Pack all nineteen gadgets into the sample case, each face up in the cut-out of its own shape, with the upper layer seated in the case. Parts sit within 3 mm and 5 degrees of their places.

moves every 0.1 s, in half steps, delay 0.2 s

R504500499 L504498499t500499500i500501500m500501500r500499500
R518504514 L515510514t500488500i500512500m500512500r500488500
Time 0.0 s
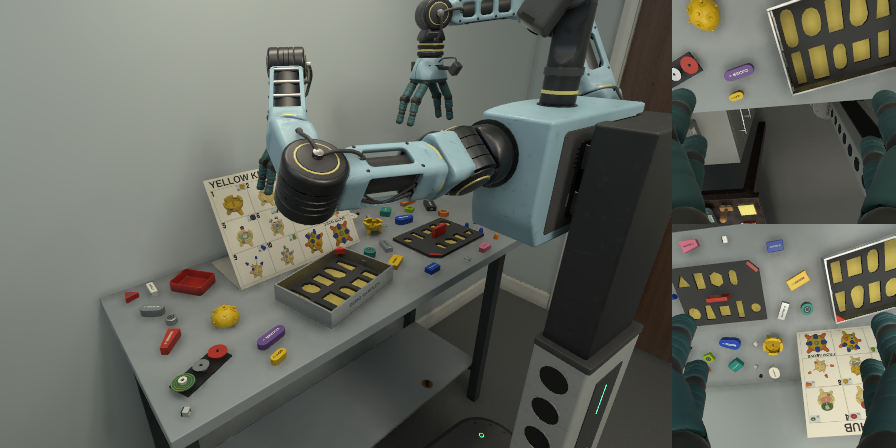C524 R553543501500600500417500444112t519434631i519566631m481566631r481434631e630487509 L477566451500600500583500556112t519566631i519434631m481434631r481566631e491544383

R540512539 L532526536500502500500e483528529
R566522572 L554548564500506500500t500489500i500511500m500511500r500489500e475546554
R590530599 L572564588500508500500t500489500i500511500m500511500r500489500e473552572
R604536616e596532567 L584574605500510500500t500489500i500511500m500511500r500489500e473548585
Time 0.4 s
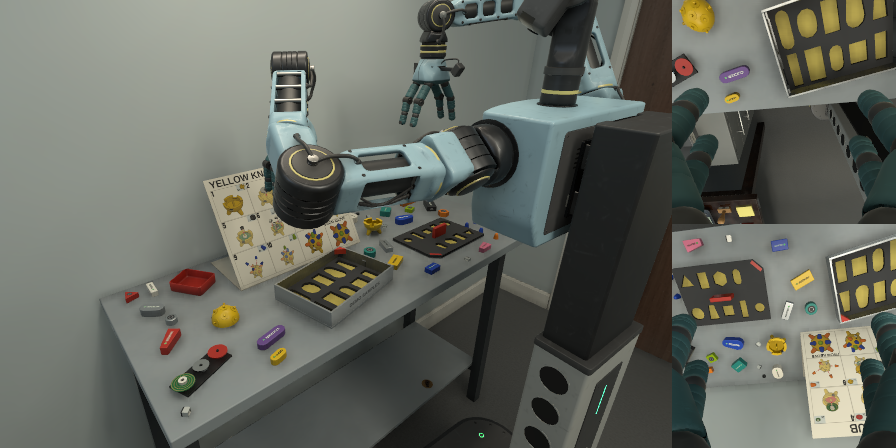C524 R558545507500600500417500444112t519434631i519566631m481566631r481434631e635486513 L481570455500600500583500555093t519554631i519445631m481445631r481555631e489548388

R610538622e601550576 L589578611501512502500t500489500i500511500m500511500r500489500e477534592
R611540621e602566580 L589580611501512502500t500489500i500511500m500511500r500489500e481524597
R610540619e601576576 L589582608503512500500t500489500i500511500m500511500r500489500e486522603
R610540619e598580563 L588582606502512499500t500489500i500511500m500511500r500489500e494526609
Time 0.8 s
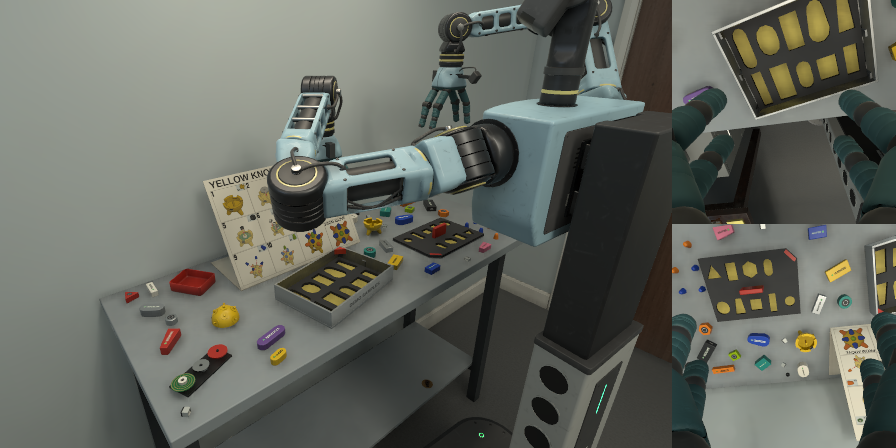C524 R576552527499600499417499444112t519434631i519566631m481566631r481434631e653493525 L495583474500600499587501550068t519541631i519457631m481457631r481543631e485556404

R611540621e595580547 L589582608502514499500t500488500i500511500m500511500r500489500e505534615
R611540623e588584537 L589582608502514499500t500495500i500512500m500512500r500488500
R611540623 L588582609503514500500t500494500i500505500m500505500r500495500
R611540623 L588584609503514500500i500506499m500506499r500494499
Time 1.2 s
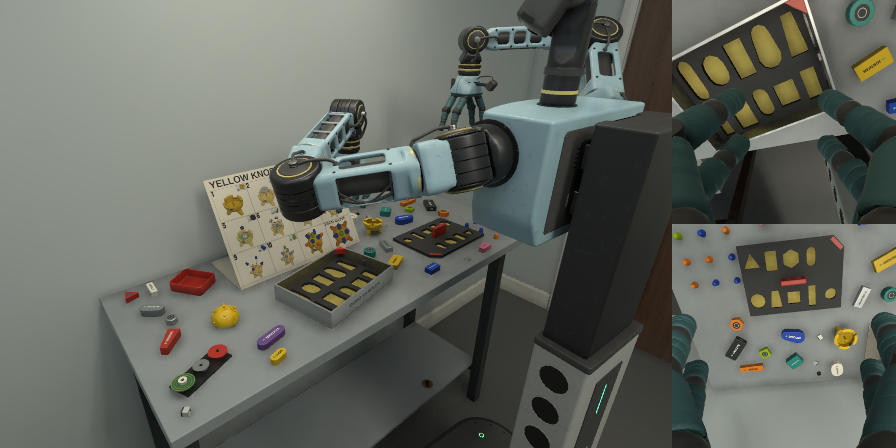C524 R594558548499600499417499444112t519434631i519566631m481566631r481434631e670507535 L510598493500600499591500543042t519528632i519470632m481470632r481530632e485561423

R611540621e562574513 L588584609503514500500t500490498i500512497m500512497r500488497
R605548613 L588584609503512500500t500497499i500504499m500504499r500496499
R595558603 L587584608503510500500t500501500i500500501m500500501r500500501
R570552574 L576586596503510500500i500497501m500497501r500503501
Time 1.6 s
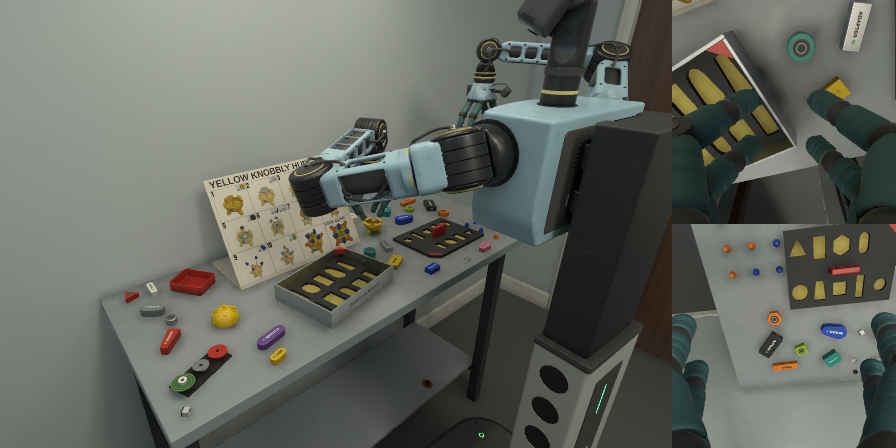C524 R612566569499600499417499444112t519434631i519566631m481566631r481434631e682520537 L524612512500600499594501535026t519521630i519479630m481479630r481521630e492568444

R540530542 L563586578504508499500
R515510514 L541568549i500499500m500499500r500501500
L520540523504502499500
hold
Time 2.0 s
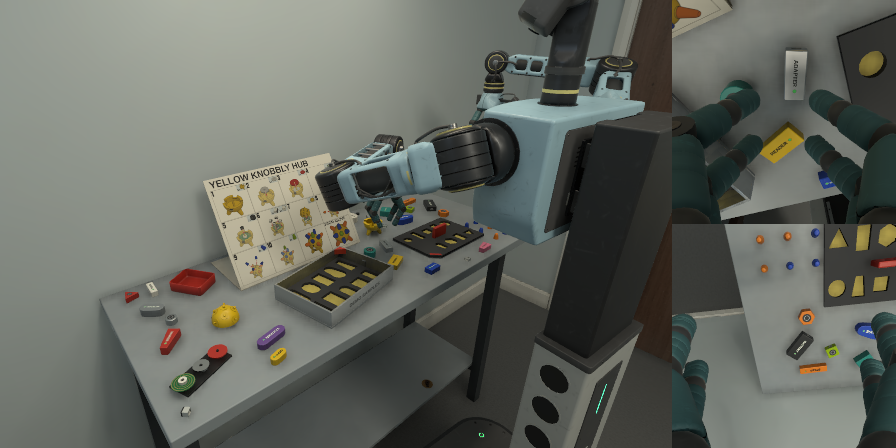C524 R621573579500600499417499444112t519434631i519566631m481566631r481434631e685526537 L536626527499600499595501530032t519524631i519476631m481476631r481524631e503573458

L499504498
L499500498
hold
hold
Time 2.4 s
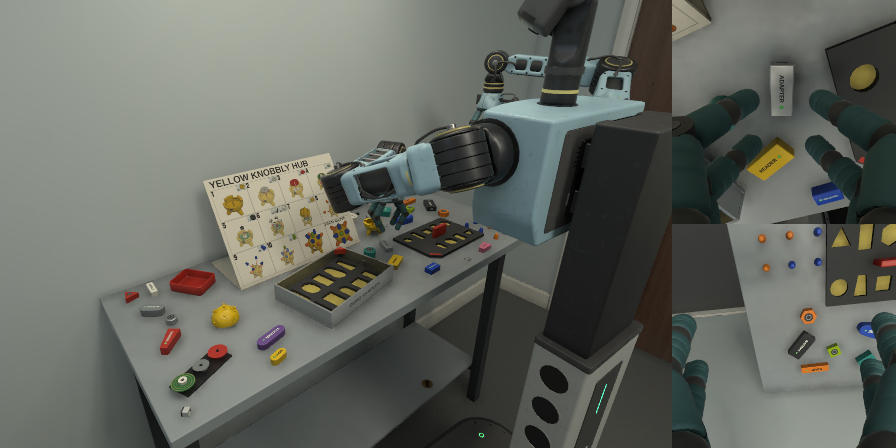C524 R621573579500600500417500444112t519434631i519566631m481566631r481434631e685526537 L537628528500600500595500530032t519524631i519476631m481476631r481524631e504574459

hold
R498496494 L499498496
L498498494
R498496494
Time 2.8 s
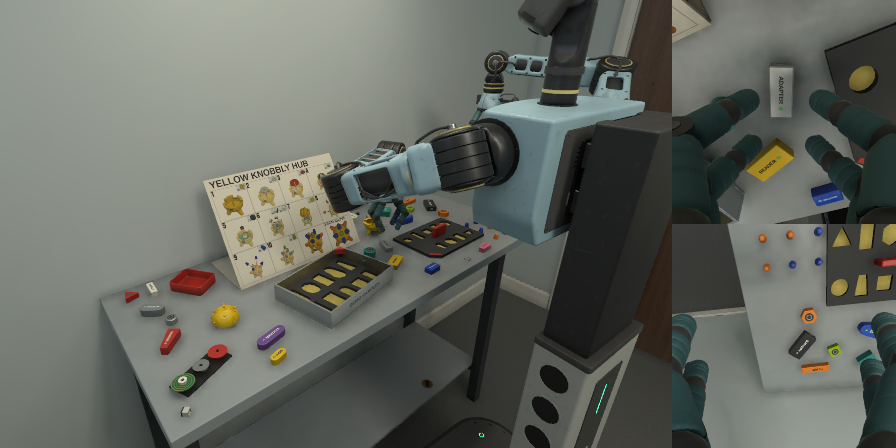C524 R621573579500600500417500444112t519434631i519566631m481566631r481434631e685526537 L537628528500600500595500530032t519524631i519476631m481476631r481524631e504574459

hold
hold
L500504497
L499526496
L496552495499502498500
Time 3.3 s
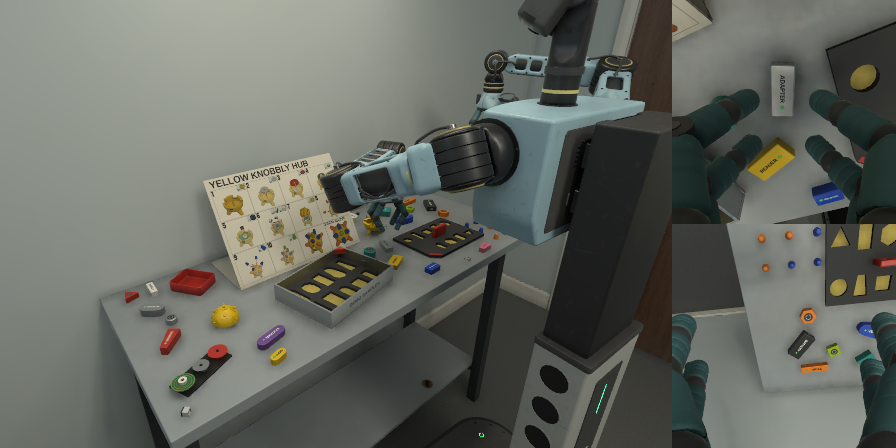C524 R621572579500600500417500444112t519434631i519566631m481566631r481434631e685526537 L537628528500600500595500530032t519524631i519476631m481476631r481524631e504574458

L496568495
L496568495
L499554496
L500538497
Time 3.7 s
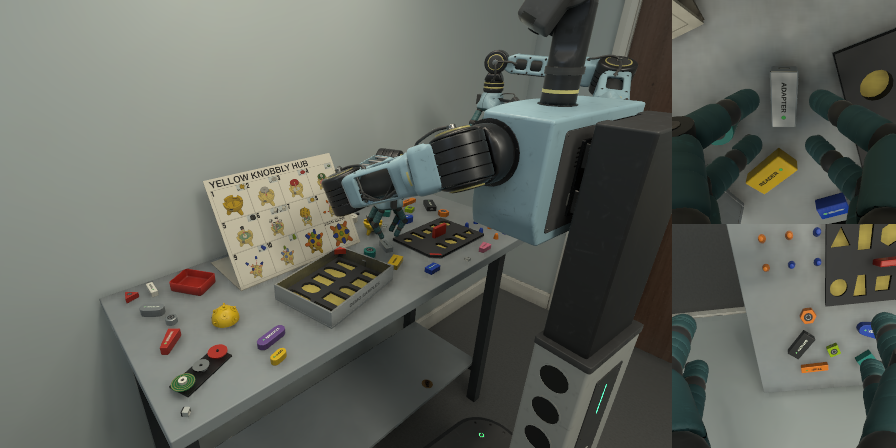C524 R621572579500600500417500444112t519434631i519566631m481566631r481434631e685526537 L536637528500600499596500529032t519524631i519476631m481476631r481524631e506577458

L502520496
L500508497
hold
hold
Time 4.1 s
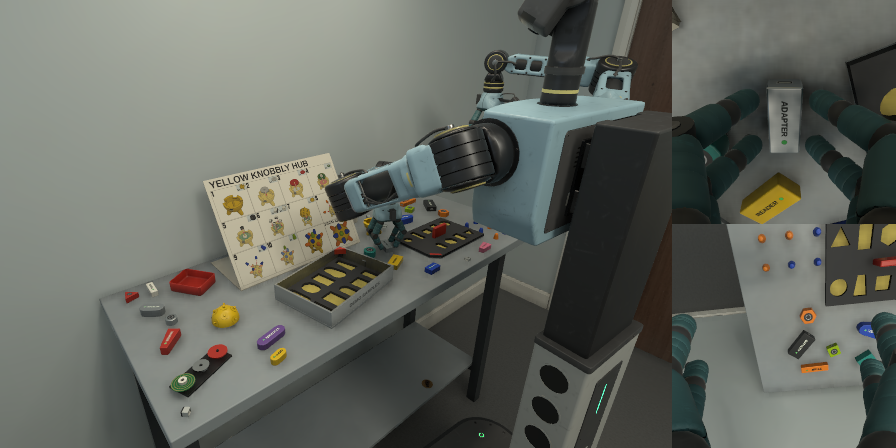C524 R621572579500600500417500444112t519434631i519566631m481566631r481434631e685526537 L537643528500600499596500529032t519524631i519476631m481476631r481524631e507579457

hold
Lt500495500i500505500m500505500r500495500
hold
Lt500495500i500505500m500505500r500495500
Lt500495500i500505500m500505500r500495500
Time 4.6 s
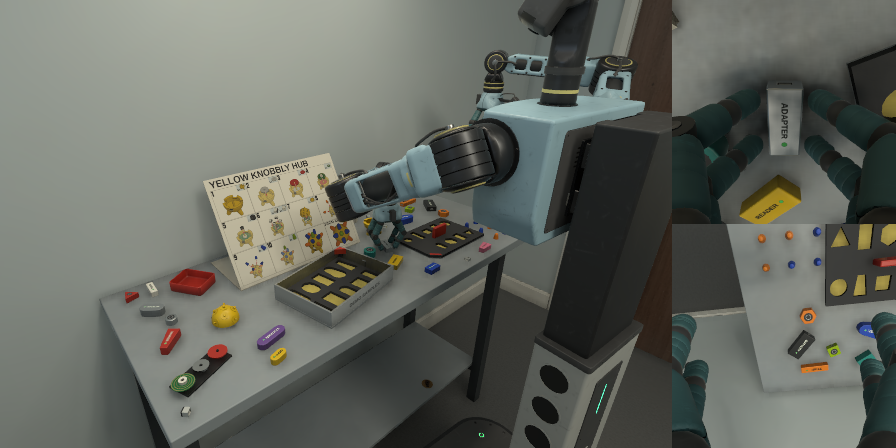C524 R621572579500600500417500444112t519434631i519566631m481566631r481434631e685526537 L537643528500600500596500529026t519521631i519479631m481479631r481521631e507579457

Lt500498499i500503499m500503499r500497499
Lt500495498i500508497m500507497r500493497
Lt500493497i500513495m500512495r500488495
Lt500492497m500513495r500488495
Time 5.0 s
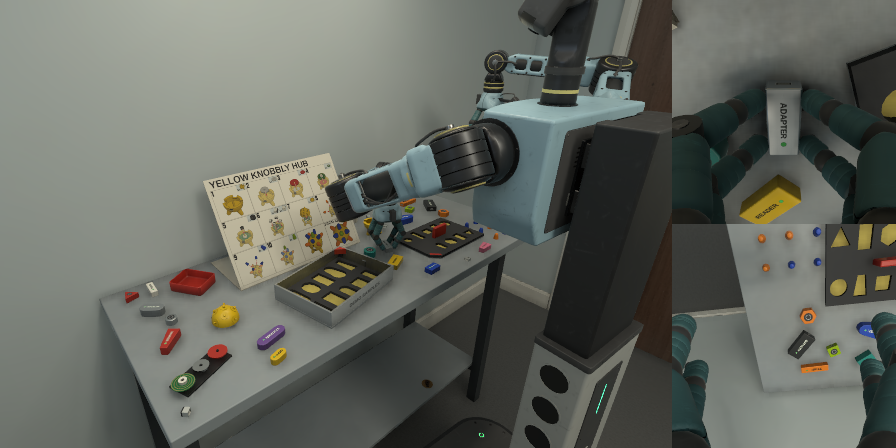C524 R621572579500600500417500444112t519434631i519566631m481566631r481434631e685526537 L536643528500600500596500529021t519518631i519481631m481481631r481518631e507579457

L500494497m500512496r500488496
L500468497
L498436491502498499500
L488410471503488495500
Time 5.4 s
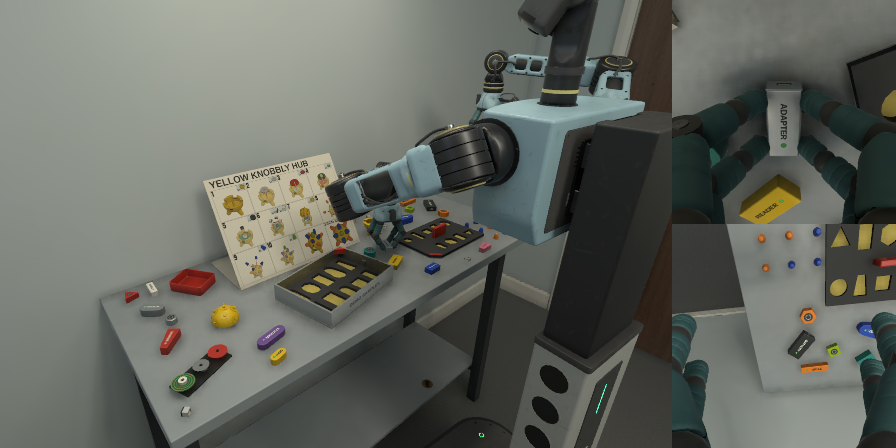C524 R621572579500600500417500444112t519434631i519566631m481566631r481434631e685526537 L537642528500600500596500529019t519517630i519482631m481482630r481518630e506578457

L471402443504476489500
L452424406507466483500e430494399
L438454378507458481500
L434482361510454478500
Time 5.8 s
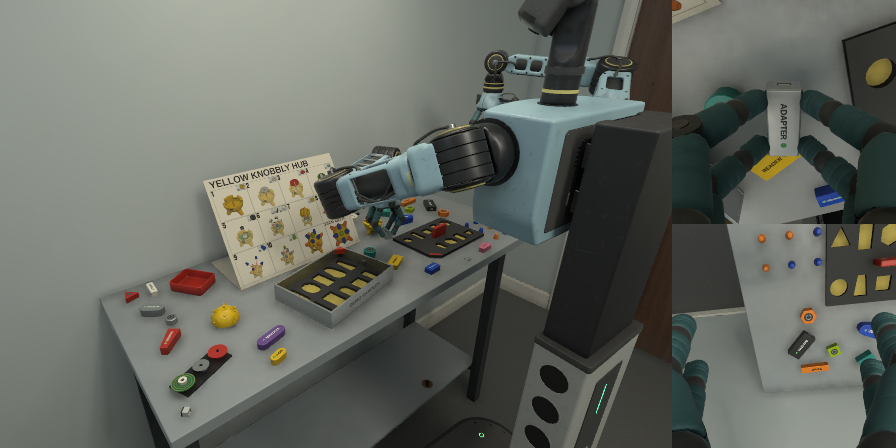C524 R621572579500600500417500444112t519434631i519566631m481566631r481434631e685526537 L533627520505600503592494540019t519517630i519482631m481482630r481518630e498575449

L436496354511452479500
L450506349513452481500
L467518356514454482500
L484546391511462485500
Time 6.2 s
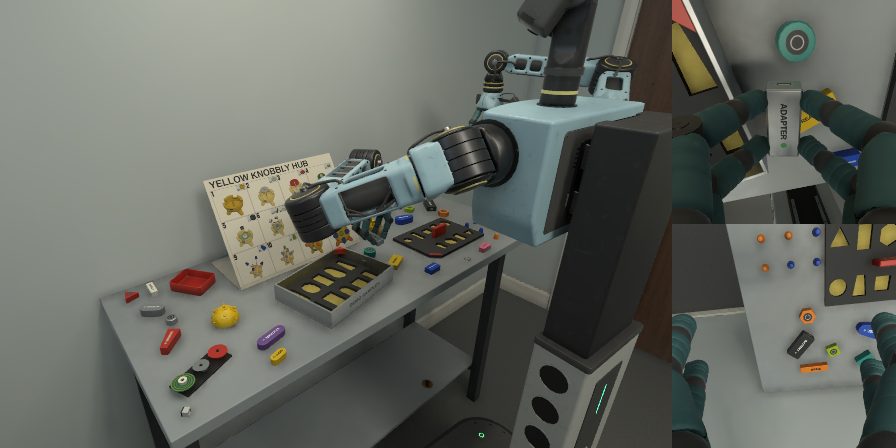C524 R621572579500600500417500444112t519434631i519566631m481566631r481434631e685526537 L522625497515598514576480562019t519517630i519482631m481482630r481518630e488573417

L494570433508472488500
L499560469505484493500
L498534489
hold
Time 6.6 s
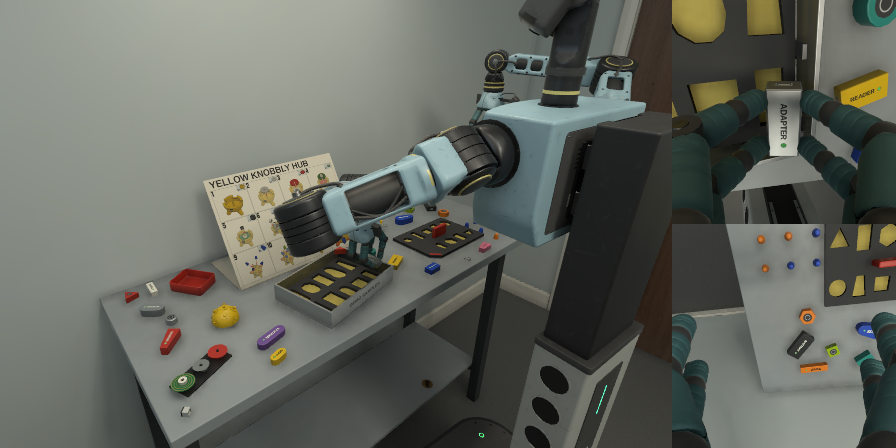C524 R621572578500600500417500444112t519434631i519566631m481566631r481434631e685526537 L520634483519595523561470573019t519517630i519482631m481482630r481518630e488567398

hold
hold
hold
L502500499
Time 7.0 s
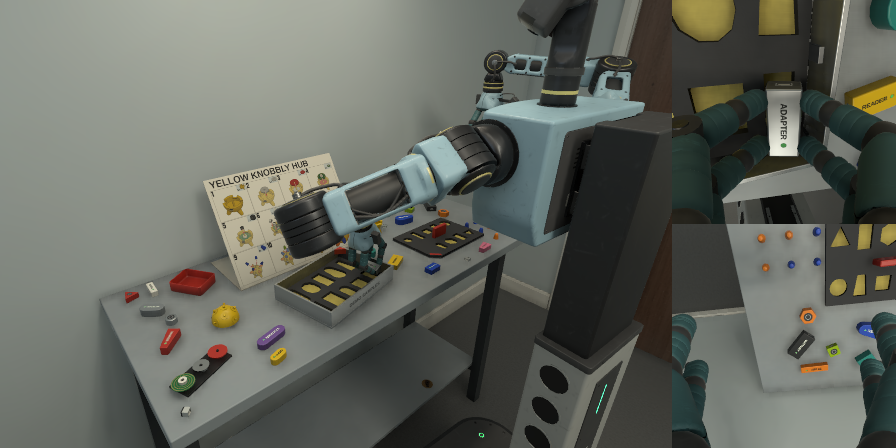C524 R621572579500600500417500444112t519434631i519566631m481566631r481434631e685526537 L520635483519595523560470574019t519517630i519482631m481482630r481518630e489567398

L503506500
L505516503501498502500
L505524503
L504524502
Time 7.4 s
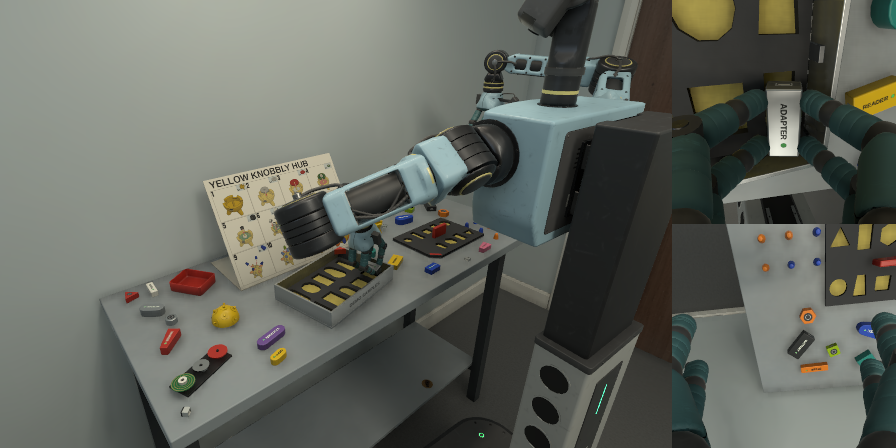C524 R621572579500600500417500444112t519434631i519566631m481566631r481434631e685526537 L521637483519595524560470574019t519517630i519482631m481482630r481518630e489568398

L502518499
L499510496
L499504496
hold
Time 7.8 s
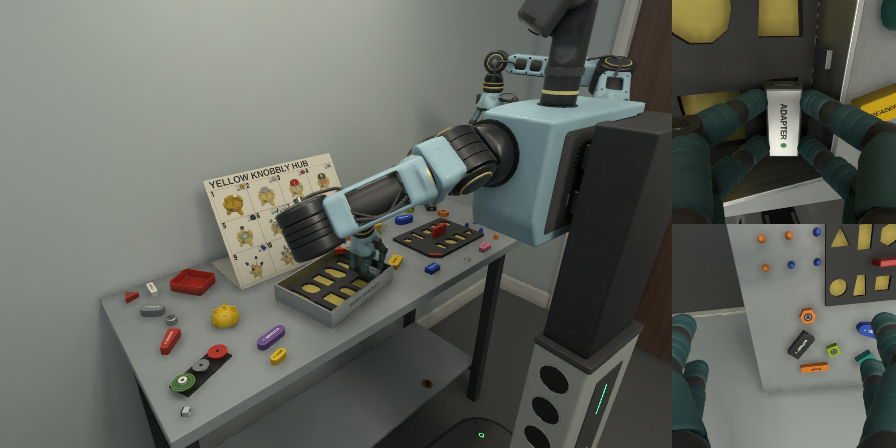C524 R621572579500600500417500444112t519434631i519566631m481566631r481434631e685526537 L521640483518595524560470574019t519517630i519482631m481482630r481518630e489570399

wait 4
L502500499
hold
hold
Lt500497499i500506498m500506498r500494498
Lt500501500i500499500m500501500r500501500
Lt500502500i500498500m500498500r500502500
Lt500502500i500497500m500497500r500502500
hold
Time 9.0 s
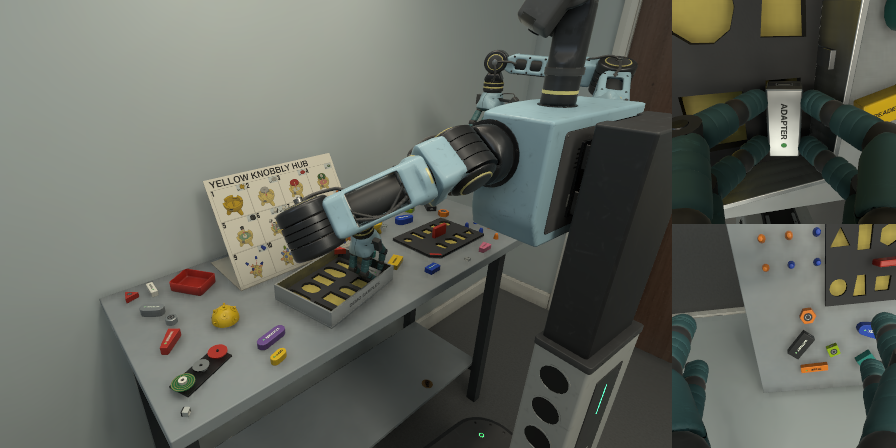C524 R621572579500600500417500444112t519434631i519566631m481566631r481434631e685526537 L521640483518595524560470574021t519519630i519481631m481482630r481519631e489570399

Lt500501500r500501500
Lm500497501
Li500497501
hold
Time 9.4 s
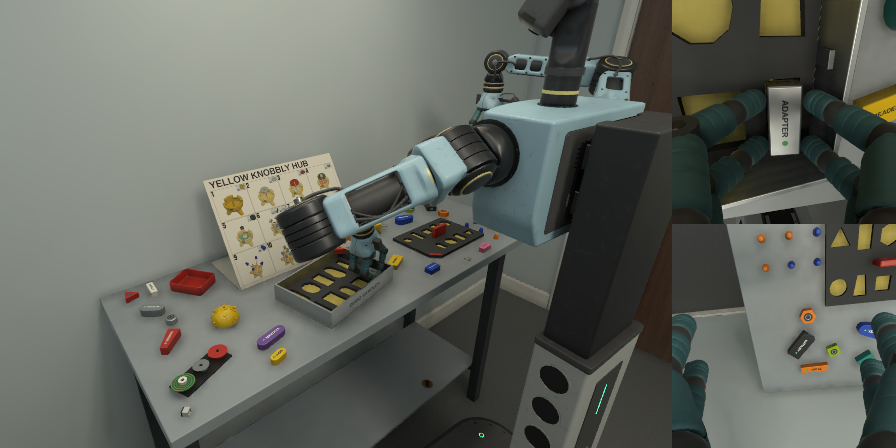C524 R621572579500600500417500444112t519434631i519566631m481566631r481434631e685526537 L521640483518595524560470574024t519521630i519480630m481481630r481521631e489570399

Lm500496501
hold
Li500497501
L500496497
L499466496500498500500i500496501m500496501
L491432489498492501500i500496500
L463414461495472504500t500501500i500499500m500499500
L433422426491448505500r500501500
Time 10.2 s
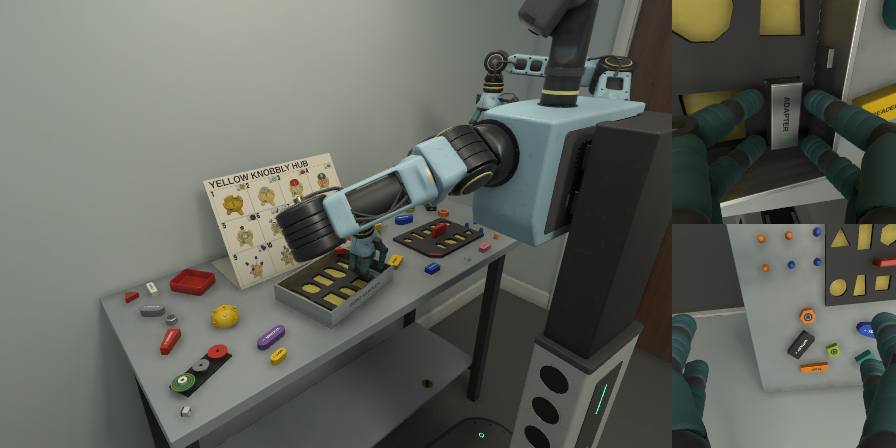C524 R621572579500600500417500444112t519434631i519566631m481566631r481434631e685526537 L521637483518595524559470575028t519521631i519477631m481478631r481521631e489567398

L403448396487424506500t500501500i500501500
R502498496 L387474381483410505500
L381490376480400502500t500501500r500501500
L378498376479394500500
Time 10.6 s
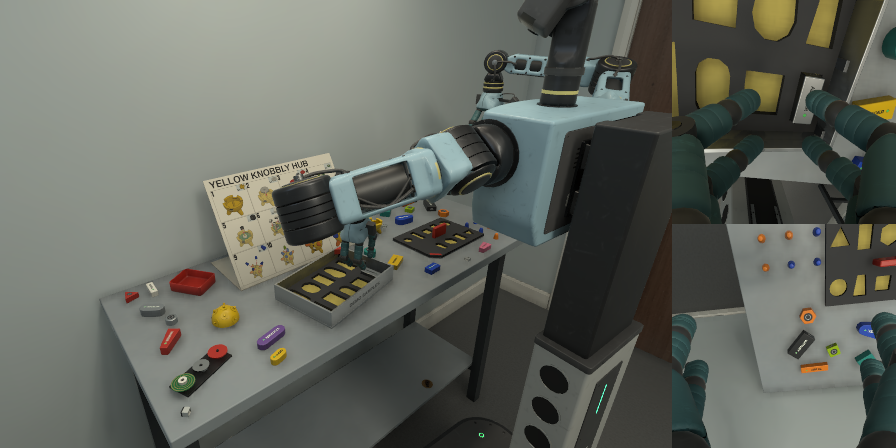C524 R621572579500600500417500444112t519434631i519566631m481566631r481434631e685526537 L509625471507597523534476591029t519522631i519477631m481477631r481522631e491550383

L378498376479392497500e543428452
L376498374478392496500
L376498374481398493500
L379502375482404492500
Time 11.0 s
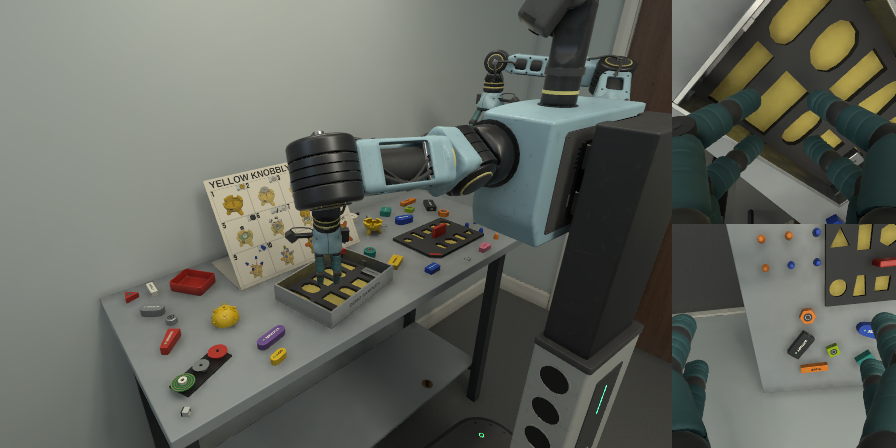C524 R621572579500600500417500444112t519434631i519566631m481566631r481434631e685526537 L488625450497599512474487596030t519523631i519477631m481477631r481523631e499535374

L392514390488420492500
L412524409489436494500
L446522441495462497500
L474514470496482498500
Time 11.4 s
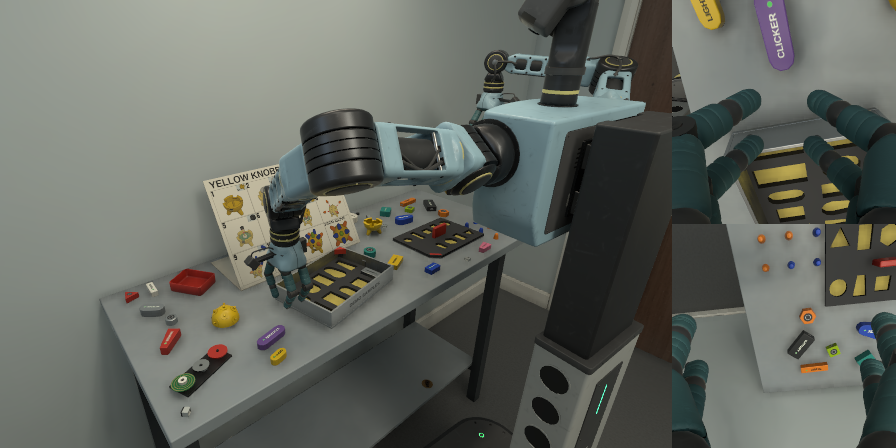C524 R621572578500600500417500444112t519434631i519566631m481566631r481434631e685526537 L468626430499600502428498569030t519523631i519477631m481477631r481523631e502532372

L494504490
L500500497498498501500
hold
hold
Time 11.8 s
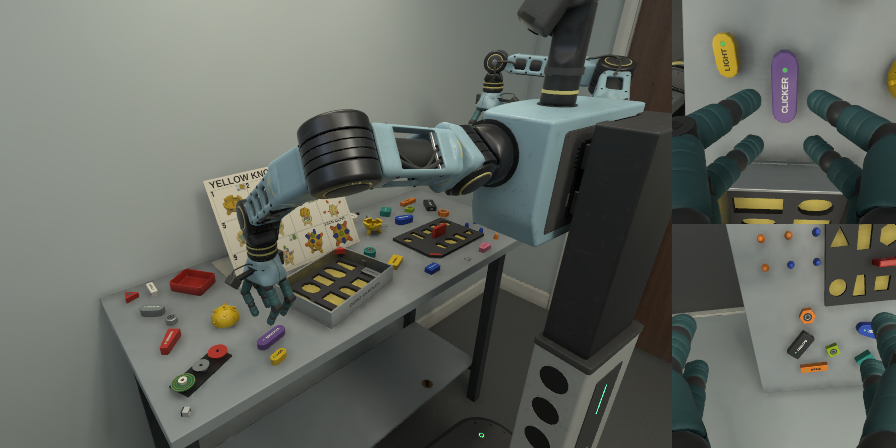C524 R621572578500600500417500444112t519434631i519566631m481566631r481434631e685526537 L463629424501600500420501560030t519523631i519477631m481477631r481523631e501532372

hold
L502524499t500503500i500498500m500498500r500503500
L502550499
L502568499i500498500m500498500
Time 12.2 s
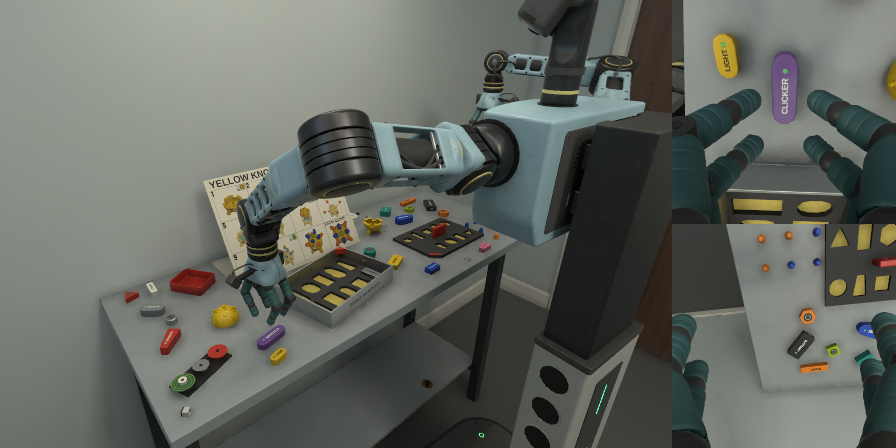C524 R621572578500600500417500444112t519434631i519566631m481566631r481434631e685526537 L463630424500600500420500560030t519523631i519477631m481477631r481523631e501533372

L500568497501502502500
L502554499
L503538497
L503520497
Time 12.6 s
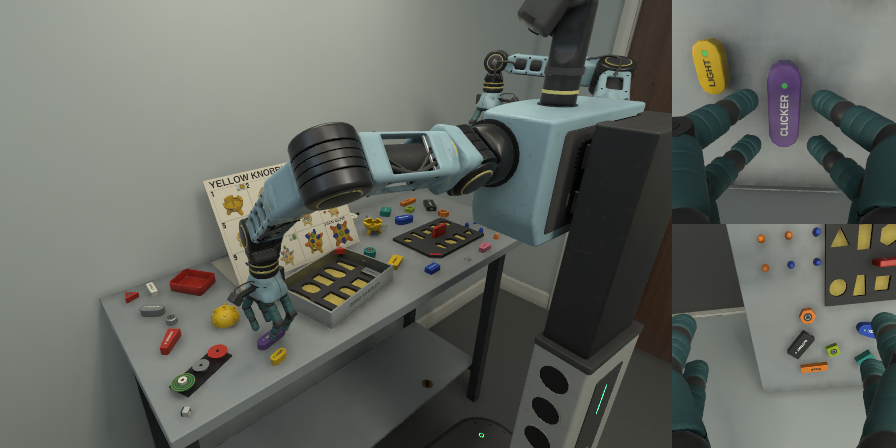C524 R621572578500600500417500444112t519434631i519566631m481566631r481434631e685526537 L463641424500600500420500561035t519526631i519475631m481475631r481525631e497538375

hold
L502502499500500500500
hold
hold
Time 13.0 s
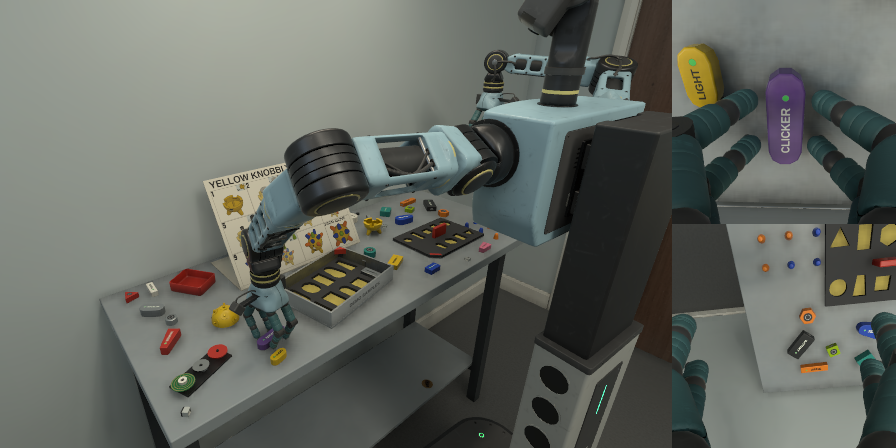C524 R621572578500600500417500444112t519434631i519566631m481566631r481434631e685526537 L463644424500600500420500561035t519526631i519475631m481475631r481526631e497539376

hold
hold
L503498500
L503496500
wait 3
Lt500495500i500505500m500505500r500496500
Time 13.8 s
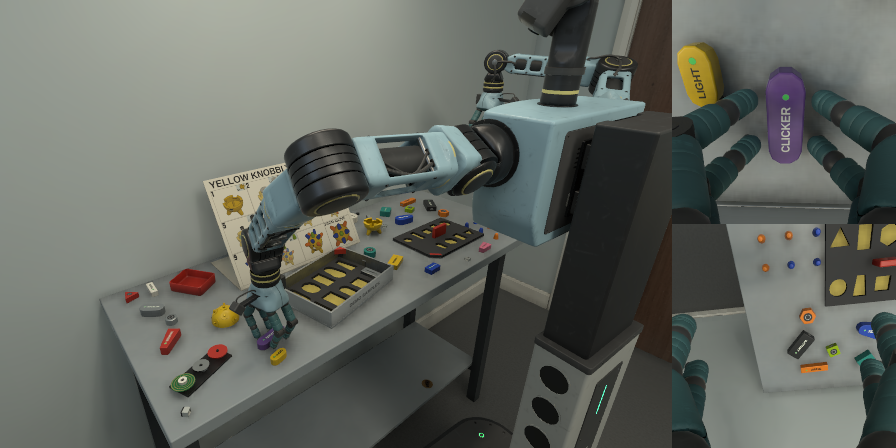C524 R621572578500600500417500444112t519434631i519566631m481566631r481434631e685526537 L463643424500600500420500561035t519526631i519475631m481475631r481526631e497539376

Lt500491500
Lt500496500i500505500r500496500
Lt500496500i500505500m500505500r500496500
Lt500501500i500501500m500505500r500496500
Lr500496500
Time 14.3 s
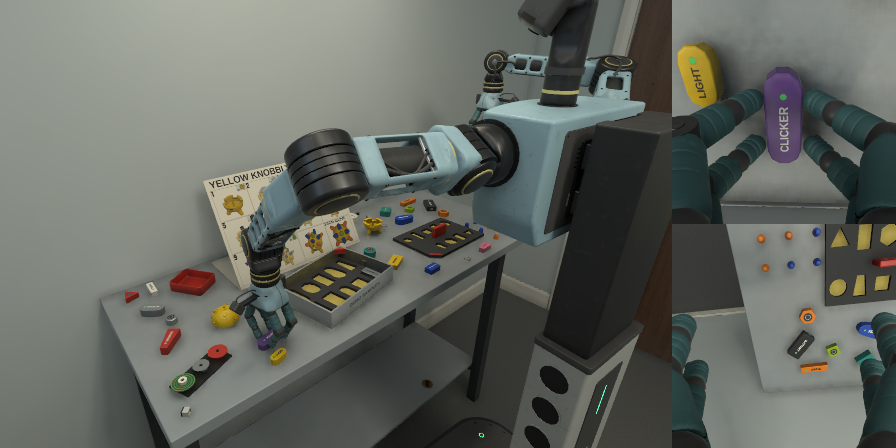C524 R621572578500600500417500444112t519434631i519566631m481566631r481434631e685526537 L463643424500600500420500561025t519520631i519479631m481479631r481522631e497539376

Lt500498499i500504498m500503499r500497499
Lt500494498i500510497m500508497r500492497
Lt500491497i500514495m500513495r500487495
hold
L502494499t500492498r500488496
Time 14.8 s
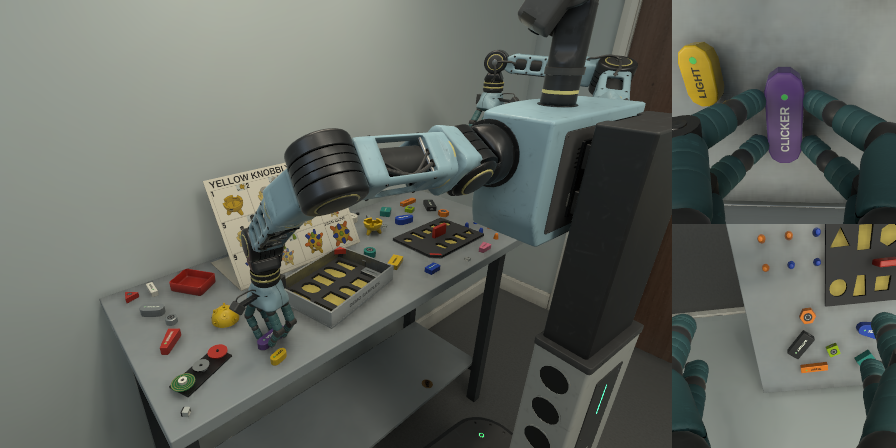C524 R621572578500600500417500444112t519434631i519566631m481566631r481434631e685526537 L463643424500600500420500561022t519519630i519481631m481482631r481520631e497539376

L503464500
L505430506501496502500
L521404533503490503500e523470480
L541400565504482505500
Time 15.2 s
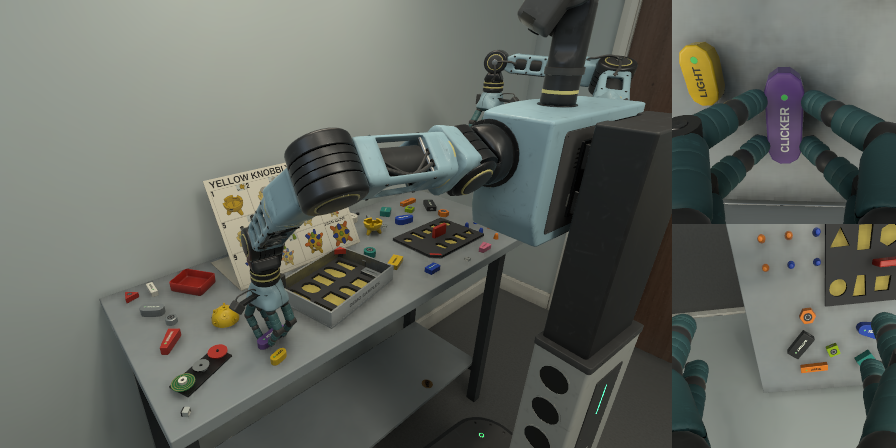C524 R621572578500600500417500444112t519434631i519566631m481566631r481434631e685526537 L463641424500600500420500561021t519519630i519481631m481482631r481519630e498536374

L560426602504476507500
L575460625504470507500
L584486642505466509500
L585498646506464510500
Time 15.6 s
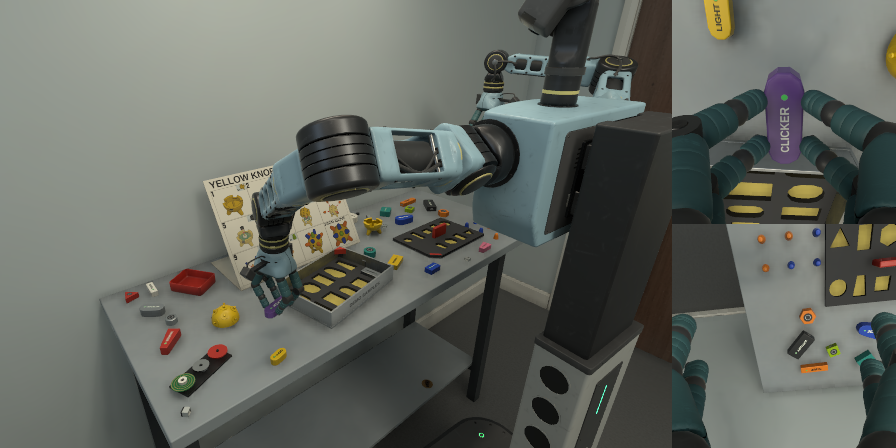C524 R621572578500600500417500444112t519434631i519566631m481566631r481434631e685526537 L470626436496600502414496552021t519519630i519481631m481482631r481519630e498536374

L587500645508462512500
L587498645506460513500
L587498645506460513500
L588498646505460514500e483622659
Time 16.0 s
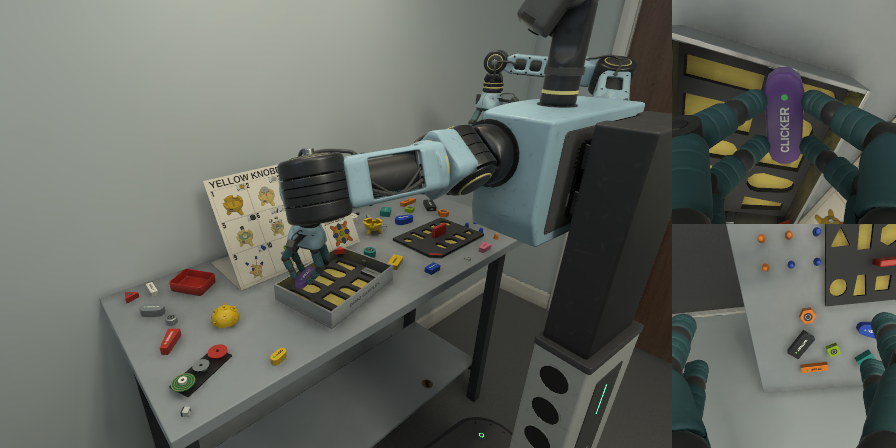C524 R621572579500600500417500444112t519434631i519566631m481566631r481434631e685526537 L484625461489599503406489532021t519519630i519481631m481482631r481519630e489554388

L587500647505460514500e501606674
L588498649502460514500e520586687
L588500646502460514500e540566688
L591498646501462513500e550530688
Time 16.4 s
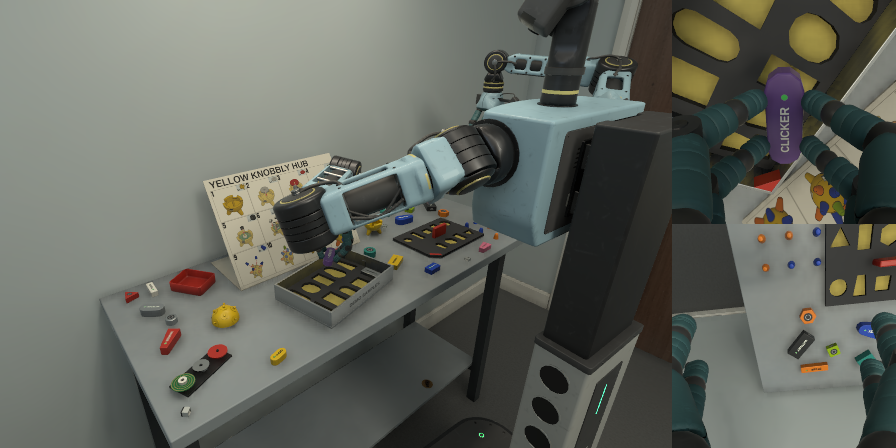C524 R621572579500600500417500444112t519434631i519566631m481566631r481434631e685526537 L498625486481598501402481509021t519519630i519481631m481482631r481519630e488574416

L590500645501466513500e559494682
L588500643501470513500e569464676
L583504637501472510500e586464659
L573508622502476509500
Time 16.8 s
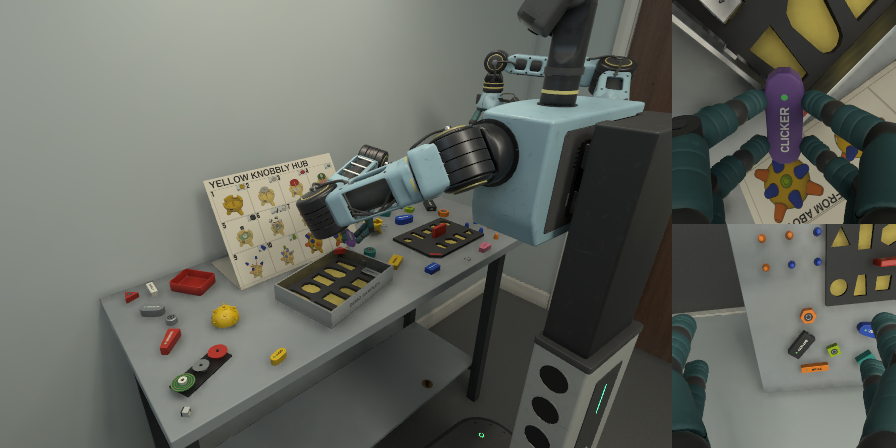C524 R621572579500600500417500444112t519434631i519566631m481566631r481434631e685526537 L513625512473596495405473487021t519519630i519481631m481482631r481519630e498576448

L550508581
L524504540
hold
L499502498502500499500
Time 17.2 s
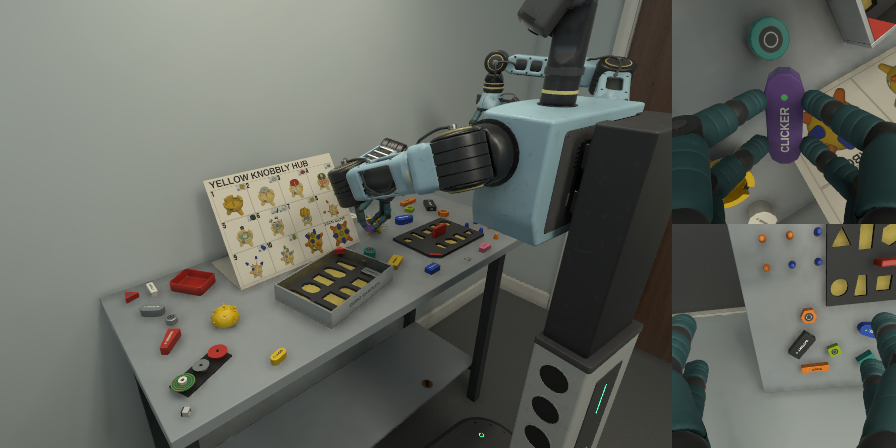C524 R621573579500600500417500444112t519434631i519566631m481566631r481434631e685526537 L524626531469595491409468475021t519519630i519481631m481482631r481519630e511572466

hold
hold
hold
B500500503
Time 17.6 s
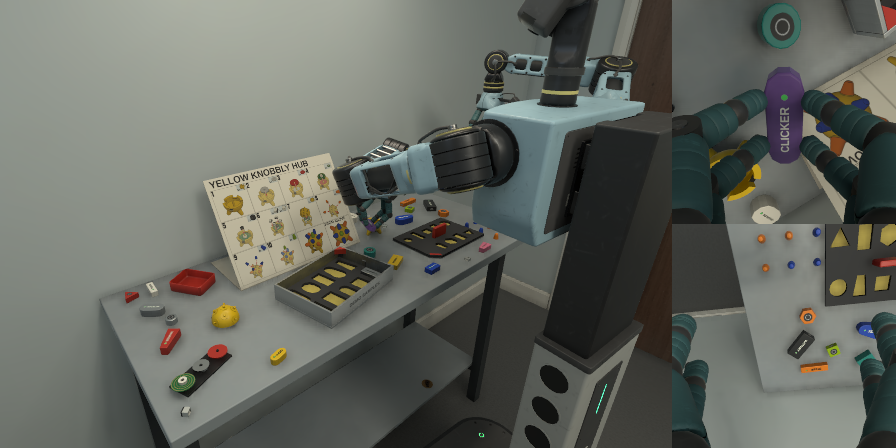C524 R621572578500600500417500444112t519434631i519566631m481566631r481434631e685526537 L524626532469595491409468475021t519519630i519481631m481482631r481519630e511572466

L499498496 B501501512
B502502526
B502504539
R496498495500500500500 B503505551
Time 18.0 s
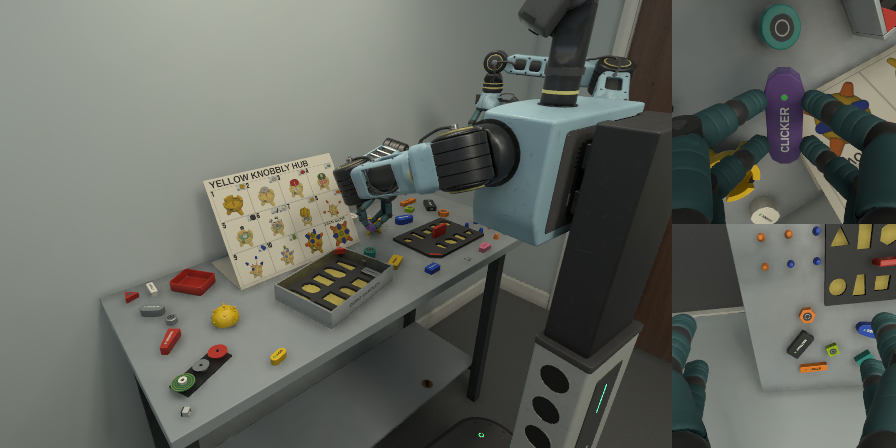C524 R618572579500600500419500442112t519434631i519566631m481566631r481434631e681526540 L522626530469595490409468473021t519519630i519481631m481482631r481519630e509572462

B504506561
B504506569
R500498497 B504507574
B504507577
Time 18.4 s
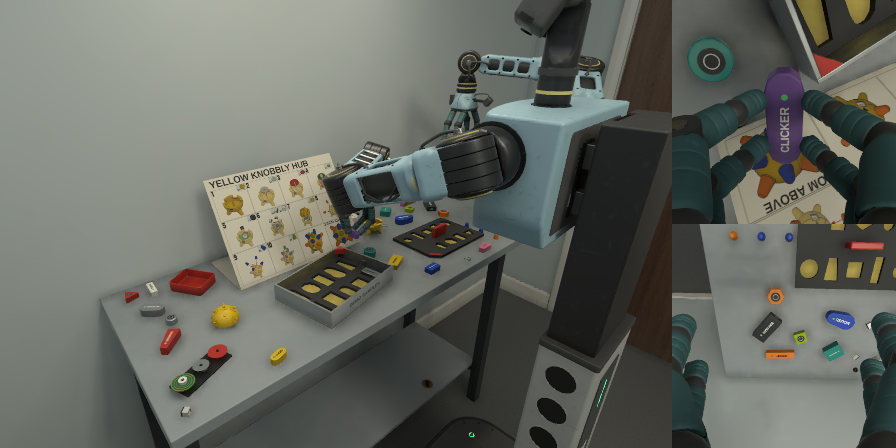C524 R592572578500600500429500430112t519434631i519566631m481566631r481434631e659526550 L505626515472595486415468459021t519519630i519481631m481482631r481519630e503572444

B505507577
B504507574
B504507569
B504506561
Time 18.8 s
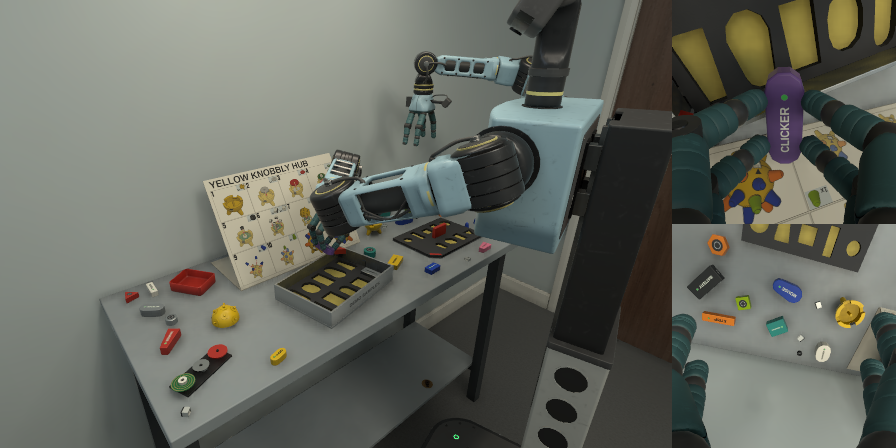C524 R557572570500600500446500416112t519434631i519566631m481566631r481434631e629526558 L487626489476595480426468441021t519519630i519481631m481482631r481519630e500572420

B503505552
B502504540
B501502527
B501501513
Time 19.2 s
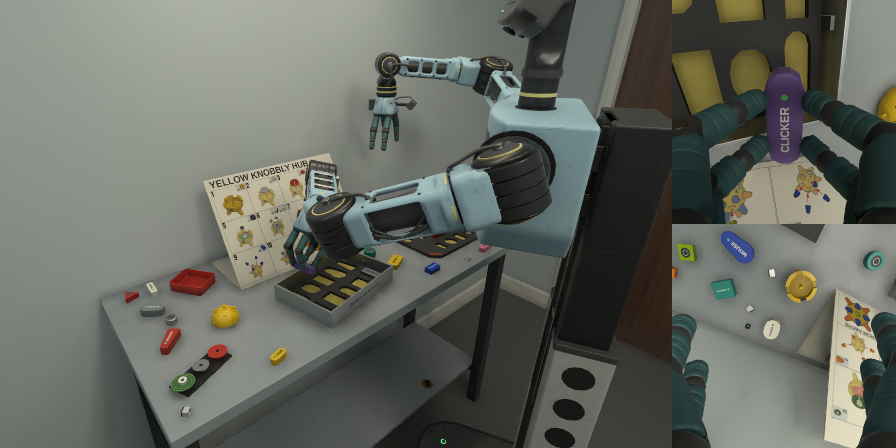C524 R532572559500600500462500408112t519434631i519566631m481566631r481434631e607526559 L476627466479595476437468429021t519519630i519481631m481482631r481519630e502572402

hold
hold
hold
hold
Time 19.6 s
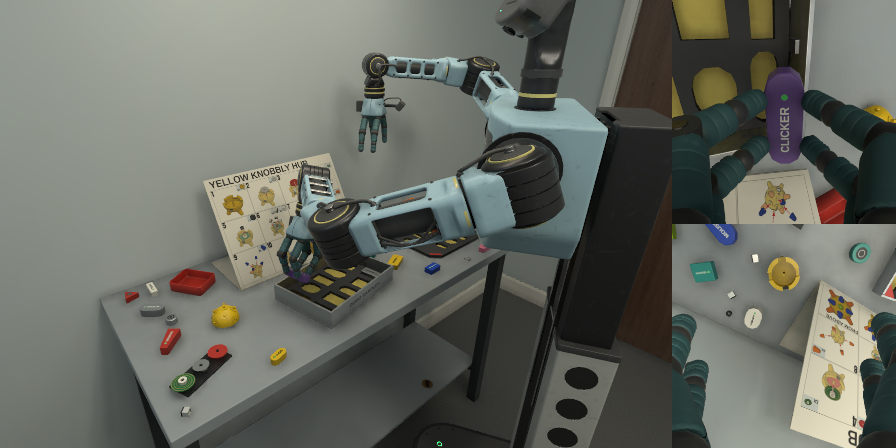C524 R527572556500600500465500406112t519434631i519566631m481566631r481434631e603526559 L475626462480595475440468427021t519519630i519481631m481482631r481519630e502572400

hold
L500532494499500498500
L499564496
L500572497
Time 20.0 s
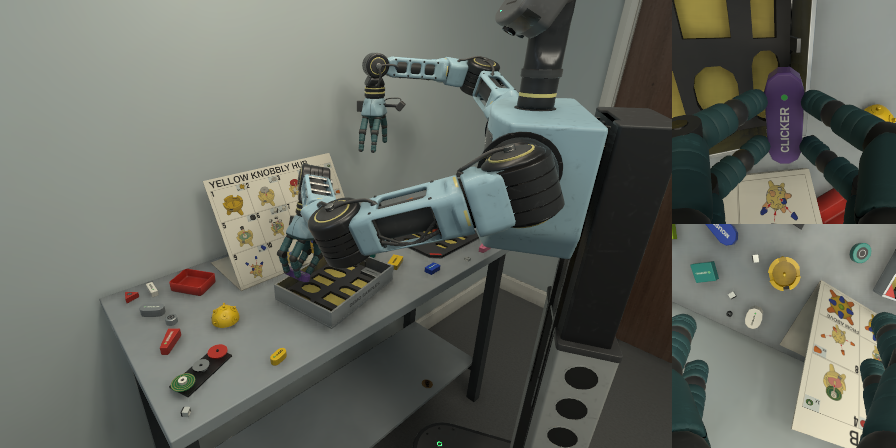C524 R527572556500600500465500406112t519434631i519566631m481566631r481434631e603526559 L475627462480595475440468427021t519519630i519481631m481482631r481519630e502573400

L500556497
L503536497502500499500
L503524497
L503514497
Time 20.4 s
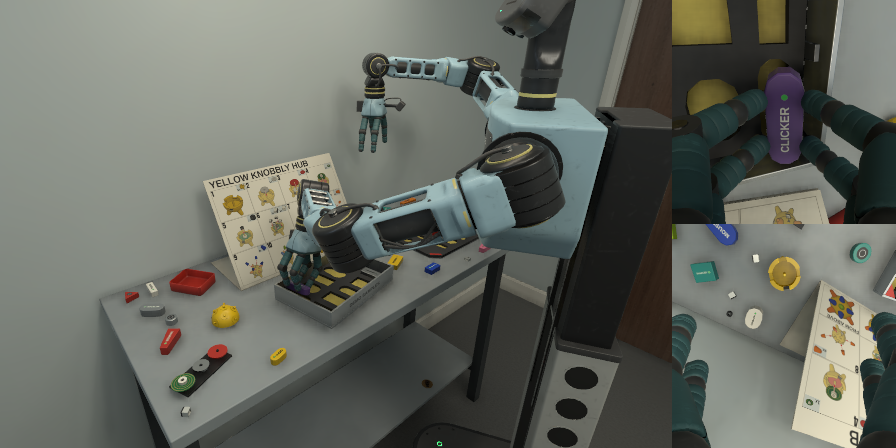C524 R527572556500600500465500406112t519434631i519566631m481566631r481434631e603526559 L475638462481595474440468427021t519519630i519481631m481482631r481519630e504576402

hold
hold
L502500499
hold
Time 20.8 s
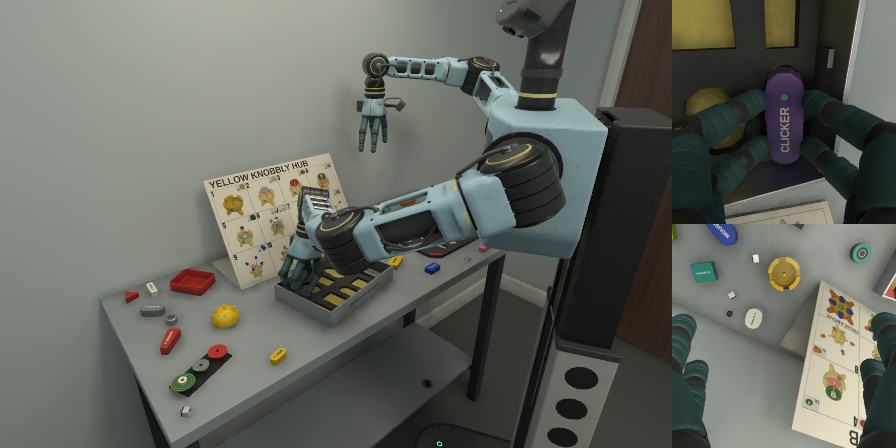C524 R527572556500600500465500406112t519434631i519566631m481566631r481434631e603526559 L475640462482595475439469427021t519519630i519481631m481482631r481520630e505577402

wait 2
Lt500496498i500506498m500506498r500494498
Lt500500499i500501500m500501500r500501500
Lt500502500i500498500m500498500r500502500
Lt500503500i500497500m500496500r500503500
Li500497500
Lt500501500r500501500
Li500497500r500499500
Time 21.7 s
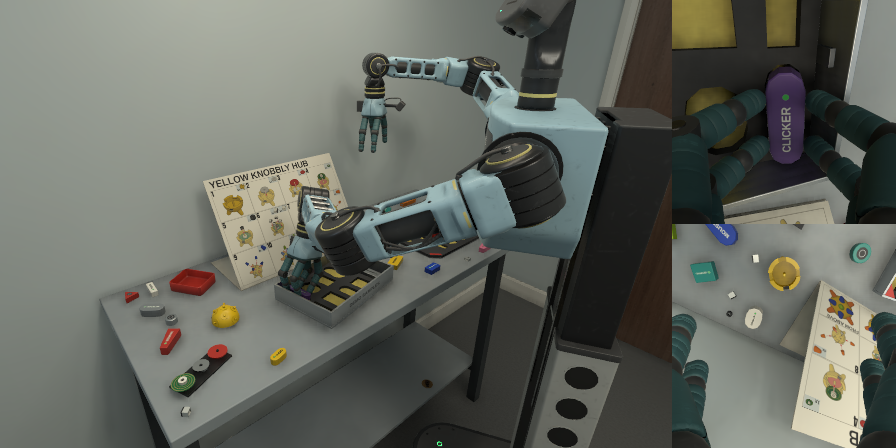C524 R527572556500600500465500406112t519434631i519566631m481566631r481434631e603526559 L475640462482595475439469427026t519522630i519480630m481481630r481523631e505577402

Lm500497501
hold
Li500497501m500497501
Lm500496501
hold
R504502502500498500500t500506500i500494500m500494500r500506500 L502496496m500496501
R517520522500492500500t500512500i500488500m500488500r500512500 L502470496m500496501
R535542549500482500500t500512500e532544512 L502438490
R556566579500468500500t500511500i500489500m500489500r500511500 L500414460503500497500r500501500
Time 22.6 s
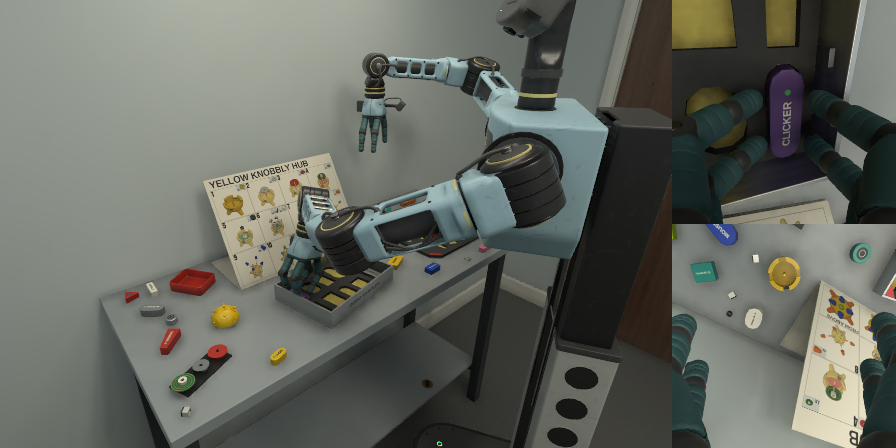C524 R527573556500600500465500406109t519438631i519563631m481563631r481437631e604527559 L475640462482595475439469427029t519522630i519477631m481479631r481522631e505577402

R571584600500456500500t500511500i500489500m500489500r500511500 L501408422506500495500t500501501
R578592610501446502500t500511500i500489500m500489500r500511500 L499426381509500492500
R581596613503440500500t500511500i500489500m500489500r500511500 L498446355511500491500
R581596613503434500500t500511500i500489500m500489500r500511500 L495464342512500489500
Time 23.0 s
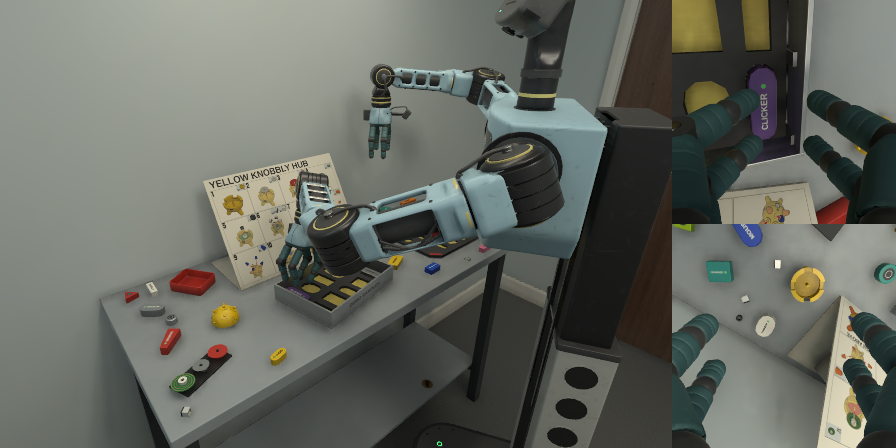C524 R536584571500600499484499401080t519453631i519549632m481549632r481451632e614538561 L475626455483596477439472426031t519523631i519476631m481476631r481523631e500573388

R580598616503432500500t500511500i500489500m500489500r500511500 L496472338512500489500
R580598619503432500500t500512500i500489500m500489500r500511500 L496474338512498489500
R581598620503434500500t500512500i500489500m500489500r500511500 L498476340514498488500
R581598620506436500500t500506500i500488500m500488500r500512500 L498476340514500488500
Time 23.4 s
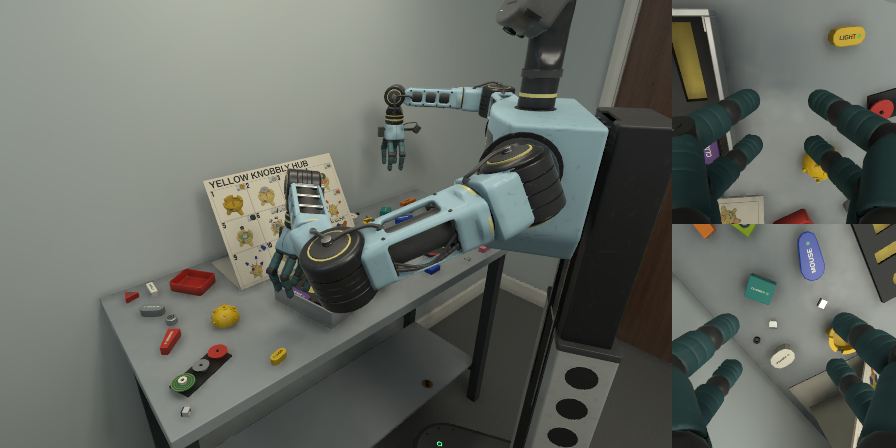C524 R549601590500600498522498403054t519466631i519537632m481537632r481463632e621546561 L474620429488598485437481424031t519524631i519476631m481476631r481523631e503570360

R580598616506442500500t500506499i500494499m500494499r500506499 L496476338514500488500
R569596599506450500500i500494499m500494499r500506499 L496474338512500489500
R554588580504462502500t500509498i500489497m500489497r500511497 L498474340512500489500
R532560549504476502500t500501500i500497500m500497500r500503500 L497476345511500491500
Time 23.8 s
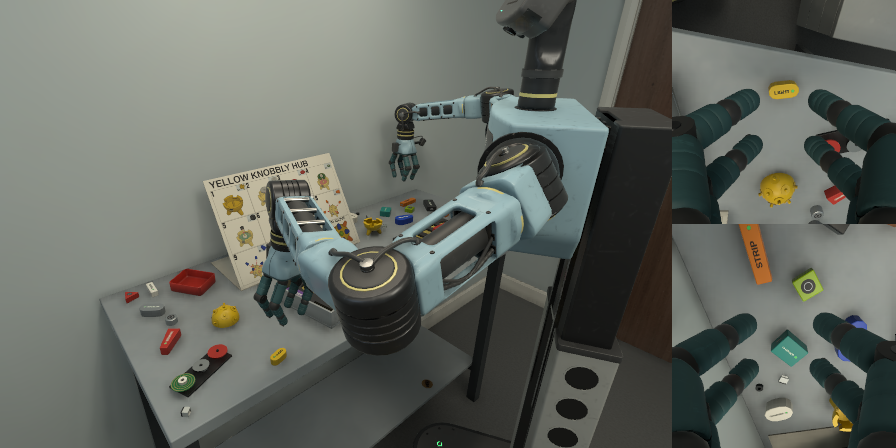C524 R563618611500600498556498417033t519476631i519526631m481526631r481474631e617547561 L474616402494600494436491423031t519524631i519476631m481476631r481523631e516561336

R515530524t500507498i500488497m500488497r500512497 L498478358509500492500
R504506507t500497501i500503501m500503501r500497501e498512501 L499484402e548458466
Rr500497501 L499490448e524478485
hold
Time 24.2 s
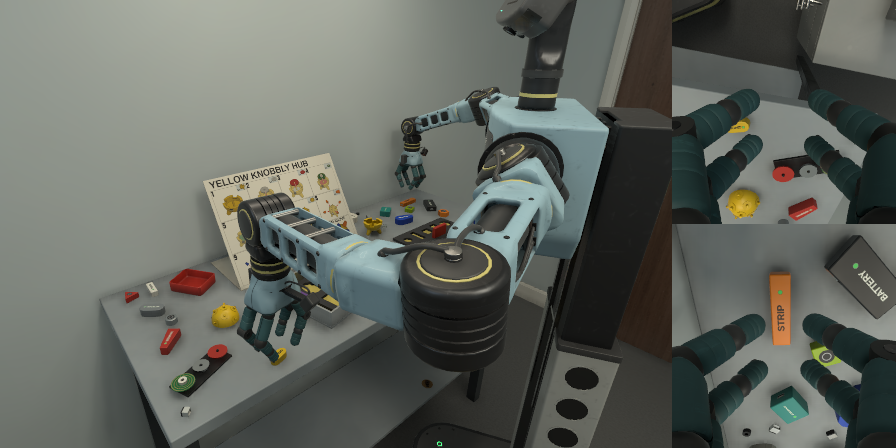C524 R569628619500600499567499426019t519482630i519517630m481517630r481483630e613548562 L474612377499600500436500423031t519524631i519476631m481476631r481523631e530550323

Ri500503501m500503501
hold
hold
hold
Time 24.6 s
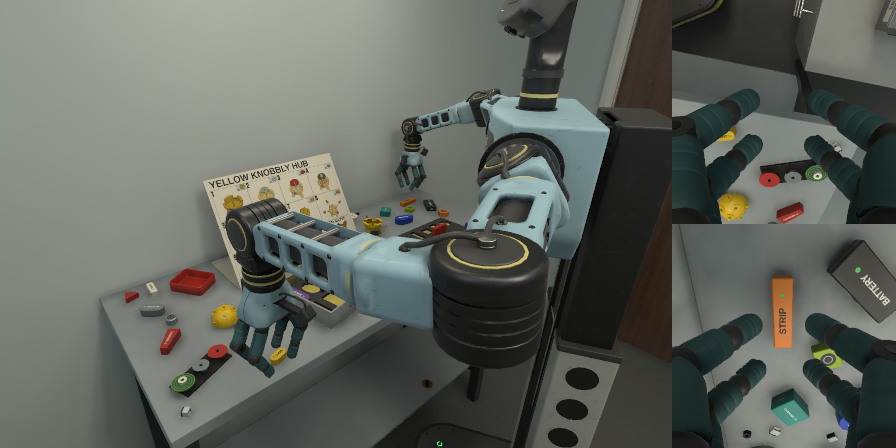C524 R568628619500600500567500426028t519478631i519522631m481522631r481478631e613548562 L473611373500600500436500423031t519524631i519476631m481476631r481523631e531549323

hold
L503500497
L503502497
hold
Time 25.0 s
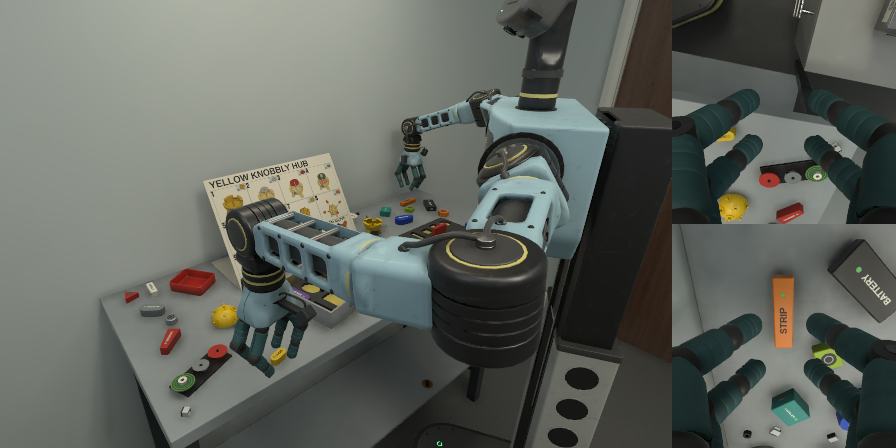C524 R568628619500600500567500426028t519478631i519523631m481523631r481478631e613548562 L474611373500600500436500423031t519524631i519476631m481476631r481523631e531549323

hold
hold
R500526497
R499552498
R499570498
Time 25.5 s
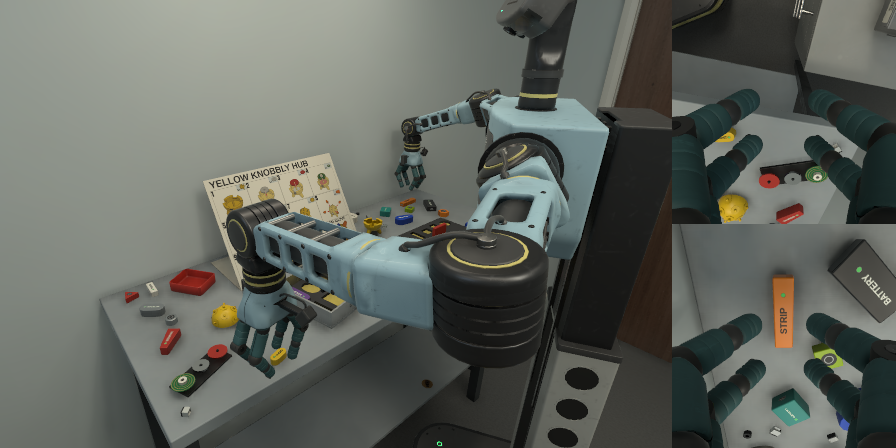C524 R568628619500600500567500426028t519478631i519523631m481523631r481478631e613549562 L474612373500600500436500423031t519524631i519476631m481476631r481523631e531549323

R502568499502500499500
R503554500
R504538499
R502520499
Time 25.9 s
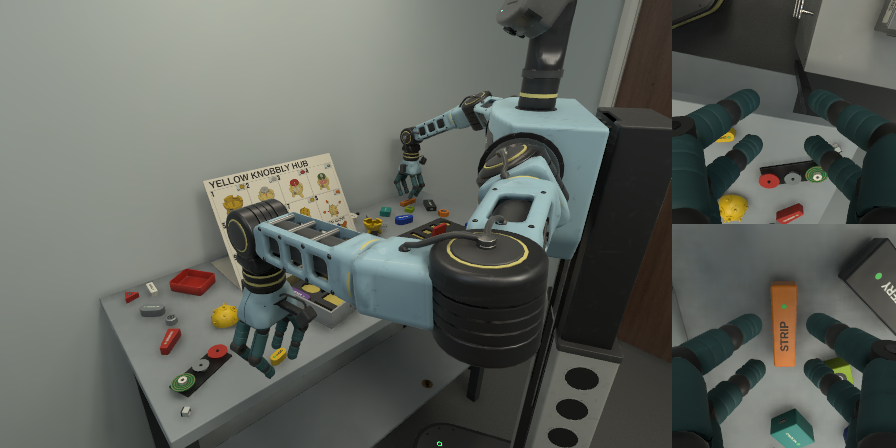C524 R568640619500600500567500426028t519478631i519523631m481523631r481478631e607552562 L474612373500600500436500423031t519524631i519476631m481476631r481523631e531549323

hold
hold
hold
hold
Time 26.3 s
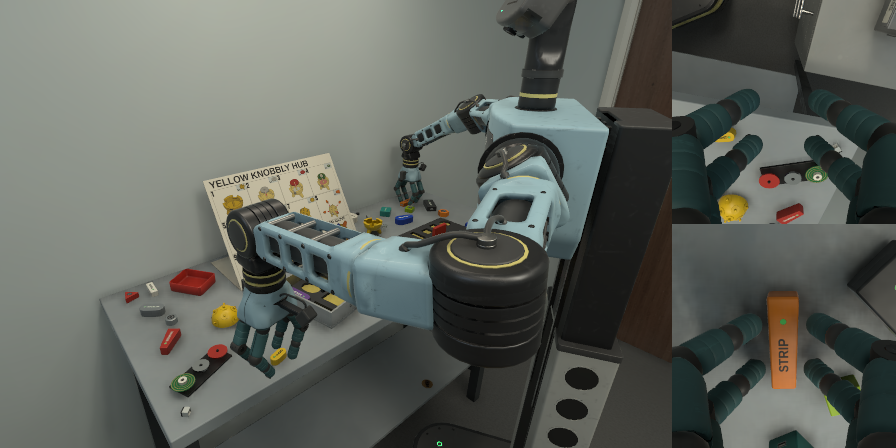C524 R568644619501600500567500426028t519478631i519523631m481523631r481478631e605553562 L474612373500600500436500423031t519524631i519476631m481476631r481523631e532549323

hold
hold
R503498500
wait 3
Rt500505500i500495500m500495500r500505500
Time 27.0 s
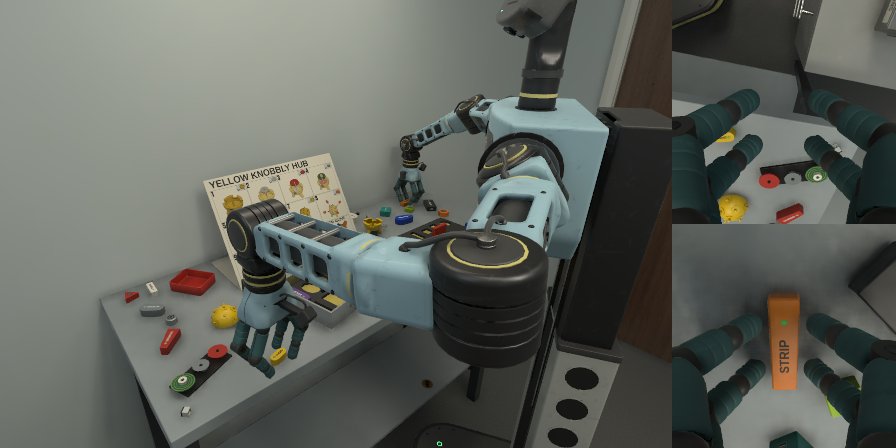C524 R568643619501600500567500426028t519478631i519523631m481523631r481478631e605553562 L474612373500600500436500423031t519524631i519476631m481476631r481523631e531549323

hold
Rt500505500i500495500m500495500r500505500
Rt500505500i500495500m500495500r500505500
Rt500501499i500498499m500498499r500502499
Rt500504499i500493498m500493498r500506498
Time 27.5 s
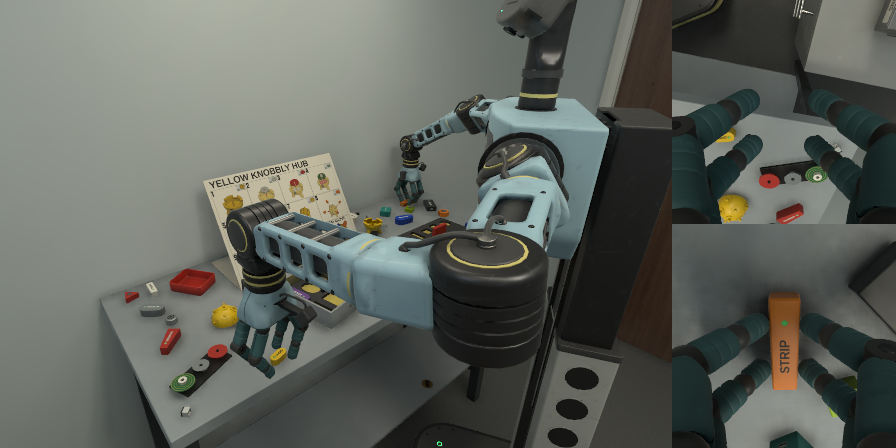C524 R568643619501600500567500426018t519483631i519518631m481518631r481483631e605553562 L474612373500600500436500423031t519524631i519476631m481476631r481523631e531549323

Rt500507497i500488495m500488495r500511495
Rt500508497i500487495m500487495r500512495
R500492497
R500462497
R498428491500496500500
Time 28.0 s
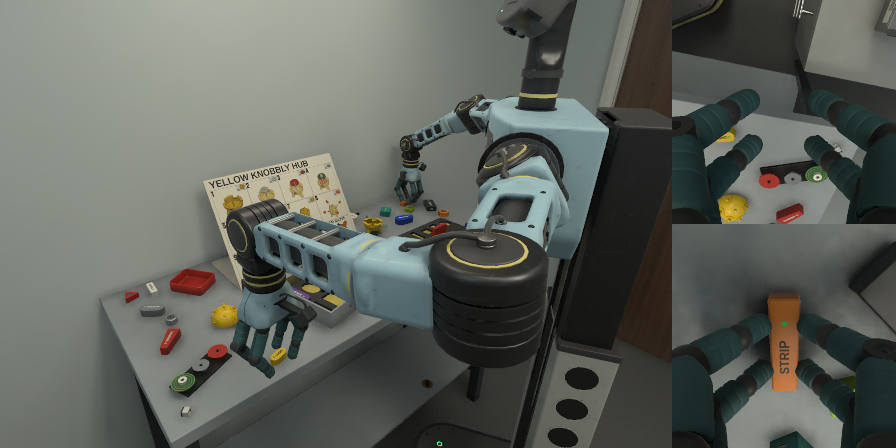C524 R568643619501600500567500426015t519485630i519516631m481516631r481485630e605553562 L474612373500600500436500423031t519524631i519476631m481476631r481523631e531549323

R487404464500488503500
R472400429501480504500
R455424388503472503500
R442456362503466503500
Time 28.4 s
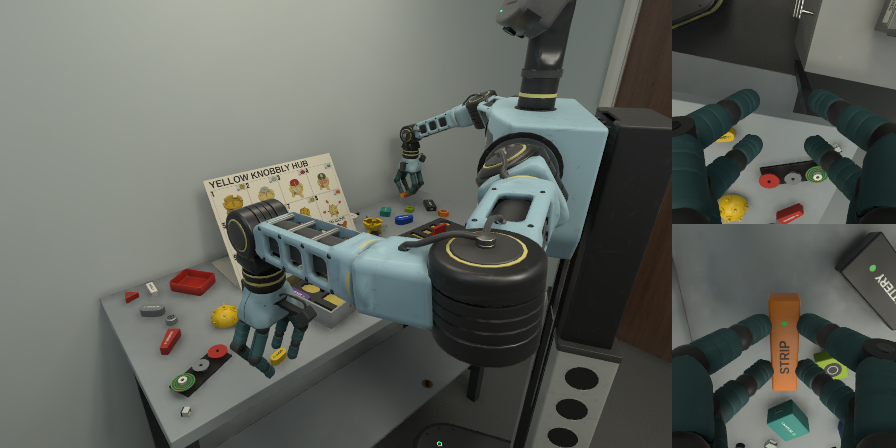C524 R566630615499600501571501429015t519485630i519516631m481516631r481485630e616549562 L474612373500600500436500423031t519524631i519476631m481476631r481523631e532549323

R433482348503462503500
R432494344502460506500
R432498341501458507500
R434498340501458507500
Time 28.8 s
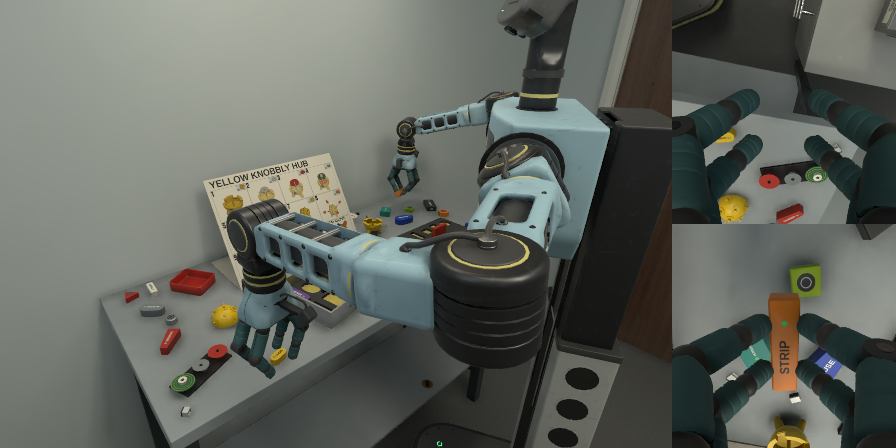C524 R555624591497600503584504446015t519485630i519516631m481516631r481485630e625550560 L474612373500600500436500423031t519524631i519476631m481476631r481523631e531549323

R434500340500456506500
R434500340500454506500
R434500340498450507500
R434500340499450508500
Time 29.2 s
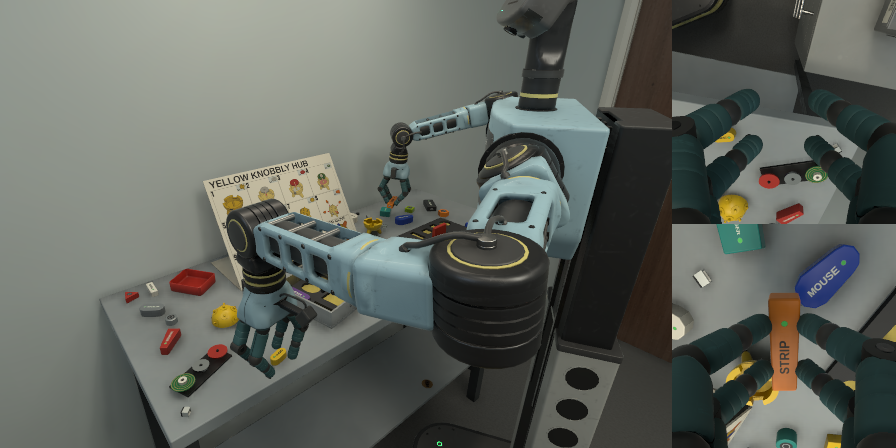C524 R544624564493600504595508469015t519485630i519516631m481516631r481485630e621549560 L474612373500600500436500423031t519524631i519476631m481476631r481523631e531549323

R434500340498450510500e411488511 L502498499
R434500340497450508500e395486507
R434500340497448508500e380484496
R434500340497448508500e369490487
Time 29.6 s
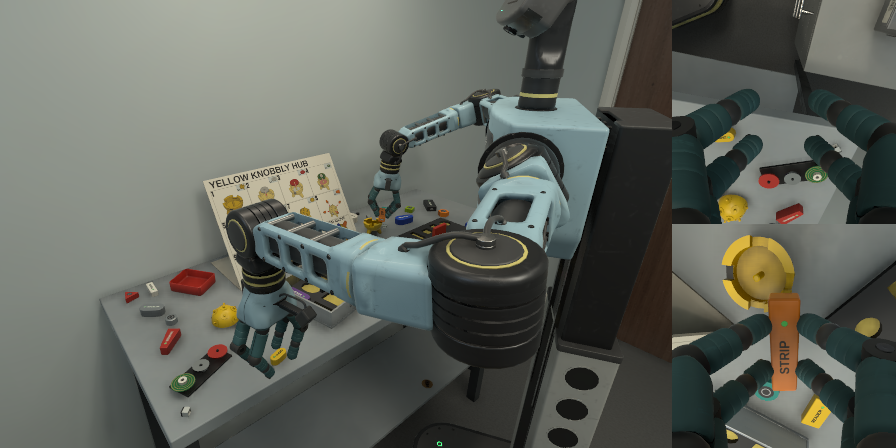C524 R532624538487599502599513497015t519485630i519516631m481516631r481485630e607547562 L474611373500600500436500423031t519524631i519476631m481476631r481523631e531549323

R435500341497450508500e364490476
R435500341495450507500
R435500341495452507500
R434502343494452508500
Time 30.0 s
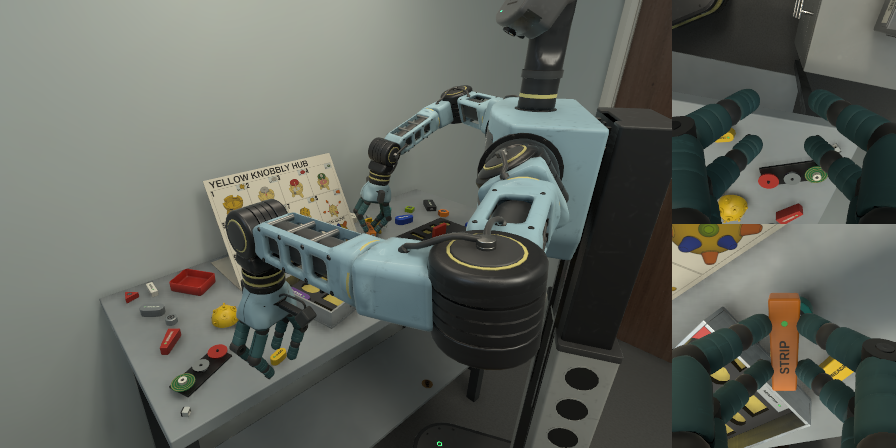C524 R520624511483599497595517526015t519485630i519516631m481516631r481485630e585545559 L474612373500600500436500423031t519524631i519476631m481476631r481523631e532549323

R432500341494454508500e372510426
R434500340494454508500e381510416
R434500340494456505500e386510403
R435502341494458505500
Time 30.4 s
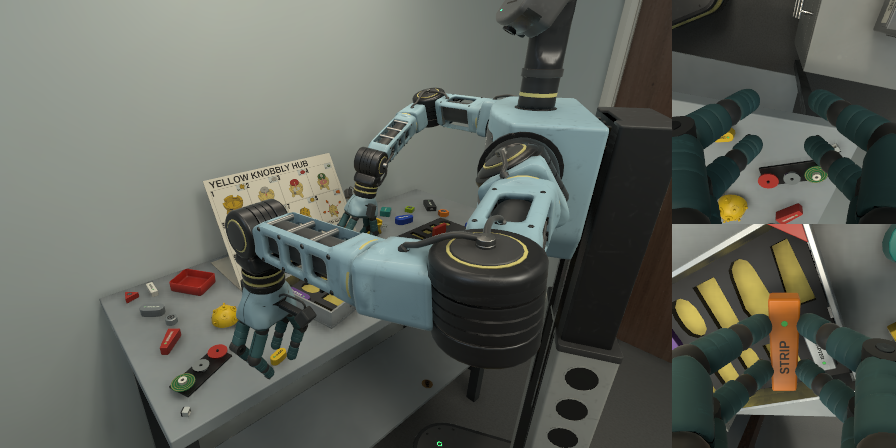C524 R508624484482598490584521551015t519485630i519516631m481516631r481485630e563546547 L474612373500600500436500423031t519524631i519476631m481476631r481523631e532548323

R434506343494462505500
R439518349494466505500
R454546384494470505500
R472570423494476505500
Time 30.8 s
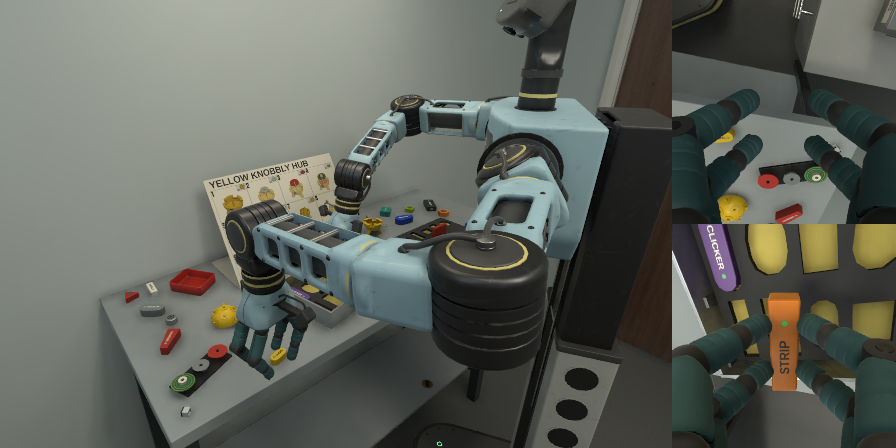C524 R496625458483597483569524568015t519485630i519516631m481516631r481485630e546550528 L473612372500600500436500423031t519524631i519476631m481476631r481523631e532549322

R488562462
R500536484497492503500
hold
hold
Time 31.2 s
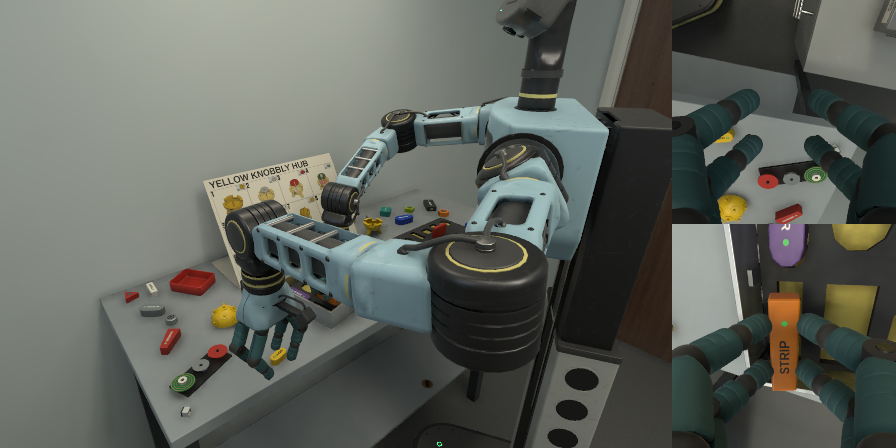C524 R492635448484596480561526575015t519485630i519516631m481516631r481485630e542557519 L474612373500600500436500423031t519524631i519476631m481476631r481523631e532549323

hold
R503500500
hold
hold
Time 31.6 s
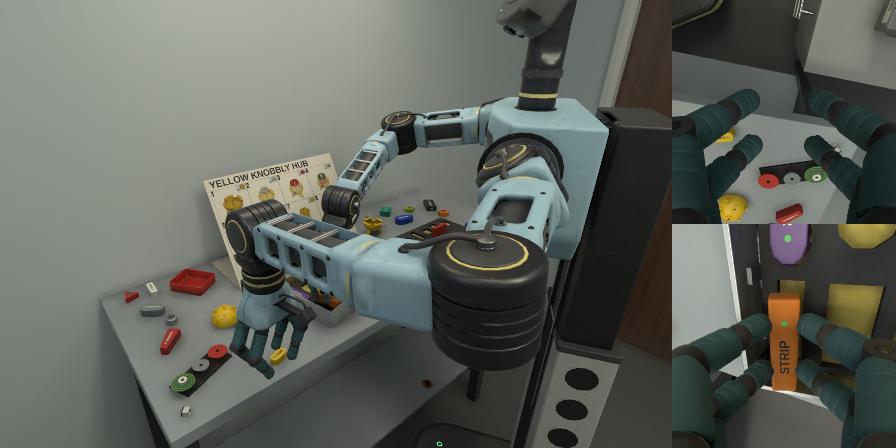C524 R492635447483596479561527575015t519485630i519516631m481516631r481485630e542557519 L474612372500600500436500423031t519524631i519476631m481476631r481523631e532549323

R504500505
hold
hold
hold
R498514501
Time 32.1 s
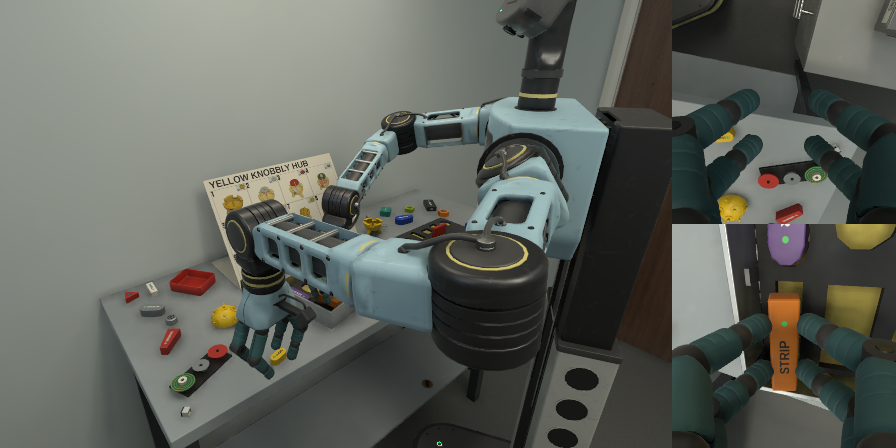C524 R492635448483596479561527575015t519485630i519516631m481516631r481485630e542557519 L474612373500600500436500423031t519524631i519476631m481476631r481523631e532549323

R494526500
R496530501
R498524501
R503514503
hold
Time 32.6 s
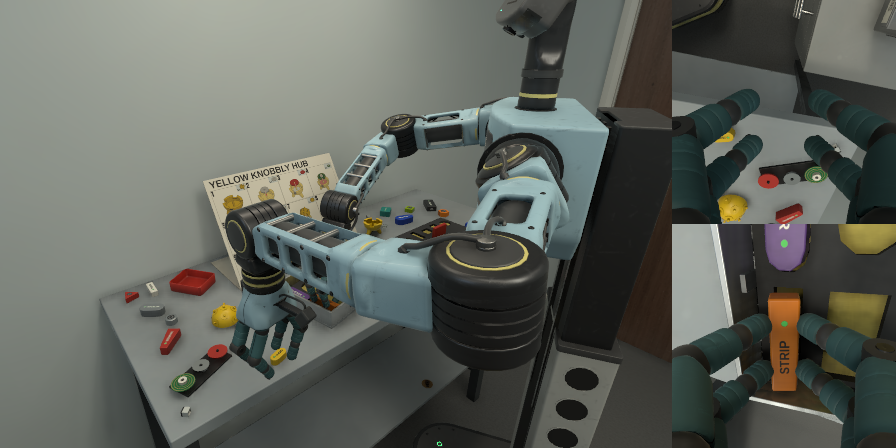C524 R491639448484596479561527575015t519485630i519516631m481516631r481485630e542560518 L474612373500600500436500423031t519524631i519476631m481476631r481523631e532549323

hold
R503502503
hold
hold
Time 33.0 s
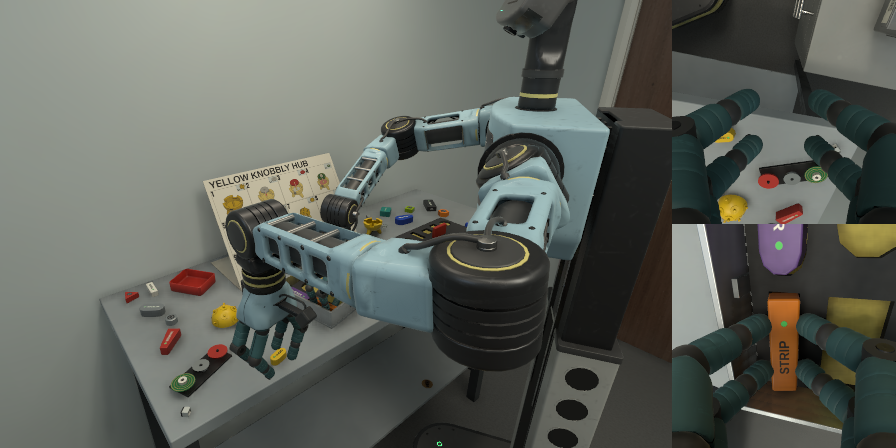C524 R491641448483596479561527575015t519485630i519516630m481516631r481484630e542560518 L474612373500600500436500423031t519524631i519476631m481476631r481523631e532549323

Rt500504499i500494498m500494498r500506498
Rt500501500i500501500m500501500r500501500
Rt500498500i500502500m500502500r500498500
Rt500497500i500503500m500503500r500497500
hold
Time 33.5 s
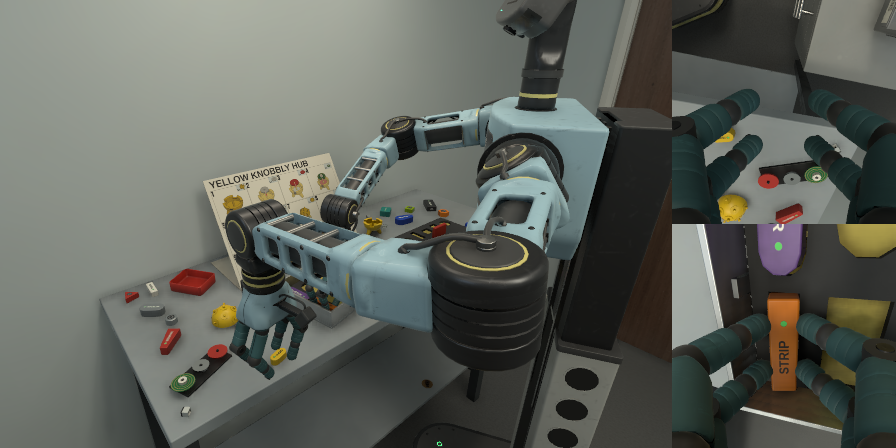C524 R491640448483596479561527575017t519484631i519516630m481516631r481483631e542560518 L474612373500600500436500423031t519524631i519476631m481476631r481523631e532549323

hold
Ri500503501m500503501
hold
Ri500504501m500503501
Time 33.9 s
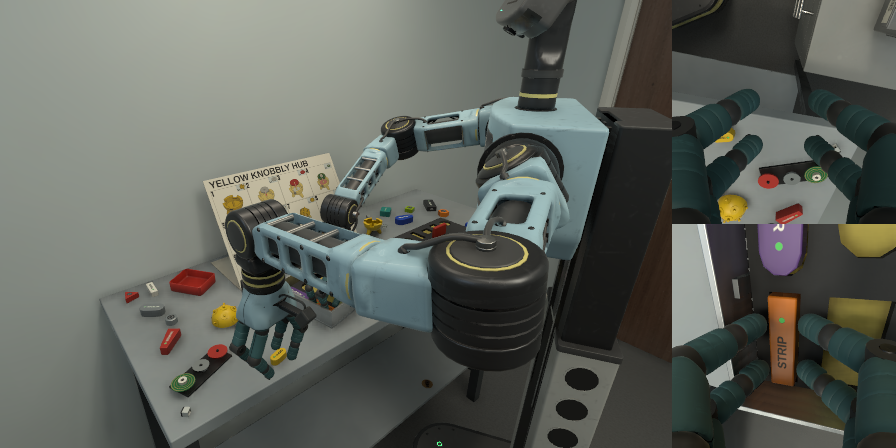C524 R491640448483596479561527575020t519481631i519517630m481517630r481481631e542560518 L474612373500600500436500423031t519524631i519476631m481476631r481523631e532549323

Rm500504501
hold
Ri500504501
R503496500m500504501
R504470502
R511444509500504500500
R536434538503520497500t500499500i500501500m500501500
R565446568505540493500i500499500m500499500r500499500e527450567
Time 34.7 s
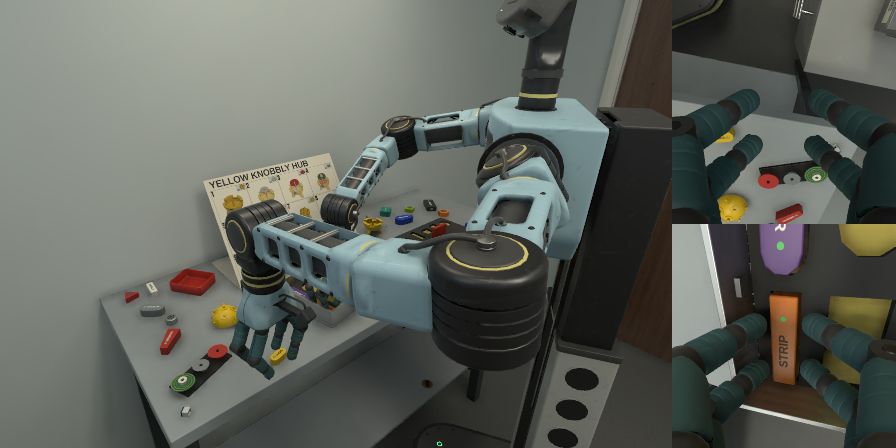C524 R492638448483596479561527575023t519481631i519521631m481521631r481481630e543558519 L473612373500600500436500423031t519524631i519476631m481476631r481523631e532549323

R589466595508560491500t500499500i500499500m500499500
R599484607508574488500t500499500
R603494614510584484500r500499500
R603496614507590481500
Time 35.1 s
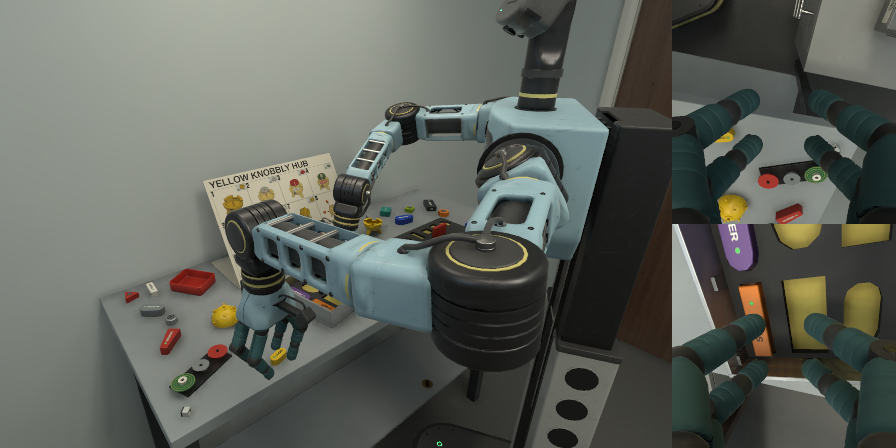C524 R502630460482597486578523559024t519480631i519521631m481521631r481480631e549550532 L474612373500600501436501423031t519524631i519476631m481476631r481523631e532549323

R605498613506592479500e572488576
R605498613503592479500e583488576
R604498616503588479500
R603498614500582482500
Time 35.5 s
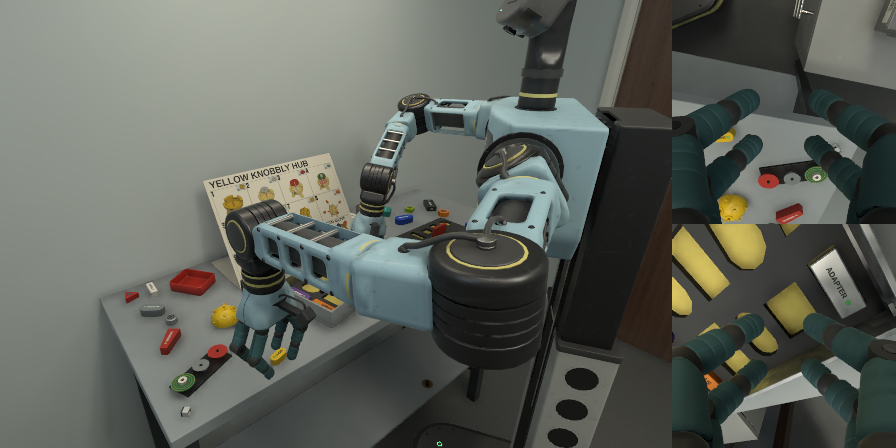C524 R519629479488599497598513512025t519479631i519520631m481521631r481480631e561548546 L473612373500600501436501423031t519524631i519476631m481476631r481523631e532549323

R597498604498568483500
R582498588497552487500
R556500557499532490500
R528500529500516494500
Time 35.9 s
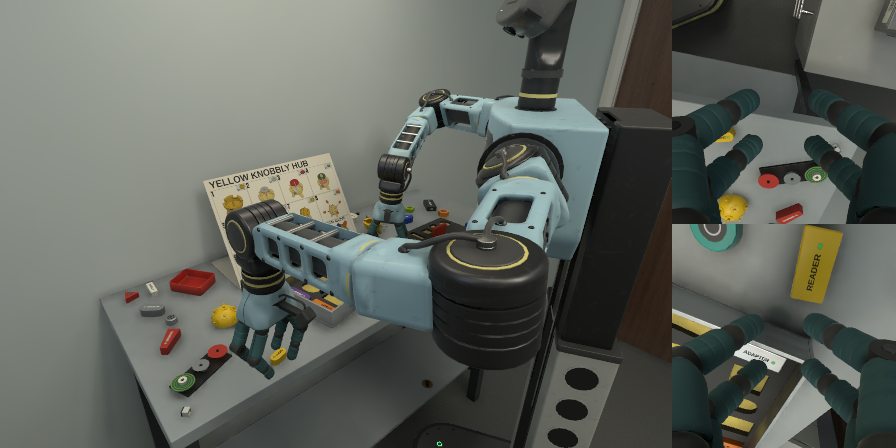C524 R536628498497600500594503467025t519479631i519520631m481521631r481479631e581548558 L474612373500600501436501423031t519524631i519476631m481476631r481523631e532549322

hold
hold
hold
hold
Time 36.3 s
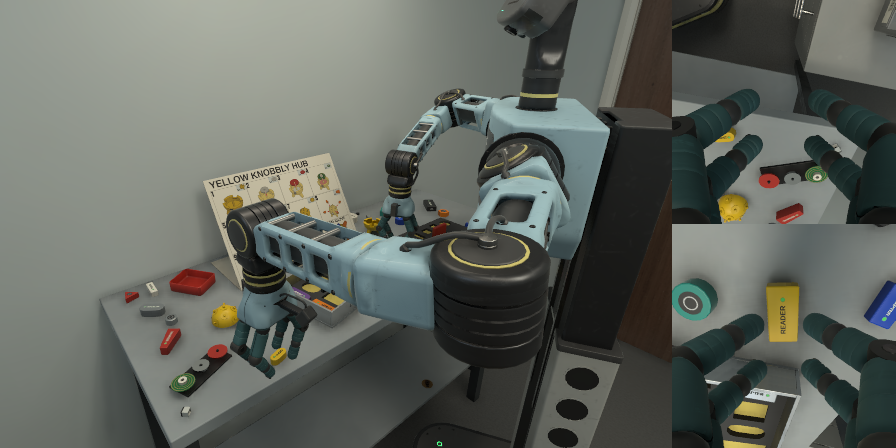C524 R541628503500600500590500457025t519479631i519520631m481521631r481479631e586548560 L474612373500600500436500423031t519524631i519476631m481476631r481523631e531549323

R504514502t500493500i500507500m500507500r500493500
R503526503
R501534502
R501534502i500503500
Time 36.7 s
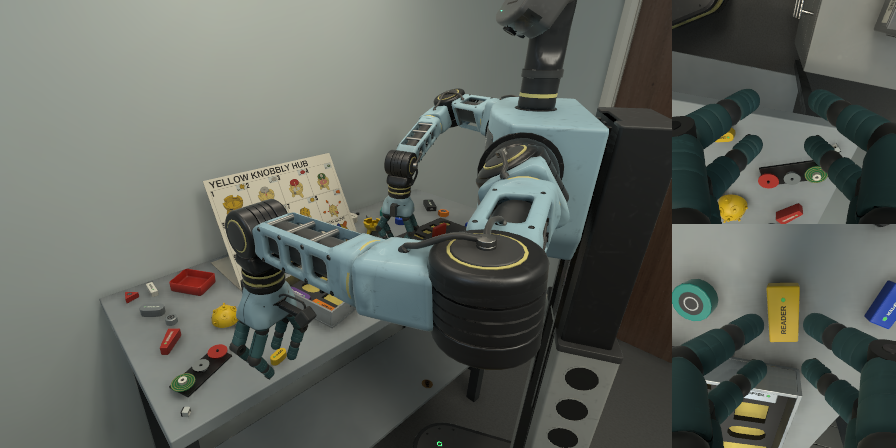C524 R541630503500600500590500457031t519476631i519523631m481523631r481477631e586549559 L474612373500600500436500423031t519524631i519476631m481476631r481523631e532549323

R503534500
R503534500e483506493
R503536500e485506495
R503536500e483508493
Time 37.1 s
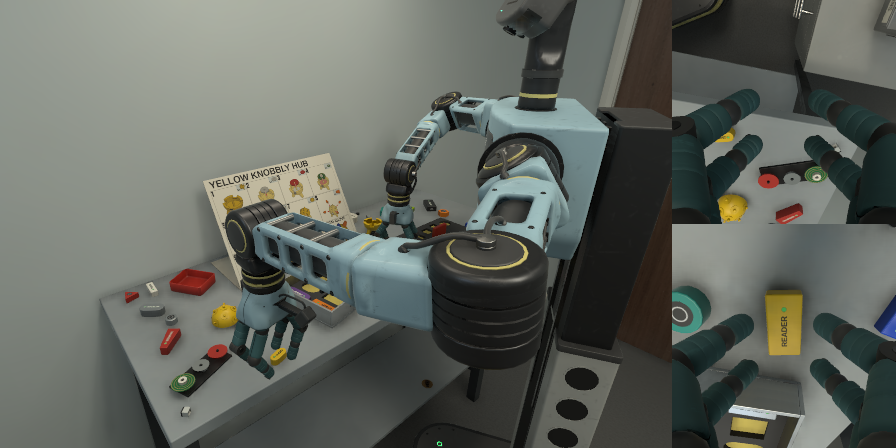C524 R540636504500600500591500457038t519473631i519527631m481527631r481473631e584551559 L474612373500600500436500423031t519524631i519476631m481476631r481523631e532549323

R503532500e490514495
R503528500e490512495
Re495508497
R503508500
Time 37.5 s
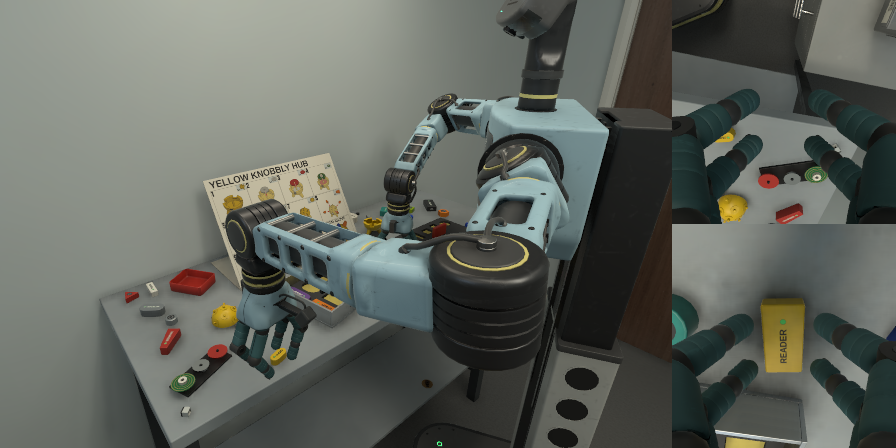C524 R541642504500600500590500457038t519473631i519527631m481528631r481473631e582552558 L474612373500600500436500423031t519524631i519476631m481476631r481523631e532549323

hold
hold
Rt500504500i500495500m500495500r500504500
hold
Rt500504500i500495500m500495500
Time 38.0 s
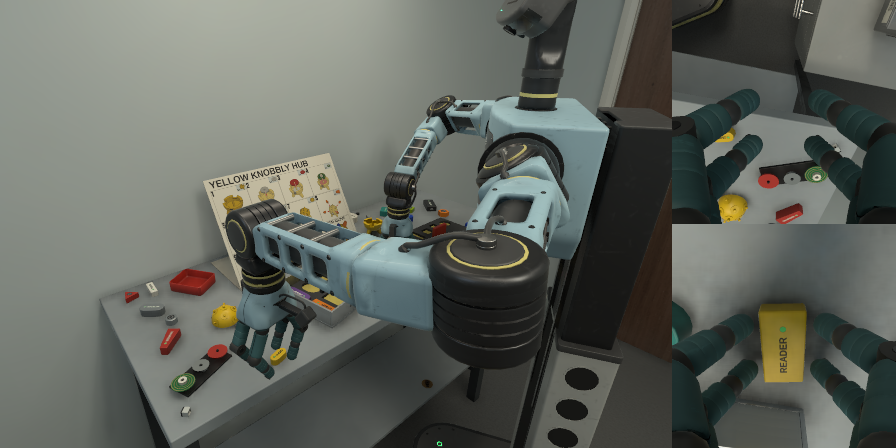C524 R541643504500600500590500457038t519473631i519527631m481527631r481473631e582553558 L474612373500600500436500423031t519524631i519476631m481476631r481523631e532549323

Rt500504500i500495500m500495500r500504500
Rt500504500i500496500m500496500r500504500
Rt500499500i500499500m500499500
Rt500502499i500495498m500495498
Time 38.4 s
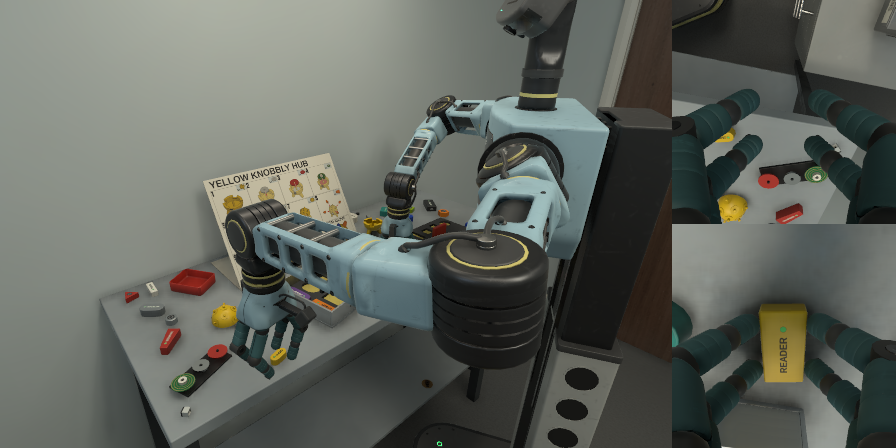C524 R541643504500600500590500457028t519478631i519522631m481522631r481477631e582553558 L474612373500600500436500423031t519524631i519476631m481476631r481523631e532549323

Rt500506498i500490497m500490497r500508498
R501494502t500509497i500486495m500486495r500512496
R501464502500498500500m500487496r500513496
R495430497500492500500t500508498i500488496
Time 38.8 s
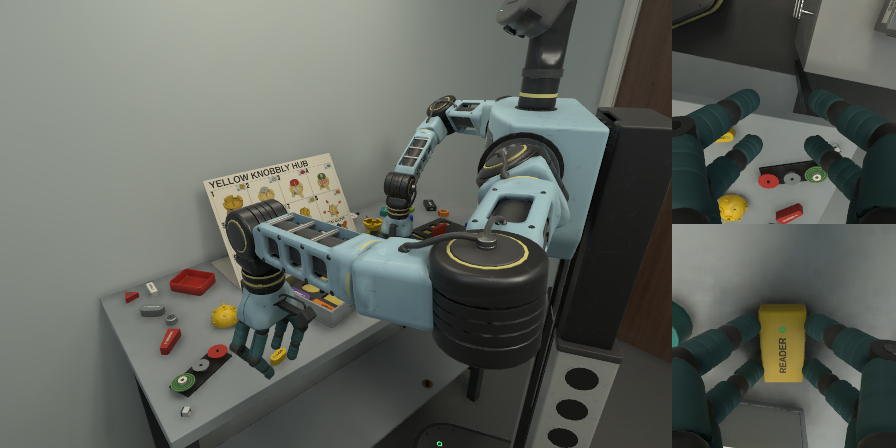C524 R541643504500600500590500457026t519478630i519521631m481520631r481478631e582553558 L474612373500600500436500423031t519524631i519476631m481476631r481523631e532549323

R467404484500470500500
R431402467500444500500
R391426449502420499500
R365460435502406499500
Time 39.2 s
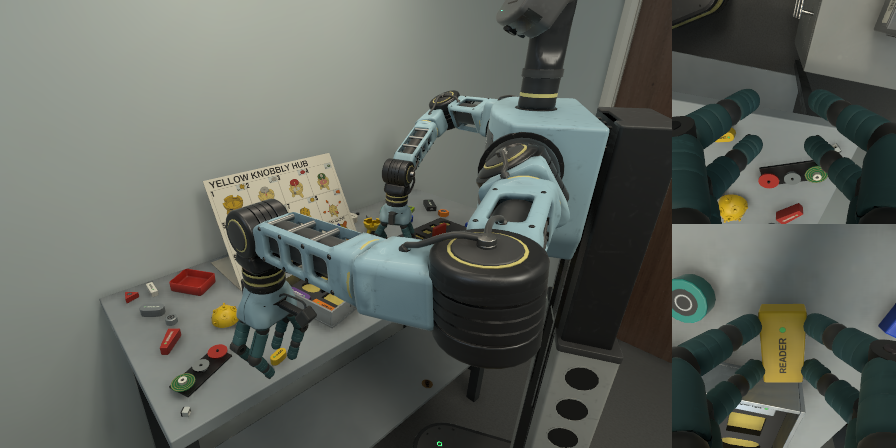C524 R536630502500600500596500471026t519478630i519520631m481520631r481478631e580547558 L474611373500600500436500423031t519524631i519476631m481476631r481523631e532549323

R352484428500398500500
R347496426498394501500
R350506426497396503500
R357520431498402504500
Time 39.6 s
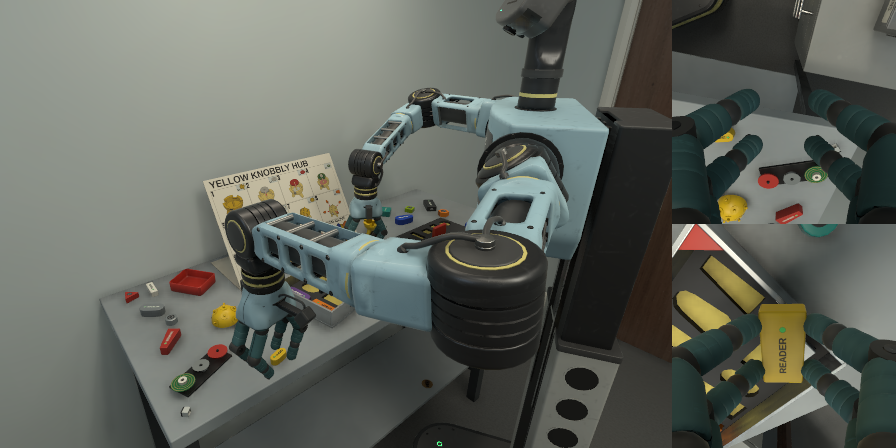C524 R511625490502600501596498528026t519478630i519520631m481520631r481478631e559546544 L473612373500600500436500423031t519524631i519476631m481476631r481523631e531549323

R390550447498416504500
R430574466498434504500
R468566485500460503500
R490538498
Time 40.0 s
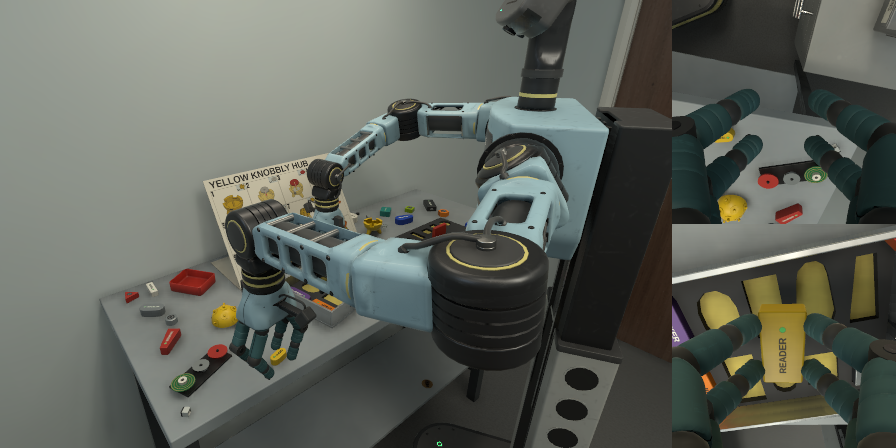C524 R491632480502600500569499572026t519478630i519520631m481520631r481478631e546553527 L473612372500600500436500423031t519524631i519476631m481476631r481523631e532549322

R500512503501494504500
hold
R503500503500500503500
hold
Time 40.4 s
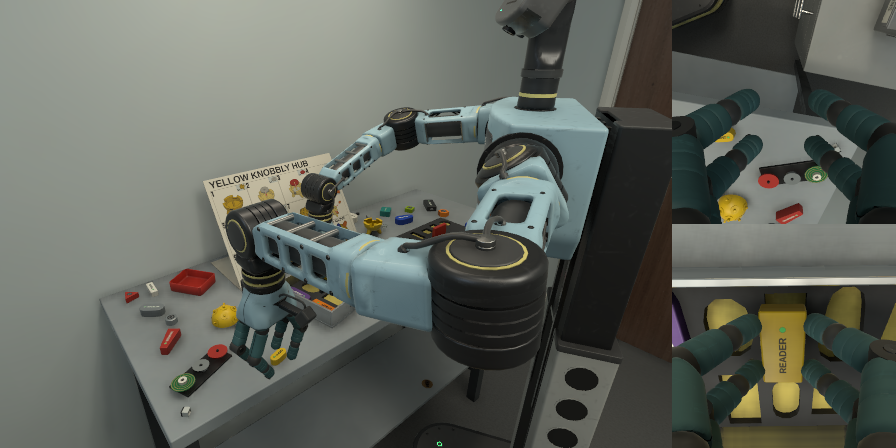C524 R489636479501600501563499578026t519478630i519520631m481520631r481478631e545555525 L474612373500600500436500423031t519524631i519476631m481476631r481523631e532549322

hold
R504510505498500501500
R504520507498500504500
R504526507
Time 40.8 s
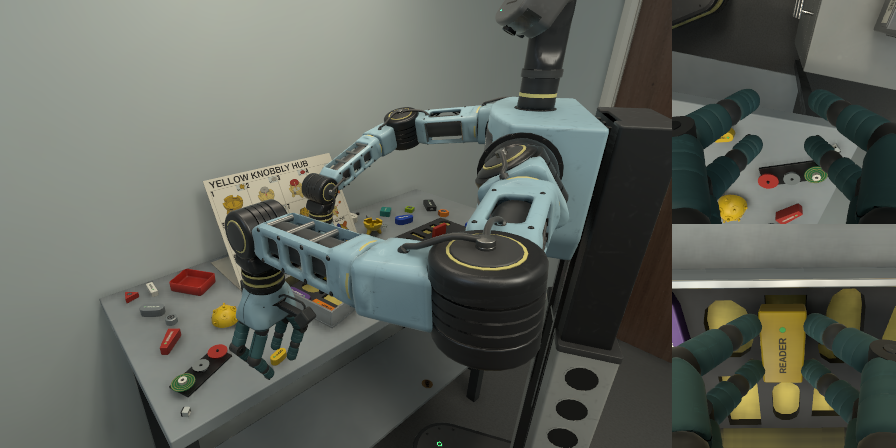C524 R489637480500600500563500578026t519478630i519520631m481520631r481478631e545556525 L473612373500600500436500423031t519524631i519476631m481476631r481523631e532549322

R503522503
R503514500
R503506500
hold
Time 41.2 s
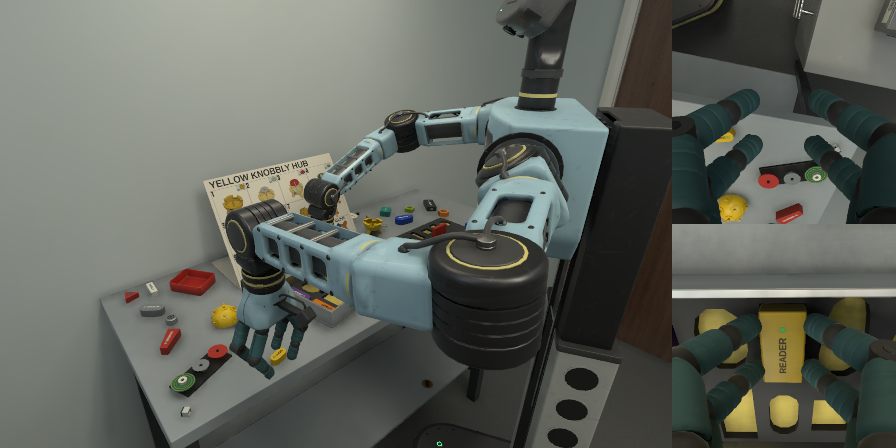C524 R489641480498600500563501578026t519478630i519520631m481520631r481478631e545557526 L474612373500600500436500423031t519524631i519476631m481476631r481523631e532549322

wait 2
Rt500504499i500494498m500494498r500506498
Rt500501500i500501500m500501500r500499500
Rt500498500i500502500m500502500r500498500
Rt500497500i500503500m500503500r500497500
hold
Ri500501500
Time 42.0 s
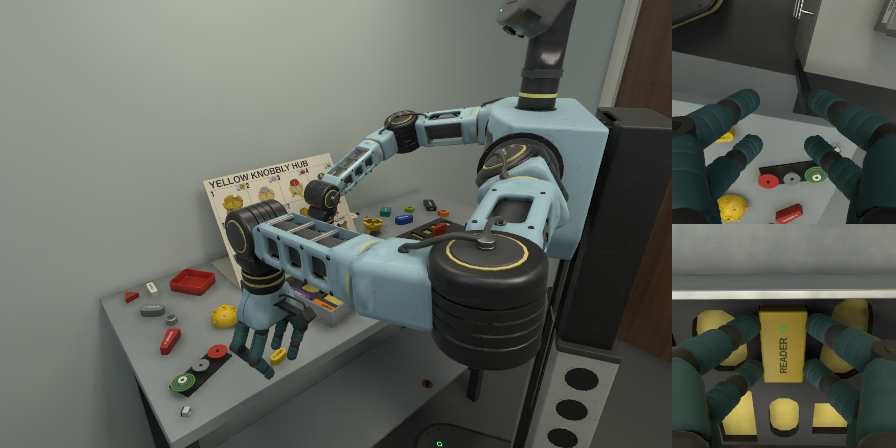C524 R489641480498600500563501578030t519477631i519523631m481522631r481476631e545558526 L474612373500600500436500423031t519524631i519476631m481476631r481523631e532549322

Ri500502500m500503500
Rt500499500i500502500r500499500
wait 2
Ri500501500
hold
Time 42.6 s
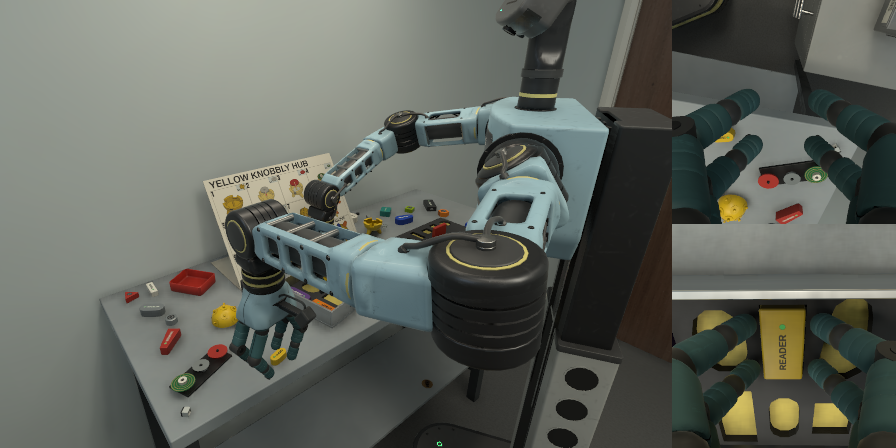C524 R489641480498600500563501578036t519474631i519526631m481526631r481474631e545558526 L474612373500600500436500423031t519524631i519476631m481476631r481523631e532549322

R503494500t500496500i500505500m500504500r500496500
R504464502e500476506
R508432509500502500500
R530414537500508500500
R556416570499512498500
R580442603500518497500
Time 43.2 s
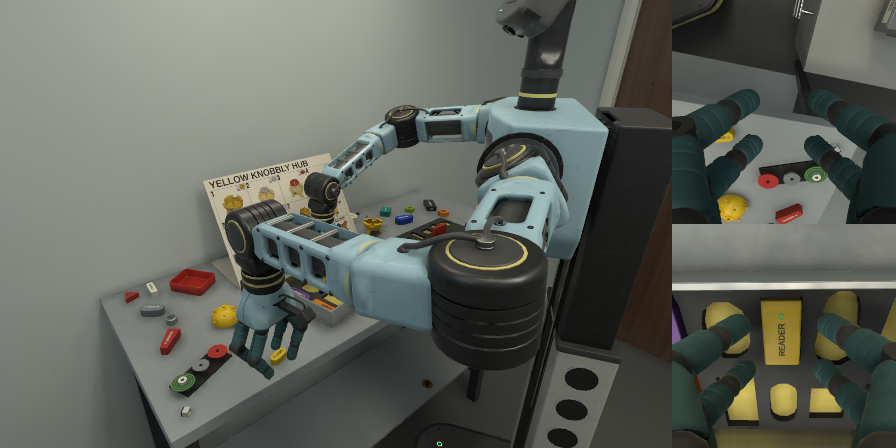C524 R490632482498600500564501577043t519470631i519530631m481530631r481470631e547552529 L473612372500600501436501423031t519524631i519476631m481476631r481523631e532549323

R594468622500520497500
R602490631500524497500
R606498633500524497500
R606500633500526497500e630490578 Le498502501
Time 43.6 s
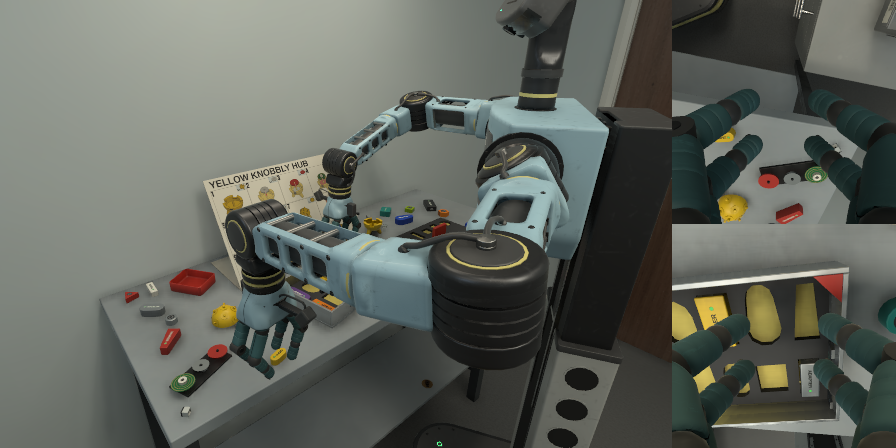C524 R504625501498600500572501569044t519470631i519530631m481530631r481470631e562546547 L474612373500600501436500423031t519524631i519476631m481476631r481523631e532549323

R606500633500528497500e636492564
R606500633500530497500
R606502633500530497500
R606502633500530497500
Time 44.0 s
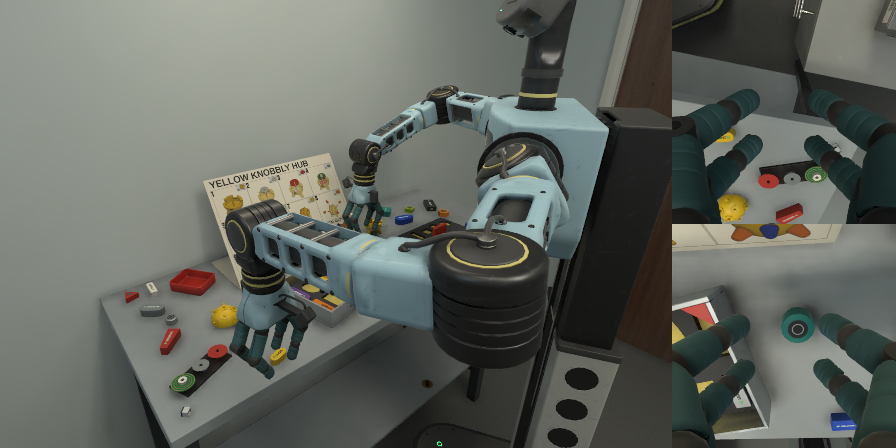C524 R522625523498600500582502557044t519470631i519530631m481530631r481470631e586545559 L474612373500600501436501423031t519524631i519476631m481476631r481523631e532549322

R605502632500530497500
R606502633502530499500
R606502633502530499500
R606500633502530499500
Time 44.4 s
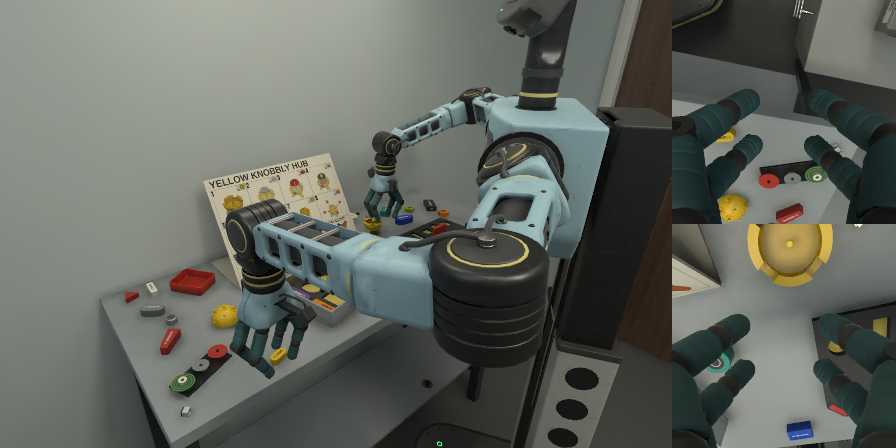C524 R539625546499600499591501542044t519470631i519530631m481530631r481470631e611548562 L474612373500600500436500423031t519524631i519476631m481476631r481523631e532549323

R606500633500530497500
R606500633500530497500e584516469
R606502633502528499500e570516471
R606502633503526497500e558516473
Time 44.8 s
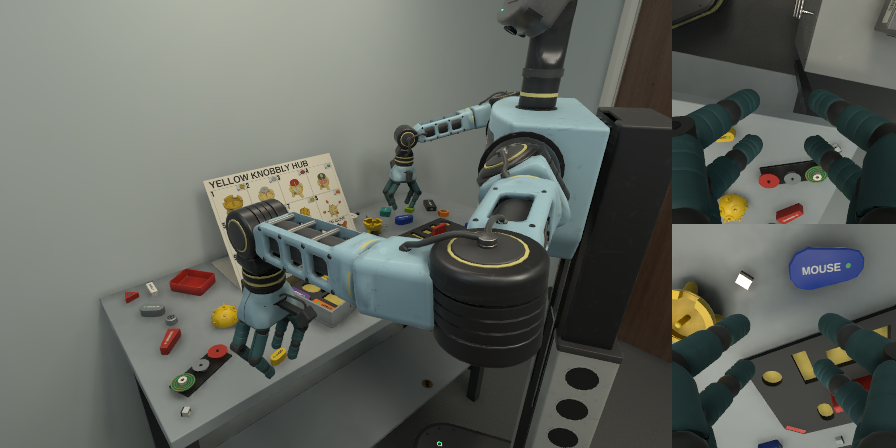C524 R556625568499600499597501525044t519470631i519530631m481530631r481470631e630550558 L474612373500600500436500423031t519524631i519476631m481476631r481523631e531549323

R606502633503526497500
R606502633502524499500
R603502630502522499500
R593512615502518499500
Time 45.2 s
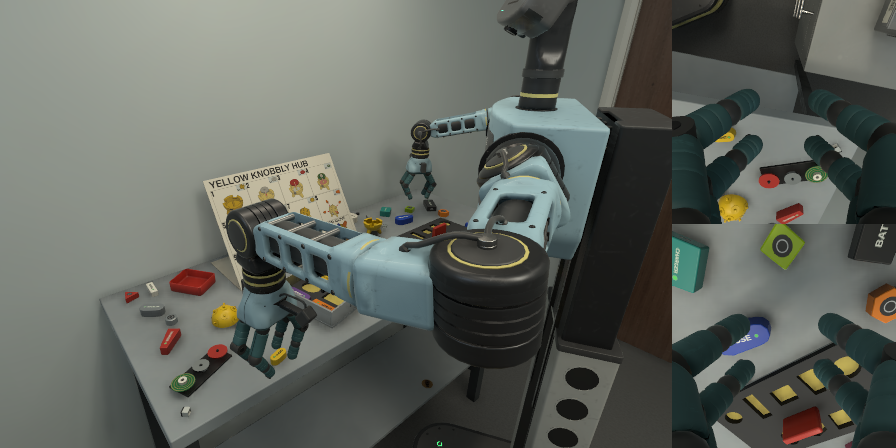C524 R573625591499600499599501510044t519470631i519530631m481530631r481470631e638552554 L474612373500600500436500423031t519524631i519476631m481476631r481523631e531549323

R577520594503516497500
R550518560
R526510530
hold
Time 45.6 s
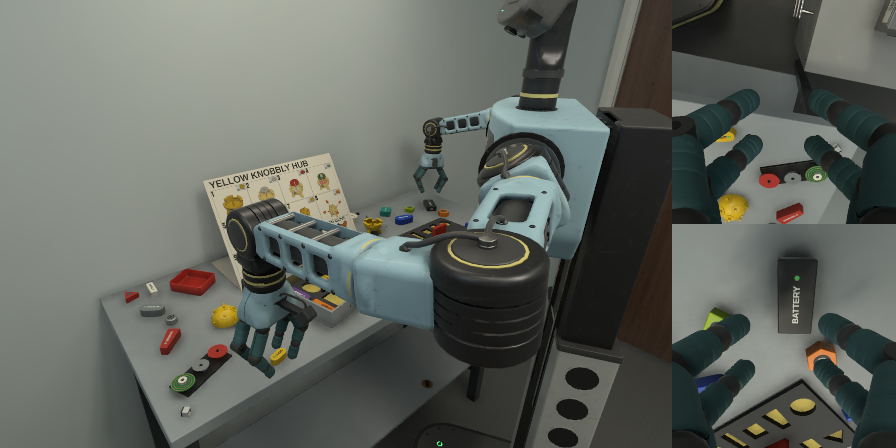C524 R587628608500600499600500500044t519470631i519530631m481530631r481470631e637551555 L474611373500600500436500423031t519524631i519476631m481476631r481523631e531549323

hold
hold
hold
hold
R502500496
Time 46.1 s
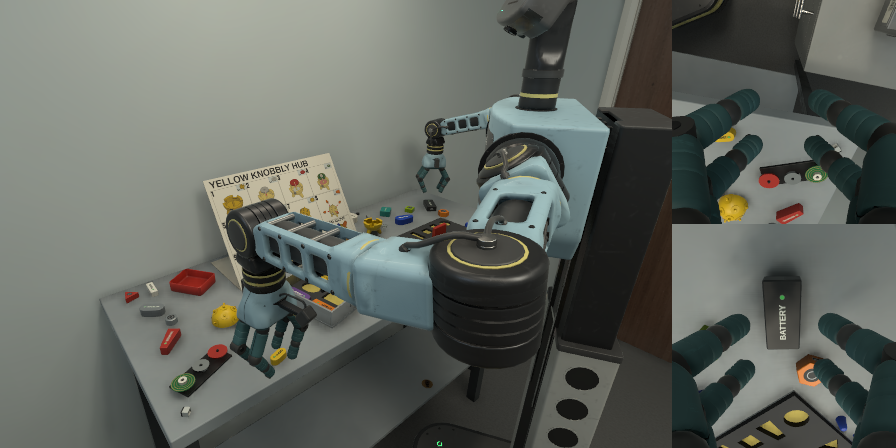C524 R588628610500600500600500500044t519470631i519530631m481530631r481470631e637551555 L474612373500600500436500423031t519524631i519476631m481476631r481523631e531549323

hold
hold
R500498497
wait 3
R502522499
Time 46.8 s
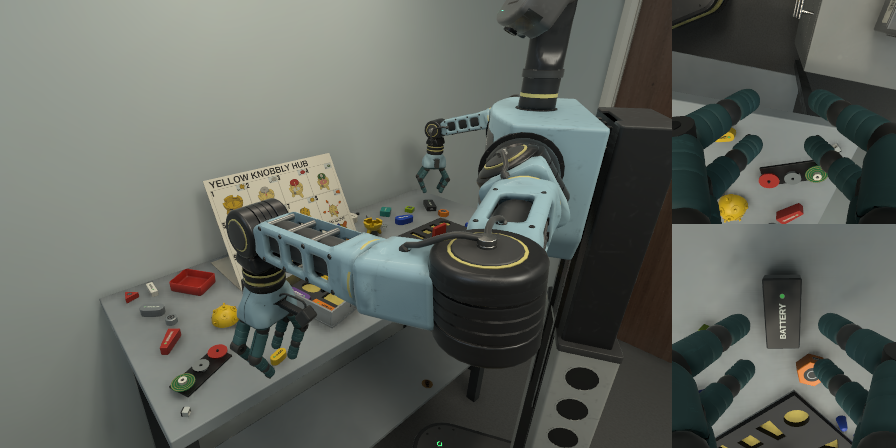C524 R588628609500600500600500500044t519470631i519530631m481530631r481470631e637551555 L474612373500600500436500423031t519524631i519476631m481476631r481523631e531549323

R500546500
R500564500
R500566500
R503554500
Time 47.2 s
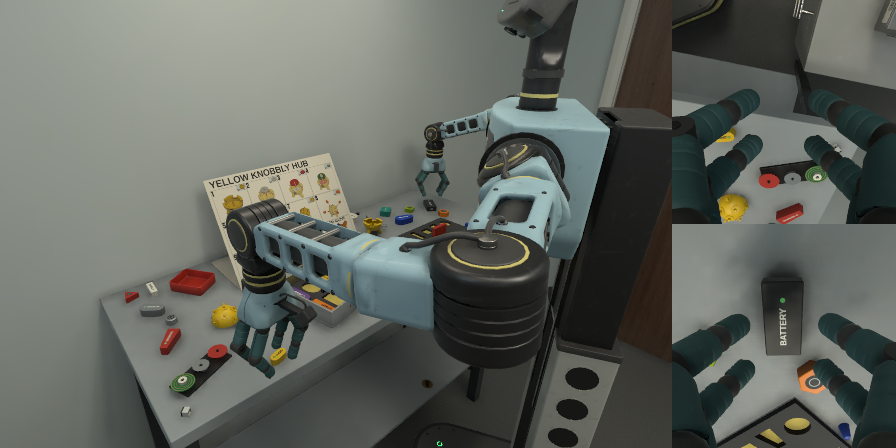C524 R587635609500600500600500500044t519470631i519530631m481530631r481470631e634551556 L474611373500600500436500423031t519524631i519476631m481476631r481523631e531549323

R503538500
hold
hold
hold
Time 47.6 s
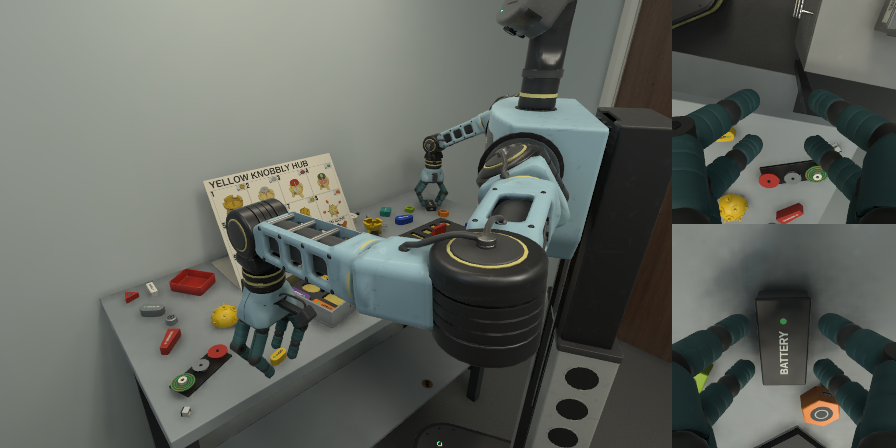C524 R587642609500600500600500500044t519470631i519530631m481530631r481470631e630551558 L474612373500600500436500423031t519524631i519476631m481476631r481523631e531549323

hold
R500500497
Rt500504500i500495500m500495500r500505500
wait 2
Rt500504500i500495500m500495500r500504500
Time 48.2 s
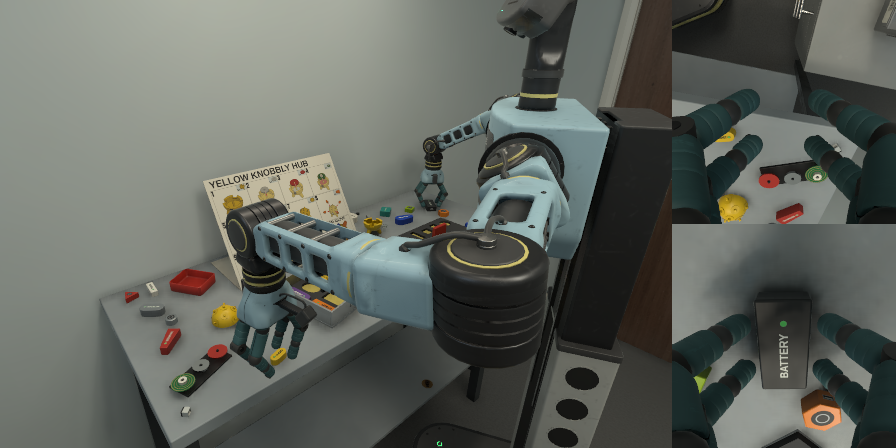C524 R587643609500600500600500500038t519473631i519528631m481527631r481473631e630551558 L474612373500600500436500423031t519524631i519476631m481476631r481523631e531549323

Rt500504500i500496500m500495500r500504500
Rt500501500i500496500m500501500r500499500
Rt500502500i500496499m500495499r500505499
Rt500505498i500491497m500490497r500510497
R502492499t500508498i500487496m500486496r500514496
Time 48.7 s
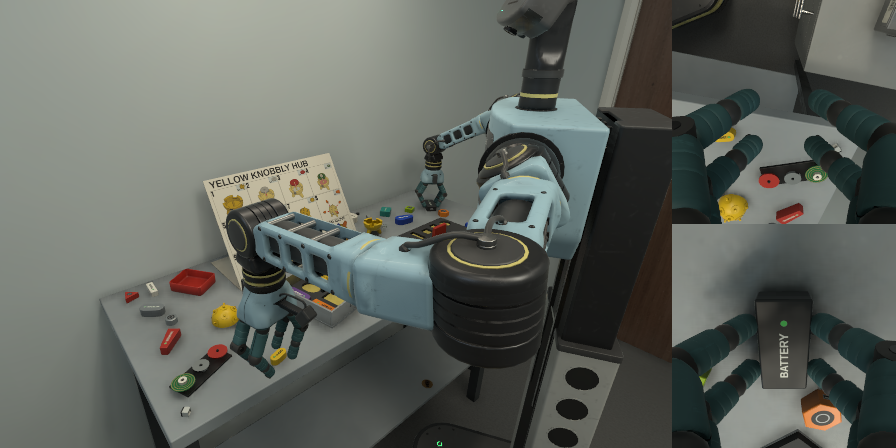C524 R587643609500600500600500500033t519475631i519525631m481525631r481475631e630551558 L474612373500600500436500423031t519524631i519476631m481476631r481523631e531549323

R502462499
R498428491498498501500
R480406462498494501500
R460404424500488500500e550502475
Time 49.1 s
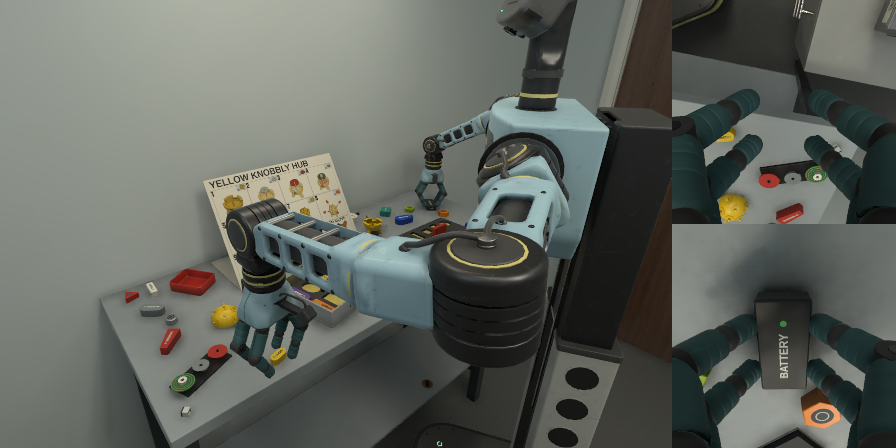C524 R587640609500600500600500500031t519476630i519523631m481524631r481476631e633551556 L474612373500600500436500423031t519524631i519476631m481476631r481523631e531549323

R436430388500484500500e541502477
R422460366500480500500e519506488
R416484353500478500500
R413494350498478501500
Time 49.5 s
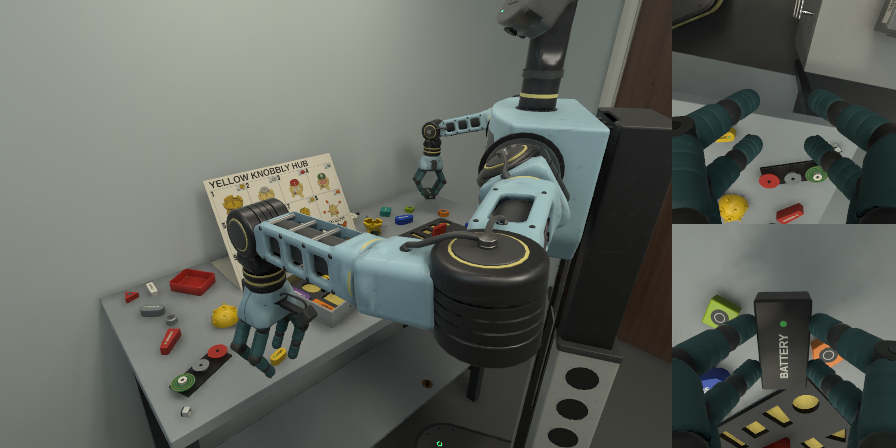C524 R580626596500600500600500507031t519476630i519523631m481524631r481476631e640551553 L474611373500600500436500423031t519524631i519476631m481476631r481523631e531549323

R414498347497476500500
R415498346497476500500
R415500346497474500500
R415500346498472501500
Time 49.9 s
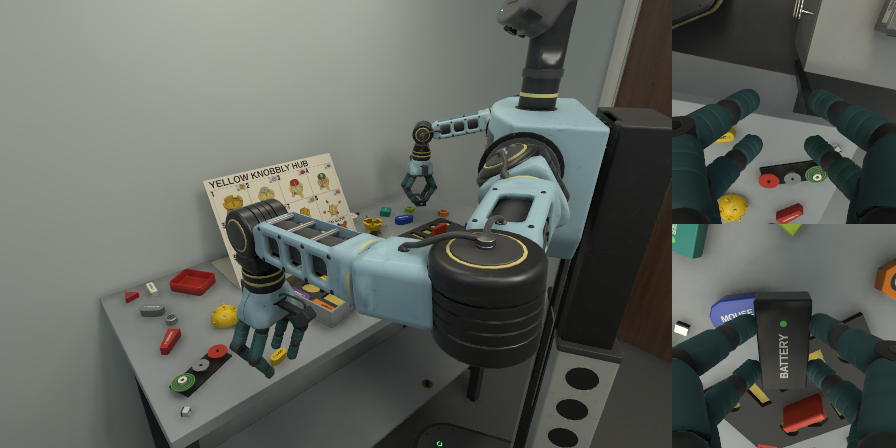C524 R565624571500600501598500520031t519476630i519523631m481524631r481476631e636550555 L474612373500600500436500423031t519524631i519476631m481476631r481523631e531549323

R415500346497472503500
R412498345497472503500
R414498344497472500500e355490526
R415498346497472500500e339486514
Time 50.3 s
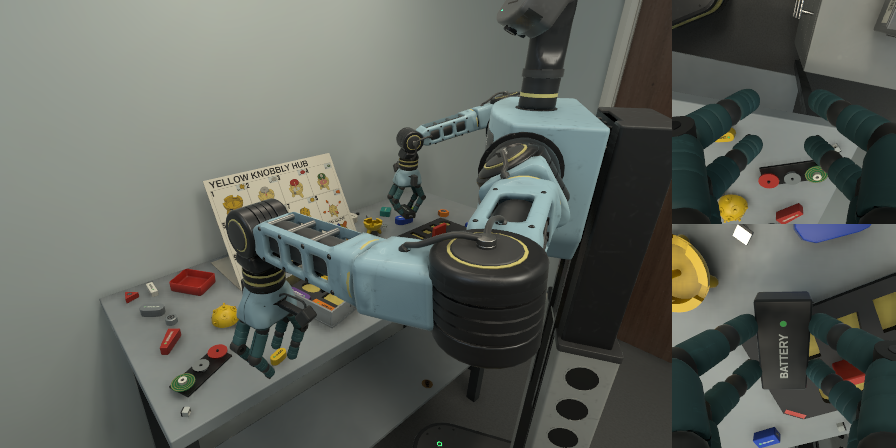C524 R550625546500600501594500535031t519476630i519523631m481524631r481476631e620549561 L474612373500600500436500423031t519524631i519476631m481476631r481523631e531549323

R415498346498472501500e329484496
R416498347498472501500e327490476
R415498346498472501500e327496458
R415498346498472501500e331500438
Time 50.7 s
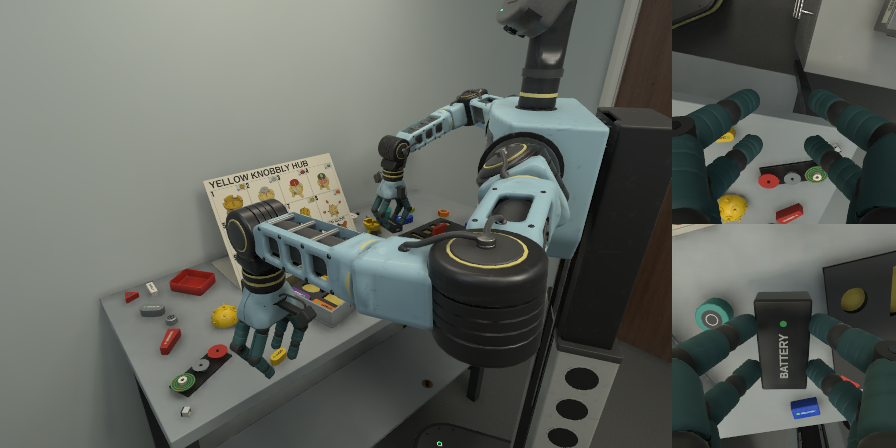C524 R535624520500600501587499550031t519476630i519523631m481524631r481476631e592547561 L474612373500600500436500423031t519524631i519476631m481476631r481523631e531549323

R415500346498474501500e341504422
R415498346497474503500
R415498346496476501500
R418500346497476503500
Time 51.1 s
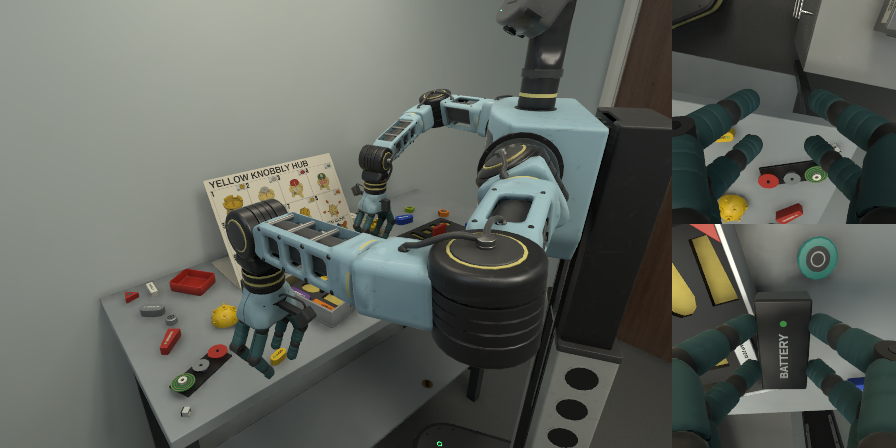C524 R520624495500600501578499563031t519476630i519523631m481524631r481476631e564547548 L474612373500600500436500423031t519524631i519476631m481476631r481523631e532549323

R418506346498478501500
R423518355498480501500
R441548387497484503500
R462572427497486503500
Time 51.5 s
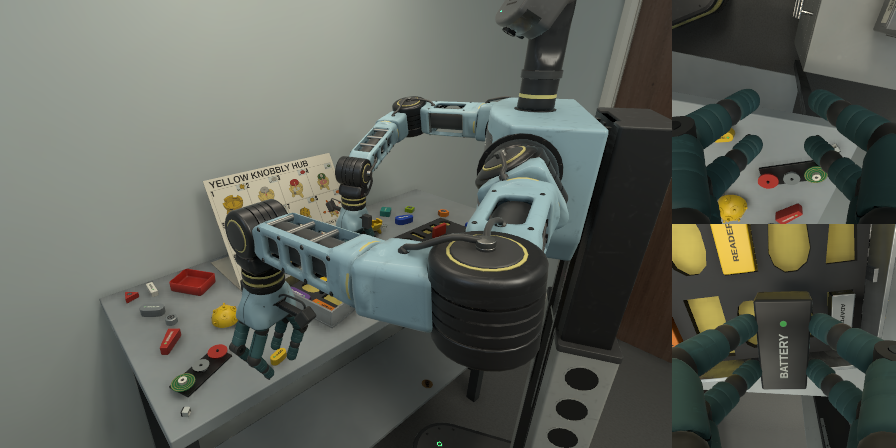C524 R506625469501600501568499573031t519476630i519523631m481524631r481476631e545551527 L474612373500600500436500423031t519524631i519476631m481476631r481523631e532549322

R482564465
hold
hold
hold
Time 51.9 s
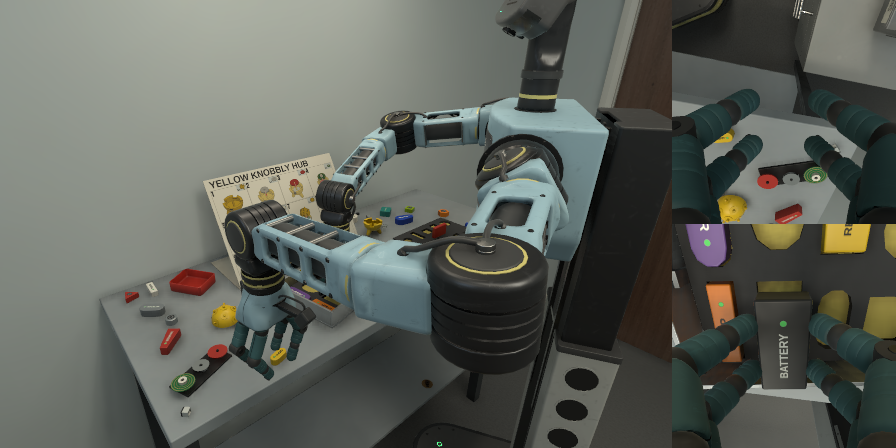C524 R499635456501600500563499578031t519476630i519523631m481524631r481476631e541558516 L473612372500600500436500423031t519524631i519476631m481476631r481523631e532549323

hold
hold
R503512500501500504500
R503524503502502506500
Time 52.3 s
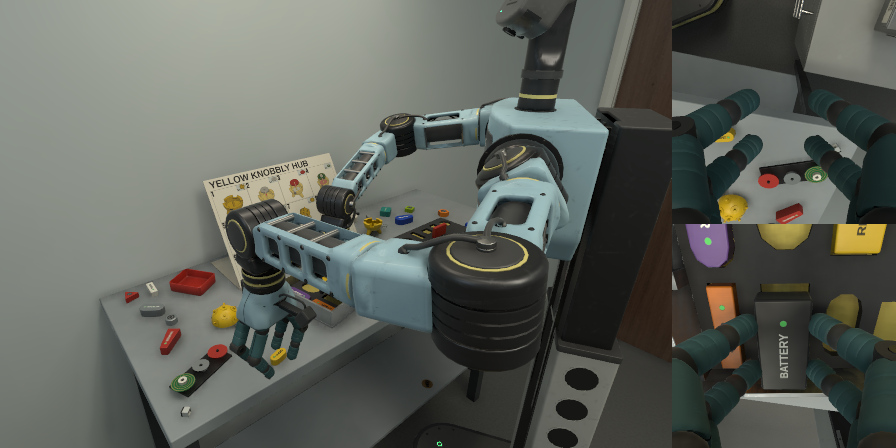C524 R499636456500600500563500578031t519476630i519523631m481524631r481476631e541558516 L474612373500600500436500423031t519524631i519476631m481476631r481523631e532549322

R504530502
R503524503
R503514500
hold
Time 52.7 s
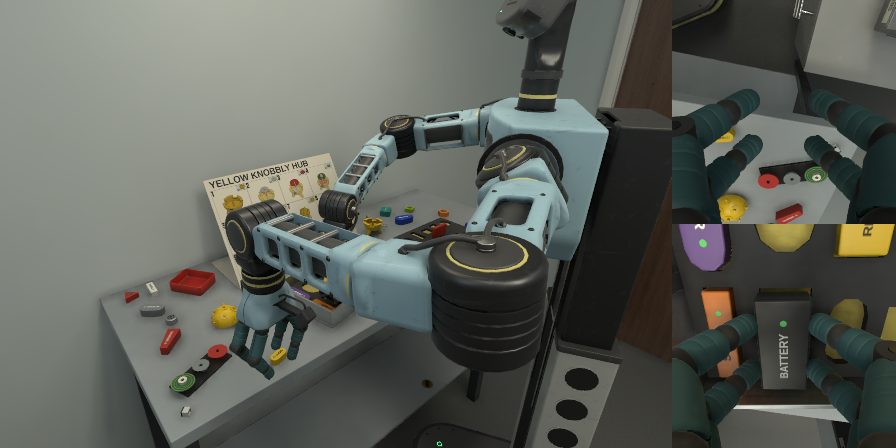C524 R499640456498600501563500577031t519476630i519523631m481524631r481476630e541559515 L474612373500600500436500423031t519524631i519476631m481476631r481523631e532549322

hold
R503498500498500501500
hold
hold
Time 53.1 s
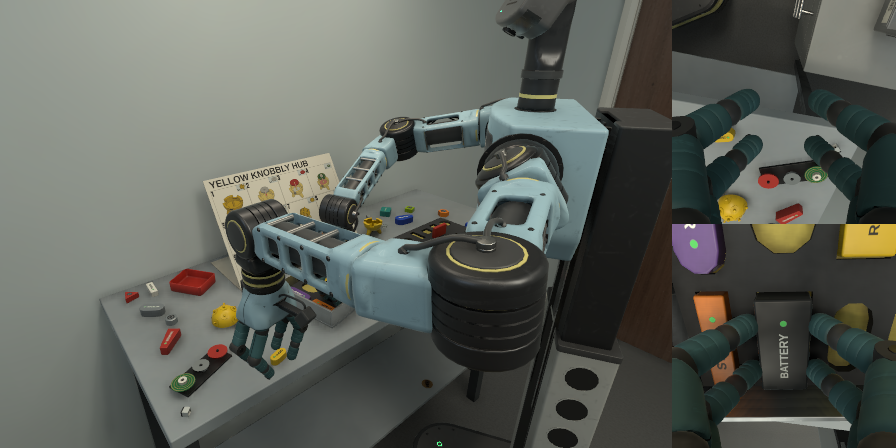C524 R499641456498600501563501577031t519476630i519523631m481524631r481476630e541560515 L474612373500600500436500423031t519524631i519476631m481476631r481523631e532549323

hold
Rt500504500i500494499m500494499r500506499
Rt500499500i500499500m500499500r500500499
Rt500498500i500502500m500502500r500498500
Rt500497500i500502500m500502500r500498500
hold
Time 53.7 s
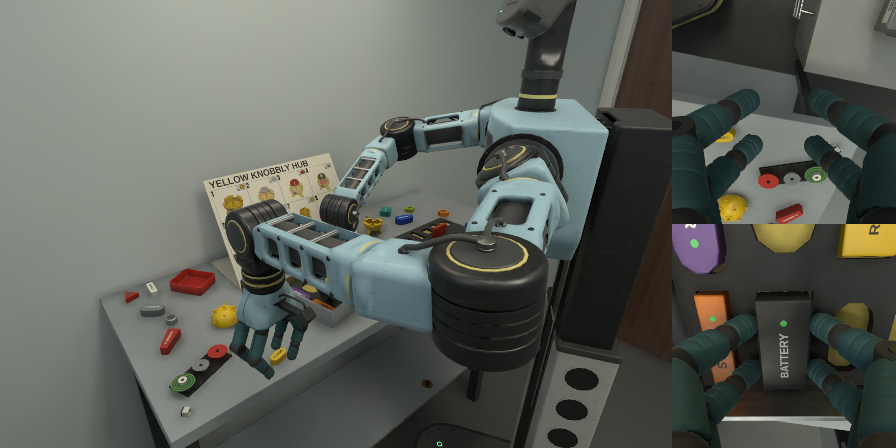C524 R499641456497600501563501577034t519475631i519525631m481525631r481475630e541560515 L474612373500600500436500423031t519524631i519476631m481476631r481523631e532549322

Rt500499500r500499500
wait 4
R503500503
hold
Ri500501500m500501500r500499500
R503498503
Rt500499500i500502500
Rm500501500
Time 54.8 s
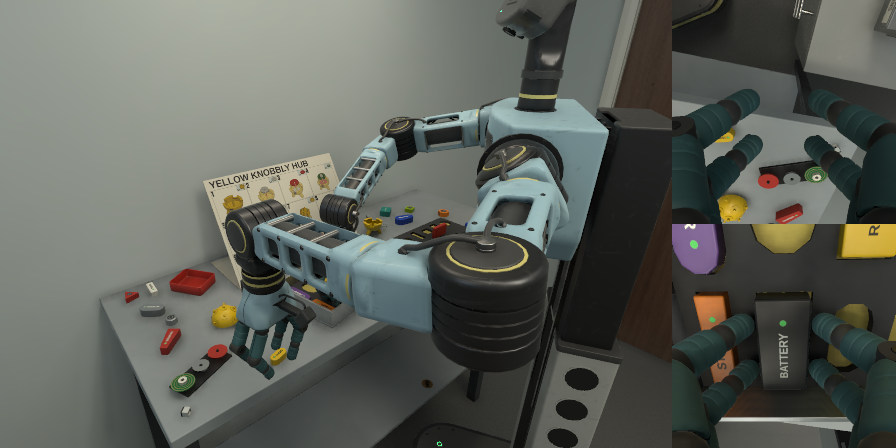C524 R499641457497600501563501577038t519472631i519527631m481527631r481473631e542560516 L474612373500600500436500423031t519524631i519476631m481476631r481523631e532549323

Rr500499500
R504480502
R504448502500502500500
R511422525500518500500
R521412564500542500500
R534428606499568498500e542452593
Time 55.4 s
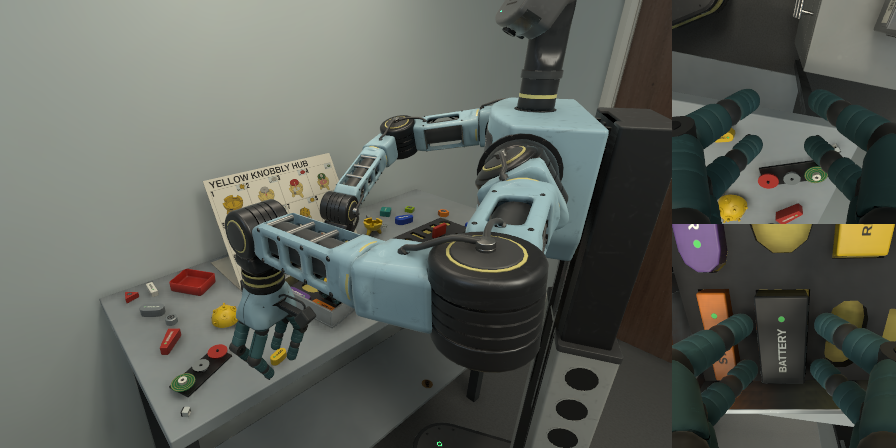C524 R499636457497600500564501577040t519472631i519528631m481528631r481472631e542556518 L473612373500600500436500423031t519524631i519476631m481476631r481523631e532549323

R543456637499586498500
R550480651500596497500
R551496652500602497500
R549500646500606497500
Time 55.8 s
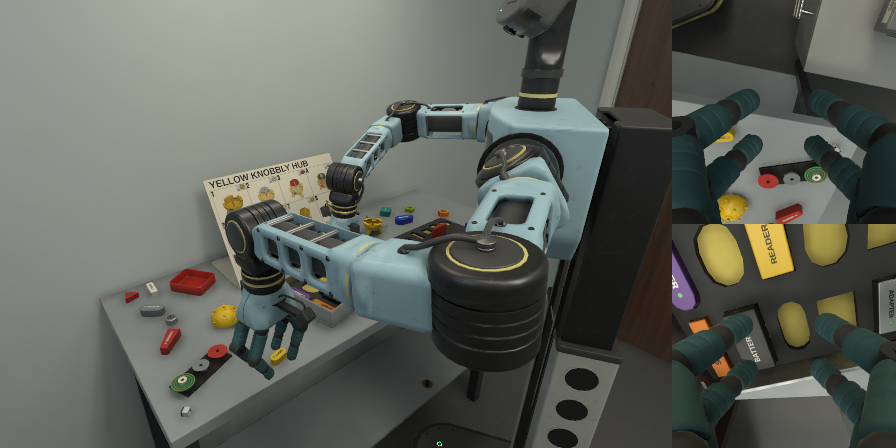C524 R504625474497600501588502547040t519472631i519528631m481528631r481472631e551550536 L474612373500600501436501423031t519524631i519476631m481476631r481523631e532549323

R546500640500608497500
R545500636500608497500
R545500633499606498500
R544502632499606498500e595494550
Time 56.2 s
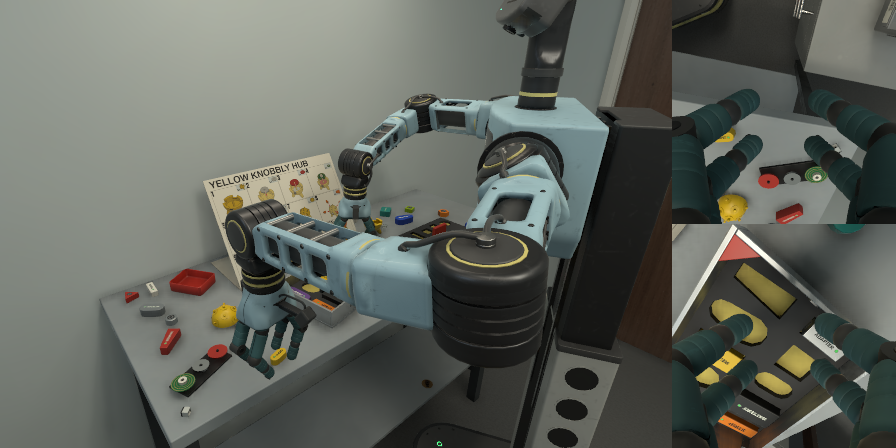C524 R512625499499600501599501487040t519472631i519528631m481528631r481472631e568549551 L474612373500600501436501423031t519524631i519476631m481476631r481523631e532549322

R544502632499606498500
R543500630499606498500
R543500630502606499500
R543500630502606499500
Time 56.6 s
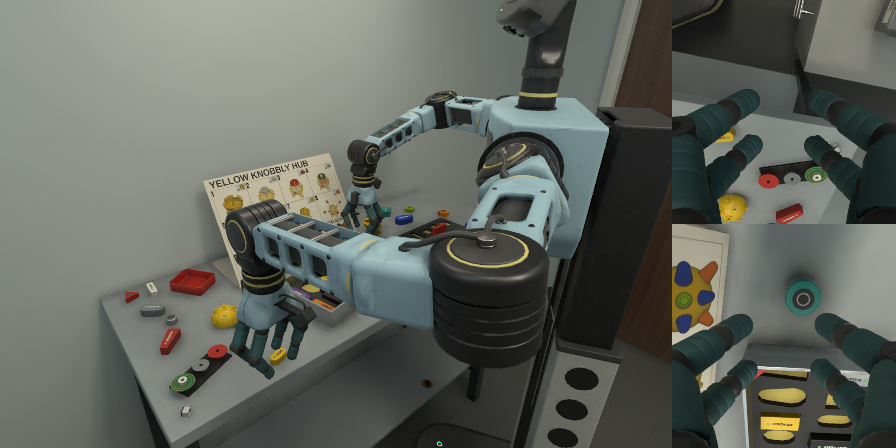C524 R519625521500600500572500431040t519472631i519528631m481528631r481472631e585548559 L474612373500600501436500423031t519524631i519476631m481476631r481523631e532549322

R541500634502606499500
R529500639500606500500
R510500645500604500500
R479500646500602500500
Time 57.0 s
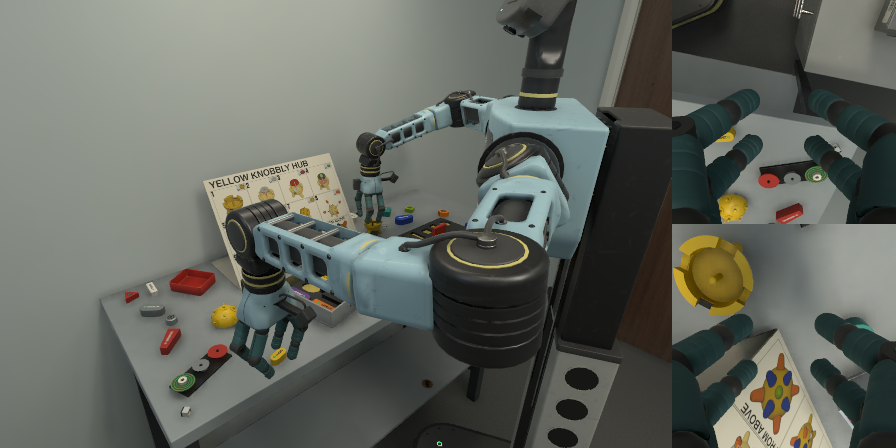C524 R525625544500600500517500401040t519472631i519528631m481528631r481472631e598549562 L474612373500600501436500423031t519524631i519476631m481476631r481523631e532549323

R444500642500598500500e440500492
R425504627503588500500e406502484
R421512607503574500500
R438514575504552502500
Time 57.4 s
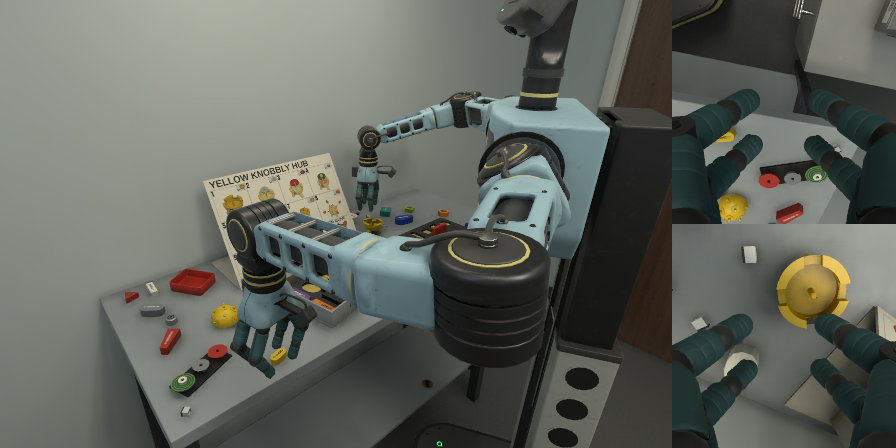C524 R521625569501600498457499410040t519472631i519528631m481528631r481472631e592549561 L474611373500600500436500423031t519524631i519476631m481476631r481523631e532549323

R466510540504528502500
hold
R498500501
R502500499501500502500
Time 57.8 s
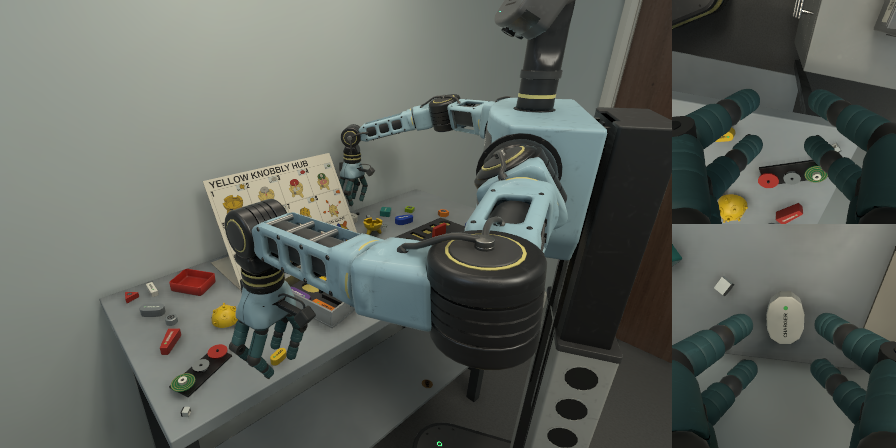C524 R511628581500600499433500426040t519472631i519528631m481528631r481472631e581551558 L473612373500600500436500423031t519524631i519476631m481476631r481523631e532549322

hold
R499504498
R499524496
R496548493500498500500
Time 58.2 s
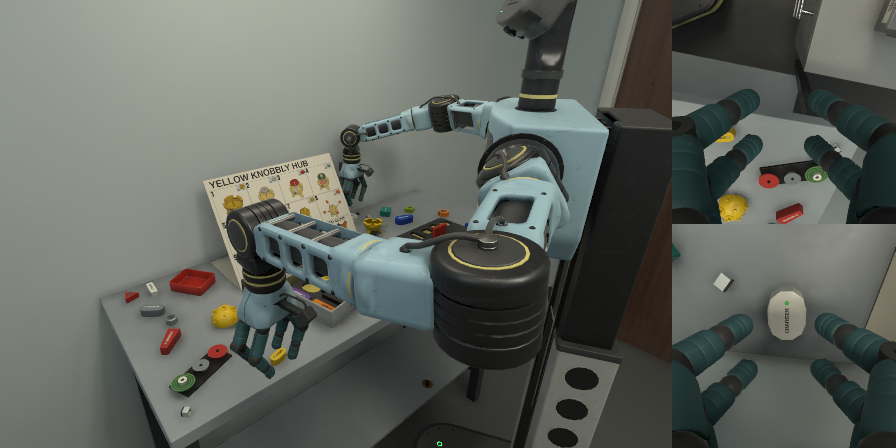C524 R511628582500600500432500426040t519472631i519528631m481528631r481472631e581551558 L474612373500600500436500423031t519524631i519476631m481476631r481523631e532549322

R499564493
R502566496
R502554499
R503538500
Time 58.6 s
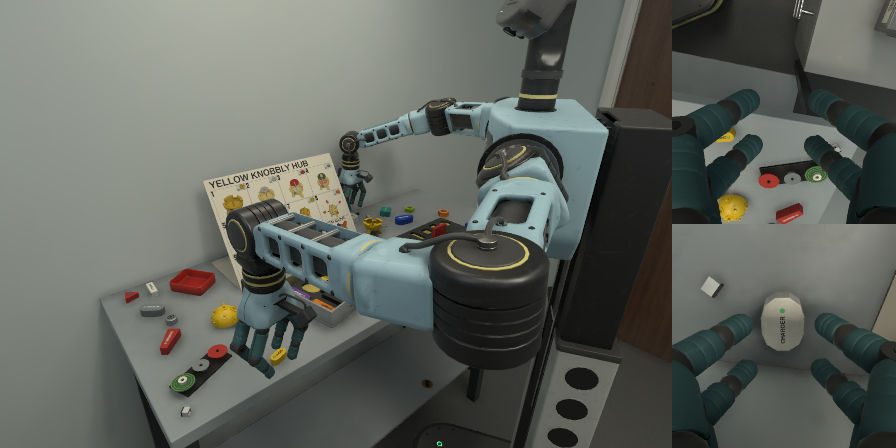C524 R511636581500600500433500426040t519472631i519528631m481528631r481472631e578556556 L474612373500600500436500423031t519524631i519476631m481476631r481523631e532549322

R503520500
hold
hold
hold
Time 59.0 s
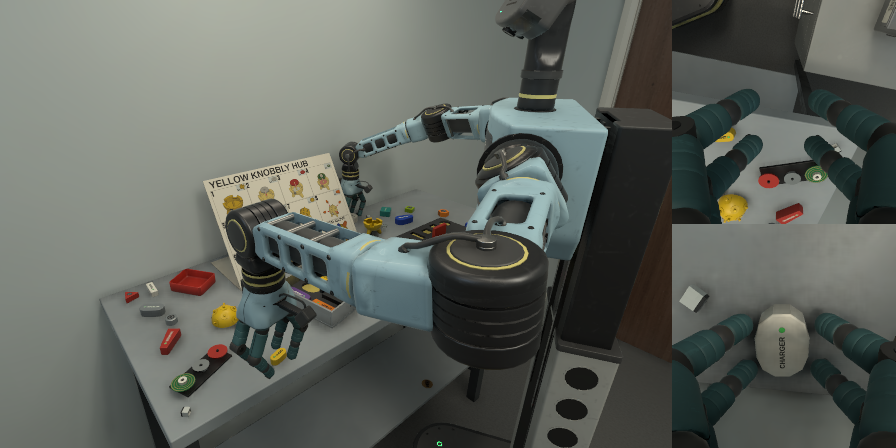C524 R511642581500600500433500426040t519472631i519528631m481528631r481472631e577558555 L474612373500600500436500423031t519524631i519476631m481476631r481523631e532549322

hold
hold
R502498499
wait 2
Rt500504500i500495500m500495500r500504500
hold
Rt500504500m500495500
Rt500504500i500495500m500495500r500504500
Rt500504500i500495500m500496500
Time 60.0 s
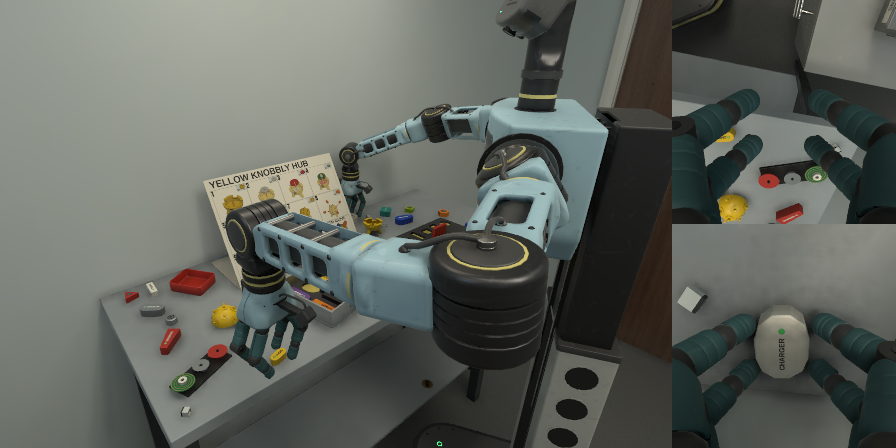C524 R510642581500600500433500426033t519475631i519524631m481524631r481475631e577558555 L474612373500600500436500423031t519524631i519476631m481476631r481523631e532549322

Rt500499500m500499500r500504500
Rt500502500i500496499m500495499
R502500499t500506498i500492497m500490497r500508498
Rt500509497i500488496m500486495r500512496
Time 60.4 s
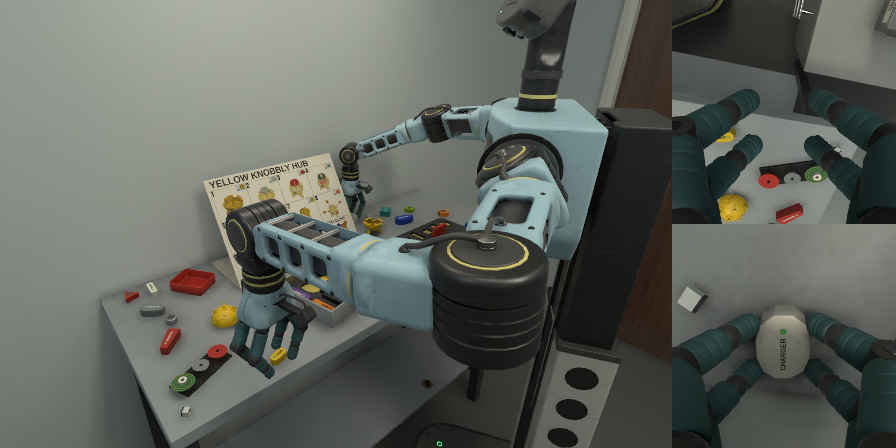C524 R510642581500600500433500426029t519476631i519522631m481522631r481477631e577558555 L474612373500600500436500423031t519524631i519476631m481476631r481523631e532549322

Rr500513496
R503480497500498500500
R503446497500496500500m500488496
R518414481501480502500
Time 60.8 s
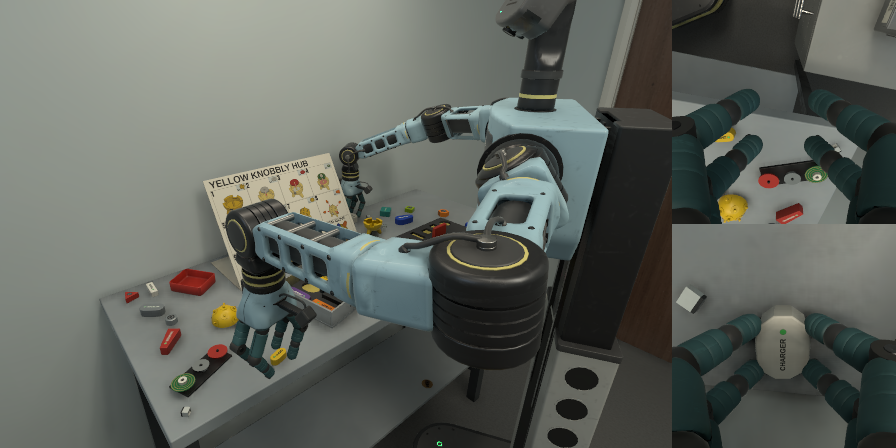C524 R510642581500600500433500426027t519478630i519521631m481521631r481477631e577558555 L474612373500600500436500423031t519524631i519476631m481476631r481523631e532549322

R543400452500454500500
R569416415500426500500
R584446386500408500500
R580476366499398498500
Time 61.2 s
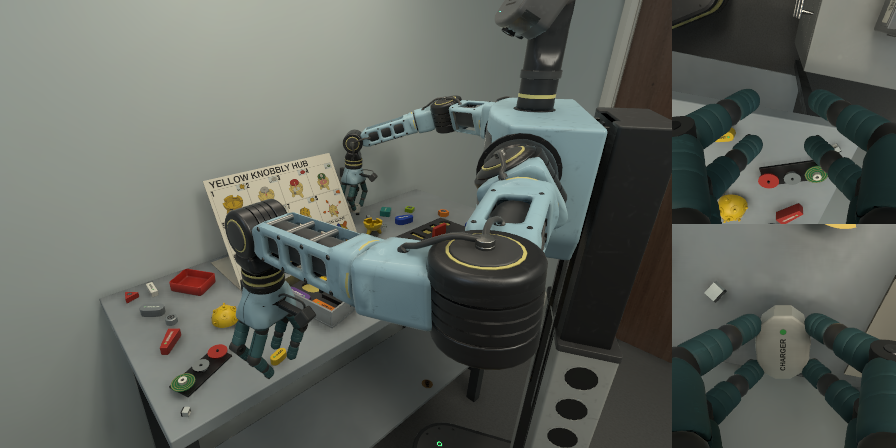C524 R516627574499600501451500413027t519478630i519521631m481521631r481477631e589550560 L474612373500600500436500423031t519524631i519476631m481476631r481523631e532549322

R559492355499392498500
R529498355497390497500e504492502
R502498357499390498500
R484498360499390498500
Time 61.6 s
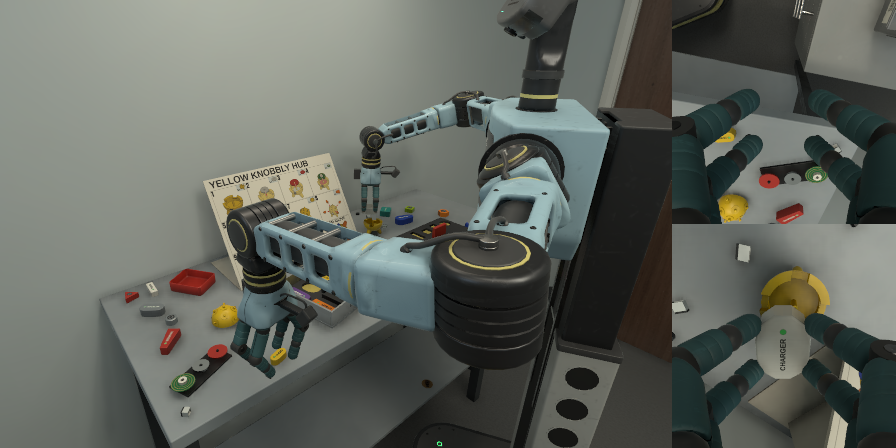C524 R526624551499600501510501401027t519478630i519521631m481521631r481477631e600549562 L474611373500600500436500423031t519524631i519476631m481476631r481523631e532549323

R478500363499390498500
R476500367499390498500
R476500369499390498500
R473498372500392500500e410500470
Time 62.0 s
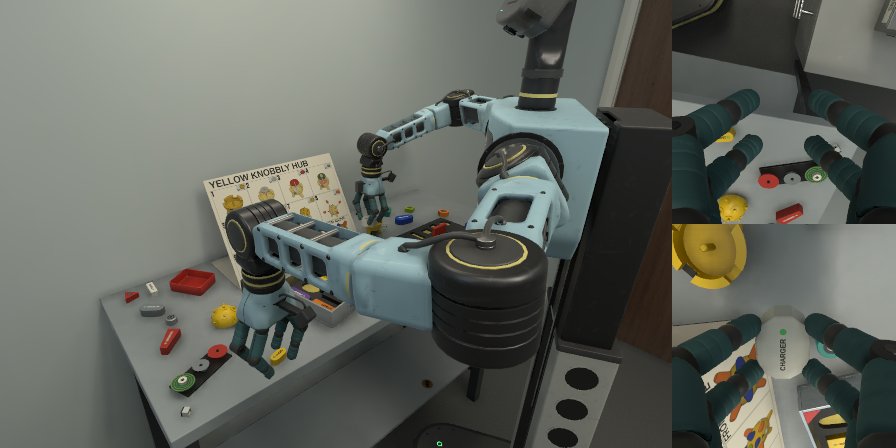C524 R523624528500600501569501427027t519478630i519521631m481521631r481477631e589548560 L474612373500600500436500423031t519524631i519476631m481476631r481523631e531549323

R473498372498392501500e405494461
R473498372498392501500
R473498372497392500500
R473498369499392498500
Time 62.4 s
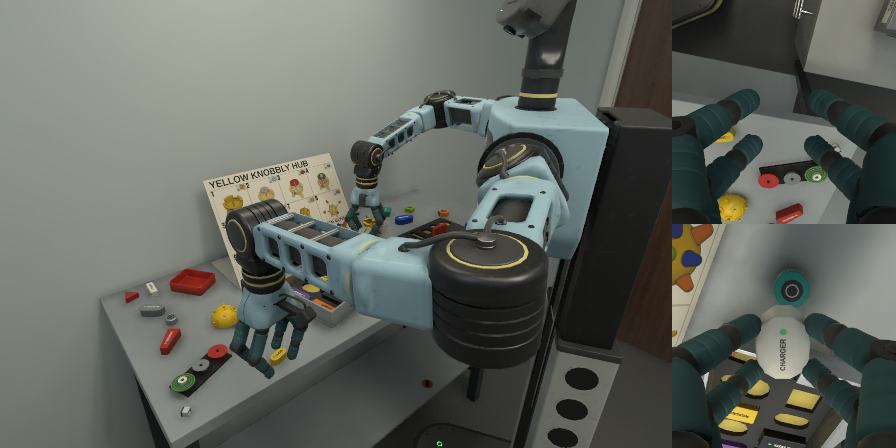C524 R518624506500600501599500484027t519478630i519521631m481521631r481477631e573548554 L474612373500600500436500423031t519524631i519476631m481476631r481523631e532549323

R473498366498392501500
R472498362498392501500
R471498358498392501500
R469498352498394501500
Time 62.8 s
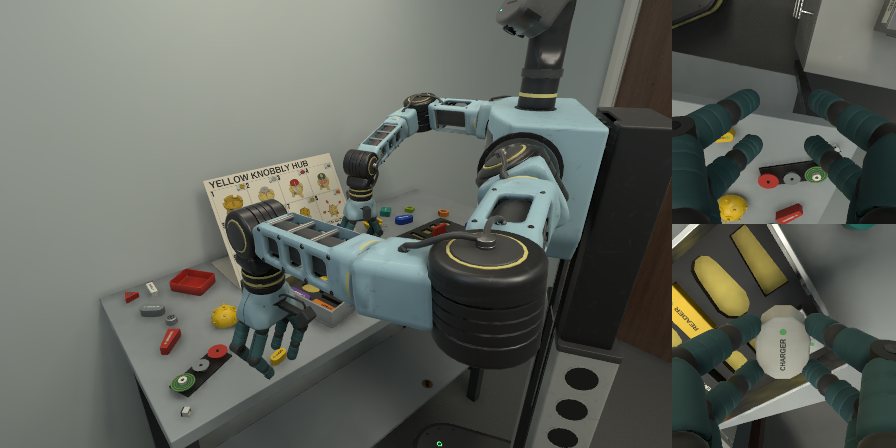C524 R513624483500600501589500546027t519478630i519521631m481521631r481477631e557549542 L474612373500600500436500423031t519524631i519476631m481476631r481523631e532549323

R466498343498394501500
R466498341498402501500
R466498343498410501500
R476498375498434501500
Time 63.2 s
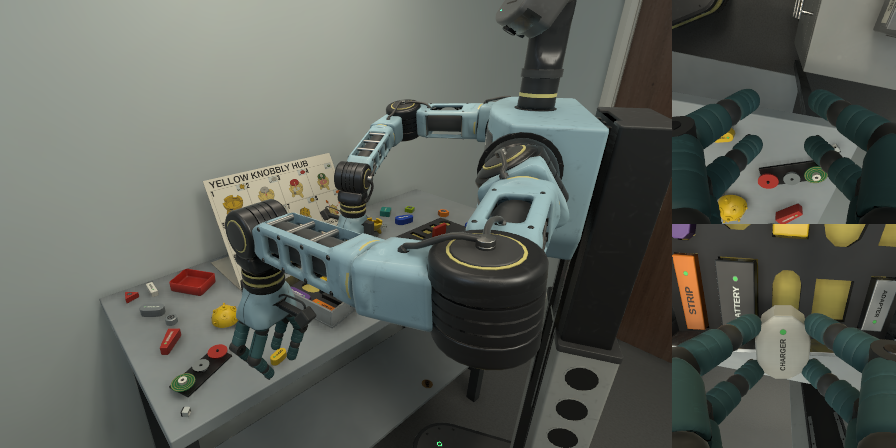C524 R507624457500600501544499590027t519478630i519521631m481521631r481477631e543551521 L473612373500600500436500423031t519524631i519476631m481476631r481523631e532549323

R485498425497462503500
hold
R500498497
R503498503498500501500
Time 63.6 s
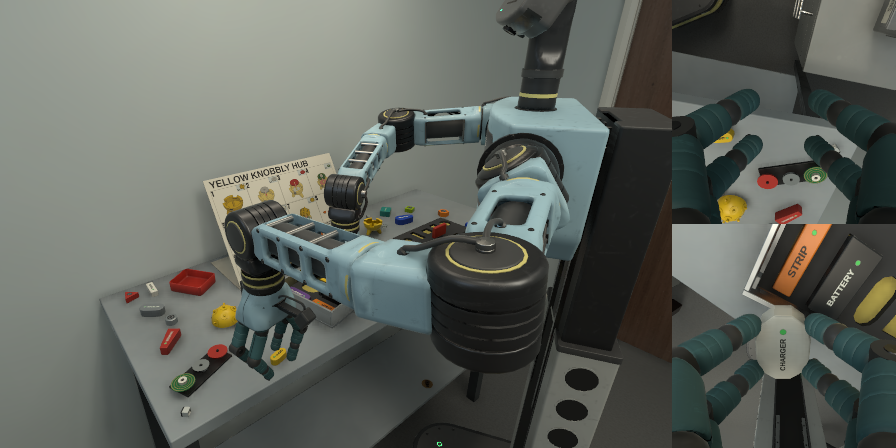C524 R503624440500600501516499599027t519478630i519521631m481521631r481477631e538552506 L474612372500600500436500423031t519524631i519476631m481476631r481523631e531549323

hold
B500500499
B502504492
B506511479
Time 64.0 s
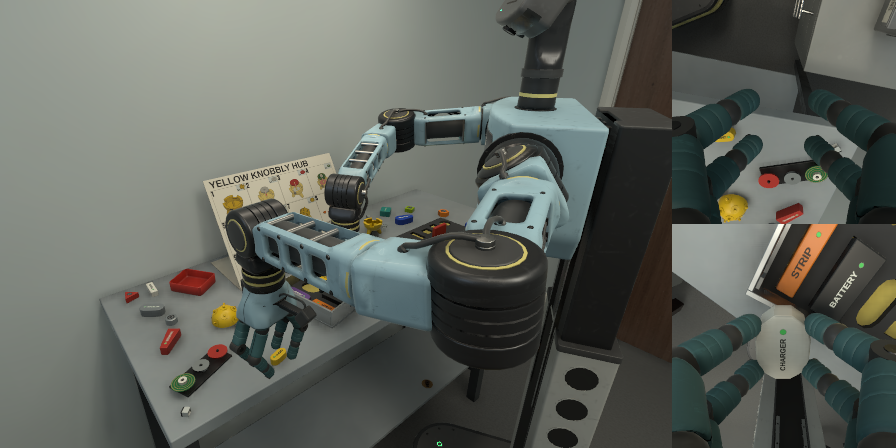C524 R503624440500600500515500599027t519478630i519521631m481521631r481477631e538552507 L473612373500600500436500423031t519524631i519476631m481476631r481523631e531549323

B511518464
B516524451
B519530440
B522534431
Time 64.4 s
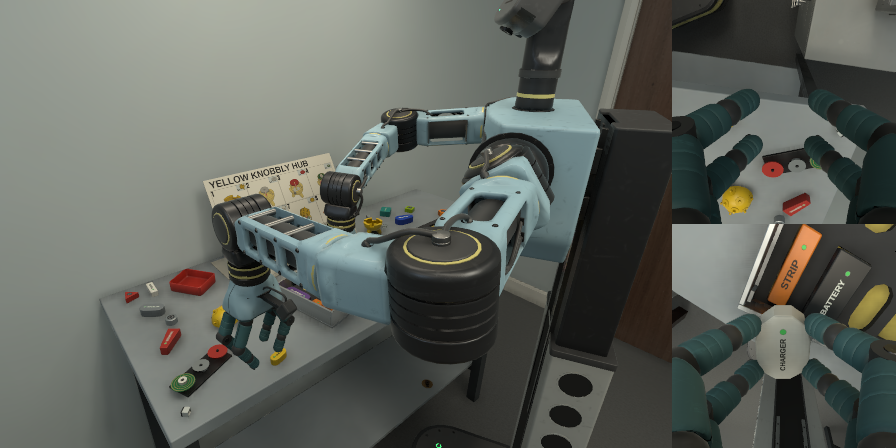C524 R499624445500600500525500597027t519478630i519521631m481521631r481477631e539553507 L463611380500600501429500429031t519524631i519476631m481476631r481523631e515549325

B523536426
B524536426
B523535428
B521532433
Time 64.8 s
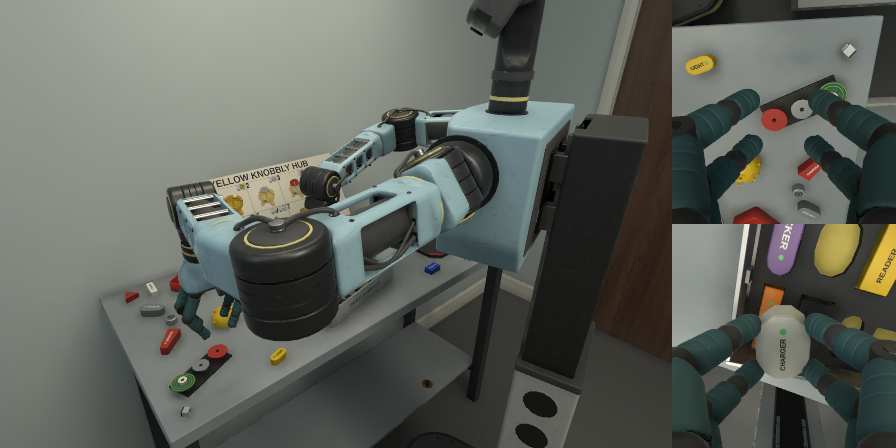C524 R488624456500600500545500589027t519478630i519521631m481521631r481477631e542552509 L440612400500600500416501446031t519524631i519476631m481476631r481523631e480549335

B518528442
B515523453
B510517467
B505509482
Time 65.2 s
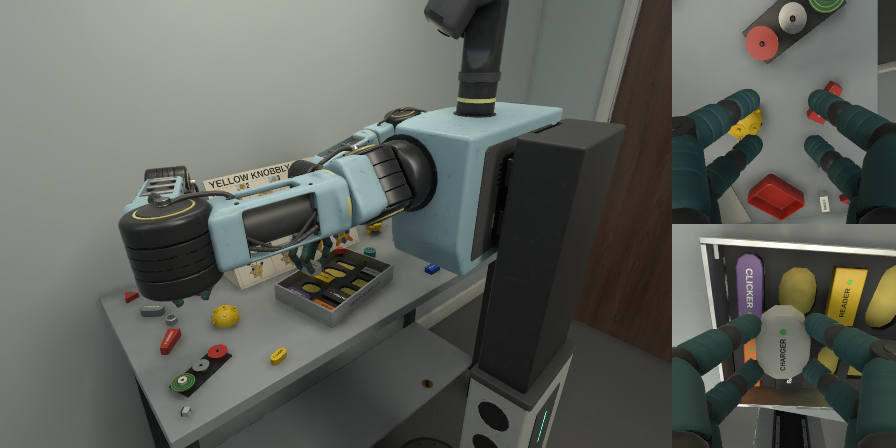C524 R482624467500600500560500580027t519478630i519521631m481521631r481477631e544552510 L424612421500600500408501461031t519524631i519476631m481476631r481523631e453549350

hold
hold
hold
hold
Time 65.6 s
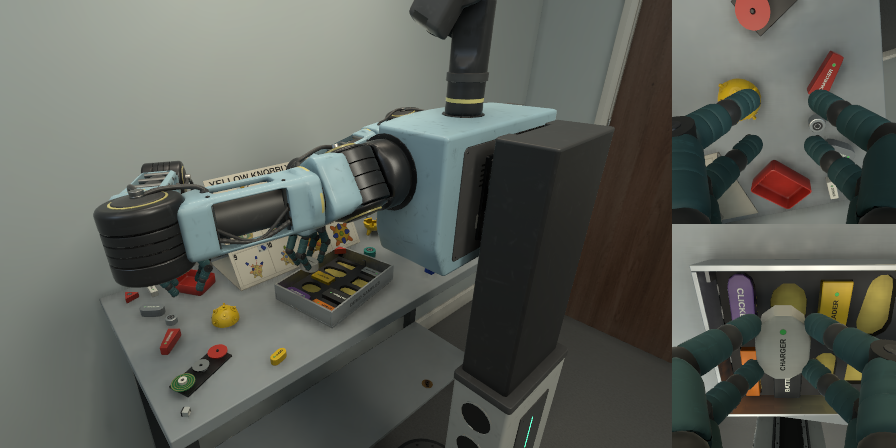C524 R482624469500600500562500578027t519478630i519521631m481521631r481477631e545552510 L423611425500600500407500464031t519524631i519476631m481476631r481523631e448549353

hold
hold
hold
hold
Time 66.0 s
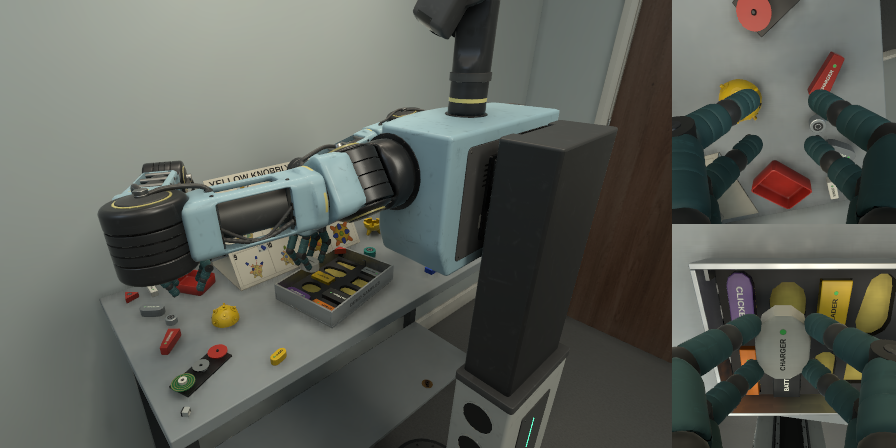C524 R481624469500600500562500578027t519478630i519521631m481521631r481477631e544552510 L422612425500600500407501464031t519524631i519476631m481476631r481523631e448549353

R505510506497498497500
R506522510495498494500
R505530512495498494500
R504532507
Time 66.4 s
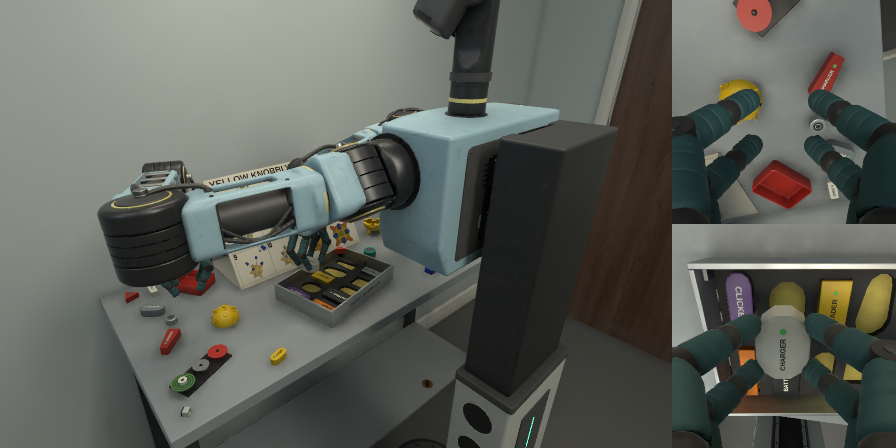C524 R482625470501600499562500579027t519478630i519521631m481521631r481477631e545554510 L423612425500600500407500464031t519524631i519476631m481476631r481523631e448549353

R504542502
R504554499
R504554499
R503546500
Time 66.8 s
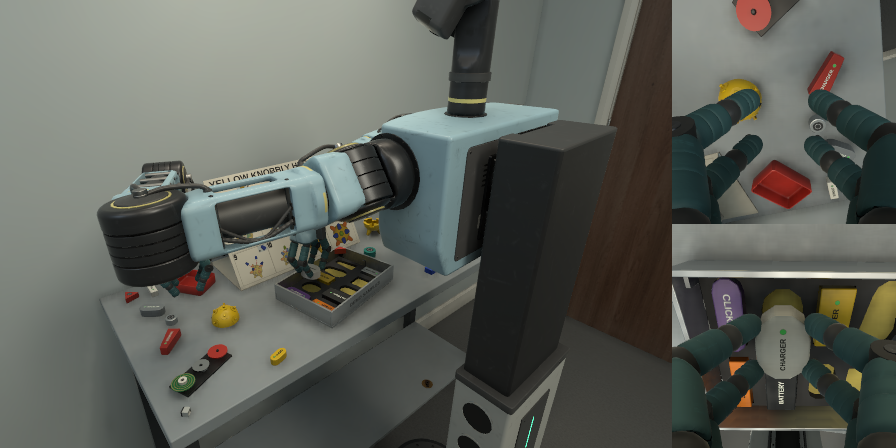C524 R482633471503600498561500579027t519478630i519521631m481521631r481477631e544557509 L422612425500600500407500464031t519524631i519476631m481476631r481523631e448549353

R503534500
R503524500
hold
hold
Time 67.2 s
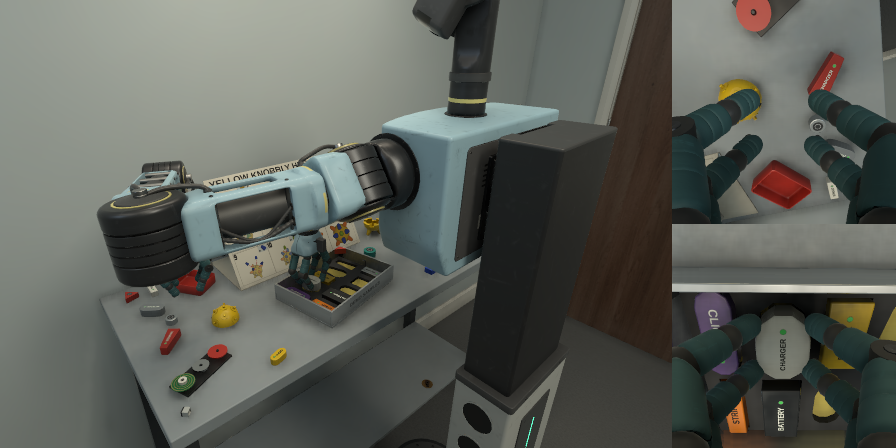C524 R482640471503600498561500579027t519478630i519521631m481521631r481477631e544561507 L422612425500600500407500464031t519524631i519476631m481476631r481523631e448549353

Rt500506499i500488496r500513496
R503500500
hold
hold
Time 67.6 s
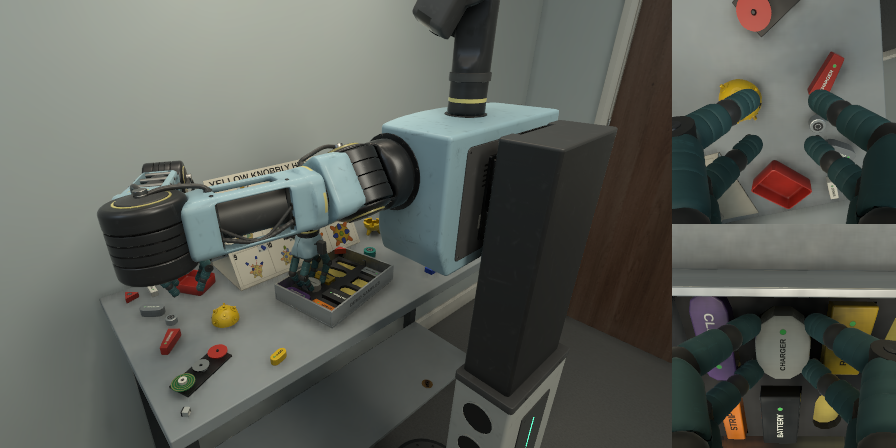C524 R482640471503600498561500579027t519478631i519521631m481520631r481477631e544561507 L422612425500600500407500464031t519524631i519476631m481476631r481523631e448549353

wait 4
Rt500504499i500494498m500494498r500507498
Rt500501500i500501500m500501500r500501500
Rt500498500i500502500m500502500r500498500
Rt500496500i500503500m500503500r500497500
Rr500497500
hold
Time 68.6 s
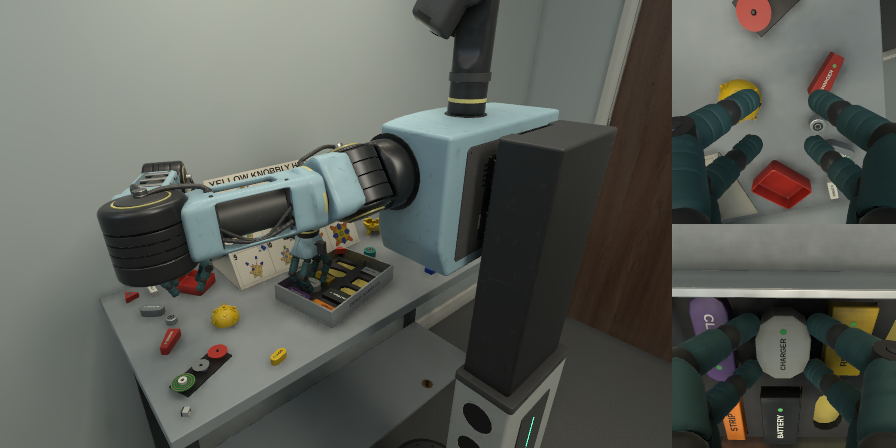C524 R482641471503600498561500579031t519476631i519523631m481523631r481475631e544561507 L422612425500600500407500464031t519524631i519476631m481476631r481523631e448549353

Ri500502500m500503500
hold
hold
Ri500501500
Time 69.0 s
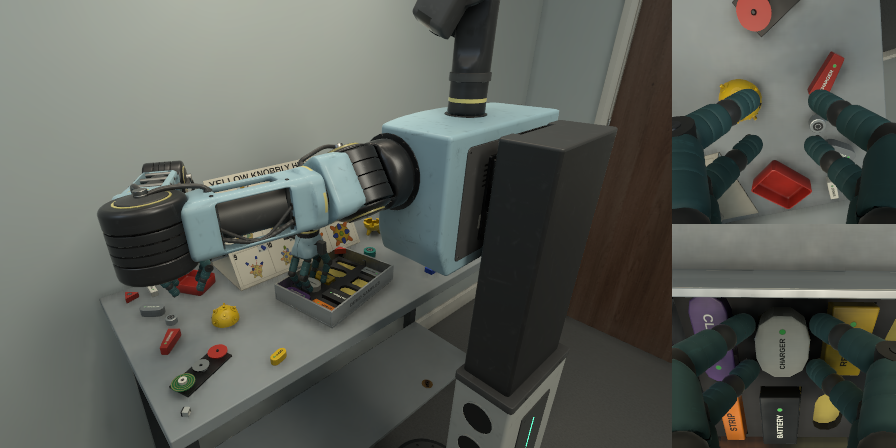C524 R482641471503600498561500579035t519474631i519525631m481525631r481474631e544561507 L422612425500600500407500464031t519524631i519476631m481476631r481523631e448549353

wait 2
R510468505 L486514496500510500500t500502500i500498500m500498500r500502501
R519438513 L468530494500520500500
R550422542 L448550490500536500500r500502500
R582432569 L438562487500548503500
R610448592 L444568488500548503500
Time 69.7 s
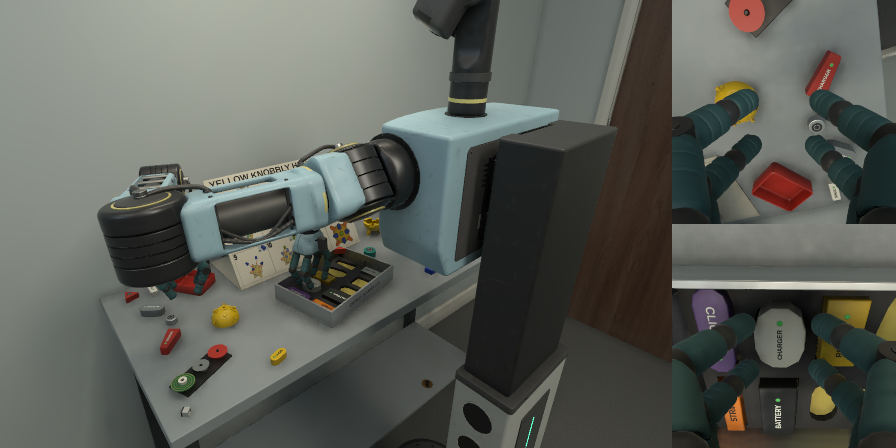C524 R484635472503600498561500579036t519474631i519526631m481526631r481474631e547557512 L419615424501600500404501471034t519525631i519475631m481475631r481525631e448550354

R624462604 L457564490500540503500
R629470608 L476544494500526503500
R629474608502500499500
R628476606
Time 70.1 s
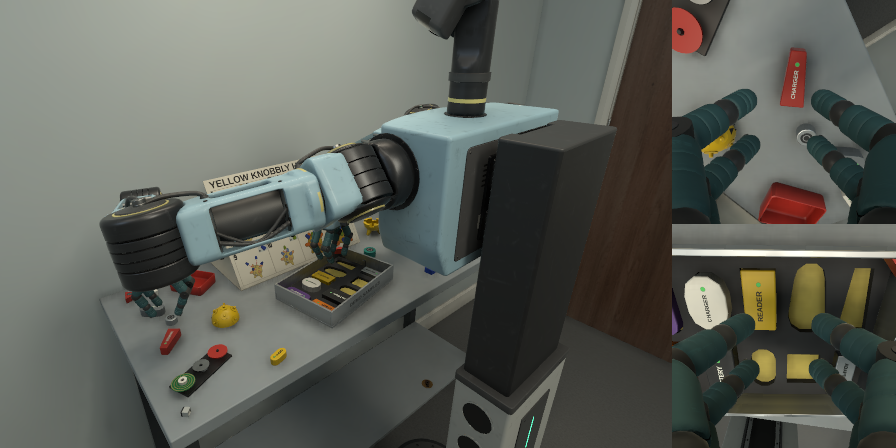C524 R501626487502600498561501579036t519474631i519526631m481526631r481474631e567551528 L410626422501600500400501496035t519525631i519474631m481474631r481525631e446554357

R628474606502500499500
R628476606502500499500
R628476609e656482499
R628476609502500499500e654484485
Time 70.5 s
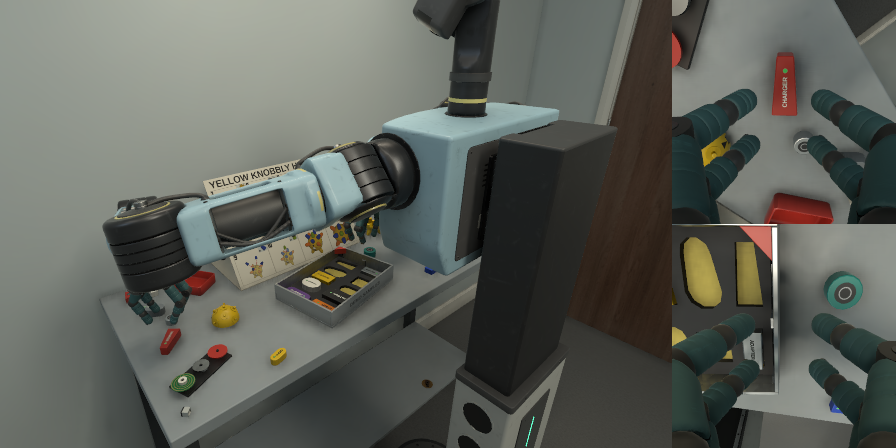C524 R522621506501600498561501579036t519474631i519526631m481526631r481474631e594547534 L409628422500600500400500500035t519525631i519474631m481474631r481525631e446554357

R628474609
R628474606503500500500
R628476606
R628476606
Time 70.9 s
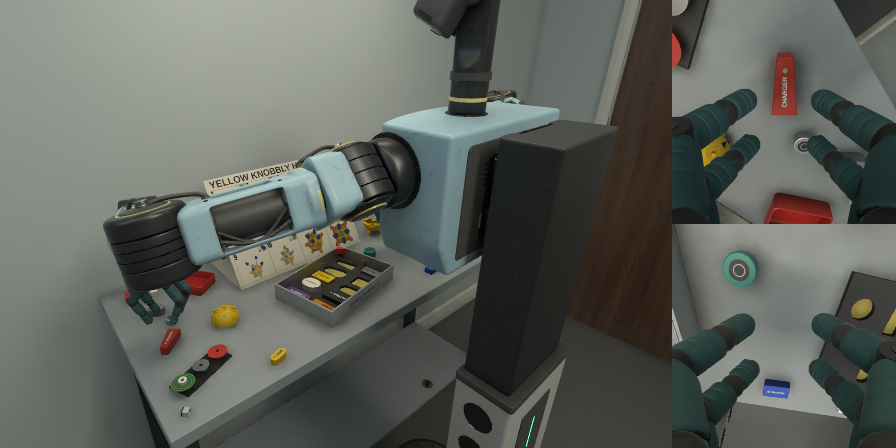C524 R543617524500600499561501579036t519474631i519526631m481526631r481474631e620545530 L409628422500600500400500500035t519525631i519474631m481474631r481525631e446554358

R628476609502500499500
R624476604i500501500
R616478595502500499500
R581484565
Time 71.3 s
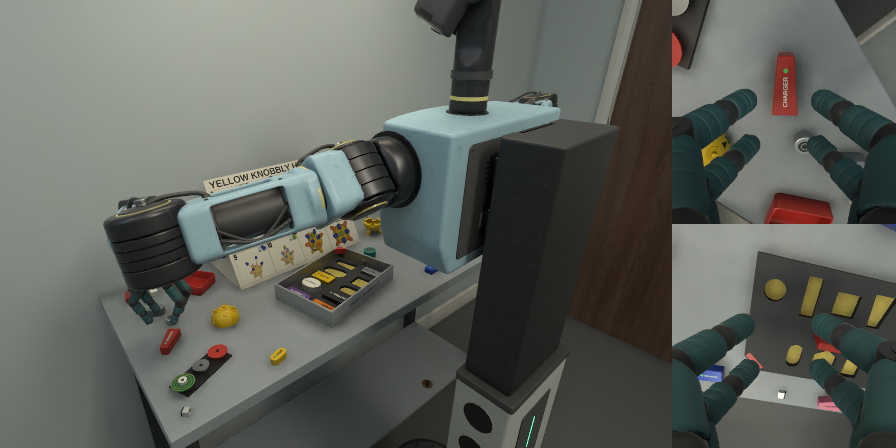C524 R564613543500600499561501579036t519474631i519526631m481526631r481474631e638546520 L409628422500600500400500500035t519525631i519474631m481474631r481525631e446554358

R545492533
hold
hold
hold
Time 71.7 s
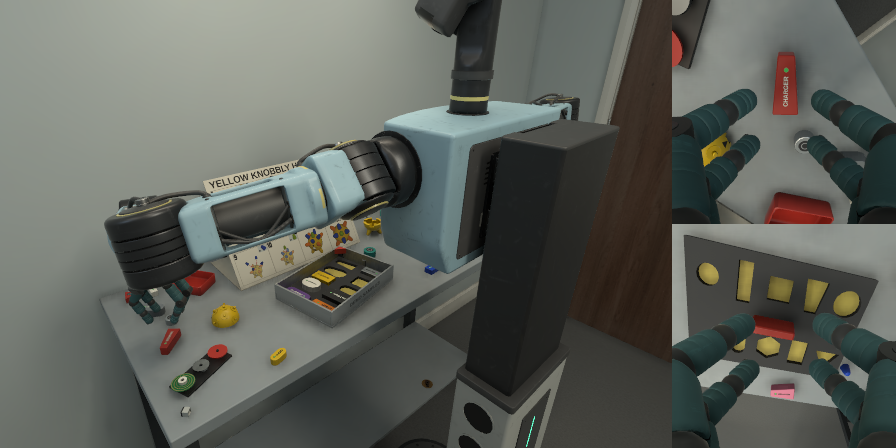C524 R576611553500600500561500579037t519474631i519527631m481526631r481474631e643547516 L409628422500600500400500500035t519525631i519474631m481474631r481525631e446554358

hold
hold
hold
L503498500
hold
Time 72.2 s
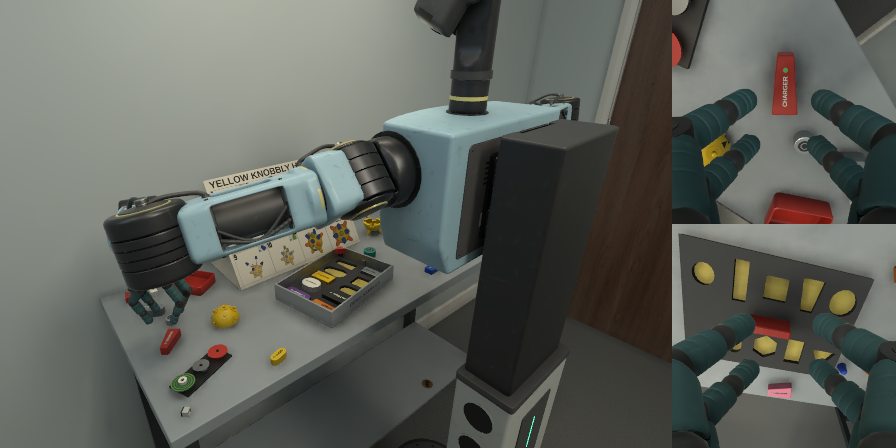C524 R577611553500600500561500579037t519474631i519527631m481526631r481474631e643547516 L409628422500600500400500500035t519525631i519474631m481474631r481525631e446554358

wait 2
L499526496
L496552495500502500500
L496570495
L499570498
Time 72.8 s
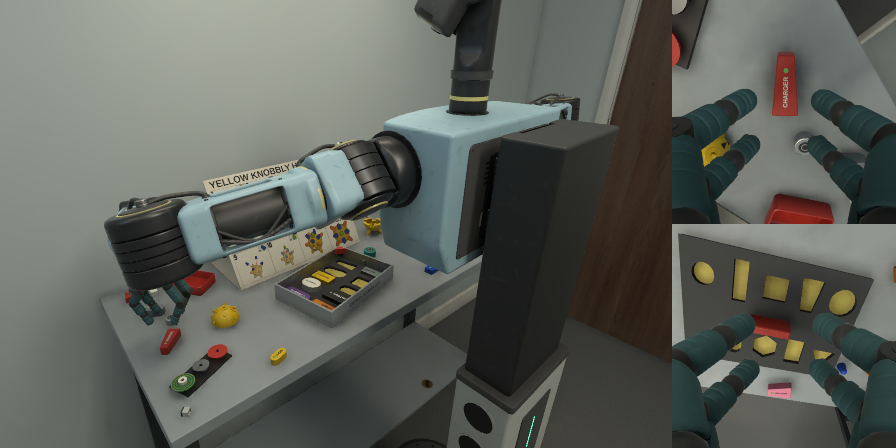C524 R577611553500600500561500579037t519474631i519527631m481526631r481474631e643547516 L409631422500600500400500500035t519525631i519474631m481474631r481525631e446555358

L503556497500500500500
R502500499 L504538499
L502520499
L502508499
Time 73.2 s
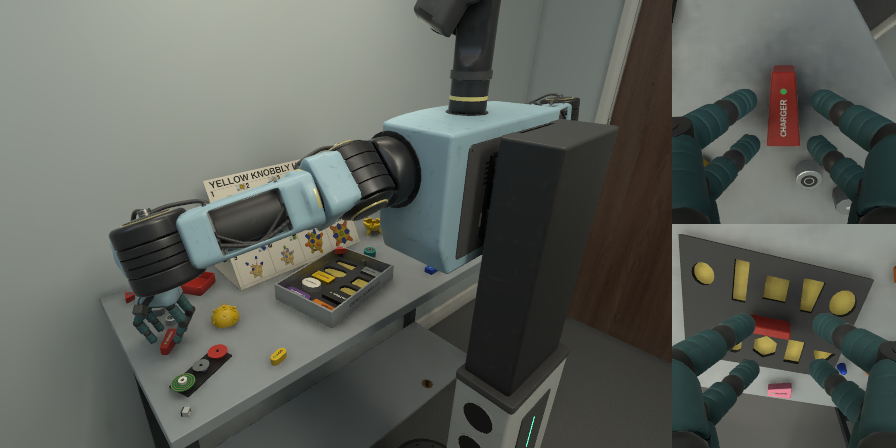C524 R576611554500600500561500579037t519474631i519527631m481526631r481474631e643547516 L408642422500600500400500501035t519525631i519474631m481474631r481525631e445559361

hold
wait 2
Lt500488500i500512500m500512500r500489500
hold
Lt500492500i500509500m500508500r500492500
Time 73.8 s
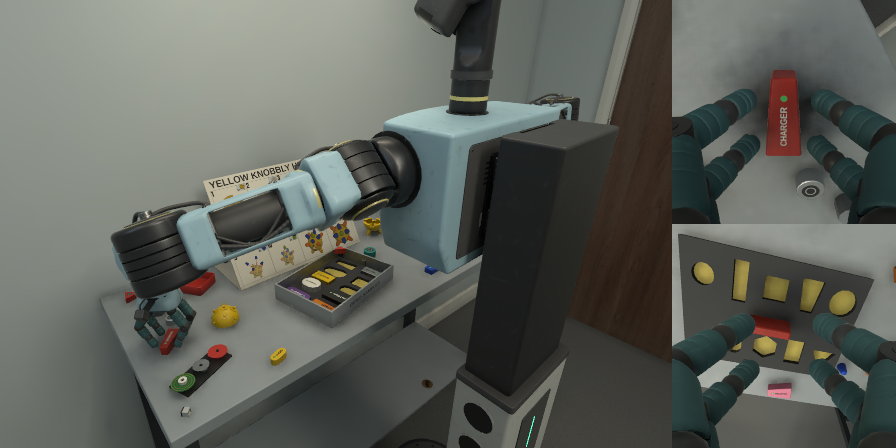C524 R577611554500600500561500579037t519474631i519527631m481526631r481474631e643547516 L408643422500600500400500501035t519525631i519475631m481475631r481525631e445559361

Lt500499498i500504498m500505497r500496498
Lt500497497i500507496m500510495r500491496
Lt500494497i500510495m500514494r500487495
L502478499i500508497m500512496
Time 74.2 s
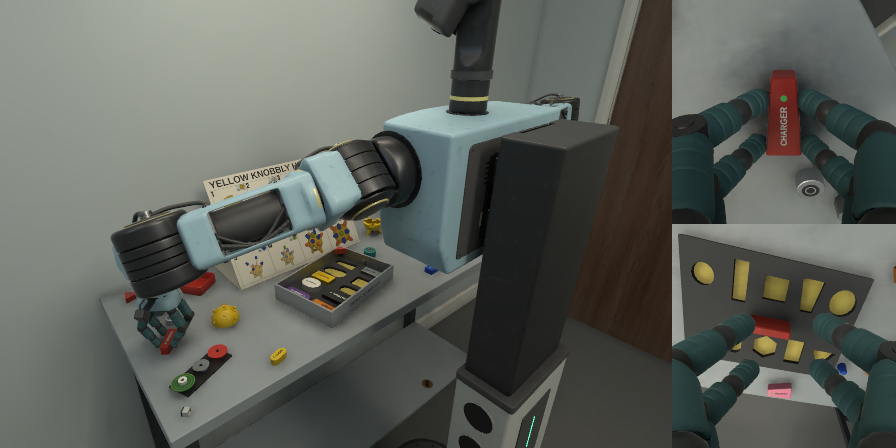C524 R577611554500600500561500579037t519474631i519527631m481526631r481474631e643547516 L408643422500600500400500501017t519517631i519484631m481481631r481520631e445559361

L503444500500504500500
L520412514501516502500t500495498
L554400538501536504500
L591416564502554509500m500512496
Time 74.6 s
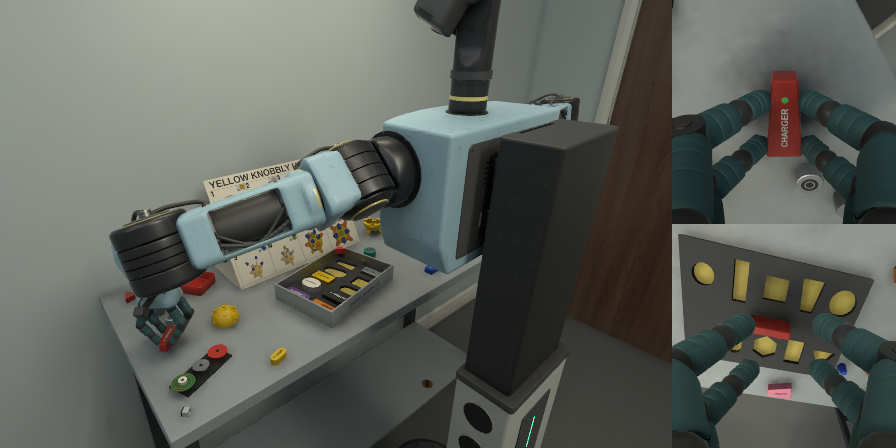C524 R576611554500600500561500579037t519474631i519527631m481526631r481474631e643547516 L409638422500600500400500502015t519516630i519485630m481481631r481519631e446557359

L619448587502570511500
L634476601504580510500
L641492606506586510500
L641498606509592511500
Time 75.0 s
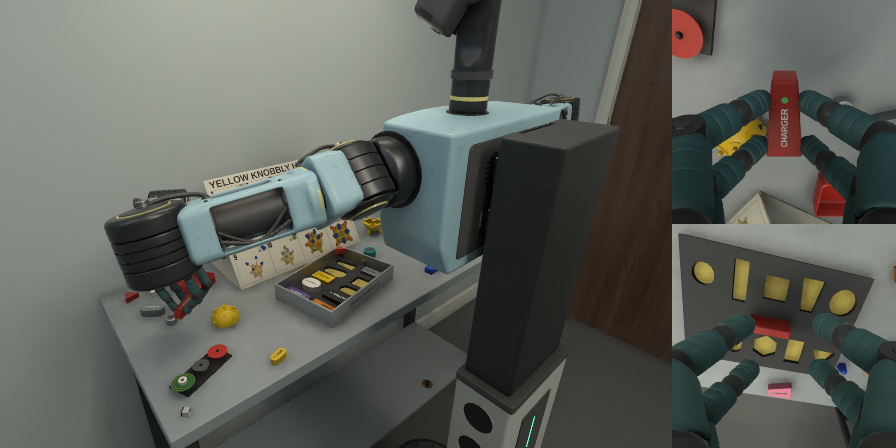C524 R577611553500600500561500579037t519474631i519527631m481526631r481474631e643547517 L423625434495600502406494533015t519516630i519485630m481481631r481519631e445556361

L642500604511596509500
L642500604512598508500e486546584
L641498603514600507500e490542594
L639498604515600505500
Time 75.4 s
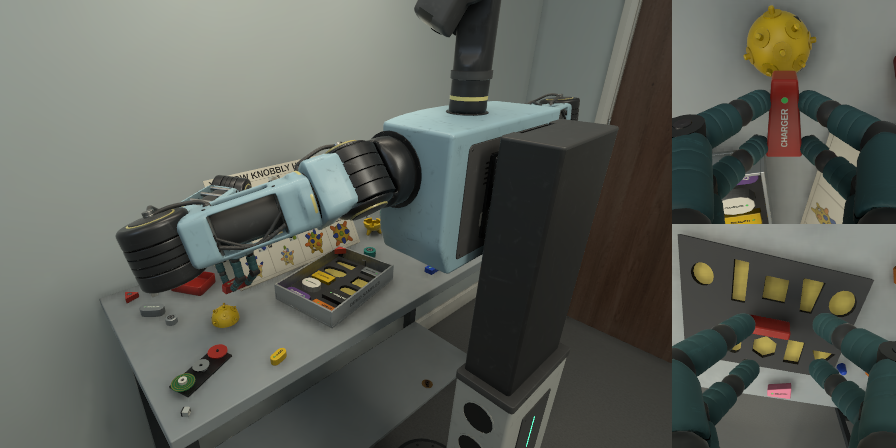C524 R577611554500600500561500579037t519474631i519527631m481526631r481474631e643547516 L447625452491599510438487577015t519516630i519485630m481481631r481519631e442565373

L638498603515600502500
L636498604516598500500
L638500603516594497500
L638502605516588497500
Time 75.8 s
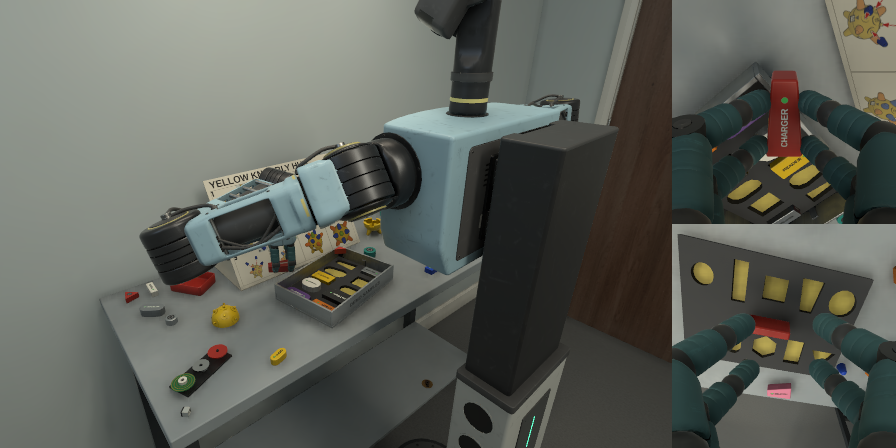C524 R577611554500600500561500579037t519474631i519527631m481526631r481474631e643548516 L471625471498598521492478597015t519516630i519485630m481481631r481519631e442572391

L638506605514582495500
L619526590513572494500
L588556567510560494500
L551566537509542495500
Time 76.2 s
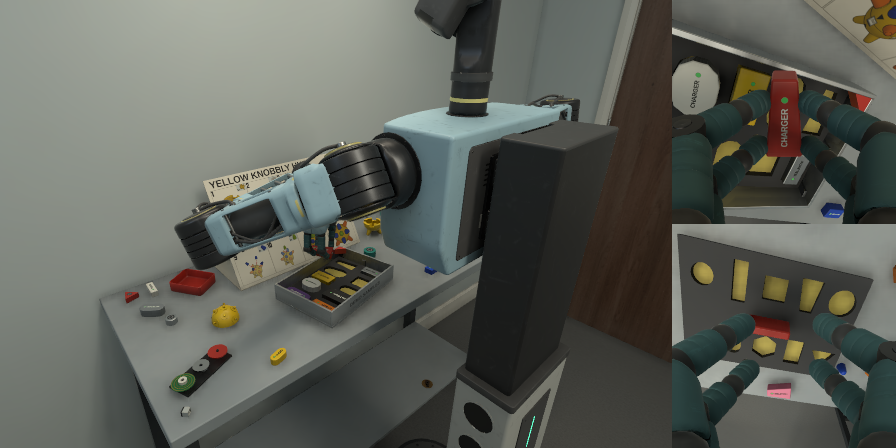C524 R577611554500600500561500579037t519474631i519527631m481526631r481474631e643548516 L495625489512596526541471587015t519516630i519485630m481481631r481519631e449577412

L522548516
L505522503503508497500
hold
hold
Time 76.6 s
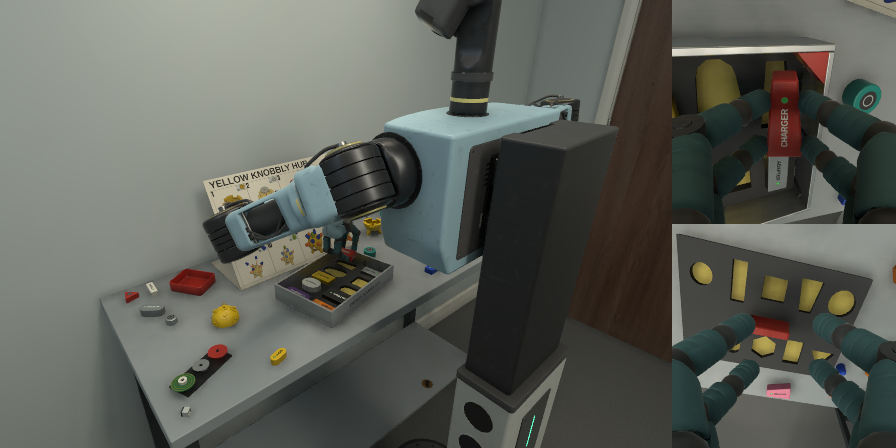C524 R577611554500600500561500579037t519474631i519527631m481526631r481474631e643548516 L504634497521594526559467573015t519516630i519485630m481481631r481519631e453581417

hold
hold
hold
L497498497t500496499r500487495
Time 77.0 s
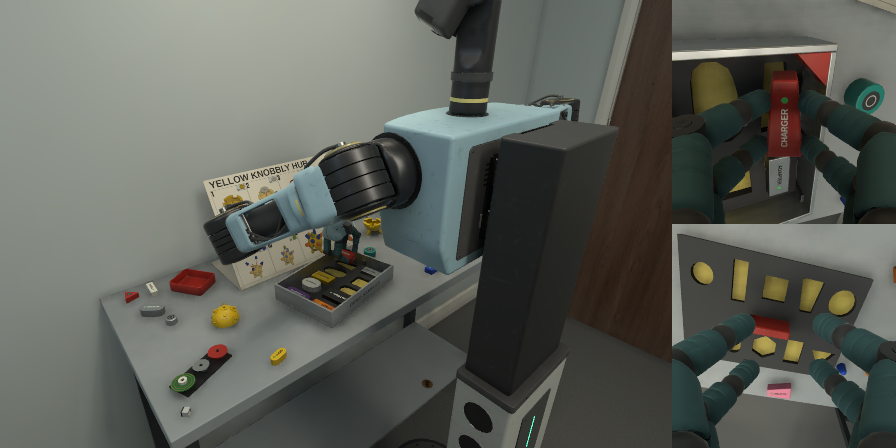C524 R577611554500600500561500579037t519474631i519527631m481526631r481474631e643548516 L504635497521594526559466573015t519516630i519485630m481481631r481519631e453581417

L496498495
hold
hold
hold
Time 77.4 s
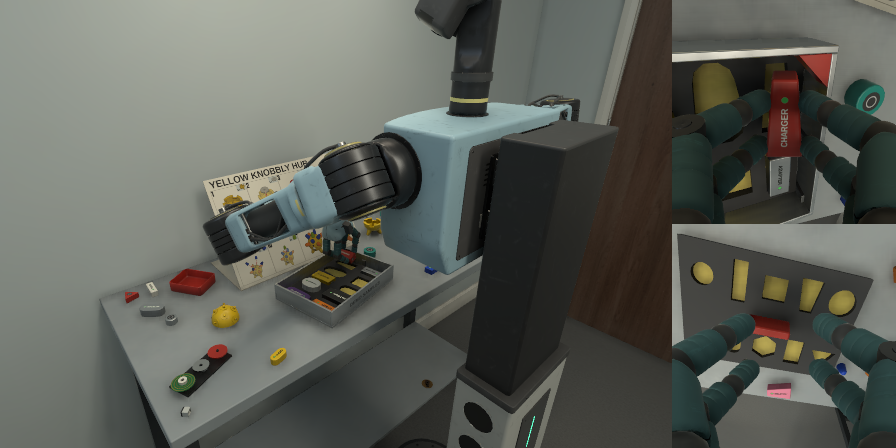C524 R577611554500600500561500579037t519474631i519527631m481526631r481474631e643548516 L504635496521594526559466573015t519516630i519485630m481481631r481519631e452581416

L502514499
L506526500
L506530500499500498500
L502522499
L499514496
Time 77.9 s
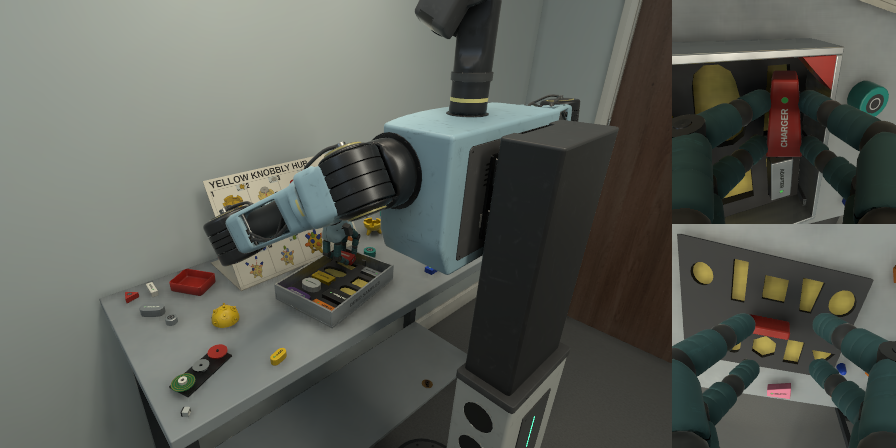C524 R577611554500600500561500579037t519474631i519527631m481526631r481474631e643548516 L504637497521594526559466573015t519516630i519485630m481481631r481519631e453582417

hold
hold
hold
Lt500497499i500505498m500509497r500490496
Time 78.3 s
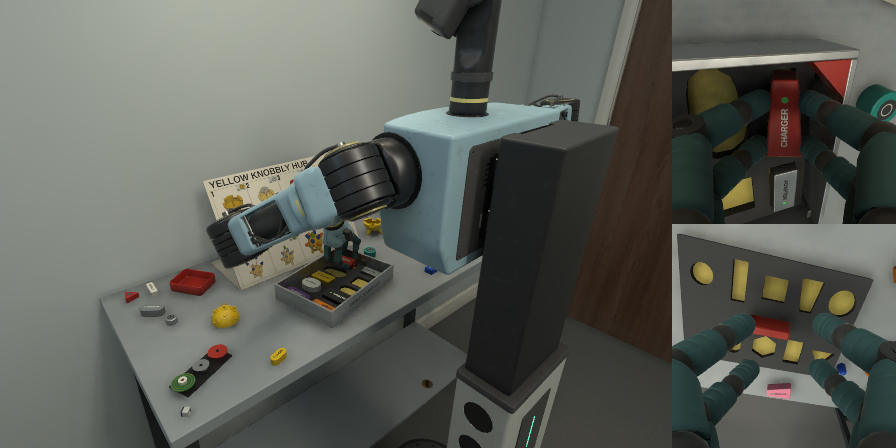C524 R577611554500600500561500579037t519474631i519527631m481526631r481474631e643548516 L504640497522594525559467574015t519516630i519485630m481481631r481519631e454583416

Lt500499500i500502500m500503499r500497499
Lt500501500i500499500m500499500r500501500
Lt500503500i500497500m500497500r500503500
Lt500504500i500496500m500495500r500504500
Lm500496500
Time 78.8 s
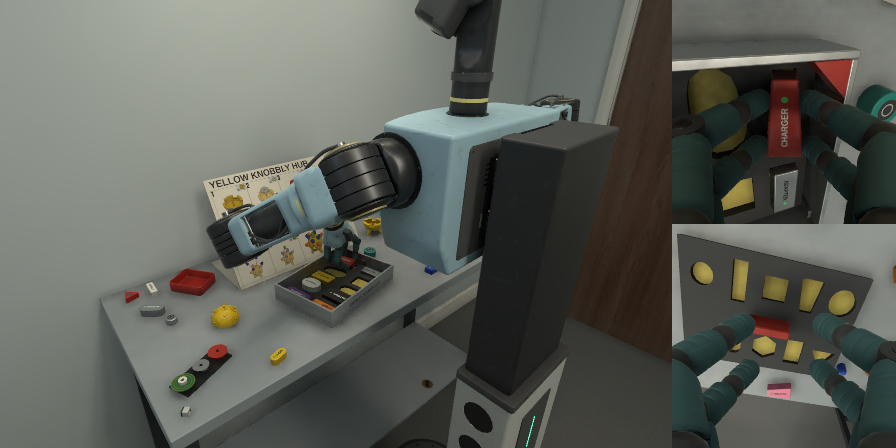C524 R577611554500600500561500579037t519474631i519527631m481526631r481474631e643548516 L504640497522594525559467574019t519518630i519483630m481480631r481521631e454583416

Lm500496500r500501500
Lt500501500
Lm500496501r500499500
hold
Li500499500m500496501
Lm500495501
hold
Lm500495501
Lm500495501
L497482497
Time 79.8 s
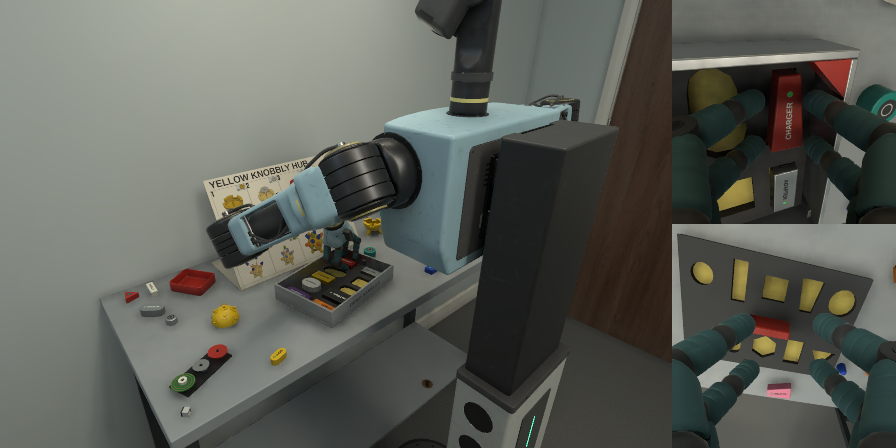C524 R577611554500600500561500579037t519474631i519527631m481526631r481474631e643548516 L504640497522594525559467574025t519521630i519480630m481478630r481523631e454582416

L496448495m500494502
L471422485498496501500t500501500i500499500m500498501
L430416468495490504500t500502500i500498500m500502500r500501500
L388436452492482507500i500497500
L359462440491478508500t500502501i500497501
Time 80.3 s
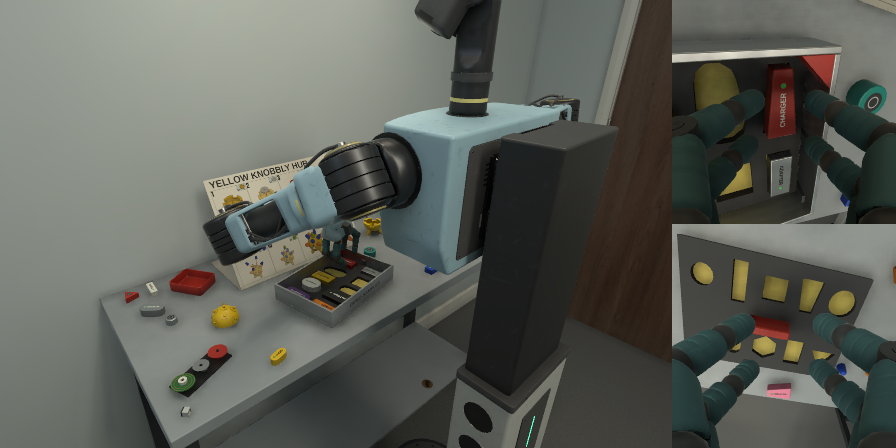C524 R577611554500600500561500579037t519474631i519527631m481526631r481474631e643548516 L502631495521594525558467575026t519521630i519479630m481473632r481523631e450578414

L345484436490474506500
L341494434490472506500
L340498433487470506500
L340498433485468508500
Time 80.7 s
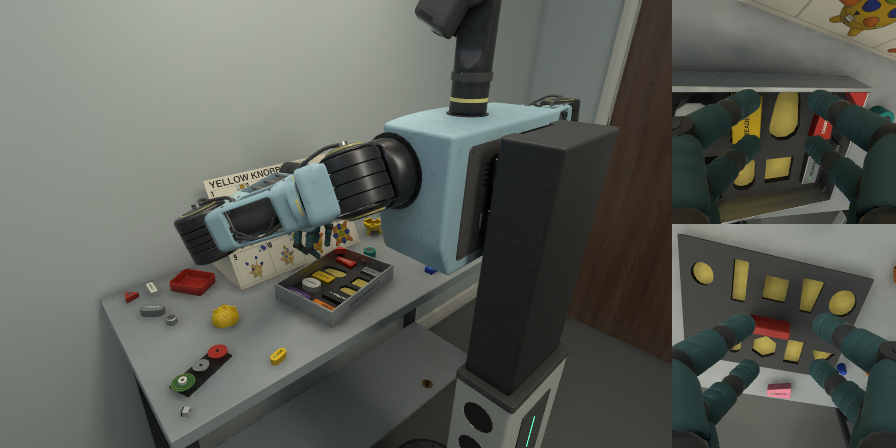C524 R577611554500600500561500579037t519474631i519527631m481526631r481474631e643548516 L478625486514596523549473583032t519524631i519476631m481475631r481524631e443572399

L340498433485468508500
L341498434485466508500
L341500434484466506500
L341500434484466506500
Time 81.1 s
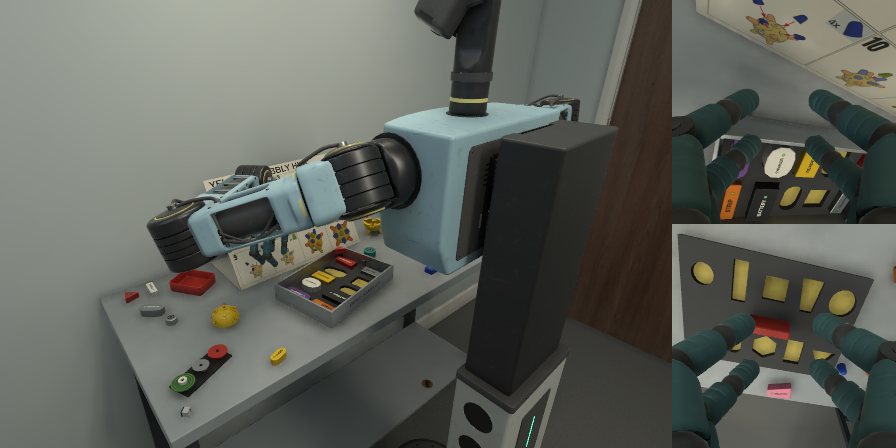C524 R577611554500600500561500579037t519474631i519527631m481526631r481474631e643548516 L451625475507598517533481593032t519524631i519476631m481475631r481524631e441567388

L341500434486468505500
L341498434486470505500e496480495
L341498434487470503500
L341498434487472503500
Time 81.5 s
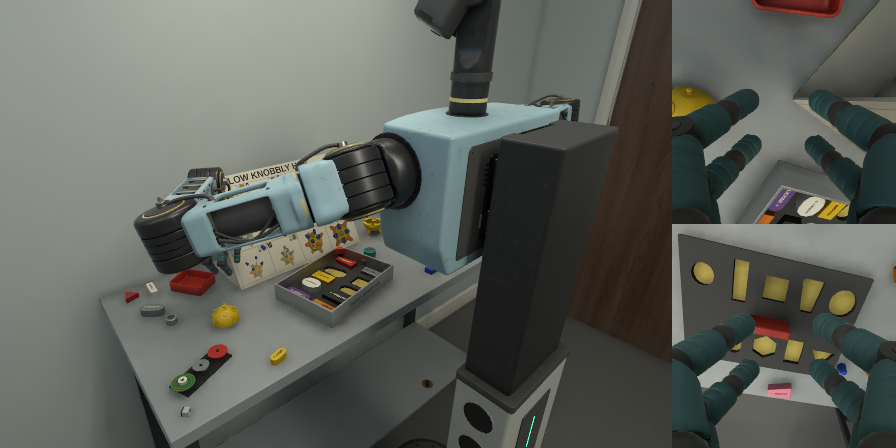C524 R577611554500600500561500579037t519474631i519527631m481526631r481474631e643548516 L423625464502600509514490598032t519524631i519476631m481475631r481524631e440564384

L354506439489476502500
L374518448491480502500
L410522462494486502500
L450516477
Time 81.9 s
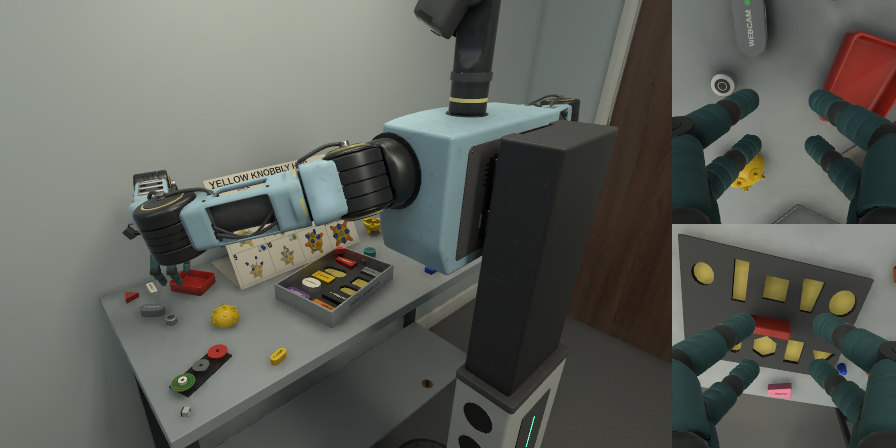C524 R577611554500600500561500579037t519474631i519527631m481526631r481474631e643548516 L397625453501600503499497600032t519524631i519476631m481475631r481524631e439562390

hold
hold
hold
L502500499498500501500
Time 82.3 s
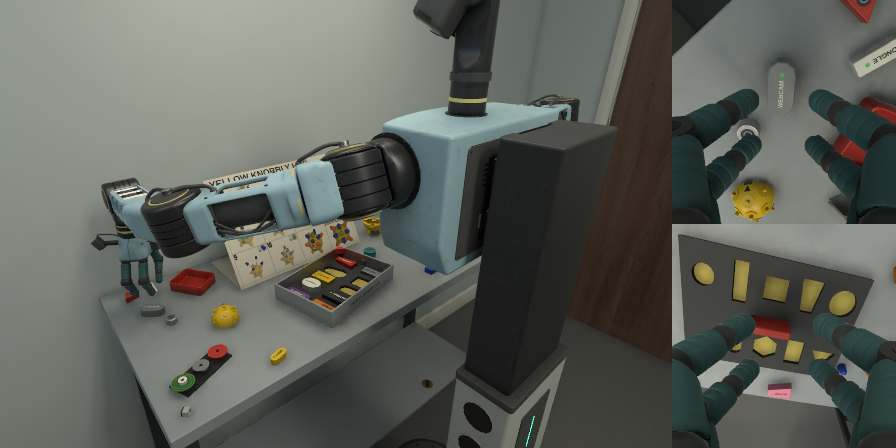C524 R576611554500600500561500579037t519474631i519527631m481526631r481474631e643548516 L388628449501600501494499600032t519524631i519476631m481475631r481524631e439563393

hold
hold
L500524497500506500500t500502500i500499500m500499500r500502501
L499550493500512500500
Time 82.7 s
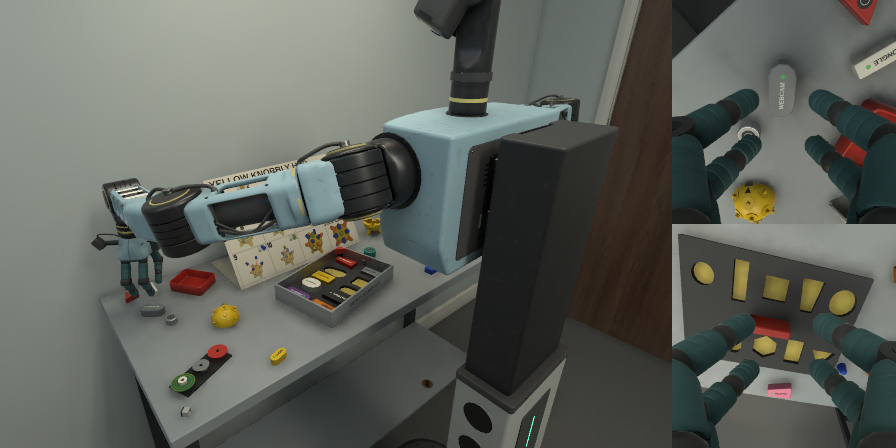C524 R577611554500600500561500579037t519474631i519527631m481526631r481474631e643548516 L388628449500600500494500600032t519524631i519476631m481475631r481524631e439563393

L500568494r500502500
L502568496
L502554499
L502538499
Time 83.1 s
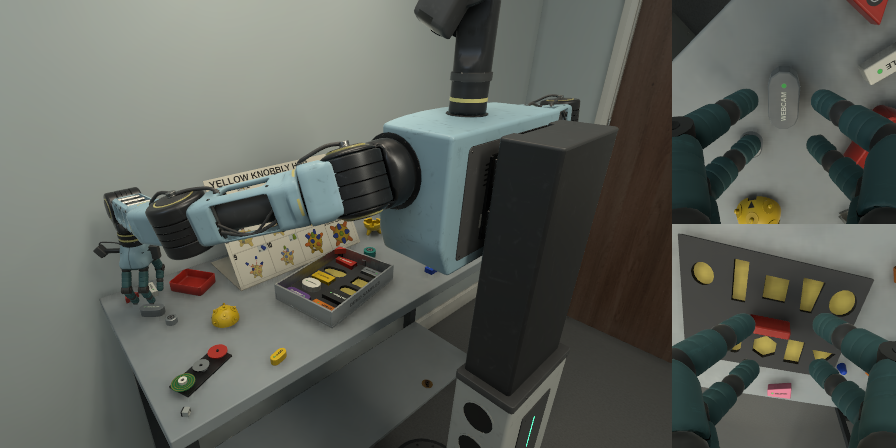C524 R577611554500600500561500579037t519474631i519527631m481526631r481474631e643548516 L387636449501600500499500600035t519526631i519475631m481475631r481525631e441566396

L502520499
hold
hold
hold
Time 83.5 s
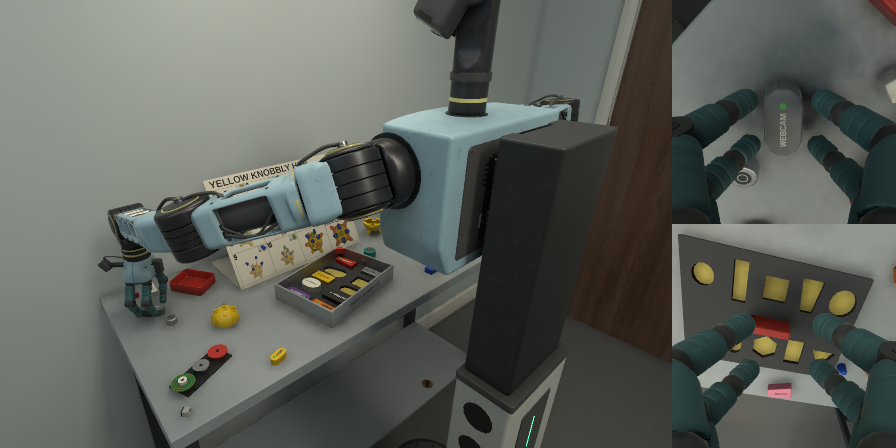C524 R577611554500600500561500579037t519474631i519527631m481526631r481474631e643548516 L387643449501600500499500600035t519526631i519475631m481475631r481526631e441568398

hold
hold
hold
L504498499
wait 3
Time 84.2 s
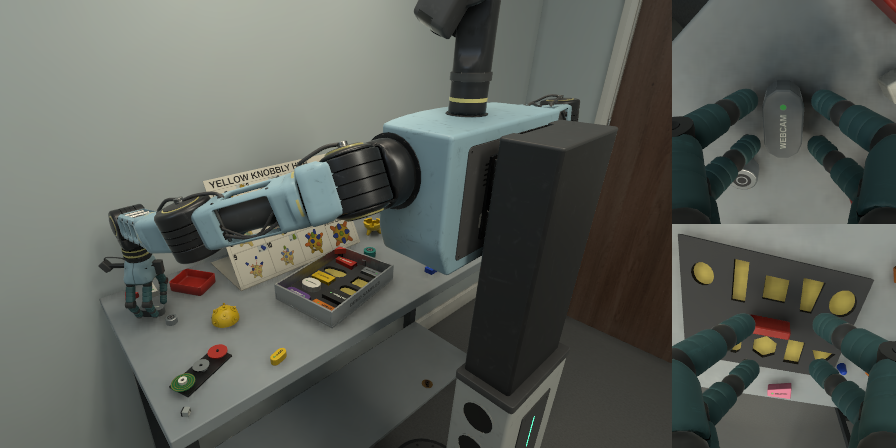C524 R577611554500600500561500579037t519474631i519527631m481526631r481474631e643548516 L388643449500600500499500600035t519526631i519475631m481475631r481526631e441568398

Lt500494500i500506500m500505500r500495500
hold
Lt500494500m500505500
Lt500495500i500505500m500506500r500496500
Lt500499500i500501500r500496500
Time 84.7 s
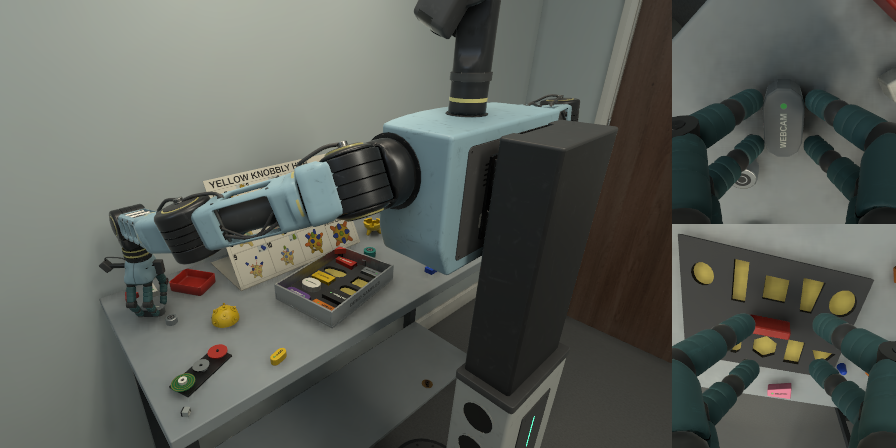C524 R577611554500600500561500579037t519474631i519527631m481526631r481474631e643548516 L388643449500600500499500600025t519520631i519480631m481479631r481522631e441568398

Lm500501499r500496500
Lt500495498i500507498m500505498r500496499
Lt500492497i500512496m500510496r500491497
L502494499r500492497
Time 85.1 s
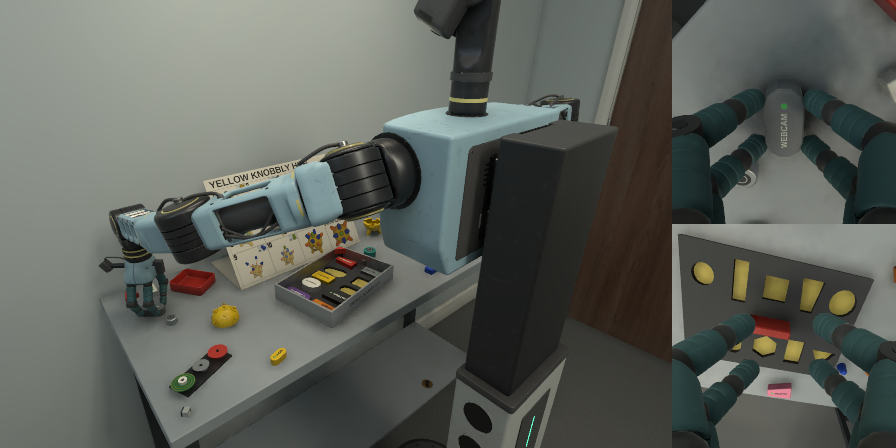C524 R577611554500600500561500579037t519474631i519527631m481526631r481474631e643548516 L388643449500600500499500600024t519520631i519480632m481480631r481520631e441568398

L503462497501502502500m500510497
L510426499
L546402504500508500500
L589404510500514500500t500493498i500512496m500511497r500491497
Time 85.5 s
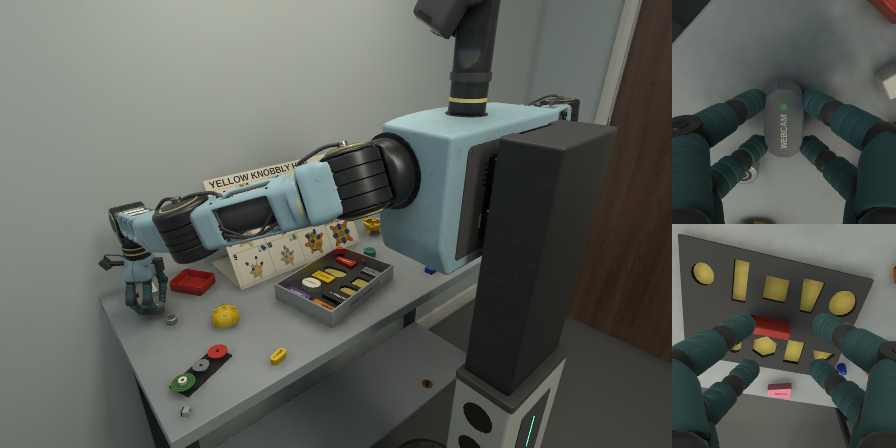C524 R576611554500600500561500579037t519474631i519527631m481526631r481474631e643548516 L388638449500600500500500600022t519519631i519481631m481481631r481519631e440566395

L632432514499520498500t500492497i500513495m500512496r500490496
L659464517499524498500t500491497i500514495m500513496r500488496
L673486521500526497500
L679498522500528497500
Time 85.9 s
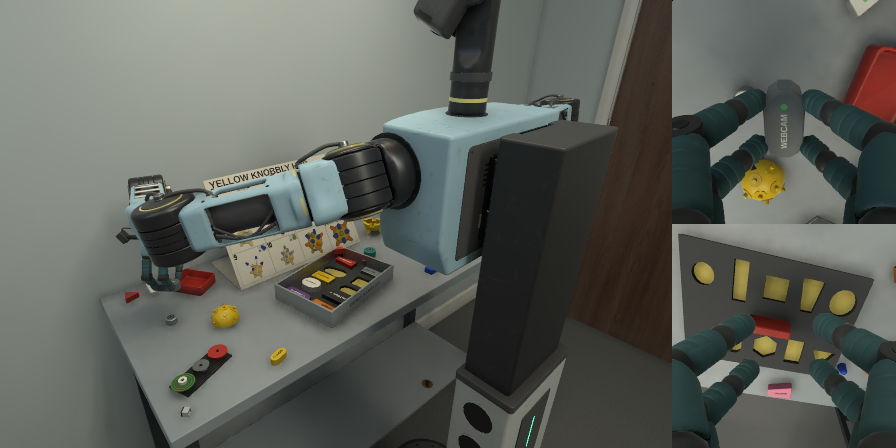C524 R577611553500600500561500579037t519474631i519527631m481526631r481474631e643548516 L406625451498600500510500600021t519518631i519481631m481481631r481519630e440562382

L679500522500528497500
L679502522500530497500
L679500522499532496500
L679500522499532496500e499518544
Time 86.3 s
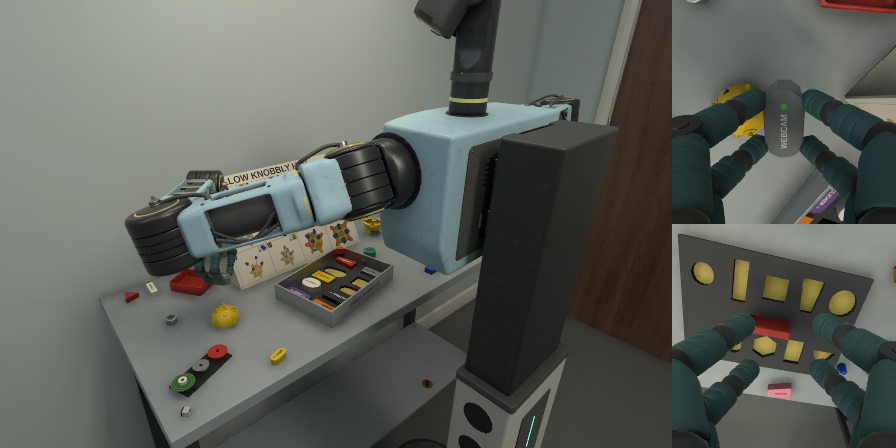C524 R577611554500600500561500579037t519474631i519527631m481526631r481474631e643548516 L436625456498600500526500597021t519518631i519481631m481481631r481519630e440563379

L679500522500530497500
L679500522499530498500
L679500522499530498500
L679502522500530497500
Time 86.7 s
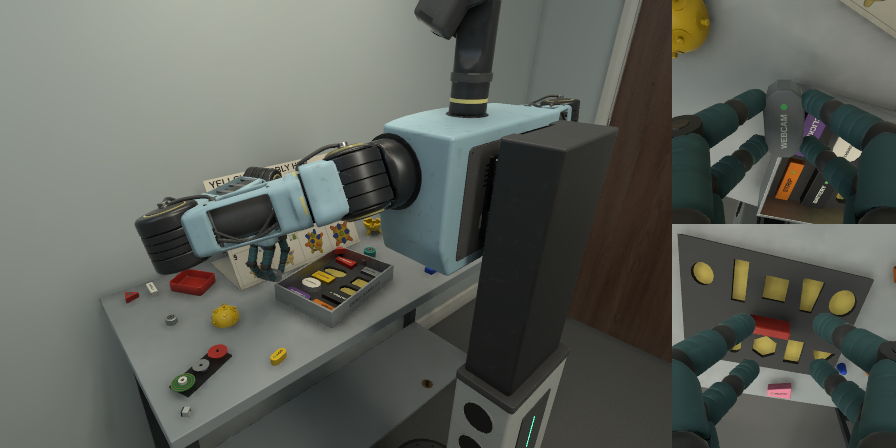C524 R577611554500600500561500579037t519474631i519527631m481526631r481474631e643548516 L466625460499600500543500590021t519518631i519481631m481481631r481519630e440567388

L676508521500526497500
L666518519500524497500
L629548514500520497500
L584572508502516499500
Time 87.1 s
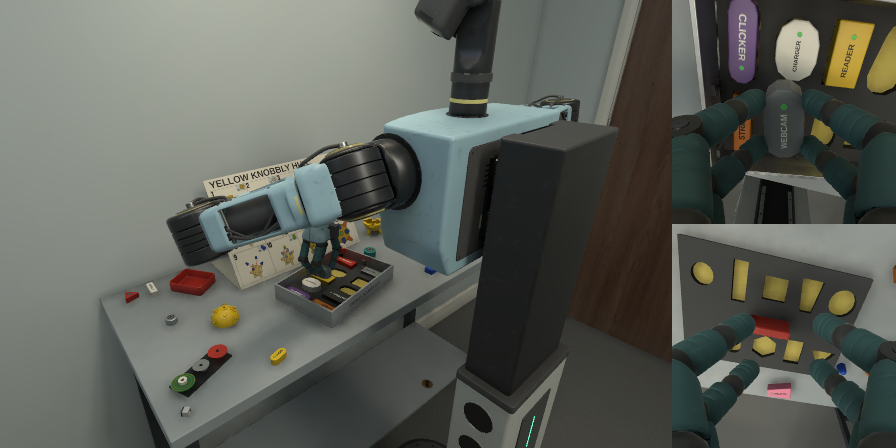C524 R577611554500600500561500579037t519474631i519527631m481526631r481474631e643548516 L496627464499600500557501582021t519518631i519481631m481481631r481519630e446575407

L541564501502510499500
L514538498
L502512496
hold
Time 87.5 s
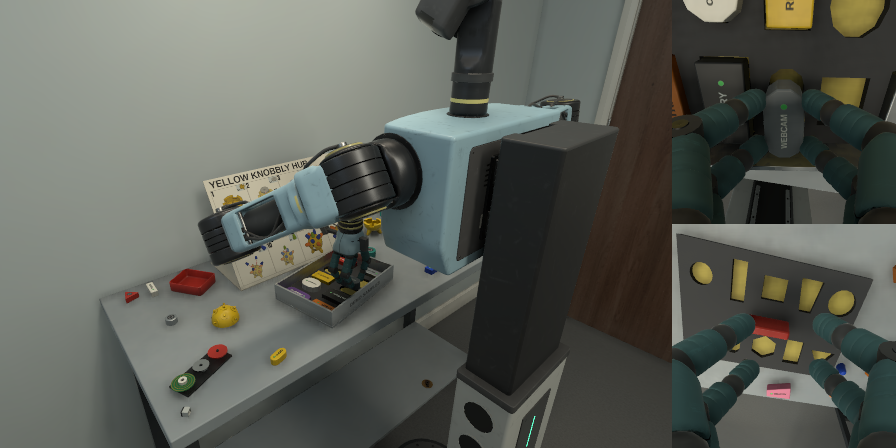C524 R577611554500600500561500579037t519474631i519527631m481526631r481474631e643548516 L507636465499600500563501578021t519518631i519481631m481481631r481519630e451580413

hold
L498510501499502498500
L497518505497502497500
L497524503
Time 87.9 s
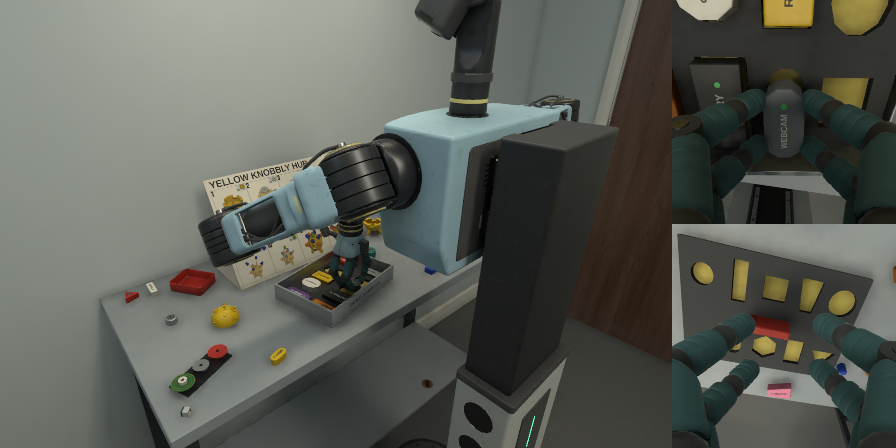C524 R577611554500600500561500579037t519474631i519527631m481526631r481474631e643548516 L507637465500600500563500577021t519518631i519481631m481481631r481519630e451581413

L497520500
L500514497
hold
hold
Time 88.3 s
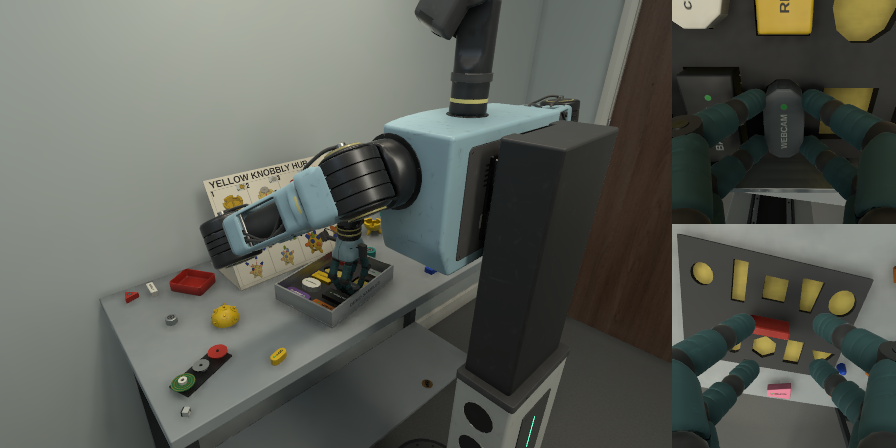C524 R577611554500600500561500579037t519474631i519527631m481526631r481474631e643548516 L507641466501600499564501577021t519518631i519481631m481481631r481519630e452582413

hold
hold
hold
L497498497
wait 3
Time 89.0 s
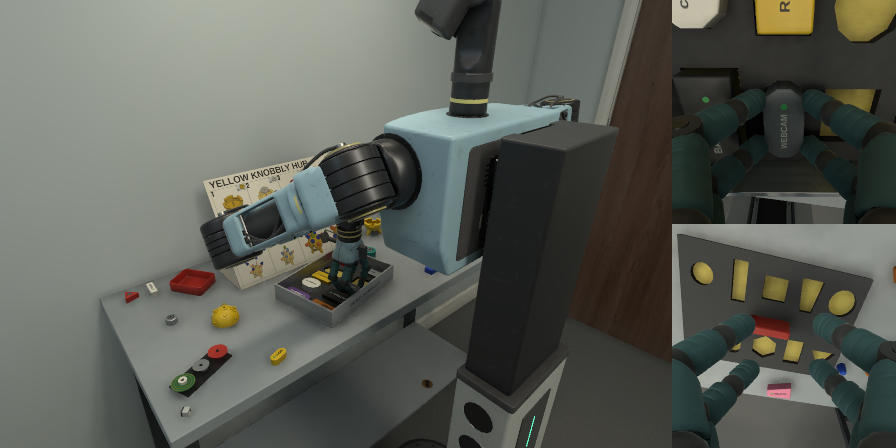C524 R577611554500600500561500579037t519474631i519527631m481526631r481474631e643548516 L507641466501600499564500577021t519518631i519481631m481481631r481519630e452582413

Lt500494498i500511496m500510496r500491497
L500500497t500498499i500504499m500503499r500497499
Lt500501500i500499500m500499500r500501500
Lt500503500i500497500m500497500r500503500
Li500497500m500497500
Lr500502500
Lr500500499
Lr500499500
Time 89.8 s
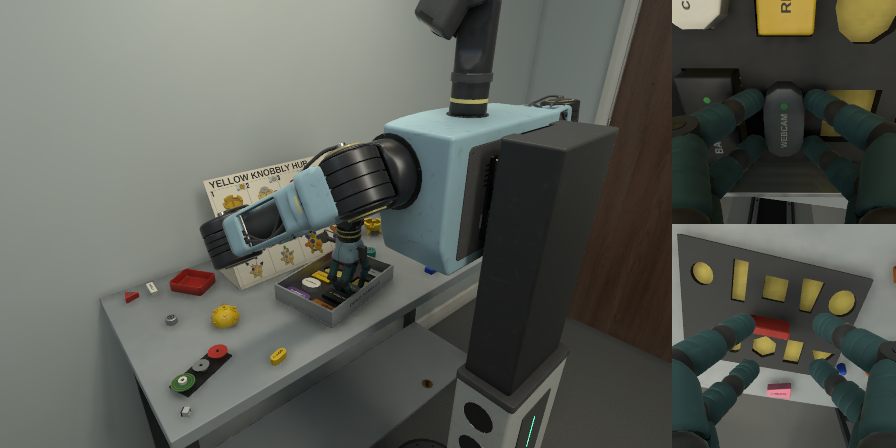C524 R577611554500600500561500579037t519474631i519527631m481526631r481474631e643548516 L507641466501600499564500577027t519522631i519479631m481478631r481522631e452582413

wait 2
R486506515500530500500t500496500i500503500m500504500r500496500 L495468494
R473516529500562500500 L484438490i500498500
R465522539500588500500e455490537 L448422474m500499500
R465522539501596502500 L411428456t500501500i500499500r500501500
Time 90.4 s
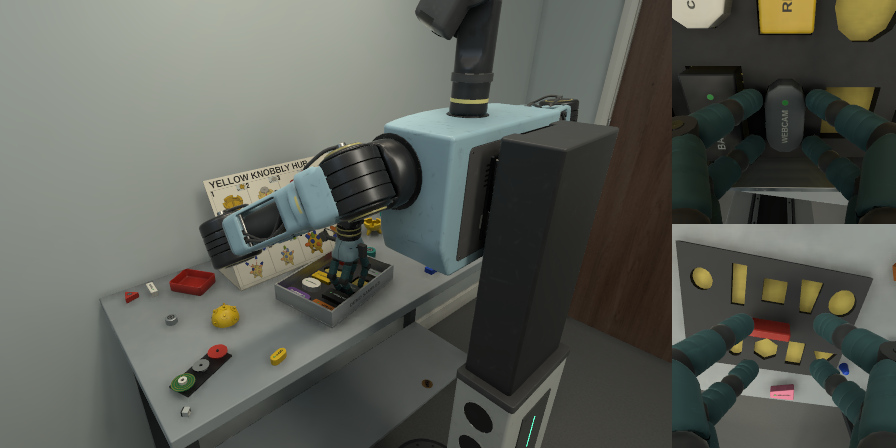C524 R575612556500600500572500570041t519471631i519528631m481529631r481471631e641548518 L506637465501600499564500577028t519522631i519478631m481478631r481521631e450580412

R467520535501600502500 L381442440
R470518532503602500500 L367456430r500502500
R471518531502602499500 L360464429
R472518532500602500500 L357468428
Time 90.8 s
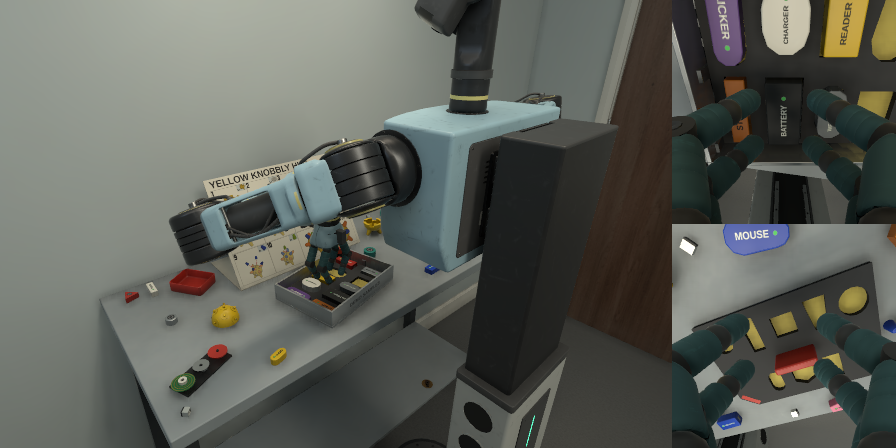C524 R569616563500600499598500518043t519470631i519529631m481530631r481470631e633547524 L488626457501600499564500577030t519523631i519477631m481477631r481522631e442570396

R472518532500600500500 L357468431501500502500
R471518534503600500500 L359468430
R471520534503600500500 L359468430
R471524534503600500500 L360468429
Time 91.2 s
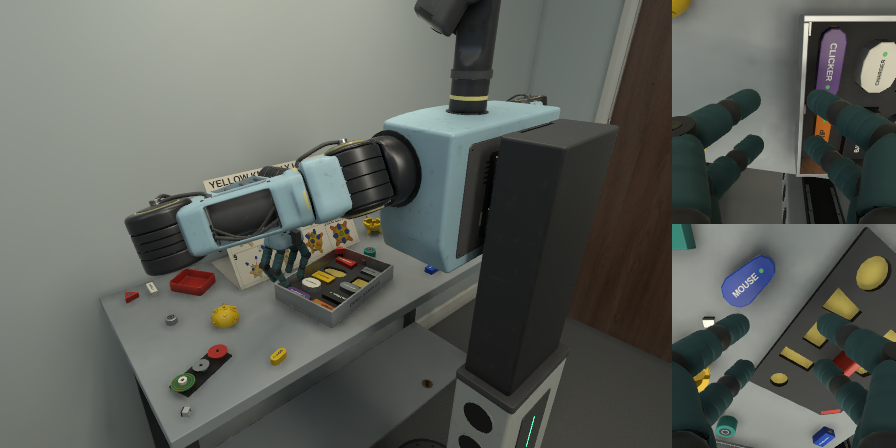C524 R564620569500600499591499460043t519470631i519529631m481530631r481470631e626548528 L464621446501600500564499577030t519523631i519477631m481477631r481523631e441559372

R472534532500600500500e448494522 L359468430
R474540528500594500500 L359470430
R483530520503566500500 L364470433
R492514509503534500500 L376472438
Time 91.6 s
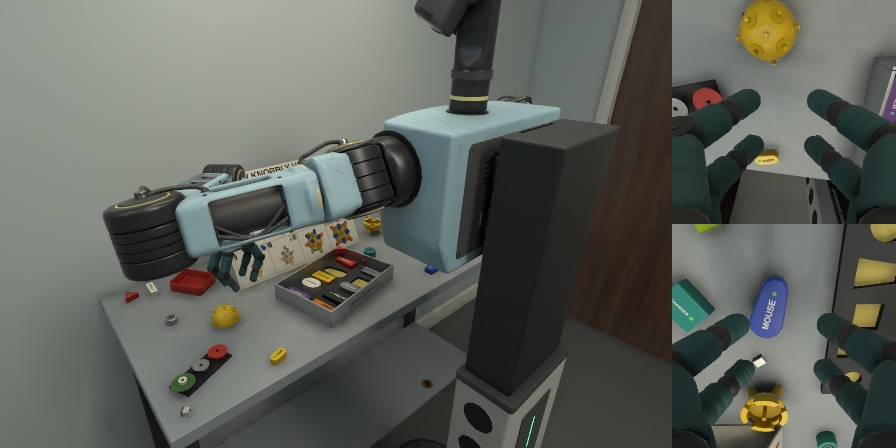C524 R559625575500600499553499416043t519470631i519529631m481530631r481470631e618548531 L440615434501600500564499577030t519523631i519477631m481477631r481523631e446551358

L418480455
L459488475
R504500499500500500500 L489496491500500503500
L500498500
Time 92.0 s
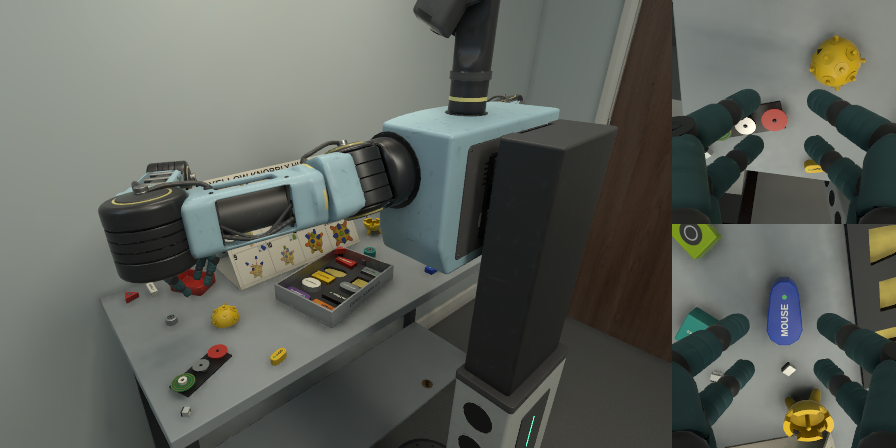C524 R558627576500600500540500408043t519470631i519529631m481530631r481470631e616548531 L423612425501600500564499577030t519523631i519477631m481477631r481523631e448548353

R502500499
hold
hold
hold
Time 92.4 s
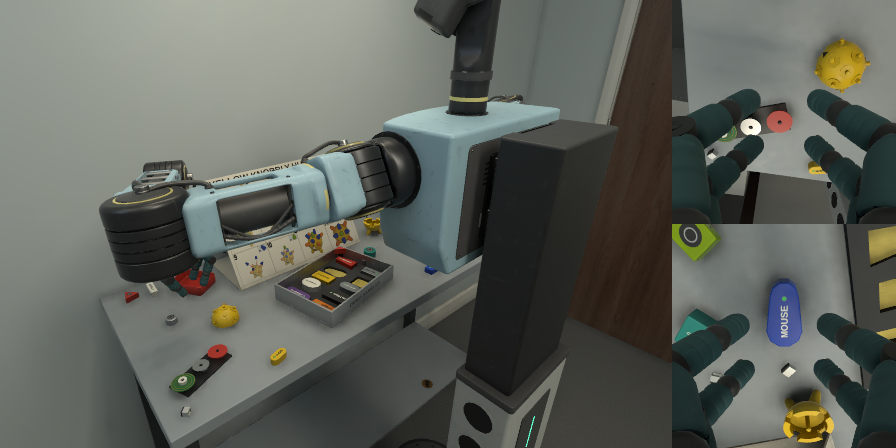C524 R558627576500600500540500408043t519470631i519529631m481530631r481470631e616548531 L423612425500600500564500577030t519523631i519477631m481477631r481523631e448548353

R500498497 L504500499
R500498497
hold
hold
R500524497
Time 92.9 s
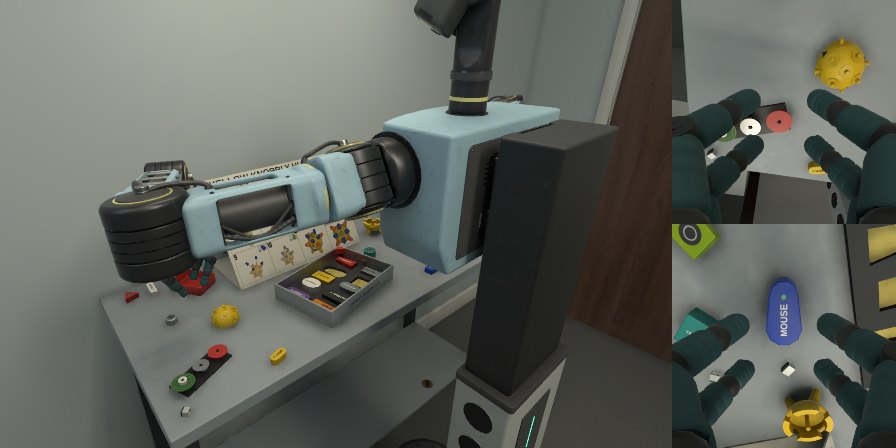C524 R558627576500600500540500408043t519470631i519529631m481530631r481470631e616548531 L423612425500600500564500577030t519523631i519477631m481477631r481523631e448548353

R500552497
R500570497
R502570499
R502554499
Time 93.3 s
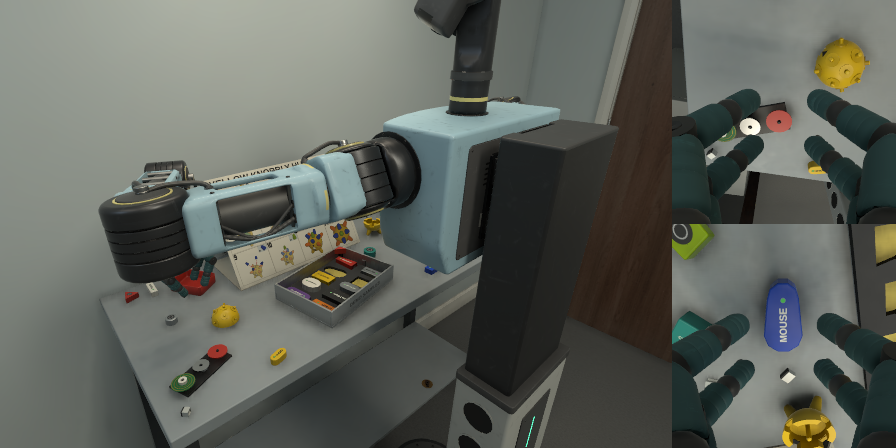C524 R557634575500600500540500408043t519470631i519529631m481530631r481470631e614551532 L423612425500600500564500577030t519523631i519477631m481477631r481523631e448549353

R502538499
R502520499
hold
hold
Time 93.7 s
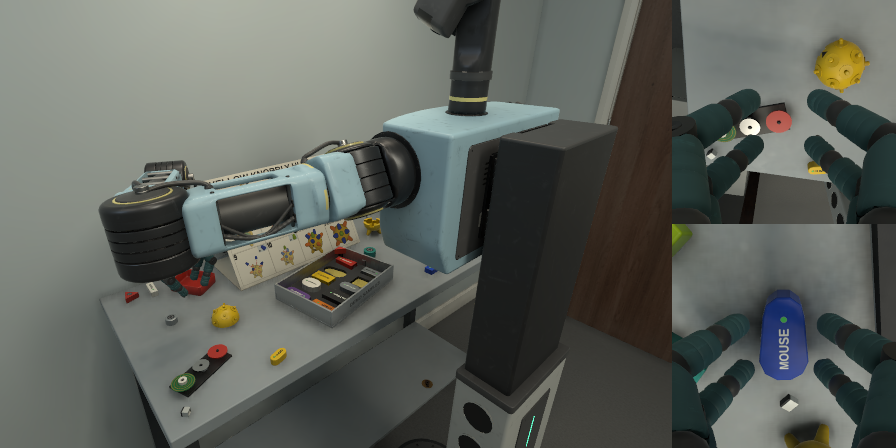C524 R557642576500600500540500408043t519470631i519529631m481530631r481470631e612554532 L423612426500600500564500577030t519523631i519477631m481477631r481523631e448548353

hold
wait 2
Rt500511500i500489500m500488500r500511500
Rr500512500
Rt500505500i500496500m500495500r500505500
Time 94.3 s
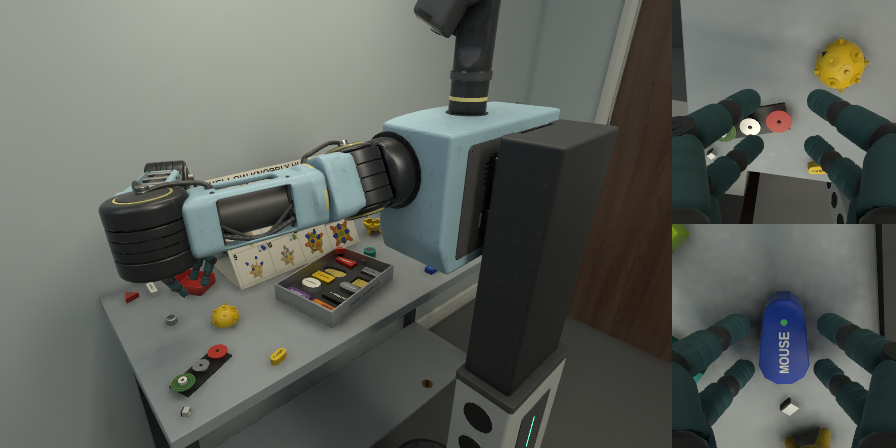C524 R557642576500600500540500408040t519472631i519528631m481528631r481471631e612554532 L423612426500600500564500577030t519523631i519477631m481477631r481523631e448548353

Rt500500499i500497499m500496499r500505499
Rt500503498i500493497m500490496r500510496
Rt500506498i500489497m500487496r500513496
R500480497
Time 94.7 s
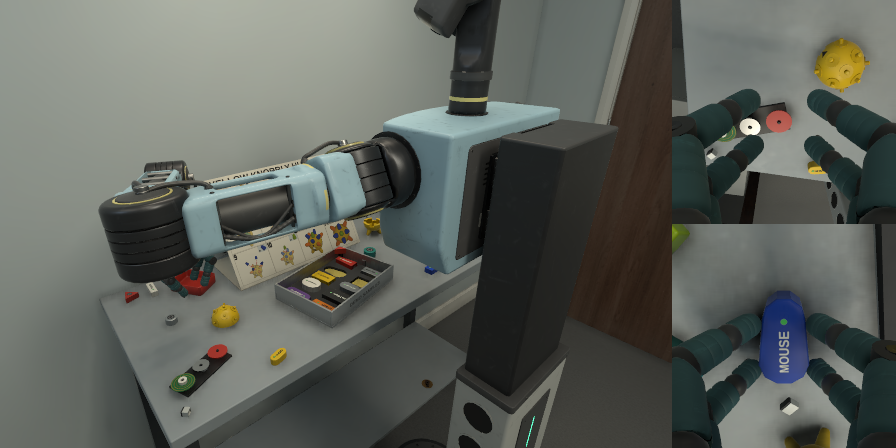C524 R557642576500600500540500408027t519478630i519521630m481524631r481476631e612554532 L423612425500600500564500577030t519523631i519477631m481477631r481523631e448548353

R500444497500496500500i500492498
R487414477500484500500t500504499
R464402444500464500500t500503499i500493498m500490497r500511497
R437418407500442500500t500504499i500492497m500488496r500512496e507466502
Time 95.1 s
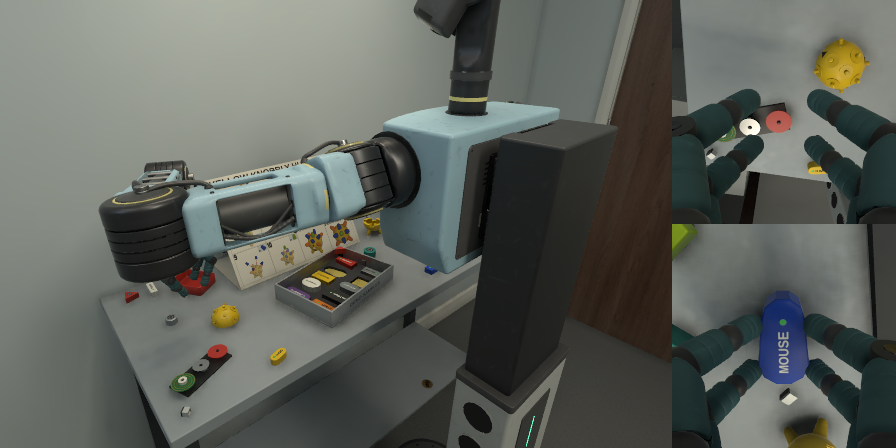C524 R557635575500600500543500410025t519479630i519520630m481523631r481476631e614551532 L423612426500600500564500577030t519523631i519477631m481477631r481523631e448548353

R416448377500426500500e487476503
R407476361500414500500m500489497e463484509
R402492355497408500500
R402498352497402500500
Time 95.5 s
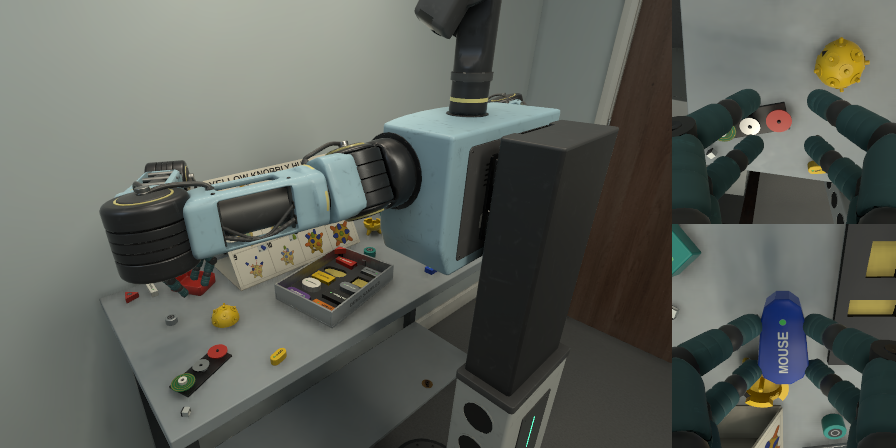C524 R544624557500600501574501432025t519479630i519520630m481523631r481476631e614547532 L423612425500600500564500577030t519523631i519477631m481477631r481523631e448549353

R401500350498398501500
R401500350498396501500
R401500350498396501500e388498500
R401500350498396501500
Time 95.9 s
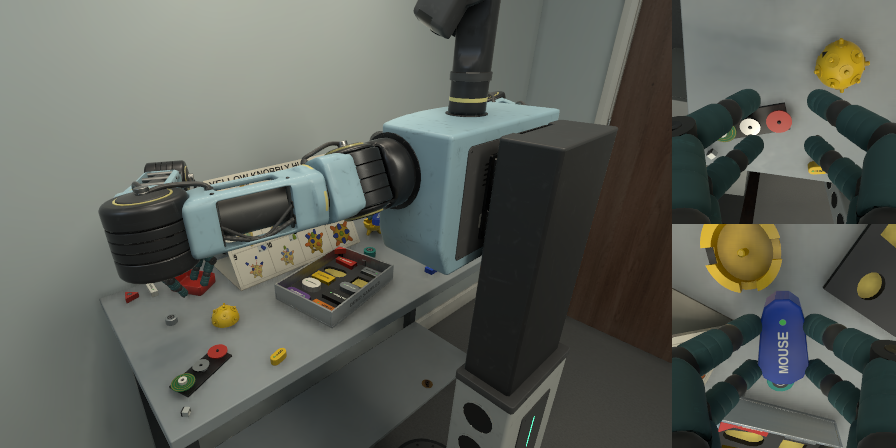C524 R527624532500600501599500484025t519479630i519520630m481523631r481476631e601547534 L423612426500600500564500577030t519523631i519477631m481477631r481523631e448549353

R402500352498400501500
R402502352498404501500
R402508352498410501500 L503498500
R416530371498422501500
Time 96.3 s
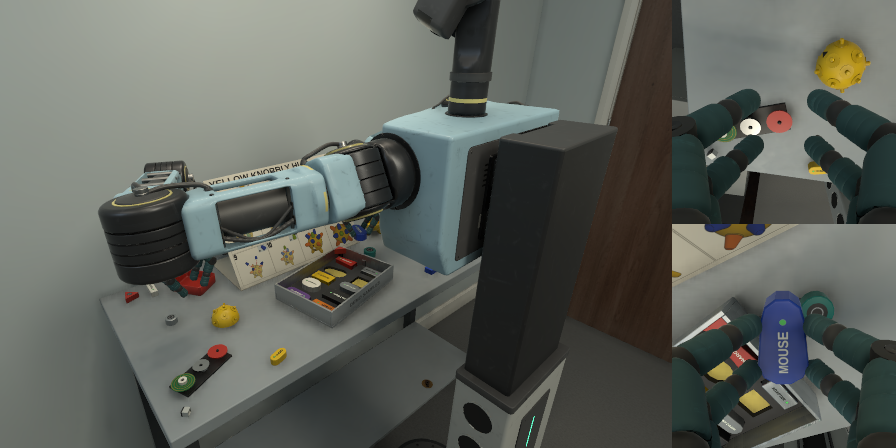C524 R510624508500600501591499542025t519479630i519520630m481523631r481476631e579547532 L423612425500600500564500577030t519523631i519477631m481477631r481523631e448549353

R439564407498436501500
R467570444498454501500
R486550475
R498522491
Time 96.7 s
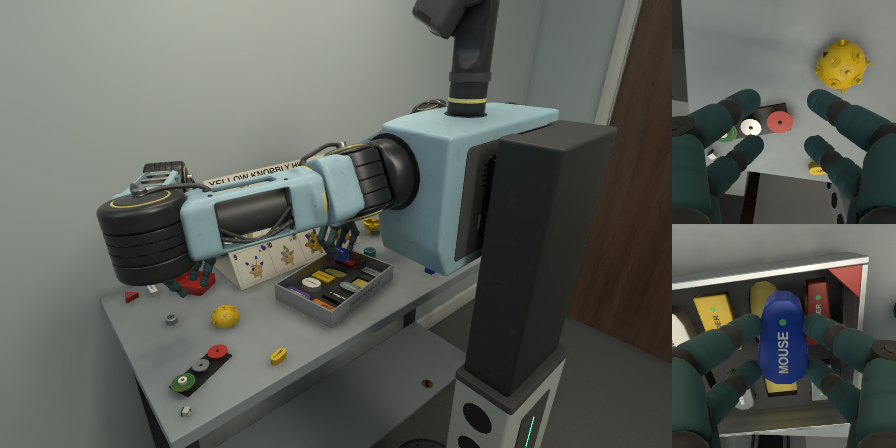C524 R498633490501600501567499574025t519479630i519520630m481523631r481476631e562552524 L423612425500600500564500577030t519523631i519477631m481477631r481523631e448549353

hold
Rt500502499i500497499m500493498r500508498
hold
Rt500502500i500496499
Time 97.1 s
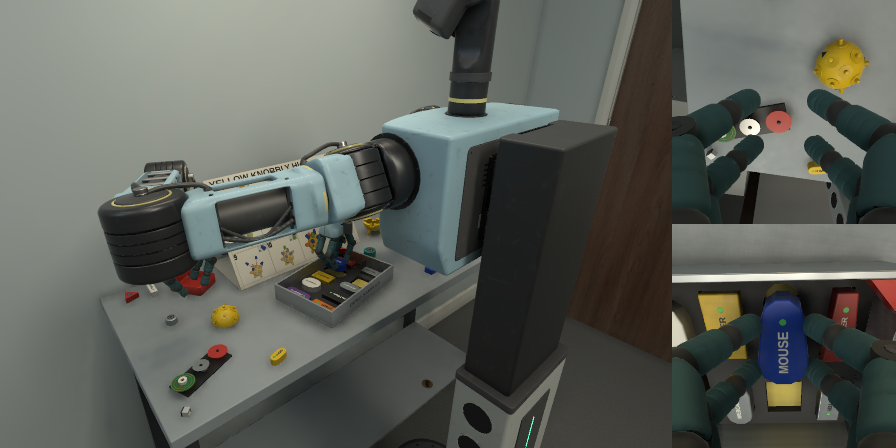C524 R498635489500600500563500577025t519479630i519520630m481523631r481476631e561554524 L423612426500600500564500577030t519523631i519477631m481477631r481523631e448549353

hold
hold
R504500502
hold
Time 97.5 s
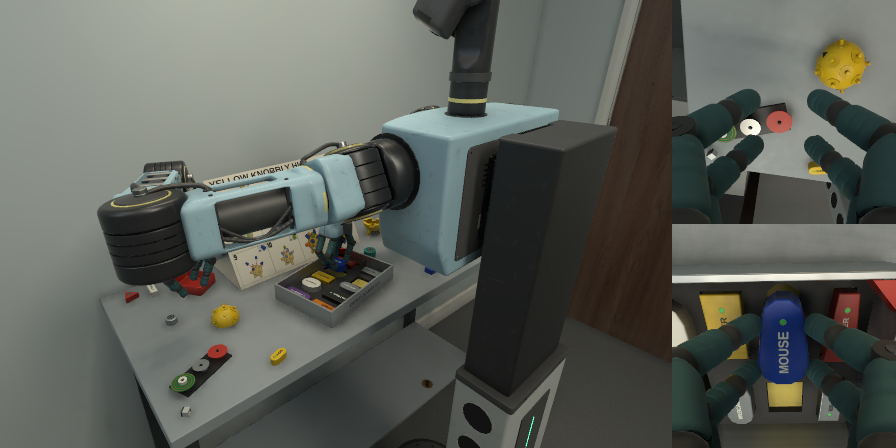C524 R497635489500600500563500577026t519478630i519521630m481523631r481476631e561554524 L423612425500600500564500577030t519523631i519477631m481477631r481523631e448549353

hold
hold
R503512497498498501500
R503522497
R503528497t500502499
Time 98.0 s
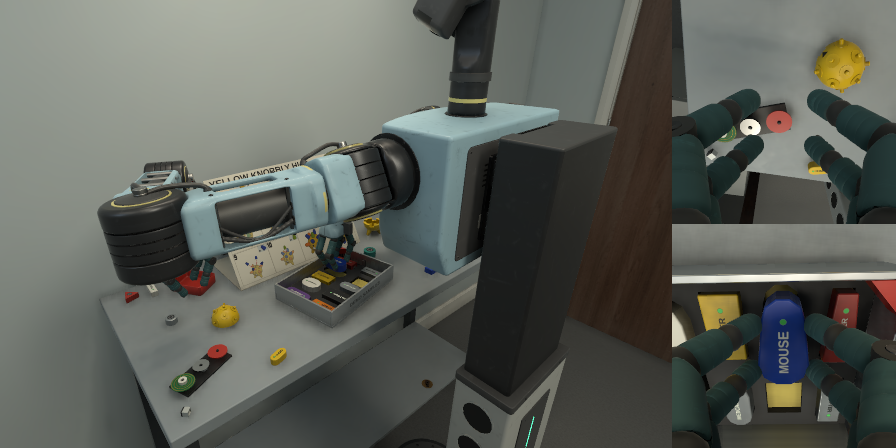C524 R498636489500600500563500577026t519478630i519521630m481523631r481476631e561554524 L423612425500600500564500577030t519523631i519477631m481477631r481523631e448549353

R503524500500498500500
hold
hold
hold
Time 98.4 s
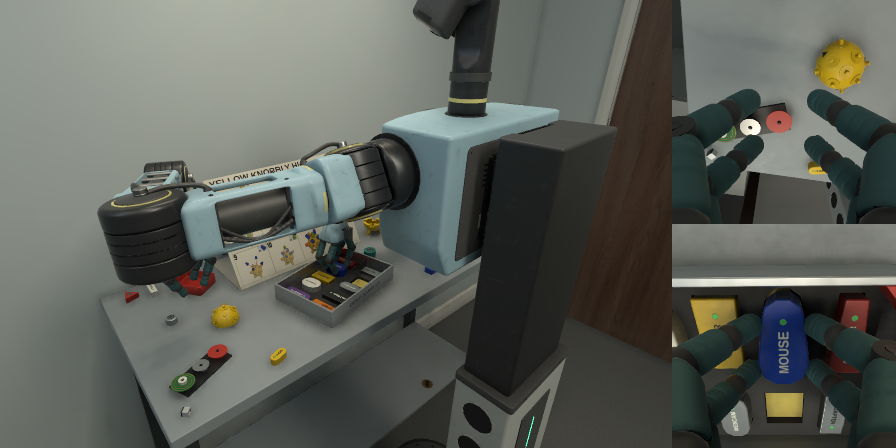C524 R498640489500600499562501578026t519478630i519521630m481523631r481476631e560557523 L423612426500600500564500577030t519523631i519477631m481477631r481523631e448549353

hold
Rt500501499i500498499m500496499r500504499
Rt500500501i500501500m500501500r500501500
Rt500498500i500502500m500502500r500498500
Rt500496500i500504500m500504500r500496500
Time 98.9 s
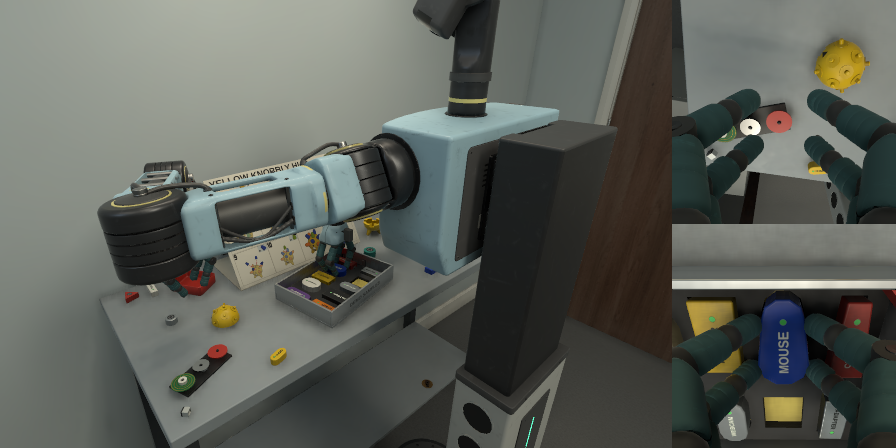C524 R498641489500600500562500578027t519478630i519521630m481524631r481475631e560557523 L423612425500600500564500577030t519523631i519477631m481477631r481523631e448549353

hold
Rr500498500
hold
hold
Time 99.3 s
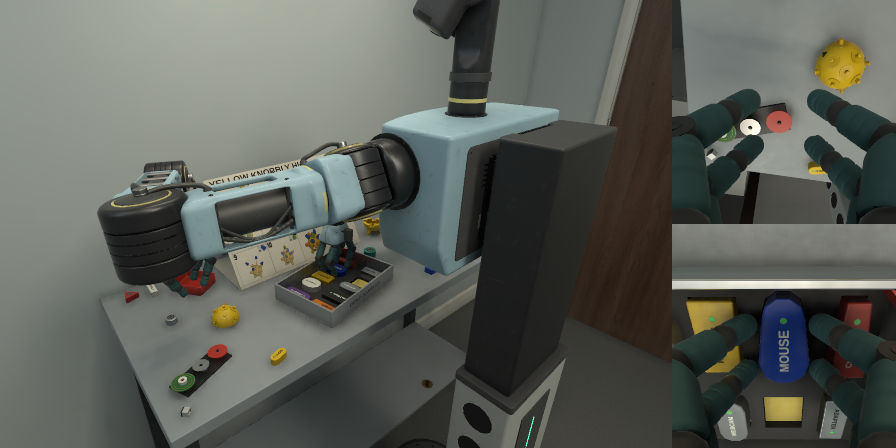C524 R498640489500600500562500578034t519474630i519525630m481527631r481472631e560557523 L423612425500600500564500577030t519523631i519477631m481477631r481523631e448549353

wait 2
R503466500
R508434506500504500500m500502500e509462511
R526412539501512502500t500499500i500502500m500501500e541444528
R549416574503524503500t500498501i500503501
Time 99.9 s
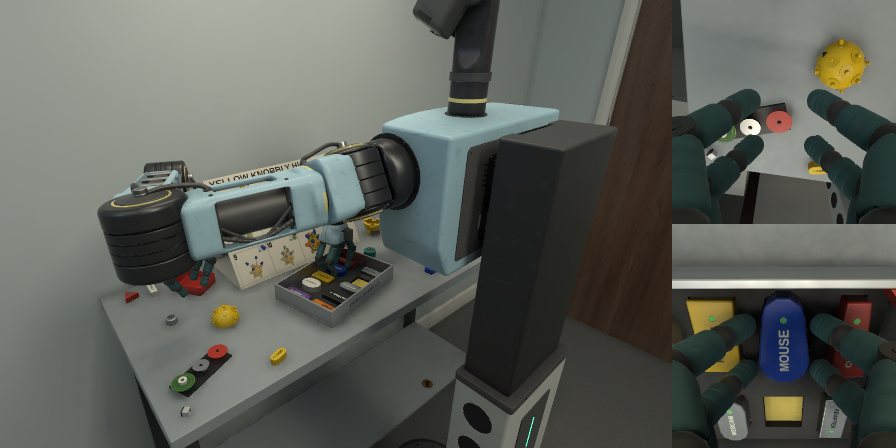C524 R498638489500600500562500578035t519474630i519525630m481527631r481472631e561554524 L423612426500600500564500577030t519523631i519477631m481477631r481523631e448549353

R568442608505532506500
R582470627507538508500r500499500
R589490638508544506500
R590498639510548505500t500499500i500501500
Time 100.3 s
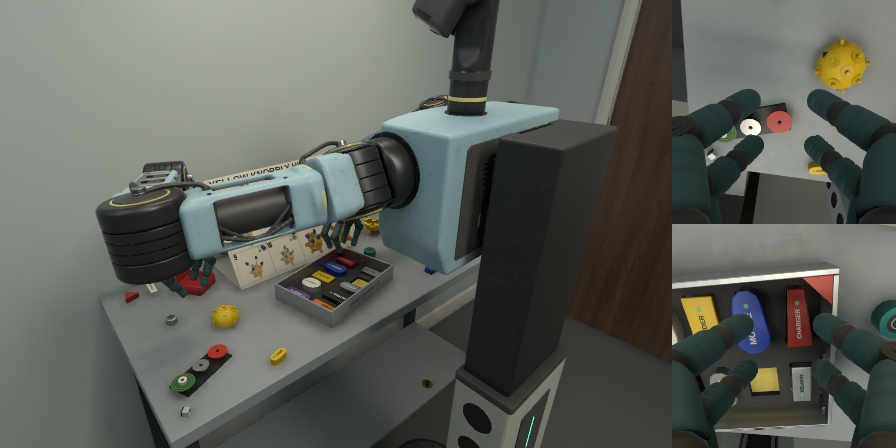C524 R505625502497600502572501569039t519472631i519528631m481528631r481472631e577546531 L423612425500600500564500577030t519523631i519477631m481477631r481523631e448548353

R587500639511550504500
R584502642514550504500
R577502645514552504500e579494500 Le497504503
R570502649514552504500
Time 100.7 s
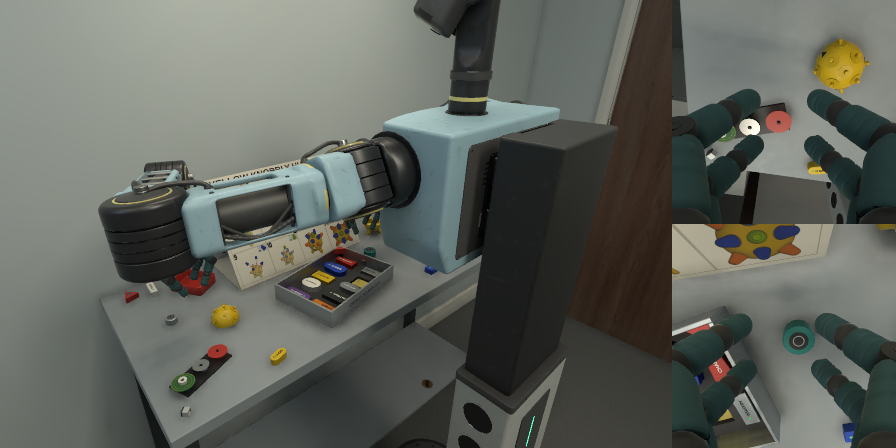C524 R520625526495600508589501546041t519471631i519528631m481528631r481472631e596546534 L423612426500600500564500577030t519523631i519477631m481477631r481523631e448548353

R561500654514554501500
R555500657514552501500
R551500658514550501500
R548500658516548500500
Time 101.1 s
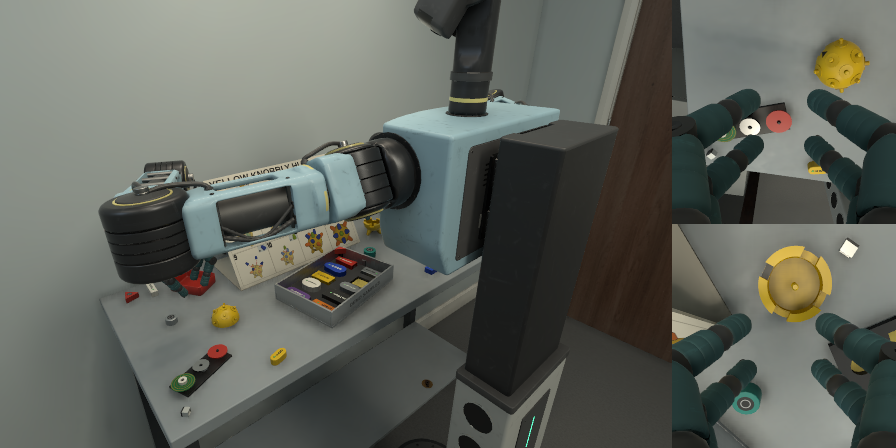C524 R531625552497599517598500517041t519471631i519529631m481528631r481472631e605546534 L423612426500600500564500577030t519523631i519477631m481477631r481523631e448549353

R548500658514546498500
R545502655514542498500
R542504642511534498500
R535508618510526499500
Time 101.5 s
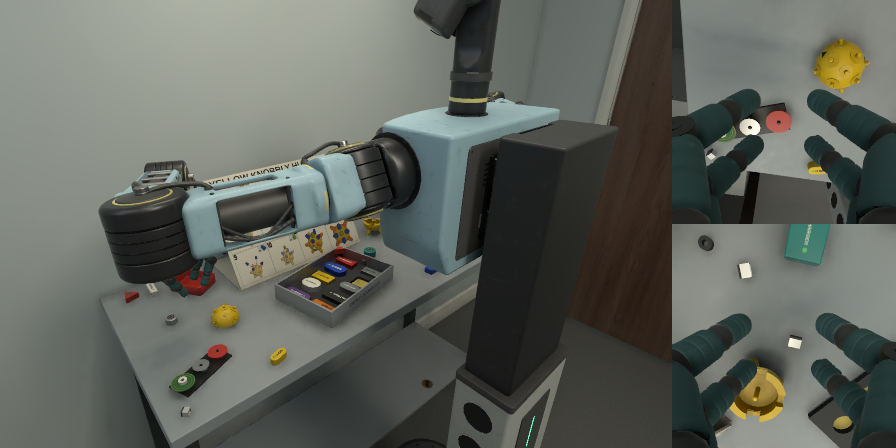C524 R539625579503597524599500489041t519471631i519529631m481528631r481472631e602548534 L423612426500600500564500577030t519523631i519477631m481477631r481523631e448549353

R523506575507516499500
R513504536
hold
hold
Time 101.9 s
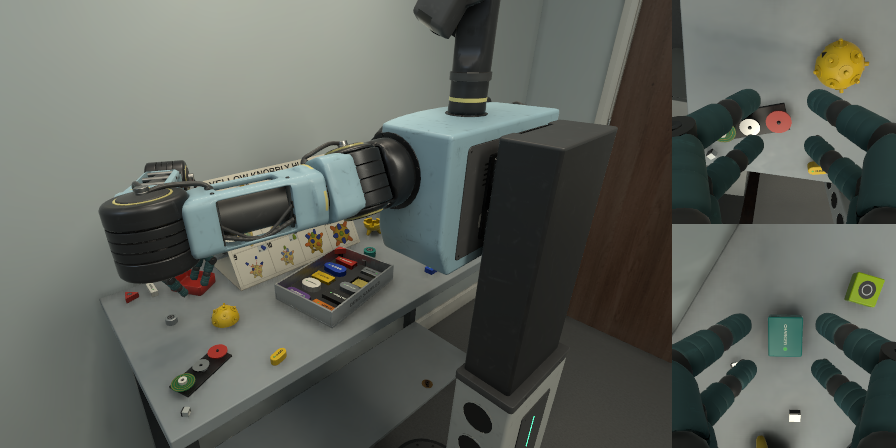C524 R544626597507596527597500475041t519471631i519529631m481528631r481472631e595551534 L423612426500600500564500577030t519523631i519477631m481477631r481523631e448549353

hold
hold
hold
hold
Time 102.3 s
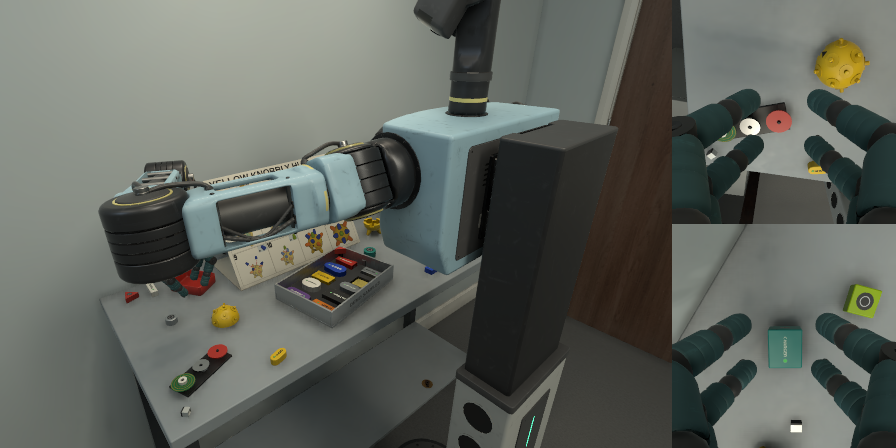C524 R544626598507596528597500474041t519471631i519529631m481528631r481472631e595551534 L423612426500600500564500577030t519523631i519477631m481477631r481523631e448549353

R500500497
hold
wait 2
R505524496500502500500t500498500i500502500m500503500r500498500
R507548496
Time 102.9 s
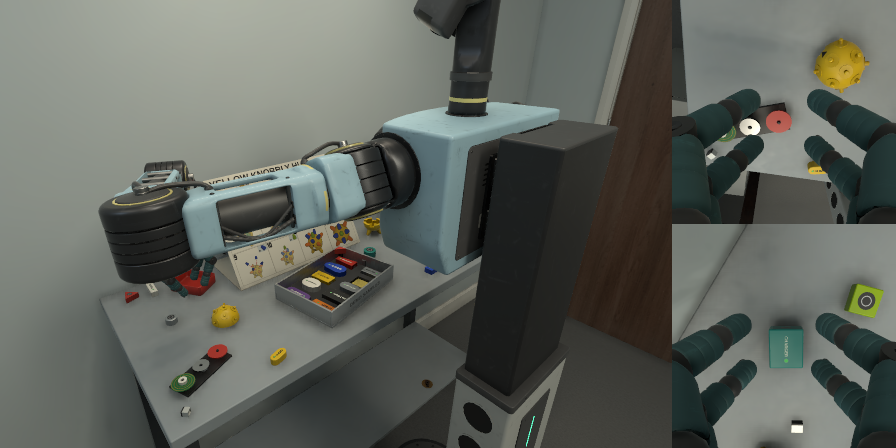C524 R544626598507596528597500474041t519471631i519529631m481528631r481472631e595551534 L423612426500600500564500577030t519523631i519477631m481477631r481523631e448549353

R507566496
R504566499
R502554499
R502538499
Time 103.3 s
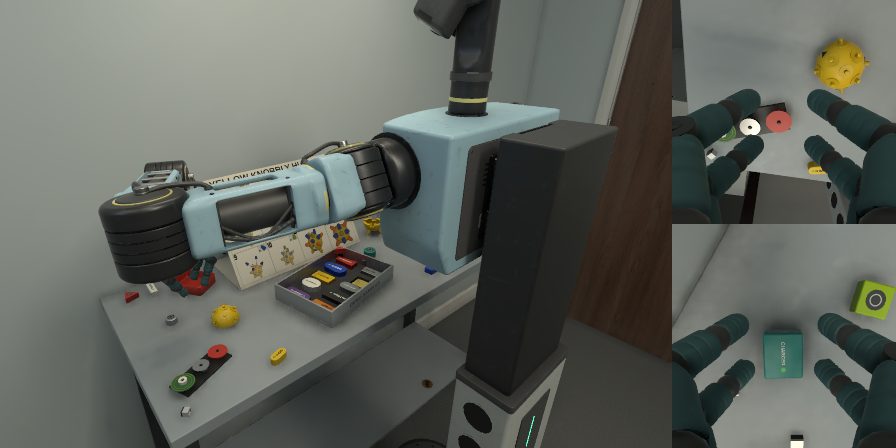C524 R545636598508596528596500474044t519469631i519530631m481531631r481470631e593555534 L423612426500600500564500577030t519523631i519477631m481477631r481523631e448549353

R500520497
hold
hold
hold
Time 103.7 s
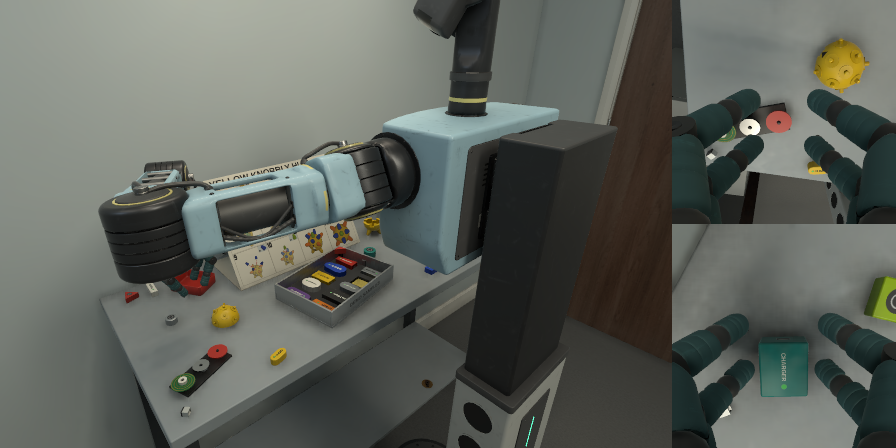C524 R545641598508596528596500474045t519469631i519530631m481531631r481470631e591558533 L423612426500600500564500577030t519523631i519477631m481477631r481523631e448549353

Rt500504500i500495500m500496500r500504500
hold
Rt500504500m500496500r500504500
Rt500504500i500496500m500496500r500504500
Rt500501500i500498500m500499500r500501500
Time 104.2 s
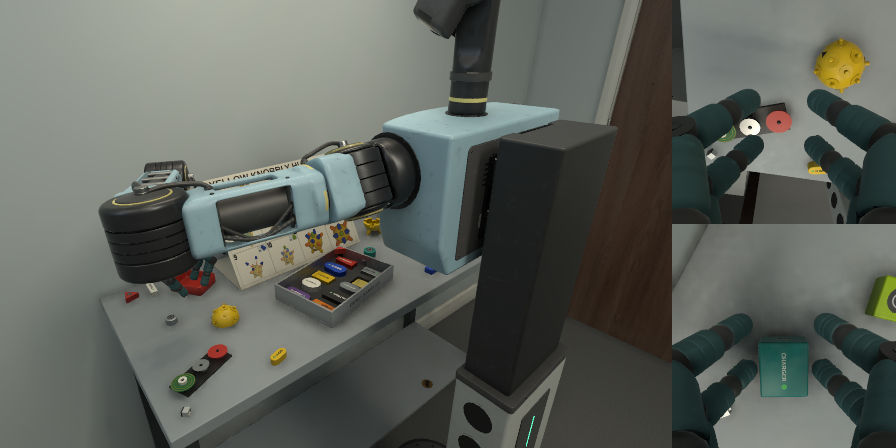C524 R545641598508596528596500474036t519473631i519526631m481527631r481473631e591558533 L423612426500600500564500577030t519523631i519477631m481477631r481523631e448549353

Rt500504499i500493499m500493499r500507499
Rt500507498i500489497m500489497r500511497
Rt500508498i500488497m500487497r500513497
R503492497t500505499
R503462497t500496502i500508502m500499501r500500501e507474505
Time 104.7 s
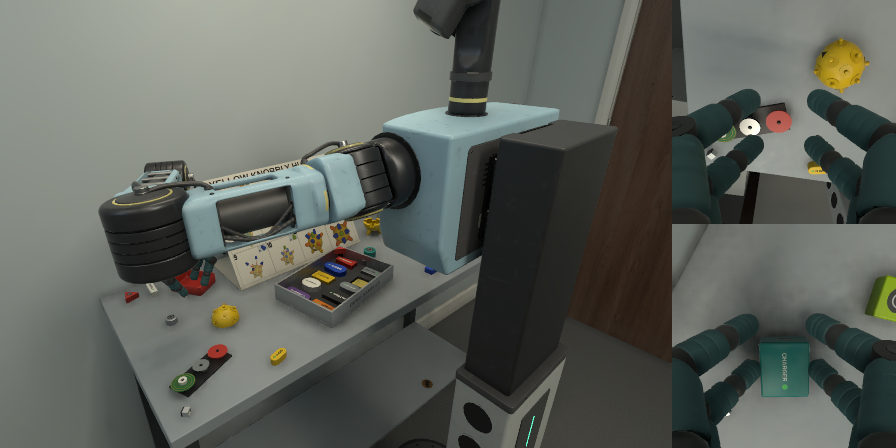C524 R545641598508596528596500474023t519479629i519518629m481525630r481476630e591558533 L423612426500600500564500577030t519523631i519477631m481477631r481523631e448549353

R500426494500496500500i500510503
R495392473500488500500m500498501
R487380442500480500500r500502500
R475404399500472500500r500503500
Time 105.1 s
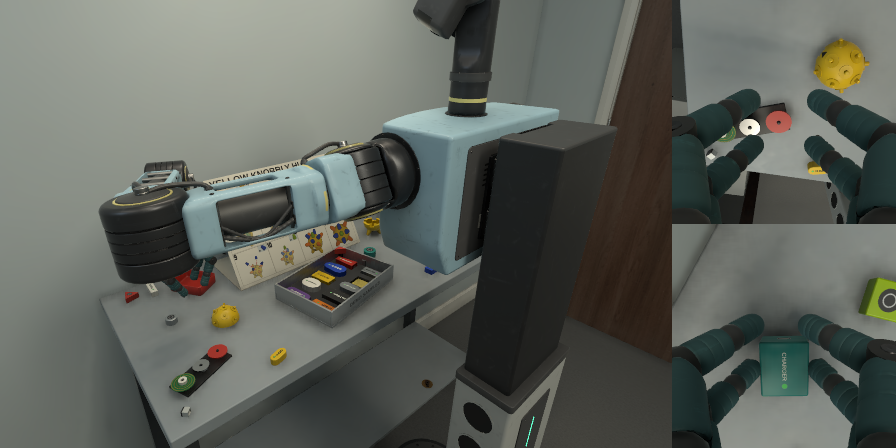C524 R544634597507596528597500475027t519478631i519521631m481526631r481474632e595552534 L423612426500600500564500577030t519523631i519477631m481477631r481523631e448549353

R466440365500466500500m500497499
R459474341499462498500r500504499
R457492333499460498500
R456500331497458500500m500496499
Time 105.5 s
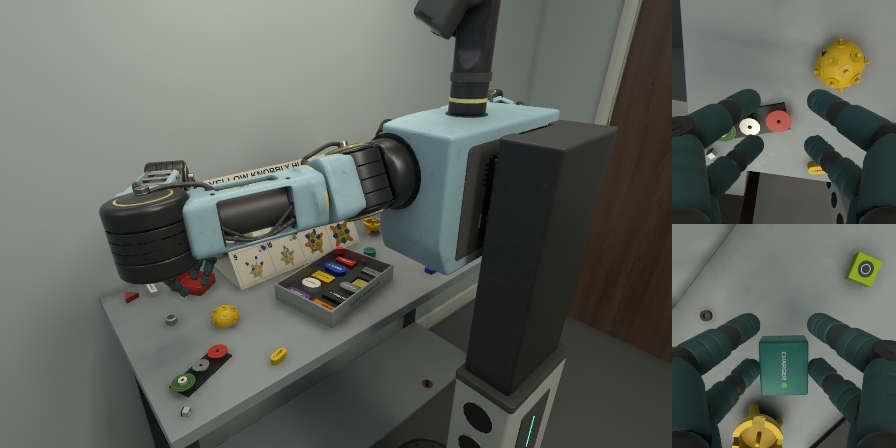C524 R540619580502595530600500491030t519477631i519523631m481525632r481474632e606544534 L423612425500600500564500577030t519523631i519477631m481477631r481523631e448549353

R456500331497454500500r500504499e497492500
R456500331497454500500e479490503
R457500330497452500500
R457500330497452500500m500495499r500505499
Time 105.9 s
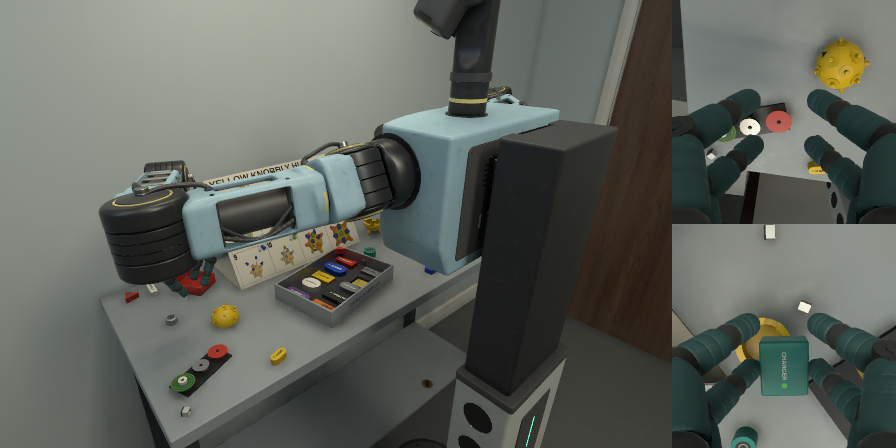C524 R532618552495595530599500516030t519477631i519523631m481525632r481475632e607543533 L423612426500600500564500577030t519523631i519477631m481477631r481523631e448549353

R456500331497452500500m500495498r500505498
R456500331497454500500
R456500331499454498500m500495498r500505498e398498496
R457502330498456501500m500494499e386498488
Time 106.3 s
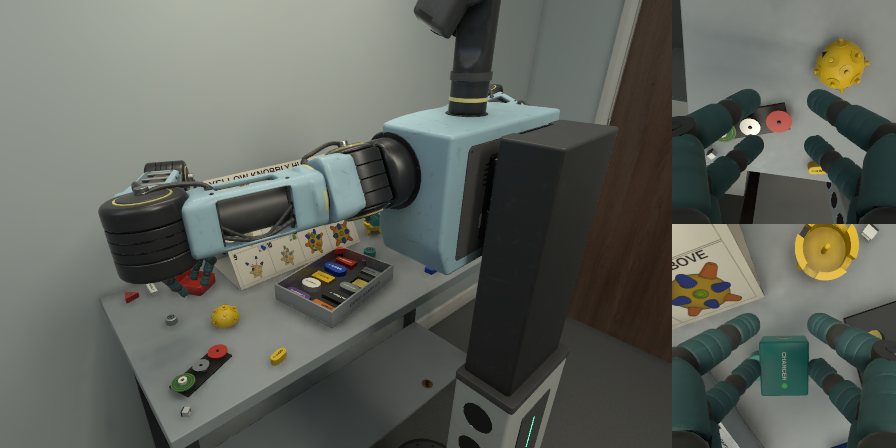C524 R524618524488595527590499543030t519477631i519523631m481525631r481475631e597542534 L423612426500600500564500577030t519523631i519477631m481477631r481523631e448549353

R456504331498456501500m500494499r500506499
R458520337498460501500
R462544350497464500500
R474576392497470500500m500494499
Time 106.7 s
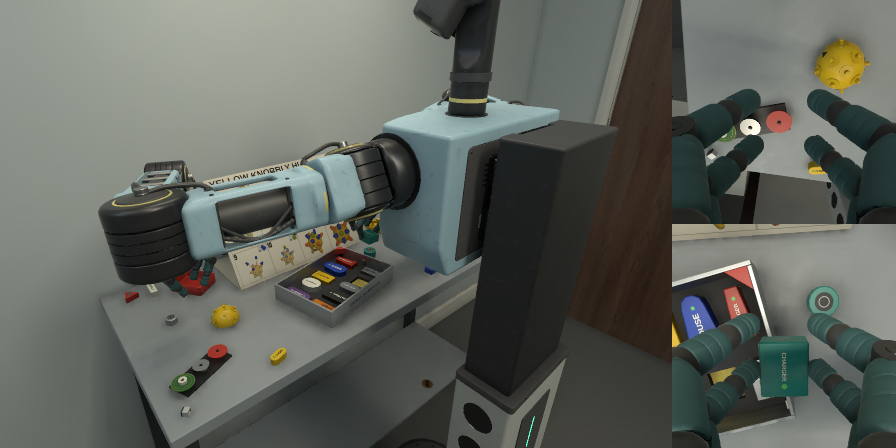C524 R516619495481595524577499564030t519477631i519523631m481525631r481475631e576543531 L423612426500600500564500577030t519523631i519477631m481477631r481523631e448549353

R486594438498476501500
R497576476498484501500m500493499r500507499
R503542492
hold
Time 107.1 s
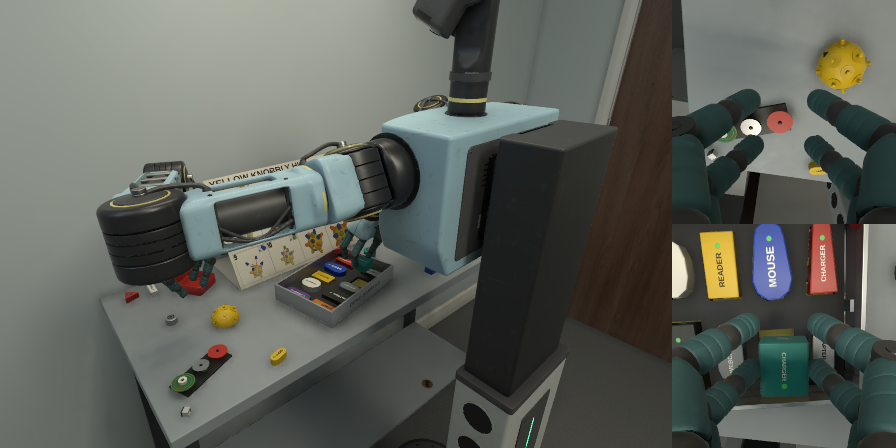C524 R511631478478596520565499576030t519477631i519523631m481525631r481475631e564552526 L423612425500600500564500577030t519523631i519477631m481477631r481523631e448549353

R503502497498498501500
hold
Rm500492498r500508498
hold
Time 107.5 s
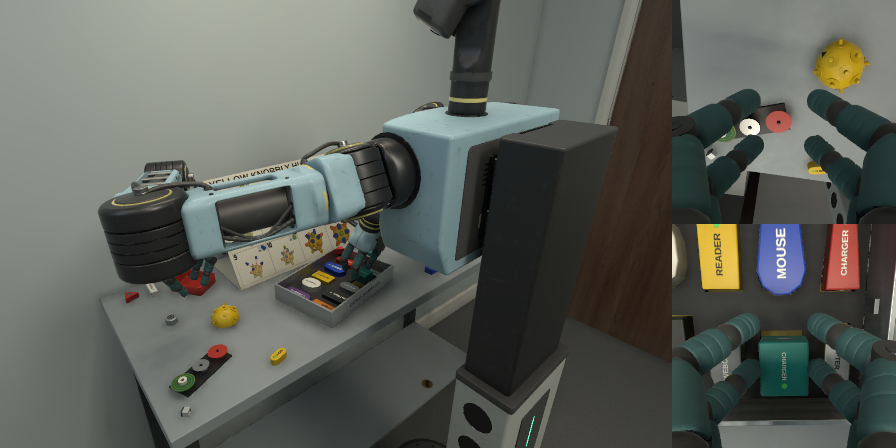C524 R511635478478596519563499578030t519477631i519523631m481525631r481475631e564553526 L423612426500600500564500577030t519523631i519477631m481477631r481523631e448549353

R500504500499500498500
R498514501496502498500
R496520501495502497500
R498522501
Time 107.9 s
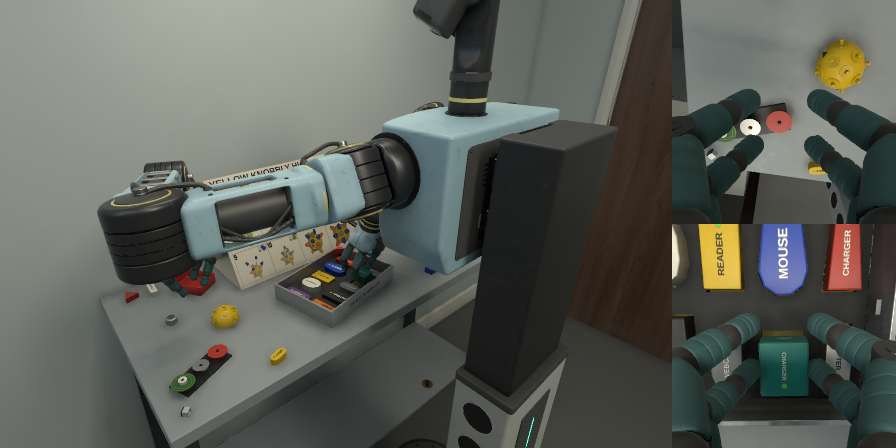C524 R511635478478596518563500578030t519477631i519523631m481525631r481475631e564553525 L423612425500600500564500577030t519523631i519477631m481477631r481523631e448549353

R503518500
Rm500491498r500509498
R503502500500500500500
R502500499
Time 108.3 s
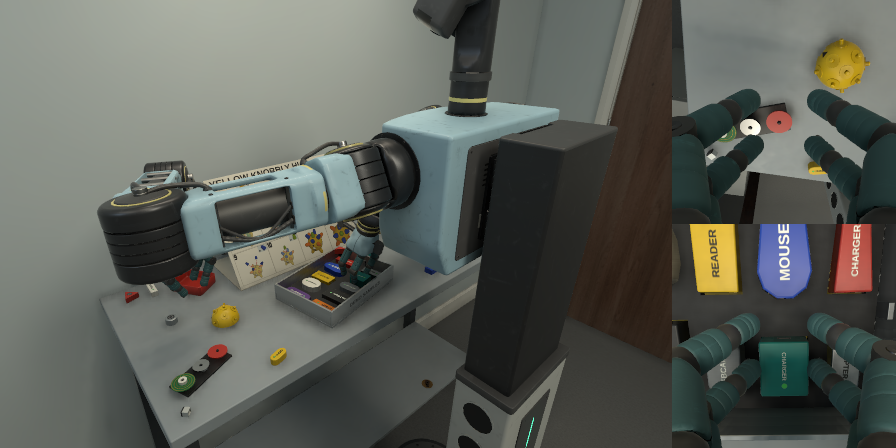C524 R511639478479596516563500577030t519477631i519523631m481525631r481475631e564555525 L423612426500600500564500577030t519523631i519477631m481477631r481523631e448549353

hold
Rm500491497
R503498500
Rt500495500i500505500m500496498r500504498
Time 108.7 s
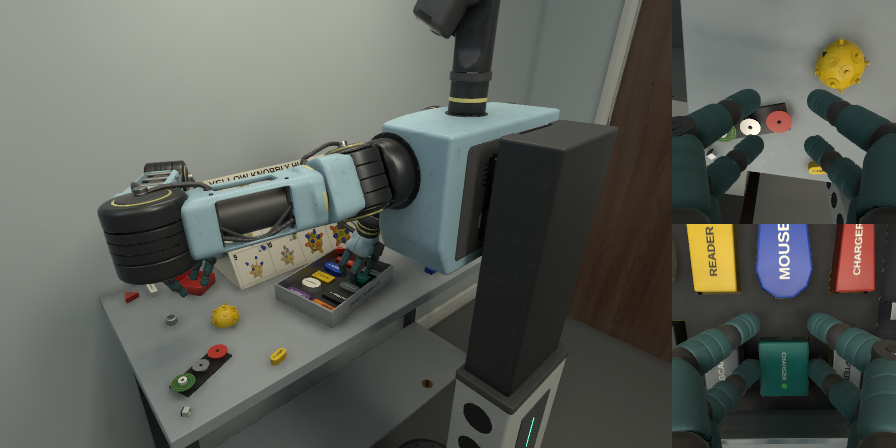C524 R511639478480597516563500577030t519477631i519523631m481524631r481476631e564555525 L423612425500600500564500577030t519523631i519477631m481477631r481523631e448549353

Rm500497498
Rm500497498r500503498
Rm500498499
Rr500502499
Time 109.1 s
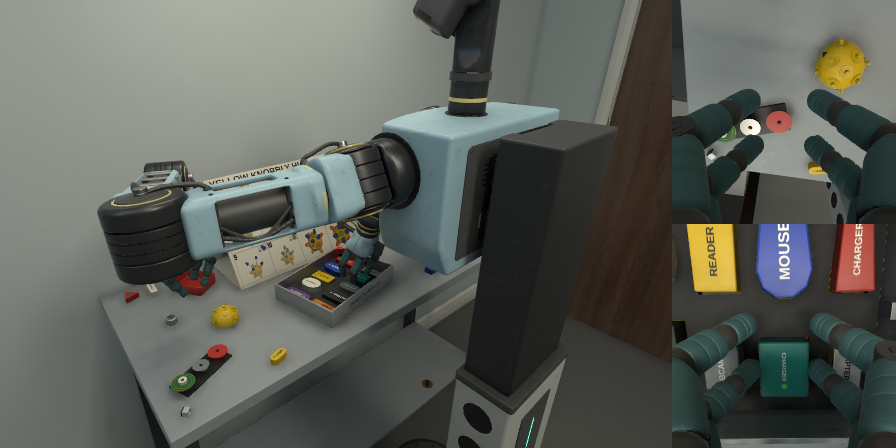C524 R511639478480597516563500577038t519473631i519527631m481525630r481475631e564555525 L423612425500600500564500577030t519523631i519477631m481477631r481523631e448549353

Rm500499500r500501499
hold
Rm500499500r500501500
Rm500500501r500500501
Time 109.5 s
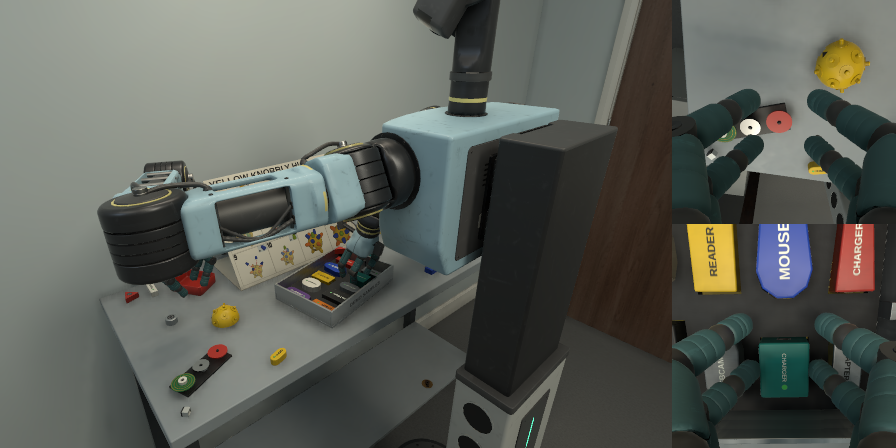C524 R511639478480597516563500577040t519472631i519528631m481526630r481475630e564555525 L423612425500600500564500577030t519523631i519477631m481477631r481523631e448549353

Rm500501500r500499501
hold
Rm500502500r500498500
hold
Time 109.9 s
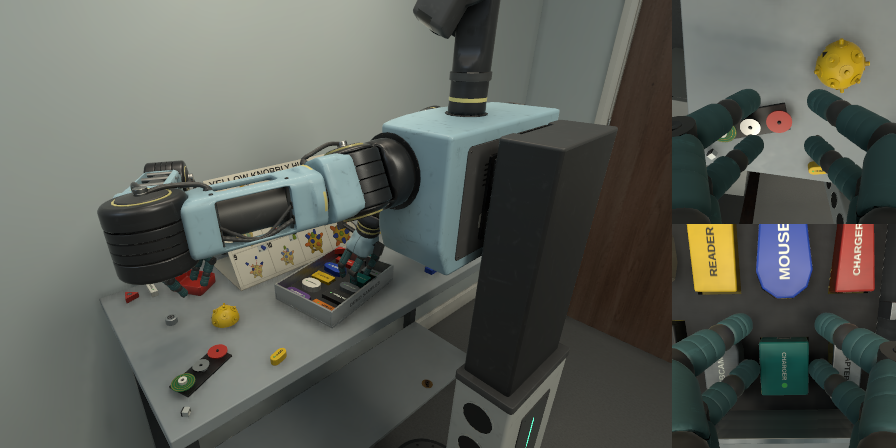C524 R511639478480597516563500577040t519472631i519528631m481527631r481473631e564555525 L423612425500600500564500577030t519523631i519477631m481477631r481523631e448549353

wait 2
R507464502500498500500r500498501
R514432509500494500500
R541416538497480497500e567432534 Le498502501
R575426570496464493500
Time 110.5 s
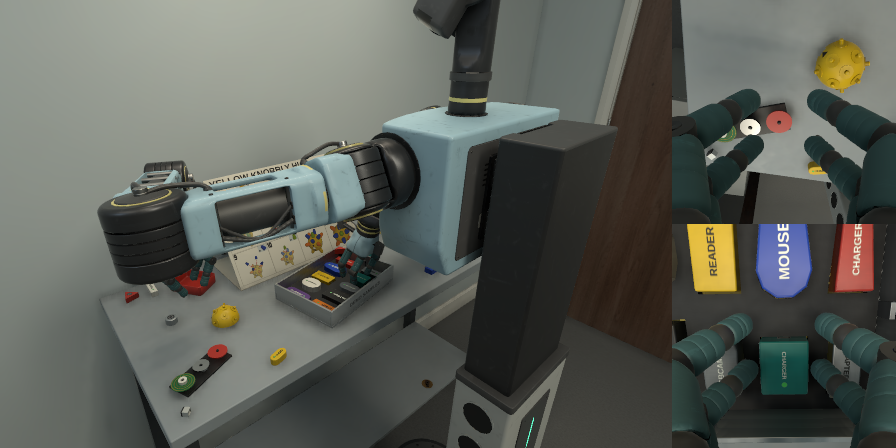C524 R511636478479597516563500578040t519472631i519528631m481528631r481472631e565552526 L423612426500600500564500577030t519523631i519477631m481477631r481523631e448549353

R604450597495448491500r500501500
R620474610495438488500
R626488613495430486500
R626494613497424484500e704502481
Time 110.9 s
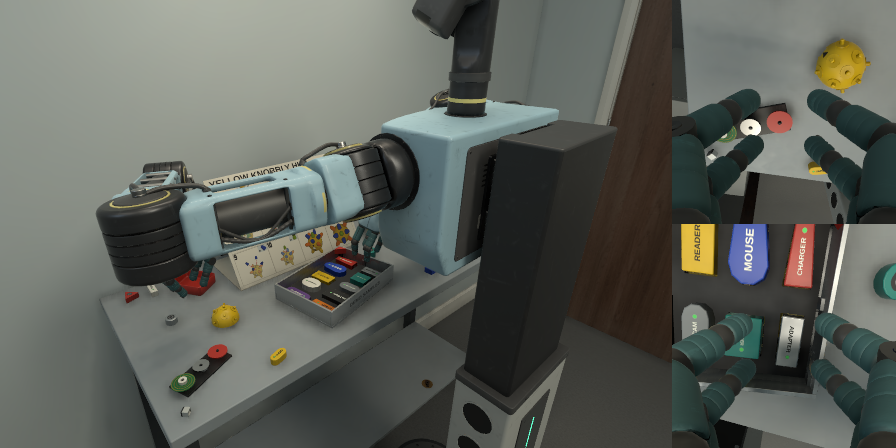C524 R523625490480597510544500590040t519472631i519528631m481528631r481471632e591541534 L423612425500600500564500577030t519523631i519477631m481477631r481523631e448549353

R625496612497420484500e693526459
R626498613500420484500e672538442
R627500615502420485500
R627500615504422483500
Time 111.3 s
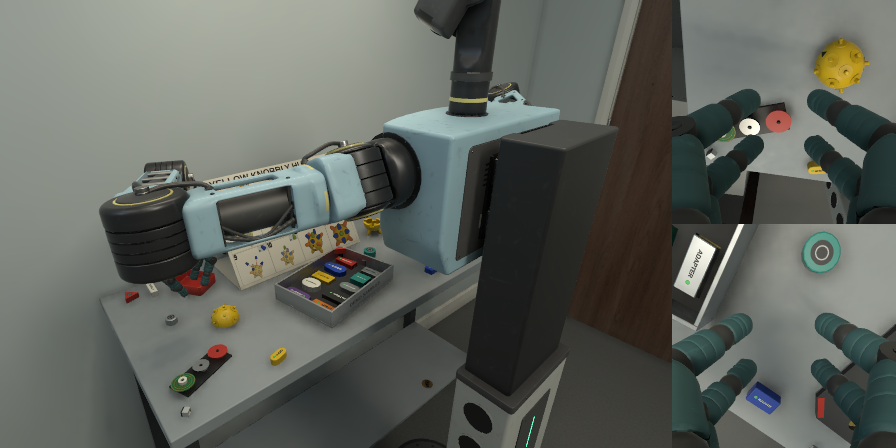C524 R544623509486599500501500600040t519472631i519528631m481528631r481471632e624544528 L423612425500600500564500577030t519523631i519477631m481477631r481523631e448549353

R627498615505426485500
R626498613507432486500
R618498604506444489500
R603500588506456489500
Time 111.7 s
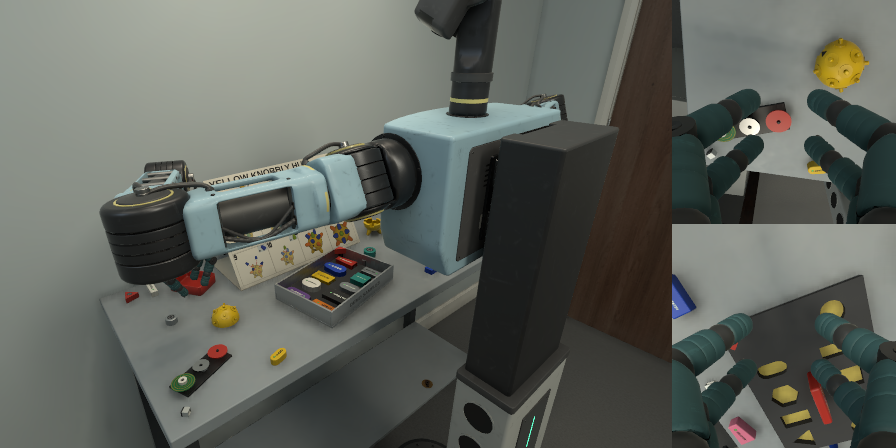C524 R565623529494600497457500590040t519472631i519528631m481528631r481472632e643549517 L423612426500600500564500577030t519523631i519477631m481477631r481523631e448549353

R570500558503474492500
R536500529503486495500
hold
hold
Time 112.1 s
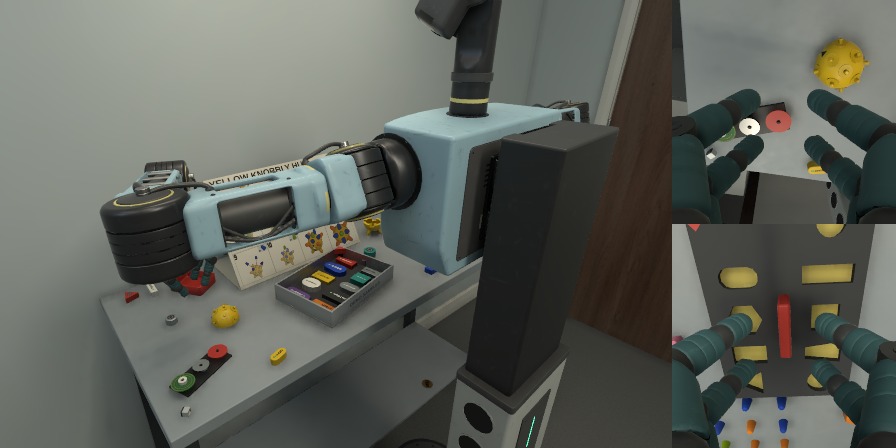C524 R581623543499600499437500578040t519472631i519528631m481528631r481472632e648550511 L423612426500600500564500577030t519523631i519477631m481477631r481523631e448549353

hold
hold
R503526497t500505500i500495500m500496501r500506500
R502552496502502499500
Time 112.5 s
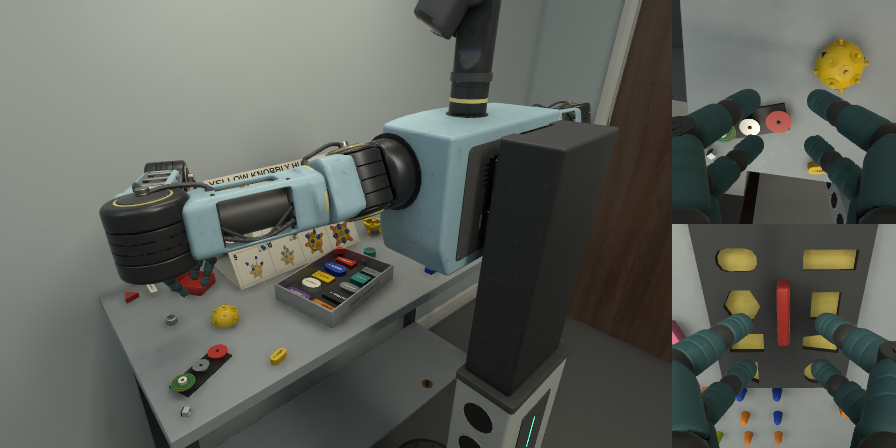C524 R581623544500600500436500577040t519472631i519528631m481528631r481472632e648550511 L423612426500600500564500577030t519523631i519477631m481477631r481523631e448549353

R502570496t500505500i500495500m500495500r500506500
R502568499t500505500i500495500m500494500r500505500
R502554499t500504499i500494498m500494498r500506498
R502538499t500502500i500497500m500497500r500502500
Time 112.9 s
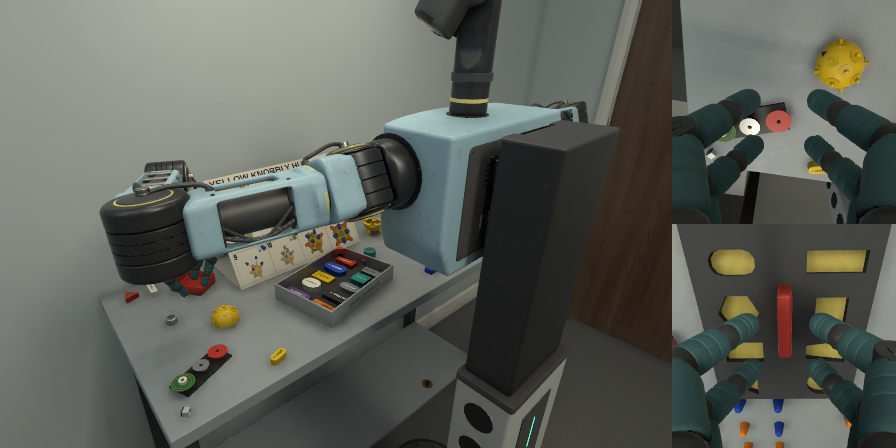C524 R581632543501600500436500577030t519477631i519523631m481524631r481477631e646550514 L423612426500600500564500577030t519523631i519477631m481477631r481523631e448549353

R500520497t500503500i500495499m500495499r500506499
R502508499t500499500i500501500m500501500r500499500
Rt500499500i500501500m500501500
Rt500499500
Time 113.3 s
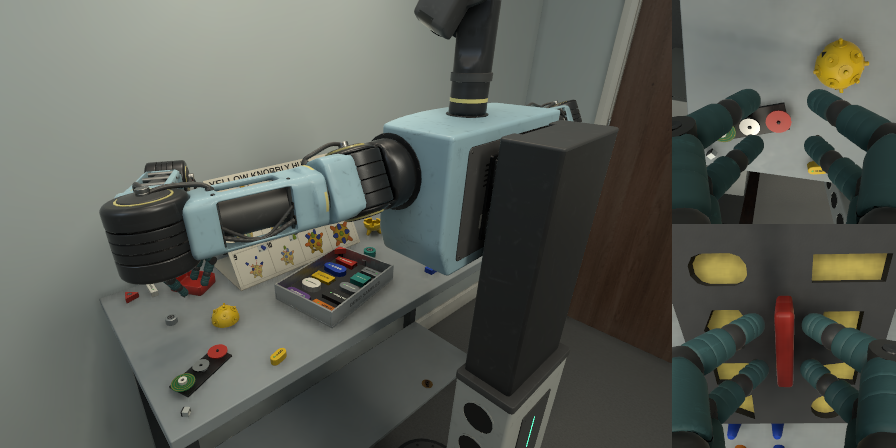C524 R581638543501600500436500577021t519481631i519519630m481519631r481482631e644550515 L423612426500600500564500577030t519523631i519477631m481477631r481523631e448549353

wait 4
R500498497
hold
hold
hold
Rt500504500i500496500m500496500r500504500
hold
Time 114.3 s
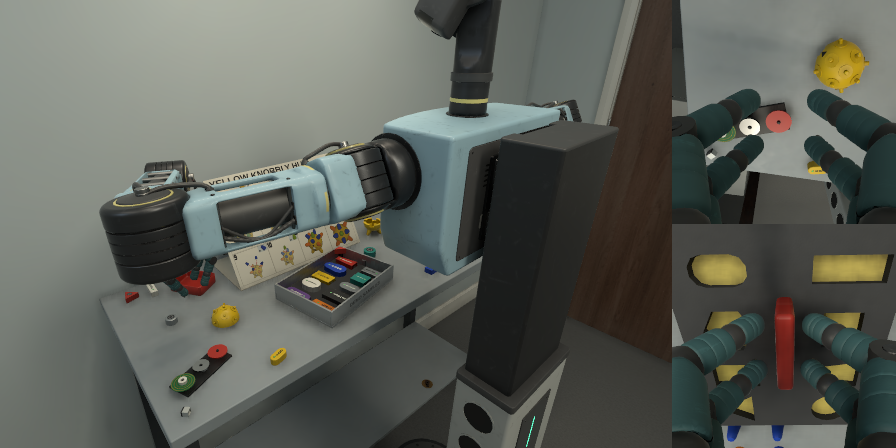C524 R581638543501600500436500577024t519480631i519520630m481520631r481480631e644550515 L423612426500600500564500577030t519523631i519477631m481477631r481523631e448549353

Rt500504500r500504500
Rt500504500i500496500m500496500r500504500
Rt500504500m500496500r500504500
Rt500504500i500497500r500504500
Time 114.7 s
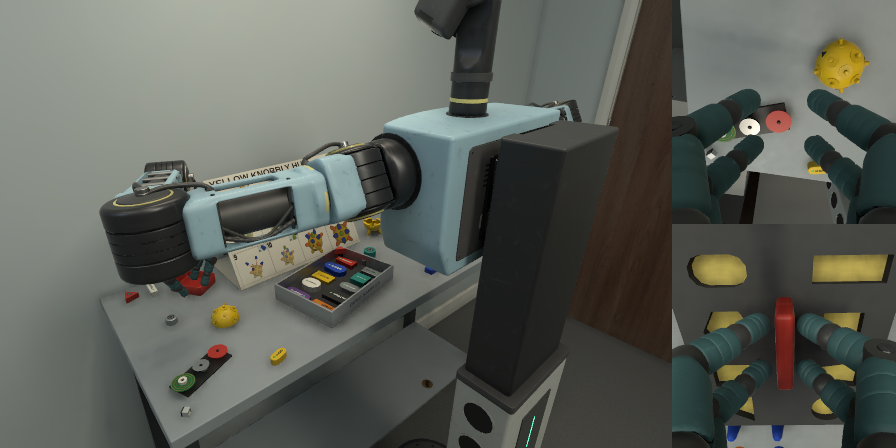C524 R581638543501600500436500577015t519484631i519516630m481516631r481484631e644550515 L423612426500600500564500577030t519523631i519477631m481477631r481523631e448549353

Rt500504500i500496500m500496500r500504500
Rt500502500m500496500r500504500
Rt500501500i500501500m500500501r500499500
Rt500507497i500490496m500490496r500510496
Rt500514493i500480490m500479489r500520489
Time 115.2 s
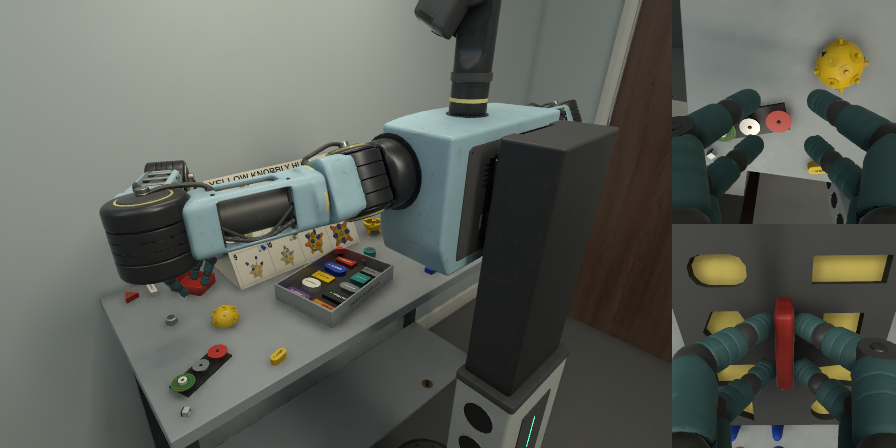C524 R581638543501600500436500577009t519488631i519513631m481513631r481488631e644550515 L423612426500600500564500577030t519523631i519477631m481477631r481523631e448549353

Rt500518491i500473485m500472484r500527485
R500494500t500517491
R502466499500502500500m500474485r500525486
R496432495500508500500
R482402479500534500500
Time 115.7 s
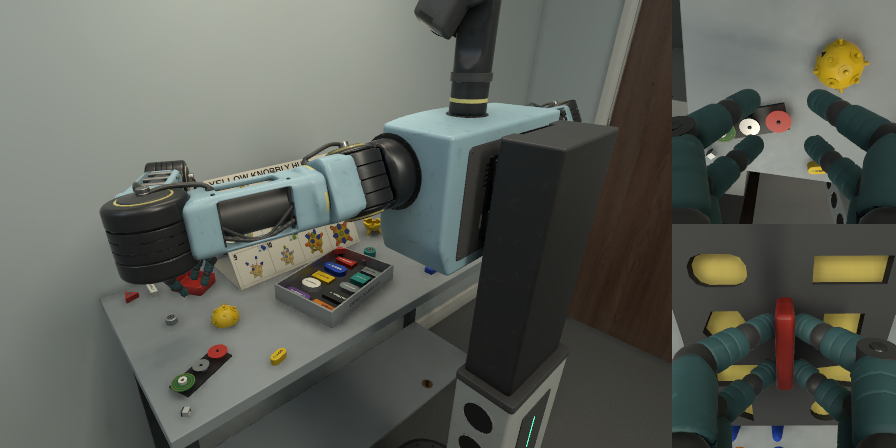C524 R581637543501600500437500577006t519490630i519512630m481512630r481490630e645550515 L423612426500600500564500577030t519523631i519477631m481477631r481523631e448549353

R460394458500564500500
R437414438500588500500
R421446423500598500500
R415476418498602501500
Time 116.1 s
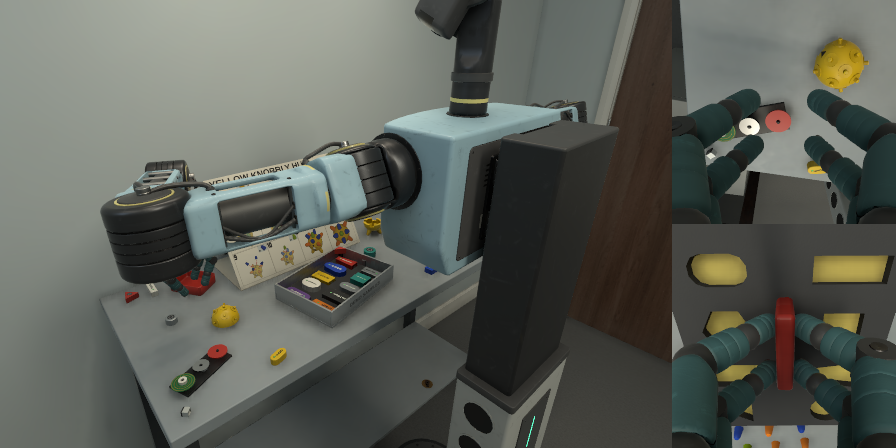C524 R576621538500600500462500593006t519490630i519512630m481512630r481490630e646549513 L423612426500600500564500577030t519523631i519477631m481477631r481523631e448549353

R416490417498602501500
R420496421498604501500
R423498421498604501500e417486551
R424498423498604501500e413484550
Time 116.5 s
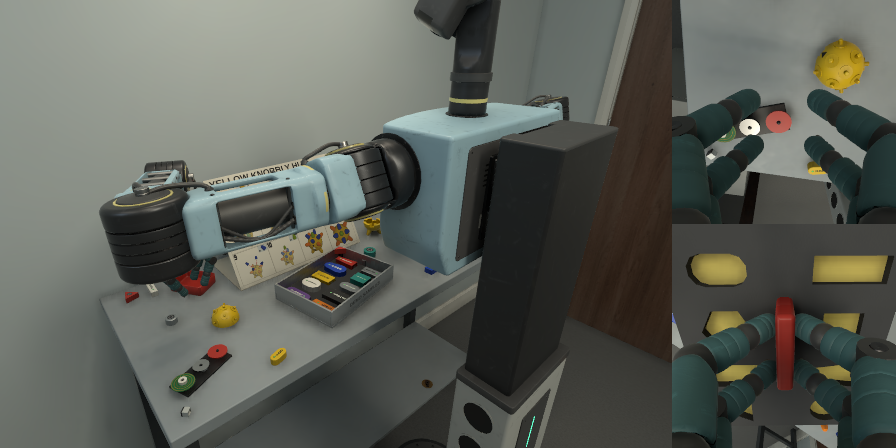C524 R561618525501600500522500598006t519490630i519512630m481512630r481490630e636547522 L423612426500600500564500577030t519523631i519477631m481477631r481523631e448549353

R426498424498602501500e406488545
R427496426498602501500e401488539
R427496426500602500500
R426496424500602500500
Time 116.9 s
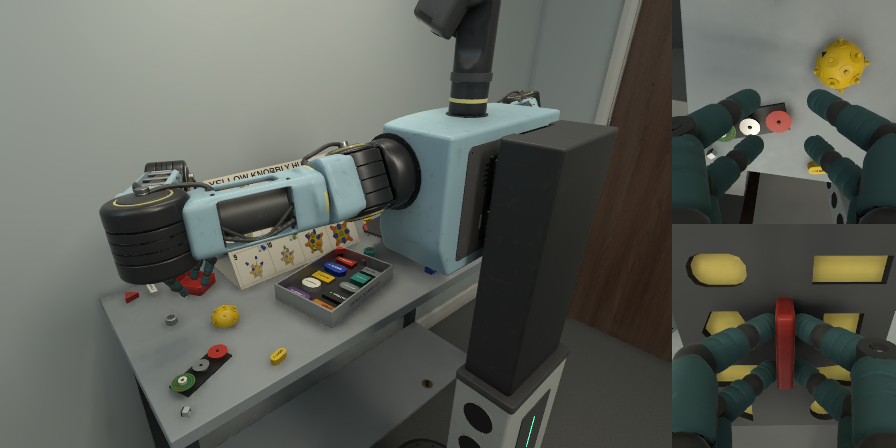C524 R548618512501600500574500568006t519490630i519512630m481512630r481490630e620545530 L423612426500600500564500577030t519523631i519477631m481477631r481523631e448549353

R424498423501602502500
R423496421500604503500
R420496418500604503500
R415498415498604501500e370510492
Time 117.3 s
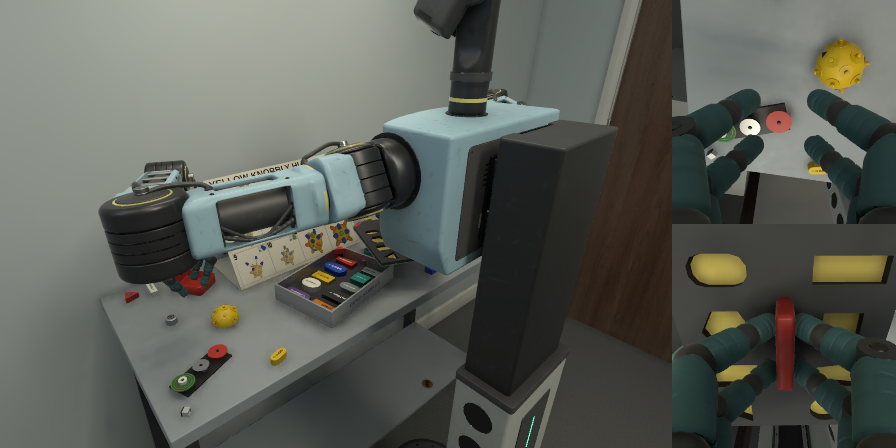C524 R535618499500600500599500514006t519490630i519512630m481512630r481490630e600545534 L423612426500600500564500577030t519523631i519477631m481477631r481523631e448549353

R411500411498600501500e364512481
R418512415498590501500e377516472
R431524427498576501500
R458522455498550501500
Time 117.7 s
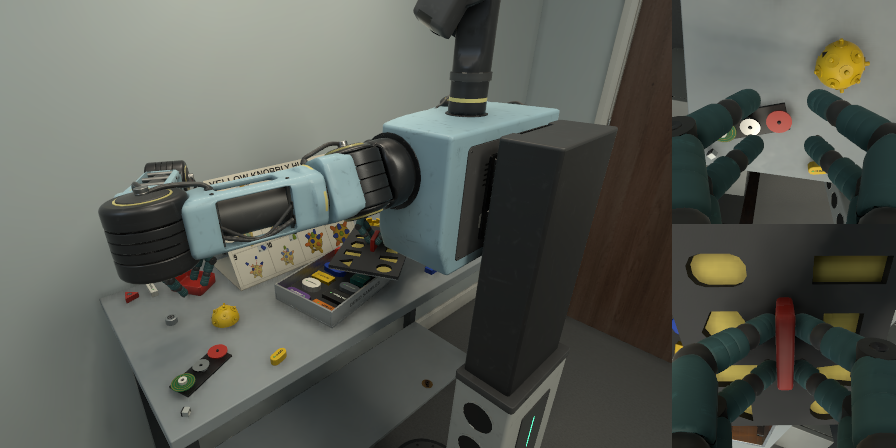C524 R520619485500600500590500456006t519490630i519512630m481512630r481490630e578547532 L423612426500600500564500577030t519523631i519477631m481477631r481523631e448549353

hold
hold
R503498500501502502500
hold
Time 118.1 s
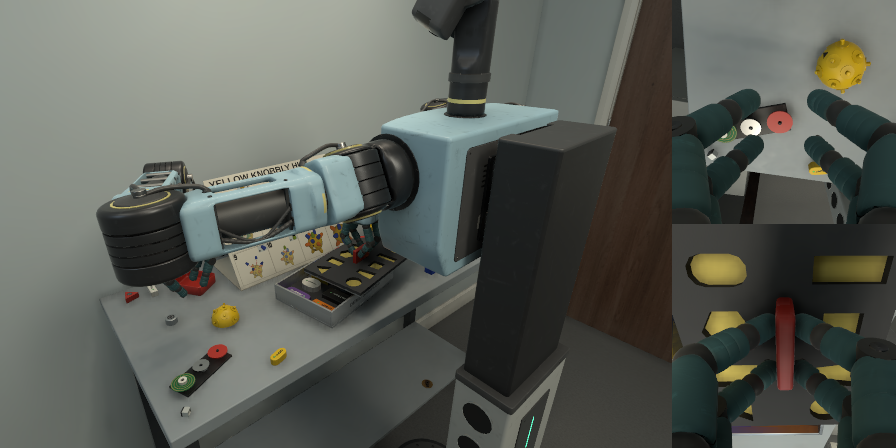C524 R514622479500600499578499437006t519490630i519512630m481512630r481490630e570550529 L423612425500600500564500577030t519523631i519477631m481477631r481523631e448549353

hold
hold
R476500491499498498500
R451504484496498495500t500515492m500473484
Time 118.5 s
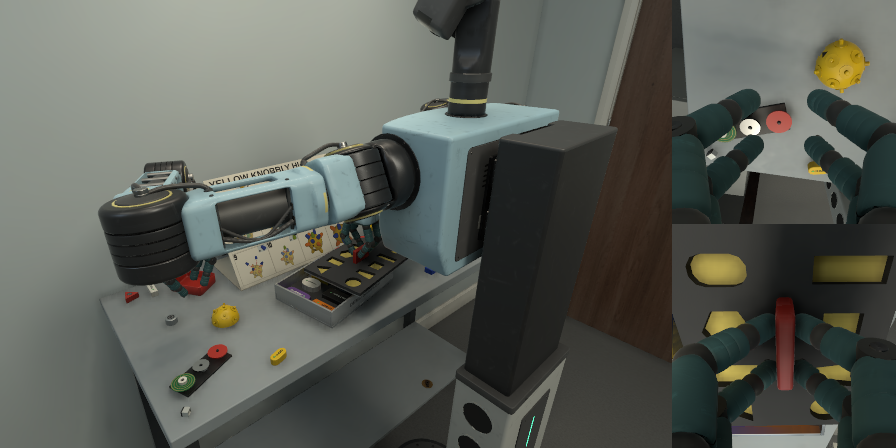C524 R514622479500600500578500437006t519490630i519512630m481512630r481490630e570550529 L423612425500600500564500577030t519523631i519477631m481477631r481523631e448549353

R432506474496498495500
R430506471498500494500
R444504475499500496500
R460504482500500497500
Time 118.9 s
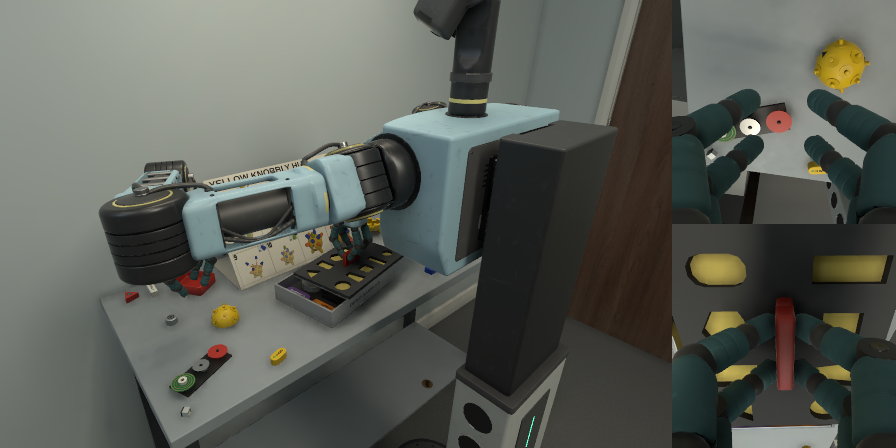C524 R504624475503600498578496438006t519490630i519512630m481512630r481490630e560552524 L423612426500600500564500577030t519523631i519477631m481477631r481523631e448549353

R478506490
R490508495500500500500
R493506498
R493504498
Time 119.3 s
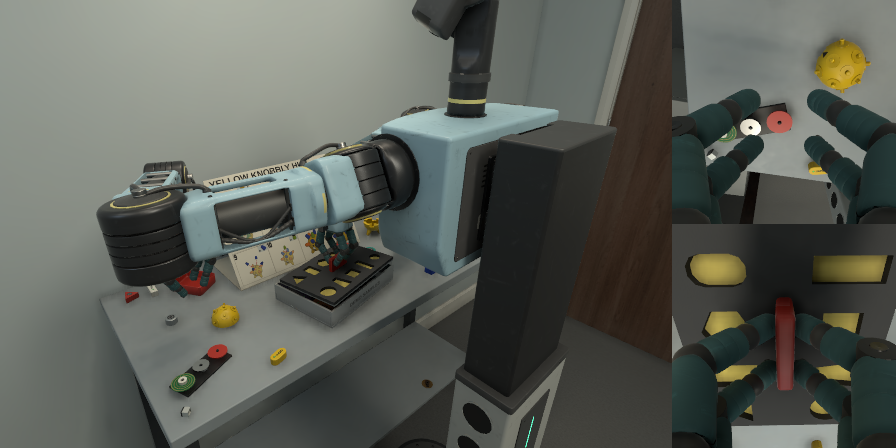C524 R498625473505600498578495438006t519490630i519512630m481512630r481490630e555553520 L423612425500600500564500577030t519523631i519477631m481477631r481523631e448549353

R493502498
R496502498
R499502498500500503500
R500502500
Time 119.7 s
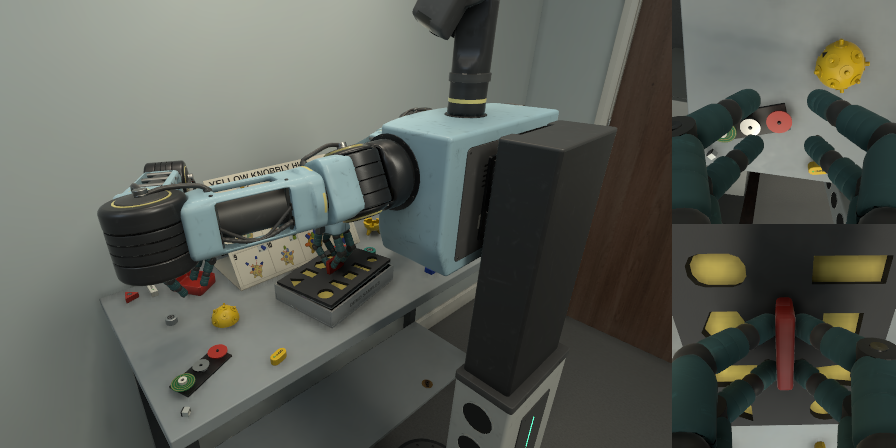C524 R497626473505600498578495438006t519490630i519512630m481512630r481490630e554554519 L423612425500600500564500577030t519523631i519477631m481477631r481523631e448549353

R503504500501500504500
R503508500501500504500
R506510500500500506500
R506512500500500506500
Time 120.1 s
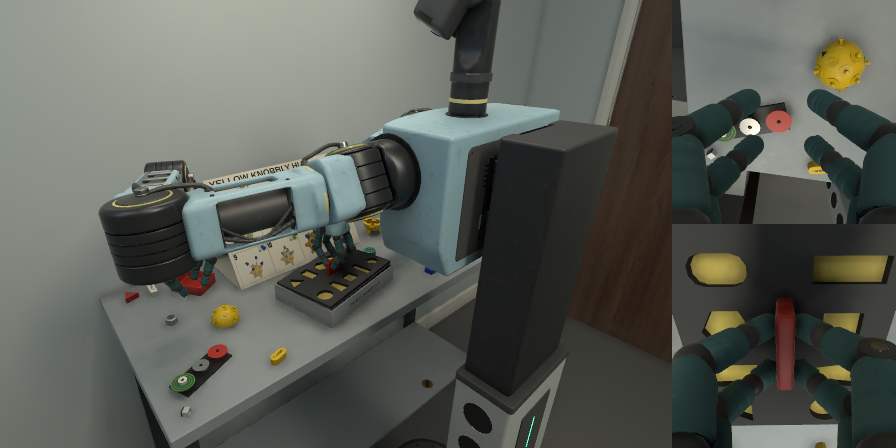C524 R497628473504600498578496438006t519490630i519512630m481512630r481490630e554555519 L423612425500600500564500577030t519523631i519477631m481477631r481523631e448549353

R506512500t500515494i500474485
R506510500
hold
hold
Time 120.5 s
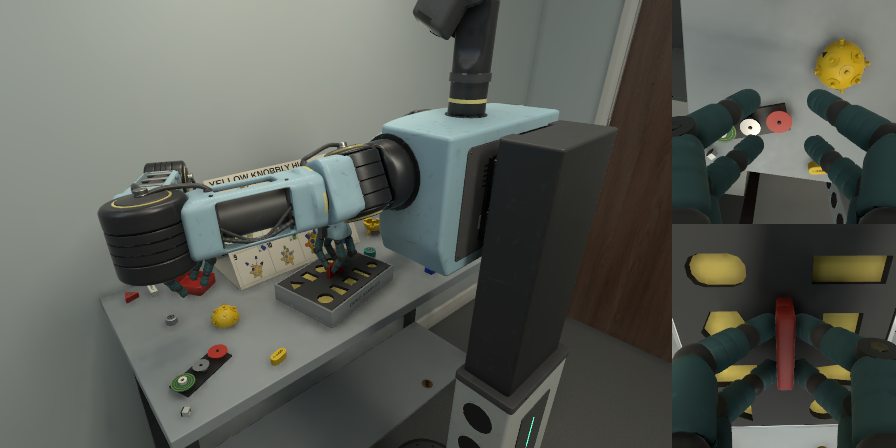C524 R497630473501600498578498438006t519490630i519512630m481512630r481490630e555556520 L423612426500600500564500577030t519523631i519477631m481477631r481523631e448549353

R503498500
hold
R503498500
hold
R503500500t500508497i500486494m500485493r500513494
Rt500501500i500501500m500501500r500499500
Rt500498500i500502500m500502500r500498500
Rt500496500i500504500m500504500r500496500
Rt500493500i500505500m500505500r500494500
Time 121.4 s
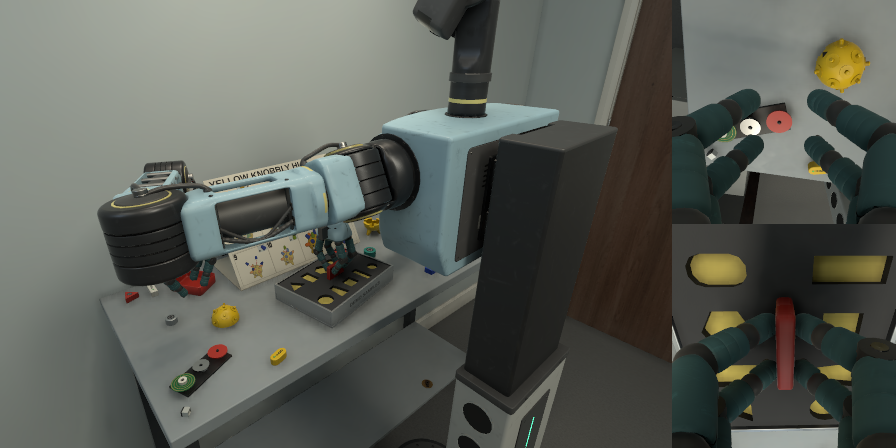C524 R498630473501600498578498438009t519489631i519514631m481514631r481488630e555556520 L423612425500600500564500577030t519523631i519477631m481477631r481523631e448549353

Rt500493500i500506500m500505500r500494500
Ri500503500m500503500
Rt500498500
Rr500499500
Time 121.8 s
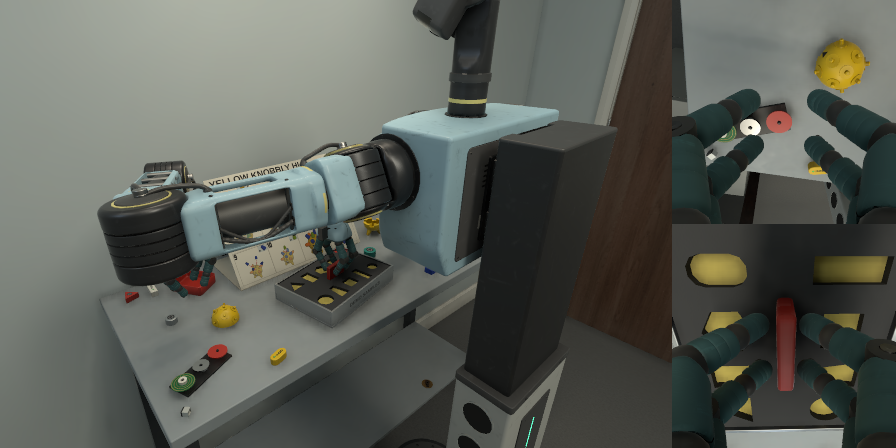C524 R498631473501600498578498438022t519481631i519519631m481519631r481482630e555556520 L423612426500600500564500577030t519523631i519477631m481477631r481523631e448549353

hold
Rr500500501
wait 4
R506500500
hold
Ri500500501
hold
hold
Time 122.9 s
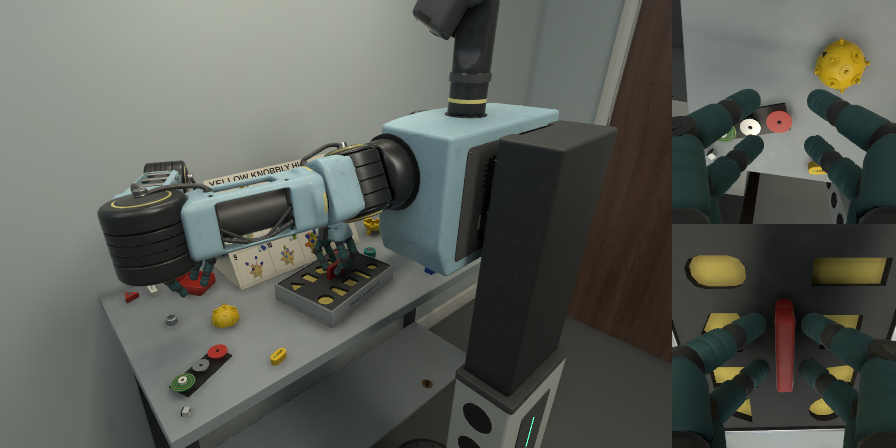C524 R498631473501600498578498438022t519481631i519519631m481519631r481481631e556556520 L423612425500600500564500577030t519523631i519477631m481477631r481523631e448549353

R505466503t500488500i500511500m500512500r500488500
R510436515
R531426553
R552440595
R570464628
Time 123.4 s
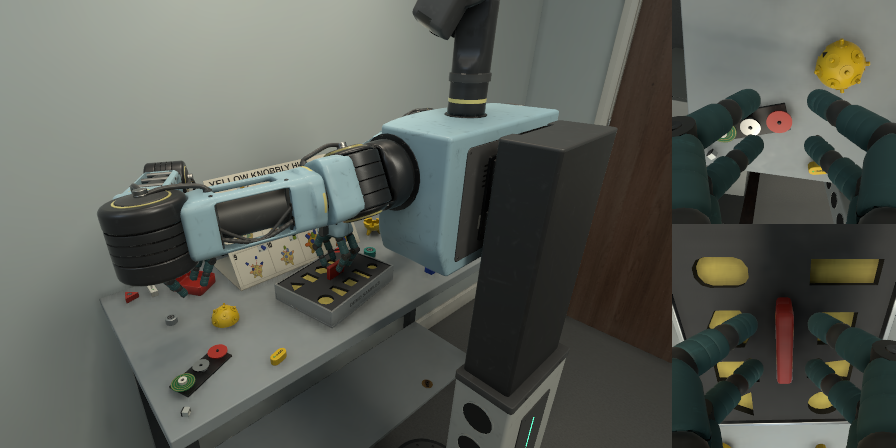C524 R499624475501600498578498438041t519471631i519528631m481528631r481472631e559552523 L423612425500600500564500577030t519523631i519477631m481477631r481523631e448549353

R577484640502496499500
R578496637509476495500
R571500627519450491500e581476522
R564504609529426488500
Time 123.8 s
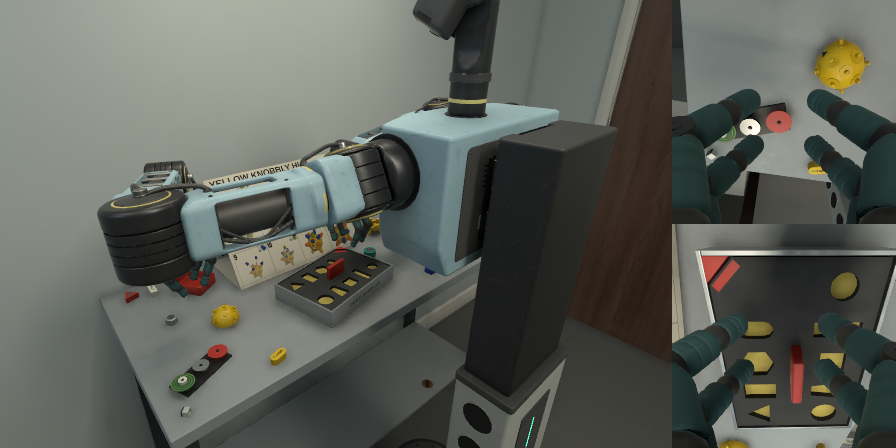C524 R509618495501600498579499439045t519469631i519530631m481531631r481469631e578548532 L423612426500600500564500577030t519523631i519477631m481477631r481523631e448549353

R556510594536412487500
R545532575537410491500
R536550556536418495500
R523544533524444497500
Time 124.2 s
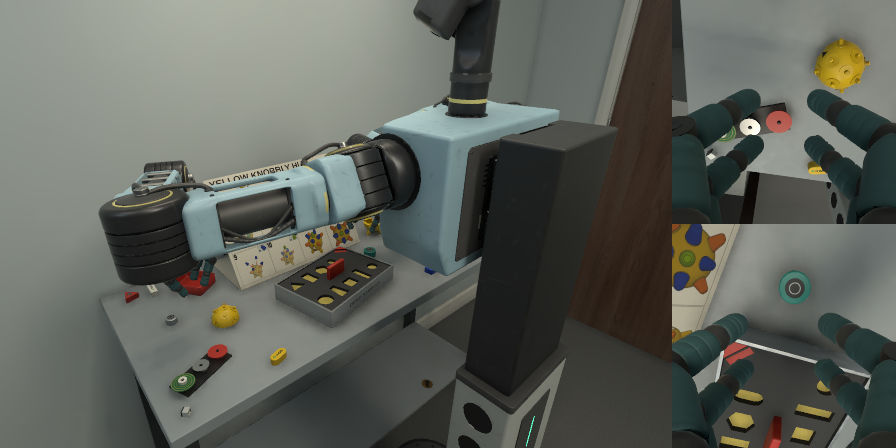C524 R519619514503599516597500477045t519469631i519530631m481531631r481469631e587545534 L423612425500600500564500577030t519523631i519477631m481477631r481523631e448549353

R513526515513470499500
hold
hold
hold
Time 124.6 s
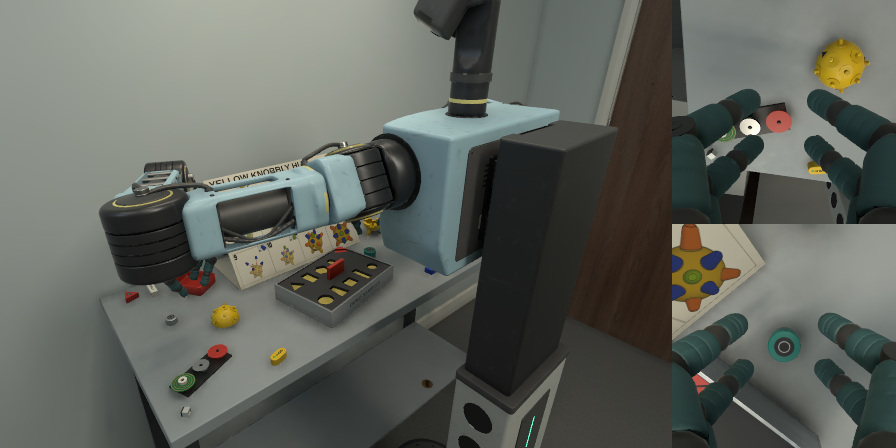C524 R523626520498596529600500508045t519469631i519530631m481531631r481469631e590546534 L423612426500600500564500577030t519523631i519477631m481477631r481523631e448549353

hold
R502526499
R502552499502502499500
R503570497
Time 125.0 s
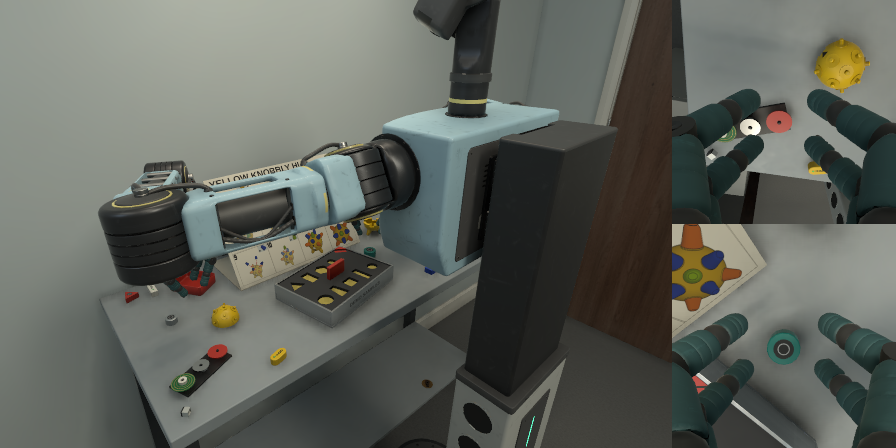C524 R523627520497596529600500508045t519469631i519530631m481531631r481469631e589547534 L423612425500600500564500577030t519523631i519477631m481477631r481523631e448549353

R503568500e478528496
R503554500
R503538500
R504520499
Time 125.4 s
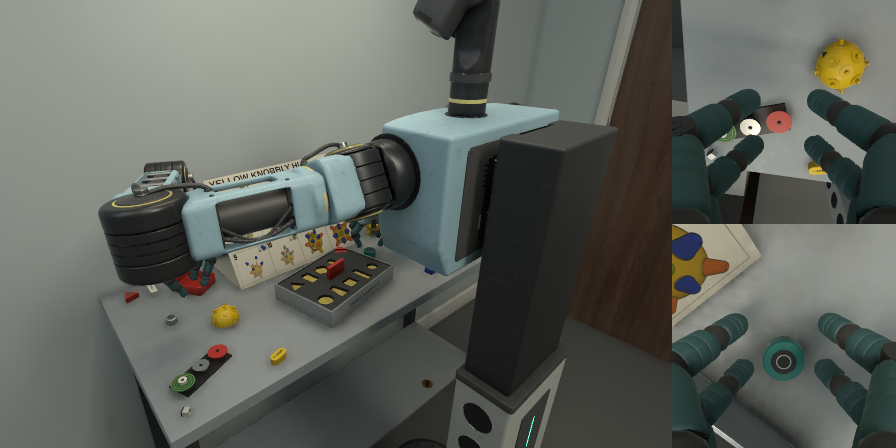C524 R523638520499596529600499507045t519469631i519530631m481531631r481469631e586552533 L423612426500600500564500577030t519523631i519477631m481477631r481523631e448549353

hold
hold
hold
Rt500504500i500495500m500495500r500505500
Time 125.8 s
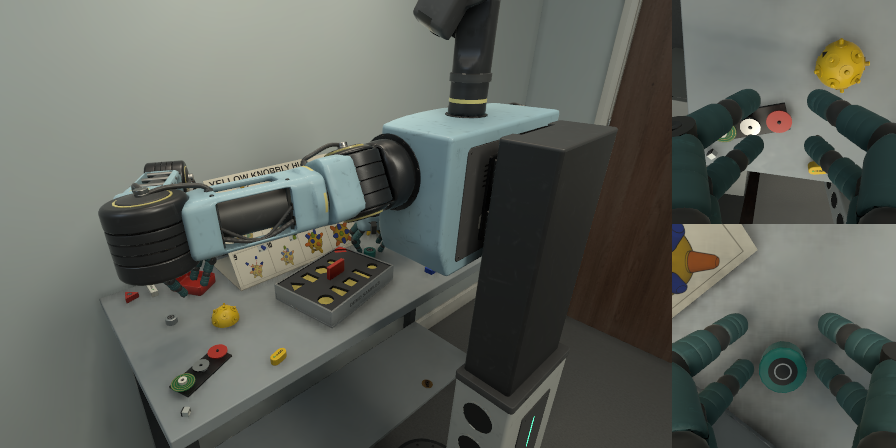C524 R523641520499596529600499508045t519469631i519530631m481531631r481469631e585553533 L423612425500600500564500577030t519523631i519477631m481477631r481523631e448549353

hold
Rt500505500i500495500r500506500
Rt500504500i500496500m500496500r500504500
Rt500502500i500496499r500504499
Rt500504499i500492498m500492498r500508498
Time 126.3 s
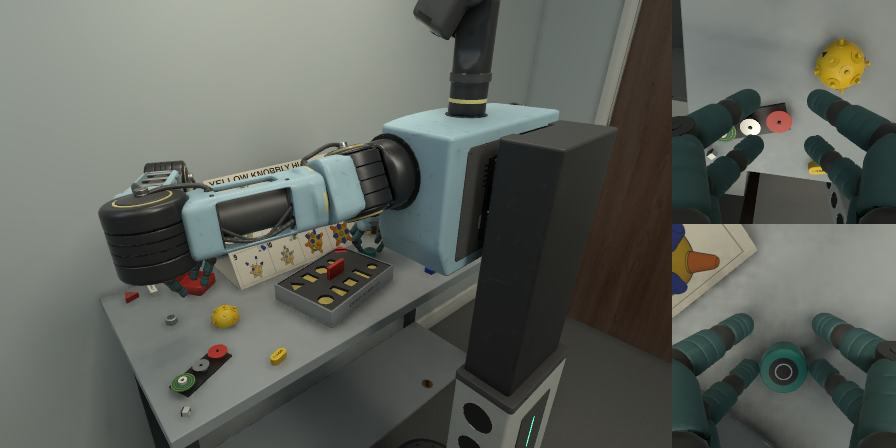C524 R523641520498596529600499508035t519474631i519525631m481526631r481474631e585553533 L423612425500600500564500577030t519523631i519477631m481477631r481523631e448549353

R502494499t500507498i500488496m500487496r500513496
R502464499500498500500i500489496m500487496r500513496
R502428496498492501500i500492498r500513496
R497394476498472501500t500496502i500509503m500499501r500500501
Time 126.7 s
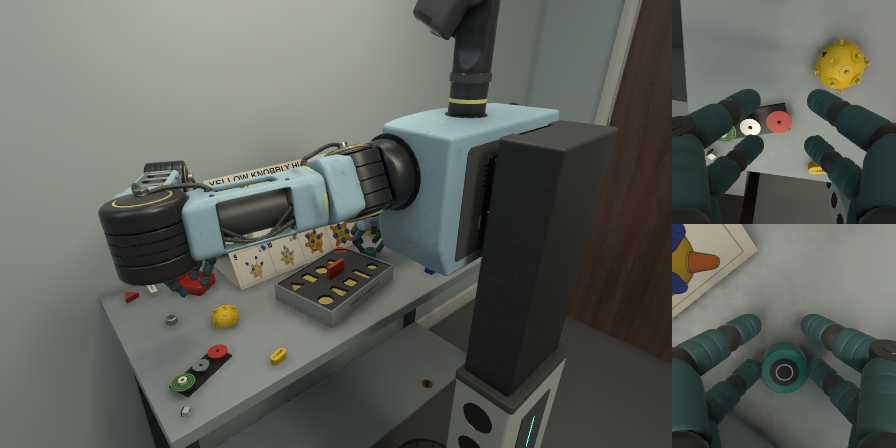C524 R523639520498596529600499508018t519480629i519515628m481524630r481476631e585552533 L423612426500600500564500577030t519523631i519477631m481477631r481523631e448549353

R492380446500450500500
R481404402500428500500i500510503
R472442368500414500500r500502500e452464491
R466476346500404500500
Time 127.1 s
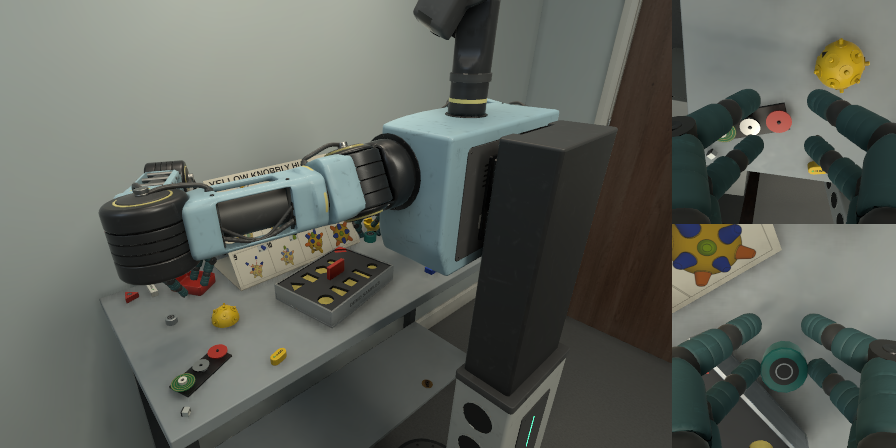C524 R521621512491596528595500531029t519477631i519522631m481525632r481475632e588544534 L423612426500600500564500577030t519523631i519477631m481477631r481523631e448549353

R462490339500398500500m500497500r500503499
R455498337500392500500m500497499
R445500341498390501500r500503499
R431500348497392500500m500496499r500503499
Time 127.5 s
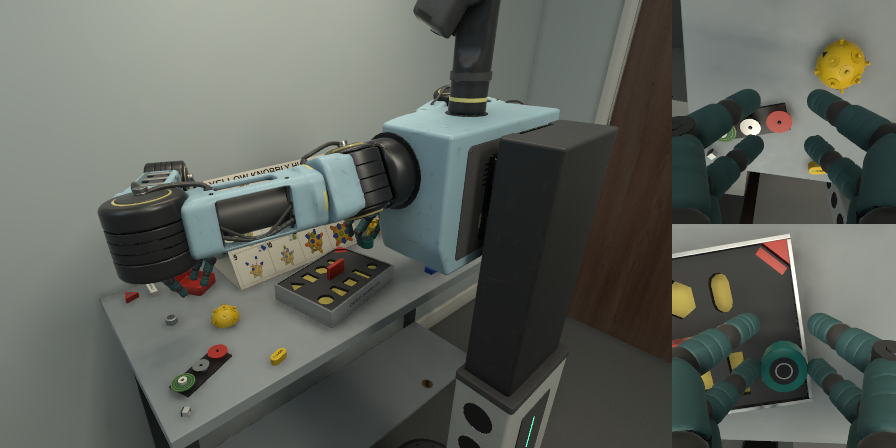C524 R514618486477595519562499578031t519476631i519523631m481525632r481475632e574541530 L423612425500600500564500577030t519523631i519477631m481477631r481523631e448549353

R417500354497394500500r500504499
R406502359497400500500e394506428
R404510366497408503500m500496499
R420534394497422503500r500504499
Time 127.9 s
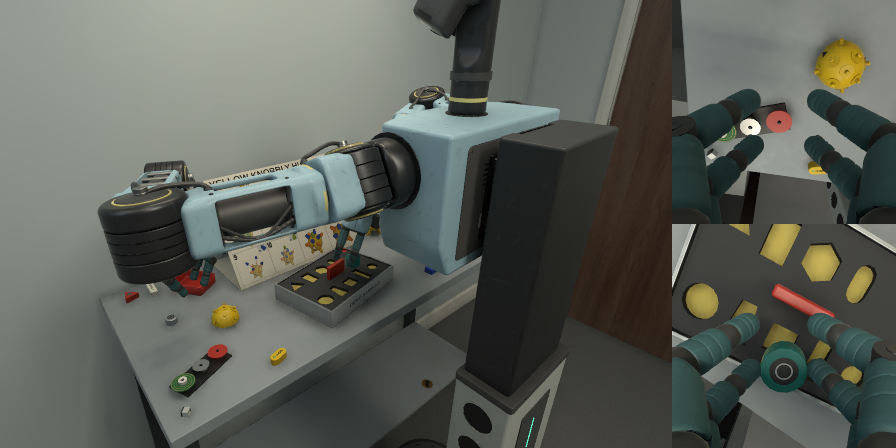C524 R500618461472596502505499600031t519476631i519523631m481525631r481475631e556542520 L423612425500600500564500577030t519523631i519477631m481477631r481523631e448549353

R444556424497440503500
R470550460497462503500m500495499r500505499
R490530482r500505498
hold
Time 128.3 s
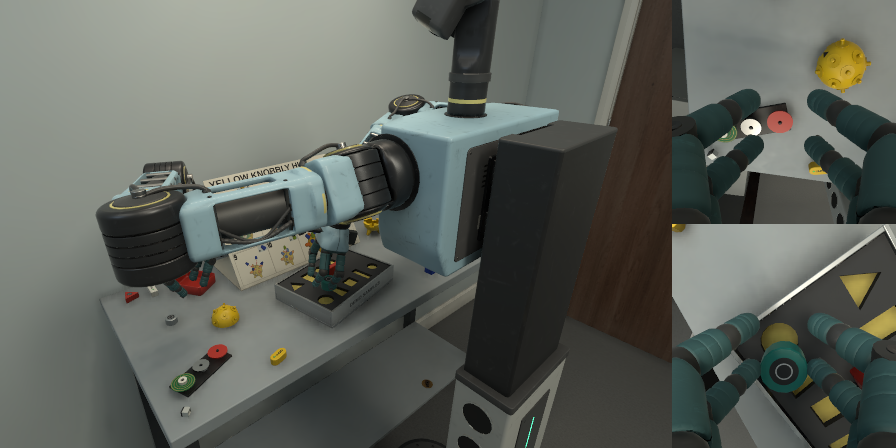C524 R489626446473596491467500594031t519476631i519523631m481525631r481475631e545547510 L423612425500600500564500577030t519523631i519477631m481477631r481523631e448549353

Rr500505498
hold
Rm500494498r500506499
R502506499503500500500
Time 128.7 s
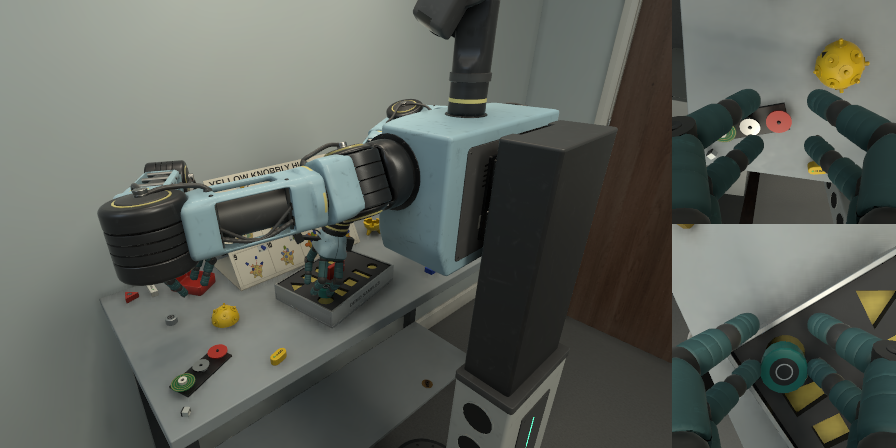C524 R488627445473596489464500593031t519476631i519523631m481525631r481476631e545548510 L423612426500600500564500577030t519523631i519477631m481477631r481523631e448549353

R500520500504500499500
R500528500506500500500
R500526500
R502518499
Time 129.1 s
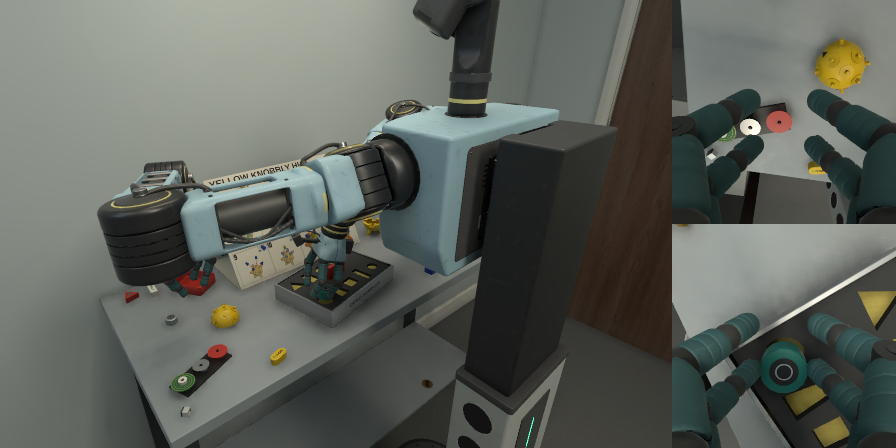C524 R488630445473596491464499593031t519476631i519523631m481524631r481475631e543549509 L423612425500600500564500577030t519523631i519477631m481477631r481523631e448549353

R504510499m500494499r500507499
hold
hold
Rm500493499r500507499
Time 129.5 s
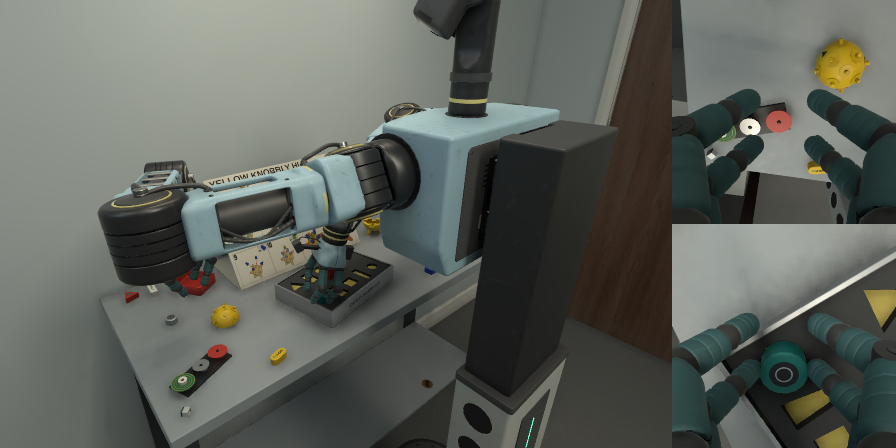C524 R488632445473596492464498593031t519476631i519523631m481525631r481476631e543550508 L423612426500600500564500577030t519523631i519477631m481477631r481523631e448549353

hold
hold
Rt500494500i500506500m500499499r500501499
Rr500500499
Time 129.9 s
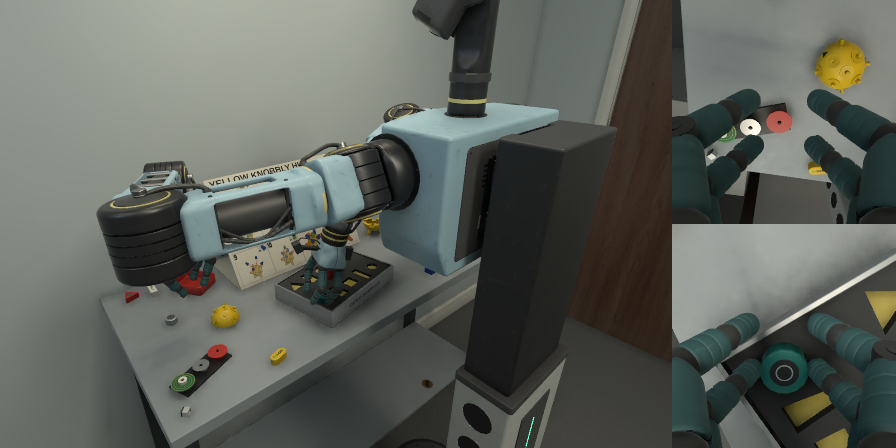C524 R488632445473596492464498593031t519476631i519523631m481524631r481476631e543550508 L423612425500600500564500577030t519523631i519477631m481477631r481523631e448549353

Rm500500499r500500499
Rm500501499r500499499
hold
Rm500502500r500498500
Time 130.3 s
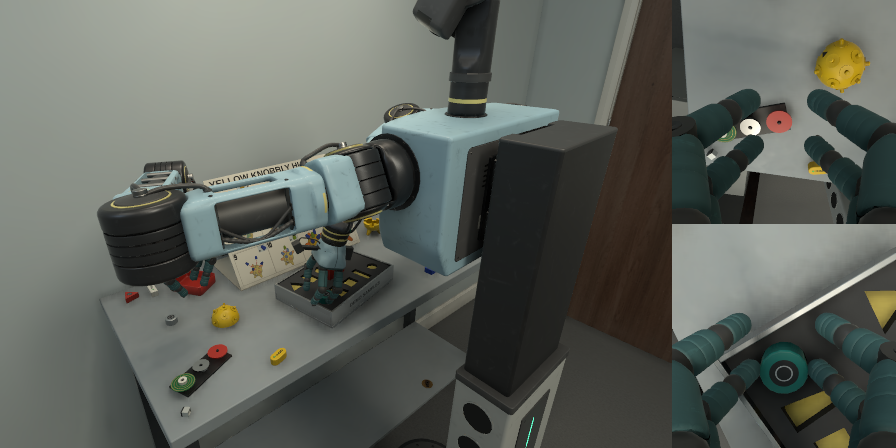C524 R488632445473596492464498593042t519471631i519529631m481526631r481474631e543550508 L423612425500600500564500577030t519523631i519477631m481477631r481523631e448549353

Rm500503500r500497500
Rm500503501r500497501
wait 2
R505464503500502500500r500499500
R512430514500504500500
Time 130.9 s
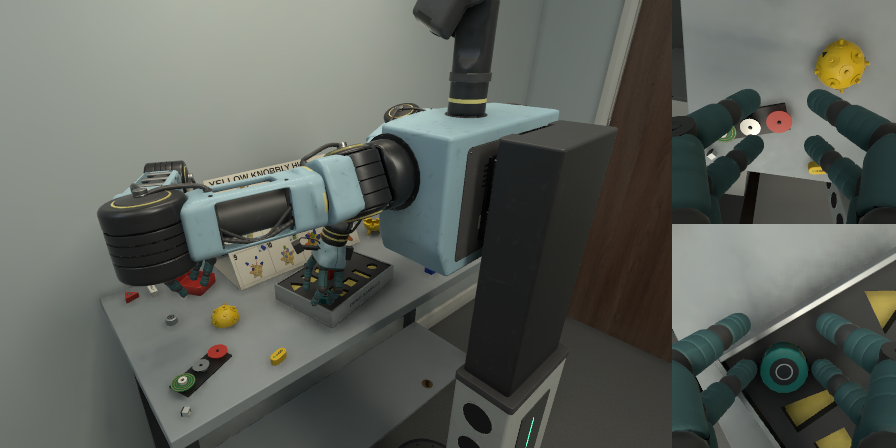C524 R488632445473596492464498593042t519470631i519529631m481529631r481471631e543550508 L423612425500600500564500577030t519523631i519477631m481477631r481523631e448549353

R537418548500514500500
R565432586500522500500
R590458618500532500500
R602480634499536498500
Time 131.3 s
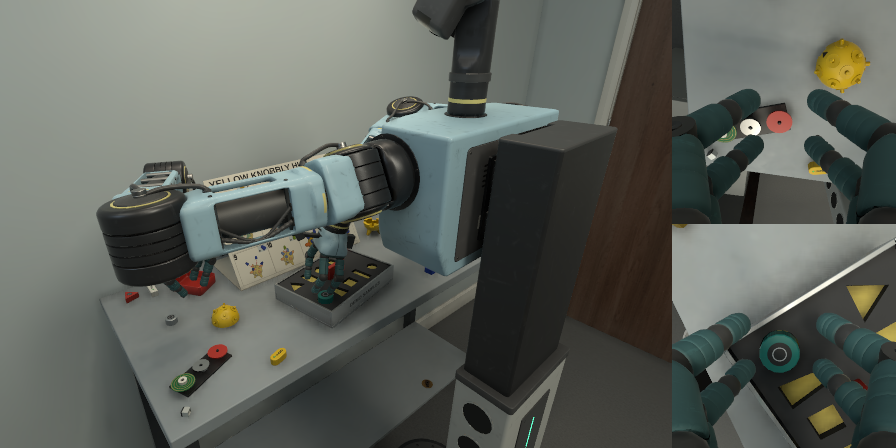C524 R491622449472596493468498595042t519470631i519529631m481529631r481470631e549543515 L423612425500600500564500577030t519523631i519477631m481477631r481523631e448549353

R606494639499542498500
R606500639499544498500e652484564
R606500639502548499500e660486549
R606500639502550499500e665490531
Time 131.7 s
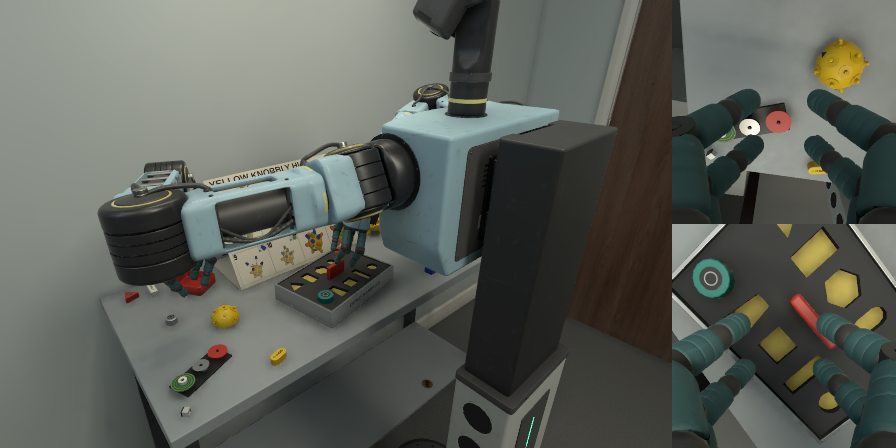C524 R507618472470596498489499599042t519470631i519529631m481529631r481470631e573540530 L423612426500600500564500577030t519523631i519477631m481477631r481523631e448549353

R607500640500552497500
R607502640500552497500
R607502640500554497500
R606500639502554499500
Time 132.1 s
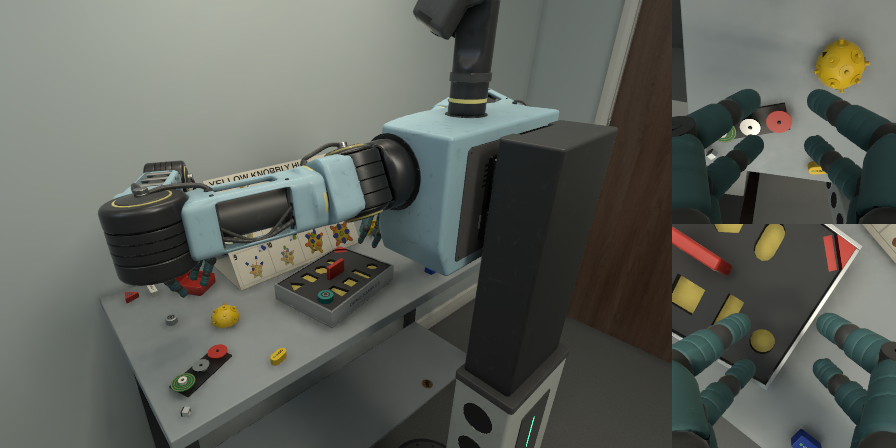C524 R524618496471596506518499598042t519470631i519529631m481529631r481470631e603539533 L423612425500600500564500577030t519523631i519477631m481477631r481523631e448549353

R606500639500556500500
R606500639500556500500
R607502640502556499500
R607502640502556499500
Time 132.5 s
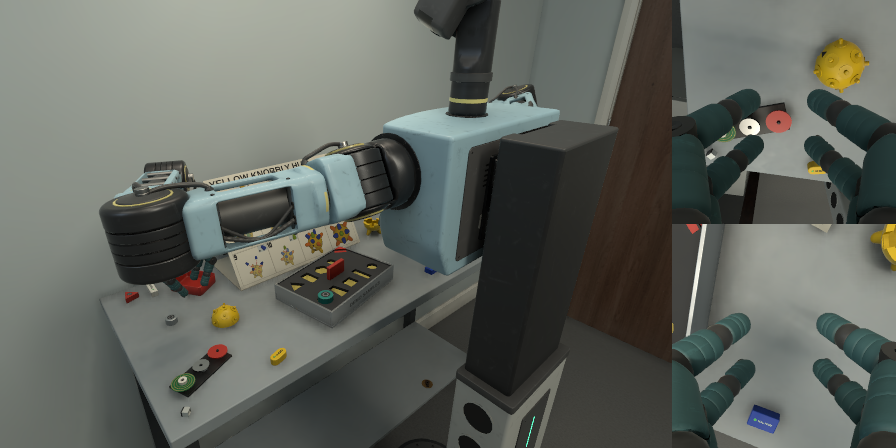C524 R542618520474596514548500588043t519470631i519529631m481529631r481470631e631544525 L423612426500600500564500577030t519523631i519477631m481477631r481523631e448549353

R606502642502554499500
R606500642502554499500
R606500642502552499500
R607500640502550499500
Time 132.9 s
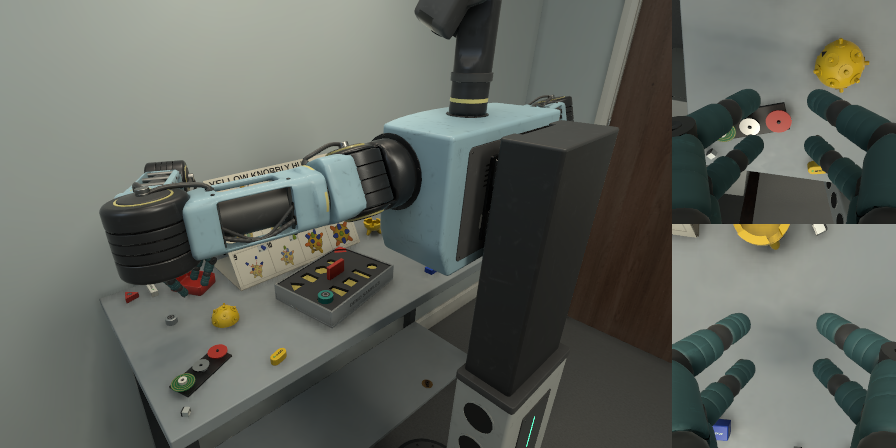C524 R559618545479596521573501569043t519470631i519529631m481529631r481470631e644549516 L423612426500600500564500577030t519523631i519477631m481477631r481523631e448549353

R606500642502548499500
R607500640502546499500
R606502642502544499500
R602510634502540499500
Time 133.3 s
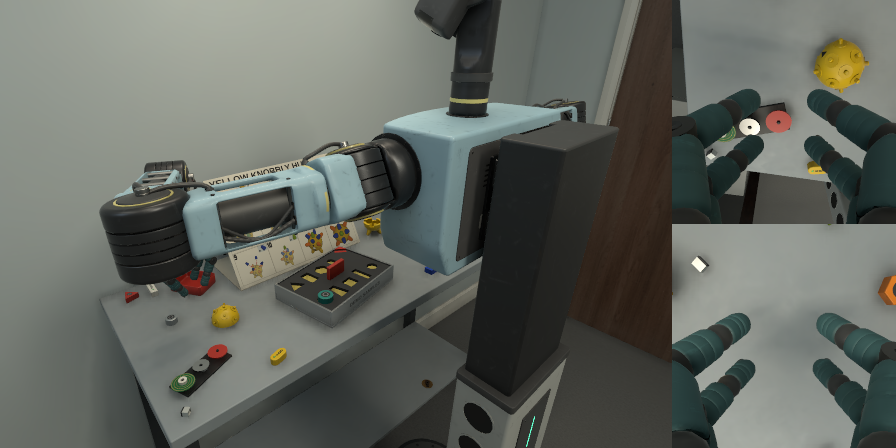C524 R576618569486596526589501545043t519470631i519529631m481529631r481470631e646549514 L423612426500600500564500577030t519523631i519477631m481477631r481523631e448549353

R584534610503534500500
R561556579503526500500
R535550543504518499500
R517528520
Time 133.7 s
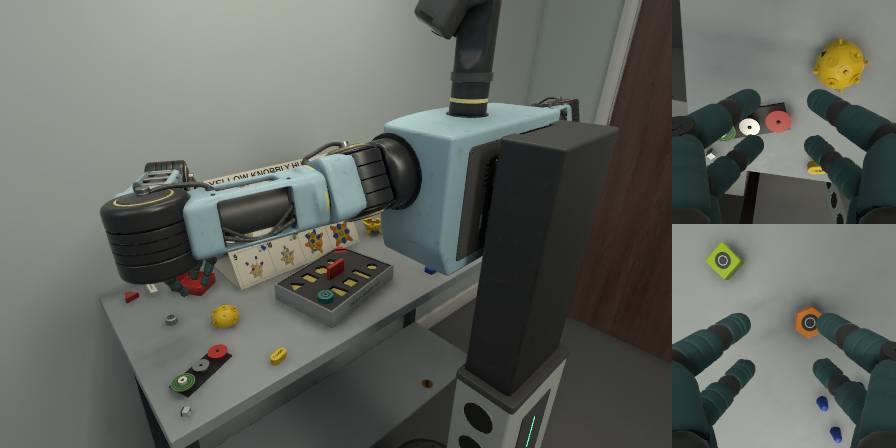C524 R592622591492596527597501524043t519470631i519529631m481529631r481470631e641548518 L423612426500600500564500577030t519523631i519477631m481477631r481523631e448549353

hold
hold
hold
hold
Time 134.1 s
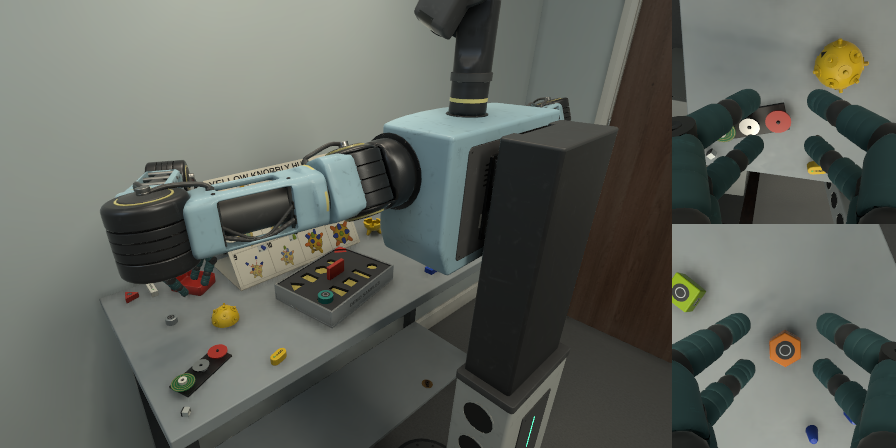C524 R595627595494595529598500518043t519470631i519529631m481529631r481470631e640549519 L423612426500600500564500577030t519523631i519477631m481477631r481523631e448549353

hold
hold
R500500497
hold
hold
R499498498
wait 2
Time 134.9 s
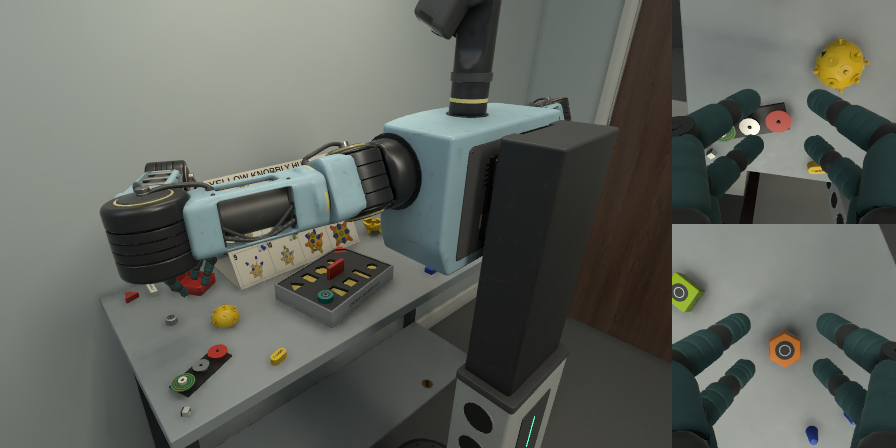C524 R595627595494595529598500518043t519470631i519529631m481529631r481470631e640549519 L423612426500600500564500577030t519523631i519477631m481477631r481523631e448549353

hold
R503524495499498498500
R505550493499496498500
R503570495
R503570497
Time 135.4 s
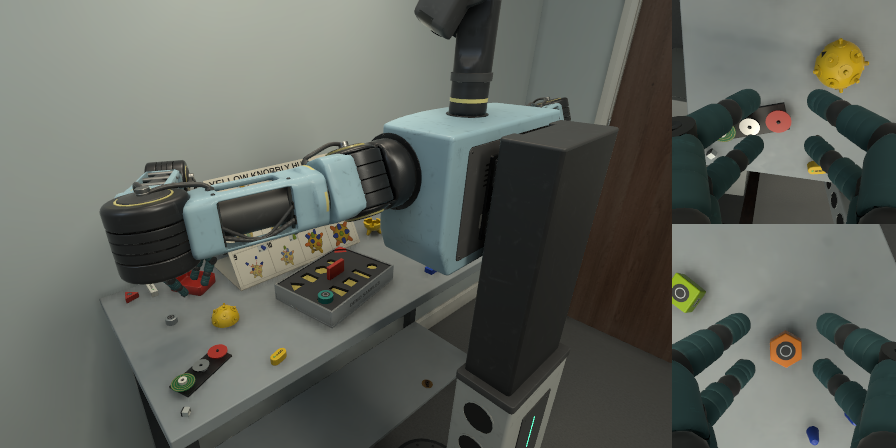C524 R595629594495596529598500519043t519470631i519529631m481529631r481470631e639549520 L423612426500600500564500577030t519523631i519477631m481477631r481523631e448549353

R502554499
R502538499500500500500
R500520497
hold
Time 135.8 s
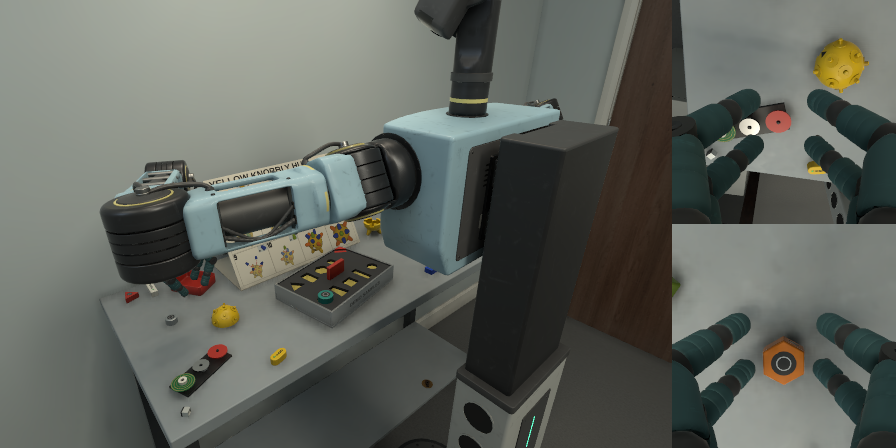C524 R595640594495596528598500520043t519470631i519529631m481529631r481470631e635551522 L423612426500600500564500577030t519523631i519477631m481477631r481523631e448549353

R500500497
hold
hold
hold
Rt500505500i500495500m500495500r500505500
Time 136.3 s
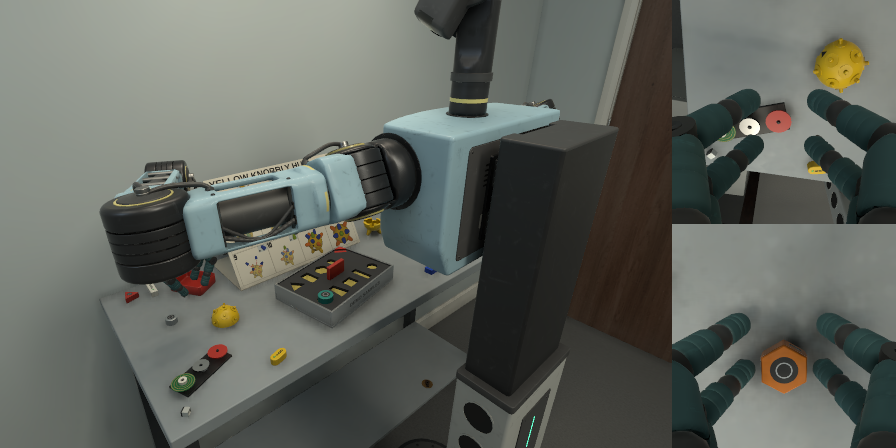C524 R595642594495596528598500520043t519470631i519529631m481529631r481470631e635551523 L423612426500600500564500577030t519523631i519477631m481477631r481523631e448549353

hold
Rt500505500i500495500m500495500r500505500
Rt500501500i500498500m500498500r500502500
Rt500505499i500493498m500493498r500507498
Rt500508498i500488497m500488497r500512497
R502492499t500509497i500487496m500486496r500514496
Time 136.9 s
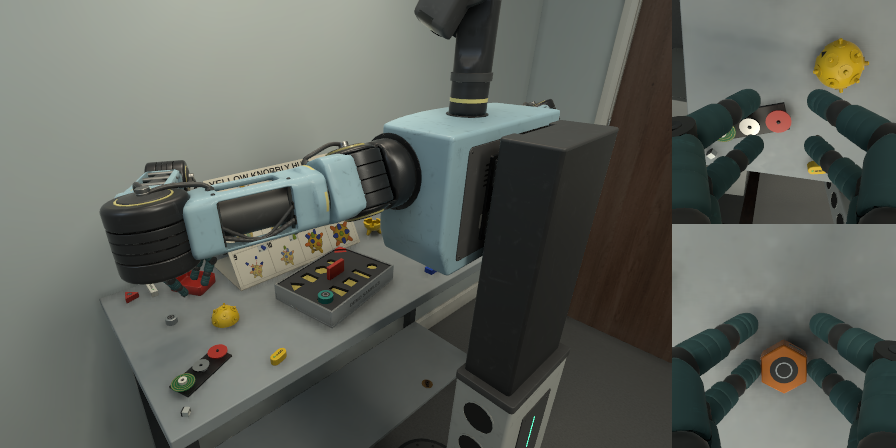C524 R595642594495596528598500520032t519476631i519524631m481525631r481475631e635551523 L423612426500600500564500577030t519523631i519477631m481477631r481523631e448549353

R500462497t500498500i500503501m500499500r500501500
R495428491500498500500t500495501
R468406464500494500500t500495502
R436408433500488500500m500498500r500502500
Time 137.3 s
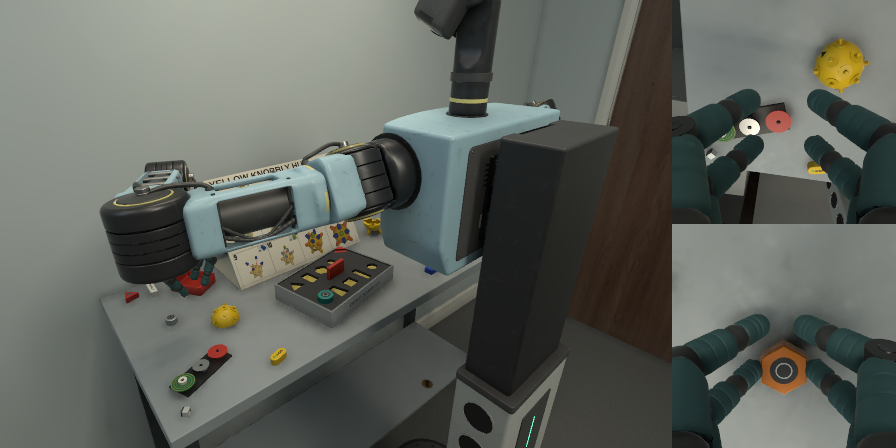C524 R595639594495596528598500520019t519481629i519517629m481524631r481476631e637550521 L423612426500600500564500577030t519523631i519477631m481477631r481523631e448549353

R407434403500484500500r500503500
R388466385500482500500
R381488376498480501500m500497500r500504500
R376498374498478501500
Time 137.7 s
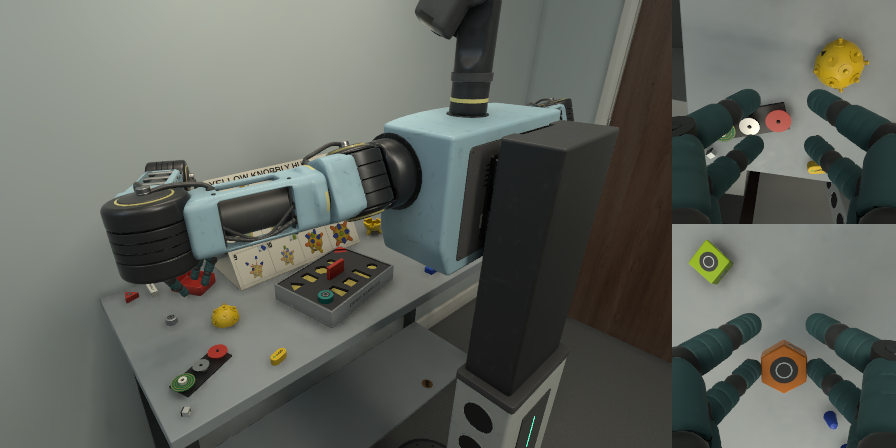C524 R584625583493596529596499527028t519478631i519522631m481524631r481476631e642549518 L423612426500600500564500577030t519523631i519477631m481477631r481523631e448549353

R377500371498478501500m500496499e460492533
R377500371498476501500e443490542
R378500370497476500500r500504499e430490548
R378500370498474501500m500496499e414492551
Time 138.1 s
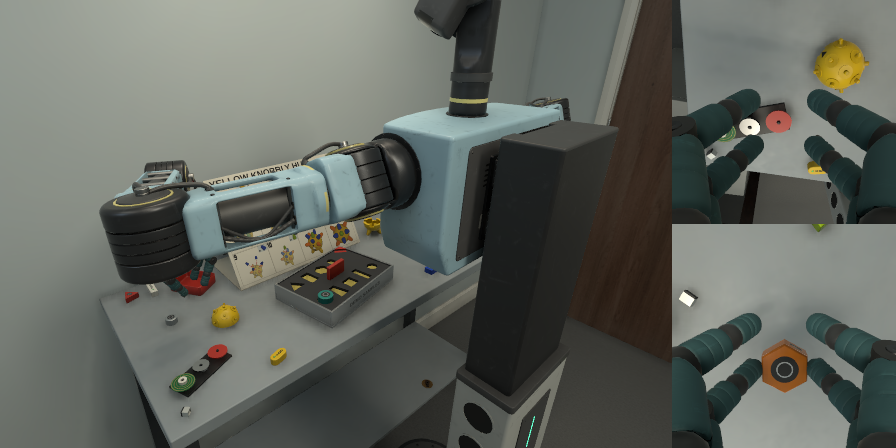C524 R563624562489595528592499538028t519478631i519522631m481524632r481476632e636548522 L423612426500600500564500577030t519523631i519477631m481477631r481523631e448549353

R378500370498474501500m500495499e398492550
R378500373498474501500r500505499e382492548
R378500373498474501500e363496541
R378500373498474501500e358500532
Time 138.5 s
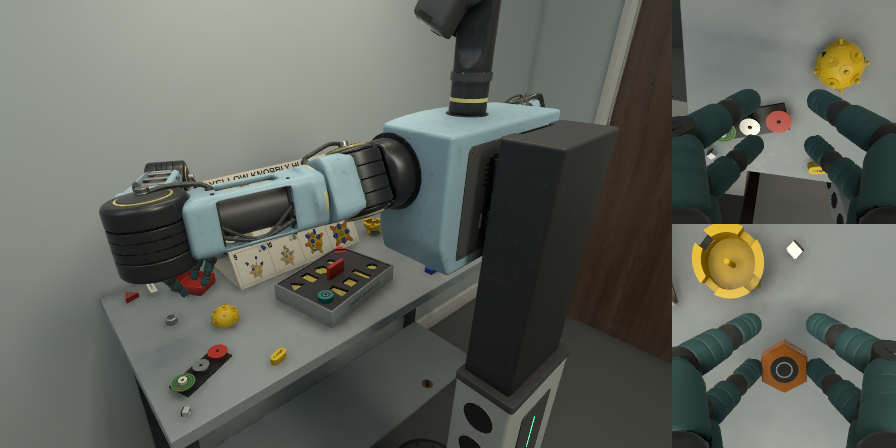C524 R542624540485596526586499551028t519478631i519522631m481524631r481476632e620547530 L423612426500600500564500577030t519523631i519477631m481477631r481523631e448549353

R379500372498474501500e349504518
R379498372498476501500m500494498r500506498e343506502
R378500370498476501500e338508488
R377498371498478501500
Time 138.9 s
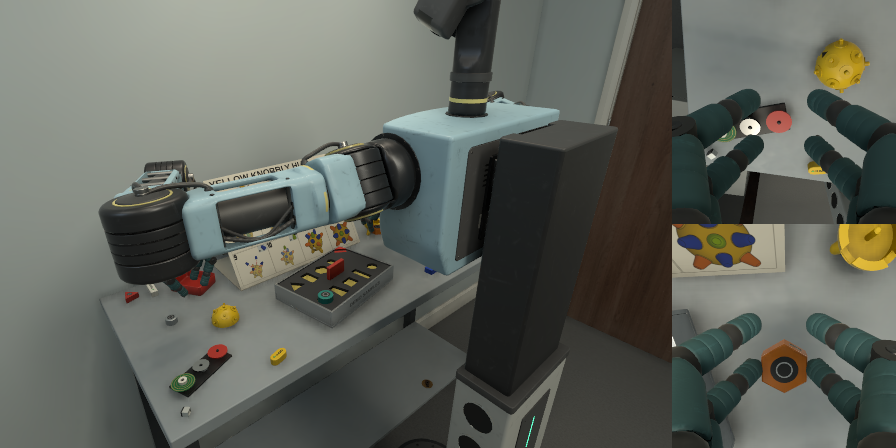C524 R521624519482596523577499564028t519478631i519522631m481524631r481476632e594547534 L423612426500600500564500577030t519523631i519477631m481477631r481523631e448549353

R378500370498480501500m500494499
R381500373497482503500
R395512387497484503500m500493499r500506498
R414520408497486503500
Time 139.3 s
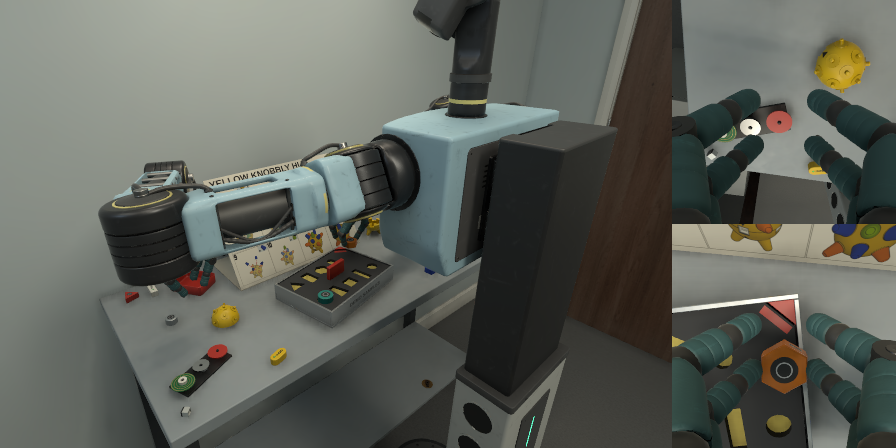C524 R500624497480596521569499573028t519478631i519522631m481524631r481477631e567549527 L423612425500600500564500577030t519523631i519477631m481477631r481523631e448549353

R447520440
Rm500493498r500507498
R495504491500498503500
hold
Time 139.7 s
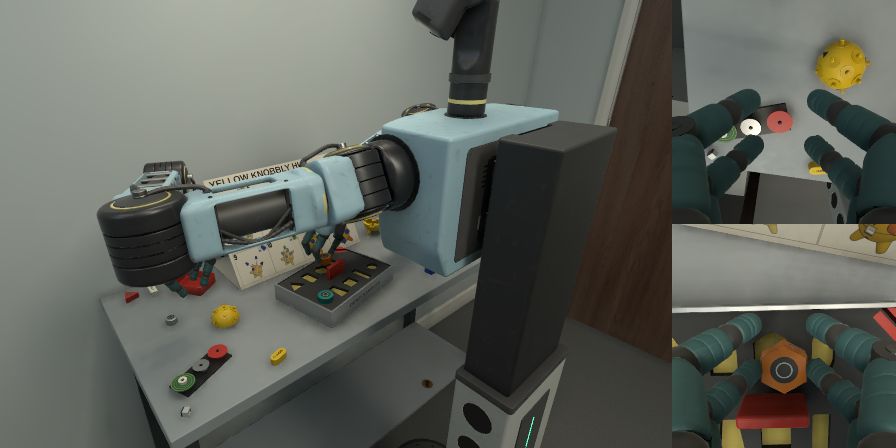C524 R486627483478596518563500577028t519478631i519522631m481523631r481476631e554553519 L423612425500600500564500577030t519523631i519477631m481477631r481523631e448549353

Rm500493498
Rm500492498
R503506500r500508499
R503516503502500499500
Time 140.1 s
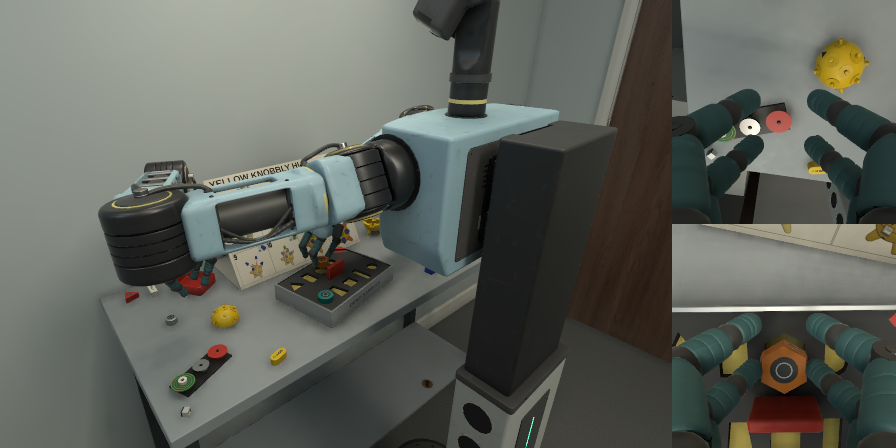C524 R485628482477596518563500578028t519478631i519522631m481523631r481476631e554553519 L423612426500600500564500577030t519523631i519477631m481477631r481523631e448549353

R503524503502502499500
R501526502
R502518499
R503510500r500509498
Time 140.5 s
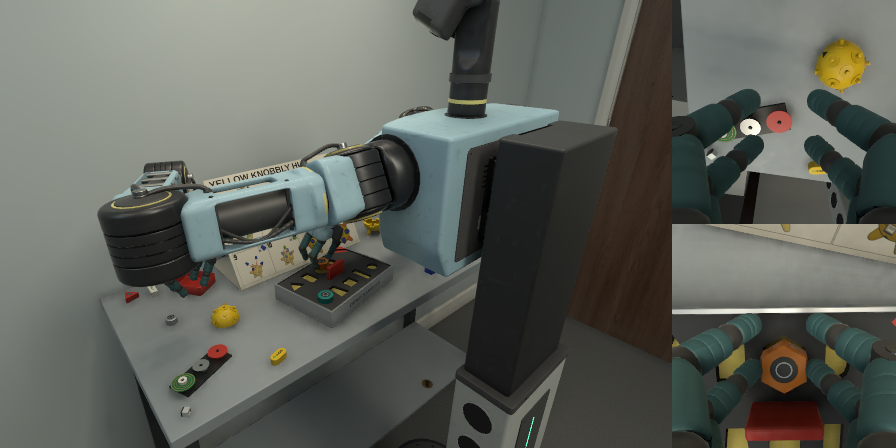C524 R485631483478596519563499577028t519478631i519522631m481523631r481477632e554555519 L423612425500600500564500577030t519523631i519477631m481477631r481523631e448549353

hold
Rr500509497
Rm500491497
hold
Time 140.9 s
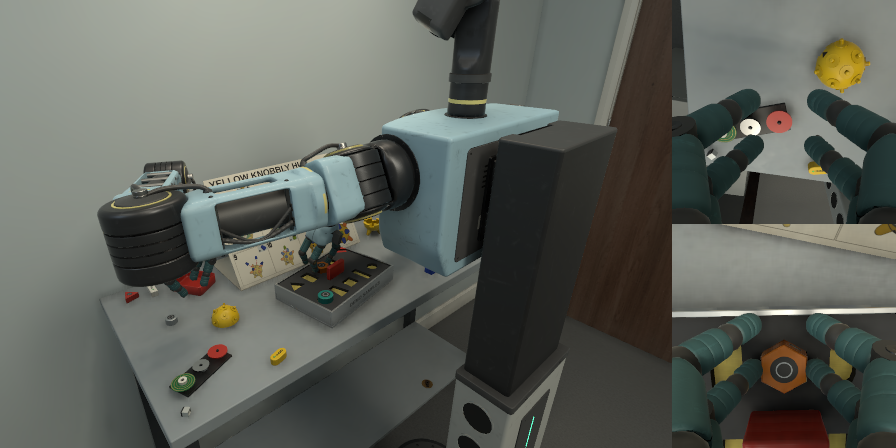C524 R485633483478596519563499577028t519478631i519522631m481523631r481477632e554555518 L423612425500600500564500577030t519523631i519477631m481477631r481523631e448549353

hold
hold
Rr500509497
R506498500
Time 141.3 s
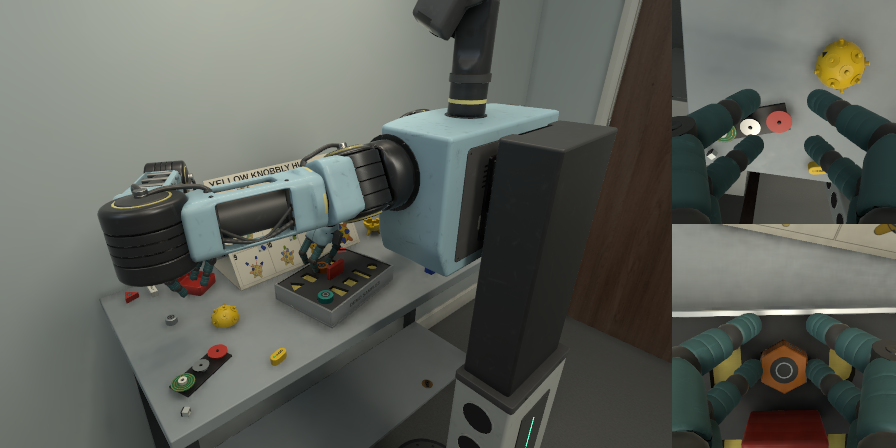C524 R485633483478596519563499577028t519478631i519522631m481523631r481477631e554555518 L423612425500600500564500577030t519523631i519477631m481477631r481523631e448549353

Rr500510497
hold
R503498500
Rm500490498
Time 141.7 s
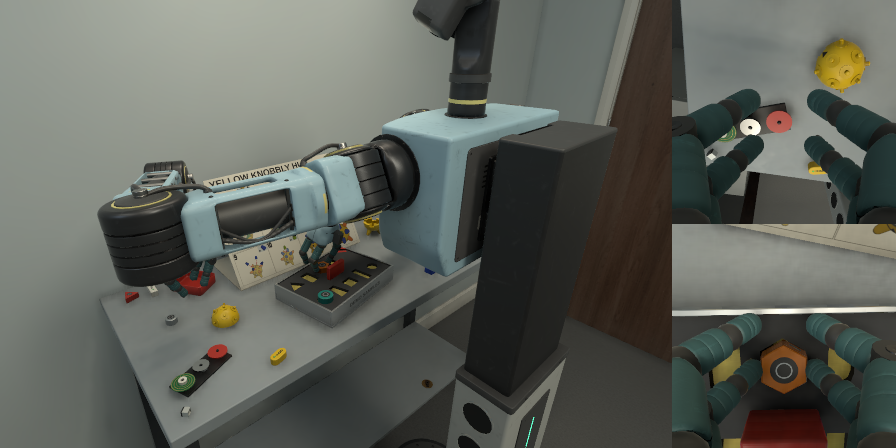C524 R486632483478596519563499577028t519478631i519522631m481523631r481477631e554555519 L423612425500600500564500577030t519523631i519477631m481477631r481523631e448549353

hold
Rr500510498
Rt500494500i500506500m500496498r500505498
Rm500497498r500504498
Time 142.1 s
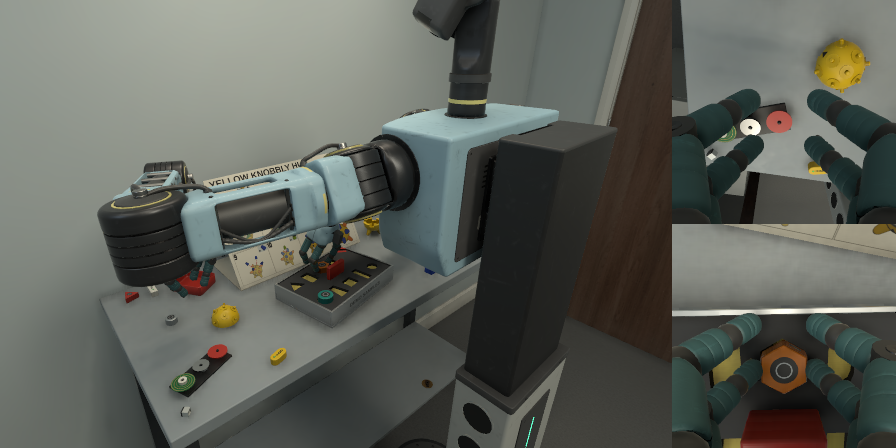C524 R486632483478596519564499577028t519478631i519522631m481523631r481477631e554555519 L423612425500600500564500577030t519523631i519477631m481477631r481523631e448549353

Rm500498498r500503498
Rm500498499r500502499
Rm500499499r500501499
Rm500500499r500501500
Rm500501500r500501500
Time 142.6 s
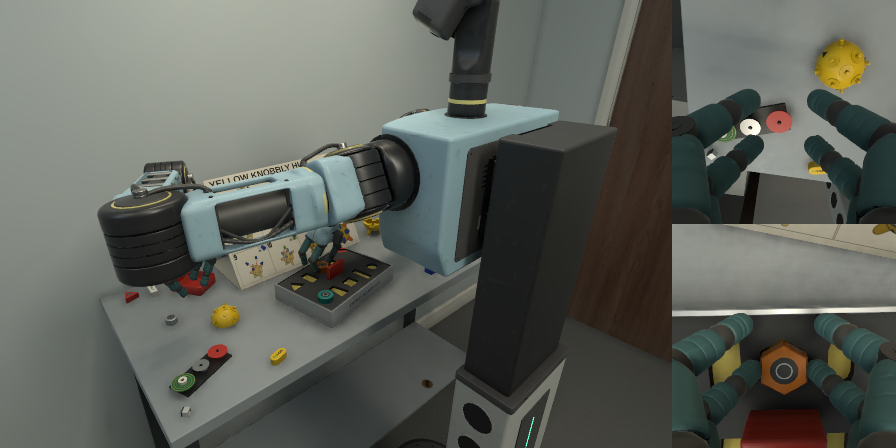C524 R486632483478596519564499577040t519472631i519528631m481524630r481476630e554555519 L423612425500600500564500577030t519523631i519477631m481477631r481523631e448549353

Rr500500501
Rm500501500r500499500
Rm500503501
Rr500497500
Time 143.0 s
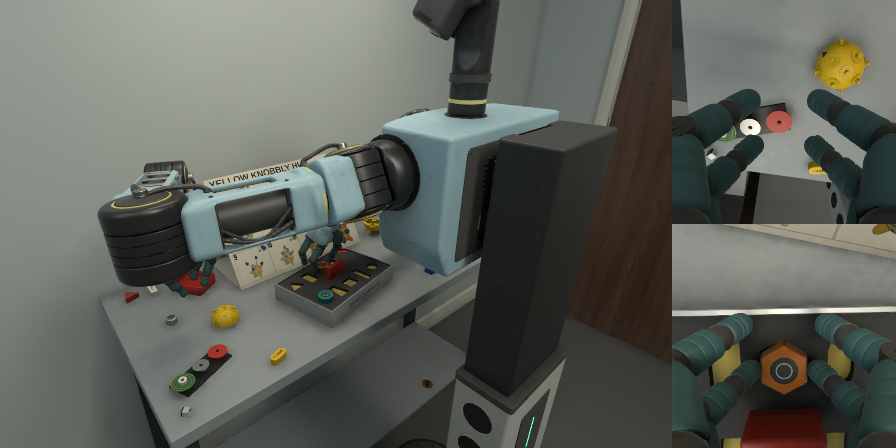C524 R486632483478596519564499577040t519472631i519528631m481525630r481475631e554555519 L423612425500600500564500577030t519523631i519477631m481477631r481523631e448549353

hold
R503480500
R504448502500502500500
R520424525499516498500
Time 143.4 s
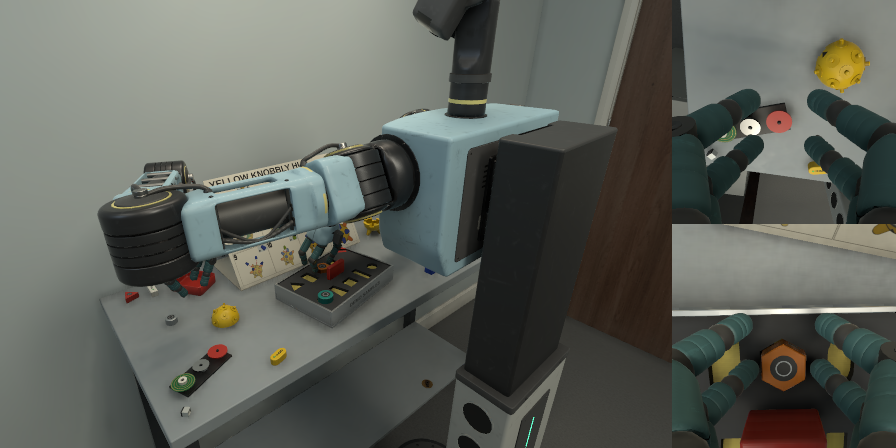C524 R486632483478596519564499577040t519472631i519528631m481528631r481473631e554555519 L423612425500600500564500577030t519523631i519477631m481477631r481523631e448549353

R546422561496536495500
R570440598491558492500
R588466622488572492500
R596486634485584492500e600490548
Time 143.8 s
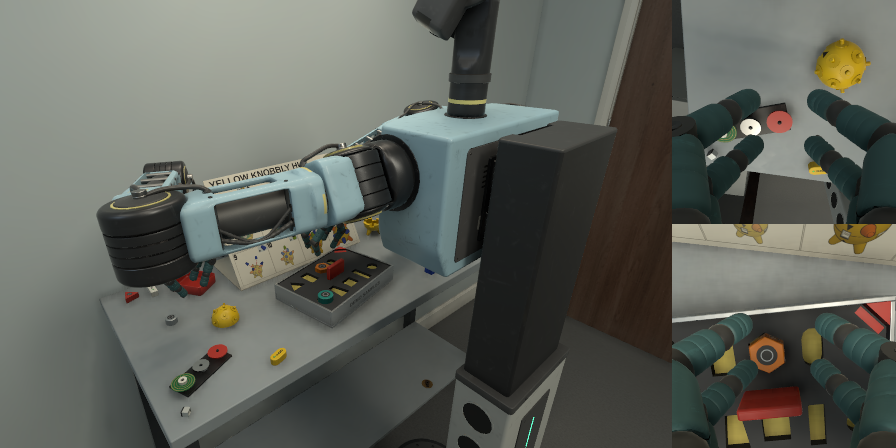C524 R491620491483596520576499565040t519472631i519528631m481528631r481472631e561549524 L423612425500600500564500577030t519523631i519477631m481477631r481523631e448549353

R599496637482592492500
R599498637481598493500
R597500635480602496500
R597500635480604499500
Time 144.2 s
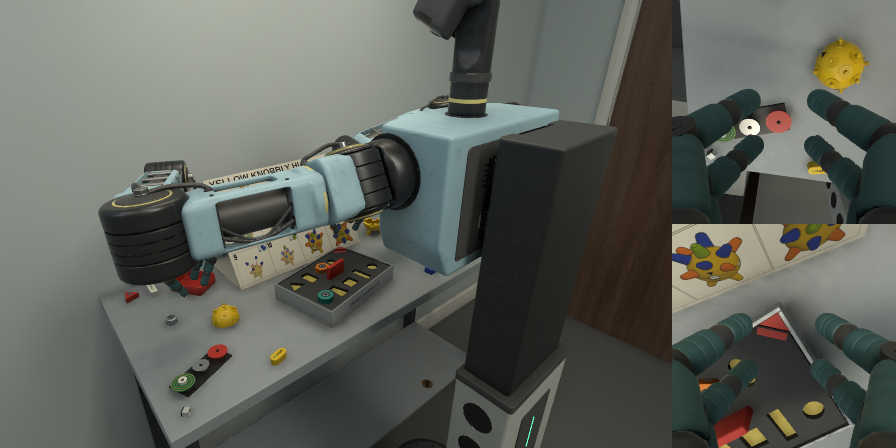C524 R507618514496599515598501520040t519472631i519528631m481528631r481472631e580548532 L423612426500600500564500577030t519523631i519477631m481477631r481523631e448549353

R596500634480606502500
R596500631481606506500
R595500629482604510500
R595500627484604512500
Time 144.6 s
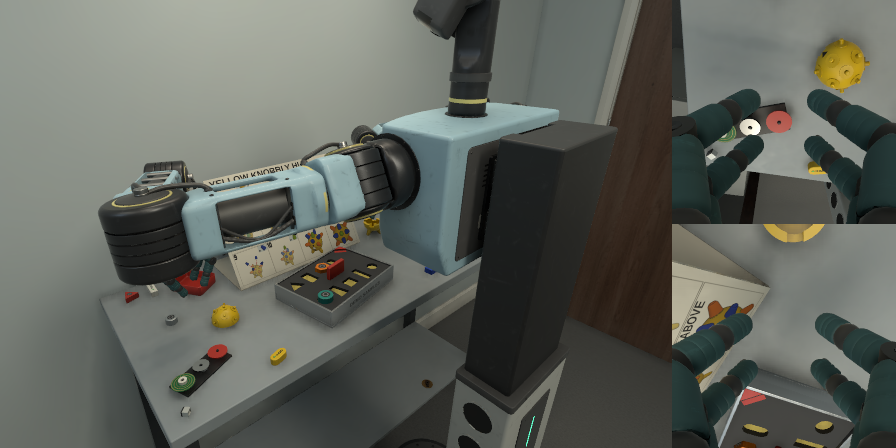C524 R523618537501600503591500459040t519472631i519528631m481528631r481472631e598550534 L423612426500600500564500577030t519523631i519477631m481477631r481523631e448549353

R595500627486604515500e577502488
R597500628489604515500e573496484
R596500631492602518500
R598498632496600520500
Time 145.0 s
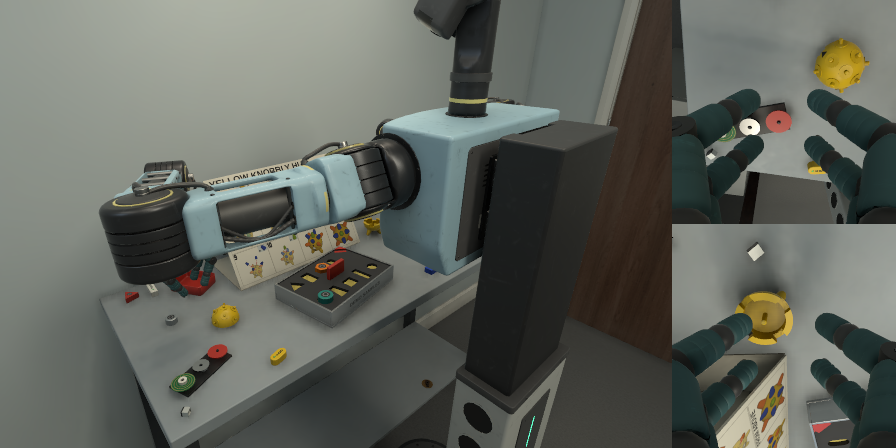C524 R539618559492600495550500413040t519472631i519528631m481528631r481472631e613550532 L423612426500600500564500577030t519523631i519477631m481477631r481523631e448549353

R599498631499598520500
R600500633502592517500
R600506633503586516500
R586524616505576514500
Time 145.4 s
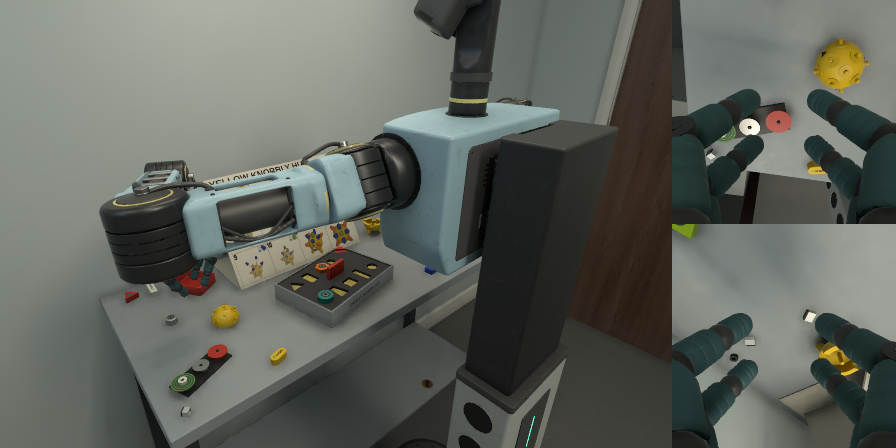C524 R555618582479598501493499400040t519472631i519528631m481528631r481472631e622551530 L423612426500600500564500577030t519523631i519477631m481477631r481523631e448549353

R565550586508564512500
R541556552507546508500
R520540523
hold
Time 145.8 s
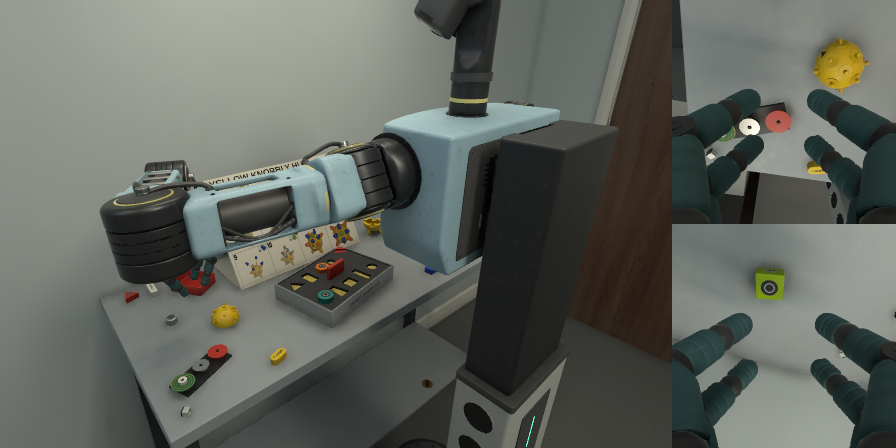C524 R568625599474596512454499411040t519472631i519528631m481528631r481472631e622554529 L423612426500600500564500577030t519523631i519477631m481477631r481523631e448549353

hold
hold
hold
hold
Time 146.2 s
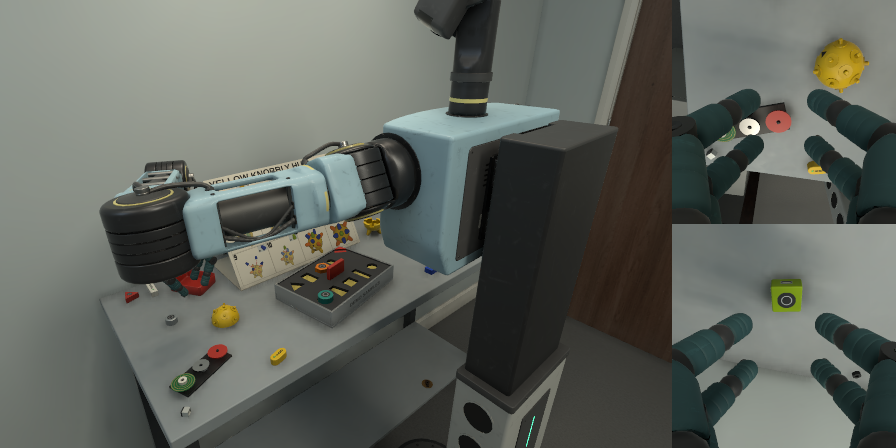C524 R568627600474596514451500413040t519472631i519528631m481528631r481472631e622554529 L423612426500600500564500577030t519523631i519477631m481477631r481523631e448549353

hold
R497498497
hold
hold
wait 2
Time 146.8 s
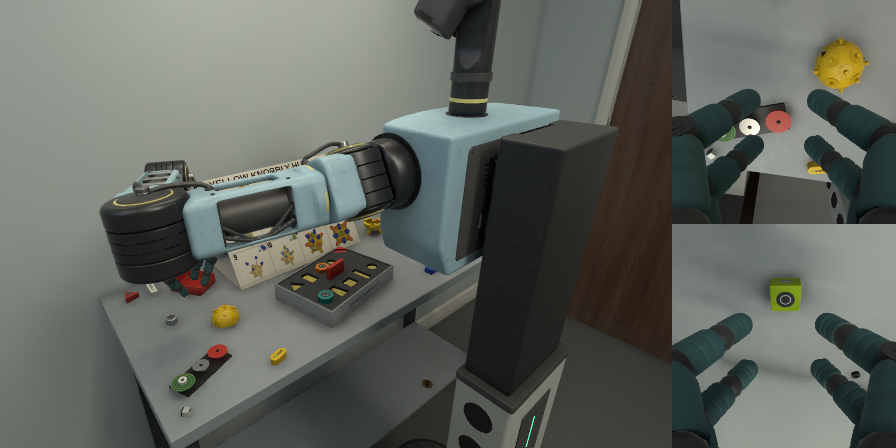C524 R568627600474596514451500413040t519472631i519528631m481528631r481472631e621554529 L423612426500600500564500577030t519523631i519477631m481477631r481523631e448549353

R483512507t500501500i500499500
R467524513
R467536513
R481542506
R496550501
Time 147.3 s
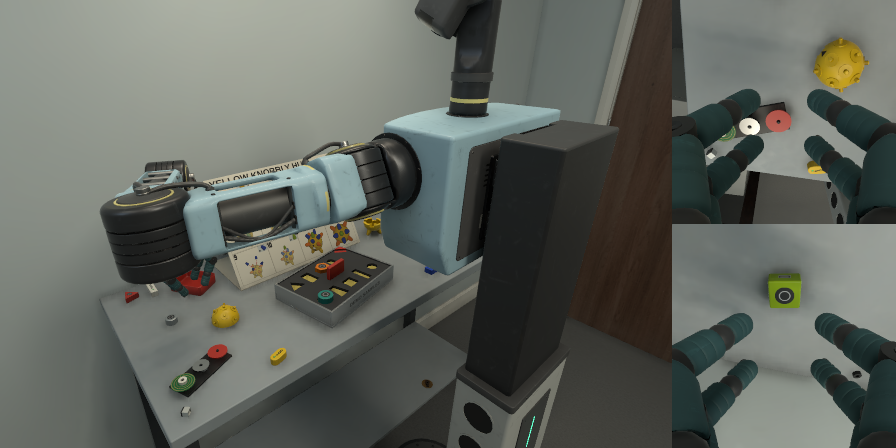C524 R565629602474596514451500413039t519472631i519528631m481528631r481472631e616556531 L423612426500600500564500577030t519523631i519477631m481477631r481523631e448549353

R503556497
R503550497
R502538499
R500522500
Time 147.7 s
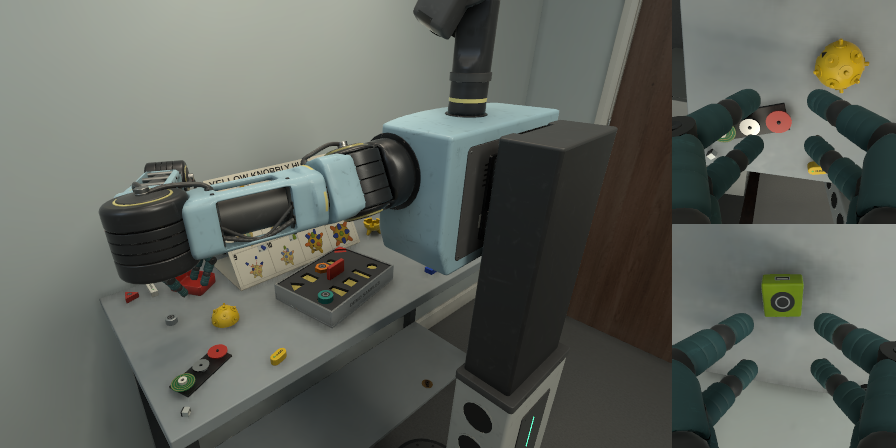C524 R563638602474596514451500413039t519473631i519528631m481528631r481472631e612561531 L423612426500600500564500577030t519523631i519477631m481477631r481523631e448549353

hold
hold
R502498496
hold
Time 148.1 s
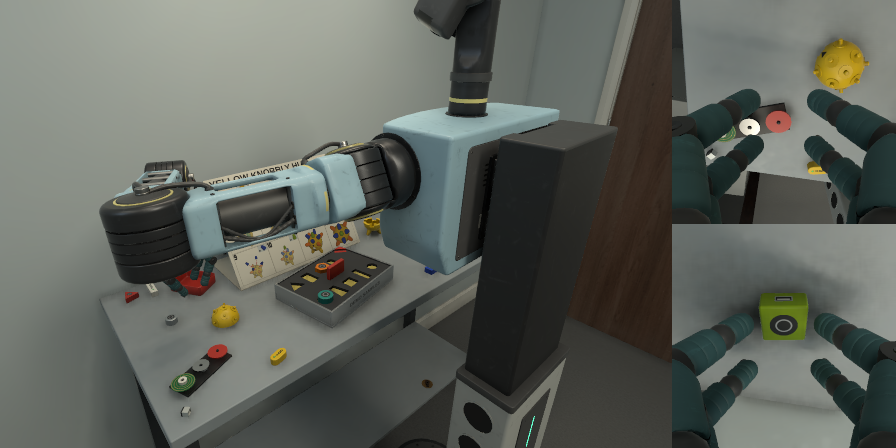C524 R563642603474596514451500413039t519473631i519528631m481528631r481472631e611562531 L423612426500600500564500577030t519523631i519477631m481477631r481523631e448549353

hold
hold
Rt500505500i500495500m500495500r500504500
hold
Rt500505500m500495500r500504500
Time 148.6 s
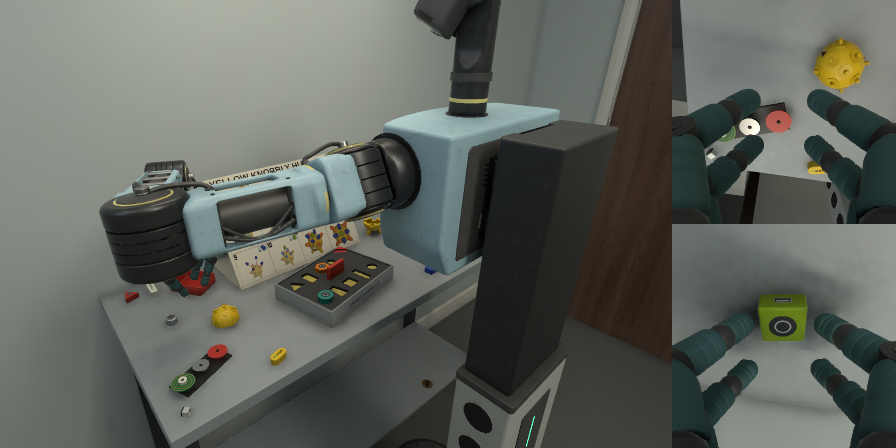C524 R563642602474596514451500413038t519473631i519527631m481528631r481472631e611562531 L423612426500600500564500577030t519523631i519477631m481477631r481523631e448549353

Rt500505500i500495500m500495500r500504500
Rm500495500r500504500
Rt499500500i500501500r500504500
Rt500502499i500497499r500501500
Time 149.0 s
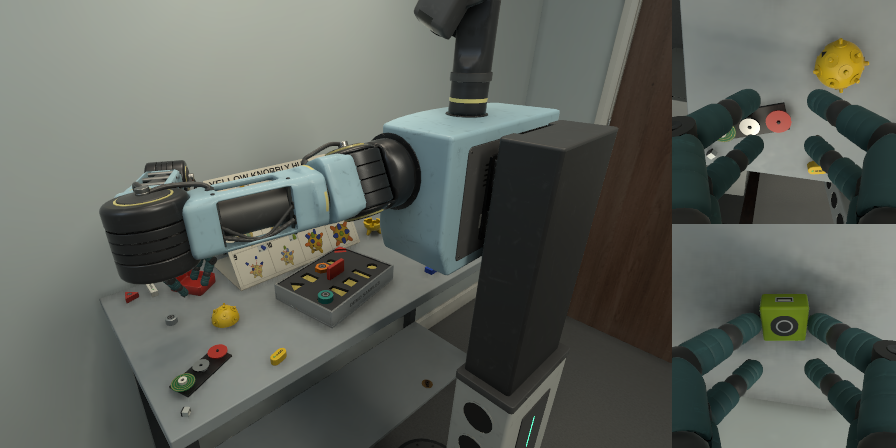C524 R563642602474596514451500413027t519479631i519523631m481522631r481477631e611562531 L423612426500600500564500577030t519523631i519477631m481477631r481523631e448549353

Rt500505498i500492498m500494498r500505499
Rt500509497i500486496m500490496r500509497
Ri500486496m500490496r500510497
R502480499t500509497i500486495m500492497r500508497
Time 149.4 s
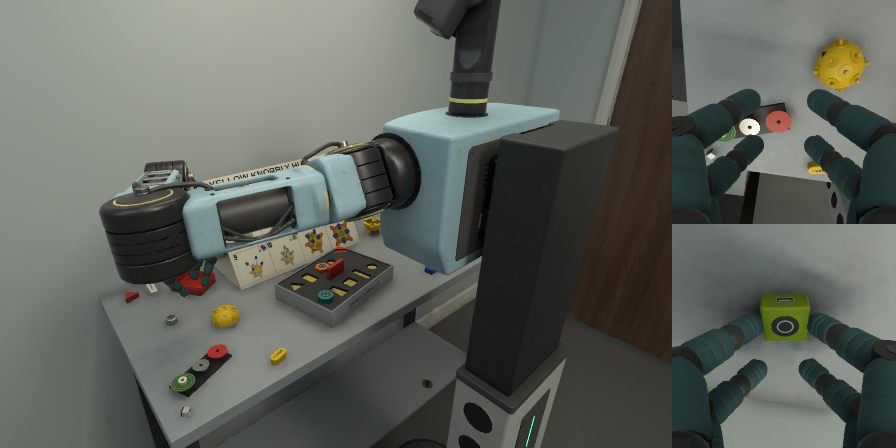C524 R563642602474596514451500413026t519480631i519522631m481517630r481481630e611562531 L423612426500600500564500577030t519523631i519477631m481477631r481523631e448549353

R500446497500498500500t500509498i500486496
R495416476500484500500m500498500
R484402439500464500500r500501500e560448490
R474416398500444500500
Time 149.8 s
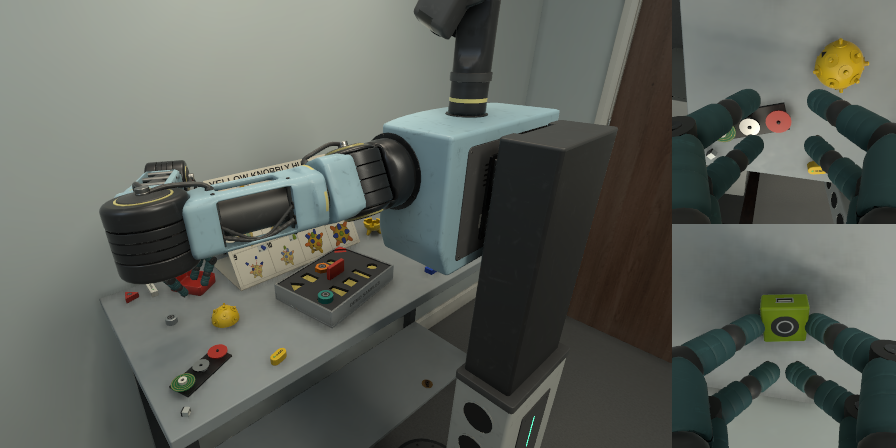C524 R563637602474596514452500412025t519480631i519521631m481508627r481490627e614559531 L423612426500600500564500577030t519523631i519477631m481477631r481523631e448549353

R463448364500428500500
R458476346498418501500t500507498i500488496m500502500r500498501
R454494338497410500500t500506498i500489497m500503501r500497501
R454498335497404500500i500490497m500504501r500496501
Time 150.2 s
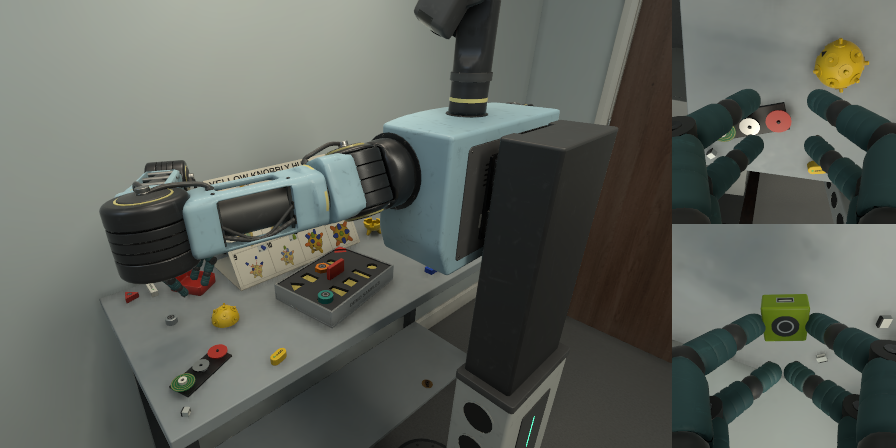C524 R558625585472596506482501402025t519481631i519522631m481507627r481490627e626552527 L423612426500600500564500577030t519523631i519477631m481477631r481523631e448549353

R453500334497398500500t500505498
R453500334497394500500t500507498i500488496m500501500r500499500
R451500335497390500500t500508497i500486495m500497499r500503499
R450500337497390500500t500509498e459502520
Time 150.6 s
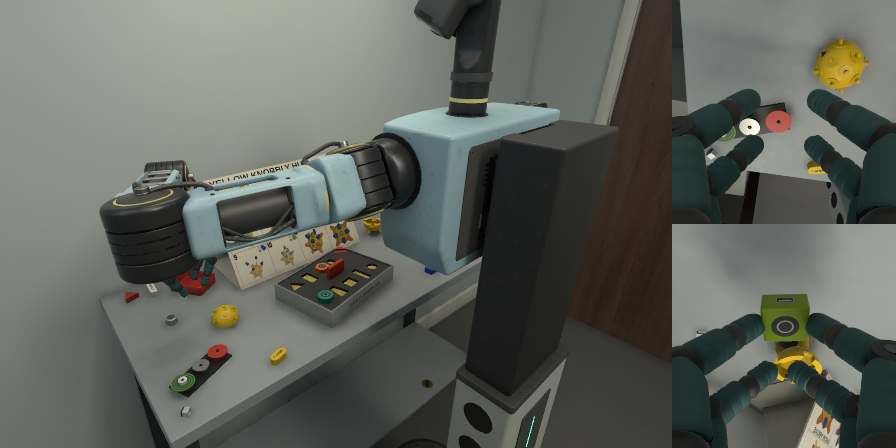C524 R550625557473596490537501407025t519480631i519522631m481511628r481487628e629552526 L423612426500600500564500577030t519523631i519477631m481477631r481523631e448549353

R445500341497390500500
R441500342497390500500
R434500343497390500500i499486496
R429500344497392500500t500508497i499488496m500501500r500499500
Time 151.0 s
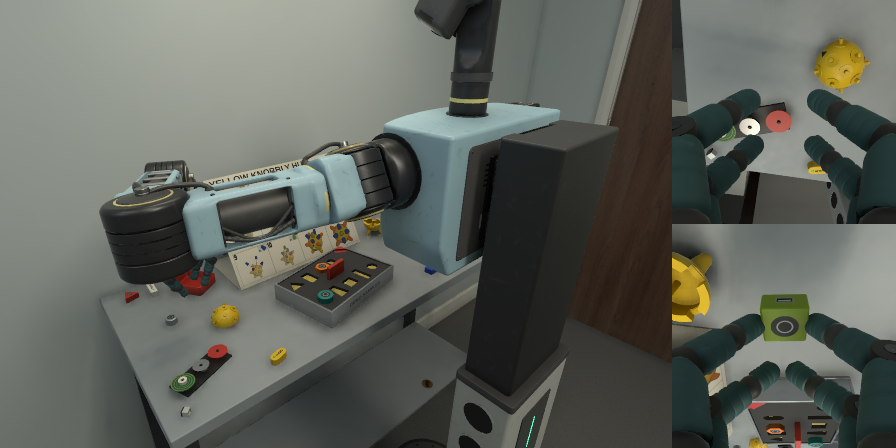C524 R541625530485596476586500448025t519480631i519521631m481508627r481490627e621553530 L423612426500600500564500577030t519523631i519477631m481477631r481523631e448549353

R427500344497394500500t500507498i499489497m500502501r500498501
R425500345498398501500t500506498i499490497m500503501r500496501
R424498343498402501500i499489497r500498501e330514492
R425498345498408501500m500501500e323514471
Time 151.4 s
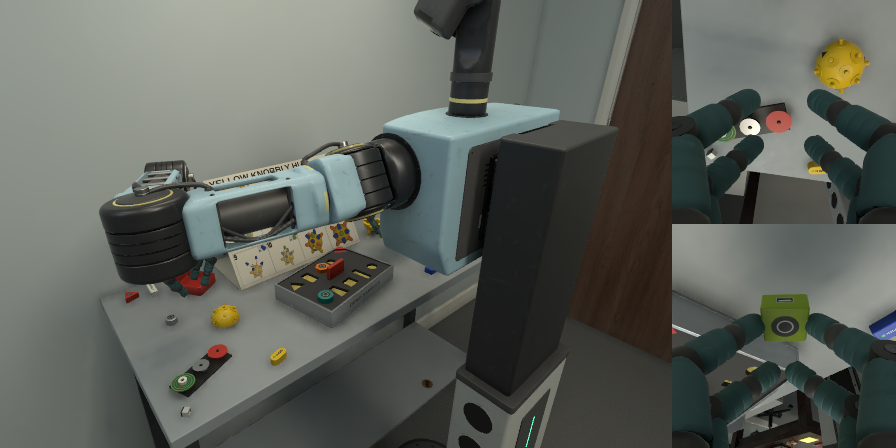C524 R530625503504596471600499510025t519480631i519522631m481509628r481489628e598557534 L423612426500600500564500577030t519523631i519477631m481477631r481523631e448549353

R425500345498414501500t500508498i499486496m500498500r500502500e325512452
R431506355498426501500i499486495m500497499r500503499e341514437
R440518374498438501500t500509497i499486495
R459522408498458501500i499487496m500499500
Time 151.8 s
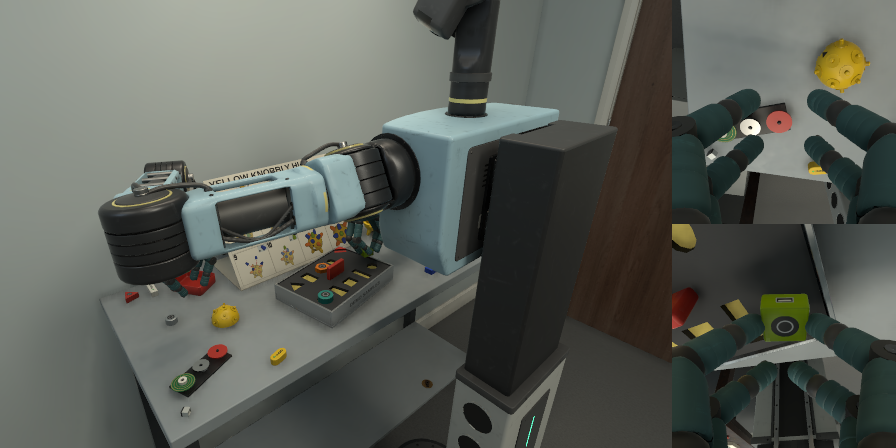C524 R517625477518596477580499560025t519480631i519521631m481510628r481488628e568559527 L423612425500600500564500577030t519523631i519477631m481477631r481523631e448549353

R479516449498476501500t500508497i499488496m500501500r500499500
Rt500507498i499489497m500502501r500498501
Ri499489497
R501500502500502503500t500508498i499486496m500499500r500501500
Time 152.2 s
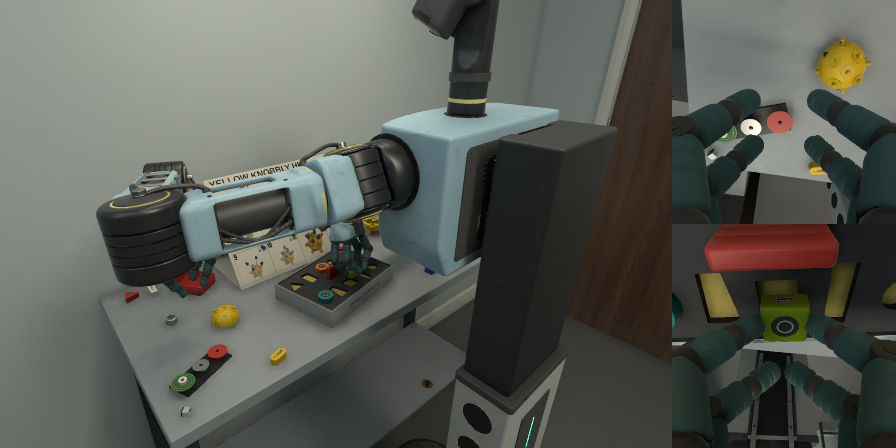C524 R510628463524595482563499578025t519480631i519522631m481508627r481489628e556561519 L423612425500600500564500577030t519523631i519477631m481477631r481523631e448549353

Ri499486496
Ri499486496
R502500499t500507498i499488496m500501500r500499500
R503510500499500498500i499489496m500502500
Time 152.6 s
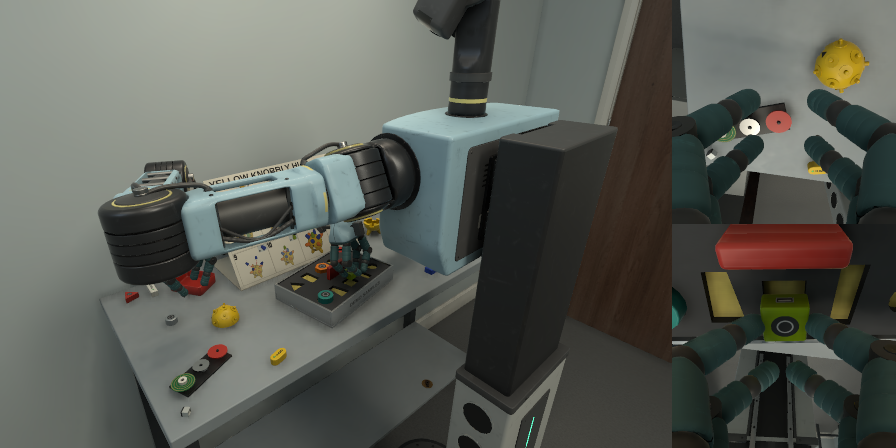C524 R510628463523596482563500578025t519480631i519521631m481509628r481489628e556561519 L423612426500600500564500577030t519523631i519477631m481477631r481523631e448549353

R503520500t500506498i499490497m500503501r500497501
R503524500i499490497
R503522500t500507498i499488496m500499500r500501500
Rt500509498i499486496m500497499r500503499
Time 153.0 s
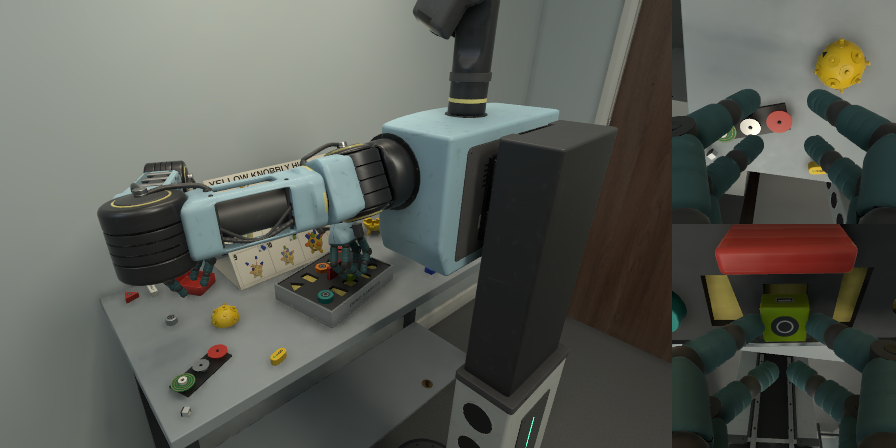C524 R509630463524595481563500578025t519480631i519521631m481510628r481488628e556562519 L423612425500600500564500577030t519523631i519477631m481477631r481523631e448549353

Ri499486496
Ri499486496
Rt500507498i499488496m500501500r500499500
Rt500505498i498490497m500504501r500496501
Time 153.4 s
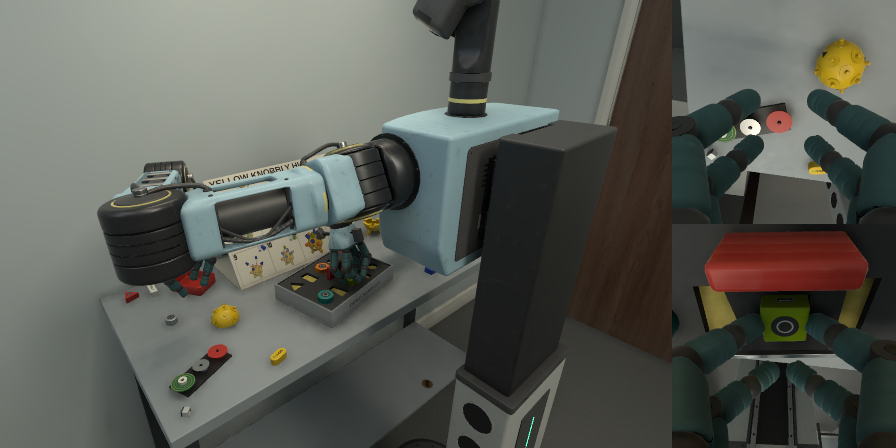C524 R510632463524595481563500578025t519480631i519522631m481508628r481490628e556563518 L423612425500600500564500577030t519523631i519477631m481477631r481523631e448549353

Rt500504499i498493498m500506502r500494502
Rt500503499i498494498m500506502r500494502
Rt500506498i498491497m500501500r500499500
R506500500t500508497i498486495m500495498r500505498
Rt500509498i498486496r500506498
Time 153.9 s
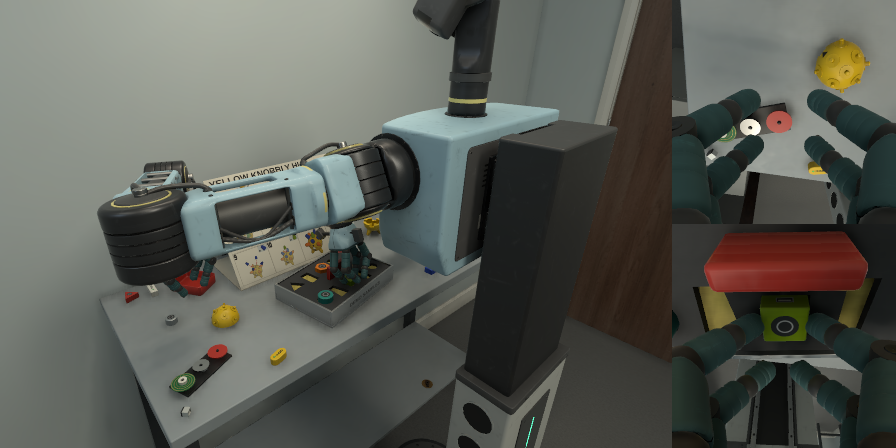C524 R509632463524595481563500578026t519480631i519522631m481513629r481484629e556563518 L423612425500600500564500577030t519523631i519477631m481477631r481523631e448549353

Rt500509497i498485495m500495498
Ri498486495
R503498500499500498500i498486496m500499500
Rt500507498i498487496m500501501r500499500
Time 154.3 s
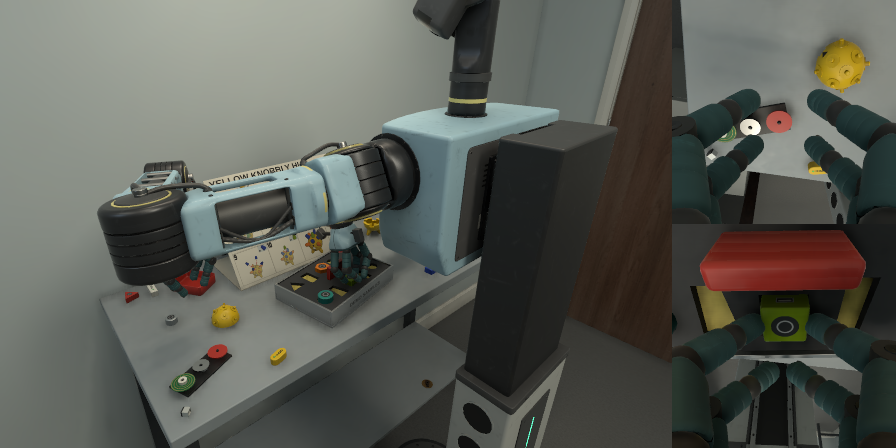C524 R510633463524595481563500578025t519480631i519521631m481508627r481490628e556563519 L423612425500600500564500577030t519523631i519477631m481477631r481523631e448549353

Ri498487496
Rt500504499i499494498
Rt500501500i500499500m500499499r500501500
Rt500498500i500502500m500501499r500499500
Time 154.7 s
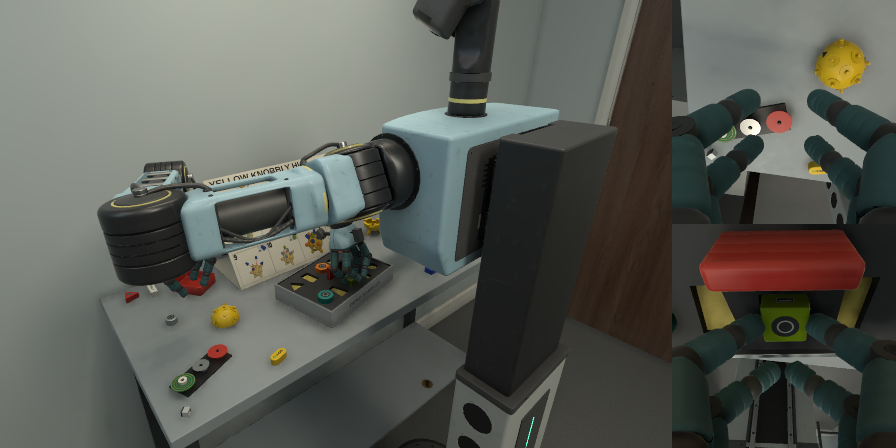C524 R510632463524595481563500578025t519480631i519522631m481509628r481489628e556563519 L423612425500600500564500577030t519523631i519477631m481477631r481523631e448549353

Rt500496500i500504500m500504500r500496501
Rt500494500i500505500m500511502r500491502
Rm500513503r500489502
Rt500498500i500501500m500512503r500490502
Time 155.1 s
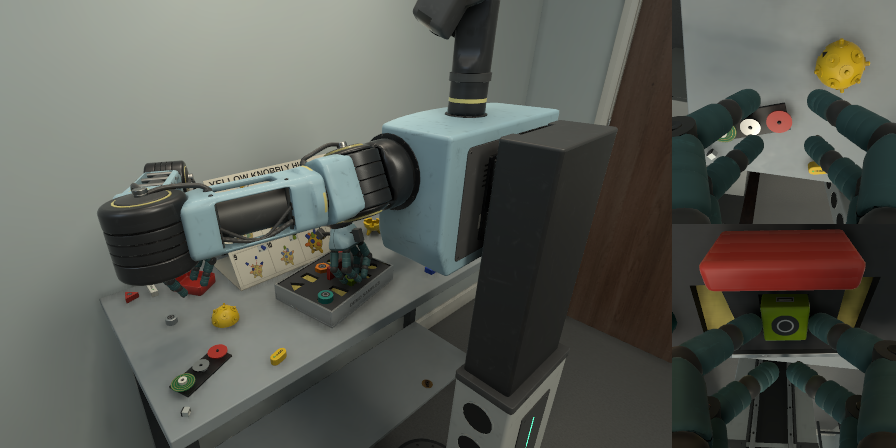C524 R510632463524595481563500578033t519476631i519525631m481512628r481486628e556563519 L423612425500600500564500577030t519523631i519477631m481477631r481523631e448549353

Ri500499500m500509502r500493502
Rr500495501
Rr500497501
hold
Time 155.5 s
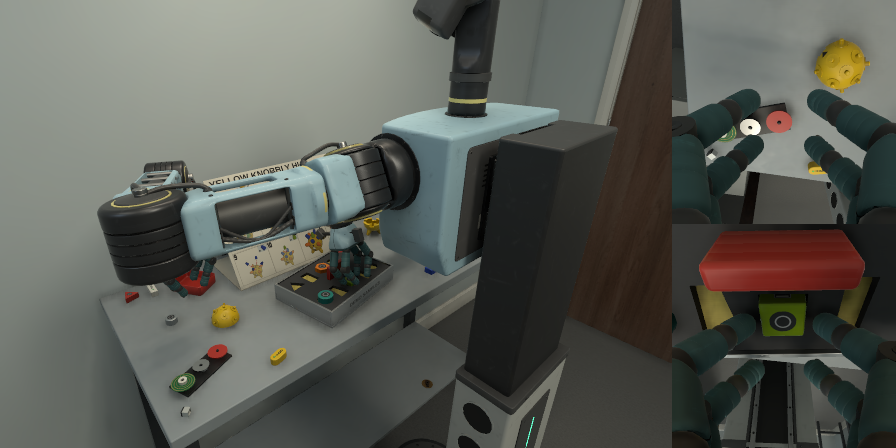C524 R510632463524595481563500578036t519474631i519526631m481524630r481476631e556563519 L423612425500600500564500577030t519523631i519477631m481477631r481523631e448549353

hold
R504466502r500499500 L483504480497470497500t500499500i500503499m500503499r500498500
R511432509501500502500 L464508462496438493500t500495499i500509498m500508498r500493499
R534416542503500503500 L451512447495410491500t500499500i500503500m500502500r500499500
R560422578505500506500 L450512446496400490500t500496499i500506499m500506499r500494499
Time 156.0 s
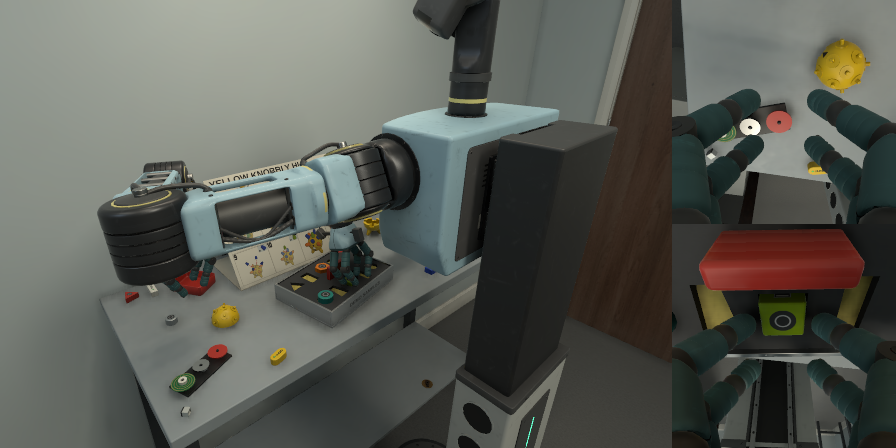C524 R510630463524595481563500577036t519474631i519526631m481525631r481474631e557561520 L421612424501600499557500582028t519522631i519478631m481478631r481522631e448549353

R586446610507500508500 L452512449496396490500t500501501i500497501m500497501r500501501
R598466627508500509500 L456510453498394489500
R605482634508500509500 L458510455501394489500
R605486634508500509500 L458510455504394489500
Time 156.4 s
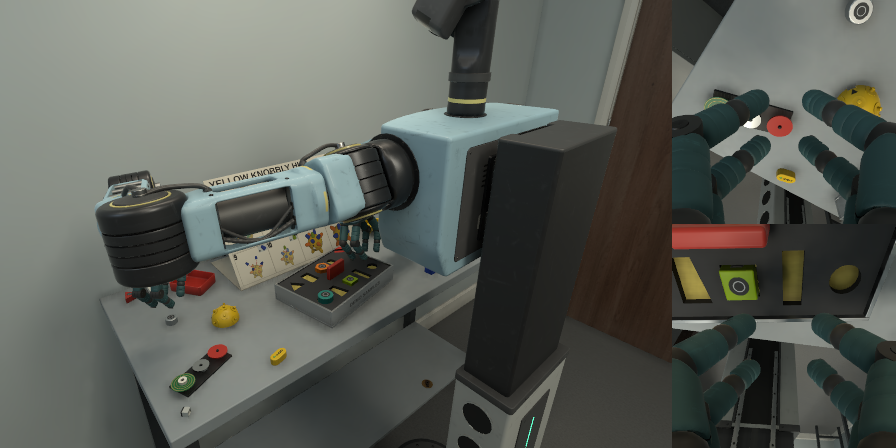C524 R520618476520597483563500577036t519474631i519526631m481525631r481474631e575554530 L412615415509600500502500600022t519520631i519482630m481482630r481519630e449548351

R606488633509500508500 L459510453505394490500
R606488633511500509500 L460510455506394492500
R606490633511500509500 L463510458506396492500
R606490636512500511500 L463508458508396493500
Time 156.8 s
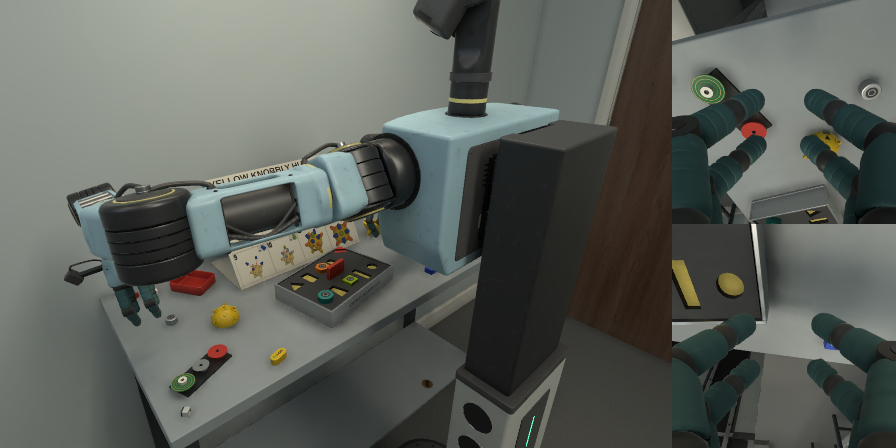C524 R536615500514598488564501577036t519474631i519526631m481525631r481474631e603551534 L405617408513599510442500581026t519521631i519479631m481479631r481520631e451547348

R606490636512500511500 L464508459512394495500
R606490636511500509500 L463508458511394498500
R606490636511500509500 L465508457513394499500e523488472
R605490634509500508500 L465510457511394501500e524486476
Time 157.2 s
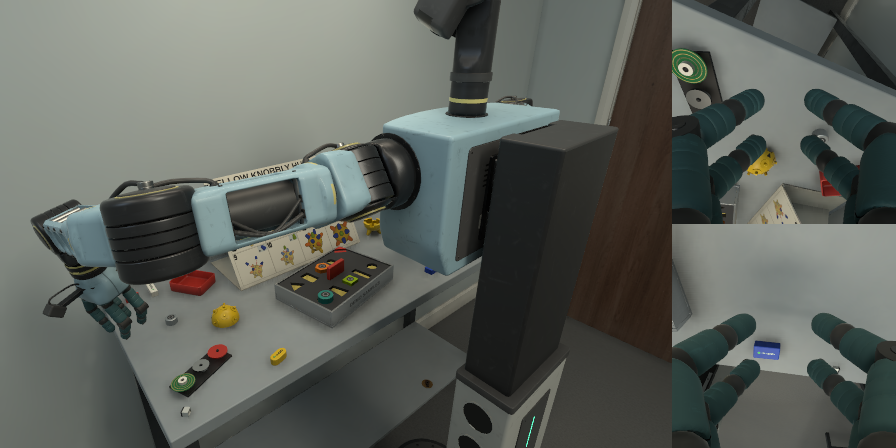C524 R554613523506600493564501577036t519474631i519526631m481525631r481474631e629549526 L398619401507597522405500531026t519521631i519479631m481479631r481520631e454544345

R602490631509500508500 L463510458513394502500e523486477
R596490621508500506500 L460512455511394504500e521482482
R567492585 L458512455511394506500e518486484
R537496545 L458516452509394508500
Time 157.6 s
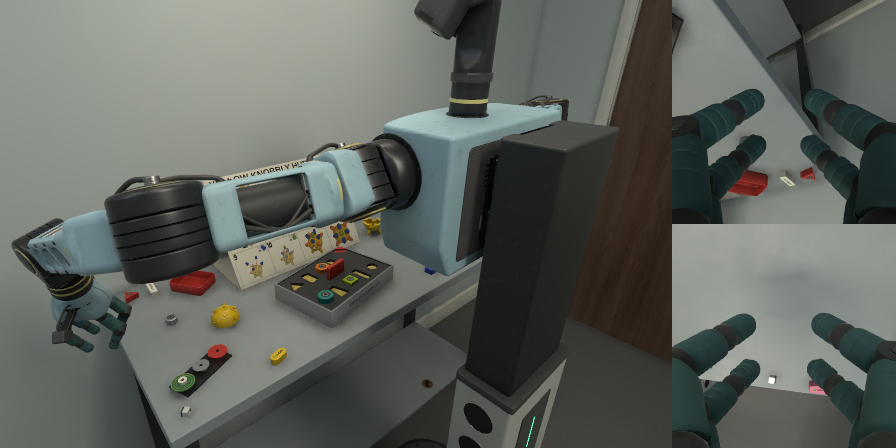C524 R570612545501600498564501577036t519474631i519526631m481525631r481474631e641548518 L391621394491596528405500469026t519521631i519479631m481479631r481520631e458541341

L456528453509394511500
L459536456508400509500
L472530471507430508500
L487516485
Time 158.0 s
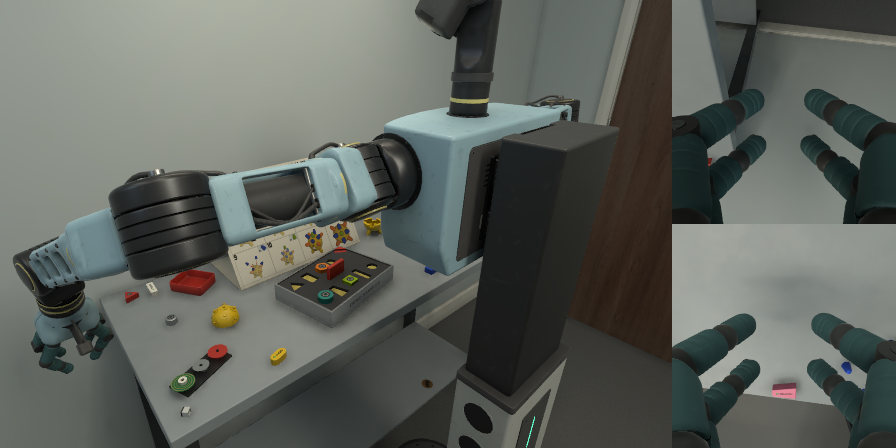C524 R577611554500600499564501577036t519474631i519526631m481525631r481474631e643548516 L383624385471593521441500419026t519521631i519479631m481479631r481520631e459540340

L498504494500488503500
hold
hold
hold
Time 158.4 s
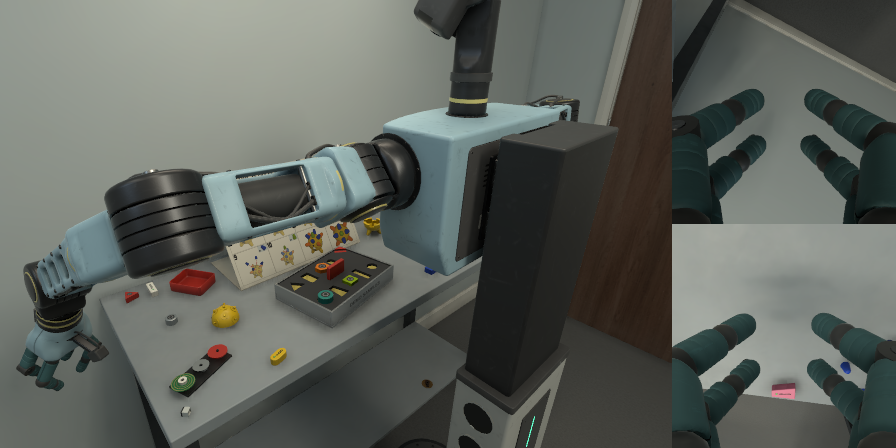C524 R576611554500600500564500577036t519474631i519526631m481525631r481474631e643548516 L380627383464592515462500408026t519521631i519479631m481479631r481520631e459540341

B500500497
B499502487
L503498500 B499505472
B498508457
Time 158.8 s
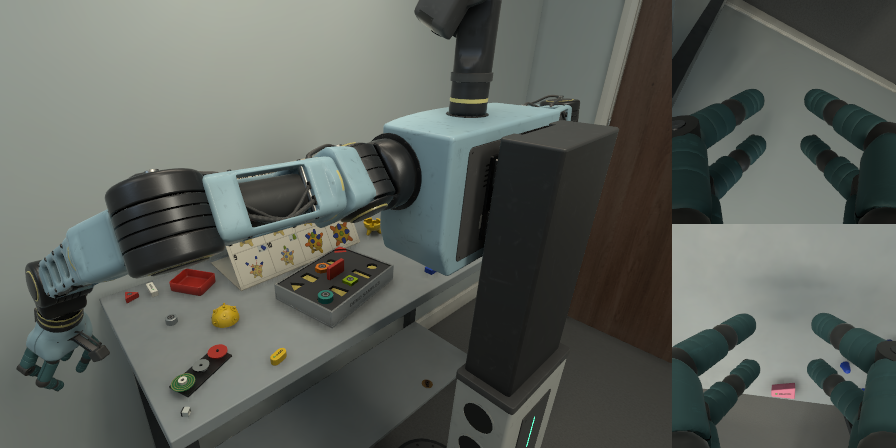C524 R577611553500600500564500577036t519474631i519526631m481525631r481474631e644548515 L380627384464592515461500408026t519521631i519479631m481479631r481520631e457540342

B498510445
B498512436
B498513429
R502500499 B497514426
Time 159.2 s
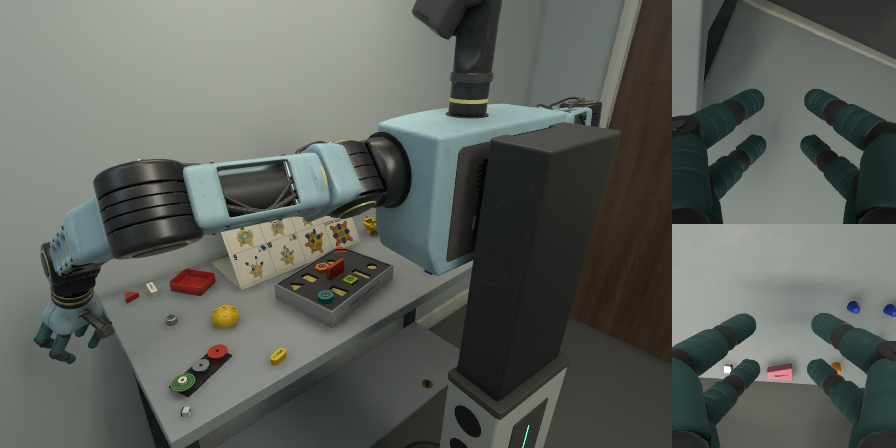C524 R594611547500600500574500567036t519474631i519526631m481525631r481474631e656548499 L375627406466592520449500414026t519521631i519479631m481479631r481520631e445540356

B497514426
B497513429
B498511435
B498510445
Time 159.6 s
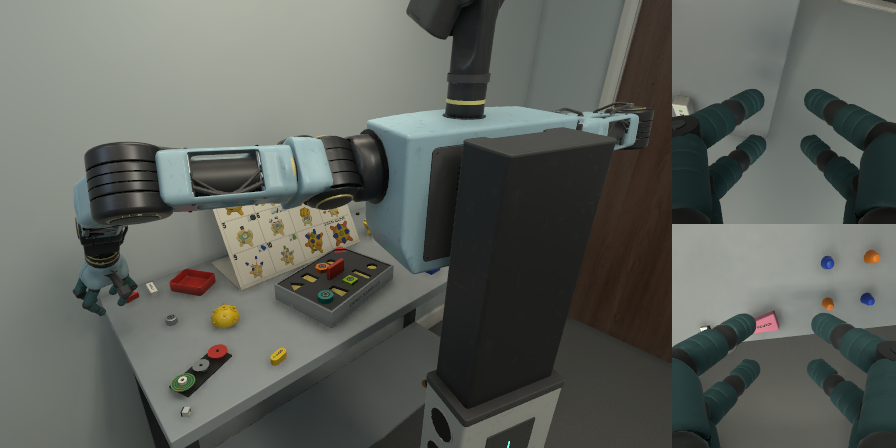C524 R618611533500600500587500550036t519474631i519526631m481525631r481474631e668548472 L374627442472592527432500427026t519521631i519479631m481479631r481520631e431540378

B498508457
B499505470
B500502485
hold
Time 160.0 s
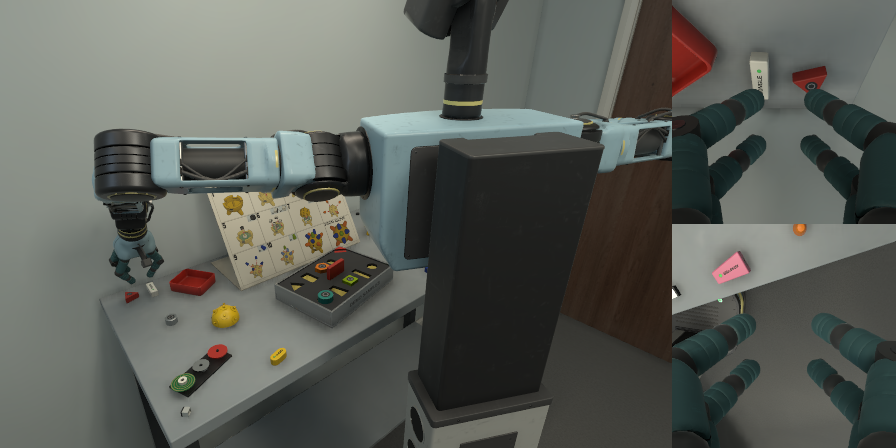C524 R632611520500600500593500536036t519474631i519526631m481525631r481474631e673548455 L378627467476592530421500438026t519521631i519479631m481479631r481520631e425540393

hold
hold
hold
L492510515
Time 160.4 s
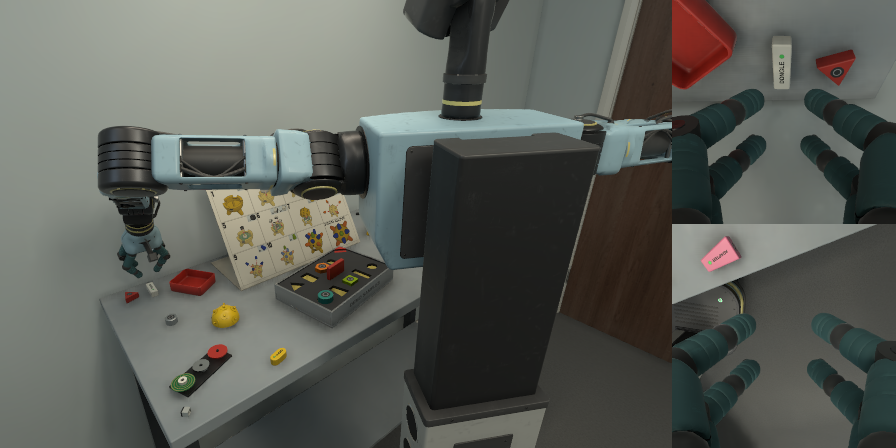C524 R634611519500600500594500535036t519474631i519526631m481525631r481474631e673548454 L378627470476592531421500439026t519521631i519479631m481479631r481520631e425540394

L484522530
L484534530
L490538516
L497548503
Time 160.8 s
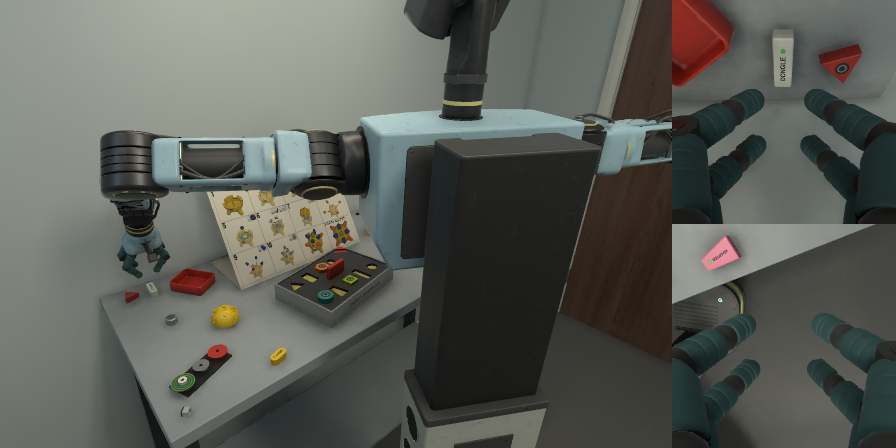C524 R634611519500600500594500535036t519474631i519526631m481525631r481474631e673548454 L376631473477592531420500439026t519521631i519479631m481479631r481520631e424544398

L500554497
L503550497
L502536499
L502520499
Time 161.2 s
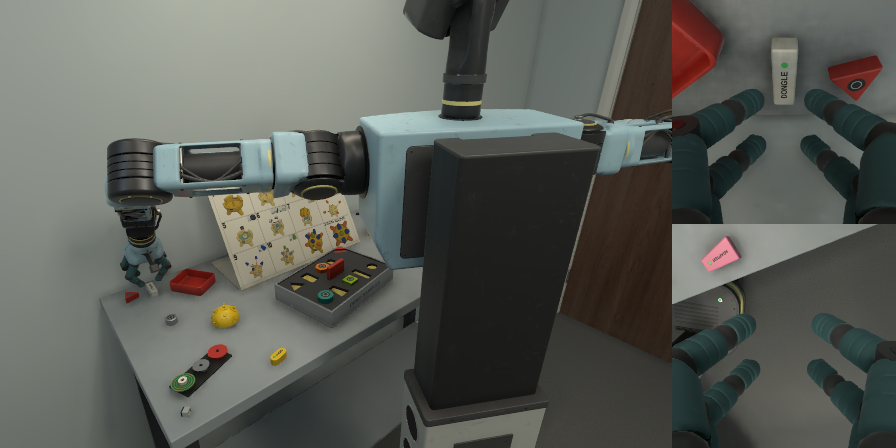C524 R634611519500600500594500535036t519474631i519526631m481525631r481474631e673548454 L376639474477592531421500439026t519521631i519479631m481479631r481520631e423547402

hold
hold
hold
Lt500495500i500505500m500504500r500495500
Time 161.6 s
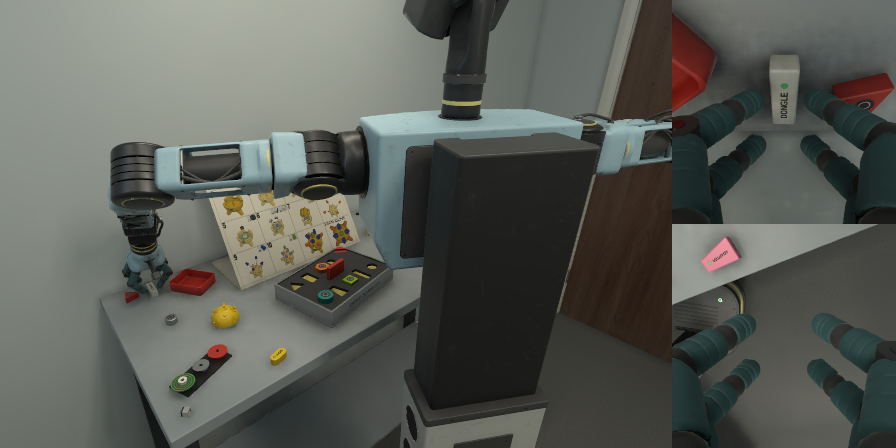C524 R634611519500600500594500535036t519474631i519526631m481525631r481474631e673548454 L376642474476592531421500439026t519521631i519479631m481479631r481520631e423548403

hold
Lt500495500i500505500m500504500r500495500
Lt500495500i500505500m500504500r500495500
Li500504500m500504500
Lt500499500i500501500m500504501
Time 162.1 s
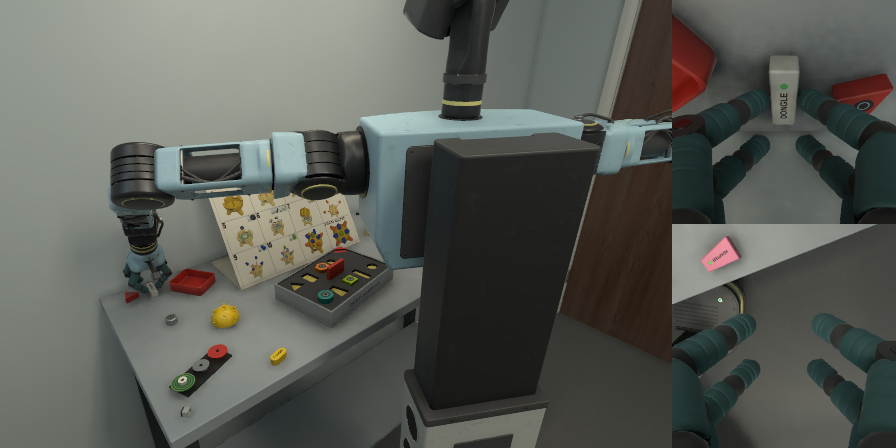C524 R634611519500600500594500535036t519474631i519526631m481525631r481474631e673548454 L376642474476592531421500439016t519516631i519484631m481483631r481516631e423548403

Lt500497499i500504499m500502500r500497499
Lt500494497i500509496m500506497r500493497
Lt500490496i500514494m500510495r500488495
Li500514494
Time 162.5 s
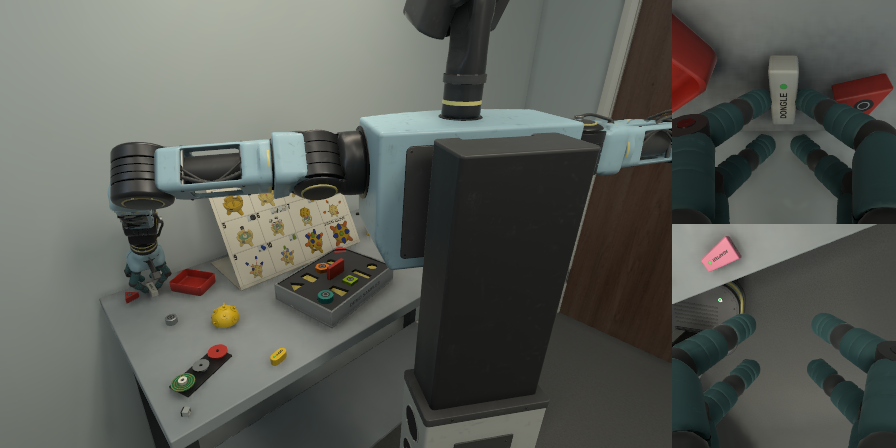C524 R634611519500600500594500535036t519474631i519526631m481525631r481474631e673548454 L376642474476592531421500439014t519515632i519484632m481487631r481512631e423548403

L502494499i500514494m500507497
L502464499500502500500m500505498
L503426497500506500500
L506384498500522500500
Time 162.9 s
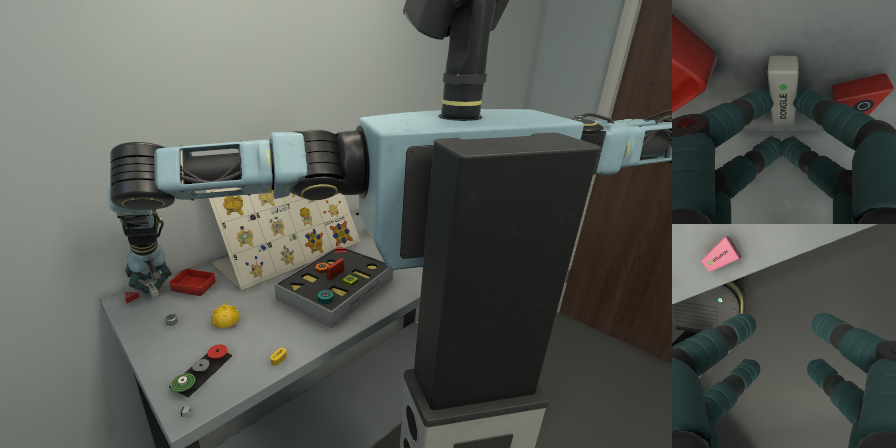C524 R634611519500600500594500535036t519474631i519526631m481525631r481474631e673548454 L376642474476592531421500439012t519513631i519485631m481492628r481505628e423548403

L519358497500542500500
L553364496500558500500
L594388495502568499500e526458432
L632432496502576499500e527468437
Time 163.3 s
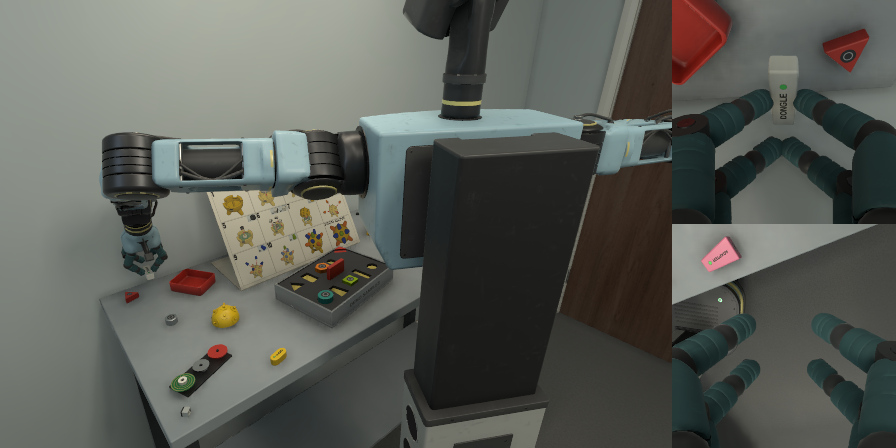C524 R634611519500600500594500535036t519474631i519526631m481525631r481474631e673548454 L377623474481592534412500452012t519513631i519485631m481492628r481505628e425539394

L655466494502582499500e525476446
L666490495500588500500e520486459
L669498495499590498500
L669500495499594498500
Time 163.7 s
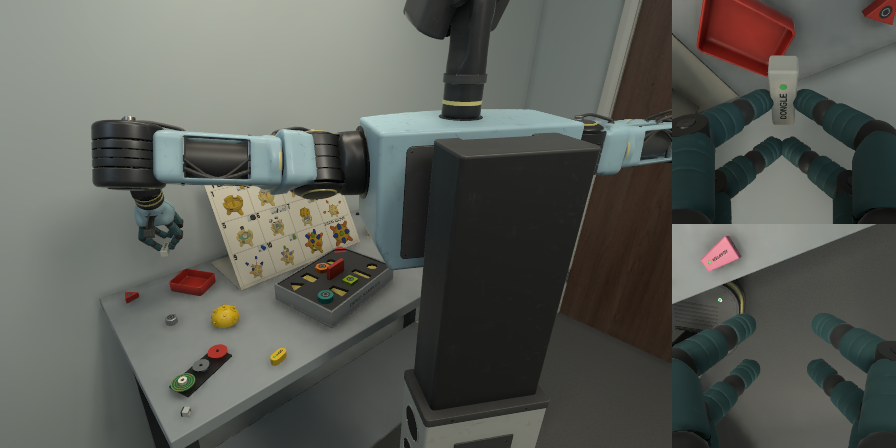C524 R634611519500600500594500535036t519474631i519526631m481525631r481474631e673548454 L400611474497592539400499494012t519513631i519485631m481492628r481505628e430534385

L669500495500596497500
L669500495500600497500
L670500497500600497500
L670500497500600497500e478530538
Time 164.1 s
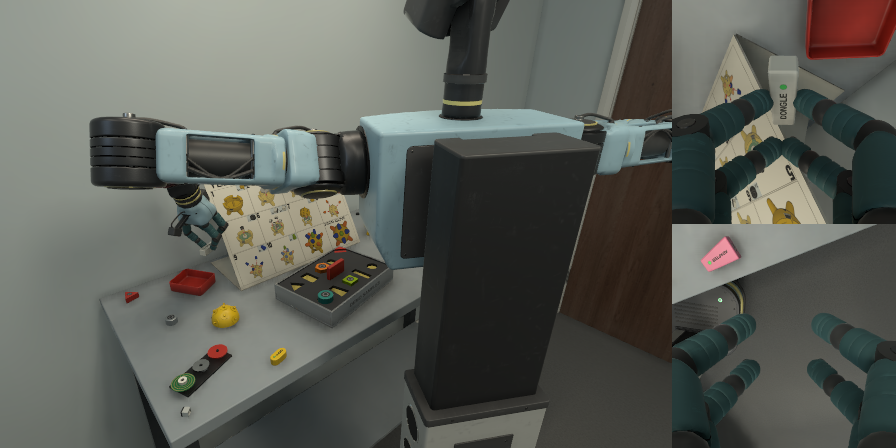C524 R634611519500600500594500535036t519474631i519526631m481525631r481474631e673548454 L428611473517592535411499546012t519513631i519485631m481492628r481505628e430534383

L670498497500600497500
L670498497499600498500
L672500496499598498500
L672500496499596498500
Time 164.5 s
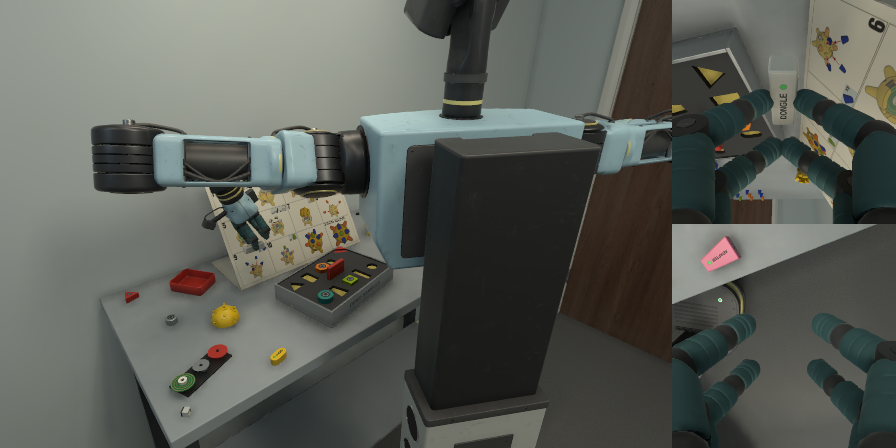C524 R634611519500600500594500535036t519474631i519526631m481525631r481474631e673548454 L457611473534592519452500588012t519513631i519485631m481492628r481505628e426539392

L670498497502592499500
L670498497502588499500
L669504495502582499500
L662522496500576497500
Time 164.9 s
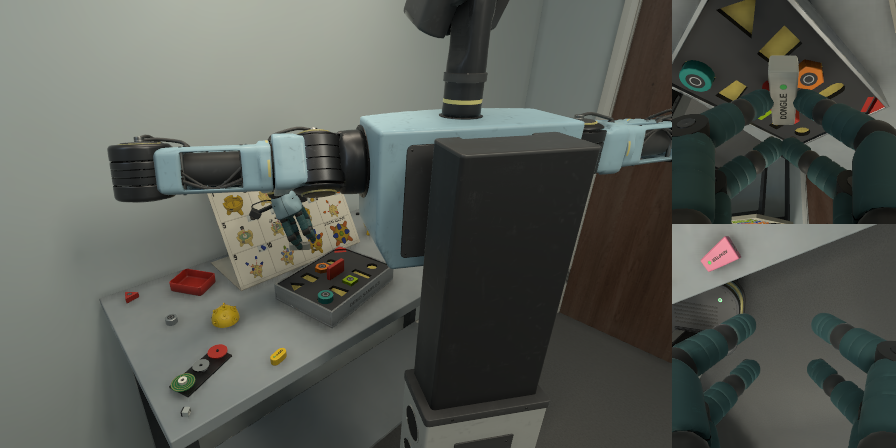C524 R634611519500600500594500535036t519474631i519526631m481525631r481474631e673548454 L487611472538592497506500600012t519513631i519485631m481492628r481505628e423552415

L646548497500570497500e570580662
L604578497500560497500e566568615
L557594495502548499500
L520574496502528499500
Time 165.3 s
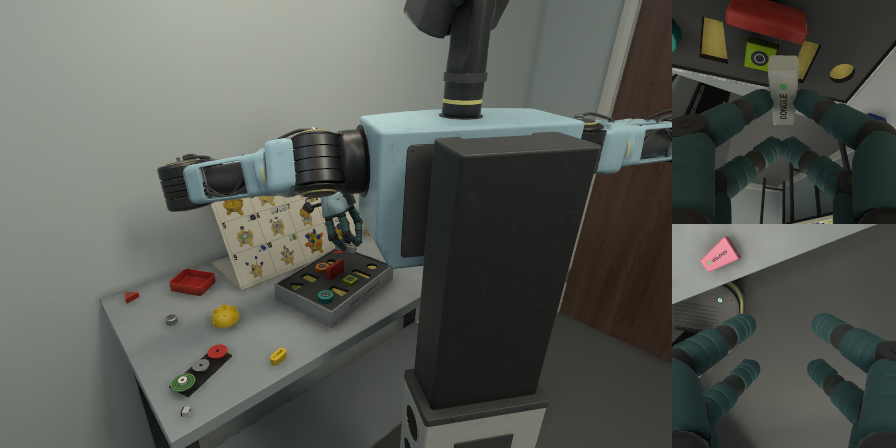C524 R634611519500600500594500535036t519474631i519526631m481525631r481474631e673548454 L513616472534592480549501587012t519513631i519485631m481492628r481505628e432567442

L502542496
hold
hold
hold
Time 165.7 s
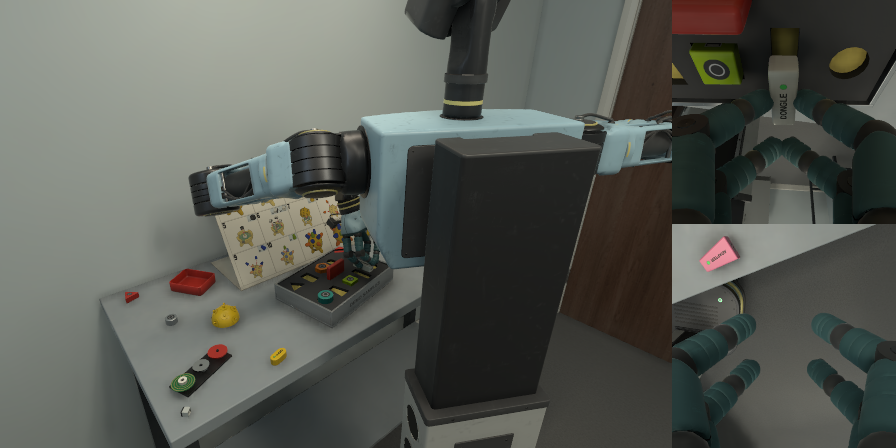C524 R634611519500600500594500535036t519474631i519526631m481525631r481474631e673548454 L518628471530592475563500577012t519513631i519485631m481492628r481505628e436571446

hold
hold
hold
L496498498
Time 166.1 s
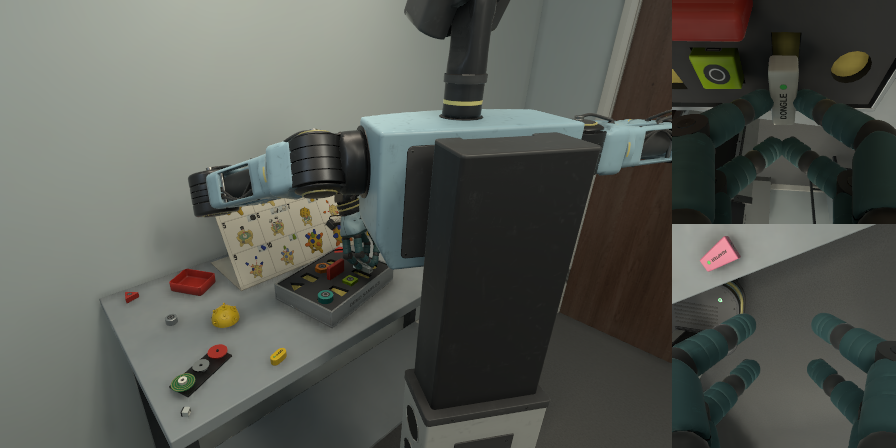C524 R634611519500600500594500535036t519474631i519526631m481525631r481474631e673548454 L518628471530592475563500578012t519513631i519485631m481492628r481505628e436571445

hold
hold
hold
L497512503499502498500
L497522505
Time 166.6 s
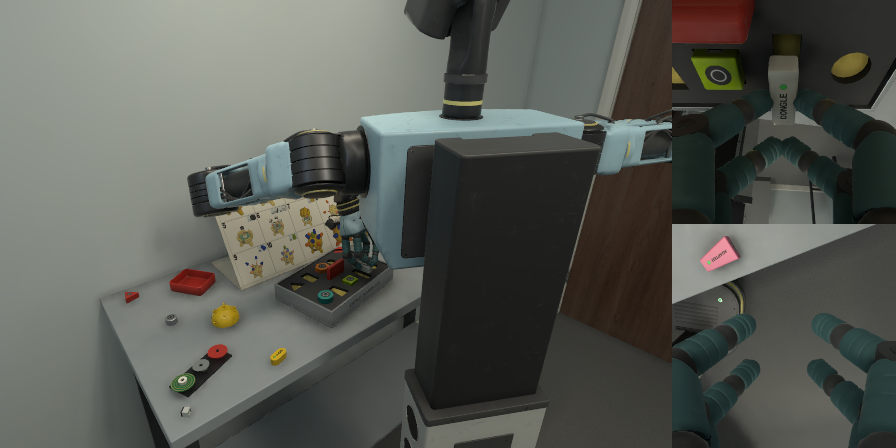C524 R634611519500600500594500535036t519474631i519526631m481525631r481474631e673548454 L518628471530592475563500578012t519513631i519485631m481492628r481505628e436571445

L498526504499502498500
L500522500
L499514498
hold
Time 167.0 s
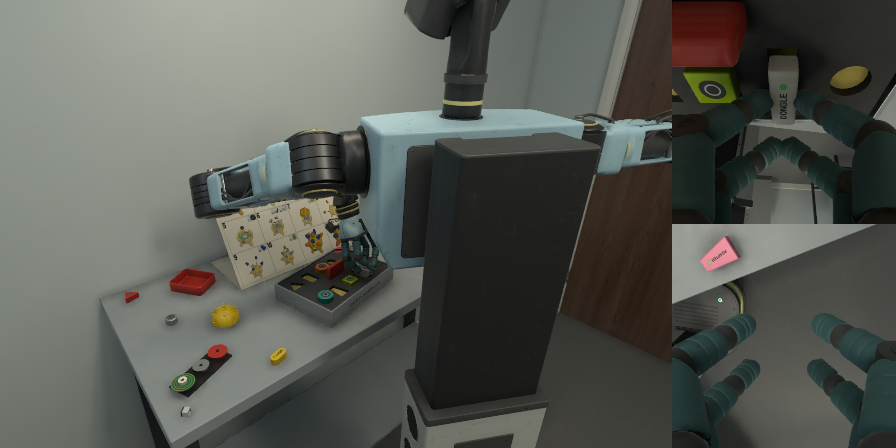C524 R634611519500600500594500535036t519474631i519526631m481525631r481474631e673548454 L518631472531592474564500577012t519513631i519485631m481492628r481505628e436572445

hold
L499500496
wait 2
Lt500496499i500507498m500502499r500498499
L499500498t500499500i500499500m500501500r500501500
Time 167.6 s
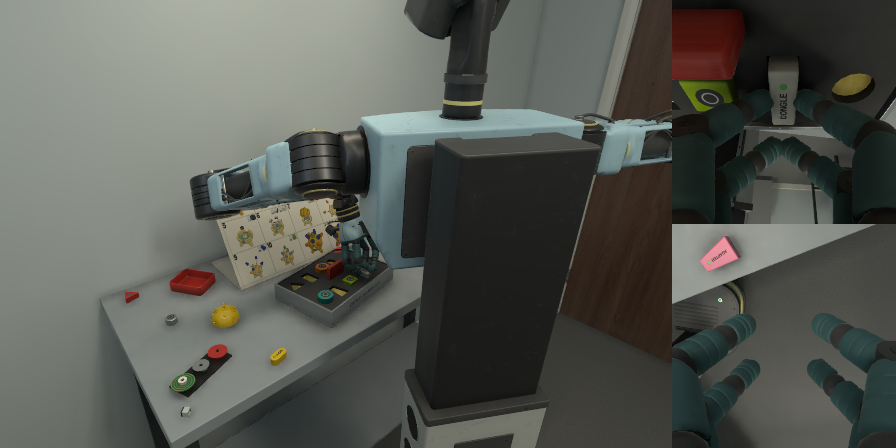C524 R634611519500600500594500535036t519474631i519526631m481525631r481474631e673548454 L517632472531592474564500577012t519513631i519485631m481492628r481505628e436573445

Lt500502500i500498500m500498500r500502500
Lt500504500i500496500m500496500r500504500
Lt500505500m500496500r500504500
Li500497500
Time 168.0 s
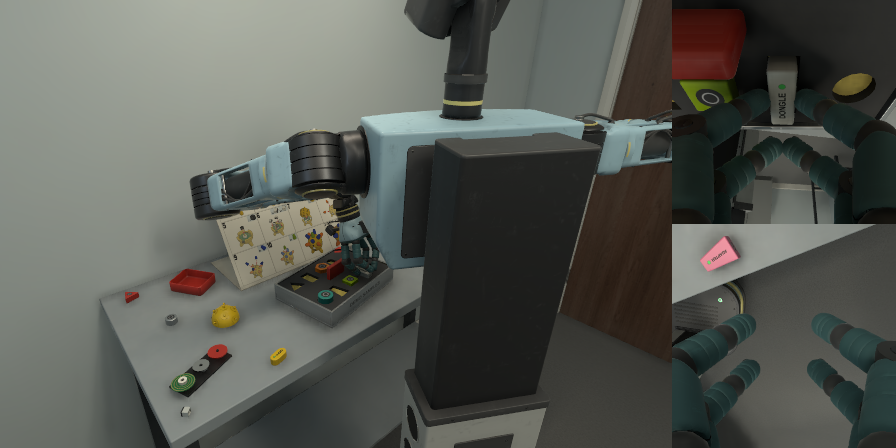C524 R634611519500600500594500535036t519474631i519526631m481525631r481474631e673548454 L517632472531592474564500577017t519515631i519483631m481491628r481507628e436573445

Lt500503500m500498500
Li500498500
Li500499500
Lt500501500
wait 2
L496466498500502500500
L486434496501504502500
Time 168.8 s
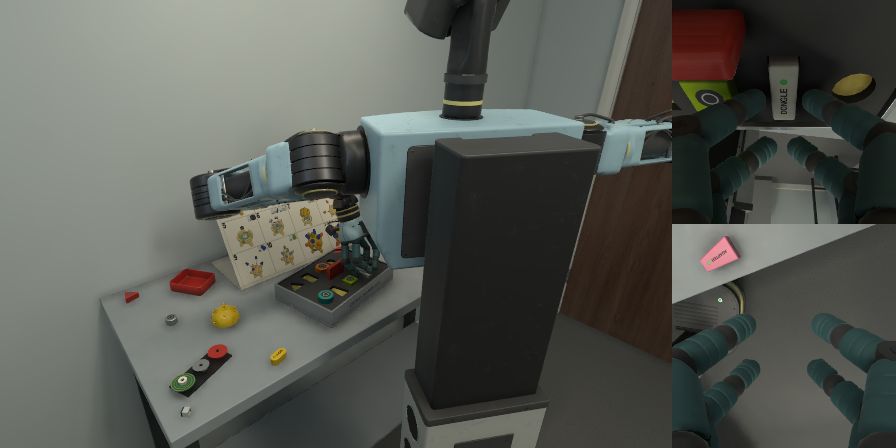C524 R634611519500600500594500535036t519474631i519526631m481525631r481474631e673548454 L517632472531592474564500577023t519520631i519480631m481487628r481510628e436573445

L445420495505514506500t500499500i500501500m500498501r500505501
L398430493509526511500m500496502r500507502
L360456492513538512500m500495502r500507502
L340478491516546515500m500495502r500505502
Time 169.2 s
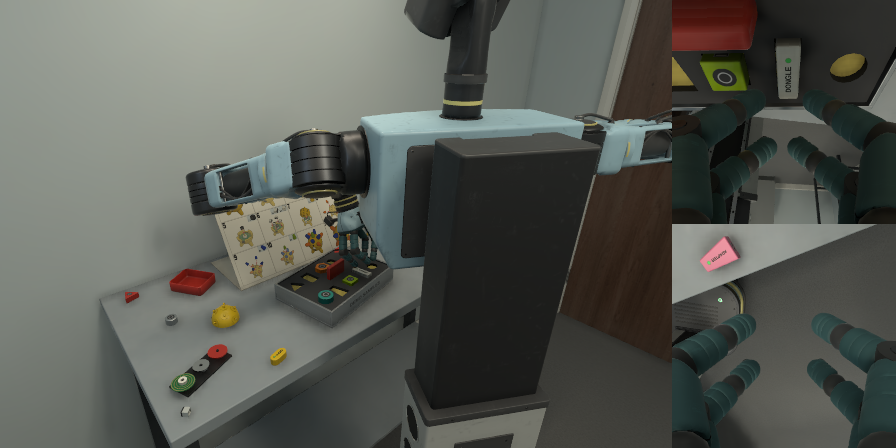C524 R634611519500600500594500535036t519474631i519526631m481525631r481474631e673548454 L513623472528593475567500574023t519519631i519480631m481487629r481512629e432567442

L333492492520550517500r500503501
L332496490523554517500
L332498490527558516500
L332498485529560515500r500501500
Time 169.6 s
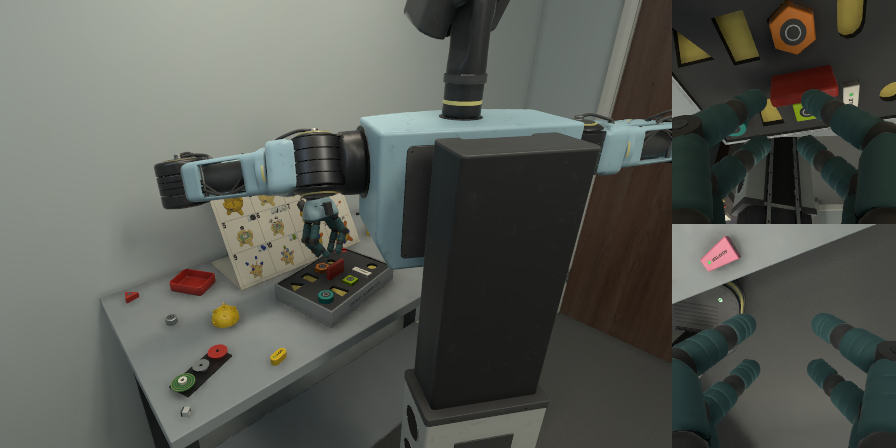C524 R634611519500600500594500535036t519474631i519526631m481525631r481474631e673548454 L486619471514597480584499554022t519519631i519481631m481482631r481518631e424557425

L332498475530560513500
L334498462530560510500
L338500445532560506500e534426345
L343498433532560504500
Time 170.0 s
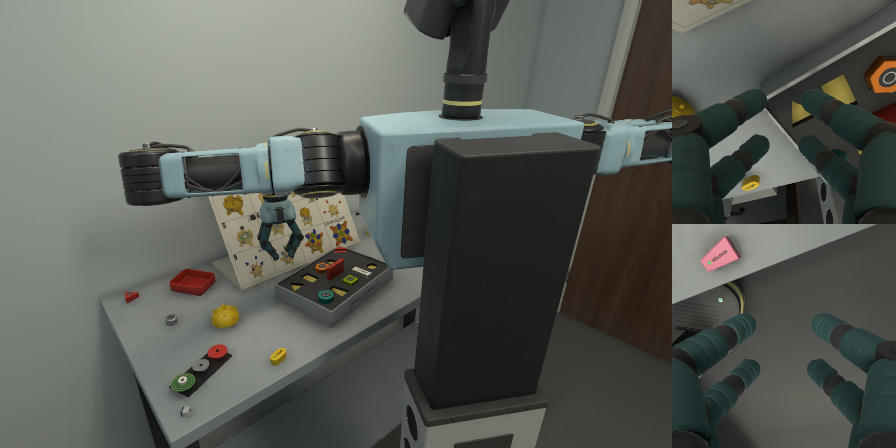C524 R634611519500600500594500535036t519474631i519526631m481525631r481474631e673548454 L457619469503600494597499522022t519519631i519481631m481481631r481519631e423546402

L346498425533558501500
L349498419530556501500
L350502417527552498500e549482422
L357510418524548497500e533508447
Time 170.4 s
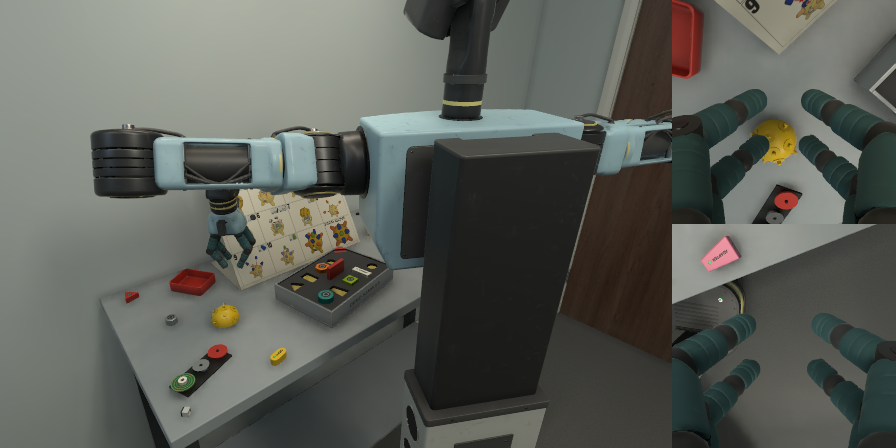C524 R634611519500600500594500535036t519474631i519526631m481525631r481474631e673548454 L431619458503599512599498487022t519519631i519481631m481481631r481519631e433535379

L384536434520540496500
L418558452516532497500
L456552474509520498500
hold
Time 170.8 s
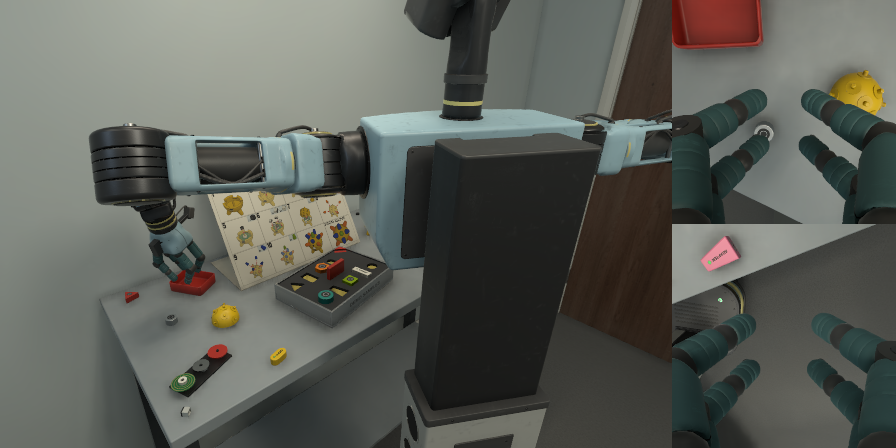C524 R634611519500600500594500535036t519474631i519526631m481525631r481474631e673548454 L408622446511596524592499462022t519519631i519481631m481481631r481519631e436537373

L497508497501504502500
hold
hold
hold
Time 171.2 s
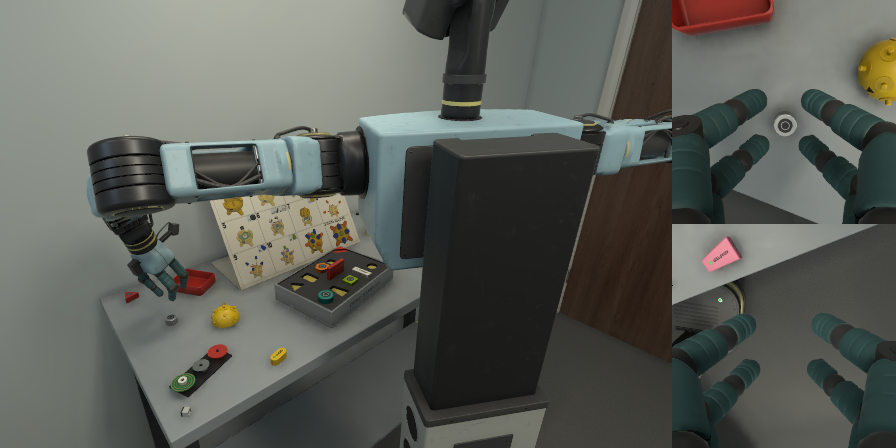C524 R634611519500600500594500535036t519474631i519526631m481525631r481474631e673548454 L404627444513596526590500456022t519519631i519481631m481481631r481519631e435539374

L503514497t500507500i500493500m500493500r500507500
L503528495
L503536495
L500534497
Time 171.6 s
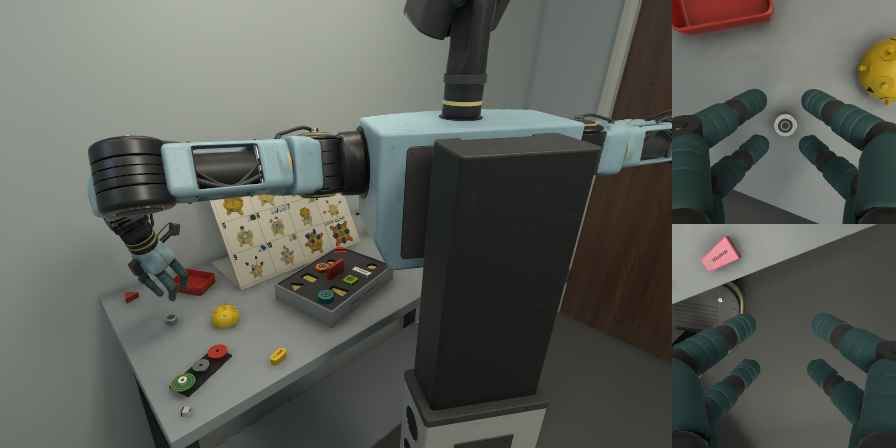C524 R634611519500600500594500535036t519474631i519526631m481525631r481474631e673548454 L404628444513596526590500456028t519522631i519478631m481479631r481522631e435539374

L502534499
L502534499500498500500
L502536499
L500534497
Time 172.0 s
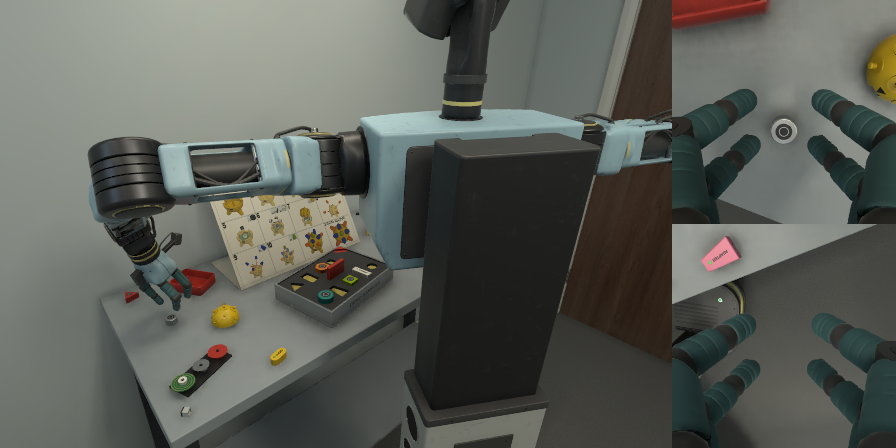C524 R634611519500600500594500535036t519474631i519526631m481525631r481474631e673548454 L404635444513596526590500456036t519526631i519474631m481475631r481526631e433541376

L500532497
L502526499
L502516499
L502508499
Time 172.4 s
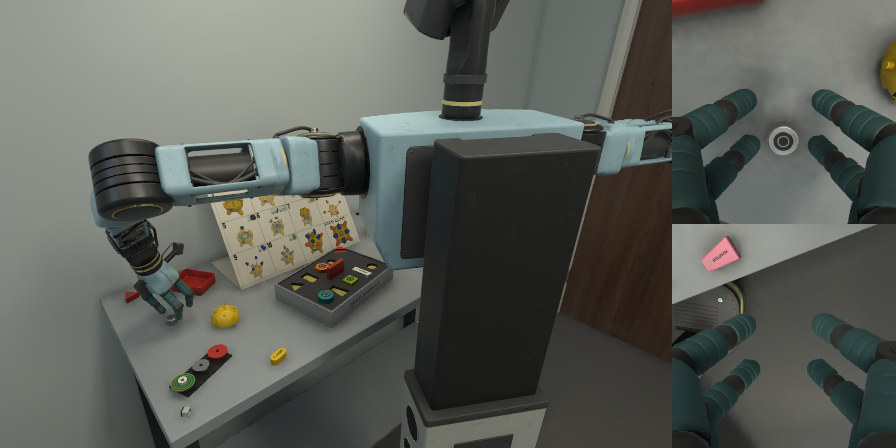C524 R634611519500600500594500535036t519474631i519526631m481525631r481474631e673548454 L404641444513596526590500456036t519526631i519474631m481474631r481526631e431542379

hold
hold
hold
hold
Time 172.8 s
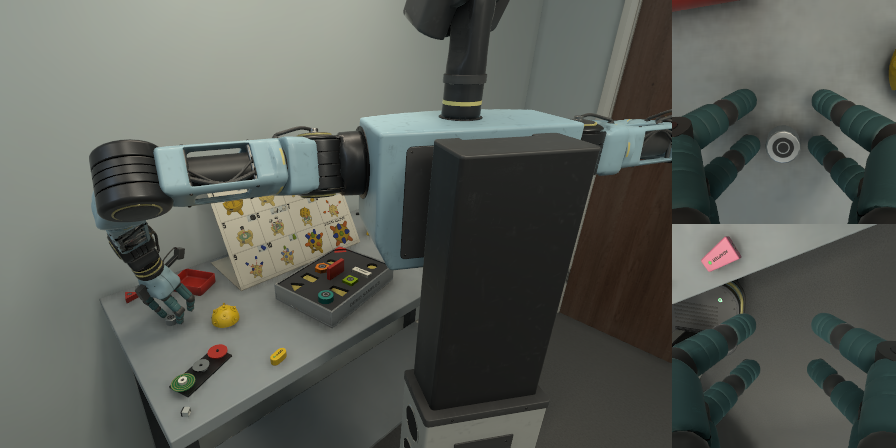C524 R634611519500600500594500535036t519474631i519526631m481525631r481474631e673548454 L404642444513596526590500456036t519526631i519474631m481474631r481526631e431542379

hold
L502498499
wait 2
Lt500496500i500505500m500505500r500495500
hold
Lt500496500i500505500
Lt500496500i500504500m500504500r500495500
Li500504499m500504499r500496499
Li500502500m500502500r500497500
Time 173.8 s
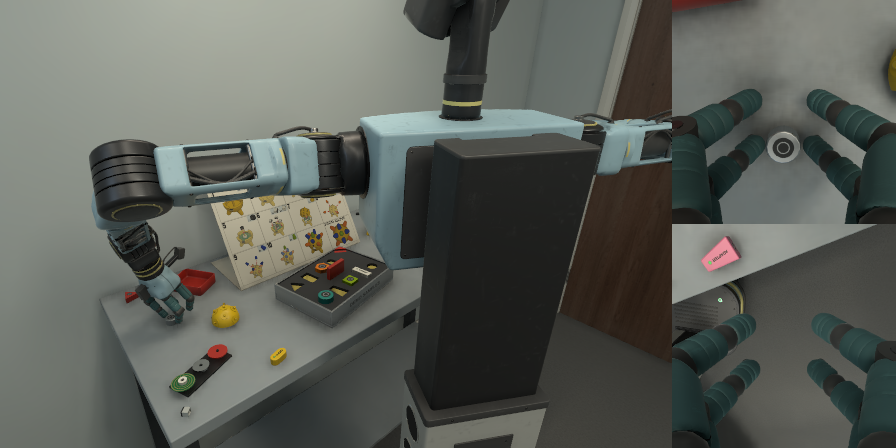C524 R634611519500600500594500535036t519474631i519526631m481525631r481474631e673548454 L404642444513596526590500456027t519522631i519479631m481479631r481521631e431542379

Lt500498500i500504499m500505499r500496499
Lt500496498i500508497m500509497r500491497
L502480499t500493498i500512496m500513496r500487496
L502444499500502500500t500495498i500509497
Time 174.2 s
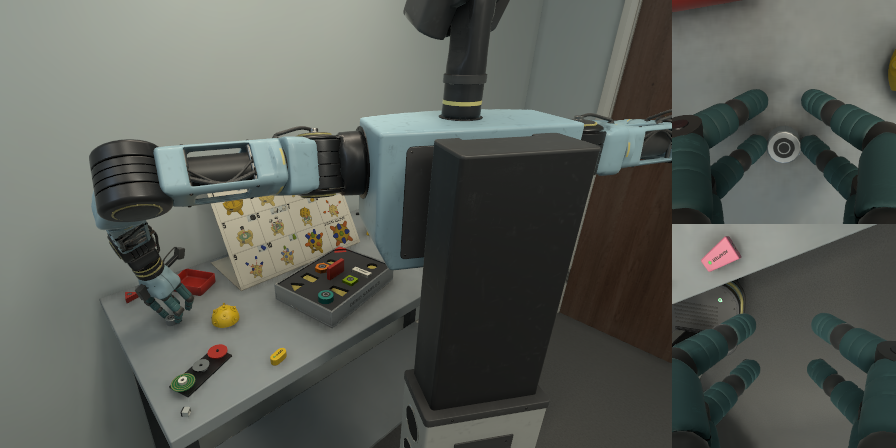C524 R634611519500600500594500535036t519474631i519526631m481525631r481474631e673548454 L404642444513596526590500456018t519518630i519484630m481480631r481520631e431542379

L514404507500506500500m500512496r500488496e525480462
L534376518500510500500t500505502i500491503m500501500r500499500e531474457
L567384537500516500500r500499501e523476472
L604418561500520500500e508482493
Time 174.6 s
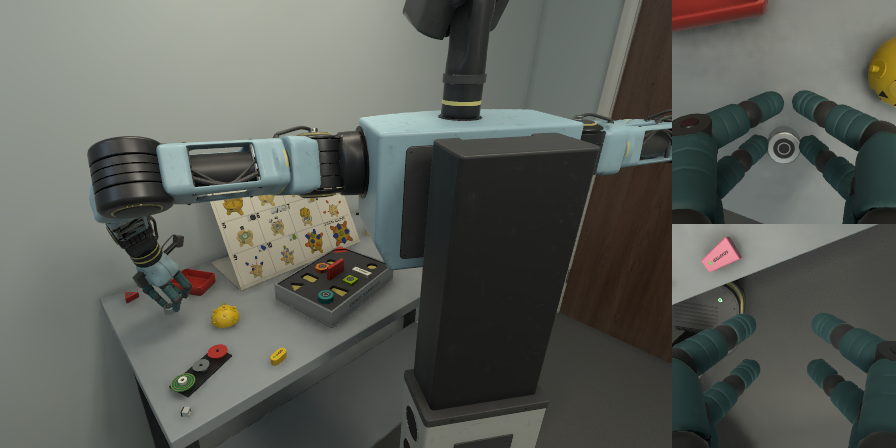C524 R634611519500600500594500535036t519474631i519526631m481525631r481474631e673548454 L406629445513596526589500454007t519514629i519491628m481481631r481519631e435539374

L631458579499524498500m500502500e487494519
L644484589499526498500i500498501e472506544
L650496592500528497500m500503500r500497499e462516557
L651500591502530499500e457528575
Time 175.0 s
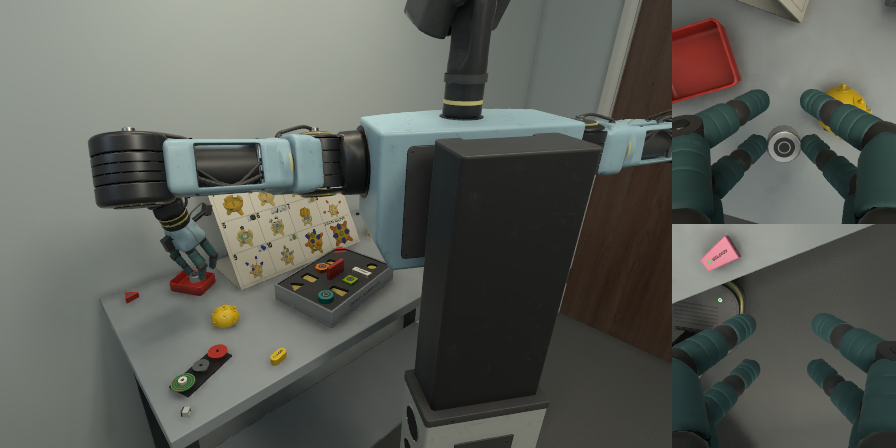C524 R634611519500600500594500535036t519474631i519526631m481525631r481474631e673548454 L426619457516596523582500443020t519518631i519482631m481480631r481520632e434537376

L655500585502530499500r500496498
L659500576502530499500m500504499
L665498560502530499500
L670500545502532499500r500496499
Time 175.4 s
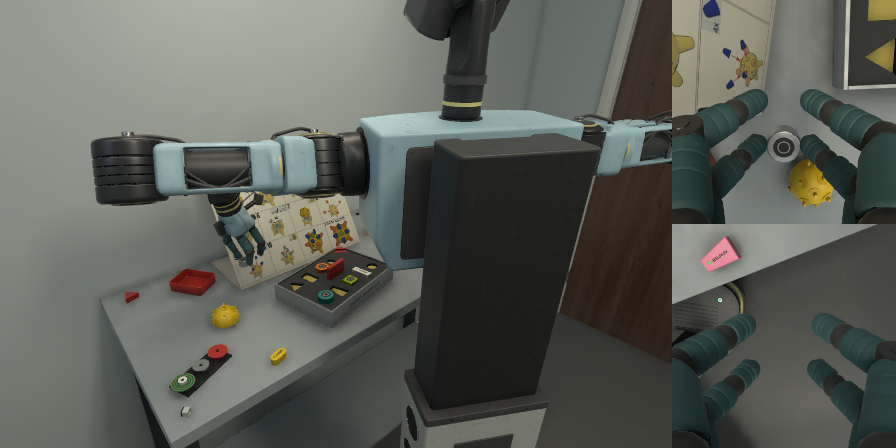C524 R634611519500600500594500535036t519474631i519526631m481525631r481474631e673548454 L451619472519596520571500430021t519518631i519482631m481480632r481520631e427542390

L674500531502530499500m500505499
L676498524500530497500
L676498521500528497500m500505498e507560651
L676498521500528497500m500505498r500495499e530560668
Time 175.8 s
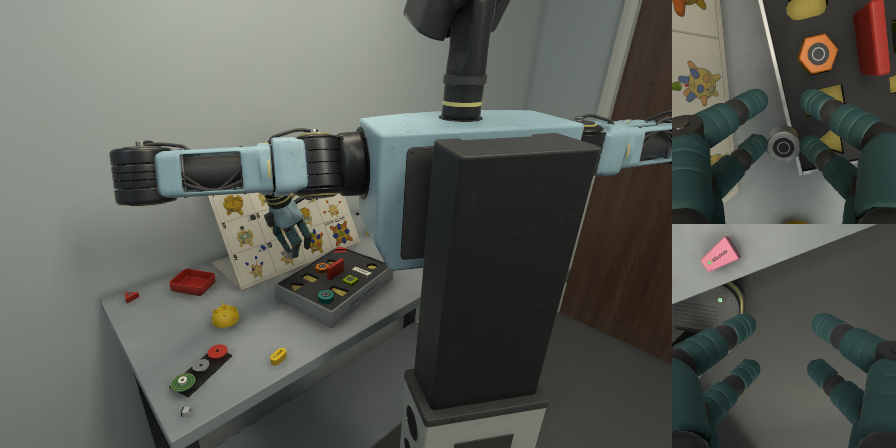C524 R634611519500600500594500535036t519474631i519526631m481525631r481474631e673548454 L481619479523596516558500418021t519518631i519482631m481480632r481520631e422551411

L674502520502526499500m500506498e550556672
L676506519502526499500e574556672
L654524514502522499500r500494498e584552644
L616554510502518499500
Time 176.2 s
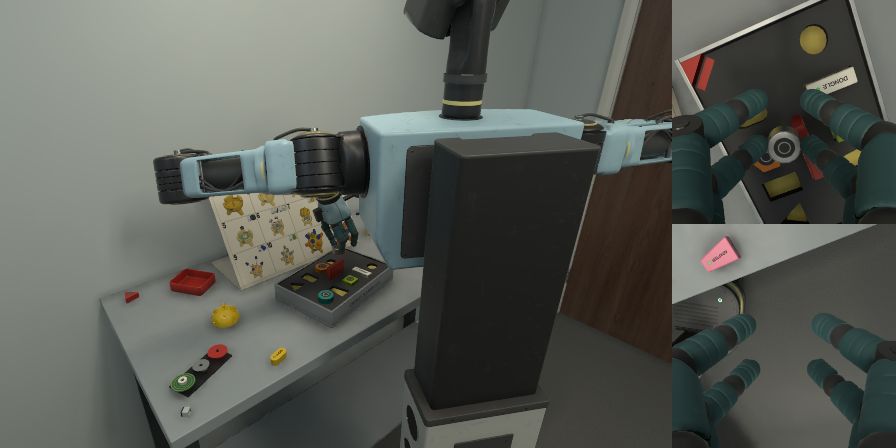C524 R634611519500600500594500535036t519474631i519526631m481525631r481474631e673548454 L510620483525596512544500410021t519518631i519482631m481481631r481520631e430561440

L571562505502512499500
L533546501m500506498r500494498
L509520498r500493498
L500506497500502497500
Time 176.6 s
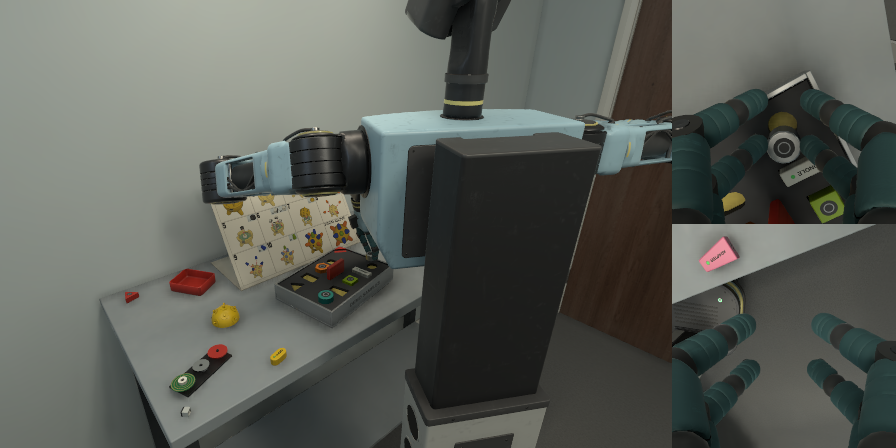C524 R634611519500600500594500535036t519474631i519526631m481525631r481474631e673548454 L526628485526596510536500407021t519518631i519482631m481481631r481520631e440569453

Lm500507498
L499500498
hold
hold
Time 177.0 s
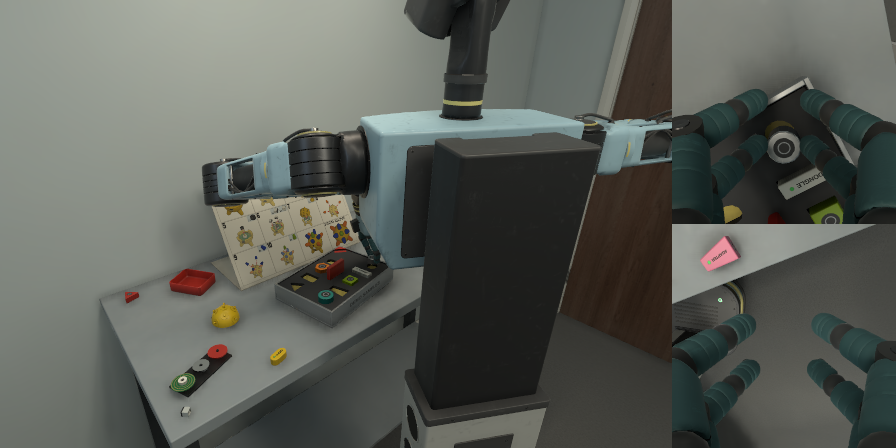C524 R634611519500600500594500535036t519474631i519526631m481525631r481474631e673548454 L527629485527596510535500406021t519518631i519482631m481481631r481519631e440569453

Lr500492498
L496498498
Lm500508498
L496500498
L497500497r500492498
hold
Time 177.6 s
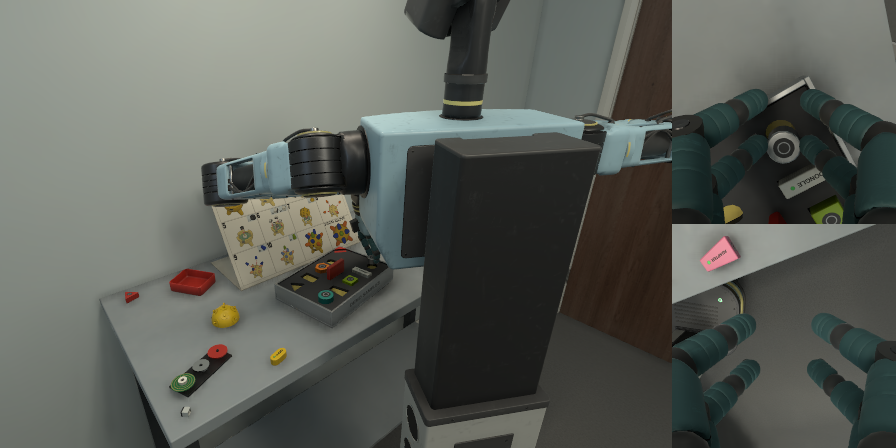C524 R634611519500600500594500535036t519474631i519526631m481525631r481474631e673548454 L526629485527596510535500406021t519518631i519482631m481481631r481519631e440569453

hold
L497508500
L497518503500498500500m500509497r500491498
L498522501
L499520498
L500512497
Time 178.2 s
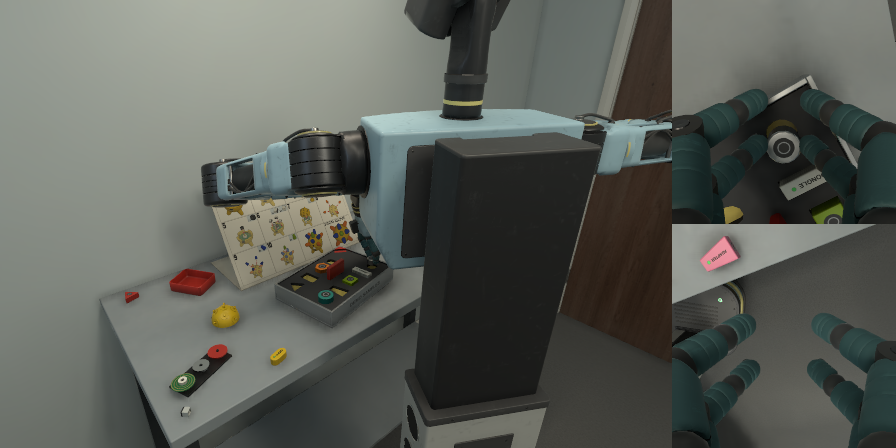C524 R634611519500600500594500535036t519474631i519526631m481525631r481474631e673548454 L526630485527596510536500407021t519518631i519482631m481481631r481519632e440570452

Lm500509497r500491497
L499502498
hold
Lm500510497
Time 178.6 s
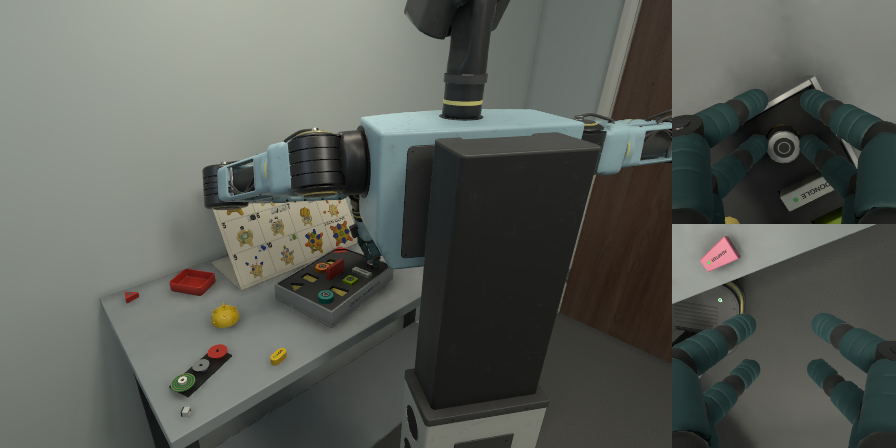C524 R634611519500600500594500535036t519474631i519526631m481525631r481474631e673548454 L526633485527596510536499407021t519518631i519482631m481481631r481519632e440570452

hold
Lt500506500i500494500m500503498r500497497
Lr500498497
Li500495500m500502498r500498497
Lm500501498r500499498
Lm500500499r500499499
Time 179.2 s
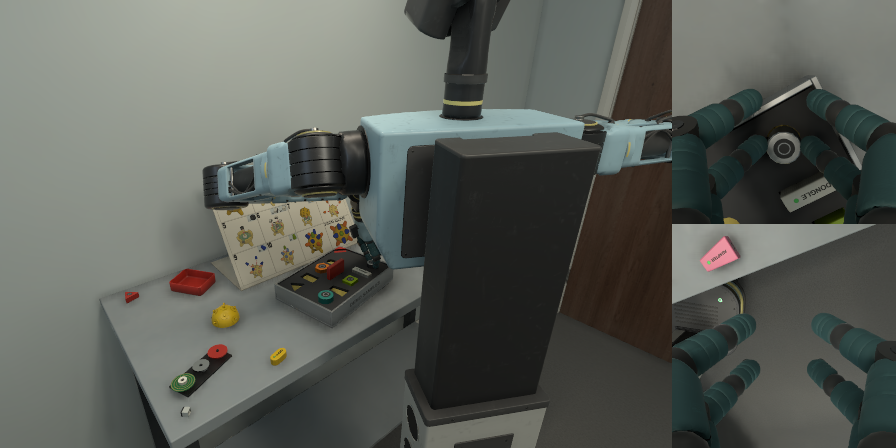C524 R634611519500600500594500535036t519474631i519526631m481525631r481474631e673548454 L526633485527596510536499407031t519524631i519477631m481480630r481520630e440571452

Lm500500499r500500499
Lm500499500r500501500
Lr500501501
Lm500498501r500502501
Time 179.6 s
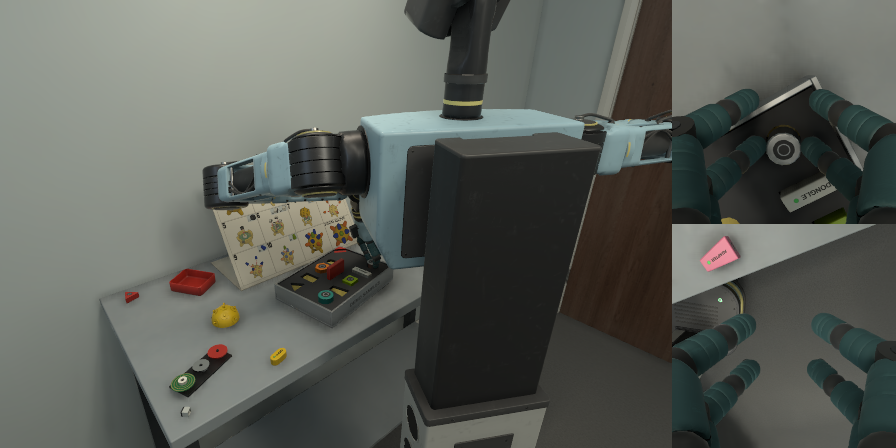C524 R634611519500600500594500535036t519474631i519526631m481525631r481474631e673548454 L526633485527596510536499407032t519524631i519476631m481479630r481521629e440571452

Lm500497501r500502502
Lr500502501
L499494496m500498501
L499464496500498500500
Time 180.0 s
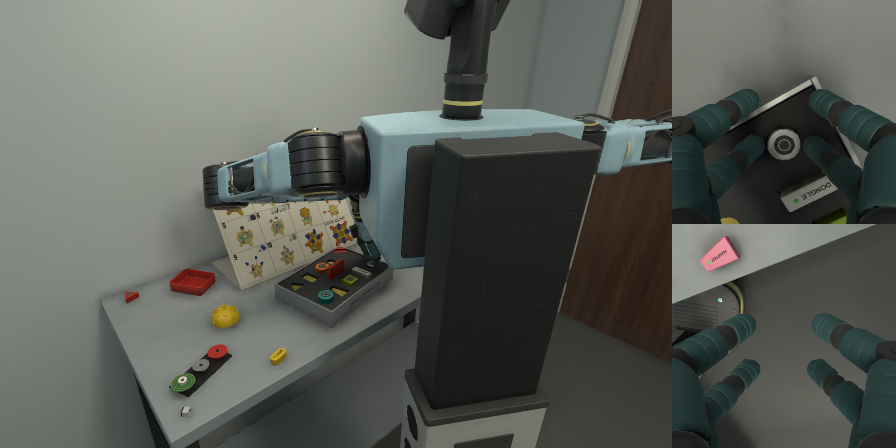C524 R634611519500600500594500535036t519474631i519526631m481525631r481474631e673548454 L526633485527596510536499407032t519524631i519476631m481477630r481523631e440571452

L500426497501494502500
L502384499500480503500
L500356497498462504500
L497340497497448503500
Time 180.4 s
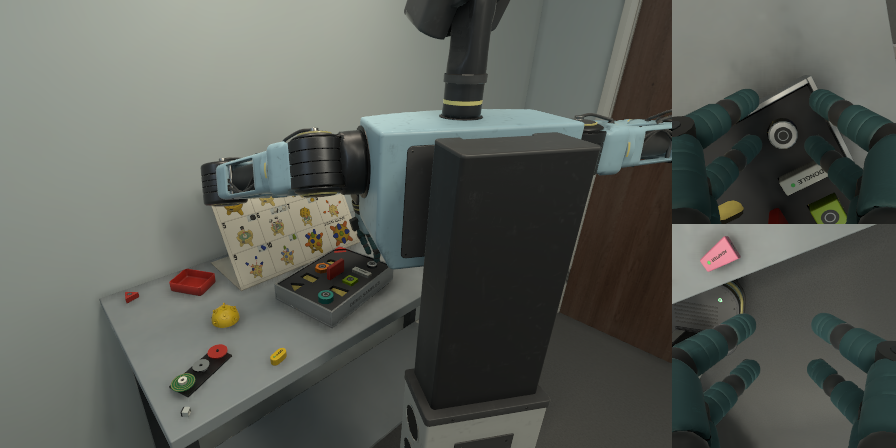C524 R634611519500600500594500535036t519474631i519526631m481525631r481474631e673548454 L526622485526596511540500408032t519524631i519476631m481476631r481523631e440567454

L488336495497440503500
L454354496495434504500
L412382497495428504500
L372426500495424504500
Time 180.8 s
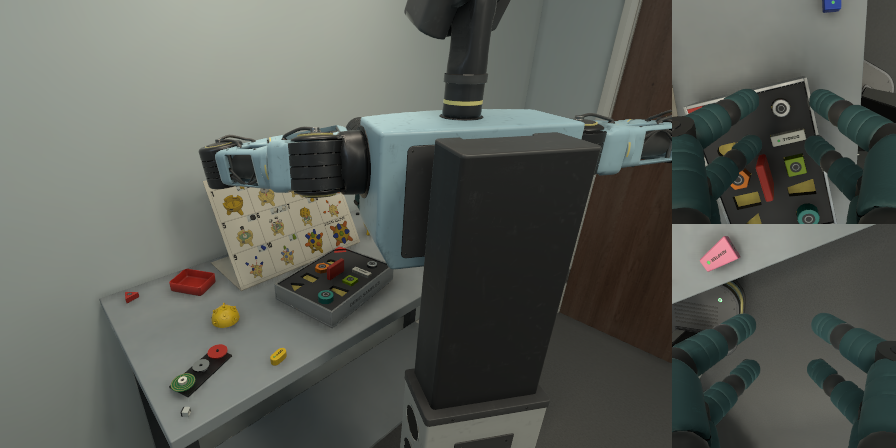C524 R634611519500600500594500535036t519474631i519526631m481525631r481474631e673548454 L524596485520596518568500426032t519524631i519476631m481476631r481524631e440556457

L346462500495420504500
L334486499493416504500
L330496497491412502500
L330500492491410502500
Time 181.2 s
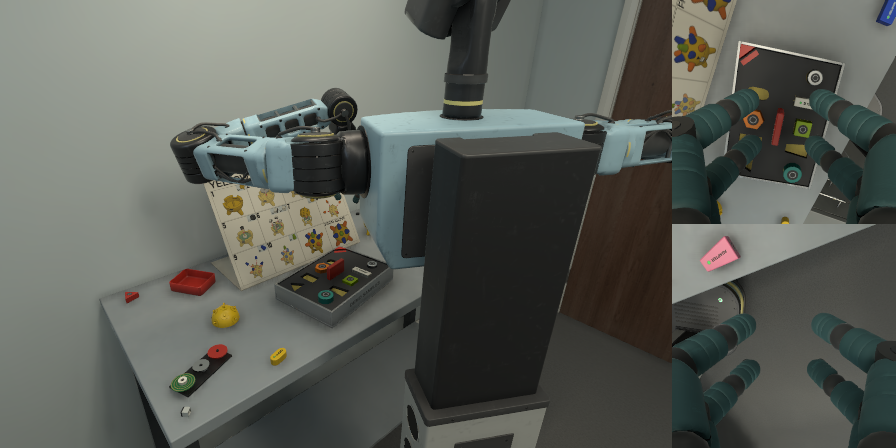C524 R634611519500600500594500535036t519474631i519526631m481525631r481474631e673548454 L500586486509597522593499464032t519524631i519476631m481476631r481524631e429550441

L330500485491408502500
L332500475493408501500
L332498469493406501500
L331498465494404500500
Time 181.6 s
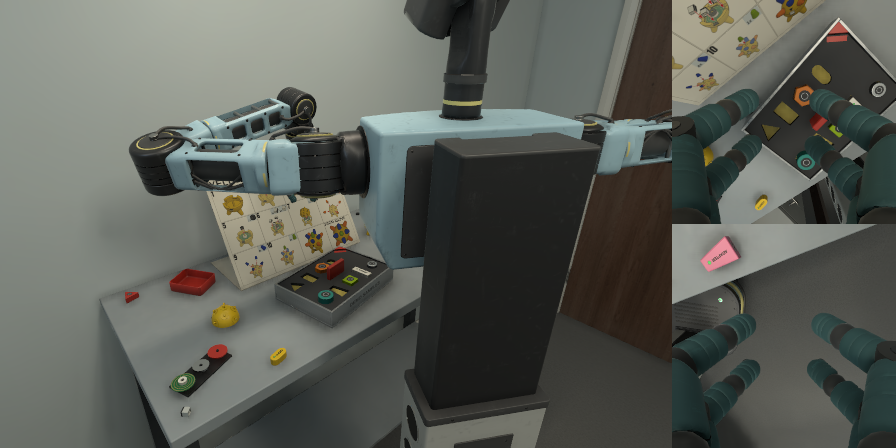C524 R634611519500600500594500535036t519474631i519526631m481525631r481474631e673548454 L471586484499598518599498516032t519524631i519476631m481476631r481524631e423547417

L331500462493402498500
L331500462493402498500e509490425
L331500462493404498500
L332500464495404497500
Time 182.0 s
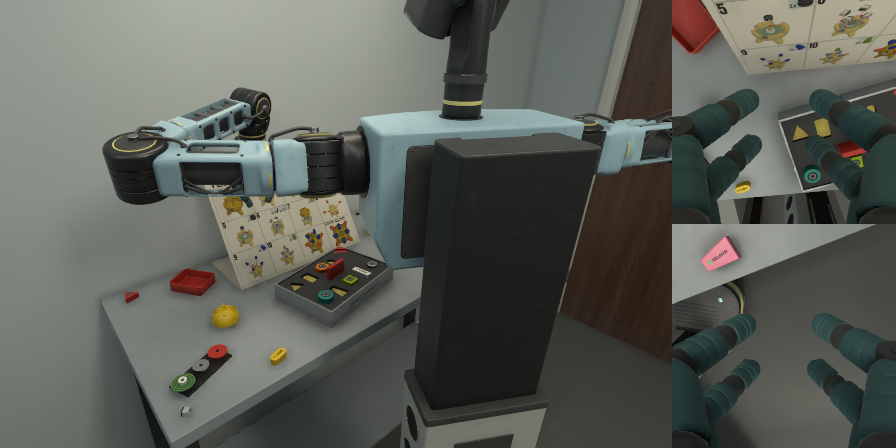C524 R634611519500600500594500535036t519474631i519526631m481525631r481474631e673548454 L443586478492599511575498567032t519524631i519476631m481476631r481524631e424544400

L331500462496404495500
L332500461498406494500
L331500459498408494500
L331500459499410496500
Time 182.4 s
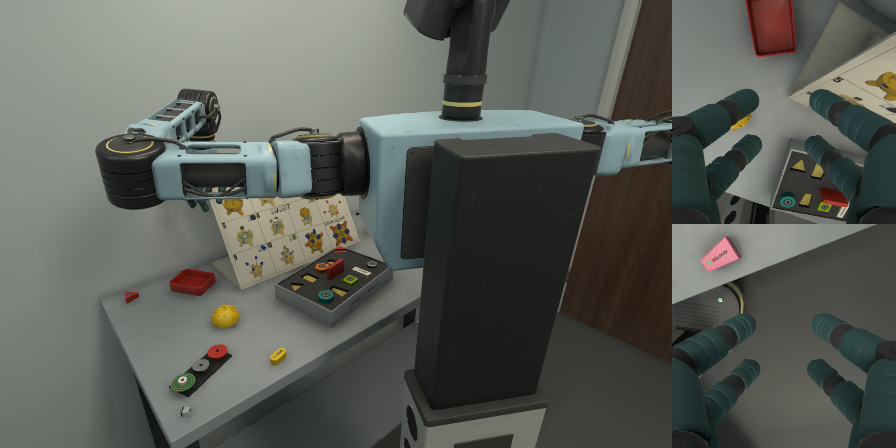C524 R634611519500600500594500535036t519474631i519526631m481525631r481474631e673548454 L414586472492600504528499596032t519524631i519476631m481476631r481524631e425543395

L332502461499412496500
L335514464500414497500
L346536464500418497500
L379578471500422497500
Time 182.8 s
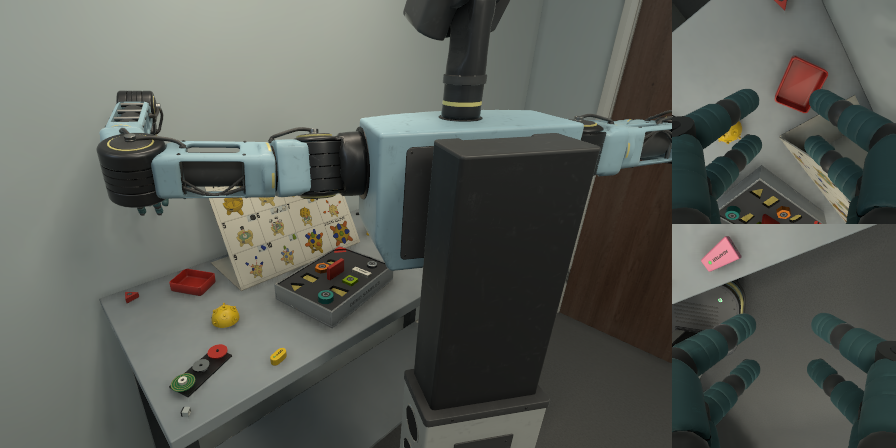C524 R634611519500600500594500535036t519474631i519526631m481525631r481474631e673548454 L386586466496600500476499597032t519524631i519476631m481476631r481524631e424544399

L419620478502426499500
L457650487502430499500
L481660490501434502500
L493652492503444500500
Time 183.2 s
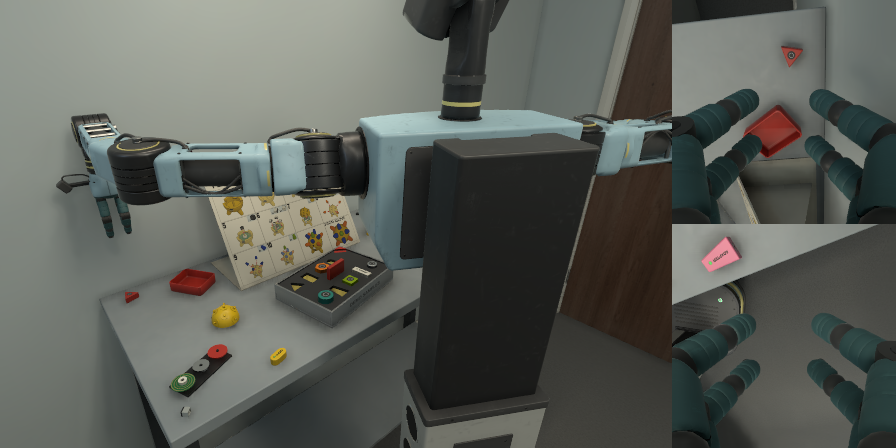C524 R634611519500600500594500535036t519474631i519526631m481525631r481474631e673548454 L370604463500600499437501578032t519524631i519476631m481476631r481524631e423547407

L498632494503454500500
L499586496501472502500
L499542496
hold
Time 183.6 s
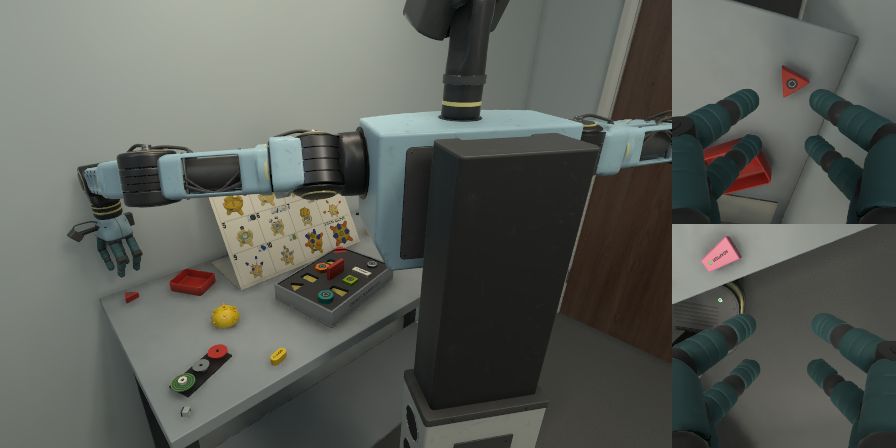C524 R634611519500600500594500535036t519474631i519526631m481525631r481474631e673548454 L369627462501600500418501557032t519524631i519476631m481476631r481524631e423552411

L502500496501498502500
hold
hold
hold
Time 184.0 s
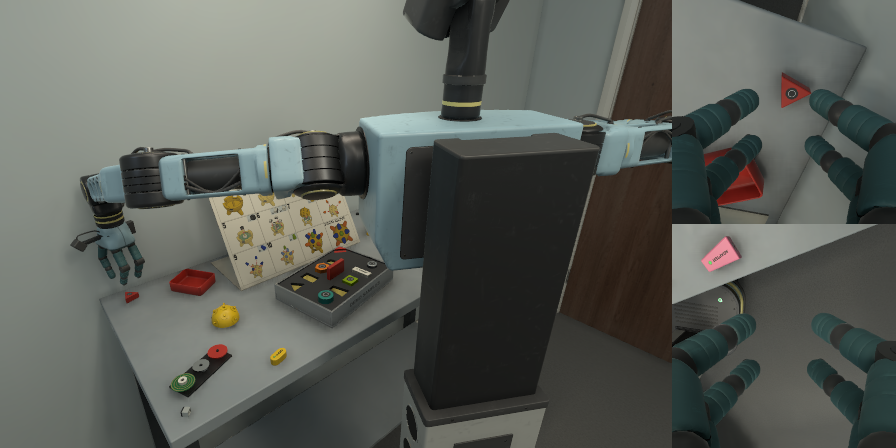C524 R634611519500600500594500535036t519474631i519526631m481525631r481474631e673548454 L369628462500600500416500555032t519524631i519476631m481476631r481524631e423552411

hold
hold
L506498500
hold
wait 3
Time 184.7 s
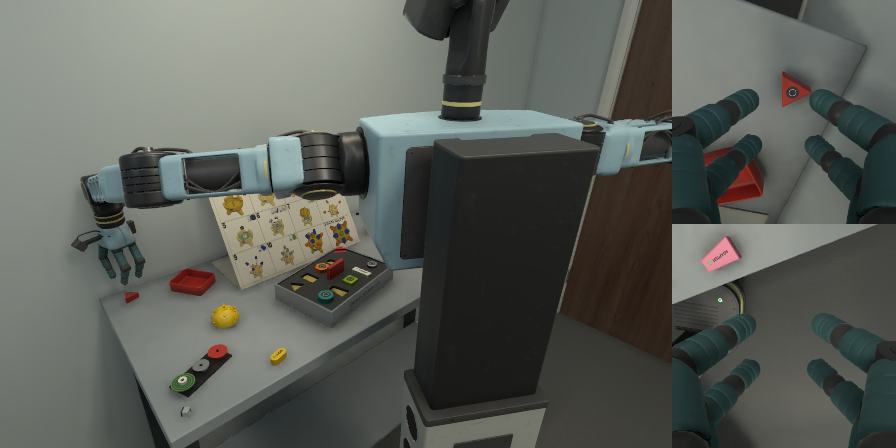C524 R634611519500600500594500535036t519474631i519526631m481525631r481474631e673548454 L369628462500600500416500555032t519524631i519476631m481476631r481524631e423552411

L500526500t500495500i500505500m500505500r500496500
L497554500499502498500
L500572500i500505500m500505500r500496500
L502570499i500504499m500504499r500497500
L502554499t500495498i500509497m500509497r500492498
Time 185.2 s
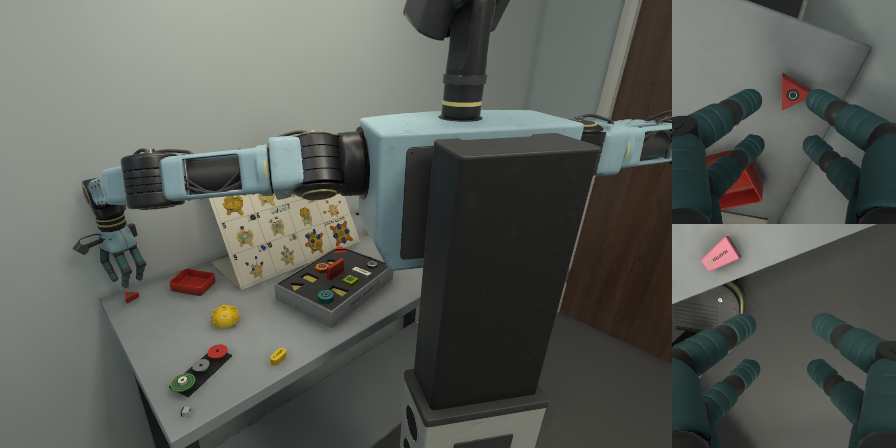C524 R634611519500600500594500535036t519474631i519526631m481525631r481474631e673548454 L369634463501600500417500555025t519520631i519479631m481479631r481521631e423556415

L500536497t500498499i500503499m500503499r500498499
L500518497t500496499i500506498m500506498r500494498
Lt500502501i500496501m500496501r500503501
Li500496502m500496502
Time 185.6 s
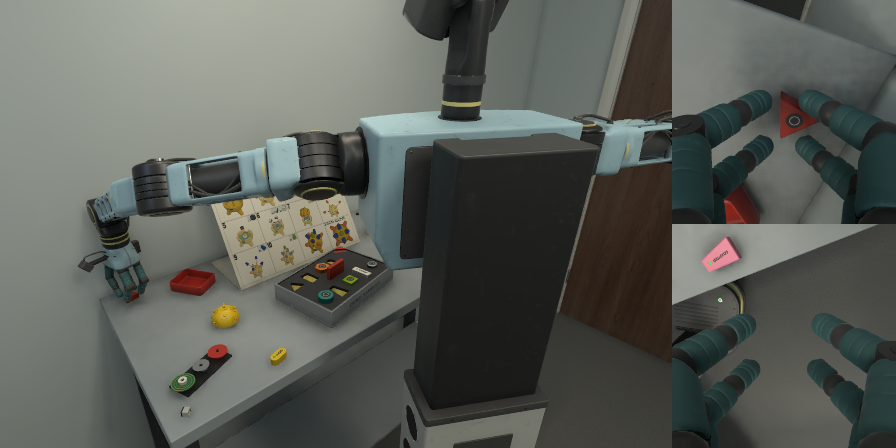C524 R634611519500600500594500535036t519474631i519526631m481525631r481474631e673548454 L369643463501600500417501556015t519517630i519485630m481485629r481516630e424559418

hold
Lr500502501
Li500499500
Lt500496501i500505500m500505500r500496501
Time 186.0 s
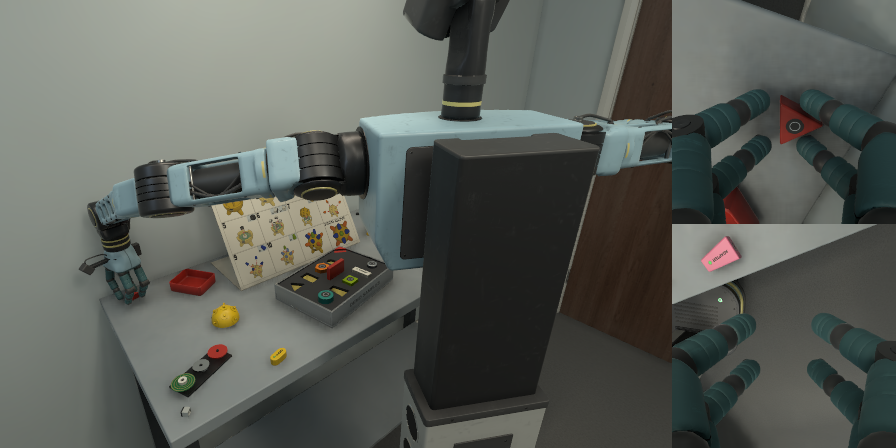C524 R634611519500600500594500535036t519474631i519526631m481525631r481474631e673548454 L369644463501600500417501556021t519518631i519482631m481482631r481518631e424559418

hold
Lt500495500i500505500m500506500r500495500
Lt500494500i500505500m500506500r500494500
Lt500494500i500505500m500505500r500494500
Lt500495500i500505500m500506500r500494500
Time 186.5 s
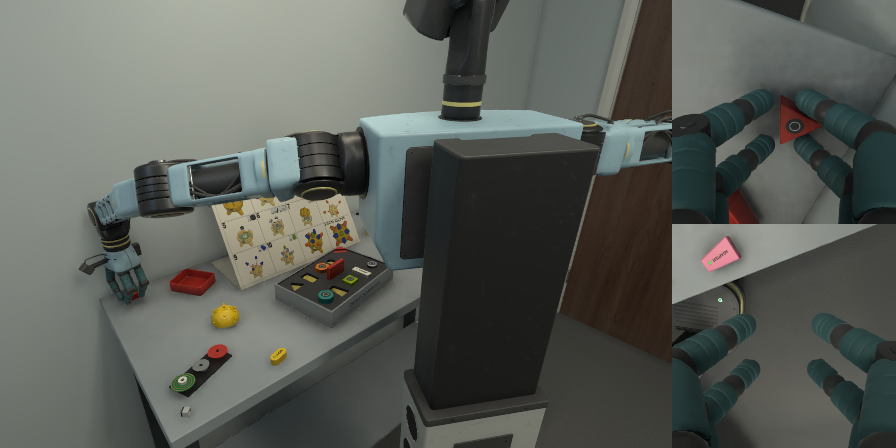C524 R634611519500600500594500535036t519474631i519526631m481525631r481474631e673548454 L369644463501600500417501556011t519514631i519487631m481487631r481514631e424559418

Lt500494500i500505500m500506500r500494500
Lt500498499i500503499m500503499r500497499
Lt500495497i500508496m500507496r500492496
L502500499t499493495i500512493m500512493r500487493
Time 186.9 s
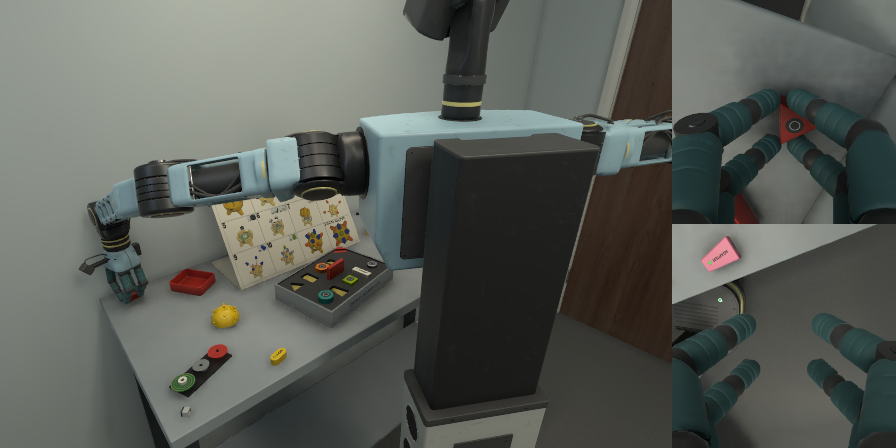C524 R634611519500600500594500535036t519474631i519526631m481525631r481474631e673548454 L369644463501600500417501556002t519508632i519490632m481491632r481510632e424559418

L511486501t499492496i500513494m500513493r500486493
L528462505501504502500
L557438511501512502500r500488494
L591422516500524500500
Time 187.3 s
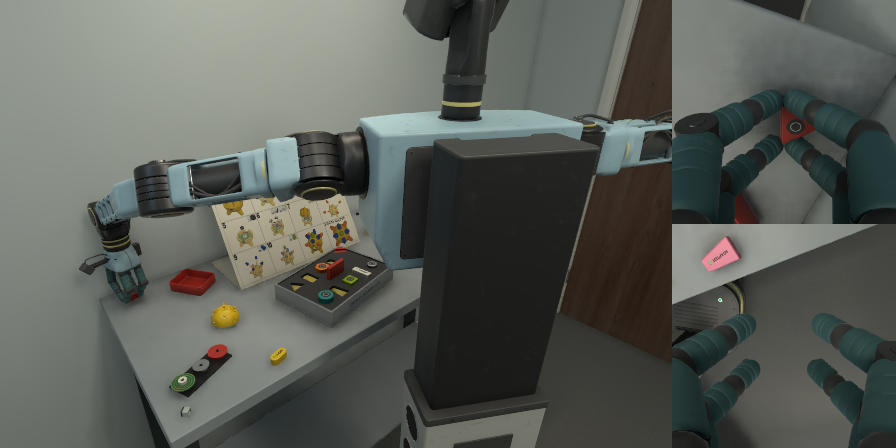C524 R634611519500600500594500535036t519474631i519526631m481525631r481474631e673548454 L369643463500600500417501556000t519507630i519492630m481492631r481508631e423557416

L618414522500532500500
L629412525500538500500
L632414526499538498500
L629418525500536497500
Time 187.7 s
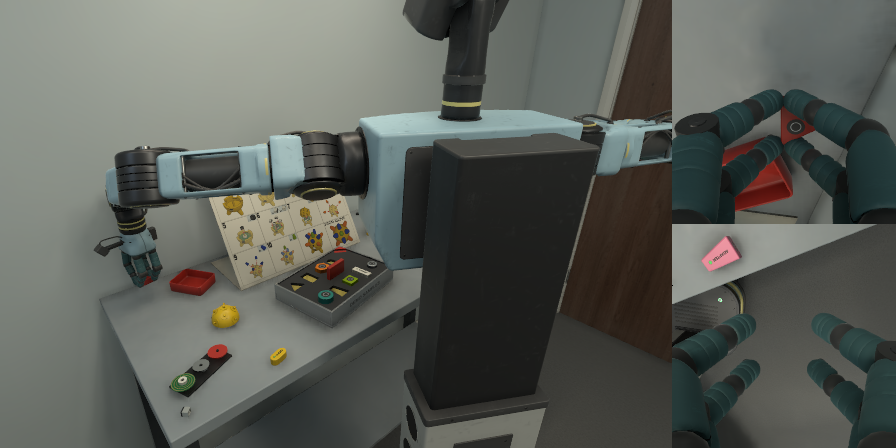C524 R634611519500600500594500535036t519474631i519526631m481525631r481474631e673548454 L384630466499600500425499566000t519507630i519492631m481492631r481508631e423547403

L604434521500526497500
L563460511500516497500
hold
hold
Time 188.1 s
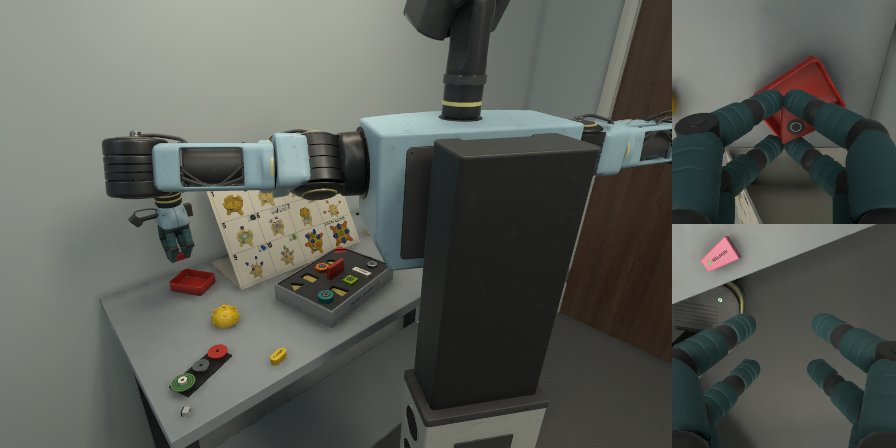C524 R634611519500600500594500535036t519474631i519526631m481525631r481474631e673548454 L404617470499600500439499579000t519507630i519492631m481492631r481508631e424543398

hold
hold
hold
B499494502
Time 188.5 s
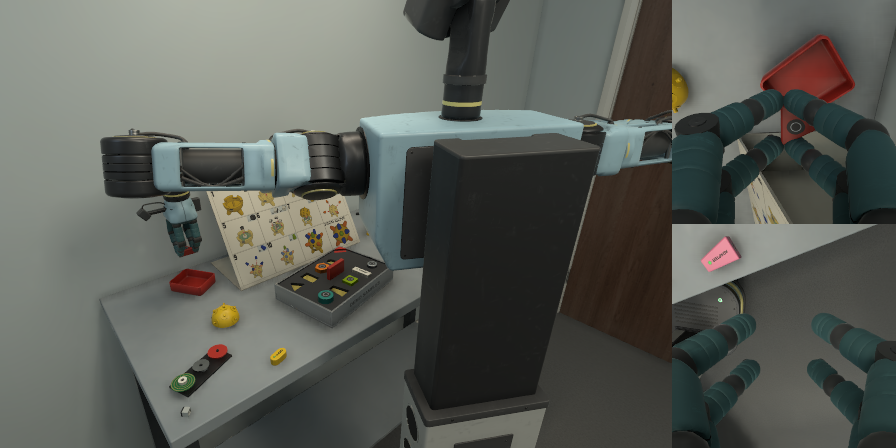C524 R634611519500600500594500535036t519474631i519526631m481525631r481474631e673548454 L406616471500600500441500580000t519507630i519492631m481492631r481508631e424543398

B498485507
B498474513
B497463517
B496454521
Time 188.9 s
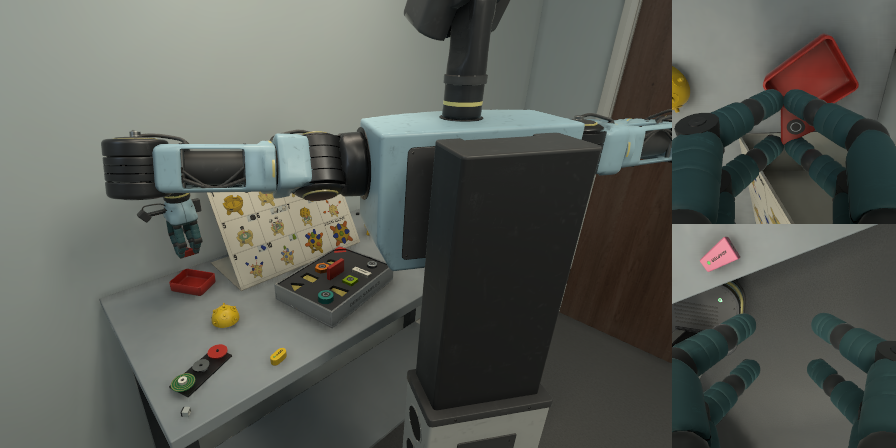C524 R635611520500600500593500536036t519474631i519526631m481525631r481474631e678548456 L408617469500600500439500580000t519507630i519492631m481492631r481508631e430542396

B495446525
B495441528
B494437529
B494435530
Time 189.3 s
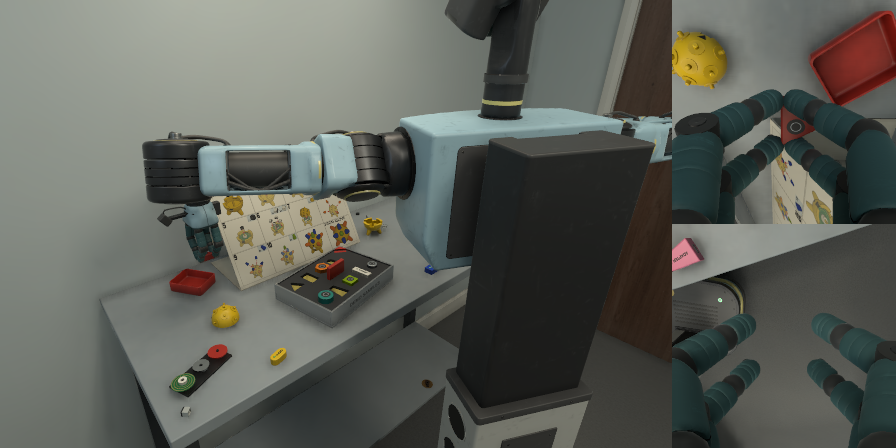C524 R649611528500600500591500542036t519474631i519526631m481525631r481474631e696548467 L425616461500600500434500575000t519507630i519492631m481492631r481508631e453543390

B494435530
B495437530
B495440528
B496446525
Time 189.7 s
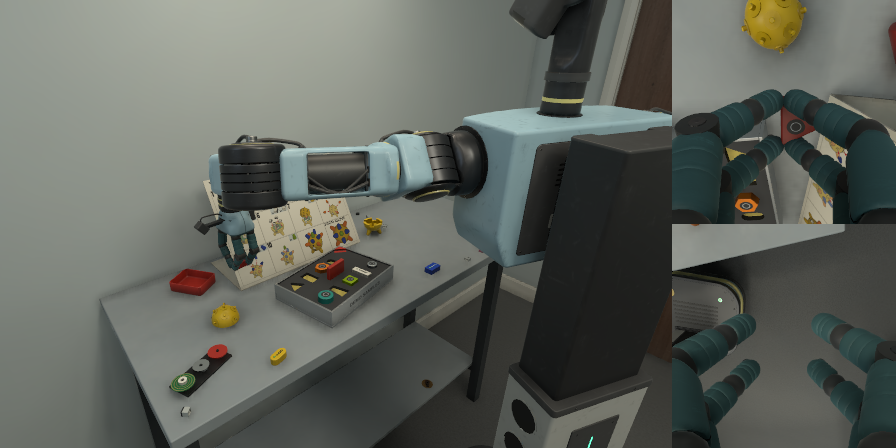C524 R665611538500600500587500550036t519474631i519526631m481525631r481474631e717548483 L448616453500600500428500569000t519507630i519492631m481492631r481508631e482543384

B496453521
B496462518
B497472513
B498483508
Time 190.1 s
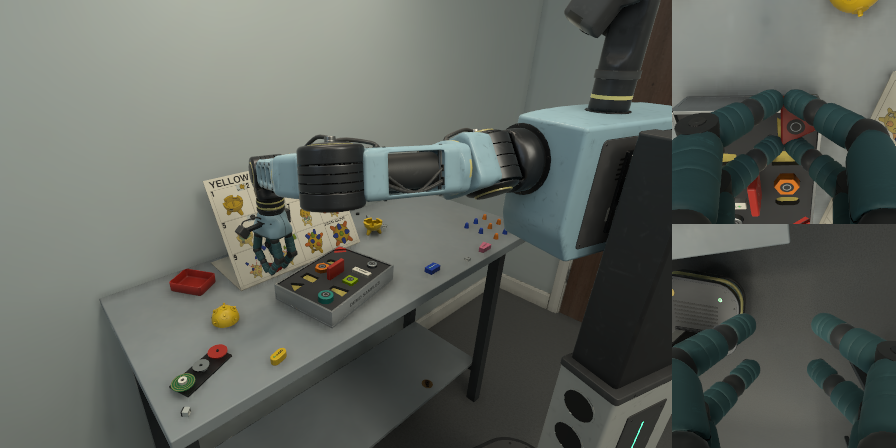C524 R678611549500600499583500556036t519474631i519526631m481525631r481474631e732548495 L468616448500600500423500564000t519507630i519492631m481492631r481508631e504543381

hold
hold
hold
hold
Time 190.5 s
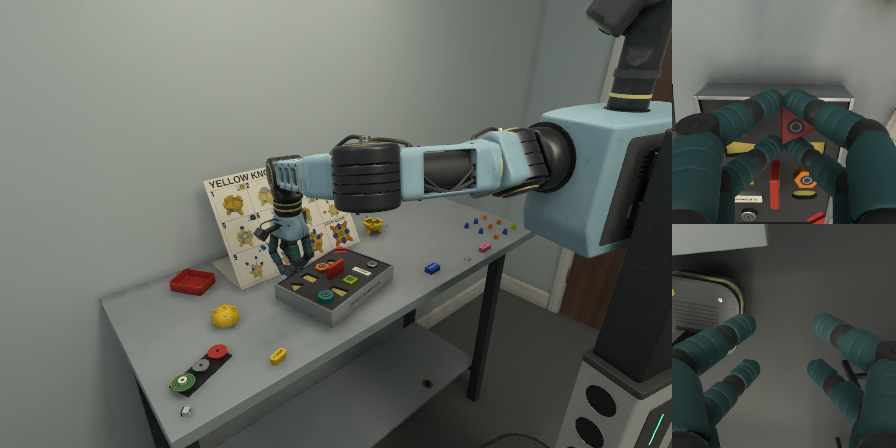C524 R681611552500600500582500558036t519474631i519526631m481525631r481474631e735548498 L473616446500600500422500562000t519507630i519492631m481492631r481508631e509543381

hold
hold
hold
hold
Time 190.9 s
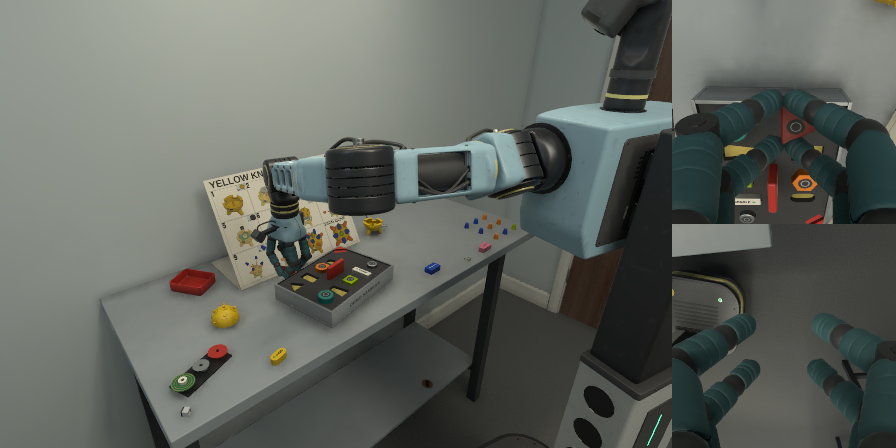C524 R680611551500600500582500558036t519474631i519526631m481525631r481474631e735548498 L472616446500600500422500563000t519507630i519492631m481492631r481508631e508543381

hold
L505512527
L511526555
L514544573
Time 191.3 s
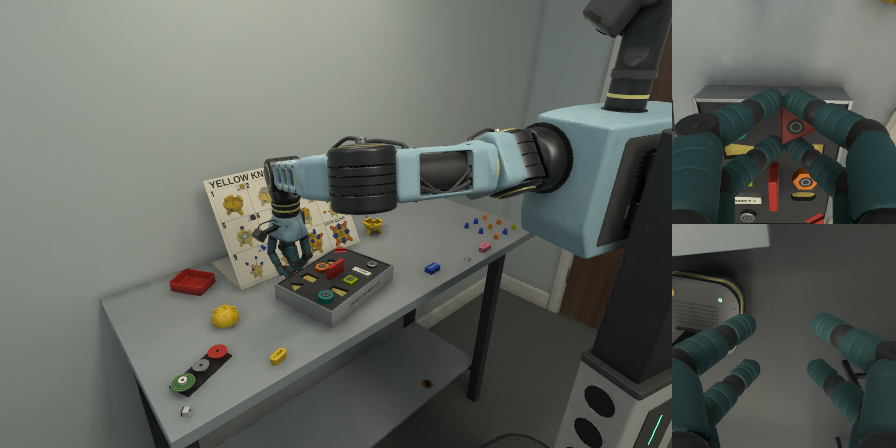C524 R681611551500600500582500558036t519474631i519526631m481525631r481474631e735548498 L472616446500600500422500562000t519507630i519492631m481492631r481508631e508543381

L513554569
L510544547
hold
hold
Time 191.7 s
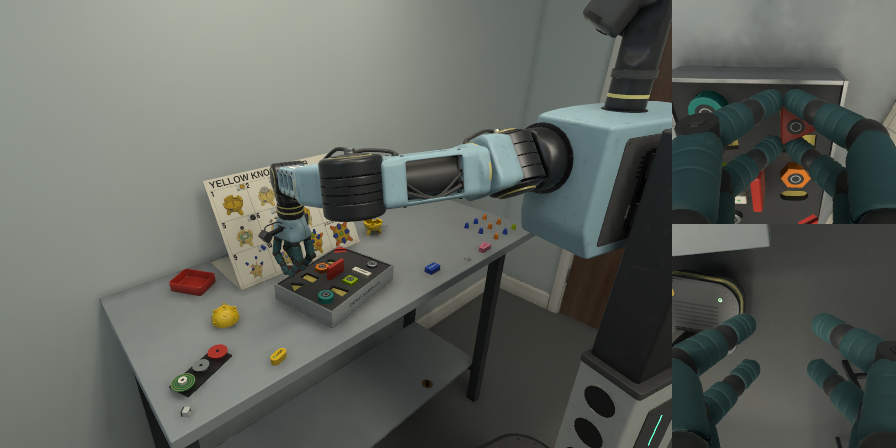C524 R681611552500600500582500558036t519474631i519526631m481525631r481474631e735548498 L474624458500600499422501562000t519507630i519492631m481492631r481508631e504550391

hold
hold
hold
hold
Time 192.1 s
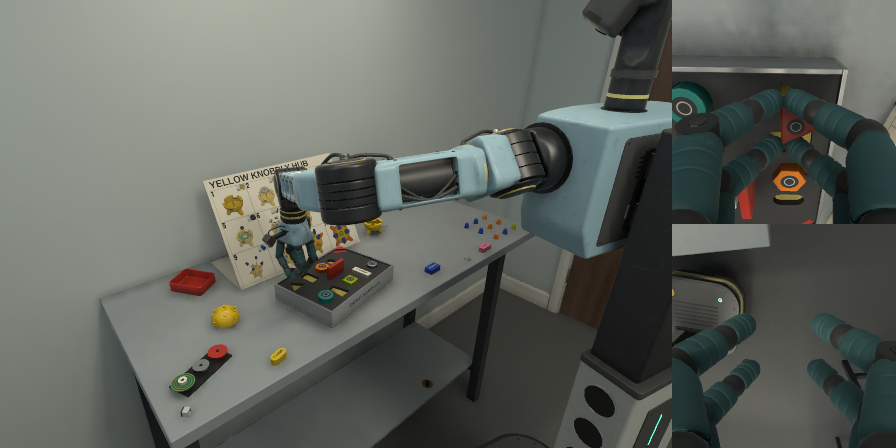C524 R681611551500600500582500558036t519474631i519526631m481525631r481474631e735548498 L475626459500600500422500563000t519507630i519492631m481492631r481508631e504551391

hold
L500498497
hold
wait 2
L504514502503502500500
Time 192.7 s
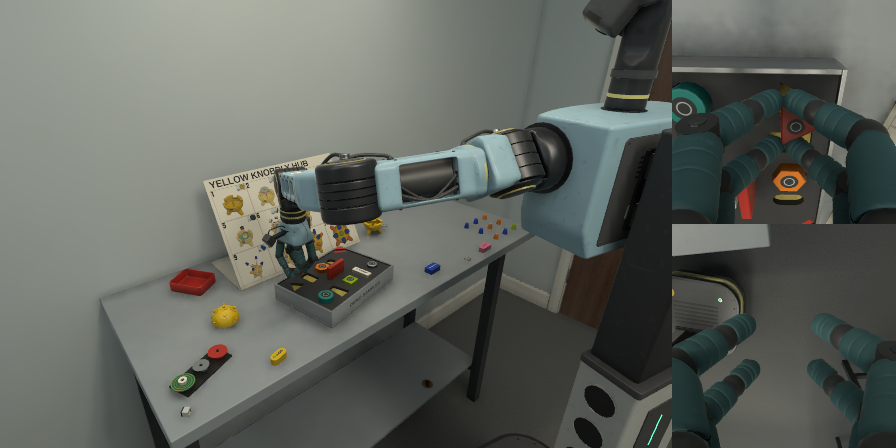C524 R681611551500600500582500558036t519474631i519526631m481525631r481474631e735548498 L474626459500600500422500562000t519507630i519492631m481492631r481508631e504551391

L507528505
L507536505504502499500
L504536502
L502530499
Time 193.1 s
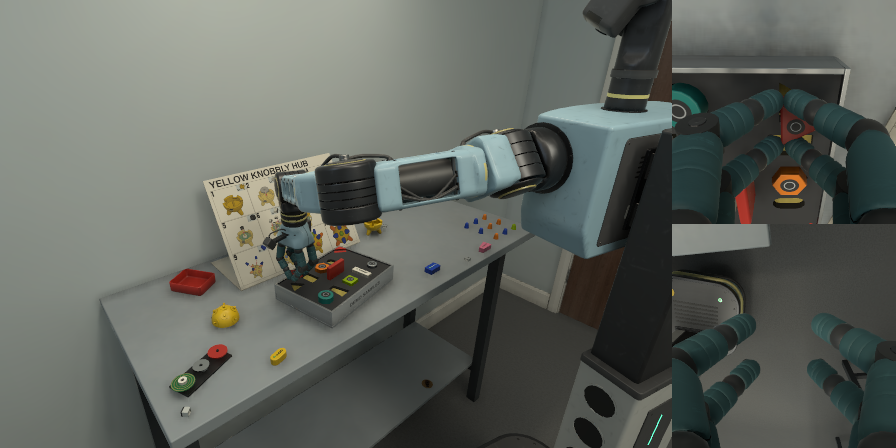C524 R681611551500600500582500558036t519474631i519526631m481525631r481474631e735548498 L475629460500600501422499563000t519507630i519492631m481492631r481508631e504552392

L500524497
L500514497
hold
hold
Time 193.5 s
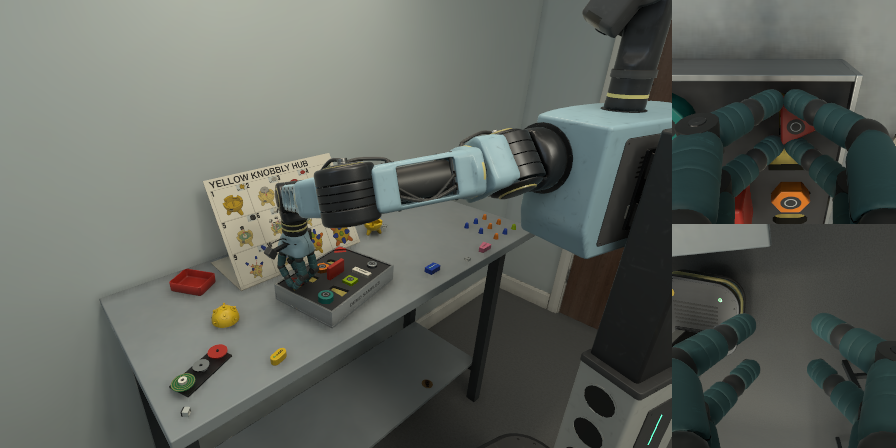C524 R681611551500600500582500558036t519474631i519526631m481525631r481474631e735548498 L475634460501600502423499563000t519507630i519492631m481492631r481508631e504553393

hold
L502494499
L502486499
L502478499
L502474499
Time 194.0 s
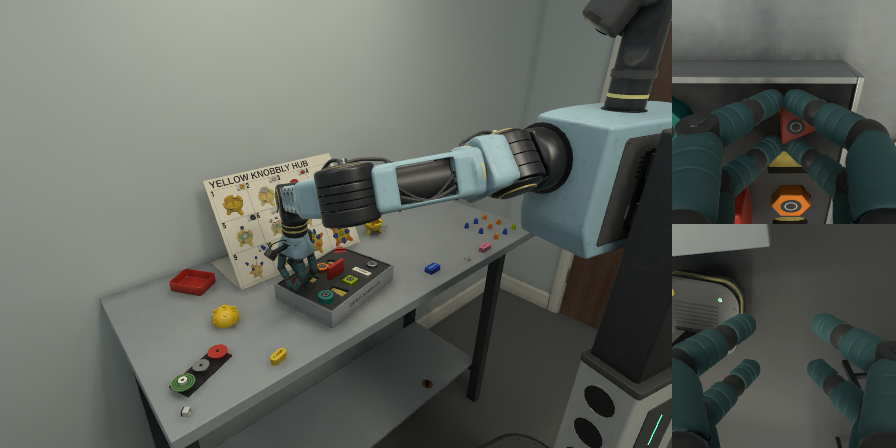C524 R681611551500600500582500558036t519474631i519526631m481525631r481474631e735548498 L475633460500600502423499563000t519507630i519492631m481492631r481508631e504553393

hold
L502490499
hold
hold
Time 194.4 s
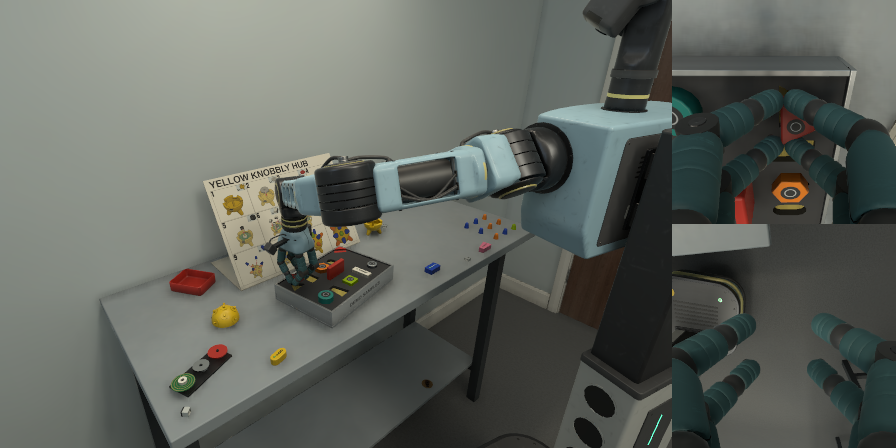C524 R681611551500600500582500558036t519474631i519526631m481525631r481474631e735548498 L475630460500600502423499563000t519507630i519492631m481492631r481508631e504552392

hold
L502506499498500501500
L503516497497500503500
L502520499
L502520499
L502512499
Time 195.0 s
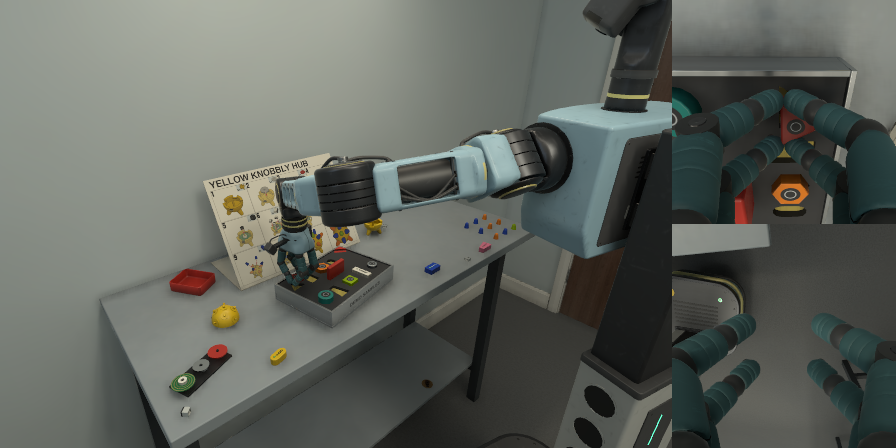C524 R681611551500600500582500558036t519474631i519526631m481525631r481474631e735548498 L475632460500600501423499563000t519507630i519492631m481492631r481508631e504553393

L502506499
hold
hold
hold
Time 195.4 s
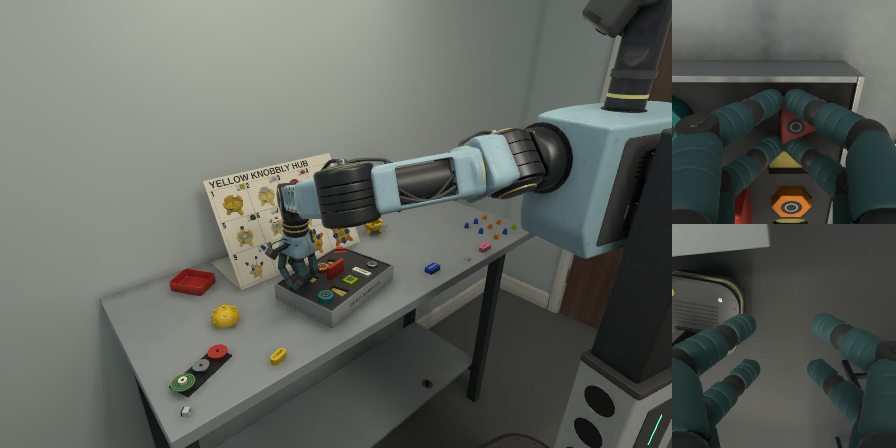C524 R681611551500600500582500558036t519474631i519526631m481525631r481474631e735548498 L475634460499600501423499563000t519507630i519492631m481492631r481508631e504553393

Lt500494497i500510495m500510495r500490495
Lt500500499i500502498m500502498r500497498
Lt500507501i500494500m500494500r500505500
Lt499509501i500491501m500491501r500508501
Lt499509501i500491501m500491501r500509501
Li500495501m500495501
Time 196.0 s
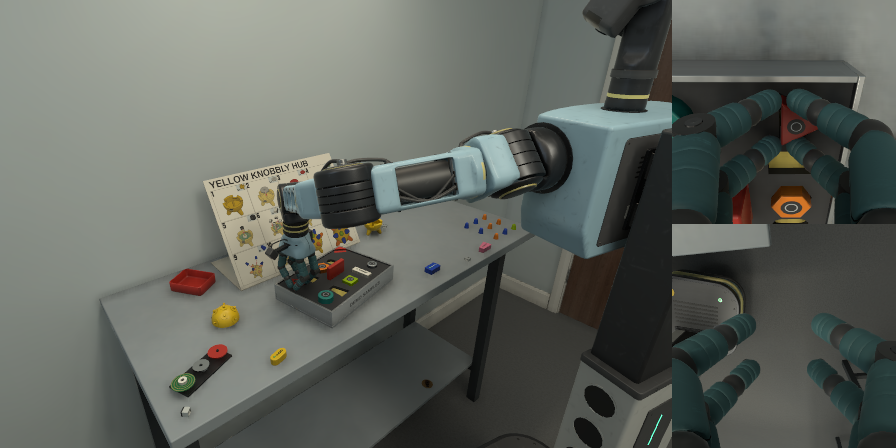C524 R681611551500600500582500558036t519474631i519526631m481525631r481474631e735548498 L475634460499600501423499563009t519513631i519488630m481488631r481512631e504553393

Lt500502500i500498500m500498500r500502500
hold
Lt500499500
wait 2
L504462499t500508500i500492500m500492500r500508500
L513428502t500508500
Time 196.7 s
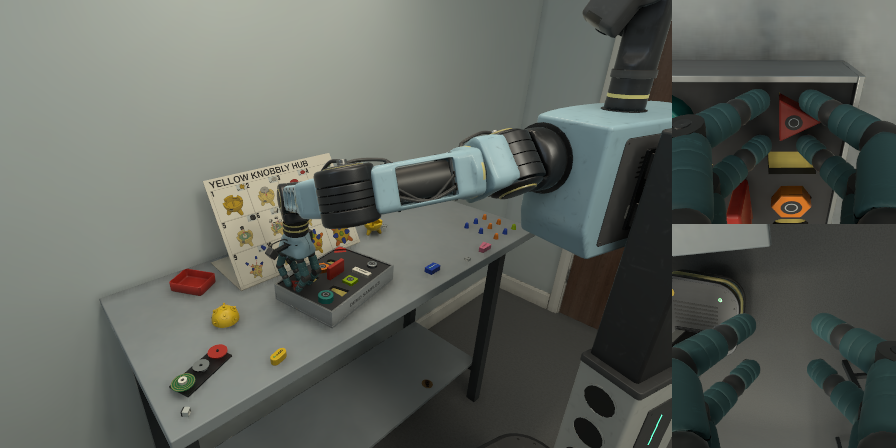C524 R681611551500600500582500558036t519474631i519526631m481525631r481474631e735548498 L475634460499600501423499563018t518517631i519483631m481483631r481517631e504553393

L550410515497502503500
L596422530494504505500
L635448544490506506500i500499500
L655474553488506508500
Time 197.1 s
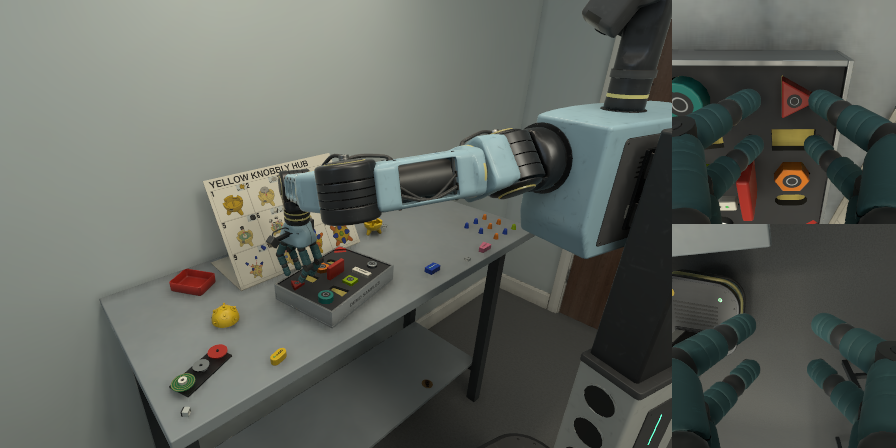C524 R681611551500600500582500558036t519474631i519526631m481525631r481474631e735548498 L480623462498600500423499564033t518525631i519476631m481476631r481524631e504550391

L664492556487506509500
L665500558487508509500e488550593
L666502556487508509500
L666500556488510511500
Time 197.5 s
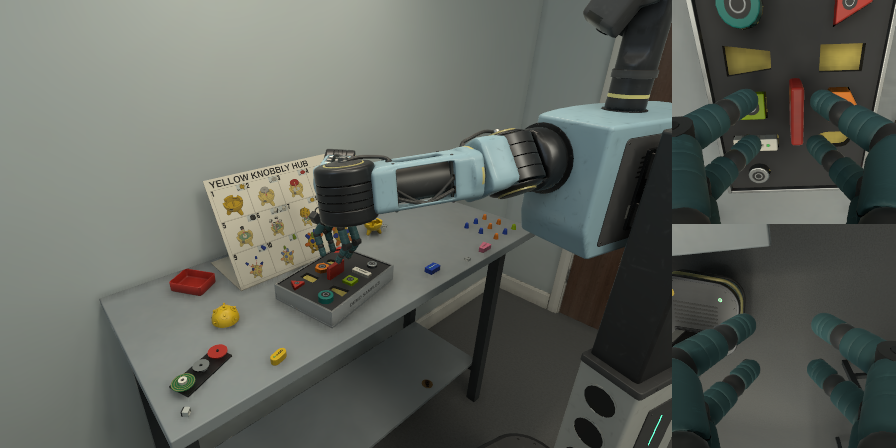C524 R681611551500600500582500558036t519474631i519526631m481525631r481474631e735548498 L505619471493599493425499566034t518525631i519475631m481475631r481525631e503556400

L668500555488508511500
L668500555488508511500e535544661
L666504556488508508500e548514670
L658510553489508509500e560482668
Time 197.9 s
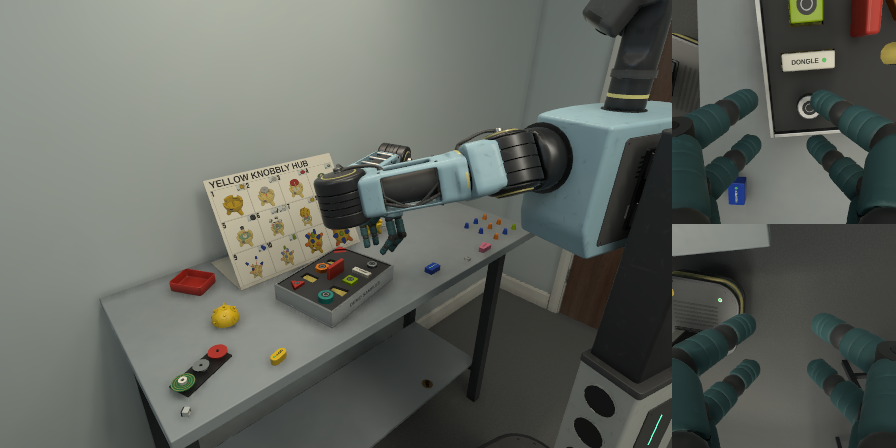C524 R681611551500600500582500558036t519474631i519526631m481525631r481474631e735548498 L533619480485598486429499570034t518525631i519475631m481475631r481525631e505566425

L628536542491506508500e562482637
L590556527494504505500e555498593
L549552513497502503500
hold
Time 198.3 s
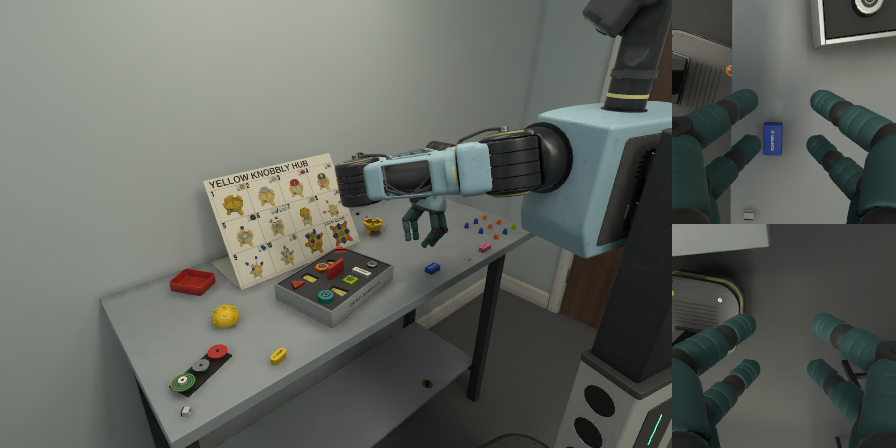C524 R681611552500600500582500558036t519474631i519526631m481525631r481474631e735548498 L559622489479596481432500573034t518525631i519475631m481475631r481525631e515565450

hold
hold
hold
hold
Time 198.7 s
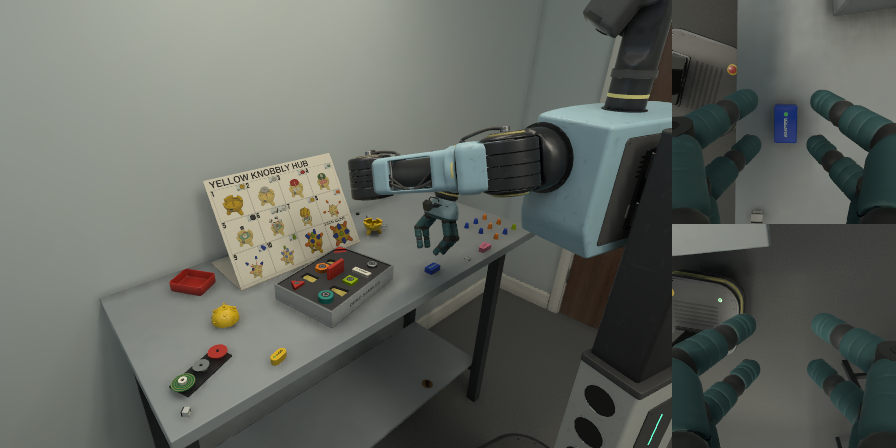C524 R681611551500600500582500558036t519474631i519526631m481525631r481474631e735548498 L563627491478595480432500574034t518525631i519475631m481475631r481525631e517566452

L497526500500500497500
L496552501
L494570500
L497568500
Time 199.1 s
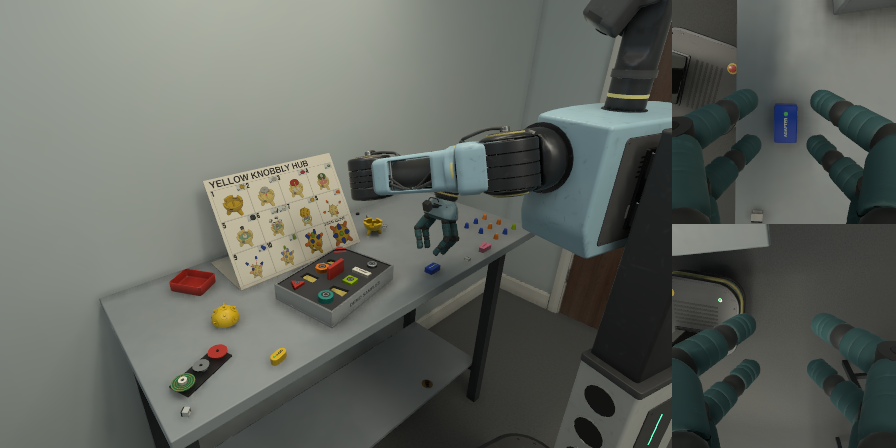C524 R681611552500600500582500558036t519474631i519526631m481525631r481474631e735548498 L563630491478596480432500574034t518525631i519475631m481475631r481525631e517567452

L500556497
L500538497
L499520496
hold
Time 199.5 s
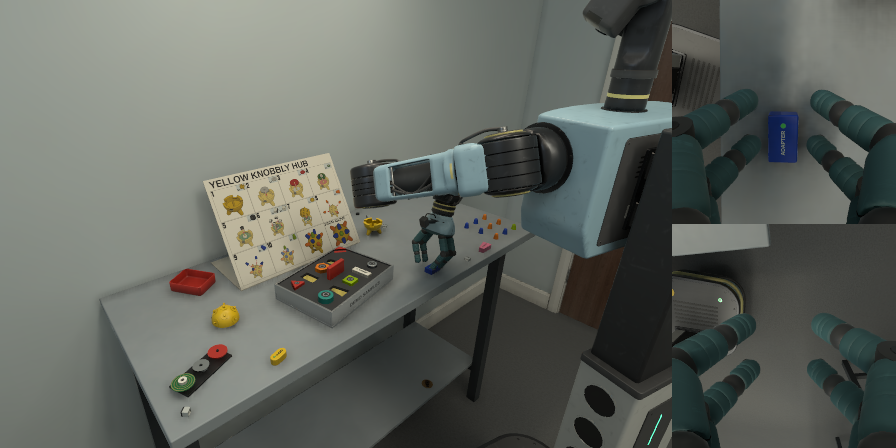C524 R681611552500600500582500558036t519474631i519526631m481525631r481474631e735548498 L562641491479596479432501574034t518525631i519475631m481475631r481525631e519571452

L500502497
hold
hold
hold
Lt500495500i500505500m500505500r500494500
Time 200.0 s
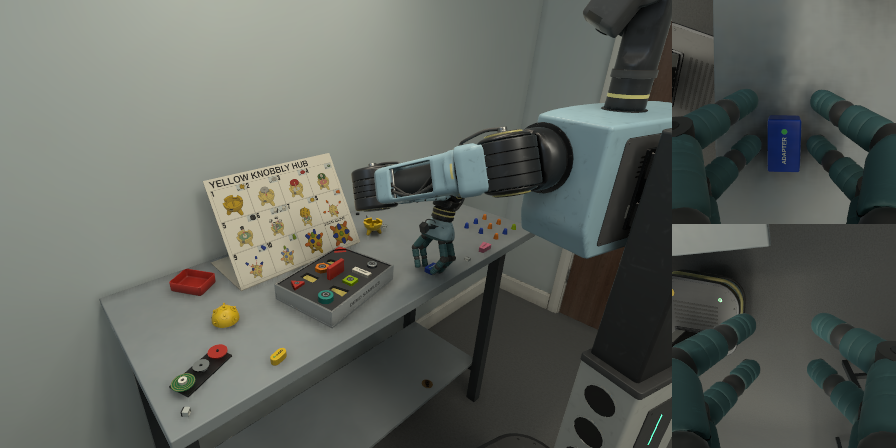C524 R681611552500600500582500558036t519474631i519526631m481525631r481474631e735548498 L562643491479596480432501574034t518525631i519475631m481475631r481525631e519572451

hold
Lt500495500i500505500m500505500r500494500
Lt500499500i500502500m500502500r500498500
Lt500496499i500507498m500507498r500493498
Lt500493498i500511497m500511497r500488496
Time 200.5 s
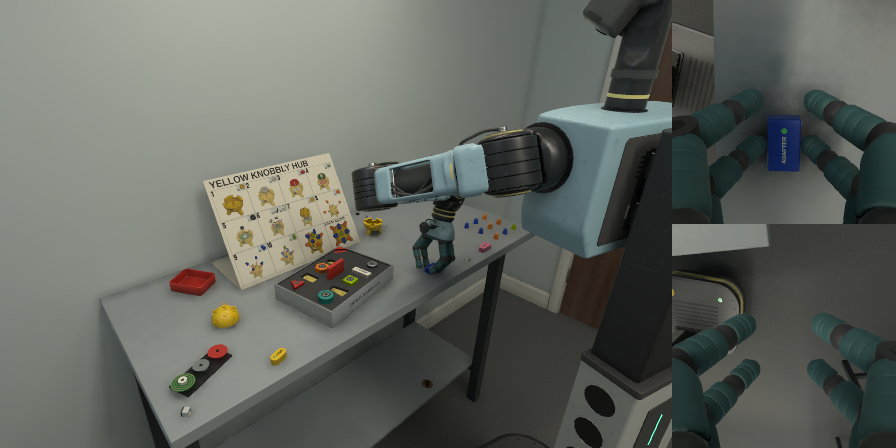C524 R681611551500600500582500558036t519474631i519526631m481525631r481474631e735548498 L562643491479596480432501574024t518520631i519480631m481480631r481520631e519572451

Lt500492497i500512496m500513495r500486495
hold
L497482497502502499500t500504502i500494502m500501500r500499500
L497450497m500501501
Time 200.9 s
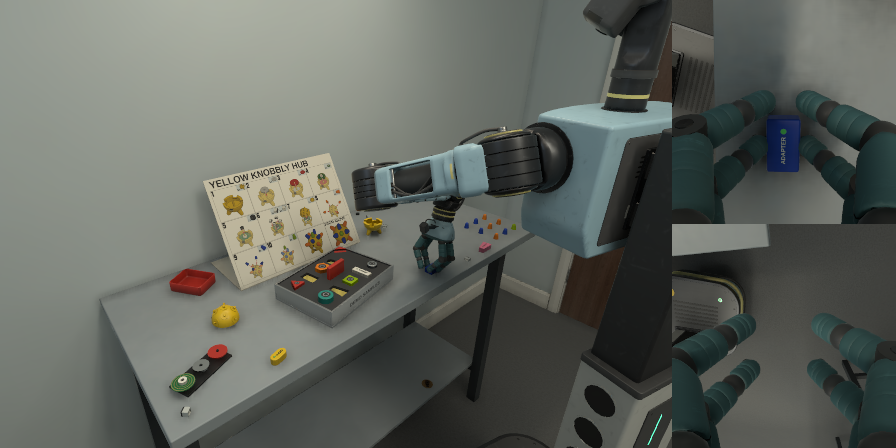C524 R681611551500600500582500558036t519474631i519526631m481525631r481474631e735548498 L562643491479596480432501574007t518513629i519490628m481481631r481518631e519572451

L479420503502510499500r500499500
L447404512500524500500m500503500
L407416521500540500500i500498501
L373446529500550500500m500504499
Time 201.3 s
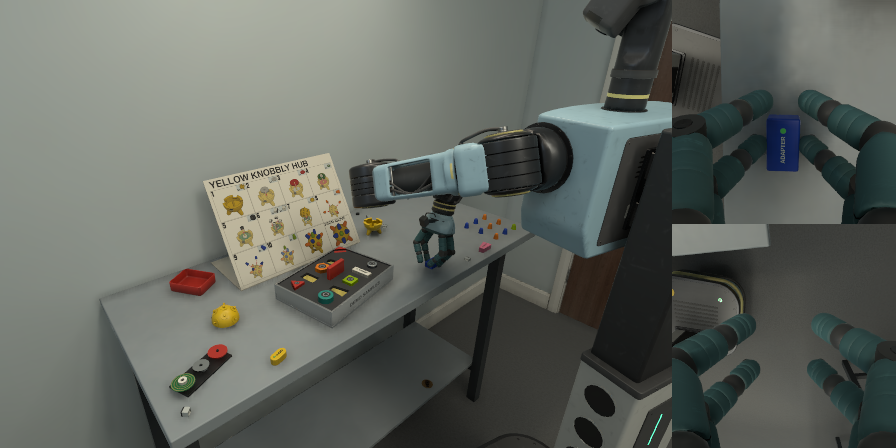C524 R681611552500600500582500558036t519474631i519526631m481525631r481474631e735548498 L561634492479596482435500576018t518518631i519484630m481480632r481519631e516567450

L355476534501558502500
L346494537500564503500m500504499r500497499
L343498537500568503500m500505499
L343500537501572502500
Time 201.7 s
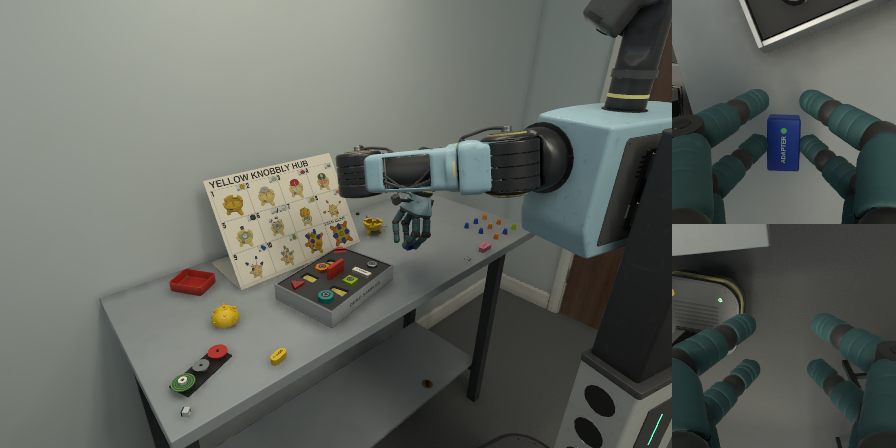C524 R681611551500600500582500558036t519474631i519526631m481525631r481474631e735548498 L540625497475596489460500592020t518518631i519482631m481481632r481519632e509560441

L341500525501572502500r500496499
L339500508504574502500m500505498
L347500472504572502500
L364500430504570502500r500495499
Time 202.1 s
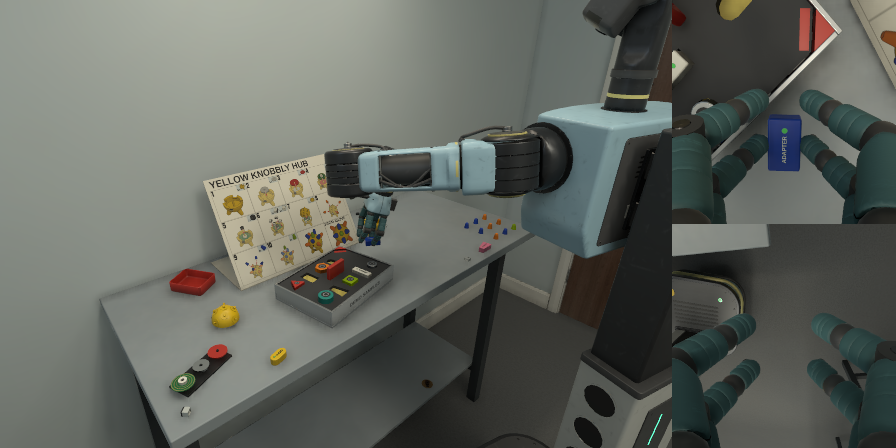C524 R681611552500600500582500558036t519474631i519526631m481525631r481474631e735548498 L513625503472596499501501600020t518518631i519482631m481481632r481519631e504556430

L382502393503566503500
L398502371503562503500r500494499
L413508374501554502500r500494498
L429518389500544500500
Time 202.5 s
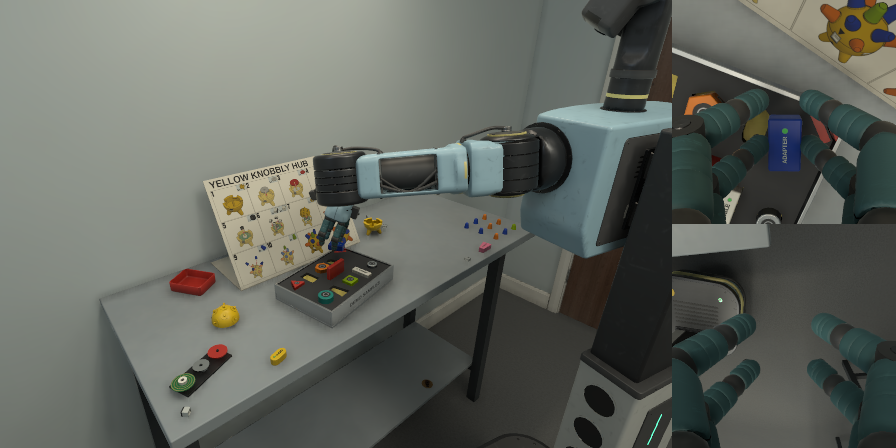C524 R681611551500600500582500558036t519474631i519526631m481525631r481474631e735548498 L490625492474596512541499591020t518518631i519482631m481482631r481520632e501553407

L450522422498532501500r500493498
L473516457
L490506482m500506498
hold
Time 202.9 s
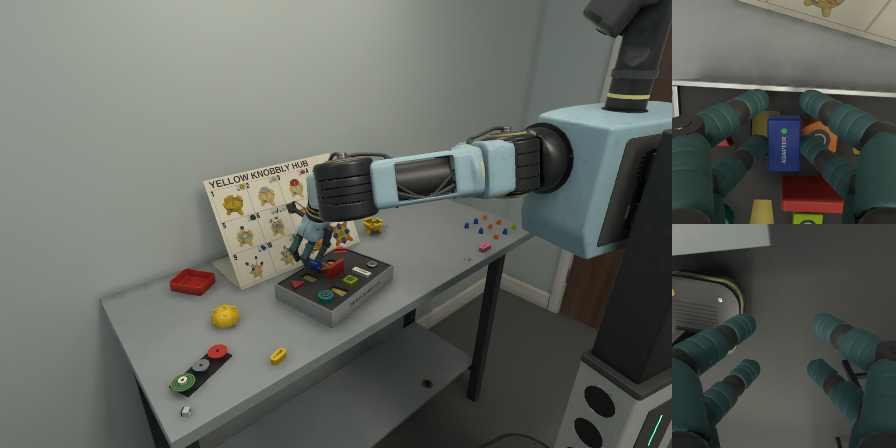C524 R681611551500600500582500557036t519474631i519526631m481525631r481474631e735548498 L478628474478596519562499578020t518518631i519482631m481481631r481519631e504551392

Lr500493498
hold
L502500499m500507498
L503508497499500498500
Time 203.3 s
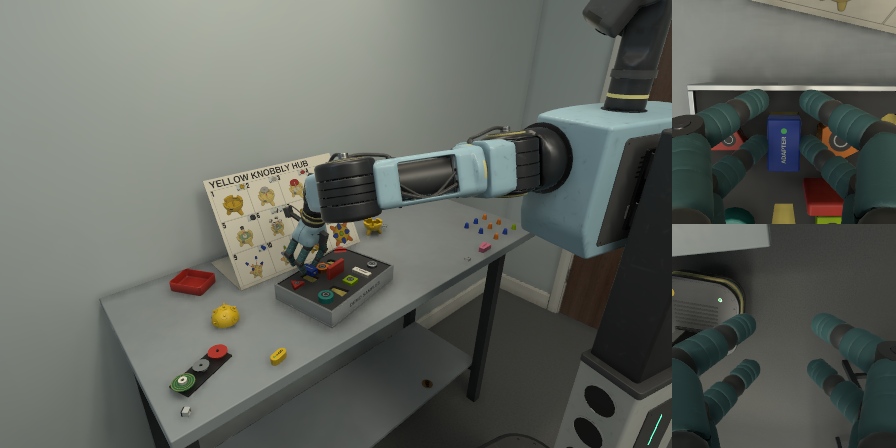C524 R681611551500600500582500558036t519474631i519526631m481525631r481474631e735548498 L478629473478596519563500578020t518518631i519482631m481481631r481519631e504551392

L504516499497498497500
L504522499
L502520499r500492497
L502514499
Lm500508498
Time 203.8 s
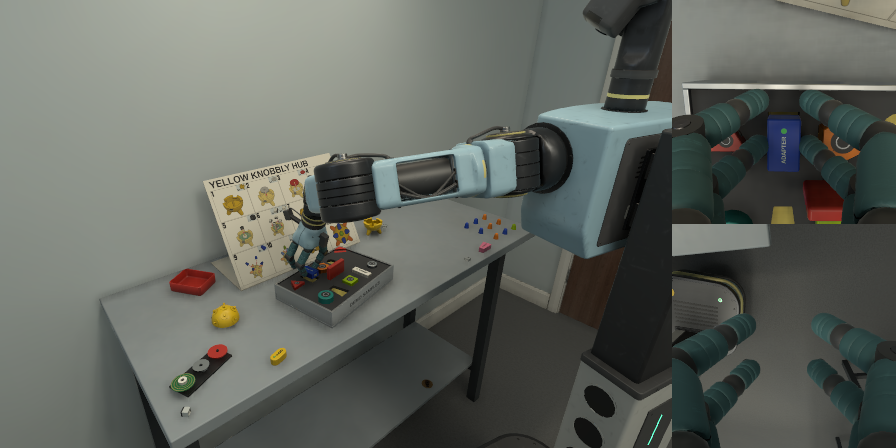C524 R681611551500600500582500558036t519474631i519526631m481525631r481474631e735548498 L478632473479596517563500578020t518518631i519482631m481481631r481519631e504551393

hold
hold
Lt500505500i500494500m500503498r500498498
Lm500502498r500499498
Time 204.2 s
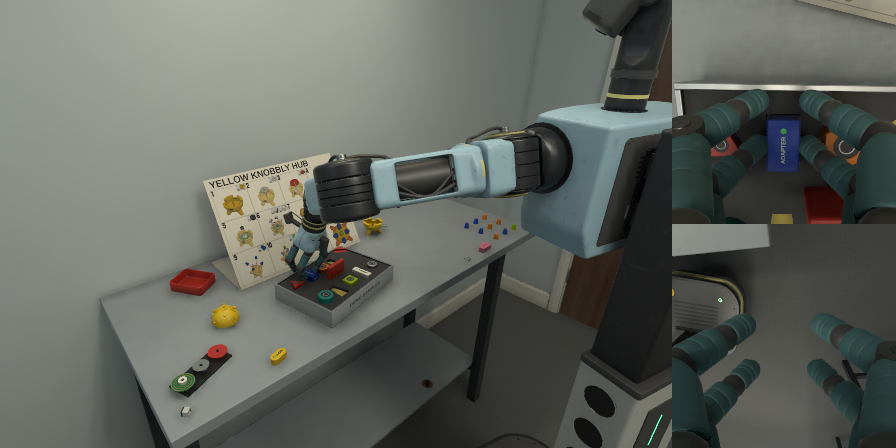C524 R681611551500600500582500558036t519474631i519526631m481525631r481474631e735548498 L478633473479596517563500578020t518518631i519482631m481481631r481518631e504552394

Lm500501498r500499498
Lt500502500i500498500m500500499r500500499
Lm500500499
Lm500499500r500501500
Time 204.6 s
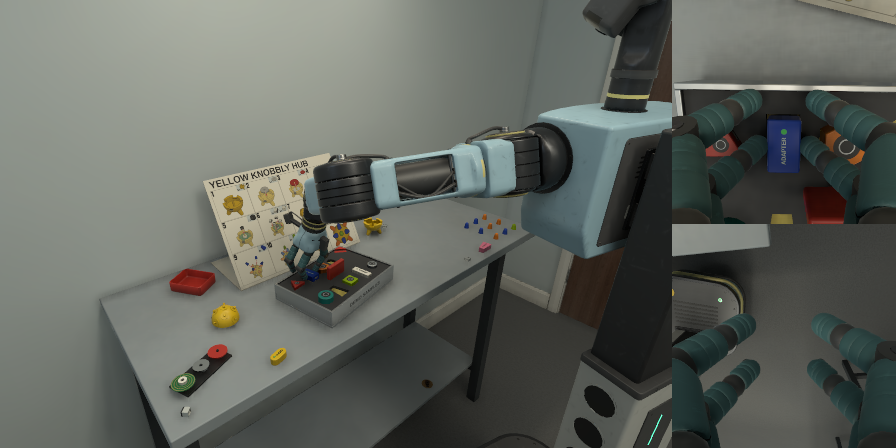C524 R681611551500600500582500558036t519474631i519526631m481525631r481474631e735548498 L478633473479596517563500578030t518523631i519477631m481481630r481519630e504552394

Lm500499500
Lm500498500r500502501
Lm500498501r500503501
Lm500498501
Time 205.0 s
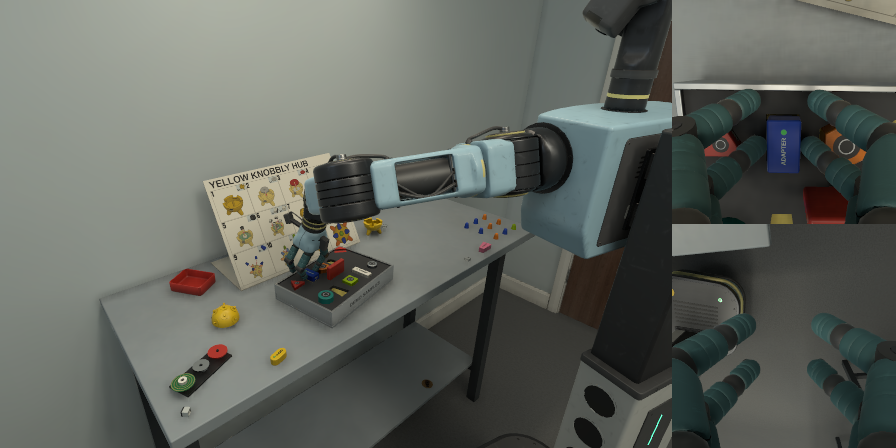C524 R681611551500600500582500558036t519474631i519526631m481525631r481474631e735548498 L478633473479596517563500578030t518523631i519477631m481479630r481520630e504552394

Lm500498501
L500480497
L500450494500498500500
L498426470500482500500
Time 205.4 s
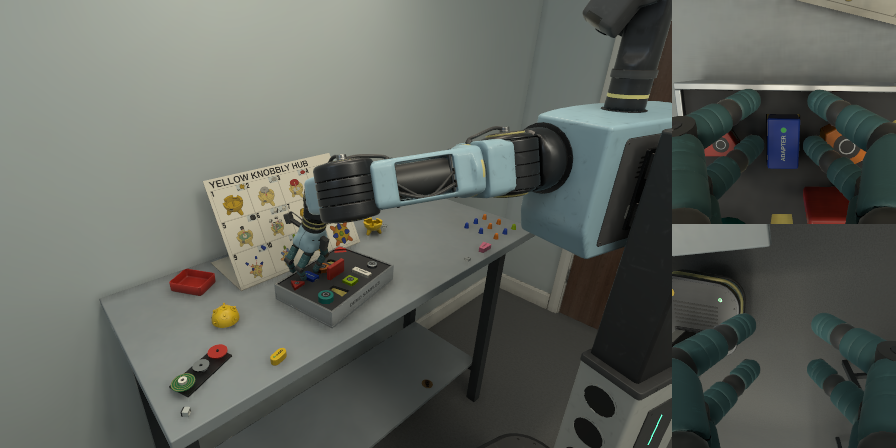C524 R681611551500600500582500558036t519474631i519526631m481525631r481474631e735548498 L478632473479596517563500578031t518523631i519477631m481477631r481523631e504551394

L490422429500458500500
L482438388498432501500
L476464361498412501500e537484415
L476486354498402501500e541490422
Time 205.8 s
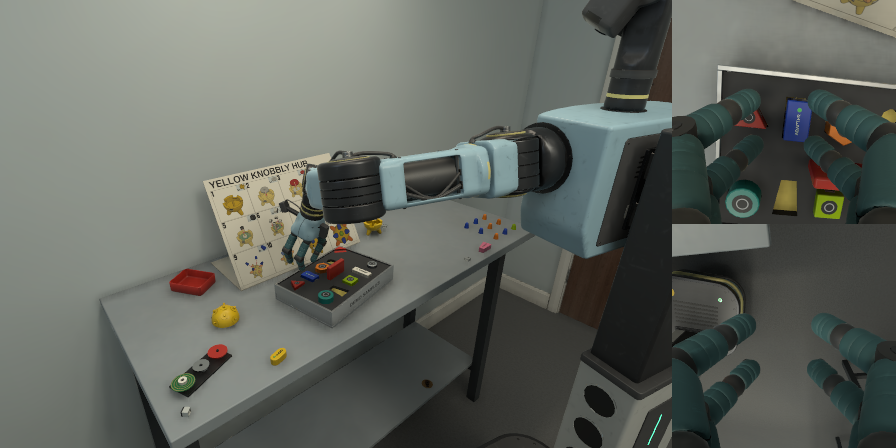C524 R681611551500600500582500558036t519474631i519526631m481525631r481474631e735548498 L476620464476596513546500589031t518523631i519477631m481477631r481523631e507548384

L476498354500396500500e541492429
L475500357500394500500e539492442
L475500357498394501500e539494447
L476504354498396501500
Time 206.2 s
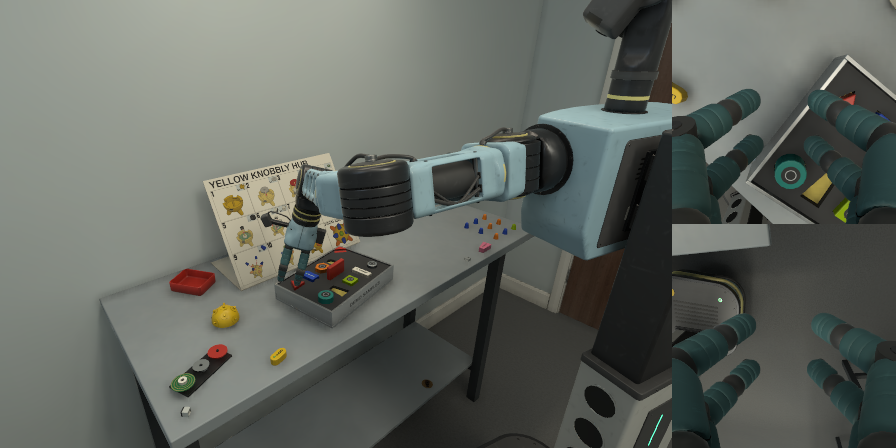C524 R681611551500600500582500558036t519474631i519526631m481525631r481474631e735548498 L472618439472596498489499599031t518523631i519477631m481477631r481523631e514546371

L474508350497396500500
L476524364497406500500
L483550395497422500500
L489556433498446501500
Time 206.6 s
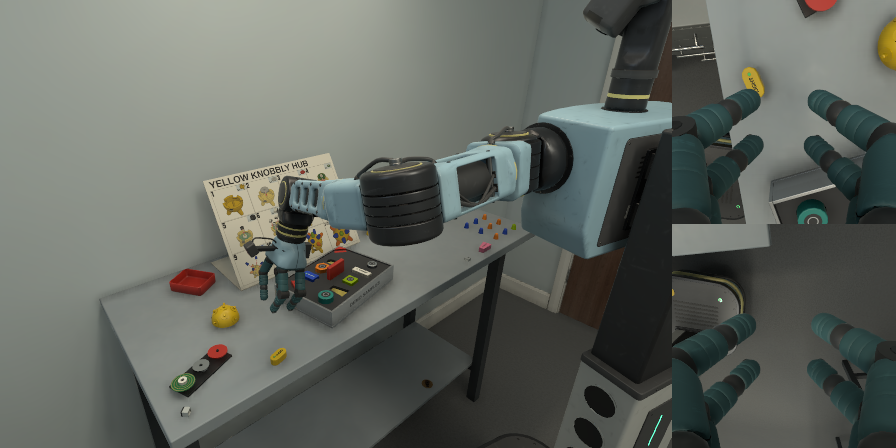C524 R681611551500600500582500558036t519474631i519526631m481525631r481474631e735548498 L468620414479596482434500575031t518523631i519477631m481477631r481523631e521545364

L495540467498470501500
hold
hold
L503500497
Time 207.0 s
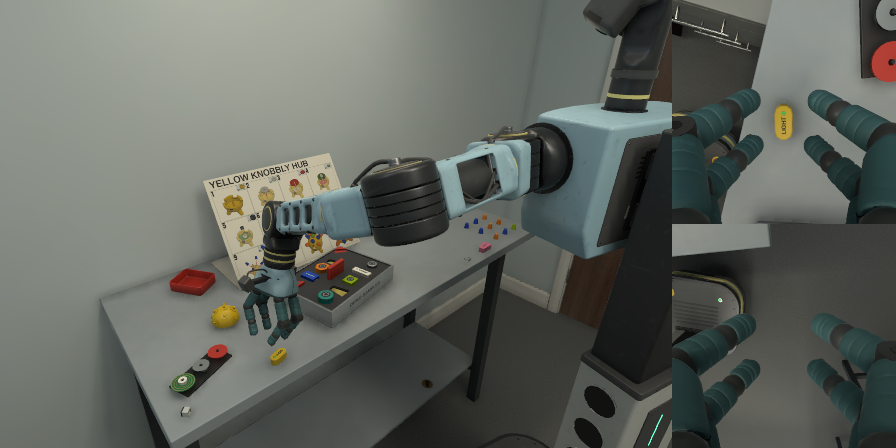C524 R680611551500600500582500558036t519474631i519526631m481525631r481474631e735548498 L466627406483596477418500557031t518523631i519477631m481477631r481523631e520545364

hold
L502504499t500499500i500501500m500501500
L500526497r500499500e492510507
L500550497e486512515
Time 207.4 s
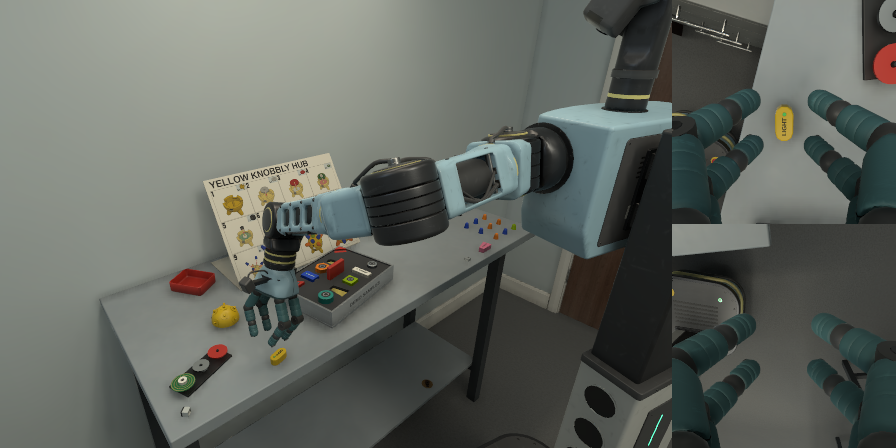C524 R681611551500600500582500558036t519474631i519526631m481525631r481474631e735548498 L466628406483596476418500557030t518523631i519477631m481477631r481523631e520545364

L500566497e479510524
L502566499e477508525
L502552499498500501500e480508523
L502536499e486508515
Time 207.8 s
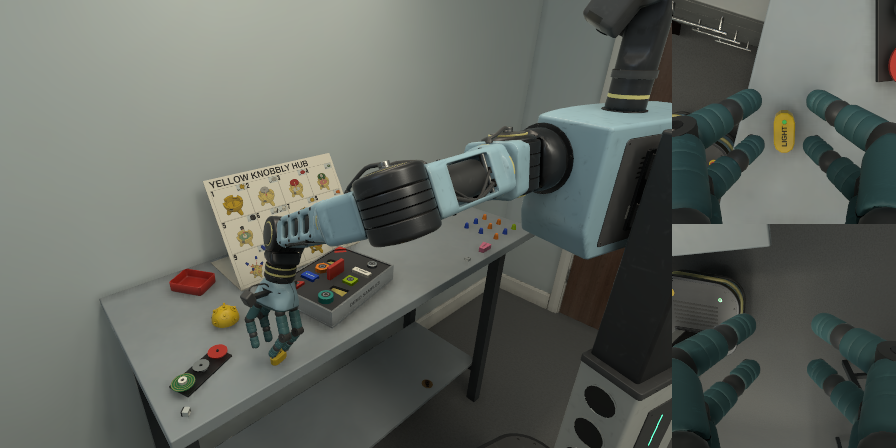C524 R681611551500600500582500558036t519474631i519526631m481525631r481474631e735548498 L466637406484596476418500557029t518522631i519478631m481478631r481522631e517546368

L502520499500500500500
hold
hold
hold
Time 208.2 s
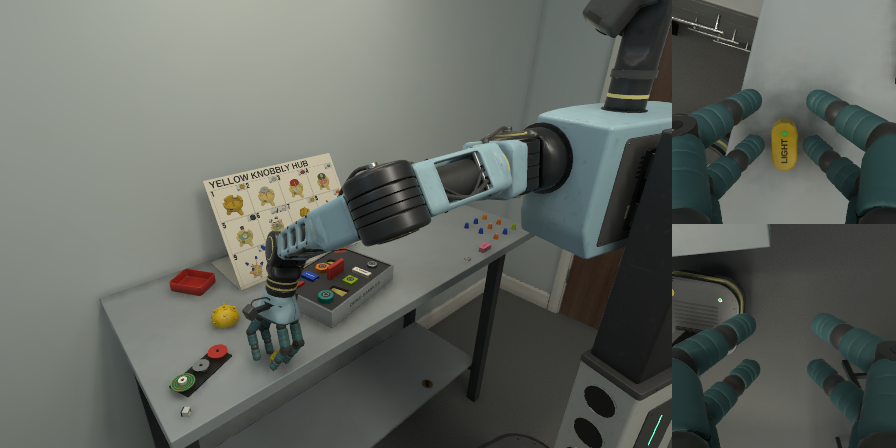C524 R681611551500600500582500558036t519474631i519526631m481525631r481474631e735548498 L466642406484596476418500557029t518522631i519478631m481478631r481522631e515547370

Lt500495500i500505500m500505500r500496500
hold
Lt500495500i500505500m500505500
Lt500496500i500504500m500504500r500496500
Lt500498499i500503499m500502499r500498500
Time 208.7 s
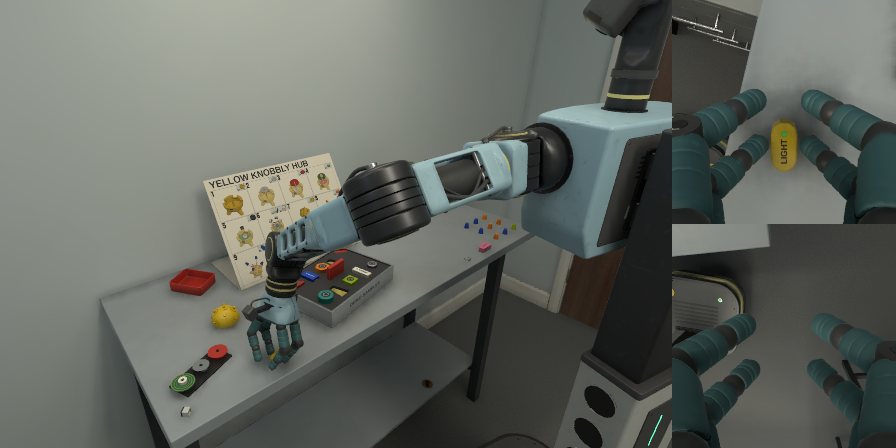C524 R681611551500600500582500558036t519474631i519526631m481525631r481474631e735548498 L466642406484596476418500557020t518518631i519482631m481482631r481519631e515547370

Lt500495498i500507497m500507497r500493498
L502494499t500493497i500511496m500512496r500489496
L502464499500502500500t500493498i500511496m500512496r500488496
L502430506500508500500
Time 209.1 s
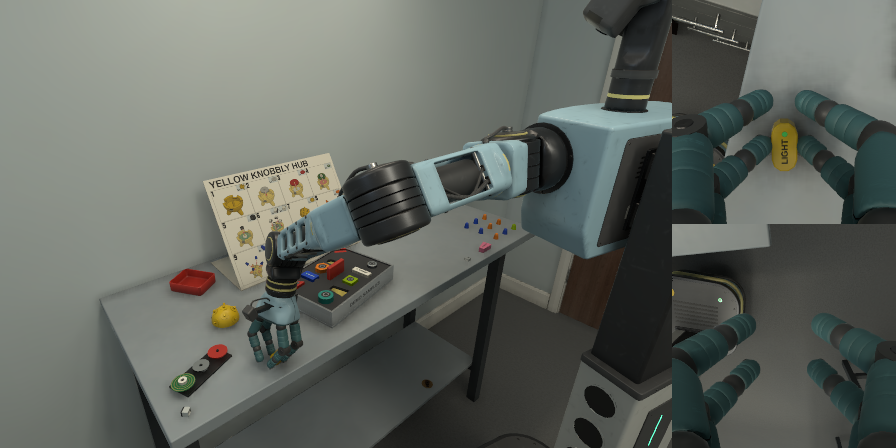C524 R681611551500600500582500558036t519474631i519526631m481525631r481474631e735548498 L466642406484596476418500557008t518512629i519488629m481485630r481517630e515547370

L506408540500524500500t500505502i500493503m500500501r500498501
L510406581500544500500
L513434624500564500500t500506502m500500501
L514464650500576500500r500497500
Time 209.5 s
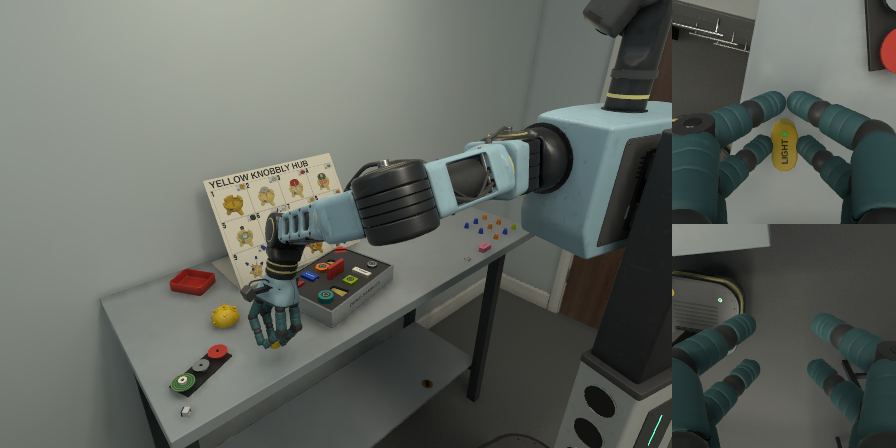C524 R681611551500600500582500558036t519474631i519526631m481525631r481474631e735548498 L467629412481596478425500566008t518513630i519489629m481483631r481517632e518545367

L515488665500584500500m500502500
L516496667500590500500m500503499r500497499
L523498666502594499500r500497499
L536498663503596500500m500504498
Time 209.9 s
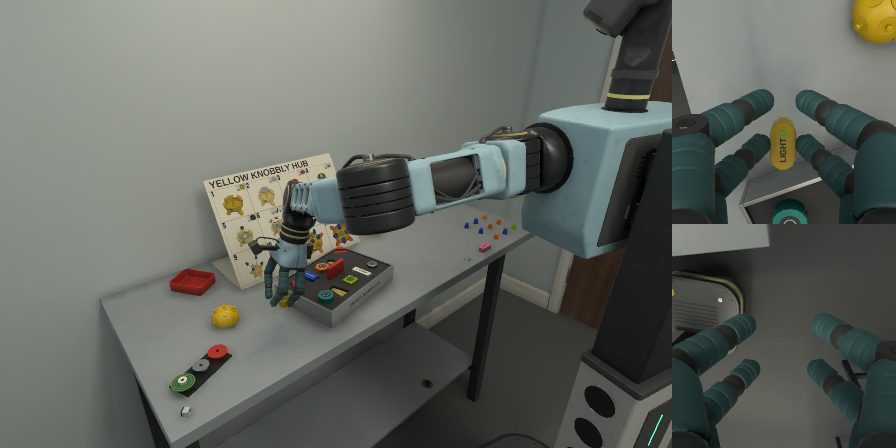C524 R681611551500600500582500558036t519474631i519526631m481525631r481474631e735548498 L468625439473596489464501593014t518515631i519486631m481483632r481516632e510547378

L553498658503594500500
L569498652503592500500r500496498
L584500644503588500500m500504499
L593502636503580500500m500505499e480510587
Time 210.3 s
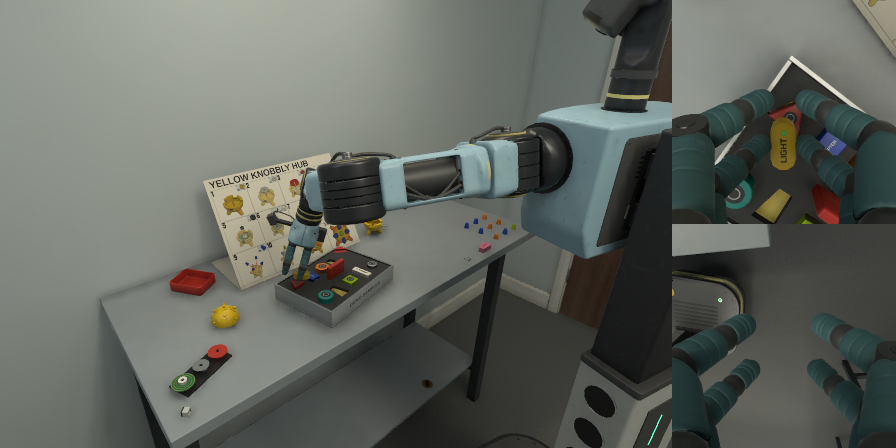C524 R681611551500600500582500558036t519474631i519526631m481525631r481474631e735548498 L476625467471596505519501598014t518515631i519485631m481483631r481516632e504550391

L587512618502568499500
L573520595502554499500
L547520557502532499500r500495498
L525512526503516500500m500506498
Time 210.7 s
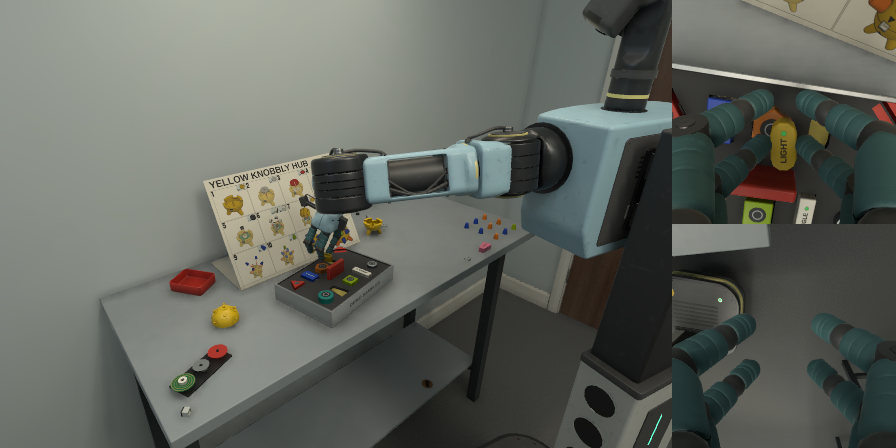C524 R681611551500600500582500558036t519474631i519526631m481525631r481474631e735548498 L490627488476596516558501582014t518515631i519485631m481484631r481516631e501552406

hold
hold
hold
Lm500506498r500494499
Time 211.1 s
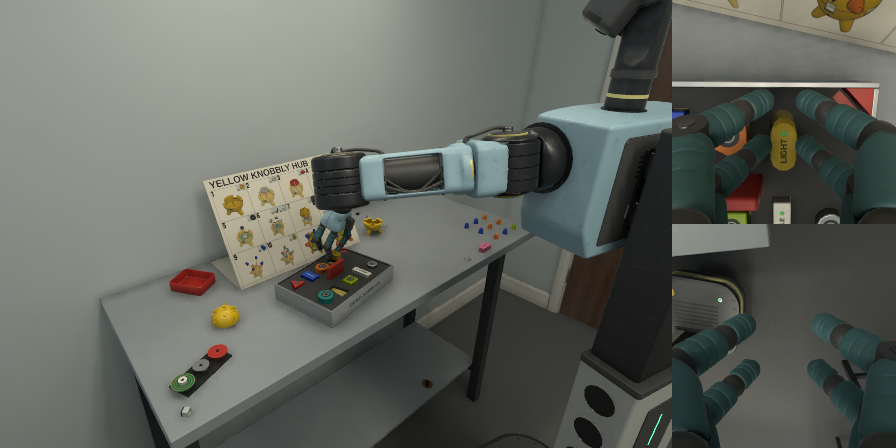C524 R681611551500600500582500558036t519474631i519526631m481525631r481474631e735548498 L494628492477596519563500577014t518515631i519485631m481484631r481516631e501553408

L500498500
L499504498
L497516500m500507498r500493498
L497524500497498500500
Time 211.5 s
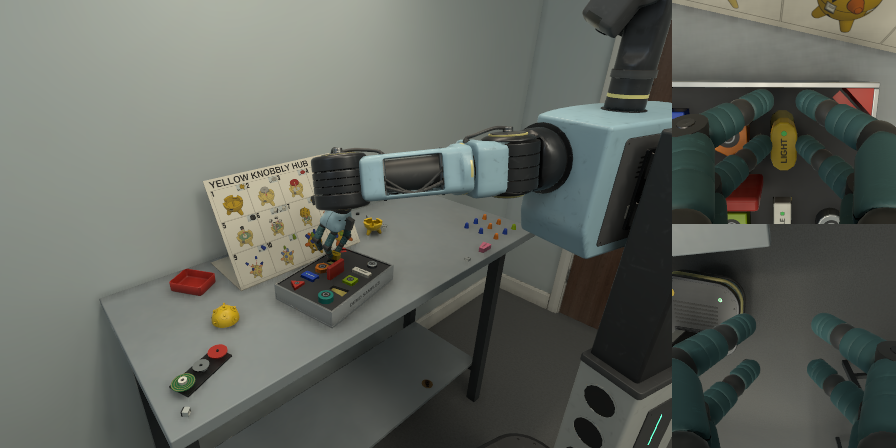C524 R681611551500600500582500558036t519474631i519526631m481525631r481474631e735548498 L493628492477596519563500577014t518515631i519485631m481484631r481516632e501553408

L497524500
L499518498
hold
Lr500492497
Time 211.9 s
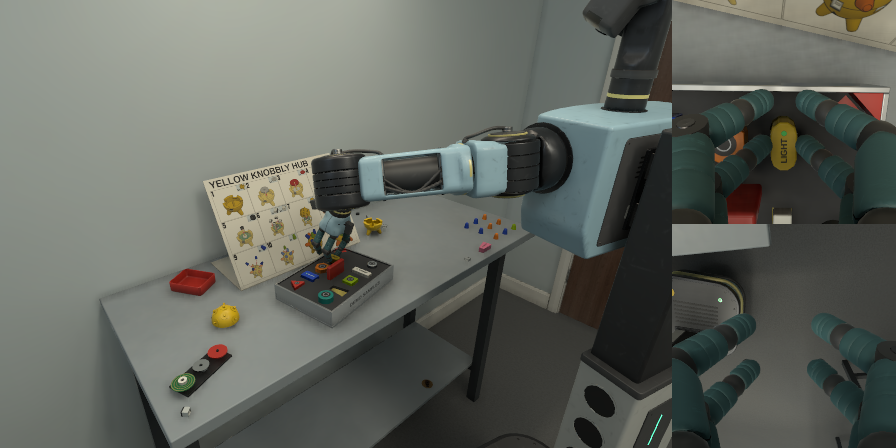C524 R681611551500600500582500558036t519474631i519526631m481525631r481474631e735548498 L493632492477596517563501578014t518515631i519485631m481484631r481516632e501554410

hold
Lm500508497
hold
Lt500506500i500494500m500502498r500498498
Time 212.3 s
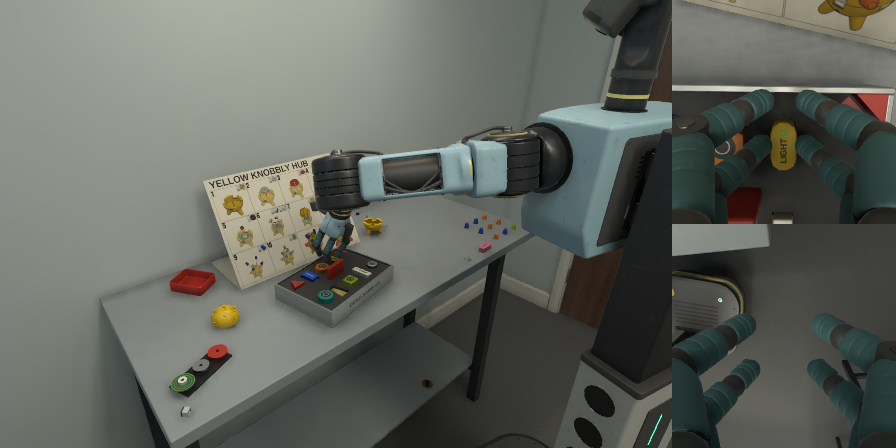C524 R681611551500600500582500558036t519474631i519526631m481525631r481474631e735548498 L493633492477596517563501578014t518515631i519485631m481484631r481516631e501554410

Lm500501498r500499498
Lt500504500m500501498r500500498
Lm500500498
Lm500500499r500501499
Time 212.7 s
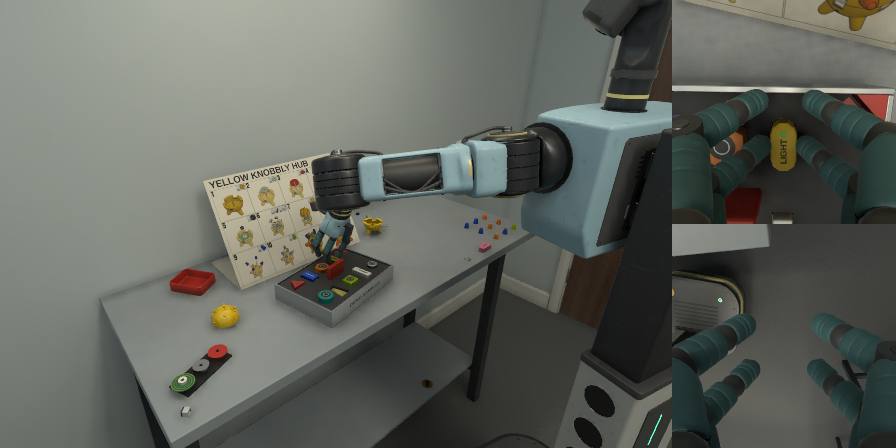C524 R681611551500600500582500558036t519474631i519526631m481525631r481474631e735548498 L493633492477596517563501578024t518521631i519480631m481483630r481517630e501554410

Lm500499500
Lm500499500r500502500
Lm500497501r500502501
Lr500502501
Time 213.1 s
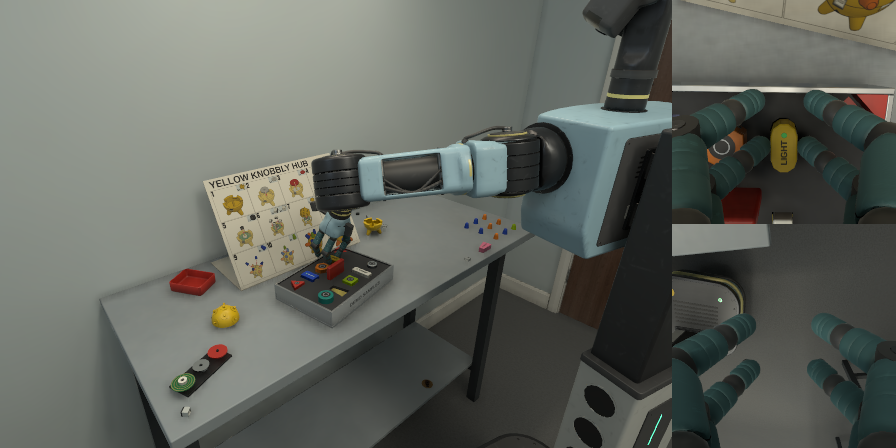C524 R681611551500600500582500558036t519474631i519526631m481525631r481474631e735548498 L493633492477596517563501578025t518521631i519480631m481482630r481518629e501554410

Lr500502501
hold
L503480497m500499501r500501501
L506446500
L532424506499490496500
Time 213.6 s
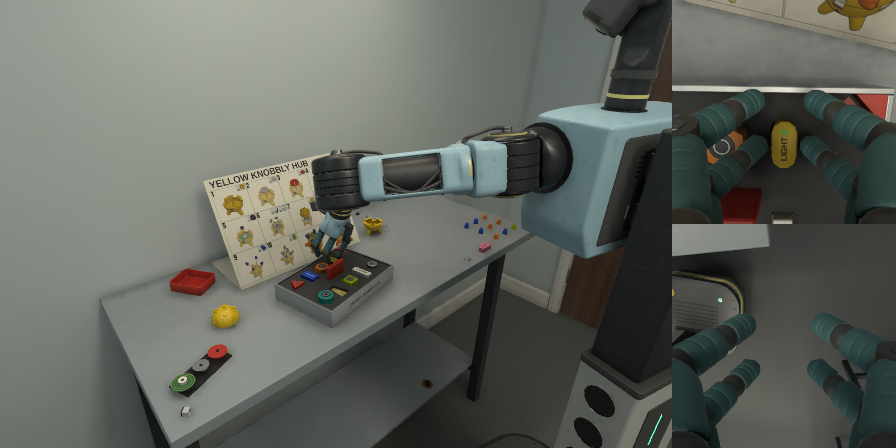C524 R681611551500600500582500558036t519474631i519526631m481525631r481474631e735548498 L493632492477596517563501578025t518521631i519480631m481480631r481520631e501554410

L578422519496476493500
L621442532492462488500e501486571
L650466541490454485500e508498600
L660486543488446481500e517504616
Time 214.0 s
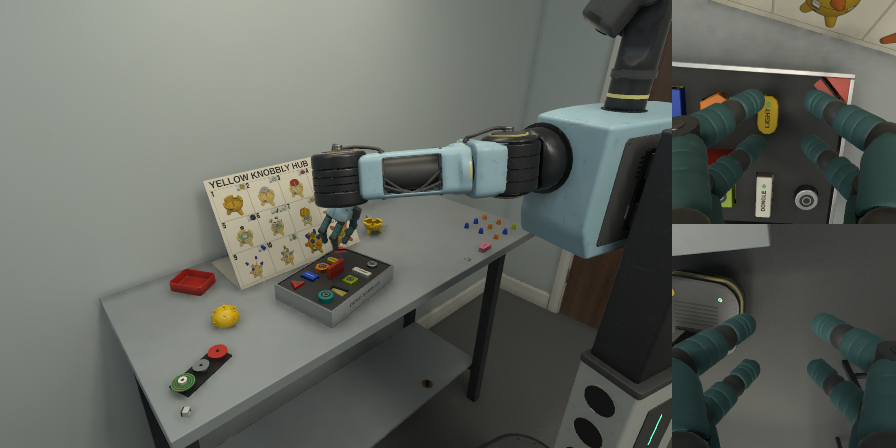C524 R681611551500600500582500558036t519474631i519526631m481525631r481474631e735548498 L503620495479597514554500584025t518521631i519479631m481479631r481521631e501552414

L666496543490442477500e525510616
L666498541492438475500
L665498539496434474500
L665498539498432473500
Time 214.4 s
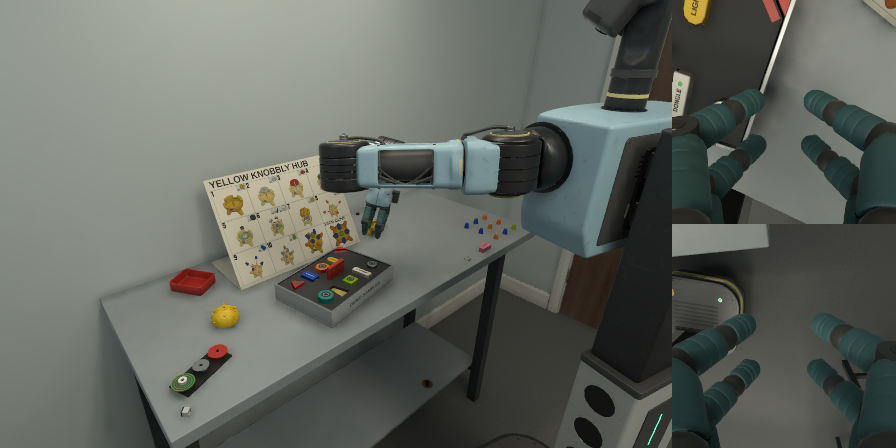C524 R681611552500600500582500558036t519474631i519526631m481525631r481474631e735548498 L531618503488599502523500597025t518521631i519479631m481479631r481521631e505553433

L665500539502430472500
L665500542505432472500
L665500539506432473500
L665500539509434474500e561526572
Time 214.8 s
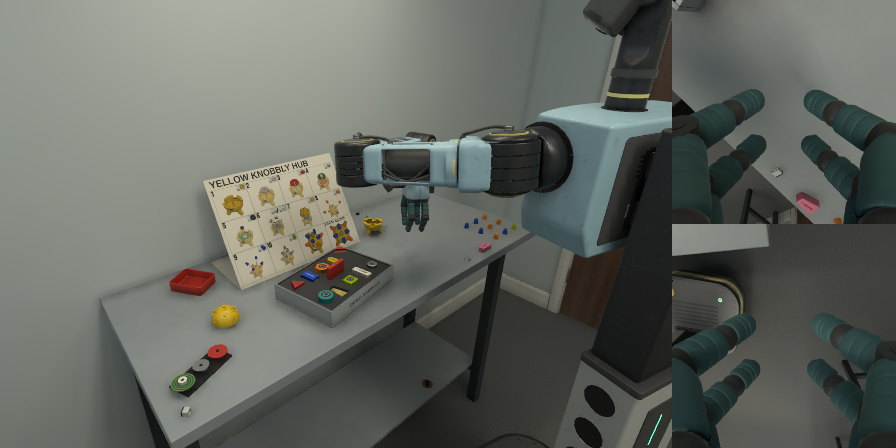C524 R681611551500600500582500558036t519474631i519526631m481525631r481474631e735548498 L559618510503600500483500598025t518521631i519479631m481479631r481521631e512557448

L665500539510436475500e562520568
L665502539511438477500
L665504539513442478500
L647522534514450482500
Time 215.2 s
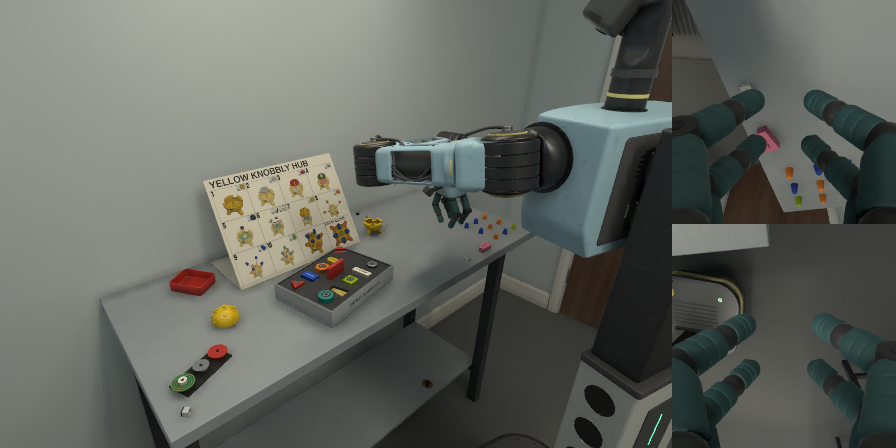C524 R681611551500600500582500558036t519474631i519526631m481525631r481474631e735548498 L588619517514599509447500585025t518521631i519479631m481479631r481521631e523560461

L612550524514460485500
L570558513511472491500
L531540505508484493500
L510516499
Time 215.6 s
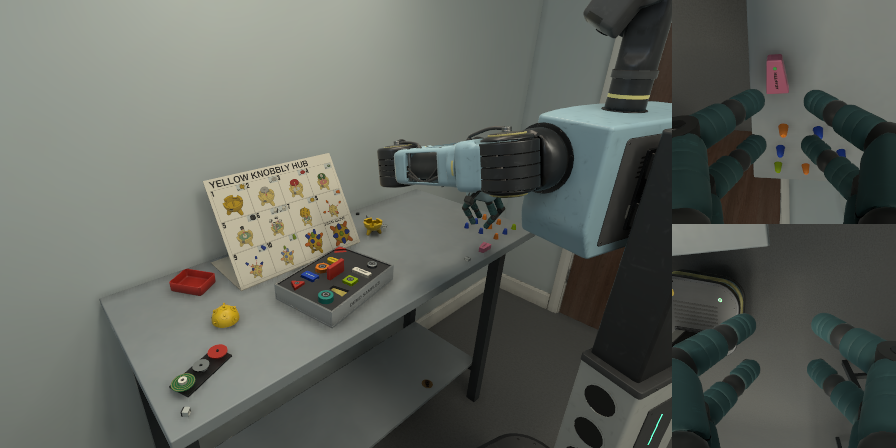C524 R681611552500600500582500558036t519474631i519526631m481525631r481474631e735548498 L609625523519596519427501568025t518521631i519479631m481479631r481521631e535566468

hold
hold
L499500498
hold
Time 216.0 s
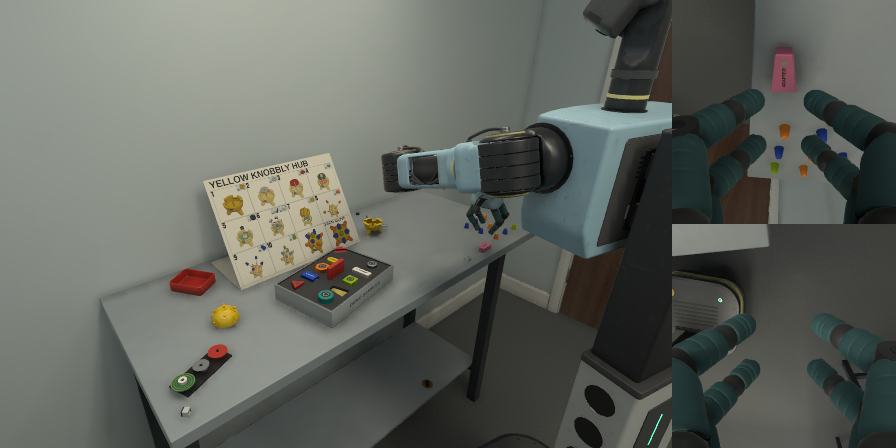C524 R681611551500600500582500558036t519474631i519526631m481525631r481474631e735548498 L610627523520596521425500566025t518521631i519479631m481479631r481521631e536568468

L499500498
L507506508t500503500i500497500m500497500r500503500
L521516521
L527528527
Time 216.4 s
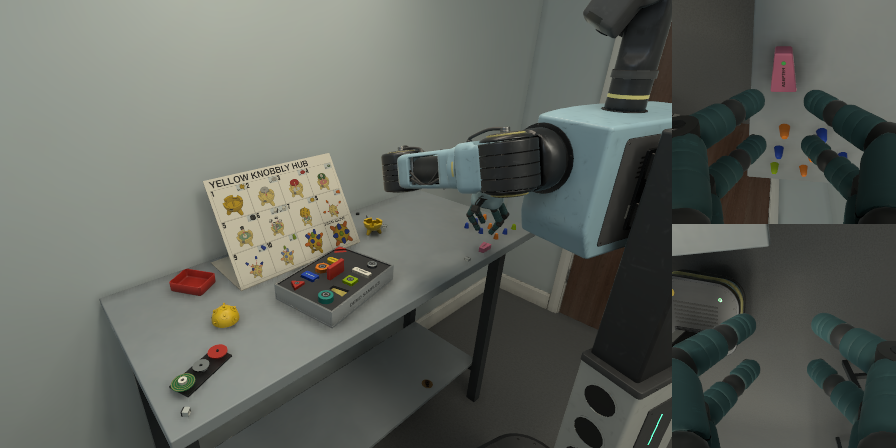C524 R681611551500600500582500558036t519474631i519526631m481525631r481474631e735548498 L611627523520596521425500566026t518521631i519479631m481479631r481521631e537568468

L520538517
L508548506
L502556499
L497556497
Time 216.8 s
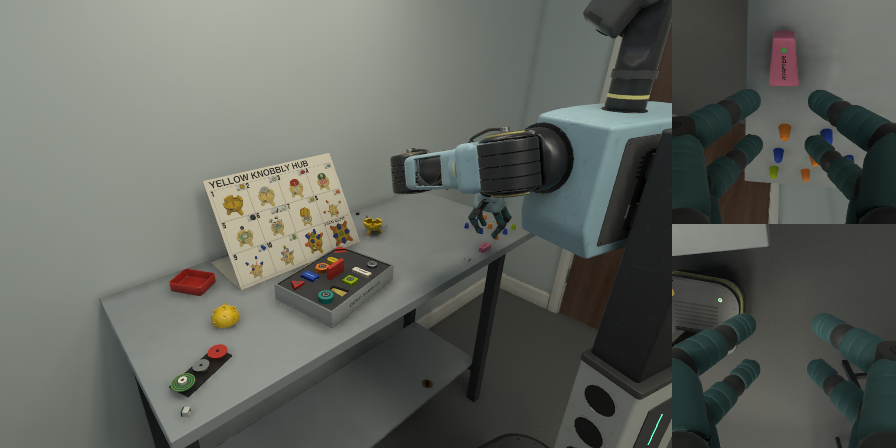C524 R681611552500600500582500558036t519474631i519526631m481525631r481474631e735548498 L615634527520596521425501566031t518523631i519477631m481476631r481524631e542571470

L499546496
L500528497
hold
hold
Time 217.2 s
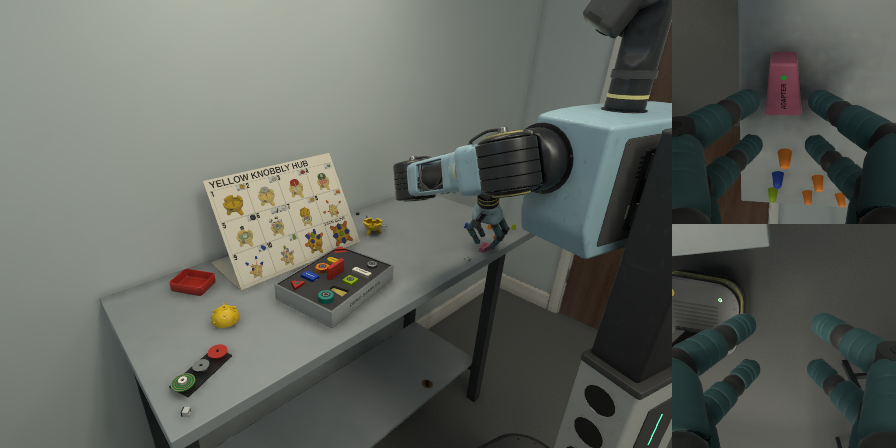C524 R681611551500600500582500558036t519474631i519526631m481525631r481474631e735548498 L614642527520596521425501566031t518524631i519477631m481476631r481524631e544574470

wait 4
L497498497
hold
hold
L499500496
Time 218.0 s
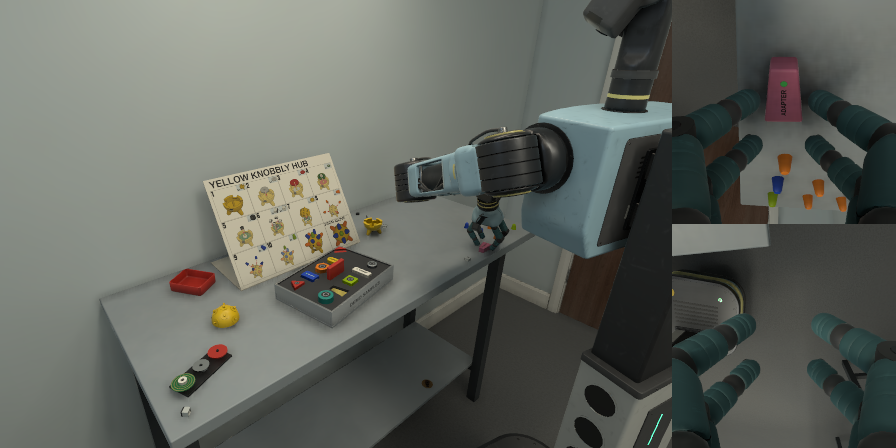C524 R681611552500600500582500558036t519474631i519526631m481525631r481474631e735548498 L614642527520596522425500566031t518524631i519477631m481476631r481524631e544575469

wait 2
Lt500495500i500504500m500505500r500494500
hold
Lt500495500i500504500m500505500
Lt500495500i500504500m500505500r500495500
Li500504500m500504500
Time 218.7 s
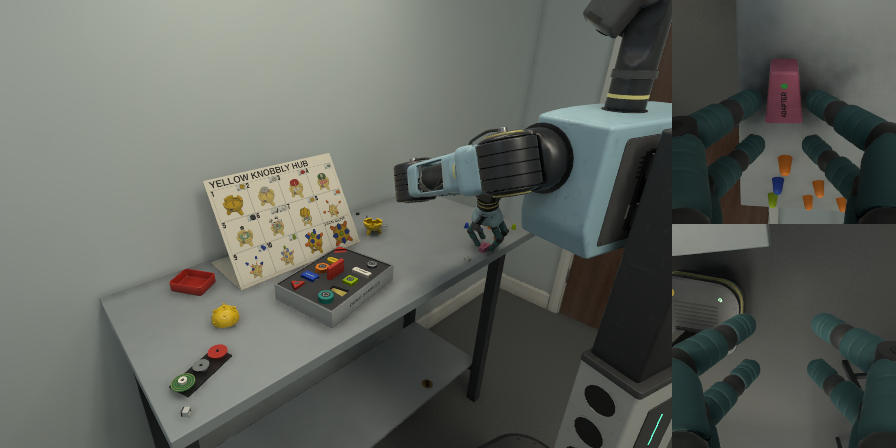C524 R681611551500600500582500558036t519474631i519526631m481525631r481474631e735548498 L614643527520596521425500566024t518519631i519480631m481480631r481519631e543575469

Lt500499499i500501499m500502499r500498499
Lt500497499i500507498m500506498r500494498
Lt500493497i500511496m500510496r500490496
L499480498t500492497i500513495m500511495r500489495
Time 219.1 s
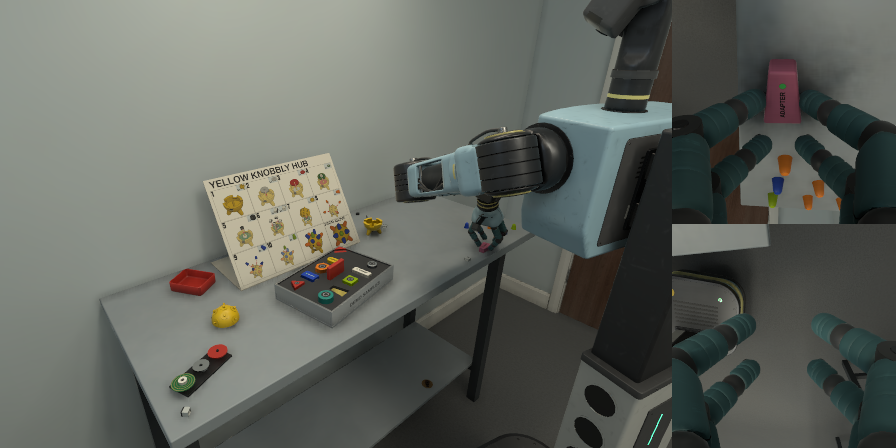C524 R681611551500600500582500558036t519474631i519526631m481525631r481474631e735548498 L614643527520596521425500566020t518517631i519481631m481484631r481516631e543575469

L497446497t500491497i500513495m500509496r500491496
L480416486500508500500i500513496m500505498r500495498
L450404464502520499500
L413418440500534500500
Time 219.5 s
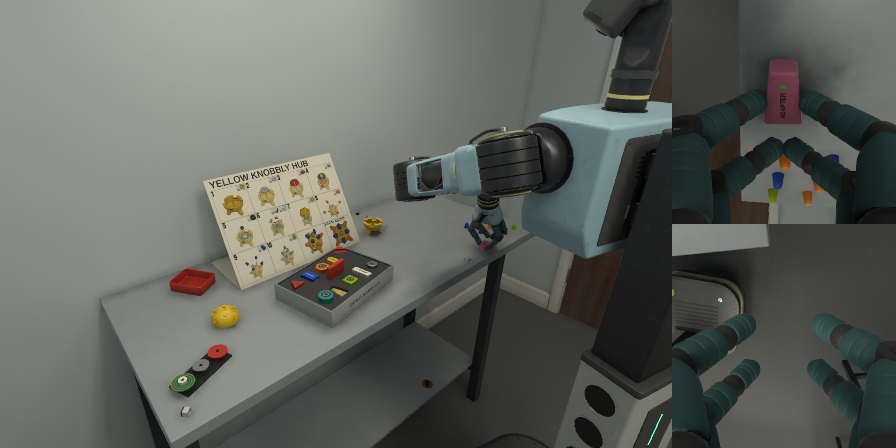C524 R681611552500600500582500558036t519474631i519526631m481525631r481474631e735548498 L614638527520596522425500566018t518516630i519482630m481493627r481506627e541572470

L383448422500542500500
L366478410500548500500e382470404
L359494406500552500500
L359498406498556501500
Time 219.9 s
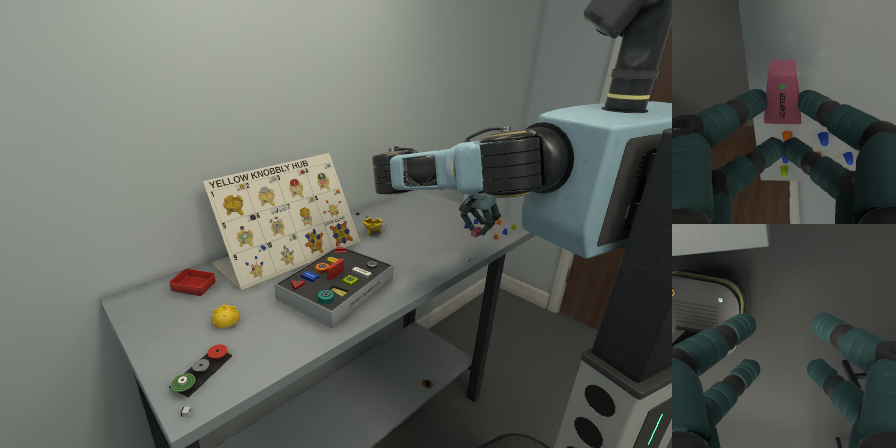C524 R681611551500600500582500558036t519474631i519526631m481525631r481474631e735548498 L600625517524595518439500579018t518516630i519482631m481493627r481506627e523566458

L360500404498558501500
L360502404498560501500
L359502406498562501500
L359502406498564501500
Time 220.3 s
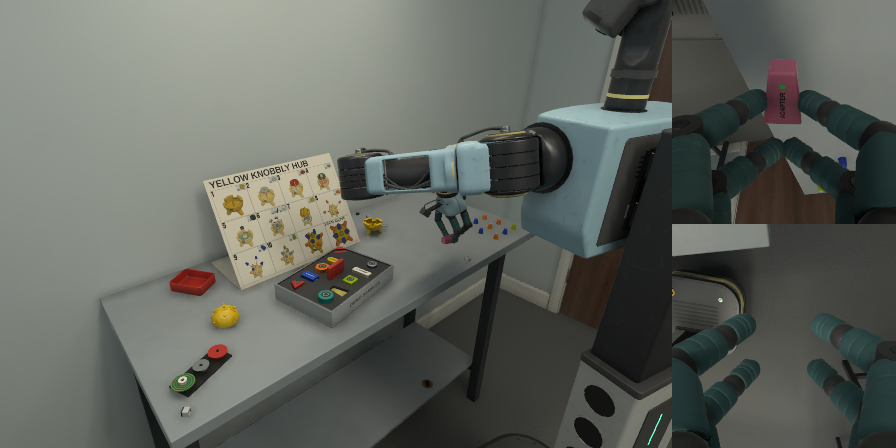C524 R681611551500600500582500558036t519474631i519526631m481525631r481474631e735548498 L576625501528595511468499595018t518516630i519482631m481493627r481506627e507561437

L359500406498564501500
L359500406498564501500
L359500406498562501500
L360502404498560501500
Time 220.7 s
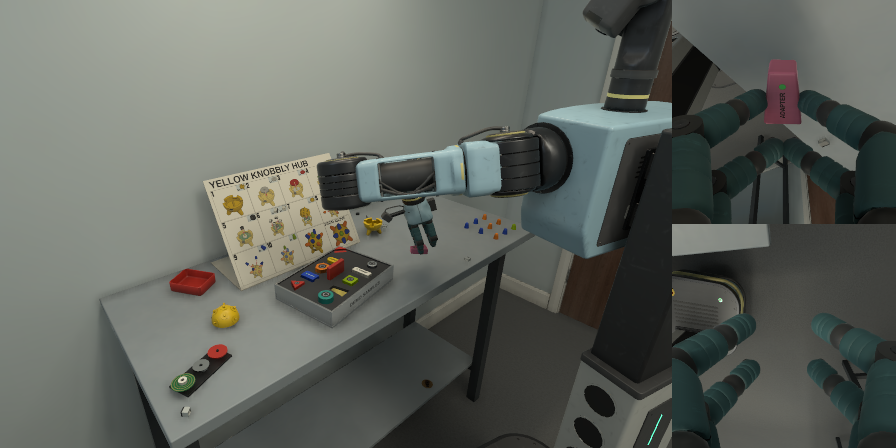C524 R681611551500600500582500558036t519474631i519526631m481525631r481474631e735548498 L552625486529596500504499600018t518516630i519482631m481493627r481506627e502557416

L360502404498556501500
L360502404498554501500
L360502404498550501500
L368508411498544501500
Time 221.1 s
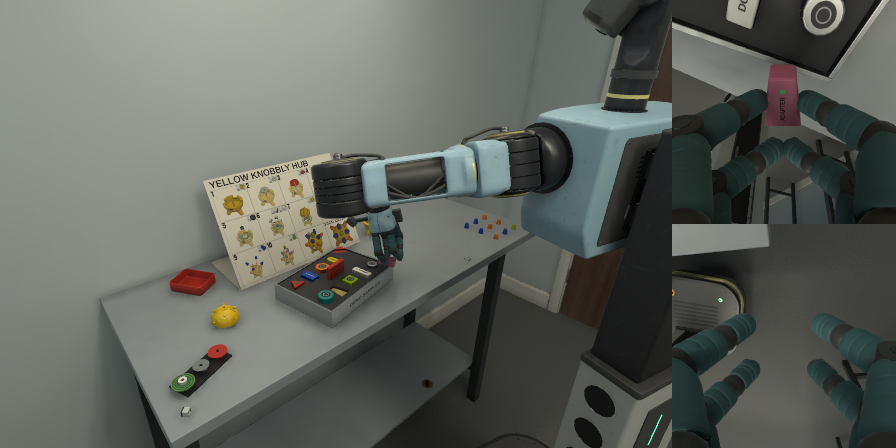C524 R681611551500600500582500558036t519474631i519526631m481525631r481474631e735548498 L528625470527596490538499593017t518515630i519483631m481493627r481506627e502553400

L386518422498538501500
L419522441498526501500
L454516466498516501500
hold
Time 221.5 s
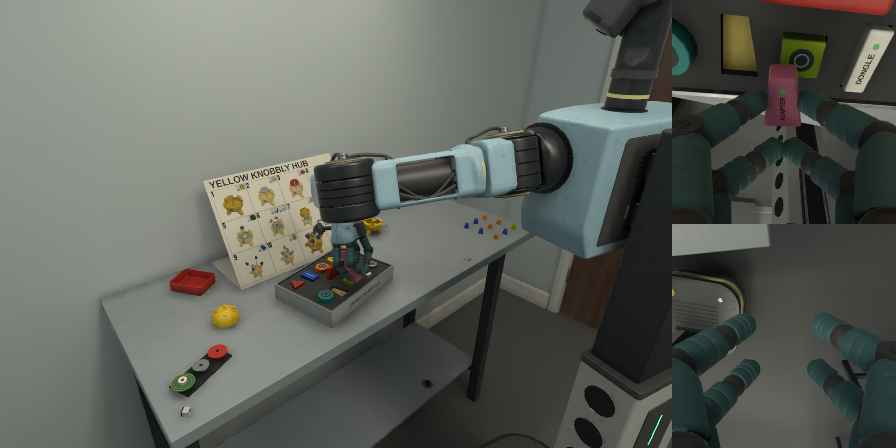C524 R681611551500600500582500558036t519474631i519526631m481525631r481474631e735548498 L507627456524596484559499580017t518515630i519483631m481493627r481506627e504551392

L496502495
hold
hold
hold
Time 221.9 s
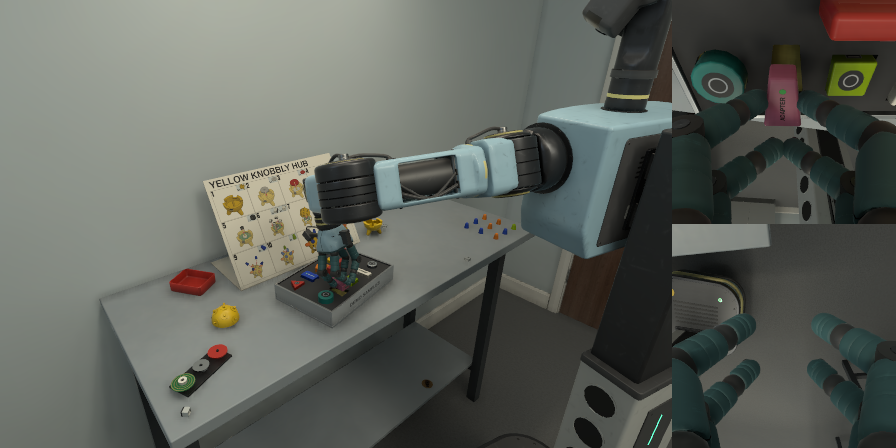C524 R681611551500600500582500558036t519474631i519526631m481525631r481474631e735548498 L503629453523596482563499578017t518515630i519483631m481493627r481506627e504551391

hold
L503500500
hold
hold
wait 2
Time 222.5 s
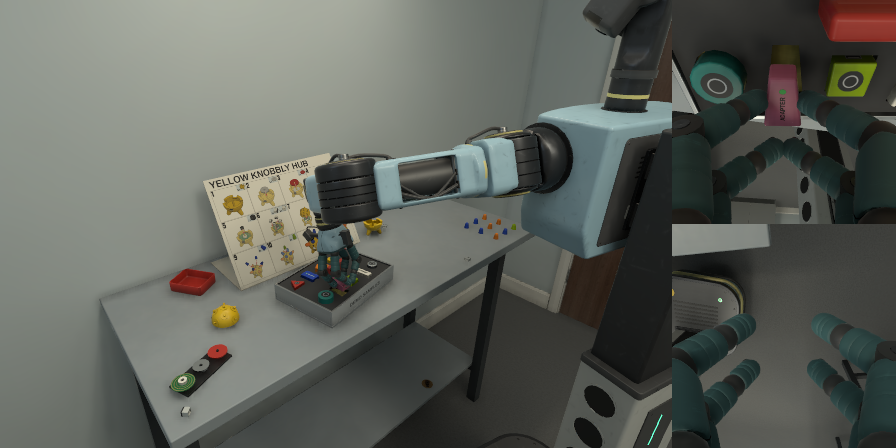C524 R681611551500600500582500558036t519474631i519526631m481525631r481474631e735548498 L503629453523596482563500578017t518515630i519483631m481493627r481506627e504551392

L505488496503500503500
L508480493505500509500
L509492492515500524500
L508510493523500536500
L507516496519502531500t500493498i500514495m500503499
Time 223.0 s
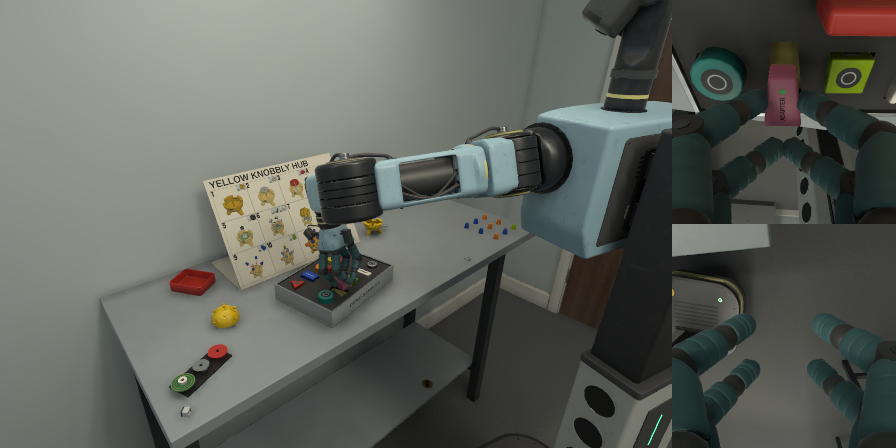C524 R681611551500600500582500558036t519474631i519526631m481525631r481474631e735548498 L504627453520597484563500578017t518515630i519483631m481493627r481506627e505549388

hold
L503502500505500506500
L500500500
hold
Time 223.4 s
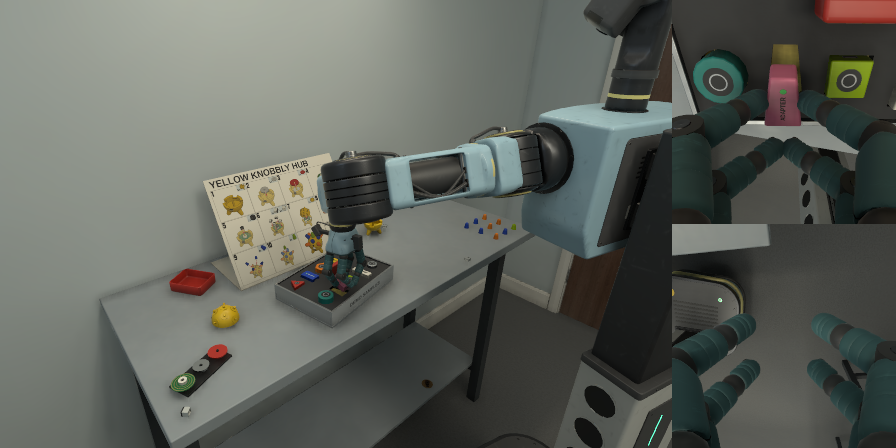C524 R681611551500600500582500558036t519474631i519526631m481525631r481474631e735548498 L504629452504600493564503577017t518516631i519483631m481493627r481506627e507548384

hold
L500510497
L500522497503500500500
L500526497504500502500
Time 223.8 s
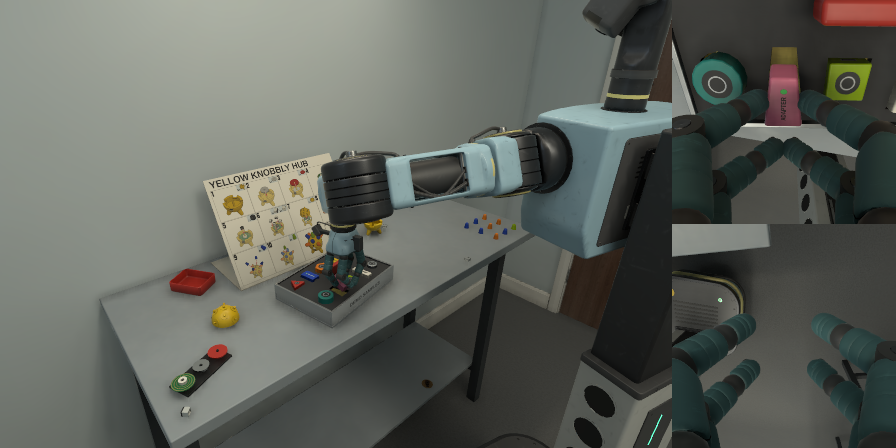C524 R681611551500600500582500558036t519474631i519526631m481525631r481474631e735548498 L504629453504600494563502578017t518516631i519483631m481493627r481506627e507548384

L500522497
L500514497
hold
hold
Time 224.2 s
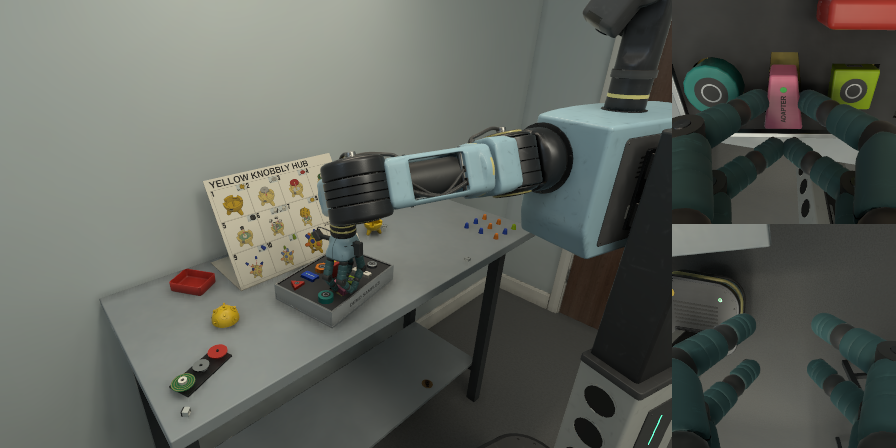C524 R681611551500600500582500558036t519474631i519526631m481525631r481474631e735548498 L504633452503600496563501578017t518516631i519483631m481493627r481506627e507548384

hold
L502494499
L502488499
L502480499
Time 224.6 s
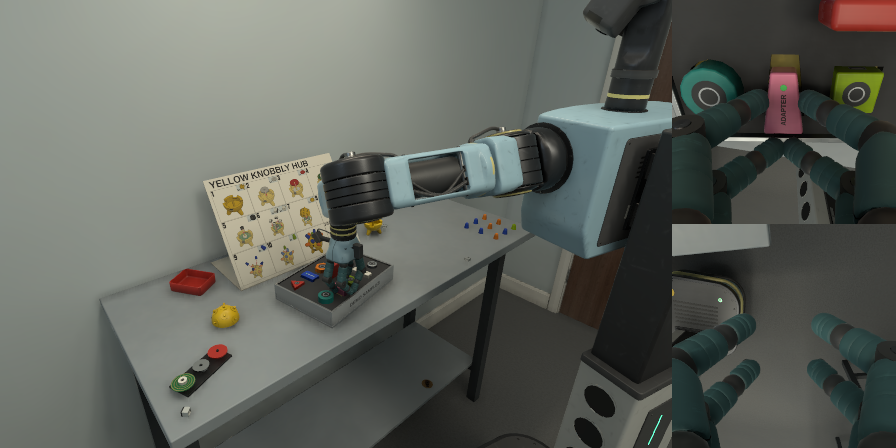C524 R681611551500600500582500558036t519474631i519526631m481525631r481474631e735548498 L504634452503600496563501578017t518516631i519483631m481493627r481506627e507548384

L502476499
hold
L500490500
L499496498
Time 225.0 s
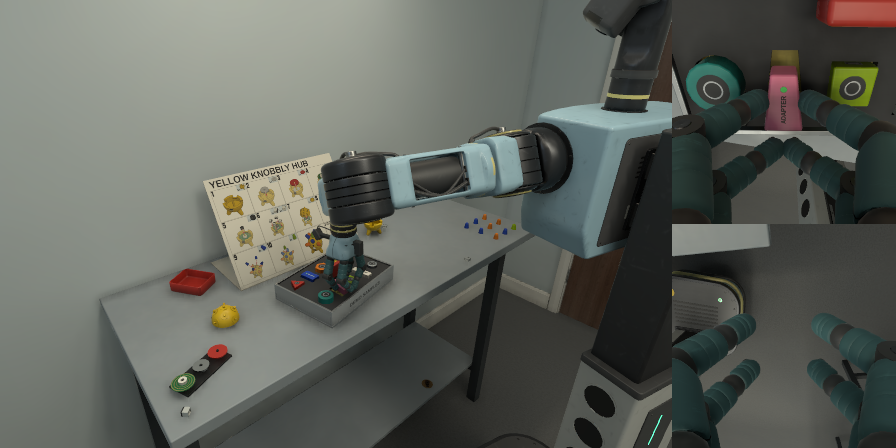C524 R681611551500600500582500558036t519474631i519526631m481525631r481474631e735548498 L504631452503600496563501578017t518516631i519483631m481493627r481506627e507547383

hold
hold
hold
L502486499501500502500
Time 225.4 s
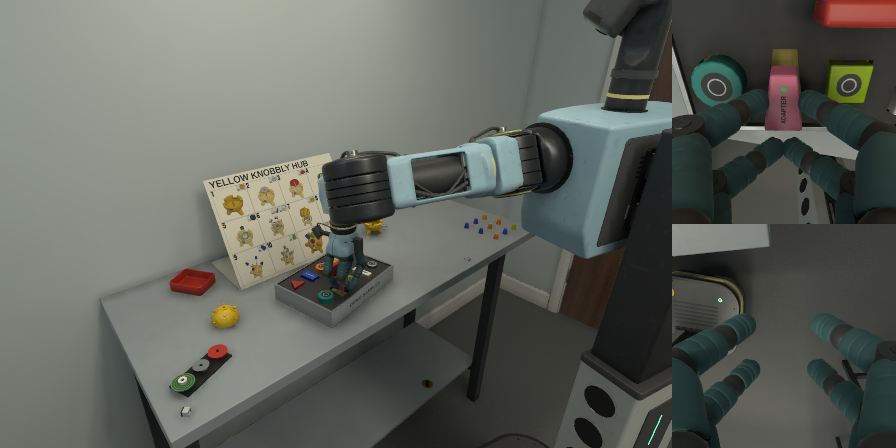C524 R681611551500600500582500558036t519474631i519526631m481525631r481474631e735548498 L504630452503600496563501578017t518516631i519483631m481493627r481506627e507547383

L500476500505500506500
L502484499519498518500e515494466
L503502497528496529500e523492453
L505508496527498524500
hold
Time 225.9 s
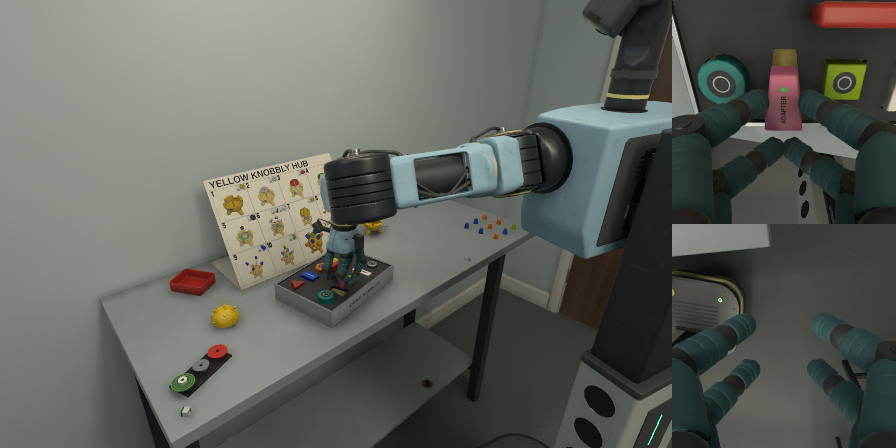C524 R681611551500600500582500558036t519474631i519526631m481525631r481474631e735549498 L503628453497600502563501578017t518516631i519483631m481493627r481506627e510546378

hold
hold
hold
L502500499
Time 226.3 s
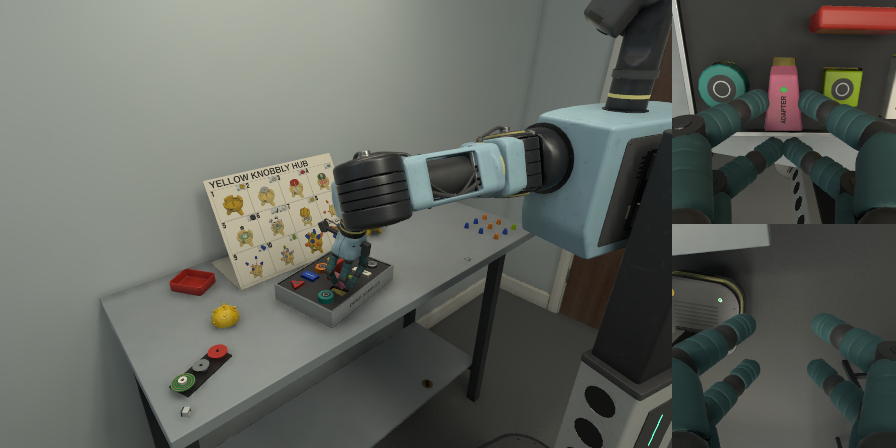C524 R681611551500600500582500558036t519474631i519526631m481525631r481474631e735548498 L504628453489599511562499578017t518516631i519483631m481493627r481506627e511546376

L502506499501500502500
L500518497501502504500
L499524498502502506500
L500526500
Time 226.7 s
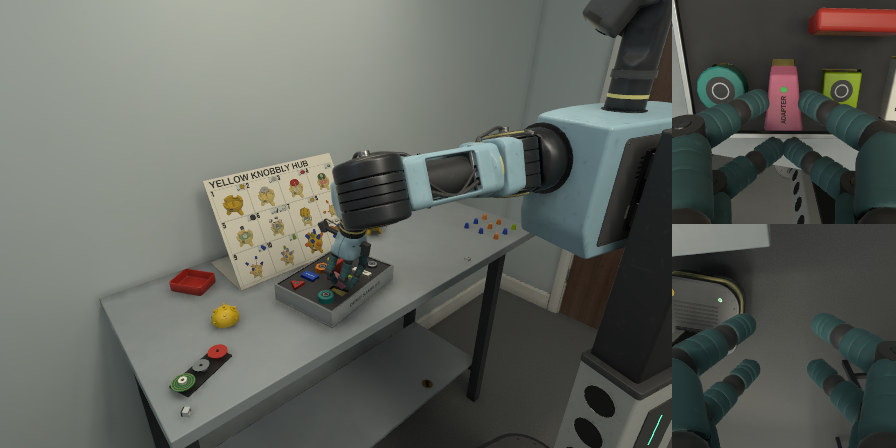C524 R681611551500600500582500558036t519474631i519526631m481525631r481474631e735548498 L504629453488599511562499578017t518516631i519483631m481493627r481506627e511546376

L502518499
hold
hold
hold
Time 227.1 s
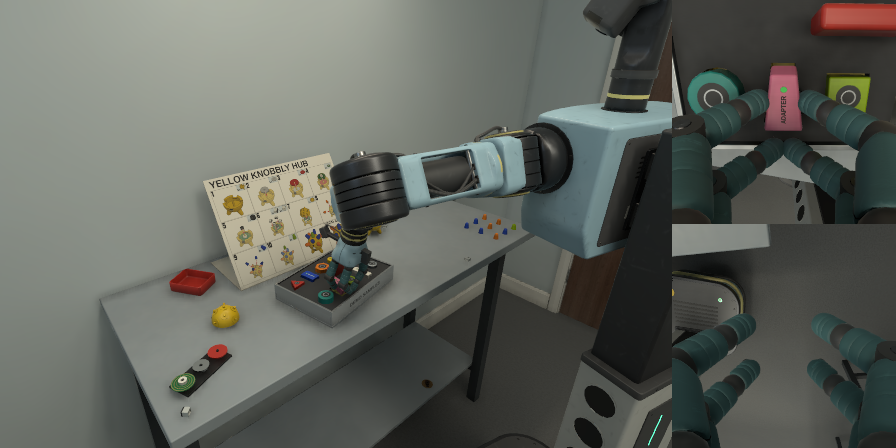C524 R681611551500600500582500558036t519474631i519526631m481525631r481474631e735548498 L503633453486598512563499578017t518516631i519483631m481493627r481506627e510546377

Lt500494498i500510496m500502499r500498499
Lt500498500i500503499m500501500r500499500
Lt500501500i500499500m500499500r500501500
Lt500503500i500497500m500497500r500503500
Lt500505500i500495500m500495500r500505500
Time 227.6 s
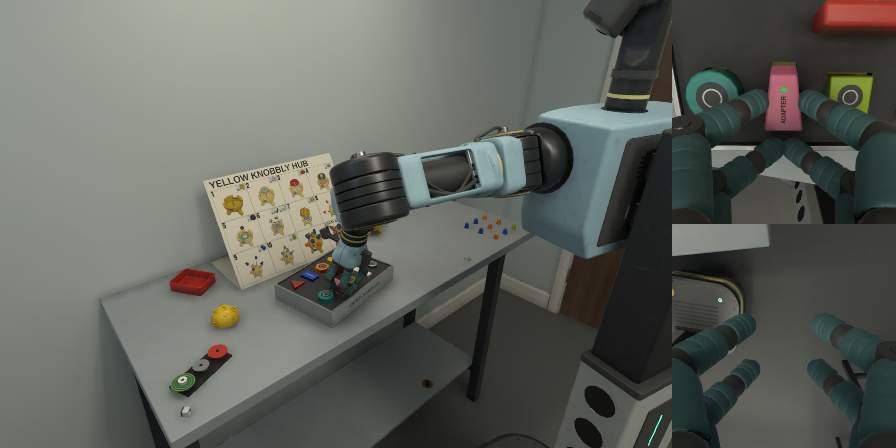C524 R681611551500600500582500558036t519474631i519526631m481525631r481474631e735548498 L503633453486598512563499578018t518517631i519483631m481493628r481507628e510546377

hold
Li500498500m500492502r500508502
Lm500492502r500509502
Lm500492503r500509503
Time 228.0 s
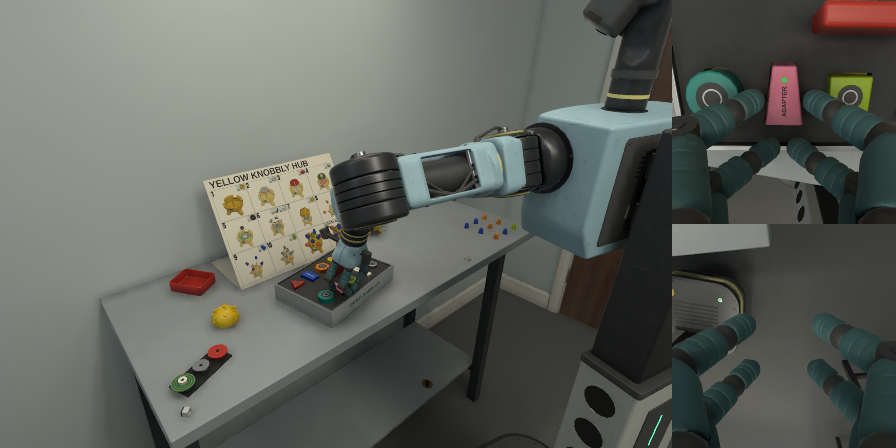C524 R681611551500600500582500558036t519474631i519526631m481525631r481474631e735548498 L504633453486598512563499578027t518521631i519478631m481488628r481511628e510546377

Lm500494502
Lr500504501
Lm500497501
hold
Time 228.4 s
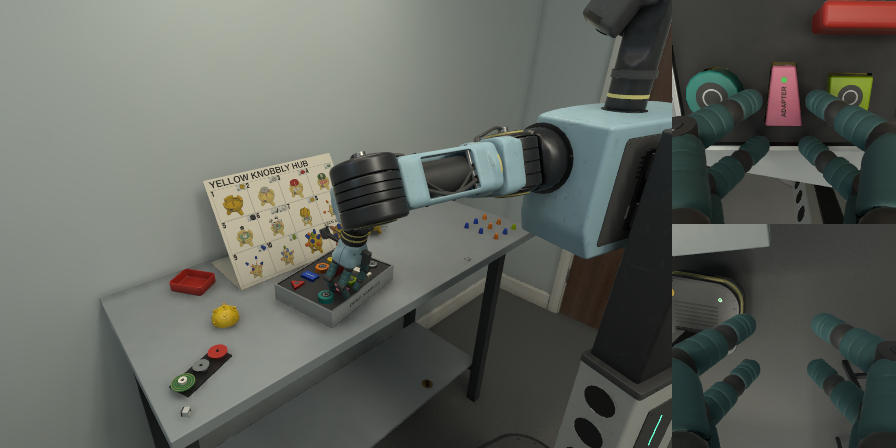C524 R681611551500600500582500558036t519474631i519526631m481525631r481474631e735548498 L503633453486598512563499578028t518522631i519478631m481480631r481520631e510546377

hold
L502490499m500499500
L502478499
L502454499
L500432497
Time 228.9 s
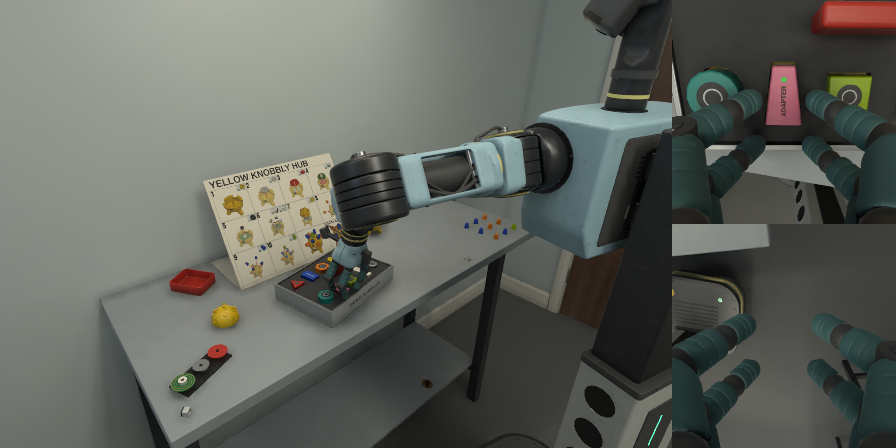C524 R681611551500600500582500558036t519474631i519526631m481525631r481474631e735548498 L503632453486598512563499578028t518522631i519478631m481478631r481522631e511546376

L500408500
L502396499
L502396499
L500408497e511504485
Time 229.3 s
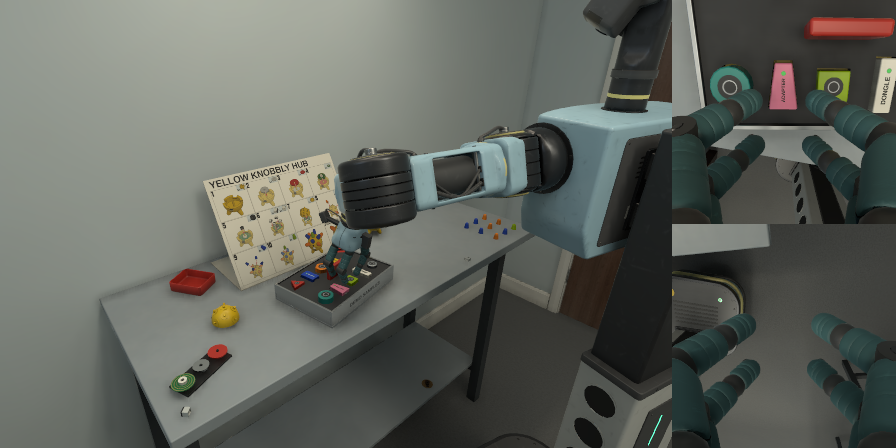C524 R681611551500600500582500558036t519474631i519526631m481525631r481474631e735548498 L503618453486598513563499578028t518522631i519478631m481478631r481522631e514544372

L500430497e508506488
L502452499
L502474499
hold
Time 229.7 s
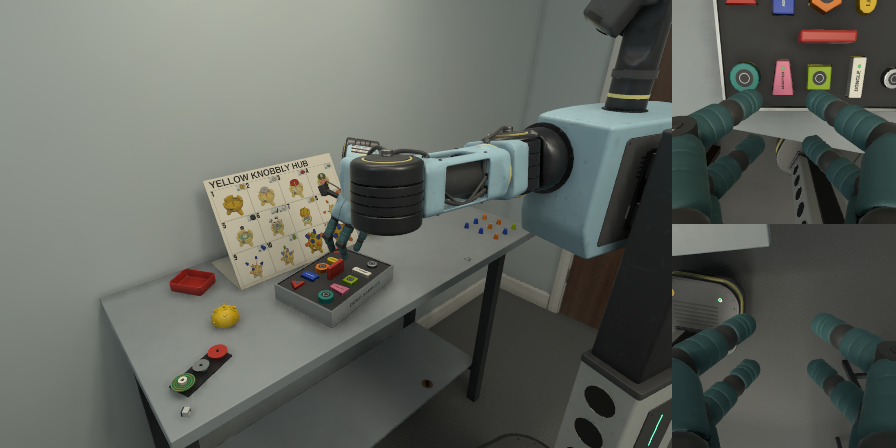C524 R681611551500600500582500558036t519474631i519526631m481525631r481474631e735549498 L504605453486598512563499578028t518522631i519478631m481478631r481522631e515544370

hold
hold
hold
hold
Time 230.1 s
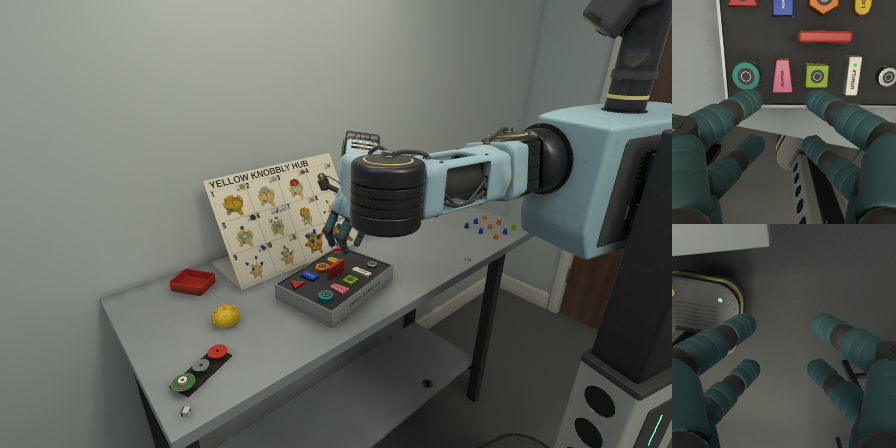C524 R681611551500600500582500558036t519474631i519526631m481525631r481474631e735549498 L504603453486598512563499578028t518522631i519478631m481478631r481522631e515544370

hold
hold
hold
hold
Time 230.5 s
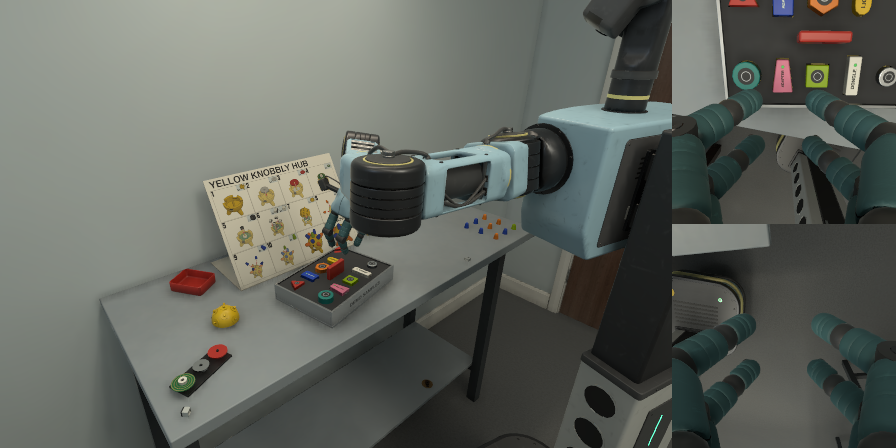C524 R681611551500600500582500558036t519474631i519526631m481525631r481474631e735549498 L504603453486598512563499578028t518522631i519478631m481478631r481522631e515544370

hold
hold
hold
hold
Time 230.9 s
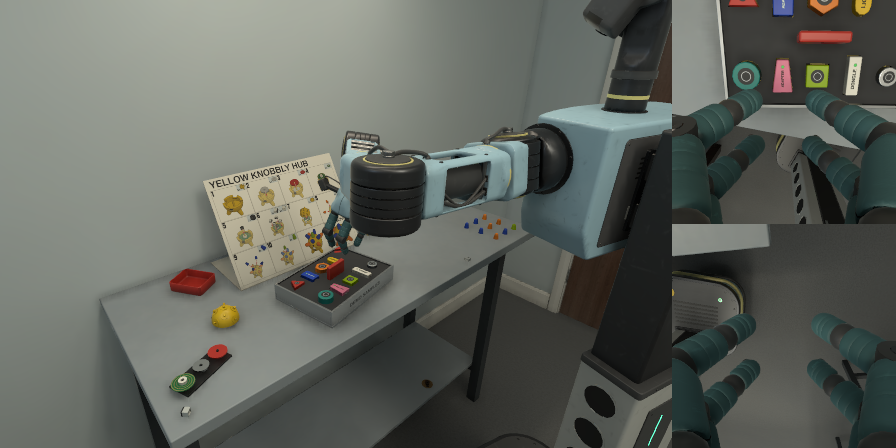C524 R681611551500600500582500558036t519474631i519526631m481525631r481474631e735549498 L504603453486598512563499578028t518522631i519478631m481478631r481522631e515544370

done
